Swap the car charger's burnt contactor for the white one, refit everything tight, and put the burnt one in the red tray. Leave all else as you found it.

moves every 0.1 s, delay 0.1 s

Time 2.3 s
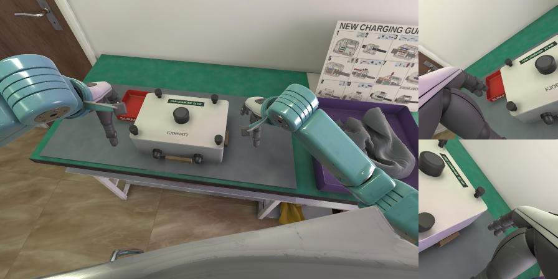C557 R531621340500600500482500598096t515488623i521606624m504606625e590600275 L445595326500600500518500402096t515512623i521394624m504394625e387567268 E489557

hold
R500503500e496506497 L500503500e505513499
R500509500e490516494 L500509500e513534497
R500514500e486524492 L500514500e519548496
R500513500e485524492 L500513500e521547496
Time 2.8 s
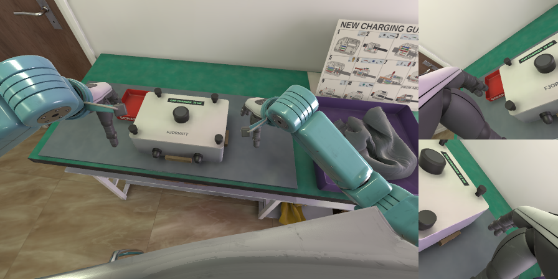C557 R531622340500600500482500598096t515488623i521606624m504606625e588600273 L445595325500600500518500402096t515512623i521394624m504394625e389571267 E489557

R500506500e487516493 Le520535497
Re492507495
hold
hold
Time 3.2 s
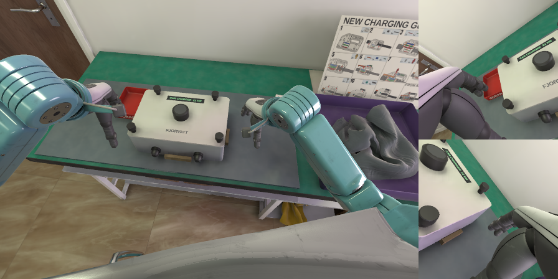C557 R531621339500600500482500598096t515488623i521606624m504606625e583605269 L445595325500600500518500402096t515512623i521394624m504394625e396582265 E489557

hold
hold
B502503496
B508512486
B516523472
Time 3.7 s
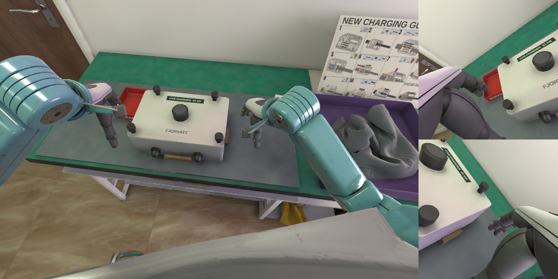C557 R531621339500600500482500598096t515488623i521606624m504606625e583605270 L445595325500600500518500402096t515512623i521394624m504394625e396582264 E489557

B523534459
B529543449
B533547444
B534547442
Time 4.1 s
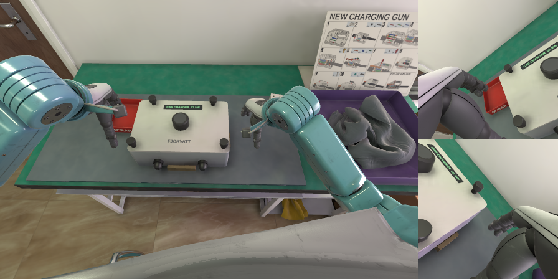C557 R531621339500600500482500598096t515488623i521606624m504606625e583605269 L445595325500600500518500402096t515512623i521394624m504394625e396582265 E489557

B532545445
B527539453
B521530464
B513518477
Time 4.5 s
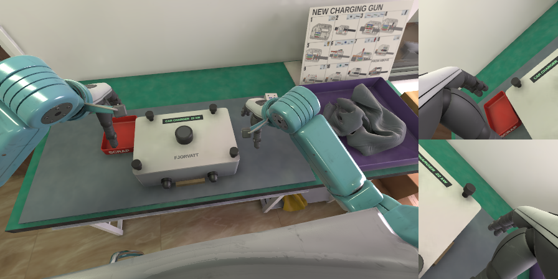C557 R532621339500600500482500598096t515488623i521606624m504606625e584605269 L445595325500600500518500402096t515512623i521394624m504394625e397582265 E489557

hold
hold
hold
hold
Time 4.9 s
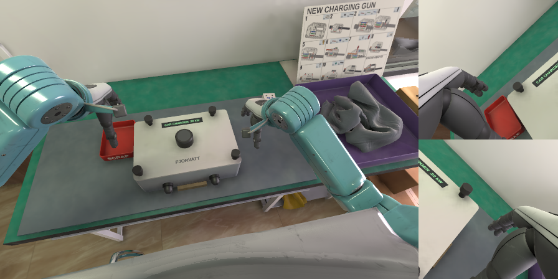C557 R531621339500600500482500598096t515488623i521606624m504606625e583605270 L445595325500600500518500402096t515512623i521394624m504394625e396582265 E489557

hold
hold
hold
E503498
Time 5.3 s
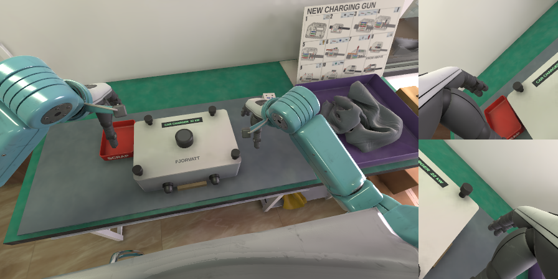C557 R531621339500600500482500598096t515488623i521606624m504606625e583605269 L445595325500600500518500402096t515512623i521394624m504394625e396582265 E489557

E517487
E535472
E545464
E537470
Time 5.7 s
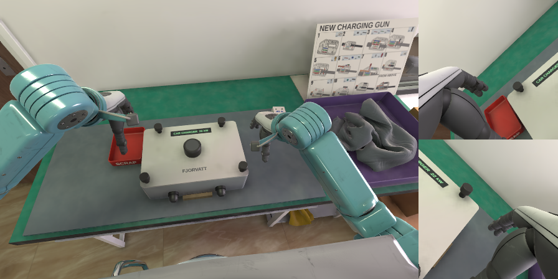C552 R543623334500600500493500600096t515488623i521606624m504606625e586606258 L456596329500600500507500400096t515512623i521394624m504394625e400583275 E496552

hold
hold
hold
hold
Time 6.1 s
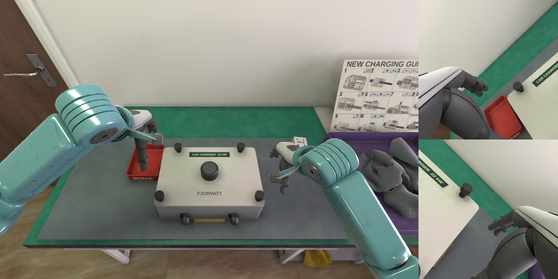C549 R550624329500600500500500600096t515488623i521606624m504606625e588607251 L463597331500600500500500400096t515512623i522395624m504394625e404585282 E500549

hold
hold
hold
hold
Li501500500
Li502500500m501500500
Li502500500m502500500
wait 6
Ri501500500m501500500
Ri502500500
Ri502500500m502500500
hold
hold
hold
hold
R484495515500506500500t500501500i500495501m500498500 L503512487500502500500t500499500i501505501m500502500
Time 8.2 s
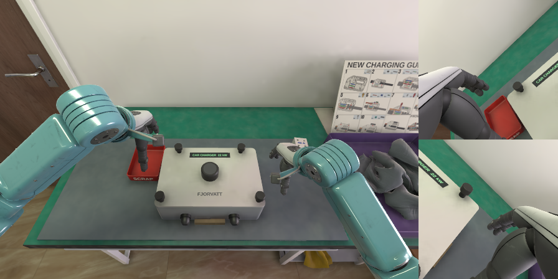C549 R550624329500600500500500600096t515488623i523605624m506606625e588607251 L463597331500600500500500400096t515512623i523394624m506394625e404585282 E500549

R469490530500512500500t500507501i500490501m500493500 L506524474500505500500t500493501i501510501m500507500
R459487537500514500500t500512501i501486501m500488500 L507530468500506500500t500488501i500514501m500512500
R459487536500514500500t500515501i501488500m500488500e464486548 L507530468500506500500t500485501i500512500m500512500
R461487536500514500500t500513500i500489500m500488500e475476551 L509530467500506500500t500487500i500511500m500512500
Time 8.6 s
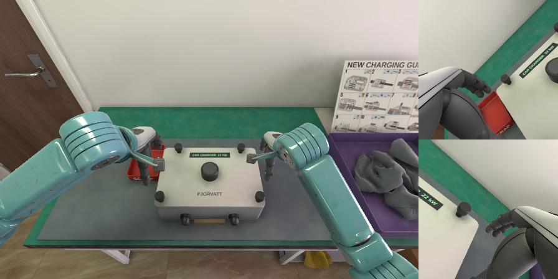C549 R538620341500600499516501599082t515497624i524593626m506597625e572605268 L466607321500600500493500400082t515503624i524407626m506403625e401590273 E500549

R466488534500518500500t500512500i500489500m500488500e476471548 L508528470500509500500t500488500i500511500m500512500
R478492522500532500500t500513500i500489500m500488500e465478533 L505518481500526500500t500487500i500512500m500512500
R491497508501546500500t500513500i500489500m500488500e457484519 L501507493499545500500t500487500i500511500m500512500
R498499501501550500500t500511500i500490500m500488500e454488510 L499500499499550500500t500489500m500512500
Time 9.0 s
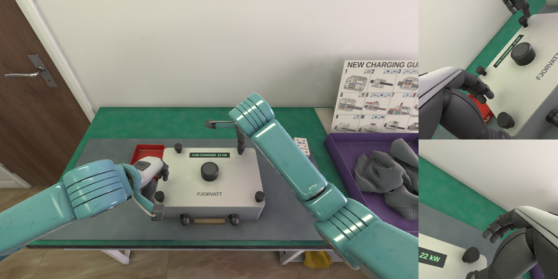C549 R527616352500600499543501590056t515511624i524580626m506584625e563597282 L468616311499600501475500403056t515489624i524420626m506416625e395591266 E500549

R500499501501547500500t500508500i500494500m500493500e440491498 L499498501500546499500t500492500i500506500m500505500
R501501499500537500500t500502500i500496500m500495500e440492492 L500499502500546499500t500498500i500504500m500505500
R499502497499520499500t500499500i500499500m500499500 L499499502499550499500t500501500i500501500m500501500
Rt500505499i500496499m500496499 L500498502499554499500t500495499i500504499m500504499
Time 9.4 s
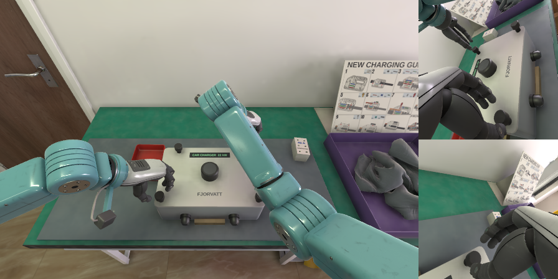C549 R526615353499600500589501545035t515522625i524571626m506573625e540592283 L468616311499600500419499441036t515478625i524429626m506426625e384578266 E500549

Rt500502500i500500499m500498500 L501498502500556499500t500498500i500501500m500502500
Rt500508499i499496499m500496499 L501498502500557499500t500492499i499504499m500504499
R501501500t500499500i500502500m501500500 L500499501500558499500t500501500i500499500m501500500
Rm500501500 L500499500500559500500
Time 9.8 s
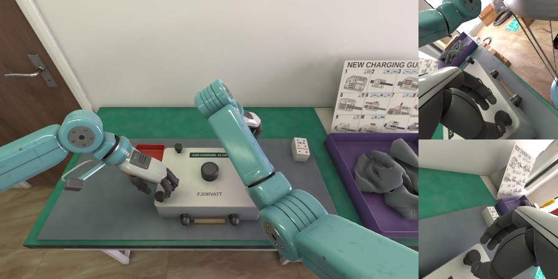C549 R526616352500600500592500540027t515526624i523568625m506569625e538592282 L468616311500600500404500526028t515474624i523432625m506431625e391573280 E500549

L501499500500559500500m500499501
R500500500i500501501 L501499500500559500500
L501500500500559500500e539486533
L500500500500551501500e531475529
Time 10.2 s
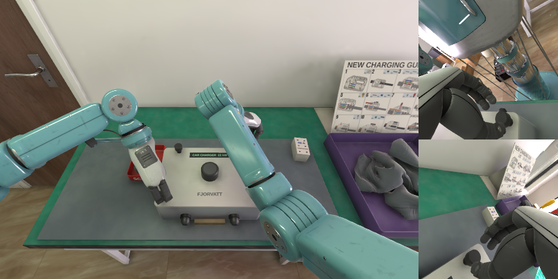C549 R526616352500600500591500540032t515523624i524571625m506570625e538592282 L468616311501600500456501590032t515477624i524430625m506429626e407571294 E500549

L499500501501530501500
hold
hold
L500500500500500500500
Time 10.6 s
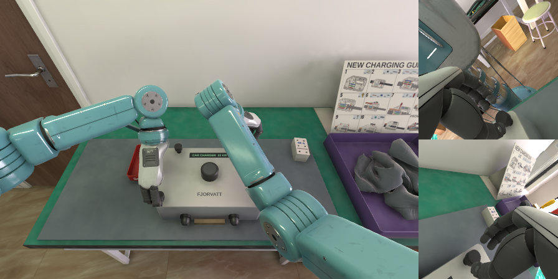C549 R526616352500600500591500541032t515523624i524571626m506570625e538592282 L468616311500600500492500600032t515477624i524430625m506430626e412567298 E500549

hold
hold
R500504500 L500504500e500498501
R500509501 L500509500e500498501
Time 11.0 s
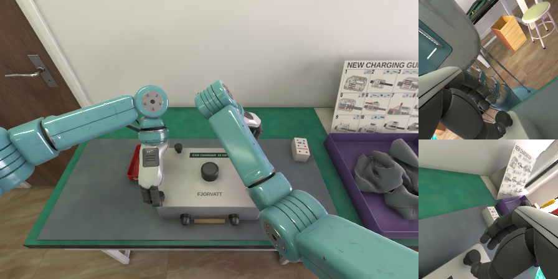C549 R526616352500600500591500541032t515523624i524571626m506570625e538592282 L468616311500600500492500600032t515477624i524430625m506430626e412567298 E500549

R500513501 L500512500e500498501
R500513500i500498499e506504499 L500513500t500499500m500502499e500499501
R500511500t500506500i500494499m500494500e508503501 L500511500t500494500i500506500m500506499e500500501
R500508500t500510500i500495500m500490500e507501501 L500508500t500490500i500510500m500505500
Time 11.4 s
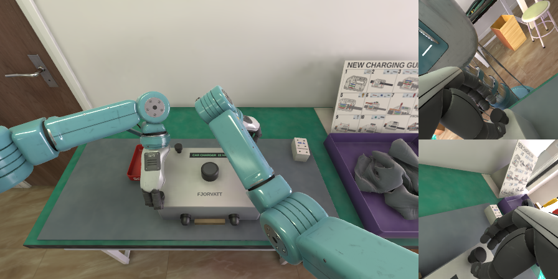C549 R526621352500600500591500541031t515523624i524569625m506570625e540593282 L468621311500600500492500600031t515476624i524430625m506431625e412566298 E500549

R500504500m500496500e504500501 L500504500t500496500i500504500m500504500
Rt500500501i500496500m500495500 Li500505500m500504500
R500501500t500497500i500495500m500501500 Lt500502500i500499500m500505500
Rt500506498i500497499m500497499 L501501500500499500500t500494498i499503499m500501499
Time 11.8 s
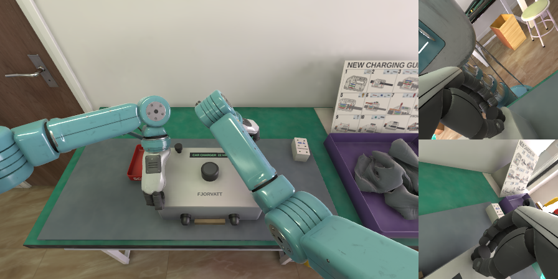C549 R526623352500600500591500540020t515529625i524564625m506564625e541593282 L468623311500600500492500600020t515472624i524437625m506436625e412566298 E500549

R500500501500484501500t501517495i499495498m500494497e522507499 L500501500500483500500t501484496i499506498m500504498
R500500501501461501500t502522493i498492497m500490496e552513500 L500501500500461500500t502479493i499509497m500506496
R500500500501446500500e565514496 L500500500500446500500t502484496i499507498m500505498
R500500500500441500500t503522492i499491497 L500500499500442500500t503483495i498508498m500507498
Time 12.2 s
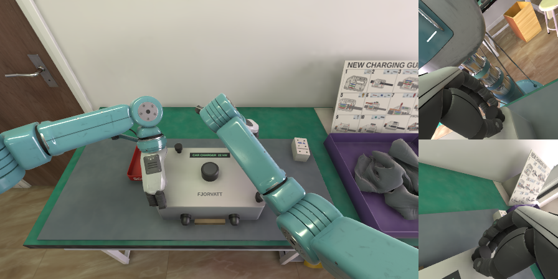C549 R526623353500600500572500569017t515530624i523562625m506562625e557597281 L468623311500600500457500590017t514469624i524438625m506437624e403567293 E500549

R500500500499441500500 L500500500500442500500t504481494i498509497m499508497
R500500500500441500500m499490496 L500500500500442499500t504479493i498510497
R500500500500442501500 L500500500500442499500
R500500500500443501500 L500500500500444499500t504478492i498511496m500509496
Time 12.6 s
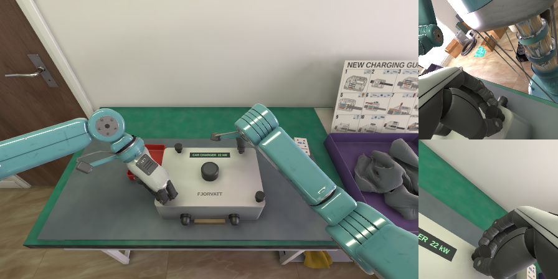C549 R526623352501600500497500600016t515531624i524562625m506562625e578597279 L468623311499600501404499528016t514469624i524438625m506437624e387568279 E500549

R500500501500444501500 L501501500500446499500i498512496e483512468
R500500501500445501500 L501501500500447499500e495531466
R500500501500446501500 L500501500500445500500e506541469
R500500501500445501500 L500501500500443500500
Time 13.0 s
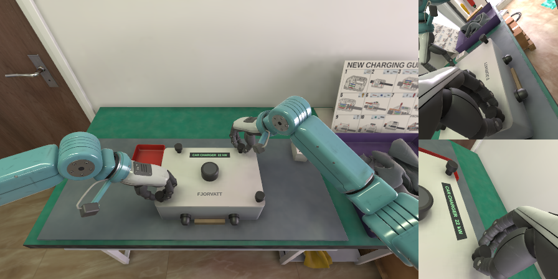C549 R526623352501600500433501574016t515531624i524562625m505562625e587591281 L468623311500600500407500462016t514469624i524438625m506438624e382573269 E500549

R499500500500443500500 L500501501500442500500
R499500500500441500500 L500500501500441500500
R499500500500444500500t501512497i499495499m500495498 L500500501500444500500t503488497i499507498m500505498
R499500500500451501500t500501500i500499500m500499500 L500500501500450500500t500499500i500501500m500501500
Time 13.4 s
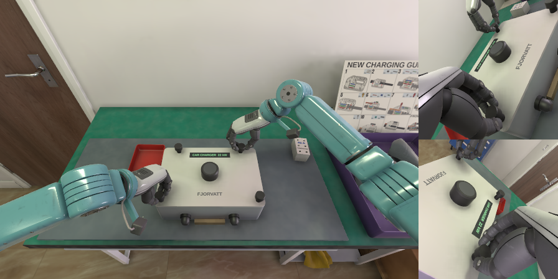C549 R526623353501600500400501503016t516531624i524563625m505562625e582580293 L468623311500600500464500407016t514469624i524438625m506437624e392589263 E500549

R498500500500457500500t500499500i500501500m500501500 L500500501500456501500t500501500i500499500m500499500
Rt499499500i500501500m500502500 L500501500500476501500i500498500m500498500
R499500500499507499500t499499500i500502500m500503500 L500501500499508501500t500501500i500497500m500497500
R500500499499531499500t499499500i500503500m500503500 L499501499499531501500t500501500i500497500m500497500
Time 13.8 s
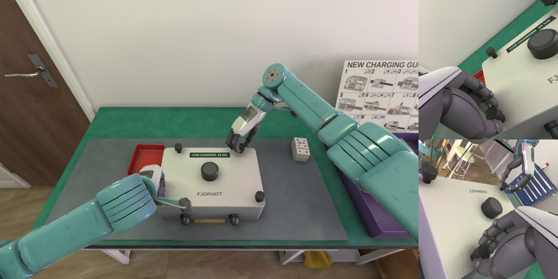C549 R526623353499600500413500450021t516528624i524564625m505563625e569570301 L468623311501600501519500402020t514472624i524437625m506436625e406600263 E500549

R501500499500544499500t499498499m500503500 L500500500500544501500t500502499i500497500
R500501499500552500500 L500501500500552501500t500502499
R500501500500556500500m500502500 L500501500499557500500e455455503
R500500499500558500500t500499500i500501500m501502500 L499500499499559500500t501501500i500498500m500499500
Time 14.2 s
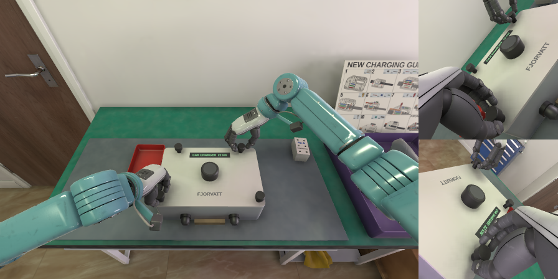C549 R526623353501600500400501503026t516526624i524567625m505567625e582580293 L468623311499600500465500406025t514473624i524433625m506433625e393591262 E500549

R499499499500557501500e512523473 L499500500499558499500t501501501
R499499499500555501500i500501500 L500500501499555499500m500499501
R499499500500554501500i500501500 L500499502499554499500m500499501
R499500501501554500500 L500499502500554499500
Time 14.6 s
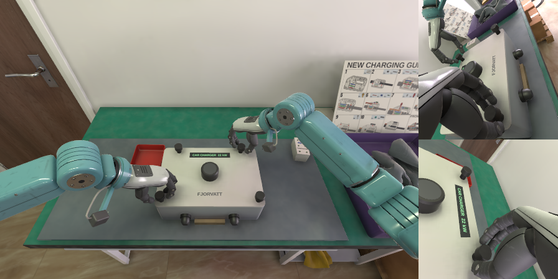C549 R526623352501600499433501575028t515525624i524568625m506568625e588590282 L468623311499600500408499461028t515475624i524432625m506432625e383576268 E500549

R500500501500556500500 L500499501500555499500
R500500501500557500500 L500499500499557499500
R500500501500558499500 L501499500499559500500
R500501500500559499500 L501500500500559500500e539495538
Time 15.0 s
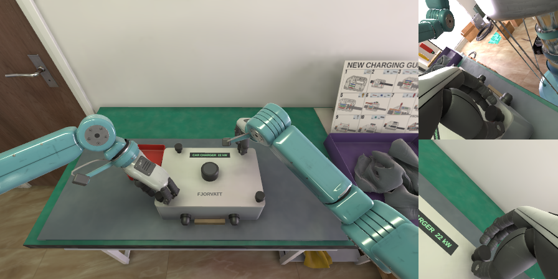C549 R526623353499600500516500599028t515525624i524568625m506568625e570598280 L468623311500600500412500548028t515475624i524432625m506432626e395574284 E500549

R499500499499558499500t500503500i500496500m500497500 L500500500500557500500t501495500i500504500m500505500
R499500499499555499500t500508500m500496500e455482518 L499500500500554501500i500505500e538490530
R499499500500549499500t500503500i500496500e453481512 L500500500500549501500t500495500i500505500m500506500e534487525
R500499500500531499500t500503500i500496500m500496500 L501500501500531501500t500501500i500505500m500505500
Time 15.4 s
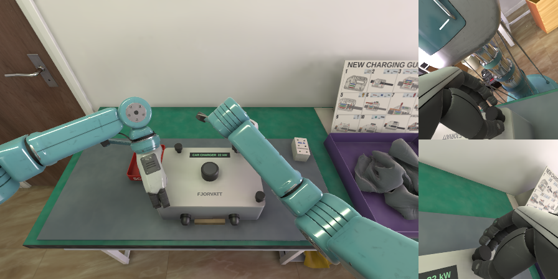C549 R526623353499600500583500556022t515528624i524565625m506565625e549593285 L468623311501600500473501596021t516472625i524435625m506436626e410570296 E500549

R499501498t500498500i500496500m500496500e481497499 Lt500495499i499501500m500502499
Rt500503500i499499500m500499500 L500500500501502500500t501486496i499505498m500505497
Rt501511497i499497498m500497498 Lt502477492i498508496m500509495
Rt502519495i498493498m500494497 Lt502478492i498509496m500510495
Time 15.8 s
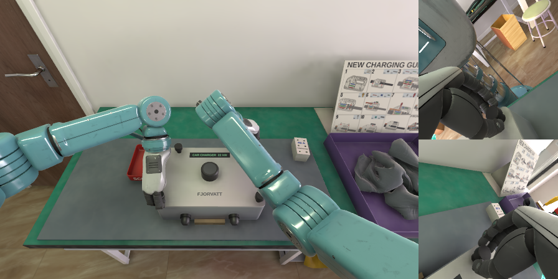C549 R526623353499600500592500540020t515528624i524563625m506564625e545592284 L468623311500600500491500600017t516470624i524438625m506438625e413569297 E500549

Rt502520493i499491497m500491496 Lt501481494i499509497m500509496
R500499500500496500500i498490497m499490497 L500500499500496500500t501486496i499507499m500507497
R501499501500477500500t501518494i498489497e531505502 L500500499500477500500t501487496i499506499
R501499501500456500500i498490497e555509500 L500500499500456500500m499507498
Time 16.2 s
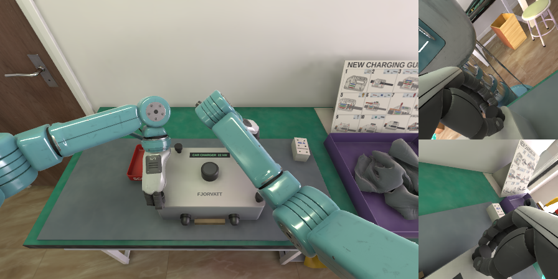C549 R526623352500600500591500542017t516531624i524563625m506563625e545592284 L468623311500600500489500599016t516469624i524438625m507438625e412569297 E500549

R501500500500444500500m500492496 L500500499500444500500i499505498
R500500499500441500500 L500500500500441500500t501485496i499506498e457502469
R500500499500441500500t501518494i499492497m501493497 L500500500500441500500t502483495m500507497
R500500500500441500500 L500500500500442499500t502482494i499507498m500508496
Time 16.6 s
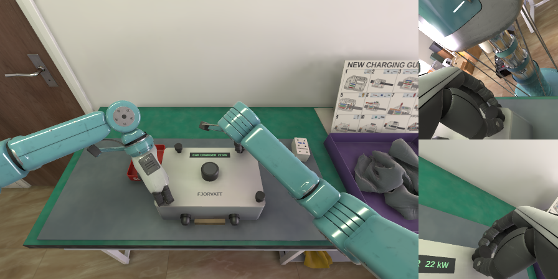C549 R526623353500600500541500591016t515530624i523562625m505562624e567596282 L468623311500600500427499568017t515470624i524438625m506438625e398571287 E500549

R500500500500442500500t501517495 L500500500500443499500
R500500500500443501500 L500500500500444499500
R500500500499444501500 L500500499500445499500t502483495e486516466
R500500500499445501500 L500501499500445500500e499533465
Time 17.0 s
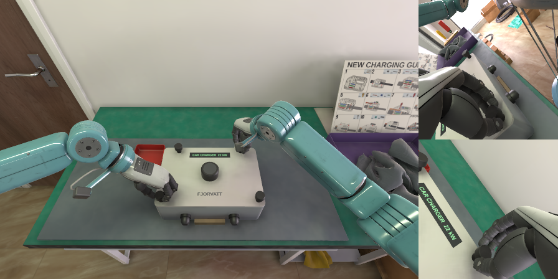C549 R526623352501600500452500587017t515530624i523562625m507562625e588589282 L468623311499600500401499483016t515469624i524438625m506438625e383572270 E500549

R500500500500444501500 L500501500500443500500
R500500500500443501500 L500501500500442500500
R500500500500442500500 L500500500500441500500
R500500501500442500500t501514496i499493498m499494498 L500500501500441500500t502486496i499506498m500508497
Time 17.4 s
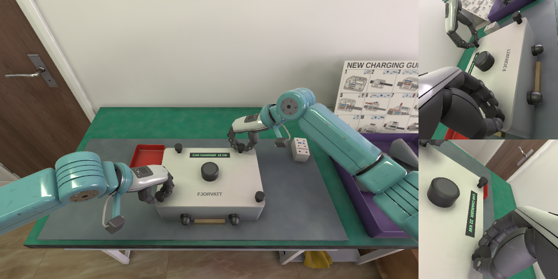C549 R526623353501600500403501526017t515530624i524562625m507562625e586580291 L468623311500600500444500417016t515469624i524438625m506438625e390587262 E500549

R499500500500447501500t500506498i500497499m500497499 L500500501500446500500t501494498i499503499m500503499
R499500500500453500500t499500500i499500500m500501500 L500500500500454500500t499500500i500499500m500499500
R499500500500461500500t499499500i500501500 L500500500500462501500t500501500
R499500500500488499500t499498500i500502500m500502500 L500501500500488501500t500501500i500498500m500498500
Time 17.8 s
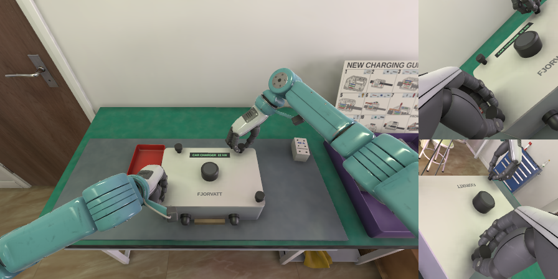C549 R526623353500600500410500456019t516529624i524563625m506563625e568568302 L468623311501600501513500401019t514471624i524437625m506436625e408601263 E500549

R499500499499518499500t499498500i500502500m500503500 L500501500499518501500t501501500i500498500m500498500
R500500499500537499500t500498500i500503500m500504500 L500501499499537501500t501503500i500496500m500496500
R501500499500547500500t500498500 L500500499500548501500
R500501499500554500500 L500501500500555500500
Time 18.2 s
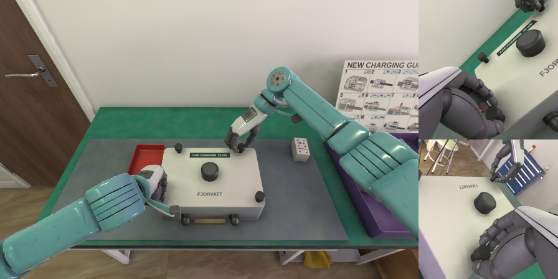C549 R526623353501600500404501473024t515527624i524566625m506566625e576574298 L468623311500600500495500400023t515473624i524435625m506434625e401597262 E500549

R500500499500556500500i500501500m500501500 L500500500499557500500i500499500m500499500
R499499499500556501500i500501500 L499500500499556500500i500499500m500499500
R499499500500555501500i500501500m500501500 L499500500499555499500
R499500500500554501500i500501500 L499499501499554498500e493472523
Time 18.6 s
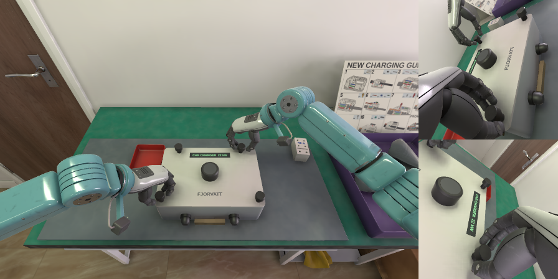C549 R526623353502600500413501549027t515525624i524567625m507568625e590584286 L468623311498600500425499433028t515475624i524432625m506432625e386582264 E500549

R499500500500554501500 L500499501500554499500
R500500501500555500500 L500499501500555499500i499499500
R500500501500556500500 L501499500499557499500
R500500500500557499500 L501499500499558500500t500499500
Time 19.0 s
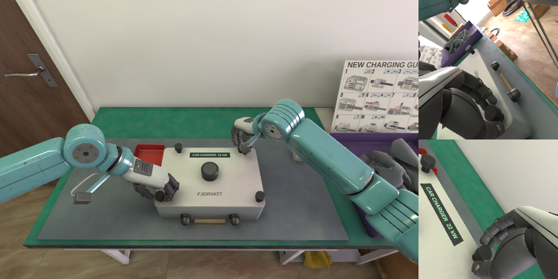C549 R526623352500600499482501598028t515525624i524568625m507569625e582593281 L468623311500600500401500515028t515475624i524431625m506431625e389574277 E500549

R500500500500559499500t500505500i500496500m500496500 L501500501500558500500t500495500i500504500m500505500
R500500500500559499500 L500500501500558500500
R499500499500555499500i500496500m500496500 L500500500500555500500t500495500m500505500
R499500499499549499500t501499500i500496500m500496500 L500500500500549501500t500501500i500504500m500505500
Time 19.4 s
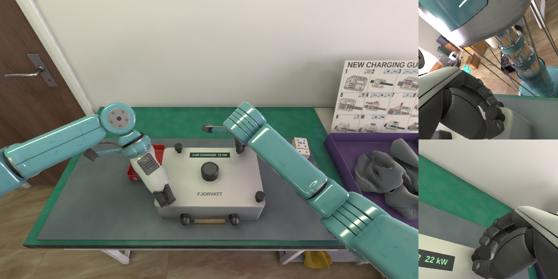C549 R526623353499600500552501585023t514527624i524566625m507566625e565595283 L468623311501600500436500577022t515472624i524434625m506435625e401574288 E500549

R499500500499540499500i500496500m500496500e450490503 L501500500500540501500i500504500m500501500e527485522
R500500500500507499500t501504499i500499500m500499500e486500498 L500500500500507501500m500499500
R499501499500469499500t501512497i499497499m500497498 L499500500500469501500t500492498i500501499m500502499e476496489
R500501498500446499500t501518495i499494498m499494497e553513490 L499500500500446500500t501485496i499505498m500507497
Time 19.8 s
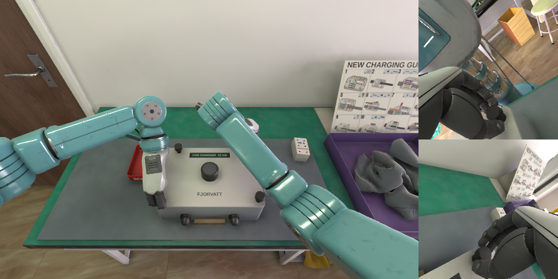C549 R526623353499600501582500558020t516528624i524562625m507563625e554595284 L468623311500600500472500596021t515473624i524437625m506436626e407570294 E500549

R500501499499441499500t500518495i499494498m499493497 L500500500500441500500t502480494i499507497m500510496e458508467
R501501499499441500500t500517495i499493498m500492497 L500500500500441500500t503482495i499507498
R501501500499441500500m500492497 L500500500500441500500t503483495
R501501500500440500500 L500500500500440500500
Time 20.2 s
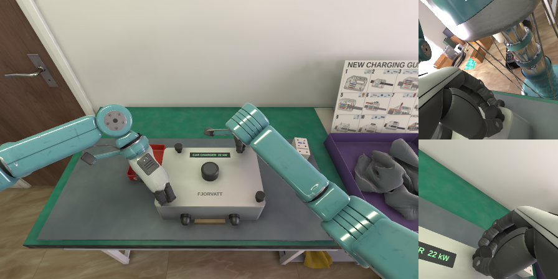C549 R526623352500600500514500599016t517531624i524561625m506563625e576596280 L468623311499600500411499545017t514469624i524438625m507437625e391572280 E500549

R501501500500441501500 L500500500500440499500e473502464
R501501500500442501500 L500500499500442499500e485517462
R501501501500443501500e517478513 L500500499500443499500e497529465
R501501501500443500500 L500501500500442500500
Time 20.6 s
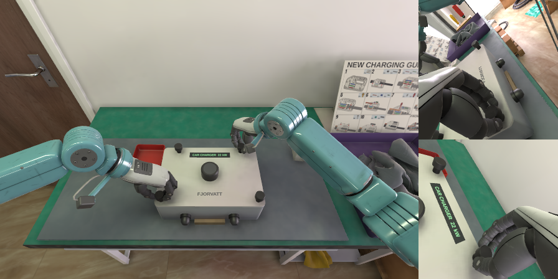C549 R526623352501600500436501577016t517531624i524561625m506563625e589588283 L468623311499600500406499465016t514469624i524438625m507437625e384578266 E500549

R501500501500442500500 L500500500501441500500
R501501502499441501500t498516495 L500500500501441499500
R500501502499441501500t498514496i499495498m500493498 L500500501501441499500t503486496i499506498m499508497
R499500502500446501500t499506498i499498499m500497499 L500500501501446499500t501494499i499502500m500504499
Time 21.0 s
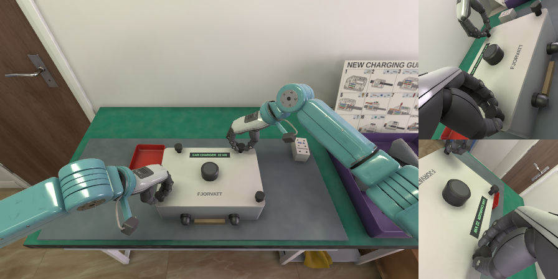C549 R526623352501600500401501516016t517531624i524561625m506563625e585581291 L468623311499600500452499412016t514469624i524438625m507437625e390589262 E500549

R499501502500453501500t500499500i500501500m500501500 L500500500501452500500t499500500i500499500m500499500
R499501501500460501500i500501500 L499500500500458500500t500501500
R499500500500474500500t499499500i500501500m500502500 L499500500500473500500t500501500i500498500m500498500
R499499500500489500500t499498500i500502500m500503500 Lt501502500i500498500m500498500
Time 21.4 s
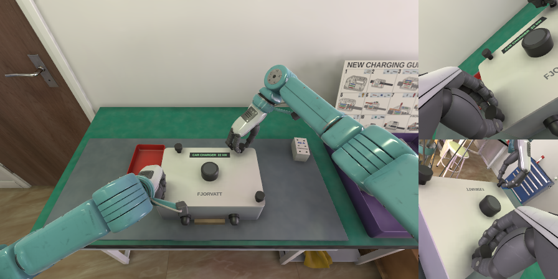C549 R526623352500600500416500446020t517529624i524563625m506564625e564566303 L468623311500600500524499403020t513471624i524436625m507436625e412603262 E500549

Rt499497500i500503500m500504500 L500500500501497500500t501503500i500497500m500497500
Rm500502500 L500500500500499500500
Ri500501500m500501500 Lm500497500
Ri500502500m500501500 Li500499500
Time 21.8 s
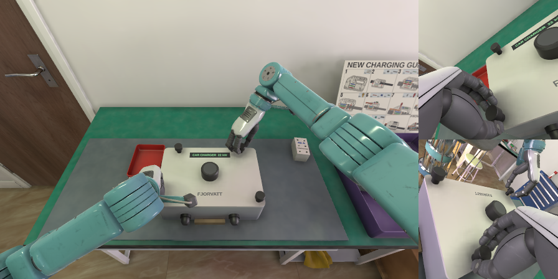C549 R526623352500600500419500442026t517526624i524566625m506567625e563566304 L468623311500600500529500404026t514474624i524433625m507433625e413604262 E500549

R500500500500507500500t499499500i500502500 L501500500500507500500t501501500i500499500
R500500500500522500500i500502500 L501500500500523500500i500498500
R501500500500534500500 L500500500500535500500
R501500499500543500500 L499500500500543500500
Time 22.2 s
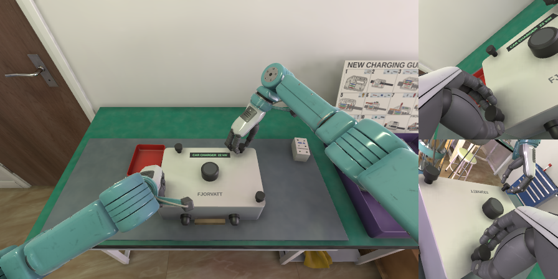C549 R526623353500600500409500459028t516525624i524568625m506568625e573573299 L468623311500600500509500400028t515475624i524432625m507431625e404600261 E500549

R500500500500551500500 L499500500500551500500e449462499
R500500500500557500500 L500500500500556499500
R499499499500558501500 L500500500499558499500
R499499499500557501500 L500499500499558499500
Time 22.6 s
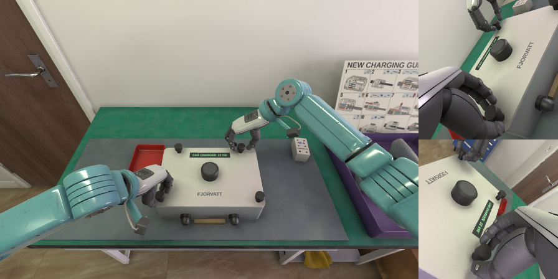C549 R527623353502600500405502532028t516525624i524568625m506568625e588584287 L468623311499600500440499420029t515475624i524431625m507431625e387584263 E500549

R499499500500556501500 L499498501500556498500
R499500500501556501500 L499499502500556498500
R499500500501558500500 L500500502500557499500
R499500501500559500500 L501499501500558499500
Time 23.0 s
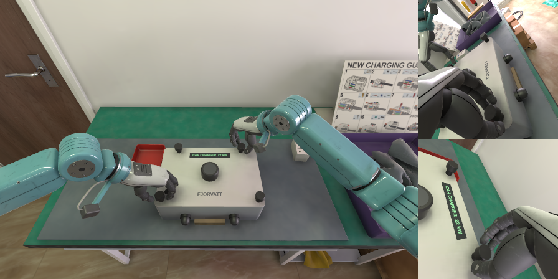C549 R526623352500600500457500590028t516525624i524568625m506568625e585592281 L468623311499600500401499489029t515475624i524431625m507431625e387576272 E500549

R499500501500559500500 L501499500500559500500
R500500500500559500500t499505500i500496500m500496500 L500499500500559500500t500495500i499504500m499506500
R500500499499559499500 L500500500499559500500
R500500499499556499500i500496500m500496500 L500500500499556500500m500506500
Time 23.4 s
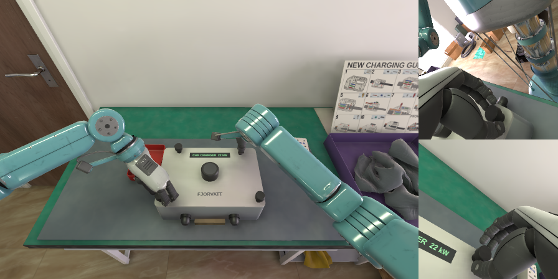C549 R526623353499600500529500596027t515526624i524568625m506568625e571596281 L468623311500600501419500559027t515474624i524432625m507432626e396576283 E500549

R499500499499550499500t500499500i500496500m500496500e456486515 L501500500500550501500t500501500i500504500m500505499
R499499501500544499500i500496500m500496500e453486509 L501500499501544501500m500501500e527483525
R500499500500514499500t501505499i499499500m500499500 L500500500500514501500i500504501e505479514
R499501498499475499500t502514497i499497499m500497498e525507496 L499500500500475500500t500495499i500500499m500502499
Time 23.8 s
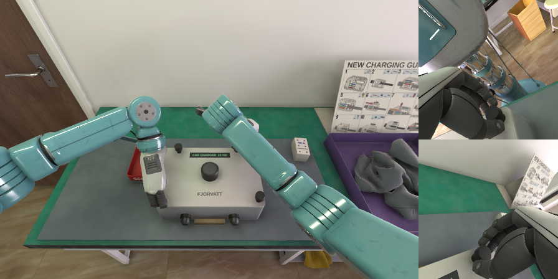C549 R526622353499600501586500552021t514526624i524562625m506563625e551593285 L468623311500600500479500598021t516473624i524437625m506438625e411572295 E500549

R499502498499450499500t502518495i499495498m500494497 L499500500500449500500t501488497i499504498m500506497
R500501499500442499500i499494498e559507492 L500500500500441500500t501482495i499507497m500509496
R500501499500440500500t500516495i499493497m500493497 L500500500500440500500t502482495m500509496
R500501500499441500500e550498490 L499500500500440500500
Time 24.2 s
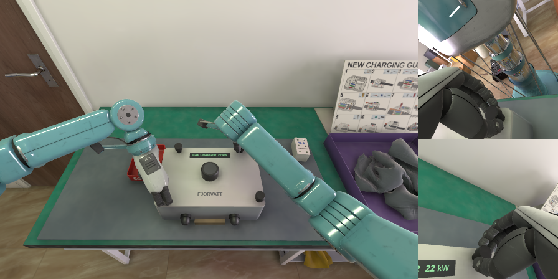C549 R526623353500600500547500588017t516530624i524562625m506563625e566596283 L468623311500600500432500573017t515470624i523438624m506438625e399570289 E500549

R501501500499442500500 L499500500500441499500m499509496
R501501500500443501500t499515495 L500500500500443499500e472502465
R500501500500443501500 L500500499500444499500m499510496e483515464
R500501500500444501500 L500500499500444499500e494528464
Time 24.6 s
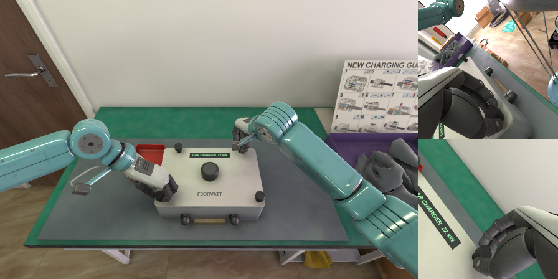C549 R526623352501600500467500594017t516531624i524562624m506563625e584593280 L468623311499600500400499500016t515469624i524438625m506438625e385571275 E500549

R501501501499443500500 L500501500500442500500
R501501501499442500500 L500500500501441500500
R500500501500441501500 L500500500501440499500
R500500501500441501500 L500500500501440499500
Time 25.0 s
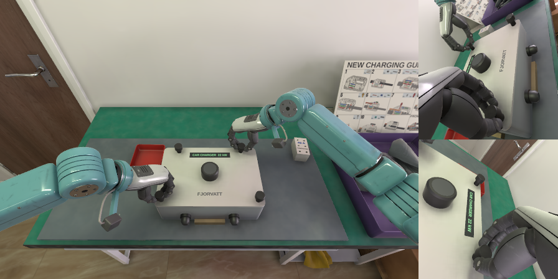C549 R526623352502600500409502541017t516530624i524562624m506563624e589583287 L468623311498600499431498428016t514469624i524438625m506438625e386582264 E500549

R500500501500445501500t500508498i499497499m500496499 L499500501501444499500t502492498i499503499m500505498
R499500501500452501500t500499500i500499500m500499500 L499500500501451499500t499500500i500501500m500501500
R499501501500457501500i500501500m500501500 L499500500501456500500t500501500i500499500m500499500
R499500501500479500500t499499500i500501500m500502500 L500500500500478500500t500501500i500498500m500498500
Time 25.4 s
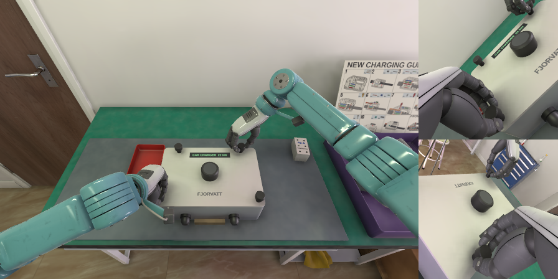C549 R526623352500600500406500467018t516530624i524563624m507563625e575573299 L468623311500600500501500400018t515470624i524437625m506437625e402598263 E500549

R499499500500510500500t499499500i500502500m500503500 L500500500500510500500t500502500i500498500m500498500
R500499499500532500500t499499500i500502500 L500500500500533500500t500502500i500497500m500497500
R500500499499544500500 L500500500500545500500t500503500i500498500
R500500500499552500500t500499500m500501500 L500500500500552500500t500502500m500497500
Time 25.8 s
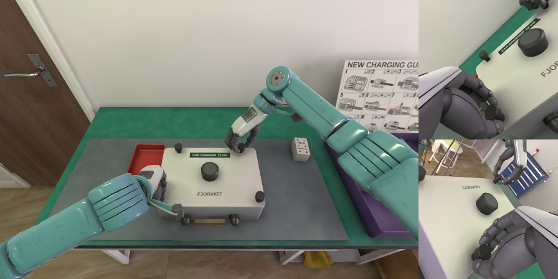C549 R526623352500600501405501469023t516527624i524565625m507566625e575573299 L468623311500600500499500400023t514473624i524435625m506435625e403598262 E500549

R499500500500556500500t500498500i500501500m500502500 L499499500500556499500i500498500
R499499499500556501500i500502500 L499499500500557499500t501501500
R499499499500555501500 L500499500500556499500m500499500
R499499500500554501500i500502501 L500499501500554498500e490469521
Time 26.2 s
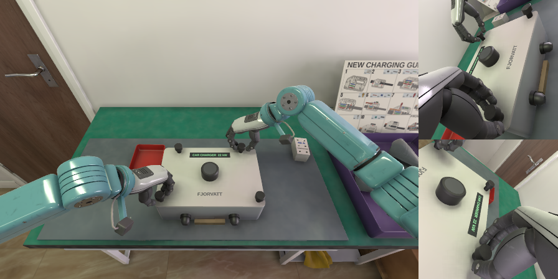C549 R526623352501600500415501552027t515526624i524567625m507568625e591585285 L468623311498600500423499437027t515475624i524432625m506432625e384580265 E500549

R499500500500554501500 L500498502499553498500i500499501
R499500501500555500500 L500498502500554499500
R500500501500556500500 L501499500500556499500
R500500500500557499500 L500499500500557499500
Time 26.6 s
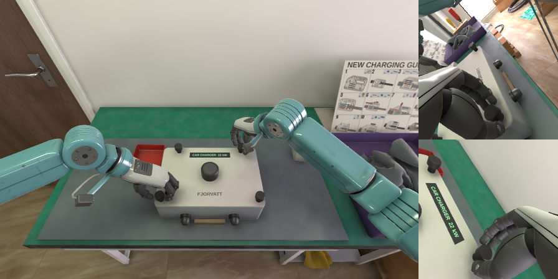C549 R526623352500600499466501594028t515525624i524569626m507568625e587591281 L468623311499600500400499499029t515475624i524431626m506431625e386574273 E500549

R500500500500558499500 L500499501499558499500
R500500500500559499500 L501500500500558500500
R500500500500557499500t500503501i500495500m500497501 L501500500500556500500t500496500i500506500m500505500e539491534
R499500499499551499500t500504501i500494500m500496501 L500500500500551501500
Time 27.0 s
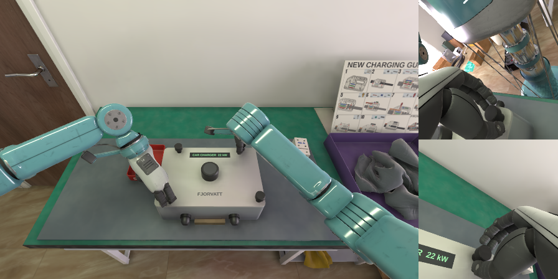C549 R526623353499600500546500589028t515525624i524569626m507568625e567595283 L468623311501600500431501573029t515475624i524431626m506431625e400574287 E500549

R499500500500546499500t500504500i500494500m500495500e447489506 L500500501501546501500t500496500i500507499m500505500e531489523
R499500500500533499500t500506500i500495500m500494500e454493499 L501500500500533500500t500499500m500505500
R499501498499515499500t500505499i500498499m500499499 L500500500500515500500t500496499i499503499m500502499
Rt501510497i499496498m500496498 L500500500t501489497i499506499m500504498
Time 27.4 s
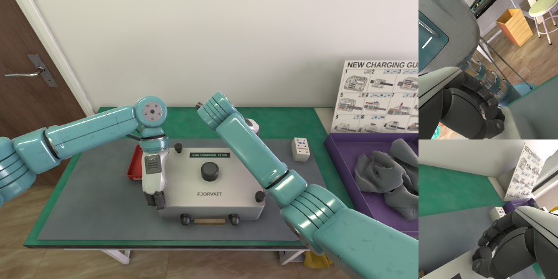C549 R526623353499600501591500541019t515529625i524562626m507564626e545592285 L468623311501600499491501600019t515472624i524438625m506437626e413570297 E500549

Rt501516495i498493497m499492496 Lt501485496i499507498m500505497
Rt501517494i498491497m499491496 Lt501489497i499506498m500504498
R500500499500494500500t501518494i498491497m499490496 L500500500500495500500t501488497i499507498m500505498
R501499500500474500500e533507500 L500500500500475500500e482500491
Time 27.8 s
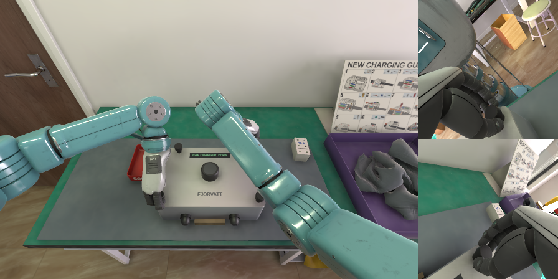C549 R526623353500600500591500541017t516531624i524562625m506564625e545592284 L468623311500600500491500600017t516470624i524438625m506438625e412570296 E500549

R501500500500454500500t501517495e556510498 L500500499501454500500
R501500499500443500500m500491497 L500500500500443500500t501487497m500506498
R501500499499441500500 L500500500500441500500t502485496i498508498
R501500499499440499500 L500500500500441500500t502483495i498509497m499507497
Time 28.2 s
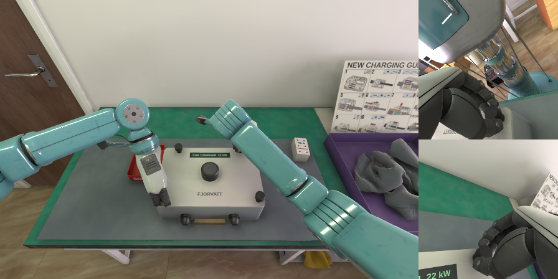C549 R526623353499600500558500581017t516530624i523561625m506563625e562596283 L468623311500600500441500581017t515470624i524439625m506438625e402571290 E500549

R501500499500440500500 L500500500500442500500t503483495m499508497
R501500500500442500500t499518495m500492497 L500500500500443499500e467495467
R501500500500443500500 L500500500500444499500e475500468
R501501500500443501500 L500500500500445499500e487518465
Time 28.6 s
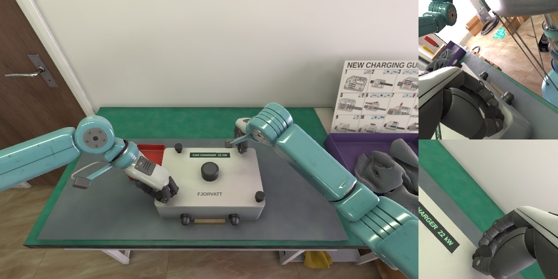C549 R526623353501600500469501595017t516530624i523561625m506563625e585592281 L468623311499600500400499501016t515470624i524439625m506438625e384571273 E500549

R501501500500443501500 L500501500500445500500e500534465
R501501500500443501500 L500501500501443500500
R501501501500442501500t498518494i499492498 L500501500501441500500
R500500501500441501500 L500500500501441500500
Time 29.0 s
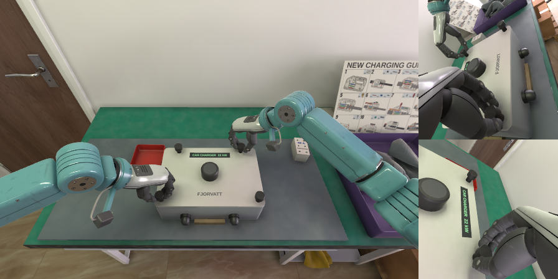C549 R526623352501600500410501544016t516531625i523561625m506563625e588582288 L468623311499600500429499429016t514470624i524439625m506438625e387585262 E500549

R500500501500441501500t498514495i499493498m500493497 L499500501500441500500t503487496i499508498m500506498
R499500501500447501500t499505499i499498499m500497499 L499500501500447500500t501495499i499503499m500503499
R499501501500454500500t500499500i500501500m500501500 L499500500501454500500t499500500i500499500m500499500
R499500501500463500500t500499500 L500500500500463501500t500501500
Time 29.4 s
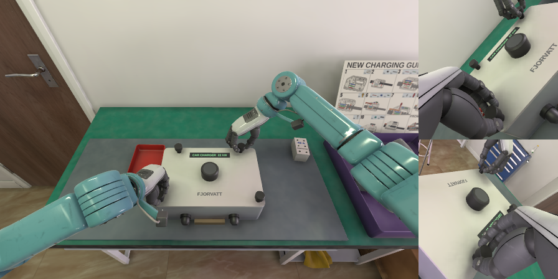C549 R526623352500600500405500468018t516529625i524562625m506563625e572571300 L468623311501600500500500400018t515471624i524438626m506438625e405600261 E500549

R499500501500491500500t499499500i500502500m500502500 L500501500500491501500t500501500i500498500m500498500
R499500500500520500500t500499500i500502500m500503500 L500501500500521501500t500502500i500498500m500498500
R501500499500538500500t499496500i500505500m500505500 L500500499500539501500t500504500i500495500m500496500
R501499499500548500500i500505500 L500499499500549500500t500504500i500495500m500496500e450466499
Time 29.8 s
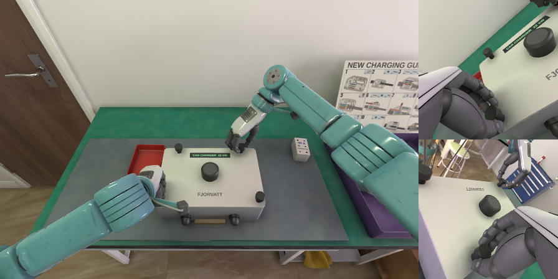C549 R526623353501600500405501467023t516527625i524565625m506566625e576574298 L468623311499600500501500400023t514473624i524436626m506435625e402598261 E500549

R500500500500554500500i500503500 L500500500500555499500t501502500
R499500500500556501500t499500500 L500500500499557499500t501500500
R499499499500556501500 L500499500499557499500
R499499499500556501500 L499499500500556499500
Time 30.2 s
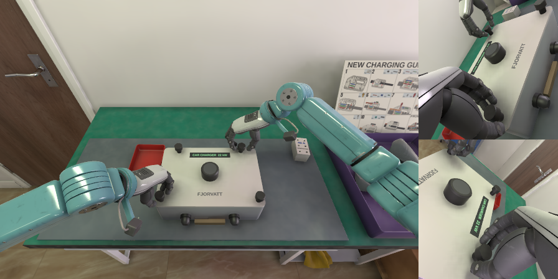C549 R526623353501600500409501542030t515524625i524568625m506569625e590584286 L468623311499600500431499428029t515476624i524431626m506432625e386582264 E500549

R499500500500556501500 L499499501500555499500
R499500501501556500500e481523488 L500499501500556499500
R500500501500558500500 L501499501499558499500
R500500500500559500500 L501499501499559499500
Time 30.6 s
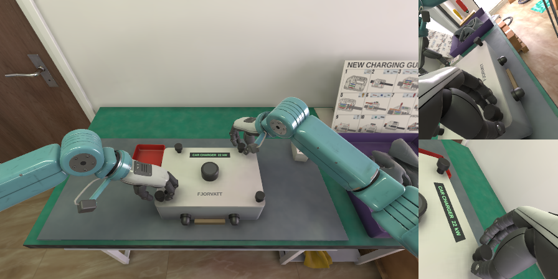C549 R526623352500600500457500590029t515524625i524568625m506569625e588590282 L468623311499600501401499489029t515475624i524431626m506432625e385576271 E500549

R500499500500559499500t500504499i500498500m500498500 L501499501499559499500t500497500i500503500m500502500
R500500500500559499500t500507499i500495500m500495500 L501499500500559499500t500494500i500506500m500505500
R500500500500558499500t500506500m500495500 L500500500500558500500
R500500500499553499500t500501500i500495500m500495500e449490512 L500500500500553501500t500495500i499506500m500505500
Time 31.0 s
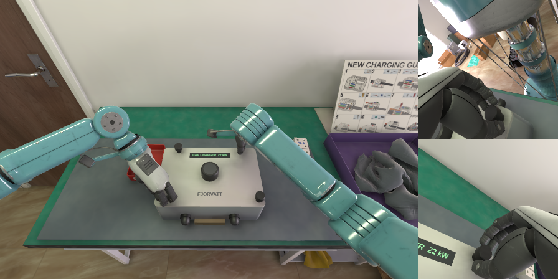C549 R526623353499600500548500588022t515528624i524565625m506566625e563596283 L468623311501600500433500574022t515472625i524435626m506435625e403575288 E500549

R499499500499547499500i500499500m500499500 L501500500500547501500t500498500i499502500m501500500e532488526
R499500500500532499500t502507498i499498499m500498499e459493502 L501500500500532500500t500492498i499504499m500502499e518479521
R499500499500495499500t502515496i499495498m500495498e497505495 L500500500501495500500t500485495i499506497m500505497
R500500499500461499500t502519494i499493497m500493496 L500500500501460501500t500482494i499508497m500507497
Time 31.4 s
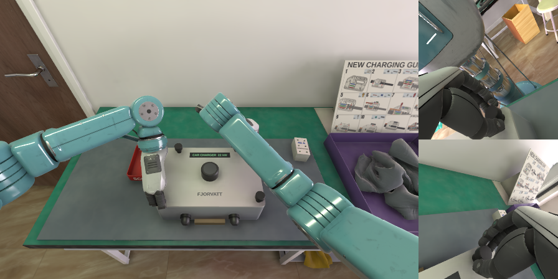C549 R526623353499600500587500550020t514528624i524563625m506564625e550593285 L468623311501600499481501598019t516471625i524437626m506436625e411570295 E500549

R501500499500444500500t502516495i499493498m500492497e556512490 L500500499500444501500t500489496i499506498m500505498
R501500500500441500500t501517495i499493498m499492497 L501500500500442500500t502488496
R500500500500440500500 L500500500500442499500t502486496i499506498m499506498
R500500500500441500500t500517495i499493498 L500500500500442499500t503484495i499507498
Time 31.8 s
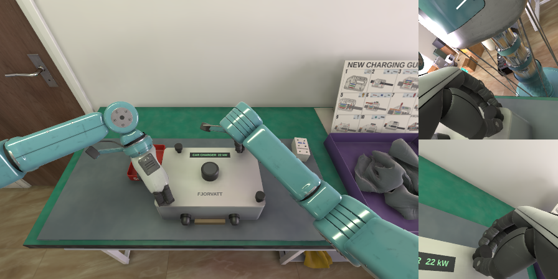C549 R526623353500600500528500596017t516530624i524562625m506563625e573597280 L468623311499600500418499557017t515470624i524438625m506437625e393571283 E500549

R501500500500442500500m500493497 L500500500500443500500t503483495m500507498
R501500500500443500500 L501500500500444500500e478503468
R500500500500443501500e526480508 L501500500500445499500t503483495i498509497m500508497e489519466
R500500501499443501500 L500500500500445499500e499530468
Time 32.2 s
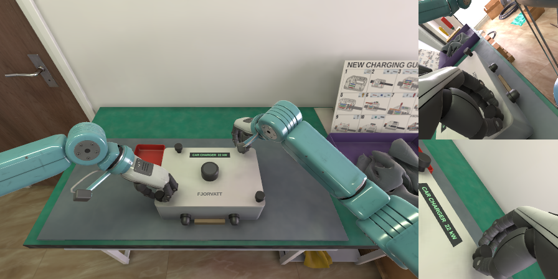C549 R526623352501600500458501591016t516531624i524562625m506563625e585592280 L468623311499600500401499489016t515469624i524438625m506437625e384571273 E500549

R500500501499443501500 L500500500500443500500
R500500501500442501500 L500500501500442500500
R500500501500441501500t499516495 L500500501500441500500
R500500501500442501500t499512496i499494498m500495498 L500500501500442500500t502487496i499506498m500506498
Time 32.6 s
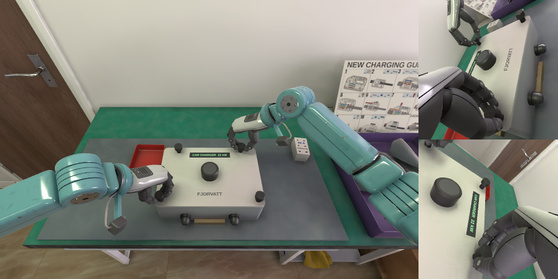C549 R526623352501600500405501532016t516531624i524562625m506563625e587583288 L468623311500600500439500421016t515469624i524438625m506437625e387584263 E500549

R499500501500448501500t500504499i500498499m500498499 L500500501500448500500t501496499i500502499m500502499
R499500501500454501500t500499500i500501500m500501500 L499500500500454501500t500501500i500499500m500499500
R499500500500462500500t500499500i500501500m500501500 L499500500499462501500t500501500i500498500m500498500
R499500500500477500500t499498500i500502500m500502500 L500500500499477501500t500501500i500498500m500498500
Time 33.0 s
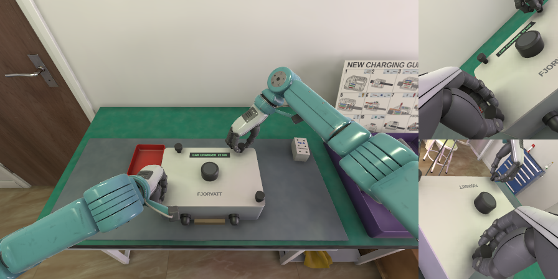C549 R526623353500600500409500460018t517529624i524563625m506563625e571571301 L468623311501600501509501400019t514471624i525438625m506437625e405599262 E500549

R499499500500491500500t499498500i500502500m500503500 Lt500501500i500498500m500497500
Rt499498500i500503500m500503500 Lt500503500i500496500m500497500
Rt499498500 Li500497500
R500500500 Li500497500
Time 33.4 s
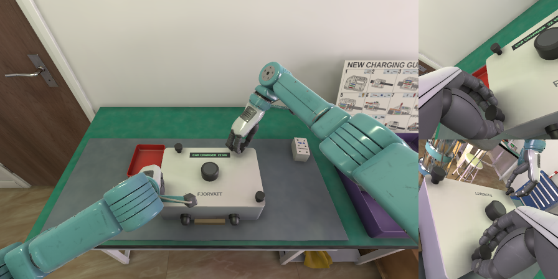C549 R526623353500600500419500442024t516526624i524565625m506566625e563566304 L468623311500600500529500404024t514473624i525434625m506433625e412603263 E500549

R500500500500510500500m500501500 L500501500500510500500t501501500m500499500
R501501500500525500500i500501500m500501500 L500500500500525500500i499499500e470485499
R501500499500536500500m500502500 L500500499500536500500m500499500
R500500499500545500500i500501500 L500500499500545500500
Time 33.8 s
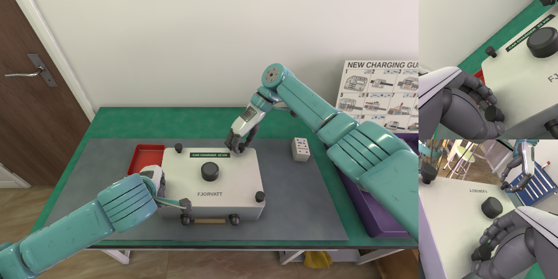C549 R526623353501600500410501456027t516525624i524567625m506567625e570570301 L468623311500600500513500401028t515475624i524432625m506432625e407600263 E500549

R500500500500553500500 L500500500500553500500
R500500500500557501500 L500500500499557499500
R499499499500558501500 L500500500499558499500
R499499499500556501500 L499499500500557499500
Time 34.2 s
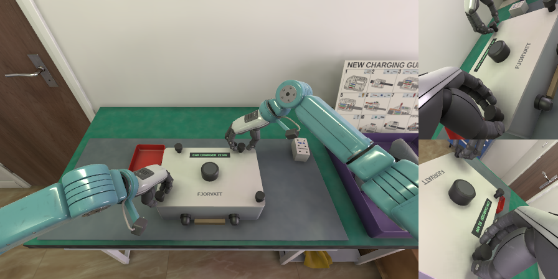C549 R527623353501600500407501536028t516525624i524568625m506569625e589584286 L468623311499600500436499423028t515475624i524432625m506431625e386582264 E500549

R499499500500554501500 L499499501500555499500e491470521
R499500501501554501500 L500499502500554499500
R499500501501555500500 L500499502499554499500
R500500500500556500500 L500499501499556499500
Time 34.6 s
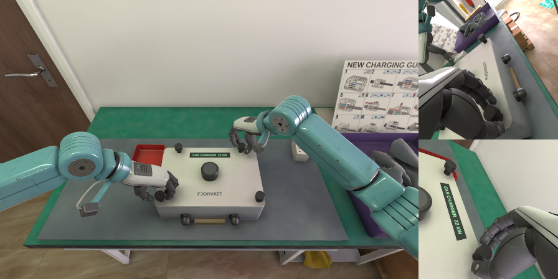C549 R526623352500600500450500587028t516525624i524568625m506569625e588590281 L468623311499600501402499481028t515475624i524432625m506431625e384574270 E500549

R500500500500558500500 L500500500500557499500
R500500500500559499500t499505500i500497500m500496500 L501500500500558500500t500495500i500504500m500504500
R499500500499559499500 L501500500500559500500
R499500500499556499500t500505500m500496500 L501499500500556500500t500495500i500504500m500504500
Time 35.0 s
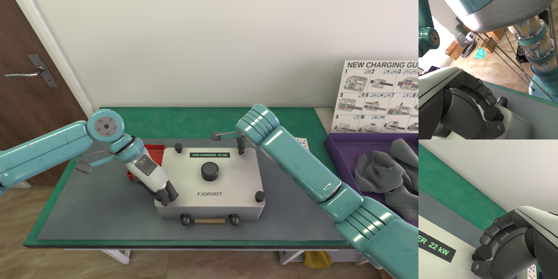C549 R526623353499600500529500596027t515526624i524567625m506568625e571596281 L468623311500600500419500558027t515474624i524432625m506432625e396574284 E500549

R499500499500550499500t501500500i500497501m500496501e456486515 L500500500500550501500t500501500i500504500m500504500
R500499500500544499500t501499500i500497501m500496501e454486508 L500500500500544501500t500501500i500504500m500504500e530486524
R501499500500514499500i500496500m500501500 L501500500500515501500t500494498i500501499m500501499
R499501499499475499500t501507498i499499499m500498498e525507496 L500500500501475501500t501485496i499503498m500503498e481495492
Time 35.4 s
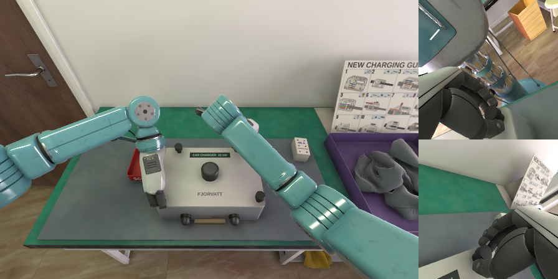C549 R526622353499600501586500552022t515527625i524564626m506563626e551593285 L468623311501600499479501598021t515473625i524437625m506437625e410571295 E500549

R500502499500450499500t501513497i499497498m500495497 L499501499501449500500t501482495i499507498m499506497
R500501499499442500500t501516496i499495498m500493498e559507492 L500500499500442500500i499507498
R500500499499441500500t500517495i499494498m500494498 L500500499499441500500t503484495i499507498m500507497
R501500499500441500500t499517495i499494498m500493497 L500500500500441500500m500507497
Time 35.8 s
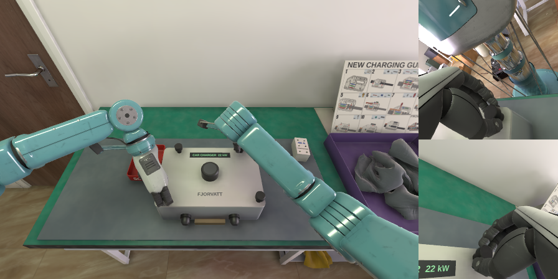C549 R526623353500600500547500588017t517530624i524562625m506563625e566596282 L468623311500600501432499573017t514469624i524437625m506437624e399571288 E500549

R501501500500441500500m500492497 L500500500500442499500
R501501500500442501500 L500500499500443499500i499507498e473503465
R501500500499443501500 L501500499500444499500e483516464
R501500500499444501500 L501500499500444500500e495529464
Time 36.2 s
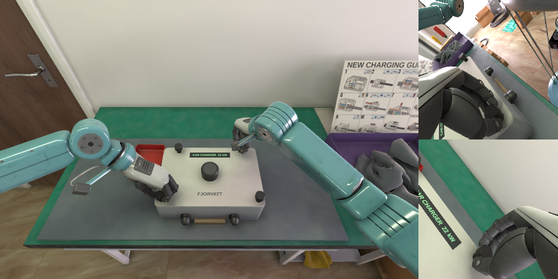C549 R526623352501600500458500591017t517531624i524562624m506563625e588590282 L468623311499600500401499489017t515469624i524437625m506437624e384573271 E500549

R501500501500444501500e506480516 L501500499501443500500
R501500501500443501500 L501500500501442500500
R500500501500441501500 L500500500501441499500
R500500501500441501500t498516495 L500500501501441499500
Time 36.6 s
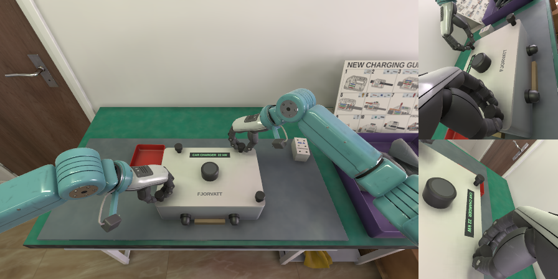C549 R526623352501600500405501532017t517531624i524562624m506563625e587581290 L468623311499600499439499421017t514469624i524437625m506437624e389587262 E500549

R499500501500445501500t498508497i500497499m500496498 L500500501501444499500t501492498i499504499m500504499
R499500501500451501500t500499500i500499500m500499500 L500500501501451500500t499500500i499500500m500500501
R499501501500457500500i500501500m500501500 L500500501501456500500t500501500i500499500m500499500
R499500501500479500500t500499500i500502500m500502500 L500500500500478501500t500501500i500498500m500498500
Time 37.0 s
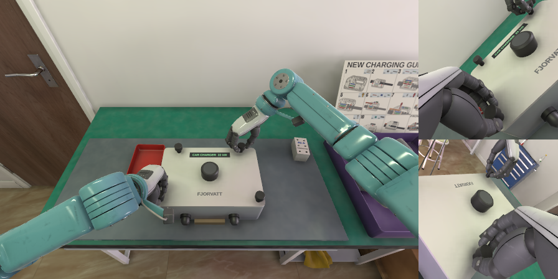C549 R526623352500600500406500467018t517529624i524562625m506563625e574573299 L468623311500600500501500400018t514470624i524437625m506437625e403599262 E500549

R499499500500510500500t500499500i500502500m500503500 L500500500500510501500t501501500i500498500m500497500
R500499500500532500500t499498500i500503500m500503500 L500500500500533500500t501501500i500497500m500497500
R500500499500545500500t499498500m500503500 L500499500500545500500t500501500m500498500
R500500500500553500500 L500499500500553500500
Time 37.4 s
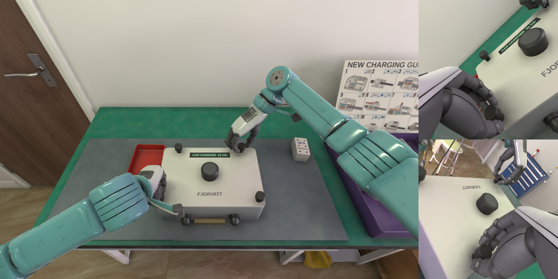C549 R526623353500600500405501468023t517527624i524565625m506566625e574573299 L468623311499600500499500400023t515472624i524434625m506434625e403599262 E500549

R500500500500556501500i500501500m500502500 L500499500500556499500t500502500i500499500
R500499499500556501500t499499500i500502500 L500500499500557499500m500499500
R499499499500555501500i500502501 L500499500500556498500i500499500
R498499500500555501500t499499500 L499499501500555498500
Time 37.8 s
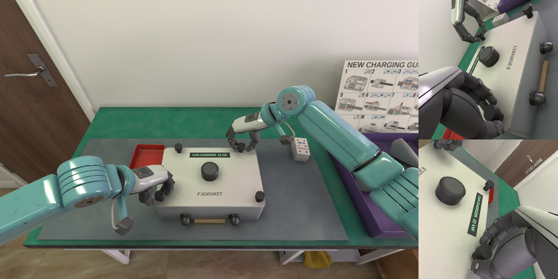C549 R527623353501600500410501544027t517526624i524567625m506568625e589584287 L468623311498600500429499429026t514474624i524432625m506433625e386584263 E500549

R499500500500556501500 L499499502499556499500t501501500m500499500
R499500500500558500500 L500499501499558499500
R500500501500559500500 L501498501500558499500
R500500501500559500500t499500500 L501499500500558499500
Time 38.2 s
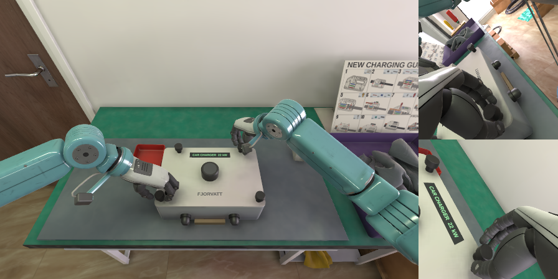C549 R526623352500600500479500598028t516525624i524568626m506568625e581594281 L468623311499600500401499512028t515475624i524432625m506431625e389576276 E500549

R500500500500559499500 L501499500500559500500
R500500500500559499500e445499510 L501500500500559500500
R500500500500555499500t500505500i500494500m500496501 L501500500500555500500t500496500i500504500m500504500
R500500499499549499500 L500500500500549500500e534491527
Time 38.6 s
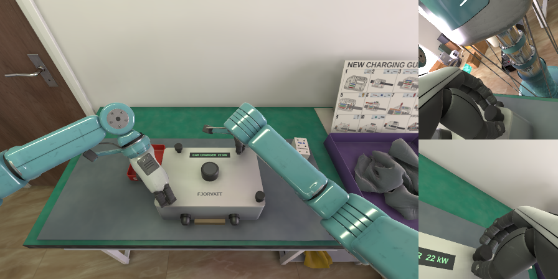C549 R526623353499600501559500581028t515525624i524568626m506568625e561595284 L468623311501600500442500582028t515475624i524432625m506431625e405575290 E500549

R499499500499544499500t500505500i500494500m500495500e447490505 L500500500500544501500t500496500i500504500m500504500e527482525
R499499500499530499500t500501500i500498500e456493498 L500500500500529501500t500499500i500504500m500504500
R499501498t501507499i499497499m500498499 L500500500500512500500t499502500i500504500m500504500
R500501498500502499500t501513496i499494497m500494497 Lt500498500i499500500m501500500
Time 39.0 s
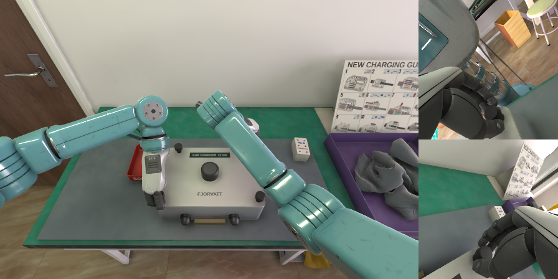C549 R526622353499600500591501542020t515528625i524562626m506564626e546592285 L468623311500600500489500599021t516472624i524436625m506436625e412570296 E500549

Rt502516495i499492497m500493497 Lt500490498i499502499m500502499
Rt501515495m500493497 Lt501483496i499505498m500505498
R500500500500491500500t501513496m500494498e511503500 L500500500500492500500t501484495i499507498m499507497
R501500501500470500500t500508498i498495499m500497499e539508501 L501500499500470500500t501485496i499508498m499508497e479500490
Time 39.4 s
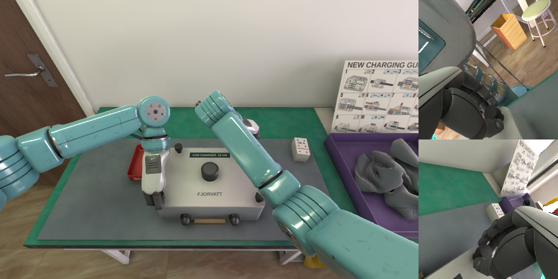C549 R526623352500600500591500541017t515531624i524562625m506563625e546592284 L468623311500600500490500599018t515470624i524437625m506437625e412570296 E500549

R501500500500451500500e558511497 L501500499500451500500t501487496
R500500500500443500500t501510497 L500500500500443500500i499507498
R500501499499441500500t501512497i499494498m500496499 L500500500500442500500i499506498m500506498
R500501499499441500500 L500500500500442500500
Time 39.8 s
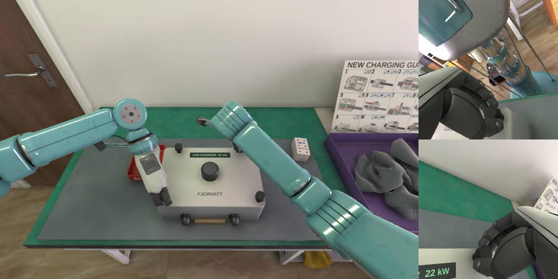C549 R526623353500600500554500584017t515530624i523562625m506563625e563596283 L468623311500600500437500578017t515470624i524438625m506438625e401571290 E500549

R500501500500441501500m500496498 L500500501500442500500t501487497
R500501500500442501500t500511497 L500500501500443500500
R500500500500443501500 L500500500500444499500e478505467
R500501500499443501500 L500501500500444499500e490523464
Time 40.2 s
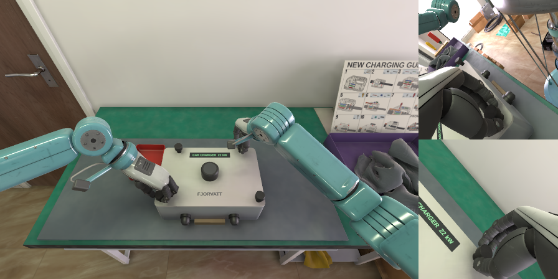C549 R526623353501600500474500597017t515530624i524562625m506563624e583594280 L468623311499600500400499507017t515470624i524438625m506437625e386571276 E500549

R500501500499442501500 L500501500500443500500e503535467
R500500501500441501500 L500501500500441500500
R500500501500441501500 L500501501500441500500
R500500501500442501500 L499501501500441500500
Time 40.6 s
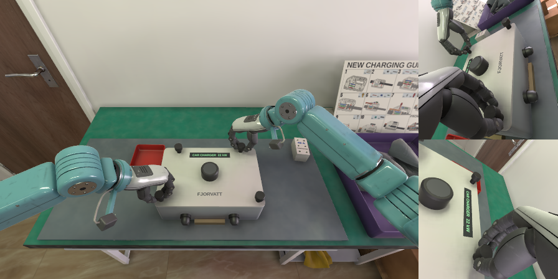C549 R526623352501600500407501537017t515530624i524562625m506563624e587582289 L468623311500600500434500425017t515470624i524438625m506437625e388586262 E500549

R500500501500444501500t500507498i500496499m500497499 L499501501500443500500t501492498i499504499m500504498
R499500501500450501500t500502500i500499500m500499500 L499500501500449500500t500498500i500501500m500501500
R499501501500456500500t500499500i500501500m500501500 L499500500500455501500t500501500i500499500m500499500
R499500500500470499500t499499500i499501500m500502500 L499501500500471501500t500501500i500499500m500498500
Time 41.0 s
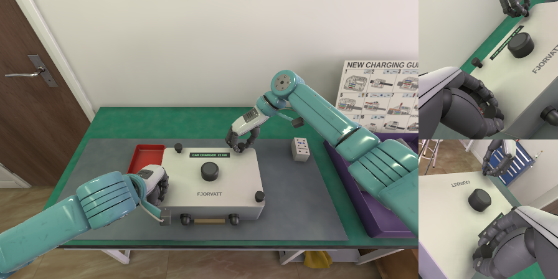C549 R526623353499600500407500464019t516529624i524563625m506563624e571570301 L468623311501600500505500400019t515471625i524437625m506436625e407601262 E500549

R499500500500501499500t499498500i499502500m500503500 L500501500500502501500t500502500i500498500m500498500
R499500500500527499500t499498500i500502500m500503500 L500501500500528501500t500502500i500498500m500497500
R501500499500542500500t499498500i500503500 L500500500500542500500t500503500i500496500m500497500
R501500500500550500500 L500500500500551500500i500497500
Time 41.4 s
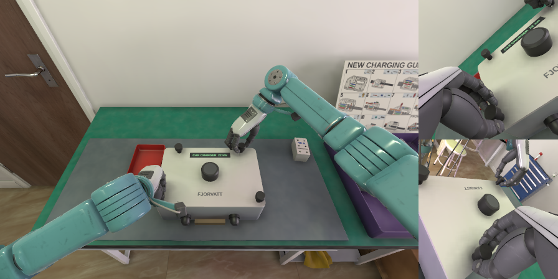C549 R526623353501600500404501472024t515527624i524565625m506566624e578575297 L468623311499600500496500400024t515473625i524435625m506434625e400597261 E500549

R500500500500555500500t500499500i500503500m500501500 L500499500500556499500m500498500
R499499499500556501500 L500499499500557499500i500499500
R499499499500556501500m500501501 L500499500500556499500
R499499500500556501500m500501501 L500499501500556499500
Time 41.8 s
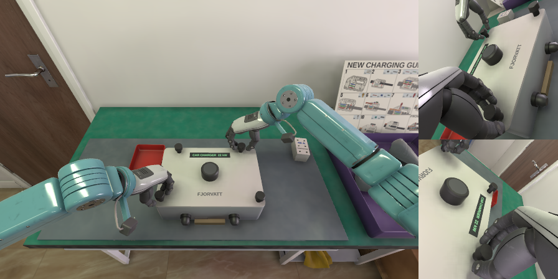C549 R526623353502600500408501538027t515526624i524568625m506567624e589583288 L468623311499600500434499425028t515475625i524432625m506431625e387585262 E500549

R499500500500556501500 L500499502499556499500
R499500500501557500500 L500499502499557499500
R499500500501558500500 L501499501499558499500
R500500501500559500500 L501499500500559499500
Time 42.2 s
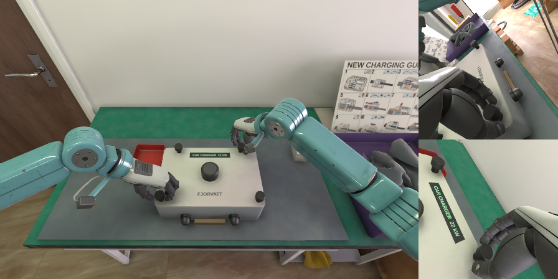C549 R526623352500600500473500596028t515526624i524568625m506568625e583593281 L468623311499600500400499506029t515475625i524432625m506431625e389576275 E500549

R500500501500559500500t500504500i500496500m500496500 L501499500500559499500t500495500i500504500m500504500
R500500500500559499500t500505500i500495500m500495500 L500499500500558499500t500494500i500505500m500505500
R500500499499556499500t500505500i500495500m500495500 L500499500500556500500t500494500i500505500m500505500
R500500499499548499500t501501500 L500500500500548500500t500499500i500505500m500505500
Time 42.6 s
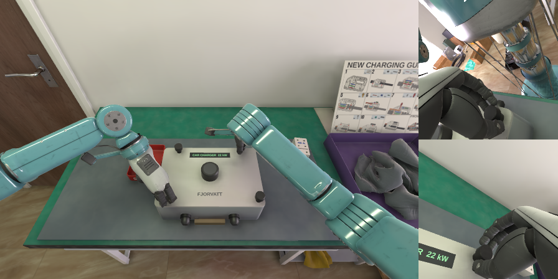C549 R526623353499600500554500584022t514528625i524565626m506565625e562595283 L468623311501600500437500578021t515472625i524436625m506435625e404575289 E500549

R499500500499541499500t501505499i500499499m500499499 L501500501500540501500t500496499i499501500m500501500e527488523
R499500500500531499500t502509497i499497499m500497498e459492502 L501500500500531501500t500490497i499502499m500502499e518479521
R499500500500498499500t502514496i499495498m500495497e497502498 L500500500501499501500t500485496i499504498m500504498e495482507
R500500500500464499500e539509496 L500500500501464500500t500486496i499505498e473497487
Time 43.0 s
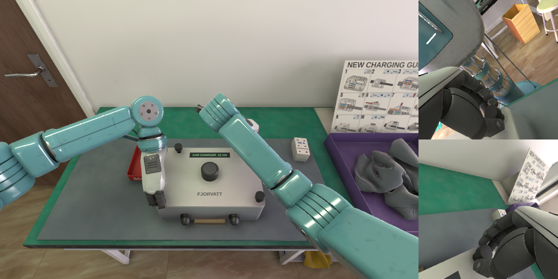C549 R526623353499600500587501549019t514529624i524563625m506564625e549593285 L468623311500600499482501598019t516471625i524437625m506437625e411571296 E500549

R501500500500445500500i500494499m500494498 L500500499500445500500t500486496i499507498m500506498
R501500500499441500500 L501500500500442500500
R500500500499440500500 L500500500500442500500t502486496i499506499
R500500500500440500500 L500500500500442499500i499505499
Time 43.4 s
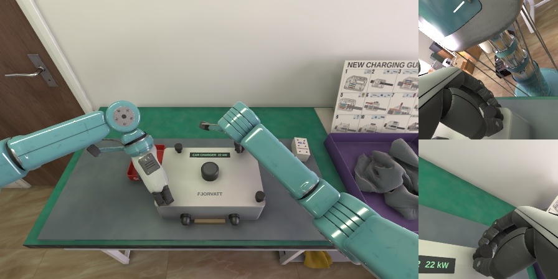C549 R526623353500600500542500591017t515530624i524562625m507563624e567596282 L468623311499600500427499568017t514470624i524438625m506437625e398571287 E500549

R500500500500441500500 L500500500500442499500
R500500500500442501500 L500500500500444499500e476501468
R500500500500443501500 L501500500500445499500e487517466
R500500500500443501500 L500501500500445500500e498529468
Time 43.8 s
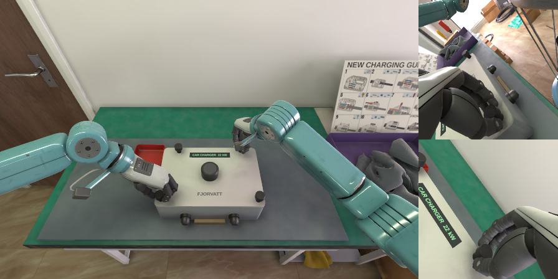C549 R526623353501600499462501592017t516530624i524562625m507562625e585592281 L468623311499600500400499493017t514469624i524438625m506437625e384571273 E500549

R500500500500443501500 L500501500500443500500
R500500500500442501500 L500501501500442500500
R500500500500441501500 L500500501500441500500
R500500500500441501500t499512496 L499500501500441500500
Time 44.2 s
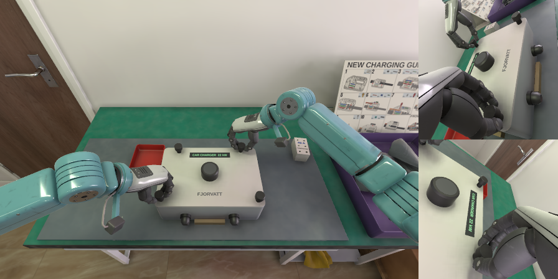C549 R526623353501600500403501526017t516530624i524562625m507563625e586580291 L468623311500600500444500417017t515469624i524438625m506437625e389587262 E500549

R500500500500447500500 L499500501500446500500
R499500500500454500500 L500501500500453501500
R499500500500460500500 L500501500500460501500
R499498500500474500500 L500499500499474501500
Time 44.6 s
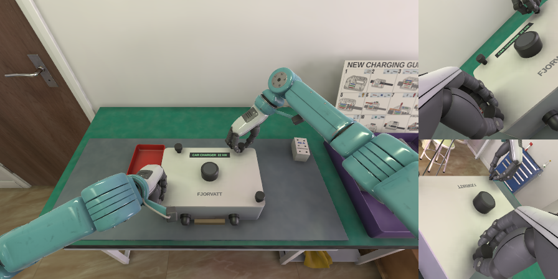C549 R526623352500600500411500455017t515530624i524562625m507563625e567568302 L468622311501600501513500401017t515469624i524438625m506437625e408601263 E500549

R499496500 L500497500
R500496500 L500497500500498501500
R500498500501500499500
hold
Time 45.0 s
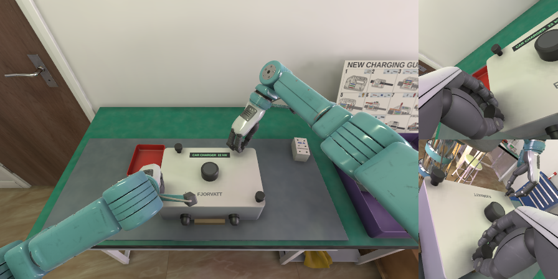C549 R526621352500600500419499442017t514530624i524562625m507563625e564565304 L468622311500600500529500404017t515469624i524438625m506437625e412602264 E500549

hold
hold
hold
hold
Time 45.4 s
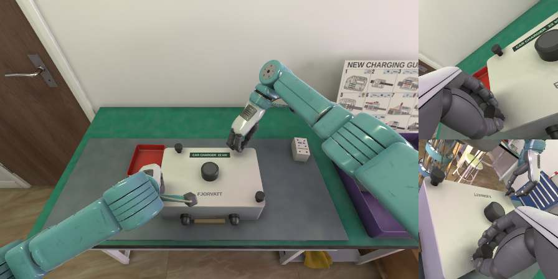C549 R526621352500600500419500442017t514530624i524562625m507563625e564565304 L468622311500600500529500404017t515469624i524438625m506437625e412602264 E500549

R501501500
hold
hold
hold
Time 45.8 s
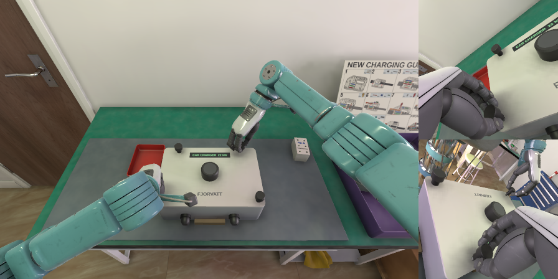C549 R526622352500600500419500442017t514530624i524562625m507563625e564565304 L468622311500600500529500404017t515469624i524438625m506437625e412602264 E500549

R501493501500508500500 L499491500500507500500t502487497i499506498m500506497
R503486503500515500500 L497484501500515500500
R509487506500518500500 L491487504500519500500
R513493508500519500500 L484496508500519500500
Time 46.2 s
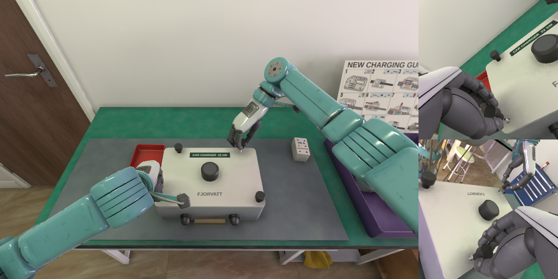C549 R527618353500600500412501453017t514530624i524562625m507563625e569567303 L467618312500600500516500401017t516469625i524438625m506437625e409601265 E500549

R516498510500519500500e522503494 L480505510500519500500
R517502511500519501500e520503494 L481512509500518500500
R517505511500518501500e517504494 L482516508500518500500
R517507511500518500500 L483518508500519500500
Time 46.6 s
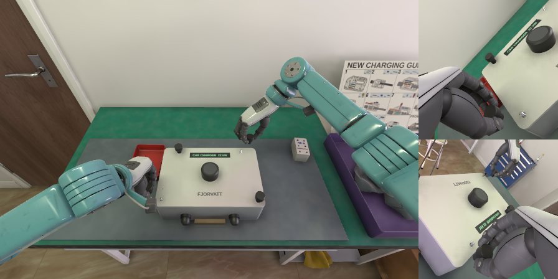C549 R534618357500600500402500479017t514530624i524562625m507563625e578569300 L460621315499600500489500401017t516469625i524438625m506437625e395593261 E500549

R516507511500518500500 L483518508500519500500
R516507510500519500500 L483518508500518499500
R515508510500519500500t501511498i498495498 L483518508500518499500
R515510510500518500500 L484518508500519500500
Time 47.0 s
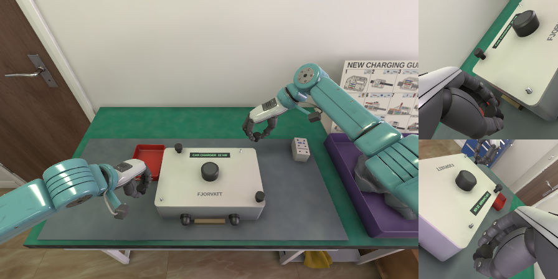C549 R541621362500600500400500509017t514530624i524562625m507563625e585572296 L451629319500600500459500409017t516469625i524438625m506437625e382582255 E500549

R514511509500518500500 L484519508500519500500
R513514508500519500500 L485520508500518499500
R512515508501519500500 L485520508500518499500
R510516507501518500500 L486521507500517500500
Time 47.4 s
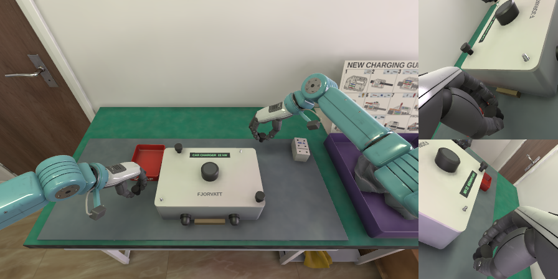C549 R546626365500600500405500532017t514530624i523562625m507563625e588575293 L446636322500600500439500421017t516469625i524438625m506437625e379578254 E500549

R509516506500518500500 L488524506501512500500
R508518505500518500500 L490526505500506500500
R506519504500516500500 L494522502500502500500
R505521503500512500500 L498515501
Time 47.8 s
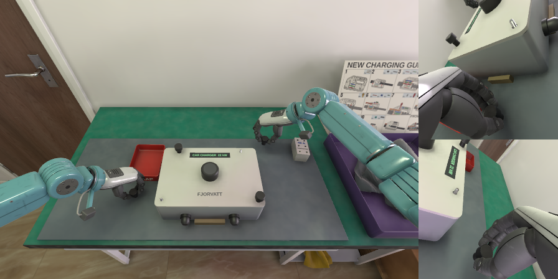C549 R550633368500600500417500555017t514530624i523562625m507563625e591579289 L441646325500600500428500430017t516469625i524438625m506437625e379577256 E500549

R504531503500507500500 L500509500
R503539502 L501505500
R501532500 L501503500
R500518500 L500503500t501490497i499505498m500504498
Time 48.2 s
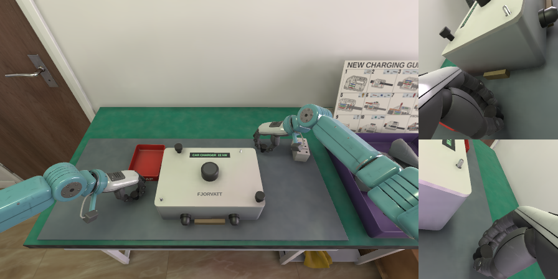C549 R551647369500600499422500563017t514530624i523562625m507563625e586583288 L441650325500600500428500430017t516469625i524438625m506437625e380579256 E500549

R500509500 Lt500497499i500502499m500502499
R499505500 Lt500501500i500499500m500499500
R500504500 Lt500501500i500499500m500499500
R500503500t501509498i500496499m500496499 Lt500502500i500498500m500498500
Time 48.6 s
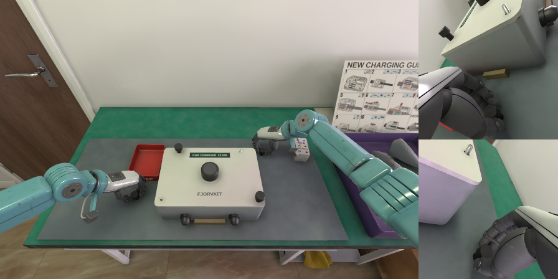C549 R551650369500600500422500563017t514530624i523562625m507563625e584584289 L441650325500600500428500430020t515471625i524436625m506436625e380579256 E500549

Rt500503500i500499500m500499500 Lt500502500i500497500m500497500
Rt500499500i500501500m500501500 Lt500506500i500494500m500494500
Rt500499500i499502500m500501500 Li500494500m500494500
Rt500498500i500502500m500502500 Lm500497500
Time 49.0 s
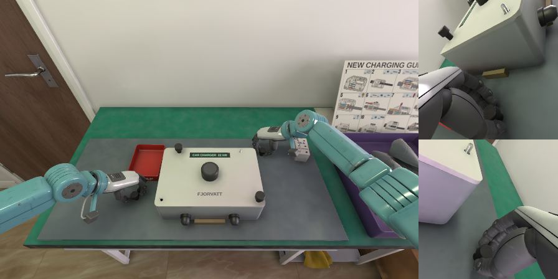C549 R551650369500600500422500563020t514529625i524563625m507564625e584584289 L441650325500600500428500430028t515475625i524432625m506431625e380579256 E500549

R500501500t500498500i500503500m500503500
Rt500494500i500505500m500506500
Rt501495500i500505500
Ri500504500
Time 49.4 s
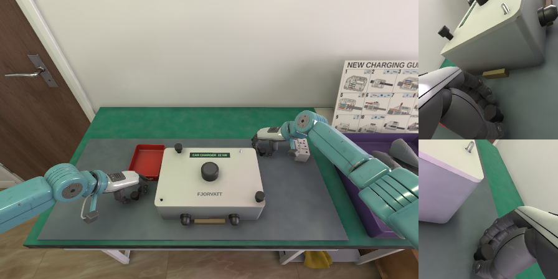C549 R551651369500600500422500562028t514525625i523568625m507569625e584584289 L441650325500600500428500430033t515477625i524429625m506429625e380579256 E500549

hold
L500499500t500500499i500501500
L500493500
L501484500500501500500
L503472502500503500500
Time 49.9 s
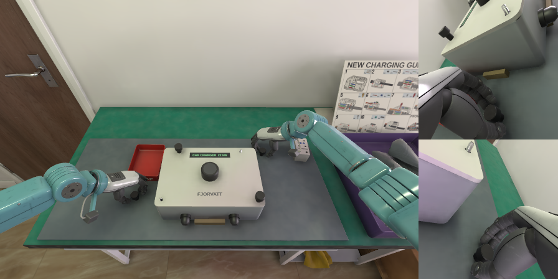C549 R551651369500600500422500562033t515523625i523570625m507571625e584584289 L441649325500600500428500430032t515477624i524430625m506429625e380579256 E500549

R500499500 L507463506500506500500
R500492500 L514458512500510500500
R500483500 L522458517500514500500
R501470499500501500500 L529463523500515500500
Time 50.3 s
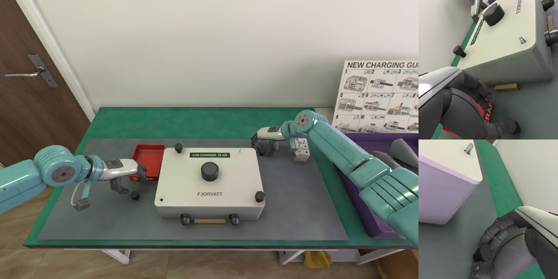C549 R551648369500600500422500563033t515523625i523570625m507571625e586584288 L445633328500600501421500439032t515477624i524430625m506430625e380574262 E500549

R500459497500504500500e525490495 L532468527499515500500
R497452489500509500500 L535471528499515500500
R494452480500514500500 L536473529500515500500
R490460467500518500500 L537475529501515500500
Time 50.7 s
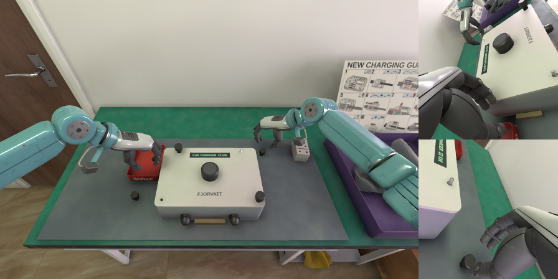C549 R551634367500600500426500567033t515523625i523570625m507571625e595581286 L457621337500600500411500455032t515477624i524430625m506430625e388575275 E500549

R487469457500519501500 L536479529501515500500
R484478450499518501500 L533493527500513500500
R484483448499518501500 L528508523500514500500
R483486447499518501500 L517511514500529500500
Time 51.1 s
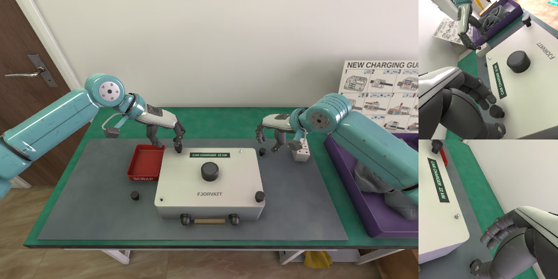C549 R546620351501600501446500584033t515523625i523570625m507571625e606581276 L472613349500600500403500475032t515477624i524430625m506430625e404573291 E500549

R483487447499518500500 L506505506501545500500
R485489451499516500500 L501500501501550500500
R486491456499515500500 L500500500501548500500
R486496458499514500500 L499500500500537500500
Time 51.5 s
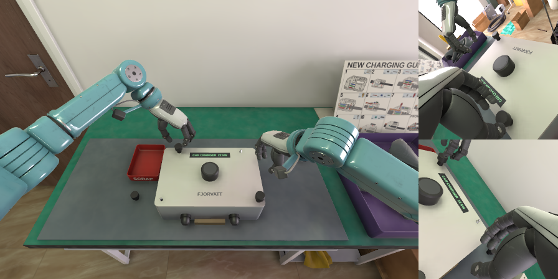C549 R540615329500600500469500595033t515523625i523570625m507571625e608586269 L476616353500600500404500529032t515477624i524430625m506430625e422568301 E500549

R486506457499514500500 L499500500500520500500
R488510464500512500500
R493507480500510500500
R498502494499508500500
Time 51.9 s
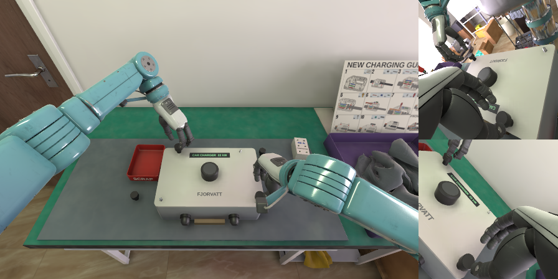C549 R534616311500600501490499599033t515523625i523570625m507571625e602594265 L476616353501600500420501560032t515477624i524430625m506430625e435562305 E500549

R500501500499507500500
R500500501500507500500
R499500500500507500500
R500500500500507500500
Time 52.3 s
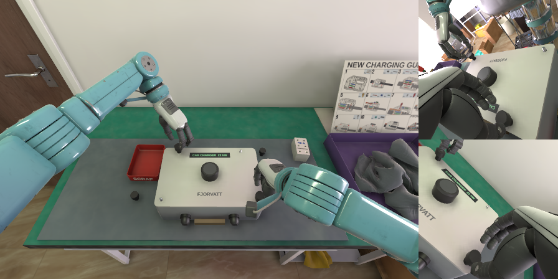C549 R534616311500600500501500600033t515523625i523570625m507571625e598596265 L476616353500600500420500559032t515477624i524430625m506429625e435562305 E500549

R500500500500507500500
R500500500500508500500
R500501500500508500500
R500501500500507500500
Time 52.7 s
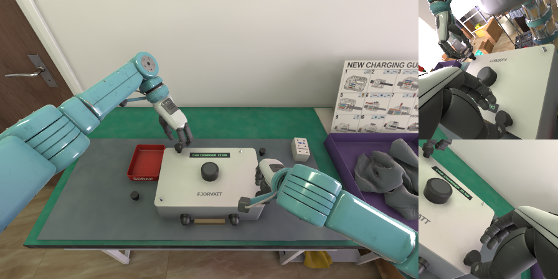C549 R534616311500600500510500599033t515523625i523570625m507571625e595598265 L476616353500600500419500559032t515477624i524430625m506429625e435562305 E500549

R500500500500507499500
R500500500500507499500
R492497501501505501500e500488521
R488497500501504502500e514459547
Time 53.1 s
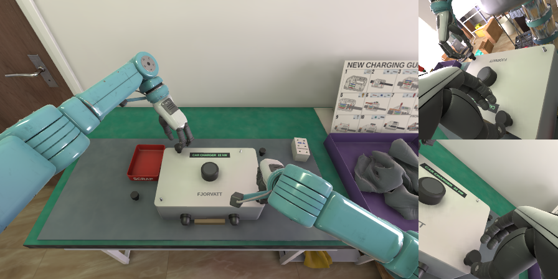C549 R534616311500600500522500598033t515523625i523570625m507571625e592598269 L476616353500600500419500559032t515477624i524430625m506430625e435562305 E500549

R501500501499507500500e523436556
R511503501498508499500e518449536
R509502500e509477514
R503500499499501500500e502496502
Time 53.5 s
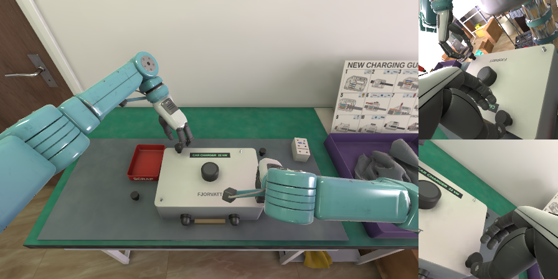C549 R533616311500600501529499596033t515523625i523570625m507571625e598580283 L476616353500600500419500559032t515477624i524430625m506430625e435562305 E500549

hold
hold
R499505500 L500506500
R499510499 L500511500
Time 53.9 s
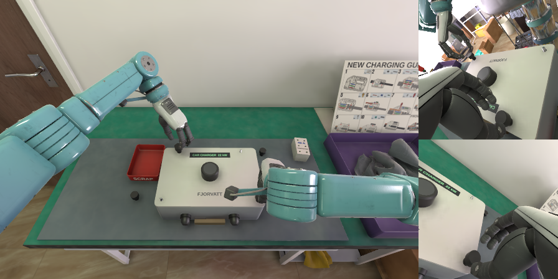C549 R534616311500600500530500595033t515523625i523570625m507571625e599579284 L476616353500600500419500559032t515477624i524430625m506429625e435562305 E500549

R499513499 L500513500
R500513500t500505500i500498500m500497500 L500513500t500499500i500502500m500502500
R500510500t500507500i500492500m500492500 L500511500t500493500i500507500m500507500
R500507500t500507500i500490500m500490500 L500507500t500495501i500505501m500504501
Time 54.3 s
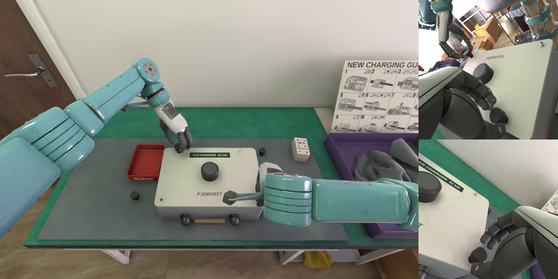C549 R534621311500600500530500595031t515524625i523570625m507570625e599581283 L476621353501600500419500559032t515477624i524430625m506430625e437563305 E500549

R500504500t500506500i500495500m500495500 L500503500t500495499i499502499m500502499
Rt500501500i501500500m499500500 Lt500501500i500502500m500501500
Rt501510497i500498499m499497498 Lt500496500i500505500m500505500
R500500500500498500500t502518494i499492498m499492497 L501500500500497500500t500502501i500504501m500504501
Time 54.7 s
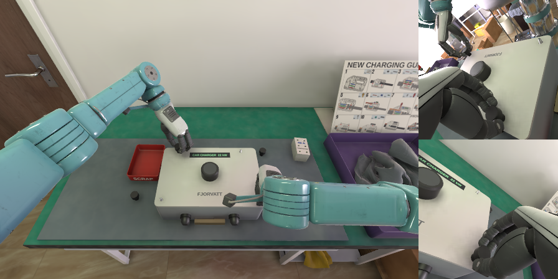C549 R534623311500600500530500595020t515529625i524563626m507564626e599582282 L476623353500600500419500559022t515472624i524435625m506434625e438564305 E500549

R500500501500485500500t502523491i498489496m500489495 L500501501500485501500t500501500i500501500m500502500
R500500501500470500500e528478493 L499501501500471501500t501491497i499504498m500503498e455519487
R500500501500461500500t502523492i498489496m500489496 L499500500500461500500t502482494i498508496m500507496
R500500501500453500500 L499500500500453499500t502478493i498512496m499510495
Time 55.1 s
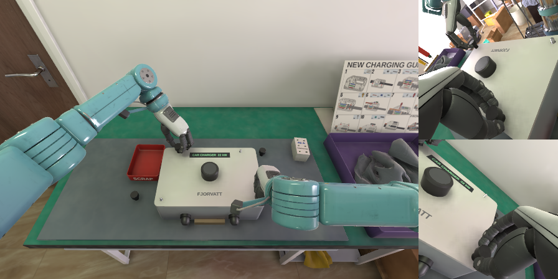C549 R534623311500600500509500600016t516531624i524562625m506562624e605578281 L476623353499600500409499542020t515472624i524437626m506437625e429568303 E500549

R500500500500447500500e537463482 L500500500501446499500
R500500500500445501500i498490497 L500499500501445499500
R500500500499447501500 L500499500500447499500
R500500500499452501500e508468505 L500499501500452499500e486513484
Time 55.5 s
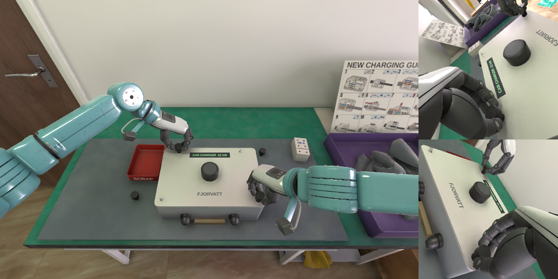C549 R534623311501600500442501581016t516531624i524562625m506562625e618564275 L476623353499600500404499471016t515469623i524438625m505438624e409575292 E500549

R500500500500458501500 L500499501500457499500
R500500500500461501500 L500499501501460499500
R500500501500461500500 L500500501501461500500
R499500501500460500500 L500500501500460500500
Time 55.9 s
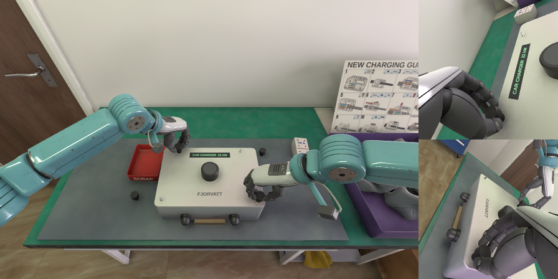C549 R534623311500600500405500531016t516531624i524562625m506562625e620553277 L476623353500600500440500420016t515469623i524438625m505438624e407581287 E500549

R499500501500459500500 L500499501500459500500
R499500500500453500500t500522492 L500500501500454500500
R499500500500446500500 L499500501500447500500
R499500500500442500500 L499500501501443500500
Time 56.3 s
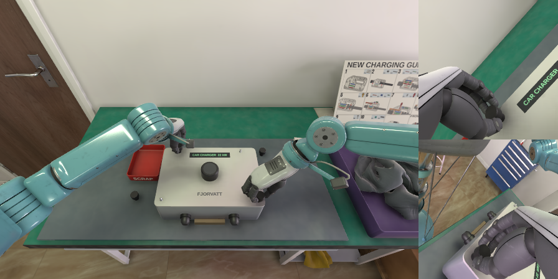C549 R534623311500600500407500463016t517531624i524562625m506562625e610554288 L476623353500600499505499400016t514469623i524438625m505438624e421589287 E500549

R499500500500442500500t499519493i499490497m500491496 L499500501501442501500t503483495i498510497m500508497e553502510
R499500499500455500500t499508498i499496499m500496499 L499499500500455501500t501493498i499504499m500503499
R499500499500471499500t500499500i500501500m500501500 L499499500500472501500t500501500i500499500m500499500
R499500499500480499500t500499500 L499500500500482500500i500499500m500499500
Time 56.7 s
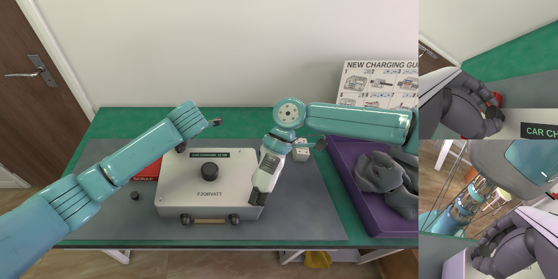C549 R534623311499600500453500412017t517530624i524563625m506562625e597555297 L476623353500600500569500428017t514470624i524438625m505438625e438589290 E500549

R500500500500483499500t500499500i500502500m500502500e486497508 L500500500500484500500t500501500i500498500m500498500
R500500500500484499500t499499500i500502500m500503500 L502500500500485500500t500501500i500497500m500497500e514494505
R500500500500484499500t499496500i500505500m500505500 L504500501500486500500t500502500i500496500m500497500e499474520
R500500499500484500500t498496500m500505500 L501500500500485500500e490460529
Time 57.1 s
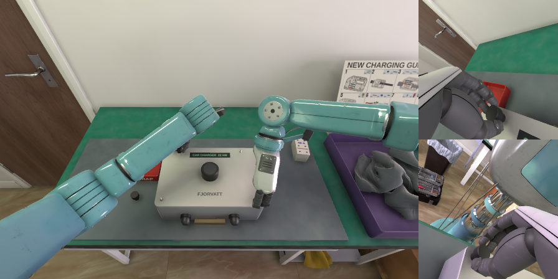C549 R534623311500600500473500404021t517528625i524565625m506564625e593555299 L476623353500600500583500444021t514472624i524436625m505436625e443588291 E500549

R500500500500500500500m500503500 L496500500500499500500e479466522
R500501500500528500500t499499500 L497500500500527500500e462481509
R501500499500550500500 L499500500499549500500t501501500i500499500m500499500
R501500499500558500500 L500500499499558500500
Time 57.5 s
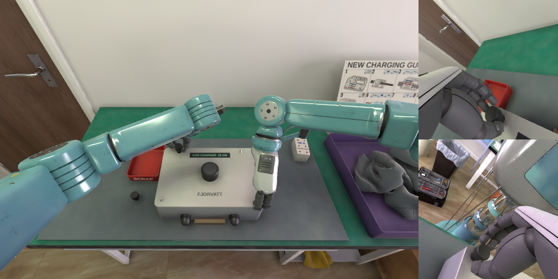C549 R534623311500600500460500408029t516525625i524569625m506569625e598555296 L476623353500600501574501433026t514474624i524433626m505433625e429574299 E500549

R500500500500559500500e543496470 L500500499499559500500
R500500500500559500500 L500500499500559499500m501499500
R500499500500555500500 L500499500500555499500
R500500500500548501500 L500499500500549499500
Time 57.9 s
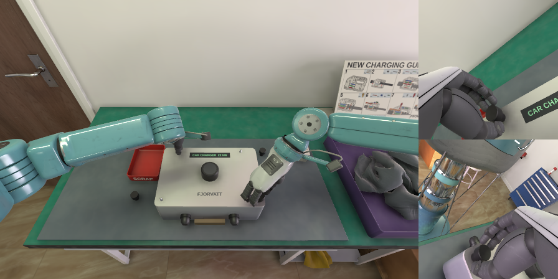C549 R534623311501600500405501468029t516524625i524569625m506569625e614553284 L476623353499600499500499400027t515474624i524432626m506432625e409570295 E500549

R500500500500543501500 L501499501500544499500i499499500
R500499499500541501500e515507480 L500499501500543499500
R499499499500541501500e511522478 L500499501500542499500t500501501
R500500500500542500500e506534477 L499499501501541499500
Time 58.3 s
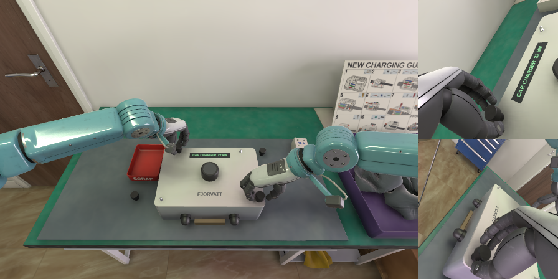C549 R534623311501600500403501522029t516524625i524569625m506569625e619553278 L476623352499600499446499416028t515474624i524431626m506432625e402566293 E500549

R500500501500542500500e499539480 L500499502501541500500m500499501
R501500501501541500500e493538485 L500500501500540500500
R500500502501542500500 L501499501499541500500
R500500502501546500500 L500500500500546500500
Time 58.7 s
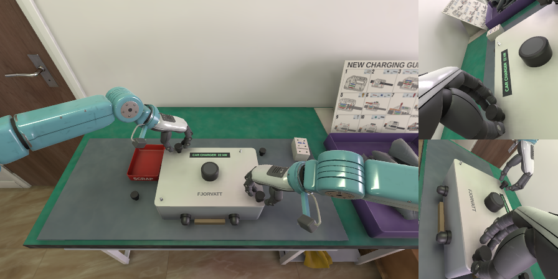C549 R534623311500600499431501573029t516524625i524569625m506569625e620568270 L476623353499600500409499459029t515475625i523431626m506431626e404562296 E500549

R500500501501550500500t500503500i500498500m500498500 L501500500500550499500t501497500i500502500m500503500
R500500500500548500500t500506500i500495500m500495500 L501500499500548499500t501493500i500505500m500506500
R500500500500542499500i500495500e461529513 L501499500500543500500i500505500
R500500500500538499500t499505500i500495500m500495500 L501500500500539501500t500494500i500506500m500506500
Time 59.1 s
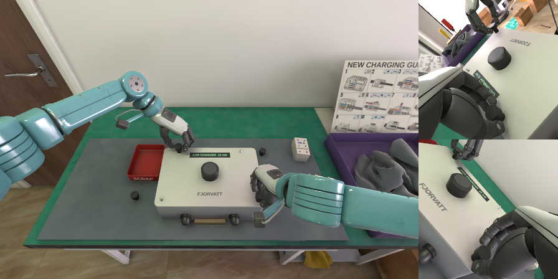C549 R534622311499600500499500600023t516528625i524566625m506566625e605585273 L476623353500600500405500531022t515471625i523434626m506435626e424562303 E500549

R499501500500527499500t500501500i500499500m500499500 L501500500500527500500t500497499i500501500m500502499
R499501500500512499500t501509498i499497499m500497499 L500500499500512500500t500488496i500505498m500505497
Rt503517495i499493498m500493497 L499500500501503501500t501478492i499508497m500508496
Rt504524491i498490496m499490495 Lt501475491i499509497m499509496
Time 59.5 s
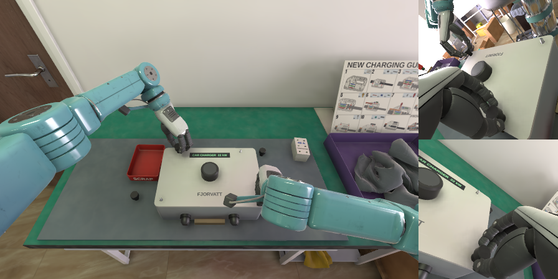C549 R534623311499600500530500595020t514529625i524564625m506564625e597590275 L476623353501600500419501559019t516471625i524437625m506437625e437560306 E500549

Lm499510496
R500500501500495500500t504522492i498489497m499489496 L500500500500495501500t501477492
R500500501500482500500t503521493i499490497m500491497 L500500500500482501500t501478492
R500500501500470500500t503520493e530478496 L500500500500469501500t502479493m500509497e449507490
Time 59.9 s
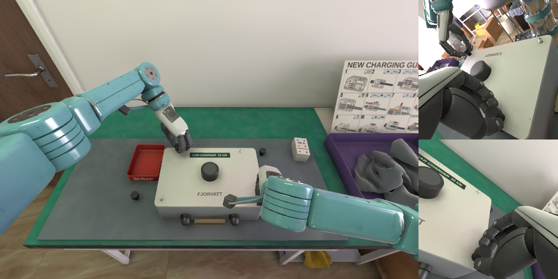C549 R534623311500600500528500596017t514531624i524563625m506562624e598589275 L476623353501600500418501557016t515469624i524438625m506438625e435561306 E500549

R499500501500462500500 L500500500501462500500t502480493m500508497
R499500501500455500500t502520494i498491498m500492497 L500500500500456500500
R499500500500449500500i498492498m500493497 L500500501500451500500i498507498
R500500500499451500500t502519494 L500500501500452500500t503481494
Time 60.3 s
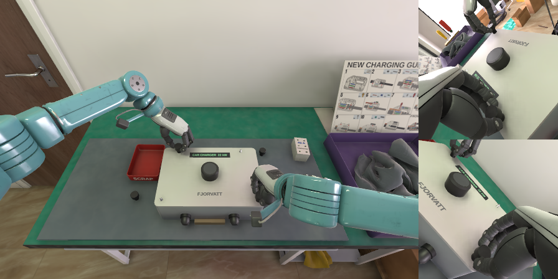C549 R534623311501600500469500595017t515530624i524562625m506562625e615575271 L476623353499600500400499501016t514469624i524438625m506438625e410563299 E500549

R500500500499456501500 L500500500500456499500
R499500500499459501500e513470504 L500500500500459499500
R499500500500460501500t501519494 L500500500500460499500
R499500500500460500500 L500500500500460499500
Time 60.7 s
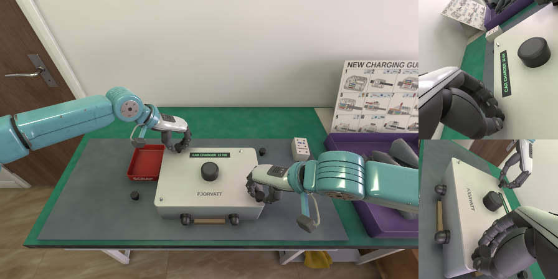C549 R534623311501600500418501558017t515530624i524562625m506562625e621564271 L476623353499600500418499442016t515469624i524437625m506438625e401561294 E500549

R500500500500459500500 L500500500500459500500
R500500500500457500500 L500500501500456500500
R499500500500455500500 L500500501500454500500
R499500500500450500500 L500500501500450500500
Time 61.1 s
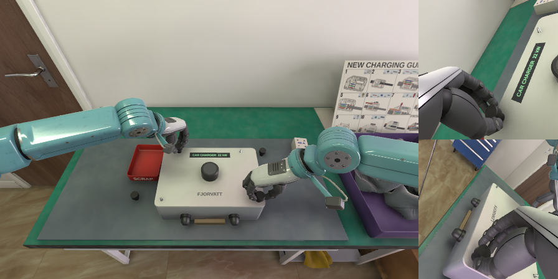C549 R534623311501600500400501502017t516531624i524563625m506562625e617560279 L476623353500600500465500406016t515469624i524437625m506437625e405567294 E500549

R499500500499445500500 L500500501500445500500
R499500500499442500500e463503534 L500500501500442500500e547514512
R499500499500441500500t500517494 L499500501500441500500t502482494m500507497
R499500499500441500500t500508498i499496499m500497499 L499500501500441501500t501491498i499504499m500504499
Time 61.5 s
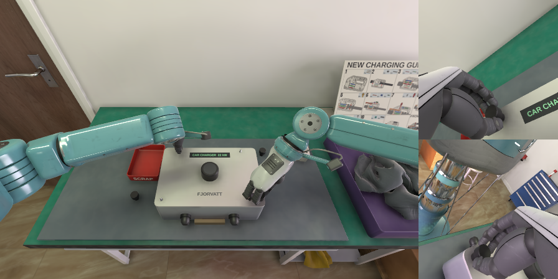C549 R534623311500600500427500432017t516531624i524563625m506562625e603562291 L476623353501600500542500409016t515469624i524437625m506438625e423574298 E500549

R499500499500441499500t499500500i500501500m500501500e456497527 L499500501500442501500t500499500i500499500m500499500e556500509
R500500500500470499500t500499500 L499500500500471501500t500501500e527492508
R500500500500515499500t499499500i500502500m500502500 L499500500500516500500i500498500m500498500
R500500499500547499500t500498500i500502500m500502500 L499500500500547500500t501501500i500497500m500498500e454492497
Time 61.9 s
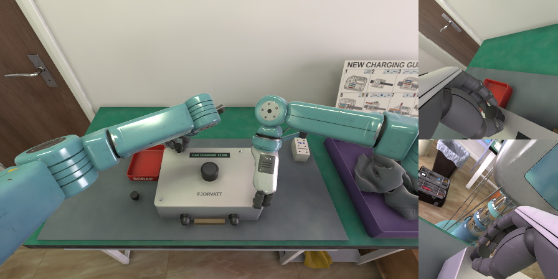C549 R534623311500600500474500403020t516529625i524565626m506563625e595561296 L476623353500600500583500445020t514472625i524436625m506436625e433573300 E500549

R500500499500557500500t500497500i500503500m500503500 L500500499500558500500t500502499i500496500m500496500
R501501500500558500500t500496500i500503500m500504500e542498469 L500500500499559500500t500503499m500496500
R501501500500558500500 L500501499499560500500t500503499i500498500
R500500499500556500500t500499500 L500500499500558500500
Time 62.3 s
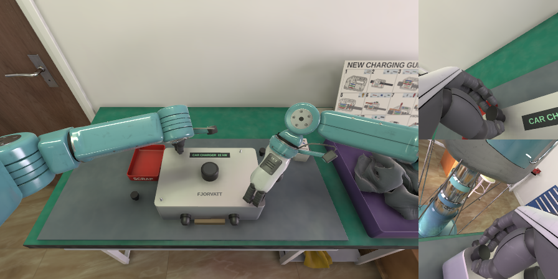C549 R534623311501600500413501451027t515525625i524568626m506567625e611561284 L476623353499600500519500402027t515475624i524433625m506432625e412568297 E500549

R500500499500552500500 L500499499500554499500t500500501i500499500
R500500499500548501500 L500500499500550499500
R500500499500544501500e513514475 L501500500500545499500t500499500m501500500
R499500499500540501500e506527475 L501499500500541499500
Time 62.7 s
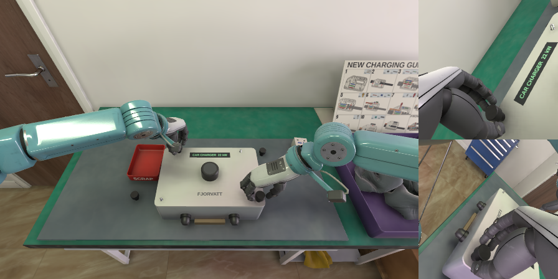C549 R534623311501600500402501522028t515525625i524568626m506568625e620562274 L476623353499600500448499415029t515475625i524431625m506432625e402562294 E500549

R500500500500539500500e499533478 L500499500500539499500
R500500501500539500500 L499499501500539499500
R500500501500540500500 L500499501500539499500
R500500501501541500500t500505500i500495500m501497501 L501499501500541500500t500497500i500503500m500504500
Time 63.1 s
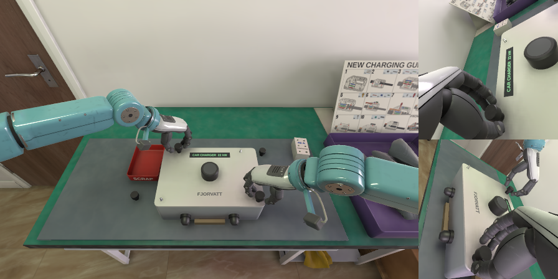C549 R534623311500600499424501565028t515525625i524568626m506568625e619571268 L476623353499600500414499450028t515475624i524431625m507432625e402559296 E500549

R500500501501546500500t500506500i500494500m501496501 L501500500500546500500t500496500i500504500m500505500e533513512
R500500501501549500500t500506500i500494500m500495500 L501500499500550500500t500496500i500504500m500505500
R500500501500547500500t500503500i500498500 L501501499500547499500t500496500i500505500m500505500
R500500500500542499500t501506498i499498499m500498499 L500500500500542500500t500499500i500504500m499500500
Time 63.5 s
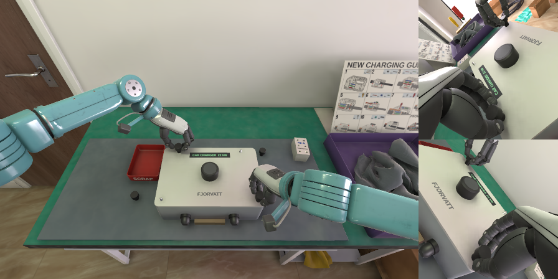C549 R534623311500600500479500598020t515528625i524563626m507564626e610584268 L476623353500600500401500511021t515472624i524435625m507436625e415563301 E500549

R500500500500535499500t502513496i499495498m500495498 L500500500500535501500t500497499i500501499m500502499
R500500500500510499500t503519494i498491497m500493497 L499500500500511501500t501490497i499503499m500504498
R500500501500482499500 L499500501500483501500t501484495i499505498m500508497
R499500501500466499500t502518494i499490497m500492497 L499500500501466501500i499506498
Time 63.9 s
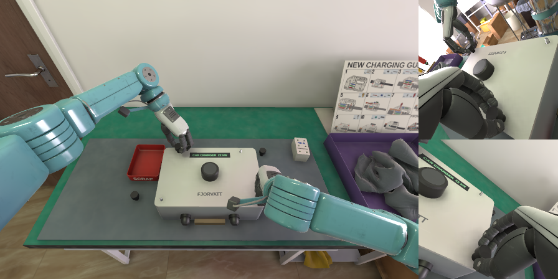C549 R534623311499600500518500598017t515530624i524562625m506562625e601592269 L476623353500600500412501548018t516471624i523437625m507438625e427562304 E500549

R499500500500457500500 L499500500501457501500t501489497i499505499m499506498e445505483
R499500500500450500500i499491497 L499500501500451500500t502487497i499505499m499507498
R499500500500450500500 L499500500500451500500t502485496i499506498m499508497
R500500500500455501500 L499500500501456499500t502483495i499507498
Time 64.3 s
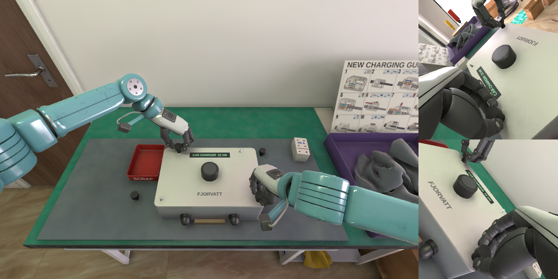C549 R534623311501600500465500594016t516530624i524562625m507562625e612582267 L476623353499600500400499497017t515470624i523438625m506438625e411564299 E500549

R500500500499459501500 L499500500501460499500e479487493
R499500500499461500500e509473511 L499500500500461499500
R499500500500462500500 L500500500499461500500t501484495
R500500500500462501500 L500500500500461500500
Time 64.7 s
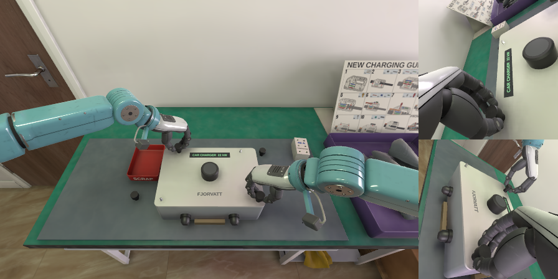C549 R534623311501600500417501556016t516530624i524562625m507562625e619570268 L476623353499600500419500441016t516469624i524437625m506438625e401560295 E500549

R500500500500458500500 L500501500500457500500
R500500500500453500500 L500500500500453499500
R499500500500449500500 L500500501500449500500
R499500500500445500500 L500500501500445500500e535516511
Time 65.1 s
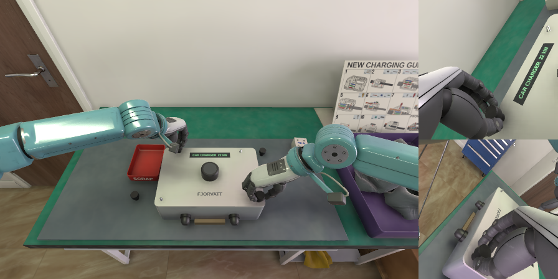C549 R534623311501600500400501491016t516530624i524562625m507562625e615566278 L476623353500600500475500403016t515469624i524437625m506438625e407566296 E500549

R499500500500442500500 L500500501500442500500
R499500500499441500500 L499500501500441501500
R499500499499441500500t500511497i499495498m499496498 L499500501500441501500t501490498i499505499m500505498e555511510
R500500499500441499500t500502500i500499500m500499500 L500500500500441501500t500498500i500501500m500501500e557504508
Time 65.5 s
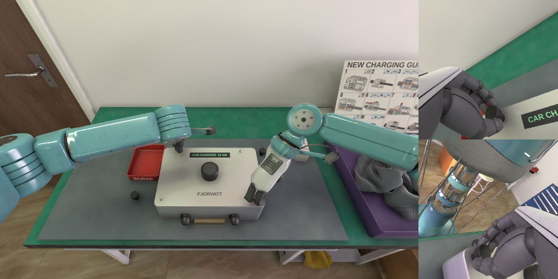C549 R534623311499600500438500421016t516530624i524562625m507562625e599567292 L476623353501600500554500416017t515470624i523438625m506438625e426572300 E500549

R500499499500450499500t500499500i500501500m500501500 L500500499500449501500t501500500i500499500m500499500e548496508
R500499500500471499500t500499500i500501500m501502500 L500501499499471501500t501500499i500497500m500498500
R500500500t499498500i500502500m500502500 Lt501501500i500497500m500498500
Rt499498500i500502500m500503500 L500500499500499500500t501502500i500497500m500497500
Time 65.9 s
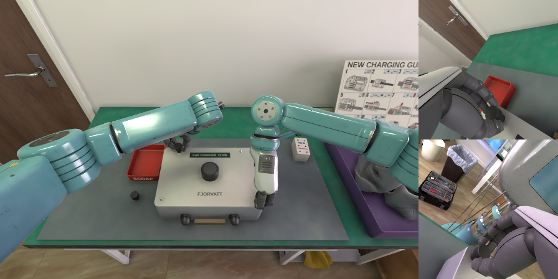C549 R534622311499600500490500401021t517528624i525564625m507564625e590566297 L476623353500600500591500458021t514472624i523436625m506436625e439571302 E500549

Rt499497500i500503500m500504500 Lt501503500i500497500m500497500
Ri500503500 Lm500496500
Li500498500
R500500500500516500500t499499500i499502500m500501500 L500500501500516500500
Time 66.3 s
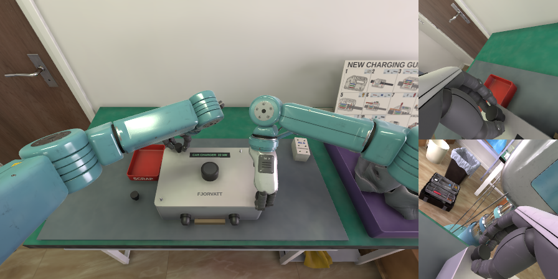C549 R534622311500600500490500400027t516526624i525567625m507568625e590566297 L476622353500600500591500458027t515475624i523433625m506432625e439571302 E500549

R500500500500539500500i499501500e528501484 L500500501500539500500i500499500m501499500e462494499
R500500500500554500500 L500500500500554500500
R500500499500558500500 L500500499499558500500
R500500500500559500500 L500500499499558500500e448487490
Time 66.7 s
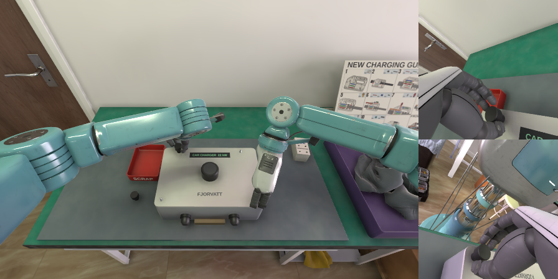C549 R534623311500600500447500415028t515525624i524569625m507568625e599566292 L476623353500600500563501422028t515475624i524432625m506431625e426569301 E500549

R501500500500559500500 L500500500500558499500
R501500500500557501500e534493467 L500500500500557499500e458482488
R500500500501554501500e527496469 L500500500499555499500
R499499499501549501500e517509471 L500499500499550499500
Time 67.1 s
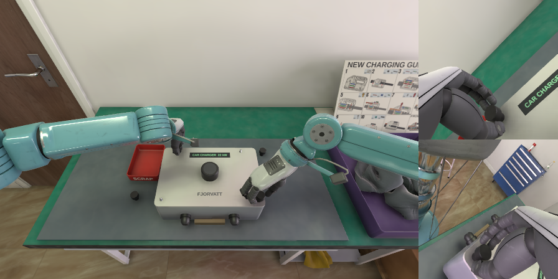C549 R534623311501600500402501483028t515525624i524569625m507568625e615566278 L476623353499600500485500401029t515475624i524432625m507431625e407563297 E500549

R499499499500543501500e508521473 L500499501500543499500e488479500
R500500500500538501500e501527475 L500499501500538499500
R500500501500537500500e495529479 L499498502500536499500
R500501501500536500500 L499499501500536499500
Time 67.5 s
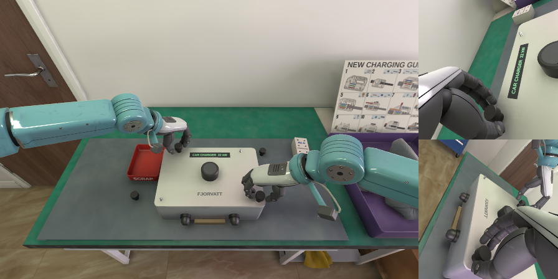C549 R534623311500600500413500550028t515525624i524569625m507568625e618576265 L476623352499600499424499435029t515475624i524432625m507431625e402554297 E500549

R500500501500536500500 L500500501500535500500
R500500501500537500500t500503500i500497500m500498500 L501500501500537500500t500498500i500502500m500503500e518518505
R500500500500543500500t500505500i500495500m500495500 L501500500500544500500t500496500i500504500m500505500e529523508
R500500500501550499500t500505500i500495500 L500501499500550500500t500496500m500505500
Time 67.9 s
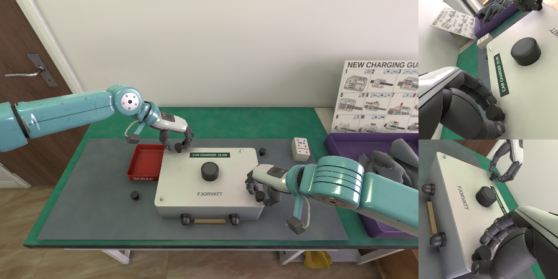C549 R534623311500600499445501583027t515526624i524568625m507568625e615583263 L476623353499600500404499474028t515475624i524432625m507432625e406558298 E500549

R500500501501548499500t500505500i500495500m500495500 L501501499500549500500t500496500i500504500m500505500
R499500500500542500500t500502500i500499500m500499500 L501500500500543500500t500497500i500504500m500501500
R500500500500537500500t502510497i499497498m499497498 L500500500500537500500t500499500i500501500m500501500
R500500500500514499500t503517495i499494498m499494497 L499500500500514500500t500492498i500502499m500504498
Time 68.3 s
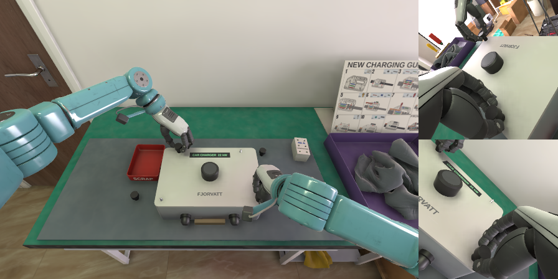C549 R534623311499600500514500599020t514529625i524563626m507564626e595599263 L476623353501600500411501545020t515472624i524437625m507436626e431561305 E500549

R500500500500485499500t503518494i499493498m499492497 L499500501501485501500t501485495i499505498m499507497
R500500501500466499500t502518494i499492498 L499500501501467502500t501483495i499506498m499507497e450504488
R499500501500457500500i499491497 L499500500500458501500t501488497
R499500501500451500500e544462498 L499500500500452500500t501488497
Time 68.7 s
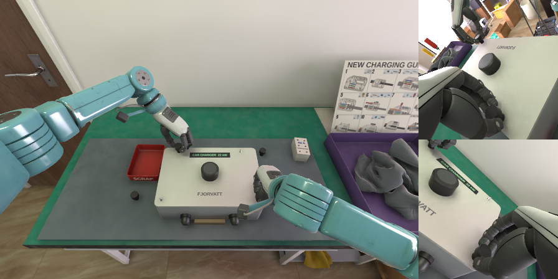C549 R534623311500600500500500600016t516531624i524563625m506562624e601596263 L476623353500600500405499532017t515470624i524437625m506438625e422562303 E500549

R499500501500451500500 L499499500500452499500t501485496i499507498m500508497
R500500501500457501500 L499499500500457499500t502483495i499508498m500509497
R500500500500462501500 L500500501500462500500e480487493
R500500500500463501500 L500500500501464500500t502484495e487483498
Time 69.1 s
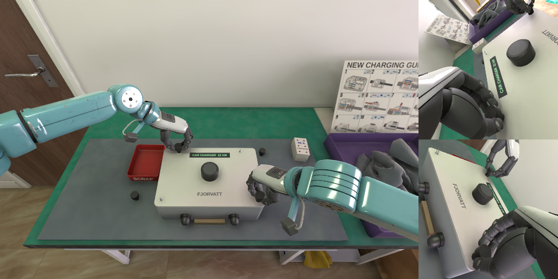C549 R534623311501600500439501580016t516531624i524562625m506562624e615582263 L476623353499600500405499468017t515469624i524438625m506438625e405561297 E500549

R499500500499463500500t501517495i498493498e507477515 L500500500500464500500
R499500501499464500500t500513497i499495499m500496499 L500500500500464499500
R499500501500463501500t501515495i499494498m500495498 L500500500500462500500
R500500500500456501500t501517495i499492498m500494498 L500500500500456500500
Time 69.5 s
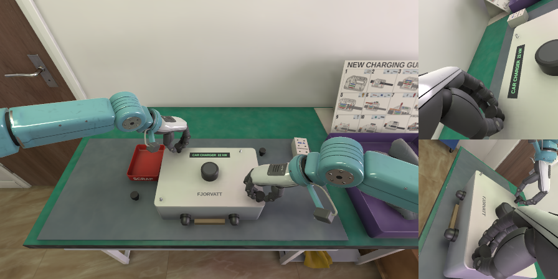C549 R534623311501600500405501533017t515530624i524562625m506562625e618572269 L476623353500600500438500421016t515469624i524438625m506438625e402558296 E500549

R500500500500449500500t501518494 L500500500500448500500
R499500500500444500500m500493497 L500500501500443500500e531517510
R499500500500442500500 L500500501500441500500
R499500500500441500500 L500500501500441500500
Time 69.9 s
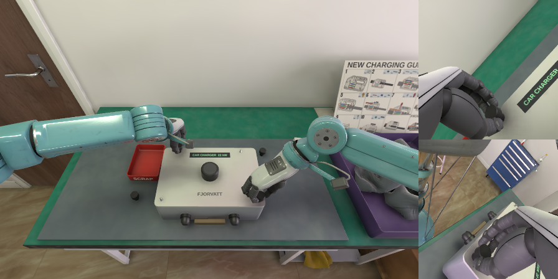C549 R534623311500600500408500461016t515531624i524562625m506562625e608572281 L476623353500600500507500400016t515470624i524438625m506438625e413565299 E500549

R499500500500441500500t500514496i499493498m500495498e459495536 L499500500500441500500t502486496i499506498m500507497e553513511
R499500500500441500500t500506498i499498499m500498499 L500500500500441501500t501494499i500502499m500502499
R499500500500446499500t500499500i500501500m500501500 L500500500499446501500t501500500i500499500m500499500e552503507
R499500500500483499500t500499500i500501500m500501500 L500500499499482501500t501500500i500498500m500498500e517493505
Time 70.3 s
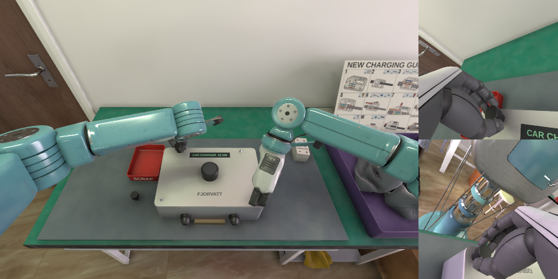C549 R534623311499600500458500409017t516530624i524563625m506562625e596570292 L476623353501600501572500430017t514471624i524439625m506438625e429569302 E500549

R500500500500527499500t499499500i500502500m500502500 L500500500499526501500t501501500i500497500m500498500
R500500499500552499500t499498500i500502500m500503500e537503475 L499500499499552501500t501502500i500497500m500498500
R500501499500558499500t500496500i500504500m500504500 L499500498499558500500t500503499i500496500m500496500
R500501500500559500500i500503500 L499500499499558500500t500503499m500497500
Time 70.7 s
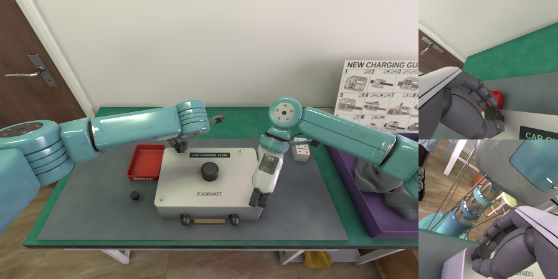C549 R534623311500600500444500417022t515528625i524565625m506565625e599571290 L476623353500600500560500420022t515473625i524436625m506435625e425566302 E500549

R501501500500558500500 L499501500500558500500t500502500i500498500m500497500
R501500500500557500500i500501500m500501500 L500501500500558500500i500498500
R500500500500556501500 L499500500499556500500e470481491
R499499499501549501500m500501500e517507471 L499500500499549500500t500499500
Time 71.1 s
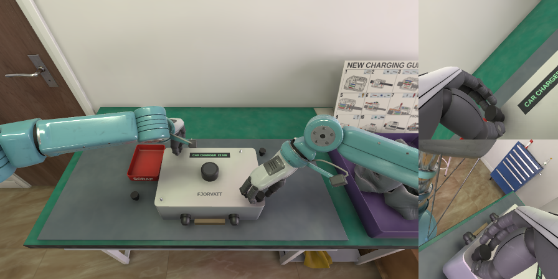C549 R534623311501600500400501496028t515525624i524568625m506568625e616571273 L476623353499600500471500404029t515476624i524432625m506432625e404559297 E500549

R500499500501541501500e506519473 L499499501500541499500
R500500500500536500500e498526476 L499500501500537499500i500500501
R500501500500535500500 L499500502500535499500
R500500500500536500500 L500499502500535500500
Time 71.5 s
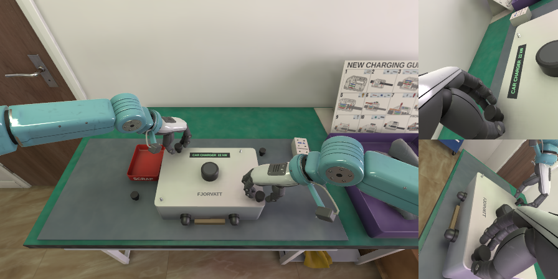C549 R534623311500600500412500547029t515525624i524569625m506569625e618577265 L476623352499600500426500432029t515475624i524431625m506431625e401554297 E500549

R500500501500536500500 L501499501500535500500e512514504
R500500501500538500500 L501500500500538500500e519525504
R500501500500545500500 L500501500500545500500e532528507
R500500500501550500500t500504500i500497500m500498500 L500501499500551500500t500497500i500505500m500504500
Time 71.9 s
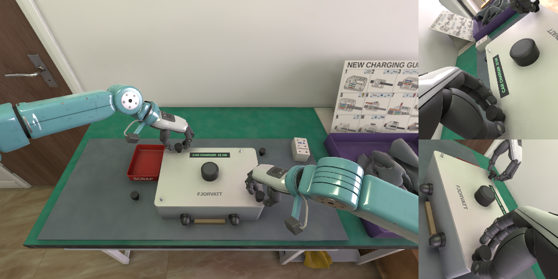C549 R534623311500600499447501585029t515525624i524569625m506569625e613586261 L476623353499600500403500477028t515475624i524431626m506431625e406559298 E500549

R500500500501547500500t500505500i500495500m500496500 L501501499500548500500t500496500i500507500m500505500
R500500500500541499500t500505500i500495500 L501499500500542500500t500496500i500507499m500505500
R500500500499536499500t500502500i500495500m501496500 L500499500500536501500t500496500m500505500
R499500500500523499500t500499500i500496500m501496501 L500499500500523501500t500497499m500501499
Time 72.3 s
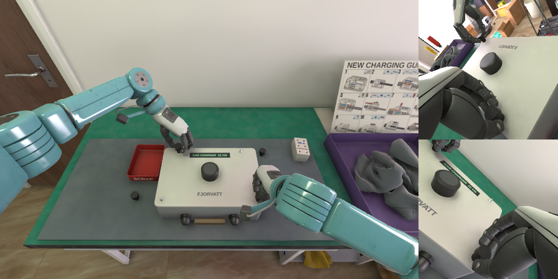C549 R534623311499600500517500599021t515528625i524564625m506565625e592602261 L476623353501600500412501547020t515472624i524437626m506436625e432561305 E500549

Rt500499500i499500500m500496501 Lt501490497i499505499m500503498
Rt500508498i499497499m500499499 Lt501483495i498508498m500506497
Rt501515496i499494498m499496497 L500500501501500501500t500488496i499506498m500504498
Lt500488497i499506498m500505498
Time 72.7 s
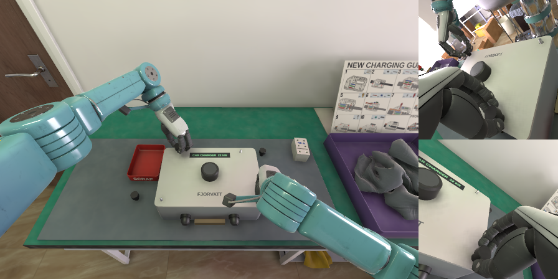C549 R534623311500600500530500595019t515529624i524562625m507563625e589603262 L476623353501600499419501559017t516471624i524439625m507438625e437560306 E500549

R500500500500492500500i499493498m500494498 L500500501501492501500
R500500501500478500500t501512497m500494498 L499500501500478501500
R500500501500467500500t501513497i498492498 L499500501500467500500t500486496i499507498m499506498
R500500500500460500500t501514496 L499500501501460500500t501484495i498509498m499507498e444506484
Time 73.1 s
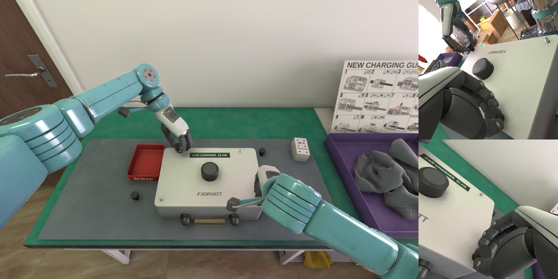C549 R534623311500600500511500599017t515530624i524562625m506563625e597599261 L476623353499600500409499542017t515470624i524439625m507438625e425563304 E500549

R500500500500453500500t502517495i499492497m500493497 L499500501501453500500t501483495
R500500500499450500500t502518494i499491497 L499500501500449499500i498509497
R500500501499453501500 L499500501500452499500m500507497
R500500501499458501500 L499500501500457499500
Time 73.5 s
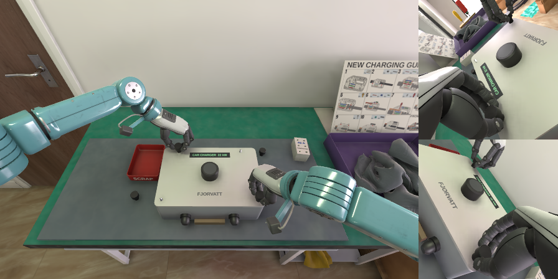C549 R534623311501600500455501589016t515531624i524562625m506563625e610589260 L476623353499600500401499487016t515470624i524439626m506438625e409563298 E500549

R500500500500460501500 L499500500501459500500
R500500501500460501500 L499500500501460500500
R500500501500460501500 L499500500500460499500
R500500501500457500500 L499500500500456499500
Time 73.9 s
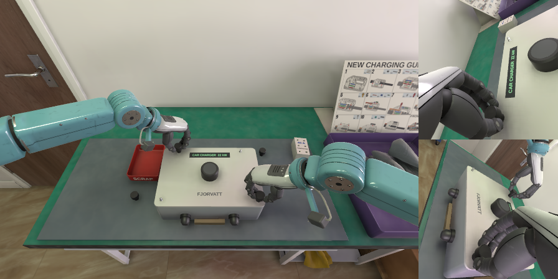C549 R534623311500600500412500548016t515531624i524562625m506562625e617578264 L476623353499600500426499433016t515470624i524439625m506438625e401561295 E500549

R499501500500450500500 L499500501500449500500
R499500500500444500500 L499500501500443500500
R499500500500441500500 L499500501500441500500
R499500500500440500500 L499500501501441500500e545514513
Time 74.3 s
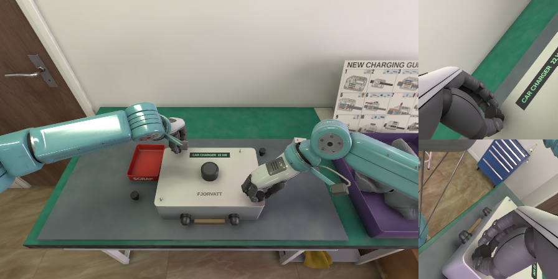C549 R534623311500600500404500471016t516531624i524562625m507562625e609576278 L476623353500600499497499400016t515470624i524439625m506437625e411570296 E500549

R499500500500441499500 L499500500500442501500
R499500500500441499500t500510498i499495499m500496499 L499500500500442501500t501491498i499505499m500504499
R499500500500441499500t500501500i500499500m500499500e460486533 L499500500500441500500t500499500i500501500m500501500e556504507
R499500500500462499500t500499500i500501500m500501500e477476526 L499500499500463501500t500501500i500499500m500499500e535494507
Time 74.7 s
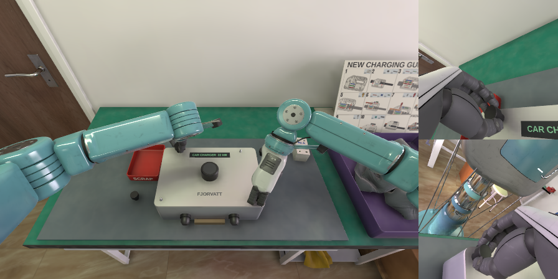C549 R534622311499600500457500410017t516530624i524562626m507563625e593573292 L476623353501600500572500431017t515471624i524439626m507437625e433574300 E500549

R500501500500505499500t499499500i500501500m500502500 L500500500500507501500i500498500m500498500
R500501499500541499500t499498499i500501499m500502499 L499500500500542500500t500501500i500497500m500498500e459492499
R500501498500556499500t500497500i499502500m500503500 L499500499500556500500t500502500i500497500m500497500
R500500499500558500500t500496500i500504500m500503500 L500500499500559500500t500503500i500496500m500497500
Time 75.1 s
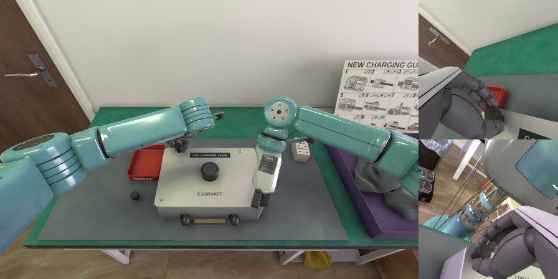C549 R534623311500600501452500412021t516528624i525564626m507565625e597570291 L476623353500600500569500427021t515473624i524437626m507436625e429572301 E500549

R500500500500558500500i500503500 L500500499500560500500t500503499
R501500500500558500500t500499500i500503500 L500500499500560500500t500501500i500496500m500498500
R501500500500557501500m500501500 L500499499500558499500i500498500
R500500499500553501500t499500500e521504469 L500500499499555499500
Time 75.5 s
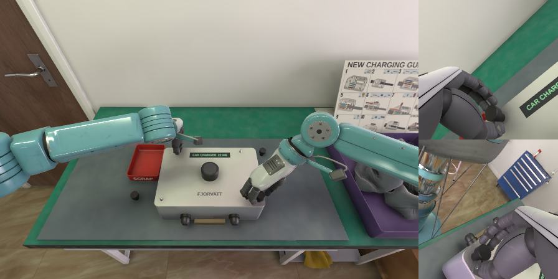C549 R534623311501600500403501477028t516525624i524568626m507567625e613570277 L476623353499600500492500400028t515476624i524433626m507432625e409567296 E500549

R499500499500546501500m500501500e510516471 L500499500500548499500
R499500500500541501500e499527473 L500499500500542499500
R500500500500539500500e493531476 L500499500500540499500
R500501500500539500500 L500499501500539499500
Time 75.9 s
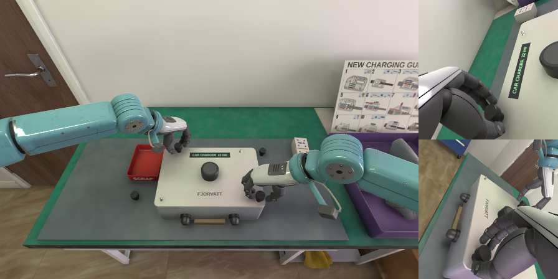C549 R534623311500600500413500550029t515525624i524569626m507568625e617579263 L476623352499600499425499434029t515475624i524432626m507432625e402559295 E500549

R500500501500539500500 L500499501500539499500
R500500501500541500500t500504500i500494500m500496500 L500500500500541500500t500495500i500505500m500504500
R500500501500546499500t500505500 L501500500500547500500t500494500i500506500m500505500e534513512
R500500500501550499500t500505500i500493499m500496500 L501500500500550500500i500506500m500505500
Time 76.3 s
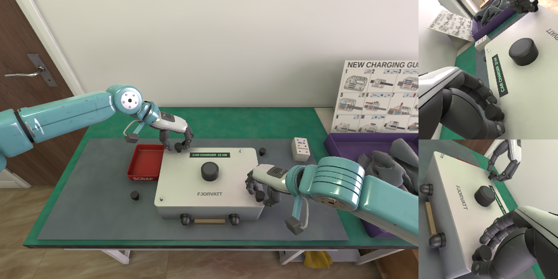C549 R534623311500600499455500589025t515527624i524566626m507567625e609591260 L476623353499600500401499486024t515473625i524434626m507434625e411562299 E500549

R500500500501547499500t500499500m500496500 L501500499500546499500t500495500i499501500m500505500
R499500500500541500500t501500500i499499500m500498500 L500500500500541500500t501496499i499503499m500501499
R499500500500533499500t501508498i499497499m500498499 L500500500500534500500t501488496i499506498m500503498
R500501499500507499500t502516496i499494498m499496498 L500500500500508501500t501482494i499510497m499507497
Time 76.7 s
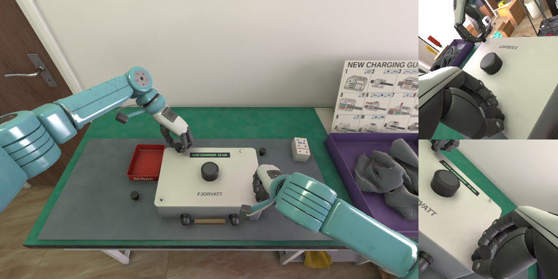C549 R534622311499600500517500599021t515527625i524562625m507564625e591603260 L476623353501600500412501547019t516471625i524437626m507437625e432561305 E500549

R500501499500480499500t501516495i499492497m499494497 L500499500501480501500t501482494
R500500500500465499500t501513496i499493498 L499499500501465501500t501481494m500507497e448506486
R500500500500456500500t500514496i498492498m500494498 L499500500500457501500
R501500500500450500500t500516495m500493497 L500500501500451501500
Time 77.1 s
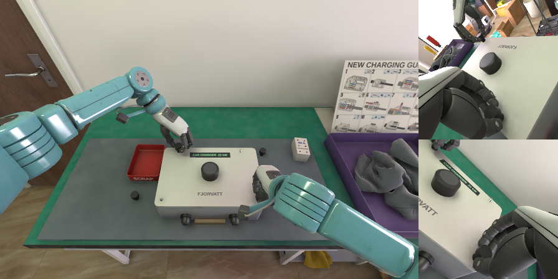C549 R534623311501600500490500600017t516530624i524561625m506563624e603596259 L476623353500600500402500522016t514469624i524438625m506437625e416563301 E500549

R501500500500451500500 L500499500501452500500
R501500501500456501500i499492497 L500499500501457499500e470491488
R501500501499460501500 L500499501500461499500e480485494
R501500501500461501500 L500499500500462499500
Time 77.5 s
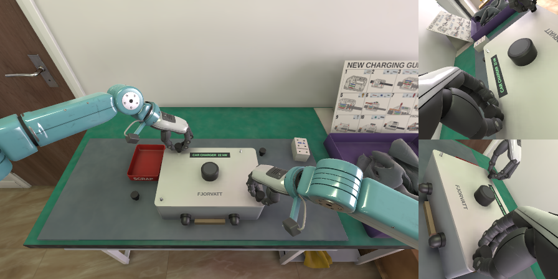C549 R534623311500600500431500573016t516530624i524561625m506563624e615583261 L476623353499600500409499458016t514469624i525438625m507437625e403560296 E500549

R500500501500461500500 L500500500500461499500
R500500501500461500500 L500500500500461499500
R500500501500456500500 L500500500500456500500
R500500502500448501500 L500500501500448500500t504483494i498509497m499508497
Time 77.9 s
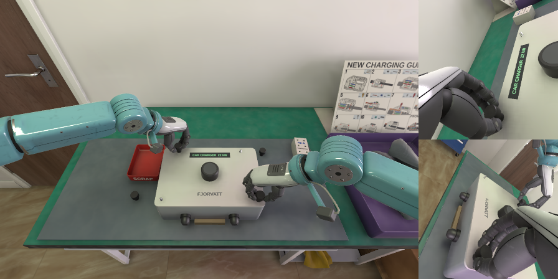C549 R534623311501600500403501525016t516530624i524561625m506563624e616577268 L476623353500600500444500417016t514469624i525438625m507437625e402562295 E500549

R500500502499443501500 L500499501500442500500e530517510
R500500502500441501500 L500499501500441500500
R499500501500441501500 L500499502500441501500
R499500501500441501500t499515496m500494498 L499499501500441501500t504483495e553513512
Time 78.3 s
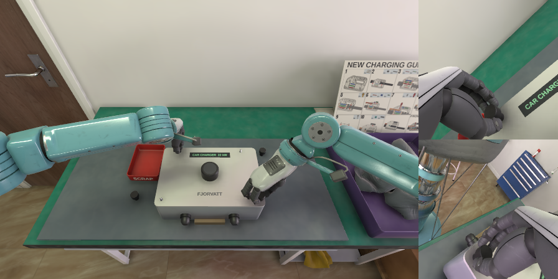C549 R534623311501600500409501457016t516530624i524561625m506563624e608576279 L476623353501600500511500401016t514469624i524438625m506437625e412568297 E500549

R499500501500441500500t499507498i499496499m500497499 L499499501500440501500t502491498i499504499m500503499
R498499501500441500500t501500500i500501500m500501500e461483533 L499500500499441501500t500499500i500499500m500499500e556502508
R498500501499455500500t500499500e472479526 L500500499499455501500t500500499i500498500m500498500e542494507
R499500501499478500500t499499500i500502500m500502500 L500499499500478501500t501501500i500498500m500498500
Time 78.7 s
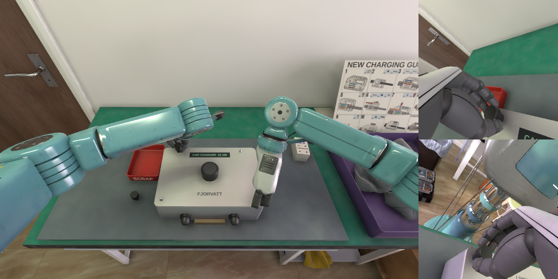C549 R534623311500600501479501402019t517529624i525562625m506564624e590571295 L476623353501600500586500449019t513471624i524438625m506437625e437571302 E500549

Rt499498500i500502500m500502500 L499500499t501501500i500497500m500498500
R499499500500499501500t499498500i500502500m500503500 Lt501502500i500496500m500497500
Rt499498500i500502500m500502500 L500500499499500500500t501503500
Rt500499500
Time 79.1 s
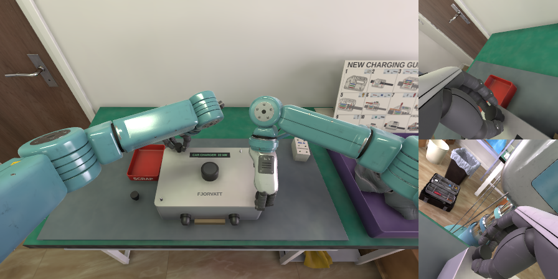C549 R534623311500600500490500400024t516527624i525565625m506566624e589570296 L476623353500600501591500458024t514473624i524434625m506434625e439570302 E500549

Rt500499500i500503500m500501500 L500500500i500498500m500499500
Rm500501501
R500500500500515500500t499499500i499502500m500502501 L500500501500514500500m500499500
R500500500500537500500i499501500 L500500501500537500500t501500500
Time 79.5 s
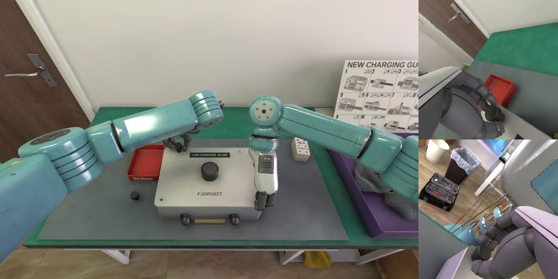C549 R534622311500600500490500400026t516526624i525567625m506567625e589570296 L476623353500600500591500458028t514475624i524432625m506432625e439570302 E500549

R501500500500553500500 L500500500500553500500e449492496
R501500499500557500500i500501500 L500500499500557500500
R501500500500558500500e541500467 L500500499500558500500
R500500500500558500500 L500500499500558500500
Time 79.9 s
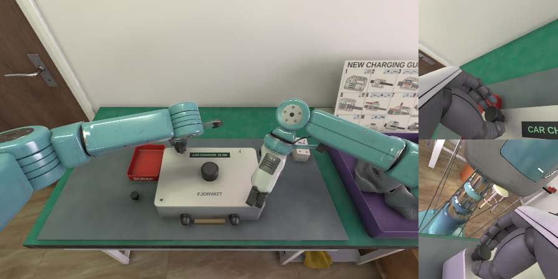C549 R534623311500600500425500434028t515525624i524568625m506569625e606572283 L476623353499600500538500408028t515475624i524432625m506432625e416567300 E500549

R500500500500558500500 L499500499499558499500e457482488
R500501499500556501500 L499501500499557499500
R500500500500551501500e519506469 L500500500499551499500e478477495
R499499500500543501500e507517472 L500499501500543499500
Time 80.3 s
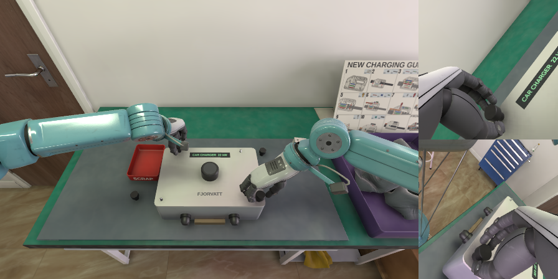C549 R534623311501600500400501510029t515525624i524569625m506569625e617572270 L476623352499600500458499409028t515475624i524432625m506432625e402559296 E500549

R499500500500538501500e499525474 L500499502500537499500
R500501499500536500500e495526479 L500500502500535499500
R501501500500535499500 L500499502500535500500
R500500501500535500500 L500499501500535500500
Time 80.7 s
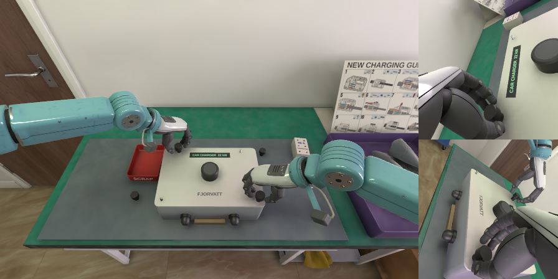C549 R534623311500600500420500560029t515525624i524569625m506569625e616582261 L476623353499600500417499444028t515475624i524432625m506432625e403554297 E500549

R500499501501536500500t500502500i500499500m500498500 L501500500500536500500t500498500i499502500m500501500e516519503
R500500500501543500500t500504500i500496500m500495500 L500500500500543500500t500495500i499505500m500504500e528525506
R500500500500550500500t500504500 L500501499499550500500
R500500501500549500500t500504500i500496500m500495500 L501501499500550499500t500496500i500505500m500504500
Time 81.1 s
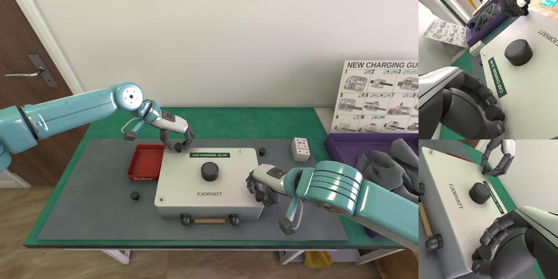C549 R534623311500600500466500594023t515528624i524567625m506566625e605594259 L476623353499600500400499497023t515472624i524434625m506434625e414562300 E500549

R500500501500543499500t500499500i500496500m500496500 L500500500500544500500t500496500i500499500m500504500
R500501500500538499500i500496500 L500499501501538501500t500501500m500504500
R499501499500516499500t501502499i500501500m500499499 L500500501501516501500t499495498i500503499m500501499
R499501499500486499500t501510498i499499499m500496498 L500500501500487501500t500488496i499507498m500503498
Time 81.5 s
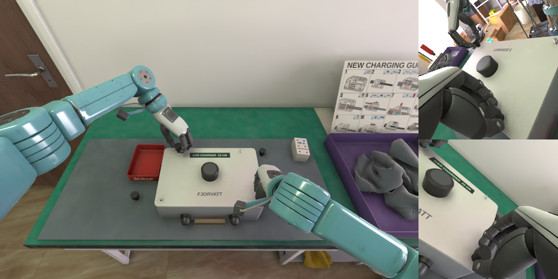C549 R534623311499600500524500597021t515527624i524563625m506563626e590603259 L477623353501600500415501553021t516473625i524435625m506437625e432561305 E500549

R499500500500467499500t502516496i499495498m500493497 L498500500500469501500t500484495i499509498m500504498
R500500500500459500500t501518495i499492498m500491497 L499499500501459501500t501490498i499505499m500503499e446503485
R500500500500453500500i499492498 L499500500501452501500t503489497i499506498m500505498
R500500500500452500500 L499499500500451500500t504486496i499507498m500506498
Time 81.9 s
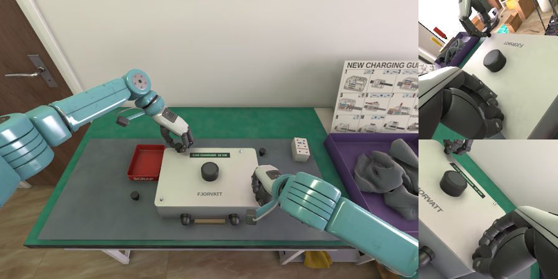C549 R534623311500600500477500597017t516530624i524562625m506562625e606593259 L476623353499600500400499509018t514470624i524437625m506437624e412562300 E500549

R500500500499456501500 L500499500500457499500t504484495m500507497
R500500500499461501500 L500499500501461499500t504484495i499508497e479485494
R500500500500463501500 L500500500501463500500t504483495i498509497m499508497
R500500500500463500500 L500500499500463499500
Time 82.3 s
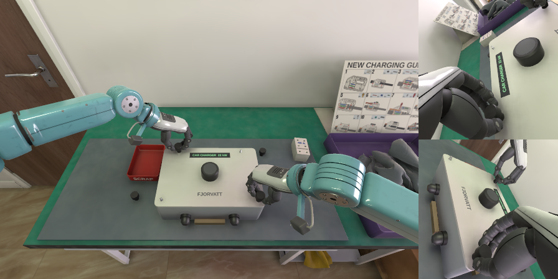C549 R534623311500600500425500566017t516530624i524562625m506562625e616581261 L476623353499600500413499450017t515470624i524437625m506438624e402558296 E500549

R500500500500463500500 L500499499500463499500
R499500500500461500500 L500500500500461500500
R500500500500454500500t499517495 L500500500500453500500
R500500500499446500500 L500500501500445500500e523517507
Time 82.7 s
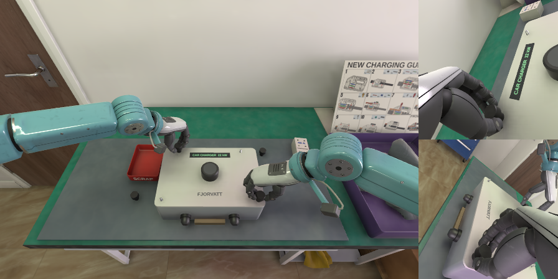C549 R534623311500600500403500525017t517530624i524562625m506561625e616577266 L476623353500600500445500417017t515469624i523437625m506438624e402560295 E500549

R500500500499442500500 L500500501500441500500
R499500500500441500500 L500499501500441500500
R499500500500441500500t498516495 L500499501500441501500e550514513
R499500500500441500500t498512497i499495499m500494498 L500499501500440501500t503488496i499507498m500504498
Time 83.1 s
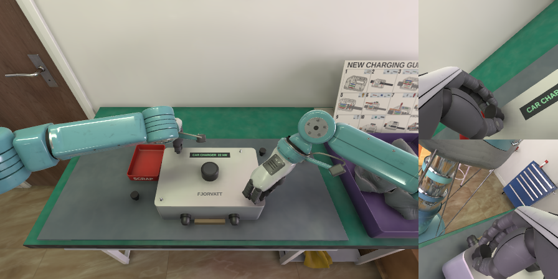C549 R534623311500600500420500440017t517530624i524562625m506561625e602576284 L476623353501600500531499405017t515470624i523437625m505438624e419568300 E500549

R499500499500441499500t499503499i500499499m500498499e460490533 L500499501500440501500t501496499i500502499m500501499
R499500500500451499500t500499500i500501500m500501500e470478529 L500500500500451501500t501500500i500499500m500499500e546499507
R500500500500492499500t500499500m500502500e499480511 L500500500500492501500t501500500i500497500m500498500
R501500500500533499500t500499500i500502500m500503500 L499499500500533501500t501501500i500497500m500498500e469487501
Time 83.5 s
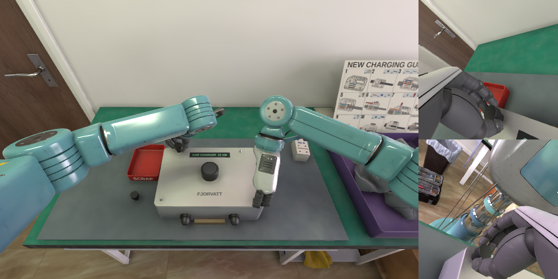C549 R533623311499600500479500402020t517529624i524564625m506562625e592570294 L476623353500600501586500448019t514472624i523437625m505437624e434569302 E500549

R501500499500554499500t500498500i500502500m500502500 L499500498499554500500t501502500i500497500m500498500
R500501499500558500500t500496500i500503500m500503500 L499501498499558501500i500497500m500497500
R500501500500559500500i500502500 L499501499499559501500t500502499m500498500
R501500500500559500500t499498500m500504500 L500500499499559500500m500498500
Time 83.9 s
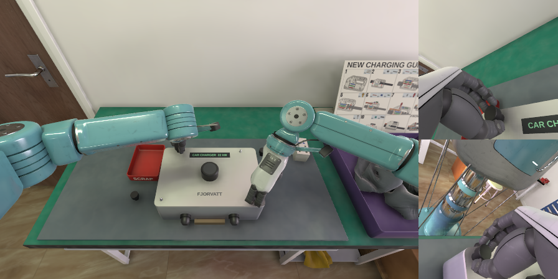C549 R534623311500600500425501434024t516527624i524566625m506565626e604571286 L476623353500600500539500408024t516474624i523434625m505435624e419565301 E500549

R501500499500557500500i500501500 L500500499499558500500t500501500
R500500499500554501500e523505466 L499501499499556500500i500499501
R499500499500547501500i500501500e512516469 L499500500500549499500m501499501
R499499500500541501500e503523472 L499499501500541499500m501499501
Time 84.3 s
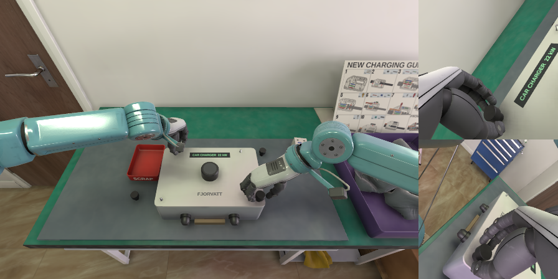C549 R534623311501600500400501509029t516525624i524568625m506569626e617571272 L476623352499600499459499409027t515475624i523432625m505433624e404560296 E500549

R500500500500538500500 L499500501500537499500
R500500500500537500500 L499500502500536499500m500499500
R500500501501536500500 L499500502500535500500
R500500501501535500500 L500500501500535500500
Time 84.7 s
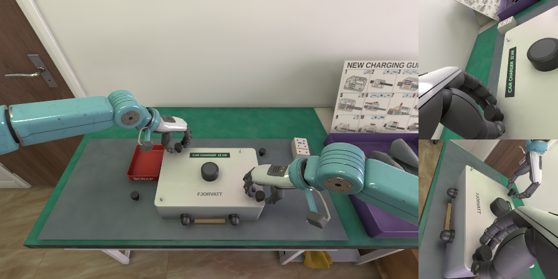C549 R534623311500600499425501566029t516525624i524568625m506569626e616582262 L476623353500600500413500450028t515475624i523432626m506431625e403556297 E500549

R500500500500539500500 L501500500500540500500e522520506
R500500500500547500500 L501500500500548500500
R500500501500550500500t500505500i500496500m500494500 L500501499500551500500t500496500i500506500m500505500
R500500501500546500500 L501499499500546500500
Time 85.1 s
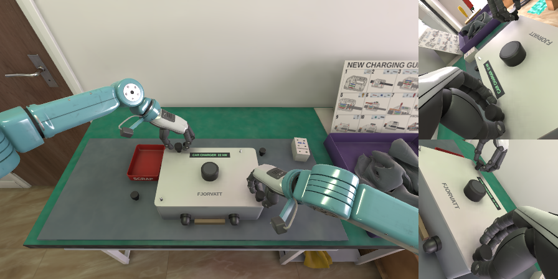C549 R534623311500600500467500594029t516525624i524568625m506569626e608591260 L476623353499600500400499499029t515475624i523432626m506431625e412561300 E500549

R500500500500540499500t500505500i500496500m500494500 L501500500500541500500t500496500i500506500m500505500
R499500499500532499500t500499500i500496500m500495500 L500500500500533500500t500496500i500501499m500505500
R499501500500518499500t500499500i500496501 L500499500500518501500t500496499i500503499m500502499
Rt500506498i499499499m500497498 Lt500489497i499506498m500504498
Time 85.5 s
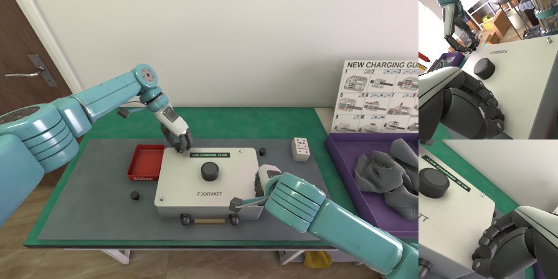C549 R534622311499600500525500597020t515528625i524564625m506563626e591602261 L476623353501600500417501555020t516472624i524437626m506437625e434560306 E500549

Rt501513497i499497499m500494497 Lt500485495i499508498m500504497
R500500499t501516495i499495497m500493496 Lm500505498
Rt501511497i499496498m500494497 Lt500485496i499509498m500506498
Rt501511497i499495498m499493497
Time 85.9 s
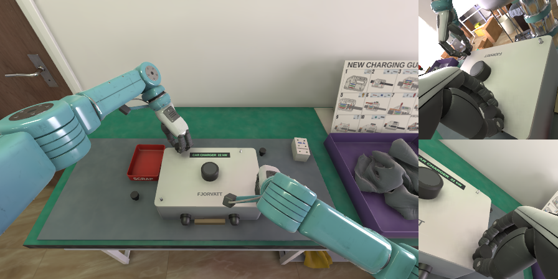C549 R534623311500600500530500595017t515530624i524562625m507562625e589603262 L476623353500600500419500559017t516470624i524438625m506438624e437560306 E500549

Ri499495499
R500499501 L500499500t500484495
Li498509497m499506497
R500499500 Lt501483495
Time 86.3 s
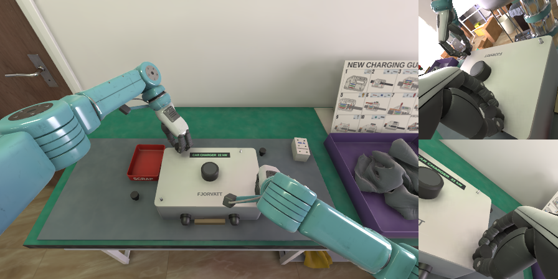C549 R534623311500600500530500596017t515530624i524562625m506562625e589603262 L476623353500600500419500559017t516470624i524439626m506438625e437560306 E500549

hold
hold
R500499500500485500500 L500499501501485500500
R500499500500470500500t500510498i500496499m500494498 L500499501501470500500t501485495i499508497m500505498
R500499500500463500500t500511497 L500499500501462500500t500486496e444506487
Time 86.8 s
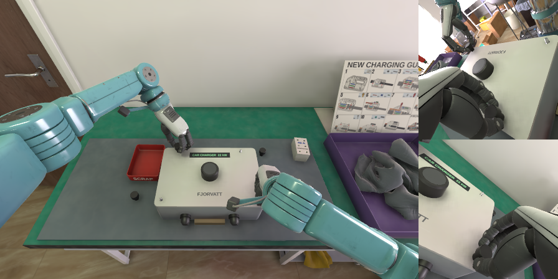C549 R534623311500600500510500600017t516530624i524562625m506562625e595600261 L476623353499600500409499542016t515470624i524439626m506438624e426561304 E500549

R500499500500457500500t499512497m500493498 L500499501500457500500t501487496m501504499
R500499500500451500500t499509498i499497499m500495498 L499500501500451499500
R500499500500452501500t499510498m500494498 L499499501501451499500t501488497i498507498e459492484
R500499501500457501500t499512497i499496499m500493497 L499499500501456499500
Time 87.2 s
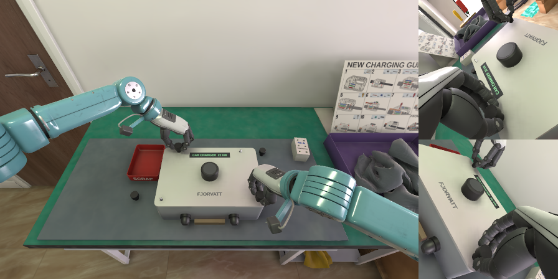C549 R534623311501600500454500589017t516530624i524562625m506562626e608591260 L476623353499600500401499486017t515470624i524439625m507438625e411562299 E500549

R500500500499460501500 L500500500500460499500
R500500501500461500500 L500500500500461499500e488498494
R500499501500462501500 L500500500500461499500
R500499501500461501500 L500500500500460500500
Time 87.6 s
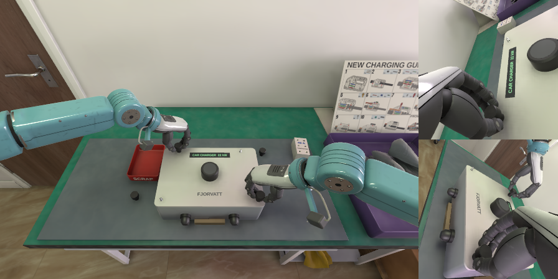C549 R534623311501600500413500550017t516530624i524562625m506562625e617579263 L476623353499600500424499435017t515470624i524438625m507437625e402558296 E500549

R500500501500456500500 L500500500500455500500
R500500501500448499500 L500500500500448500500
R500500501500443500500 L500500501501443500500
R499500500499441500500 L500500501501441500500e540516512
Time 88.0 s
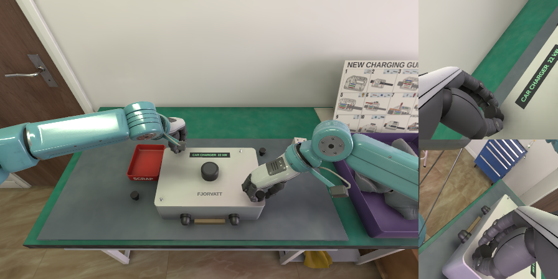C549 R534623311501600501401501485017t516530624i524562625m506562625e614575272 L476623353500600499482499402017t514470624i524438626m507437625e405564296 E500549

R499500500499441500500 L499499501500441500500
R499500500500441499500t498511497m500494498 L499500501500441500500t503489497i499507498
R499500500500441499500t499505499i500498499m500497499 L500499500500441501500t501495498i500503499m500502499e556510509
R499499500500442499500t500499500i500501500m500501500e462482533 L500500499499443501500t500499500i500499500m500499500e555500509
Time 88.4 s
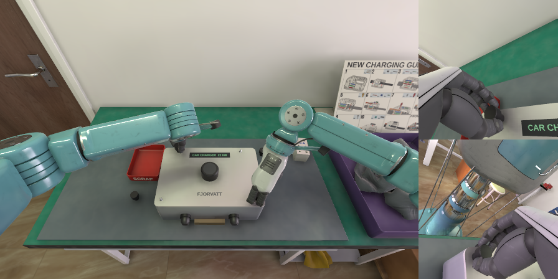C549 R534623311499600501445500417017t516530624i524562625m506562626e600575286 L476623353501600500561500421017t514471624i524439625m507438625e423571300 E500549

R499499500500474499500t500499500e486477520 L500500499499475501500t500501500i500498500m500498500
R500500500500519499500t499499500i500502500m500502500 L500499500500519501500i500497500m500498500e482491502
R501500499500549499500t500498500i500501500m500502500 L500500499500548500500t501502500i500497500m500498500
R501500499499557500500t500496500i500503500m500504500 L500500499500557500500t500503500i500496500m500496500
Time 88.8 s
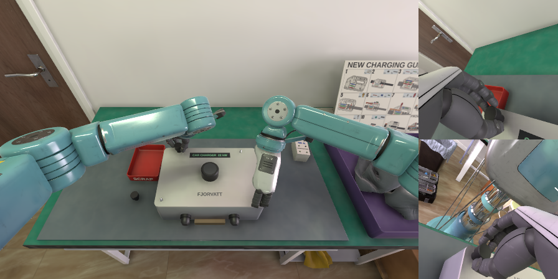C549 R534622311500600501456501410021t516528625i524565625m506564626e594569293 L476622353500600500571500430022t514473625i524437625m507436625e432570302 E500549

R500500500499558500500t500496500i500504500m500505500 L500500499500559500500t500504500i500495500m500496500
R500501500500558500500t499498500 L500500499499560500500t500502500
R500500500500557500500 L500500499499559500500t501500500
R500500499500556500500 L500501499499557500500e468481490
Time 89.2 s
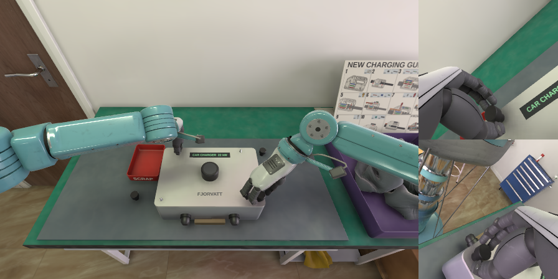C549 R534622311501600500404501473029t516525625i524569625m506569626e610570280 L476622353499600500496500400029t514476625i524431625m507431625e411566298 E500549

R500500499500551501500e517508469 L500500500500552499500
R499500499500544501500e507521470 L499499501500545499500
R500501500500539500500e499525476 L499499501500540499500
R500501501500538500500 L500499501500537499500
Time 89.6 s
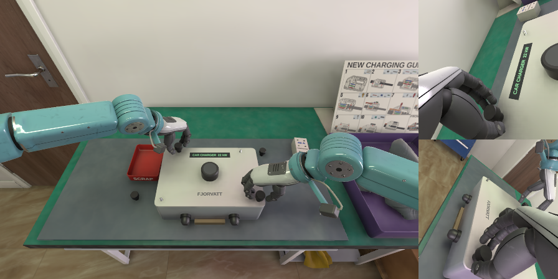C549 R534623311500600500408501540029t515524625i524569625m506569626e618574267 L476623353499600500432499427029t515475625i524431625m507431625e402558296 E500549

R500500501500537500500 L500500501500536499500
R500499501501537500500 L500500501500537499500
R500500500501539500500t500506500i500496500m500495500 L500500501500540500500t500495500i500505500m500504500e521516507
R500500500500546500500t500507500i500495500m500494500 L501500500500547500500t500494500
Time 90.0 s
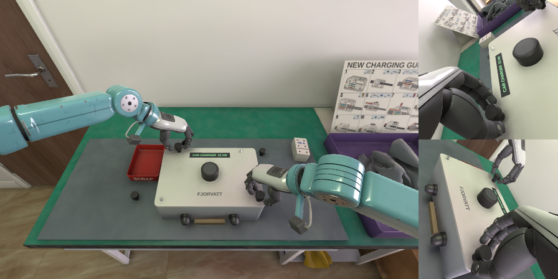C549 R534623311500600500448500585027t515526625i524568625m506568626e613585261 L476623353499600500402500478027t515474625i524432626m507432625e407559298 E500549

R500500501500550500500i500495500m500494500 L501500499500551500500t500494500i500506500m500505500
R500500501500547499500t500501499i500495500m500495499 L501500500500547500500t500495500i500501500m500505500
R499500500500542499500t501504499i499499500m500498499 L500500500500541500500t500499499i500501499m499500500
R499500500500532499500t502510497i499498499m500497498 L500500500500532500500t500493498i499503499m500501499
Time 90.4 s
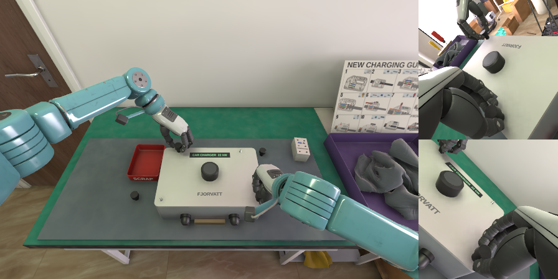C549 R534622311499600500505500600020t514528625i524563625m506563626e600596261 L476623353500600500407500537019t516471625i524436626m507437625e421561303 E500549

R500500500500504499500t502515496i499496498m500495497 L500500500500505501500t500488496i499506498m500503498
R500500500500477499500m500494497 L500500500501478502500t500486496i499506499m500505498
R500500500500464499500e540475498 L500500500501464501500
R499500501500456500500 L500500501501456500500
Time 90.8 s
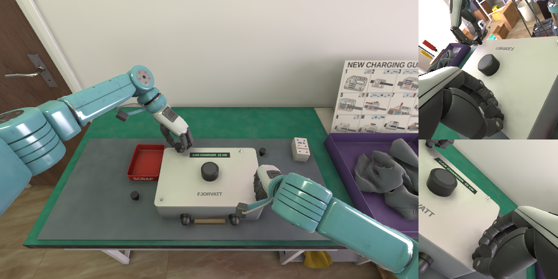C549 R534623311501600500496500600017t516530624i524563625m506562625e601596262 L476623353500600500404500527017t515470624i524438625m507437625e420562303 E500549

R500500501500450501500t500513497i499495499 L500500501500451500500e452496483
R500500501500453501500m500495498 L500500500500453500500
R499500501500459501500 L500500500500459499500
R499500501500462500500 L500500501500462499500e482485494
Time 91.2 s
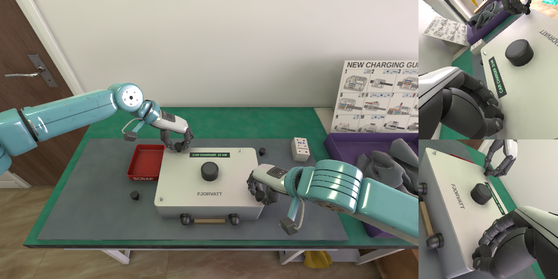C549 R534622311501600500436500577017t515530624i524563625m506562625e615582262 L476623353499600500407499464017t515469624i524437625m506437625e404560297 E500549

R500500500500463500500 L500500500500463499500
R499500501499463501500 L500500500500464499500
R499500501499464501500e501484517 L500500500500464500500
R499500501500461500500 L500500501500459500500
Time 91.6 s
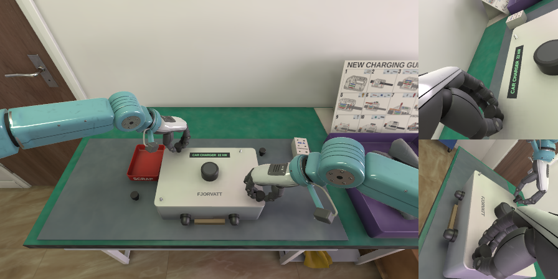C549 R534622311500600500406500534017t515530625i524563625m506562625e618574267 L476623352499600500437500423017t514469624i524437625m506436625e401557296 E500549

R499500500500453500500 L500500501500452500500
R499500500500446500500t499513496 L500500501500446500500
R499501500500443500500 L500500502500443500500e536516511
R499500500500442500500 L500500502501441500500
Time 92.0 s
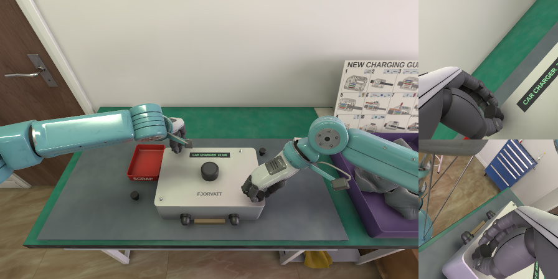C549 R534622311500600501407500463017t515531624i524563625m506563625e610573279 L476623353500600499505499400017t514469624i524438625m506436625e411565298 E500549

R499500500499441500500 L499500501501441500500
R499500500499441499500e458493536 L499500501500441500500t504487496i499505498e553512510
R499500500500441499500 L499500501499441501500
R499499500500449499500e466487526 L500499500499450501500e548500507
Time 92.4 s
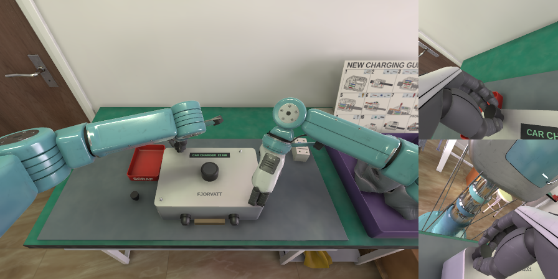C549 R534623311499600500455500411017t515531624i524563625m506563625e598572289 L476623353501600500571499429017t515469624i524437625m506437625e426569301 E500549

R500497499500471499500e481487516 L500497499500472501500
R500496499500490499500 L500496500e508492504
L500498500500499500500t501488497i498507498
hold
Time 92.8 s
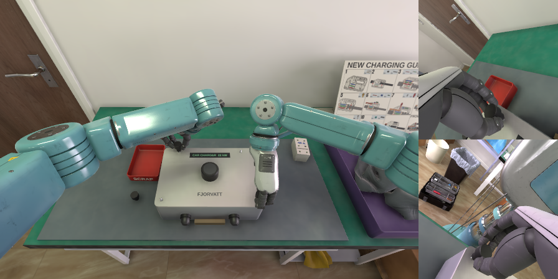C549 R534621311499600500490500400017t515531624i524563625m506563625e590568296 L476621353500600500591500458017t516469624i524437625m506437625e438568303 E500549

Rt499512496
hold
hold
hold
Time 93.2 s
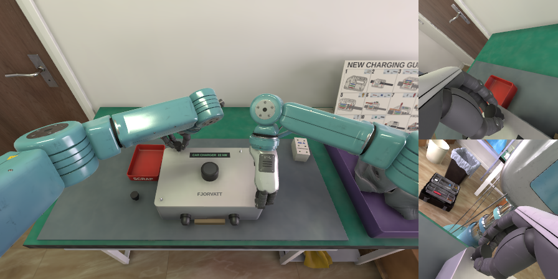C549 R534621311500600500490500400017t514531624i524563625m506563625e589568296 L476621353500600500591500458017t516469624i523437625m506437625e438568303 E500549

hold
L499501499
hold
hold
L500500500
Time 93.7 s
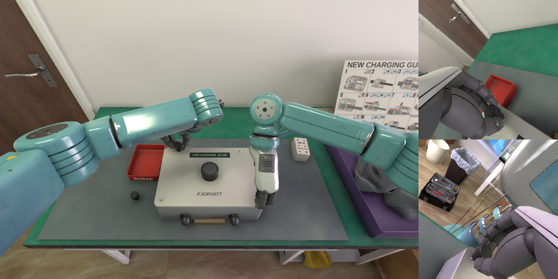C549 R534621311500600500490500400017t514531624i524563625m506563625e589568296 L476622353500600500591500458017t516469624i523437625m506437625e438568303 E500549

hold
hold
R500494500500506500500 L500493501500506500500e494492503
R501487501500513500500 L500485502500513500500t500489497i499507498e486483506
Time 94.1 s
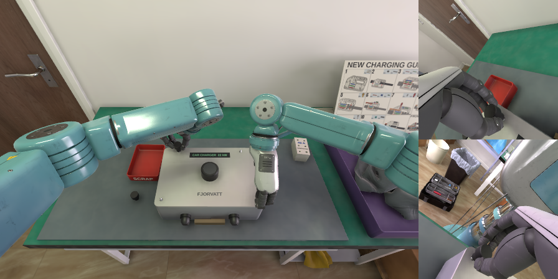C549 R534621311500600500489500401017t514531624i524563625m506563625e589568296 L476622353500600500591500458017t516469624i523437625m506437625e438568303 E500549

R502486501500518500500e515492496 L499485509500518500500e485482505
R503490501500519500500 L498493518500519500500e489486504
R504493502500519500500 L497504524500518500500e493494501
R506495503500518500500 L498513525500518500500
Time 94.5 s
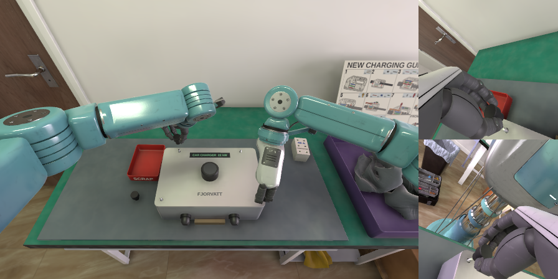C549 R535616311500600500465500406017t514531624i524563625m506563625e595565295 L476617358500600500577500436017t515469624i524437625m506436625e433562305 E500549

R506496503499518500500 L498518523500519500500
R507497503499518500500 L498519522500519500500
R507498503500519500500 L497520522500519500500
R507499503500519500500 L498520522501518499500
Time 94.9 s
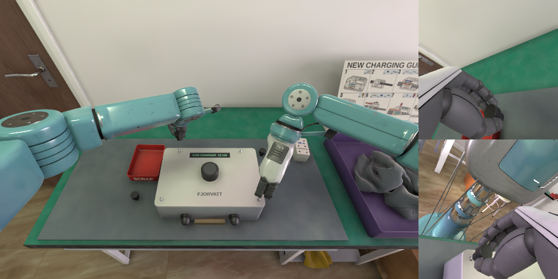C549 R538615313500600500439500421017t514531624i524563625m506563625e603565290 L475626369499600499555500416017t515469624i524437625m506436625e431563304 E500549

R507500503500518501500 L498521521501518499500
R507500504500518501500 L498522519500519500500
R507500504500519500500 L499524518500519500500
R507500503500519500500 L500525517500518499500
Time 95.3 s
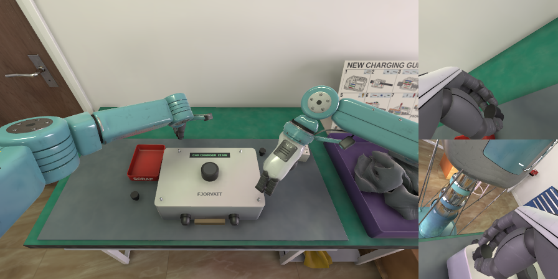C549 R540615314500600500422500438017t514531624i524563625m506563625e608565285 L474634376499600499534500406017t515469624i524437625m506436625e431565304 E500549

R507501503500518500500t501511497 L499529514501512499500
R507502503500518500500 L499532510
R507502503500518500500 L500527505501501500500
R507502503500518500500 L500517502
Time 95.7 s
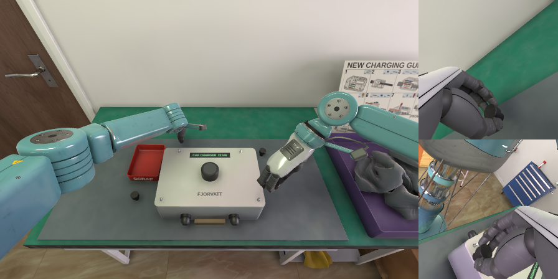C549 R543615315500600500408500461017t514531624i524563625m506563625e614565280 L474646381500600500520500402017t515469624i524437625m506436625e437570302 E500549

R506503503500519500500 L500510501
R506504503500519500500e512495487 L500506500500500500500
R506504503501519500500e512494487 L500504500
R506505503500519500500 L500503500t501490497i499506498
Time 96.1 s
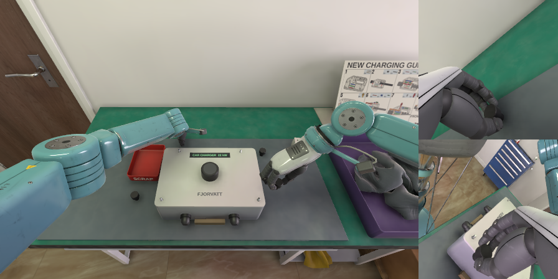C549 R546616317500600500401500487017t514531624i524563625m506563625e619563274 L474650382500600500519500402017t515469624i524437625m506436625e442573301 E500549

R505506502500519500500 L500502500t500496499i500502499m500502499
R504506502500520500500 Lt500501500i500499500m500499500
R504506502500520500500 Lt500501500
R504507502500520500500 Lt500501500i500498500m500498500
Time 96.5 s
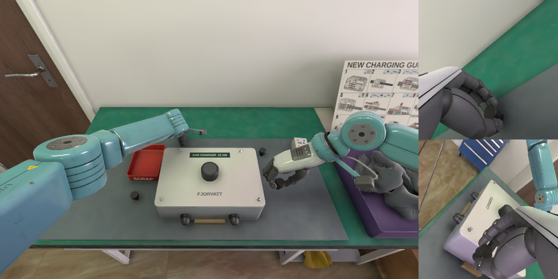C549 R548619318500600500402500519017t514531624i524563625m506563625e624562268 L474650382500600500520500402020t515471624i524436625m506435625e442573301 E500549

R503507502501520500500 L500501500t500502500i500497500m500497500
R503507501500520500500 L500500500t500501500i500498500m500498500
R503507501500520500500 L500494500t500507500i500493500m500493500
R503508501500520500500 L500485500t501512500i500489500m500488500
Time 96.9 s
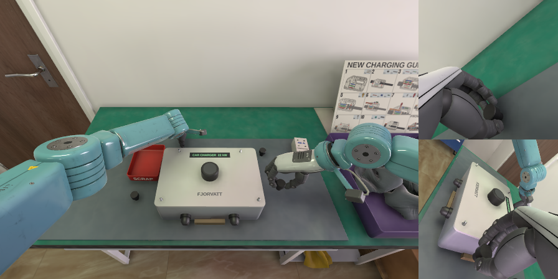C549 R549622318500600500411500546017t514531624i524563625m506563625e626562264 L474650382500600500520500402026t514473624i524432625m506432625e441573301 E500549

R502507501500520500500 L500472500t501517500i500484500m500484500
R501507500500520500500 L500460500500501500500t500515500i500486500m500486500e475480508
R501508501500521500500 L501456497500507500500t500510500e470476507
R501508501500521500500 L503459493499515500500
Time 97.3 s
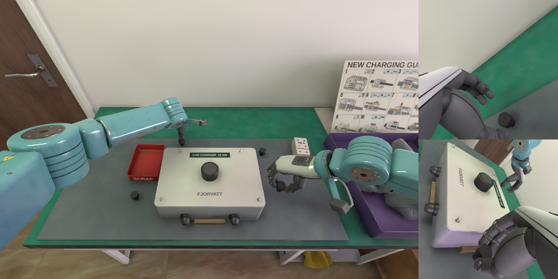C549 R550625319500600500429500570017t514531624i524563625m506563625e626565261 L474635381500600501516501401061t515491624i524415625m506415625e431566304 E500549

R501507501500520500500 L507464487499519500500
R501508500500520500500 L511469481500520500500
R501508500500520500500 L514477474500519500500
R501508500500520500500 L516484469499519500500
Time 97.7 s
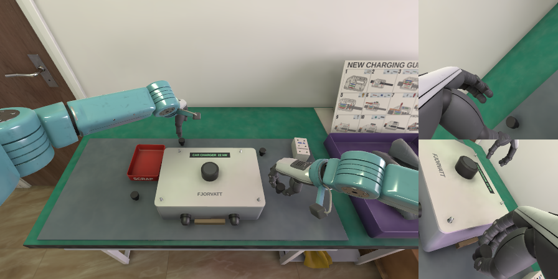C549 R551628319500600500452500588017t514531624i524563625m506563625e624570260 L478622374499600501488501401063t515492624i524414625m506414625e419560303 E500549

R501508500501520500500 L518490467499520500500
R500508500501521500500 L519494466499520499500e485495496
R500509500500520500500 L520497465499519499500e488495497
R500511501500519500500e489515504 L519497466500519500500
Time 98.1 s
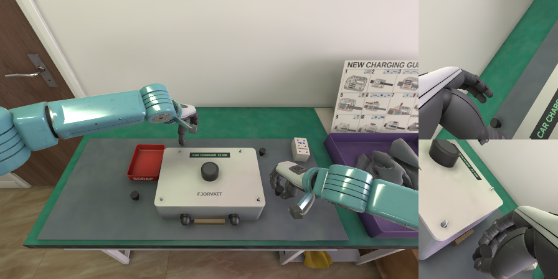C549 R551631319500600500476500597017t514531624i524563625m506563625e622575259 L485619361500600500464500407063t515492624i524414625m506414625e414558302 E500549

R500527500500513500500 L519498466500520500500
R500544500 L519497466499520500500
R500541499 L519497465499519500500
R500524500 L519497465499519500500
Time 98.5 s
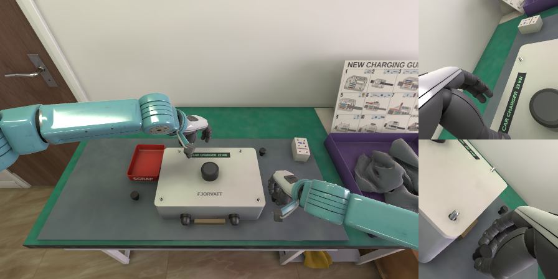C549 R551646319500600500491500600017t514531624i524563625m506563625e616583258 L494617345500600500437500423063t515492624i524414625m506414625e411557301 E500549

R500511500 L519497465500520500500
R500506500 L519497466500519500500
R500504500 L513498477499513500500e502495502
R500503500t502509498m500494498
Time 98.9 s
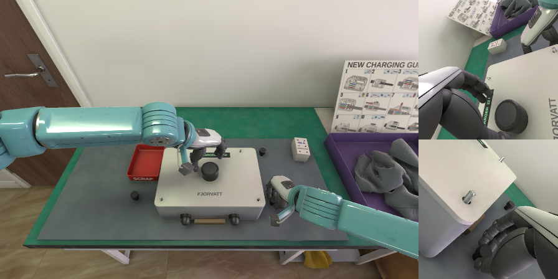C549 R551649319500600500490500600017t514531624i524563625m506563625e615585258 L501616332500600500419500441063t515492624i524414625m506414625e411556301 E500549

Rt501504499i500498499m500498499 L501500499
Rt499500500i500501500m500501500
Rt499499500
Rt499499500i500502500m500502500
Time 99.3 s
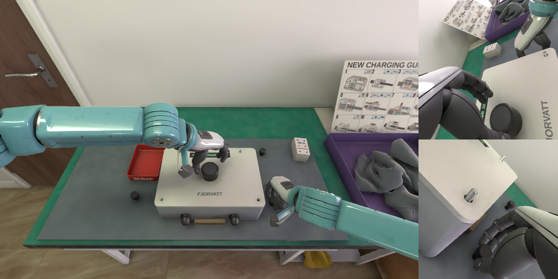C549 R551650319500600500490500600019t514530624i524564625m506564625e615585258 L501616331500600500419500442063t515492624i524414625m506414625e411556301 E500549

Rt500498500i500503500m500502500
Rt500495500i500505500m500505500
Rt501494500i500505500m500505500
hold
hold
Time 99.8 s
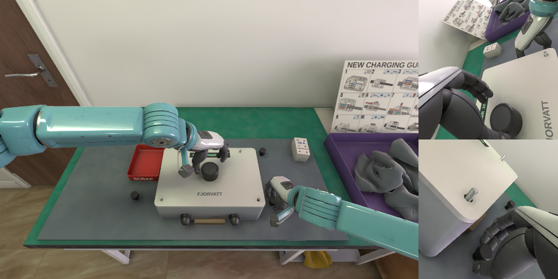C549 R551650319500600500490500600029t514525624i524569625m506569625e615585258 L501616332500600500419500442063t515492624i524414625m506414625e411556301 E500549

hold
R500494500
R501485500
R505471500500501500500
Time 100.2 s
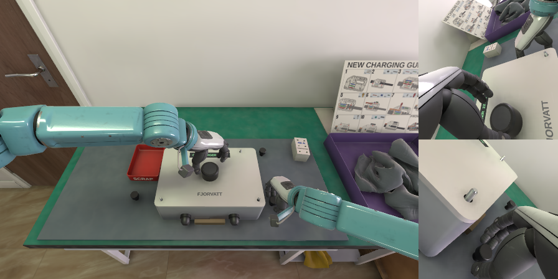C549 R551648319500600500490500600033t515523624i524570625m506571625e616584258 L501616332500600500419500441063t515492624i524414625m506414625e411556301 E500549

R511460500500503500500
R521454500500504499500
R530454500499504499500e524464495
R538457500499505500500e527457489
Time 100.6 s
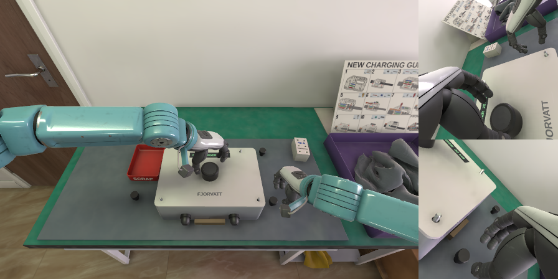C549 R557632319500600500495500600033t515523624i524570625m506571625e623573257 L501616332500600500419500441063t515492624i524414625m506414625e411556301 E500549

R541461500500505500500
R529474500500504500500
R512488500
hold
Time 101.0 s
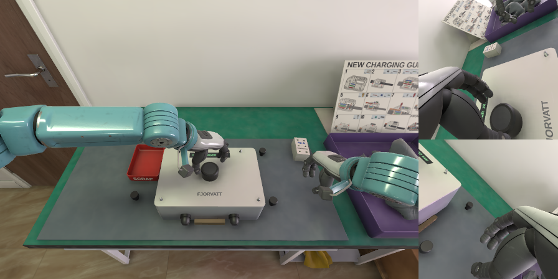C549 R570618319500600500500500600033t515523624i524570625m506571625e630561252 L501616332500600500419500441063t515492624i524414625m506414625e411556301 E500549

hold
R500501500
L500502499
L500507499
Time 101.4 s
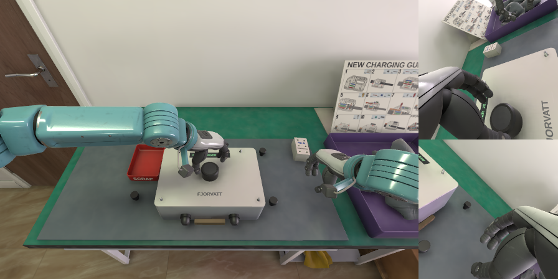C549 R571618319500600500501500600033t515523624i524570625m506571625e630561252 L501616332500600500419500441063t515492624i524414625m506414625e411556301 E500549

L499513500
L500519500
L500520500t500495500i500505500m500504500
L500516500t500494500i500506500m500505500
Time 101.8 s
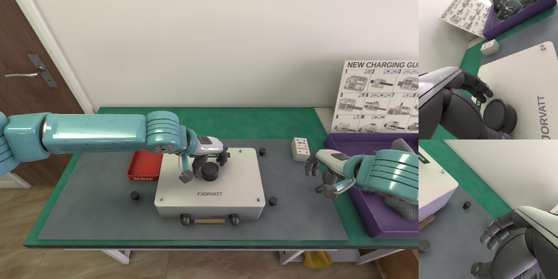C549 R571618319500600500501500600033t515523624i524570625m506571625e630561252 L501622331500600500419500441063t515492624i524414625m506414625e412559301 E500549

L500510500
L500505500t500496500i500505500m500505500
Lt500496500i500505500m500505500
Lt500496500i500505500
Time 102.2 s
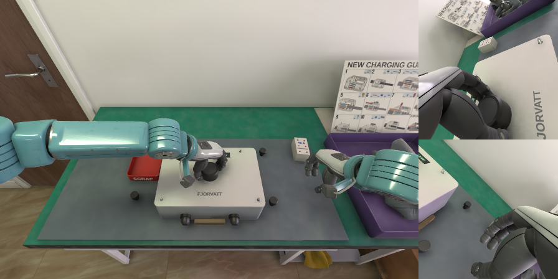C549 R571618319500600500501500600033t515523624i524570625m506571625e630561252 L501626332500600500419500441051t515486624i524421625m506420625e412561300 E500549

Lt500496500i500499500m500504500
Lt500499500i500501500m500500501
L500499499t500492499i499505500m500503500
L500498500t501485497i499509499m500507498
L500496500t501481496i499511498m500510497
L500492500
L501489500t501480496i499512498m500510497
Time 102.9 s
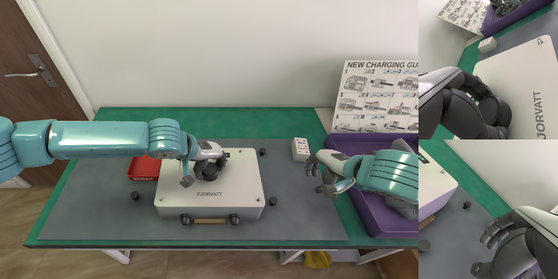C549 R571618319500600500501500600033t515523624i524570625m506571625e630561252 L501625331500600500419499441045t515483624i524423625m506423625e412561300 E500549

L501489500m500510498
L500487500
L500484500
L500482500
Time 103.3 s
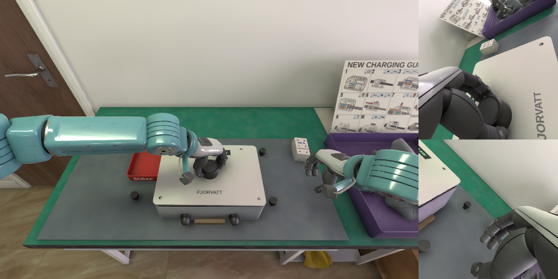C549 R571618319500600500501500600033t515523624i524570625m506571625e630561252 L501622331500600500419499441044t515483624i524423625m506423625e412559300 E500549

L500480500e497487502
L500481501e498487502
L500488500e498492501
Le500497501
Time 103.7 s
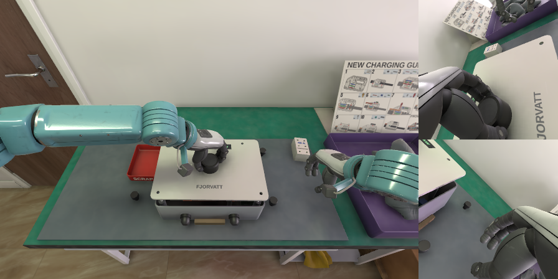C549 R571618319500600500501500600033t515523624i524570625m506571625e630561252 L501614331500600500419500441044t515483624i525423625m506423625e411555301 E500549

hold
hold
L481500504500492500500
L462502508500484500500t503480496
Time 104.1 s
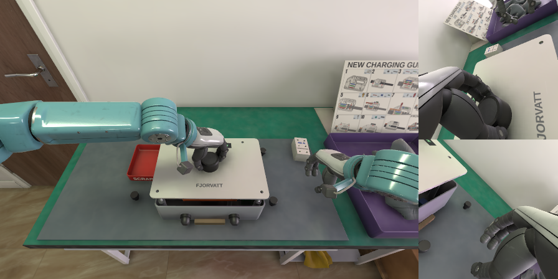C549 R571618319500600500501500600033t515523624i524570625m506571625e630561252 L501613331500600500419500441044t515483624i525423625m506423625e411554301 E500549

L451503509500480500500
L452502509501480500500
L453502509500480500500e471499480
L454502509500480500500e474497481
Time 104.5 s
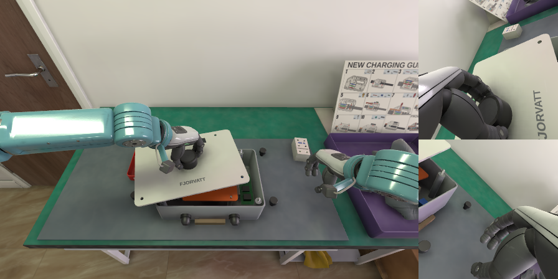C549 R571618319500600500501500600033t515523624i524570625m506571625e630561252 L481615335500600500439500421044t516483624i525423625m507424625e396556292 E500549

L453502510500480500500e476497481
L453502509500480500500e478499480
L453502509500480500500e480498480
L453502509500481500500e484498482
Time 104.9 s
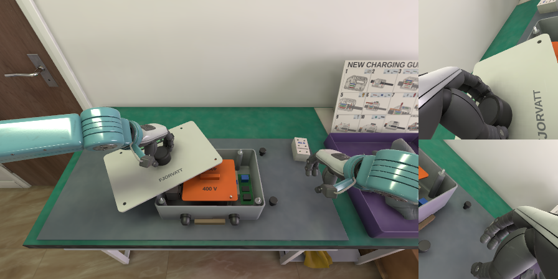C549 R571618319500600500501500600033t515523624i524570625m506571625e630561252 L461616339501600500465500406044t516483624i525423625m506424625e386555284 E500549

L453502510500481501500e485498483
L453502510500480501500e486497484
L453502509500480500500e488496485
L453502509500480500500
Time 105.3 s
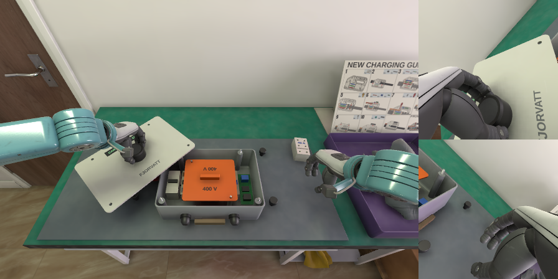C549 R571618319500600500501500600033t515523624i524570625m506571625e630561252 L442618344500600500492500400044t516483624i525423625m506424625e380554277 E500549

L453501510500480500500
L454502510500480500500t500480496
L453503509500480501500
L454505509500481501500
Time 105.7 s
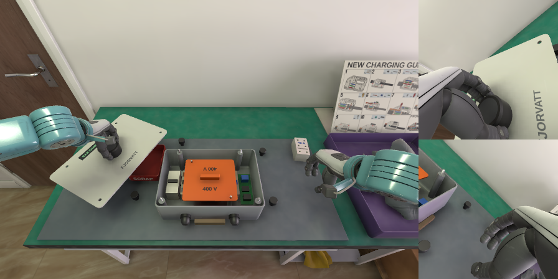C549 R571618319500600500501500600033t515523624i524570625m506571625e630561252 L422619348501600500521499402044t516483624i525423625m507424625e377553272 E500549

L457513508500481500500
L462522507500480500500e503505503
L472532506500481501500
L482541504500483501500
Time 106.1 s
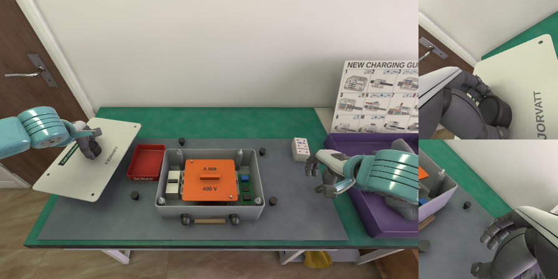C549 R571618319500600500501500600033t515523624i524570625m506571625e630561252 L405626351501600499548499412044t515483624i525423625m506424625e378556272 E500549

L491550502500489500500
L497550501
L500533499
hold
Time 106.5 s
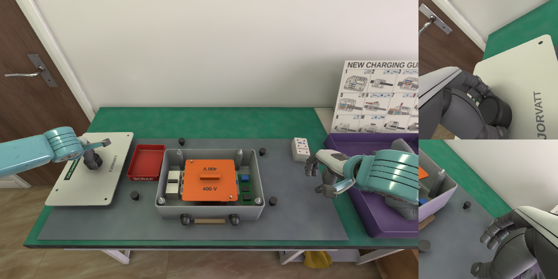C549 R571618319500600500501500600033t515523624i524570625m506571625e630561252 L401644352501600499559499419044t515483624i525424625m506424625e382563275 E500549

hold
hold
L500499500
R488501502t500505500i500496500m500495500 L500501500500500501500
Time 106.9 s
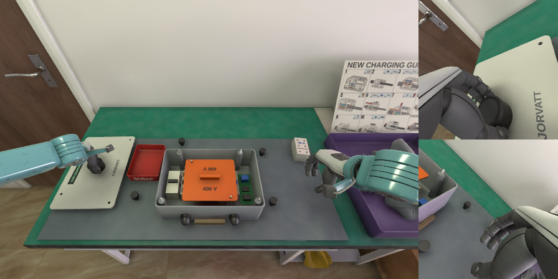C549 R571618319500600500501500600033t515523624i524570625m506571625e630561252 L401647352501600499559499419044t515483624i525424625m506424625e383565275 E500549

R467504506 L501504500500501502500
R450506509i500496500 L501505501500502501500
R444506510t501504499m500498499 L500505501
R444505510t500501500m500499500e456535538 L500503500
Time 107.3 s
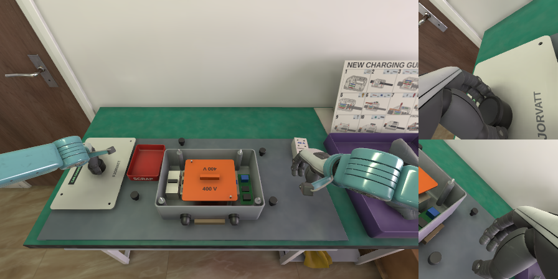C549 R559620321500600500501500600024t515527624i524567625m506566625e623571260 L401649352499600499558500418044t515483624i525424625m506424625e384566276 E500549

R444506509t501505499i499498499m500497499e454528536 L500502499
R444506509t501511497i499495498m500494498 L500501500t501490499i499505500m500505499
R444506509t500501500i500499500m500499500 Lt500499500i500500501m500501500
R444506510t499495501i500502501m500503501 Lt500501500i500499500m500499500
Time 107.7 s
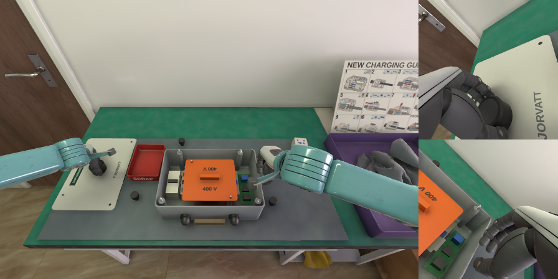C549 R536622325500600500501500600015t516533623i523564624m506563624e604584275 L401651352499600500558500418044t515483624i525424625m506424625e384567276 E500549

R444506510t499493502 L500501500t500501500i500498500m500498500
R444506510i500501501m500502501e448507520 Lt500501500i500498500m500497500
R444505510e449502518 Lt500502500i500497500m500497500
R457504507 L500496500t500508500i500493500m500493500e498495501
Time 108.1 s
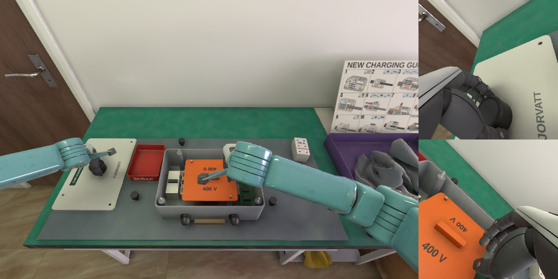C549 R512625330501600500501500600021t515529624i523565625m506565625e581590285 L401651352499600500558500418049t515486624i525422626m506421626e384567276 E500549

R478502503 L500489500t500507500i499494500e496491500
L501477499500501500500t500504500
L503467498500504500500
L504464498500508500500
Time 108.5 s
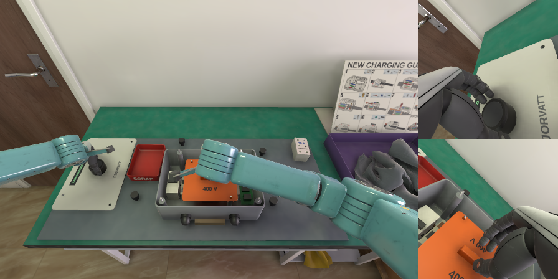C549 R501626332500600500501500600022t515528624i524565626m506565625e570590288 L401644352499600500557500418062t515492625i524415626m506415625e381562275 E500549

L506467498500514500500
L509470497500519500500
L513472496500520499500
L516474495500520499500
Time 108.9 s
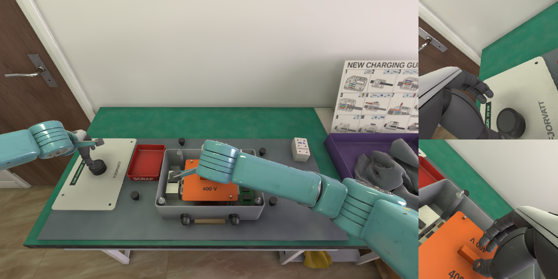C549 R501626332500600500501500600022t515528624i524565626m506565625e571590288 L404632351499600500541501409062t515492625i524415626m506415625e377557271 E500549

L518477494500520500500
L521479493500520500500
L523481492499519499500
L519486494499515499500
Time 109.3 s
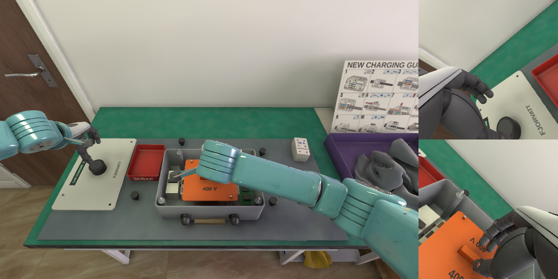C549 R501626332500600500501500600022t515528624i524565626m506565625e571590288 L412621348499600501510501400062t515492625i524415626m506415625e373551267 E500549

L509494497500508500500
hold
hold
R500505501 L500500500
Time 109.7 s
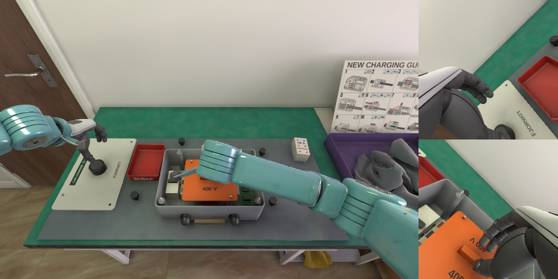C549 R501626332500600500501500600022t515528624i524565626m506565625e571590288 L416618347499600500499500400062t515492625i524415626m506415625e373551266 E500549

R500511501
R500514500
R500514500t500504500i500496500m500497500
R500512500t500506500i500494500m500495500
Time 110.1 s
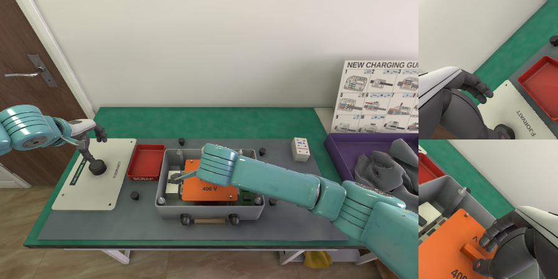C549 R501630332500600500501500600022t515528624i524565626m506565625e571591286 L416618347500600500499500400062t515492625i524415626m506415625e373551266 E500549

R500508500i500494500m500495500
R500504500t500505500i500494500m500495500
Rt500504500i500494500m500495500
Rt500499500i500498500m500495500
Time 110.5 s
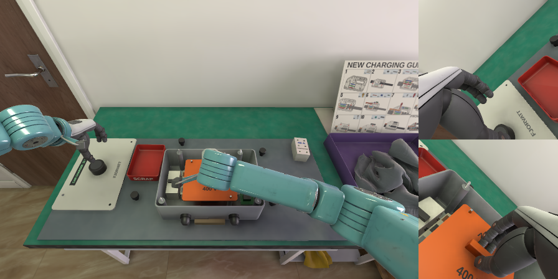C549 R501633332500600500501500600010t515534625i524558626m506559626e571592286 L416618347500600500499500400062t515492625i524415626m506415625e373551266 E500549

Rt501504499i500496499m500498499
Rt501512496i499493497m500496497
Rt502520493i498490496m499493496
R500498500t502521492i497490496m499492496
R500496500i497489496
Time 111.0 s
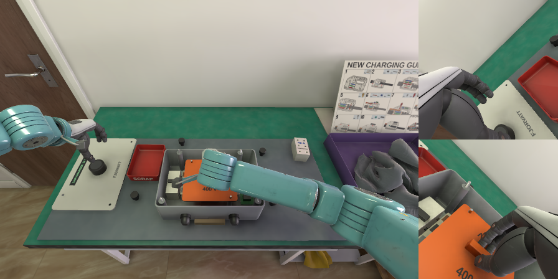C549 R501633332500600500501500600007t515535624i524557626m506557625e571592286 L416618347500600500499500400062t515492625i524415626m506415625e373551266 E500549

R500492500
R500490500
R500487500
R500484500
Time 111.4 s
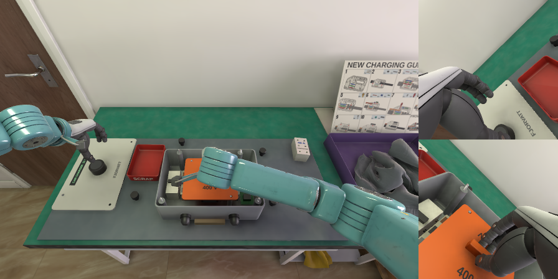C549 R501630332500600500501500600007t515536624i523557626m506557625e571592286 L416618347500600500499500400062t515492625i524415626m506415625e373551266 E500549

R500480500
R500479500
R500486500
hold
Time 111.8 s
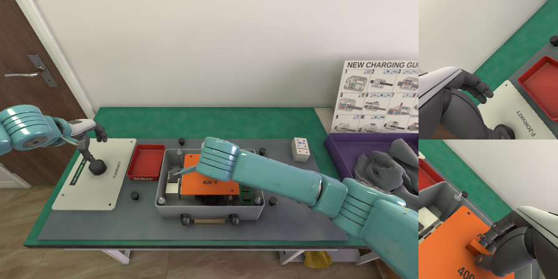C549 R501623332500600500501500600006t515536624i524557626m506558625e570590288 L416618347500600500499500400062t515492625i524415626m506415625e373551266 E500549

hold
R500499500
hold
R509494498
R525484494e525494500
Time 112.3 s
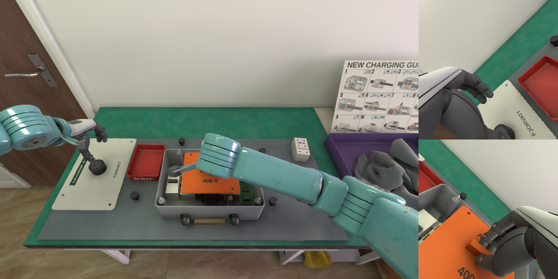C549 R501621332500600500501500600006t515536624i524557626m506558625e570589288 L416618347500600500499500400062t515492625i524415626m506415625e373551266 E500549

R541482490e540493495 Le500496501
R551489487e549495487
R554498485499500500500e553496479
R554501486e554493474
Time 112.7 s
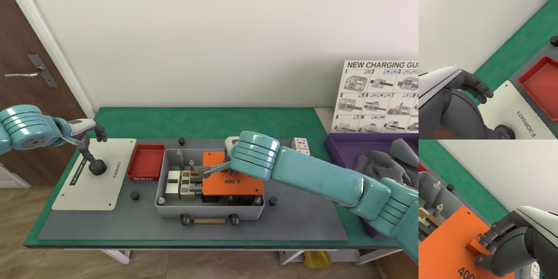C549 R518616327500600500501500600006t515536624i524557626m506558625e584587286 L416618347500600500499500400062t515492625i524415626m506415625e373550266 E500549

R554501486e553488471
R555501486
R555502486
R554501486
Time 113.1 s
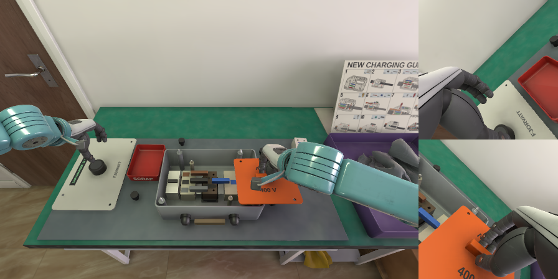C549 R544617320500600500500500600006t515536624i524557626m506558625e612580269 L416618347500600500499500400062t515492625i524415626m506415625e373550266 E500549

R554502486
R554503486
R552510487
R548520488
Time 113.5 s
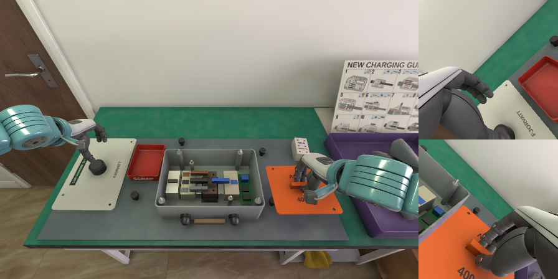C549 R564618315500600500500500600006t515536624i524557626m506558625e626569256 L416618347500600500499500400062t515492625i524415626m506415625e373550266 E500549

R538533491
R524545494499501501500
R512553497
R504555499500500500500t502518494i498488495m500491496e491526501
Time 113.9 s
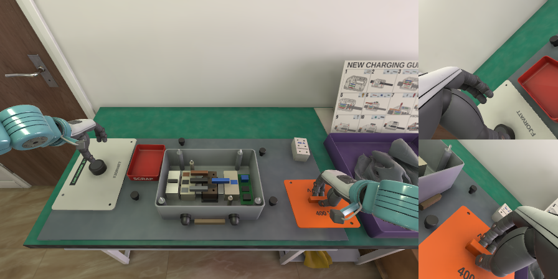C549 R577633312499600499501501600006t515536624i524557626m506558625e632559245 L416618347500600500499500400062t515492625i524415626m506415625e373550266 E500549

R501543499e491522503
R500522499
R500505500
hold
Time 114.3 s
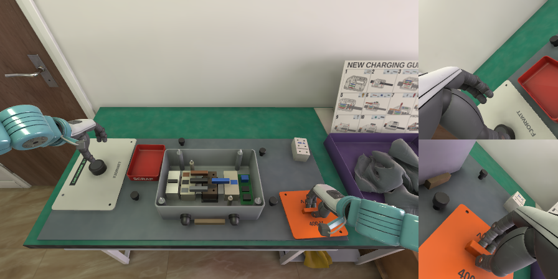C549 R578648311499600499501501600006t514535624i524556625m507558625e629568245 L416618347500600500499500400062t515492625i524415626m506415625e373550266 E500549

hold
hold
R499501501502504499500 L521500498t500497500i500502500m500503500
R499502501503508498500 L542499496t500491500i500508500m500509500
R500505500502506498500 L552499495t500488500i500511500m500512500
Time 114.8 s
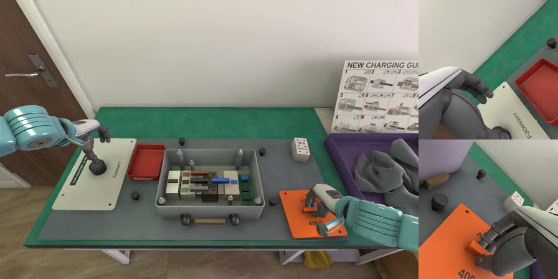C549 R578648312500600501504499600006t514535624i524556625m507558625e629568245 L422618346500600500499500400059t515491625i524416626m506416626e374550268 E500549

R501506500 L551498495t500489500i500511500m500512500
R500506500t504520493i498490496 L551499494t500490500i500513500m500512500e521508528
R500505500 L551499494t500490500i500509500m500508500e524508529
R500504500 L552499495t500491500i500507500m500506500e528509529
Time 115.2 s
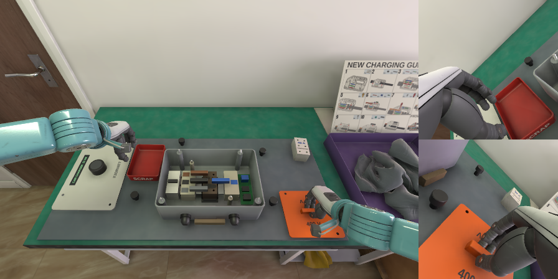C549 R578650312502600502508498600006t514535624i524556626m507558625e628572245 L446618344499600500499500400028t515476625i524433626m506433626e384555281 E500549

R500503499t502515495i498492497m499493497 L552499495t500496500i500504500m500504500e531510528
Rt501505499i499497499m500498499 L551499495t500499499i500503499m500502499e534510527
Rt500499500i500501500m500501500 L551499495t501493498i499505498m500505498e536510526
R500500500t500499500i500501500m500501500 L551499495t500498500i500500499m500501500e539509524
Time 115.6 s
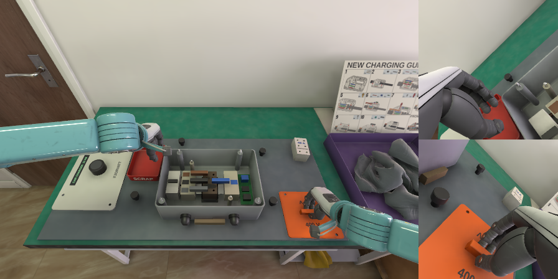C549 R578651312502600502508498600009t514534625i524557626m507559625e627572245 L467617342499600500499500400017t515470624i524438625m506437625e398560293 E500549

Rt500498500i500502500m500502500 L551502495i500499501m500499501e541509522
Rt500498500i500502500m500502500 L549509495m500498501e542512518
R500499500 L544518495e540515512
R500493501t501498500i500504500m500503500 L532531496e532519504
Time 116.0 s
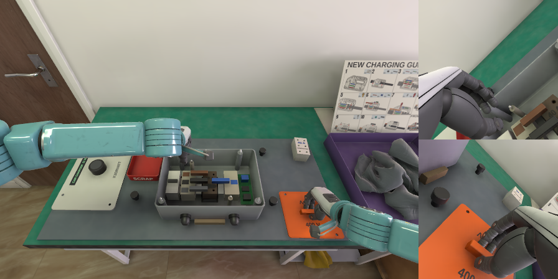C549 R578651312502600502508498600013t514532625i524560626m507561625e627572245 L487621339499600500499500400018t515470624i524437626m506437625e415564300 E500549

R500486501 L520539498e522521498
R500475502500499500500 L509529498500500499500
R500464505500498500500
R500455507499497501500
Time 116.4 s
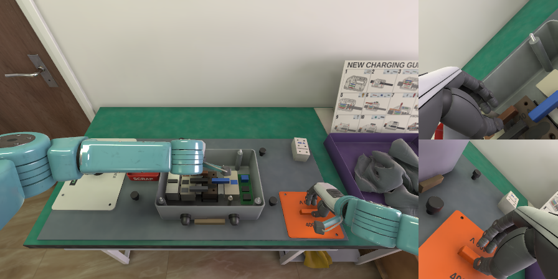C549 R578641313502600502507498600017t515530625i524563626m507563625e630567245 L493632339500600500500500400018t515470625i524437626m506437625e421570300 E500549

R500451507498496501500
R500449508499496501500
R500452508499496501500
R500469505
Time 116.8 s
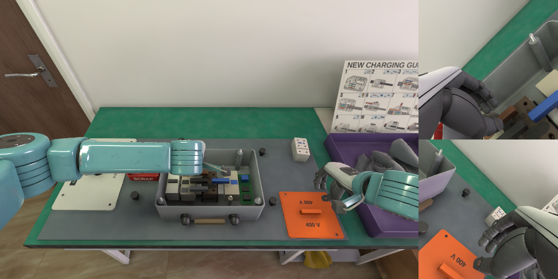C549 R578623315500600501502499600018t515530625i524563626m507563625e632558245 L493632339500600500500500400018t515470625i524437626m506437625e421570299 E500549

hold
hold
hold
hold
hold
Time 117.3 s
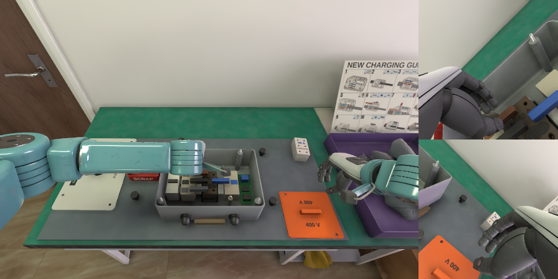C549 R578618316500600500501500600018t515530625i524563626m507563625e633555246 L493632339500600500500500400018t515470625i524437626m506437625e421570300 E500549

hold
R500501500
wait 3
L500506501
L500511502
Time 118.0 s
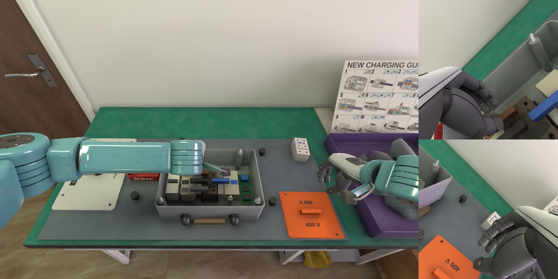C549 R578618316500600500501500600018t515530625i524563626m507563625e633555246 L493632339500600500500500400018t515470625i524437626m506437625e421571299 E500549

L500514501
L500514501
L500512500
L500510499t500498500i500503500m500503500
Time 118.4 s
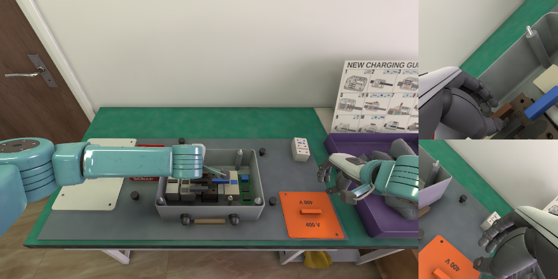C549 R578618316500600500501500600018t515530625i524563626m507563625e633555246 L493637339500600500500500400017t515469624i524437626m506437625e422573299 E500549

Lt501494499i500505499m500503499
L499505497t502485495i499509497m500508497
Lt503480492i498510496m500509495
Lt504472487i497514494m499512494
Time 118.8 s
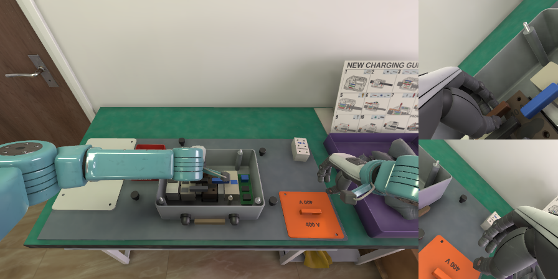C549 R578618316500600500501500600018t515530625i524563626m507563625e633555246 L493638339500600500499500400007t515463623i524441625m506441624e422574298 E500549

L499501500
L499497501i498515494m499512494
L499494501
L499492501
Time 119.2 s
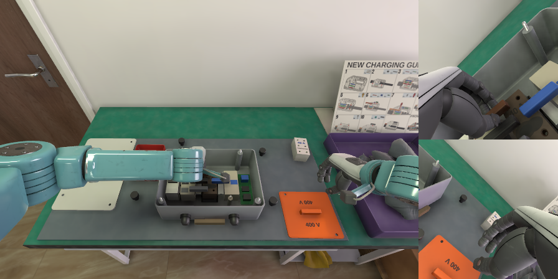C549 R578618316500600500501500600018t515530625i524563626m507563625e633555245 L493638338500600500499500400006t515462623i524441625m506441624e422574298 E500549

L499491501
L499490501
L499491500
L500496500
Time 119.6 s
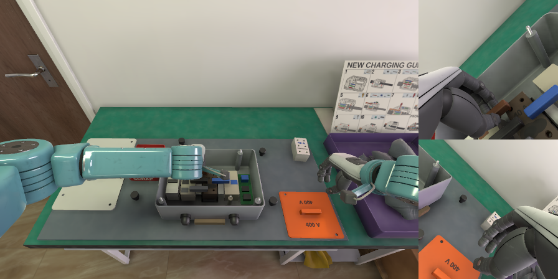C549 R578618316500600500501500600018t515530625i524563626m507563625e633555246 L492636339500600500500500400006t515462623i524441625m506441624e422573299 E500549

L501497500e500495503
L501497500
L501494500
L500490500
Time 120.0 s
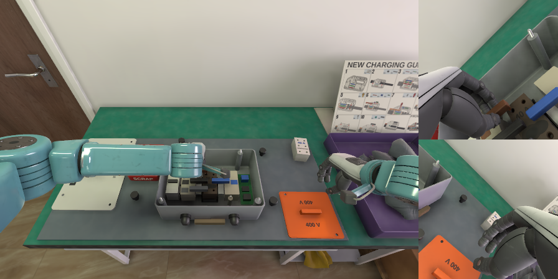C549 R578618316500600500501500600018t515530625i524563626m507563625e633555246 L493633339500600500500500400006t515462623i524441625m506441624e421571299 E500549

L500485500
L500481500
L500484500
L500491500
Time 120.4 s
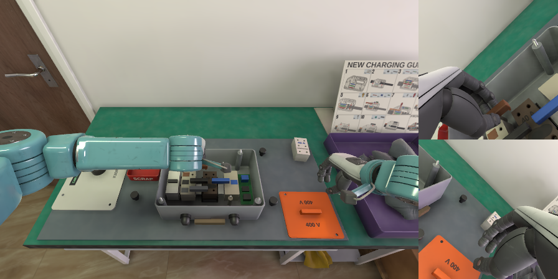C549 R578618316500600500501500600018t515530625i524563626m507563625e633555246 L493627339500600500499500400006t515462623i524441625m506441624e421568300 E500549

hold
hold
hold
R479502504 L483492508
R458505507e481541529 L465484515
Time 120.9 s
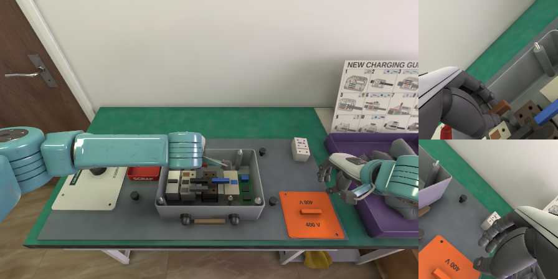C549 R578618316500600500501500600018t515530625i524563626m507563625e633555246 L493626339500600500500500400006t515462623i524441625m506441624e420568300 E500549

R446506509e472549537 L453484516e460482490
R446506510e466545537 L451489509501500500500e458484485
R448506509 L454492492e456489479
R448506509 L459493475501500500500e457492475
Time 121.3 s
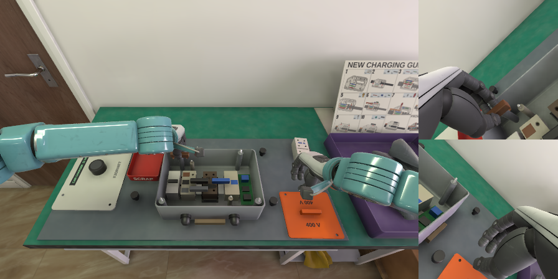C549 R556621320500600500501500600018t515530625i524563626m507563625e619577262 L473620344500600501500501400006t515462623i524441625m506441624e401561294 E500549

R448506509 L465495462e461494473
R448507509 L470496457
R448506509 L473497454500500499500
R448506509 L474501454
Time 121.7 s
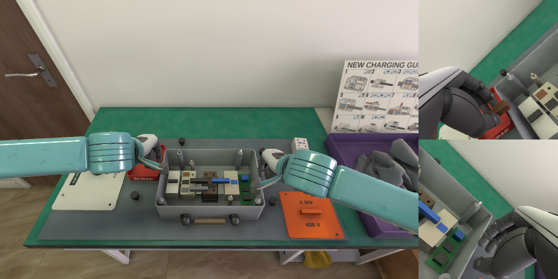C549 R537623324500600500501500600018t515530625i524563626m507563625e605586272 L460618330500600502499502400006t515462623i524441625m506441624e389559286 E500549

R448506509 L476512457500500500500
R448507509e452508520 L480526463
R449507509 L487539475500499500500e491513480
R449508509 L493547486e499517489
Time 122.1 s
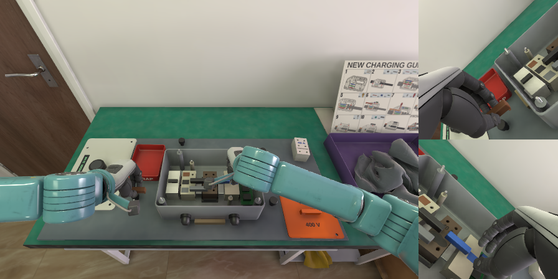C549 R512626328500600500501500600018t515530625i524563626m507563625e579592283 L450625311501600503500503400006t515462623i524441625m506441624e378562270 E500549

R451512508 L497552494500500500500e506520496
R456515507 L499550498e509520500
R473510505 L500532500
R490503502
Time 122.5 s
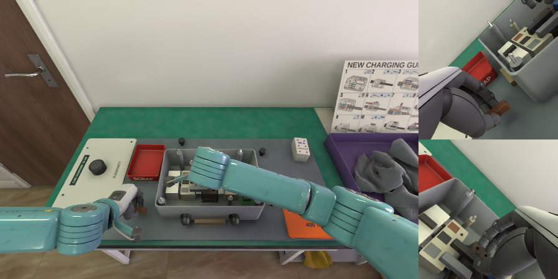C549 R495631331500600500501500600018t515530625i524563626m507563625e565593286 L448643309501600503500503400006t515462623i524441625m506441624e381569269 E500549

hold
hold
L500500500
R500504501 L500502500
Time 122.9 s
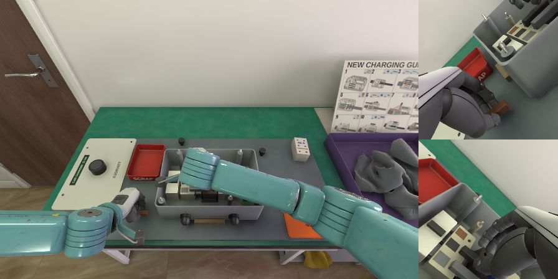C549 R492631332500600500501500600018t515530625i524563626m507563625e562593286 L448646309501600503500503400006t515462623i524441625m506441624e381570269 E500549

R501509502 L500506500500500501500
R502512501 L500508500
R502514501 L500507500
R500513500 L501505500500499500500
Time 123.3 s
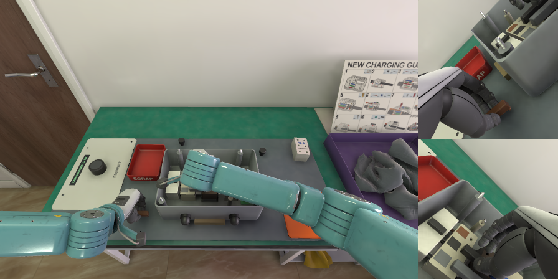C549 R493635332500600500501500600018t515530625i524563626m507563625e562594285 L448648309500600503500503400006t515462623i524441625m506441624e382571270 E500549

R500511500 L500503500
R500508499t500503499i500497499m500498499 L500502501t501486495i498508497m500506497
R500506498t501510497i499494498m500495498 Lt501500500i500501500m500501500
R500505498t502517494i498490497m499491496 Lt500501500i500499500m500499500
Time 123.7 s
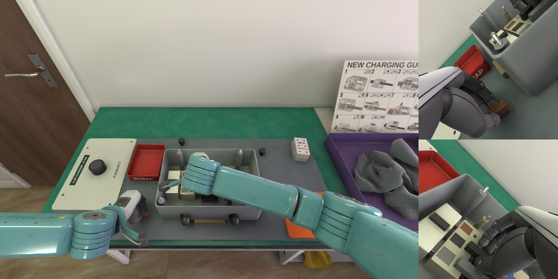C549 R493638332500600500500500600015t515533624i524562626m507563625e562595284 L448650309500600503501503400006t515462623i524441625m507441624e382572270 E500549

R501504499t503518494i498492497m499492497 Lt500501500i500498500m500498500
Rt504524490i498489496m499490496 Lt500501500i500498500m500498500
Rt505528488i498487495m499489495 Lt500502500i500497500m500497500
R501499500t505528487i498486495m500488495 Lt500503500i500497500
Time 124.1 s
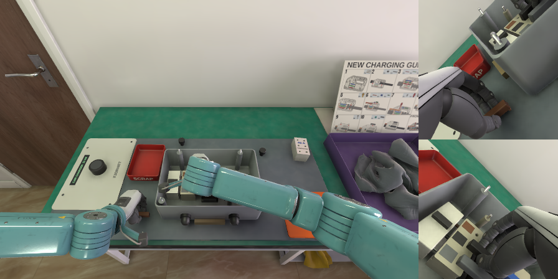C549 R492638332500600500500500600006t514537623i523558624m506559624e562595284 L449650309500600503501503400011t515465623i524439625m507438624e383572270 E500549

R501496501 L500499500t500504500i500498500
R501494501t504527487m499488494 L500492500t500504500
R500492501 L498482501t501502501m500500501
R500491501 L490469505499500500500t501497500i499502500
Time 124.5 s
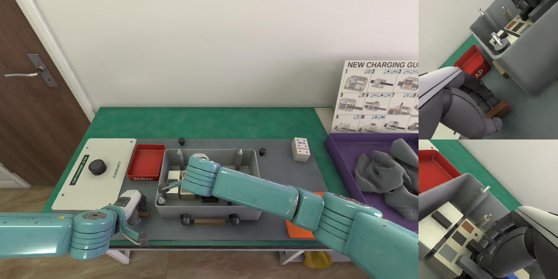C549 R493638331500600500500500600006t515538623i523559625m507559624e563595283 L449648309500600503501503400017t514469623i524436625m507436624e382572269 E500549

R501493500 L480460508t500500501i499500500
R500496500 L474457512499501500500e478463486
R500497500 L472458513499501500500
R500496500 L471458513498501501500t500501500
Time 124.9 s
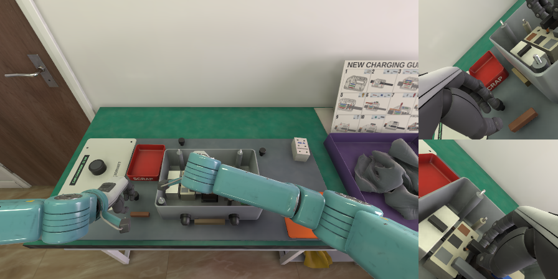C549 R493635332500600500501500600006t514538623i523559625m505559624e563594284 L440631313500600502500502400018t515469624i523437625m507436625e373557264 E500549

R500495500 L473460512
R500492500 L483474508
R500488500
R500483500 L499500500
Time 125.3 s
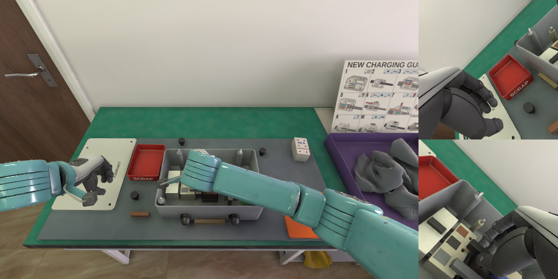C549 R493632332500600500501500600006t514538623i523559625m505559624e563594285 L431618317500600500499500400018t515470624i523436625m507436625e369549258 E500549

R500482500e499492507
R499488500
R500495500
hold
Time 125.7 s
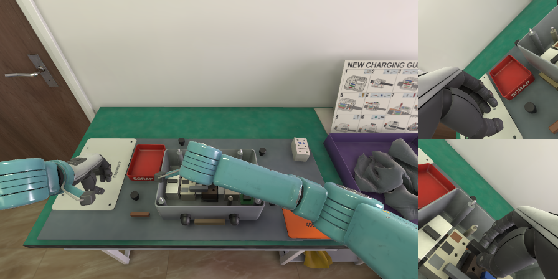C549 R493627332500600500501500600006t514538623i523559625m505559624e562592287 L431618317500600500499500400018t515470624i523436625m507436625e369549258 E500549

hold
hold
R520497506t503526487i498485493 L521501503
R539494513501500500500 L543503506
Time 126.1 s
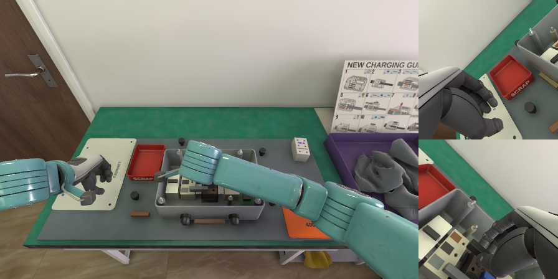C549 R493626332500600500500500600006t514538623i523559625m505559624e563592287 L432618317499600500500500400018t515470624i523436625m507436625e369549258 E500549

R550492517 L555504508
R550492516501500501500 L555504508e535519550
R548491515 L553504506e540517547
R548492515 L552503506e543517542
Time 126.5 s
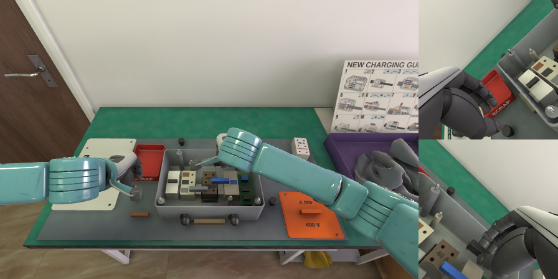C549 R516623339499600502500498600006t514538623i523558624m505559624e583589285 L456620320500600500499500400018t515470624i523436625m507436625e385559281 E500549

R549492516501500500500 L553504507e546517537
R549492515 L553504508e548516532
R549493515501500501500 L553506507e550515527
R548498515 L551511506e549515521
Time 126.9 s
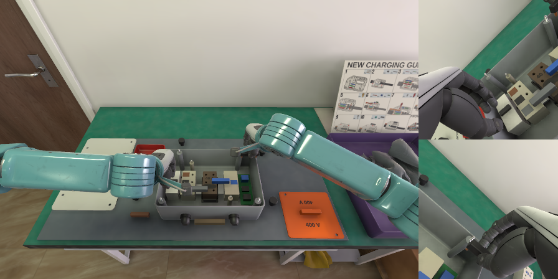C549 R534620345499600503500497600006t514538623i523558624m505559624e595585282 L475622323499600500500500400018t515470624i523436625m507436625e400564292 E500549

R545510514 L543522505e543518512
R539523512501501500500 L533530504e533519505
R526536508 L518522502
R514545505501500500500e502509488 L506508501
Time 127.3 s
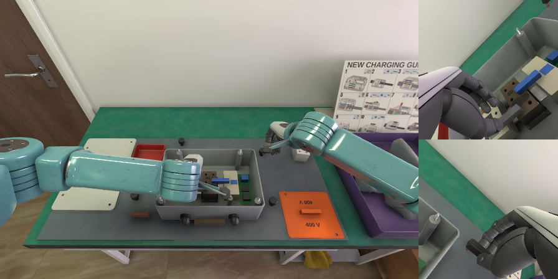C549 R552627350498600504501496600006t513538623i523558624m505559624e607582274 L492631325499600500500500400018t515470624i523436625m507436625e420572298 E500549

R505551502e495513491 L500501500500500499500
R501549500501500500500e491515493
R499532499
hold
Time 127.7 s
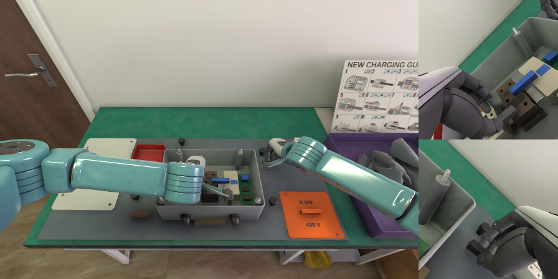C549 R553646351498600504501496600006t513538623i523558624m505559624e604587271 L493632325500600500500500400018t515470624i523436625m507436625e420573298 E500549

R500500500
Rt504526488m500487493
hold
R500500500
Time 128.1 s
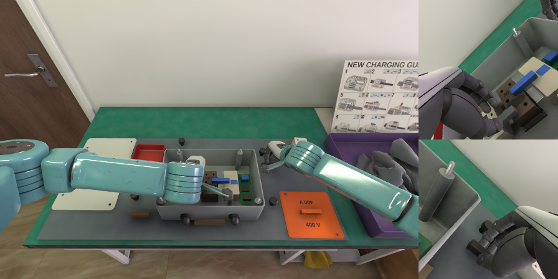C549 R553646351498600505501495600006t514538623i523558624m505559624e604587271 L493632325500600500500500400018t515470624i523436625m507436625e420573298 E500549

R500501500 L500501500
R500505500500501499500 L499505500
R499508500500503499500 L499510500
R499508500 L499513500
R500506500 L500513500t500497500i501502500m500503500
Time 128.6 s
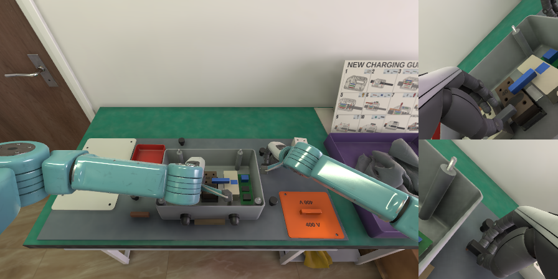C549 R553648351499600505503495600006t514538623i523558624m505559624e603589271 L492634325500600500499500400018t515470624i523436625m507436625e419574297 E500549

L501511500t500495500i501504500m500505500
R500502500t502520492i498489496m500490495 L501508500i500504500m500505500
Rt501507498i499496499m500496499 Lt500495500i500505500m500505500
Rt500499500i500501500m500501500 Lt501500500i500505500m500503500
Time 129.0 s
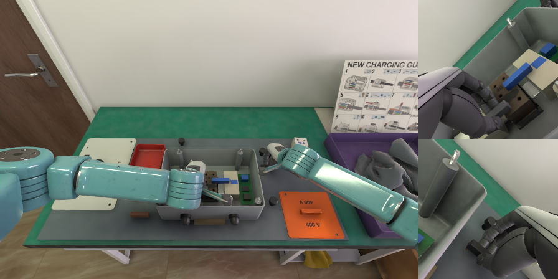C549 R553649351499600505504495600006t513538623i523558624m505559624e602589271 L493638325500600500499500400011t515466624i524440625m507440625e420576296 E500549

Rt500499500i500501500 Lt500501500i500503500m499500500
Rt500499500i500502500m500502500 Lt501487496i499505498m499506497
Rt500499500i500502500m500502500 Lt502475490i497510496m499512494
Rt500498500i500503500m500503500 Lt504467484i497514493m499516491
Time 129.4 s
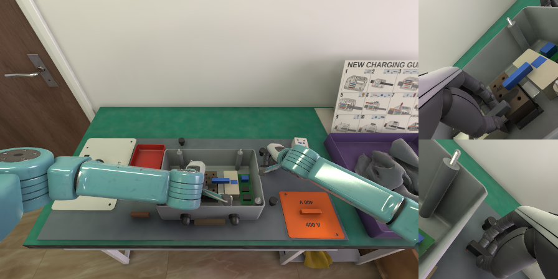C549 R553649351499600505504495600010t513535623i523560625m505561624e602589271 L493638325500600500500500400008t515466624i524442626m506442625e420576296 E500549

hold
Rt501496500 Lt504469485i497515493m499516492
Rm501501500 L500497500
Rt501496501m501501501 L500494500
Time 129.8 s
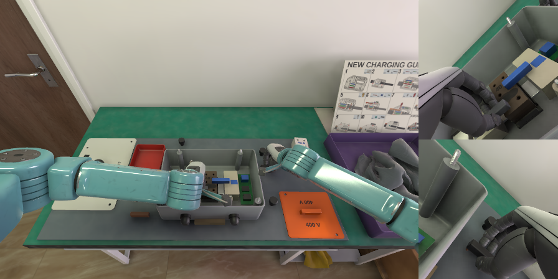C549 R553649351499600505504495600015t513533623i523563625m505564625e602589271 L493639325500600500499500400006t515463624i524442625m507442625e420576296 E500549

Rt501498501i501501501 L500492500
Rt501498501 L501490500
L500492499
R500499500 L500496500
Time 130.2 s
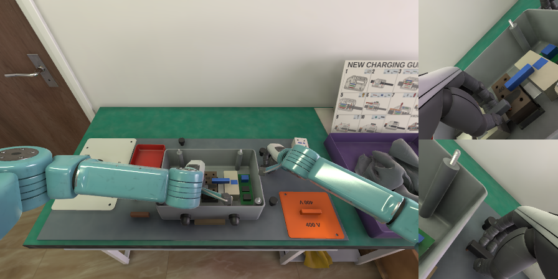C549 R553649351499600505504495600020t515529624i524564626m506565625e602589271 L493636325500600500500500400006t516463624i523443625m509443625e420575297 E500549

R500493501 L500497501
R502483500t500501500i500498500m500499500 L500497500
R510470497499499500500t500502500i500499500 L500497500
R520460495498499500500 L500496500
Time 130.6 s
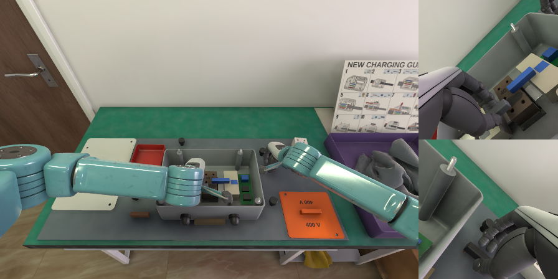C549 R554645351499600505503495600020t515529624i524564626m506564625e605587271 L493634325500600500499500400006t516463624i523443625m510443625e420574297 E500549

R527456494498499499500t500501500 L500492500e500493503
R529457493498499499500 L500488499
R530458492497498500500 L500483500i498514494m496517491
R528461493 L500481500
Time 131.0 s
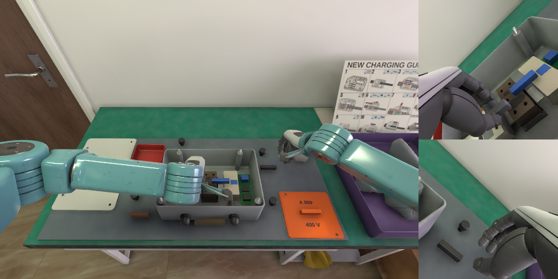C549 R565627348500600502502498600018t515530624i524563626m506564625e616576268 L492631325500600500499500400006t516463624i523443625m510443625e419572298 E500549

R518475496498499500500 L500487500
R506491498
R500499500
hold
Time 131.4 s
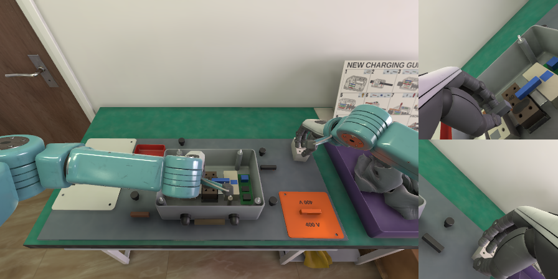C549 R571618346500600500500500600018t515530624i524563626m506564625e620572266 L492626325500600500500500400005t515463624i525443624m510443625e419571299 E500549

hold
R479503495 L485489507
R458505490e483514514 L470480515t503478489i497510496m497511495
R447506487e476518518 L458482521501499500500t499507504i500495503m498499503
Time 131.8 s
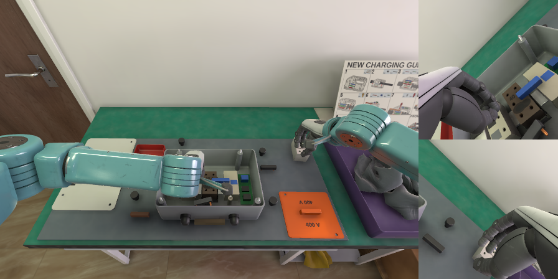C549 R568619346499600500500500600018t515530624i524563626m506564625e618573267 L490625326500600500499500400000t516454621i524448623m508448623e417570299 E500549

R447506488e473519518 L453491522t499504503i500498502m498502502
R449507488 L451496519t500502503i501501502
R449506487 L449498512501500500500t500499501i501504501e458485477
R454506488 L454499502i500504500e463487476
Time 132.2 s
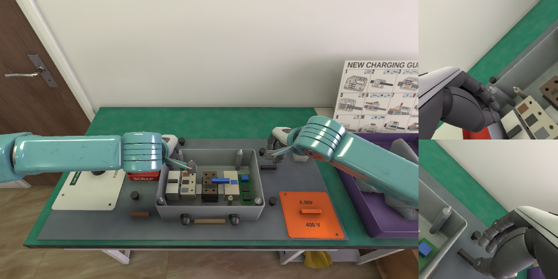C549 R547621341500600500500500600018t515530624i524563626m506564625e607581275 L472620334500600501500501400000t515458624i524445625m507448626e400563293 E500549

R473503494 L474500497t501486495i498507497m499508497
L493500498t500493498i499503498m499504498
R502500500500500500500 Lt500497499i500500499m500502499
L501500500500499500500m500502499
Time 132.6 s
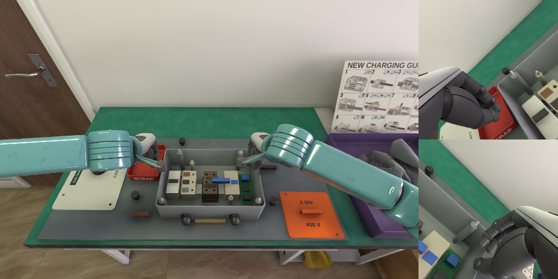C549 R534623338500600500501500600018t515530624i524563626m506564625e599585279 L460619335500600502500502400000t515456624i524448625m506449626e391559287 E500549

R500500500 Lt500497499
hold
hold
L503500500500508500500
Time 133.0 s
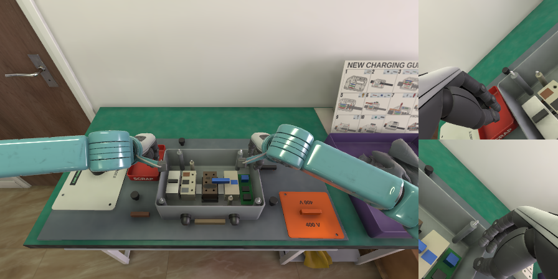C549 R535623338500600500500500600018t515530624i524563626m506564625e599585279 L460619334500600502501502400000t515457624i524447625m507449626e391560287 E500549

L505499500500515500500
L506499500500519500500
L506499500500519500500i499502500
L507499500500519500500m499502499
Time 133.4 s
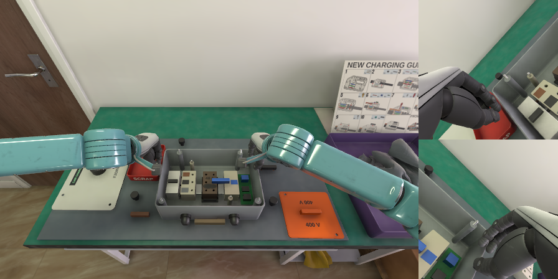C549 R535623338500600500500500600018t515530624i524563626m506564625e599585279 L462619334500600502484502401000t515457624i524447625m507449626e389558286 E500549

L507499500499519500500
L506499500499519500500t500497499
L506499501500519500500e498490501
L507500500500519500500
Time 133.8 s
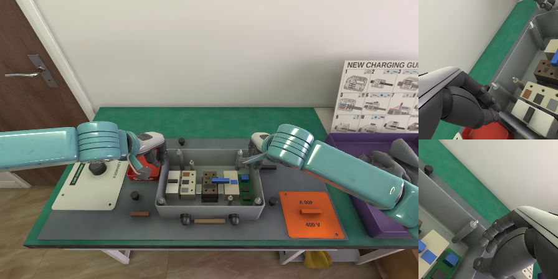C549 R535623338500600500500500600018t515530624i524563626m506564625e599585279 L465619334500600501457501410000t515457624i524448626m506449626e387556285 E500549

L507499500499519500500
L507500500499519500500
L507499500500519500500
L507499500500519500500
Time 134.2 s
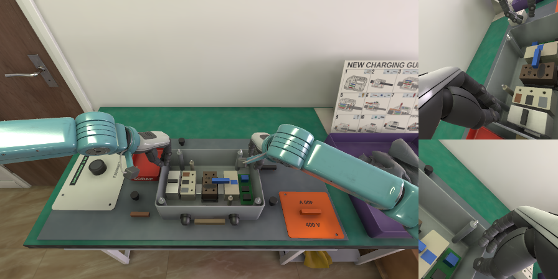C549 R535623338500600500500500600018t515530624i524563626m506564625e599585279 L467619334500600500434500425000t515457624i524448626m506449626e387552286 E500549

L506499500500517500500
L504500500500511500500
hold
hold
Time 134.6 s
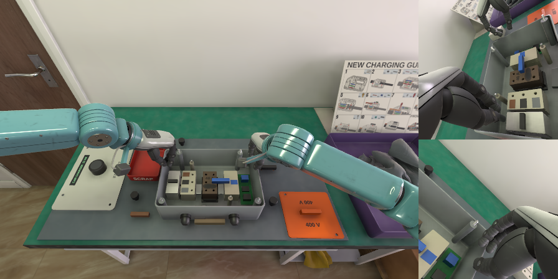C549 R535623338500600500500500600018t515530624i524563626m506564625e599585279 L470618334500600500419501442000t515457624i524448626m506449626e389549288 E500549

hold
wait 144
Lt500501500i500496501m500504497
Lt499516503i501482503m499511487
Lt499528503i497465502m499514468
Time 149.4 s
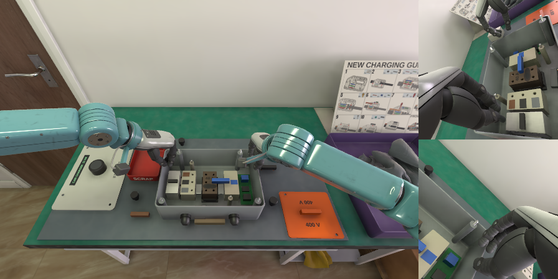C549 R535623338500600500500500600018t515530624i524563626m506564625e599585279 L470618334500600500418500442000t515458625i524445626m506450624e389549288 E500549

Lt498545499i493458498m500507458
Lt501538497i493468496m501498467
Lt501528495i495480495
Lt501514497i497491498
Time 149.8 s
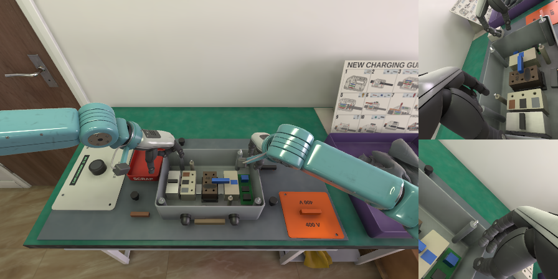C549 R535623338500600500500500600018t515530624i524563626m506564625e599585279 L470618334500600500418500442062t515506625i517398625m506459578e389549288 E500549

Li498496499m501498497
Lt500498501i499503501m500498497
L507502496500505501500t500489502i499514502
L517504489500512501500t500489501i500516501e511498510
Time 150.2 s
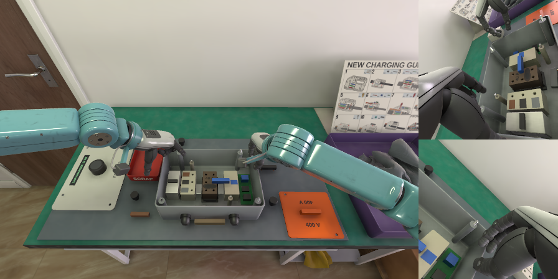C549 R535623338500600500500500600018t515530624i524563626m506564625e599585279 L471619334500600500417500444064t515508624i515401625m506457575e389549289 E500549

L524506485500517500500t500488500i500512500
L526507484500518500500t500491500i500503500
L526507484499518500500t500499500i500503500
L525507485499517500500t500490501i500513500m501500498
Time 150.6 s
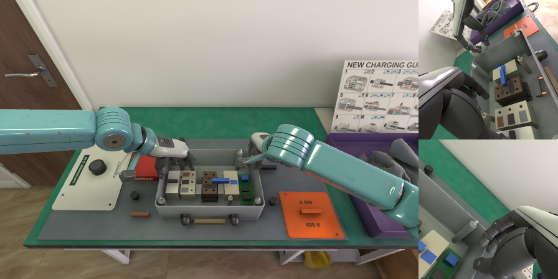C549 R535623338500600500500500600018t515530624i524563626m506564625e599585279 L481621327499600500406500466047t515496625i515412626m506457574e396550294 E500549

L525507485500517499500t500498500i500501500m501500500
L525507484500518500500t500489500i500509500m500500499
L525506484500518500500t500502499i500494500m500500501
L526506484500518500500
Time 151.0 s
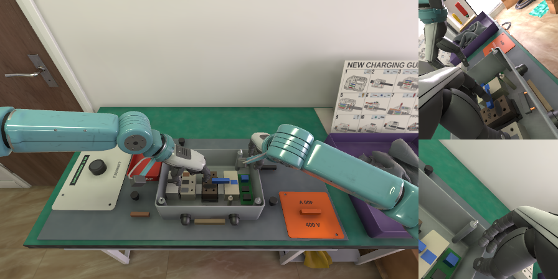C549 R535623338500600500500500600018t515530624i524563626m506564625e599585279 L491624321500600500400500491036t515489625i515419626m506456574e404552298 E500549

L526507484500517500500
L525507484500517500500t500502500e524507510
L518504489500512499500e518504507
hold
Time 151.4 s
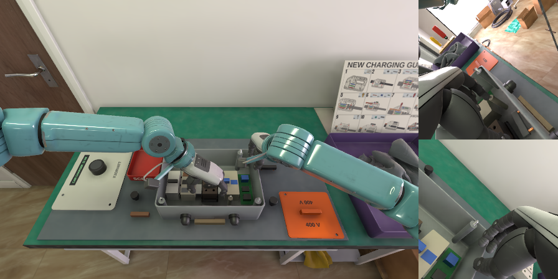C549 R535623338500600500500500600018t515530624i524563626m506564625e599585279 L501627315500600500401500513044t515494624i515413626m506456574e411555301 E500549

L501500499500501500500
hold
hold
hold
hold
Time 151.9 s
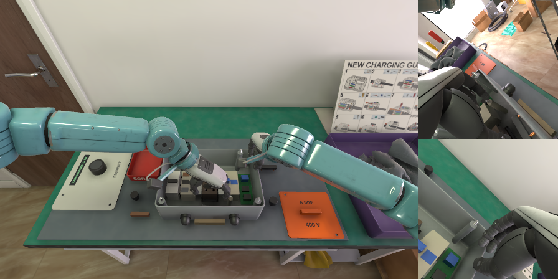C549 R535623338500600500500500600018t515530624i524563626m506564625e599585279 L501627314500600500401500515044t515494625i515413626m506456574e413555302 E500549

hold
L500500501
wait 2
L499507500
L499515500
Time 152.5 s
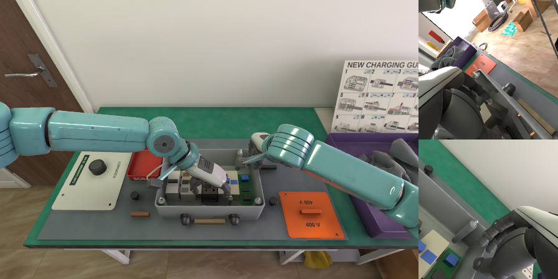C549 R535623338500600500500500600018t515530624i524563626m506564625e599585279 L501628315500600500401500515044t515494625i515413626m506456574e413556302 E500549

L499523500
L500527500
L500528500
L500527500
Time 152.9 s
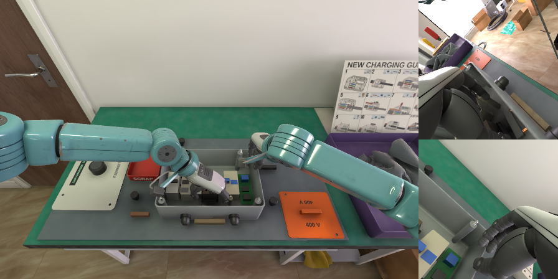C549 R535623338500600500500500600018t515530624i524563626m506564625e599585279 L501637315500600500401500515044t515494625i515413626m506456574e415560301 E500549

L500525500
L500522500
L500519500e506509498
L500516500e505507499
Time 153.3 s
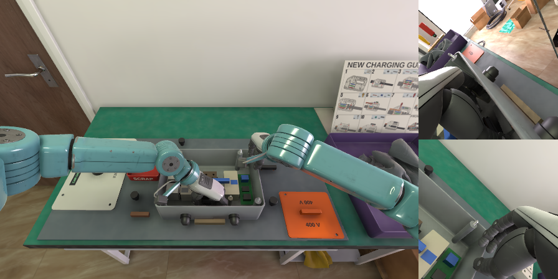C549 R535623338500600500500500600018t515530624i524563626m506564625e599585279 L501648315500600500401500515044t515494625i515413626m506456574e418568300 E500549

L500512500
L500509500
L500505500
hold
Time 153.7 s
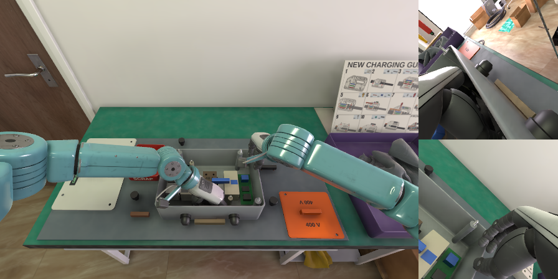C549 R535623338500600500500500600018t515530624i524563626m506564625e599585279 L501651315500600500401500515044t515494625i515413626m506456574e419570299 E500549

hold
Lt500498500i500502500
Lt500496500i500504500
Lt500496500i500504500
Lt500496500i500504500
Lt500496500i500504500
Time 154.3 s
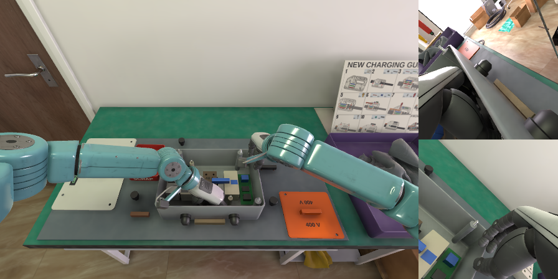C549 R535623338500600500500500600018t515530624i524563626m506564625e599585279 L501652315500600500401500515039t515491625i515416626m506456574e419570299 E500549

Li500505500
Lt500497500i500505500
Lt500498500i500503500
Lt500493499i500507499m500500498
Lt501488499i501512499m500500497
Lt501487499m500500497
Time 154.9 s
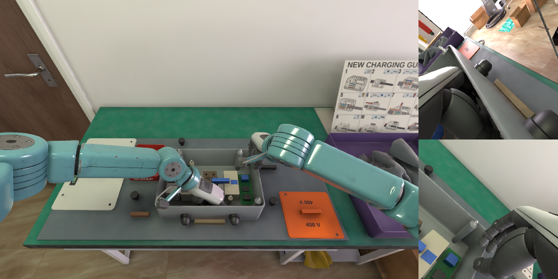C549 R535623338500600500500500600018t515530624i524563626m506564625e599585279 L501652315500600500401500515034t515487624i515421625m506456573e419570299 E500549

L500498500t501485498i502514498m500500497
L500495500m500500497
L500490500m500500497
L500485500i501514498m500500497
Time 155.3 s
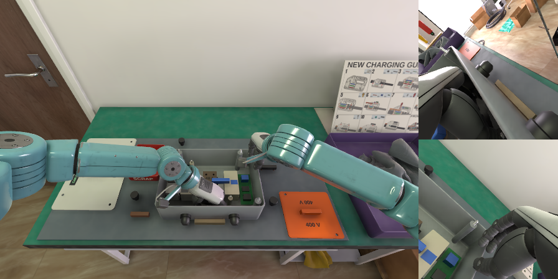C549 R535623338500600500500500600018t515530624i524563626m506564625e599585279 L501650315500600500401500515033t515487624i516421626m506456569e418569299 E500549

L500478500
L500471500m500500497
L500464500e492477505
L500460500m500500497e492474505
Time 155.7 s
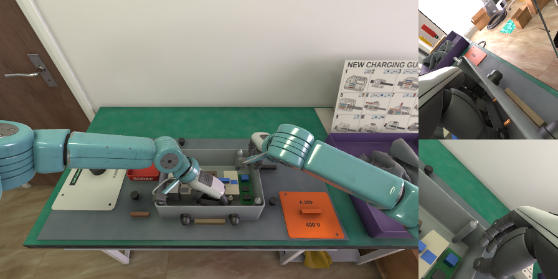C549 R535623338500600500500500600018t515530624i524563626m506564625e599585279 L501638315500600500401500515033t515487624i516421625m507456565e415562301 E500549

L500460500e492475504
L500464500e494479503
L500477500m500499499
hold
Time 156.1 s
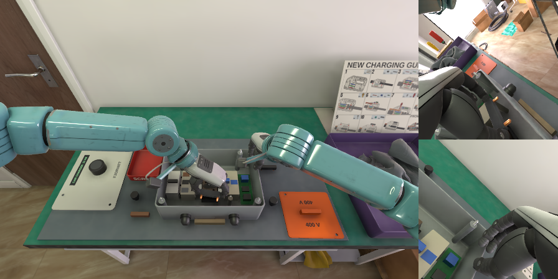C549 R535623338500600500500500600018t515530624i524563626m506564625e599585279 L501625315500600501401500515033t515487624i516421625m507456564e413555302 E500549

hold
hold
hold
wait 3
L483490498500499500500
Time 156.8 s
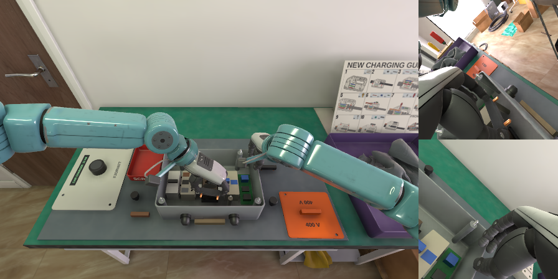C549 R535623338500600500500500600018t515530624i524563626m506564625e599585279 L501624315500600500401500515033t515487624i516421625m506455563e413553302 E500549

L465482496500498500500
L452484494500498500500
L448494493500498500500e455491473
L447500494499497500500
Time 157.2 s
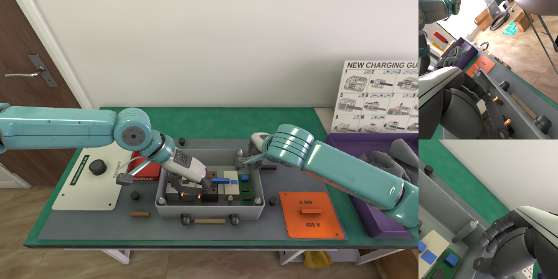C549 R535623338500600500500500600018t515530624i524563626m506564625e599585279 L484618313500600501401500512033t515487624i516421625m506455563e396549294 E500549

R500500500 L446501494499497500500
L445502494500497500500
L445502493500497501500
L446502493499497501500
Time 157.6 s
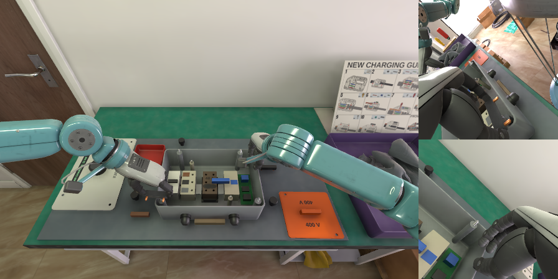C549 R535623338500600500500500600018t515530624i524563626m506564625e599585279 L461619310500600501400500507033t515487624i516421625m506455563e380548278 E500549

L446502494499497501500e475493462
L446504494500497500500e478493461
L447506494500497500500e482495463
L451516495500497501500e488499471
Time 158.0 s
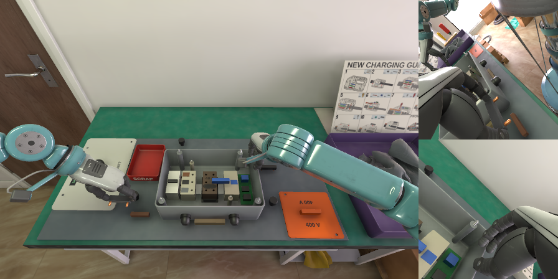C549 R535623338500600500500500600018t515530624i524563626m506564625e599585279 L438621307501600500400500503033t515487624i516421625m506455563e370546262 E500549

L458528496500497501500
L471541497
L483549498500498500500
L493554499
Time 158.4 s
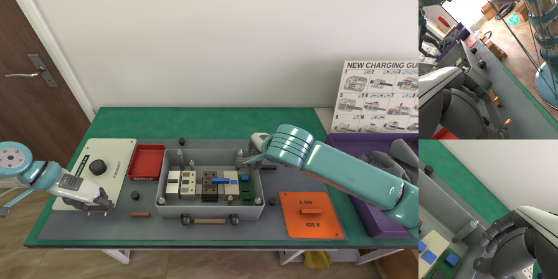C549 R535623338500600500500500600018t515530624i524563626m506564625e599585279 L425636306500600500400500499033t515487624i516421625m506455563e370550259 E500549

L498552500500499501500
L501536500e509515514
L501518500
L500508500
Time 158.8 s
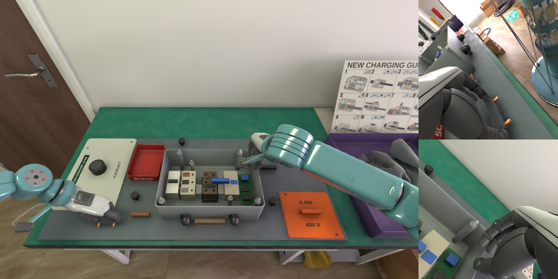C549 R535623338500600500500500600018t515530624i524563626m506564625e599585278 L425652306500600500400500499033t515487624i516421625m506455563e373557264 E500549

L500505500t501490499i500511499
L500502500t500496500i500504500
L500501500t500501500i500499500
Lt500501500i501499500
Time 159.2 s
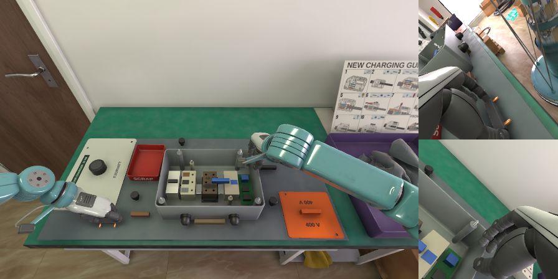C549 R535623338500600500500500600018t515530624i524563626m506564625e599585279 L425653306500600500400500498034t515488624i515421626m506455563e373557264 E500549

Lt500501500i500498500
Lt500502500i500497500
Lt500505500i500493500m500500502
Lt500507500i500489500m500501506
Lt500505500i500489500m500500506
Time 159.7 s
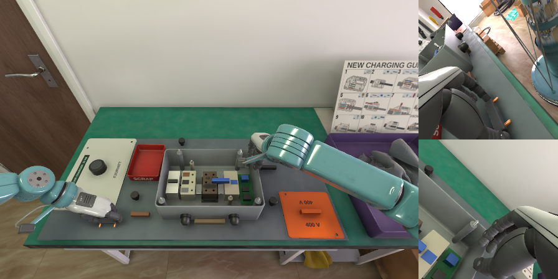C549 R535623338500600500500500600018t515530624i524563626m506564625e599585279 L425653306500600500400500498039t515491624i515418625m506455563e373558264 E500549

Li500492499m500500506
L500500500499500500500m500500505
L500498501493500500500i500500499m500501504
L500495503486500500500i500504500m500500503
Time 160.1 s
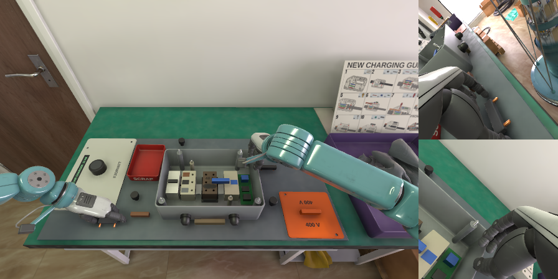C549 R535623338500600500500500600018t515530624i524563626m506564625e599585279 L425653306500600500400500499049t515496624i515407625m506456571e373558264 E500549

L500494504482500500500i500504501
L500494505482501500500
L500494504482501500500
L500494503482500500500
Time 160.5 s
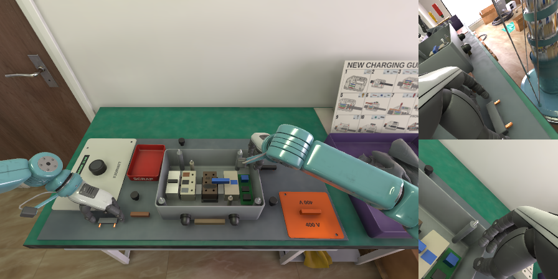C549 R535623338500600500500500600018t515530624i524563626m506564625e599585279 L425651306500597474400499500048t515496624i515410626m506456574e380560273 E500549

L500497503482500500500
L500500504482500500500e524511524
L500502504482501500500e528514525
L500502504482501500500e532517523
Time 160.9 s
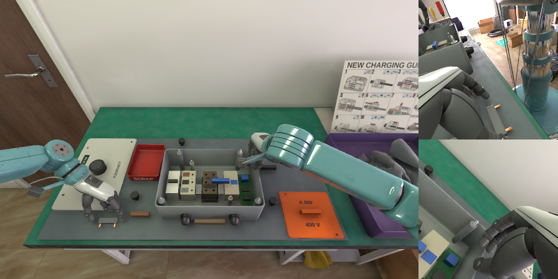C549 R535623338500600500500500600018t515530624i524563626m506564625e599585279 L425649307500588453400500499048t515496624i515411626m506456574e386564280 E500549

L500503502482500500500
L500502502484500500500
L500502501490500500500
hold
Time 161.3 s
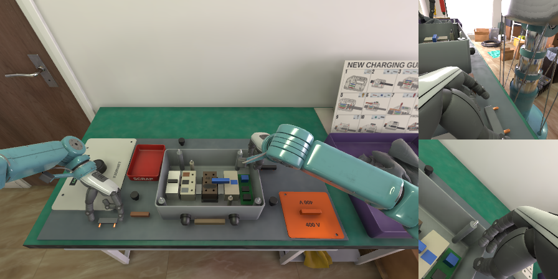C549 R535623338500600500500500600018t515530624i524563626m506564625e599585279 L425649307500574432400500500048t515496624i515411626m506456574e400572289 E500549

L499500500
hold
hold
hold
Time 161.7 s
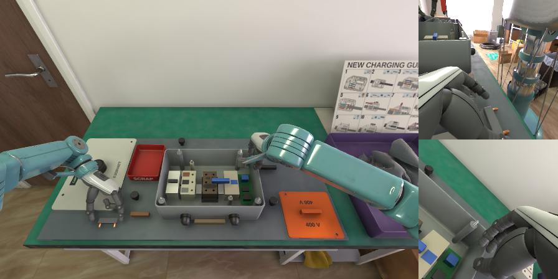C549 R535623338500600500500500600018t515530624i524563626m506564625e599585279 L425649307500571430400500500048t515496624i515411626m506456574e403573290 E500549

L499505501
L499509501
L500510500
L500508499
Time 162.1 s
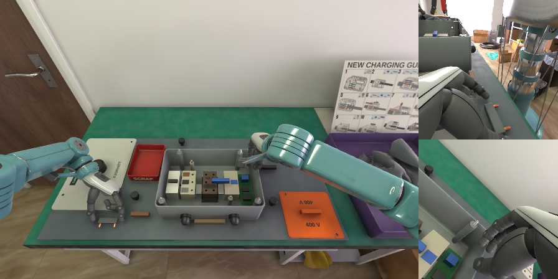C549 R535623338500600500500500600018t515530624i524563626m506564625e599585279 L424652307500571430400500500048t515496624i515411626m506456574e407576290 E500549

L500505499
hold
hold
Lt500496500i500503500
Lt500490500i500508500m500500497
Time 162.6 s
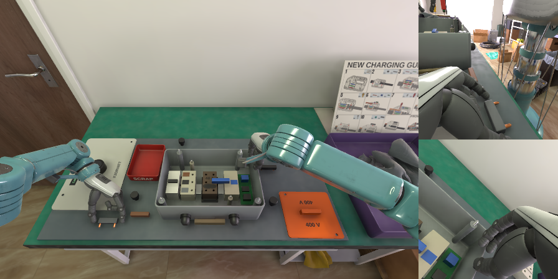C549 R535623338500600500500500600018t515530624i524563626m506564625e599585279 L425653307500571430400500500048t516496624i515411626m506456574e408577290 E500549

L500500500499499500500t500485500i501514500
Lt500486499i501514499m500500497
L500500500500500500500t500487499i501513499m500500497
L500498500t500487498i500512498m500500497
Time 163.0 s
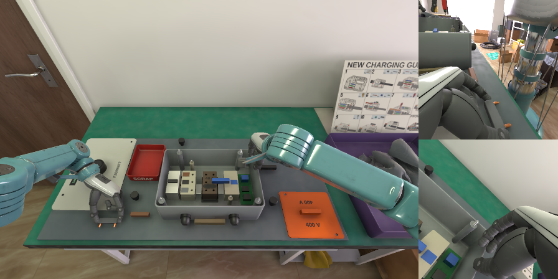C549 R535623338500600500500500600018t515530624i524563626m506564625e599585279 L425653307500571429400500499033t516486624i516420626m506456571e409578290 E500549

L500496500501500500500t500486498i500513498m500500497
L499494500506500500500m500500497
L500493499512500500500m500500497
L500491498516500500500
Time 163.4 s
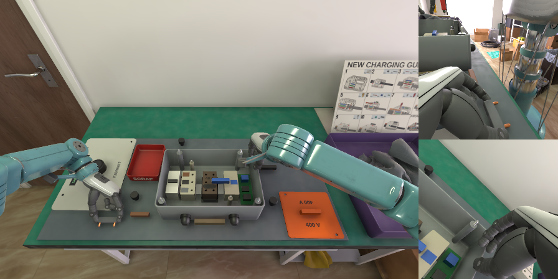C549 R535623338500600500500500600018t515530624i524563626m506564625e599585278 L424652307500575434400500500033t515486624i515420625m507456567e403575289 E500549

L501491497519500500500m500500497
L501490497520500500500
L501490496520500499500
L501492496519500499500
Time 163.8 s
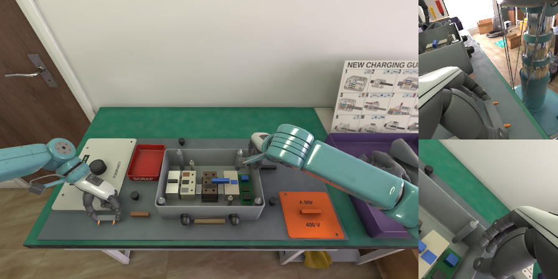C549 R535623338500600500500500600018t515530624i524563626m506564625e599585279 L424648307499590456400499500033t515486624i515420625m507456564e386564280 E500549

L502495496519500500500
L502498497519500500500
L501499496520500499500
L500500496520500499500
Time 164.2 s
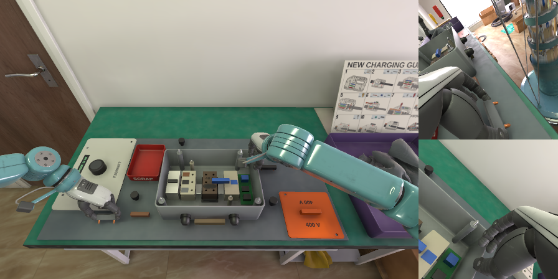C549 R535623338500600500500500600018t515530624i524563626m506564625e599585279 L425647307499599483400499500033t516486624i515420625m507456563e376558269 E500549

L500500496519500500500
L501500496519500500500
L501500496520500500500
L501501496520500500500
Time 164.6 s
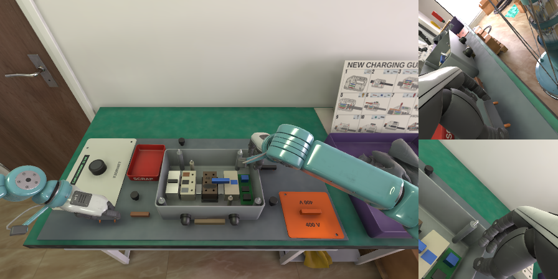C549 R535623338500600500500500600018t515530624i524563626m506564625e599585279 L425647306500599511400500500033t516486624i515420625m507456563e371555259 E500549

L500501496519500500500
L500501497519500500500
L501501497520500500500
L502501497518500500500
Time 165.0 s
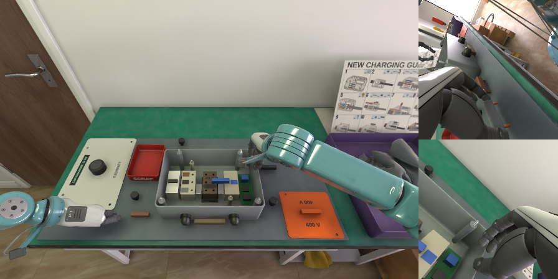C549 R535623338500600500500500600018t515530624i524563626m506564625e599585279 L426647306500591542400500500033t516486624i515420625m507456563e367553249 E500549

L501501498513500500500
L501501499509500500500
L501501499507500500500
L501501499508500500500
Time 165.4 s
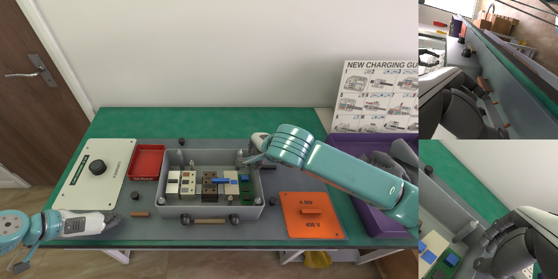C549 R535623338500600500500500600018t515530624i524563626m506564625e599585279 L426647306500584555400500499033t516486624i515420625m507456563e367555245 E500549

L501501498508501500500
L500502498508500500500
L501501499509500500500
L500501499509500500500
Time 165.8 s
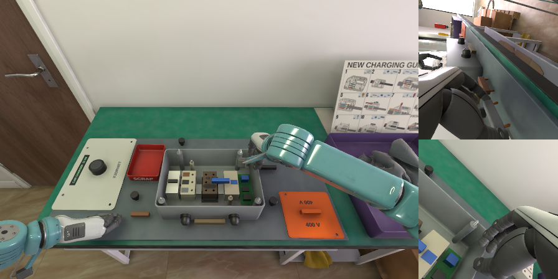C549 R535623338500600500500500600018t515530624i524563626m506564625e599585279 L426648306500577564400500499033t516486624i515420625m507456563e368560238 E500549

L499501499509500500500
hold
L499500499
L500500500501500501500
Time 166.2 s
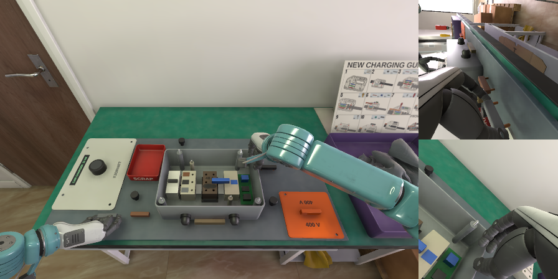C549 R535623338500600500500500600018t515530624i524563626m506564625e599585279 L426648306500571571400500500033t516486624i515420625m507456563e370567229 E500549

hold
L500500500
L500502501
L500508501500501500500
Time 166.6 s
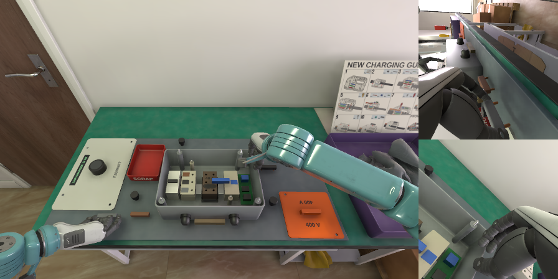C549 R535623338500600500500500600018t515530624i524563626m506564625e599585279 L426648306500570571400500500033t516486624i515420625m507456563e370567228 E500549

L500511501
L500509500500501500500
L500505500
L500503500
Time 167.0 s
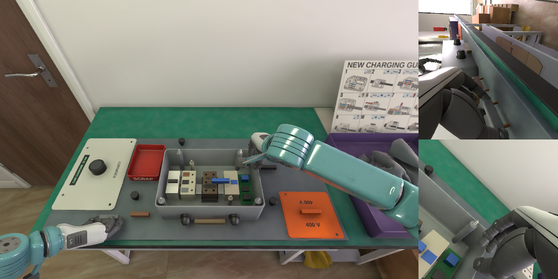C549 R535623338500600500500500600018t515530624i524563626m506564625e599585279 L426651306500570571400500501033t515486624i515420625m507456563e371570228 E500549

Lt500493500i501507500
Lt501499500i501500500
Lt501501500i500499500
Lt501501500i500498500
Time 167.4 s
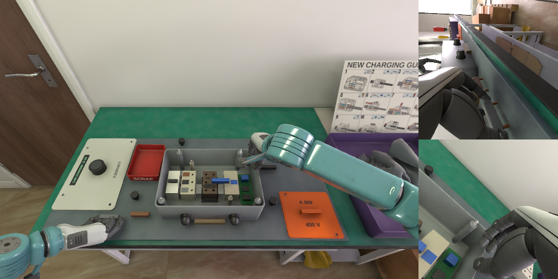C549 R535623338500600500500500600018t515530624i524563626m506564625e599585279 L426651306501570571400500501034t514487624i515419625m507456563e371570228 E500549

L500501500t501502500i500498500
Lt500502500i500498500
Lt500508500i500493500m500501504
Lt500507500m500500506
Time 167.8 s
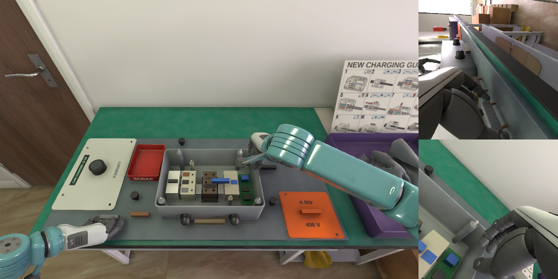C549 R535623338500600500500500600018t515530624i524563626m506564625e599585279 L426652306501570571400500501038t515489624i515416625m507456563e372571228 E500549

Lm500501507
Lm500500506
L500499500m500500505
L500497500i501500500
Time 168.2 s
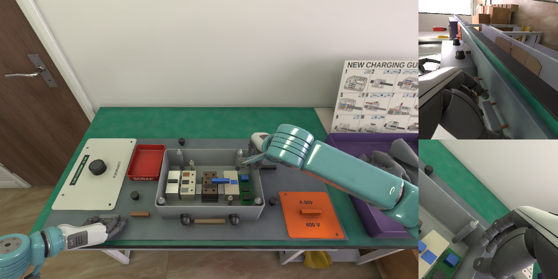C549 R535623338500600500500500600018t515530624i524563626m506564625e599585279 L426652306500570571400500501047t515496624i514411625m507457573e371571228 E500549

L501495501497501500500
L502492502493501500500
L501490503490500500500e490474529
L499490502488500500500e492474528
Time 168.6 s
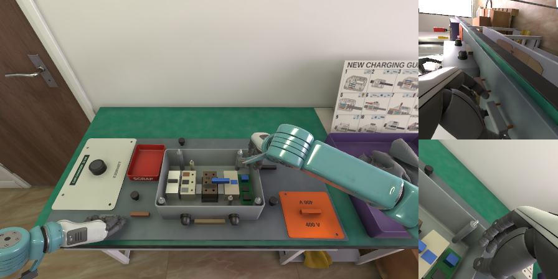C549 R535623338500600500500500600018t515530624i524563626m506564625e599585279 L427649306501576565400500502047t515496624i515411625m507457574e369564235 E500549

L499489501488500500500e494475524
L498489501488500500500e496480517
L499489501488499500500
L500487502485499500500
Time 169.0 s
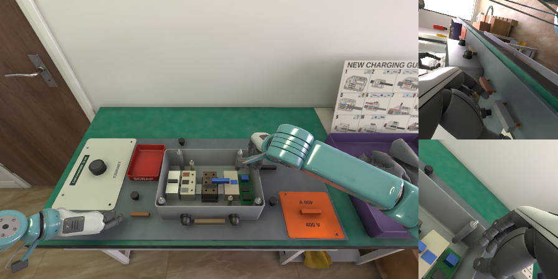C549 R535623338500600500500500600018t515530624i524563626m506564625e599585279 L426645306501584554400500502047t515496624i515411625m507457574e367557242 E500549

L500484503483499500500
L500483504481500500500
L500484504481500500500
L500486504482500500500
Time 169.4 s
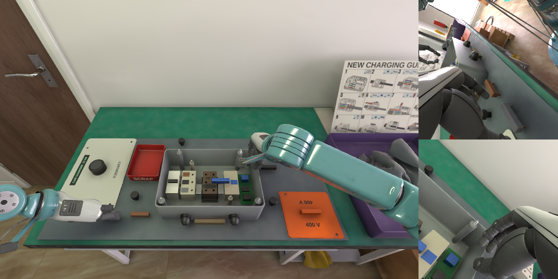C549 R535623338500600500500500600018t515530624i524563626m506564625e599585279 L426639307500596528400499501047t515496624i515411625m507457574e367554247 E500549

L500487503482500500500
L501489504482500500500
L500491504483500500500
L500494502489500500500
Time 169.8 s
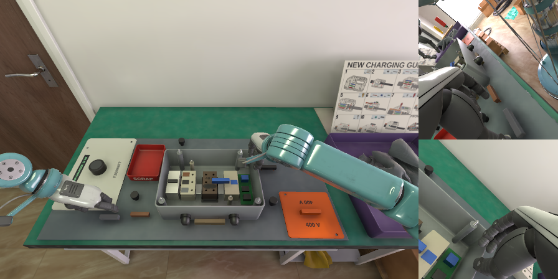C549 R535623338500600500500500600018t515530624i524563626m506564625e599585279 L426634307500600506400500502047t515496624i515411625m507457574e369556251 E500549

hold
hold
hold
hold
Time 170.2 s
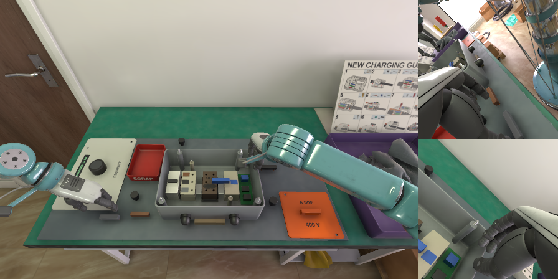C549 R535623338500600500500500600018t515530624i524563626m506564625e599585279 L426633307500600500400500502047t515496624i515411625m507457574e370558254 E500549

Li500499500m500500501
Lt500504501i502494501m499499514
Lt500510500i505488500m498488534
Lt500514499i506487499m499458546
Lt500512498i506490498m501447535
Li504495499m502455516
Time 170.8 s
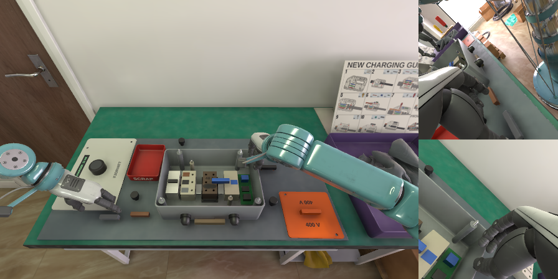C549 R535623338500600500500500600018t515530624i524563626m506564625e599585279 L426633307500600500400500502069t515505624i520399625m505444610e370558254 E500549

Lm501472502
hold
hold
R484506496 L500486510t500491501i500504501m500505500
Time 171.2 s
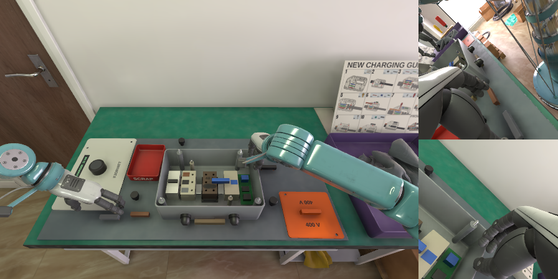C549 R535623338500600500500500600018t515530624i524563626m506564625e599585279 L426633307500600500400500502096t515512623i524394624m506394625e370558254 E500549

R468512492 L500471520500499500500t500486501i500509501m500512500
R459515490 L500464525t500485501i500512501m500512500
R459514491 L500466523t500487500i500512500m500512500
R460514490 L501478514t500488500i500511500m500512500
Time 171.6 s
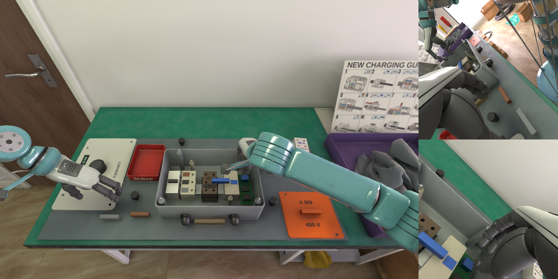C549 R522627335500600500500500600018t515530624i524563626m506564625e587591281 L426622315500600500400500501077t515497624i524406626m506406625e371556258 E500549

R463514491e469509504 Lt500493500i500511500m500512500
R476509494e481505503 Lt500495500i500504500m500505500
Re493501501 Lt500498500i500504500m500503500
L500500500t500498500i500501500
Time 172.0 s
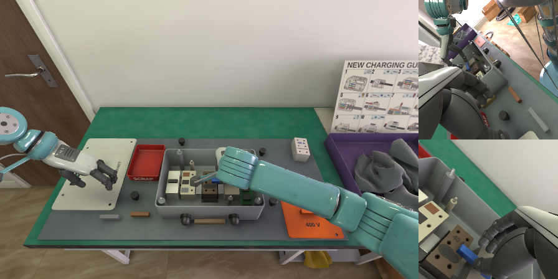C549 R510632332500600500500500600018t515530624i524563626m506564625e579593282 L426618317500600500400500501056t515489624i524416626m506418625e371556259 E500549

R501500500 Lt500494500i500503500m500503500
Lt500500501i500500499m501500500
Lt500501500i500502500m501500500
hold
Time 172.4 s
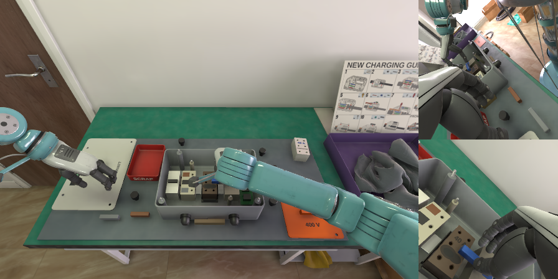C549 R510632332500600500500500600018t515530624i524563626m506564625e578594282 L426618317500600500400500501052t515486625i524418625m506419625e371556259 E500549

hold
R500505500
R500511500
R500514499
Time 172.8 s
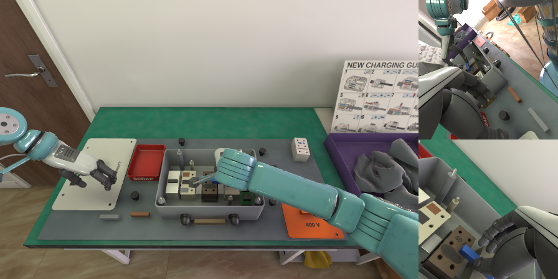C549 R510634332500600500501500600018t515530624i524563626m506564625e578594281 L426618317500600500400500501053t515487624i524420626m507419625e371556259 E500549

R500513499t500503500i500496500m500497500
R500511500t500505500i500493500m500495500
R500507501t500505500m500495500
R500504500t500505500i500493499m500495500
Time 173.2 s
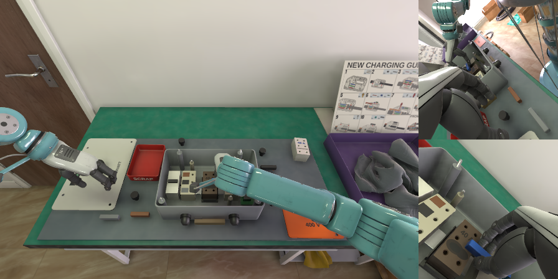C549 R510638332500600500500500600011t515533624i524559626m506560626e578595280 L426618317500600500400500501053t515487624i524420626m507419625e371556259 E500549

Rt500499500i499498499m500495500
Rt501506498i499495498m500497498
R500501499t502519493i497489496m500492495
R500498499t503530487i497484494m499488493
R500495499t504533484i496482492m499486492
R500492500t504532485m499485492
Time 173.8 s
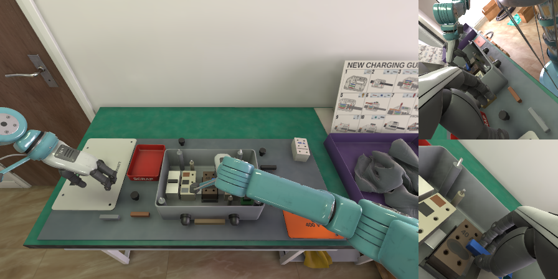C549 R510639332500600500500500600006t515536624i524557626m506557625e578596280 L426618317500600500400500501053t515487624i524420626m507419625e371556259 E500549

R500490500t504531485
R500491500
R500496500
R500496501
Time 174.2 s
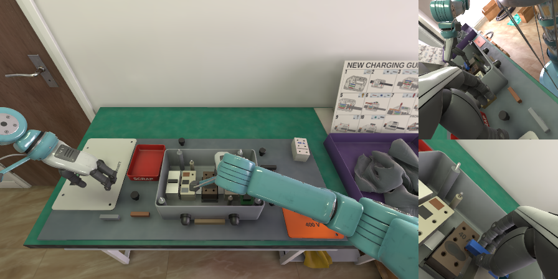C549 R510636332500600500500500600006t515536624i524557626m507557625e578595281 L426618317500600500400500501053t515487624i524420626m507419625e371556259 E500549

R500496500
R500496500
R500496500
R500492500
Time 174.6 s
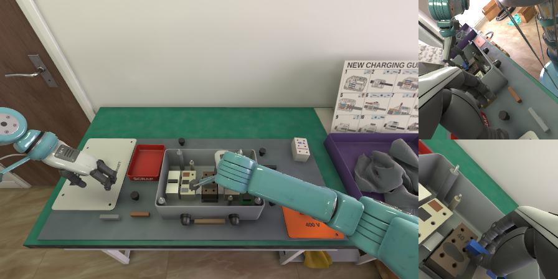C549 R510635332500600500500500600006t515536624i524557626m507557625e578595281 L426618317500600500400500501053t515487624i524420626m507419625e371556259 E500549

R500487500
R500483500e500494508
R500482500e500493508
R500487500
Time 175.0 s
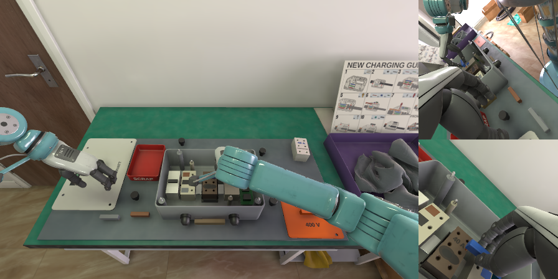C549 R510630332500600500500500600006t515536624i524557626m507557625e578593283 L426618317500600500400500501053t515487624i524420626m507419625e371556259 E500549

hold
hold
hold
R517489503 L522503505
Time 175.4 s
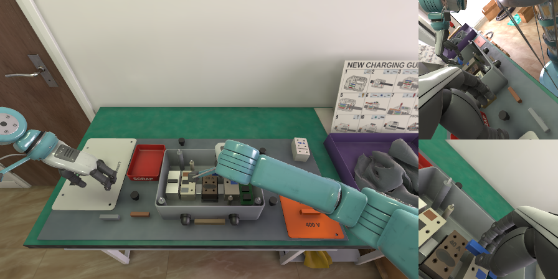C549 R510626332500600500500500600006t515536624i524557626m507557625e578592284 L426618317500600500400500501053t515487624i524420626m507419625e371556259 E500549

R535480505501501500500 L544505509
R550483506 L557506511
R554492506e547486486 L557506511
R556497507501500500500e548484481 L555506511
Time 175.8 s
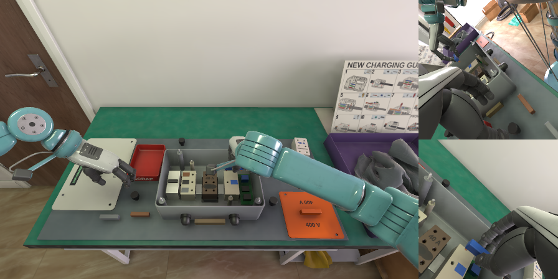C549 R522621333500600501501499600006t515536624i524557626m507557625e588589282 L440620320500600499400500501053t515487624i524420626m507419625e376562267 E500549

R556499508501501500500e546483478 L554506511
R556500507e543482476 L555506511
R556501507501501501500e540480474 L555506511
R554507507e535481473 L554506510
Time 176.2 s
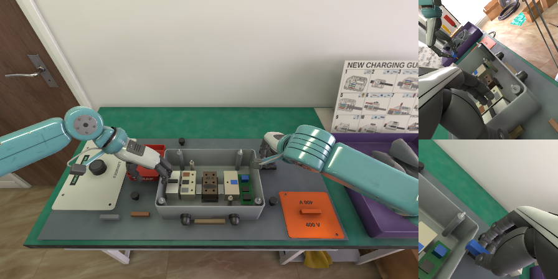C549 R545620336500600502502498600006t515536624i524557626m507557625e608582273 L464623325499600499400499501053t515487624i524420626m507419625e388569280 E500549

R550517506e528484474 L554506510
R538532505501501500500e516494478 L554508511
R526545503 L552512511
R513553501 L544523509
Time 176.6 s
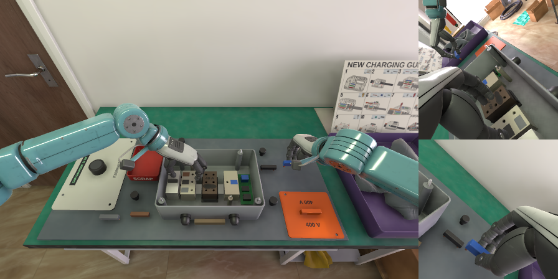C549 R566629339499600503503497600006t515536624i524557626m507557625e619577261 L489626329499600499400499501053t515487624i524420626m507419625e410575293 E500549

R504552500 L534532506
R500534500 L519524503
hold
L500501500
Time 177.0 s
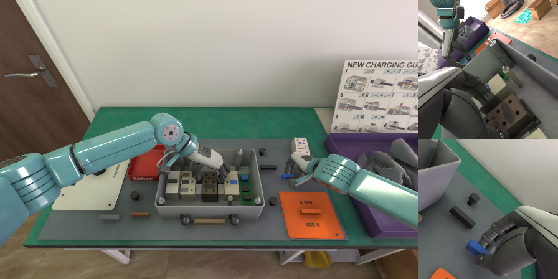C549 R569646339499600503503497600006t515536624i524557626m507557625e616582259 L501636331499600499400499501053t515487624i524420626m507419625e419579294 E500549

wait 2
R500500500
hold
L499499500
hold
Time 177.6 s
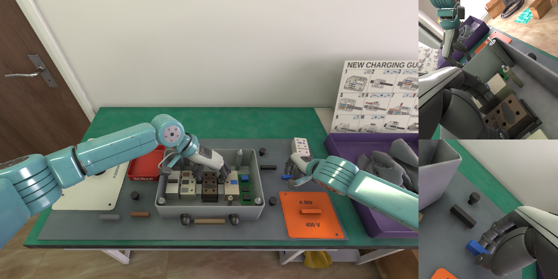C549 R569646339499600503503497600006t515536624i524557626m507557625e616583259 L501636332500600500400500501053t515487624i524420626m507419625e420579294 E500549

hold
hold
R500504500 L500505500
R500508500 L500511500
R500509500 L500514500
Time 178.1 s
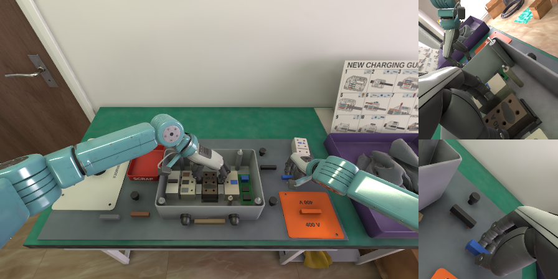C549 R569647339499600503503497600006t515536624i524557626m507557625e616583259 L501637332500600500400500501053t515487624i524420626m507419625e420580294 E500549

R500506500 L500513500t500497500i500503500m500503500
R500503500t505531485i496483493 L500510499t500495500i500505500m500505500
R500502500t504524490i497487495m498488494 L500507499i500505500
Rt501508497i500495498m499496498 Lt500496500i500505500m500505500
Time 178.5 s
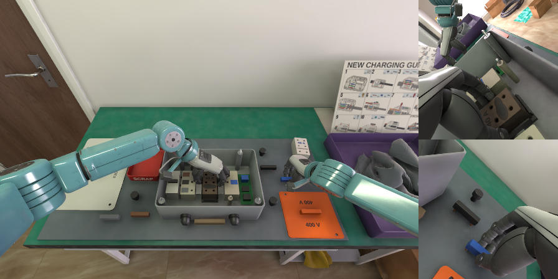C549 R569650339499600503503497600006t515536624i523557626m507557625e615584259 L501642332500600500400500501046t515484624i524423626m507422625e421582293 E500549

Rt500499500i501500500m500501500 Lt500496500i500506500m500505500
Rt500499500i500501500 Lt500501500i500501500m500505500
Rt500499500i499502500m501502500 Lt501489498i500506499m499504499
Rt500499500i500502500m501502500 L499502500t502476494i499512497m499509497
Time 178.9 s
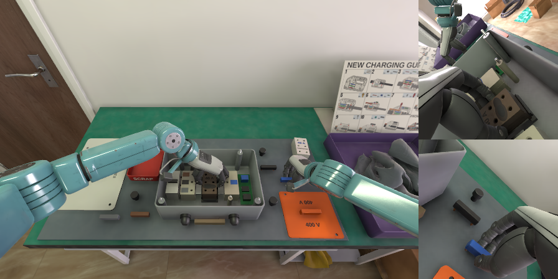C549 R569650339499600503503497600010t515534624i524559626m507559625e615584259 L501642332500600500400500501041t515483624i524426626m507426625e421582293 E500549

Rt500495500i500506500m500506500 Lt503465490i498517496m499514495e499497502
Rt500495500 Lt503467490
Ri500504499m499503500 Lt503466490i498518496m499516495
Rm499501500
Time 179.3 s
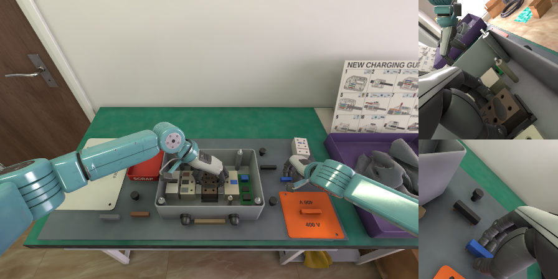C549 R569650339499600503503497600020t515529624i524564626m507565625e615584259 L501642332500600500400500501039t515480624i523426625m506426625e421581293 E500549

L500501500
L500499500
L500496500
L500492500
L500487501
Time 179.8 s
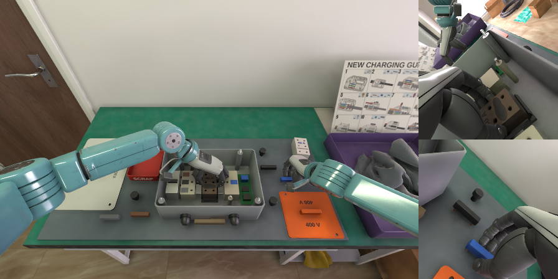C549 R569650339499600503503497600021t515529624i524565625m507565625e615584259 L501642331500600500400500501039t515480624i523427626m506426625e421581293 E500549

L500482500
R500499500 L500477500
R500492500 L500473500
R501483502t500497500i500503500m500503500 L500472500
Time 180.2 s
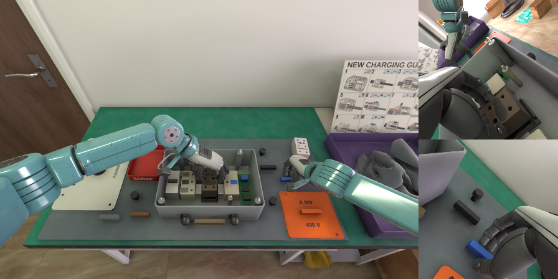C549 R569649339499600503503497600021t515529624i524565625m507565625e616584259 L501633332500600500400500501039t515480624i523427626m506426625e418577295 E500549

R508476513500501500500t500491500i500509500m500509500 L500481500
R515474526499503500500t500486500i500514500m500514500
R521478536499504500500t500483500i500517500m500517500
R523484541498504500500t500482500i500517500m500517500e493490524
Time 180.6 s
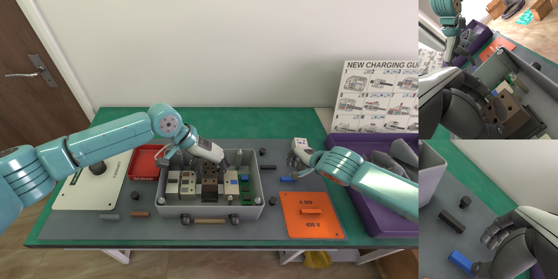C549 R573640346499600503506497600043t515518624i524576625m507576625e616580264 L501627332500600500400500501039t515480624i523427626m506426625e418575296 E500549

R524488543499504500500t500482500i500517500m500517500e490491526
R524492543499505499500t500484500i500515500m500516500
R522502539499504499500
R519510534499503499500
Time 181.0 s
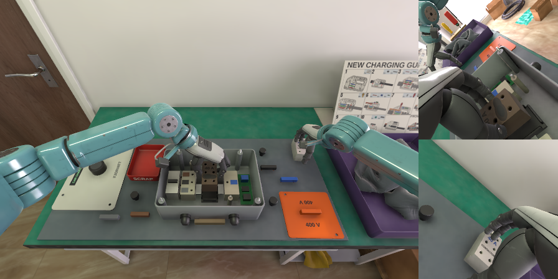C549 R582636362499600501511499599081t515499625i524595625m507595625e612577272 L501627332500600500400500501039t515480624i523427626m506426625e418575296 E500549

R512510520500502500500
R505505507 L500499500
hold
hold
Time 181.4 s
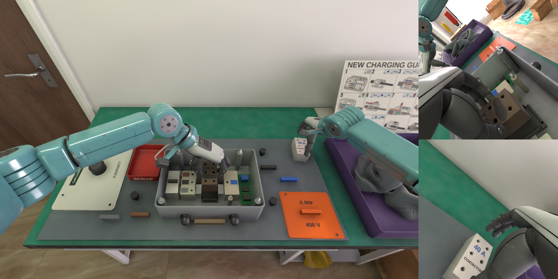C549 R587639371499600500514500599091t515494624i524599625m507600625e607578278 L501627332500600500400500501039t515480624i523427626m506426625e418575296 E500549

R500500500
hold
hold
Lt502466489m500516495
hold
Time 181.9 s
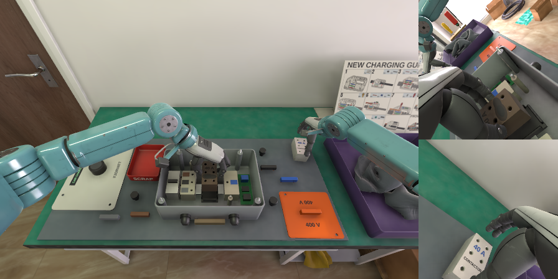C549 R587639371499600500514500599091t515494624i524599625m507600625e607578278 L501627332500600500400500501039t515480624i523427626m506426625e418575296 E500549

hold
hold
hold
hold
R501505501 L495479502500498500500
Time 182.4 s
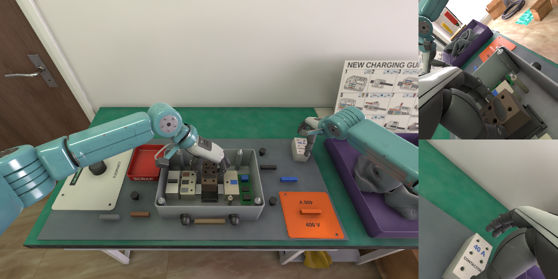C549 R587639371499600500514500599091t515494624i524599625m507600625e607578278 L501627332500600500400500501039t514480624i523427626m507426625e418575296 E500549

R501511501 L488461506500496500500
R501514500 L475459512500493500500
R500513500t500503500i500496500m500497500 L463472516500490500500
R500510500t500505500i500494500m500495500 L455484520500489500500e470487491
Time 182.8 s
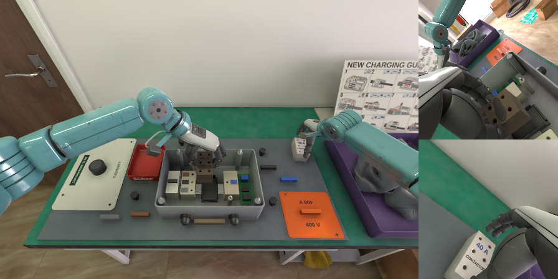C549 R588642371499600500514500599091t515494624i524599625m507600625e605579279 L496616334500600500400500495039t514480624i523427626m507426625e412570297 E500549

R499507500i500495500m500495500 L453491522500489500500e472489489
R500504500t500504500i500495500m500495500 L452496522500489500500e475492488
Rt500504500i500494500m500495500 L452498522500489500500e477494487
Rt500504500i500499500m500495500 L452498522500489500500t505467489i498518495e480494488
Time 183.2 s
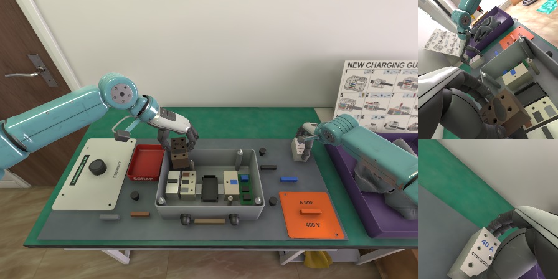C549 R588646371499600500514500599079t515499624i524593625m507594625e604580279 L474611344500600500403500477039t514480624i523427626m507426625e398565291 E500549

Rt500499500m500495500 L452498522500489500500
Rt500507501i499495501m500497500 L453503521500489500500
R500499500t501522500i499488500m500491499 L455512520500489500500
R500497500t502536498i499483500m500486499 L464525517500489500500
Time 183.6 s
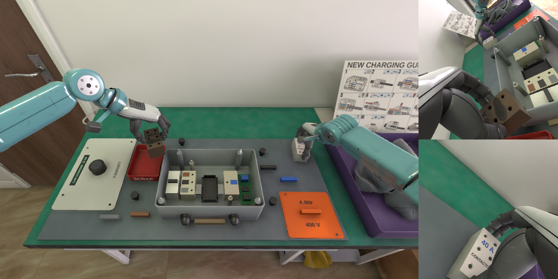C549 R588646371499600500514500599077t515499624i524591625m507591625e604580279 L457611352500600500407500464039t515480624i523427626m507426625e393564287 E500549

R500494500t502538497i499482500m499484498 L474538512500490500500
R500489500t502537496i499481499m499483498 L485547507500493501500
R501484500i498480499 L494547503
R501476500 L499531500
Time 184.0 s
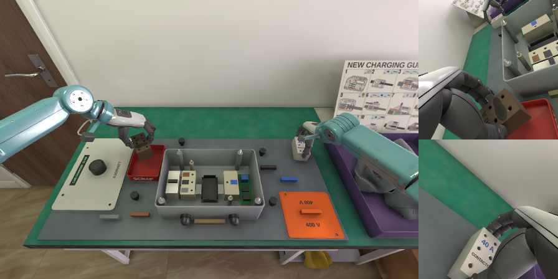C549 R587644371499600500514500599074t515502625i524591625m506591625e605579278 L445626358501600499413500451039t515480624i523427626m507426625e393569284 E500549

R500472500
R499480500
R500492500
hold
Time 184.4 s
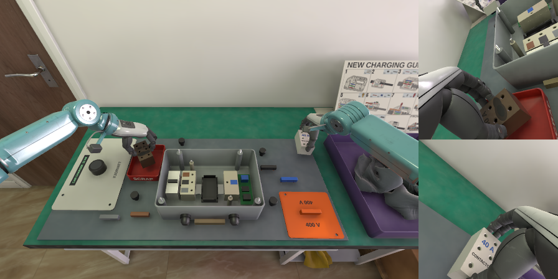C549 R588634371500600500514500599074t515502625i524591625m506591625e608576278 L444634358500600500413500451039t515480624i523427626m507426625e395572284 E500549

hold
R492480496 L500508500500502500500
R483463492500499500500 L500517501500503500500
R471462487e507489500 L501520500e508506503
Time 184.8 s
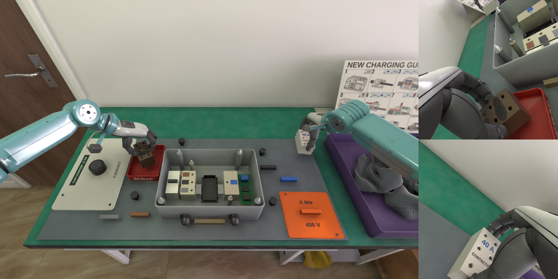C549 R585629370499600500514500599074t515502625i524591625m506591625e610574278 L444636358500600500412500453039t515480624i523427626m507426625e397574285 E500549

R461474482499498500500 L500517500e505504502
R454483479 L500512500
R452489478500498500500 L499508500
R451491478500498500500 L500505500
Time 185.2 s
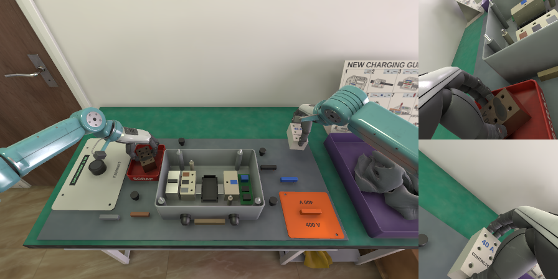C549 R572620364500600500512500599074t515502625i524591625m506591625e610573278 L445642358500600499412500453039t515480624i523427626m507426625e398575285 E500549

R452492477499497500500 L500505500t501474493i499514497m500512496
R452492478 L500503500t500491499i500505499m500504499
R452492478500498500500e481506512 L500501500t500501500i500499500m500499500
R451492478500498500500 Lt500501500i500499500m500499500
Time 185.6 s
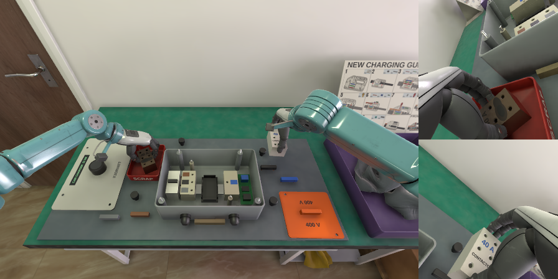C549 R549616354500600500509500600074t515502625i524591625m506591625e602578283 L445644358500600500412500453040t515482624i524426626m507426625e399576285 E500549

R452491479500498500500 Lt500501500i500498500m500498500
R452491479499498500500 Lt500501500i500498500m500498500
R452491478500497500500 L500499500t500506500i500494500m500494500
R451492478 L500493500i500494500m500494500
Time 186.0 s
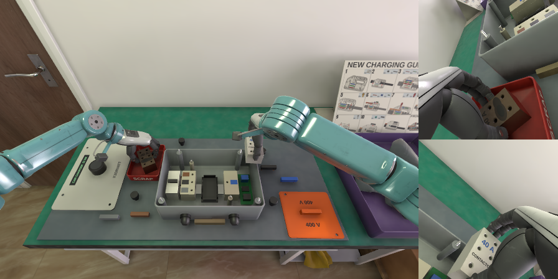C549 R531613346500600500507500600074t515502625i524591625m506591625e593580287 L445644358500600500412500453044t515483624i524424626m507424625e399576285 E500549

R452494478500498501500t501536496i499480499e464504512 L499484499t500504500i500497500m500497500
R453501478499498501500e464505509 L498475495500496500500t500501500
R456512480499498500500e466508503 L496471489500491500500t500499500
R466528484500498500500e475513496 L493476480500485500500
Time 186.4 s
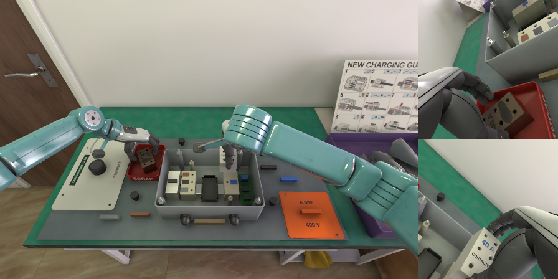C549 R511611337499600500503500600074t514502625i524591625m506591625e579583292 L444638357500600500412500452054t515488624i524419626m507419625e396574284 E500549

R478542490500498500500 L489486472500482500500t500497500i500503500m500503500
R491550495 L488497467500481500500t500491500i500508500m500508500
R498549498 L489503466500480499500t500488500i500512500m500512500
R501532499 L489507466500480499500t500489500i500513500m500512500
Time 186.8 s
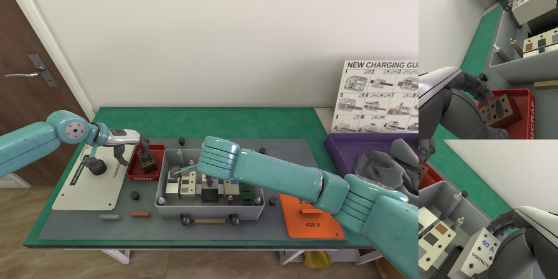C549 R501627332500600499501501600074t514502625i524590625m506591625e571589288 L440632347499600500426499432047t515485625i524422626m507422625e383569274 E500549

L489509467499481499500t500491500i500506500m500505500
R500500500 L488510468499481500500t500496500i500504500m500505500
L488510468500480500500t500501500m500501500
L488510467500480500500t501493498i500506499m499506499
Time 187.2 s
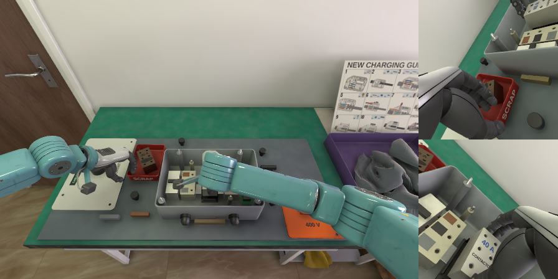C549 R501635332500600499501501600074t514502625i524590625m506591625e571592286 L435635333500600500448500415025t515473625i524433626m507433625e376567261 E500549

L488510467500480500500t500498500i500501500m500501500
L488510468500480500500t500493499i500503499m500503499
L488510468500480500500t500501500i500498500m500499500
L488510468500480500500t500502500m500499500
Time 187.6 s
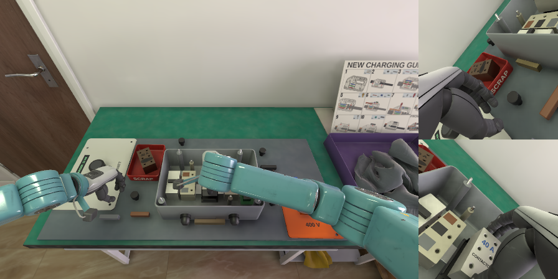C549 R501635332499600499501501600074t514502625i524590625m506591625e571592286 L430639319500600500474500403018t515470624i524437625m507436625e372567250 E500549

L489509470500482500500
L493506481500488500500
hold
hold
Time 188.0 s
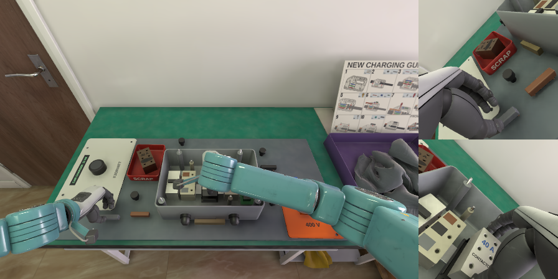C549 R501635332499600499501501600074t514502625i524590625m506591625e571592286 L426643308500600500499500400021t515471624i524435625m507436625e370566244 E500549

hold
hold
L500500499
hold
R499499500
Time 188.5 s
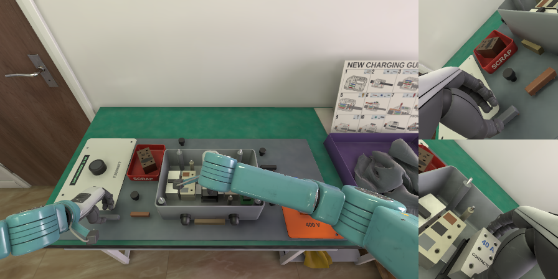C549 R501635332499600499501501600074t514502625i524590625m506591625e571592286 L426643308500600500499500400021t515471624i524435625m507436625e370566244 E500549

hold
hold
hold
R500504501 L500506500
R500510501500501500500 L500511500
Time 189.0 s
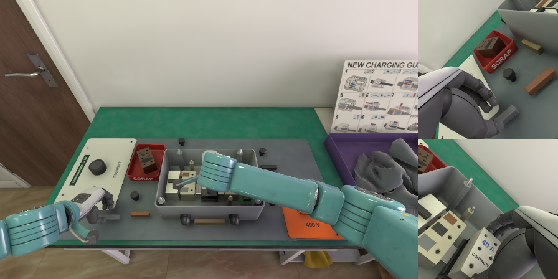C549 R501635332499600500501500600074t514502625i524590625m506591625e571592285 L426643308500600500499500400021t515471624i524435625m507436625e370567244 E500549

R500513500 L500513500
R500511499 L500512500t500498500i500502500m500502500
R500509500e500500500 L500510500t500496500i500505500m500504500
R500508500 L500507500m500505500
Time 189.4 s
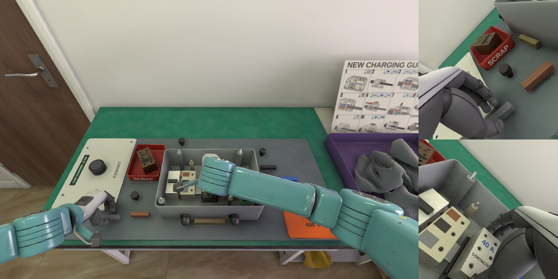C549 R501640332499600499502501600074t514502625i524590625m506591625e571593284 L426648308500600500499500400020t515471624i524436625m507436625e371569244 E500549

R500506500t503536496 Lt500496500i500505500m500505500
R500504500 L500501500i500505500m500505500
R500502500 Lt500497500i500505500m500505500
Lt500501500i500502500m499500500
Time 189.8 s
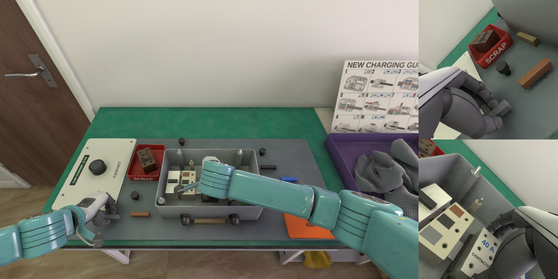C549 R501642332499600499502501600074t514502625i524590625m506591625e571594284 L426650308500600500499500400010t515467624i524442626m507442625e372570244 E500549

Lt501488497i499505498m499504498
Lt502476490i498510495m499510494
L500498500t504468485i497514493m499514492
L500495500i497515493m499514492
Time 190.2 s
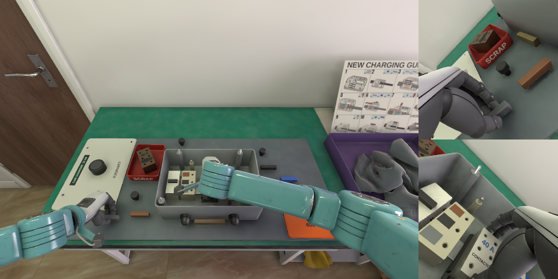C549 R501643332499600500502500600074t514502625i524590625m506591625e571594284 L426650308500600500499500400007t515465624i524443625m506443625e372570244 E500549

L500490500i496516493m500515492
L500485500m500515492
L500478501
L500473501
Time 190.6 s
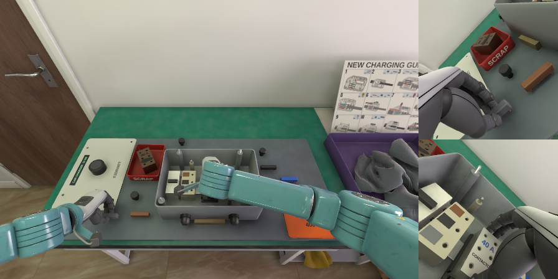C549 R501643332499600500502500600074t514502625i524590625m506591625e571594284 L426646308500600500499500400006t516464623i523443625m507443625e371568244 E500549

L500481500
L500493499
L500499500
Lt502471487i498518493m502514493
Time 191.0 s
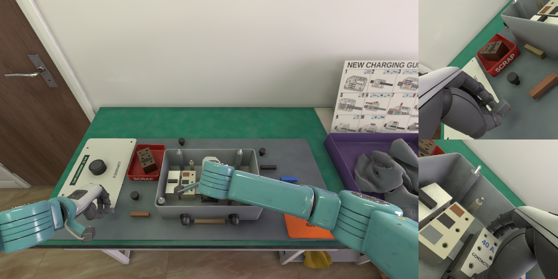C549 R501643332499600500502500600074t514502625i524590625m506591625e571594284 L426638308500600500499500400005t516464623i522442625m503444624e369564244 E500549

hold
Rt502518500i499490500m500491499
Rt499500500i500499500m500499500
Rt500499500i500501500m500501500
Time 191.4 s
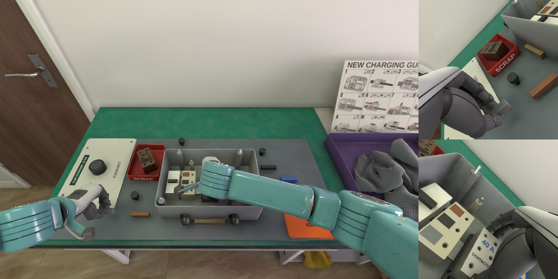C549 R501643332499600500502500600074t514502625i524590625m506591625e571594284 L426638308500600500499500400006t516464624i522443625m508444625e369564244 E500549

Rt500499500i500502500m500502500
R500501500t500499500i500502500m500502500
Rt500499500i500503500m500503500
R500500500t501494500i500507500m500507500
Rt501495500
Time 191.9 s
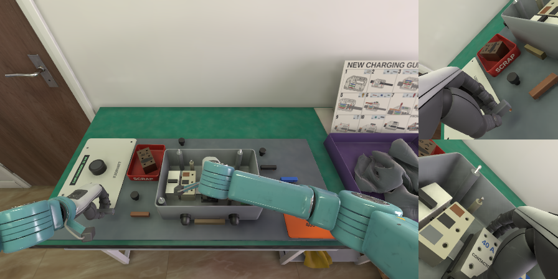C549 R501643332499600500502500600081t514498624i524593625m506594625e571594284 L426638308500600500499500400006t516464624i522443625m508444625e369564244 E500549

Rt501498500
hold
L502489501
L505469503500501500500
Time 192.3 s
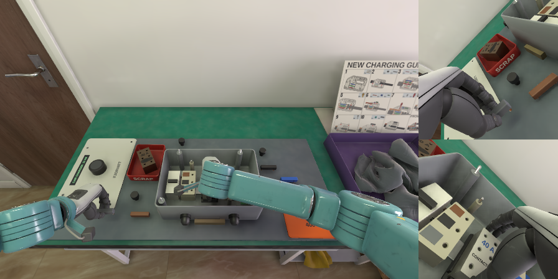C549 R501643332499600499502501600090t515494624i524600625m506600625e571594284 L426638308500600500499500400006t516464624i522443625m508444625e369563244 E500549

R500496500 L514458507
R500490500 L525462512500502500500t501470486i499516493e505506518
R501479501 L537474517501502499500e516525529
R503467502 L543486521501502499500
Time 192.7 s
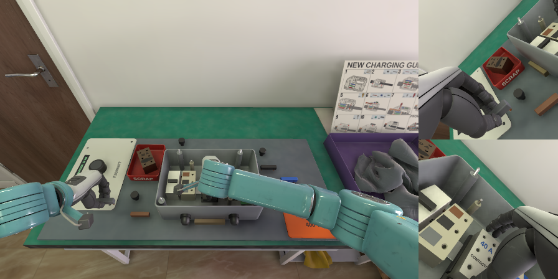C549 R501640332499600500502501600090t515494624i524600625m506600625e571593285 L433623312500600501497501400006t515464624i523444625m508444625e371565251 E500549

R510460504 L547495522501502499500
R521459507 L549499521501502500500
R532466512t500506500i500494500m500494500e528483507 L550500518501502500500i497514494m497516491
R542479516t500511500i500488500m500489500e536484502 L551500514501502500500
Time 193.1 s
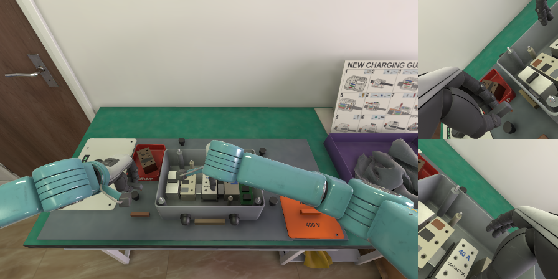C549 R507624334499600500502500600090t515495624i524599625m506600625e578587288 L453621320501600502494502400005t515464624i524444625m508443625e387582266 E500549

R547489518500499500500t500511500i500488500m500488500e539487496 L551501510501502500500
R548495518t500511500i500488500m500488500e539489491 L552501507501502499500
R549498518t500511500i500488500m500488500e537488489 L552503505501502499500
R549500518t500511500i500488500m500488500e535487487 L551508503501502499500t504470486i496513494
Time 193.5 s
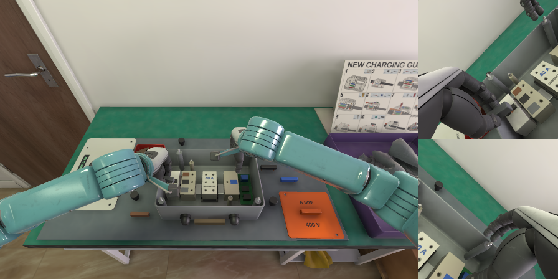C549 R523619340499600500501500600064t515507625i524586625m506587625e590583287 L472621324501600502492503400005t514464624i525445625m510443625e401589275 E500549

R549503518t500510500i500488500m500488500 L544519501501502500500
R548509518t500509500i500488500m500488500 L533533501501502500500
R541520516t500510500i500495500m500493500 L519533500
R532533512501500499500t500510500i500495500m500495500 L507518500e504504498
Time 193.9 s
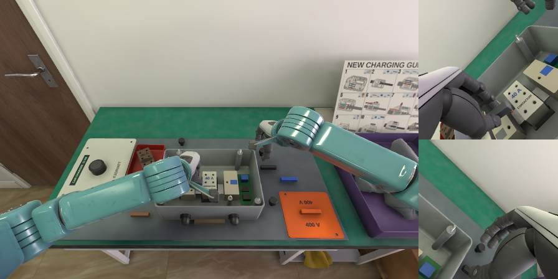C549 R544621348499600500501500600036t515519625i524570626m506571625e604579281 L490629325501600503489504401005t514464624i524444625m510443625e417595279 E500549

R520544507t500503499i500497499m500497499 Lt505470486m495517490
R510550503t501512496i499490498m500491497
R503541501t500502500i500499500m500499500
R500521500500500500500t501513497i499495499m500496499
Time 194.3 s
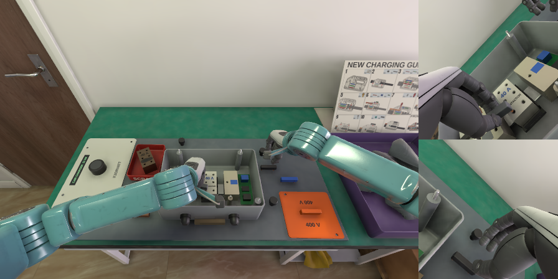C549 R554640351500600500501500600016t516531623i523562624m506562624e605584275 L492633325502600504488504401005t515465624i524444625m510443625e418596278 E500549

Rt499495502i501503501m500503502
Rt499496501m500502501
hold
hold
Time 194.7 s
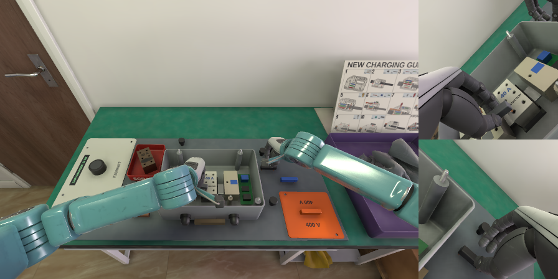C549 R553643352500600500501500600019t515530624i524564625m506564625e604584275 L492633325502600504488504401005t515464624i524444625m510443625e418596278 E500549

hold
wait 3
R500506500 L500500500500495500500t505470486m495518490
R500511500500501500500 L500501500500491500500
R500514499e497502500 L500502499500489500500
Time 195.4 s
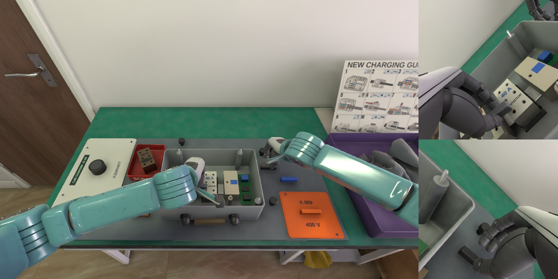C549 R554644352500600500501500600020t515529624i524564625m506565625e604585275 L492633325502600504493504400006t516465624i524444625m509444625e420597278 E500549

R500513500t500503500i500497500m500497500 L500502500500490500500
R500510500t500505500i500495500m500495500 L500503500500493500500
R500507500i500495500m500495500 L500504500
R500503500t500504500i500495500m500495500 L500506500m497516491
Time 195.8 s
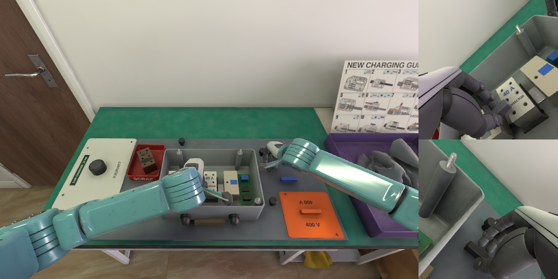C549 R554649351500600500502500600016t515531624i524562625m506562625e603586275 L492634325501600504504504400006t517465624i524444625m508444625e423598277 E500549

Rt500504500i500495500m500495500 L500507500
Rt500499500i499498500m500495500 L500508500m499514493
Rt501506498i499497498m500497498 L499510500m504508496
Rt502519493i498491496m499493495 L499514499
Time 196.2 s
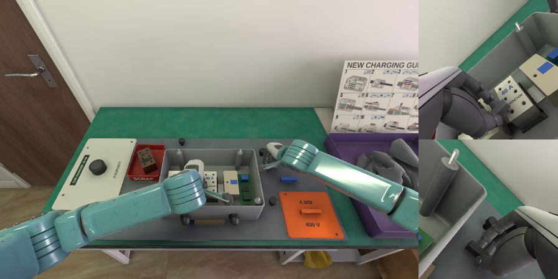C549 R554650352500600500502500600009t515533625i524558626m506558626e603586275 L492636325502600505505504400005t517465624i523443625m501446624e423599277 E500549

Rt504531487i497486494m499488493 L500517499t502470486i497516493m501513493
R501498501t504532485i497485494m499486493 L500520499
R501495502 L500522499
R501490502i497484494 L499517499
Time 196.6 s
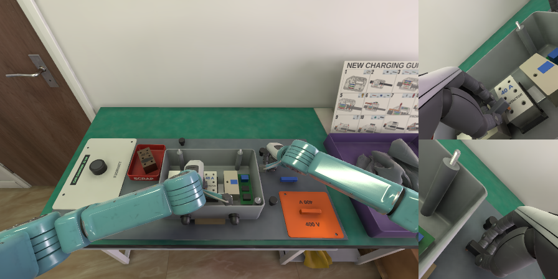C548 R554649352500600500502500600006t515536624i524557625m506557625e603586275 L492638326502600505505505400005t518463623i523442625m504444624e423599276 E500549

R499485500i496484493m499485492 L500505498t502482491i498514495m501505499
R499477499 L500499496i498514494
R500473500 L500494497m500503500
R501481501 L500492499
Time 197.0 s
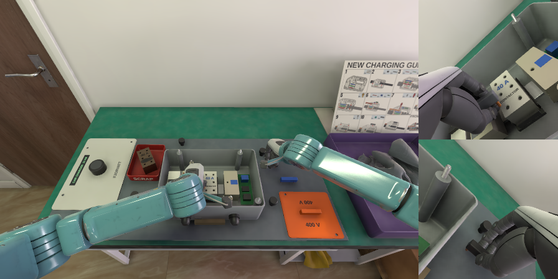C549 R554643351500600500502500600006t515537623i523558625m506557625e604584275 L492640325501600504505504400000t517452620i524446625m506455619e423600275 E500549

R500493500 L500490500t501481490i496516493m499505498
L500494500
Lt502481490
Rt503529486 Lt502480490
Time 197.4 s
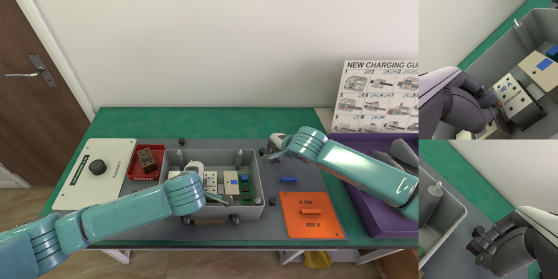C549 R554638351500600500502500600006t515537623i522558625m505557625e606582275 L492637325501600504505504400000t517452620i524447625m506456620e423599276 E500549

Li495516493
Lm499505497
L500496500t502480489i497518492
L500489500i501520492m499504498e499496506
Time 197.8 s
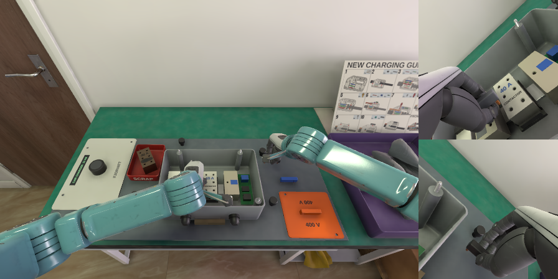C549 R554638351500600500502500600006t515537623i522558625m505557625e605582275 L492637325501600504505504400000t517452621i518444626m506457620e423599276 E500549

L496478500501500500500e495493508
L488467500t502479489e490491508
L475467499502501501500t501478488m499505497e478490503
L460477498504501501500m499506497e462489494
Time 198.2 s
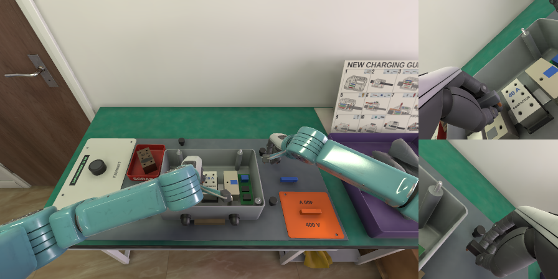C549 R554638351500600500502500600006t515537623i522558625m505557625e605582275 L490629325501600505505505400000t518451620i527450625m506457620e421597278 E500549

L449490496504501501500t502479489i492515493e450487483
L445498495504501500500i492515493e446485474
L446503492504501500500m500506497e445481469
Rt502529487 L446505489504501500500t505481489i495518491m500505497
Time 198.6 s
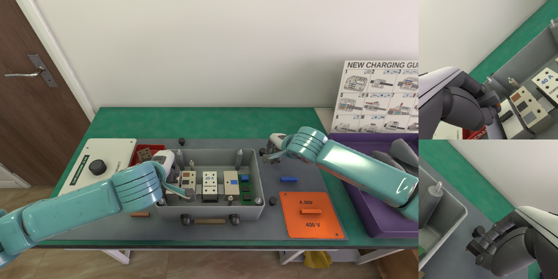C549 R554638351500600500502500600006t515537623i522558625m505557625e606582275 L468623323501599512503511401000t516449620i524448625m505459619e396589269 E500549

L447505485504501501500
L448505481504501501500i495519491
L450507478504500501500
L451510477504500500500t506481489
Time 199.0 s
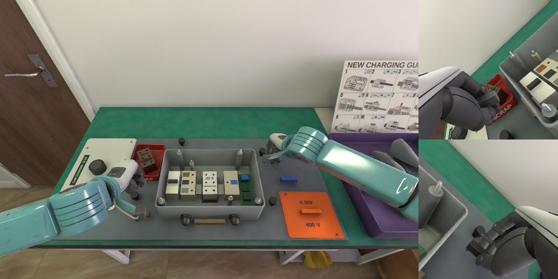C549 R554638351500600500502500600006t514536624i522557625m505557625e606582275 L446625317500598518501518402000t516449620i524449625m505459619e377576252 E500549

L455518478504501500500
L461530481504501501500
L472542486503501501500
L485550492t507481489i494520490e504513494
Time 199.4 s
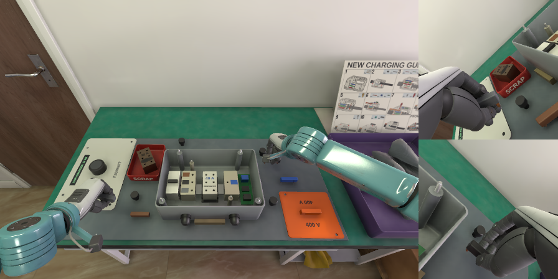C549 R554638351500600500502500600006t514536624i522557625m505557625e606582276 L430632310500597523500523403000t516449620i524448625m505459619e369564242 E500549

L494544496501500500500e508520499
L498528499
L500514499
L500506500i493520490
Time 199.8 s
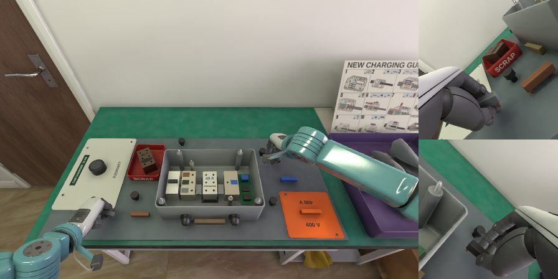C549 R554638351500600500502500600006t514536624i522557625m505557625e606582275 L426649307500597525500525403000t516449620i525449625m505459619e371570240 E500549

L500503500t504490495i496510496m500502499
Lt500499500i499500500m500501500
Lt500501500i500499500m500499500
Lt500501500i500500499m500498500
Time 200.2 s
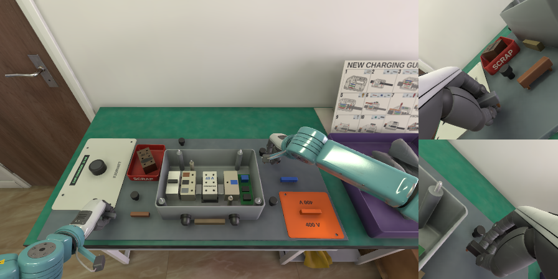C549 R554638351500600500502500600006t514536624i522557625m505557625e605582275 L426651307500597525500525403000t516450620i525447626m505459619e372571240 E500549

Lt500502500i500500499m500497500
Lt500503500i500499499m500496500
Lt499512503i500494500m500488504
Lt499515504i500495500m501486506
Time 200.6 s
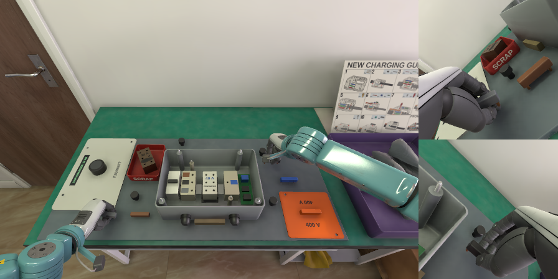C549 R554638351500600500502500600006t514536624i522557625m505557625e605582275 L426651307500597524500524403000t517450619i525445625m505457618e372571240 E500549

Lm501486506
Lt499508502i499498500
Lt499504501m501496501
Lm500498501
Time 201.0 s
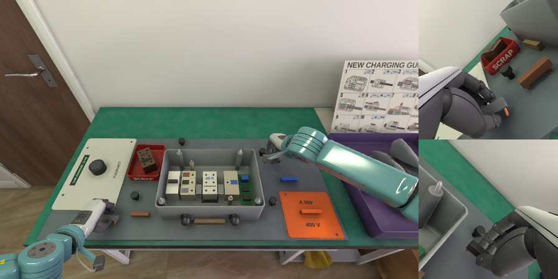C549 R554638351500600500502500600006t514536624i522557625m505557625e605582275 L426651307500597525500525403008t516464623i525440625m506442624e372571240 E500549

Lt500501501m500498501
Rt502529486i499484493m500486493
hold
hold
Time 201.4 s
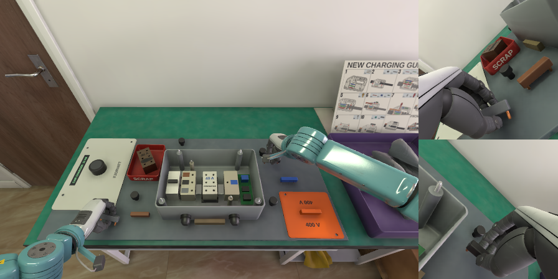C549 R554638351500600500502500600006t514536624i524557625m506558625e605582275 L426651307500597525500525403012t515467624i524439625m506440625e372571240 E500549

Ri497487495m499484492 L500501500
L500502500t500503500i500498500m500497500
Lt500508500i500493500m500492500
Rm495482490
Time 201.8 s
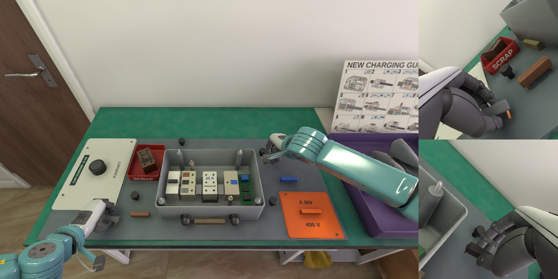C549 R554638351500600500502500600005t512537623i525555625m510558626e605582275 L426651307500597525500525403015t515468625i524438625m506438625e372571240 E500549

hold
Rt506529486i497490495
hold
hold
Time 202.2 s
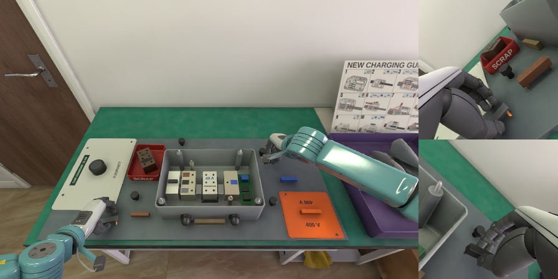C549 R554638351500600500502500600005t512537623i525555625m510558626e605582275 L426651307500597525500525403027t515474624i524432625m506432625e372571240 E500549

L500497500
Rt506529487m495481489 L500493501499500500500
L499485502493500500500
L499478503487500500500
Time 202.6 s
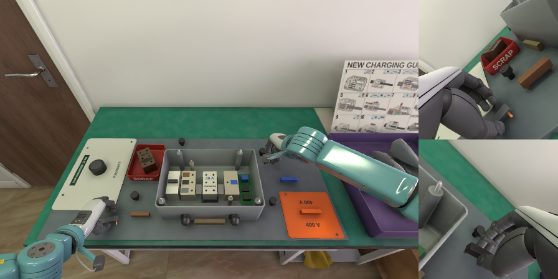C549 R554638351500600500502500600005t513537623i525556625m508559626e605582275 L426650307500597524500524403027t515474624i524432625m506432625e372571240 E500549

Rt506529486i496487495m501485492 L500473503484500500500
Ri497486495m502488494 L501474503484500500500
L501484501489500500500
Ri497484494m501487493
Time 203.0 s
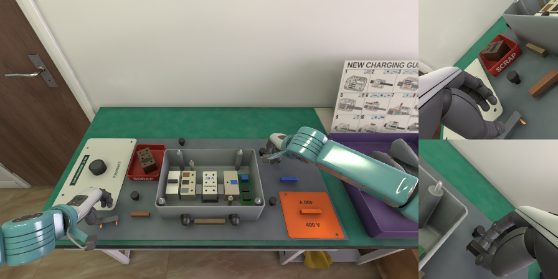C549 R554638351500600500502500600006t515536624i525557625m504557625e605582275 L426639308500600502500502400027t515474624i524432625m506432625e369562245 E500549

hold
hold
Lt500501500i499498500m500501500
L500500500t500509501i498489502m499508496
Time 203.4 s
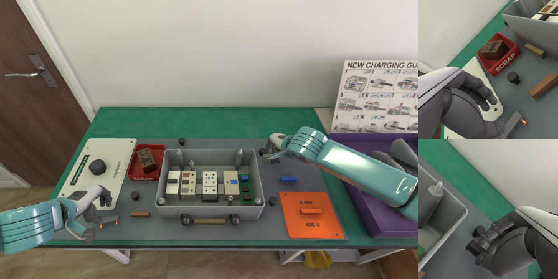C549 R554638351500600500502500600006t515536624i525557626m504557625e605582275 L426639308500600500500500400027t515474624i524432625m506432625e369562245 E500549

Lt500522502i496475502m499521477
Lt500532500i495468499m500523461
Lt500529497i494474496m501512460
Li495487496m501504473
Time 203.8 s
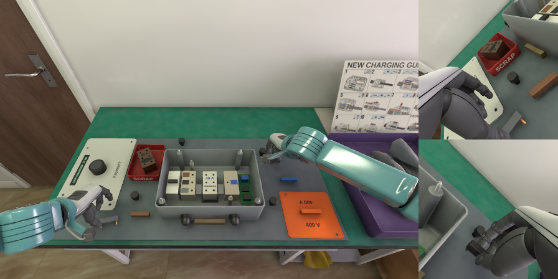C549 R554638351500600500502500600006t515536624i525557626m504557625e605582275 L426639308500600500500500400056t515500626i520403627m506456594e369562245 E500549

Lm500500488
Lm500501495
hold
L500498500498503499500t500496501i499511501
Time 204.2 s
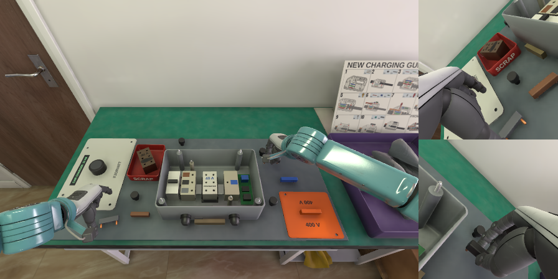C549 R554638351500600500502500600006t515536624i525557626m504557625e605582275 L426639308500600500500500400071t515512623i516395624m506456575e369562245 E500549

Rt503529486i496484493m501486493 L499495500495508499500t500490502i499511502
L499493501493513498500t500487501i500509501
L499494502492515497500t500488500i500507500
L498496502491516496500t500497499
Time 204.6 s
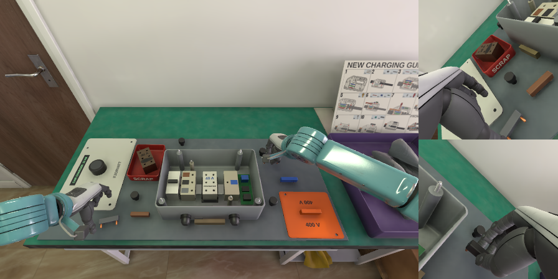C549 R554638351500600500502500600006t514536624i524557625m506557625e605582275 L426637307501600493487493401054t515501625i515406625m506457574e368558246 E500549

L498499501491516495500t500497500i500503500
L498501501491516495500t500498500
L498503501492516495500
L499503502492516494500
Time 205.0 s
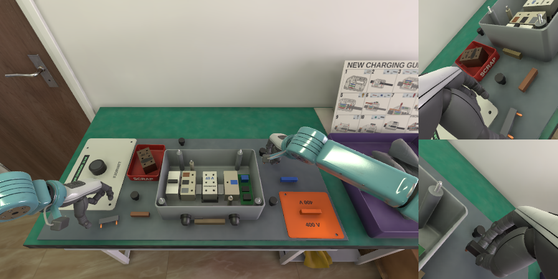C549 R554638351500600500502500600006t514536624i524557625m506557625e605582275 L425636307504598481467483407048t515497624i515411625m506457574e367556247 E500549

L499504502492516493500
L500504501491516493500
L500504500492516493500
L500503501492515492500
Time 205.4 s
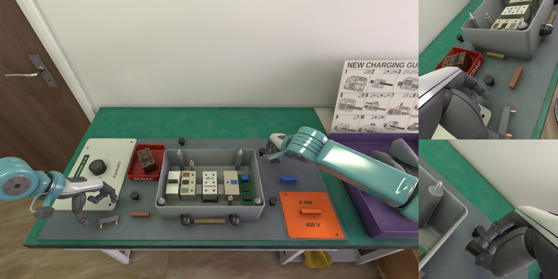C549 R554638351500600500502500600006t514536624i524557625m506557625e605582275 L425638308507594466443476422047t515496624i515411625m506457574e369559252 E500549

L500504501492515491500
L500504502492515491500
L500504502493515491500
L500504501493514490500
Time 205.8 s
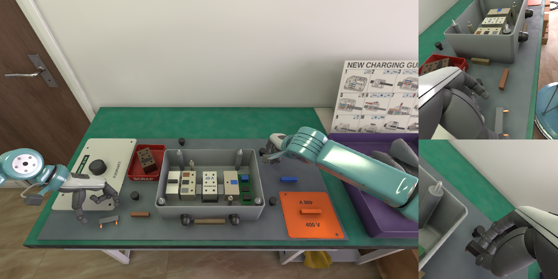C549 R554638351500600500502500600006t514536624i524557625m506557625e605582275 L425639308510588454424477439047t515496624i515411625m506457574e373565258 E500549

L500505500493514490500
L499505501493514489500
L500504502493513489500
L500504502493513489500
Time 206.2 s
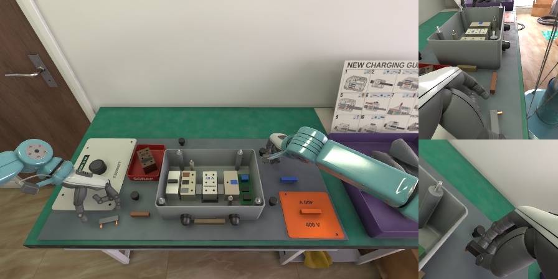C549 R554638351500600500502500600006t514536624i524557625m506557625e605582275 L424641308513581443411485457047t515496624i515411625m506457574e380572266 E500549

L500505501493513488500
L500509501494511489500
L499519501495509491500
L499521500497506495500
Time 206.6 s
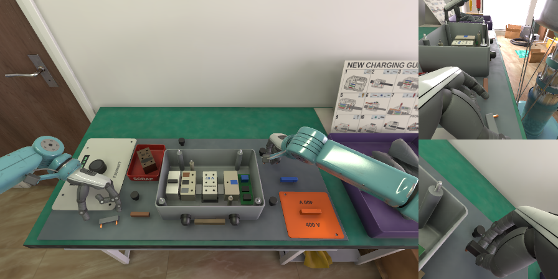C549 R554638351500600500502500600006t514536624i524557625m506557625e605582275 L425644308516573434403497474047t515496624i515411625m506457574e391579275 E500549

L500512500498503498500
hold
hold
hold
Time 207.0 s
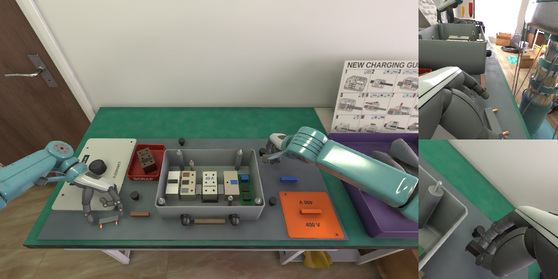C549 R554638351500600500502500600006t514536624i524557625m506557625e605582275 L425648308516571431402500478047t515496624i515411625m506457574e396581278 E500549

L499507499
L499514499
L499514499500499500500
L500510500
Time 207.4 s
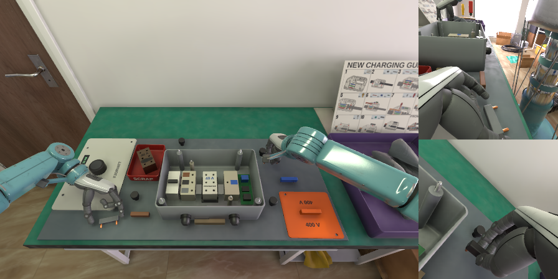C549 R554638351500600500502500600006t514536624i524557625m506557625e605582275 L424651308516571431402500478047t515496624i515411625m506457574e398582279 E500549

hold
hold
hold
Lt499495500i500506500
hold
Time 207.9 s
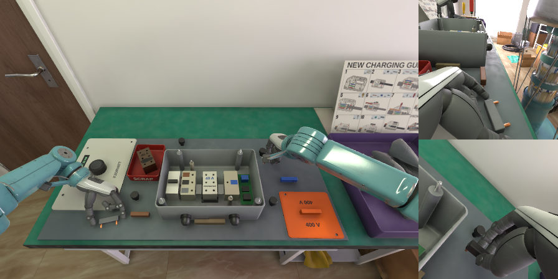C549 R554638351500600500502500600006t514536624i524557625m506557625e605582275 L424653308516571431403500477047t516496624i515411625m506457574e400583280 E500549

Lt500495500i500506500
Lt500495500i500506500
Li500505500
Lt499496500i500505500
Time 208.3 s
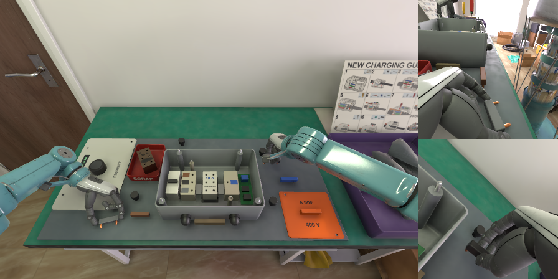C549 R554638351500600500502500600006t514536624i524557625m506557625e605582275 L424653308516571431403500477038t516491624i515418625m506457574e400583280 E500549

Lt499496500i500505500
Lt500498500i500503500
Lt500493500i501507500m500500498
Lt500487499i501512499m500500497
L500500499i501512498m501500497
L500497500t500485498i501514498m501500497
L500494500505501501500m500500497
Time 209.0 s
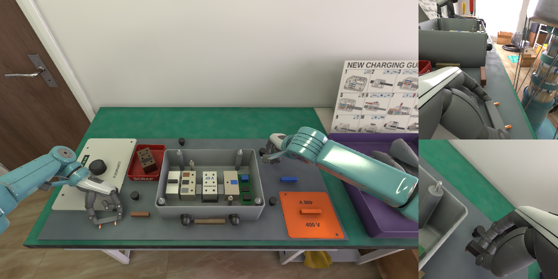C549 R554638351500600500502500600006t514536624i524557625m506557625e605582275 L424653307516571431403500477033t516488624i515422625m506457571e399583279 E500549

L500492499512502501500m500500497e469487479
L501491497517502502500m500500497
Rt505529487i496483493m499485492 L501490496519502502500
L502490496520502502500m500500497
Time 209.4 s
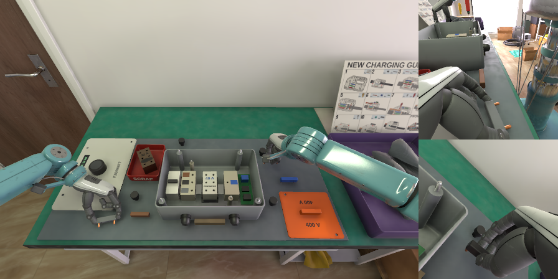C549 R554638351500600500502500600006t514536624i524557625m506557625e606582275 L424650307512582445402501480033t515488624i515422625m507457567e386577270 E500549

L502490497520502501500
L501492497520502501500
L501495496519502502500t501486499m500499498
L501498496519502502500
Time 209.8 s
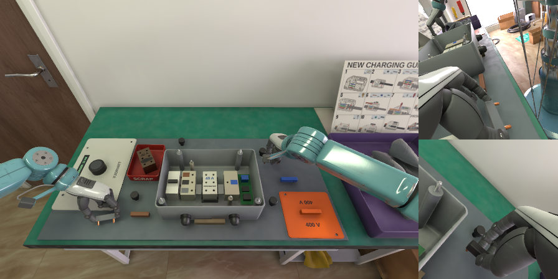C549 R554638351500600500502500600006t514536624i523557626m503556625e605582275 L425647307509595470401504484033t515488624i515422625m506457565e377571259 E500549

L502500496520503502500
L501500496520503502500
L501500496519502502500
L501500496519502502500
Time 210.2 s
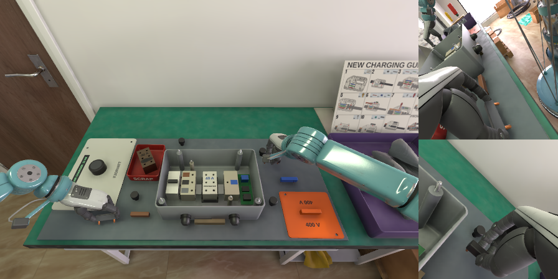C549 R554638351500600500502500600006t514536624i523557626m503556625e605582275 L425647307505600495401504488034t515488624i515422625m506456563e373567253 E500549

Rt504529487i497482492m502487493 L501500496520502502500
L500500496520502502500
L500501496519502502500
L501501497519503502500
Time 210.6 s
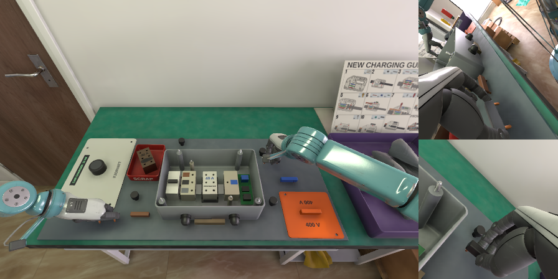C549 R554638351500600500502500600006t514536624i524556625m506557625e605582275 L425647306502597523400504492034t515488624i515422625m506456563e369562245 E500549

L502502497520503502500
L501502497519502502500
L501502496518502502500
L501502497518502502500
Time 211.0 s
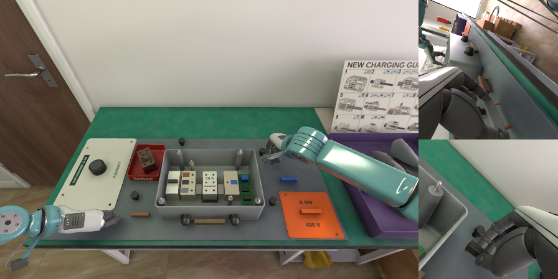C549 R554638351500600500502500600006t514536624i524556625m506557625e605582275 L426647306501587548400503497034t515488624i515422625m506456563e367559241 E500549

L501502498517502502500
L501502498515502502500
L499502498511502502500
hold
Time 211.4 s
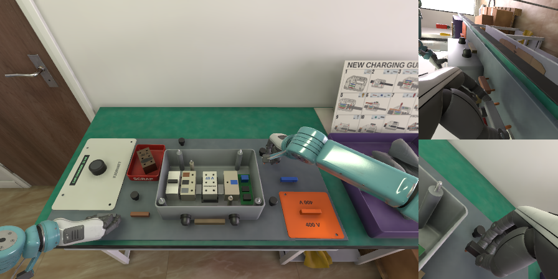C549 R554638351500600500502500600006t514536624i524556625m506557625e605582275 L426648305501572569400501500034t515488624i515422625m506456563e370568227 E500549

hold
hold
hold
L501505500
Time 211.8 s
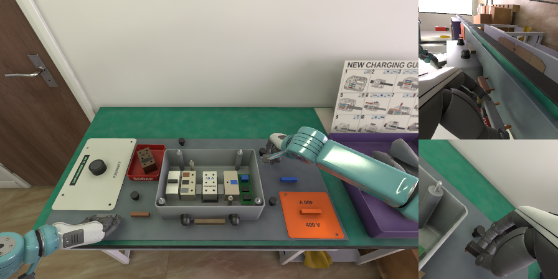C549 R554638351500600500502500600006t514536624i524556625m506557625e605582275 L426648305501571571400500501034t515488624i515422625m506456563e371568226 E500549

L502510500500501499500
L502510500
L501506500
L500503500
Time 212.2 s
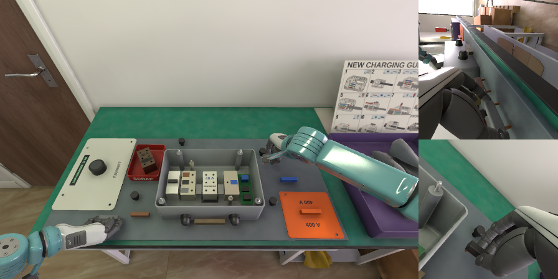C549 R554638351500600500502500600006t514536624i524556625m506557625e605582275 L426651305502570571400501502034t515488624i515422625m506456563e372572225 E500549

L500503500t502489499i501511499
Lt501496500i500504500
Lt500501500i500499500
Lt501501500i501499500
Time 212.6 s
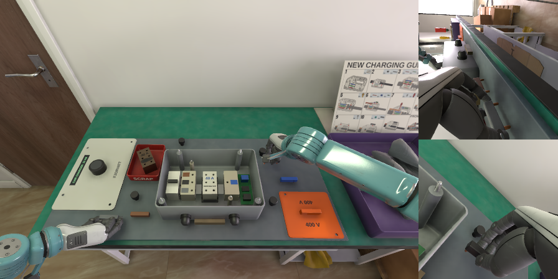C549 R554638352500600500502500600006t514536624i524556625m506557625e605582276 L426651306502570571400501502034t515488624i515422625m506456563e373573225 E500549

Lt501502500i501498500
Lt501502500i501498500
Lt500505500i500494500m500500502
Lt500506500i500492500m500501506
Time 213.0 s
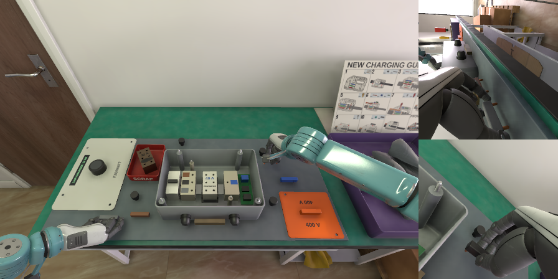C549 R554638351500600500502500600006t514536624i524556625m506557625e605582275 L426652305502570571400501502038t515490624i515419625m506456563e373573225 E500549

Lt500504500m500500506
Lm500500506
Lm500500505
L500498500
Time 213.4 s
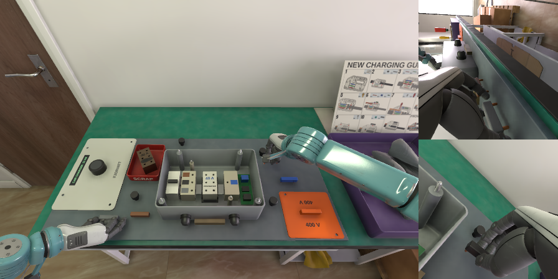C549 R554638351500600500502500600006t514536624i524556625m506557625e605582275 L426652305502571571400501502046t515495624i515412626m506456570e373573225 E500549

L500496500499500500500m500500503
L502491501494500500500
L502488503488501500500
L499485504484500501500e487465538
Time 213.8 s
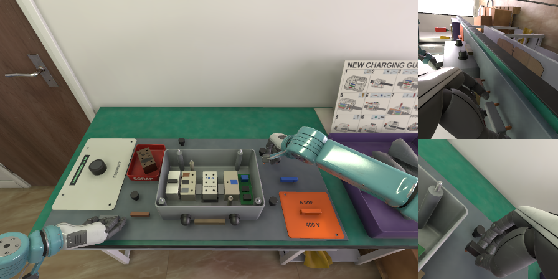C549 R554638352500600500502500600006t514536624i524556625m506557625e605582276 L427650305502573568400501502047t515496624i515412626m506456574e371569228 E500549

Rt505529486i496484492 L497484503482500501500e492472528
L498483502482500500500e496481518
L499482502481499500500
L501483503481499500500
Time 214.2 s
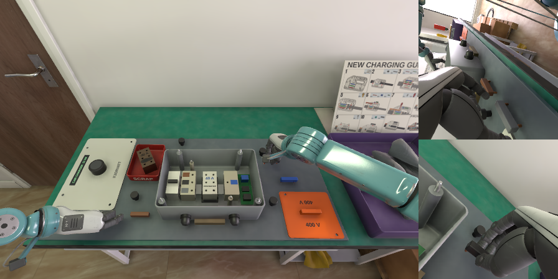C549 R554638351500600500502500600006t514536624i524556625m506557625e605582275 L426644306501587550400500502047t515496624i515412626m506456574e367557241 E500549

L501484503481500500500
L500485504482500500500
L500486504482500500500
L500488504482500500500
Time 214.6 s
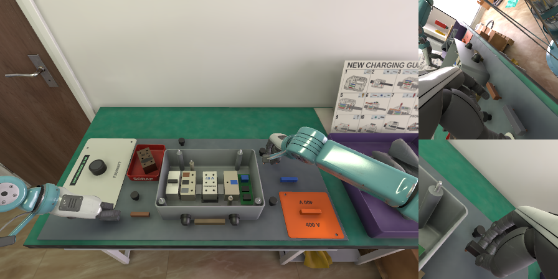C549 R554639351500600500502500600006t514536624i524556625m506557625e605582275 L426638306501597525400500502047t515496624i515412626m506456574e368558245 E500549

L500490504482500500500
L501493503487500500500
L501497501494500501500
hold
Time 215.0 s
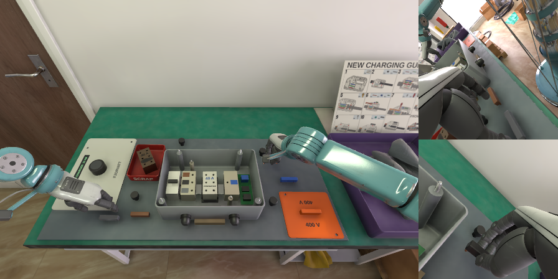C549 R554639351500600500502500600006t514536624i524556625m506557625e605582275 L426633307500600501400500501047t515496624i515412626m506456574e370562251 E500549

L500500499500500500500
hold
hold
Li500499500
Lt500502500i501496500m499500506
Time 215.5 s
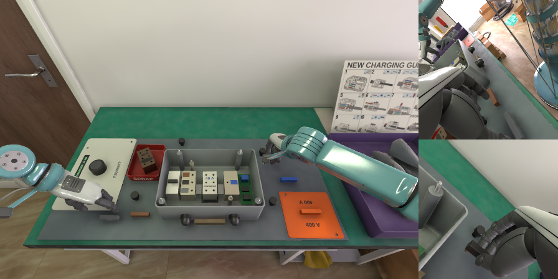C549 R554639351500600500502500600006t514536624i524556625m506557625e605582275 L426633307500600500400500501047t515496624i515411626m506456574e370562251 E500549

Lt500508500i504490500m498492527
Lt500513500i506486500m499466546
Lt500514499i507488499m500450542
Li505493499m501451522
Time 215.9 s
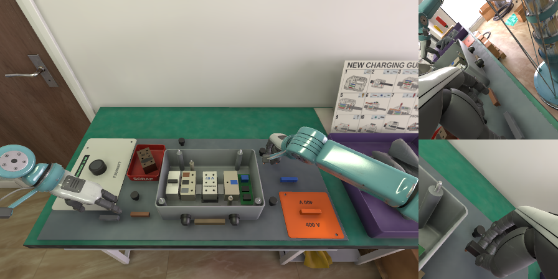C549 R554639351500600500502500600006t514536624i524556625m506557625e605582275 L426633307500600500400500501081t515508624i521397625m504427621e370562251 E500549

Lm502469504
Lm501483500
Lm501492499
Lt500494502i500502501m500502500
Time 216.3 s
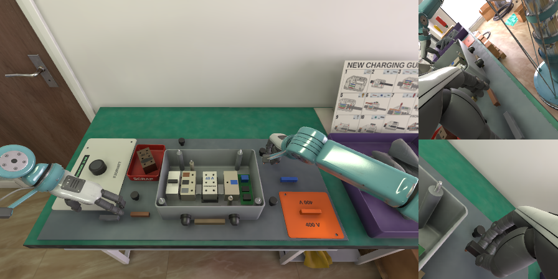C549 R554639351500600500502500600006t514536624i524556625m506557625e605582275 L426633307500600500400500501096t515512623i524394624m506395626e370562251 E500549

Rt506529487 L500501500500494500500t500488501i500507501m500510499
L500503500500486500500t500484501i500511501m500512500
L499504500500481500500i500512500m500512500
L499505500500480500500t500490500i500511500m500512501
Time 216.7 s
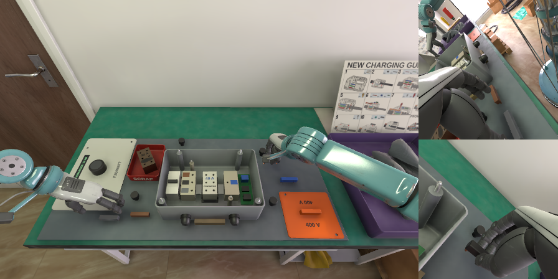C549 R554639351500600500502500600006t515536624i524556625m506557625e605582275 L426634307500600500401500485075t516497625i524406626m506407625e369560249 E500549

L500504500500481500500t500488500i500511500m500512500
L500504500500481500500t500487500i500511500m500512500
L500504500500481500500t500489500i500511500m500512500
L500505500500480500500t500491500i500512500m500512500
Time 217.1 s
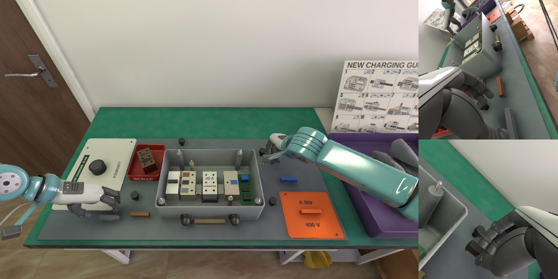C549 R554639351500600500502500600006t515536624i524556625m506557625e605582275 L426636307500600500409499458047t515483625i524420626m506422626e368557246 E500549

L500505500500480500500t500491500i500512500m500512500
L500504500500480500500t500491500i500511500m500506500
L500504500500481500500t500497500i500506500m500505500
L500504500500481499500t500496500i500504500
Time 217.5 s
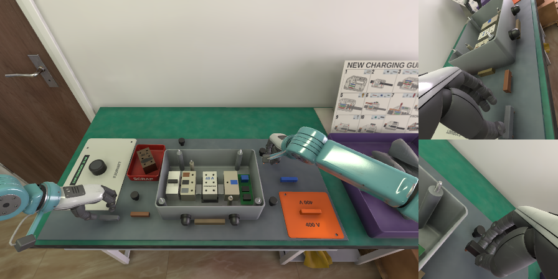C549 R554639351500600500502500600006t515536624i524556625m506557625e605582275 L426638307500600500425499434025t515474625i524433626m506433626e367556243 E500549

L500504501500480500500t500494499i499504499m500505499
L499504501500480500500t500499500i500501500m500501500
L500504500501480500500t500499500
L500504500501480500500
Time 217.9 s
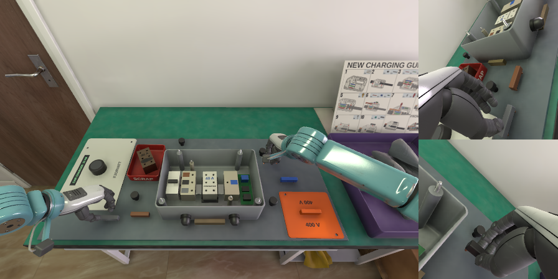C549 R554639351500600500502500600006t515536624i524556625m506557625e605582275 L426640307500600500446500416020t515471624i524435626m506436625e367558241 E500549

L500504501500480500500
L499504501500480500500
L499505500500480500500
L500505500500480500500
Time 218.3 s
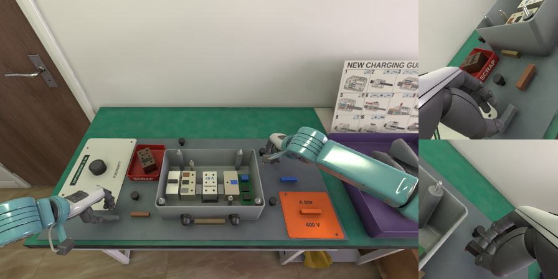C549 R554639351500600500502500600006t515536624i524556625m506557625e605582275 L426642307500600500472500404020t515471625i524435626m506435626e369564239 E500549

L500504500500480500500
L500504500500481500500
L500503500500487500500
hold
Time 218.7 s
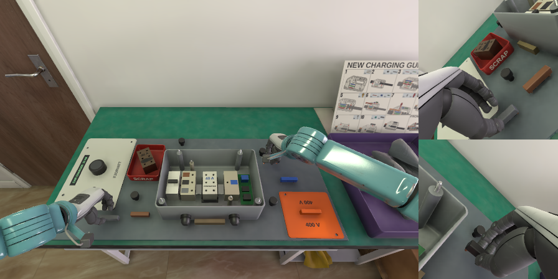C549 R554639351500600500502500600006t515536624i524556625m506557625e605582275 L426643307501600500497500400020t515471625i524435626m506435626e371571238 E500549

hold
L500505501500500501500
L500511502500499501500
L500513501
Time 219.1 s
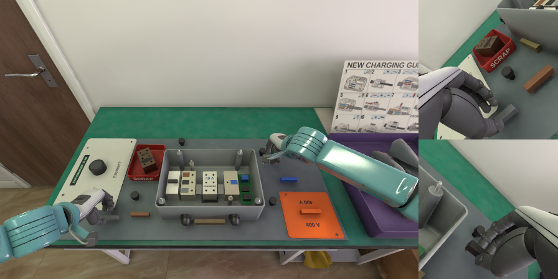C549 R554639351500600500502500600006t515536624i524556625m506557625e605582275 L426645307500600500498500400020t515471625i524435626m506435626e372572238 E500549

L500512500t500497500i500504500m500503500
L500510500t500495500i500506500m500506500
L500507500t500495500i500506500
Lt500495500i500506500m500506500
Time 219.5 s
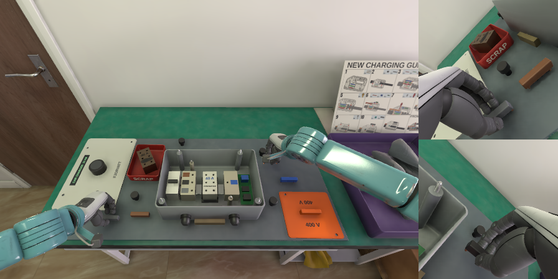C549 R554639351500600500502500600006t515536624i524556625m506557625e605582275 L426649308500600500499500400011t516467625i524440626m506440626e374576237 E500549

L500501500t500495500i500506500m500506500
Lt500498499i500502499m500501499
Lt501486495i498506497m500505497
L500501499t503473489i497511495m499510494
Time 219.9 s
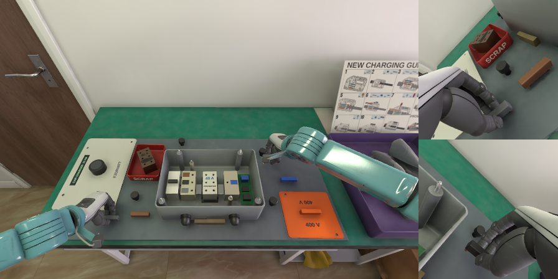C549 R554639351500600500502500600006t515536624i524556625m506557625e605582275 L426650308500600500499500400008t515466625i524443626m506442625e374576237 E500549

Lt504467484i497516493m499515492
L500498500
L500495500i496517493m499516492
L500490500
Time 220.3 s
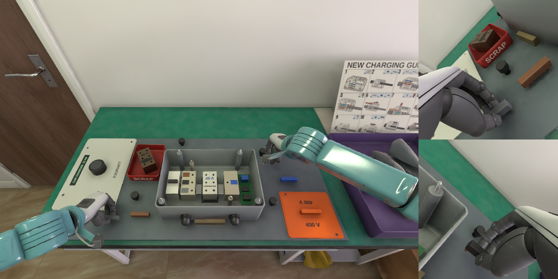C549 R554639351500600500502500600006t515536624i524556625m506557625e605582275 L426649307500600500499500400005t516463624i525443625m507442625e374576237 E500549

L500485500
L500477500e492484505
L500473501
L500481500
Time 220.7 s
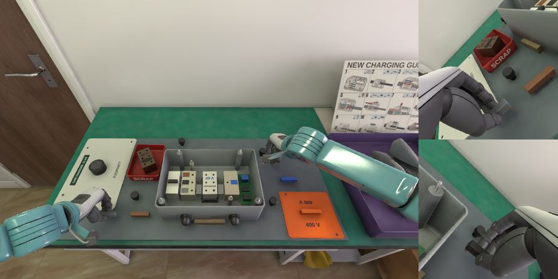C549 R554638351500600500502500600006t515536624i524556625m506557625e605582275 L426642307499600500499500400005t516463624i522442626m507443625e372572238 E500549

L500493500
hold
hold
L503479502
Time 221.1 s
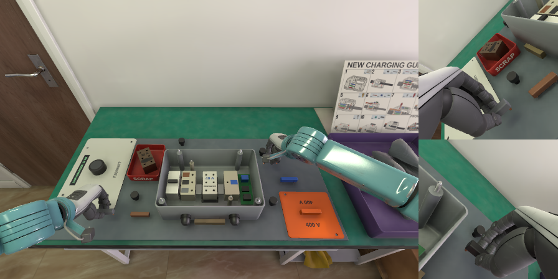C549 R554638351500600500502500600006t515536624i524556625m506557625e605582275 L426638307500600500499500400005t516463624i522442626m507443625e371568239 E500549

L509460505
L520457510501500500500
L531467515
Ri496484493m499485492 L540480519501500500500t503470486i498519492m498516491
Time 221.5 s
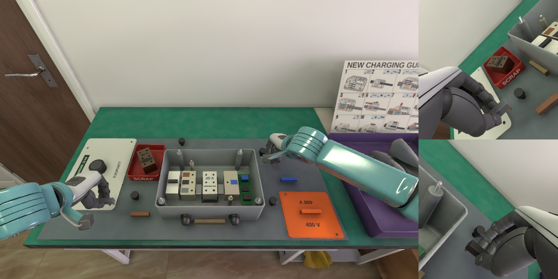C549 R554638352500600500502500600006t515536624i524556625m506557625e605582276 L433623311500600501499501400005t516463624i522442626m507443625e372571244 E500549

L546491522
L548498522501500500500e544543538
L549500519e545534537
L550500516502500500500t503469485i499517493m495516492e546528533
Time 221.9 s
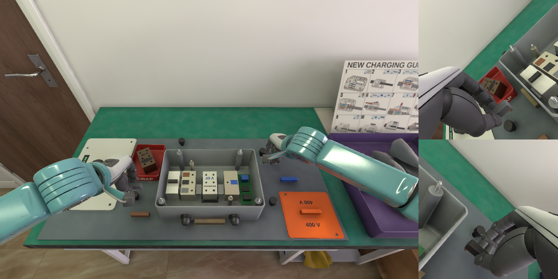C549 R554638351500600500502500600006t516536624i523556625m509556625e605582275 L453621320500600502499502400005t516464624i521443625m510443625e390589259 E500549

L551501513e548524529
L552501509e548519526
L552502506501500499500i497516493m501514493e548515522
L552505503e547512517
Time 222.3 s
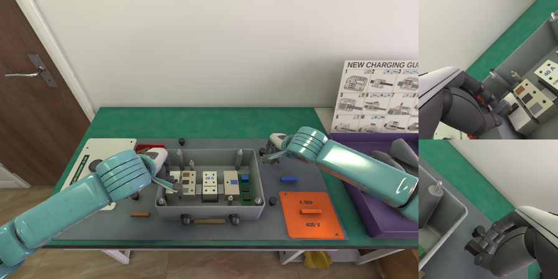C549 R554638351500600500502500600006t516536624i523556625m509556625e605582275 L472621324500600503499503400005t516464624i524443626m502444625e405596268 E500549

L549512502501500500500e543510511
Rt504530486i497485493m496485491 L538526501e532510502
L526535501502500500500e519509494
L512527500
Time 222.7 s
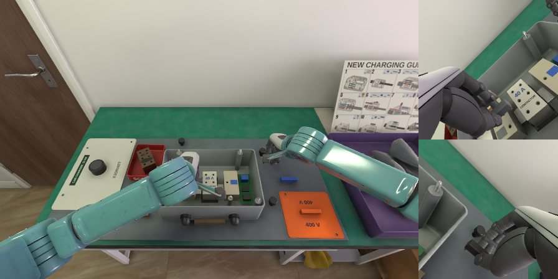C549 R554638351500600500502500600006t517535624i523556625m510556624e605582275 L491631325499600505499505400005t516464624i524443626m503444625e424602272 E500549

hold
L500501500500500499500
L500500500t501469485m502514493
hold
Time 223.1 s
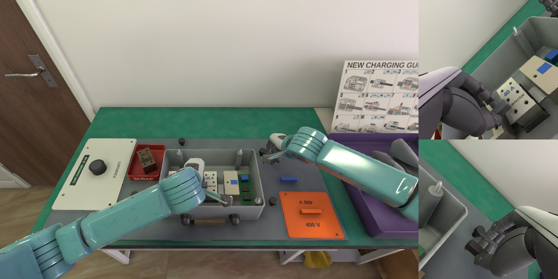C549 R554638351500600500502500600006t517535624i523556625m510556624e605582275 L492633325500600505499505400005t516464624i524443626m503444625e425603271 E500549

L500501500500501500500
L500503500500503500500
L500505500499504501500
L500506500
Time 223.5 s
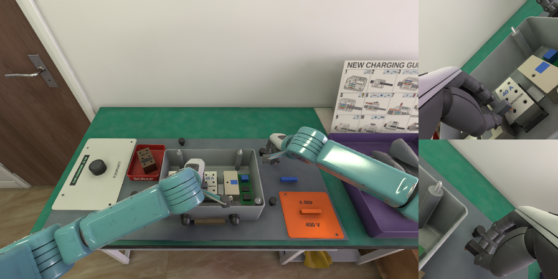C549 R554638351500600500502500600006t517535624i523556625m509556624e605582275 L492634325500600505497505400006t516464624i524443626m505443625e424602271 E500549

L500505500500501500500
Rt503530486i498486494m496484491 L500505500
L500503500
Rm499487493
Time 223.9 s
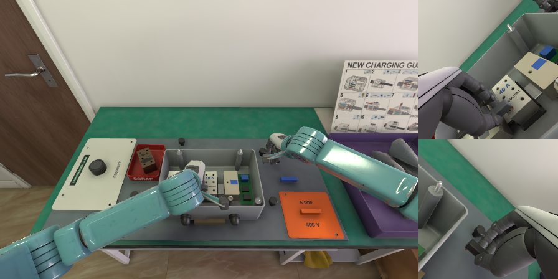C549 R554638351500600500502500600006t516536624i524557625m503556624e605582275 L492636325500600505495505400005t516464624i524443626m505443625e424603271 E500549

Rm504493498
hold
Rt500530486i496487495m500488494
L501501500
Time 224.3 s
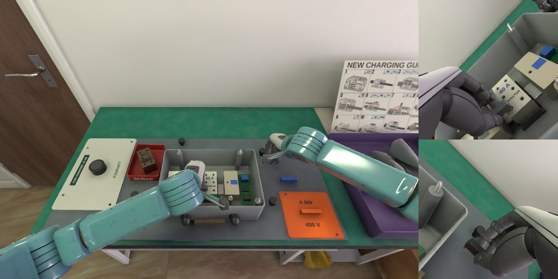C549 R554638351500600500502500600006t517536624i526557625m505557626e605582275 L492636325500600505495505400005t516464624i524443626m505443625e424603271 E500549

L501504500t500469485i496517492
Ri496485494 L501507500
L500508500
L500508500
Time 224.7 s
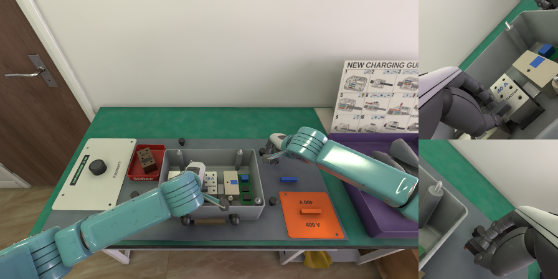C549 R554638352500600500502500600006t517536624i525558625m505557625e605582276 L492638325500600505495505400005t515464624i522443625m505444625e424603270 E500549

hold
Rt500529487
hold
hold
L499511500
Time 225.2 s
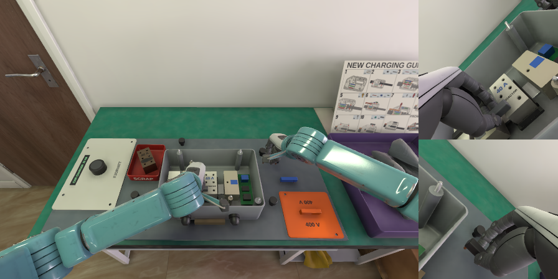C549 R554638352500600500502500600006t517536624i525557625m505557625e605582276 L493638325500600505495505400005t515464624i522443625m505444625e424603270 E500549

Rt499529487 L499514500
L499514500t504468484m501514492
L499513500
L499507500
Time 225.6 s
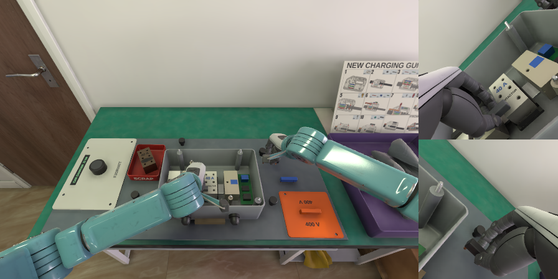C548 R554638352500600500502500600006t516536624i525557625m505557625e606582276 L493639325500600506495506400005t515465624i522444625m507444624e424603270 E500549

L500502499
L500498499
L500495499
L500495500
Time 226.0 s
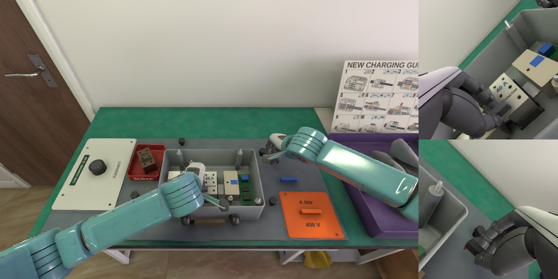C549 R554639351500600500502500600006t516536624i525557625m505557625e605582275 L492639325500600505495505400005t516465624i522444625m510444624e424603270 E500549

Rt499528486m500486492 L501495500
hold
hold
hold
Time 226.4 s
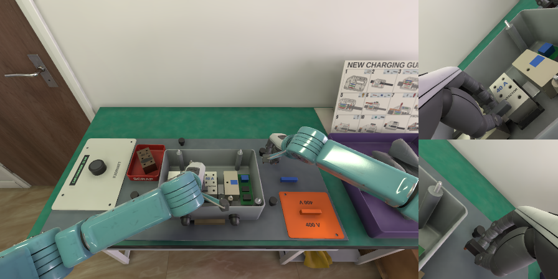C549 R554638351500600500502500600006t516536624i525557625m504557625e605582275 L492638325499600504495504400006t516465624i522444625m510444625e424603270 E500549

Lt501483494i499509497m497508497
Lt500499500i500500501m500501500
Lt500501500i500499500m501499500
Lt500501499i500499499m501499499
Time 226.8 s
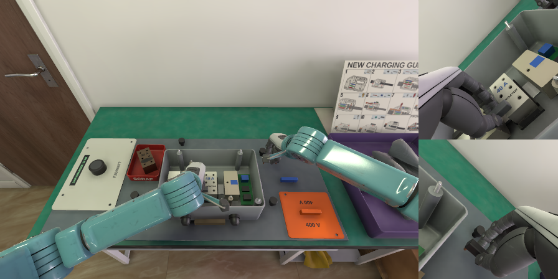C549 R554638351500600500502500600006t515536623i525557625m504558625e606582275 L492638325500600505495505400008t516466624i522443626m509443625e424603270 E500549

Lt500501499i500498499m500498499
Rt499528487 Lt500502500i499497500m500498500
Lt500503500i499497500m501497500
hold
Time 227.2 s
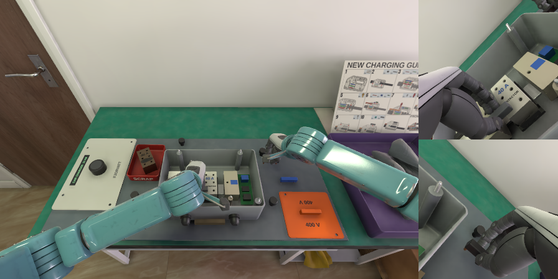C549 R554639351500600500502500600006t515537623i525557625m504558625e605582275 L493637325500600505495505400013t515468624i522440625m510440625e424603270 E500549

R499488500 Lt500501500i501498500m499497500
R499466500 Lm499498500
R492452497 L499496500t500501500i501497500m498497500
R479453493501499500500e498487514 L499489500i501497500
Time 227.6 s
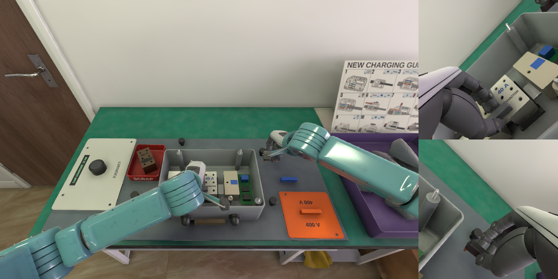C549 R553632351500600500502500600006t515537623i525557625m504558625e606581276 L493637325500600505495505400017t515470624i523438625m509437625e424603270 E500549

R465467488e488495516 L495477498m498498500e496495508
R455487485501499499500e477506516 L489466496e492492510
R448503483501499499500e468514514 L476464492499499500500e482491505
R447510482501499500500 L462472487
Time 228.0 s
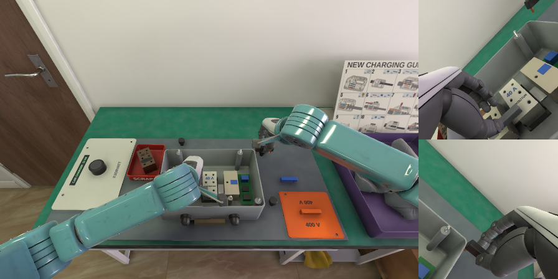C549 R541619347500600502501498600006t515537623i525557625m504558625e602579282 L490628324500600505495505400020t515471624i524435625m507435625e422601273 E500549

R447513482501499500500 L451482484498499500500
R447514482501499500500t499527487i496485493m501484491 L447492482498498500500
R447514483501499500500 L446499481
R448514483502499500500e458512505 L446505481498499500500e446479467
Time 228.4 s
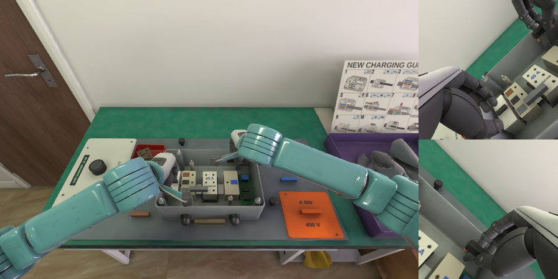C549 R516624339500600503499497600006t513536623i525556625m507558625e582588287 L469620317500600503498503400021t515471624i524435625m507435625e401596264 E500549

R450517483502498500500e459510503 L451516483498499500500e451476465
R452520484t505528488i497489496e459511499 L461531487498498500500e463479465
R464518487501499500500e468509496 L474544491
R483510493 L487553496
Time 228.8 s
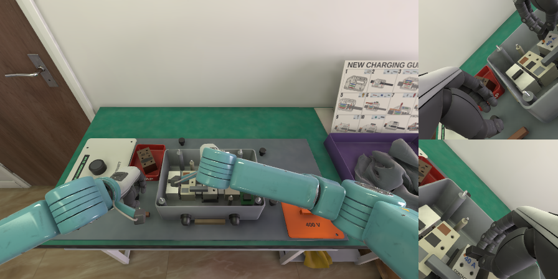C549 R495631332501600505497495600005t510536623i524553624m509559625e566592287 L451629310500600500499500400021t515471624i524435625m507435625e385588250 E500549

R497503499t507529487m496482491 L496544498
L500523499
hold
Rt508529487
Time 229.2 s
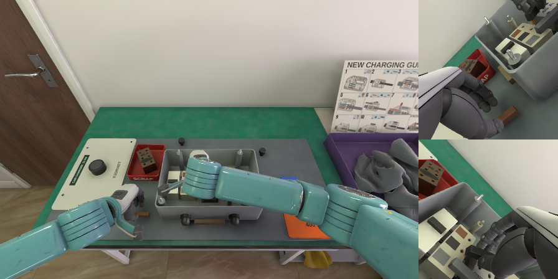C549 R493633332501600506497494600005t511536623i524554624m509559625e565592286 L448643309500600500499500400021t515471624i524435625m507435625e385590246 E500549

R500500500
hold
hold
R499500500500507500500
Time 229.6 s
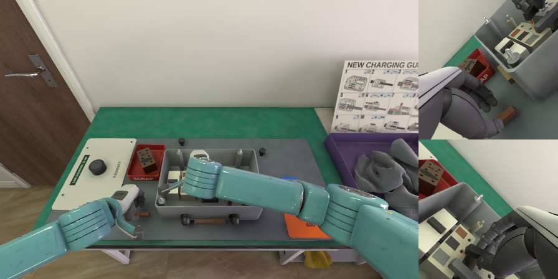C549 R493633332501600506497494600005t512536623i524554625m509558625e565592286 L448643309500600500499500400021t515471624i524435625m507435625e385590246 E500549

R499500500500513500500t508530486m496482490
R498501500501516500500
R498501500501516500500
R498500500501517500500i496486493m502487493
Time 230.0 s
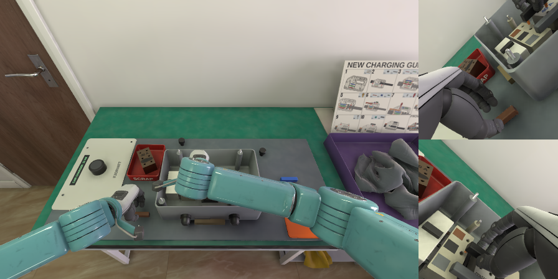C549 R492633332502600507515493599006t515535624i524556625m503556624e558594285 L448643309500600500499500400021t515471624i524435625m507435625e386590246 E500549

R499500500501516500500m503489495
R499500499501510500500
Rt503530486i498484493m500487493
R500500500
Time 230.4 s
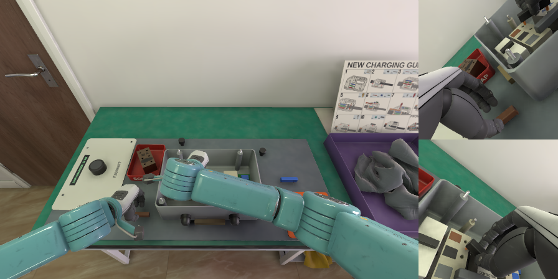C549 R492633332503600507532492594006t516536624i523557625m506556625e553594284 L448643309500600500499500400021t515471624i524435625m507435625e386590246 E500549

hold
Ri496485494m497485492
R500500500500496500500t502526489i496488495m497487493
R501500500499491500500t502523491i496489496m497488494
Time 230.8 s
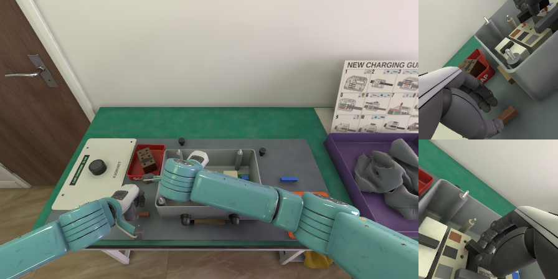C549 R492633332503600507532492594006t516536624i525556625m508556625e553594284 L448643309500600500499500400021t515471624i524435625m507435625e386590246 E500549

R502501500499487500500t502521492m499490495e516497505
R502501501499485500500t501520492
R501501501499485501500t501519493i498489496m500492496
R501500500499485501500i499489496
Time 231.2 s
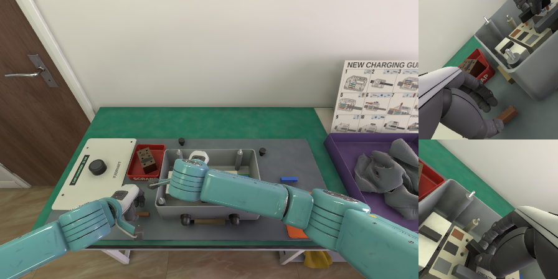C549 R492634332501600507513493599006t516535624i523557625m506556625e560593285 L448643309500600500499500400021t515471624i524435625m507435625e385590246 E500549

R501500500499488500500t501518494i499490496
Rm500493496
Ri498491497
Ri498492497
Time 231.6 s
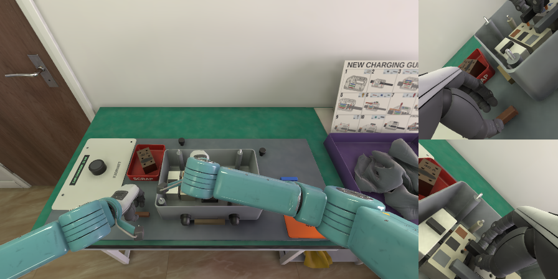C549 R493634332500600506500494600007t516535624i524556625m506556625e564593286 L448643309500600500499500400021t515471624i524435625m507435625e385590246 E500549

hold
R500501500t500517494 L500501500
R500502500499500501500 L500505501
R500503500 L499510501
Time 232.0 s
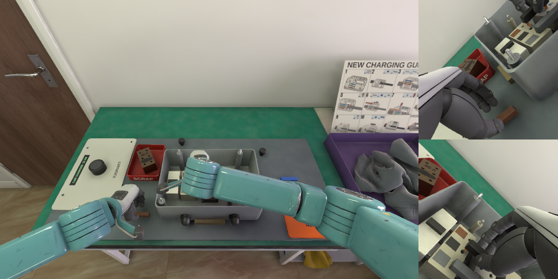C549 R493634332500600505500495600007t515535624i524557625m506557625e564593286 L448643310500600500499500400021t515471624i524435625m507435625e385590246 E500549

R500504500499500501500 L499513500
R500505500 L500513500t500499500i500502500m500502500
R500505500 L500510500t500496500i500504500m500504500
R500504500 L500507500i500504500m500504500
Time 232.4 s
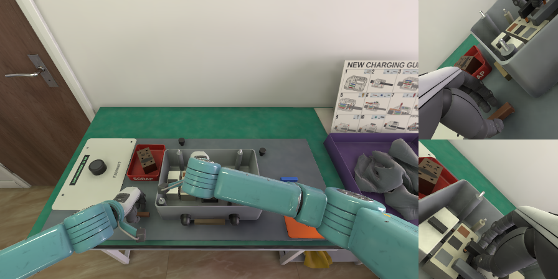C549 R492635332499600504500496600007t515535624i524557625m506557625e564593285 L448648310500600500499500400020t515471624i524436625m507435625e386591245 E500549

R500502500 Li500504500m500504500
R500501500 Lt500497500i500505500m500504500
Lm500504500
Lt500497500i500505500m500505500
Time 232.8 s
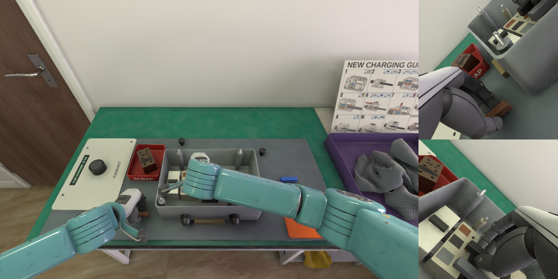C549 R493636332499600504500496600007t515535624i524557625m506557624e564594285 L448650310500600500499500400011t515467624i524441625m507440625e387592245 E500549

Lt500501500i500501500m499500500
Lt501493498i499503499m499502499
L500498500t501485495i498506497m499505497
L500495500t502481493i498509496m500508496
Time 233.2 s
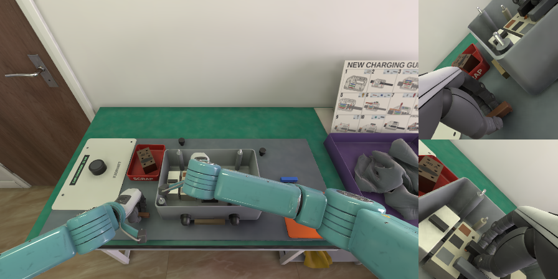C549 R493637332499600504500496600007t515535624i524557625m506557624e564594285 L448649310500600500499500400009t515466624i524443626m506442625e387592245 E500549

L500490500
L500485500t502483494m500509496
L500478500
L500474500i498509497
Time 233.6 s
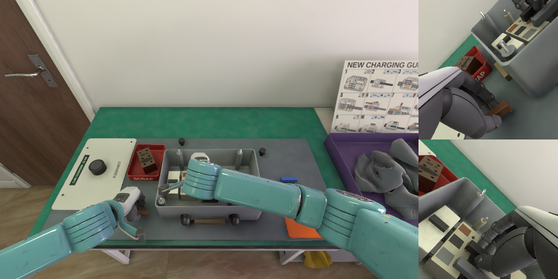C549 R493636332499600504500496600007t515535624i524557625m506557624e564594285 L448646310500600500499500400007t515465623i524443625m507443625e386591245 E500549

L500481500m499508496
Rm499493498
hold
hold
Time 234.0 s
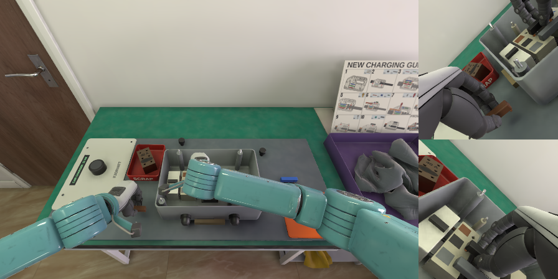C549 R493636332499600504500496600007t515535624i524557625m506557625e564594285 L448638310500600500499500400007t515465624i523443625m507443625e385589246 E500549

hold
R500503500t502521492i498490496m500491496
R500507500t503529487i497486494m500487493
R500509500t503530486i497485494
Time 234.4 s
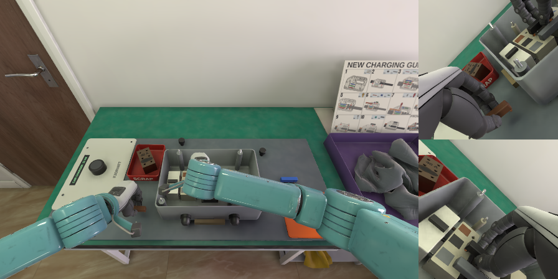C549 R493637332499600504500496600007t515535624i524557625m506557625e564594285 L448638310500600500499500400007t515465624i523443625m507443625e385589246 E500549

R500509499t503532485i496484493m499485492
R500512499
R500514499
R500514499t504532485
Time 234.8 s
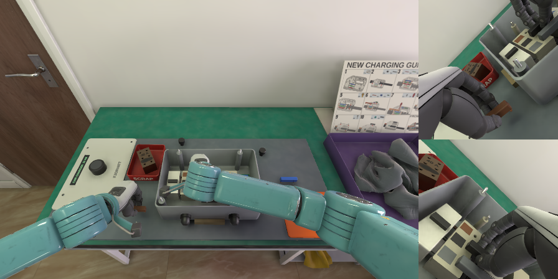C548 R492639332499600505500495600005t515535624i524556625m508556624e564594285 L448638310500600500499500400007t515465624i523443625m507443625e385589247 E500549

hold
R500508500
R500503499e501498502
R500499500
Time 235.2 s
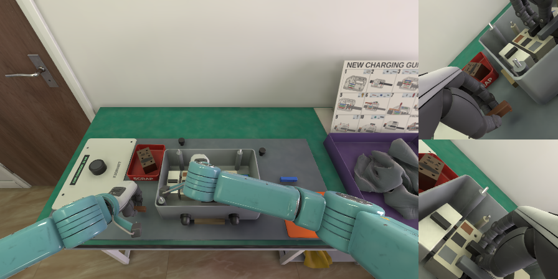C548 R492639332499600505500495600005t515535624i524556625m508556624e564595284 L448638310500600500499500400007t515465624i523443625m507443625e385589247 E500549

R500496500
R500496500
R500496500
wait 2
Rt502517494i498491497m498492496
Rt499500500i500499500m500499500
Rt500499500i500501500m500501500
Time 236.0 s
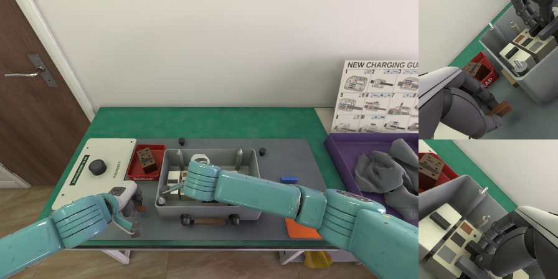C549 R493638332499600504500496600006t515535624i524556625m508557625e564594285 L448638310500600500499500400007t515465624i523443625m507443625e385589246 E500549

Rt500499500i500501500m501501500
R500499499t500499499i500502499m500502499
Rt500498499i500503499m500503499
Rt500496500i500504500m500504500
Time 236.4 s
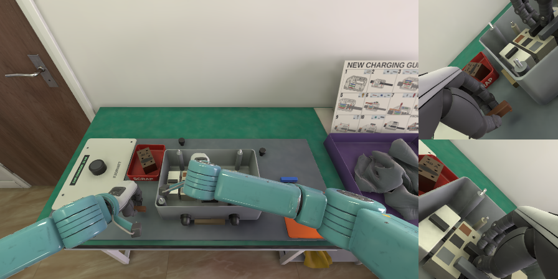C549 R493637332499600504500496600011t515533624i524559625m508559625e564594285 L448638310500600500499500400007t515465624i523443625m507443625e385589246 E500549

Rt500496500
R500496499t500493500i500504500m500504500
R500489499t500493501m499503500
R506479500t500493501 L501487501
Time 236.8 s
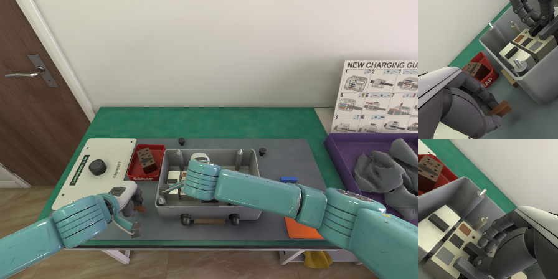C549 R493637332499600504500496600016t515532623i524562625m508563625e564593285 L448639310500600500499500400007t515465624i523443625m507443625e385589246 E500549

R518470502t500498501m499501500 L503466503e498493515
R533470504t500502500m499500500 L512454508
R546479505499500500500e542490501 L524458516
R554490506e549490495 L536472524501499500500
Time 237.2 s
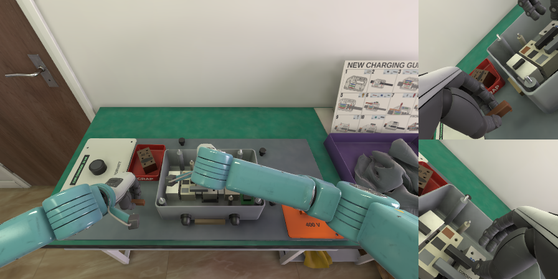C549 R502625333499600504500496600023t515527624i524564625m507565625e576590287 L452625312500600500499500400007t515465624i523443625m507443625e389590256 E500549

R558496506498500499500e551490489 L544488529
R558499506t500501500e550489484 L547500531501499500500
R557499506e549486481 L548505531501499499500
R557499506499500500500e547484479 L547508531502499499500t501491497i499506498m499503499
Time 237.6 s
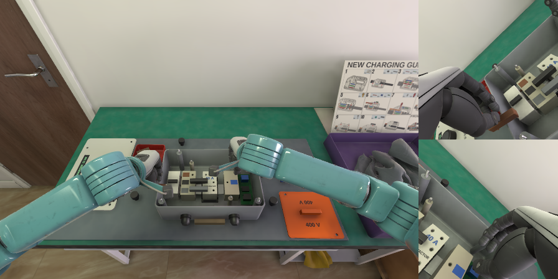C549 R526623335499600502500498600021t515528624i524564625m507565625e597585281 L470621324500600501501501400000t516456621i522448624m506448622e409597271 E500549

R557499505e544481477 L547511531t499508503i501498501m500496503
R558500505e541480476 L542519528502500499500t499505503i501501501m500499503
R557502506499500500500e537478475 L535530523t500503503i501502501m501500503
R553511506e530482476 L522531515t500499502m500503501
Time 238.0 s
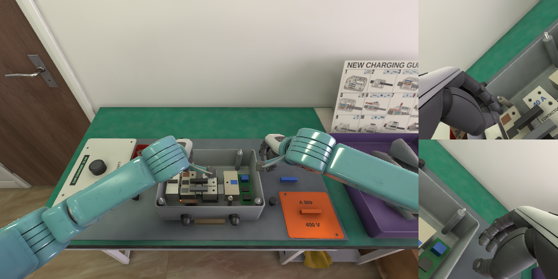C549 R547623337499600502500498600021t515529624i524564625m507565625e610579273 L486625335501600503502503400000t515460623i523447625m506446624e423598278 E500549

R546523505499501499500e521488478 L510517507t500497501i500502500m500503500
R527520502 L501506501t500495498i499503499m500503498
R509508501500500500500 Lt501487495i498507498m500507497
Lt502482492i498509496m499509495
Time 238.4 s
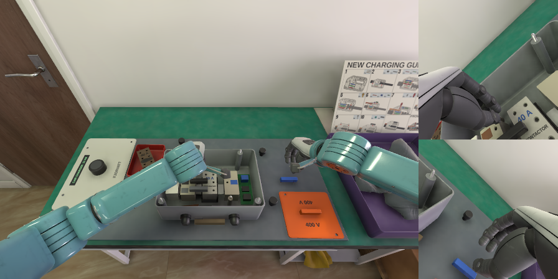C549 R565630339500600500500500600021t515529624i524564625m507565625e620573265 L492633339502600504502503400000t515459624i523449625m506449625e428599278 E500549

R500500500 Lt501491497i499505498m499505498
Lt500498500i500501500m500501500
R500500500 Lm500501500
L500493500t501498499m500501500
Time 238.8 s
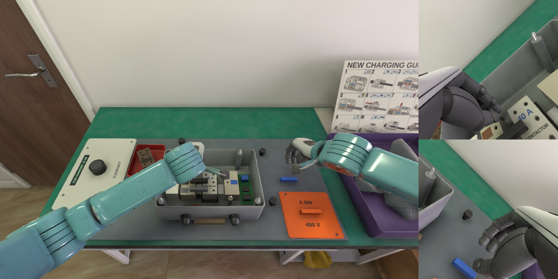C549 R565630339500600500500500600021t515529624i524564625m507565625e620573265 L492633339502600504502504400000t515458624i524450625m506450625e428599278 E500549

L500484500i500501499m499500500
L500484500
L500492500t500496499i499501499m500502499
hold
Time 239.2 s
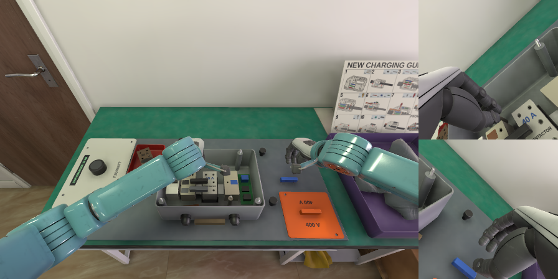C549 R565630339500600500500500600021t515529624i524564625m507565625e620573265 L492629339502600504502504400000t515459624i524451625m506450625e428598279 E500549

hold
Lt501496499i501497501m500501499
Lt501498499i502493502
Lt500511502i502485503m499507491
Lt500529503i501465504m498513473
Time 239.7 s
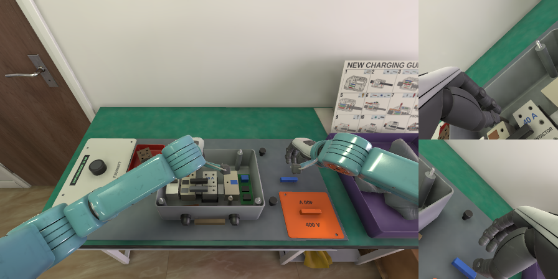C549 R565629339500600500500500600021t515529624i524564625m507565625e620573265 L492628339502600504502504400000t515459624i524449626m506450625e428598279 E500549

Lt498543500i495452499m499509460
Lt501537498i493462497m500498462
Lt501525496i494478496m501494478
Lt501514497i495485496m501496491
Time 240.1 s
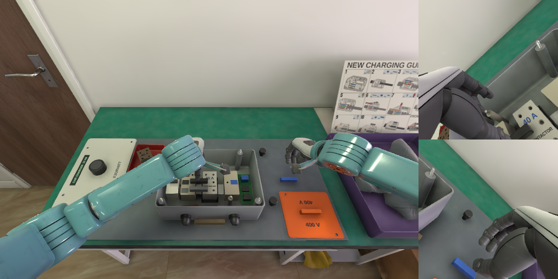C549 R565629339500600500500500600021t515529624i524564625m507565625e620573265 L492628339502600504502504400054t515502626i519407627m505459579e428598279 E500549

hold
Lm501499499
R502502500 L500497498500504500500t500491501i499507501
R506505500 L499492495500510500500t500489501i500514501
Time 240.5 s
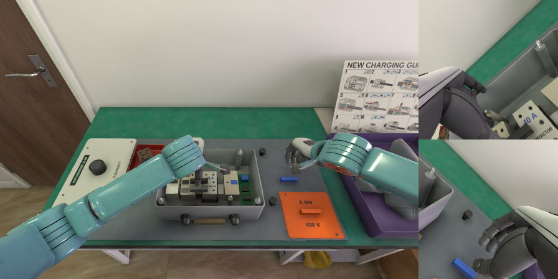C549 R565630339500600500500500600021t515529624i524564625m507565625e620573265 L492628339502600504501504400071t515512623i515395624m506457575e428598279 E500549

R508518501 L497489492500516500500t500488501i500516501
R508538501 L497491491500519501500i500504500
R505541500 L497493490500519501500t500493501i500506501m500500499
R502523499 L497494490500519501500t500499500i500503500m500501500
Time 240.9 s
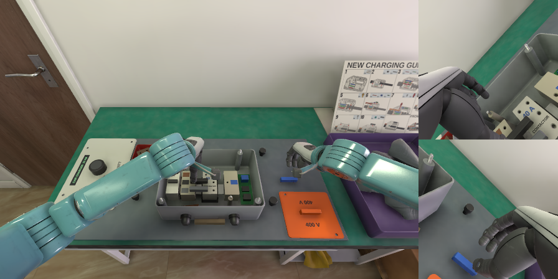C549 R568640339500600500500500600021t515529624i524564625m507565625e618577263 L491624335502600503478504402050t515498625i515409625m506456574e420596279 E500549

L497495490500519500500t500497500
L497495490500520500500
R500500500 L497495490499520500500e480488502
L496495490499519501500t500497500i500505500m500499499e481487503
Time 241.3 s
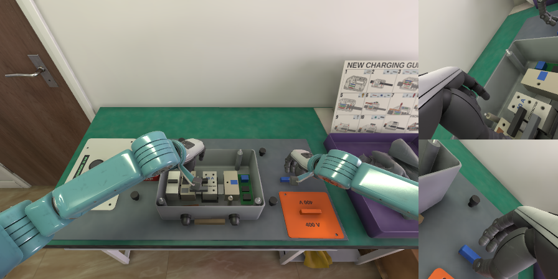C549 R568643339500600500500500600021t515529624i524564625m507565625e618578262 L490622331502600503452504412045t515495625i515413625m506457574e412592279 E500549

L497496489500519501500t500490500i500513500m500500497
L497496489500519500500t500502500i500499500m500499500
L497496490499519500500t500502500m500500501
L497496490499519500500
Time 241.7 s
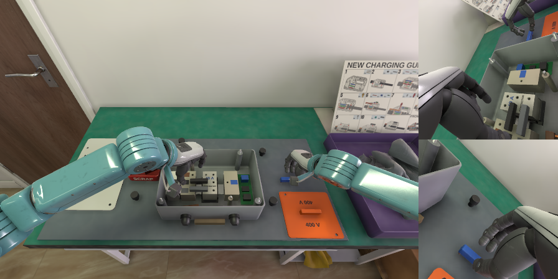C549 R569643339500600500500500600021t515529624i524564625m507565625e618578262 L489621327502600503432503427036t515490625i515421626m506457573e406589279 E500549

L497497489499519501500
L496497489499519501500
L497498489499519501500
L496499489500519500500
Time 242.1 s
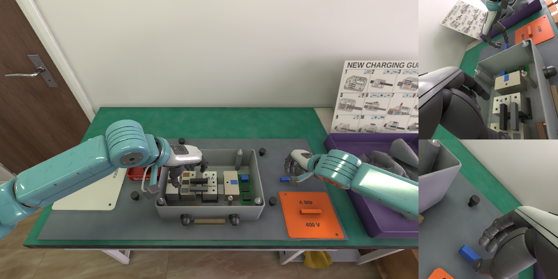C549 R569643339500600500500500600021t515529624i524564625m507565625e618578262 L487619322501600501413501451043t515494625i515413625m506457574e401583280 E500549

L497500489500520500500
L497503489499520501500
L497508490499518501500
L498517492499515501500
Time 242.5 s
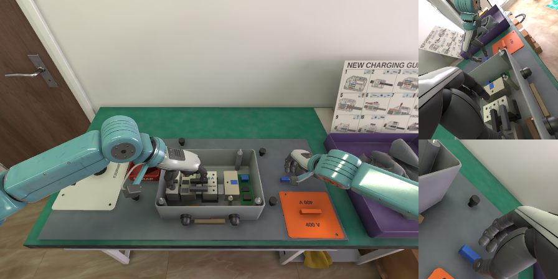C549 R569643339500600500500500600021t515529624i524564625m507565625e618578262 L486620317500600501403501477043t515494625i515413625m506457574e399581281 E500549

L498517494499511500500
L499510497
hold
hold
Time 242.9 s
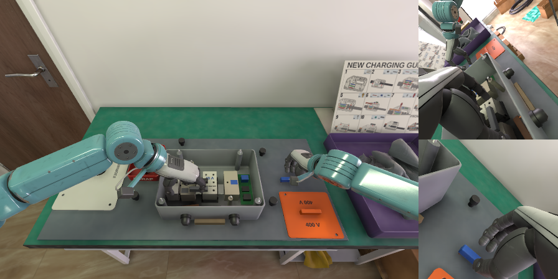C549 R569643339500600500500500600021t515529624i524564625m507565625e618578262 L485625315500600500400500490043t515494625i515413625m506457574e399582280 E500549

hold
L502505499500502500500
L503511499500504501500
L502521499
L500529500
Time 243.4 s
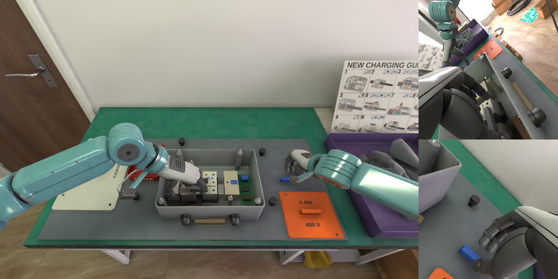C549 R569643339500600500500500600021t515529624i524564625m507565625e618578262 L486627315500600500400500493043t515494625i515413625m506457574e400583281 E500549

L499533500
L500532500
L500529500
L500526500
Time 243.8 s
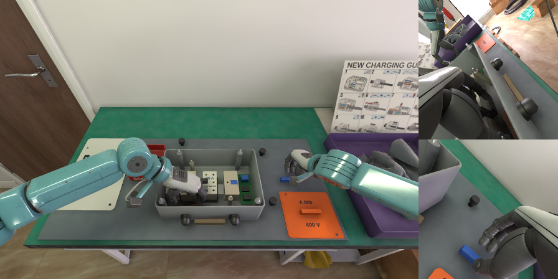C549 R569643339500600500500500600021t515529624i524564625m507565625e618578262 L486640315500600499400500494043t515494625i515413625m506457574e402587278 E500549

L500523500
L500519500
L500514500
L500509500
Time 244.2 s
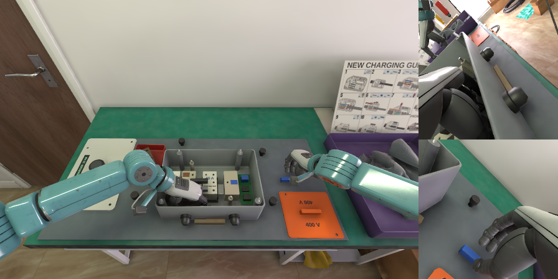C549 R569643339500600500500500600021t515529624i524564625m507565625e618578262 L486649315499600499400499493043t515494625i515413625m506457574e404590276 E500549

L500505500
hold
hold
Li500503500
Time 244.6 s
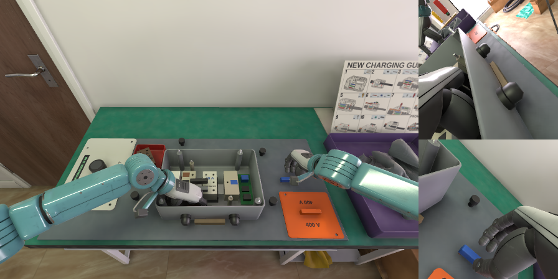C549 R569643339500600500500500600021t515529624i524564625m507565625e618578262 L486652315500600500400500493043t515494625i515414625m506457574e405591276 E500549

Lt500497499i500505500
Li500505500
Lt500497500i500505500
Lt500495500i500505500
Li500505500
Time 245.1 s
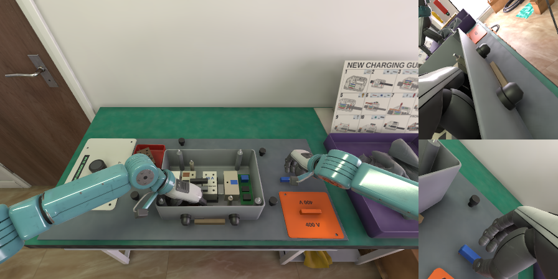C549 R569643339500600500500500600021t515529624i524564625m507565625e618578262 L486652315500600500400500493036t515490624i515420625m506457574e405591276 E500549

Lt500496500i500505500
hold
Lt501492499i501509499m500500497
Lt501487499i501513498
Lm500500497
L500498500t500486499i501514498m500500497
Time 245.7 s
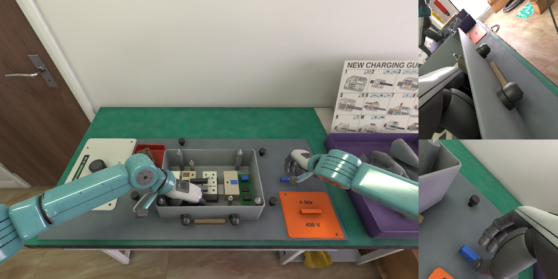C549 R569643339500600500500500600021t515529624i524564625m507565625e618578262 L486652315500600500400500493034t516488624i515422625m506456571e405591276 E500549

L500495500m500500497
L500490500m500500497
L500485500
L500477501m500500497
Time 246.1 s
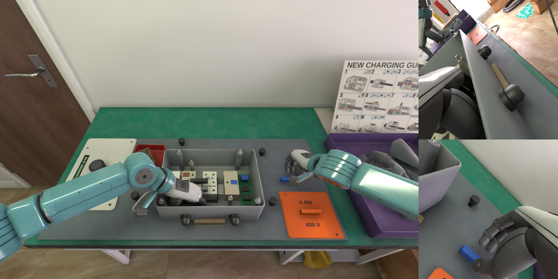C549 R569643339500600500500500600021t515529624i524564625m507565625e618578262 L486650315499600500400499493033t515488624i515422625m506456568e404590276 E500549

L500470501
L500462500m500500497
L500456500
L500455500
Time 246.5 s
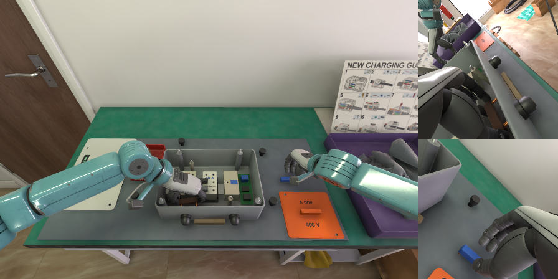C549 R569643339500600500500500600021t515529624i524564625m507565625e618578262 L486638315500600500400500493033t515488624i515422625m506456565e402586278 E500549

L500460499m500499498
L500475500
hold
hold
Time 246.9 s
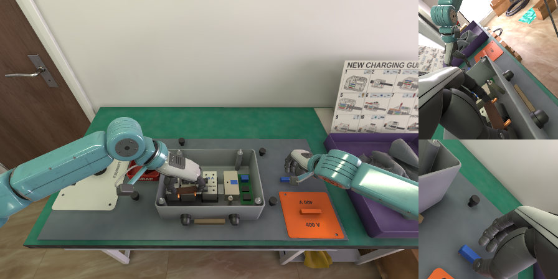C549 R569643339500600500500500600021t515529624i524564625m507565625e618578262 L486622315499600500400499493034t515488624i515422625m506456563e400581282 E500549

hold
hold
L485488497500501500500e485489496
L468479494500502500500
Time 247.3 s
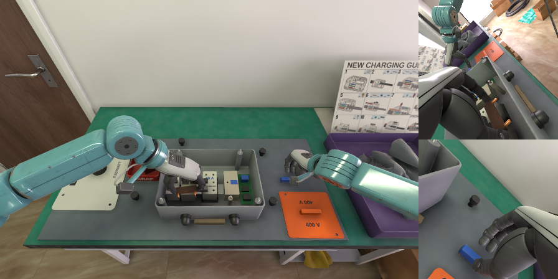C549 R568643339500600500500500600021t515529624i524564625m507565625e618578262 L485622315500600500400499494034t515488624i515422625m506455562e400581282 E500549

L454486493500502500500
L449502491500503500500
L446512491500503500500
L446514491500503500500
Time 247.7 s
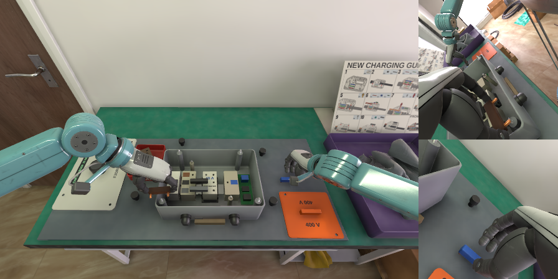C549 R569643339500600500500500600021t515529624i524564625m507565625e618578262 L466618312500600500400500497034t515488624i515422625m506455562e387574274 E500549

L446514491500503501500
L446515490500503501500
L447518491499503501500
L449522492
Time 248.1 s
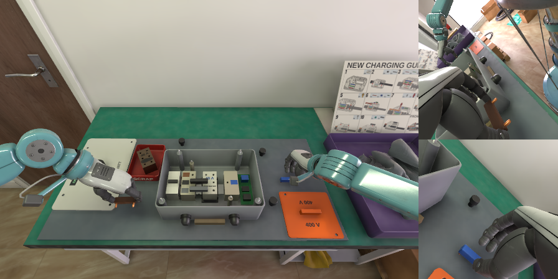C549 R569643339500600500500500600021t515529624i524564625m507565625e618578262 L444624308499600500400499501034t515488624i515422625m506455562e375567260 E500549

L457531493500503501500
L466541494500503501500
L479550496
L489551498500501500500
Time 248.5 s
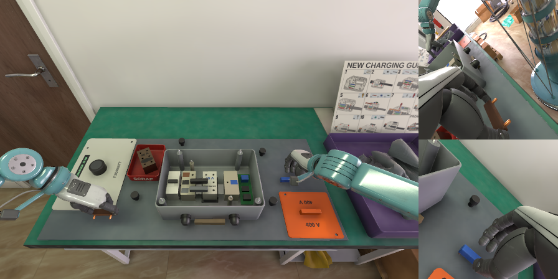C549 R569643339500600500500500600021t515529624i524564625m507565625e618578262 L426642305499600500400499505034t515488624i515422625m506455562e372566252 E500549

L496537499
L499520500e504507504
L500508500
L501504501t501489499i501511499
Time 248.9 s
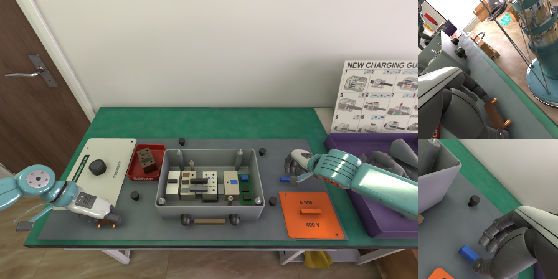C549 R568643339500600500500500600021t515529624i524564625m507565625e618578262 L425652305499600500400499505034t515488624i515422625m506455562e374571254 E500549

Lt500496500i500504500
Lt500501500i500499500
L500500500t500502500i500499500
Lt500502500i500498500
Lt500502500i500498500
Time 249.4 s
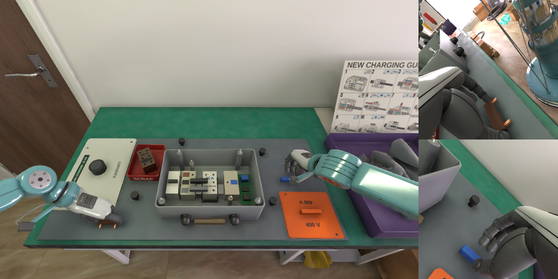C549 R569643339500600500500500600021t515529624i524564625m507565625e618578262 L425653305499600500400499505037t515490624i515420625m506455562e375571254 E500549

Lt500505500i500493500m500500502
Lt500506500i500491500m500501506
Lt500504500m500502507
Li500497500m500501507
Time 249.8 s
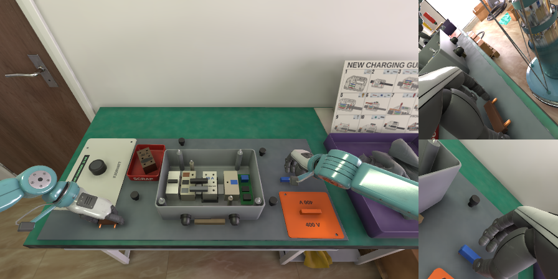C549 R569643339500600500500500600021t515529624i524564625m507565625e618578262 L425653305499600500400499505045t515495625i515412625m506456566e375571254 E500549

L500500500499500500500m500500506
L500498501493500500500
L499496503486499501500
L499494505483499501500
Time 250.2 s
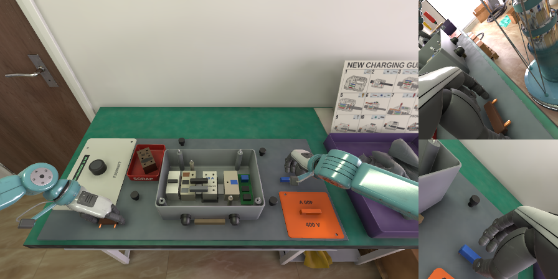C549 R569643339500600500500500600021t515529624i524564625m507565625e618578263 L425652305499600493400499505047t515496625i515411625m506457573e375572255 E500549

L500494504482499500500m500500501
L500495504482499500500
L499495504482499500500
L499497504482499500500
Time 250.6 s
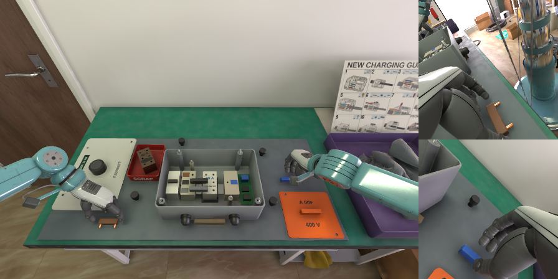C549 R569643339500600500500500600021t515529624i524564625m507565625e618578262 L425649306499594465400500504047t515496625i515411625m506457574e383576266 E500549

L500500503482499501500
L500502503482499501500
L500502503482498501500
L500503503482499500500
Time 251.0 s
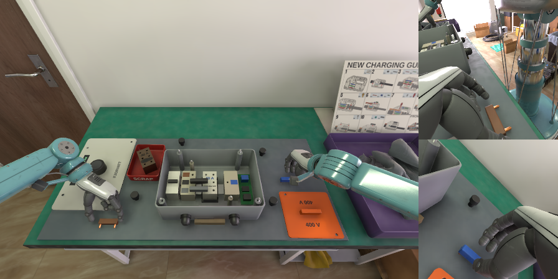C549 R569643339500600500500500600021t515529624i524564625m507565625e618578262 L425649306499583445400500502047t515496625i515411625m506457574e390579273 E500549

L500503503483499500500
L501501502490499501500
L500500500496500501500
hold
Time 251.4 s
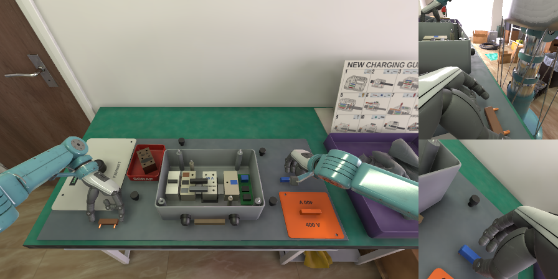C549 R568643339500600500500500600021t515529624i524564625m507565625e618578262 L425649307500571429400500501047t515496625i515411625m506457574e403582283 E500549

hold
hold
L500505500
L499510500501499500500
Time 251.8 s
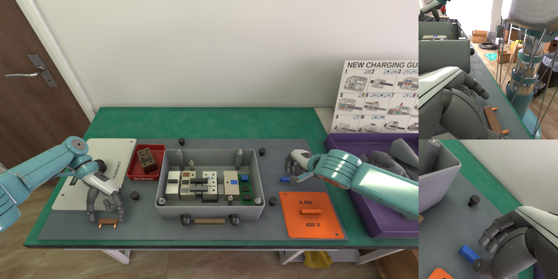C549 R569643339500600500500500600021t515529624i524564625m507565625e618578262 L425650307499571429400500501047t515496625i515411625m506457574e404582284 E500549

L499510500
L500508500
hold
hold
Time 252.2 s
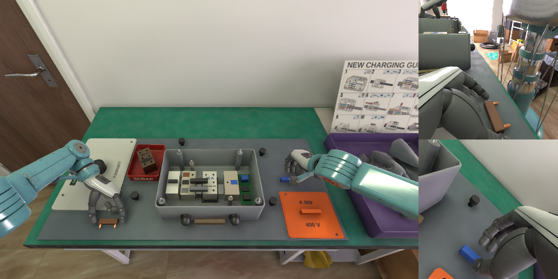C549 R569643339500600500500500600021t515529624i524564625m507565625e618578262 L425653307500571430400500500047t515496625i515411625m506457574e407583285 E500549

hold
Lt500496500i500505500
hold
Lt500496500i500505500
Lt499496500i500505500
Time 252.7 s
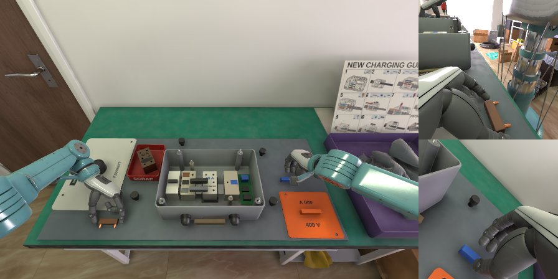C549 R569643339500600500500500600021t515529624i524564625m507565625e618578262 L425653307500571430400500500042t516493625i515415625m506457574e407583285 E500549

Li500505500
Lt499496500i500505500
Li500505500
Lt500496500i500505500
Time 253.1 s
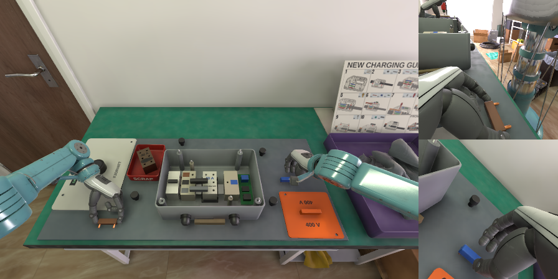C549 R569643339500600500500500600021t515529624i524564625m507565625e618578262 L425653307500571430400500500036t515490625i515421625m506457574e407583285 E500549

Lt499500500i500501500
Lt500495500i501505500m500500499
Lt500490499i501510499m500500497
Lt500486499i501513498
L500499500m500500497
L500497500t500485499i501514498m500500497
L500495500503500500500m500500497
L500493499510500500500t501485498m500500497
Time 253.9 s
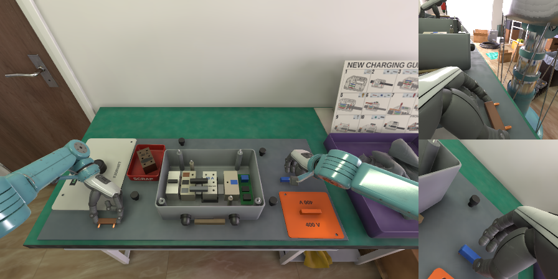C549 R568643339500600500500500600021t515529624i524564625m507565625e618578262 L425652307500572430400500500034t515489625i515423625m506457570e404583283 E500549

L500492498516500500500
L500491496518500500500m500500497e459487470
L501490497519500500500
L501490497519500499500m500500497
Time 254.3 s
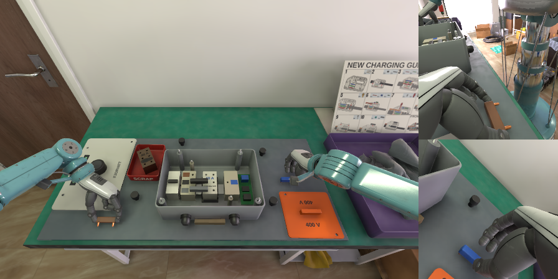C549 R569643339500600500500500600021t515529624i524564625m507565625e618578262 L425650306499585448400499500033t515488624i515423626m506457566e388578272 E500549

L501491497520500499500
L501495496520500499500
L501498496520500500500m500499499
L501499497519500500500
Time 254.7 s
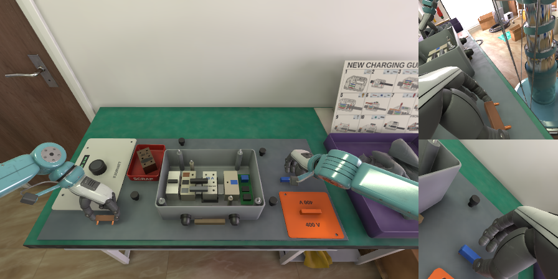C549 R569643339500600500500500600021t515529624i524564625m507565625e618578262 L425647306500597474400500500033t515488624i515423626m506457564e378573260 E500549

L501499497519500499500
L501499496520500499500
L500500496520500500500
L500500497520500500500
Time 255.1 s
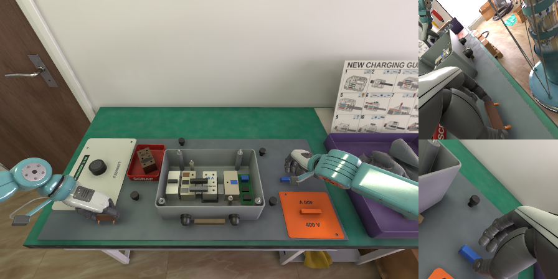C549 R569643339500600500500500600021t515529624i524564625m507565625e618578262 L425647306500600499400500500034t515488624i515423626m506456563e373569253 E500549

L501501497519500500500
L501501496519500500500
L501501496520500500500
L500501497520500500500
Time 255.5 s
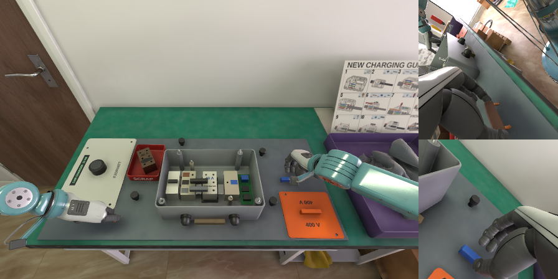C549 R569643339500600500500500600021t515529624i524564625m507565625e618578262 L426647305499596527400499500034t515488624i515423626m506456563e369563245 E500549

L501502497519500499500
L501502497519500499500
L501502498518500500500
L501502498516500500500
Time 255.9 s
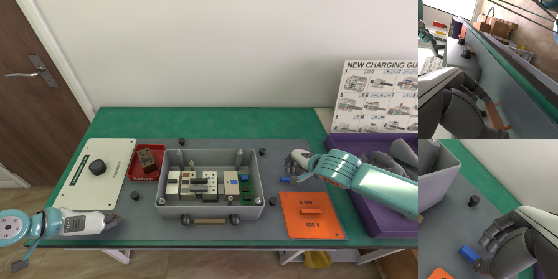C549 R569643339500600500500500600021t515529624i524564625m507565625e618578262 L426647305500585552400501500034t515488624i515423626m506456563e367560240 E500549

L502502498515501500500
L499502498513500501500
L498501499508500501500
hold
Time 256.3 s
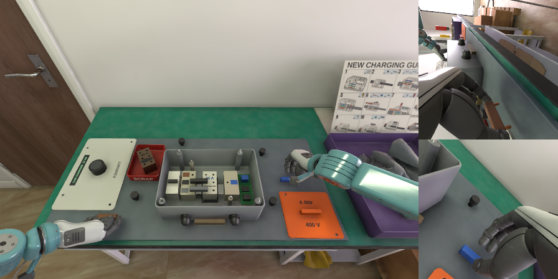C549 R569643339500600500500500600021t515529624i524564625m507565625e618578263 L426648305500571570400500500034t515488624i515423626m506456563e371568226 E500549

L500500500501500500500
hold
hold
L501506500
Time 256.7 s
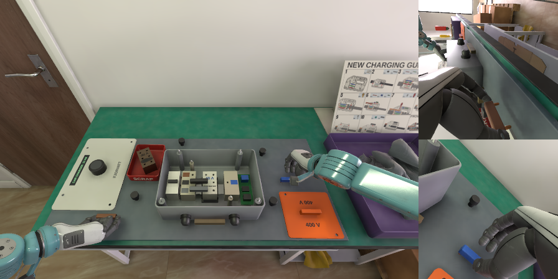C549 R569643339500600500500500600021t515529624i524564625m507565625e618578262 L426648305500570571400500500034t515488624i515423626m506456563e371569225 E500549

L502511500500501500500e504509502
L502511500e504508502
L501506500e502505501
L500504500e502504500
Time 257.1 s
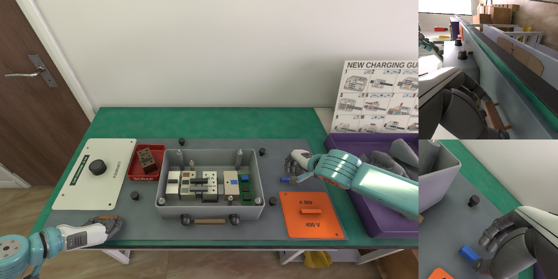C549 R569643339500600500500500600021t515529624i524564625m507565625e618578262 L427651305501570571400500501034t515488624i515423625m506456563e372572225 E500549

Lt501489499i501511498m500499499e501502500
Lt501496500i501504500m500500499
Lt501500500i501499500m500501500
Lt501501500i501498500m500501501
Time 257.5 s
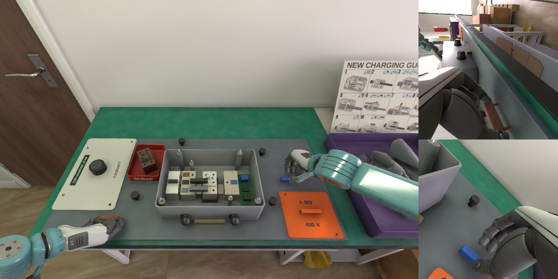C549 R569643339500600500500500600021t515529624i524564625m507565625e618578263 L427651305501570572400500501035t515489624i515422625m506455563e372572225 E500549

L500502500t501502500i500498500
Lt501502500i500498500
Lt500505500i500493500m500500502
Lt500506500i500491500m500500506
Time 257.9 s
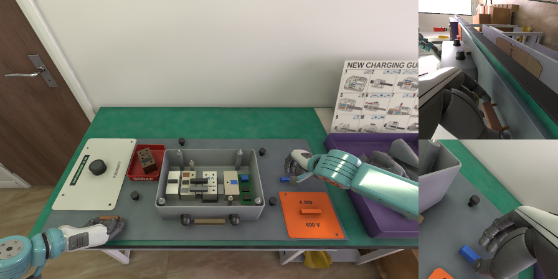C549 R569643339500600500500500600021t515529624i524564625m507565625e618578262 L427652305501570571400500501038t515491624i515420625m506456564e373573225 E500549

Lt500504500m500500506
Lm500500506
Lm500500505
L500498500
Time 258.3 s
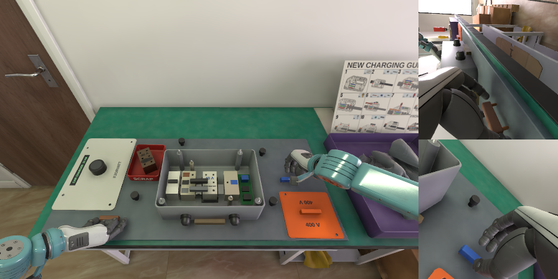C549 R569643339500600500500500600021t515529624i524564625m507565625e618578262 L427652305501570571400500501047t516496624i515411625m506456571e373573225 E500549

L501495500499500500500m500500502
L501492501494500500500m500500501
L502490502489501500500
L500489503487501500500
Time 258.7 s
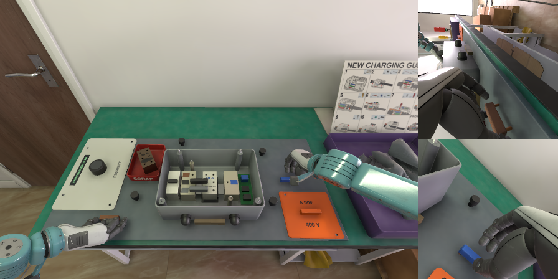C549 R569643339500600500500500600021t515529624i524564625m507565625e618578263 L427650305501572569400500501047t516496624i515411625m506456574e371569229 E500549

L498488502487500500500e492472527
L498487501487499500500
L499486502485499500500
L500485503483500500500
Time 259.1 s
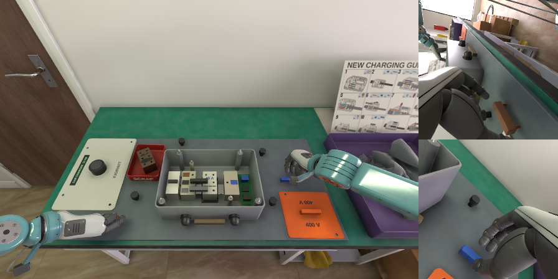C549 R569643339500600500500500600021t515529624i524564625m507565625e618578262 L427645305501585553400500501047t516496624i515411625m506456574e367556242 E500549

L500484503482500500500
L500483504482500500500
L500485504481500500500
L501486504481500500500
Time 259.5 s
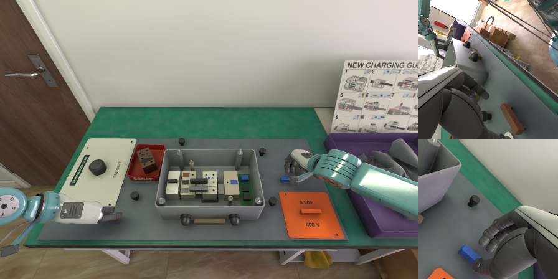C549 R569643339500600500500500600021t515529624i524564625m507565625e618578262 L427639306500596530400500501047t516496624i515411625m506456574e367556246 E500549

L501488504482500500500
L500489504482500500500
L500492502485500500500
L500496501
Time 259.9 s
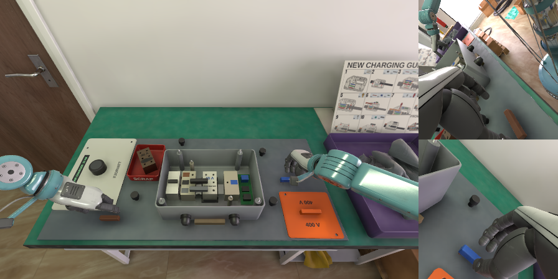C549 R569643339500600500500500600021t515529624i524564625m507565625e618578262 L427635306500600507400500501047t515496624i515411625m506456574e369559251 E500549

hold
Lt500499500
hold
hold
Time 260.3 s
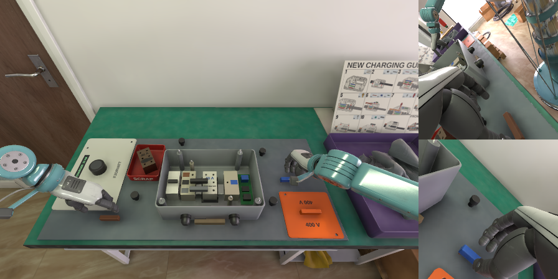C549 R569643339500600500500500600021t515529624i524564625m507565625e618578262 L427633306500600500400500501047t516496624i515411625m506456574e370560253 E500549

hold
hold
hold
hold
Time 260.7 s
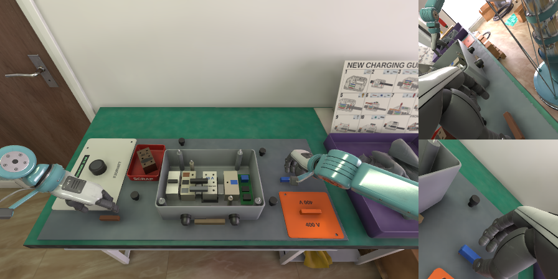C549 R569643339500600500500500600021t515529624i524564625m507565625e618578262 L427634306500600500400500501047t516495624i515411625m506456574e370560252 E500549

Lt500501500i500499500m500500501
Lt499505501i502494501m499499514
Lt500510500i506488500m498488534
Lt500514499i506487499m499458547
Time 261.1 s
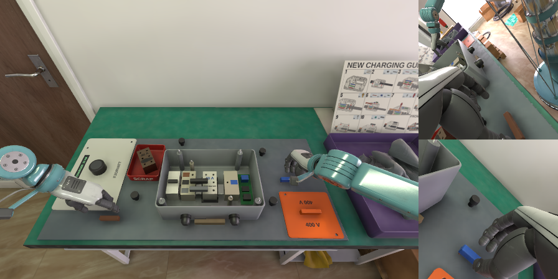C549 R569643339500600500500500600021t515529624i524564625m507565625e618578262 L427634306500600500400500501052t515499625i516406626m506457583e370560252 E500549

Lt500511498i506490498m501447535
Lm502455515
Lm502472502
hold
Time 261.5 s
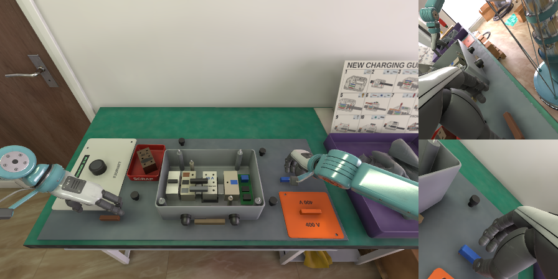C549 R569643339500600500500500600021t515529624i524564625m507565625e618578262 L427634306500600500400500501096t515511623i523395625m506403626e370560252 E500549

Lt500501500
L500500500500499500500t500494502i501502501m500501500
L500501500500493500500t500487502i501507501m500508500
L500503500500486500500t500485501i500512501m500512500
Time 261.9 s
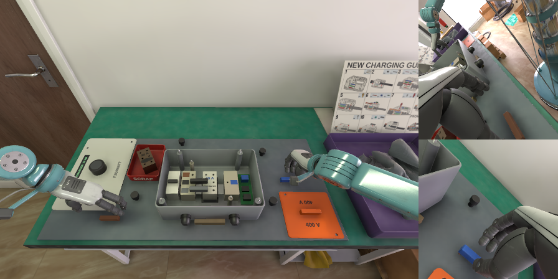C549 R569643339500600500500500600021t515529624i524564625m507565625e618578262 L427634306500600500400500500096t515509624i524397625m507395626e370560252 E500549

L500504500500482500500t500489500i500511500m500511500
L500504500500480500500t500492499i500509499m500511500
L499504501500480500500t500490500i500509500m500512500
L500504500500480500500t500487500i500511500m500512500
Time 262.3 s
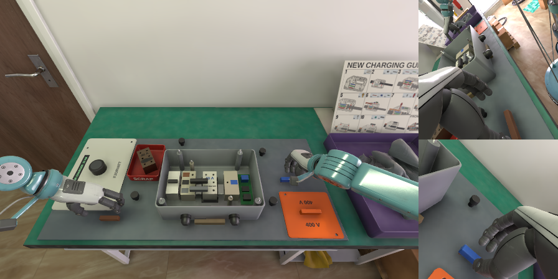C549 R569643339500600500500500600021t515529624i524564625m507565625e618578262 L427635306500600500403500477071t515495625i524410626m507408626e368558249 E500549

L500504500500481500500t500488500i500512500m500512500
L500504500500481500500t500490500i500511500m500512500
L499504500500480500500t500491500i500512500m500513500
L500504500500480500500t500491500i500511500m500512500
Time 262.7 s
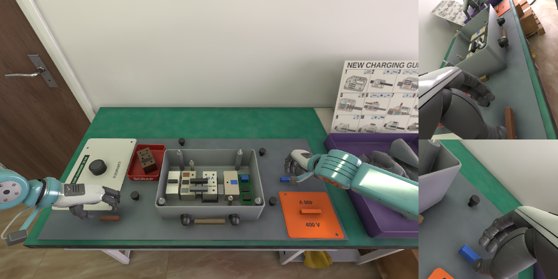C549 R569643339500600500500500600021t515529624i524564625m507565625e618578262 L426637307500600500415499448039t515480625i524426626m507425626e367555245 E500549

L500505500500480500500t500497500i500507500m500506500
L500505501500480500500t500496500i500504500m500504500
L500504500500480500500t500497499i500503499m500502499
L500504500500480500500t500499500i500501500m500501500
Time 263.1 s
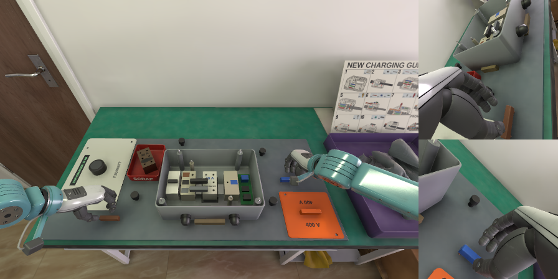C549 R569643339500600500500500600021t515529624i524564625m507565625e618578262 L426639307500600499433499426024t515474625i524435626m506435626e367556244 E500549

L499504501500480500500t500498500
L499504501501480500500i500499500
L500504501501480500500
L500504501501480500500
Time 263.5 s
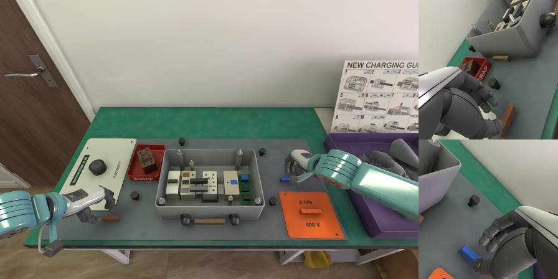C549 R569643339500600500500500600021t515529624i524564625m507565625e618578262 L426641307500600500456500410021t515471625i524435625m507435626e368559242 E500549

L500504501500480500500e503511501
L500504500500480500500e504512501
L500504501500480500500
L500504500500481500500
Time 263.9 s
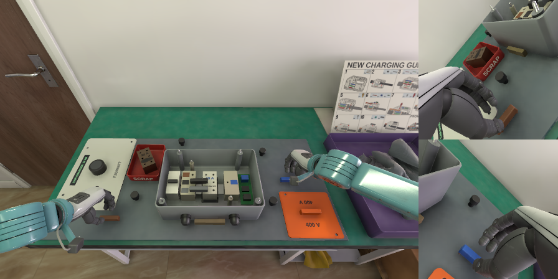C549 R569643339500600500500500600021t515529624i524564625m507565625e618578262 L426642307500600500484500401021t515471625i524435625m507435626e369565242 E500549

L500503500500487500500
L500501500500494500500
hold
hold
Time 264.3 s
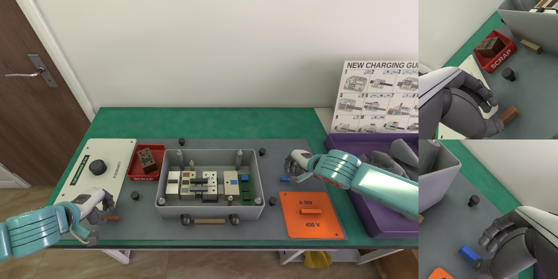C549 R569643339500600500500500600021t515529624i524564625m507565625e618578262 L426643307500600500500500400021t515471625i524435625m507435626e371568242 E500549

hold
hold
L500506500
L500511500
L500513499
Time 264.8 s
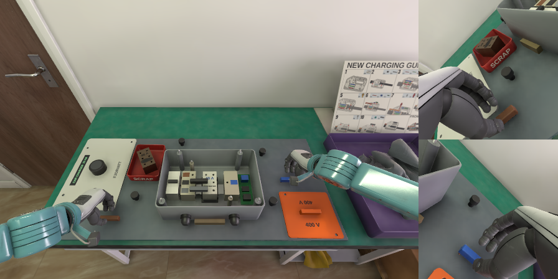C549 R569643339500600500500500600021t515529624i524564625m507565625e618578262 L426646307500600500499500400021t515471625i524435625m507435626e371569242 E500549

L500512500t500497500i500503500m500504500
L500510500t500495500i500505500m500506500
L500507500t500495500i500505500m500506500
L500504500t500495500i500505500m500506500
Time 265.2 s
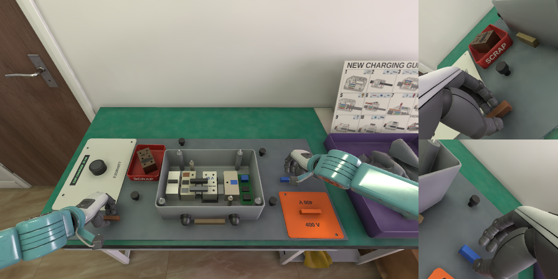C549 R569643339500600500500500600021t515529624i524564625m507565625e618578262 L426650307500600500499500400012t515467625i524439625m507440626e372572241 E500549

Lt500495500i500505500m500506500
Lt500500499i500505500m500501499
Lt500495498i500502499m500503498
Lt501487496i499504498m499506497
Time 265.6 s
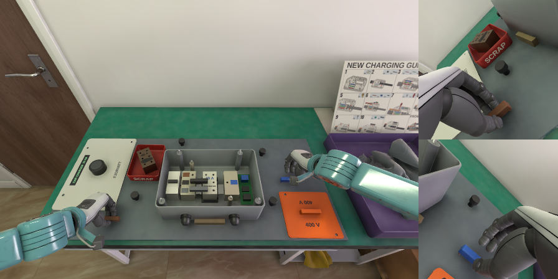C549 R569643339500600500500500600021t515529624i524564625m507565625e618578262 L426650307500600500499500400009t515467625i524443626m507442626e372572241 E500549

L500500500t502480493i498506497m499509496
L500497500t502479493i498508497m499510496
L500494500i498509497m499510495
L500490500t502481493
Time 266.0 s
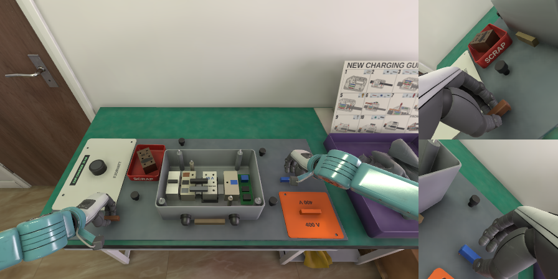C549 R569643339500600500500500600021t515529624i524564625m507565625e618578262 L426649307500600500499500400006t515464624i524442625m506443626e372571241 E500549

L500485501
L500478501
L500474500
L500481499
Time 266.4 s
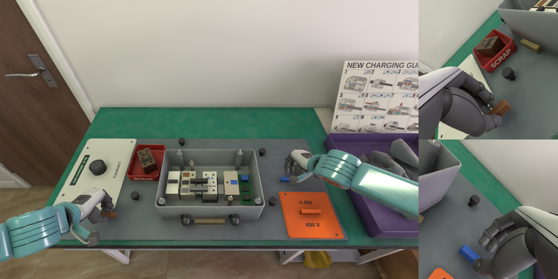C549 R569643339500600500500500600021t515529624i524564625m507565625e618578262 L426642307500600500499500400006t515464624i523442626m506443625e371568242 E500549

hold
hold
hold
R500505500 L502479502
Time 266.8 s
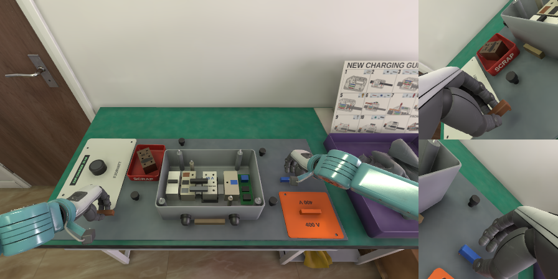C549 R569643339500600500500500600021t515529624i524564625m507565625e618578262 L426639307500600500499500400006t515464624i523442626m506443625e370565242 E500549

R500510501499501500500 L505458505
R500513500 L512452512
R500513500t500502500i499499500m500498500 L521460520500501500500
R500511500t500504500i499497500m500495500 L530473528501501500500
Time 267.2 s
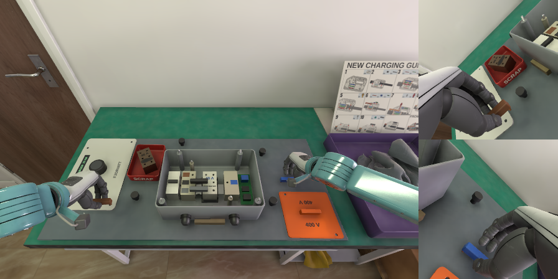C549 R568648339500600500501500600020t515529624i524564625m507564625e617580263 L431622312500600500499500400006t515464624i523442625m506443625e370564246 E500549

R500507500t500504500 L536486533501501500500t500481493i498510496m500510496e527540538
R500503500t500504500i500497500m500495500 L539495536501501499500
R500501501t500504500i500497500m500495500 L540499536
Rt500504500i500497500m500495500 L542500533501501500500
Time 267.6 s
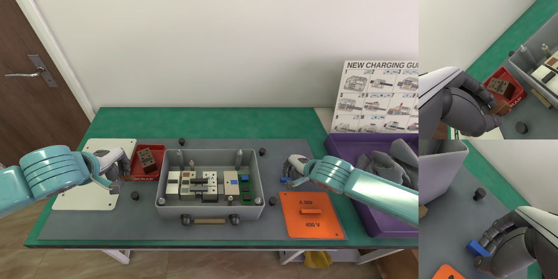C549 R569650339500600499501501600012t515533624i524561625m507559625e616581262 L445618324501600501498501400006t515464624i523442625m506443626e379576258 E500549

Rt500499500i500496500m499500500 L544500530501501500500
Rm500501500 L547501525501501500500
Rt500502499i500501500m500498499 L549501519501501500500
R500498500t501511497i499499499m500494498 L551501512502501500500e543510526
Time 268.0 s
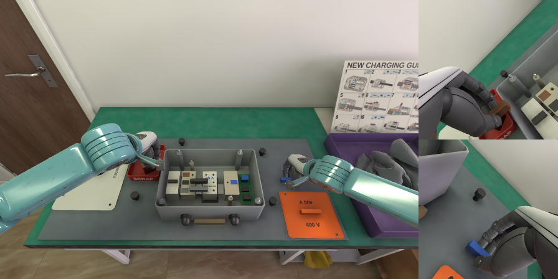C549 R568650339500600499501501600011t515532625i524558625m506558626e616581263 L464618336501600501496501400006t515464624i523443625m506443626e397586274 E500549

R500495500t501517495i499495498m499491497 L552502507502501499500e542508522
R500490500t502520493i499491497m499490496 L551509503e541509515
R500485500 L546519501501501499500
R500477500i498491497 L534532501
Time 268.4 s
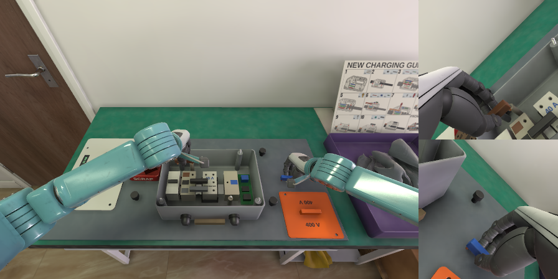C549 R568646339500600500501500600007t516536624i524558625m506557626e617579263 L487622338501600503495503400006t515464624i523443625m506443626e419591284 E500549

R500473499t501518493 L520541500
R500481499 L509530500
hold
R500500500500500500500
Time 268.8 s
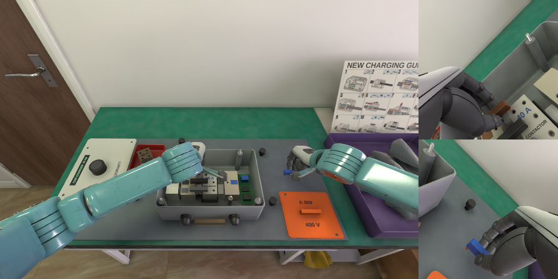C549 R568639339500600500501500600007t516536624i523559625m506557626e619576263 L493633339502600504495504400006t515464624i523443625m506443626e424595281 E500549

L499500499
hold
R500500500
hold
L500503500501499501500
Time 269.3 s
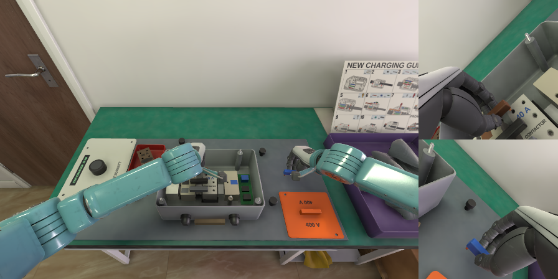C549 R568639339500600500501500600007t516536624i523559625m506557626e619577263 L493633338502600504495504400006t515464624i523443625m506443626e424595281 E500549

L499506500501498502500
L499507499
L500506500
L500505500
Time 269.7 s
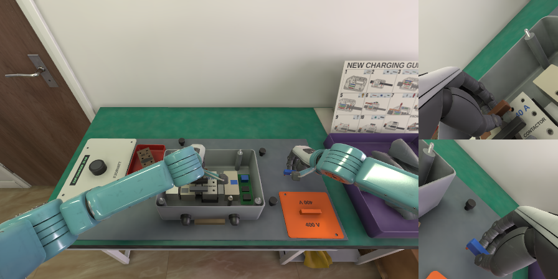C549 R568639339500600500501500600007t516536624i523559625m506557626e619577263 L492636338500600505496505400006t515464624i523443625m506443626e425596280 E500549

L500504500
Rt500517494m499490495 L500503500
hold
hold
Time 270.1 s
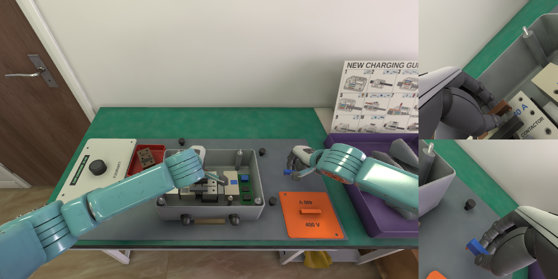C549 R568639339500600500501500600007t515536624i523558625m506557626e619577263 L493637339500600505496505400006t515464624i523442625m506443626e425596280 E500549

L499505499t500478491i499511496m499512494
L499508499t502470486i498515493m499516491
L499509499t502469485
L499509499i497515493
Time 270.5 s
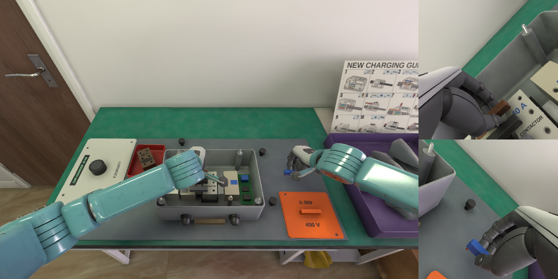C549 R568639339500600500501500600007t515536624i523558625m505556625e619577263 L492638338500600505496505400006t515464624i524443625m507443626e425597280 E500549

hold
hold
hold
L499512499
L499515499
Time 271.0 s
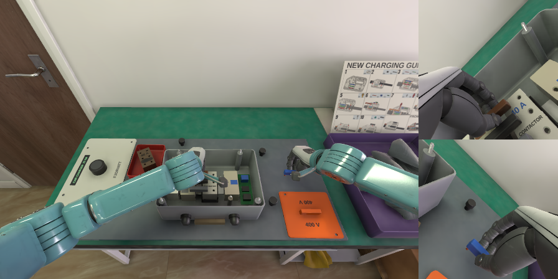C549 R568639339500600500501500600007t515536624i523558625m505556625e619577263 L492639339500600505497505400005t516464624i524443625m510443625e425597280 E500549

L499516498t504468485
L499515498e499501499
L499510498
L499505498
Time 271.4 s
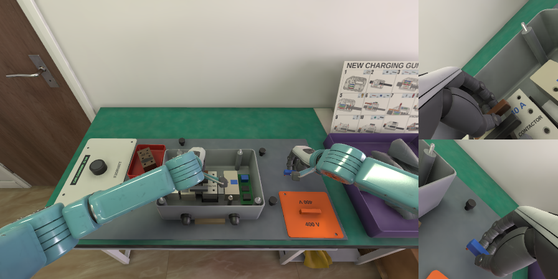C548 R569639339500600500501500600007t515536624i523558625m505556625e619577263 L492639339501600506496506400005t516464624i524443625m509444625e425597281 E500549

L499501498
L500498498
L500498499
hold
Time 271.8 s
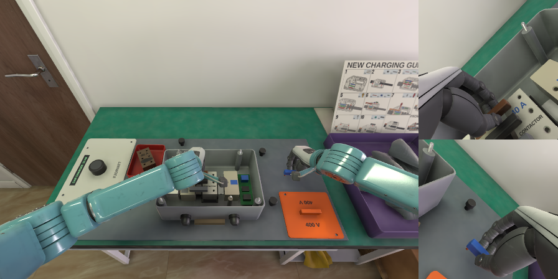C549 R568639339500600500501500600007t515536624i523558625m505556625e619576263 L492638338500600505497505400005t516464624i524443625m510443625e425596280 E500549

L500499499
hold
hold
L500495499
L500491499
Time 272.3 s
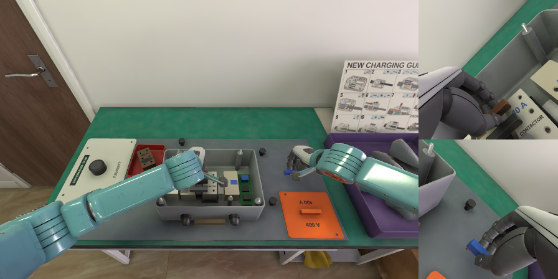C549 R568639339500600500501500600007t515536624i523558625m505556625e619576263 L492638338500600505496505400005t516464624i524443625m510443625e425596280 E500549

L500488499
Rt499517494 L500489500
L500493501
hold
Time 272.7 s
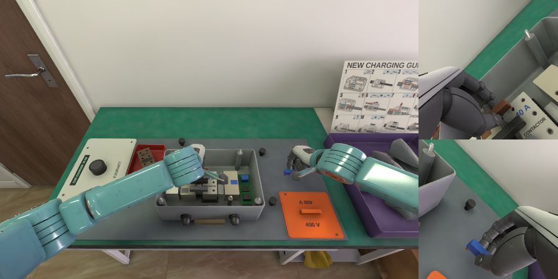C549 R569639339500600500501500600007t515536624i523558625m505556625e619577263 L492634338500600505496505400006t516464624i524443625m510443625e424596281 E500549

hold
hold
L500502500t502472488i497513495m496515493
L501504500t501475489i497512495m496513493
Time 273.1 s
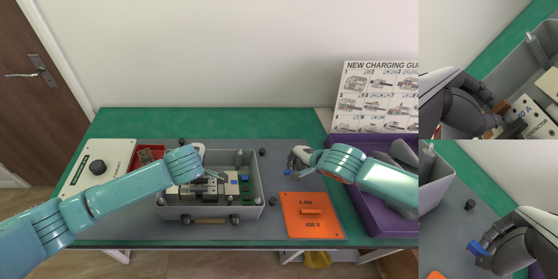C549 R568639339500600500501500600007t514535624i523558625m505557626e619577263 L492633338500600505496505400006t516464624i524443625m510443625e424595281 E500549

Lt501476490i497511496m496513494
Lt501478491i497510496m497512494
Lt502479492
Lt501480492
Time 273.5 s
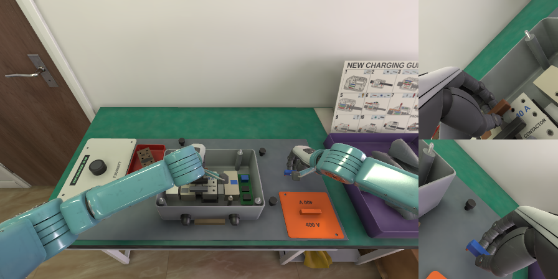C549 R568639339500600500501500600007t514535624i523558625m505557626e619577263 L492634338500600505496505400006t516464624i523442625m507443625e425596281 E500549

Li499510497m498511495
L499501500500501500500t501480493
L499502500500503499500
L499504500501503499500t501481493
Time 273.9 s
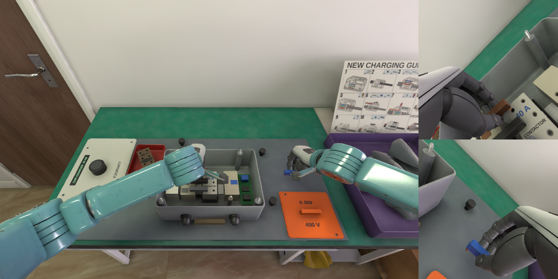C549 R568639339500600500501500600007t514535624i523558625m505557626e619577263 L492635338500600505495505400006t515464624i524442625m506443625e424596281 E500549

L499505500
Rt501517494m500489494 L500505500
L501504500m499510495
L501503500
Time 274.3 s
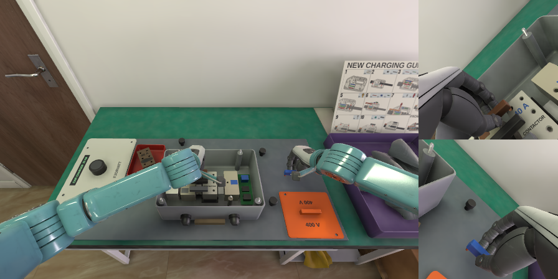C549 R568639339500600500501500600007t514535624i523558625m506556625e619577263 L492636338501600506493506400006t515465624i524443625m506443625e423596280 E500549

hold
L499502500
hold
hold
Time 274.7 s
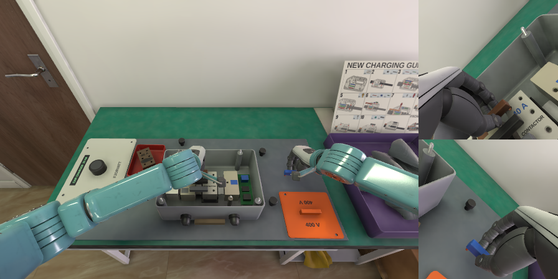C549 R568639339500600500501500600007t514535624i523558625m506556625e619577263 L492637338501600506493506400006t515464624i524443625m506443625e424596280 E500549

L500503500t501477491i498511495m500512494
L500507499t502469486i497515494m499516492
L500510499t502468485i497516493m499516491
L499511499m500517491
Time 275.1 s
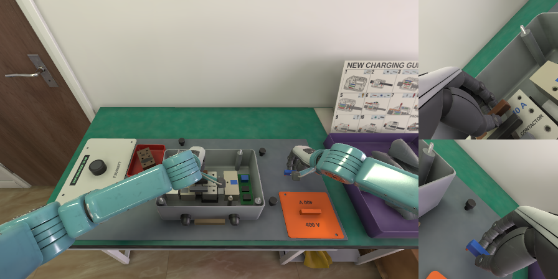C549 R568639339500600500501500600007t514535624i523558625m506556625e619577263 L492638338501600506493506400006t515464624i524443625m505443625e424597279 E500549

L498514499m503517490
L499517499
L499517499t504468485i496515494m499516492
hold
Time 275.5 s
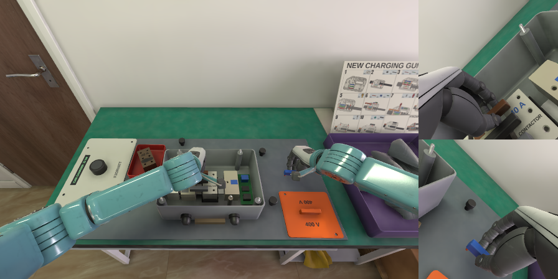C548 R569639339500600500501500600007t514535624i523558625m506556625e619577264 L493639340502600507493507400005t515464624i525443625m504444625e424597280 E500549

L498510498e498500501
L499504499
L500503499
hold
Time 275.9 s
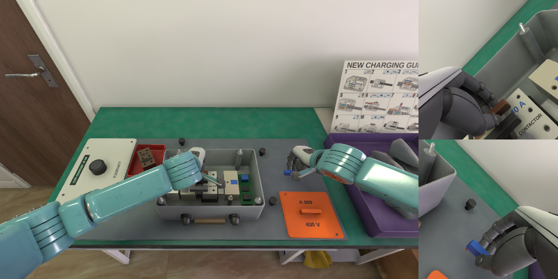C549 R568639339500600500501500600007t514535624i523558625m506556625e619577263 L492639339501600506493506400005t516464624i524443625m507444625e423596280 E500549

L500503499
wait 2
L500500499t502472487i497514494m498514493
L500497499t502474489i497512495m498513494
L500497499t502476490m499512494
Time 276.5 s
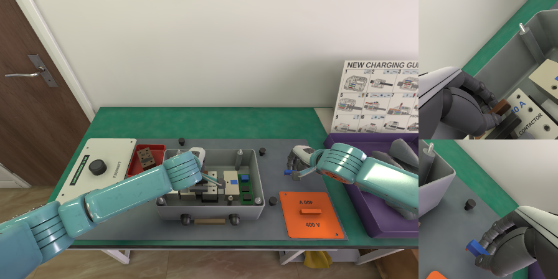C549 R568639339500600500501500600007t514535624i523558625m506556625e619576263 L492639338501600505493505400006t516464624i524442625m506443626e423596280 E500549

Lt502478491i497511496
Lt501479492
Lt501480492i498511496m499512494
Lm499511494
Lt500490496i499505498m499506497
Lt499500500i499500500m500501500
Lt500501500i500499500m500499500
Lt500502500i500498500m500499500
Lt500503500i500498500m500498500
Lt499504500i500497500m500497500
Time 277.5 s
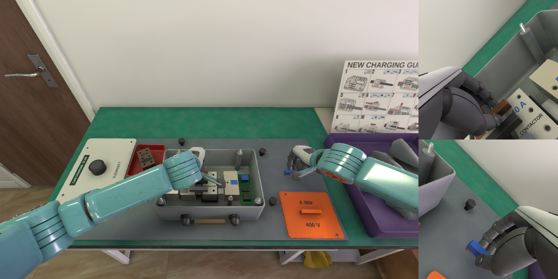C549 R568639339500600500501500600007t514535624i523558625m506556625e619576263 L492638338501600505493505400008t517464624i524440626m507441626e423596280 E500549

Lt499506500m500495500
Lt498507500m500497499
Lt498508500
Lt497508501
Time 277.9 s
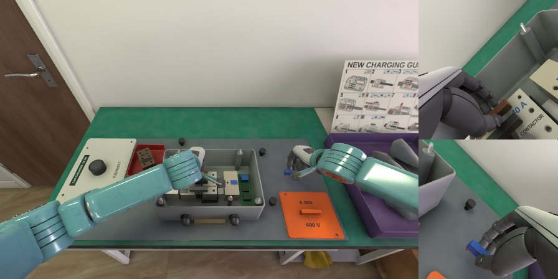C549 R568639339500600500501500600007t514535624i523558625m506556625e619576262 L492638339501600505494505400013t517466624i524437626m507437625e423596280 E500549

R498487499
R496465499e506485505 L500498497500501500500t496508500
R487452498501499500500 L500494496t496514500i500495500m499495500
R474455495 L500486497t496521499i500490499m499490500
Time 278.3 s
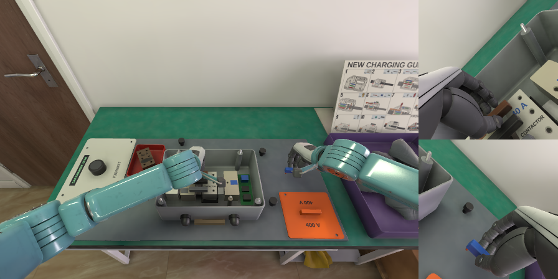C549 R568632339500600500501500600007t514535624i523558625m506556625e620574263 L492638339501600505493505400014t516466624i524437626m507437625e423596280 E500549

R460467493501498500500 L497475497500499500500t497529499i500485500m500485500
R450482493 L492463498500496499500t499535498i500483500m500483500
R445494493501498500500 L480459500500491499500t501518499i500486500m500486500
R443499493e464518527 L465465500499487500500t502501501e483491504
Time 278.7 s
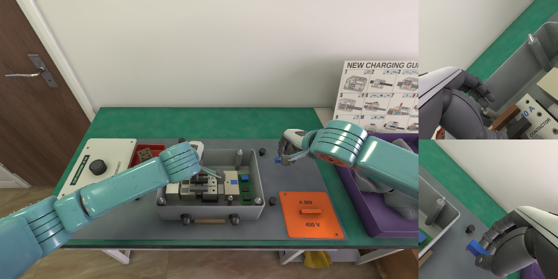C549 R553619337500600501499499600007t514535624i523558625m506556625e615575271 L491629338501600505496505400056t513493623i524422626m506422625e422594282 E500549

R444501493501498501500 L452477500498484500500t502493502e475492498
R444501493 L445489500498483500500e470494491
R444506493501498501500 L443497500498483500500e469496486
R446513493 L443499500499483500500t500499500e469495484
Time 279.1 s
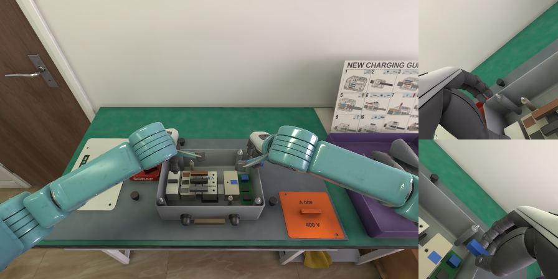C549 R526619334499600503496497600007t514535624i523558625m506556625e594584283 L470619338501600503520503402065t515494624i524414625m506414625e410591279 E500549

R456525494501498500500 L443500500499483500500
R470539496 L442500500498483500500
R484538497 L443501500498483501500
R494521498t502517494 L443500501498483501500
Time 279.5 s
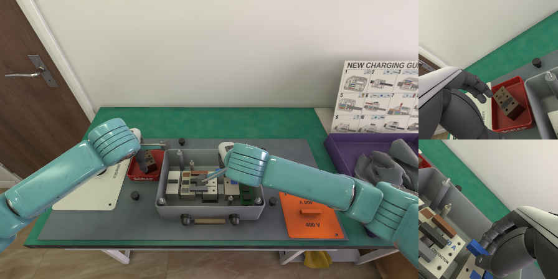C549 R511628332499600504494496600007t514535624i523558625m506556625e583590284 L449618338501600502540501409064t515493624i524414625m506414625e400589274 E500549

L455500500499487501500
R500500500 L477500500
L495500500500498500500
hold
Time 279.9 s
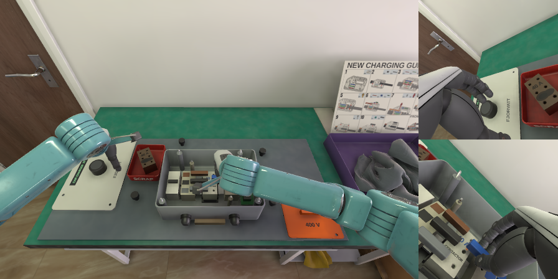C549 R509634332499600504494496600007t515535624i523558625m506556625e582592283 L431618338500600500556500417064t515493624i524414625m506414625e393586268 E500549

hold
hold
hold
R500503500500499500500
R500506500500498500500
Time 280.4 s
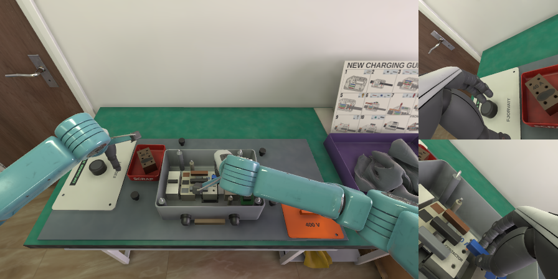C549 R509634332498600504494496600007t515535624i523558625m506556625e582592283 L431618338500600500556500417064t515493624i524414625m506414625e393587268 E500549

R500507500
R500506500
R500505500
R500504500
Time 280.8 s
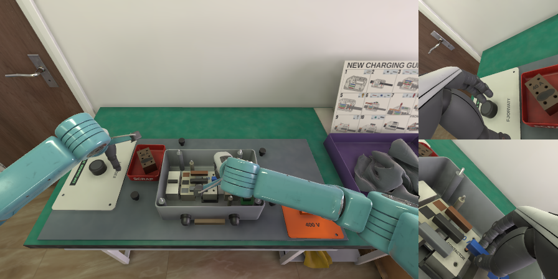C549 R509636332499600504492496600007t515535624i523558625m506556625e582592282 L431618338500600500556500417064t515493624i524414625m506414625e393587268 E500549

hold
hold
hold
R500503500t502526489i498488495m499486492
R500506500t503530487i498486494m499484491
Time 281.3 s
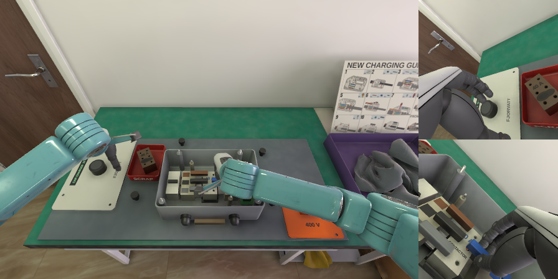C549 R509637332498600504492496600006t515535624i523558625m506556625e582593282 L431618338500600500556500417064t515493624i524414625m506414625e393587268 E500549

R500509500i498485494m499483491
R500510500
R500514499t503531486i498486494m499484491
R500517499
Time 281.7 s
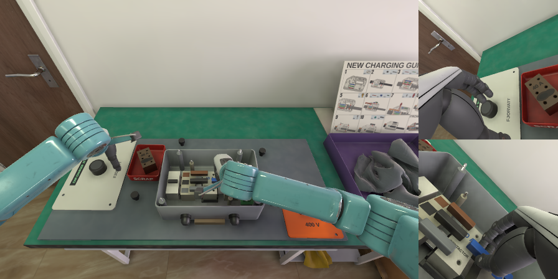C548 R509639332498600505493495600006t515535624i523557624m508555625e582593282 L431618339500600500556500417064t515493624i524414625m506414625e393587269 E500549

R500517499t504533484m498486492
R501515499
R501508499e501499502
R501502499 Le498497502
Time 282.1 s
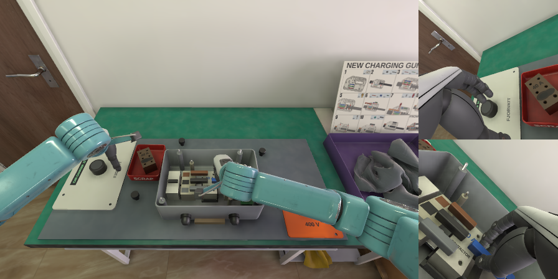C548 R509640333498600505493495600005t514534624i523556624m505554623e582594281 L431618339500600500556500417064t515493624i524414625m506414625e393587269 E500549

R500501499
hold
hold
hold
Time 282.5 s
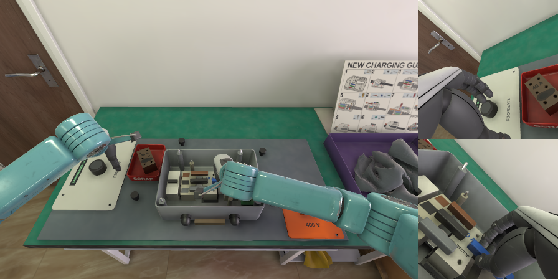C549 R509639332498600504493496600006t515535624i524556624m506555624e582592282 L431618338500600500556500417064t515493624i524414625m506414625e392586269 E500549

hold
R500499499t503529487i498489495m500487494
R500497499t503527489i498490496m500488495
Rt502525490i498491496m499489495
Rt501523491i498491497
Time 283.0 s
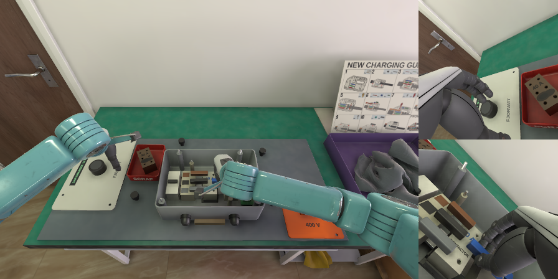C549 R510639332499600504493496600006t516535624i524557624m508556625e582592282 L431618338500600500556500417064t515493624i524414625m506414625e392586269 E500549

Rt501522492i498491497m498489495
Rt501521492i498492497
Rm499490495
R499497500t501520492
hold
R500496500t501520493
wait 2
Rt501515495i499494498m499492496 L485511506
Rt500505499i500498500m500497499 L471523513
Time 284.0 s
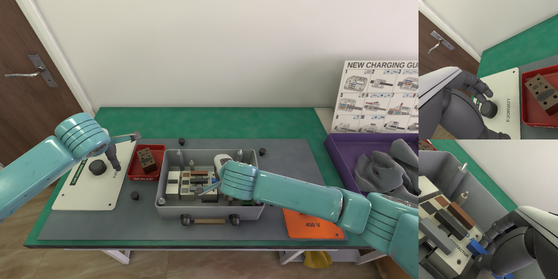C549 R509639332498600504492496600007t516535625i523558625m507556625e582592282 L429620339500600500556500417064t515493624i524414625m506414625e391585268 E500549

Rt500499500i500501500m500501500 L463528516500499500500
Ri500501500m500501500 L464528516
Rt500499499i500502499m500502499 L464527516500499500500
R500500499t500501500i500499500m500499500 L464528516
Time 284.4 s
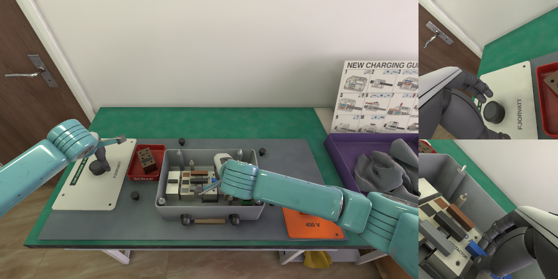C549 R509638332498600504492496600011t515532625i523559625m507557625e582592282 L416630346500600499557499418064t515493624i524414625m506414625e389585265 E500549

R500494499t500498500i500502500m500502500 L464527516501499500500
R501485499t500495499i500507500m500507500 L467526515
R508473498t500495499m500508499 L479516509
R517466495t500497500i500504501m500505500 L492506503
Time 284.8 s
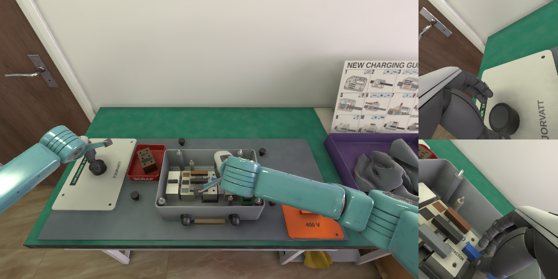C549 R510633331498600504492496600018t515530624i523563625m507562625e583591283 L402641352500600499558499419064t515493624i524414625m506414625e388585264 E500549

R531470491499501500500
R544481487498502499500e539487490
R551493486e546486481
R553500486499502500500e548485474
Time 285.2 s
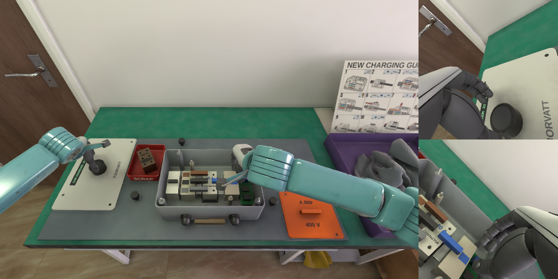C549 R527622327499600503494497600023t515528625i523566626m507565625e599585279 L401641352500600500558500419064t515493624i524414625m506414625e388585264 E500549

R553504485499502500500e547483469
R553505484499502499500e545479466
R553504485e543474464
R553505485499502500500e540469463
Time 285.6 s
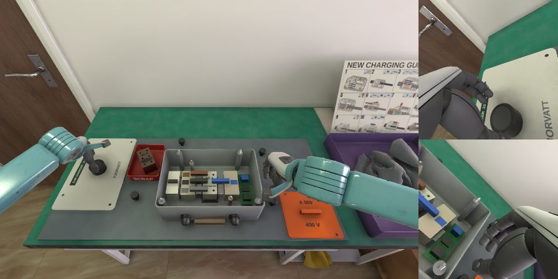C549 R546624321499600502496498600023t515528625i523565626m507565625e613580269 L401641352500600500558500419064t515493624i524414625m506414625e388585264 E500549

R553506485499502500500e536465462
R551508485499502499500e530463464
R547517486499502499500
R541529488
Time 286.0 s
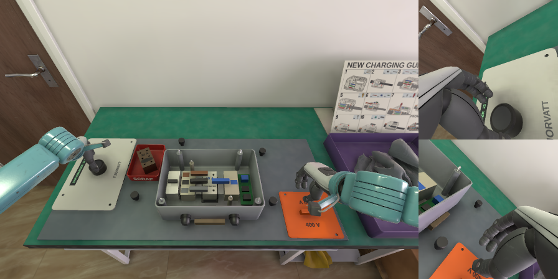C549 R568627315500600501499499600023t515528625i523565626m507565625e628566253 L401641352500600500558500419064t515493624i524414625m506414625e388585264 E500549

R529542492499501500500
R517546496
R506531498
R502512499
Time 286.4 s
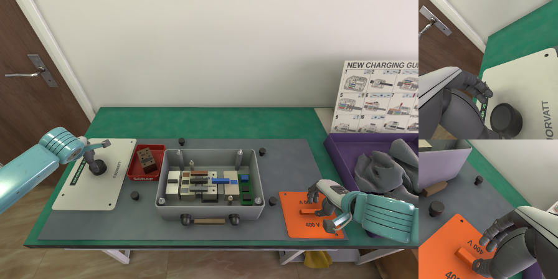C549 R578644311500600500500500600023t515528625i523565626m507565625e631564246 L401642352500600500558500419064t515493624i524414625m506414625e388585264 E500549

hold
hold
R499505501500501500500
R499510501500502500500
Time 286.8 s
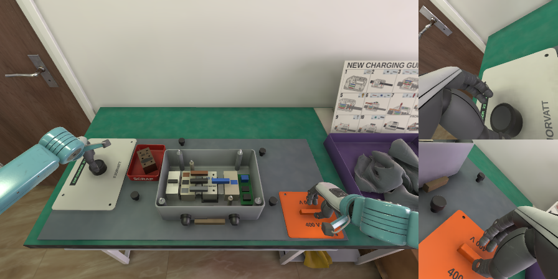C549 R578645311500600500500500600023t515528625i523565626m507565625e631564246 L401642352500600500558500419064t515493624i524414625m506414625e388585264 E500549

R499514500
R500514499t500504500i500496500m500498501
R500512500t500506500i500494500m500495501
R500508500t500506500i500494500m500495500
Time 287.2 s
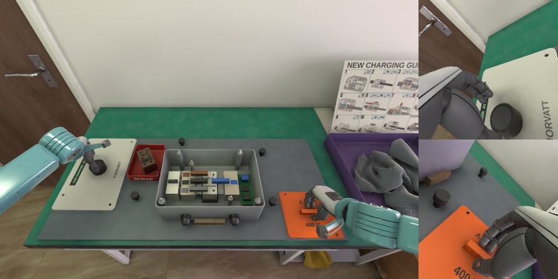C549 R578650311500600500502500600019t515530625i524564626m507564626e629568246 L401642352500600500558500419064t515493624i524414625m506414625e388585264 E500549

Rt500506499i500493499m500493499
R500501500t500505500i500493500m500494500
Rt499500500i500499500m500494500
Rt500505499i499498499m499499499
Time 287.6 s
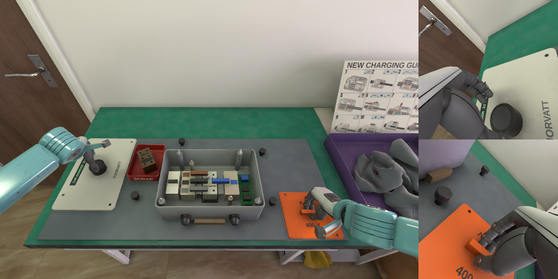C549 R578652312500600500502500600009t515533625i524557626m507558626e629569246 L401642352500600500558500419064t515493624i524414625m506414625e388585264 E500549

Rt501513495i499495497m499496497
Rt502521492i498491496m499493495
R500498500
R500494500t502519493i498490497m500491496
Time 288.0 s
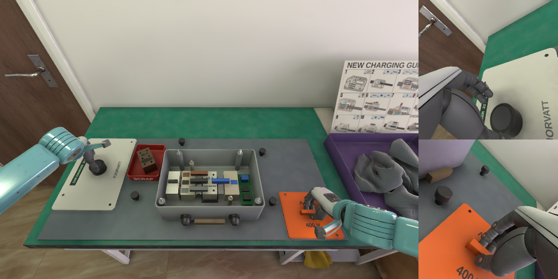C549 R578652311500600500502500600007t515536624i523557625m506557625e628569246 L401642352500600500558500419064t515493624i524414625m506414625e388585264 E500549

R500489501
R500485501i499489496
R500477500
R500473500
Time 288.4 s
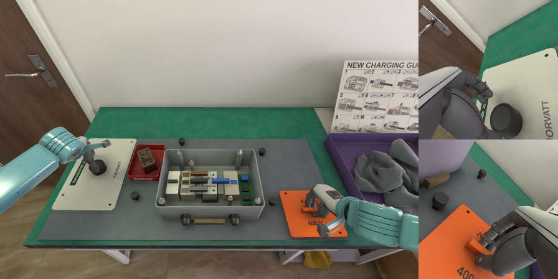C549 R578647311500600500502500600006t515536624i524557626m507558625e629567246 L401642352500600500558500419064t515493624i524414625m506414625e388585264 E500549

R500480500
hold
hold
hold
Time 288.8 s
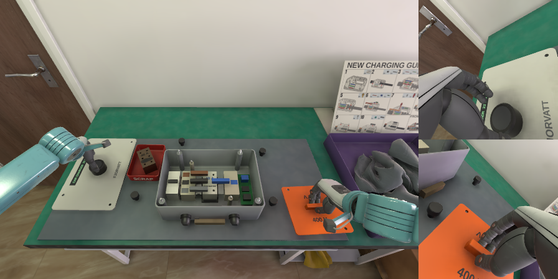C549 R578641311500600500502500600006t515535624i525556625m507558625e631562246 L401642352500600500558500419064t515493624i524414625m506414625e388585264 E500549

hold
R498478501 L500505500
R494456502 L500511500
R483450504 L500517500
R471458507500501500500 L500520500t500496500i500503500m500503500e505504502
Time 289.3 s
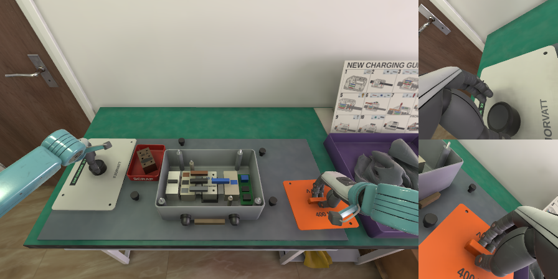C549 R576629312500600500502500600006t515535624i525556625m507558625e632559246 L401644352500600500558500419064t515493624i524414625m506414625e389586264 E500549

R459470511501501500500e485524531 L500518500t500494500i500505500m500505500
R452481513t503519493i497491496m498490495e474534541 L500512501t500494500i500505500m500505500
R448490513501501500500e464539545 L500507500t500495500i500505500m500505500
R447494513 Lt500495500i500505500m500505500
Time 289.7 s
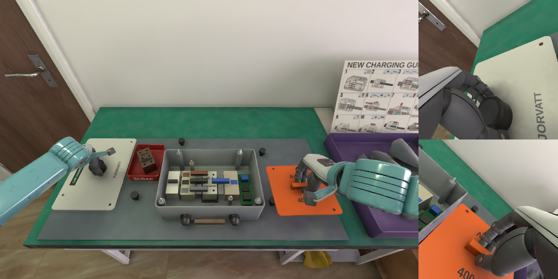C549 R556618317500600501503499600007t515535624i524557625m506557625e623571261 L401651352500600500558500419053t515487624i524419625m506419625e391587264 E500549

R446496514 Li500505500m500505500
R446496514501501499500 Lt500501500i500505500m500505500
R446495514 Lt500501500i500500501m501500500
R447495513501501500500e448513533 L500499500t500492499i500503499m500502499
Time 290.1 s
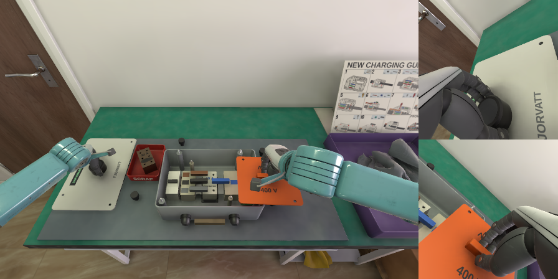C549 R537616322501600502505498600007t515535624i524557625m506557625e608581274 L401651352500600500558500419048t515486624i524423625m506423625e391587264 E500549

R447495513e448508530 L500497499t501483498i499506499m500505499
R447497513e448505525 L500494500t501479497i499509498m499509498
R448504513501501500500e449505519 L500489501
R451513512e453505511 L500483501t501480496i499512498m500511497
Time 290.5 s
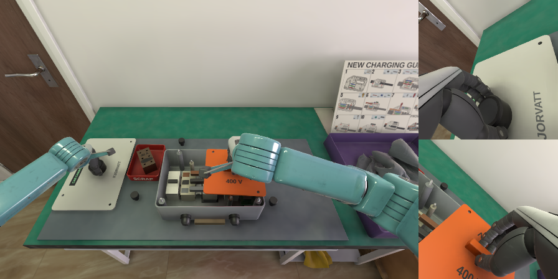C549 R512616329501600503506497600006t515535624i524557625m506557625e580586289 L401649352500600500558500419045t515483624i524423625m506423625e390587264 E500549

R464529509e467509501 L500476499
R478539505501500501500e482512494 L500470500
R491530502 L500478500
R498512500
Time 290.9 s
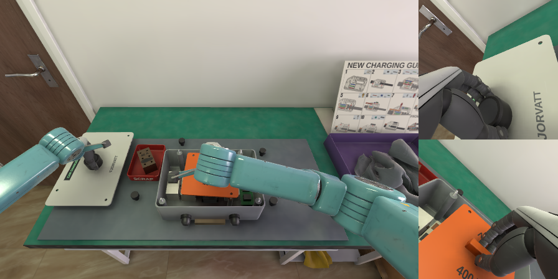C549 R501627332501600503507497600006t515535624i524557625m506557625e571588289 L401640352500600500558500419044t515483624i524423625m506424625e388584264 E500549

L500498500
hold
hold
hold
R500501500499496501500
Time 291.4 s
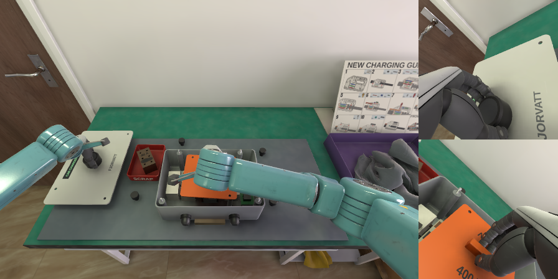C549 R501628332501600504507496600006t515535624i524557625m506557625e570589288 L401640352500600500558500419044t515483624i524423625m506424625e387584264 E500549

R500503500499493501500
R501503500499494501500
R501503499
R500504500
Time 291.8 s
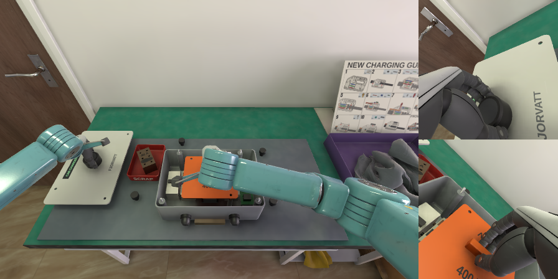C549 R501629332499600503500497600006t515535624i524557625m506557625e573589288 L401640352500600500558500419044t515483624i524423625m506424625e387584264 E500549

R500506500
R500507500
R500507499
R500506499
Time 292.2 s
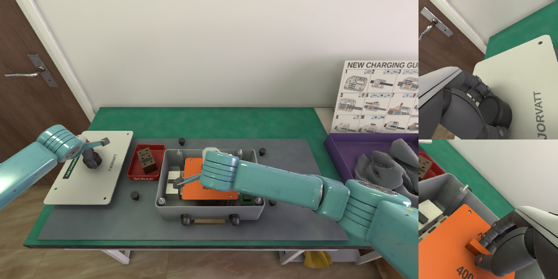C549 R501632332499600502499498600006t515535624i524557625m506557625e573590287 L401640352500600500558500419044t515483624i524423625m506424625e387584264 E500549

R500504500
R500502500
hold
hold
Rt501510497i499495498m500496498 L502476500500501500500
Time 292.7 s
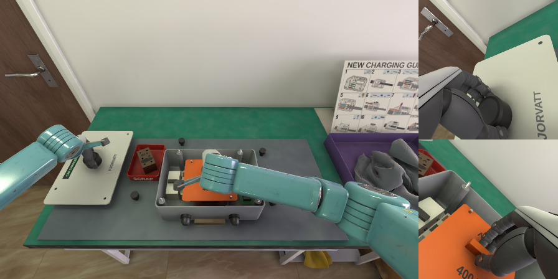C549 R501633332499600502499498600006t515535624i524557625m506557625e573591287 L401640352500600500558500419044t515483624i524423625m506424625e387584264 E500549

Rt500499500i500499500m500499500 L506455499500504500500
Ri500501500m500501500 L515449498500510500500
Rt500499500i500502500m500502500 L524459495500516501500
Rt500498500i500502500m500502500 L534471493500520501500
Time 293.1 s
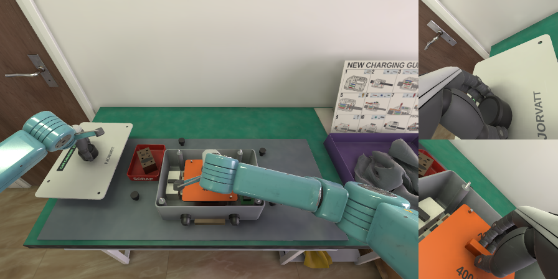C549 R501633332499600502499498600010t515534624i524558625m506558625e573591287 L405624352500600500550500413044t515483624i524423625m506424625e383578264 E500549

R500500500t500501500i500499500m500500499 L540481492500520500500
R501494500t500494500i500505500m500505500 L544490491499520500500e502499505
R502486500t500487500i500511500m500511500 L546494491499520500500e504501506
R508475498t500487500i500513500m500512501 L546496491500520500500e507503507
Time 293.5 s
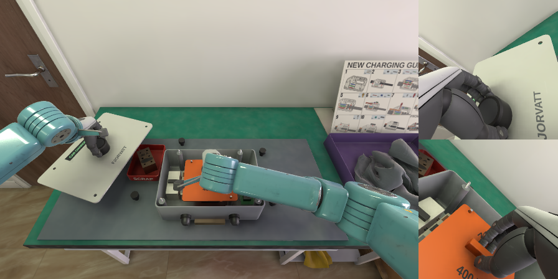C549 R501632332499600502499498600016t515531624i524562625m506562625e573590287 L422618348499600500523500403044t515483624i524423625m506424625e384578266 E500549

R516469496500499500500t500493500i500508500m500508500 L546496491500519499500e509505508
R530472493500498500500 L546496490500519499500e510505510
R542481490499498499500i500501500 L547497491500520500500
R549490488499498499500 L546496491500520500500
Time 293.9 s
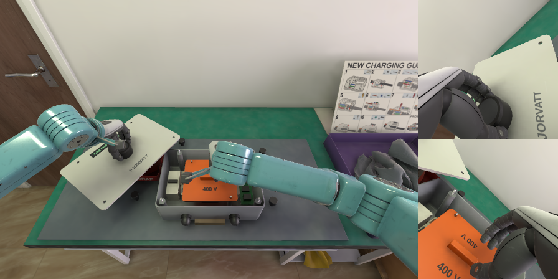C549 R510621329499600502498498600036t515521624i524572625m506572625e584586287 L441617344499600500495500400044t515483624i524423625m506424625e388580270 E500549

R550496487499498500500e550489481 L546496491499520500500
R550499487499498500500e551485477 L545496491500520500500
R550500488499498499500 L546496491500519500500
R549506488499498499500 L546496490500519499500
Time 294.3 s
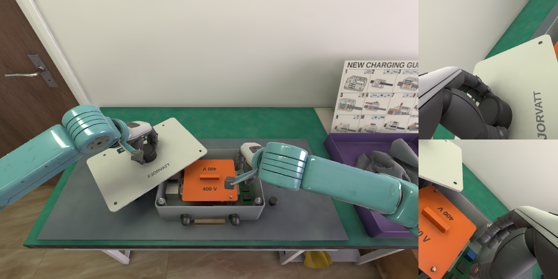C549 R531619324499600501495499600036t515521624i524572626m506572625e605581277 L460616340499600500466500406044t515483624i524423625m506424625e395582276 E500549

R547514488499498500500 L546497490499520500500
R538528490499498500500 L545496491500520500500
R527539493499498500500 L546496491500519500500
R515548496 L545498491500519500500
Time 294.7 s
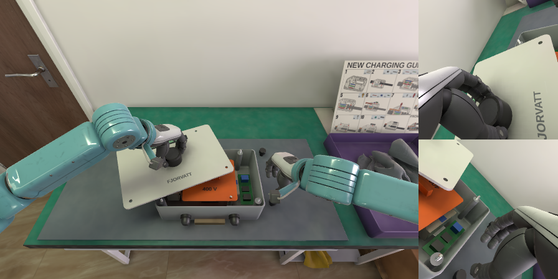C549 R547625320500600500492500600036t515521624i524572626m506572625e617576266 L477615337499600500444499417044t515483624i524423625m506424625e402584281 E500549

R506547499e497511491 L545500491499519500500t502480496
R501531499 L542508492500518499500
R500511500 L536515493500515499500
L521513495500509500500
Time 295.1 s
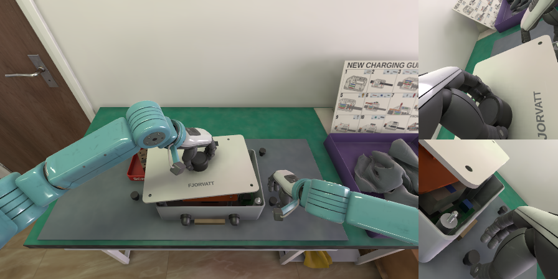C549 R551643319500600500491500600036t515521624i524572626m506572625e618580261 L497617333499600500422499437044t516483624i524423625m506424625e416585288 E500549

hold
L500500500
L499499500500500499500
L500499499
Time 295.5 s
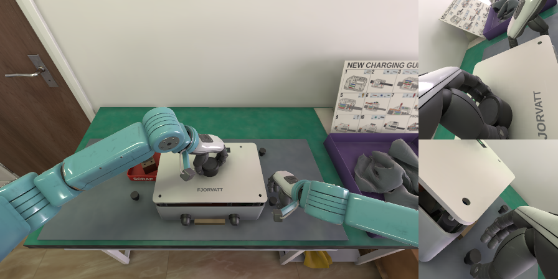C549 R551642319500600500491500600036t515521624i524572626m506572625e618580261 L501620332498600500419499442044t516483624i524423625m506424625e418586288 E500549

hold
L500500500
L500503500500501500500
L500505500
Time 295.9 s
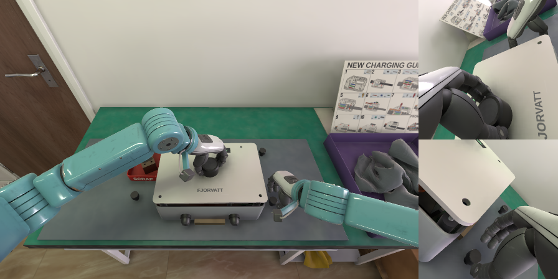C549 R551642319500600500491500600036t515521624i524572626m506572625e618580261 L501620332499600500419499442044t516483624i524423625m506424625e417586288 E500549

L500505500
L499506500
L499507500
L500507500
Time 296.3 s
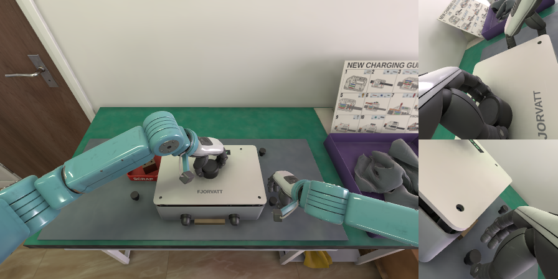C549 R551642319500600500491500600036t515521624i524572626m506572625e618580261 L501623332499600500418499442044t516483624i524423625m506424625e417587287 E500549

L500507500
L500505500
L500502500
hold
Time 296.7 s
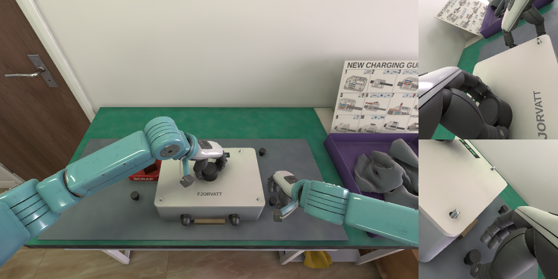C549 R551642319500600500491500600036t515521624i524572626m506572625e618580261 L501626332499600500418499442044t516483624i524424625m506424625e417588286 E500549

hold
R500506501 L500501500t500490499i499506500m500505499
R499511502 Lt500499500i500500501m500501500
R499514501 Lt500501500i500499500m500499500
R500515501t500503500i500497500m501497500 Lt500501500i500498500m500498500
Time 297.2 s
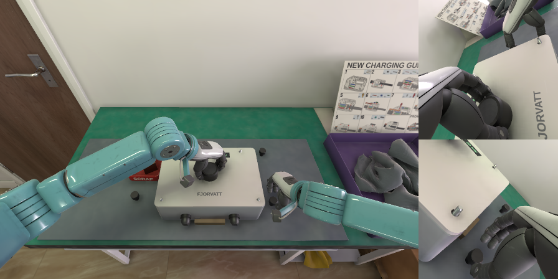C549 R551645320500600500491500600036t515521624i524572626m506572625e616581261 L501626332499600500418500442047t516485625i524423626m506423625e417588286 E500549

R500513500t500505500i500495500m501495500 Lt500502500i500498499m500498500
R500509500t500505500i500495500m500495500 L500499500t500502500i500497500m500497500
Rt500504500i500494500m500495500 L500492500t500507500i500493500m500493500
Rt500504500i500494500m500495500 L500481500
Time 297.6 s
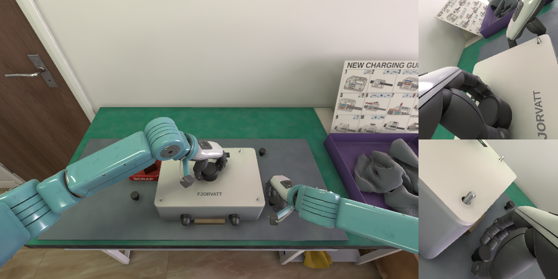C549 R551650320500600500491500600028t515525624i524568626m507568625e615583260 L501626332499600500418499442051t516486625i524420625m506421625e417588286 E500549

Rt500504500i500494500m500495500 L499467501500498500500t499504500
Rt500504500i500494500m500495500 L497458505500495500500m500498500e499482515
Rt500501500i500499500m500499500 L490462519500490500500
Rt500506499i499497499m500498499 L482476533500486500500t500497500i499502500m500503500
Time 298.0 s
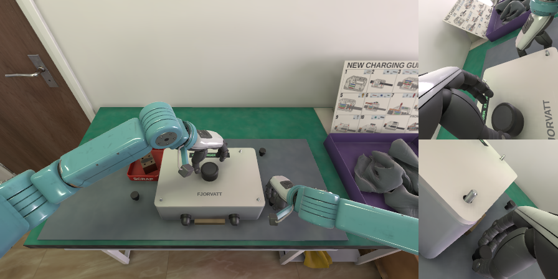C549 R551650320500600500491500600019t515528625i524562626m507563626e615583260 L500614333499600500420500440062t515492625i524414626m506415625e417584290 E500549

Rt501511497i499496498m500496498 L477499541499483500500t500491500i499508500m500509500
R500500500t501514496i499494498m499495498 L476517544500483500500t500488500i500512500m500512500
R500498500i499494498m499495498 L476527544500483500500t500494500i500507500m500503500
R500495500t501513496i499492497m499493497 L476529544501483500500t500496499i500502499m500502499
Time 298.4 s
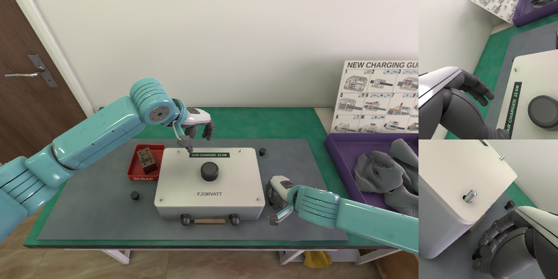C549 R551650320500600500491500600017t515530624i524562626m506563625e616583260 L491612350499600499438499422044t515483625i524424626m506424625e418580292 E500549

R500490500i499492498 L476530544501483500500t500501500i500503500m500502500
R500485500 L476530544501483500500t500497500m500504500
R500477500 L476532543501483500500t500497500i500502500m500501500
R500474500 L478535541501484500500t500499500i500501500m500502500
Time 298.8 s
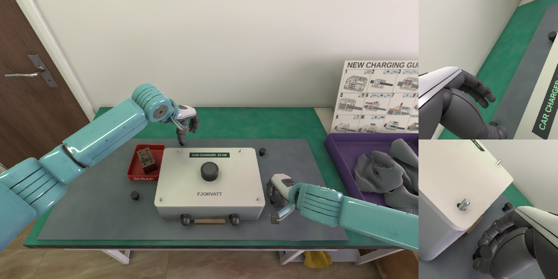C549 R551646320500600500491500600017t515530624i524561626m506562625e616582261 L482623367500600499456499410041t515482624i524426626m506426625e421581293 E500549

R501482500 L483541534501486500500t500498500i500502500
R500493500 L487544525501485500500t500493499i500505499m500504499
R500499500 L493531512501472500500t500498500i500501500m500501500
L498512504501458501500t500501500i500499500
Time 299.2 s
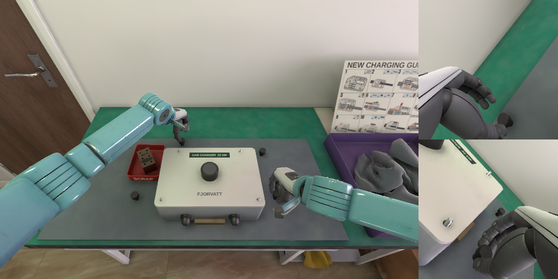C549 R551639319500600500491500600017t515530624i524561626m506562625e618579261 L474639381500600499477499403034t515478624i524429625m506428625e432581296 E500549

L502501500502466501500m500499501
L502499500502484501500
hold
hold
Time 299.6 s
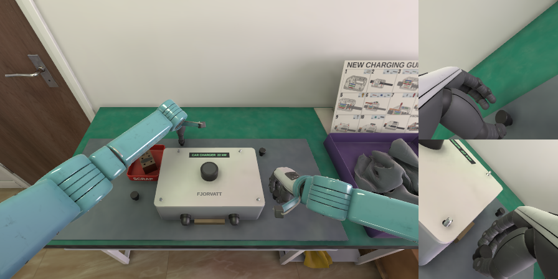C549 R551639320500600500491500600017t515530624i524561626m506562625e618579261 L473642382500600500519500402035t515479624i524428625m506428625e441582295 E500549

hold
hold
hold
L501500500
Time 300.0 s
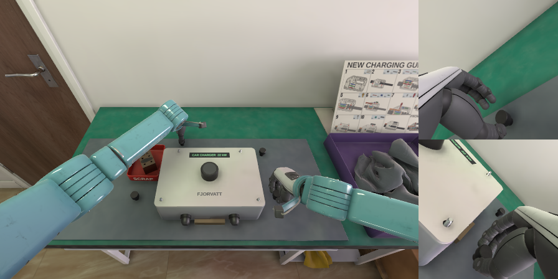C549 R551639320500600500491500600017t515530624i524561626m506562625e618579261 L474642382500600500519500402036t515479624i524428625m506428626e441582295 E500549

hold
L501500500
hold
hold
R499481500500499500500e504490505 L499506500
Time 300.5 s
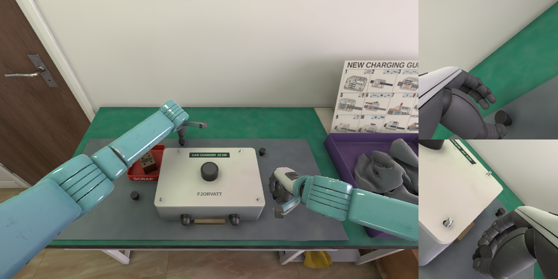C549 R551639320500600500491500600017t515530624i524561626m506562625e618579261 L474642382500600500519500402036t515479624i524428625m506428626e441582295 E500549

R498463499500497500500 L498511501
R496457498500492500500 L499514501
R493461496500487500500 L499514501t500497500i500502500m500503500
R487465494500484500500t500513497i498492497m501494498 L500512500t500495500i500505500m500506500
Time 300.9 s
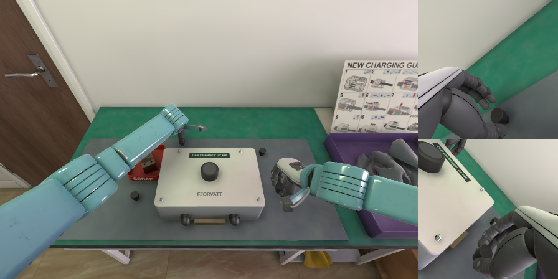C549 R549623319500600500480500598017t515530624i524561626m506562625e621572264 L473648382500600500519500402035t515478624i524429625m506429626e444582295 E500549

R481470491500483500500 L500509500
R475478487500483500500 Lt500496500i500505500m500506500
R472487485500484500500 Lt500496500i500505500m500506500
R474505486500487500500 Li500505500m500506500
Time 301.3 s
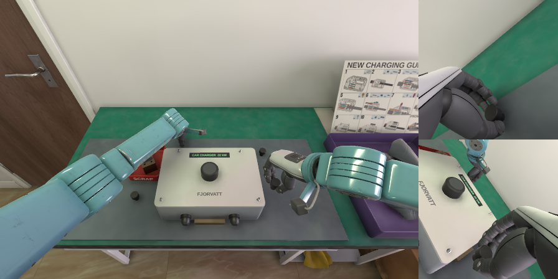C549 R541614315500600500460500592017t514529624i524560625m507562625e621569267 L473650382500600500519500402024t515473624i524434625m506435626e446582295 E500549

R480519490499486500500 Lt500496500i500505500m500506500
R489518494499471500500 Lt500501500i500505500m500501499
R496508497499455500500e512473504 Lt500497500i500501500m500502499
R500501500500451501500e511460512 Lt500492498i499502499m500504498
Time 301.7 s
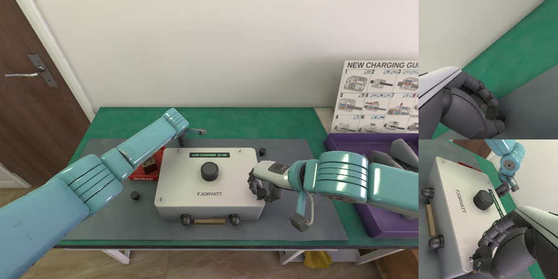C549 R534619311501600499432501573017t514529624i524560625m507562625e618572269 L474650382500600500519500402020t515474625i524439626m506439626e445582295 E500549

R501498502500453501500e503461519 Lt501488497i499502498m500505498
R501498503500455501500 Lt501490497i499503498
R501499502500455501500 L500498500t501490498i499505499m500506498
R500499501500454501500 L500495500
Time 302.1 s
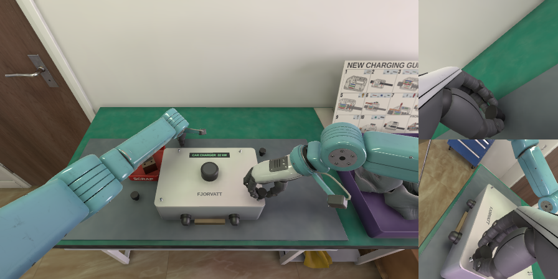C549 R534619311501600500401501514017t514529624i524560625m507562625e620558275 L473650382500600500519500402017t516471624i524438625m507439625e446582295 E500549

R500499500500450500500 L500491500t500490498
R499499500500445500500 L500487500t500489497
R499499500500442501500e462502534 L500480500e488497503
R499499500500441500500 L500474500i499505498m499506498
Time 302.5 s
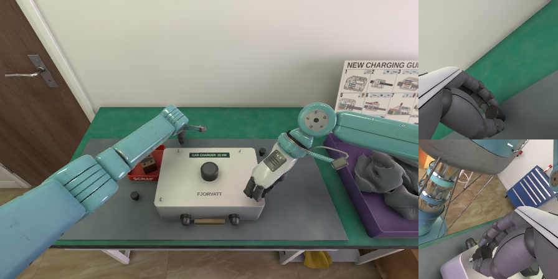C549 R534619311500600500417500444017t514529624i524560625m507562625e611559285 L474645382500600500519500402017t516471624i524438626m507439626e443582295 E500549

R500500500500441500500t502514496i499493498m499494498e456496531 L499479500t501488497
R500501499500443499500e457492527 L500491499i499506498m499507497
R500500500500460499500
L501500500
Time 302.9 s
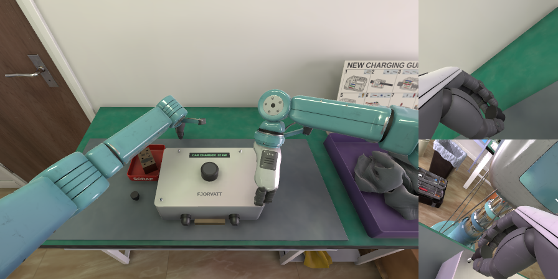C549 R534619311500600499488499401017t515530624i524561625m506562625e591557300 L474639382500600500519500402017t516471624i523438625m506440626e439581296 E500549

Lm500506498
R501500500501500500500
hold
hold
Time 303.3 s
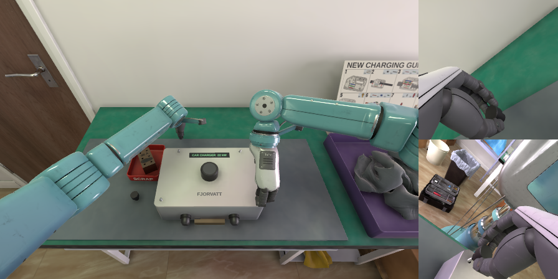C549 R534619311500600500491500400017t515530624i524561625m506562625e590557300 L474639382500600500519500402017t516471624i523438625m506440626e439581296 E500549

hold
L501487489500493500500
L502474477500487500500
R500500500 L502468470500484500500
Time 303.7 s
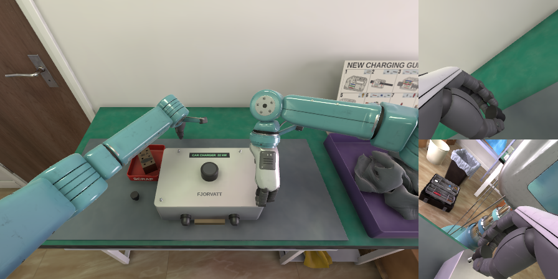C549 R534619311500600500491500400017t515530624i524561625m506562625e590557300 L474634378500600500528500404017t516471624i523438625m506440626e437583295 E500549

L502468470499483500500t500486496m500507497
L502468471499483500500
L502468471499483500500
L502470469500483500500
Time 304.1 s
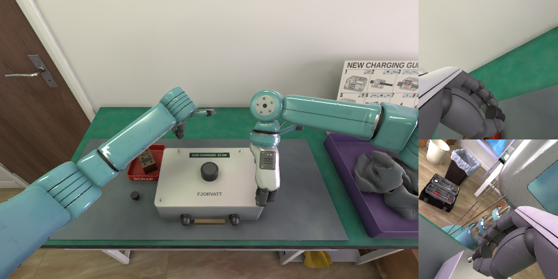C549 R534619311500600500491500400017t515530624i524561625m506562625e590557300 L475622367500600500547500412017t515471624i524438625m506440626e435585293 E500549

L503475468500484500500e504502499
L502494471499487500500e504506496
L502512477499489501500e505510492
L501514487499487501500
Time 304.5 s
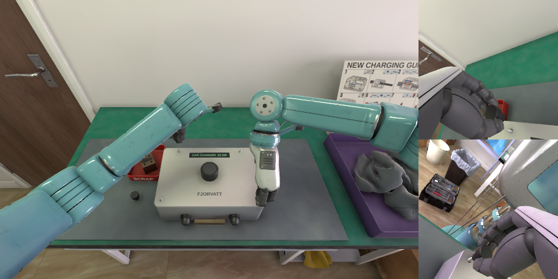C549 R534619311500600500491500400017t515530624i524561625m506562625e590557300 L475616355501600500564500423017t515471624i524438625m506440626e436587292 E500549

L502506495499484500500e513499502
L503501500500483499500e499475520
L502500500500483500500e489456531
L496499501499482501500e492455528
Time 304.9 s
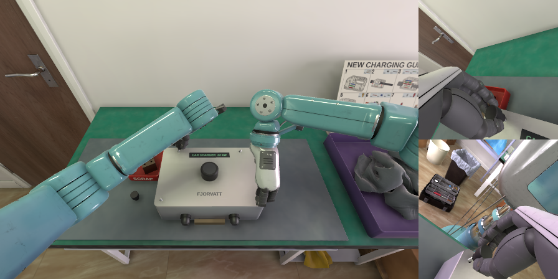C549 R534619311500600500491500400017t515530624i524561625m506562625e590557300 L477618353501600501579500439017t515471624i524438625m506440626e439585293 E500549

L496500500499481500500e502467518
L499499500500485499500e505479511
hold
hold
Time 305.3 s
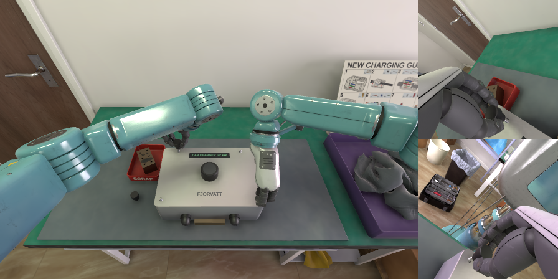C549 R534619311500600500491500400017t515530624i524561625m506562625e590557300 L476618353500600500591500459017t515471624i524438625m506440626e438570302 E500549

hold
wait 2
L499500500
hold
hold
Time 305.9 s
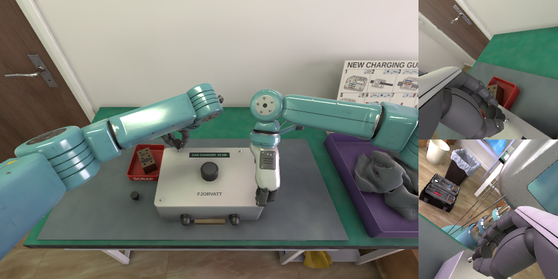C549 R534619311500600500491500400017t515530624i524561625m506562625e590557300 L476618353500600500591500459017t515471624i524438625m506440626e438570302 E500549

hold
R500504500 L500504500
R500507500 L500508500e501498501
R499508500 L500509500
R500507501 L500507500
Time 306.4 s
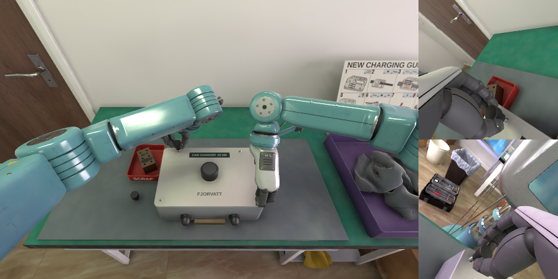C549 R534621311500600500491500400017t515530624i524561625m506562625e590558300 L476621353500600500591500459017t515471624i524438625m506440626e438570302 E500549

R500506500 L500506500
R501506500500504500500 L500505500500503500500
R501506500500523500500 L500503501500523500500
R501505500500544500500e533503482 L500501501500544501500
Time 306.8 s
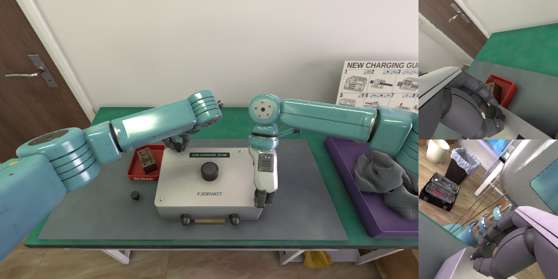C549 R534622311500600500489500401017t515530624i524561625m506562625e590559300 L476623353501600500590500457017t515471624i524439625m506440626e438571302 E500549

R500503500500556500500e542501475 L499500501500556500500
R500500501500559500500 L499500501500559500500
R500500501500559500500 L499500500500559500500e448484489
R499500501500557501500 L499500500500558500500
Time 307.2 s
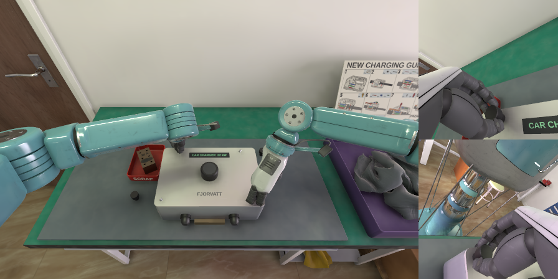C549 R534623311501600500426501432017t516530624i524561626m506562625e605560290 L476623353500600500541500409017t515471624i523439625m506440625e419568300 E500549

R499500501500553501500 L499501500499553500500
R500500501500548500500 L499501499499549500500
R500500501500544500500 L499501499499545499500e480482495
R500500501500540501500 L498501499500541499500
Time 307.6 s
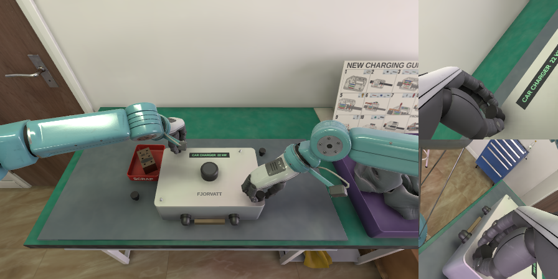C549 R534623311501600500400501502017t516530624i524561626m506562625e618558279 L476623353499600500466499406017t516471624i524438625m506440626e404562296 E500549

R500500501500537501500 L498501499500538500500
R500500501500536500500 L498501500500536500500
R499500501500537500500 L498501500499536500500
R499500501500537500500 L498501500500537500500
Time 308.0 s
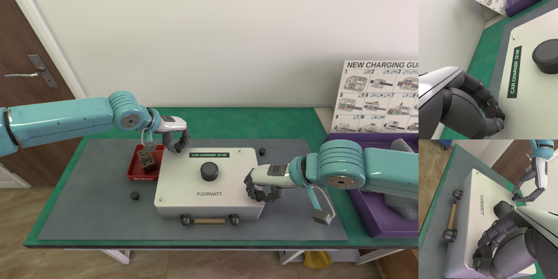C549 R534623311501600500416501554017t515530624i524561626m506562625e621561273 L476623353500600500421500438017t516470624i524437625m506439626e401556296 E500549

R500500501500538500500 L498500500500538500500e517515505
R500500501500544500500 L498501501500544501500e529520509
R500500501501551500500 L498501500499551501500
R500499501501549500500 L498501500499550500500t498489497i499509498
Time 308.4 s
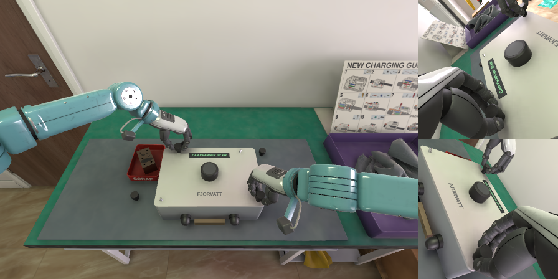C549 R534623311500600499458501591017t515530624i524561626m506562625e616571273 L476623353499600501401499489017t516470624i524437626m506439626e409561299 E500549

R500499501500544500500 L498501500499544500500
R500499501500538500500e464524512 L498500500500538500500
R500499500500525499500 L498500499500525500500
R500499500500510499500 L498500500500511501500
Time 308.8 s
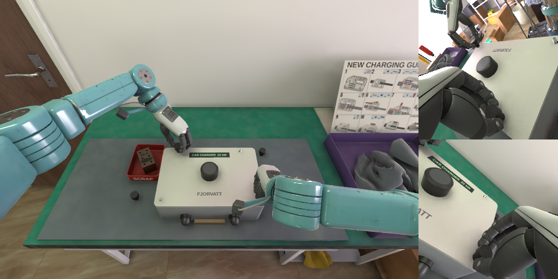C549 R534623311499600500521500598017t515530624i524561626m506562625e601584278 L476623353501600500414500551016t515470624i524438626m506439626e431561305 E500549

hold
hold
Rt501511497i498494498m500495498 Lt501490497i499506498m500507497
Rt500504499i499498499m500498499 Lt500496499i500502499m500503499
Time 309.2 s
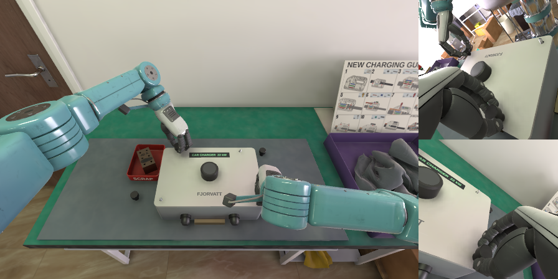C549 R534623311500600500529500596017t515530624i524561626m506562625e598585279 L476622353500600500419500559017t515470624i524438626m506439626e436560306 E500549

Rt500499500i500501500m500501500 Lt500501500i500499500m500499500
Rt500499500m500501500 Lt500501500i500499500m500499500
R499500500t500499500i500502500m500502500 Lt500502500i500498500m500499500
Rt500498500i500502500m500503500 Lt500503500i500498500m500498500
Rt500495500i500506500m500505500 Lt500505500i499494500m500495500
Rt500496500 Lt500503500m500494499
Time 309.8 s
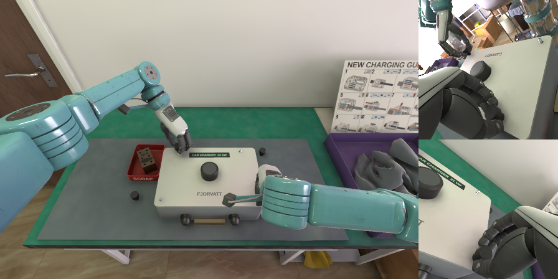C549 R534623311500600500529500596023t515526625i524564626m506565626e598585279 L476623353500600500419500559023t514473624i525434626m506435626e436560306 E500549

Rt500499500 Li499497499m500495498
Lt501500500m500498499
R500500500500499500500 L500500500500498500500i500501500m500501500
R500500500500486500500 L500501500500486500500
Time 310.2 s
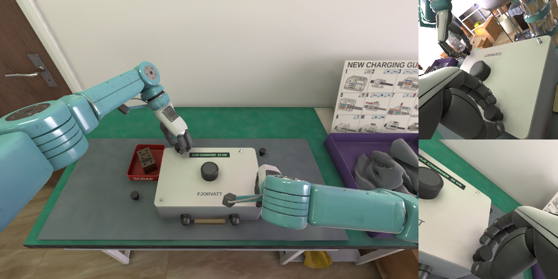C549 R534623311500600500529500596029t515524625i524569626m506569626e598585279 L476623353500600500419500559030t515475624i523431625m506430625e435560306 E500549

R500500500500471500500 L500501500500472500500
R501500500500463500500e536472489 L499500500500463500500e445506486
R500500500500457501500 L500499500500456500500
R500500500500451501500 L500500499500450499500
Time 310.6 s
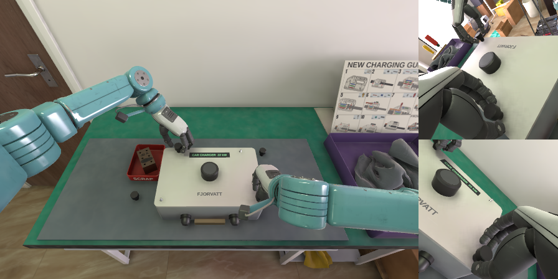C549 R534623311501600500489500599029t515524625i524569626m506569626e611576275 L475623353498600500402498522029t515475624i524431626m506431625e416562301 E500549

R500500500500451501500 L500500499501451499500
R501499500500455500500 L500499499501456499500e471490488
R500499500500459500500e512469502 L501500499500459499500e481496490
R500500500499459501500 L501501499500460499500e489512489
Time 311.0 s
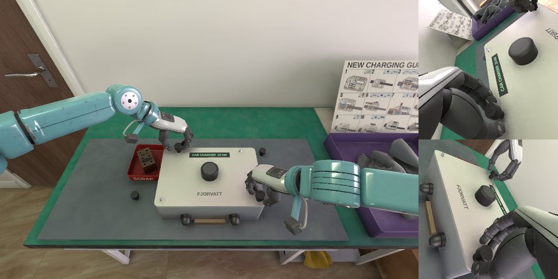C549 R534623311501600500429501570029t515524625i524569626m506569626e620563272 L475623353498600500410499456029t515475624i524431626m506431625e402560295 E500549

R500500501499459501500 L501500500500459499500e497528487
R500500501500459501500 L500499501500458499500e506535488
R500499501500458500500 L500499502501456499500
R500500500500457500500 L499500501501456500500
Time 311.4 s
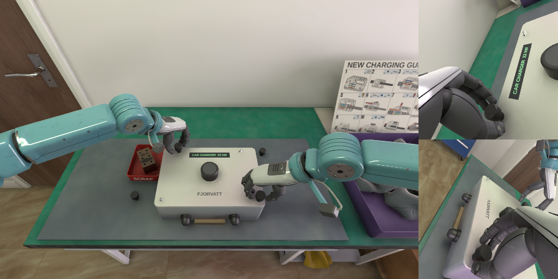C549 R534623311500600500402500520029t515524625i524569626m506569626e619556278 L476623352500600499449499414029t515475624i524431626m506431625e404572291 E500549

R499499500499454500500 L500500501501454501500
R499499500499449500500 L500501501500449501500
R499499500500444501500t500506500i500494500m500495500 L500501501500444500500t500496500i500505500m500504500
R499500499500442501500e460503531 L500500500500442500500t500495500i500506500m500505500e552511511
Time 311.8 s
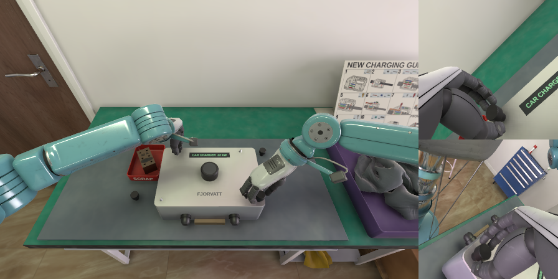C549 R534623311501600500412501453029t515525625i524569626m506568626e608558289 L476623353501600500516500401029t515475624i524431626m506431625e417579293 E500549

R500500499500444500500t500506500i500493500m500494500 L500500499500444501500t500501500i500506500m500505500
R500500500500451499500t500502499i500498499m500499499 L500499500500451501500t500501500i500505500m500505500
R500500500500457499500t501508497i499495498m500497498e466497519 L501501500499457501500t501495499i500502499m500501499e543493509
R500500500500477500500t501515495i498492497m500494497 L501501500499477501500t501487497i499504498m500503498e516478515
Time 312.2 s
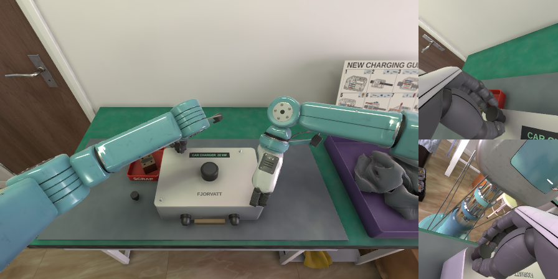C549 R534623311500600500461500408020t515528625i524564626m506563626e596558297 L476623353501600501574500433022t515475625i524438626m506437625e433581296 E500549

R500500500501514500500t501513497m500495499 L500499500500514501500t502482495i499507497m500505497e479478511
R500500500501545499500t500511497m500496499 L498499500500544500500t502482495i499509497m500508497
R500500500500557499500t501512497 L498499499500557500500
R500501500500559500500t502514496i499491498m500495498e543498470 L498500500500560500500m499506498
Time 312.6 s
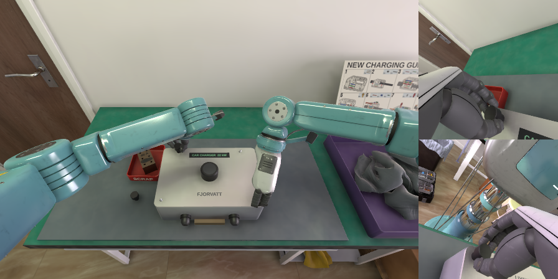C549 R534623311500600500453501412017t514530624i524563625m506562625e597558296 L476623353500600500569500428017t516471624i524440625m506439624e429575299 E500549

R500500500500559501500t503516495i499491497m500494497 L499500500500560500500
R500500500500555501500t503514496i499492498m500495498 L498499500500557500500
R500501500500550500500t503516495i498491497 L498499500500551500500t500483495
R500500500500545500500t503517495m499495498 L498500500500546500500
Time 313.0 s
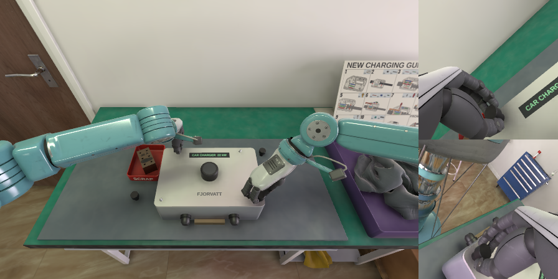C549 R534623311501600500403501475017t514530624i524563625m507562624e614557283 L476623353500600500493500400016t516471624i524439625m506439624e409570295 E500549

R499500499500543501500 L498500500500544500500
R499500499500542501500e510518479 L498500500500543500500
R498500499500541500500t504517495e504533478 L498500500500543500500
R498500500500541500500e497539480 L497500500500542500500t499485495i498509497
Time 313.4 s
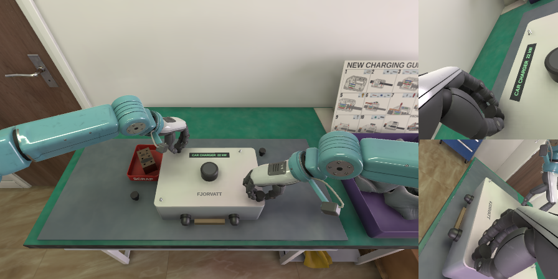C549 R534623311500600500407500536017t513530624i524563625m506562624e620558275 L476623352499600499436499424016t516470624i524439625m505439624e401565293 E500549

R499500500500541500500 L497500501500541500500
R499500500500542500500 L498500501501542500500
R498500501500546500500 L498500501501546499500
R498500501500551500500t504514496i499492498 L498500501500550499500t498488496i498509497
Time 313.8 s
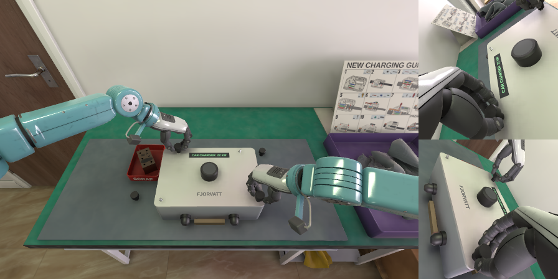C549 R534623311500600500449500586017t513530624i524563625m506562624e615575270 L476623353499600500402499480016t516469624i524438625m505438625e409564298 E500549

R498500501500549500500t502506498i500497499m500498499 L498500501500549500500t499495499i499504499m500503499
R498500501500544500500t501500500i500501500m500501500 L498500501500544500500t501500500i500499500m500499500
R499500500500538499500t500499500i500502500 L498500501500539500500t501501500
R499500500500514499500t501499500i500503500m500502500 L499500501500515500500t500502500i500499500m500499500
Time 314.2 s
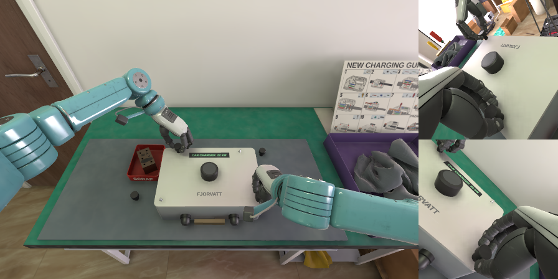C549 R534623311499600500506500600019t512529624i524563625m506562624e604586272 L476623353500600500407500537018t516470624i524437625m505437625e424563303 E500549

R499501500500485499500t501499500i500503500m500502500e514489500 L499500500500485500500t500503500i500499500m500499500e474502495
R500500500500466499500t501498500i500504500m500504500 L499500500501466500500t500503500i500497500m500497500
R500500500500457499500t500498500m500503500 L499500499501456500500
R501501500499451499500 L500500500500450500500i500499499m500499499
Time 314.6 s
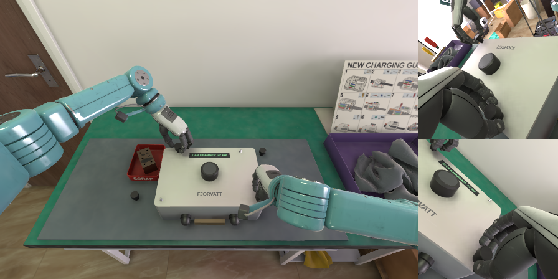C549 R534623311500600500490500600025t513526624i524567625m506566624e610581271 L476623353499600500403499524025t516473624i525433626m505433625e416563301 E500549

R501501499499451500500 L500499500500450499500
R501500500499455500500t501500500m500501500 L501500499501455499500e469492487
R500500501500458500500e514469504 L501499499501459499500
R500500501500459501500m501502501 L501500499500460498500m500501500e487500492
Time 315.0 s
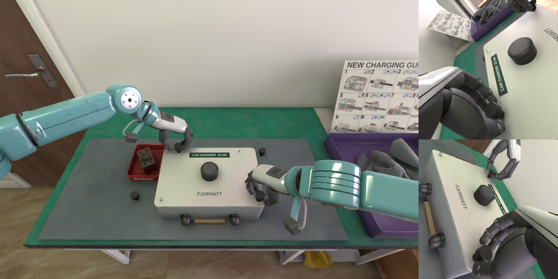C549 R534623311501600500431501572027t514525624i524568625m506567624e620568270 L475623353498600500409498458026t516474624i525432625m505432624e402561295 E500549

R501500501499460501500t501500500 L501499500500460498500
R501500501499460500500i500501500 L501500499500459499500t499501500i499499500m500499500
R500500501500458500500 L500499501500456500500i499499501m501498501
R500500500500454500500 L500500502501453500500
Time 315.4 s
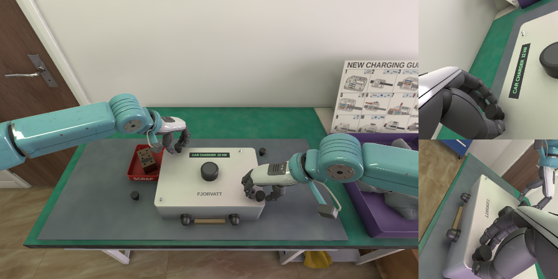C549 R534623311501600500404501529028t514525624i524568625m507569625e620562274 L476623352499600499441499419026t516474624i524432625m505433624e401563294 E500549

R499500500500450501500 L500500501501450500500
R499499500500445501500 L500500500500446500500e536516511
R499499499500442500500 L501500501500443500500
R499499500500442500500e459500534 L501500501500441501500
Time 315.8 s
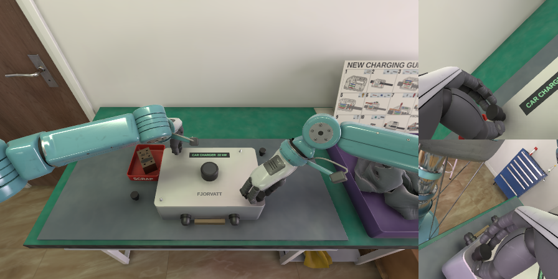C549 R534623311500600500413500451029t515525624i524569625m507569625e608563287 L476623353501600499518499402028t516474624i524431626m506431625e416572297 E500549

R500500500500442500500t500505500i500495500m500495500 L500500500500441501500i500506500m500505500
R500500500500441499500 L500500499500441501500t500501501e556503508
R500500500500452499500i500495500m500495500 L500501498500452501500i500506500m500505500e545494508
R500500500500474499500t500501500i500495500m500495500 L500500499500474501500t500499500i500502500m500501500
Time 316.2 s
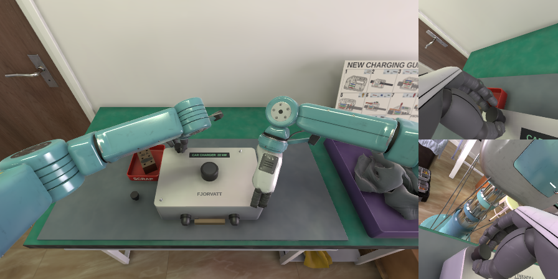C549 R534623311499600500468500405022t515528624i524566625m507565625e594562296 L476623353501600500580499439025t515476624i524435626m506435625e433575300 E500549

Rt501504499i499498499m500498499 Lt500493499i500504499m500503499
Rt501509497i499496498m500497498 Lt500497500i500502500m500502500
Rt501513496i499495498m500496497 Lt500498500m500501500
Lt500492498i499505499m500502499
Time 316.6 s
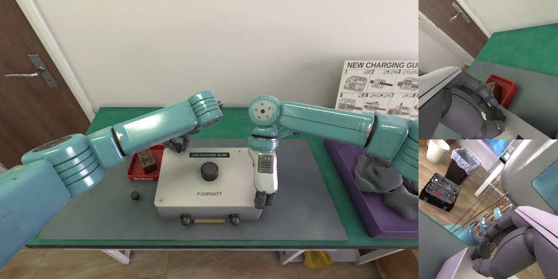C549 R534623311500600500490500400018t515530624i524564625m507562625e589562299 L476623353500600500591500459020t515474625i524439626m506438625e439573301 E500549

Rt501512497i499493499m499495499 Lt501485495i499508497m500505497
Rt501512497m499495499 Lt502481495i499509497m500507497
R501500499i499493498
Rt501513496m500495498 Lt502482495i498510497m499507498
Rt502515496
Rt502517495i499493498m500494497
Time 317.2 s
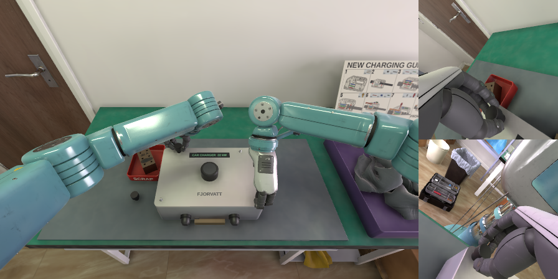C549 R534623311500600500490500400017t515530624i524563625m506562625e590562299 L476623353500600500591500459016t515472624i524440626m506440624e439573301 E500549

Ri499492498
R501500500500502500500 L500500500500502500500
R501500500500520500500 L500500500500521500500
R500500499500542500500e531502483 L499500501500543500500t502484495i498508497m500505498e458495498
R500500499500556500500 L499500500500555500500t501486496i499507497m500503498
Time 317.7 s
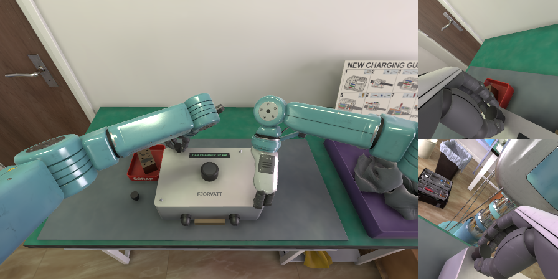C549 R534623311500600500472500404016t513531624i524563625m506562625e592562298 L476623353500600500581500442016t515472624i524440626m506441624e436573301 E500549

R500500500500559500500 L499500500499558500500t501484495i499508497m500504498
R500500500500559500500e542498467 L500500500499559500500t501482495i498509497m500505498e448486490
R500500500500559501500 L499500499500558500500t501482495i498510497
R500500500500555501500 L499500499500555499500
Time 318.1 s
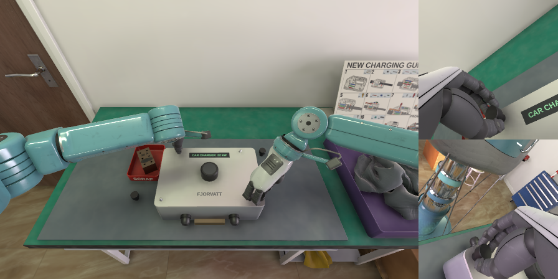C549 R534623311501600500406501465016t513531624i524563625m506562625e612562283 L476623353499600500503500400016t516471624i524439626m506440624e410568297 E500549

R500501500500550501500 L499500499500551499500t500483495i498511496e470482491
R499501499500546501500 L499500499500546500500
R499500499500542501500e511512478 L499501499499542500500e488478501
R499500499500539501500t505516495e505525478 L498501499499539500500
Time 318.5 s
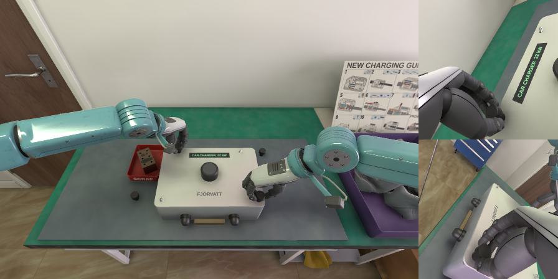C549 R534623311501600500403501524016t513531624i524562625m506562625e619561275 L476623353499600500446500416016t517470624i524439626m506439625e402562295 E500549

R499500499500538500500e499533478 L498500500500538500500
R499500500500538500500e493535481 L498500500500537500500
R499500500501538500500 L498500500500538500500
R499500500501540500500 L498500501499540500500
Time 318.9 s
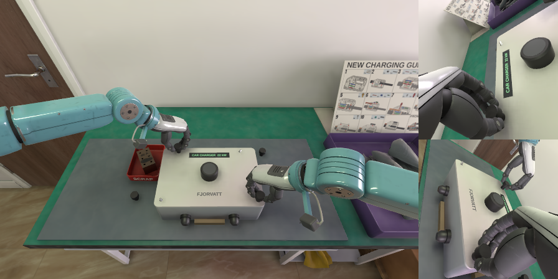C549 R534623311500600500434501575016t514531624i524563625m506562625e618576266 L476623353499600500407499462016t516470624i524438626m506439625e403558297 E500549

R498500500500547500500 L498500501499547500500t499485495i498513496m500508497e533520510
R498500500500552500500t503512497i498494498m500496499 L498500500500551500500t499489497i498509497m500506498
R499500500501549500500t501503499i500498499m500499499 L498500500500548500500t500497499i499503499m500502499
R499500500501543500500t500499500i500501500m500501500 L498500500500543500500t500501500i500499500m500499500
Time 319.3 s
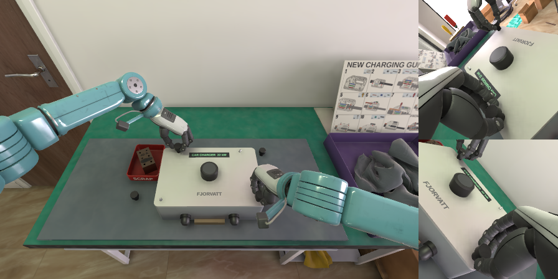C549 R534623311500600500488500599017t514530624i524563625m506562625e609586266 L476623353500600501402500520016t516470624i524438626m506439625e414563301 E500549

R499500500500533499500t500499500i500502500m500501500 L498500500499533500500t500502500i500499500m500499500
R499500501500505499500t501499500i500502500m500502500e493502504 L499500500499506501500t500502500i500499500m500499500
R499500501500478499500t501498500i500503500m500502500 L499500500500478501500t500503500i500499500m500499500
R499500500500463500500t501497500i500504500m500504500 L498500499500462501500t500504500i499494499m500495499
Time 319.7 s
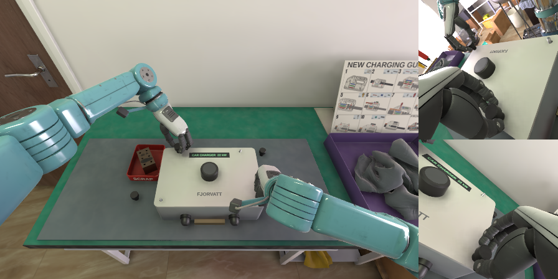C549 R534623311500600500508500600023t514527624i524565625m506564625e601592268 L476623353499600500408499540022t516472624i525434626m506435626e425562304 E500549

R499500500500455500500i500503500m500503500 L499500500500454500500m500495499e446503481
R500500500500449501500t500499500i500502500 L500500501500449500500t499502500
R501499500500451501500m500501500 L501500499500451499500
R500499499500455501500m500501500 L502499498501455498500i500501500m500500501
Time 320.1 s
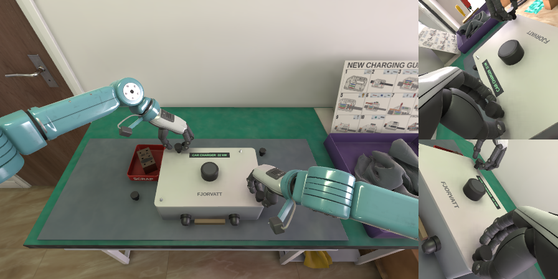C549 R534623311501600500451500587027t514525624i524568625m506567625e613582266 L475623353498600500402498482030t516475624i524429625m506430625e410563298 E500549

R499499500500457501500t501500500e514469509 L502499498501458498500i500502500e482503488
R500500501499456501500 L502500499500458499500m500501500e492520487
R501499501499456500500 L502500500500456499500e502534486
R501499501500454500500 L501499501501453500500e511536488
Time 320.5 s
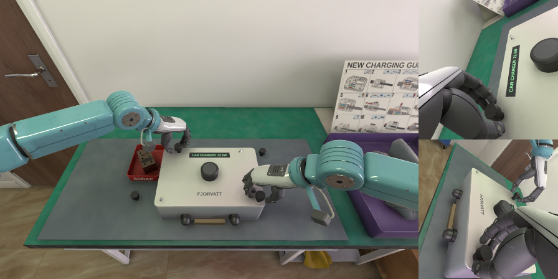C549 R534623311501600500409501542028t515525624i524569625m506568625e620570268 L476623352499600499430499429029t515475624i524431625m506431625e401565293 E500549

R500499501500450501500 L499499501501449500500
R499500500500447501500 L499500501501446500500
R499500500500444501500 L500500501500444500500
R499499500500442501500t500504500i499496500m500497500 L501500501500442500500t500497500i500504500m500504500
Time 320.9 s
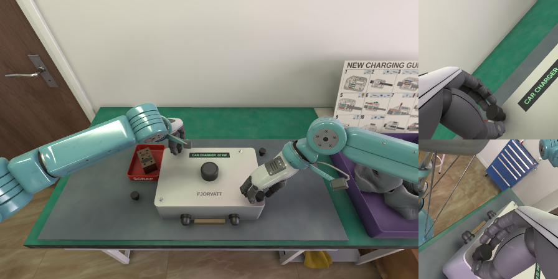C549 R534623311501600500404501472028t515525624i524569625m506568625e614567278 L476623353500600500495500400029t515475624i524431625m506431625e409577291 E500549

R499499500500441500500m500496500 L500500500500441501500t500496500i500505500e553510512
R499500500500444499500t500504500i500495500 L500500499500444501500i500505500m500504500
R500500500500450499500t500504500i500495500m500496500 L500500500500449501500t500502500i500505500m500504500
R500500499500455499500t500499500m500496500 L501501499499455501500i500504500m500504500e541486514
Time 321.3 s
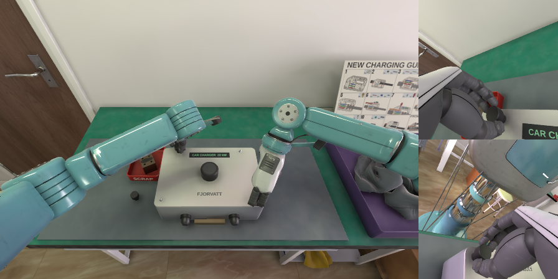C549 R534623311500600500454500411021t515528624i524564625m506564625e599568291 L476623353501600500569499428023t514474624i524436625m506435625e429582294 E500549

R500500499500481499500t499500500i500499500m500501501 L501500500499482501500t501498500i500501500m501500500e509472518
R500501500500521499500t500508498i499497499m500499499 L499499501500521501500t501492499i499502499m500501499e472476511
R500501500501549500500t501516496i499494498m500496498e536502478 L499500500500548500500t501485497i499505498m500504498
R500500500500557500500t502518495i498491497m500493497 L499500498500557500500t501480494i499508497m499507497
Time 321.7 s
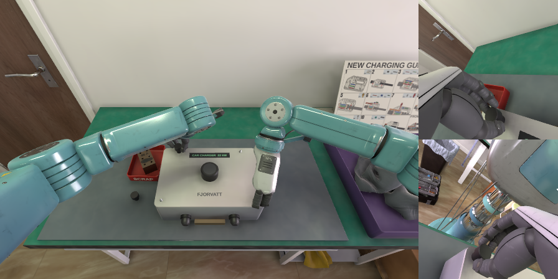C549 R534623311501600500458500409019t514529624i524563626m506563625e594568294 L476623353500600500573500431020t516473624i523439625m506438624e433575299 E500549

R500500500500558500500t503517495 L498500499500559500500t500482495
R499500500500558500500t503517495i499490497m500492497 L498500499500559501500i499508497m500507497
R500500500500557501500e535494467 L498500500500558501500
R500500500500555501500t503517495 L498500500499556500500i498509497
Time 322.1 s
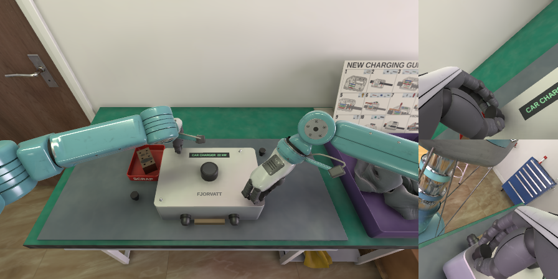C549 R534623311501600500405501470017t514531624i524562625m507562625e610568282 L476623353500600500498500400016t518470624i524439625m506438624e412571296 E500549

R499500499500551501500e520505470 L497500500499552500500
R499500499500546500500e509520471 L497500500500547500500
R499500499500543500500e500530473 L497500500500544500500
R499500500500542500500t505517494e493535476 L497500501500542499500
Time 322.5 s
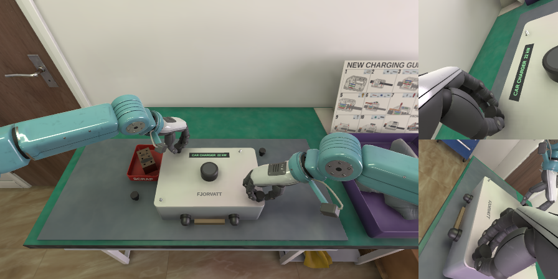C549 R534623311501600500408501539016t514531624i525562625m507562625e619570269 L476623352499600499433499426016t518470624i524439625m506437624e401564293 E500549

R499500500500542500500 L497500501500541499500
R499500500500541500500 L497500502501541500500
R499500500500544500500 L497500502501545500500t498486495m500508497
R499500500500549500500 L497500502500549500500
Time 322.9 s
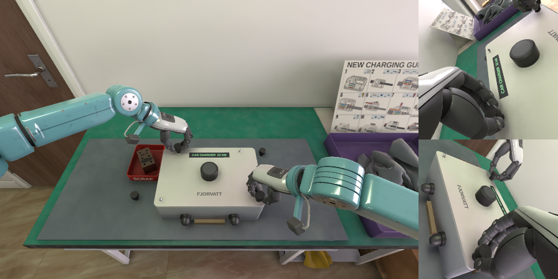C549 R534623311500600500452500588016t514531624i525562625m507562625e612586261 L476623352499600500401499484016t518469624i524438625m506437624e407563297 E500549

R499500501500550500500t502509498i499495499m500496499 L498500502500549500500t499493498i499505499m500504499
R499499501500545500500t499500500i500499500m500500501 L498500502500545500500t500501500i500501500m500501500
R499500500499541499500t500499500i500501500m500501500 L498500502500542500500i500499500m500499500
R499500500499531499500t501499500i500502500m500502500 L499500501500532500500t500502500i500499499m500499499
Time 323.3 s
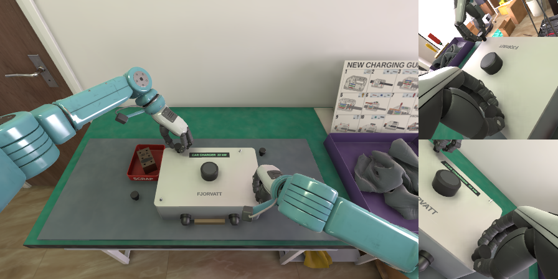C549 R534623311499600501516500599019t513528624i525562625m507563625e595599262 L476623353500600500411500547020t518470624i524436626m507435625e429562305 E500549

R499500499499516499500t501499500i500503500m500502500 L499500499500517500500t500502500i499499499m500499499
Rt501499500i500503500m500503500 L499500499t500503500i500499499m500498499
Rt501497500i500504500m500503500 Li500498500m500498500
R500501500t501498500 Li500499500m500498500
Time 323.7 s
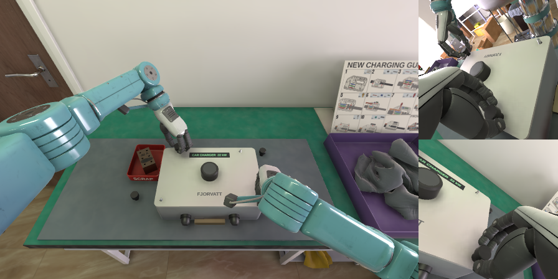C549 R534622311499600500529500596023t514527624i525565625m507566625e590602263 L476623353500600500419500559024t518472624i524434625m507433624e436560306 E500549

Ri500503500m500502500
R500501500500491499500i499502500 L500500500500490500500
R500500500500476500500i499501500 L500500500500475500500t499501500i500498500e456506492
R500500500500465500500 L500500500500465500500t498501501m500500501
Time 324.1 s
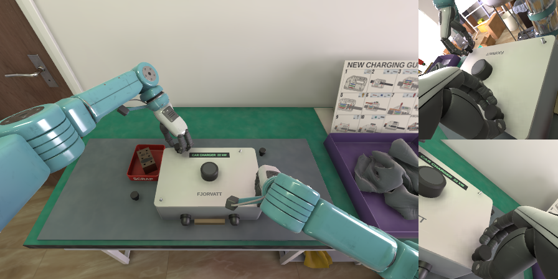C549 R534623311500600500521500598028t515525624i524569625m507568625e591601262 L475623353499600500414499551026t518473624i524433625m507432624e433561305 E500549

R500500500500458500500 L500500500500458500500
R500500500500452500500 L500500500501452500500t499501500
R500499500500450501500e541460501 L500500500501450499500t499501500
R500499500500453501500m500501500 L500500499501453498500
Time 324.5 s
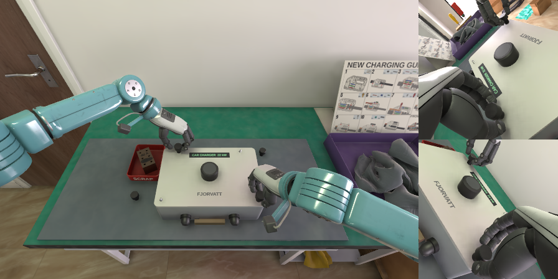C549 R534623311501600500459500591028t515525624i524569625m507568625e608591261 L475623353498600500400498491028t516475624i524431625m507432625e412563299 E500549

R500500500499457501500 L501499499500457498500
R500500501499458501500 L502499499500458499500e487509488
R500500501500456501500e506476517 L501500499500457499500e498528486
R501499501500455501500 L500500500500454500500e508538486
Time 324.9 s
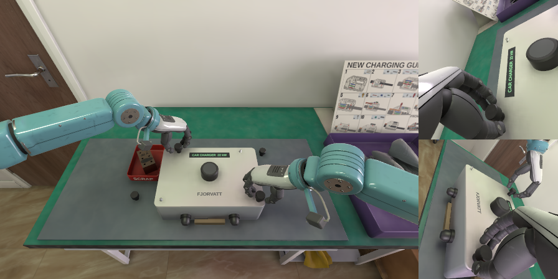C549 R534623311501600500413501549029t515525624i524569625m507569625e617578264 L476623352499600500424499435029t516475624i524431625m507432625e402563294 E500549

R500499501500451500500 L499500502500450500500
R500500500500447500500 L499500502501446500500
R499500500499444500500 L500500502501443500500
R499499499499442500500t501502500i500497500m499498500 L500500501500442500500t500497500i500501500m500502500
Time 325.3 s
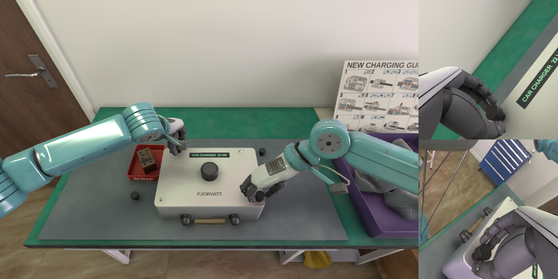C549 R534623311501600500402501480029t515525624i524569625m507569625e614573274 L476623353500600500487500401029t516475624i524431625m507432625e407576290 E500549

R499499499500441500500t501505500i500495500m499495500 L500500501500441501500t500495500i500503500m500505500
R500500500500442500500i500495500m500495500 L500500500500442501500t500495500m500505500
R500500500500447500500t500504500i500494500m500495500 L500500499500447501500t500500499i500504501m500505500e554502510
R500500500500453500500t500500499i500499500m501500500e467492524 L501500499499452501500t501500500i500504501m500504500e546491512
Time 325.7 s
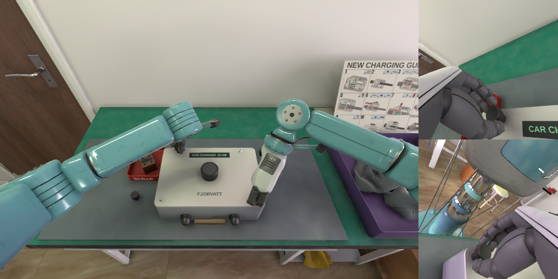C549 R534623311499600500456500410020t516529625i524564626m506564625e595573291 L476623353502600500570499429023t514473625i524434625m507437625e432583294 E500549

R499500500500468499500t500506498i499497499m500498499e480487518 L501499500499468502500t501500500i500505500e523473520
R500500500500505499500t500514496i499494498m500495498 L500499501500505501500t501496499i499501499m500501499e486473516
R500500499500539499500t501518495i499491497m499492497 L498500501500539500500t501489497i499503498m499505497
R500500499500556500500 L499500498500555500500t501482495i499505498m499507497
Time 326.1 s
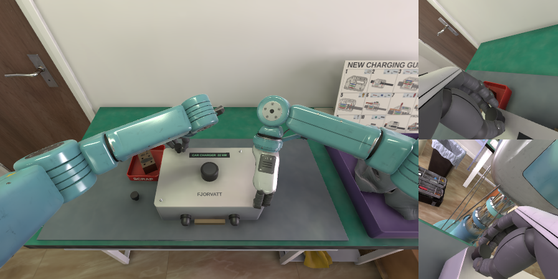C549 R534623311500600500466500406018t515531624i524563626m507563625e592569294 L476623353500600500578500437020t516474624i524438625m507439625e435576299 E500549

R500500499500558500500t503517495i498490497m499492497 L499500498500559501500t500481494i499506498m499507497
R500500500500559500500i498491497 L498500500499559501500t499483495i499506498m500508497
R499500500500559500500 L498500500499559500500t498484495i499507498
R500500500501558500500m500493497 L498500500500559500500e459481489
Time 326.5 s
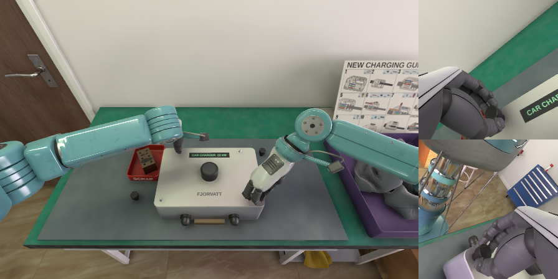C549 R534623311501600500407501463016t514531624i524562625m506562625e608571282 L476623353499600499507499400017t518470624i523439624m506439625e414572296 E500549

R499500499500556501500e523504466 L498500499500558500500
R499500500500550501500e511517468 L497500500500552500500
R499500500500545501500e501525472 L497500500500545499500
R499500500500542500500 L497500501500542499500
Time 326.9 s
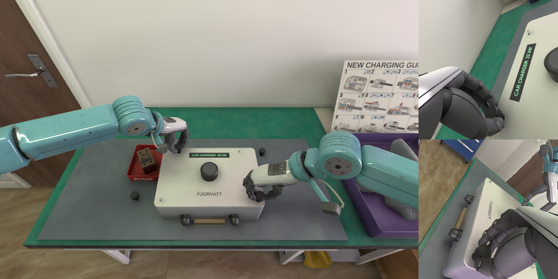C549 R534623311500600500407500536016t514531624i524562625m506562625e617574268 L476623352499600500435499424016t517470624i524438625m506438625e402564293 E500549

R499500500500541500500 L497500501500541500500
R499500500500541500500 L497500501500541500500t497486495
R499500501500543500500 L497500502500544500500
R499500501500548500500 L497500502500549500500
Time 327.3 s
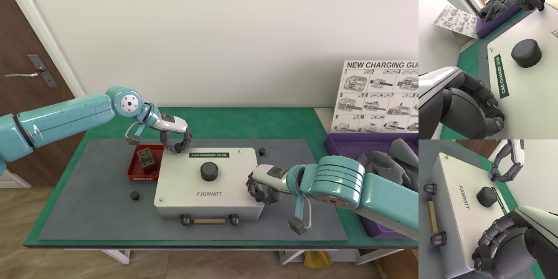C549 R534623311500600500443500582016t514531624i524562625m506562625e615583261 L476623352500600499404499472016t517469624i524438625m506438625e404562296 E500549

R499500501500550500500t503511497i499495498m500496498 L498500501501550500500t498491498i499505499m500506498
R499500501500546499500t500502500i500499500m500499500 L498500501501546500500t500499500i500501500m500501500
R499500501500542499500t500499500i500501500m500501500 L498500502500542500500t500501500i500499500m500499500
R499500500500528499500t500499500i500502500m500502500 L499500501500529500500t500502500i500499500
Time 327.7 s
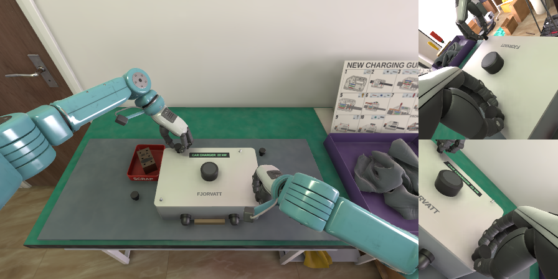C549 R534623311499600500506500600018t513529624i524563625m506563625e600598260 L476623353500600500407500537018t516470624i524437625m506436626e421563303 E500549

R499501500499499499500t501499500i500503500m500502500 L499501500500499500500i500499500m500499500
R499501500499473499500t501499500i500503500m500503500 L499501500500474501500t500503500i500498500m500498500
R500500500500461499500t501498499i500503500m500503500 L499500500500461501500m500497500e448506484
R501500500500454500500t501498499 L500500500500453500500t500501500i499498499m500498499
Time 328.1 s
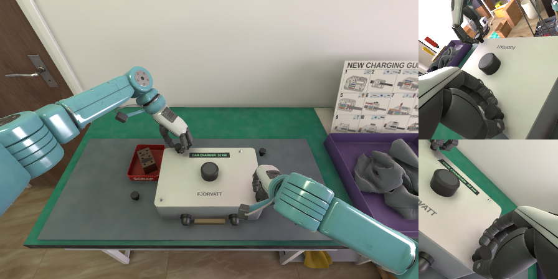C549 R534623311500600500498500600023t514527624i524566625m506565625e597599261 L476623353499600500405499531024t516473624i524434626m506433626e424563303 E500549

R501500500500450500500t500499500 L500500500501449499500
R500500500500452500500i500501500m500501500 L500499500501452499500i499500499m500500499e462493484
R500501499499457500500t500500501i500501500m500501500 L501499499501457498500m500501500
R500501500499459501500t501499500i500501500m500501500 L501499499500460498500i500502500e483497491
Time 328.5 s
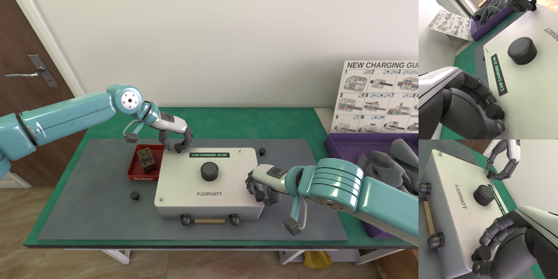C549 R534623311501600500431501572027t514526624i524568625m506567625e615583261 L475623353498600500410499457026t516473624i523432625m506432625e403561296 E500549

R500500501499459501500m500501500 L501500499500460499500
R500499501500460501500e504479518 L501500500500460499500
R500500500500458500500 L501500500500457499500
R501500501500451500500 L500500501500450500500
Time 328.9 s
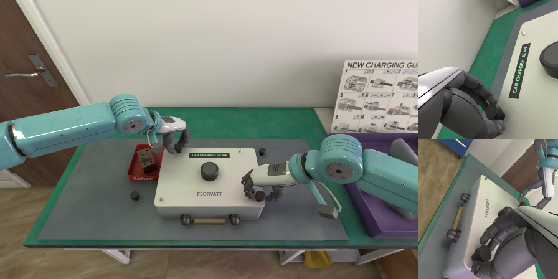C549 R534623311501600500402500522029t515525624i524568625m506568625e617575268 L476623352500600499448499415025t516473624i524433625m506433625e402564294 E500549

R500500500499444500500 L500499501501444500500
R499499500499441501500 L500499502501441500500i500499500m500498500
R499499500500441501500 L501499501501441500500t500501500e545516512
R499500499500442500500e462495537 L500500500500441500500
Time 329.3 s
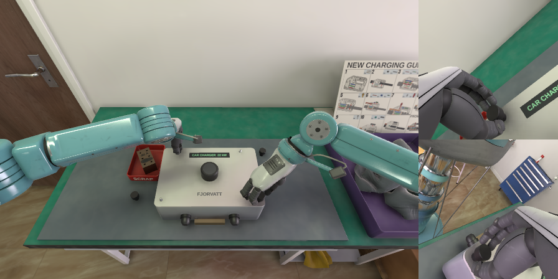C549 R534623311500600500412500453029t515525624i524568625m506568625e609574278 L476623353501600500516499401026t516473624i524433625m506432625e411571295 E500549

R500500499500442499500t500504500i500496500m500496500 L500500500500441501500t499502500i500503500m500505500
R500500500500441499500e460489532 L500501500499442501500m500505500e558505508
R500500500500450500500t500504500i500496500m500496500e467483527 L501501499499450501500m500505500e548495508
R500500500500472500500t500503500i500496500m500496500 L501500498500472501500t500501500i500503500m500505500
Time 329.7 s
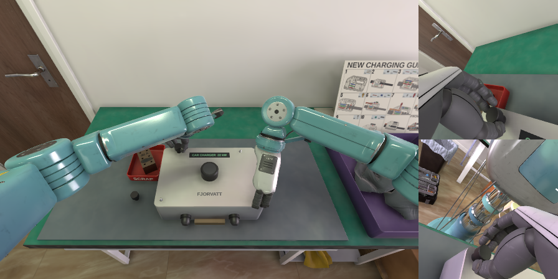C549 R534623311500600500475500403022t515528624i524565625m506565625e593572292 L476623353501600500584499445025t515476624i524435625m506436625e432575299 E500549

Rt500503500i500496500m501496500 L500499499500491501500i500503500
Rt500501500i499500500m501500500 Li500503501
Rt501507498i499497499m500498499 L500500500500500500500t500498500i500499500
Rt501514496i499494498m499495498 Lt500492499i500501499m500503498
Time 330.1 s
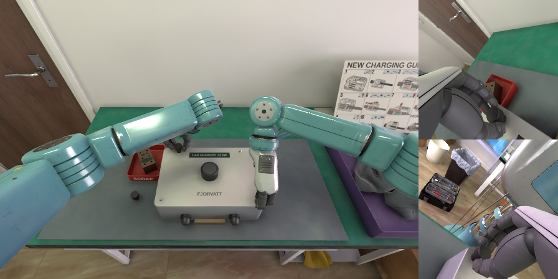C549 R534623311500600500490500400020t515528624i524563625m507563625e589568296 L476623353500600500591500459023t515476624i524438626m506439625e439573301 E500549

R500500500t502517495i499492498m499493497 Lt501486497i499504498m500506497
Ri499492497 Lt501485496i499506498m499507497
R500500500500508500500t502517495i498491497m500492497 L500500501500509500500t501490498i499504499m499506498
R500500500500529500500 L500500501500530500500
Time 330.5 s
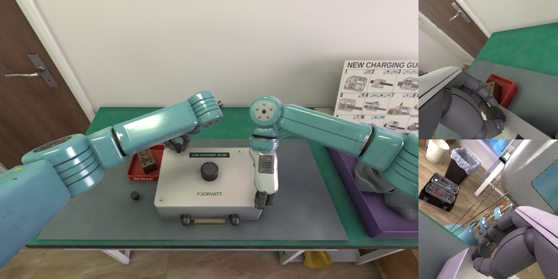C549 R534623311500600500489500401017t515531624i524562625m506562625e589569296 L476623353500600500591500458017t516472623i523439624m506440625e439573301 E500549

R500500499500549500500 L499500501500549500500t500489498i500504499m500506498e452493497
R500500500500557500500 L500500500500557500500t501487497i500505499m500507498
R500500500500558500500e542500469 L500500500500559500500t500485496i499506499m500507497
R500500500500558500500 L499500500500559500500t500484495i499506498m500508496
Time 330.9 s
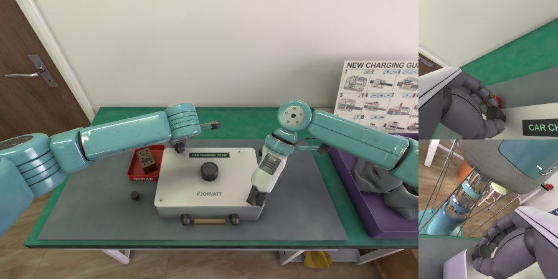C549 R534623311500600500429500429016t515530624i524562625m506562625e601571289 L476623353500600500545500411017t516472624i524439625m506441625e423571300 E500549

R500500500500558500500 L499500499499558500500e455483488
R500500500500557500500 L499500499499557500500t500483495i499509497m500510496
R499500500500554501500e522504469 L499501499499555499500e473477494
R499500500500547501500e511516471 L499501499500548499500
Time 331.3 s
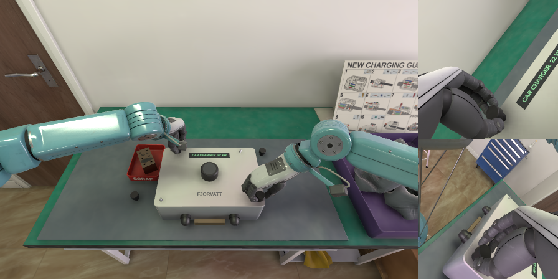C549 R534623311501600500401501513016t515530624i524562625m506562625e618570272 L476623353499600500456499410016t516471624i524438625m506440625e403562295 E500549

R499500500500540501500e502525473 L499501499500541499500
R500500500500538500500e496526478 L498501499499538500500
R499500500500538500500 L498500499499538500500
R499500500500538500500 L498501500500538500500
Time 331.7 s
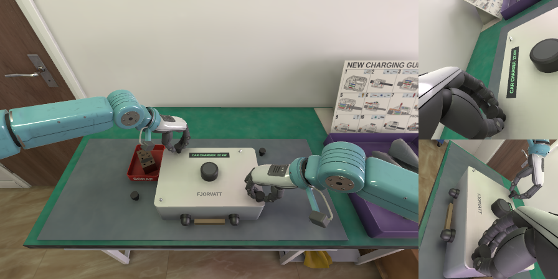C549 R534623311500600500419500559016t515530624i524562625m506562625e618577264 L476623353499600500418499442016t516470624i524438625m507440626e401557296 E500549

R499500500500539500500 L498501500500539500500t499485496m499512495
R499500500500545500500 L498500500500545501500e530517510
R499500501500551500500t501514496i499494498m500494498 L497501500499551501500t499488497i498508498m499510496
R499500501500549500500t500505498i500498499m500498499 L497501500499549500500t500495499i499503499m500504499
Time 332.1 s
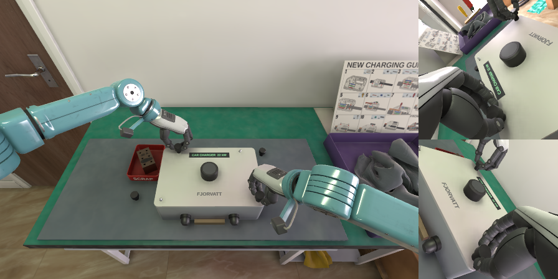C549 R534623311499600500467500594016t515530624i524562625m506562625e611588261 L476623353499600501400499499016t516470624i524438625m506440626e409561299 E500549

R499500500500544499500t500499500i500501500m500501500 L497501500500544500500t500501500i500499500m501500500
R499500500500537499500m500501500 L497501500500537500500t500501500m501499500
R499500500499511499500t501499500i500502500m500502500 L498501500499511500500t500502500i500499500m500499500
R500501500499481499500t501499500i500503500m500502500 L498501500499482501500t500503499i500499499m500499499
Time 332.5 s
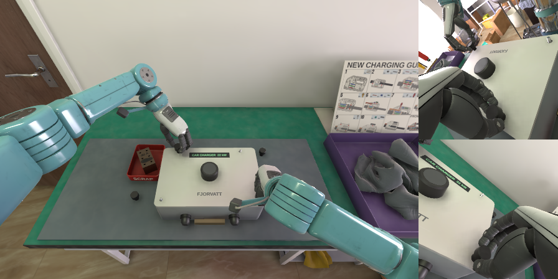C549 R534623311499600500521500598021t514528624i524563625m506564625e592601261 L476623353501600500414500551020t517472624i524436626m507437626e431561305 E500549

R500500500500464499500t501497500i500504500m500503500e539476498 L498500499500465501500t500504499i500497499m500496499
R499500500500456499500 L498500500500456501500t500502500i500497500e446504482
R500501500499450500500 L499500500500450500500i500497500
R500501500499450501500i500501500m500502500 L500500500500450499500
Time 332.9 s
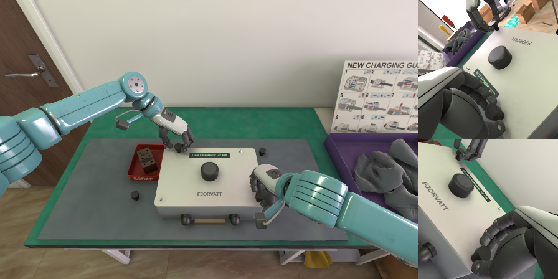C549 R534623311501600500463501593027t515525624i524567625m506567625e609589261 L475623353498600500400498495027t516475624i524432625m507433625e411563299 E500549

R500500499500454501500 L501499499501454499500
R500500499500457500500i500501500 L501499499501457499500i500501500m500501500e480499489
R501500500500457500500m500501500 L502500498500458498500t499500500m500498500e489515487
R500499501499456501500e505476519 L501500499500456499500e500531486
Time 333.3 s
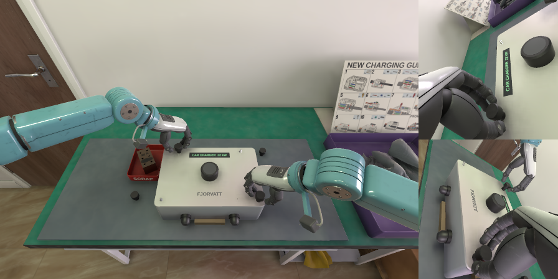C549 R534623311501600500415501552028t515525624i524568625m506568625e617578264 L476623352499600499422499437027t516475624i524432625m507433625e401564293 E500549

R500499502499454501500 L500500501500453500500i499500500e510537488
R500500501500450501500 L500499502501449500500
R500500500500446501500 L500500502501445500500
R500499500500443500500 L500499502501442500500
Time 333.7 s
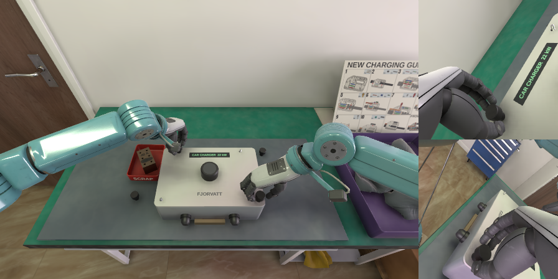C549 R534623311500600500400500494029t515525624i524568625m506569625e616573271 L476623352500600499473499404028t516475624i524432625m507431625e405574290 E500549

R499499500500442500500t500504500i500497500m500496500 L500500501500441500500t500498501i500502501m500504500
R499500500500441500500t500505500i500496500m500495500 L500500500500441501500t500497501i500503501m500505500
R500500500500443500500m500495500 L500501499500444501500t500496500i500504500m500505500e555506510
R500500500500449499500t500501500i500496500m500495500 L500500499500449501500t500501500i500507500m500505500
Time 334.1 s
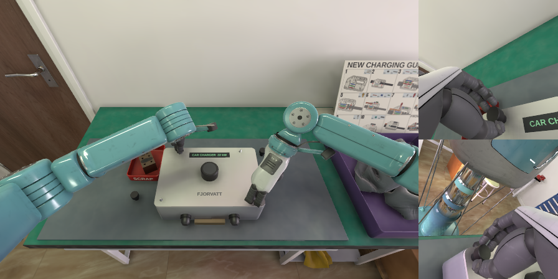C549 R534623311499600500445500417021t515528624i524565625m506564625e598573289 L476623353501600500561499421023t515473625i523434626m507436625e428583294 E500549

R499500499500454499500t500498500i500496500e468489524 L501500500499454501500t500496499i500502499m500501499e542486513
R500501500500478499500i500499500m500501500e486487514 L501500500500478501500t501489497i500504498m499503498e512473518
R501501501500517499500t500508498i499499499m500499499 L500499501500517501500t502482495i499505497m499505497e474476512
R501501500500547499500t501515496i499495498m500495497 L498500500500546501500t502483495i499507498m499508497
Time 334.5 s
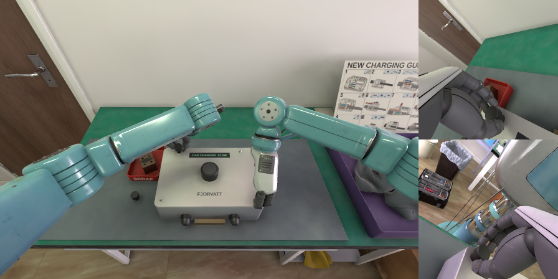C549 R534623311500600500470500405021t515528624i524564625m506563625e593570294 L476623353500600500580500440018t515471624i524439624m506438624e434575299 E500549

R500500500500558500500t501519495i499492498m500491497 L498500499500557500500t501483495
R500500500500560500500i499493498m500491497 L498500500499559500500
R500500500500560500500t503516495 L498500500499560500500
R500500500500559500500t503516495i498493498m499491496 L498500500500560500500
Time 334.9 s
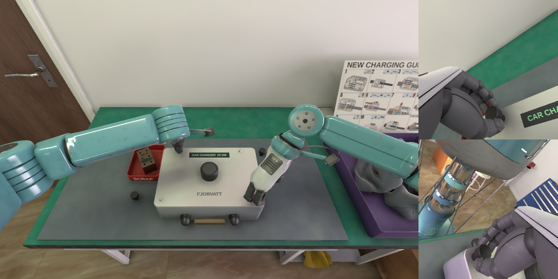C549 R534623311501600500414501449017t514531624i524563625m507562625e605571284 L476623353500600499522499402017t516471624i524439625m506439624e417573297 E500549

R500500500500558501500 L498500500500560500500
R499500499501554501500e520509465 L498500500500556500500e473478495
R499499500501548501500e507522467 L498500500500549500500
R499500500500544501500e499526473 L497500500500544499500t498484495
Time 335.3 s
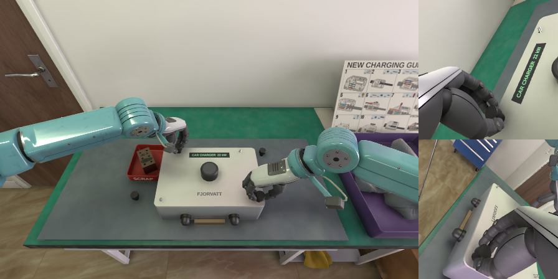C549 R534623311500600500406500533017t515530624i523563625m506562625e617575267 L476623352499600499438499421017t516470624i524438625m505438624e402564294 E500549

R499500500500542500500 L497500501500542499500
R499500500500541500500 L497500501501541500500
R499500501500541500500 L498500502501542500500
R499500501500545500500 L498500502500545500500
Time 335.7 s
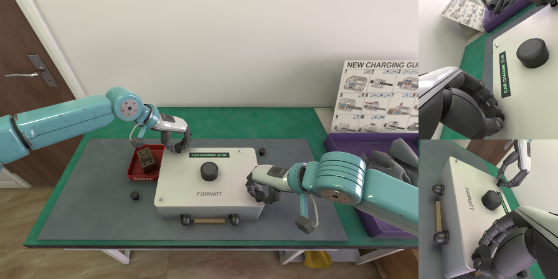C549 R534623311500600500440500580017t515530624i523563625m506562625e614585261 L476623353499600500405499469017t516469624i524437625m505437625e405562296 E500549

R499500501500550500500m500492497 L498500502500550500500t498487496i499508498
R499500501500549500500t501508498i500497499m500496499 L498500501500550499500t499494499i499504499m500504499
R499500500500544499500t500501500i500501500m500501500 L499500501501545499500t501500500i499500500m500501500
R499500500499540499500t500499500 L499500501501541500500t500501500i500499500m500499500
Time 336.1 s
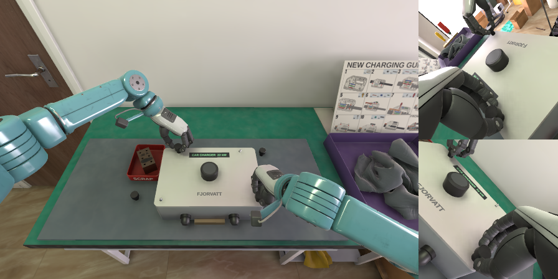C549 R534623311499600500496499600018t514529624i524562625m506562625e602596260 L476623353500600499404500528017t515470624i524437625m505437625e418563301 E500549

R500500500499530499500t501499500i500502500m500502500 L499500501500530500500t500502500i500498500m500498500
R500500500499515499500t501499500i500503500m500502500 L499500500500515500500t499502500i500499500
Rt501498500i500504500m500503500 Lt500503500i500498500m500498500
Ri500502500 Lm500498499
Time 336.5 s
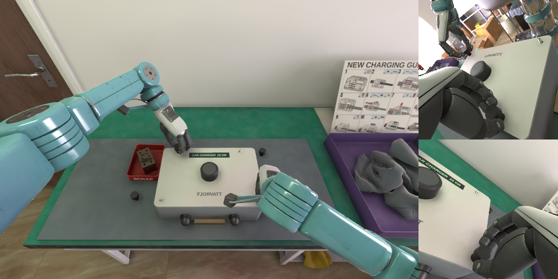C549 R534623311499600500530500595023t514527624i524565625m506565625e589603261 L475623353500600500419500559022t516472624i524434625m505434625e435560306 E500549

Lm500498499
Ri500501500m500502500 L501500500
Rt500499500m500502500 L501500500
R500501500 Lt500501500i500499500
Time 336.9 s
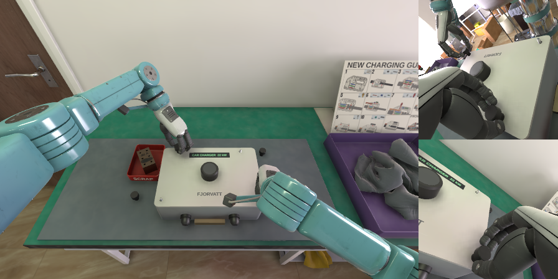C549 R534623311500600500530500595027t515526624i524568625m506568625e589603261 L476623353500600500419500559026t516474624i524433625m505432625e435560306 E500549

Ri500501500 Lt499501500m501500501
Lm501499501
Lt499501500i500499500
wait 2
R500500500500484500500 L500500500500484500500
R500500500500469500500e536482497 L500501500500469501500e450507490
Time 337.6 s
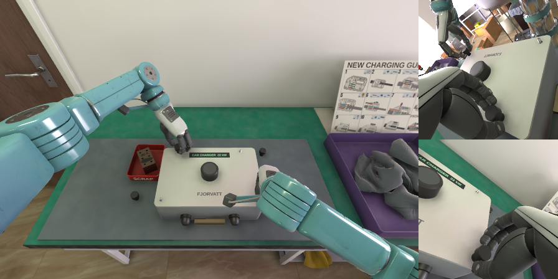C549 R534623311500600500530500595028t515525624i524568625m506568625e589603261 L476623353500600500419500559028t515475624i524431625m506431625e436560306 E500549

R500500500500461500500 L498500500500461500500
R500500500500456501500 L499500500500455499500
R500500500500451501500 L500500500500450499500
R500499500500451501500 L500499499500451499500
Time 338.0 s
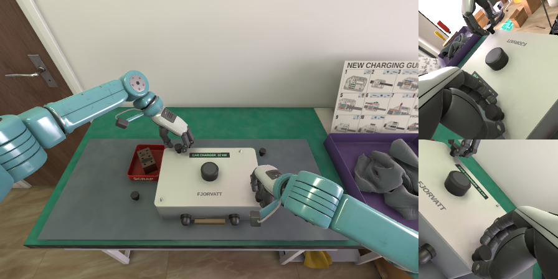C549 R534623311501600500478501598028t515525624i524568625m506568625e604594260 L475623353499600500401499511028t515475624i524431625m506431625e415563300 E500549

R500499501500455501500 L500499499500455499500
R500499501500457501500 L501500499500458499500e481500489
R500500501500457501500 L501500499500458499500e491516488
R501499501500456501500 L501500500500456499500e501532486
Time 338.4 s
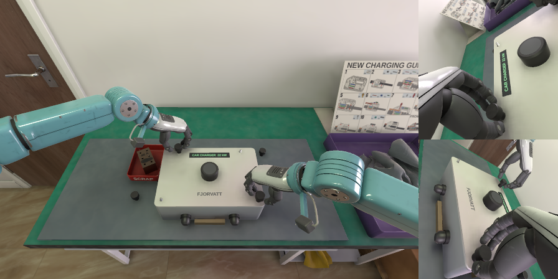C549 R534623311501600500418501557028t515525624i524568625m506568625e617579264 L476623352499600500419499442028t515475624i524431625m506431625e401565293 E500549

R500499501499453501500 L500500502500452500500e512537488
R500500500499448500500 L499500502501446500500
R499500500500444500500 L499500502501442500500
R499500500500442501500 L499500501501441500500
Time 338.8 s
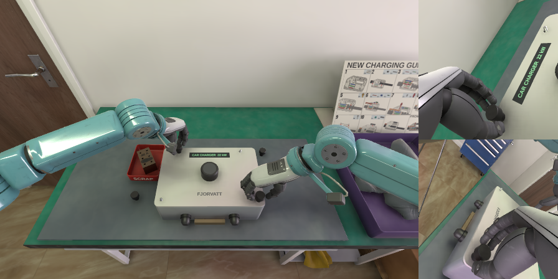C549 R534623311501600500400501491028t515525624i524568625m506568625e612576275 L476623353500600499476500403028t515475624i524431625m506431625e409578290 E500549

R499499500500441501500t500505500i500497500m500495500 L500500500500441501500t500496500i500505500m500505500
R500499499500441500500 L500500500499441501500e555509512
R500500500500444500500t500505500i500497500m500495500 L500500500499444501500i500506500m500506500
R499500500500449499500t500499500i500497500m500495500 L500500500500449501500t501500500i500501500m500501500
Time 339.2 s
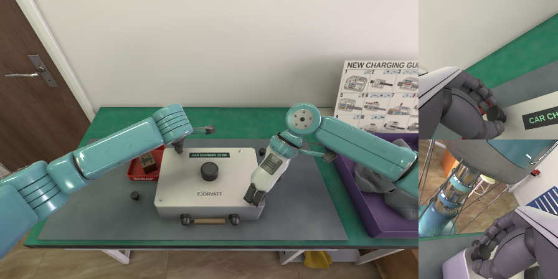C549 R534623311500600500432500426022t515528624i524566625m506565625e601575286 L476623353501600500548499412023t514473624i524435626m506435626e424583293 E500549

R499500499500455499500t500499500i500497501m501500500e472482526 L501501499499456501500t501495499i499502499m500502499e537480517
R500500500500488499500i500496501m500501500e497479513 L500500500500488501500t502488497i499504498m500504498e501470520
R501500501500528500500t500502500i500500499m500499500 L498499501500527501500t502481494i499509497m500509496
R501501500501552500500t501509498i499496498m499494498 L498500499500551501500e448489498
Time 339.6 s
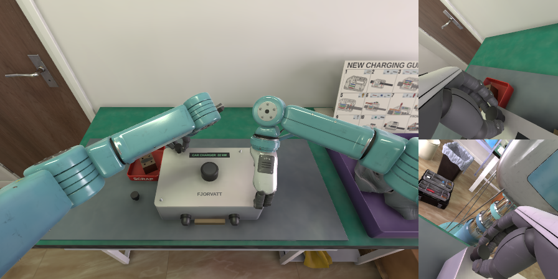C549 R534623311500600500473500404021t515528625i524564626m507564626e594569293 L476623353501600500582500443018t515472624i523439624m506438625e432576299 E500549

R500501500501559500500t502515496i499493498m499490497 L498500499500558501500
R500500500500560500500t502518494i499492498m500490496 L498500500499559500500t499483495
R500500500500560500500 L498500500499559500500
R500500500500558501500t502518494i499492497m500490496 L498500500500559500500
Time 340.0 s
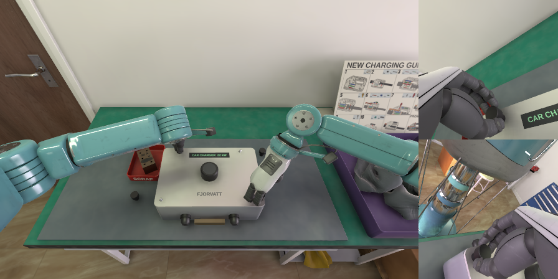C549 R534623311501600500411501454017t515531624i524563625m506562625e610571280 L476623353500600499515499401017t517471624i524439624m507438624e411571295 E500549

R500500500500557501500 L498500500500558500500
R499500500500552501500e517511468 L497500500500553500500
R499499500500547501500e506525469 L497500500500547500500
R499500500500543501500e497530472 L497500500500543500500
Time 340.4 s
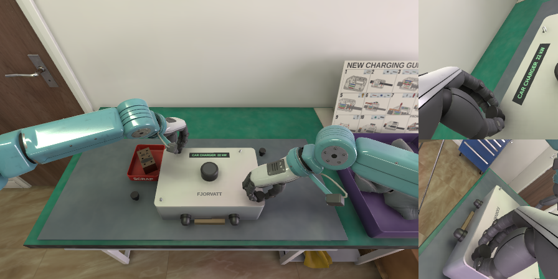C549 R534623311501600500404501529016t515530624i524562625m507561625e618575267 L476623352499600499441499419017t517470624i524438625m507437625e401564293 E500549

R499500500500542500500 L497500501500542500500
R500499500501541500500 L498500501500541499500
R499500500501542500500 L498500502500542499500t497485496i498508498
R499500500501546500500 L498500502501546500500
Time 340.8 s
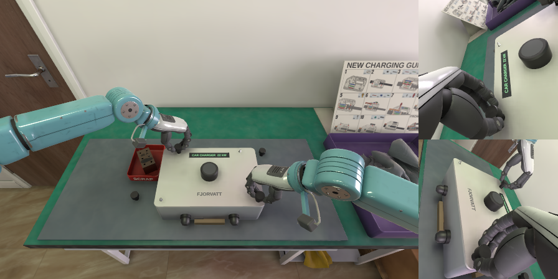C549 R534623311500600499431501573016t515530624i524562625m507561625e615583261 L476623352499600499409499458017t517469624i524438625m507437625e403562295 E500549

R499500501500550500500t502515496i499495499m499492497 L498500502501550500500t498488496i498507498m499507497
R499499501500548500500t501506499i499498500m500496499 L498500502500549499500t499495498i500503499m500503499
R499499501500544500500t500499500i500501500m500501500 L499500502500544499500t501500500i501500500m501500500
R499500500500539500500 L499500501501539500500t500501500i500499500m500499500
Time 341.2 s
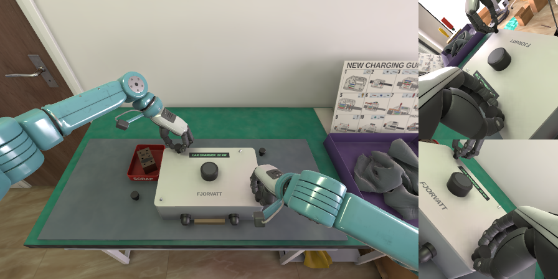C549 R534623311500600500491500600017t514529624i524562625m506562626e601597260 L476623353500600499403500523017t516469624i524437625m507436625e419564302 E500549

R500500500500515499500t501499500i500502500m500502500 L499500500501515500500t500502500i500499500m500499500
R500500500500484499500t501499500i500503500m500502500 L499501500500485501500t500503500i500499500m500498500e476502495
R500500500500466499500t501497500i500504500m500504500 L499501500500466500500t500503500i500498500m500497500
R500500500500457500500i500502500m500503500e545470498 L500501500500457500500i499498499m500498499
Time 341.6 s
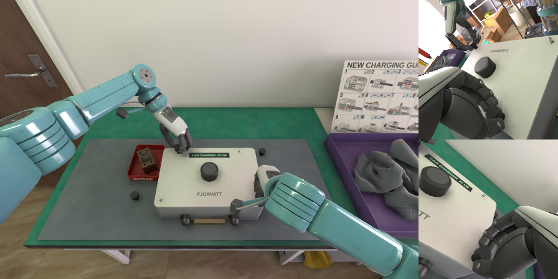C549 R534623311500600500511500599022t514527624i524564625m507564626e595601260 L475623353499600500410499543022t517472624i525435625m507433625e427562304 E500549

R500500500500451501500i500502500m500504499 L500500500500450500500
R500499500500451501500 L500499500501450499500
R500499500500455501500i500502501m500502500 L501499499501455499500m500501500
R500500500500458501500 L501500499500459499500
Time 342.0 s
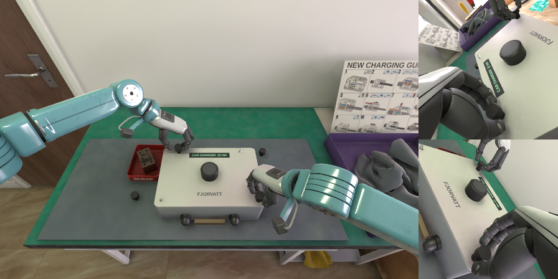C549 R534623311501600500449501586028t515525624i524567625m507568625e612587260 L475623353498600500402498479027t517473624i524432625m507431625e407563297 E500549

R501500500500459501500 L501500499500460499500i500501500
R501499501500460501500 L501500499500460499500
R500499501500460501500 L501499500501459499500
R500500500500454500500 L500500501501453499500t499501500i500499500m500499500
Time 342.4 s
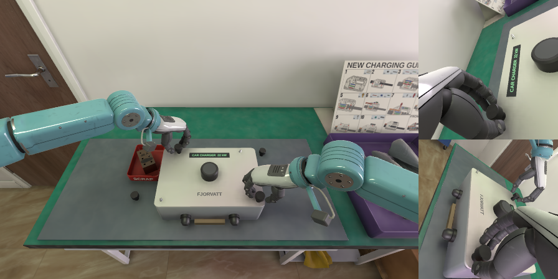C549 R534623311500600500407500536029t515525624i524568626m507569625e617576266 L475623352499600499435499424026t517474624i524433625m507432625e401563294 E500549

R500500500500447500500 L500500501501447499500
R499499500500443500500 L500500501501443500500
R499499500499441500500 L501499501500441500500i500499501m499499501
R499500500499441500500 L500499501500441500500e549514513
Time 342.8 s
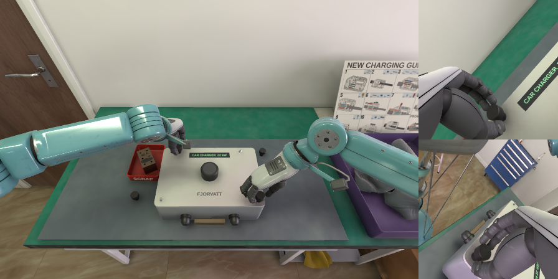C549 R534623311500600501404500473029t515525624i524568626m507569625e611575276 L476623353500600500495500400027t516474624i524432625m507432625e408570295 E500549

R499500500500441500500t501502500i500497500m500498500 L500500500500441501500t499500500m500501500
R499500499500442500500t501506500i500494500m500495500 L500500500500441501500t499496501i500505500m500505500
R500500499500443500500i500494500m500495500e464482531 L501501499499443501500t499501500i500506500m500505500e555499509
R500500500500460499500t500505500i500495500m500494500 L500501498499460501500t500501500i500506500m500505500
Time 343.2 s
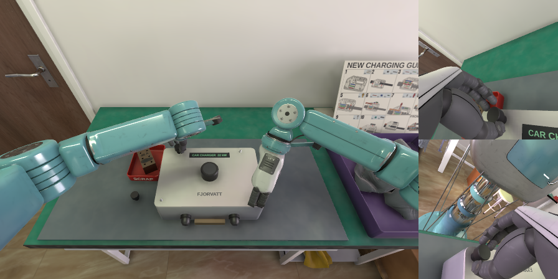C549 R534623311499600500466499406023t515528624i524564626m507566626e591572293 L476623353501600500578499437025t515474625i524434626m506434625e435575300 E500549

Rt500502499i499498499m500499499e490488511 L500500499500482501500t500499500
Rt500508498i499494498m500497498 Lt501493499i499501499m500501499
R500500500501500500500t501514495i498491497m499494497 L500500500t500499500i500502500m500501500
Rt501517495i498490497m499493498 Lt500497499i499503499
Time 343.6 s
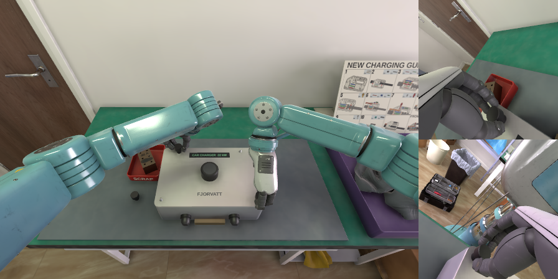C549 R534623311500600500490500400019t516529624i524563626m507564625e589569296 L476623353500600500591500460021t515474624i524438625m506437625e439574301 E500549

Rt501517495i498490497m500493498 Lt501491498i499507499m500505499
Ri499489497 Lt502483495i498509497m499508497
Rt501512496i499491497m500495498 Lt502482495
R499499500t501511497i499492498m500496498 Lt502481495i499510497m500507497
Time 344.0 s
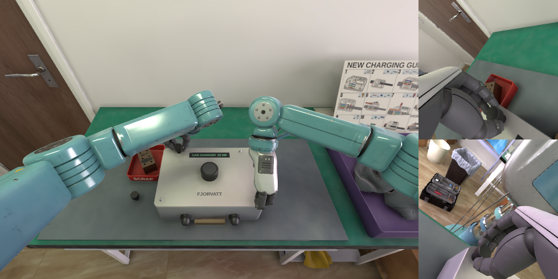C549 R534623311500600500490500400017t515531624i524562626m507562625e589569296 L476623353500600500591500459017t515472624i524439625m506440625e439574301 E500549

Lm500507497
R499499500
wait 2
R499499500500523500500 L499500501500523500500t502483495i498508497e476496501
R499499500500546500500t500509498i498493498m500497499 L499500501500547500500t502485496m500506498
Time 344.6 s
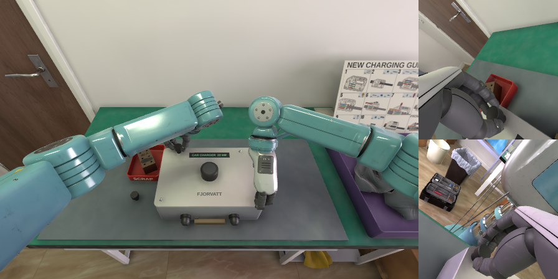C549 R534623311500600500479500402017t516530624i525562626m507563625e591569295 L476623353500600500586500449016t515472624i525440625m506440625e436573301 E500549

R499499500500557500500t500510497 L499500500500558500500t502486496i498506498m500505498
R499500500500558500500t500510497i498494498 L499500500500559500500t501487496e445488491
R500500501500558501500t500510497m499498499 L499500500500559500500t500488497m500504498
R500499501500558501500 L499500500500558500500t499489497
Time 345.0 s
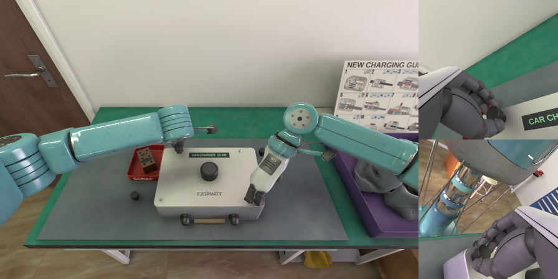C549 R534623311501600500420501440018t515529624i524562626m507562625e603572286 L476623353500600500531500405017t516472624i524439625m506440625e419571299 E500549

R499499501500557500500i499494498 L499500500499558500500e461482489
R499500500500555500500t501510497m500497499 L499500499499556499500i499507498m500503499
R499499500500549501500e515509471 L499500499500550499500t498490498e480475498
R499499500500543501500e504523472 L498500499500543499500t498491498
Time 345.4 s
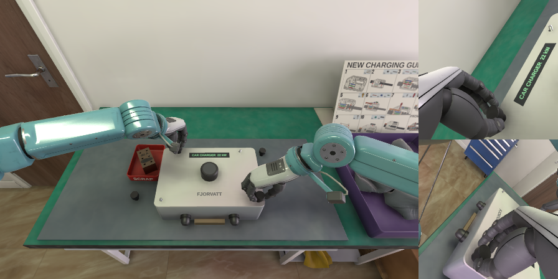C549 R534623311501600500401501516017t515530624i524562626m506563624e616571272 L476623353499600499453499412017t517471624i524438626m506439625e403564295 E500549

R499499501500539501500e496528476 L498500500500539500500
R499500501500538500500 L498500500500538500500
R499499501500538500500 L499500500500538500500
R499499501500538500500 L499501500499538500500t497493498i498509497
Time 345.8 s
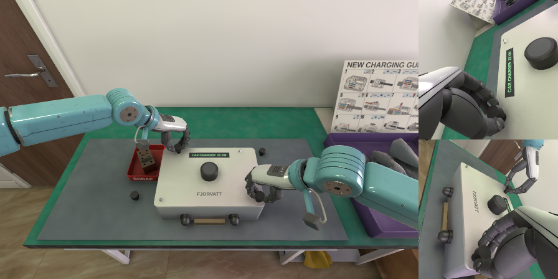C549 R534623311500600500430500571018t514529624i524561625m506562625e615582261 L476623353499600500410499456017t517470624i525437626m506439625e403557297 E500549

R499499500500543499500 L499500500499543500500e526519508
R499500500500550499500t502510498m500498500 L499501499499550500500i498509498
R499499500500550499500t501505499i500498499m500499500 L499501497499551499500t500497500i499505499m500501500
R499499500500545499500t501500500i500501500m500500499 L499501496499547500500t502501501i501501500m500498501
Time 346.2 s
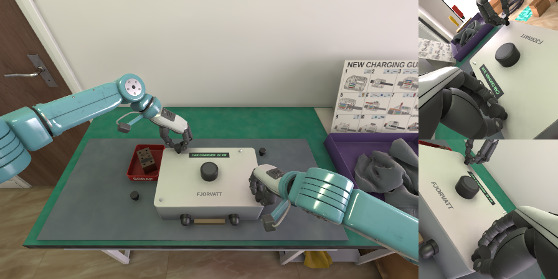C549 R534623311499600500480500598018t514529624i524561625m506563625e607592260 L476623354499600500401499511016t514469624i524435627m506442624e412562300 E500549

R499500499500541499500t500499500m500501500 L499501496500542500500t503503501i500501500m500496501
R499500499500520499500t501499500i500502500m500502500 L498500497500521500500t502503500i500500499m500496500
R499501499500490499500t501498500i500502500m500502500 L498500498499490501500t501503499i500499499
R499501499500468499500t500496500i500504500m500503500 L499501499500469501500t500504499i500497499m500497499
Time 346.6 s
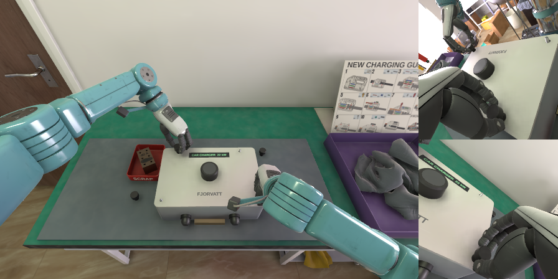C549 R534623311499600500519500598022t514527624i524563625m506565625e591602261 L476623353500600500413500550021t517472625i524434626m506436625e431561305 E500549

R500500499499458499500 L499500500500458500500i500494500m501494500
R500500500499452499500t500499500i500504500 L499500500500452500500t499502501i499497500e449501481
R500500500500450500500t501506500i500495500m500495500 L500500500500450500500t499496500i499507499m501499500
R500500500500453501500t501506500i500495500m500495500 L501499499500453499500t499495500i499507499m500500501
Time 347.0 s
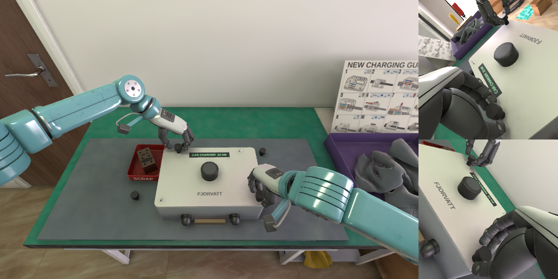C549 R534623311501600500459500591028t514525624i524567625m506567625e607592260 L475623353498600500400498491030t516475624i524430626m507431625e412563299 E500549

R501500500499457501500t501505500i500494500m500495500 L502499499501457498500t499495500i500504500m499500500e478497488
R500500500499469501500t500501500i499499500m500500499 L501499500501469498500t499496500i500499500
R500500501500485501500t500505499i499498499m500498499 L500500500500485499500t500499501
Rt499509497i499497498m500497498 Lt501498499i500503499m500503499
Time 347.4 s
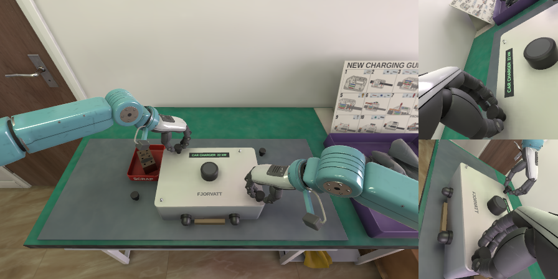C549 R534623311500600500419500558020t516528625i524562625m506564625e617580263 L476623353500600500419500442023t515471625i524434626m506431625e401562294 E500549

Rt500506498i500499499m500498499 Lt501494498i499506499m500505499
Lt501491497i499507499m500506499
Rt500509498i500497500m500497499 Lt501488496i499507498m500505498
Rt500516496i499494499m500494498 Lt502481494i498510497m500507498
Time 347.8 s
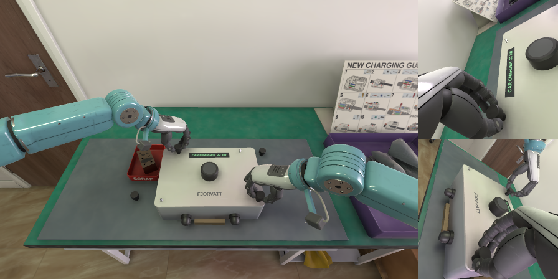C549 R534623311500600500418500558018t516529624i524561625m506563624e617580262 L476623353499600500419500442018t515469624i524436626m506436624e401562294 E500549

R500500501500504500500t501522493i498491497m500491496 L500500501500503500500t502480493i498511496m500507497
R500500501499518499500 L500500501500518500500t503479492i498513496m500507497
R499500501499533499500t501522492i498490496m499489496 L500500501500533500500
R500500501500542500500t500517495i499493498m499491497 L500500501500542500500t501479493m500507498
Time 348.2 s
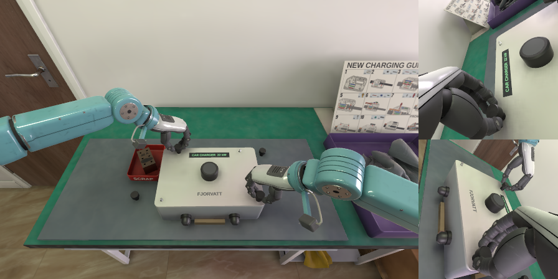C549 R534623311500600499429501570016t516530624i523560625m507563624e616581262 L475623353499600500410499456016t517468624i524436625m506438623e402562295 E500549

R500500501501548500500 L501500500500547500500i498514496m500506498
R501500500501547500500t501520493i499492497m500490496 L501499499500547500500
R501500500500530500500t501518495i499493498m500491497 L501499498500531500500t495480493
R501500500500511500500t501515495i499494498m500492497 L501499498500513500500
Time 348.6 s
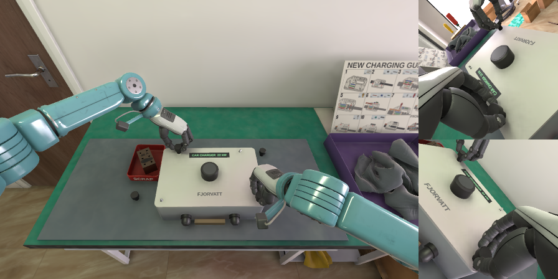C549 R534623311499600500484500599016t515530624i524560625m506563625e605594259 L476623353500600500401500516015t521467624i523435626m505439624e415564300 E500549

Lt492481493i499516495
Rt502518494m499491496
Rt502519494i499493498m499490496
Rt501509498i499496499m500495499 Lt491480492i498514495
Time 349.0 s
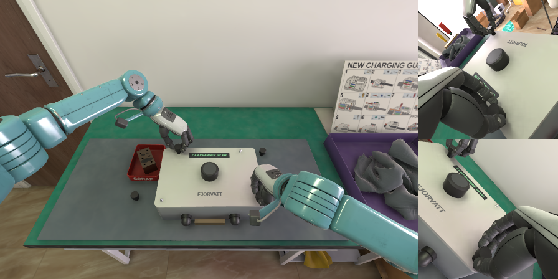C549 R534623311499600500489500599016t515530624i524560625m506563625e602596259 L476623353501600500402501520015t521468624i525435626m505439624e418563301 E500549

Rt500499500i500501500m501500500
Rt500499500m500501500
Rt500499500i500502500m500502500 Lt490480492
Rt500498500i500502500m500502500
Rt500497500i500503500m500503500
Rt500496500i500504500m500503500 Lt489480492i497513496
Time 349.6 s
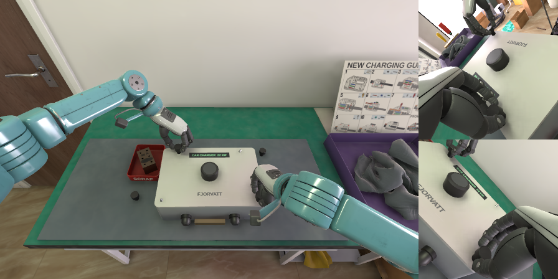C549 R534623311500600500488500599022t515527624i524563625m507566625e602596260 L476623353500600500402500520015t520468624i525436626m505439624e418563301 E500549

R500500499500500500500t500498500
Ri500503500
Ri500503500
R500500500500485500500e515487503
R500500500500463500500t500501500i500501500m500499500
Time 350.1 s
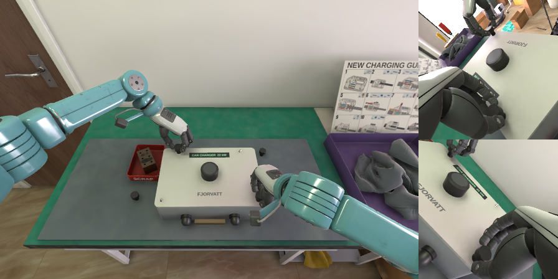C549 R534623311500600500488500599028t515525624i524567625m507568625e602596260 L476623353500600500402500520015t519468624i525436626m505439624e418564301 E500549

R501500500500447500500t500505500i500496500m500495500 Lt489480492
R501500499500442500500t500505500
R501499500500456501500t500505500i500496500m500495500
R500498501500479502500t499500500i500496500m499500500
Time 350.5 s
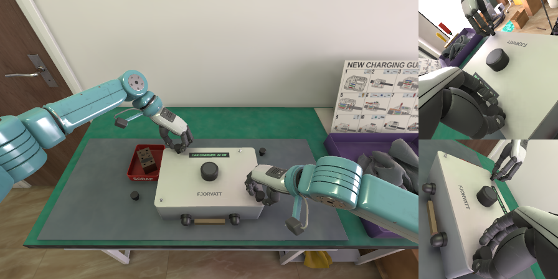C549 R534623311501600500425501566021t516528625i524565625m507565625e616580263 L476623353500600500402500520015t514467624i525436626m505439624e418563301 E500549

R500499500500509501500i500498501m500499500 Lt496482493m501505498
R500500500500536500500t500510497i499497499m500496498
R500500500500553500500t502518495i499494498m500491497 Lt503484495i498514495
R499499500501558500500t503523492i498492496m499489495 Lt507487496
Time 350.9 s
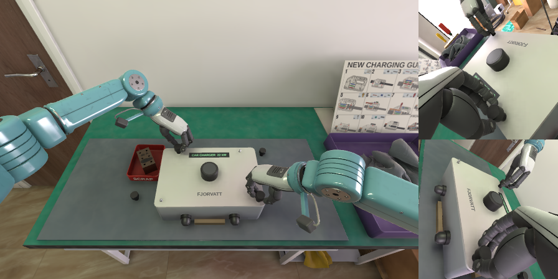C549 R534623311500600499441501581019t514529624i524562625m507564625e612587260 L476623353500600500402500521010t504464622i524437626m506440623e418563301 E500549

R500498500501545500500i498492497m499488495 Lt508486496i497514495
R500498500501523500500t504522492i498492497m499487494 Lt509486496
Rt506522493
R501498500 Lt510485495
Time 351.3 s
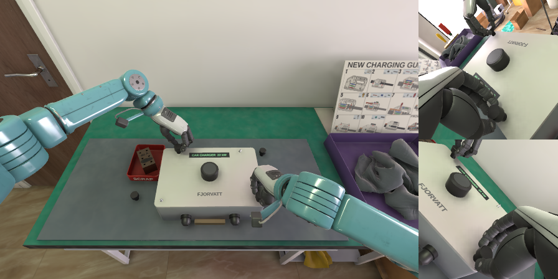C549 R533623311499600500487500599016t512531624i523561624m507564625e603596260 L476623353501600500402501521010t505464622i525437625m506440623e418563301 E500549

hold
Rt504516495i499494498m499490496 Lt512485495
Rt501505499i500498500m500497499
Rt500499500i500501500m500501500 Lt513485495
Rt500499500i500501500m500501500
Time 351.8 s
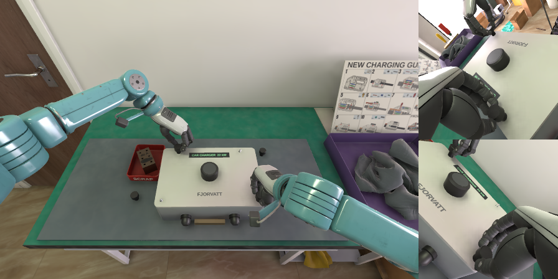C549 R534623311500600500488500599018t512530624i524561625m507565626e602596260 L476623353501600500402501521011t506464622i524437625m506440623e418563301 E500549

Rt500499500i500502500m500502500 Lt514484495i497515494
Rt500499500i500502500m500503500
Rt500497500i500504500m500503500 Lt515484495
Rt500497499i500502500
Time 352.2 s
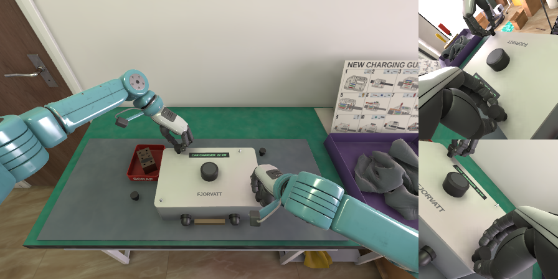C549 R534623311500600500488500599023t513527624i524564625m507567626e602596260 L476623353501600500402500521011t507465622i524437625m506441623e418563301 E500549

Lt516484494i497516494
Rt501499500i500501500
R500500499500495500500t502500501i500502501 L498500497t517483494
R500500499500474500500
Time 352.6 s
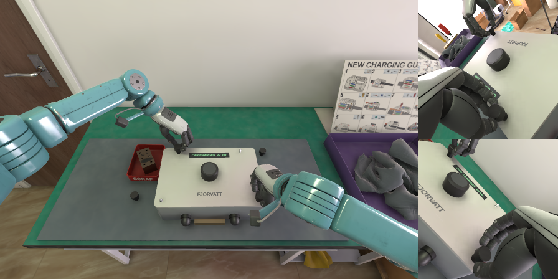C549 R534623311500600500486500599028t513525624i524567625m507568626e603595260 L476623353501600500402501521011t508465622i525437625m506441623e418563301 E500549

R500500499500454500500i500502500
R500500499500444500500t501500500
R500499499499442500500
R500498500500444501500
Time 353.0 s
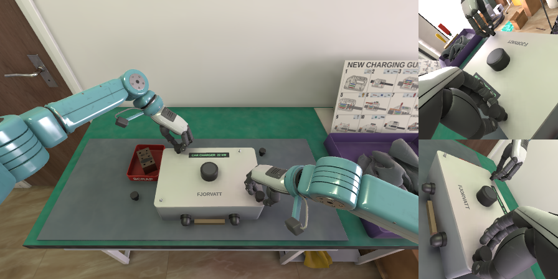C549 R533623311501600500431501572028t514525625i524568625m507568626e613585261 L476623353501600500402500521011t508465622i525437625m506441623e418563301 E500549

R500498500500446502500e504473523
R500499500500445501500
R500499500500443500500 Lt517482494i496517494
R499499499499442501500
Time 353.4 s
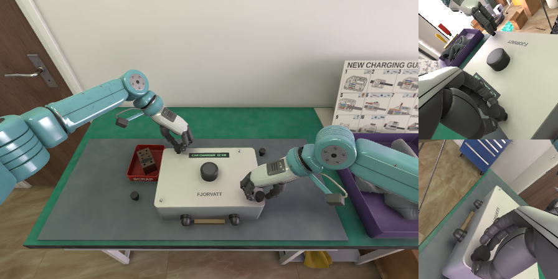C549 R534623311501600500400501501028t515525624i524568625m507568626e616574270 L476623353501600500402500521011t508465622i525437625m506441623e418563301 E500549

R499499499499441501500t500503500i500499500m500497500
R499499499500441500500t500505500i500496500m500494500
R499499498501441500500t500505500
R499499498500442499500t501500500i500496500m500495500
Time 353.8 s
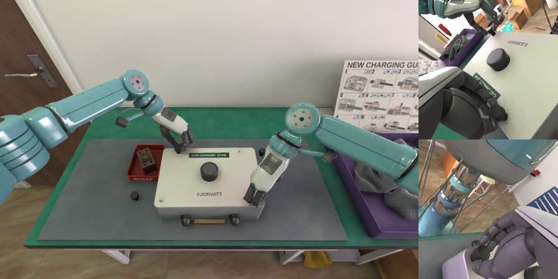C549 R534623311499600500440500420022t515528625i524565625m507564626e599574287 L476623353501600500402501522011t509465623i523437625m506441623e418563301 E500549

R499500499500447499500t500499500i500496501e464486529
R499500499500483499500i500496500
R501500499501527499500t500505499i500500499m500498499e521496491
R502500499501552500500t500509498i499498498m499497498
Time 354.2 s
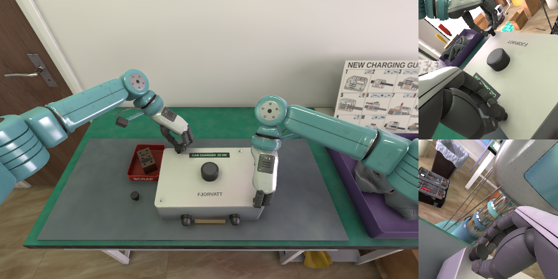C549 R534623311500600500462500407020t515527625i524563625m507561626e595570292 L476623353501600500402501522011t509465623i523436625m506441623e419563301 E500549

R501499499500558500500t501511497i499498499m499496498
R499500499500559500500t502510497i499496499m499494497
R500500498500559500500m500495498
R501499498500559500500t506509498
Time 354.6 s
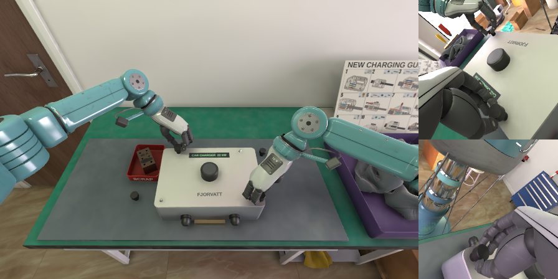C549 R534623311501600500406501465015t511530623i524563625m506558624e610571279 L476623353501600500402501522011t509465623i523437625m506441623e418563301 E500549

R500499496500559501500i499496499m500498500e526505463
R499499496500558501500t508508499m500497499e514520461
R499500496500557501500e503530464
R499500496500557500500e493532472
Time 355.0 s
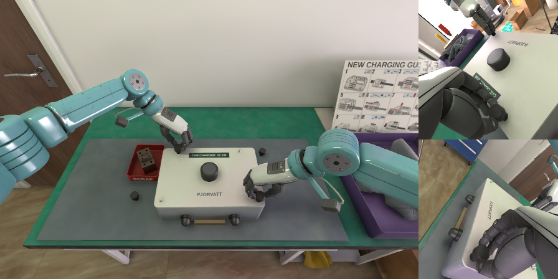C549 R534623311501600499407501536016t511530624i523562625m506560625e617575268 L476623353501600500402501522011t509465623i523437625m506442623e418563301 E500549

R498500497501559500500t509510498
R498499498501560500500
R498499498501560501500t506509498i500498499 Lt518481493m499502499
R499499499502560500500t500503499i500499500m500498499
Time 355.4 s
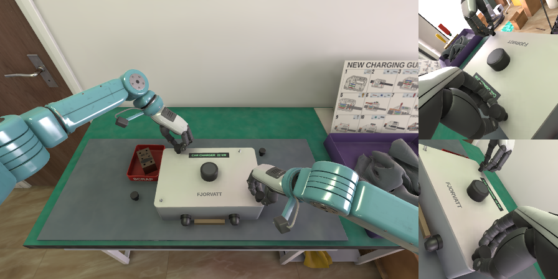C549 R534623311500600499472501596018t515529624i523562625m506562626e605593259 L476623353501600500402501522011t509465623i523437625m506442623e418563301 E500549

R500498499501557499500t498500500i500501500m500499500
R500498499501522500500t497499500i500502501m500500499
R499499499501478500500t499498500i500503500m500501500e524486499
R500500498501450500500t500498500i500503500m500502499
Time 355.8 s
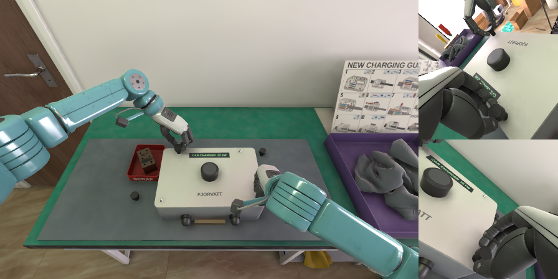C549 R534623311500600500502500600022t513527625i523564625m506564626e597599259 L476623353501600500402501522010t509465623i523436626m505442622e419563301 E500549

R500499498500443500500t502502500i500499500m500499500
R500498499500442500500i500497501m500499500
R500498500500443501500t502502500m500499500
R500498500500460502500t501503500i500501500
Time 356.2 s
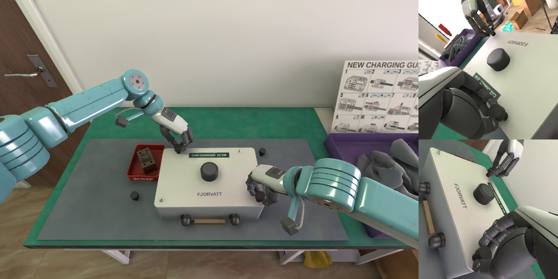C549 R534623311502600499435501576021t515528625i524563626m506564626e612587260 L476623353501600500402501522010t509465623i523436626m505442622e418563301 E500549

Rt500507499i500499499m500497499
Rt500511497i500497498m500495498
Rt500512497
Rt501512496i499496499m500495498
Rt501516495i499494499m499493498 Lm500501500
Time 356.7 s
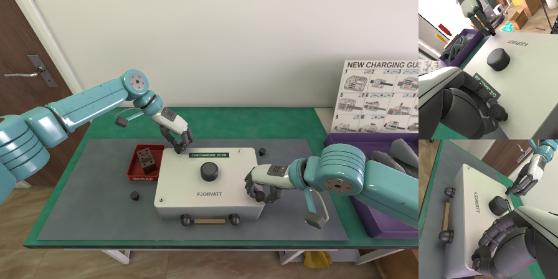C549 R534623311500600499419500558018t516529624i524562625m507563625e616580262 L476623353501600500402501522010t509465623i523436626m505442622e418563301 E500549

Rt502524492i498491498m499489496
R499499499501508500500i499491497
R499499499500529499500t502525492i499491497
R499499500500549499500
R499499500501558500500t505524491m500488495
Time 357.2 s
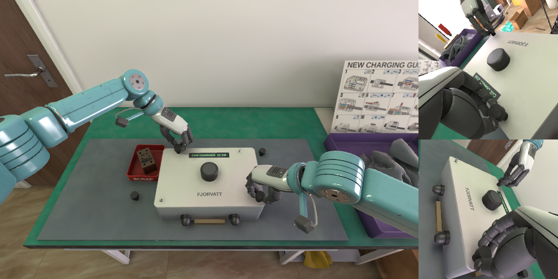C549 R534623311501600499436501577016t512530624i524560625m506563625e615583261 L476623353501600500402501522010t509465623i523436626m505442623e418563301 E500549

R500499501501551500500t508524491
R501499500501530500500
R501499500
Rt511524492m498486494
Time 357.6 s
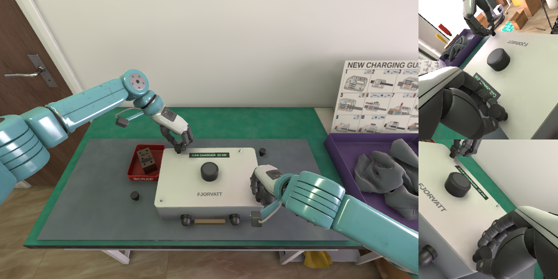C549 R534623311499600500488500599015t510531624i524560625m507563626e602596259 L476623353501600500402501522010t509465623i523436626m505442623e418563301 E500549

hold
Rt511520494i498494498m499488495 Lt515484495i498515495
Rt505509498i499497499m500495498 Lt507493498i499506498m500501500
R500499500500501500500t499500500i500501500m501501500 Lt500501500i500499500m500499500
Rt500499500i500501500m501502500 Li500499500
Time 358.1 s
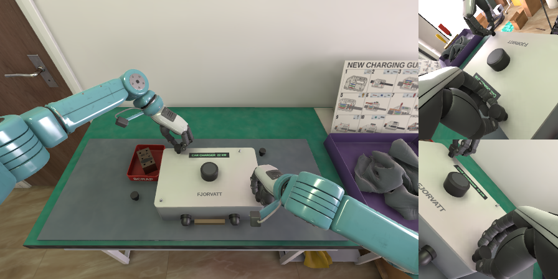C549 R534623311500600500488500599017t510530624i525561625m507563626e602596259 L476623353501600500402501522012t507466623i523436626m505442623e418563301 E500549

Rt500499500i500502500m501502500 Lt501502500i500498500m500498500
Rt501499500i500502500m500503500 Lt502502500i500498500m500497500
Rt501496500i500504500m500504500 Lt502505500i500496500m500495500
Rt503493500i500507501m499506500 Lt506509501i500495500m501490501
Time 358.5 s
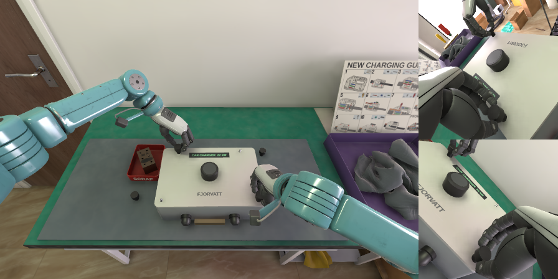C549 R534623311500600500489500599022t510528624i525563625m507566626e602596260 L476623353501600500402501521018t507469623i523433626m505439623e418563301 E500549

Rt504495500m499504500 Lt508510501m501488502
Ri499505500 Lt505506501i501498500m501493502
Rt503500500 Lt502501501m501499501
hold
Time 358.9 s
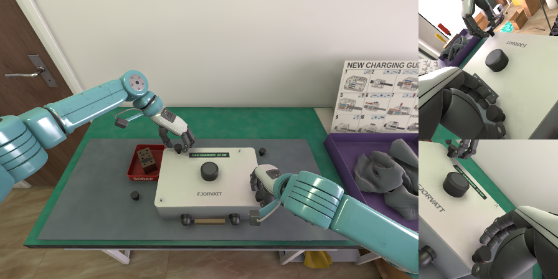C549 R534623311500600500489500599033t514523624i524570625m506571626e602597260 L476623353500600500402500521035t515478624i524429626m506428625e418563301 E500549

R500499500t501499500i500502500m500501499 Lt500501500i500499500m500499500
R500494500 L500494500m500499500
R500486500m500501500 L500487500
R500474501500499500500 L496476497500497500500t501500500
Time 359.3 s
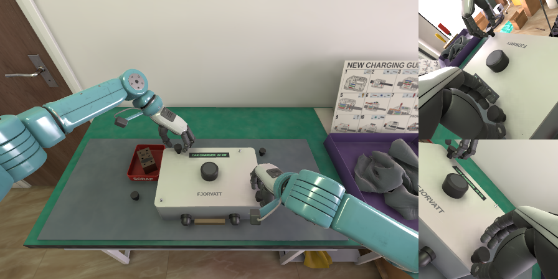C549 R534621311500600500488500599035t515522624i524572625m506572625e601596260 L476621353500600500402500521036t514479624i524428626m507428625e417563301 E500549

R501463505500497500500 L490469492500494500500
R502462517500493500500 L479480484500491500500
R504470532500489499500 L469499475500488500500
R507487543500486499500 L464515471500485500500e450503467
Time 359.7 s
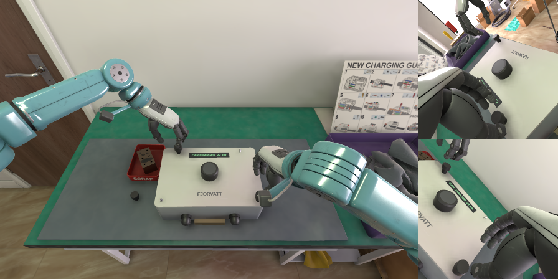C549 R535606318500600500479500598035t515522624i524572625m506572625e600591270 L468613346499600500400499509036t515479624i524428626m507428625e402560295 E500549

R508504549500485500500 L464523471500485499500e455504464
R508516551500485501500 L466527471499485499500
R509520551500485501500 L466529472499485500500
R509521550501485500500 L466530473500485500500
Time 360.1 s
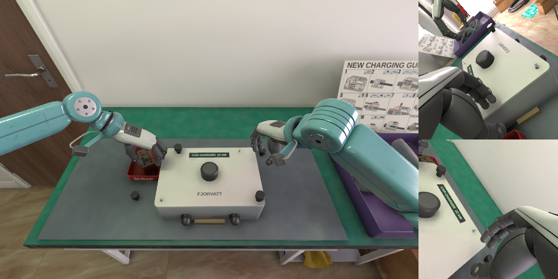C549 R538610339500600499458501591035t515522624i524572625m506572625e602586275 L453624334500600500401500486036t515479624i524428626m507428625e385562280 E500549

R508522550501485500500 L468532474500486500500
R509526547501485500500 L474538478500487500500
R512530544501486500500 L481543484499488500500
R513532534501487500500 L489532491499482500500
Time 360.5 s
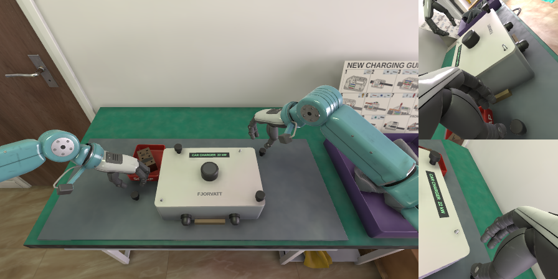C549 R542620358500600500440500580035t515522624i524572625m506572625e597583282 L442639325500600500405500467036t515479624i524428626m507428625e378564268 E500549

R512531524501489500500 L495514497500472501500
R511530517501490500500 L500502499500466500500e494507482
R514535514500490500500 L501498500501473499500
R517543512500488500500 L500499501501486500500
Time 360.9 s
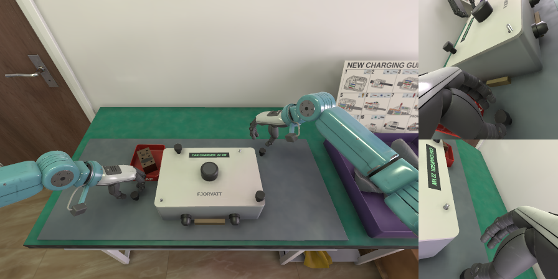C549 R546631366499600500430500571035t515522624i524572625m506572625e593583285 L441643324500600499423500436036t515479624i524428626m507428625e376566264 E500549

R514536508501490500500
R508518504501494499500
hold
hold
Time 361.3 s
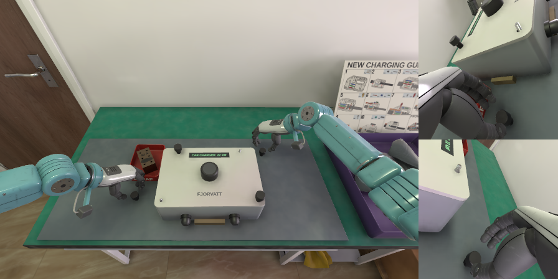C549 R551642369500600500422500562035t515522624i524572625m506572625e588583288 L441642325500600500428500431036t515479624i524428626m507428625e376567261 E500549

L500500500
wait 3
R501501500
hold
hold
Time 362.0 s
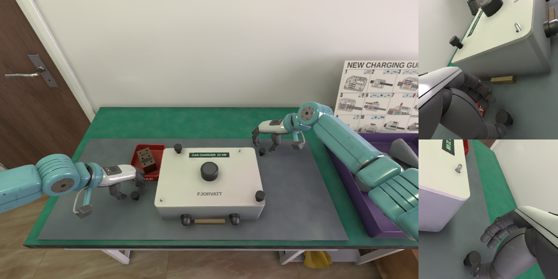C549 R551643369500600500422500562035t515522624i524572625m506572625e588583288 L441642325500600500428500431036t515479624i524428626m507428625e376567261 E500549

L500501500
R500505500 L500505500
R500511500 L500511500
R500514500 L500514500
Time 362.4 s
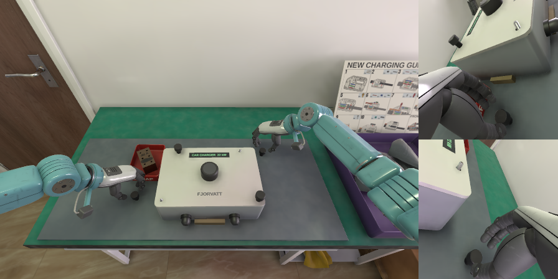C549 R551644369500600500422500562035t515522624i524572625m506572625e587583288 L441644325499600500428500431036t515479624i524428626m507428625e376568262 E500549

R500514501t500503500i500498500m500497500 L500515500t500497500i500504500m500503500
R500511500t500505500i500496500m500495500 L500512500t500495500i500506500m500505500
R500508500i500496500m500495500 L500509500i500507500m500505500
Rt500504500i500496500m500495500 Lt500496500i500507499m500505500
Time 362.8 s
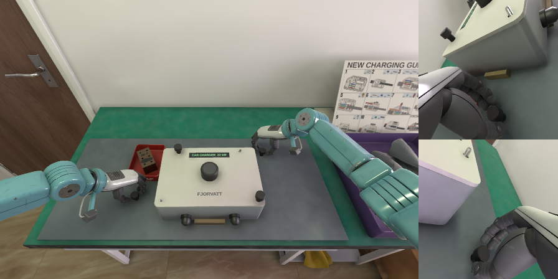C549 R551649369500600500422500562027t515526624i524569625m506568625e584584288 L441650325499600500428500431027t515475624i524433626m507432625e378571262 E500549

Rt500504500i500496500m500495500 Lt500496500i500507499m500505500
Rt500504500i500496500m500495500 Lt500496500i500506500m500505500
Rt500504500i500496500m500495500 Lt500501500i500499500m500505500
Rt500499500i500496500m500499500 Li500499500m500505500
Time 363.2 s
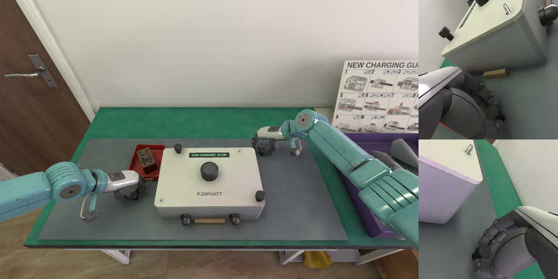C549 R551650369500600500422500562020t515529625i524564625m506563626e584585288 L441650325500600500428500431020t515473625i524438626m507438625e378571262 E500549

Ri500495500 Lt500499500i500501500m500501500
Rt500504499i500499500m500497499 Lt500493499i499505499m500501499
Rt501511498i499499499m500495498 Lt500489498i499506499m500501499
R500498500 L500498500t500492498
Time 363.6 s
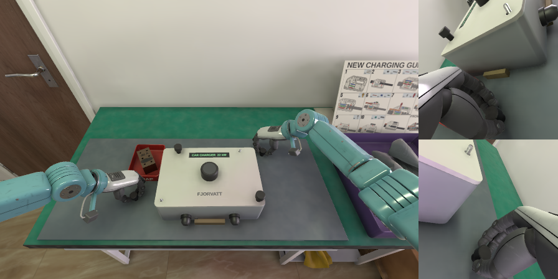C549 R551650369500600500422500562019t515528624i524562626m506562626e584584288 L441650325499600500428500431019t515473625i524439626m507439625e378571262 E500549

R500495500i499497499m500495498 L500495500t501492498m500503499
R500490500t501509498 L500490500t501491498i499506498m499504498
R500485500i500495499m499494498 L500485500
R501478500 L500478500
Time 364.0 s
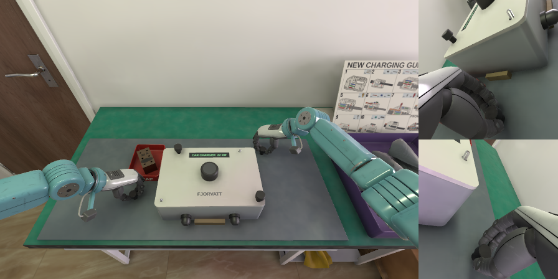C549 R551647369500600500422500562018t516530625i524563625m507562626e585584288 L441647325500600500428500431017t515472624i524439626m506439625e377570262 E500549

R500474500t500510497 L500473500t501490497
R500481500 L500481500
L500493500
R500499500
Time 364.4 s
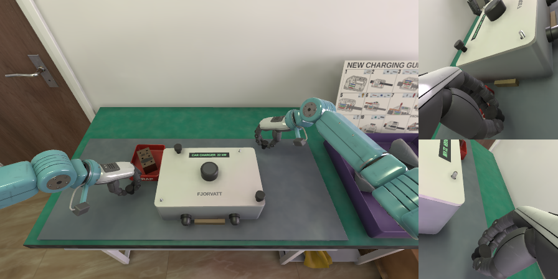C549 R551639369500600500422500562017t515530624i524563625m506562626e589583288 L441639325499600500428500431017t515471624i524439626m506439625e375566261 E500549

hold
Li499506498
R496489498500497500500 L505489497500498499500t501490498m500504499
R489469494500492500500e509490503 L515471493500495500500t502489498
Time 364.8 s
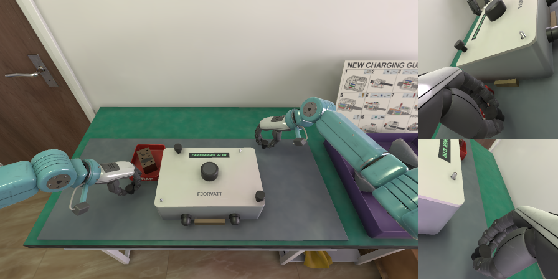C549 R551638369500600500422500562017t515530624i524563625m506562626e589582288 L441638325500600500428500430017t515471624i524439626m506439625e375566261 E500549

R480455487500487500500e510486505 L525458488500492500500
R472455481500483500500 L532457484500490500500t502488497i499507498m500505498
R465461478499481501500t500512497i499495498m500493497 L536461482500489500500t501487497
R461466476499480500500t500513496 L539465481499489500500
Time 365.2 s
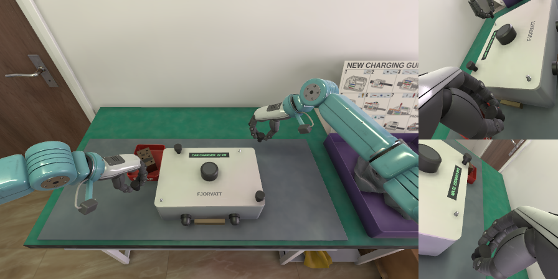C549 R540620362500600500409500542017t515530624i524563625m506562626e592578290 L454620318500600500439500421017t515471624i524439626m506439625e376566263 E500549

R462480476499481500500 L538479482499490500500
R467504479500485500500 L534502483500491500500
R476516485500477501500 L524514488500482500500
R489512493499461500500 L511511494500463500500
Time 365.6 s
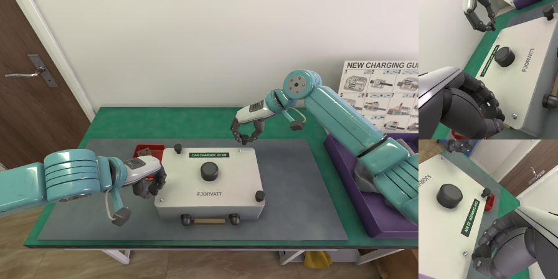C549 R527617354501600500402500521017t515530624i524563625m506562626e588577292 L466617312500600500450500414017t515471624i524439626m506439625e382572269 E500549

R497502499500451500500 L503503499500452500500
R499499501500453501500 L500500500500453500500e543532513
R500500501500458500500 L500500500500457500500e540521517
R500500500500470500500 L499501500500469500500e527507518
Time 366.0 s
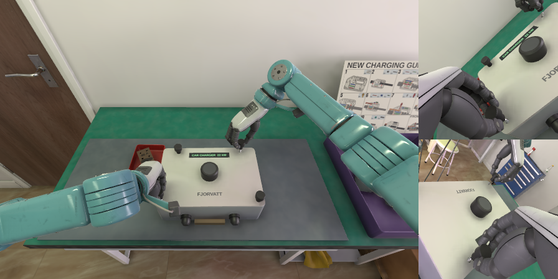C549 R526619353500600500409500458017t515530624i524563625m506562626e574570300 L468619311501600500510500401017t515471624i524439626m506439625e398587274 E500549

R501500500500486500500 L499500500500486501500
R501500500
R501500500
L500501500500500500500
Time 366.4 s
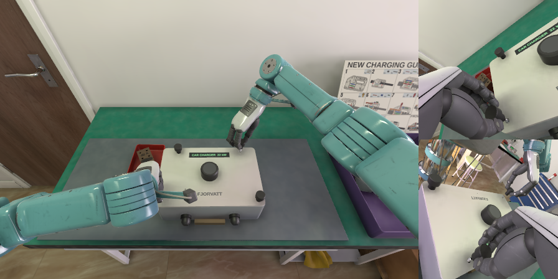C549 R526618353499600500419499441017t515530624i524563625m506562626e563563305 L468618311500600500530500405017t515471624i524439626m506439625e405589278 E500549

R500501500500500499500
R500501500 L500501500
R501504500 L500504500
R501508500 L501508500
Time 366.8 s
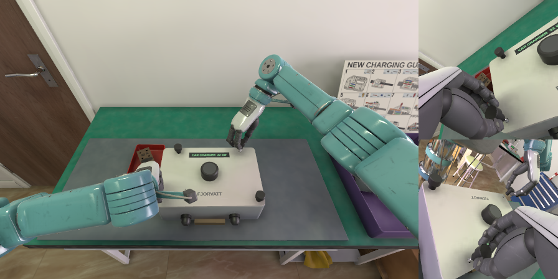C549 R526619353500600500419500441017t515530624i524563625m506562626e563563305 L468619311500600500530500405017t515471624i524439626m506439625e405589278 E500549

R500509500 L500509500
R500508500 L500507500
R500506500t501512497i498493498 L500505500
R500504500500503500500 L500504500500503500500
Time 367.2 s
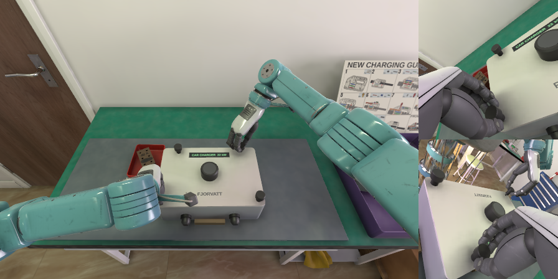C549 R526622353500600500419500441016t514530624i524563625m506561625e561564304 L468622311500600500530500405017t515471624i524439626m506439625e405590277 E500549

R500503500500516500500 L500502500500516500500t502487496i498508497
R500503500500528500500 L500501500500528500500e471479495
R501502500500535500500 L500501500500535500500
R501502500500543500500 L500501501500543500500
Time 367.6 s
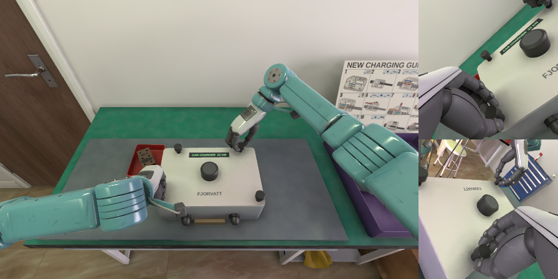C549 R526622353501600500407500464017t514530624i524563625m506561625e570569302 L468623311500600500504500400017t515471624i524439625m506439625e399586276 E500549

R501503500500552500500 L500501500499551500500
R501503500500557500500e541524469 L499501500499556500500
R500502499500557501500 L499501499499556500500e476460499
R500502499501553501500 L499501500499552499500
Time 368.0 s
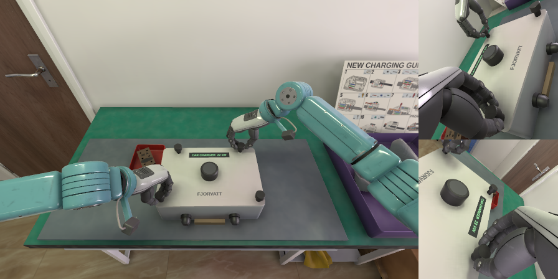C549 R526622353501600500406501535017t514530624i524563625m506561625e587580291 L468623311499600500435499424017t516470624i524439625m506439625e384572272 E500549

R500502500501549501500 L499501500499548499500t500488497
R500502500500547501500 L499501500500546499500
R499502500500547500500t503513497i499495499 L499501501500545500500
R499502500500547500500 L499501501499546500500
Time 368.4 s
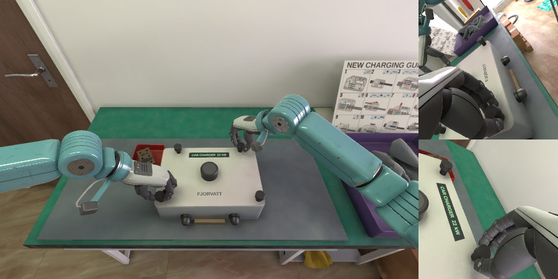C549 R526622353500600500451500587017t514530624i524562625m506561625e590586284 L468623311500600501402500482017t516470624i524438625m506439625e381561276 E500549

R499502500500550500500 L499501501499550501500
R499502500500555500500 L499500501500555501500e531502531
R499502500500558500500 L499500501500558500500
R499502501500559500500 L499500501499559500500
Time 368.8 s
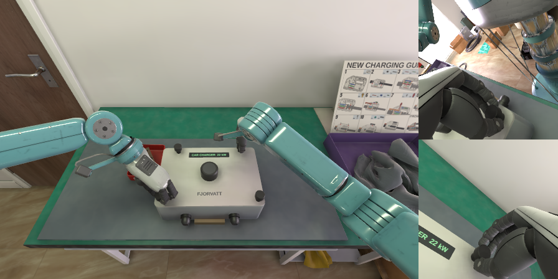C549 R526622353500600499522501598017t514530624i524562625m506561625e577593283 L468623311500600501415500552017t516470624i524438625m506439625e390561286 E500549

R499502501500553499500 L499500501499553501500e540499529
R499502500501544499500 L499500501500544501500
R499502501501538499500 L499500501500537501500e529493518
R499501501500531499500t505514496e457494498 L499500501500531501500
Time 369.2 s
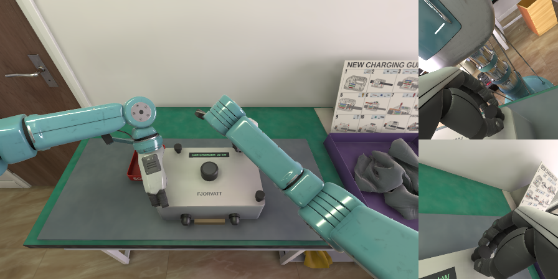C549 R526622353500600500583500555017t513530624i524562625m506561625e554592287 L468623311501600500475500597017t515470624i524438625m506438625e408560299 E500549

R499502501500518500500 L499500501500518501500
R499502501500507500500
R500502501
hold
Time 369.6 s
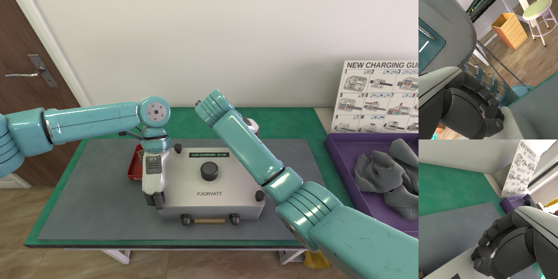C549 R526622353500600500591500541017t514530624i524562625m506561625e546591286 L468623311501600500490500600017t515470624i524438625m506438625e412560301 E500549

hold
R500499501e494501497
R500496501e490502495
R500492502t503513496i499494498m500495498e489501496
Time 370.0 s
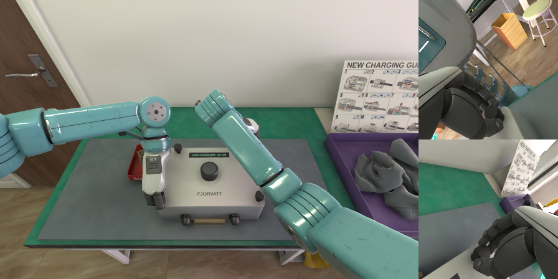C549 R526622353500600499591500541017t515530624i524563625m506561625e545591285 L468623311500600500490500600017t515470624i524438625m506438625e412560301 E500549

R499490502e490500497
R499490501m500494498e493499499
hold
R500496501m500493497
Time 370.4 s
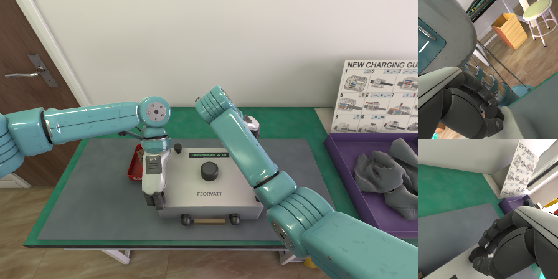C549 R526619353500600500591500541014t516532624i523561625m506561626e541592284 L468623311500600500490500600017t515470624i524438625m506438625e412560300 E500549

Rt500507498
Rt500506498i500499500
Rt499504499i500500501m500495498 Lt500493498i499506498m500504498
Lt500498500i500501500m500501500
Lt500501500i500499500m500499500
Ri500501500 Lt500501500i500499500m500499500
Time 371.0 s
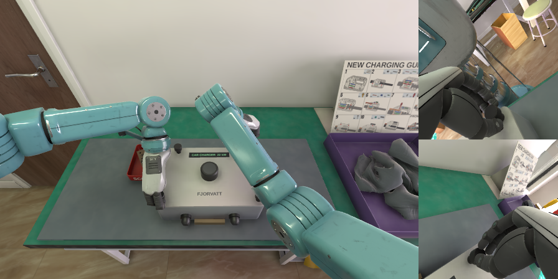C549 R526619353500600500591500541008t516536623i523558624m506561625e541592284 L468623311500600500490500600018t515471624i524437626m506438626e412560301 E500549

Lt500502500i500498500m500498500
Rt500505499 Lt500503500i500498500m500498500
Rt500506498i500499499 Lt500504500i500494500m500495500
Rt500507497m500494497 Lt500502500i500496500m500495500
Lt501501500
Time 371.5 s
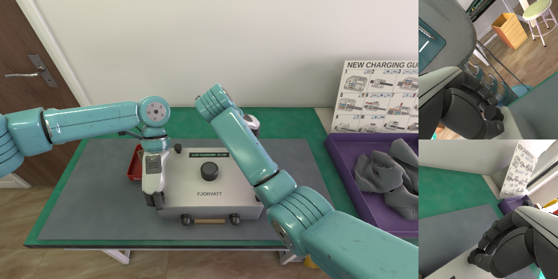C549 R526619353500600500591500541008t516536623i523558624m506561625e541592284 L468623311500600500490500600025t514474624i524434626m506434626e412560300 E500549

Lm500499500
Rt500508498 L500500500500494500500
L500500500500473500500e480500490
L500501500500453500500
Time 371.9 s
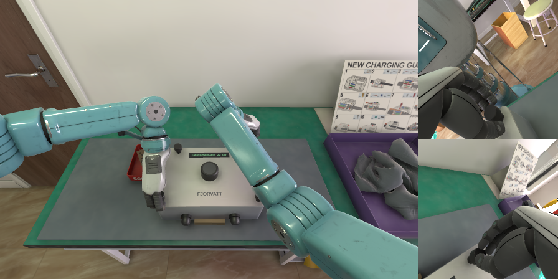C549 R526619353500600500591500541008t516536623i523558624m506561625e541591284 L468623311500600500483500598029t515475624i524431626m506431626e408560299 E500549

L499500500500443500500
L500500500500441500500e456498470
L500500500500441499500
L500500500500443499500
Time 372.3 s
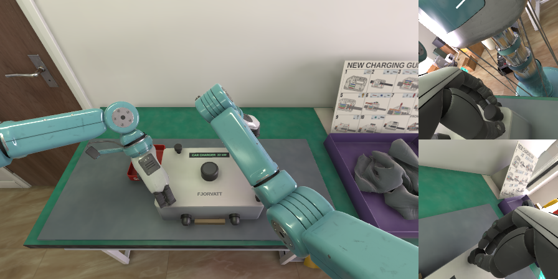C549 R526619353500600500591500541008t516536623i523558624m506561625e541592284 L468623311499600500423499564029t515475624i524431626m506431626e395560291 E500549

L500500500500447499500
Rt500506498i500499500m500494498 L500500500500452499500
Rt500507498 L501500499500454499500e485509476
L501500499500454500500e491526474
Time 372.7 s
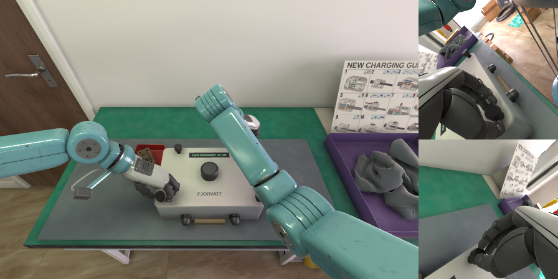C549 R526619353500600500591500541008t516536623i523558624m506561625e541592284 L468623311499600500401499486029t515475624i524431626m506431626e382560277 E500549

Rt500506498 L500500500500452500500e499538474
Rt500507498m500493497 L499500501500447500500
L500500502501443500500t500496500i500506500m501505500
L501499502501441500500t500495500i500507500m501506500
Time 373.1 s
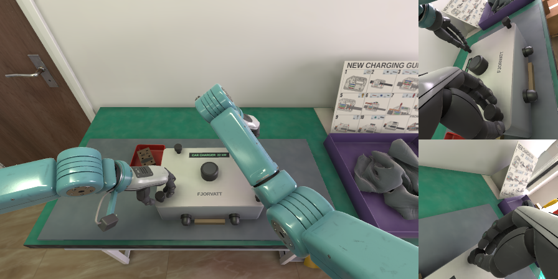C549 R526619353500600500591500541008t516536623i523558624m506561626e541592284 L468623311499600499435499424029t515475624i524432626m506431626e384575270 E500549

L500499502501441500500i499507499m500506499
L500500501501441500500t500496500m500505499
L500500500501455501500t501495499i499504499m500502499
L500501500500496501500t502487496i499506498m500504498
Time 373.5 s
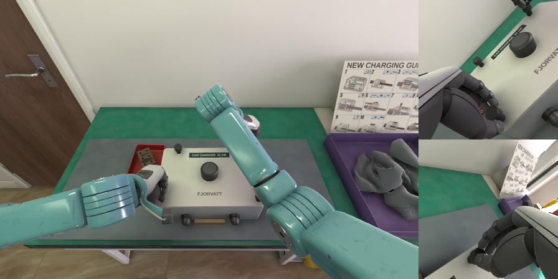C549 R526619353500600500591500541008t516536623i523558624m507561626e541592284 L468623311501600500502500400020t514473625i524438625m506437625e397588271 E500549

L500501501500536502500t503482494i499509498m499507497
L499500501500555501500i499508497
Rt500506498m499494498 L500500500500559501500t501482494i499509497m499507497e456455493
Rt500507497m499493497 L500501500499558500500
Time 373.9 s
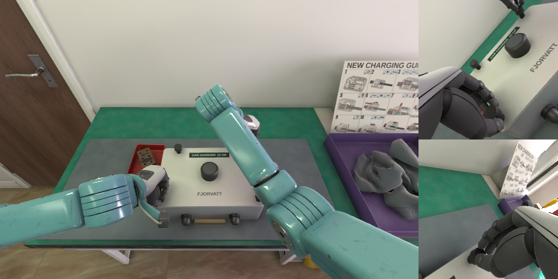C549 R526619353500600500591500541008t516536623i523558624m507561626e542592284 L468623311500600500475500403016t516470624i524439625m506439624e391584270 E500549

L499501500499556500500
Rt500503499i500501500m500495498 L499500500499552499500e489467512
Rt500502499m500496498 L499500501499549499500
Rt500504499 L499500501500548500500
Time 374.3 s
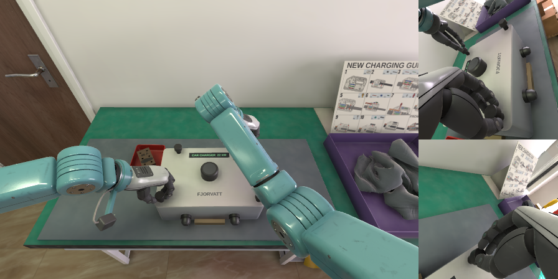C549 R526619353500600500591500541008t515536623i523558624m506561625e541592284 L468623311499600500410499457016t515469624i525438625m505438624e381565273 E500549

Rt501505499m500495498 L499500501500548500500
Rt500503499m500496498 L500500501500550500500
Rt500501500i500502501m500497499 L500500501499554500500
L500500501499558500500
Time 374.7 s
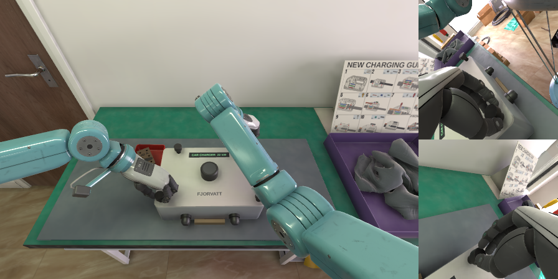C549 R526619353500600500591500541009t516536623i523559624m506561625e541592284 L468623311499600501403499526016t515469624i525438625m505438624e389565283 E500549

L500499501499559500500
Rt500502500i500499500m500496499 L500499501500558500500t500489497i498507498m500505498
Rt500503499m500496498 L500500500500558500500t500497500i500502500m500501500e543494529
Rt500505498i500498499m500495498 L499499500500545500500t500501500i500499500m500499500
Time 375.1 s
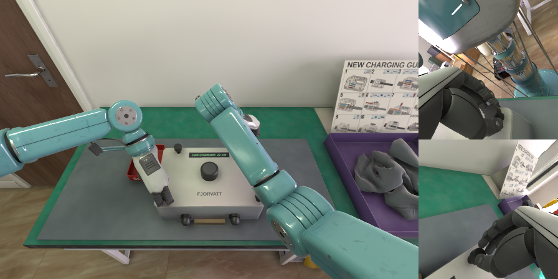C549 R526619353500600500591500541009t516536623i523560625m506561626e541591284 L468623311500600500454500589016t515470624i524438625m505438624e406565296 E500549

Rt500502499i500500499m500496498 L499499501500503501500t500501500i500498500m500498500
L499500500501463501500t500501500i500498500m500498500
Rt500504499 L499500500501444500500t500502500i500498500m500498500
Rt500505499i500499500m500495498 L500500500500441499500t500503500i500497500m500497500e457500469
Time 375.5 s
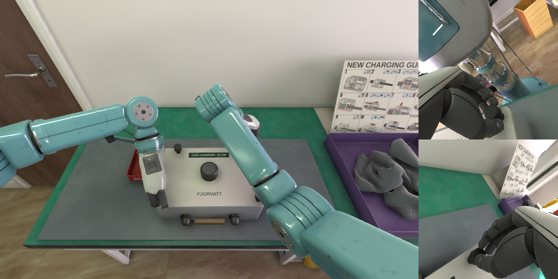C549 R526619353500600500591500541009t516536623i523559624m506561625e541592284 L468623311499600500457499590021t515471624i525436626m505435625e404565295 E500549

Rt500506498i500498500 L500500501500441499500m500498499
Rt501507498m500493498 L500500500500442499500i500497500m500498500
Ri500498500 L500500500500445499500
Rm499493497 L500500499500448499500t500501500i499499500m501499501
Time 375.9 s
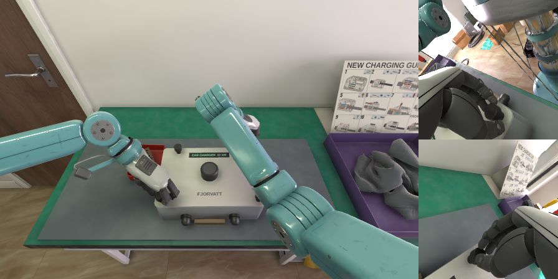C549 R526619353500600500591500541008t516536623i523558624m507561626e541592284 L468623311499600500402499519027t515474624i525432626m506432625e385564279 E500549

L501500499500449499500e486514472
L502500499500450499500e495532470
L501500500500447500500e505544471
L500500501501444500500
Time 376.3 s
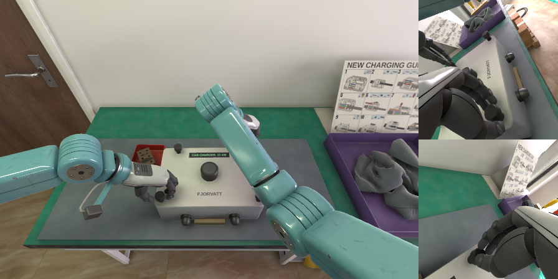C549 R526619353500600500591500541008t515536623i523558624m506560625e541592284 L468623311499600499410499457028t515475624i524431626m506432625e382570270 E500549

L499499502501441500500
L500499502501441500500i500502500m500501500
L500500501501441500500t500496500i500506500m500505500
L500500500500441500500i500506500m500505500
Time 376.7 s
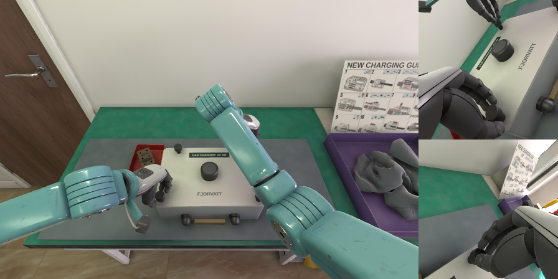C549 R526619353500600500591500541008t515536623i523558624m506560625e541592284 L468623311500600500479500402027t515475624i524432626m506432625e397592266 E500549

L500500499500455501500t500499501i500506500m500505500
L501500499500478501500t501498499i500502499m500501499
Lt501493498i499503498m500502498
Lt502486496i499505498m500504498
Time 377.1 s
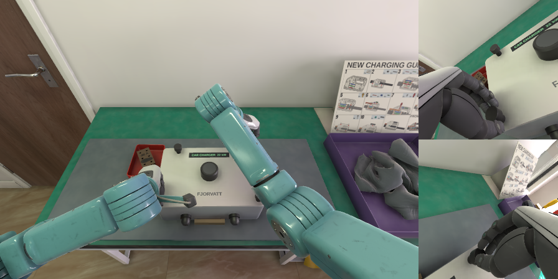C549 R526619353500600500591500541008t515536623i523558624m506560625e541592284 L468623311501600500530500405020t515473624i524438625m506437625e409599267 E500549

Lt501491498i499504499m500503499
L500500500500506501500t501491498i499505499
L500500501500526500500t501490498m500503499
L500500501499546500500t501489497i499507498m500505498e451469496
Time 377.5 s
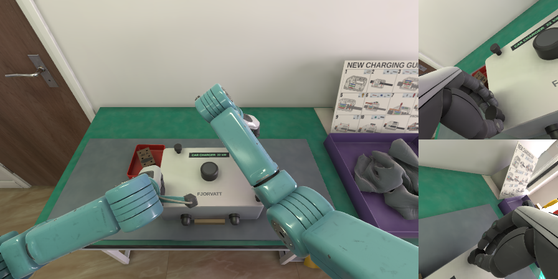C549 R526619353500600500591500541008t515536623i523558624m506560625e541592284 L468623311500600500523500403018t515471624i524438625m507438624e405597266 E500549

L499500500500556500500t501488497
L499501500500558500500t501486496i499507498m499505498
L499501500499559500500t500484495i499508497m499506498
L499501500499558500500t500484495i499509497
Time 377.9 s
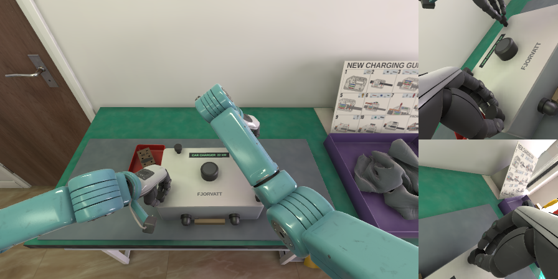C549 R526619353500600500591500541008t516536623i524558624m506560625e541592284 L468623311499600500447499415017t516471624i524439625m506439624e386581266 E500549

L499501500499555499500e485465515
L499500501499552499500
L499500501499551499500
L499500501500552499500
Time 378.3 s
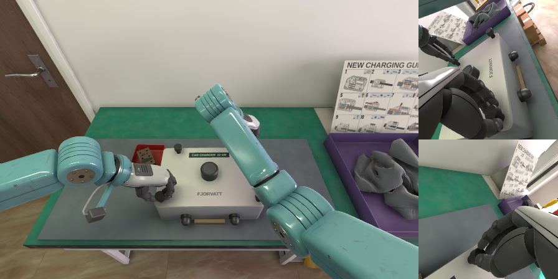C549 R526619353500600500591500541008t516536623i524558624m506560625e541592284 L468623311499600500403499476016t515470624i525439625m506439624e383570273 E500549

L499500501500555500500
L499500501500557500500
L499500501499559500500
L499500501499559500500t500486496m500507497
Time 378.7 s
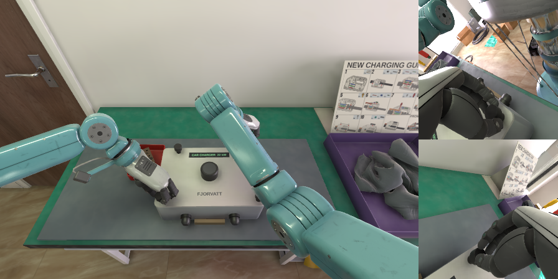C549 R526619353500600500591500541008t516536623i524558624m506560625e541592284 L468623311500600501414500552016t515470623i525438625m506438624e395571286 E500549

L499500501500559501500t500493499i499504499m500504499
L499500501500559501500t501500500i500499500m500501500e542492529
L499500501500530501500t500501500m500499500
L499500501500485501500t500502500i500499500m500498500
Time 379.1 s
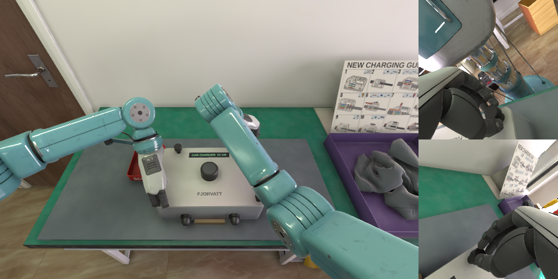C549 R526619353500600500591500541008t516536623i524558624m506560625e541592284 L468623311501600500478500598018t516471624i525437625m506438625e410569296 E500549

L499500500500453500500t499502500i500499500m500498500
L499500500500442500500t500503500i500497500m500497500
L500500500500441500500t500501499m500498499
L500500500500441500500m500499499e460497466
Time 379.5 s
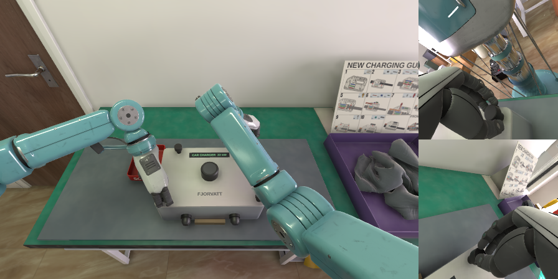C549 R526619353500600500591500541008t516536623i524558624m506560625e542592284 L468623311500600501433499574023t515473624i525435625m506434625e399571289 E500549

L500500500500441499500t500501500i500498500m500499500
L500499500500442499500i499498500m500499501
L501499499500444498500e482511466
L502499499500445498500t500501501m500499501e494529464
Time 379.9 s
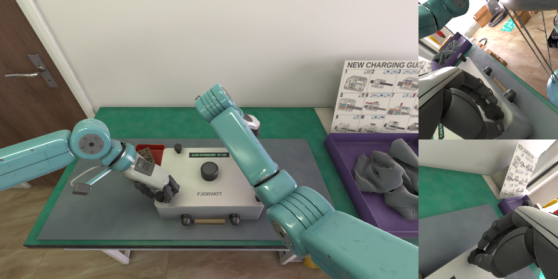C549 R526619353500600500591500541008t516536623i524558624m506560625e541592284 L468623311498600500400498500026t515474623i525432625m506433625e385569275 E500549

L501501499500444499500m500499500e505537469
L500500500500442500500
L500499501501441500500t500496500i500505500m500505500
L500499501501441500500t500495500
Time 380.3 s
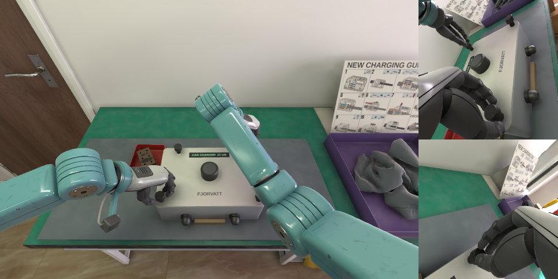C549 R526619353500600500591500541008t516536623i524558624m506560625e541592284 L468623311499600499430499428028t515475624i524431625m506432625e386582264 E500549

L500500501501441500500t500495500i500505500m500505500
L500500501500441500500t500499500i500501500m500501500
L501500499500462500500t501493498i499502499m500502499
L501500499500506501500t503486496i499505498m500505498
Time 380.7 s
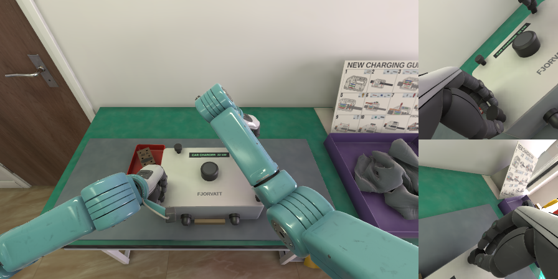C549 R526619353500600500591500541008t516536623i524558624m506560625e541592284 L468623311501600500507500400021t513473625i524437626m506437625e404599263 E500549

L500501500500542502500t503481494i499507497m500507496
L499501501500557501500t502483495i499507498m500506497
L500500501499559500500t501482495i499508498m500507498
L500500500499559500500t501483495
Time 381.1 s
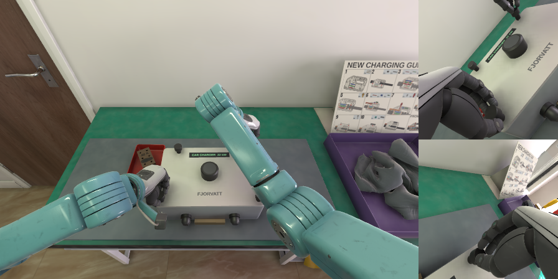C549 R526619353500600500591500541008t516536623i524558624m506560625e542592284 L468623311499600500470500405017t515470624i524438624m506438624e395592262 E500549

L499501500499558500500
L499500501499556499500m500507497e486466520
L499500501499554499500
L499500501500555499500
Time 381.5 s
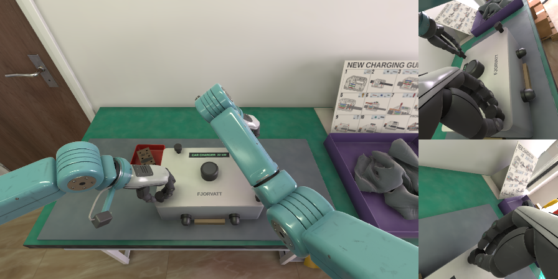C549 R526619353500600500591500541008t516536623i524558624m506560625e541592284 L468623311499600500406499465017t515470624i524438625m506438625e384575269 E500549

L500500501500556499500
L500500501499558500500
L500500500499559500500
L500500500500559500500t500484495
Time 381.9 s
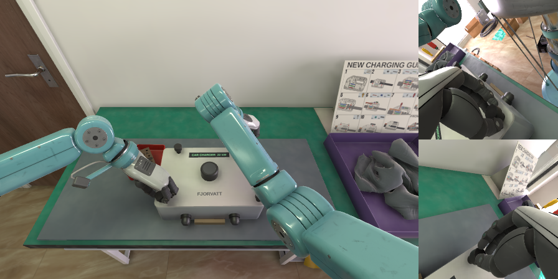C549 R526619353500600500591500541008t516536623i524558624m506560625e541592284 L468623311500600500410499543017t515470624i524437625m507438625e395574283 E500549

L500500500500559500500t500489497i499506498m500506498e540490536
L499500500500559500500t500497499i500502499m500502499
L499500501500554501500t501500500i500499500m500499500e536486527
L499500501500533501500t501501500i500498500m500499500
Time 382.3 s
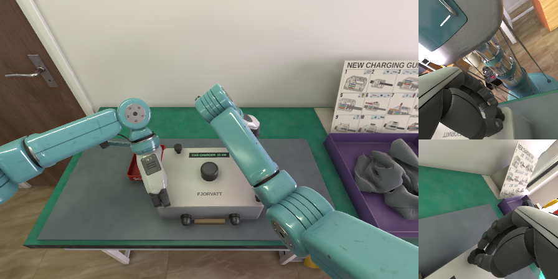C549 R526619353500600500591500541008t516536623i524558624m506560625e541592284 L468623311501600500471500596018t514471624i524437625m507437625e410571295 E500549

Lt501502500i500498500m500498500
L499500500500501500500t500503500i500498500m500498500
L500500500t500503500i500497500m500497500
hold
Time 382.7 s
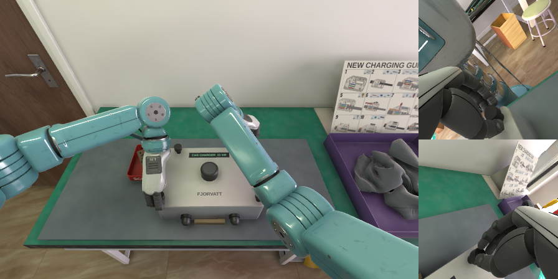C549 R526619353500600500591500541008t516536623i524558624m506560625e541592284 L468623311500600500491500600023t515472624i524435625m507434625e412570297 E500549

L501500500500485500500
L500500500500463500500m500499500
L499500500500447500500t500501500i500499500m500499500e462504477
L499500500500442499500
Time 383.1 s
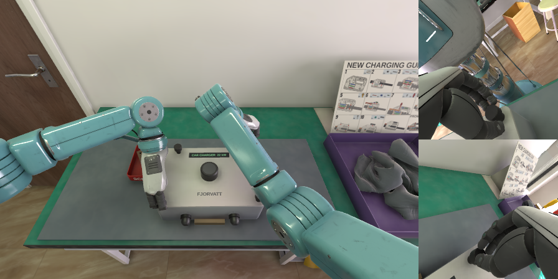C549 R526619353500600500591500541008t516536623i524558624m506560625e541592284 L468623311499600501467499594027t515474624i524432625m507432625e408571294 E500549

L500500500500442499500
L500500500500442499500
L500500500500442499500
L500500500500443499500
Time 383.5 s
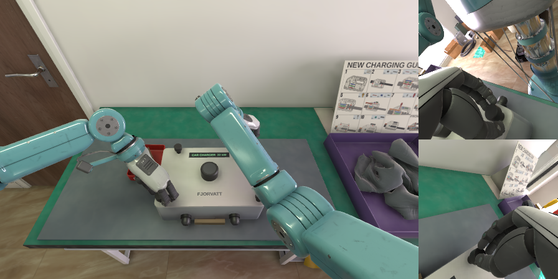C549 R526619353500600500591500541008t516536623i524558624m506560625e541592284 L468623311499600500408499540028t515475624i524431625m507431625e391571281 E500549

L501500499500445499500e481508468
L502500499500446499500e495526466
L501500499500444500500e506536469
L499500501501442500500
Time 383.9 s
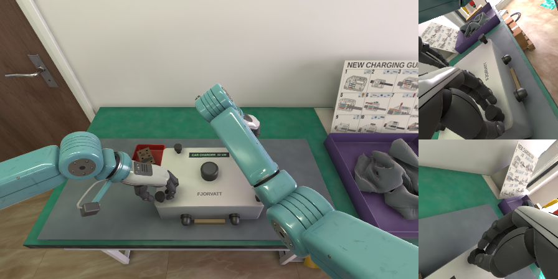C549 R526619353500600500591500541008t516536623i524558624m506560625e541592284 L468623311499600499407499462028t515475624i524431625m507431625e384576268 E500549

L500499502501441500500t500496500i500504500m500505500
L500499502501441500500
L500500501500441500500t500496500i500504500m500505500
L500500500500441500500t500501500i500504500m500505500
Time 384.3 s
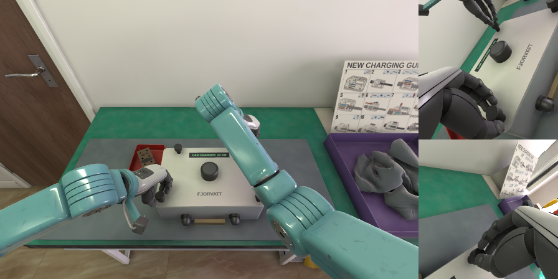C549 R526619353500600500591500541008t516536623i524558624m506560625e541592284 L468623311500600500466500406023t515473624i524434625m507435625e393591261 E500549

L501500499500462501500i500504500
L501501500500506501500t502497500i499500500m500501500
L500502500500542501500t502490498i499501499m500503498
L499501499500557501500t501485496i499503498m500505497
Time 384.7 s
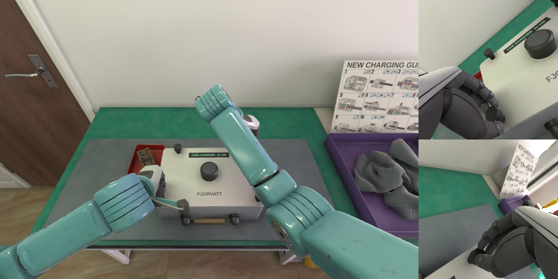C549 R526619353500600500591500541008t516536623i524558624m506560625e541592284 L468623311500600500510500400020t515474624i524438625m507438626e406601261 E500549

L500500500500559501500t500484495i499506498m499506497
L500500500499559500500t499484495i499507498m499507497
L500500500499558499500m499508496
L499499501499557499500i499508498m500508497
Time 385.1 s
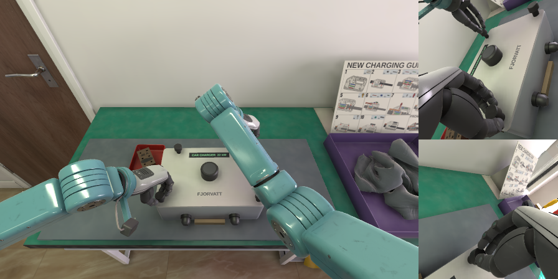C549 R526619353500600500591500541008t516536623i524558624m506560625e541592284 L468623311499600500434499425017t516470624i524437625m506438625e387585262 E500549

L499499501499557499500
L500500501500557499500
L500499501500558499500
L500499500500559500500
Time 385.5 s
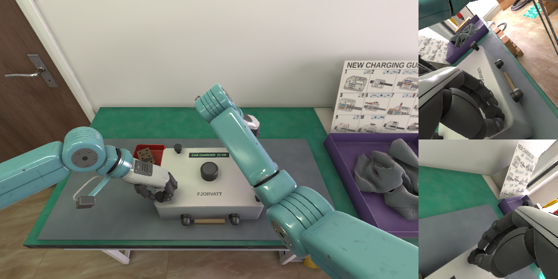C549 R526619353500600500591500541008t516536623i524558624m506560625e541592284 L468623311500600500400500496017t516470624i524437625m506438625e386576271 E500549

L500499500499560500500
L500499500499560500500
L500499500500559501500t500491498i499505499m500505498
L500499500500558501500t500498500i500501500m500501500e539486533
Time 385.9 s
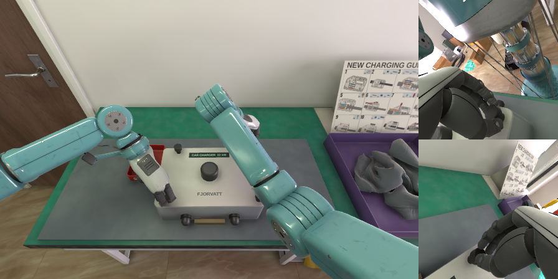C549 R526619353500600500591500541008t516536623i524558624m506560625e541592284 L468623311501600500439500579017t515470624i524437625m506438625e404575289 E500549

L500499501500541500500t501501500i500499500m500499500e524476527
L499499501500498500500t501501500i500498500m500498500e494482507
L499500500500460500500t500501500i500498500m500498500e470498484
L499500500500444500500t500502500i500498500m500498500
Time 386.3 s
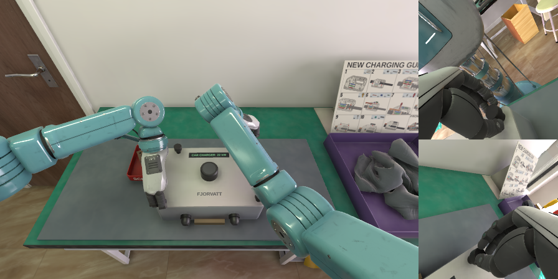C549 R526619353500600500591500541008t516536623i524558624m506560625e541592284 L468623311500600500464500593021t516472624i524435625m506435626e405569293 E500549

L500500500500441500500i500498500m500498500
L500500500500440500500m500498499
L500500500500440499500i500499500m500498500
L500499501501442499500t500501500i500499500m500498500
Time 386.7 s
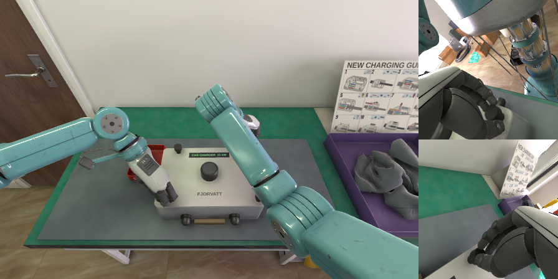C549 R526619353500600500591500541008t516536623i524558624m506560625e541592284 L468623311498600500411499546025t516473624i524433625m506433625e393571283 E500549

L501499500500443499500t500502500i500499500e477506466
L501499499500444498500i500499500e489523464
L501500499501444499500i500499500e500532468
L500500500501443500500
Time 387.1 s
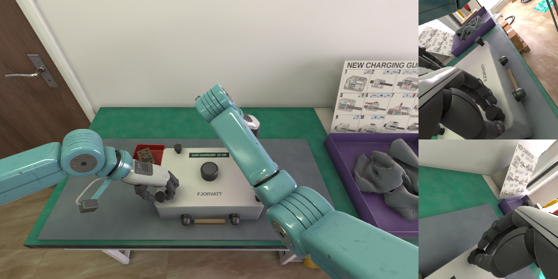C549 R526619353500600500591500541008t516536623i524558624m506560625e541592284 L468623311499600499406499467028t515475624i524432625m506432625e383574269 E500549

L500499501501442499500
L500499501501441499500
L500500501501441500500t500498500i500503500m500504500
L500500501500441501500t500496500i500505500m500505500
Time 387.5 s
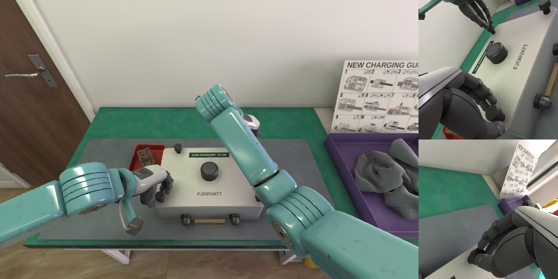C549 R526619353500600500591500541008t516536623i524558624m506560625e541592284 L468623311500600500470500405028t515475624i524432625m506432625e396593262 E500549

L500500500500446501500i500505500m500505500
L501500499500467501500t500501500i500505500m500505500
L501500499500488501500t501498500i500501500m500501500
Lt501492498i499502499m500502498
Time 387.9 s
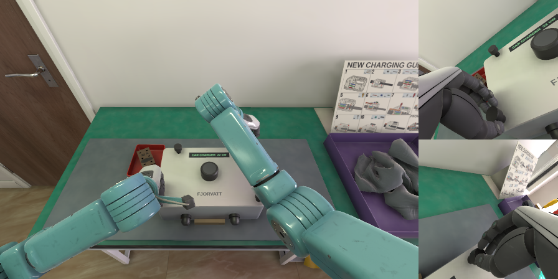C549 R526619353500600500591500541008t516536623i524558624m506560625e541592284 L468623311500600500529500404021t515474624i524438625m506438626e412603263 E500549

Lt501487497i499504498m500504497
Lt501491498i499503499m500503498
L500500501500514500500t501490498i499504499m500504499
L500500501500537500500t501490497e458478497
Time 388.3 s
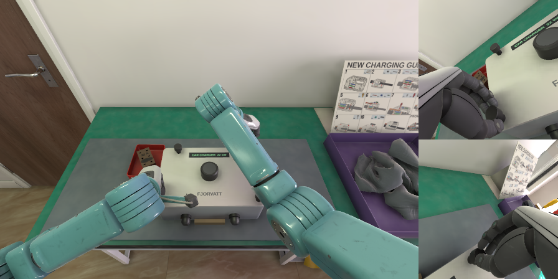C549 R526619353500600500591500541008t516536623i524558624m506560625e541592284 L468623311500600500528500404018t515471624i523438625m506438624e412603263 E500549

L499500500500553500500t501487497i499506499m500505499
L499500500499558500500t501485496i500506498m500506498
L500500500499559500500t500484495i499508497
L500501500499559499500t500484495m500507497
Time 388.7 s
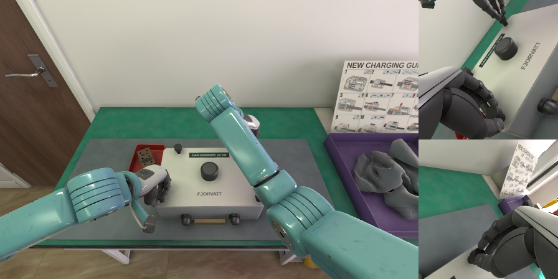C549 R526619353500600500591500541008t516536623i524558624m506560625e541592284 L468623311499600500457499410017t516471624i524438625m506439625e393591262 E500549

L499500500499557499500t500483495i499509498m499508497
L499500500499555499500e489469520
L499500501500554499500
L499500501500554499500
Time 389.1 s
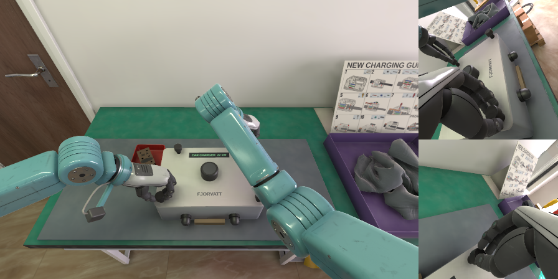C549 R526619353500600500591500541008t516536623i524558624m506560625e541592284 L468623311499600500405499469016t515470624i524438625m506439625e384576268 E500549

L499500501499556499500
L499500501499558500500
L500500500500559500500
L500500500500559500500
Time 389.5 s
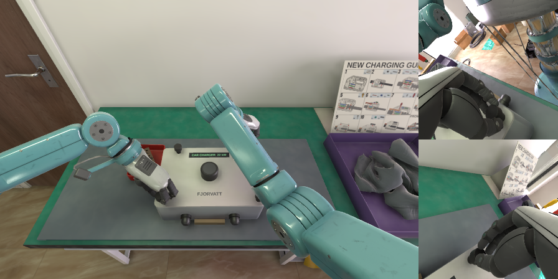C549 R526619353500600500591500541008t516536623i524558624m506560625e541592284 L468623311500600500412500547016t515469624i525438626m505439625e391574280 E500549

L500500500500559500500t500490497i499506498m500505498e541491536
L499500500500558501500t500498500i500501500m500501500
L499500501500541501500t500501500i500499500m500499500e527484523
L499500501500498501500i500498500m500499500
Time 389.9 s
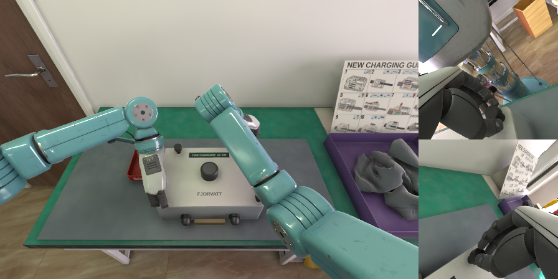C549 R526619353500600500591500541008t516536623i524558624m506560625e541592284 L468623311500600500474500597018t515471624i525437626m505438625e407571294 E500549

L499500500500460500500t500502500i500498500m500498500
L499500500500443500500i500498500m500498500
L500500501500440500500t500504500i500496500m500497499
L501500501500440499500t500502500i500497500m500497499
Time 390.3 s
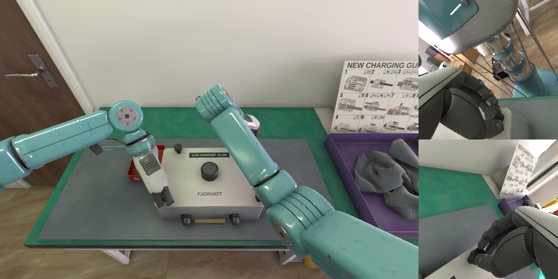C549 R526619353500600500591500541008t516536623i524558624m506560625e541592284 L468623311499600500423499564024t515473624i525434626m505434625e397571287 E500549

L500500500501441499500
L500499500501442499500i499498500
L501499499500443498500t500501500m501499500e477504467
L501499499500444498500e489520466
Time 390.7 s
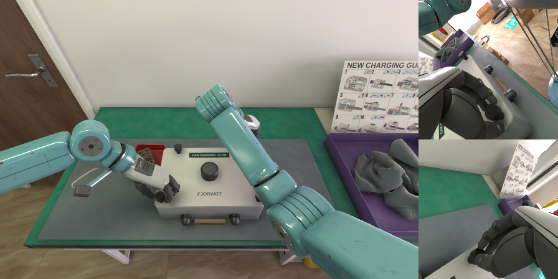C549 R526619353500600500591500541008t516536623i524558624m506560625e541592284 L468623311498600500400498496028t515474624i524431626m505432625e386571276 E500549

L501500499500444499500e500530469
L500499501501443500500
L500499502501442500500t500497500i500505499m500502500
L500499501501441499500t500496501i500506500m500504501
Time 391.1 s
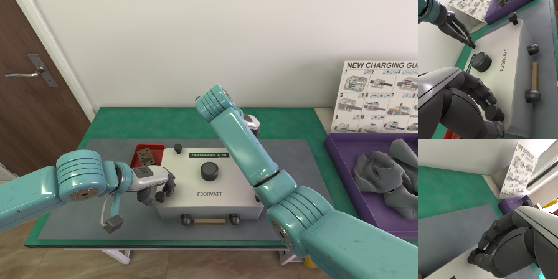C549 R526619353500600500591500541008t516536623i524558624m506560625e541592284 L468623311499600499433499426029t515475624i524431626m506431625e385581264 E500549

L500499501501441500500i500506500
L500499500501441500500t500495500i500505500m500505500
L501500500500451500500t501498499i500501499m500501499
L501500500500492501500t502491498i499503499m500503499
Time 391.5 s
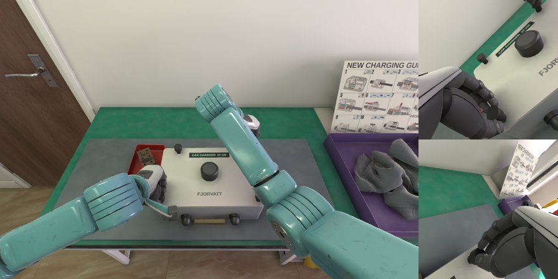C549 R526619353500600500591500541008t516536623i524558624m506560625e541592284 L468623311501600500517500401020t513472625i524437625m506437625e407600263 E500549

L501500500500534502500t503484496i499506498m500505498
L499501500500555501500t503480494i499508498m500507497e445462499
L499501501500559500500t501481494
L499500501499559500500t500481494i499509497m499507497
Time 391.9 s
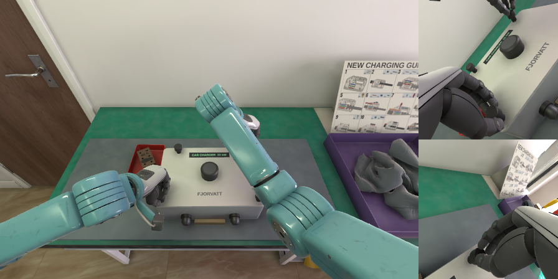C549 R526619353500600500591500541008t516536623i524558624m506560625e542592284 L468623311499600500466500406017t516470624i524438625m507438624e396593263 E500549

L499500500499558500500
L500500501499556499500t499482494
L499500501500555499500e496474522
L499500502500555499500
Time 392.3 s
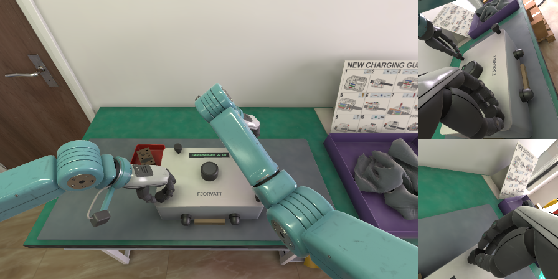C549 R526619353500600500591500541008t516536623i524558624m506560625e541592284 L468623311499600500405499469016t516469624i524438625m506438624e384575269 E500549

L499500502500555499500
L500499501499557499500
L500499501499559500500
L500499501500559500500
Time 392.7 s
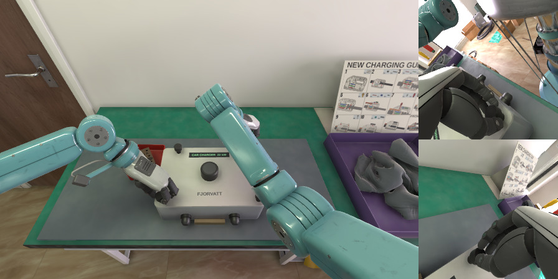C549 R526619353500600500591500541008t516536623i524558624m506560625e541592284 L468623311500600500407500537016t516469624i525438625m506437624e389573278 E500549

L501499501500559500500t499486496i498508498m500507498e540493536
L500499501500559500500t499494498i499503499m500503499
L500499501499557500500t500501500i500499500m500499500e540487530
L500499500499540500500
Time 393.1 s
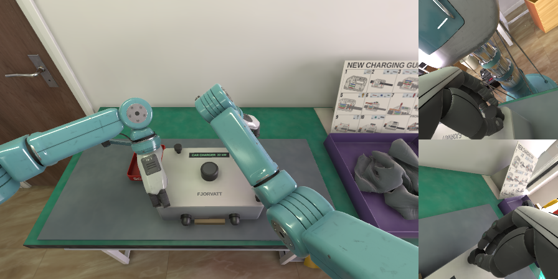C549 R526619353500600500591500541008t516536623i524558624m506560625e541592284 L468623311500600500466500594017t515470624i524437625m505437625e405572292 E500549

L500499500500517501500t500501500i500498500m500498500
Lt500502500i500498500m500498500
L500500500500500500500t500503500i500497500m500496500
Lt500503500i500497500
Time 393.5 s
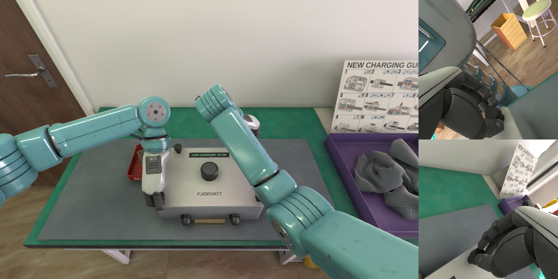C549 R526619353500600500591500541008t516536623i524558624m506560625e541592284 L468623311500600500490500600022t515472624i524435625m505434625e412569297 E500549

Lm500498500
L500500500500491500500t500502500i500498500
L500501500500470500500m501500500e479501489
L500501500500451500500
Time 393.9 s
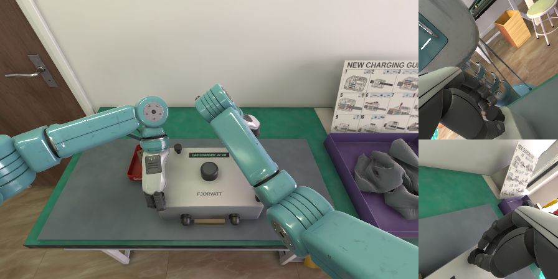C549 R526619353500600500591500541008t516536623i524558624m506560625e541592284 L468623311500600500481500598028t515475624i524432625m506432625e411569297 E500549

L499500501500443500500i499500500
L500500500500442500500
L500500500500441500500
L500500500500442499500e462496465
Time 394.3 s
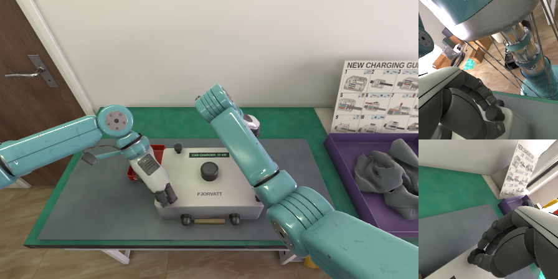C549 R526619353500600500591500541008t516536623i524558624m506560625e541592284 L468623311499600500411499545028t515475624i524432625m506432625e393571283 E500549

L499500501501443499500
L500500500501444499500e478504467
L501500499500445499500e490524465
L501500499500445499500e502535467
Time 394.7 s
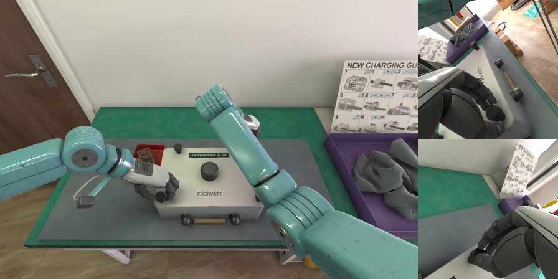C549 R526619353500600500591500541008t516536623i524558624m506560625e541592284 L468623311499600500403499476028t515475624i524432625m506432625e384571273 E500549

L500500500500443500500
L500499501501441500500t500497500i500503500m500502500
L500499501501441500500t500495500i500504500m500504500
L500500501500441500500t500495500i500504500
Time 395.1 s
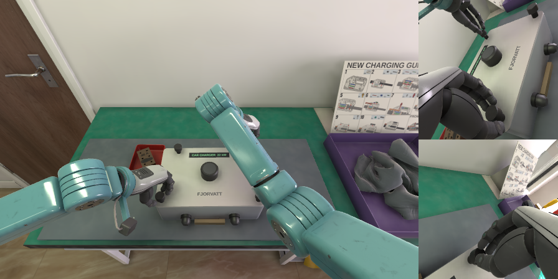C549 R526619353500600500591500541008t516536623i524558624m506560625e541592284 L468623311500600500450500413026t515474624i524433625m506433625e388585263 E500549

L500500501500441500500t500496500i500505500m500504500
L500500500500452501500t500501500i500504500m500504501
L501500500500492501500t501498499i501500500m500499500
L500501500500533502500t502491498i500502499m500501499
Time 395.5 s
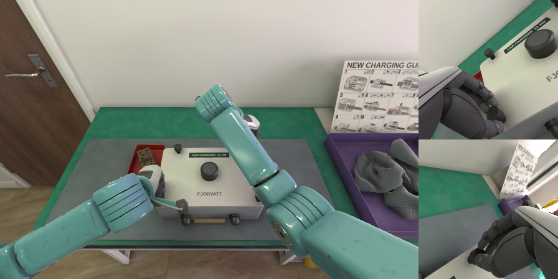C549 R526619353500600500591500541008t516536623i524558624m506560625e541592284 L468623311501600500514500401020t514473625i524438625m506437625e406601262 E500549

L499501500500554501500t502484496i499505498m500504497
L499501500500559501500t501481495i498507498m500507498
L499501500499559500500m499506498
L499501501499558500500t500482494i499508497m499507497
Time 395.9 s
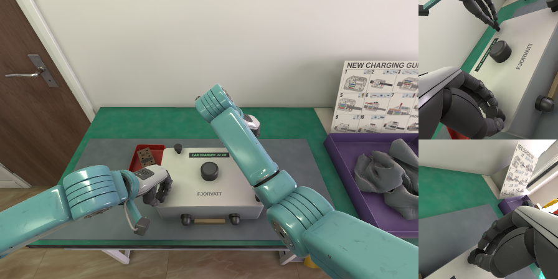C549 R526619353500600500591500541008t516536623i524558624m506560625e541592284 L468623311499600500447500415017t516470624i523438625m507437625e391590262 E500549

L499501501499556499500i499509497e483465519
L499500501500555499500
L499500502500555499500m500507498
L500500502500556500500
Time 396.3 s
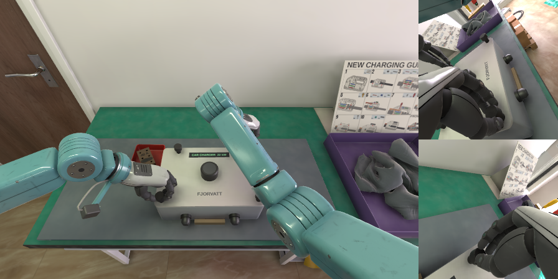C549 R526619353500600500591500541008t516536623i524558624m506560625e541592284 L468623311499600500402500478016t516469624i524437625m506437624e384576268 E500549

L500500501499557500500
L500500501499558500500
L500500501499559500500
L500500500500560500500t500487496i499508498m500506498e540491538
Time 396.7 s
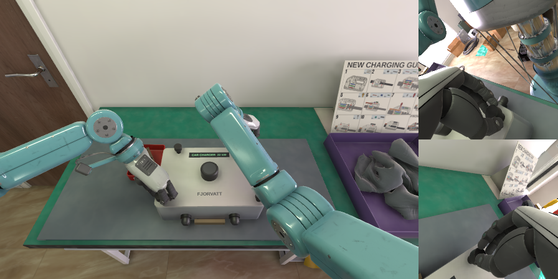C549 R526619353500600500591500541008t516536623i524558624m506560625e541592284 L468623311500600500417500555016t516469624i524437625m506437625e393574281 E500549

L500500500500560500500t500494499i499503499m500503499
L500500500500556501500t501500500i500499500m500499500e539486530
L500500500500521501500t500501500e513486514
L500500500500476500500t500501500i500498500m500498500
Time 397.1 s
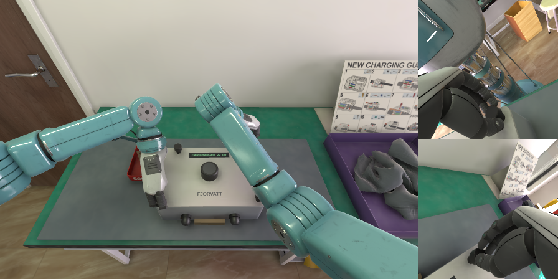C549 R526619353500600500591500541008t516536623i524558624m506560625e541592284 L468623311500600500478500598020t516471624i524436625m506436625e409569296 E500549

L499500500500449500500t499502500i500498500m500497500
L499500500500442500500t500503500i500497500m500497500
L500500501500441500500
L500499501500441499500
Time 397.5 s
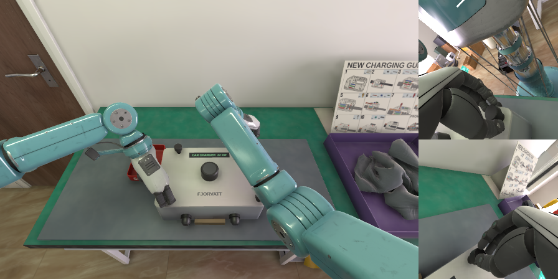C549 R526619353500600500591500541008t516536623i524558624m506560625e541592284 L468623311499600501416498555025t516473624i524433625m506433625e394571285 E500549

L500499500500442499500t500501500i500499500m500499500
L500499500500443499500i500499500
L501500499500444499500t500501500m501499500e484515465
L501500499500445499500e496530465
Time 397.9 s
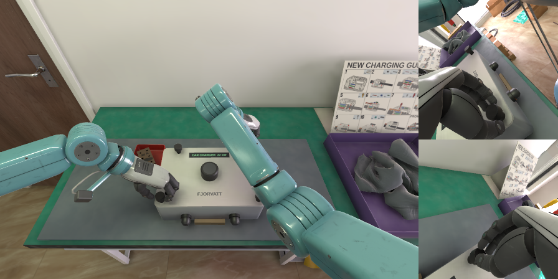C549 R526619353500600500591500541008t516536623i524558624m506560625e541592284 L468623311498600500401498486027t516474624i524432625m506432625e385570275 E500549

L500500500500444499500
L500499501501442500500
L501499501501441500500
L501500501501441500500t500499500
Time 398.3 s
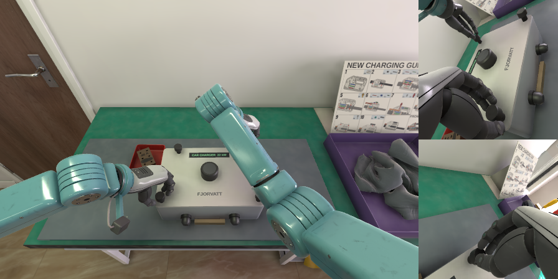C549 R526619353500600500591500541008t516536623i524558624m506560625e541592284 L468623311500600499450499413028t516475624i524432625m507432625e389586263 E500549

L500500501501441500500t500495500i500504500m500504500
L499500500500441501500
L500500499500456501500t499500500i500505500m500505500
L501500499500478501500t501501500i500505500m500505500
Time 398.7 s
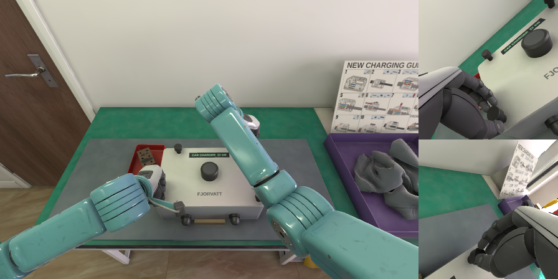C549 R526619353500600500591500541008t516536623i524558624m506560625e541592284 L468623311501600500525500403022t514473625i524436625m507436625e410602263 E500549

Lt501497499i499500500m499500500
Lt501491498i499502499m499502499
Lt501484496i499505498m500504498
L500501501500506500500t501487497i499505498
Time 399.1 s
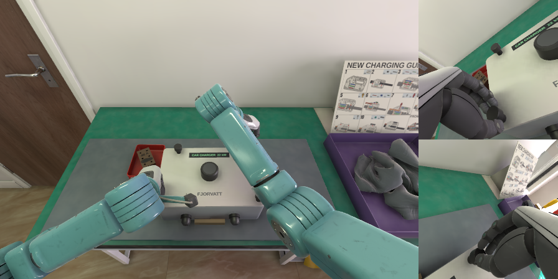C549 R526619353500600500591500541008t516536623i524558624m506560625e541592284 L468623311500600500530500405018t515471624i524437625m506438625e412603263 E500549

L500501501500526500500t501490498m500503499
L500500501500546500500t501489497
L500500501499556500500i500504499
L500501501499559500500t501488497m500503499e448456501
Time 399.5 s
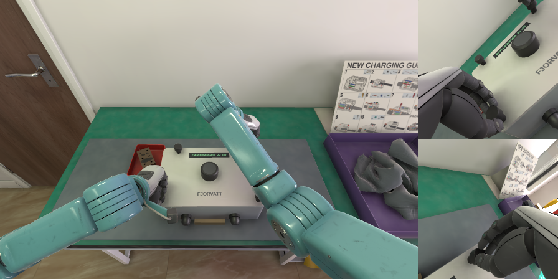C549 R526619353500600500591500541008t516536623i524558624m506560625e541592284 L468623311499600500477499403017t515470624i523437625m506438624e396594262 E500549

L500501500500559500500
L499501500500559499500
L499500501499557499500t501490498
L500500501499554499500
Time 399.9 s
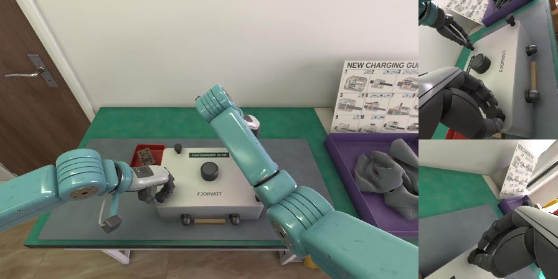C549 R526619353500600500591500541008t516536623i524558624m506560625e541592284 L468623311498600500412499452017t515470624i524437625m506438625e384577266 E500549

L500500501499554499500t501491498
L500500501500555499500
L500500500500557499500t499491498
L500501500500558499500
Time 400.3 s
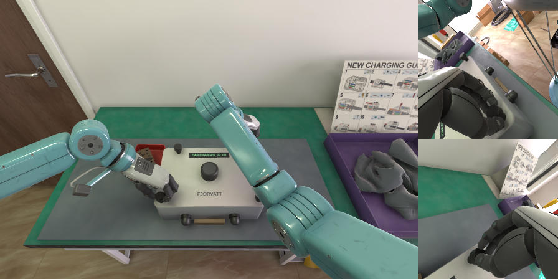C549 R526619353500600500591500541008t516536623i524558624m506560625e541592284 L468623311499600501404499527017t518469624i524436625m506438625e390574278 E500549

L500500499499559500500t496493498m500502499
L500500500500559500500i499505499e539491537
L500500500500558500500t498497499i500502499m500501499
L500500501501555500500t499500500i500498500m500501500e537485530
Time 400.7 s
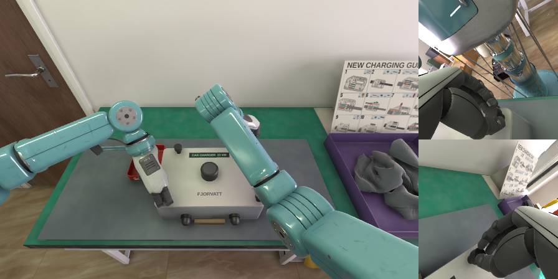C549 R526619353500600500591500541008t516536623i524558624m506560625e541592284 L468623311501600500456500590017t519470624i524437625m506437625e406572292 E500549

L500500501500521501500t499501500i500497500m500499500e513486515
L500500501500477501500t499502500i500497500
L499500500500449500500t499502500i500497500m500498500
L499500500501442500500t497498500i500500501
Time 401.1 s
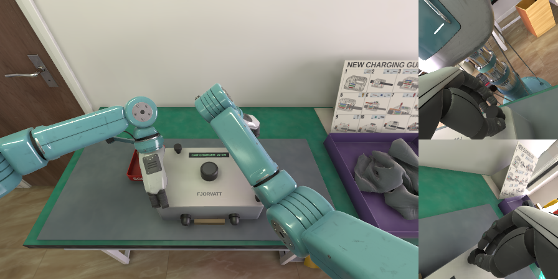C549 R526619353500600500591500541008t516536623i524558624m506560625e541592284 L468623311500600500446500584022t518472625i524433625m506435625e403570292 E500549

L499500500501441500500t497495500i500503501
L500500500500443499500i500504500m501500500
L500499500500460498500t499499499i500504499
L501499500500482499500t501495498i499502499m500502499
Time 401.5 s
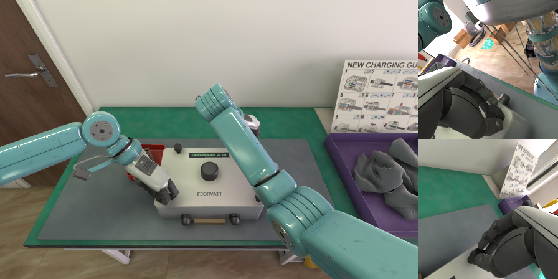C549 R526619353500600500591500541008t516536623i524558624m506560625e541592284 L468623311499600500404499529020t514470625i524435626m506434625e391570281 E500549

Lt503491497i499503499m500504499
Lt503488497i499504499m500505499
Lm500503499
Lt503484495i499507498m499505498
Lt504477492i498511497m499508497
L500500500500509500500t504476492m500508497
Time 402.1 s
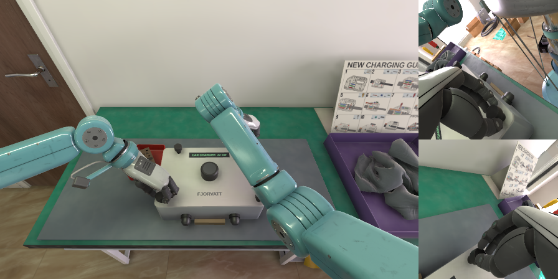C549 R526619353500600500591500541008t516536623i524558624m506560625e541592284 L468623311500600500402500522017t514469624i524436625m506437624e388570278 E500549

L500500500500530500500m500508497
L501500500500549500500i498512496
L501500499500557500500t501478492
L500500498500551500500t498478492
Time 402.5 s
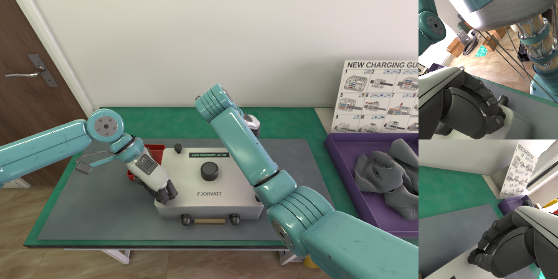C549 R526619353500600500591500541008t516536623i524558624m506560625e541592284 L468623312500600500417500555016t519467624i524435626m506438624e394571285 E500549

L499500498499530501500t495478492
hold
Lt492478492
L498500499500501500500
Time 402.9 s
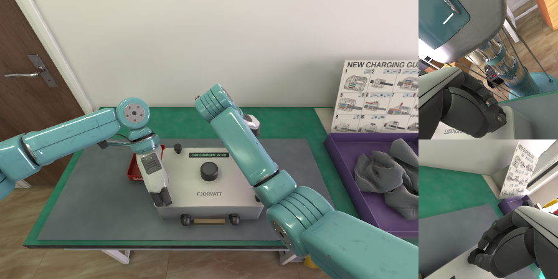C549 R526619353500600500591500541008t516536623i524558624m506560625e541592284 L468623311500600500450500587015t522467624i523436625m505439624e404571292 E500549

Lt490478491
Lt494482494i499511497m501504498
Rt500504498i500501500m500496498 Lt496492498i500505499m500502499
Rt500496500i500506501m501502499 Lt500501500i500499500m500500499
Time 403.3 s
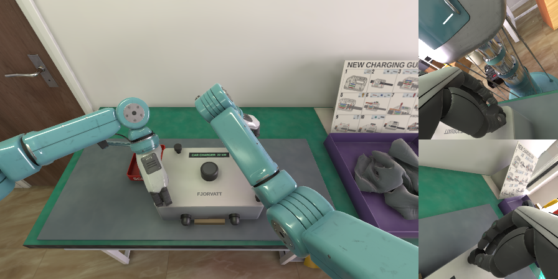C549 R526619353500600500591500541008t516536623i524558624m506560625e541592284 L468623312501600500450500587015t522467624i523435626m505439624e404571292 E500549

Rt500490501i500510501m501507500 Lt500501500m500499500
Rt500488501i500510501m501509500 Lt500502500i500498500m500498500
Rt500488502 Lt500502500i500498500m500498500
Rt500495501m500503500 L499500499t499505500i500496500m500495500
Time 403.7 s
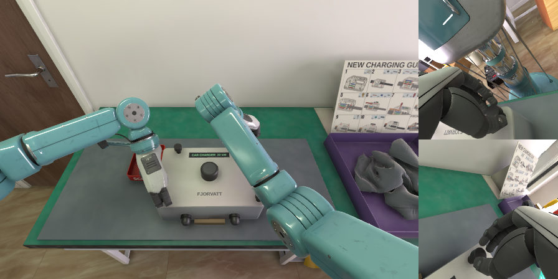C549 R526619353500600500591500541022t515529624i524566625m507566625e541592284 L468623311500600500450500587019t522469625i524434626m505437624e404571292 E500549

Rt500499500 Lt496507500i500496500m501492501
Rt500501500 Lt495506500m501492501
Lt495503500m501497501
hold
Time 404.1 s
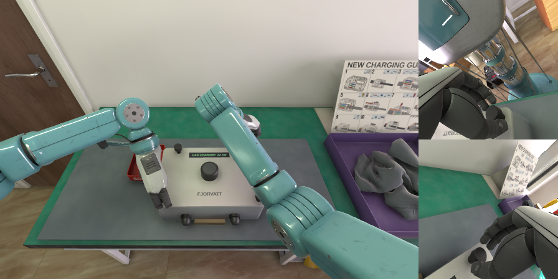C549 R526619353500600500591500541030t515524624i524569625m507569625e541592284 L468623311500600500451500587031t519476625i524429626m506429625e404571292 E500549

L499495500500499500500t498506500i500495500m500495500
L496488501500497500500t498512500i500489500m500489500
L488483502500492500500t499516500i500485500m500485500
L479482504500485500500t499518500i500483500m500483500e475487488
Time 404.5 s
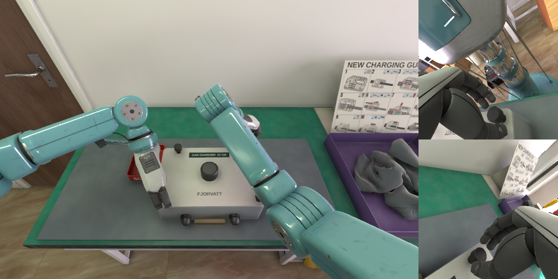C549 R526619353500600500591500541030t515524625i524569625m507569625e541592284 L467620311500600500449500586043t516482625i524424626m506424625e403570292 E500549

R500503500 L473483505500481500500t500514500i500487500m500487500
R499506500 L470485505500480500500
R500509500e505502501 L470488504500481500500
R500509500500499500500e509502502 L470489504500481500500
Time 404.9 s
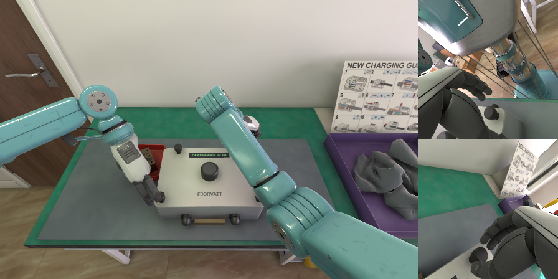C549 R526621353500600500591500541030t515524625i524569625m507569625e541592284 L457614313500600500430500571078t515500625i524406626m506407625e392565285 E500549

R501505501501483500500e528505503 L469489505500481500500
R500502501500463500500e548509500 L469489505500480500500
R500501499500451500500 L470489505499480500500
R500501499499448500500e552510492 L471490505500481500500
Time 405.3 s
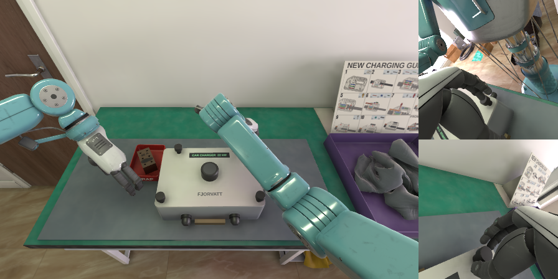C549 R526623353500600500573500569030t515524625i524569625m507569625e558595283 L443609315500600500411500545080t515501625i524406626m506406625e379559273 E500549

R500500499500448500500 L479493503500487500500
R500500500500448501500 L491497501
R500500500500448501500
R501499500500448501500
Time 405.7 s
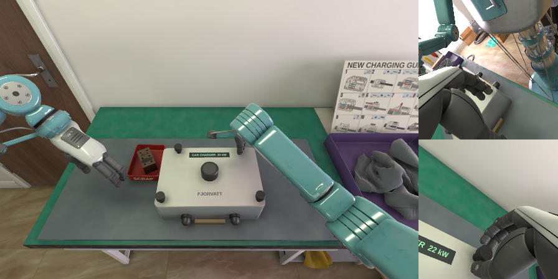C549 R526623353500600500507500600030t515524625i524569625m507569625e577596280 L436606316500600500405500531080t515501625i524406626m506406625e376557269 E500549

R500499500500448501500
R500499501500448501500
R500499501500448501500
R500499501500448501500
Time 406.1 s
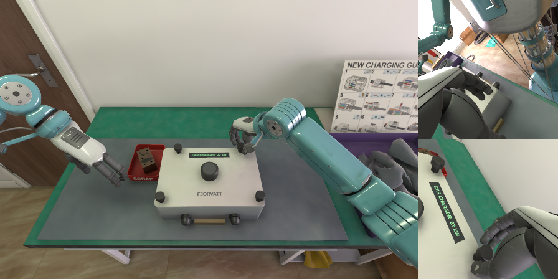C549 R526623353501600500445501583030t515524625i524569625m507569625e587591281 L436606316500600500405500532080t515501625i524406626m506406625e376557269 E500549

R500498501500448501500
R500498501500448501500
R500499501500448501500
R499500501500448501500
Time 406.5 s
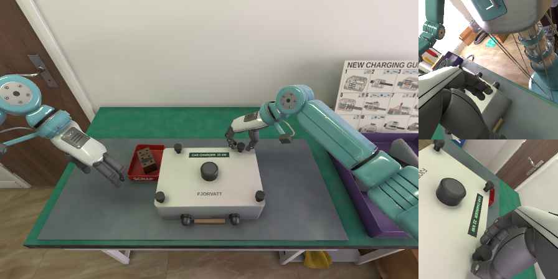C549 R526623353501600500403501524030t515524625i524569625m507569625e586581290 L436606316500600500405500532080t515501625i524406626m506406625e376557269 E500549

R499499500500454500500
R499499500501461500500
R500500500501466500500
R501500500500476500500 L500500500
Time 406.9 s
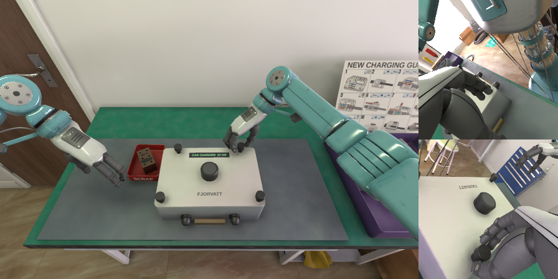C549 R526623353500600500409500459030t515524625i524569625m507569625e570570301 L436606316500600500405500532080t515501625i524406626m506406625e376557269 E500549

hold
R501501500500498499500
hold
hold
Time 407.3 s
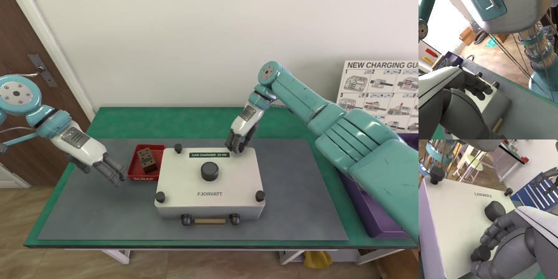C549 R526623353500600500420500441030t515524625i524569625m507569625e561564304 L436606316500600500405500532080t515501625i524406626m506406625e376557269 E500549

hold
hold
hold
R501500500t500503500i500498500m500498500
Rt500505500i500496500m500496500
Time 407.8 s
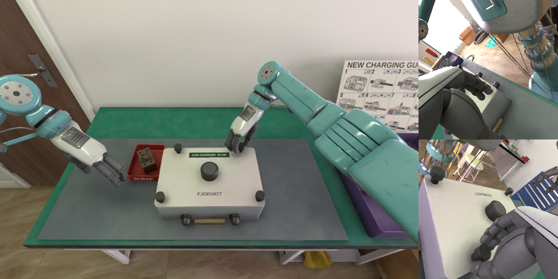C549 R526623353500600500419500441030t515524625i524569625m507569625e561564304 L436606316500600500405500532080t515501625i524406626m506406625e376557269 E500549

Rt500505500i500496500m500496500
Rt500505500i500496500m500496500
R500500500500502500500t499500500i500496500m500496500
R500500500500513500500i500495500m500496500
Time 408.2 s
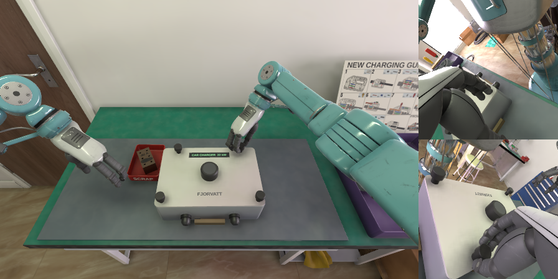C549 R526623353500600500419500441021t515529625i524565625m507564625e562564304 L436606316500600500405500532080t515501625i524406626m506406625e376557269 E500549

R500501500500525500500t500507498i500498499m500498499
R501500500500532500500t501515496i499496498m499497498
R500500500500539500500t503520494i499494498m499494497
R499500500500548500500i499493498
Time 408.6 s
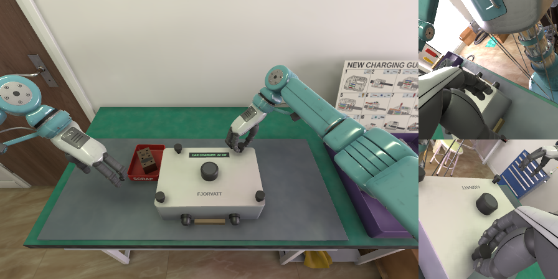C549 R526623353501600500406501467018t514530624i524563625m506563625e573572300 L436606316500600500405500532080t515501625i524406626m506406625e375557269 E500549

R499500500500554501500i499491497m500492497e540524470
R499500500500556501500m500493497
R499500500500556501500
R498500500500556501500i498492498
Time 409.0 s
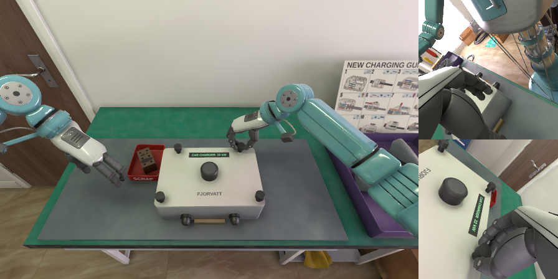C549 R526623353501600500408501539016t515531624i525563625m506562624e588582288 L436606316500600500405500532080t515501625i524406626m506406625e375557269 E500549

R498500500500556500500
R498500501500557500500
R498500501500558500500
R499500501501559500500
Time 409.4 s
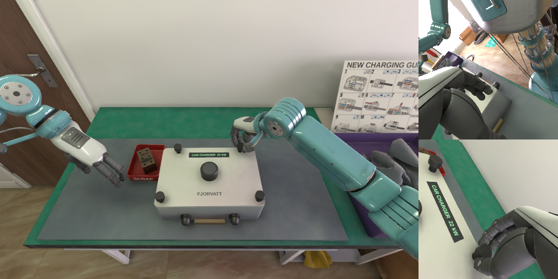C549 R526623353500600499464501593016t514531624i524563625m506562624e587590282 L436606316500600500405500532080t515501625i524406626m506406625e375557269 E500549

R499500501500559500500
R499500502500559499500
R499499502500555499500t503511497i499496499m500496499
R499499501500545499500t501502500i500499500m500499500
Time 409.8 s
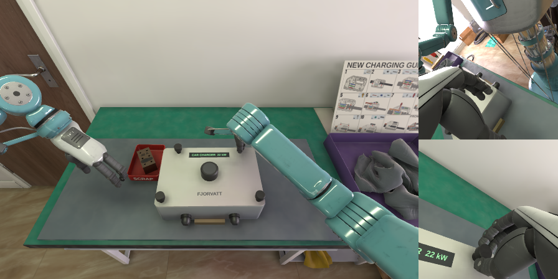C549 R526623353499600500545501589016t514530624i524562625m506562624e567595283 L436606316500600500405500532080t515501625i524406626m506406625e376557269 E500549

R499500501499536499500t501500500i500501500m500501500e466488511
R499499502499532499500t501499500i500502500m500502500e465488507
R499499501500510499500t501499500i500503500m500502500
R499500500499475500500t502499500i500504500m500503500e526505497
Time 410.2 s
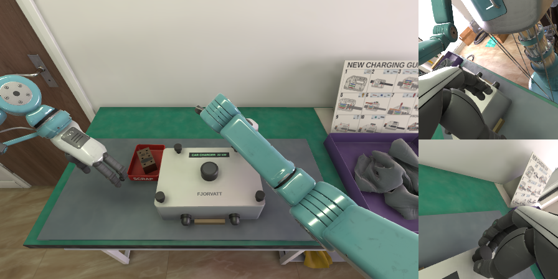C549 R526622354499600501587500548022t513527625i524563625m506564625e550592286 L436606316500600500405500532080t515501625i524406626m506406625e376557269 E500549

R501501499499450500500t501498499i500504500m500503499
R501501498499442500500e559506491
R500501498499441500500i500501500m500501500
R499500499499441500500
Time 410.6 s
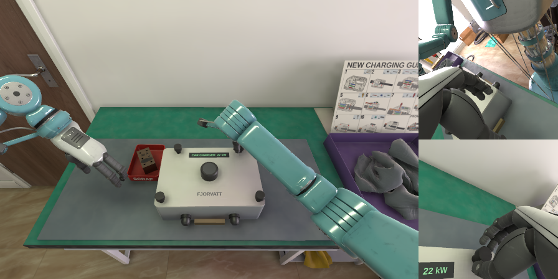C549 R526623353500600500548500588027t514525624i524567625m506567624e566595284 L436606316500600500405500532080t515501625i524406626m506406625e375557269 E500549

R499501499500441500500m500500501
R500500500500441500500t500500501i500501500m500501501
R501500500499441501500
R500499500499441501500t501500500m500501500
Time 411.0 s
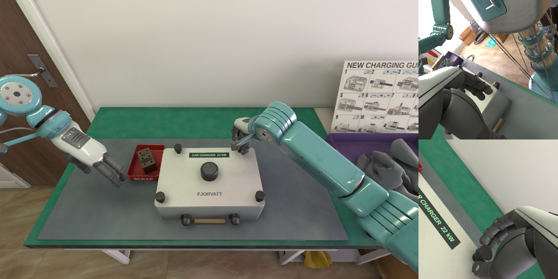C549 R526623353501600500457500590028t514525624i524568625m506568625e589589283 L436606316500600500405500532080t515501625i524406626m506406625e375557269 E500549

R500499501500442501500t501500500m500501500
R500499501500443501500
R500499501499444501500t500505500i500496500m500496500
R499499501499443501500
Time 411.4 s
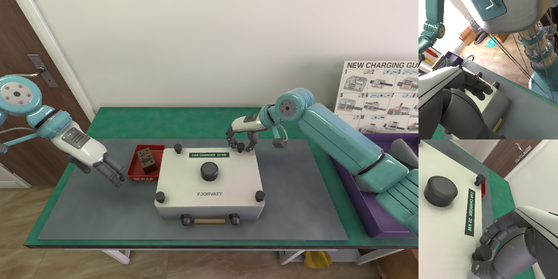C549 R526623353501600500408501539029t515525624i524569625m506568625e589581288 L436606316500600500405500532080t515501625i524406626m506406625e376557269 E500549

R499499501500447501500t500505500i500496500m500496500
R499499500500456501500t500504500i500496500m500496500
R499499500501463500500t500499500i500496500m500496500
R499500500501471499500t500504499i500499500m500499500
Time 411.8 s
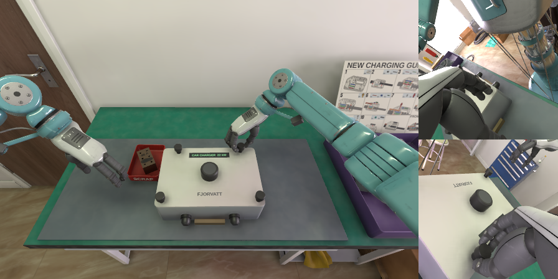C549 R526623353499600499405499467020t515529625i524564625m506564625e574571300 L436606316500600500405500532080t515501625i524406626m506406625e376557269 E500549

R500500500500493499500t500511497i499497499m500498499
R501500500500517499500t500515496i499496498m500497498
R501500499500531500500t500512497i499497499
R500500499500539500500t502512496i499495498m500497498
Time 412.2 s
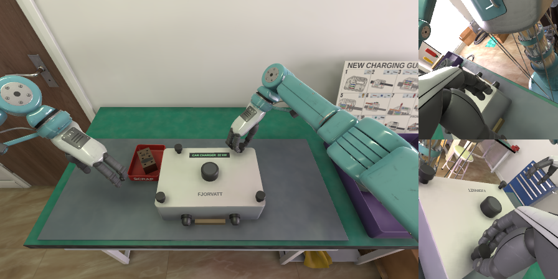C549 R526623353500600500410500456018t515530624i524564625m506562625e569569302 L436606316500600500405500532080t515501625i524406626m506406625e376557269 E500549

R499500500500548500500t503512496m500495498
R500500500500555500500t504514496i499494498
R500499499500557500500t504516495i499493498m500495498
R499499499500556501500t504517495m500494498
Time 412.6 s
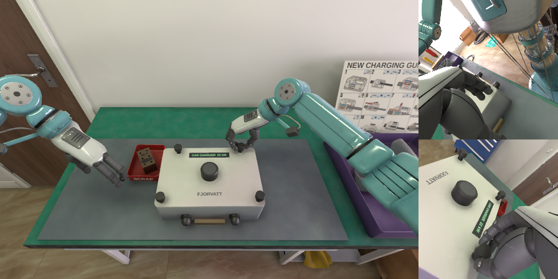C549 R526623353501600500402501520017t514530624i524563625m506562624e586580291 L436606316500600500405500532080t515501625i524406626m506406625e376557269 E500549

R498499500500555501500
R498499500500556501500
R498499500501557500500
R498499500501558500500
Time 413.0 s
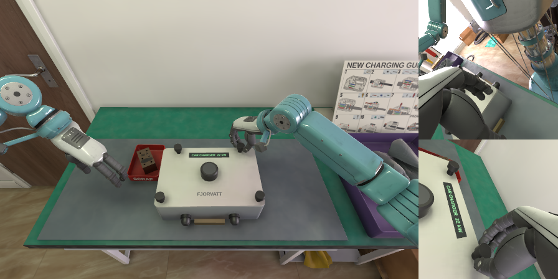C549 R526623353500600499454501589017t514531624i524563625m507561624e588589282 L436606316500600500405500532080t515501625i524406626m506406625e375557269 E500549

R498499501500559500500
R498499501500559500500
R498499502500559499500
R498499502500555499500t503511497i499496499m500497499
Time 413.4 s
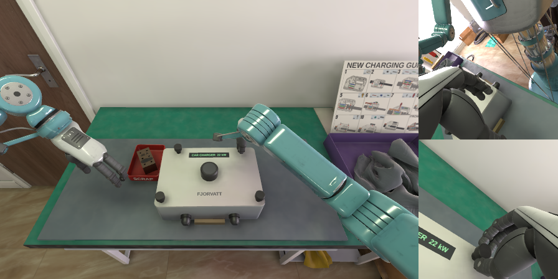C549 R526623353499600500535501594017t514530624i524563625m507561624e568595284 L436606317500600500405500532080t515501625i524406626m506406625e376557269 E500549

R498499501500545499500t501502500i500499500m500499500
R499499501500536499500t501500500i500501500m500501500
R499498502500533499500t501499500i500502500m500501500e461491505
R499499501499524499500t501499500i500503500m500502500e462495499
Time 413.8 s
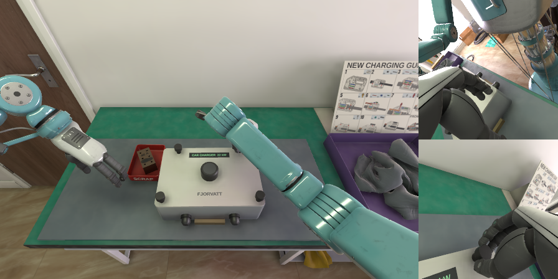C549 R526623353499600501580500560019t513528624i524563625m507562625e555593286 L436606316500600500405500532080t515501625i524406626m506406625e376557269 E500549

R499501499499511499500t502499499i500504500m500503499
R500501498499503499500t502498499i500502500m500503499
Rt501498500
Ri500501500m500502500
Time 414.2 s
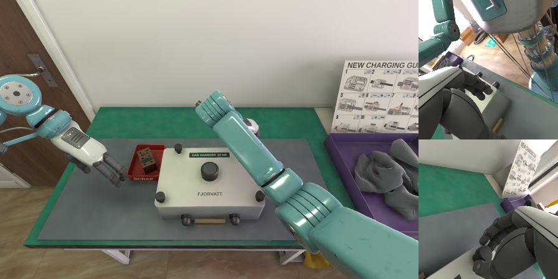C549 R526623353500600500591500541025t514526624i524567625m507566624e546591286 L436606316500600500405500532080t515501625i524406626m506406625e376557269 E500549

R499500500500494500500m500502501
R500500501500474500500i500502500e534505501
R501501501500454500500i500501501e557508499
R501501499499444500500t501500500
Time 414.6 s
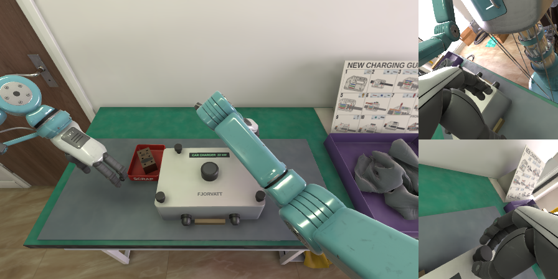C549 R526623353500600501584500554028t514525624i524568625m507568625e551593285 L436606316500600500405500532080t515501625i524406626m506406625e376557269 E500549

R499501498499442500500m500501500
R499500499500441500500
R500500500500441501500
R501500500499441501500
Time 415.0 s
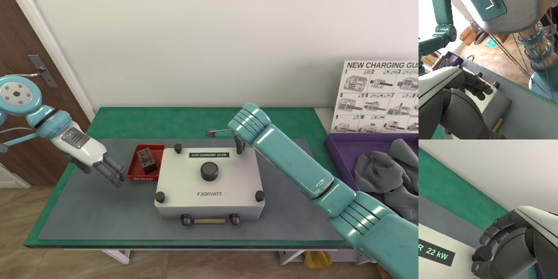C549 R526623353501600500508500600029t515525624i524568626m507569625e579594282 L436606316500600500405500532080t515501625i524406626m506406625e376557269 E500549

R500500500499441501500
R500499500500441501500
R500499500500442501500
R501499501500443501500
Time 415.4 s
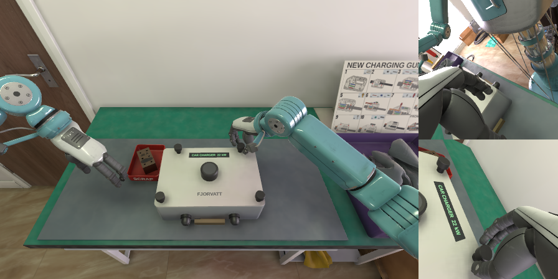C549 R526623353501600499439501579029t515525624i524568626m507569625e589588283 L436606316500600500405500532080t515501625i524406626m506406625e376557269 E500549

R500499501500443502500t500503500i500496499m500498500
R499499501499443502500t500505500i500494499m500496500
R499499501500444501500i500494500m500496500
R499498500500452501500t500504500m500496500
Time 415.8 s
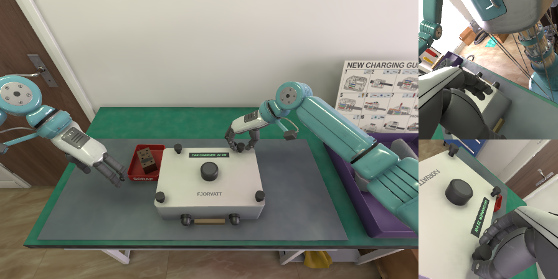C549 R526623353500600499400500500022t515528624i524564625m507566625e580576296 L436606316500600500405500532080t515501625i524406626m506406625e376557269 E500549

R500499500500460500500t500499500i500502500m500496500
R500500500501465499500m500496501
R500500500501481499500t500507498i499495498m500499499
R500500500500507499500t501514496i499490498m499497497
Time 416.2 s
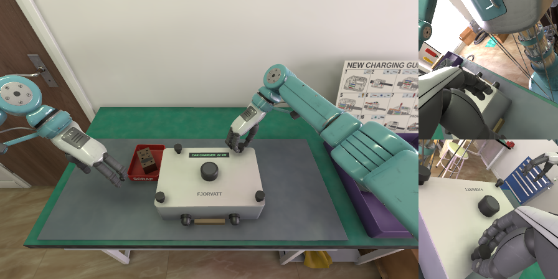C549 R525623353500600500415500447021t516527625i524565625m507562626e565566303 L436606316500600500405500532080t515501625i524406626m506406625e376557269 E500549

R502501500500526500500t500511497i499493499m500498498
R502500500500534500500t501508498i499495499m500499500
R501501500500543500500t503509498i499494498
R500501500500553500500t504511497i498493498m500497499
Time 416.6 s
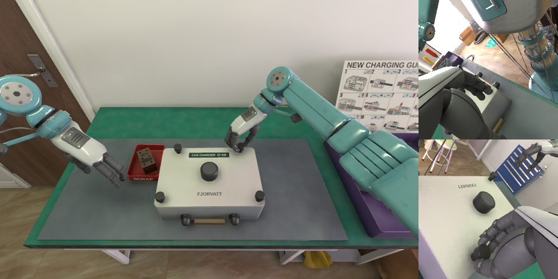C549 R526623353500600500404500473018t513530624i524563625m506562624e575573299 L436606316500600500405500532080t515501625i524406626m506406625e375557269 E500549

R501501499500557500500t504513497i498492498
R500501499500556500500t504516495i498491497m500496498
R499501499500556500500t505517495i498490497m500495498
R499501499501556500500i498489497
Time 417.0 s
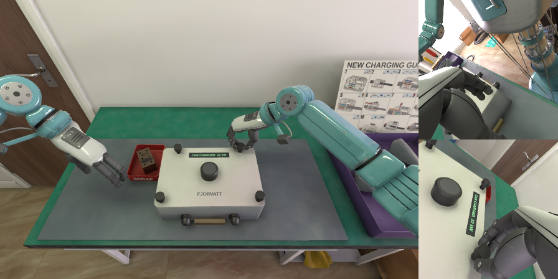C549 R526623353501600499417501556017t514530624i524562625m506561624e591584285 L436606316500600500405500532080t515501625i524406626m506406625e375557269 E500549

R499500500501557500500
R499501500501558500500
R498501500501558500500
R498500500500559500500
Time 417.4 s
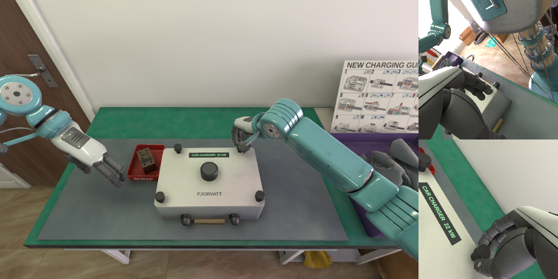C549 R526623353500600499474501597016t514530624i524562625m506561624e586590282 L436606316500600500405500532080t515501625i524406626m506406625e375557269 E500549

R498500501500559500500
R498500501500558499500t505515496i499491497m499496498e445499511
R498500501500550499500t502507498i499497499m500499499
R498500501500540499500t501500500i500501500m500501500
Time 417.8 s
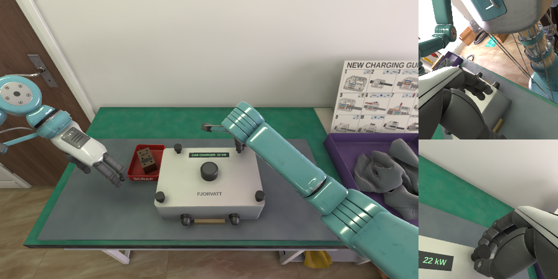C549 R526623353499600500554501584017t513530624i524562625m506561624e566594285 L436606317500600500405500532080t515501625i524406626m506406625e376557269 E500549

R499500501500534499500t501499500i500502500
R499500501500524499500t502499500i500502500m500502500e466496499
R499500501500492499500t501499500i500503500m500502500e500506494
R500501500500460499500t501497500i500504500m500504500
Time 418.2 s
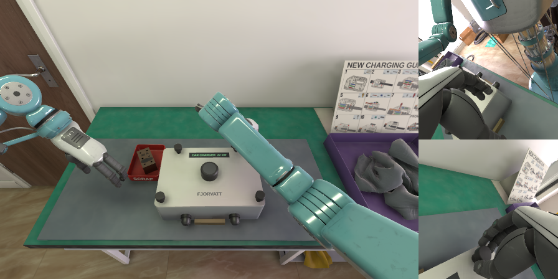C549 R526623353499600500587500549021t513527624i524563625m506563624e551591287 L436606316500600500405500532080t515501625i524406626m506406625e376557269 E500549

R501501500500445500500t500498500e556511491
R500501499499442500500
R499500499499441500500i500502500
R500500499500441500500
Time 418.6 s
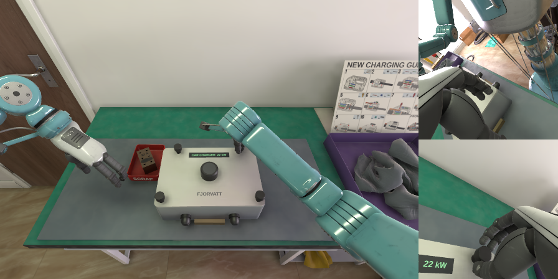C549 R526623353500600500528500596027t513525624i524567625m506567624e574595282 L436606316500600500405500532080t515501625i524406626m506406625e375557269 E500549

R501500500500441501500t501500500
R501500500500441501500m500501501
R500499501500442501500
R500499501500442501500t501499500m500501501
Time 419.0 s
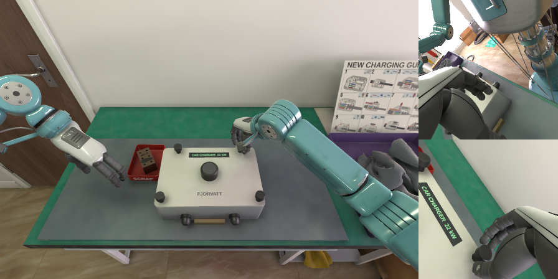C549 R526623353501600500456501590027t514525624i524569625m506567624e586591282 L436606316500600500405500532080t515501625i524406626m506406625e375557269 E500549

R501499501499442501500m500501500e497479520
R501499501499442501500
R499499501500441501500
R499499501500443501500t500503500i500496500m500497500
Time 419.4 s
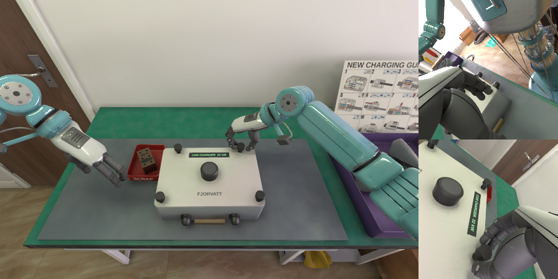C549 R526623353501600499404501529029t515525624i524569625m506569625e587582289 L436606316500600500405500532080t515501625i524406626m506406625e375557269 E500549

R499499501500452501500t500504500i500495500m500496500
R499499500500462500500t500504500i500495500m500495500
R500500500501466500500t500504500i500495500m500495500
R501500500501475500500t500499500i500496500m500495500
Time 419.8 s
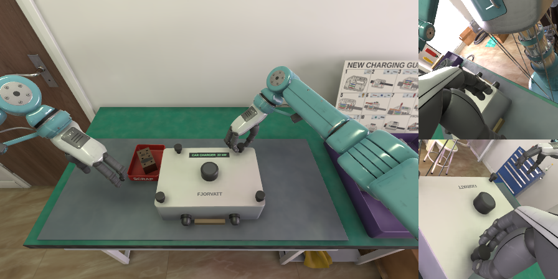C549 R526623353500600500408500460022t515527624i524564625m506565625e571570301 L436606316500600500405500532080t515501625i524406626m506406625e376557269 E500549

R500500500500488499500t501505499i499497499m500499499
Rt501513497i499495498m500497498
Rt501519494i499493497m500495497
Rt501517495
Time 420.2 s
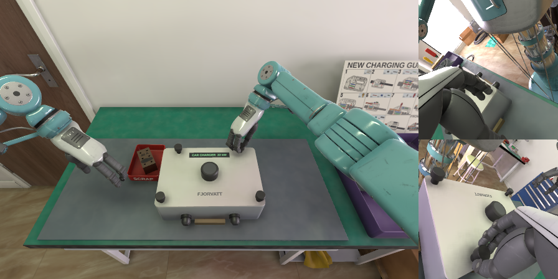C549 R526623353500600500420500440018t515529624i524562625m506561624e561564304 L436606316500600500405500532080t515501625i524406626m506406625e376557269 E500549

R500500500500503500500t501517495i498490497m500493498
R500500500500515500500
R500500500500527500500
R500500500500532500500
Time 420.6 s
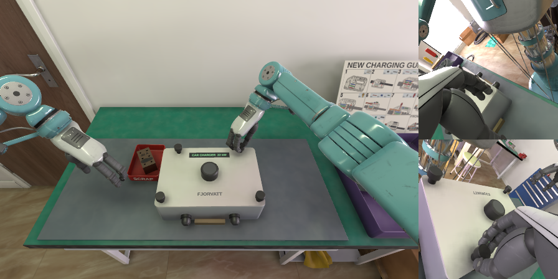C549 R526623353500600500415500447017t515530624i524562625m507561625e565566303 L436606316500600500405500532080t515501625i524406626m506406625e376557269 E500549

R500501500500539500500
R500501501500549500500e544526472
R501501500500555500500t502516496i499492498m499494498
R500501500500556500500t503517494i499491497m499494497
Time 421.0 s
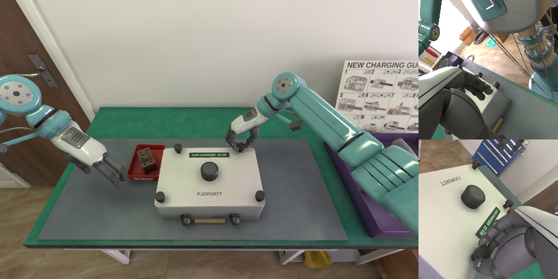C549 R526623353501600500401501512017t514530624i524562625m507561625e586580291 L436606316500600500405500532080t515501625i524406626m506406625e376557269 E500549

R500501500500556500500t503517495
R499501500500556501500
R499500500501556501500e490522485
R499500500500557500500
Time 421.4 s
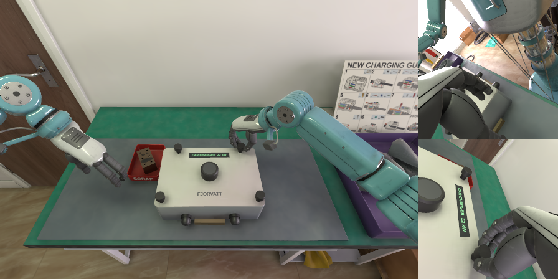C549 R526623353500600500439501579016t514530624i524561625m506561624e589588283 L436606316500600500405500532080t515501625i524406626m506406625e376557269 E500549

R499500501500559500500
R499500501500559500500
R499500501500559500500
R499500501500559499500
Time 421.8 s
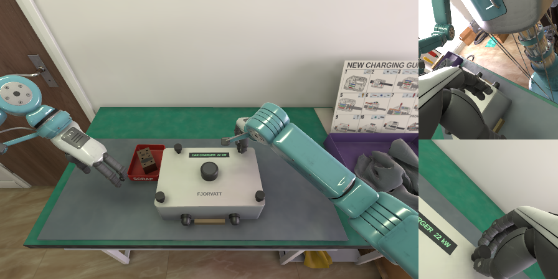C549 R526623353499600500507500600016t514530624i524561625m506561624e578594282 L436606316500600500405500532080t515501625i524406626m506406625e376557269 E500549

R499500501500554499500t502510498i499496499m500497499
R499500500500544499500t501501500i500499500m500499500
R499500500499536499500t501499500i500501500m500501500e468486512
R499499501499531499500t501499500i500502500m500502500e465488507
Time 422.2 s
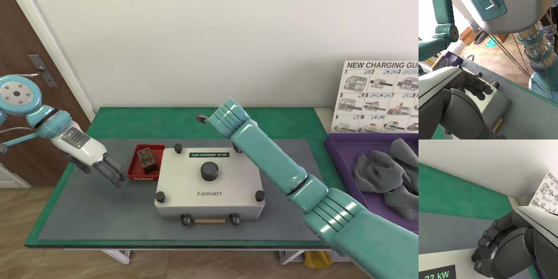C549 R526623353499600501573500568018t513529624i524561625m506562625e557594285 L436606316500600500405500532080t515501625i524406626m506406625e376557269 E500549

R499500501499506499500t501499500i500503500m500502500
R499501499500471500500t501499500i500504500m500503500e530508496
R501501499500448500500t501497500i500504500m500503500
R501501498499442500500t501498500
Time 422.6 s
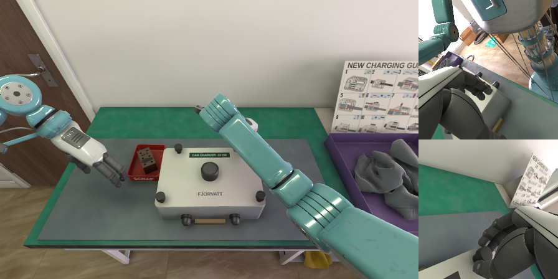C549 R526623354500600501578500563023t513527624i524564625m506565625e556593285 L436606316500600500405500532080t515501625i524406626m506406625e376557269 E500549

R499501499499441500500
R499500500500441500500i500502500m500501500
R500500499500441500500m500501500
R500500499499441501500t501500500m500501500
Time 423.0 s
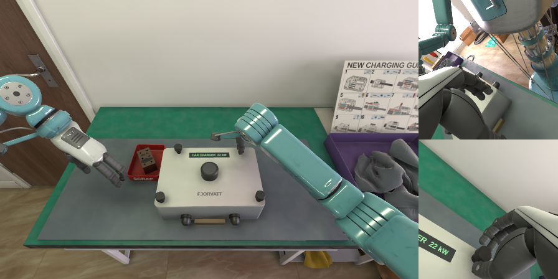C549 R526623353501600500506500600027t514525624i524567625m506567625e577594282 L436606316500600500405500532080t515501625i524406626m506406625e376557269 E500549

R500499500499441501500m500501500
R500499501500441501500
R500499501500442501500i499500500
R501499501500443501500t500501500
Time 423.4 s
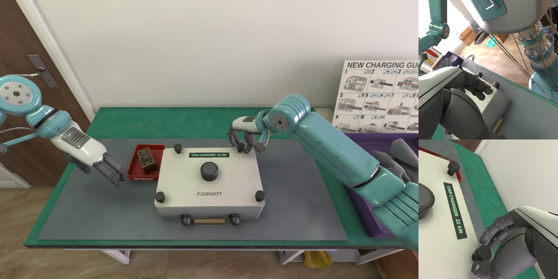C549 R526623353501600500423501563029t515525624i524568625m506568625e590584286 L436606316500600500405500532080t515501625i524406626m506406625e376557269 E500549

R500499501499443501500t500505500i500496500m500496500
R499499500499443501500
R499498500500448501500t500505500i500496500m500496500
R499499500500457501500t500505500i500496500m500496500
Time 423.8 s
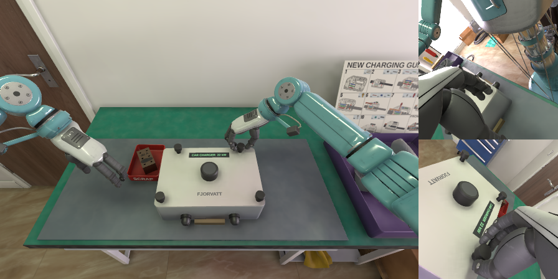C549 R526623353501600499400501497022t515528624i524566625m506565625e582577295 L436606316500600500405500532080t515501625i524406626m506406625e376557269 E500549

R499500501500464500500t500499500i500496500m500496500
R499500500501473499500t500507498i499498499m500499499
R500500500501496499500t500514495i499495498m500497498
R501501500500519499500t501520493i499494497m500495497
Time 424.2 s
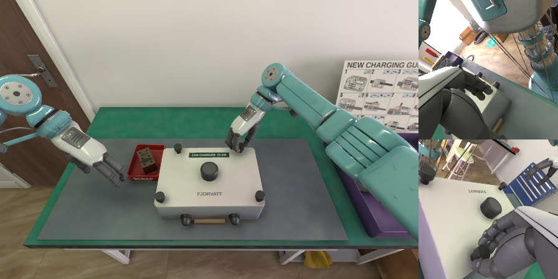C549 R526623353500600500416500446019t516528625i524563625m506562624e566567303 L436606316500600500405500532080t515501625i524406626m506406625e376557269 E500549

R501500500500531500500t501519494
R500500500500540500500t502515496i499494499
R499500500500550500500t502511497i499495499m500496499
R499500499500555500500
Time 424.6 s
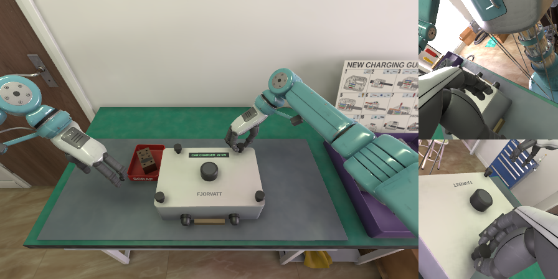C549 R526623353501600500400501492017t514531624i524563625m506562624e583578294 L436606316500600500405500532080t515501625i524406626m506406625e376557269 E500549

R500500500500556500500t503514496i498494498m500495499
R499500500500556500500t503517495i498493498m500494498
R499500500500556501500t503518495i498492498
R499500500501556501500
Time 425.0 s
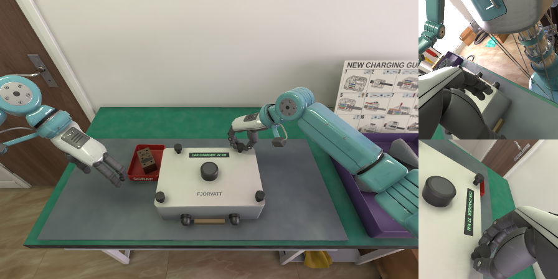C549 R526623353501600499419501558017t515530624i524563625m506561624e591584286 L436606316500600500405500532080t515501625i524406626m506406625e376557269 E500549

R499500500500557500500
R498500501500558500500
R498500501500559500500
R499500501500559500500
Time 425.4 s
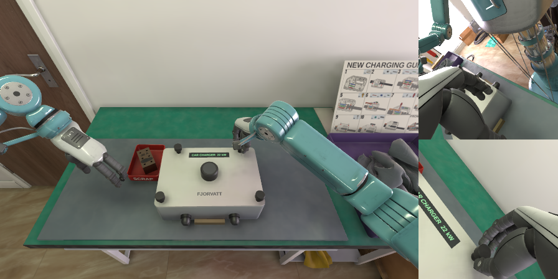C549 R526623353500600500486500599017t514530624i523562625m506561624e583592282 L436606316500600500405500532080t515501625i524406626m506406625e376557269 E500549

R499500501500559499500e445501511
R499500501500554499500t503511497i500496499m500497499
R499500501500544499500t501501500i500499500m500499500
R499500501499536499500t501499500i500501500m500501500
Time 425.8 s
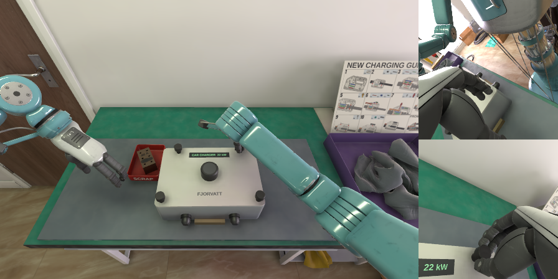C549 R526623353499600501568500573017t512530624i524562625m506562624e559593286 L436606316500600500405500532080t515501625i524406626m506406625e376557269 E500549

R499499502499532500500t501499500i500502500m500502500e458492503
R499500500499523500500t501499500i500503500m500502500e463497497
Rt501499500i500504500m500503500
R500501498499502499500t501497500i500504500m500504500
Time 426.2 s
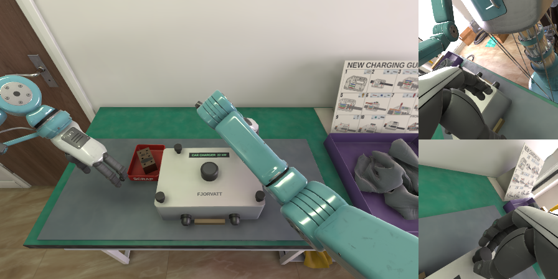C549 R526623354499600501590501543022t512527625i524564625m506564625e547591286 L436606316500600500405500532080t515501625i524406626m506406625e376557269 E500549

Rm500503499
Rt501498500m500502500
Ri500501500
Rt501500500
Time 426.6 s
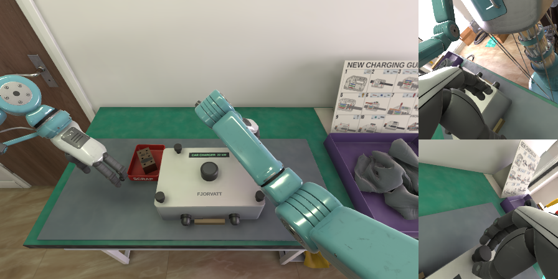C549 R526623353500600500591500542028t513524625i524568625m506568624e546591286 L436606316500600500405500532080t515501625i524406626m506406625e376557269 E500549

R501499501500484500500e521504500
R501500501500461500500t501501500e549508500
R501501499500446500500
R500501498499442500500e560506491
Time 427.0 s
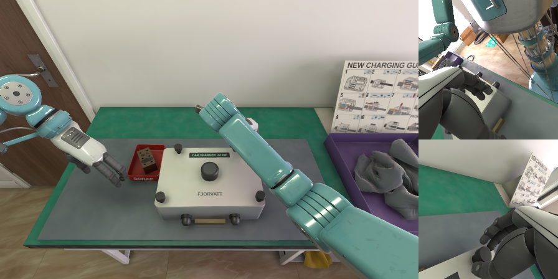C549 R526623354500600500578500563029t514524625i524568625m506568625e555593286 L436606316500600500405500532080t515501625i524406626m506406625e376557269 E500549

R499500499499441500500e554503489
R499500500500441501500m500501501
R500500500500441501500
R500500500500441501500
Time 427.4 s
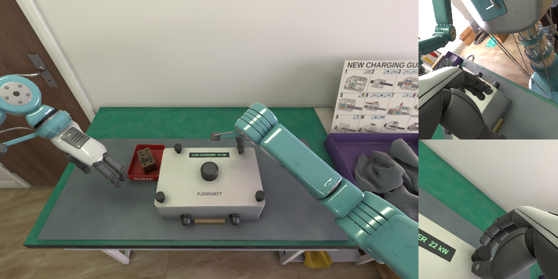C549 R526623353501600500506500600028t515525625i524568625m506569625e577594282 L436606316500600500405500532080t515501625i524406626m506406625e376557269 E500549

R500499500500441501500
R501499500500442501500
R501499501500442501500
R500499501499443501500t500502500m500499500
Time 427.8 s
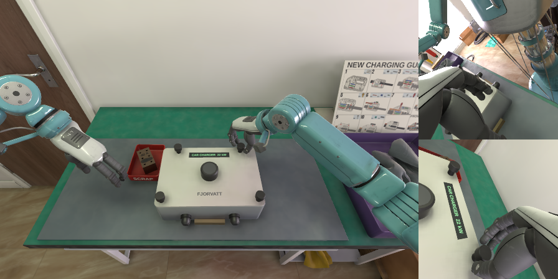C549 R526623353501600500430501571029t515525625i524568625m506569626e590586284 L436606316500600500405500532080t515501625i524406626m506406625e376557269 E500549

R499499501499443501500t500506500i500496501m500494500
R499499501500443501500
R499498500500448501500t500505500i500495500m500494500
R499499500500457501500t500502499i500498499m500499499
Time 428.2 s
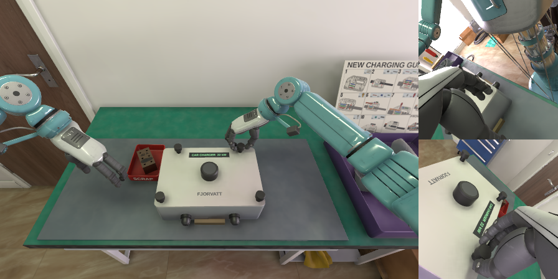C549 R526623353501600500400501497021t515529625i524566626m506565626e582577295 L436606316500600500405500532080t515501625i524406626m506406625e376557269 E500549

R499500500500464500500t501509497i499496498m500497498
R499500500500473500500t501516495i499493498m500494497
R499499500500496499500t501519494i499492498m500493497
R499499500501519499500t501518494
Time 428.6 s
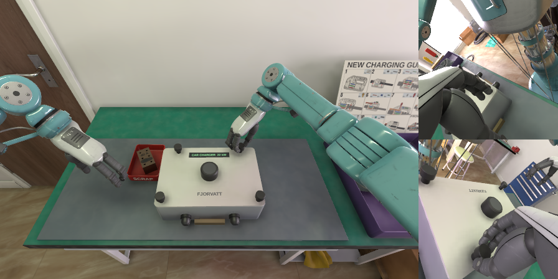C549 R526623353499600499415499447018t516530624i524564625m506563625e565566303 L436606316500600500405500532080t515501625i524406626m506406625e376557269 E500549

R500499499501531500500i499492498m499494498
R500499500500540500500t501518494
R499500500500549500500
R499499500500555500500m500493497
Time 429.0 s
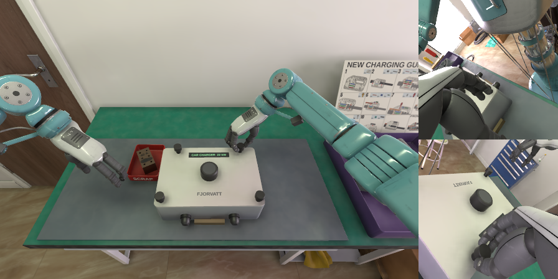C549 R526623353501600500401500483016t514531624i524563625m506562625e578575297 L436606316500600500405500532080t515501625i524406626m506406625e375557269 E500549

R499499500500556500500
R499500500500556501500
R499499500500556501500
R499499500500556500500
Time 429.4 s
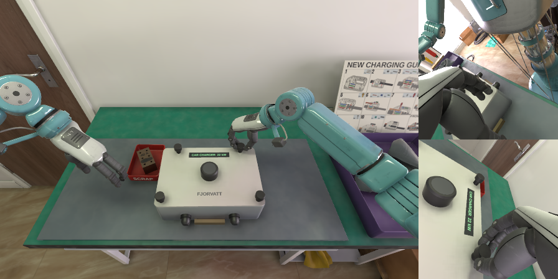C549 R526623353501600500419501558016t514531624i524562625m506562625e591584286 L436606316500600500405500532080t515501625i524406626m506406625e375557269 E500549

R499499501500557500500
R499499501501558500500
R499499501500559500500t504518494
R499499501500560499500
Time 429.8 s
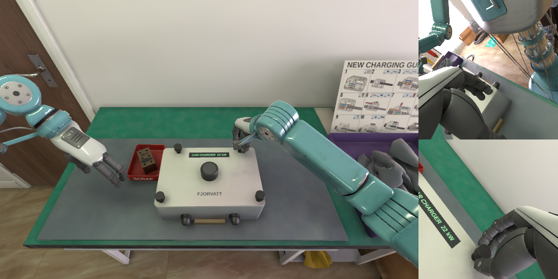C549 R526623353500600500486500599016t513530624i524562625m506562625e584592282 L436606316500600500405500532080t515501625i524406626m506406625e375557269 E500549

R499499502500559499500e444501511
R499499501500554499500t502511497i499496499m500497499
R499499501500544499500t500501500i500501500m500499500
R499499501499536499500t501500500m500501500
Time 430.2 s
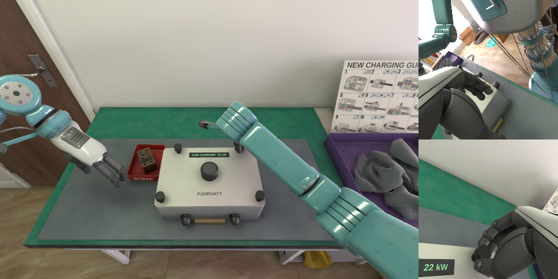C549 R526623353499600501568500573017t513530624i524562625m506562625e559593286 L436606316500600500405500532080t515501625i524406626m506406625e376557269 E500549

R499498501499531500500t501499500i500502500m500502500e460491503
R499499500499506499500t502499500i500503500m500502500
R500501499499472499500t502499500i500504500m500503500e526509494
R501502499499449499500t501497499i500504500m500503499
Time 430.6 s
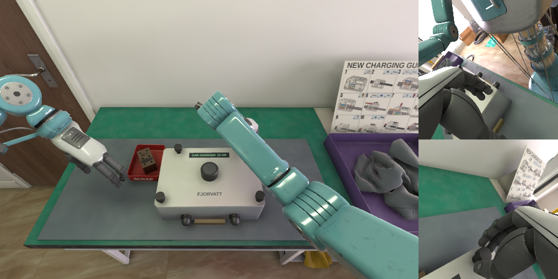C549 R526623354499600501586500551022t513527624i524564625m506565625e550592286 L436606316500600500405500532080t515501625i524406626m506406625e376557269 E500549

R501502498499442500500
R500501498499441500500
R499500499499441500500
R500500500500441500500t500500501i500501500m500501501
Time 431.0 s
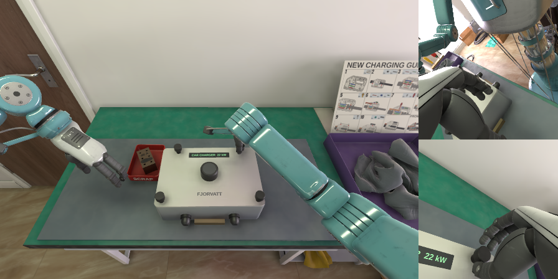C549 R526623353500600500527500596028t514524624i524567625m506567624e571596282 L436606316500600500405500532080t515501625i524406626m506406625e376557269 E500549

R500500500500441501500t501500501
R500500499499441501500
R500500500499441501500
R501500501499441501500
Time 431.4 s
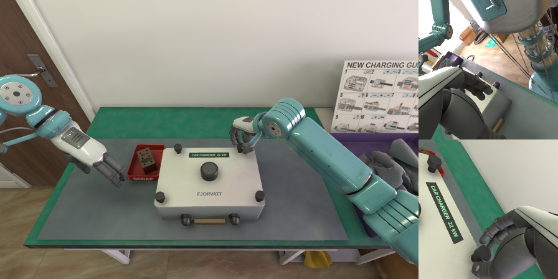C549 R526623353501600500446501584029t514524624i524568625m506568625e588590282 L436606316500600500405500532080t515501625i524406626m506406625e375557269 E500549

R501499501500442501500
R499499500500442501500
R499499500500442501500t501502500m500499500
R499499500500448501500t501506500i499496500m500495500
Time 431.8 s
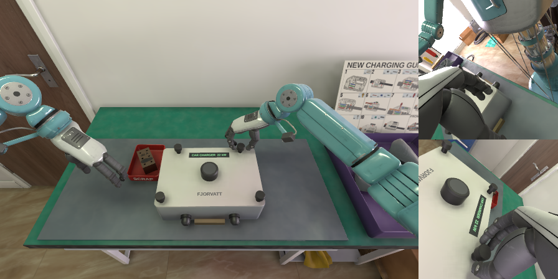C549 R526623353501600500401501517029t514524624i524568625m506568625e585580291 L436606316500600500405500532080t515501625i524406626m506406625e375557269 E500549

R499499500500458500500
R500500500500465499500t500505500i500496500m500495500
R500500500500470499500t500499500i500496500m500496500
R500499500500482500500t499501499i500498500m500499500
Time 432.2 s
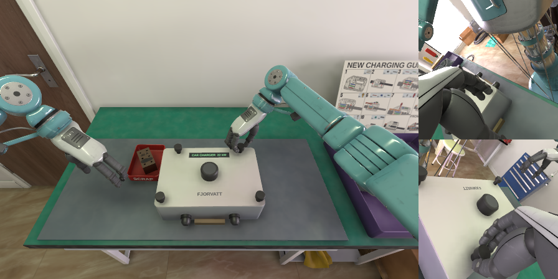C549 R526623353500600500411500454021t516528625i524565625m506564625e568569302 L436606316500600500405500532080t515501625i524406626m506406625e376557269 E500549

Rt500509498i499498499m500498499
Rt501516496i499496499m500495498
Rt501512497i500497499m500497498
R500500500500501499500t502513497i500495499m500495498
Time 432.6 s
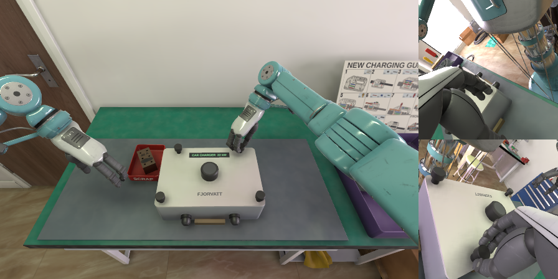C549 R526623353499600500420499440018t515529624i523564625m506562625e561564304 L436606316500600500405500532080t515501625i524406626m506406625e376557269 E500549

R500501500500510499500t502515496i499494498m500494497
R500501500500522500500t502517495i499493498m500493497
R500500500500531500500t502517494
R500500500500536500500
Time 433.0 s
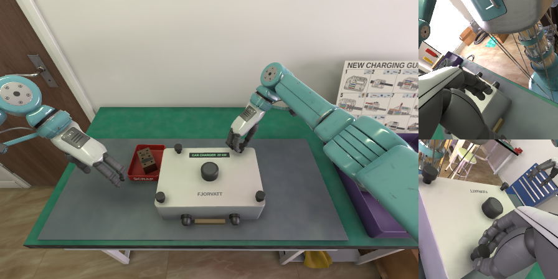C549 R526623353500600500409500458017t515530624i524563625m506562624e572571300 L436606316500600500405500532080t515501625i524406626m506406625e376557269 E500549

R500500500500545500500
R500500499500553500500i498493498
R500500499500557500500
R499500499500556501500
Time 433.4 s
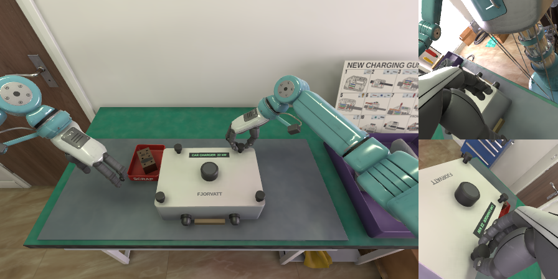C549 R526623353501600500401501514017t515531624i524563625m507562624e584580292 L436606316500600500405500532080t515501625i524406626m506406625e376557269 E500549

R499500499501555501500
R498500500500556500500
R498500500500557500500
R498500500500558500500
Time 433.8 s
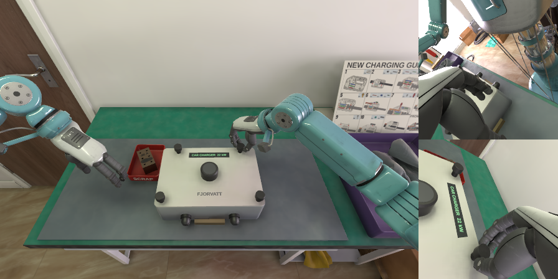C549 R526623353501600500441501581017t515531624i524563625m506562624e590588283 L436606316500600500405500532080t515501625i524406626m506406625e375557269 E500549

R498500501500559500500t504517495
R498500501500559500500
R498500501500559500500
R498500501500557499500t503514496i499495498m500495498
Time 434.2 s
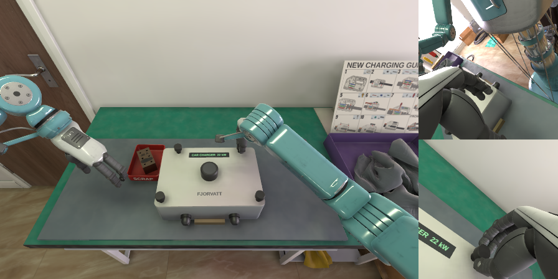C549 R526623353499600500530500595017t514530624i523563625m506561624e569595283 L436606317500600500405500532080t515501625i524406626m506406625e376557269 E500549

R498500501499548499500t501505499i500498500m500499500e453491512
R498500501499538499500t501500500i500501500m500501500
R499499502500533499500t501499500i500502500m500501500
Rt501499500i500503500m500502500e474496501
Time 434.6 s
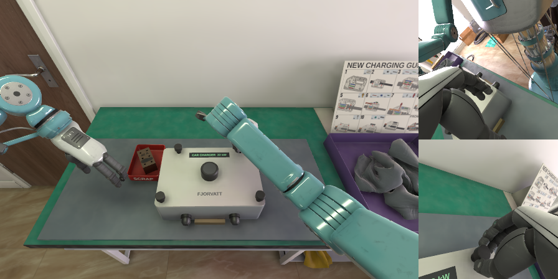C549 R526623353499600500578500563019t513528624i523563625m506562625e556593286 L436606316500600500405500532080t515501625i524406626m506406625e376557269 E500549

R499499501499485499500t501499500i500503500m500503500e512504498
R500501499499456500500t501498500i500503500m500503500e547509495
R501501498499443500500m500502499
R500501498499441500500m500501500
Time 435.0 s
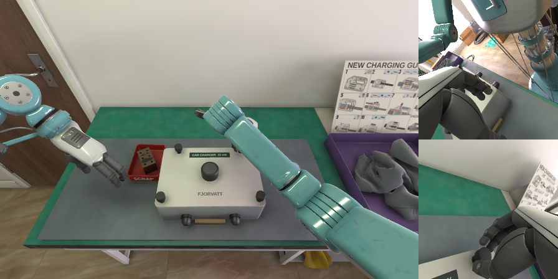C549 R526623353500600500562500579026t515525625i523567625m506566625e565594284 L436606316500600500405500532080t515501625i524406626m506406625e376557269 E500549

R499501499500441500500
R499500500500441500500m500501501
R500500499499441500500i500501501m500502501
R500500500499441501500i500501500
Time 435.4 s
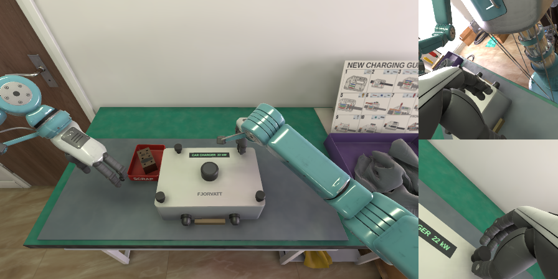C549 R526623353501600500493500600027t515525624i523568625m506567625e580593282 L436606316500600500405500532080t515501625i524406626m506406625e376557269 E500549

R500500500499441501500
R500499500500442501500m500501500
R500499501500443501500
R500499501500443501500
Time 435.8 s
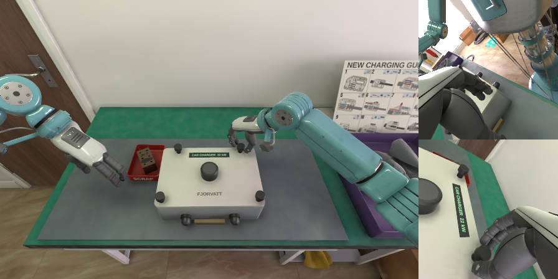C549 R526623353501600500416501554028t515525624i523568625m506569625e590582287 L436606316500600500405500532080t515501625i524406626m506406625e376557269 E500549

R499499501499442501500
R499499500500445501500t501504500i500497500m500496500
R499499500500453501500t501505500i500496500m500495500
R500499500500462500500t500505500m500495500
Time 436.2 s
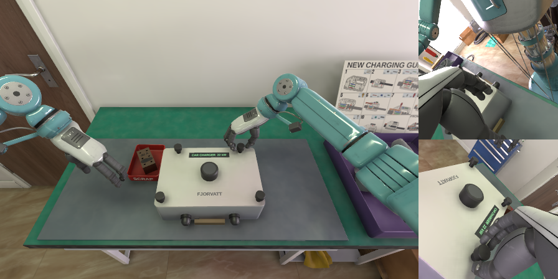C549 R526623353500600500401500486027t515526624i523568625m506568625e580575297 L436606316500600500405500532080t515501625i524406626m506406625e376557269 E500549

R500500500500467499500t500499500i500496500m500495500
R500500500500476499500t500499500i500496500m500496500
Ri500496500
Rt500508499i500500499m500498499
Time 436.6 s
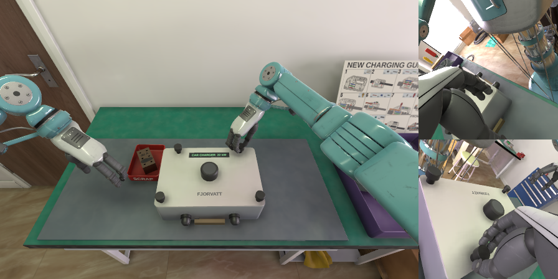C549 R526623353500600499419499441020t515527625i524563625m506561626e561563304 L436606316500600500405500532080t515501625i524406626m506406625e376557269 E500549

R502500500501500500500t501515496i500498499m500496498
Rt501521494i499494498m499493496
R500500500t501518494i499492498m499492496
R499500500500504499500t501516495m500491496
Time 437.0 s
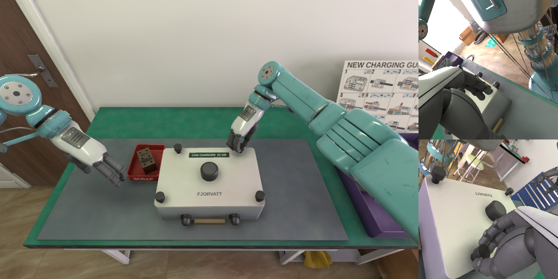C549 R526623353500600500420500441017t515531624i524563625m506562625e561564304 L436606316500600500405500532080t515501625i524406626m506406625e376557269 E500549

R499500500500516499500t501514496i499493498m500492497
R500500500500527500500t501513496i499494498m500493497
R500500500500533501500t501512497i499495499m499494498
R500500500500541501500
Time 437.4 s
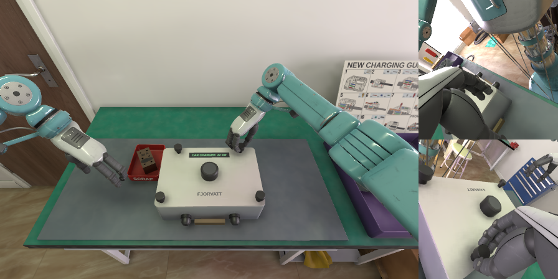C549 R526623353501600500407501464017t515530624i524563625m506561625e574572299 L436606316500600500405500532080t515501625i524406626m506406625e375557269 E500549

R500500500500550500500i499496499m500494498
R500500500500555500500t502511497
R500500500500556501500
R499500500500556501500
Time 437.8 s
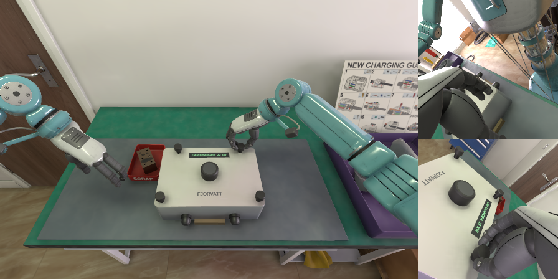C549 R526623353501600500403501524017t515530624i524563625m506561625e587580291 L436606316500600500405500532080t515501625i524406626m506406625e376557269 E500549

R499500499500555501500t501511497m500495498
R499500500500556500500
R499500500500558500500
R499500500500559500500
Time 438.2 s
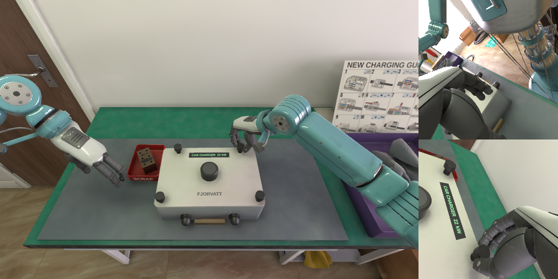C549 R526623353500600500458501591017t515530624i524563625m507561625e587590282 L436606316500600500405500532080t515501625i524406626m506406625e375557269 E500549

R499500501500559500500
R499500501500559500500
R499500501500559499500
R499500500500553499500t502506499i500499500m500498499e448494512
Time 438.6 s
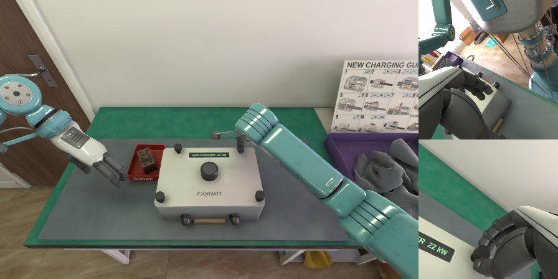C549 R526623353499600500540500592017t514529624i524562625m507561625e567595284 L436606316500600500405500532080t515501625i524406626m506406625e376557269 E500549

R498500500499543499500t501500500i500501500m500501500
R499500501499535499500t501499500i500501500
R498499501500529499500t501499500i500502500m500502500e460494501
R499500500500502499500t501499500i500503500m500502500
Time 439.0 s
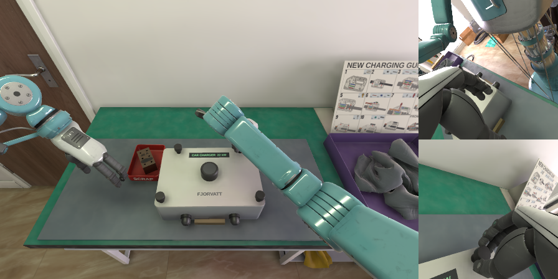C549 R526623353499600501581500558020t513527625i524563625m507562625e555592287 L436606316500600500405500532080t515501625i524406626m506406625e376557269 E500549

R499501499499469500500t501499500i500504500m500503500e529510493
R501501499499448500500t500497500m500503500
R501501498499442499500t501504500i500499501m500498500
R499500499499441499500t501507500i500496501m500495500
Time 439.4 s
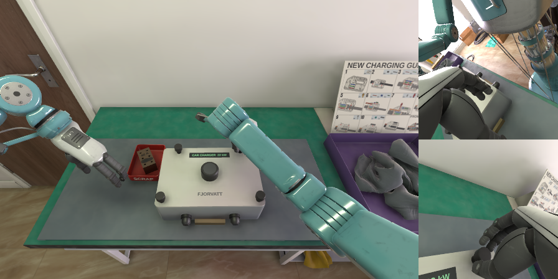C549 R526623353500600500553500585026t514525625i524567625m507566625e566596283 L436606316500600500405500532080t515501625i524406626m506406625e375557269 E500549

R499500499499442500500i500495500e553493495
R500500500500460501500t500503499i500499499m500499499
R501500500500482501500t500506498i499499499m500498499
Rt499510497i499497499m499497498
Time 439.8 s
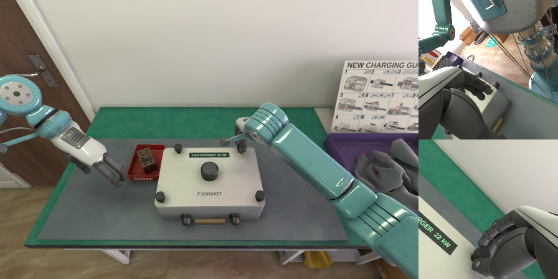C549 R526623353500600500493500600019t516528625i524563625m507563626e580594281 L436606316500600500405500532080t515501625i524406626m506406625e375557269 E500549

Rt499508498i500497499
R500499501t499507498m500497499
Rt499509497i500497499
Rt500515496i499495499m500494498
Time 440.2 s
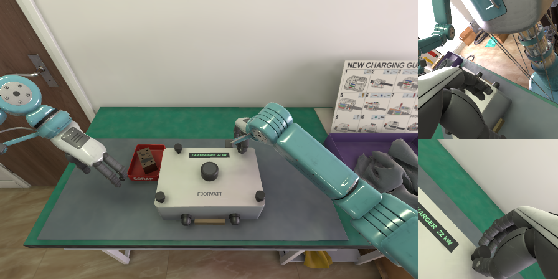C549 R526623353500600500489500599018t516529624i524563625m506563625e581593281 L436606316500600500405500532080t515501625i524406626m506406625e376557269 E500549

R500499501500505500500t500517495i499494498m500493497
R500500501500525500500t500520494i499493498m499492497
R500500501500546500500t501522493i498492498m499491496
R500499501500557500500t502523492i498492497
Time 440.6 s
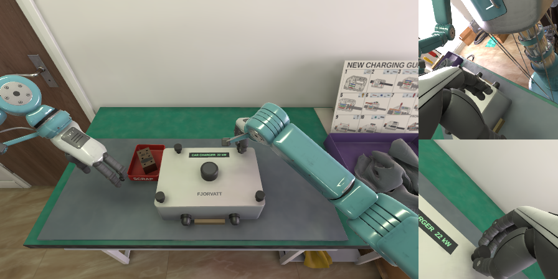C549 R526623353500600500502500600017t515530624i524562625m506562625e578594281 L436606316500600500405500532080t515501625i524406626m506406625e375557269 E500549

R500499501500554499500m500491496
R500499500500534499500
Rt503522492
Rt503518494i499494498m500491496
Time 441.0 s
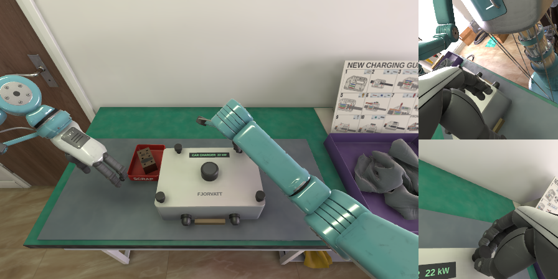C549 R526623353500600500566501576016t513531624i523562624m506562625e559595284 L436606316500600500405500532080t515501625i524406626m506406625e376557269 E500549

Rt503515496i499495499m500493497
Rt503516495m500492497
Rt501508498i500497499m500496498
Rt499500500i500500499m499500500
Rt500499500i500501500m500501500
Rt500499500i500502500m500501500
Rt500499500i500502500m500502500
R500500500t500498500i500503500m500503500
Rt500497499m500503500
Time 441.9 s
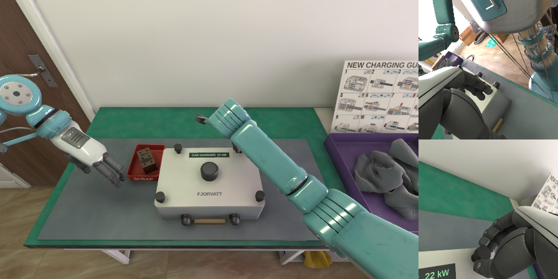C549 R526623353500600500566500575021t513528625i524564625m506565625e559595284 L436606316500600500405500532080t515501625i524406626m506406625e376557269 E500549

hold
Rt501498500i500501500m500502500
Ri500502500
R500500500500486500500t502500501e516501499
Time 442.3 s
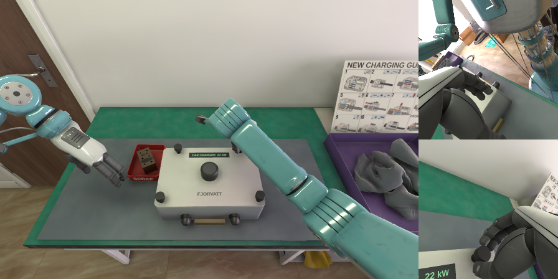C549 R526623353500600500566500575028t514525624i524567625m506568625e559595284 L436606316500600500405500532080t515501625i524406626m506406625e376557269 E500549

R500501501500463500500i500502501m500499500
R501501500500448500500t501506500i500497501m500495500
R501500499500443500500e553495493
R500499499500456501500t500506500i500494500m500495500
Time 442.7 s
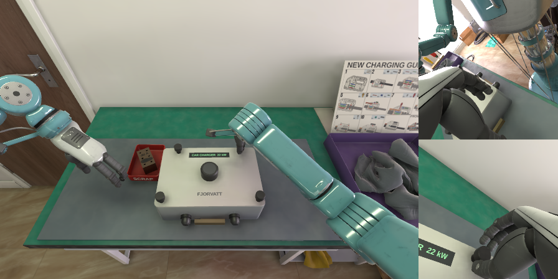C549 R526623353501600499508500600022t515528625i524566626m506565625e576595282 L436606316500600500405500532080t515501625i524406626m506406625e375557269 E500549

R500499501501478501500t500501500i500498500m501500500
R500500501500508501500t500508498i499496499m500497499
R500500501500536500500t501517494i499493497m500494497
R500500501500553500500t502524491i498490496m499490495
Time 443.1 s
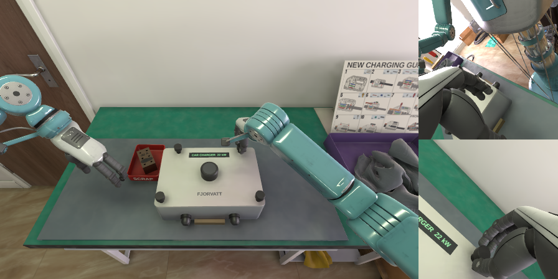C549 R526623353500600499511501599018t515529624i524562625m506563625e576595282 L436606316500600500405500532080t515501625i524406626m506406625e375557269 E500549

R500499501500558500500m499491496
R500499501501545500500t505523492i498490497m499490496
R500499500501523499500
Rt508522492
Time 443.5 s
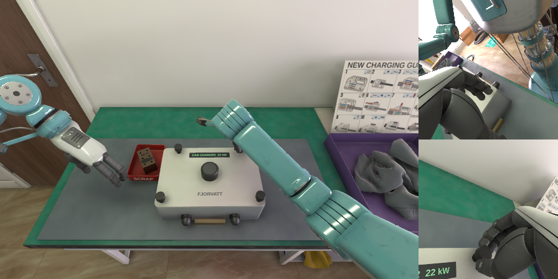C549 R526623353500600500566500575016t511531624i523561625m506563625e559595284 L436606316500600500405500532080t515501625i524406626m506406625e376557269 E500549

R501499500
hold
Rt507516495i499493498m500492497
Rt502505499i500498499m500498499
Rt500499500i500501500m500501500
Rt500499500i500502500
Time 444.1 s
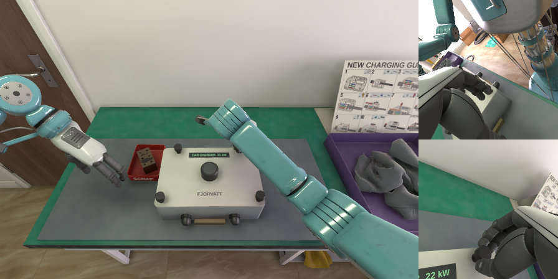C549 R526623353500600500566500575017t511530624i524561625m506563625e559595284 L436606316500600500405500532080t515501625i524406626m506406625e376557269 E500549

Rt500499500i499502500m500502500
Rt500499500i500502500m500503500
Rt501495500i500506500m500506500
Rt503494500i500506500
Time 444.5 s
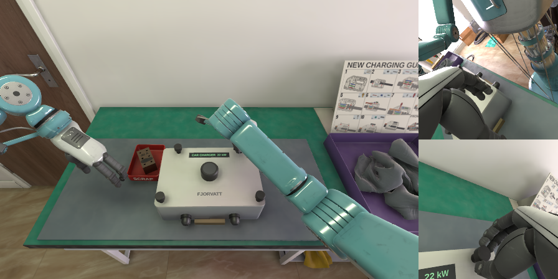C549 R526623353500600500566500575024t511527624i524565625m506567625e559595284 L436606316500600500405500532080t515501625i524406626m506406625e376557269 E500549

Rt503496500
Rt503499500i500503500
R500498500t502498500i500504500m500504500
R501492499500499500500t501492500i500509500m500509500e505497503
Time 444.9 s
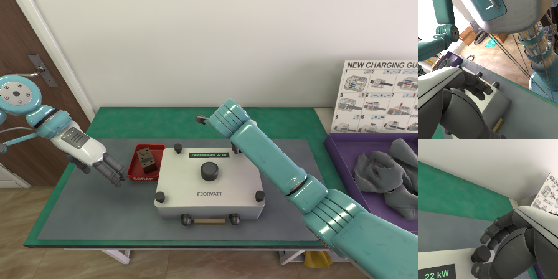C549 R526623353500600500566500575032t514523624i524570625m506570625e559595284 L436606316500600500405500532080t515501625i524406626m506406625e376557269 E500549

R506486495500496500500t501487500i500513500m500514500
R517483485500490500500t500483500i500516500m500516500
R528483475500485500500t500483500i500516500m500516500
R536484469500482500500
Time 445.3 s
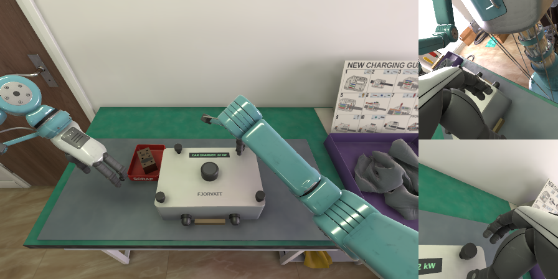C549 R532616347500600501556499583069t515505624i524589625m506589625e569596281 L436606316500600500405500532080t515501625i524406626m506406625e376557269 E500549

R539487466499481500500i500505500
R539489466499480500500
R539489466499480500500e557496468
R540489466499480500500
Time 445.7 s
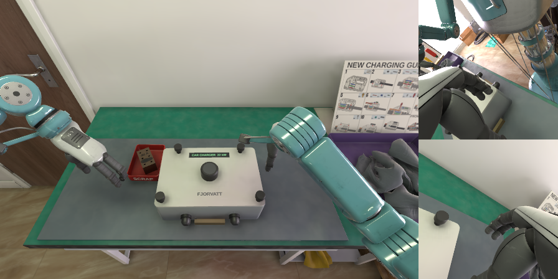C549 R546611335500600501534500594080t515499624i524594625m506594625e585598273 L436606316500600500405500532080t515501625i524406626m506406625e376557269 E500549

R540489465499480500500
R540490465499480500500
R535490469500482500500
R521493481500489500500
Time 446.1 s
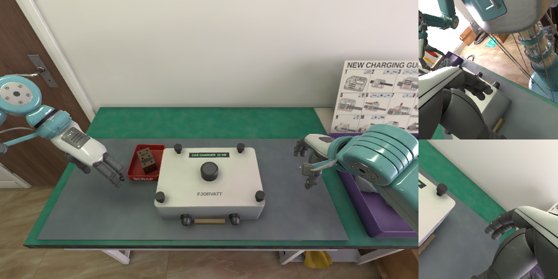C549 R563607320500600500506500600080t515499624i524594625m506594625e609592256 L436606316500600500405500532080t515501625i524406626m506406625e376557269 E500549

hold
hold
hold
hold
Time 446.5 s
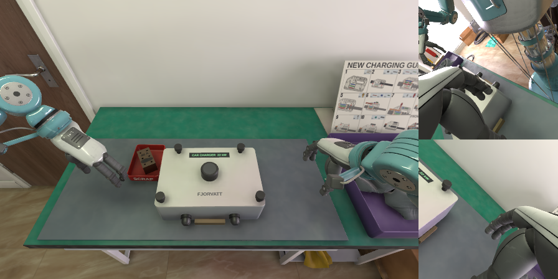C549 R566606317500600500499500600080t515499624i524594625m506594625e617587248 L436606316500600500405500532080t515501625i524406626m506406625e376557269 E500549

hold
hold
hold
hold
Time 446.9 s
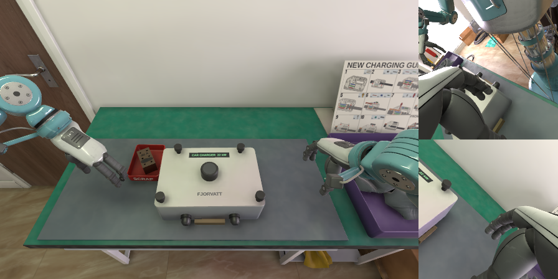C549 R566606317500600500499500600080t515499624i524594625m506594625e617587249 L436606316500600500405500532080t515501625i524406626m506406625e376557269 E500549

hold
hold
hold
hold
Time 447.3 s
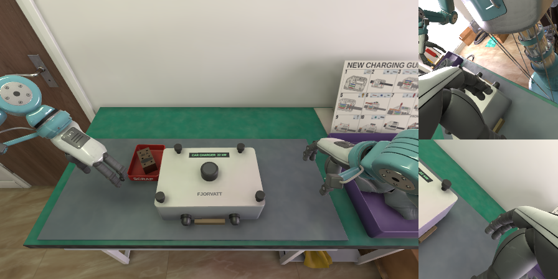C549 R566606317500600500499500600080t515499624i524594625m506594625e617587249 L436606316500600500405500532080t515501625i524406626m506406625e376557269 E500549

done
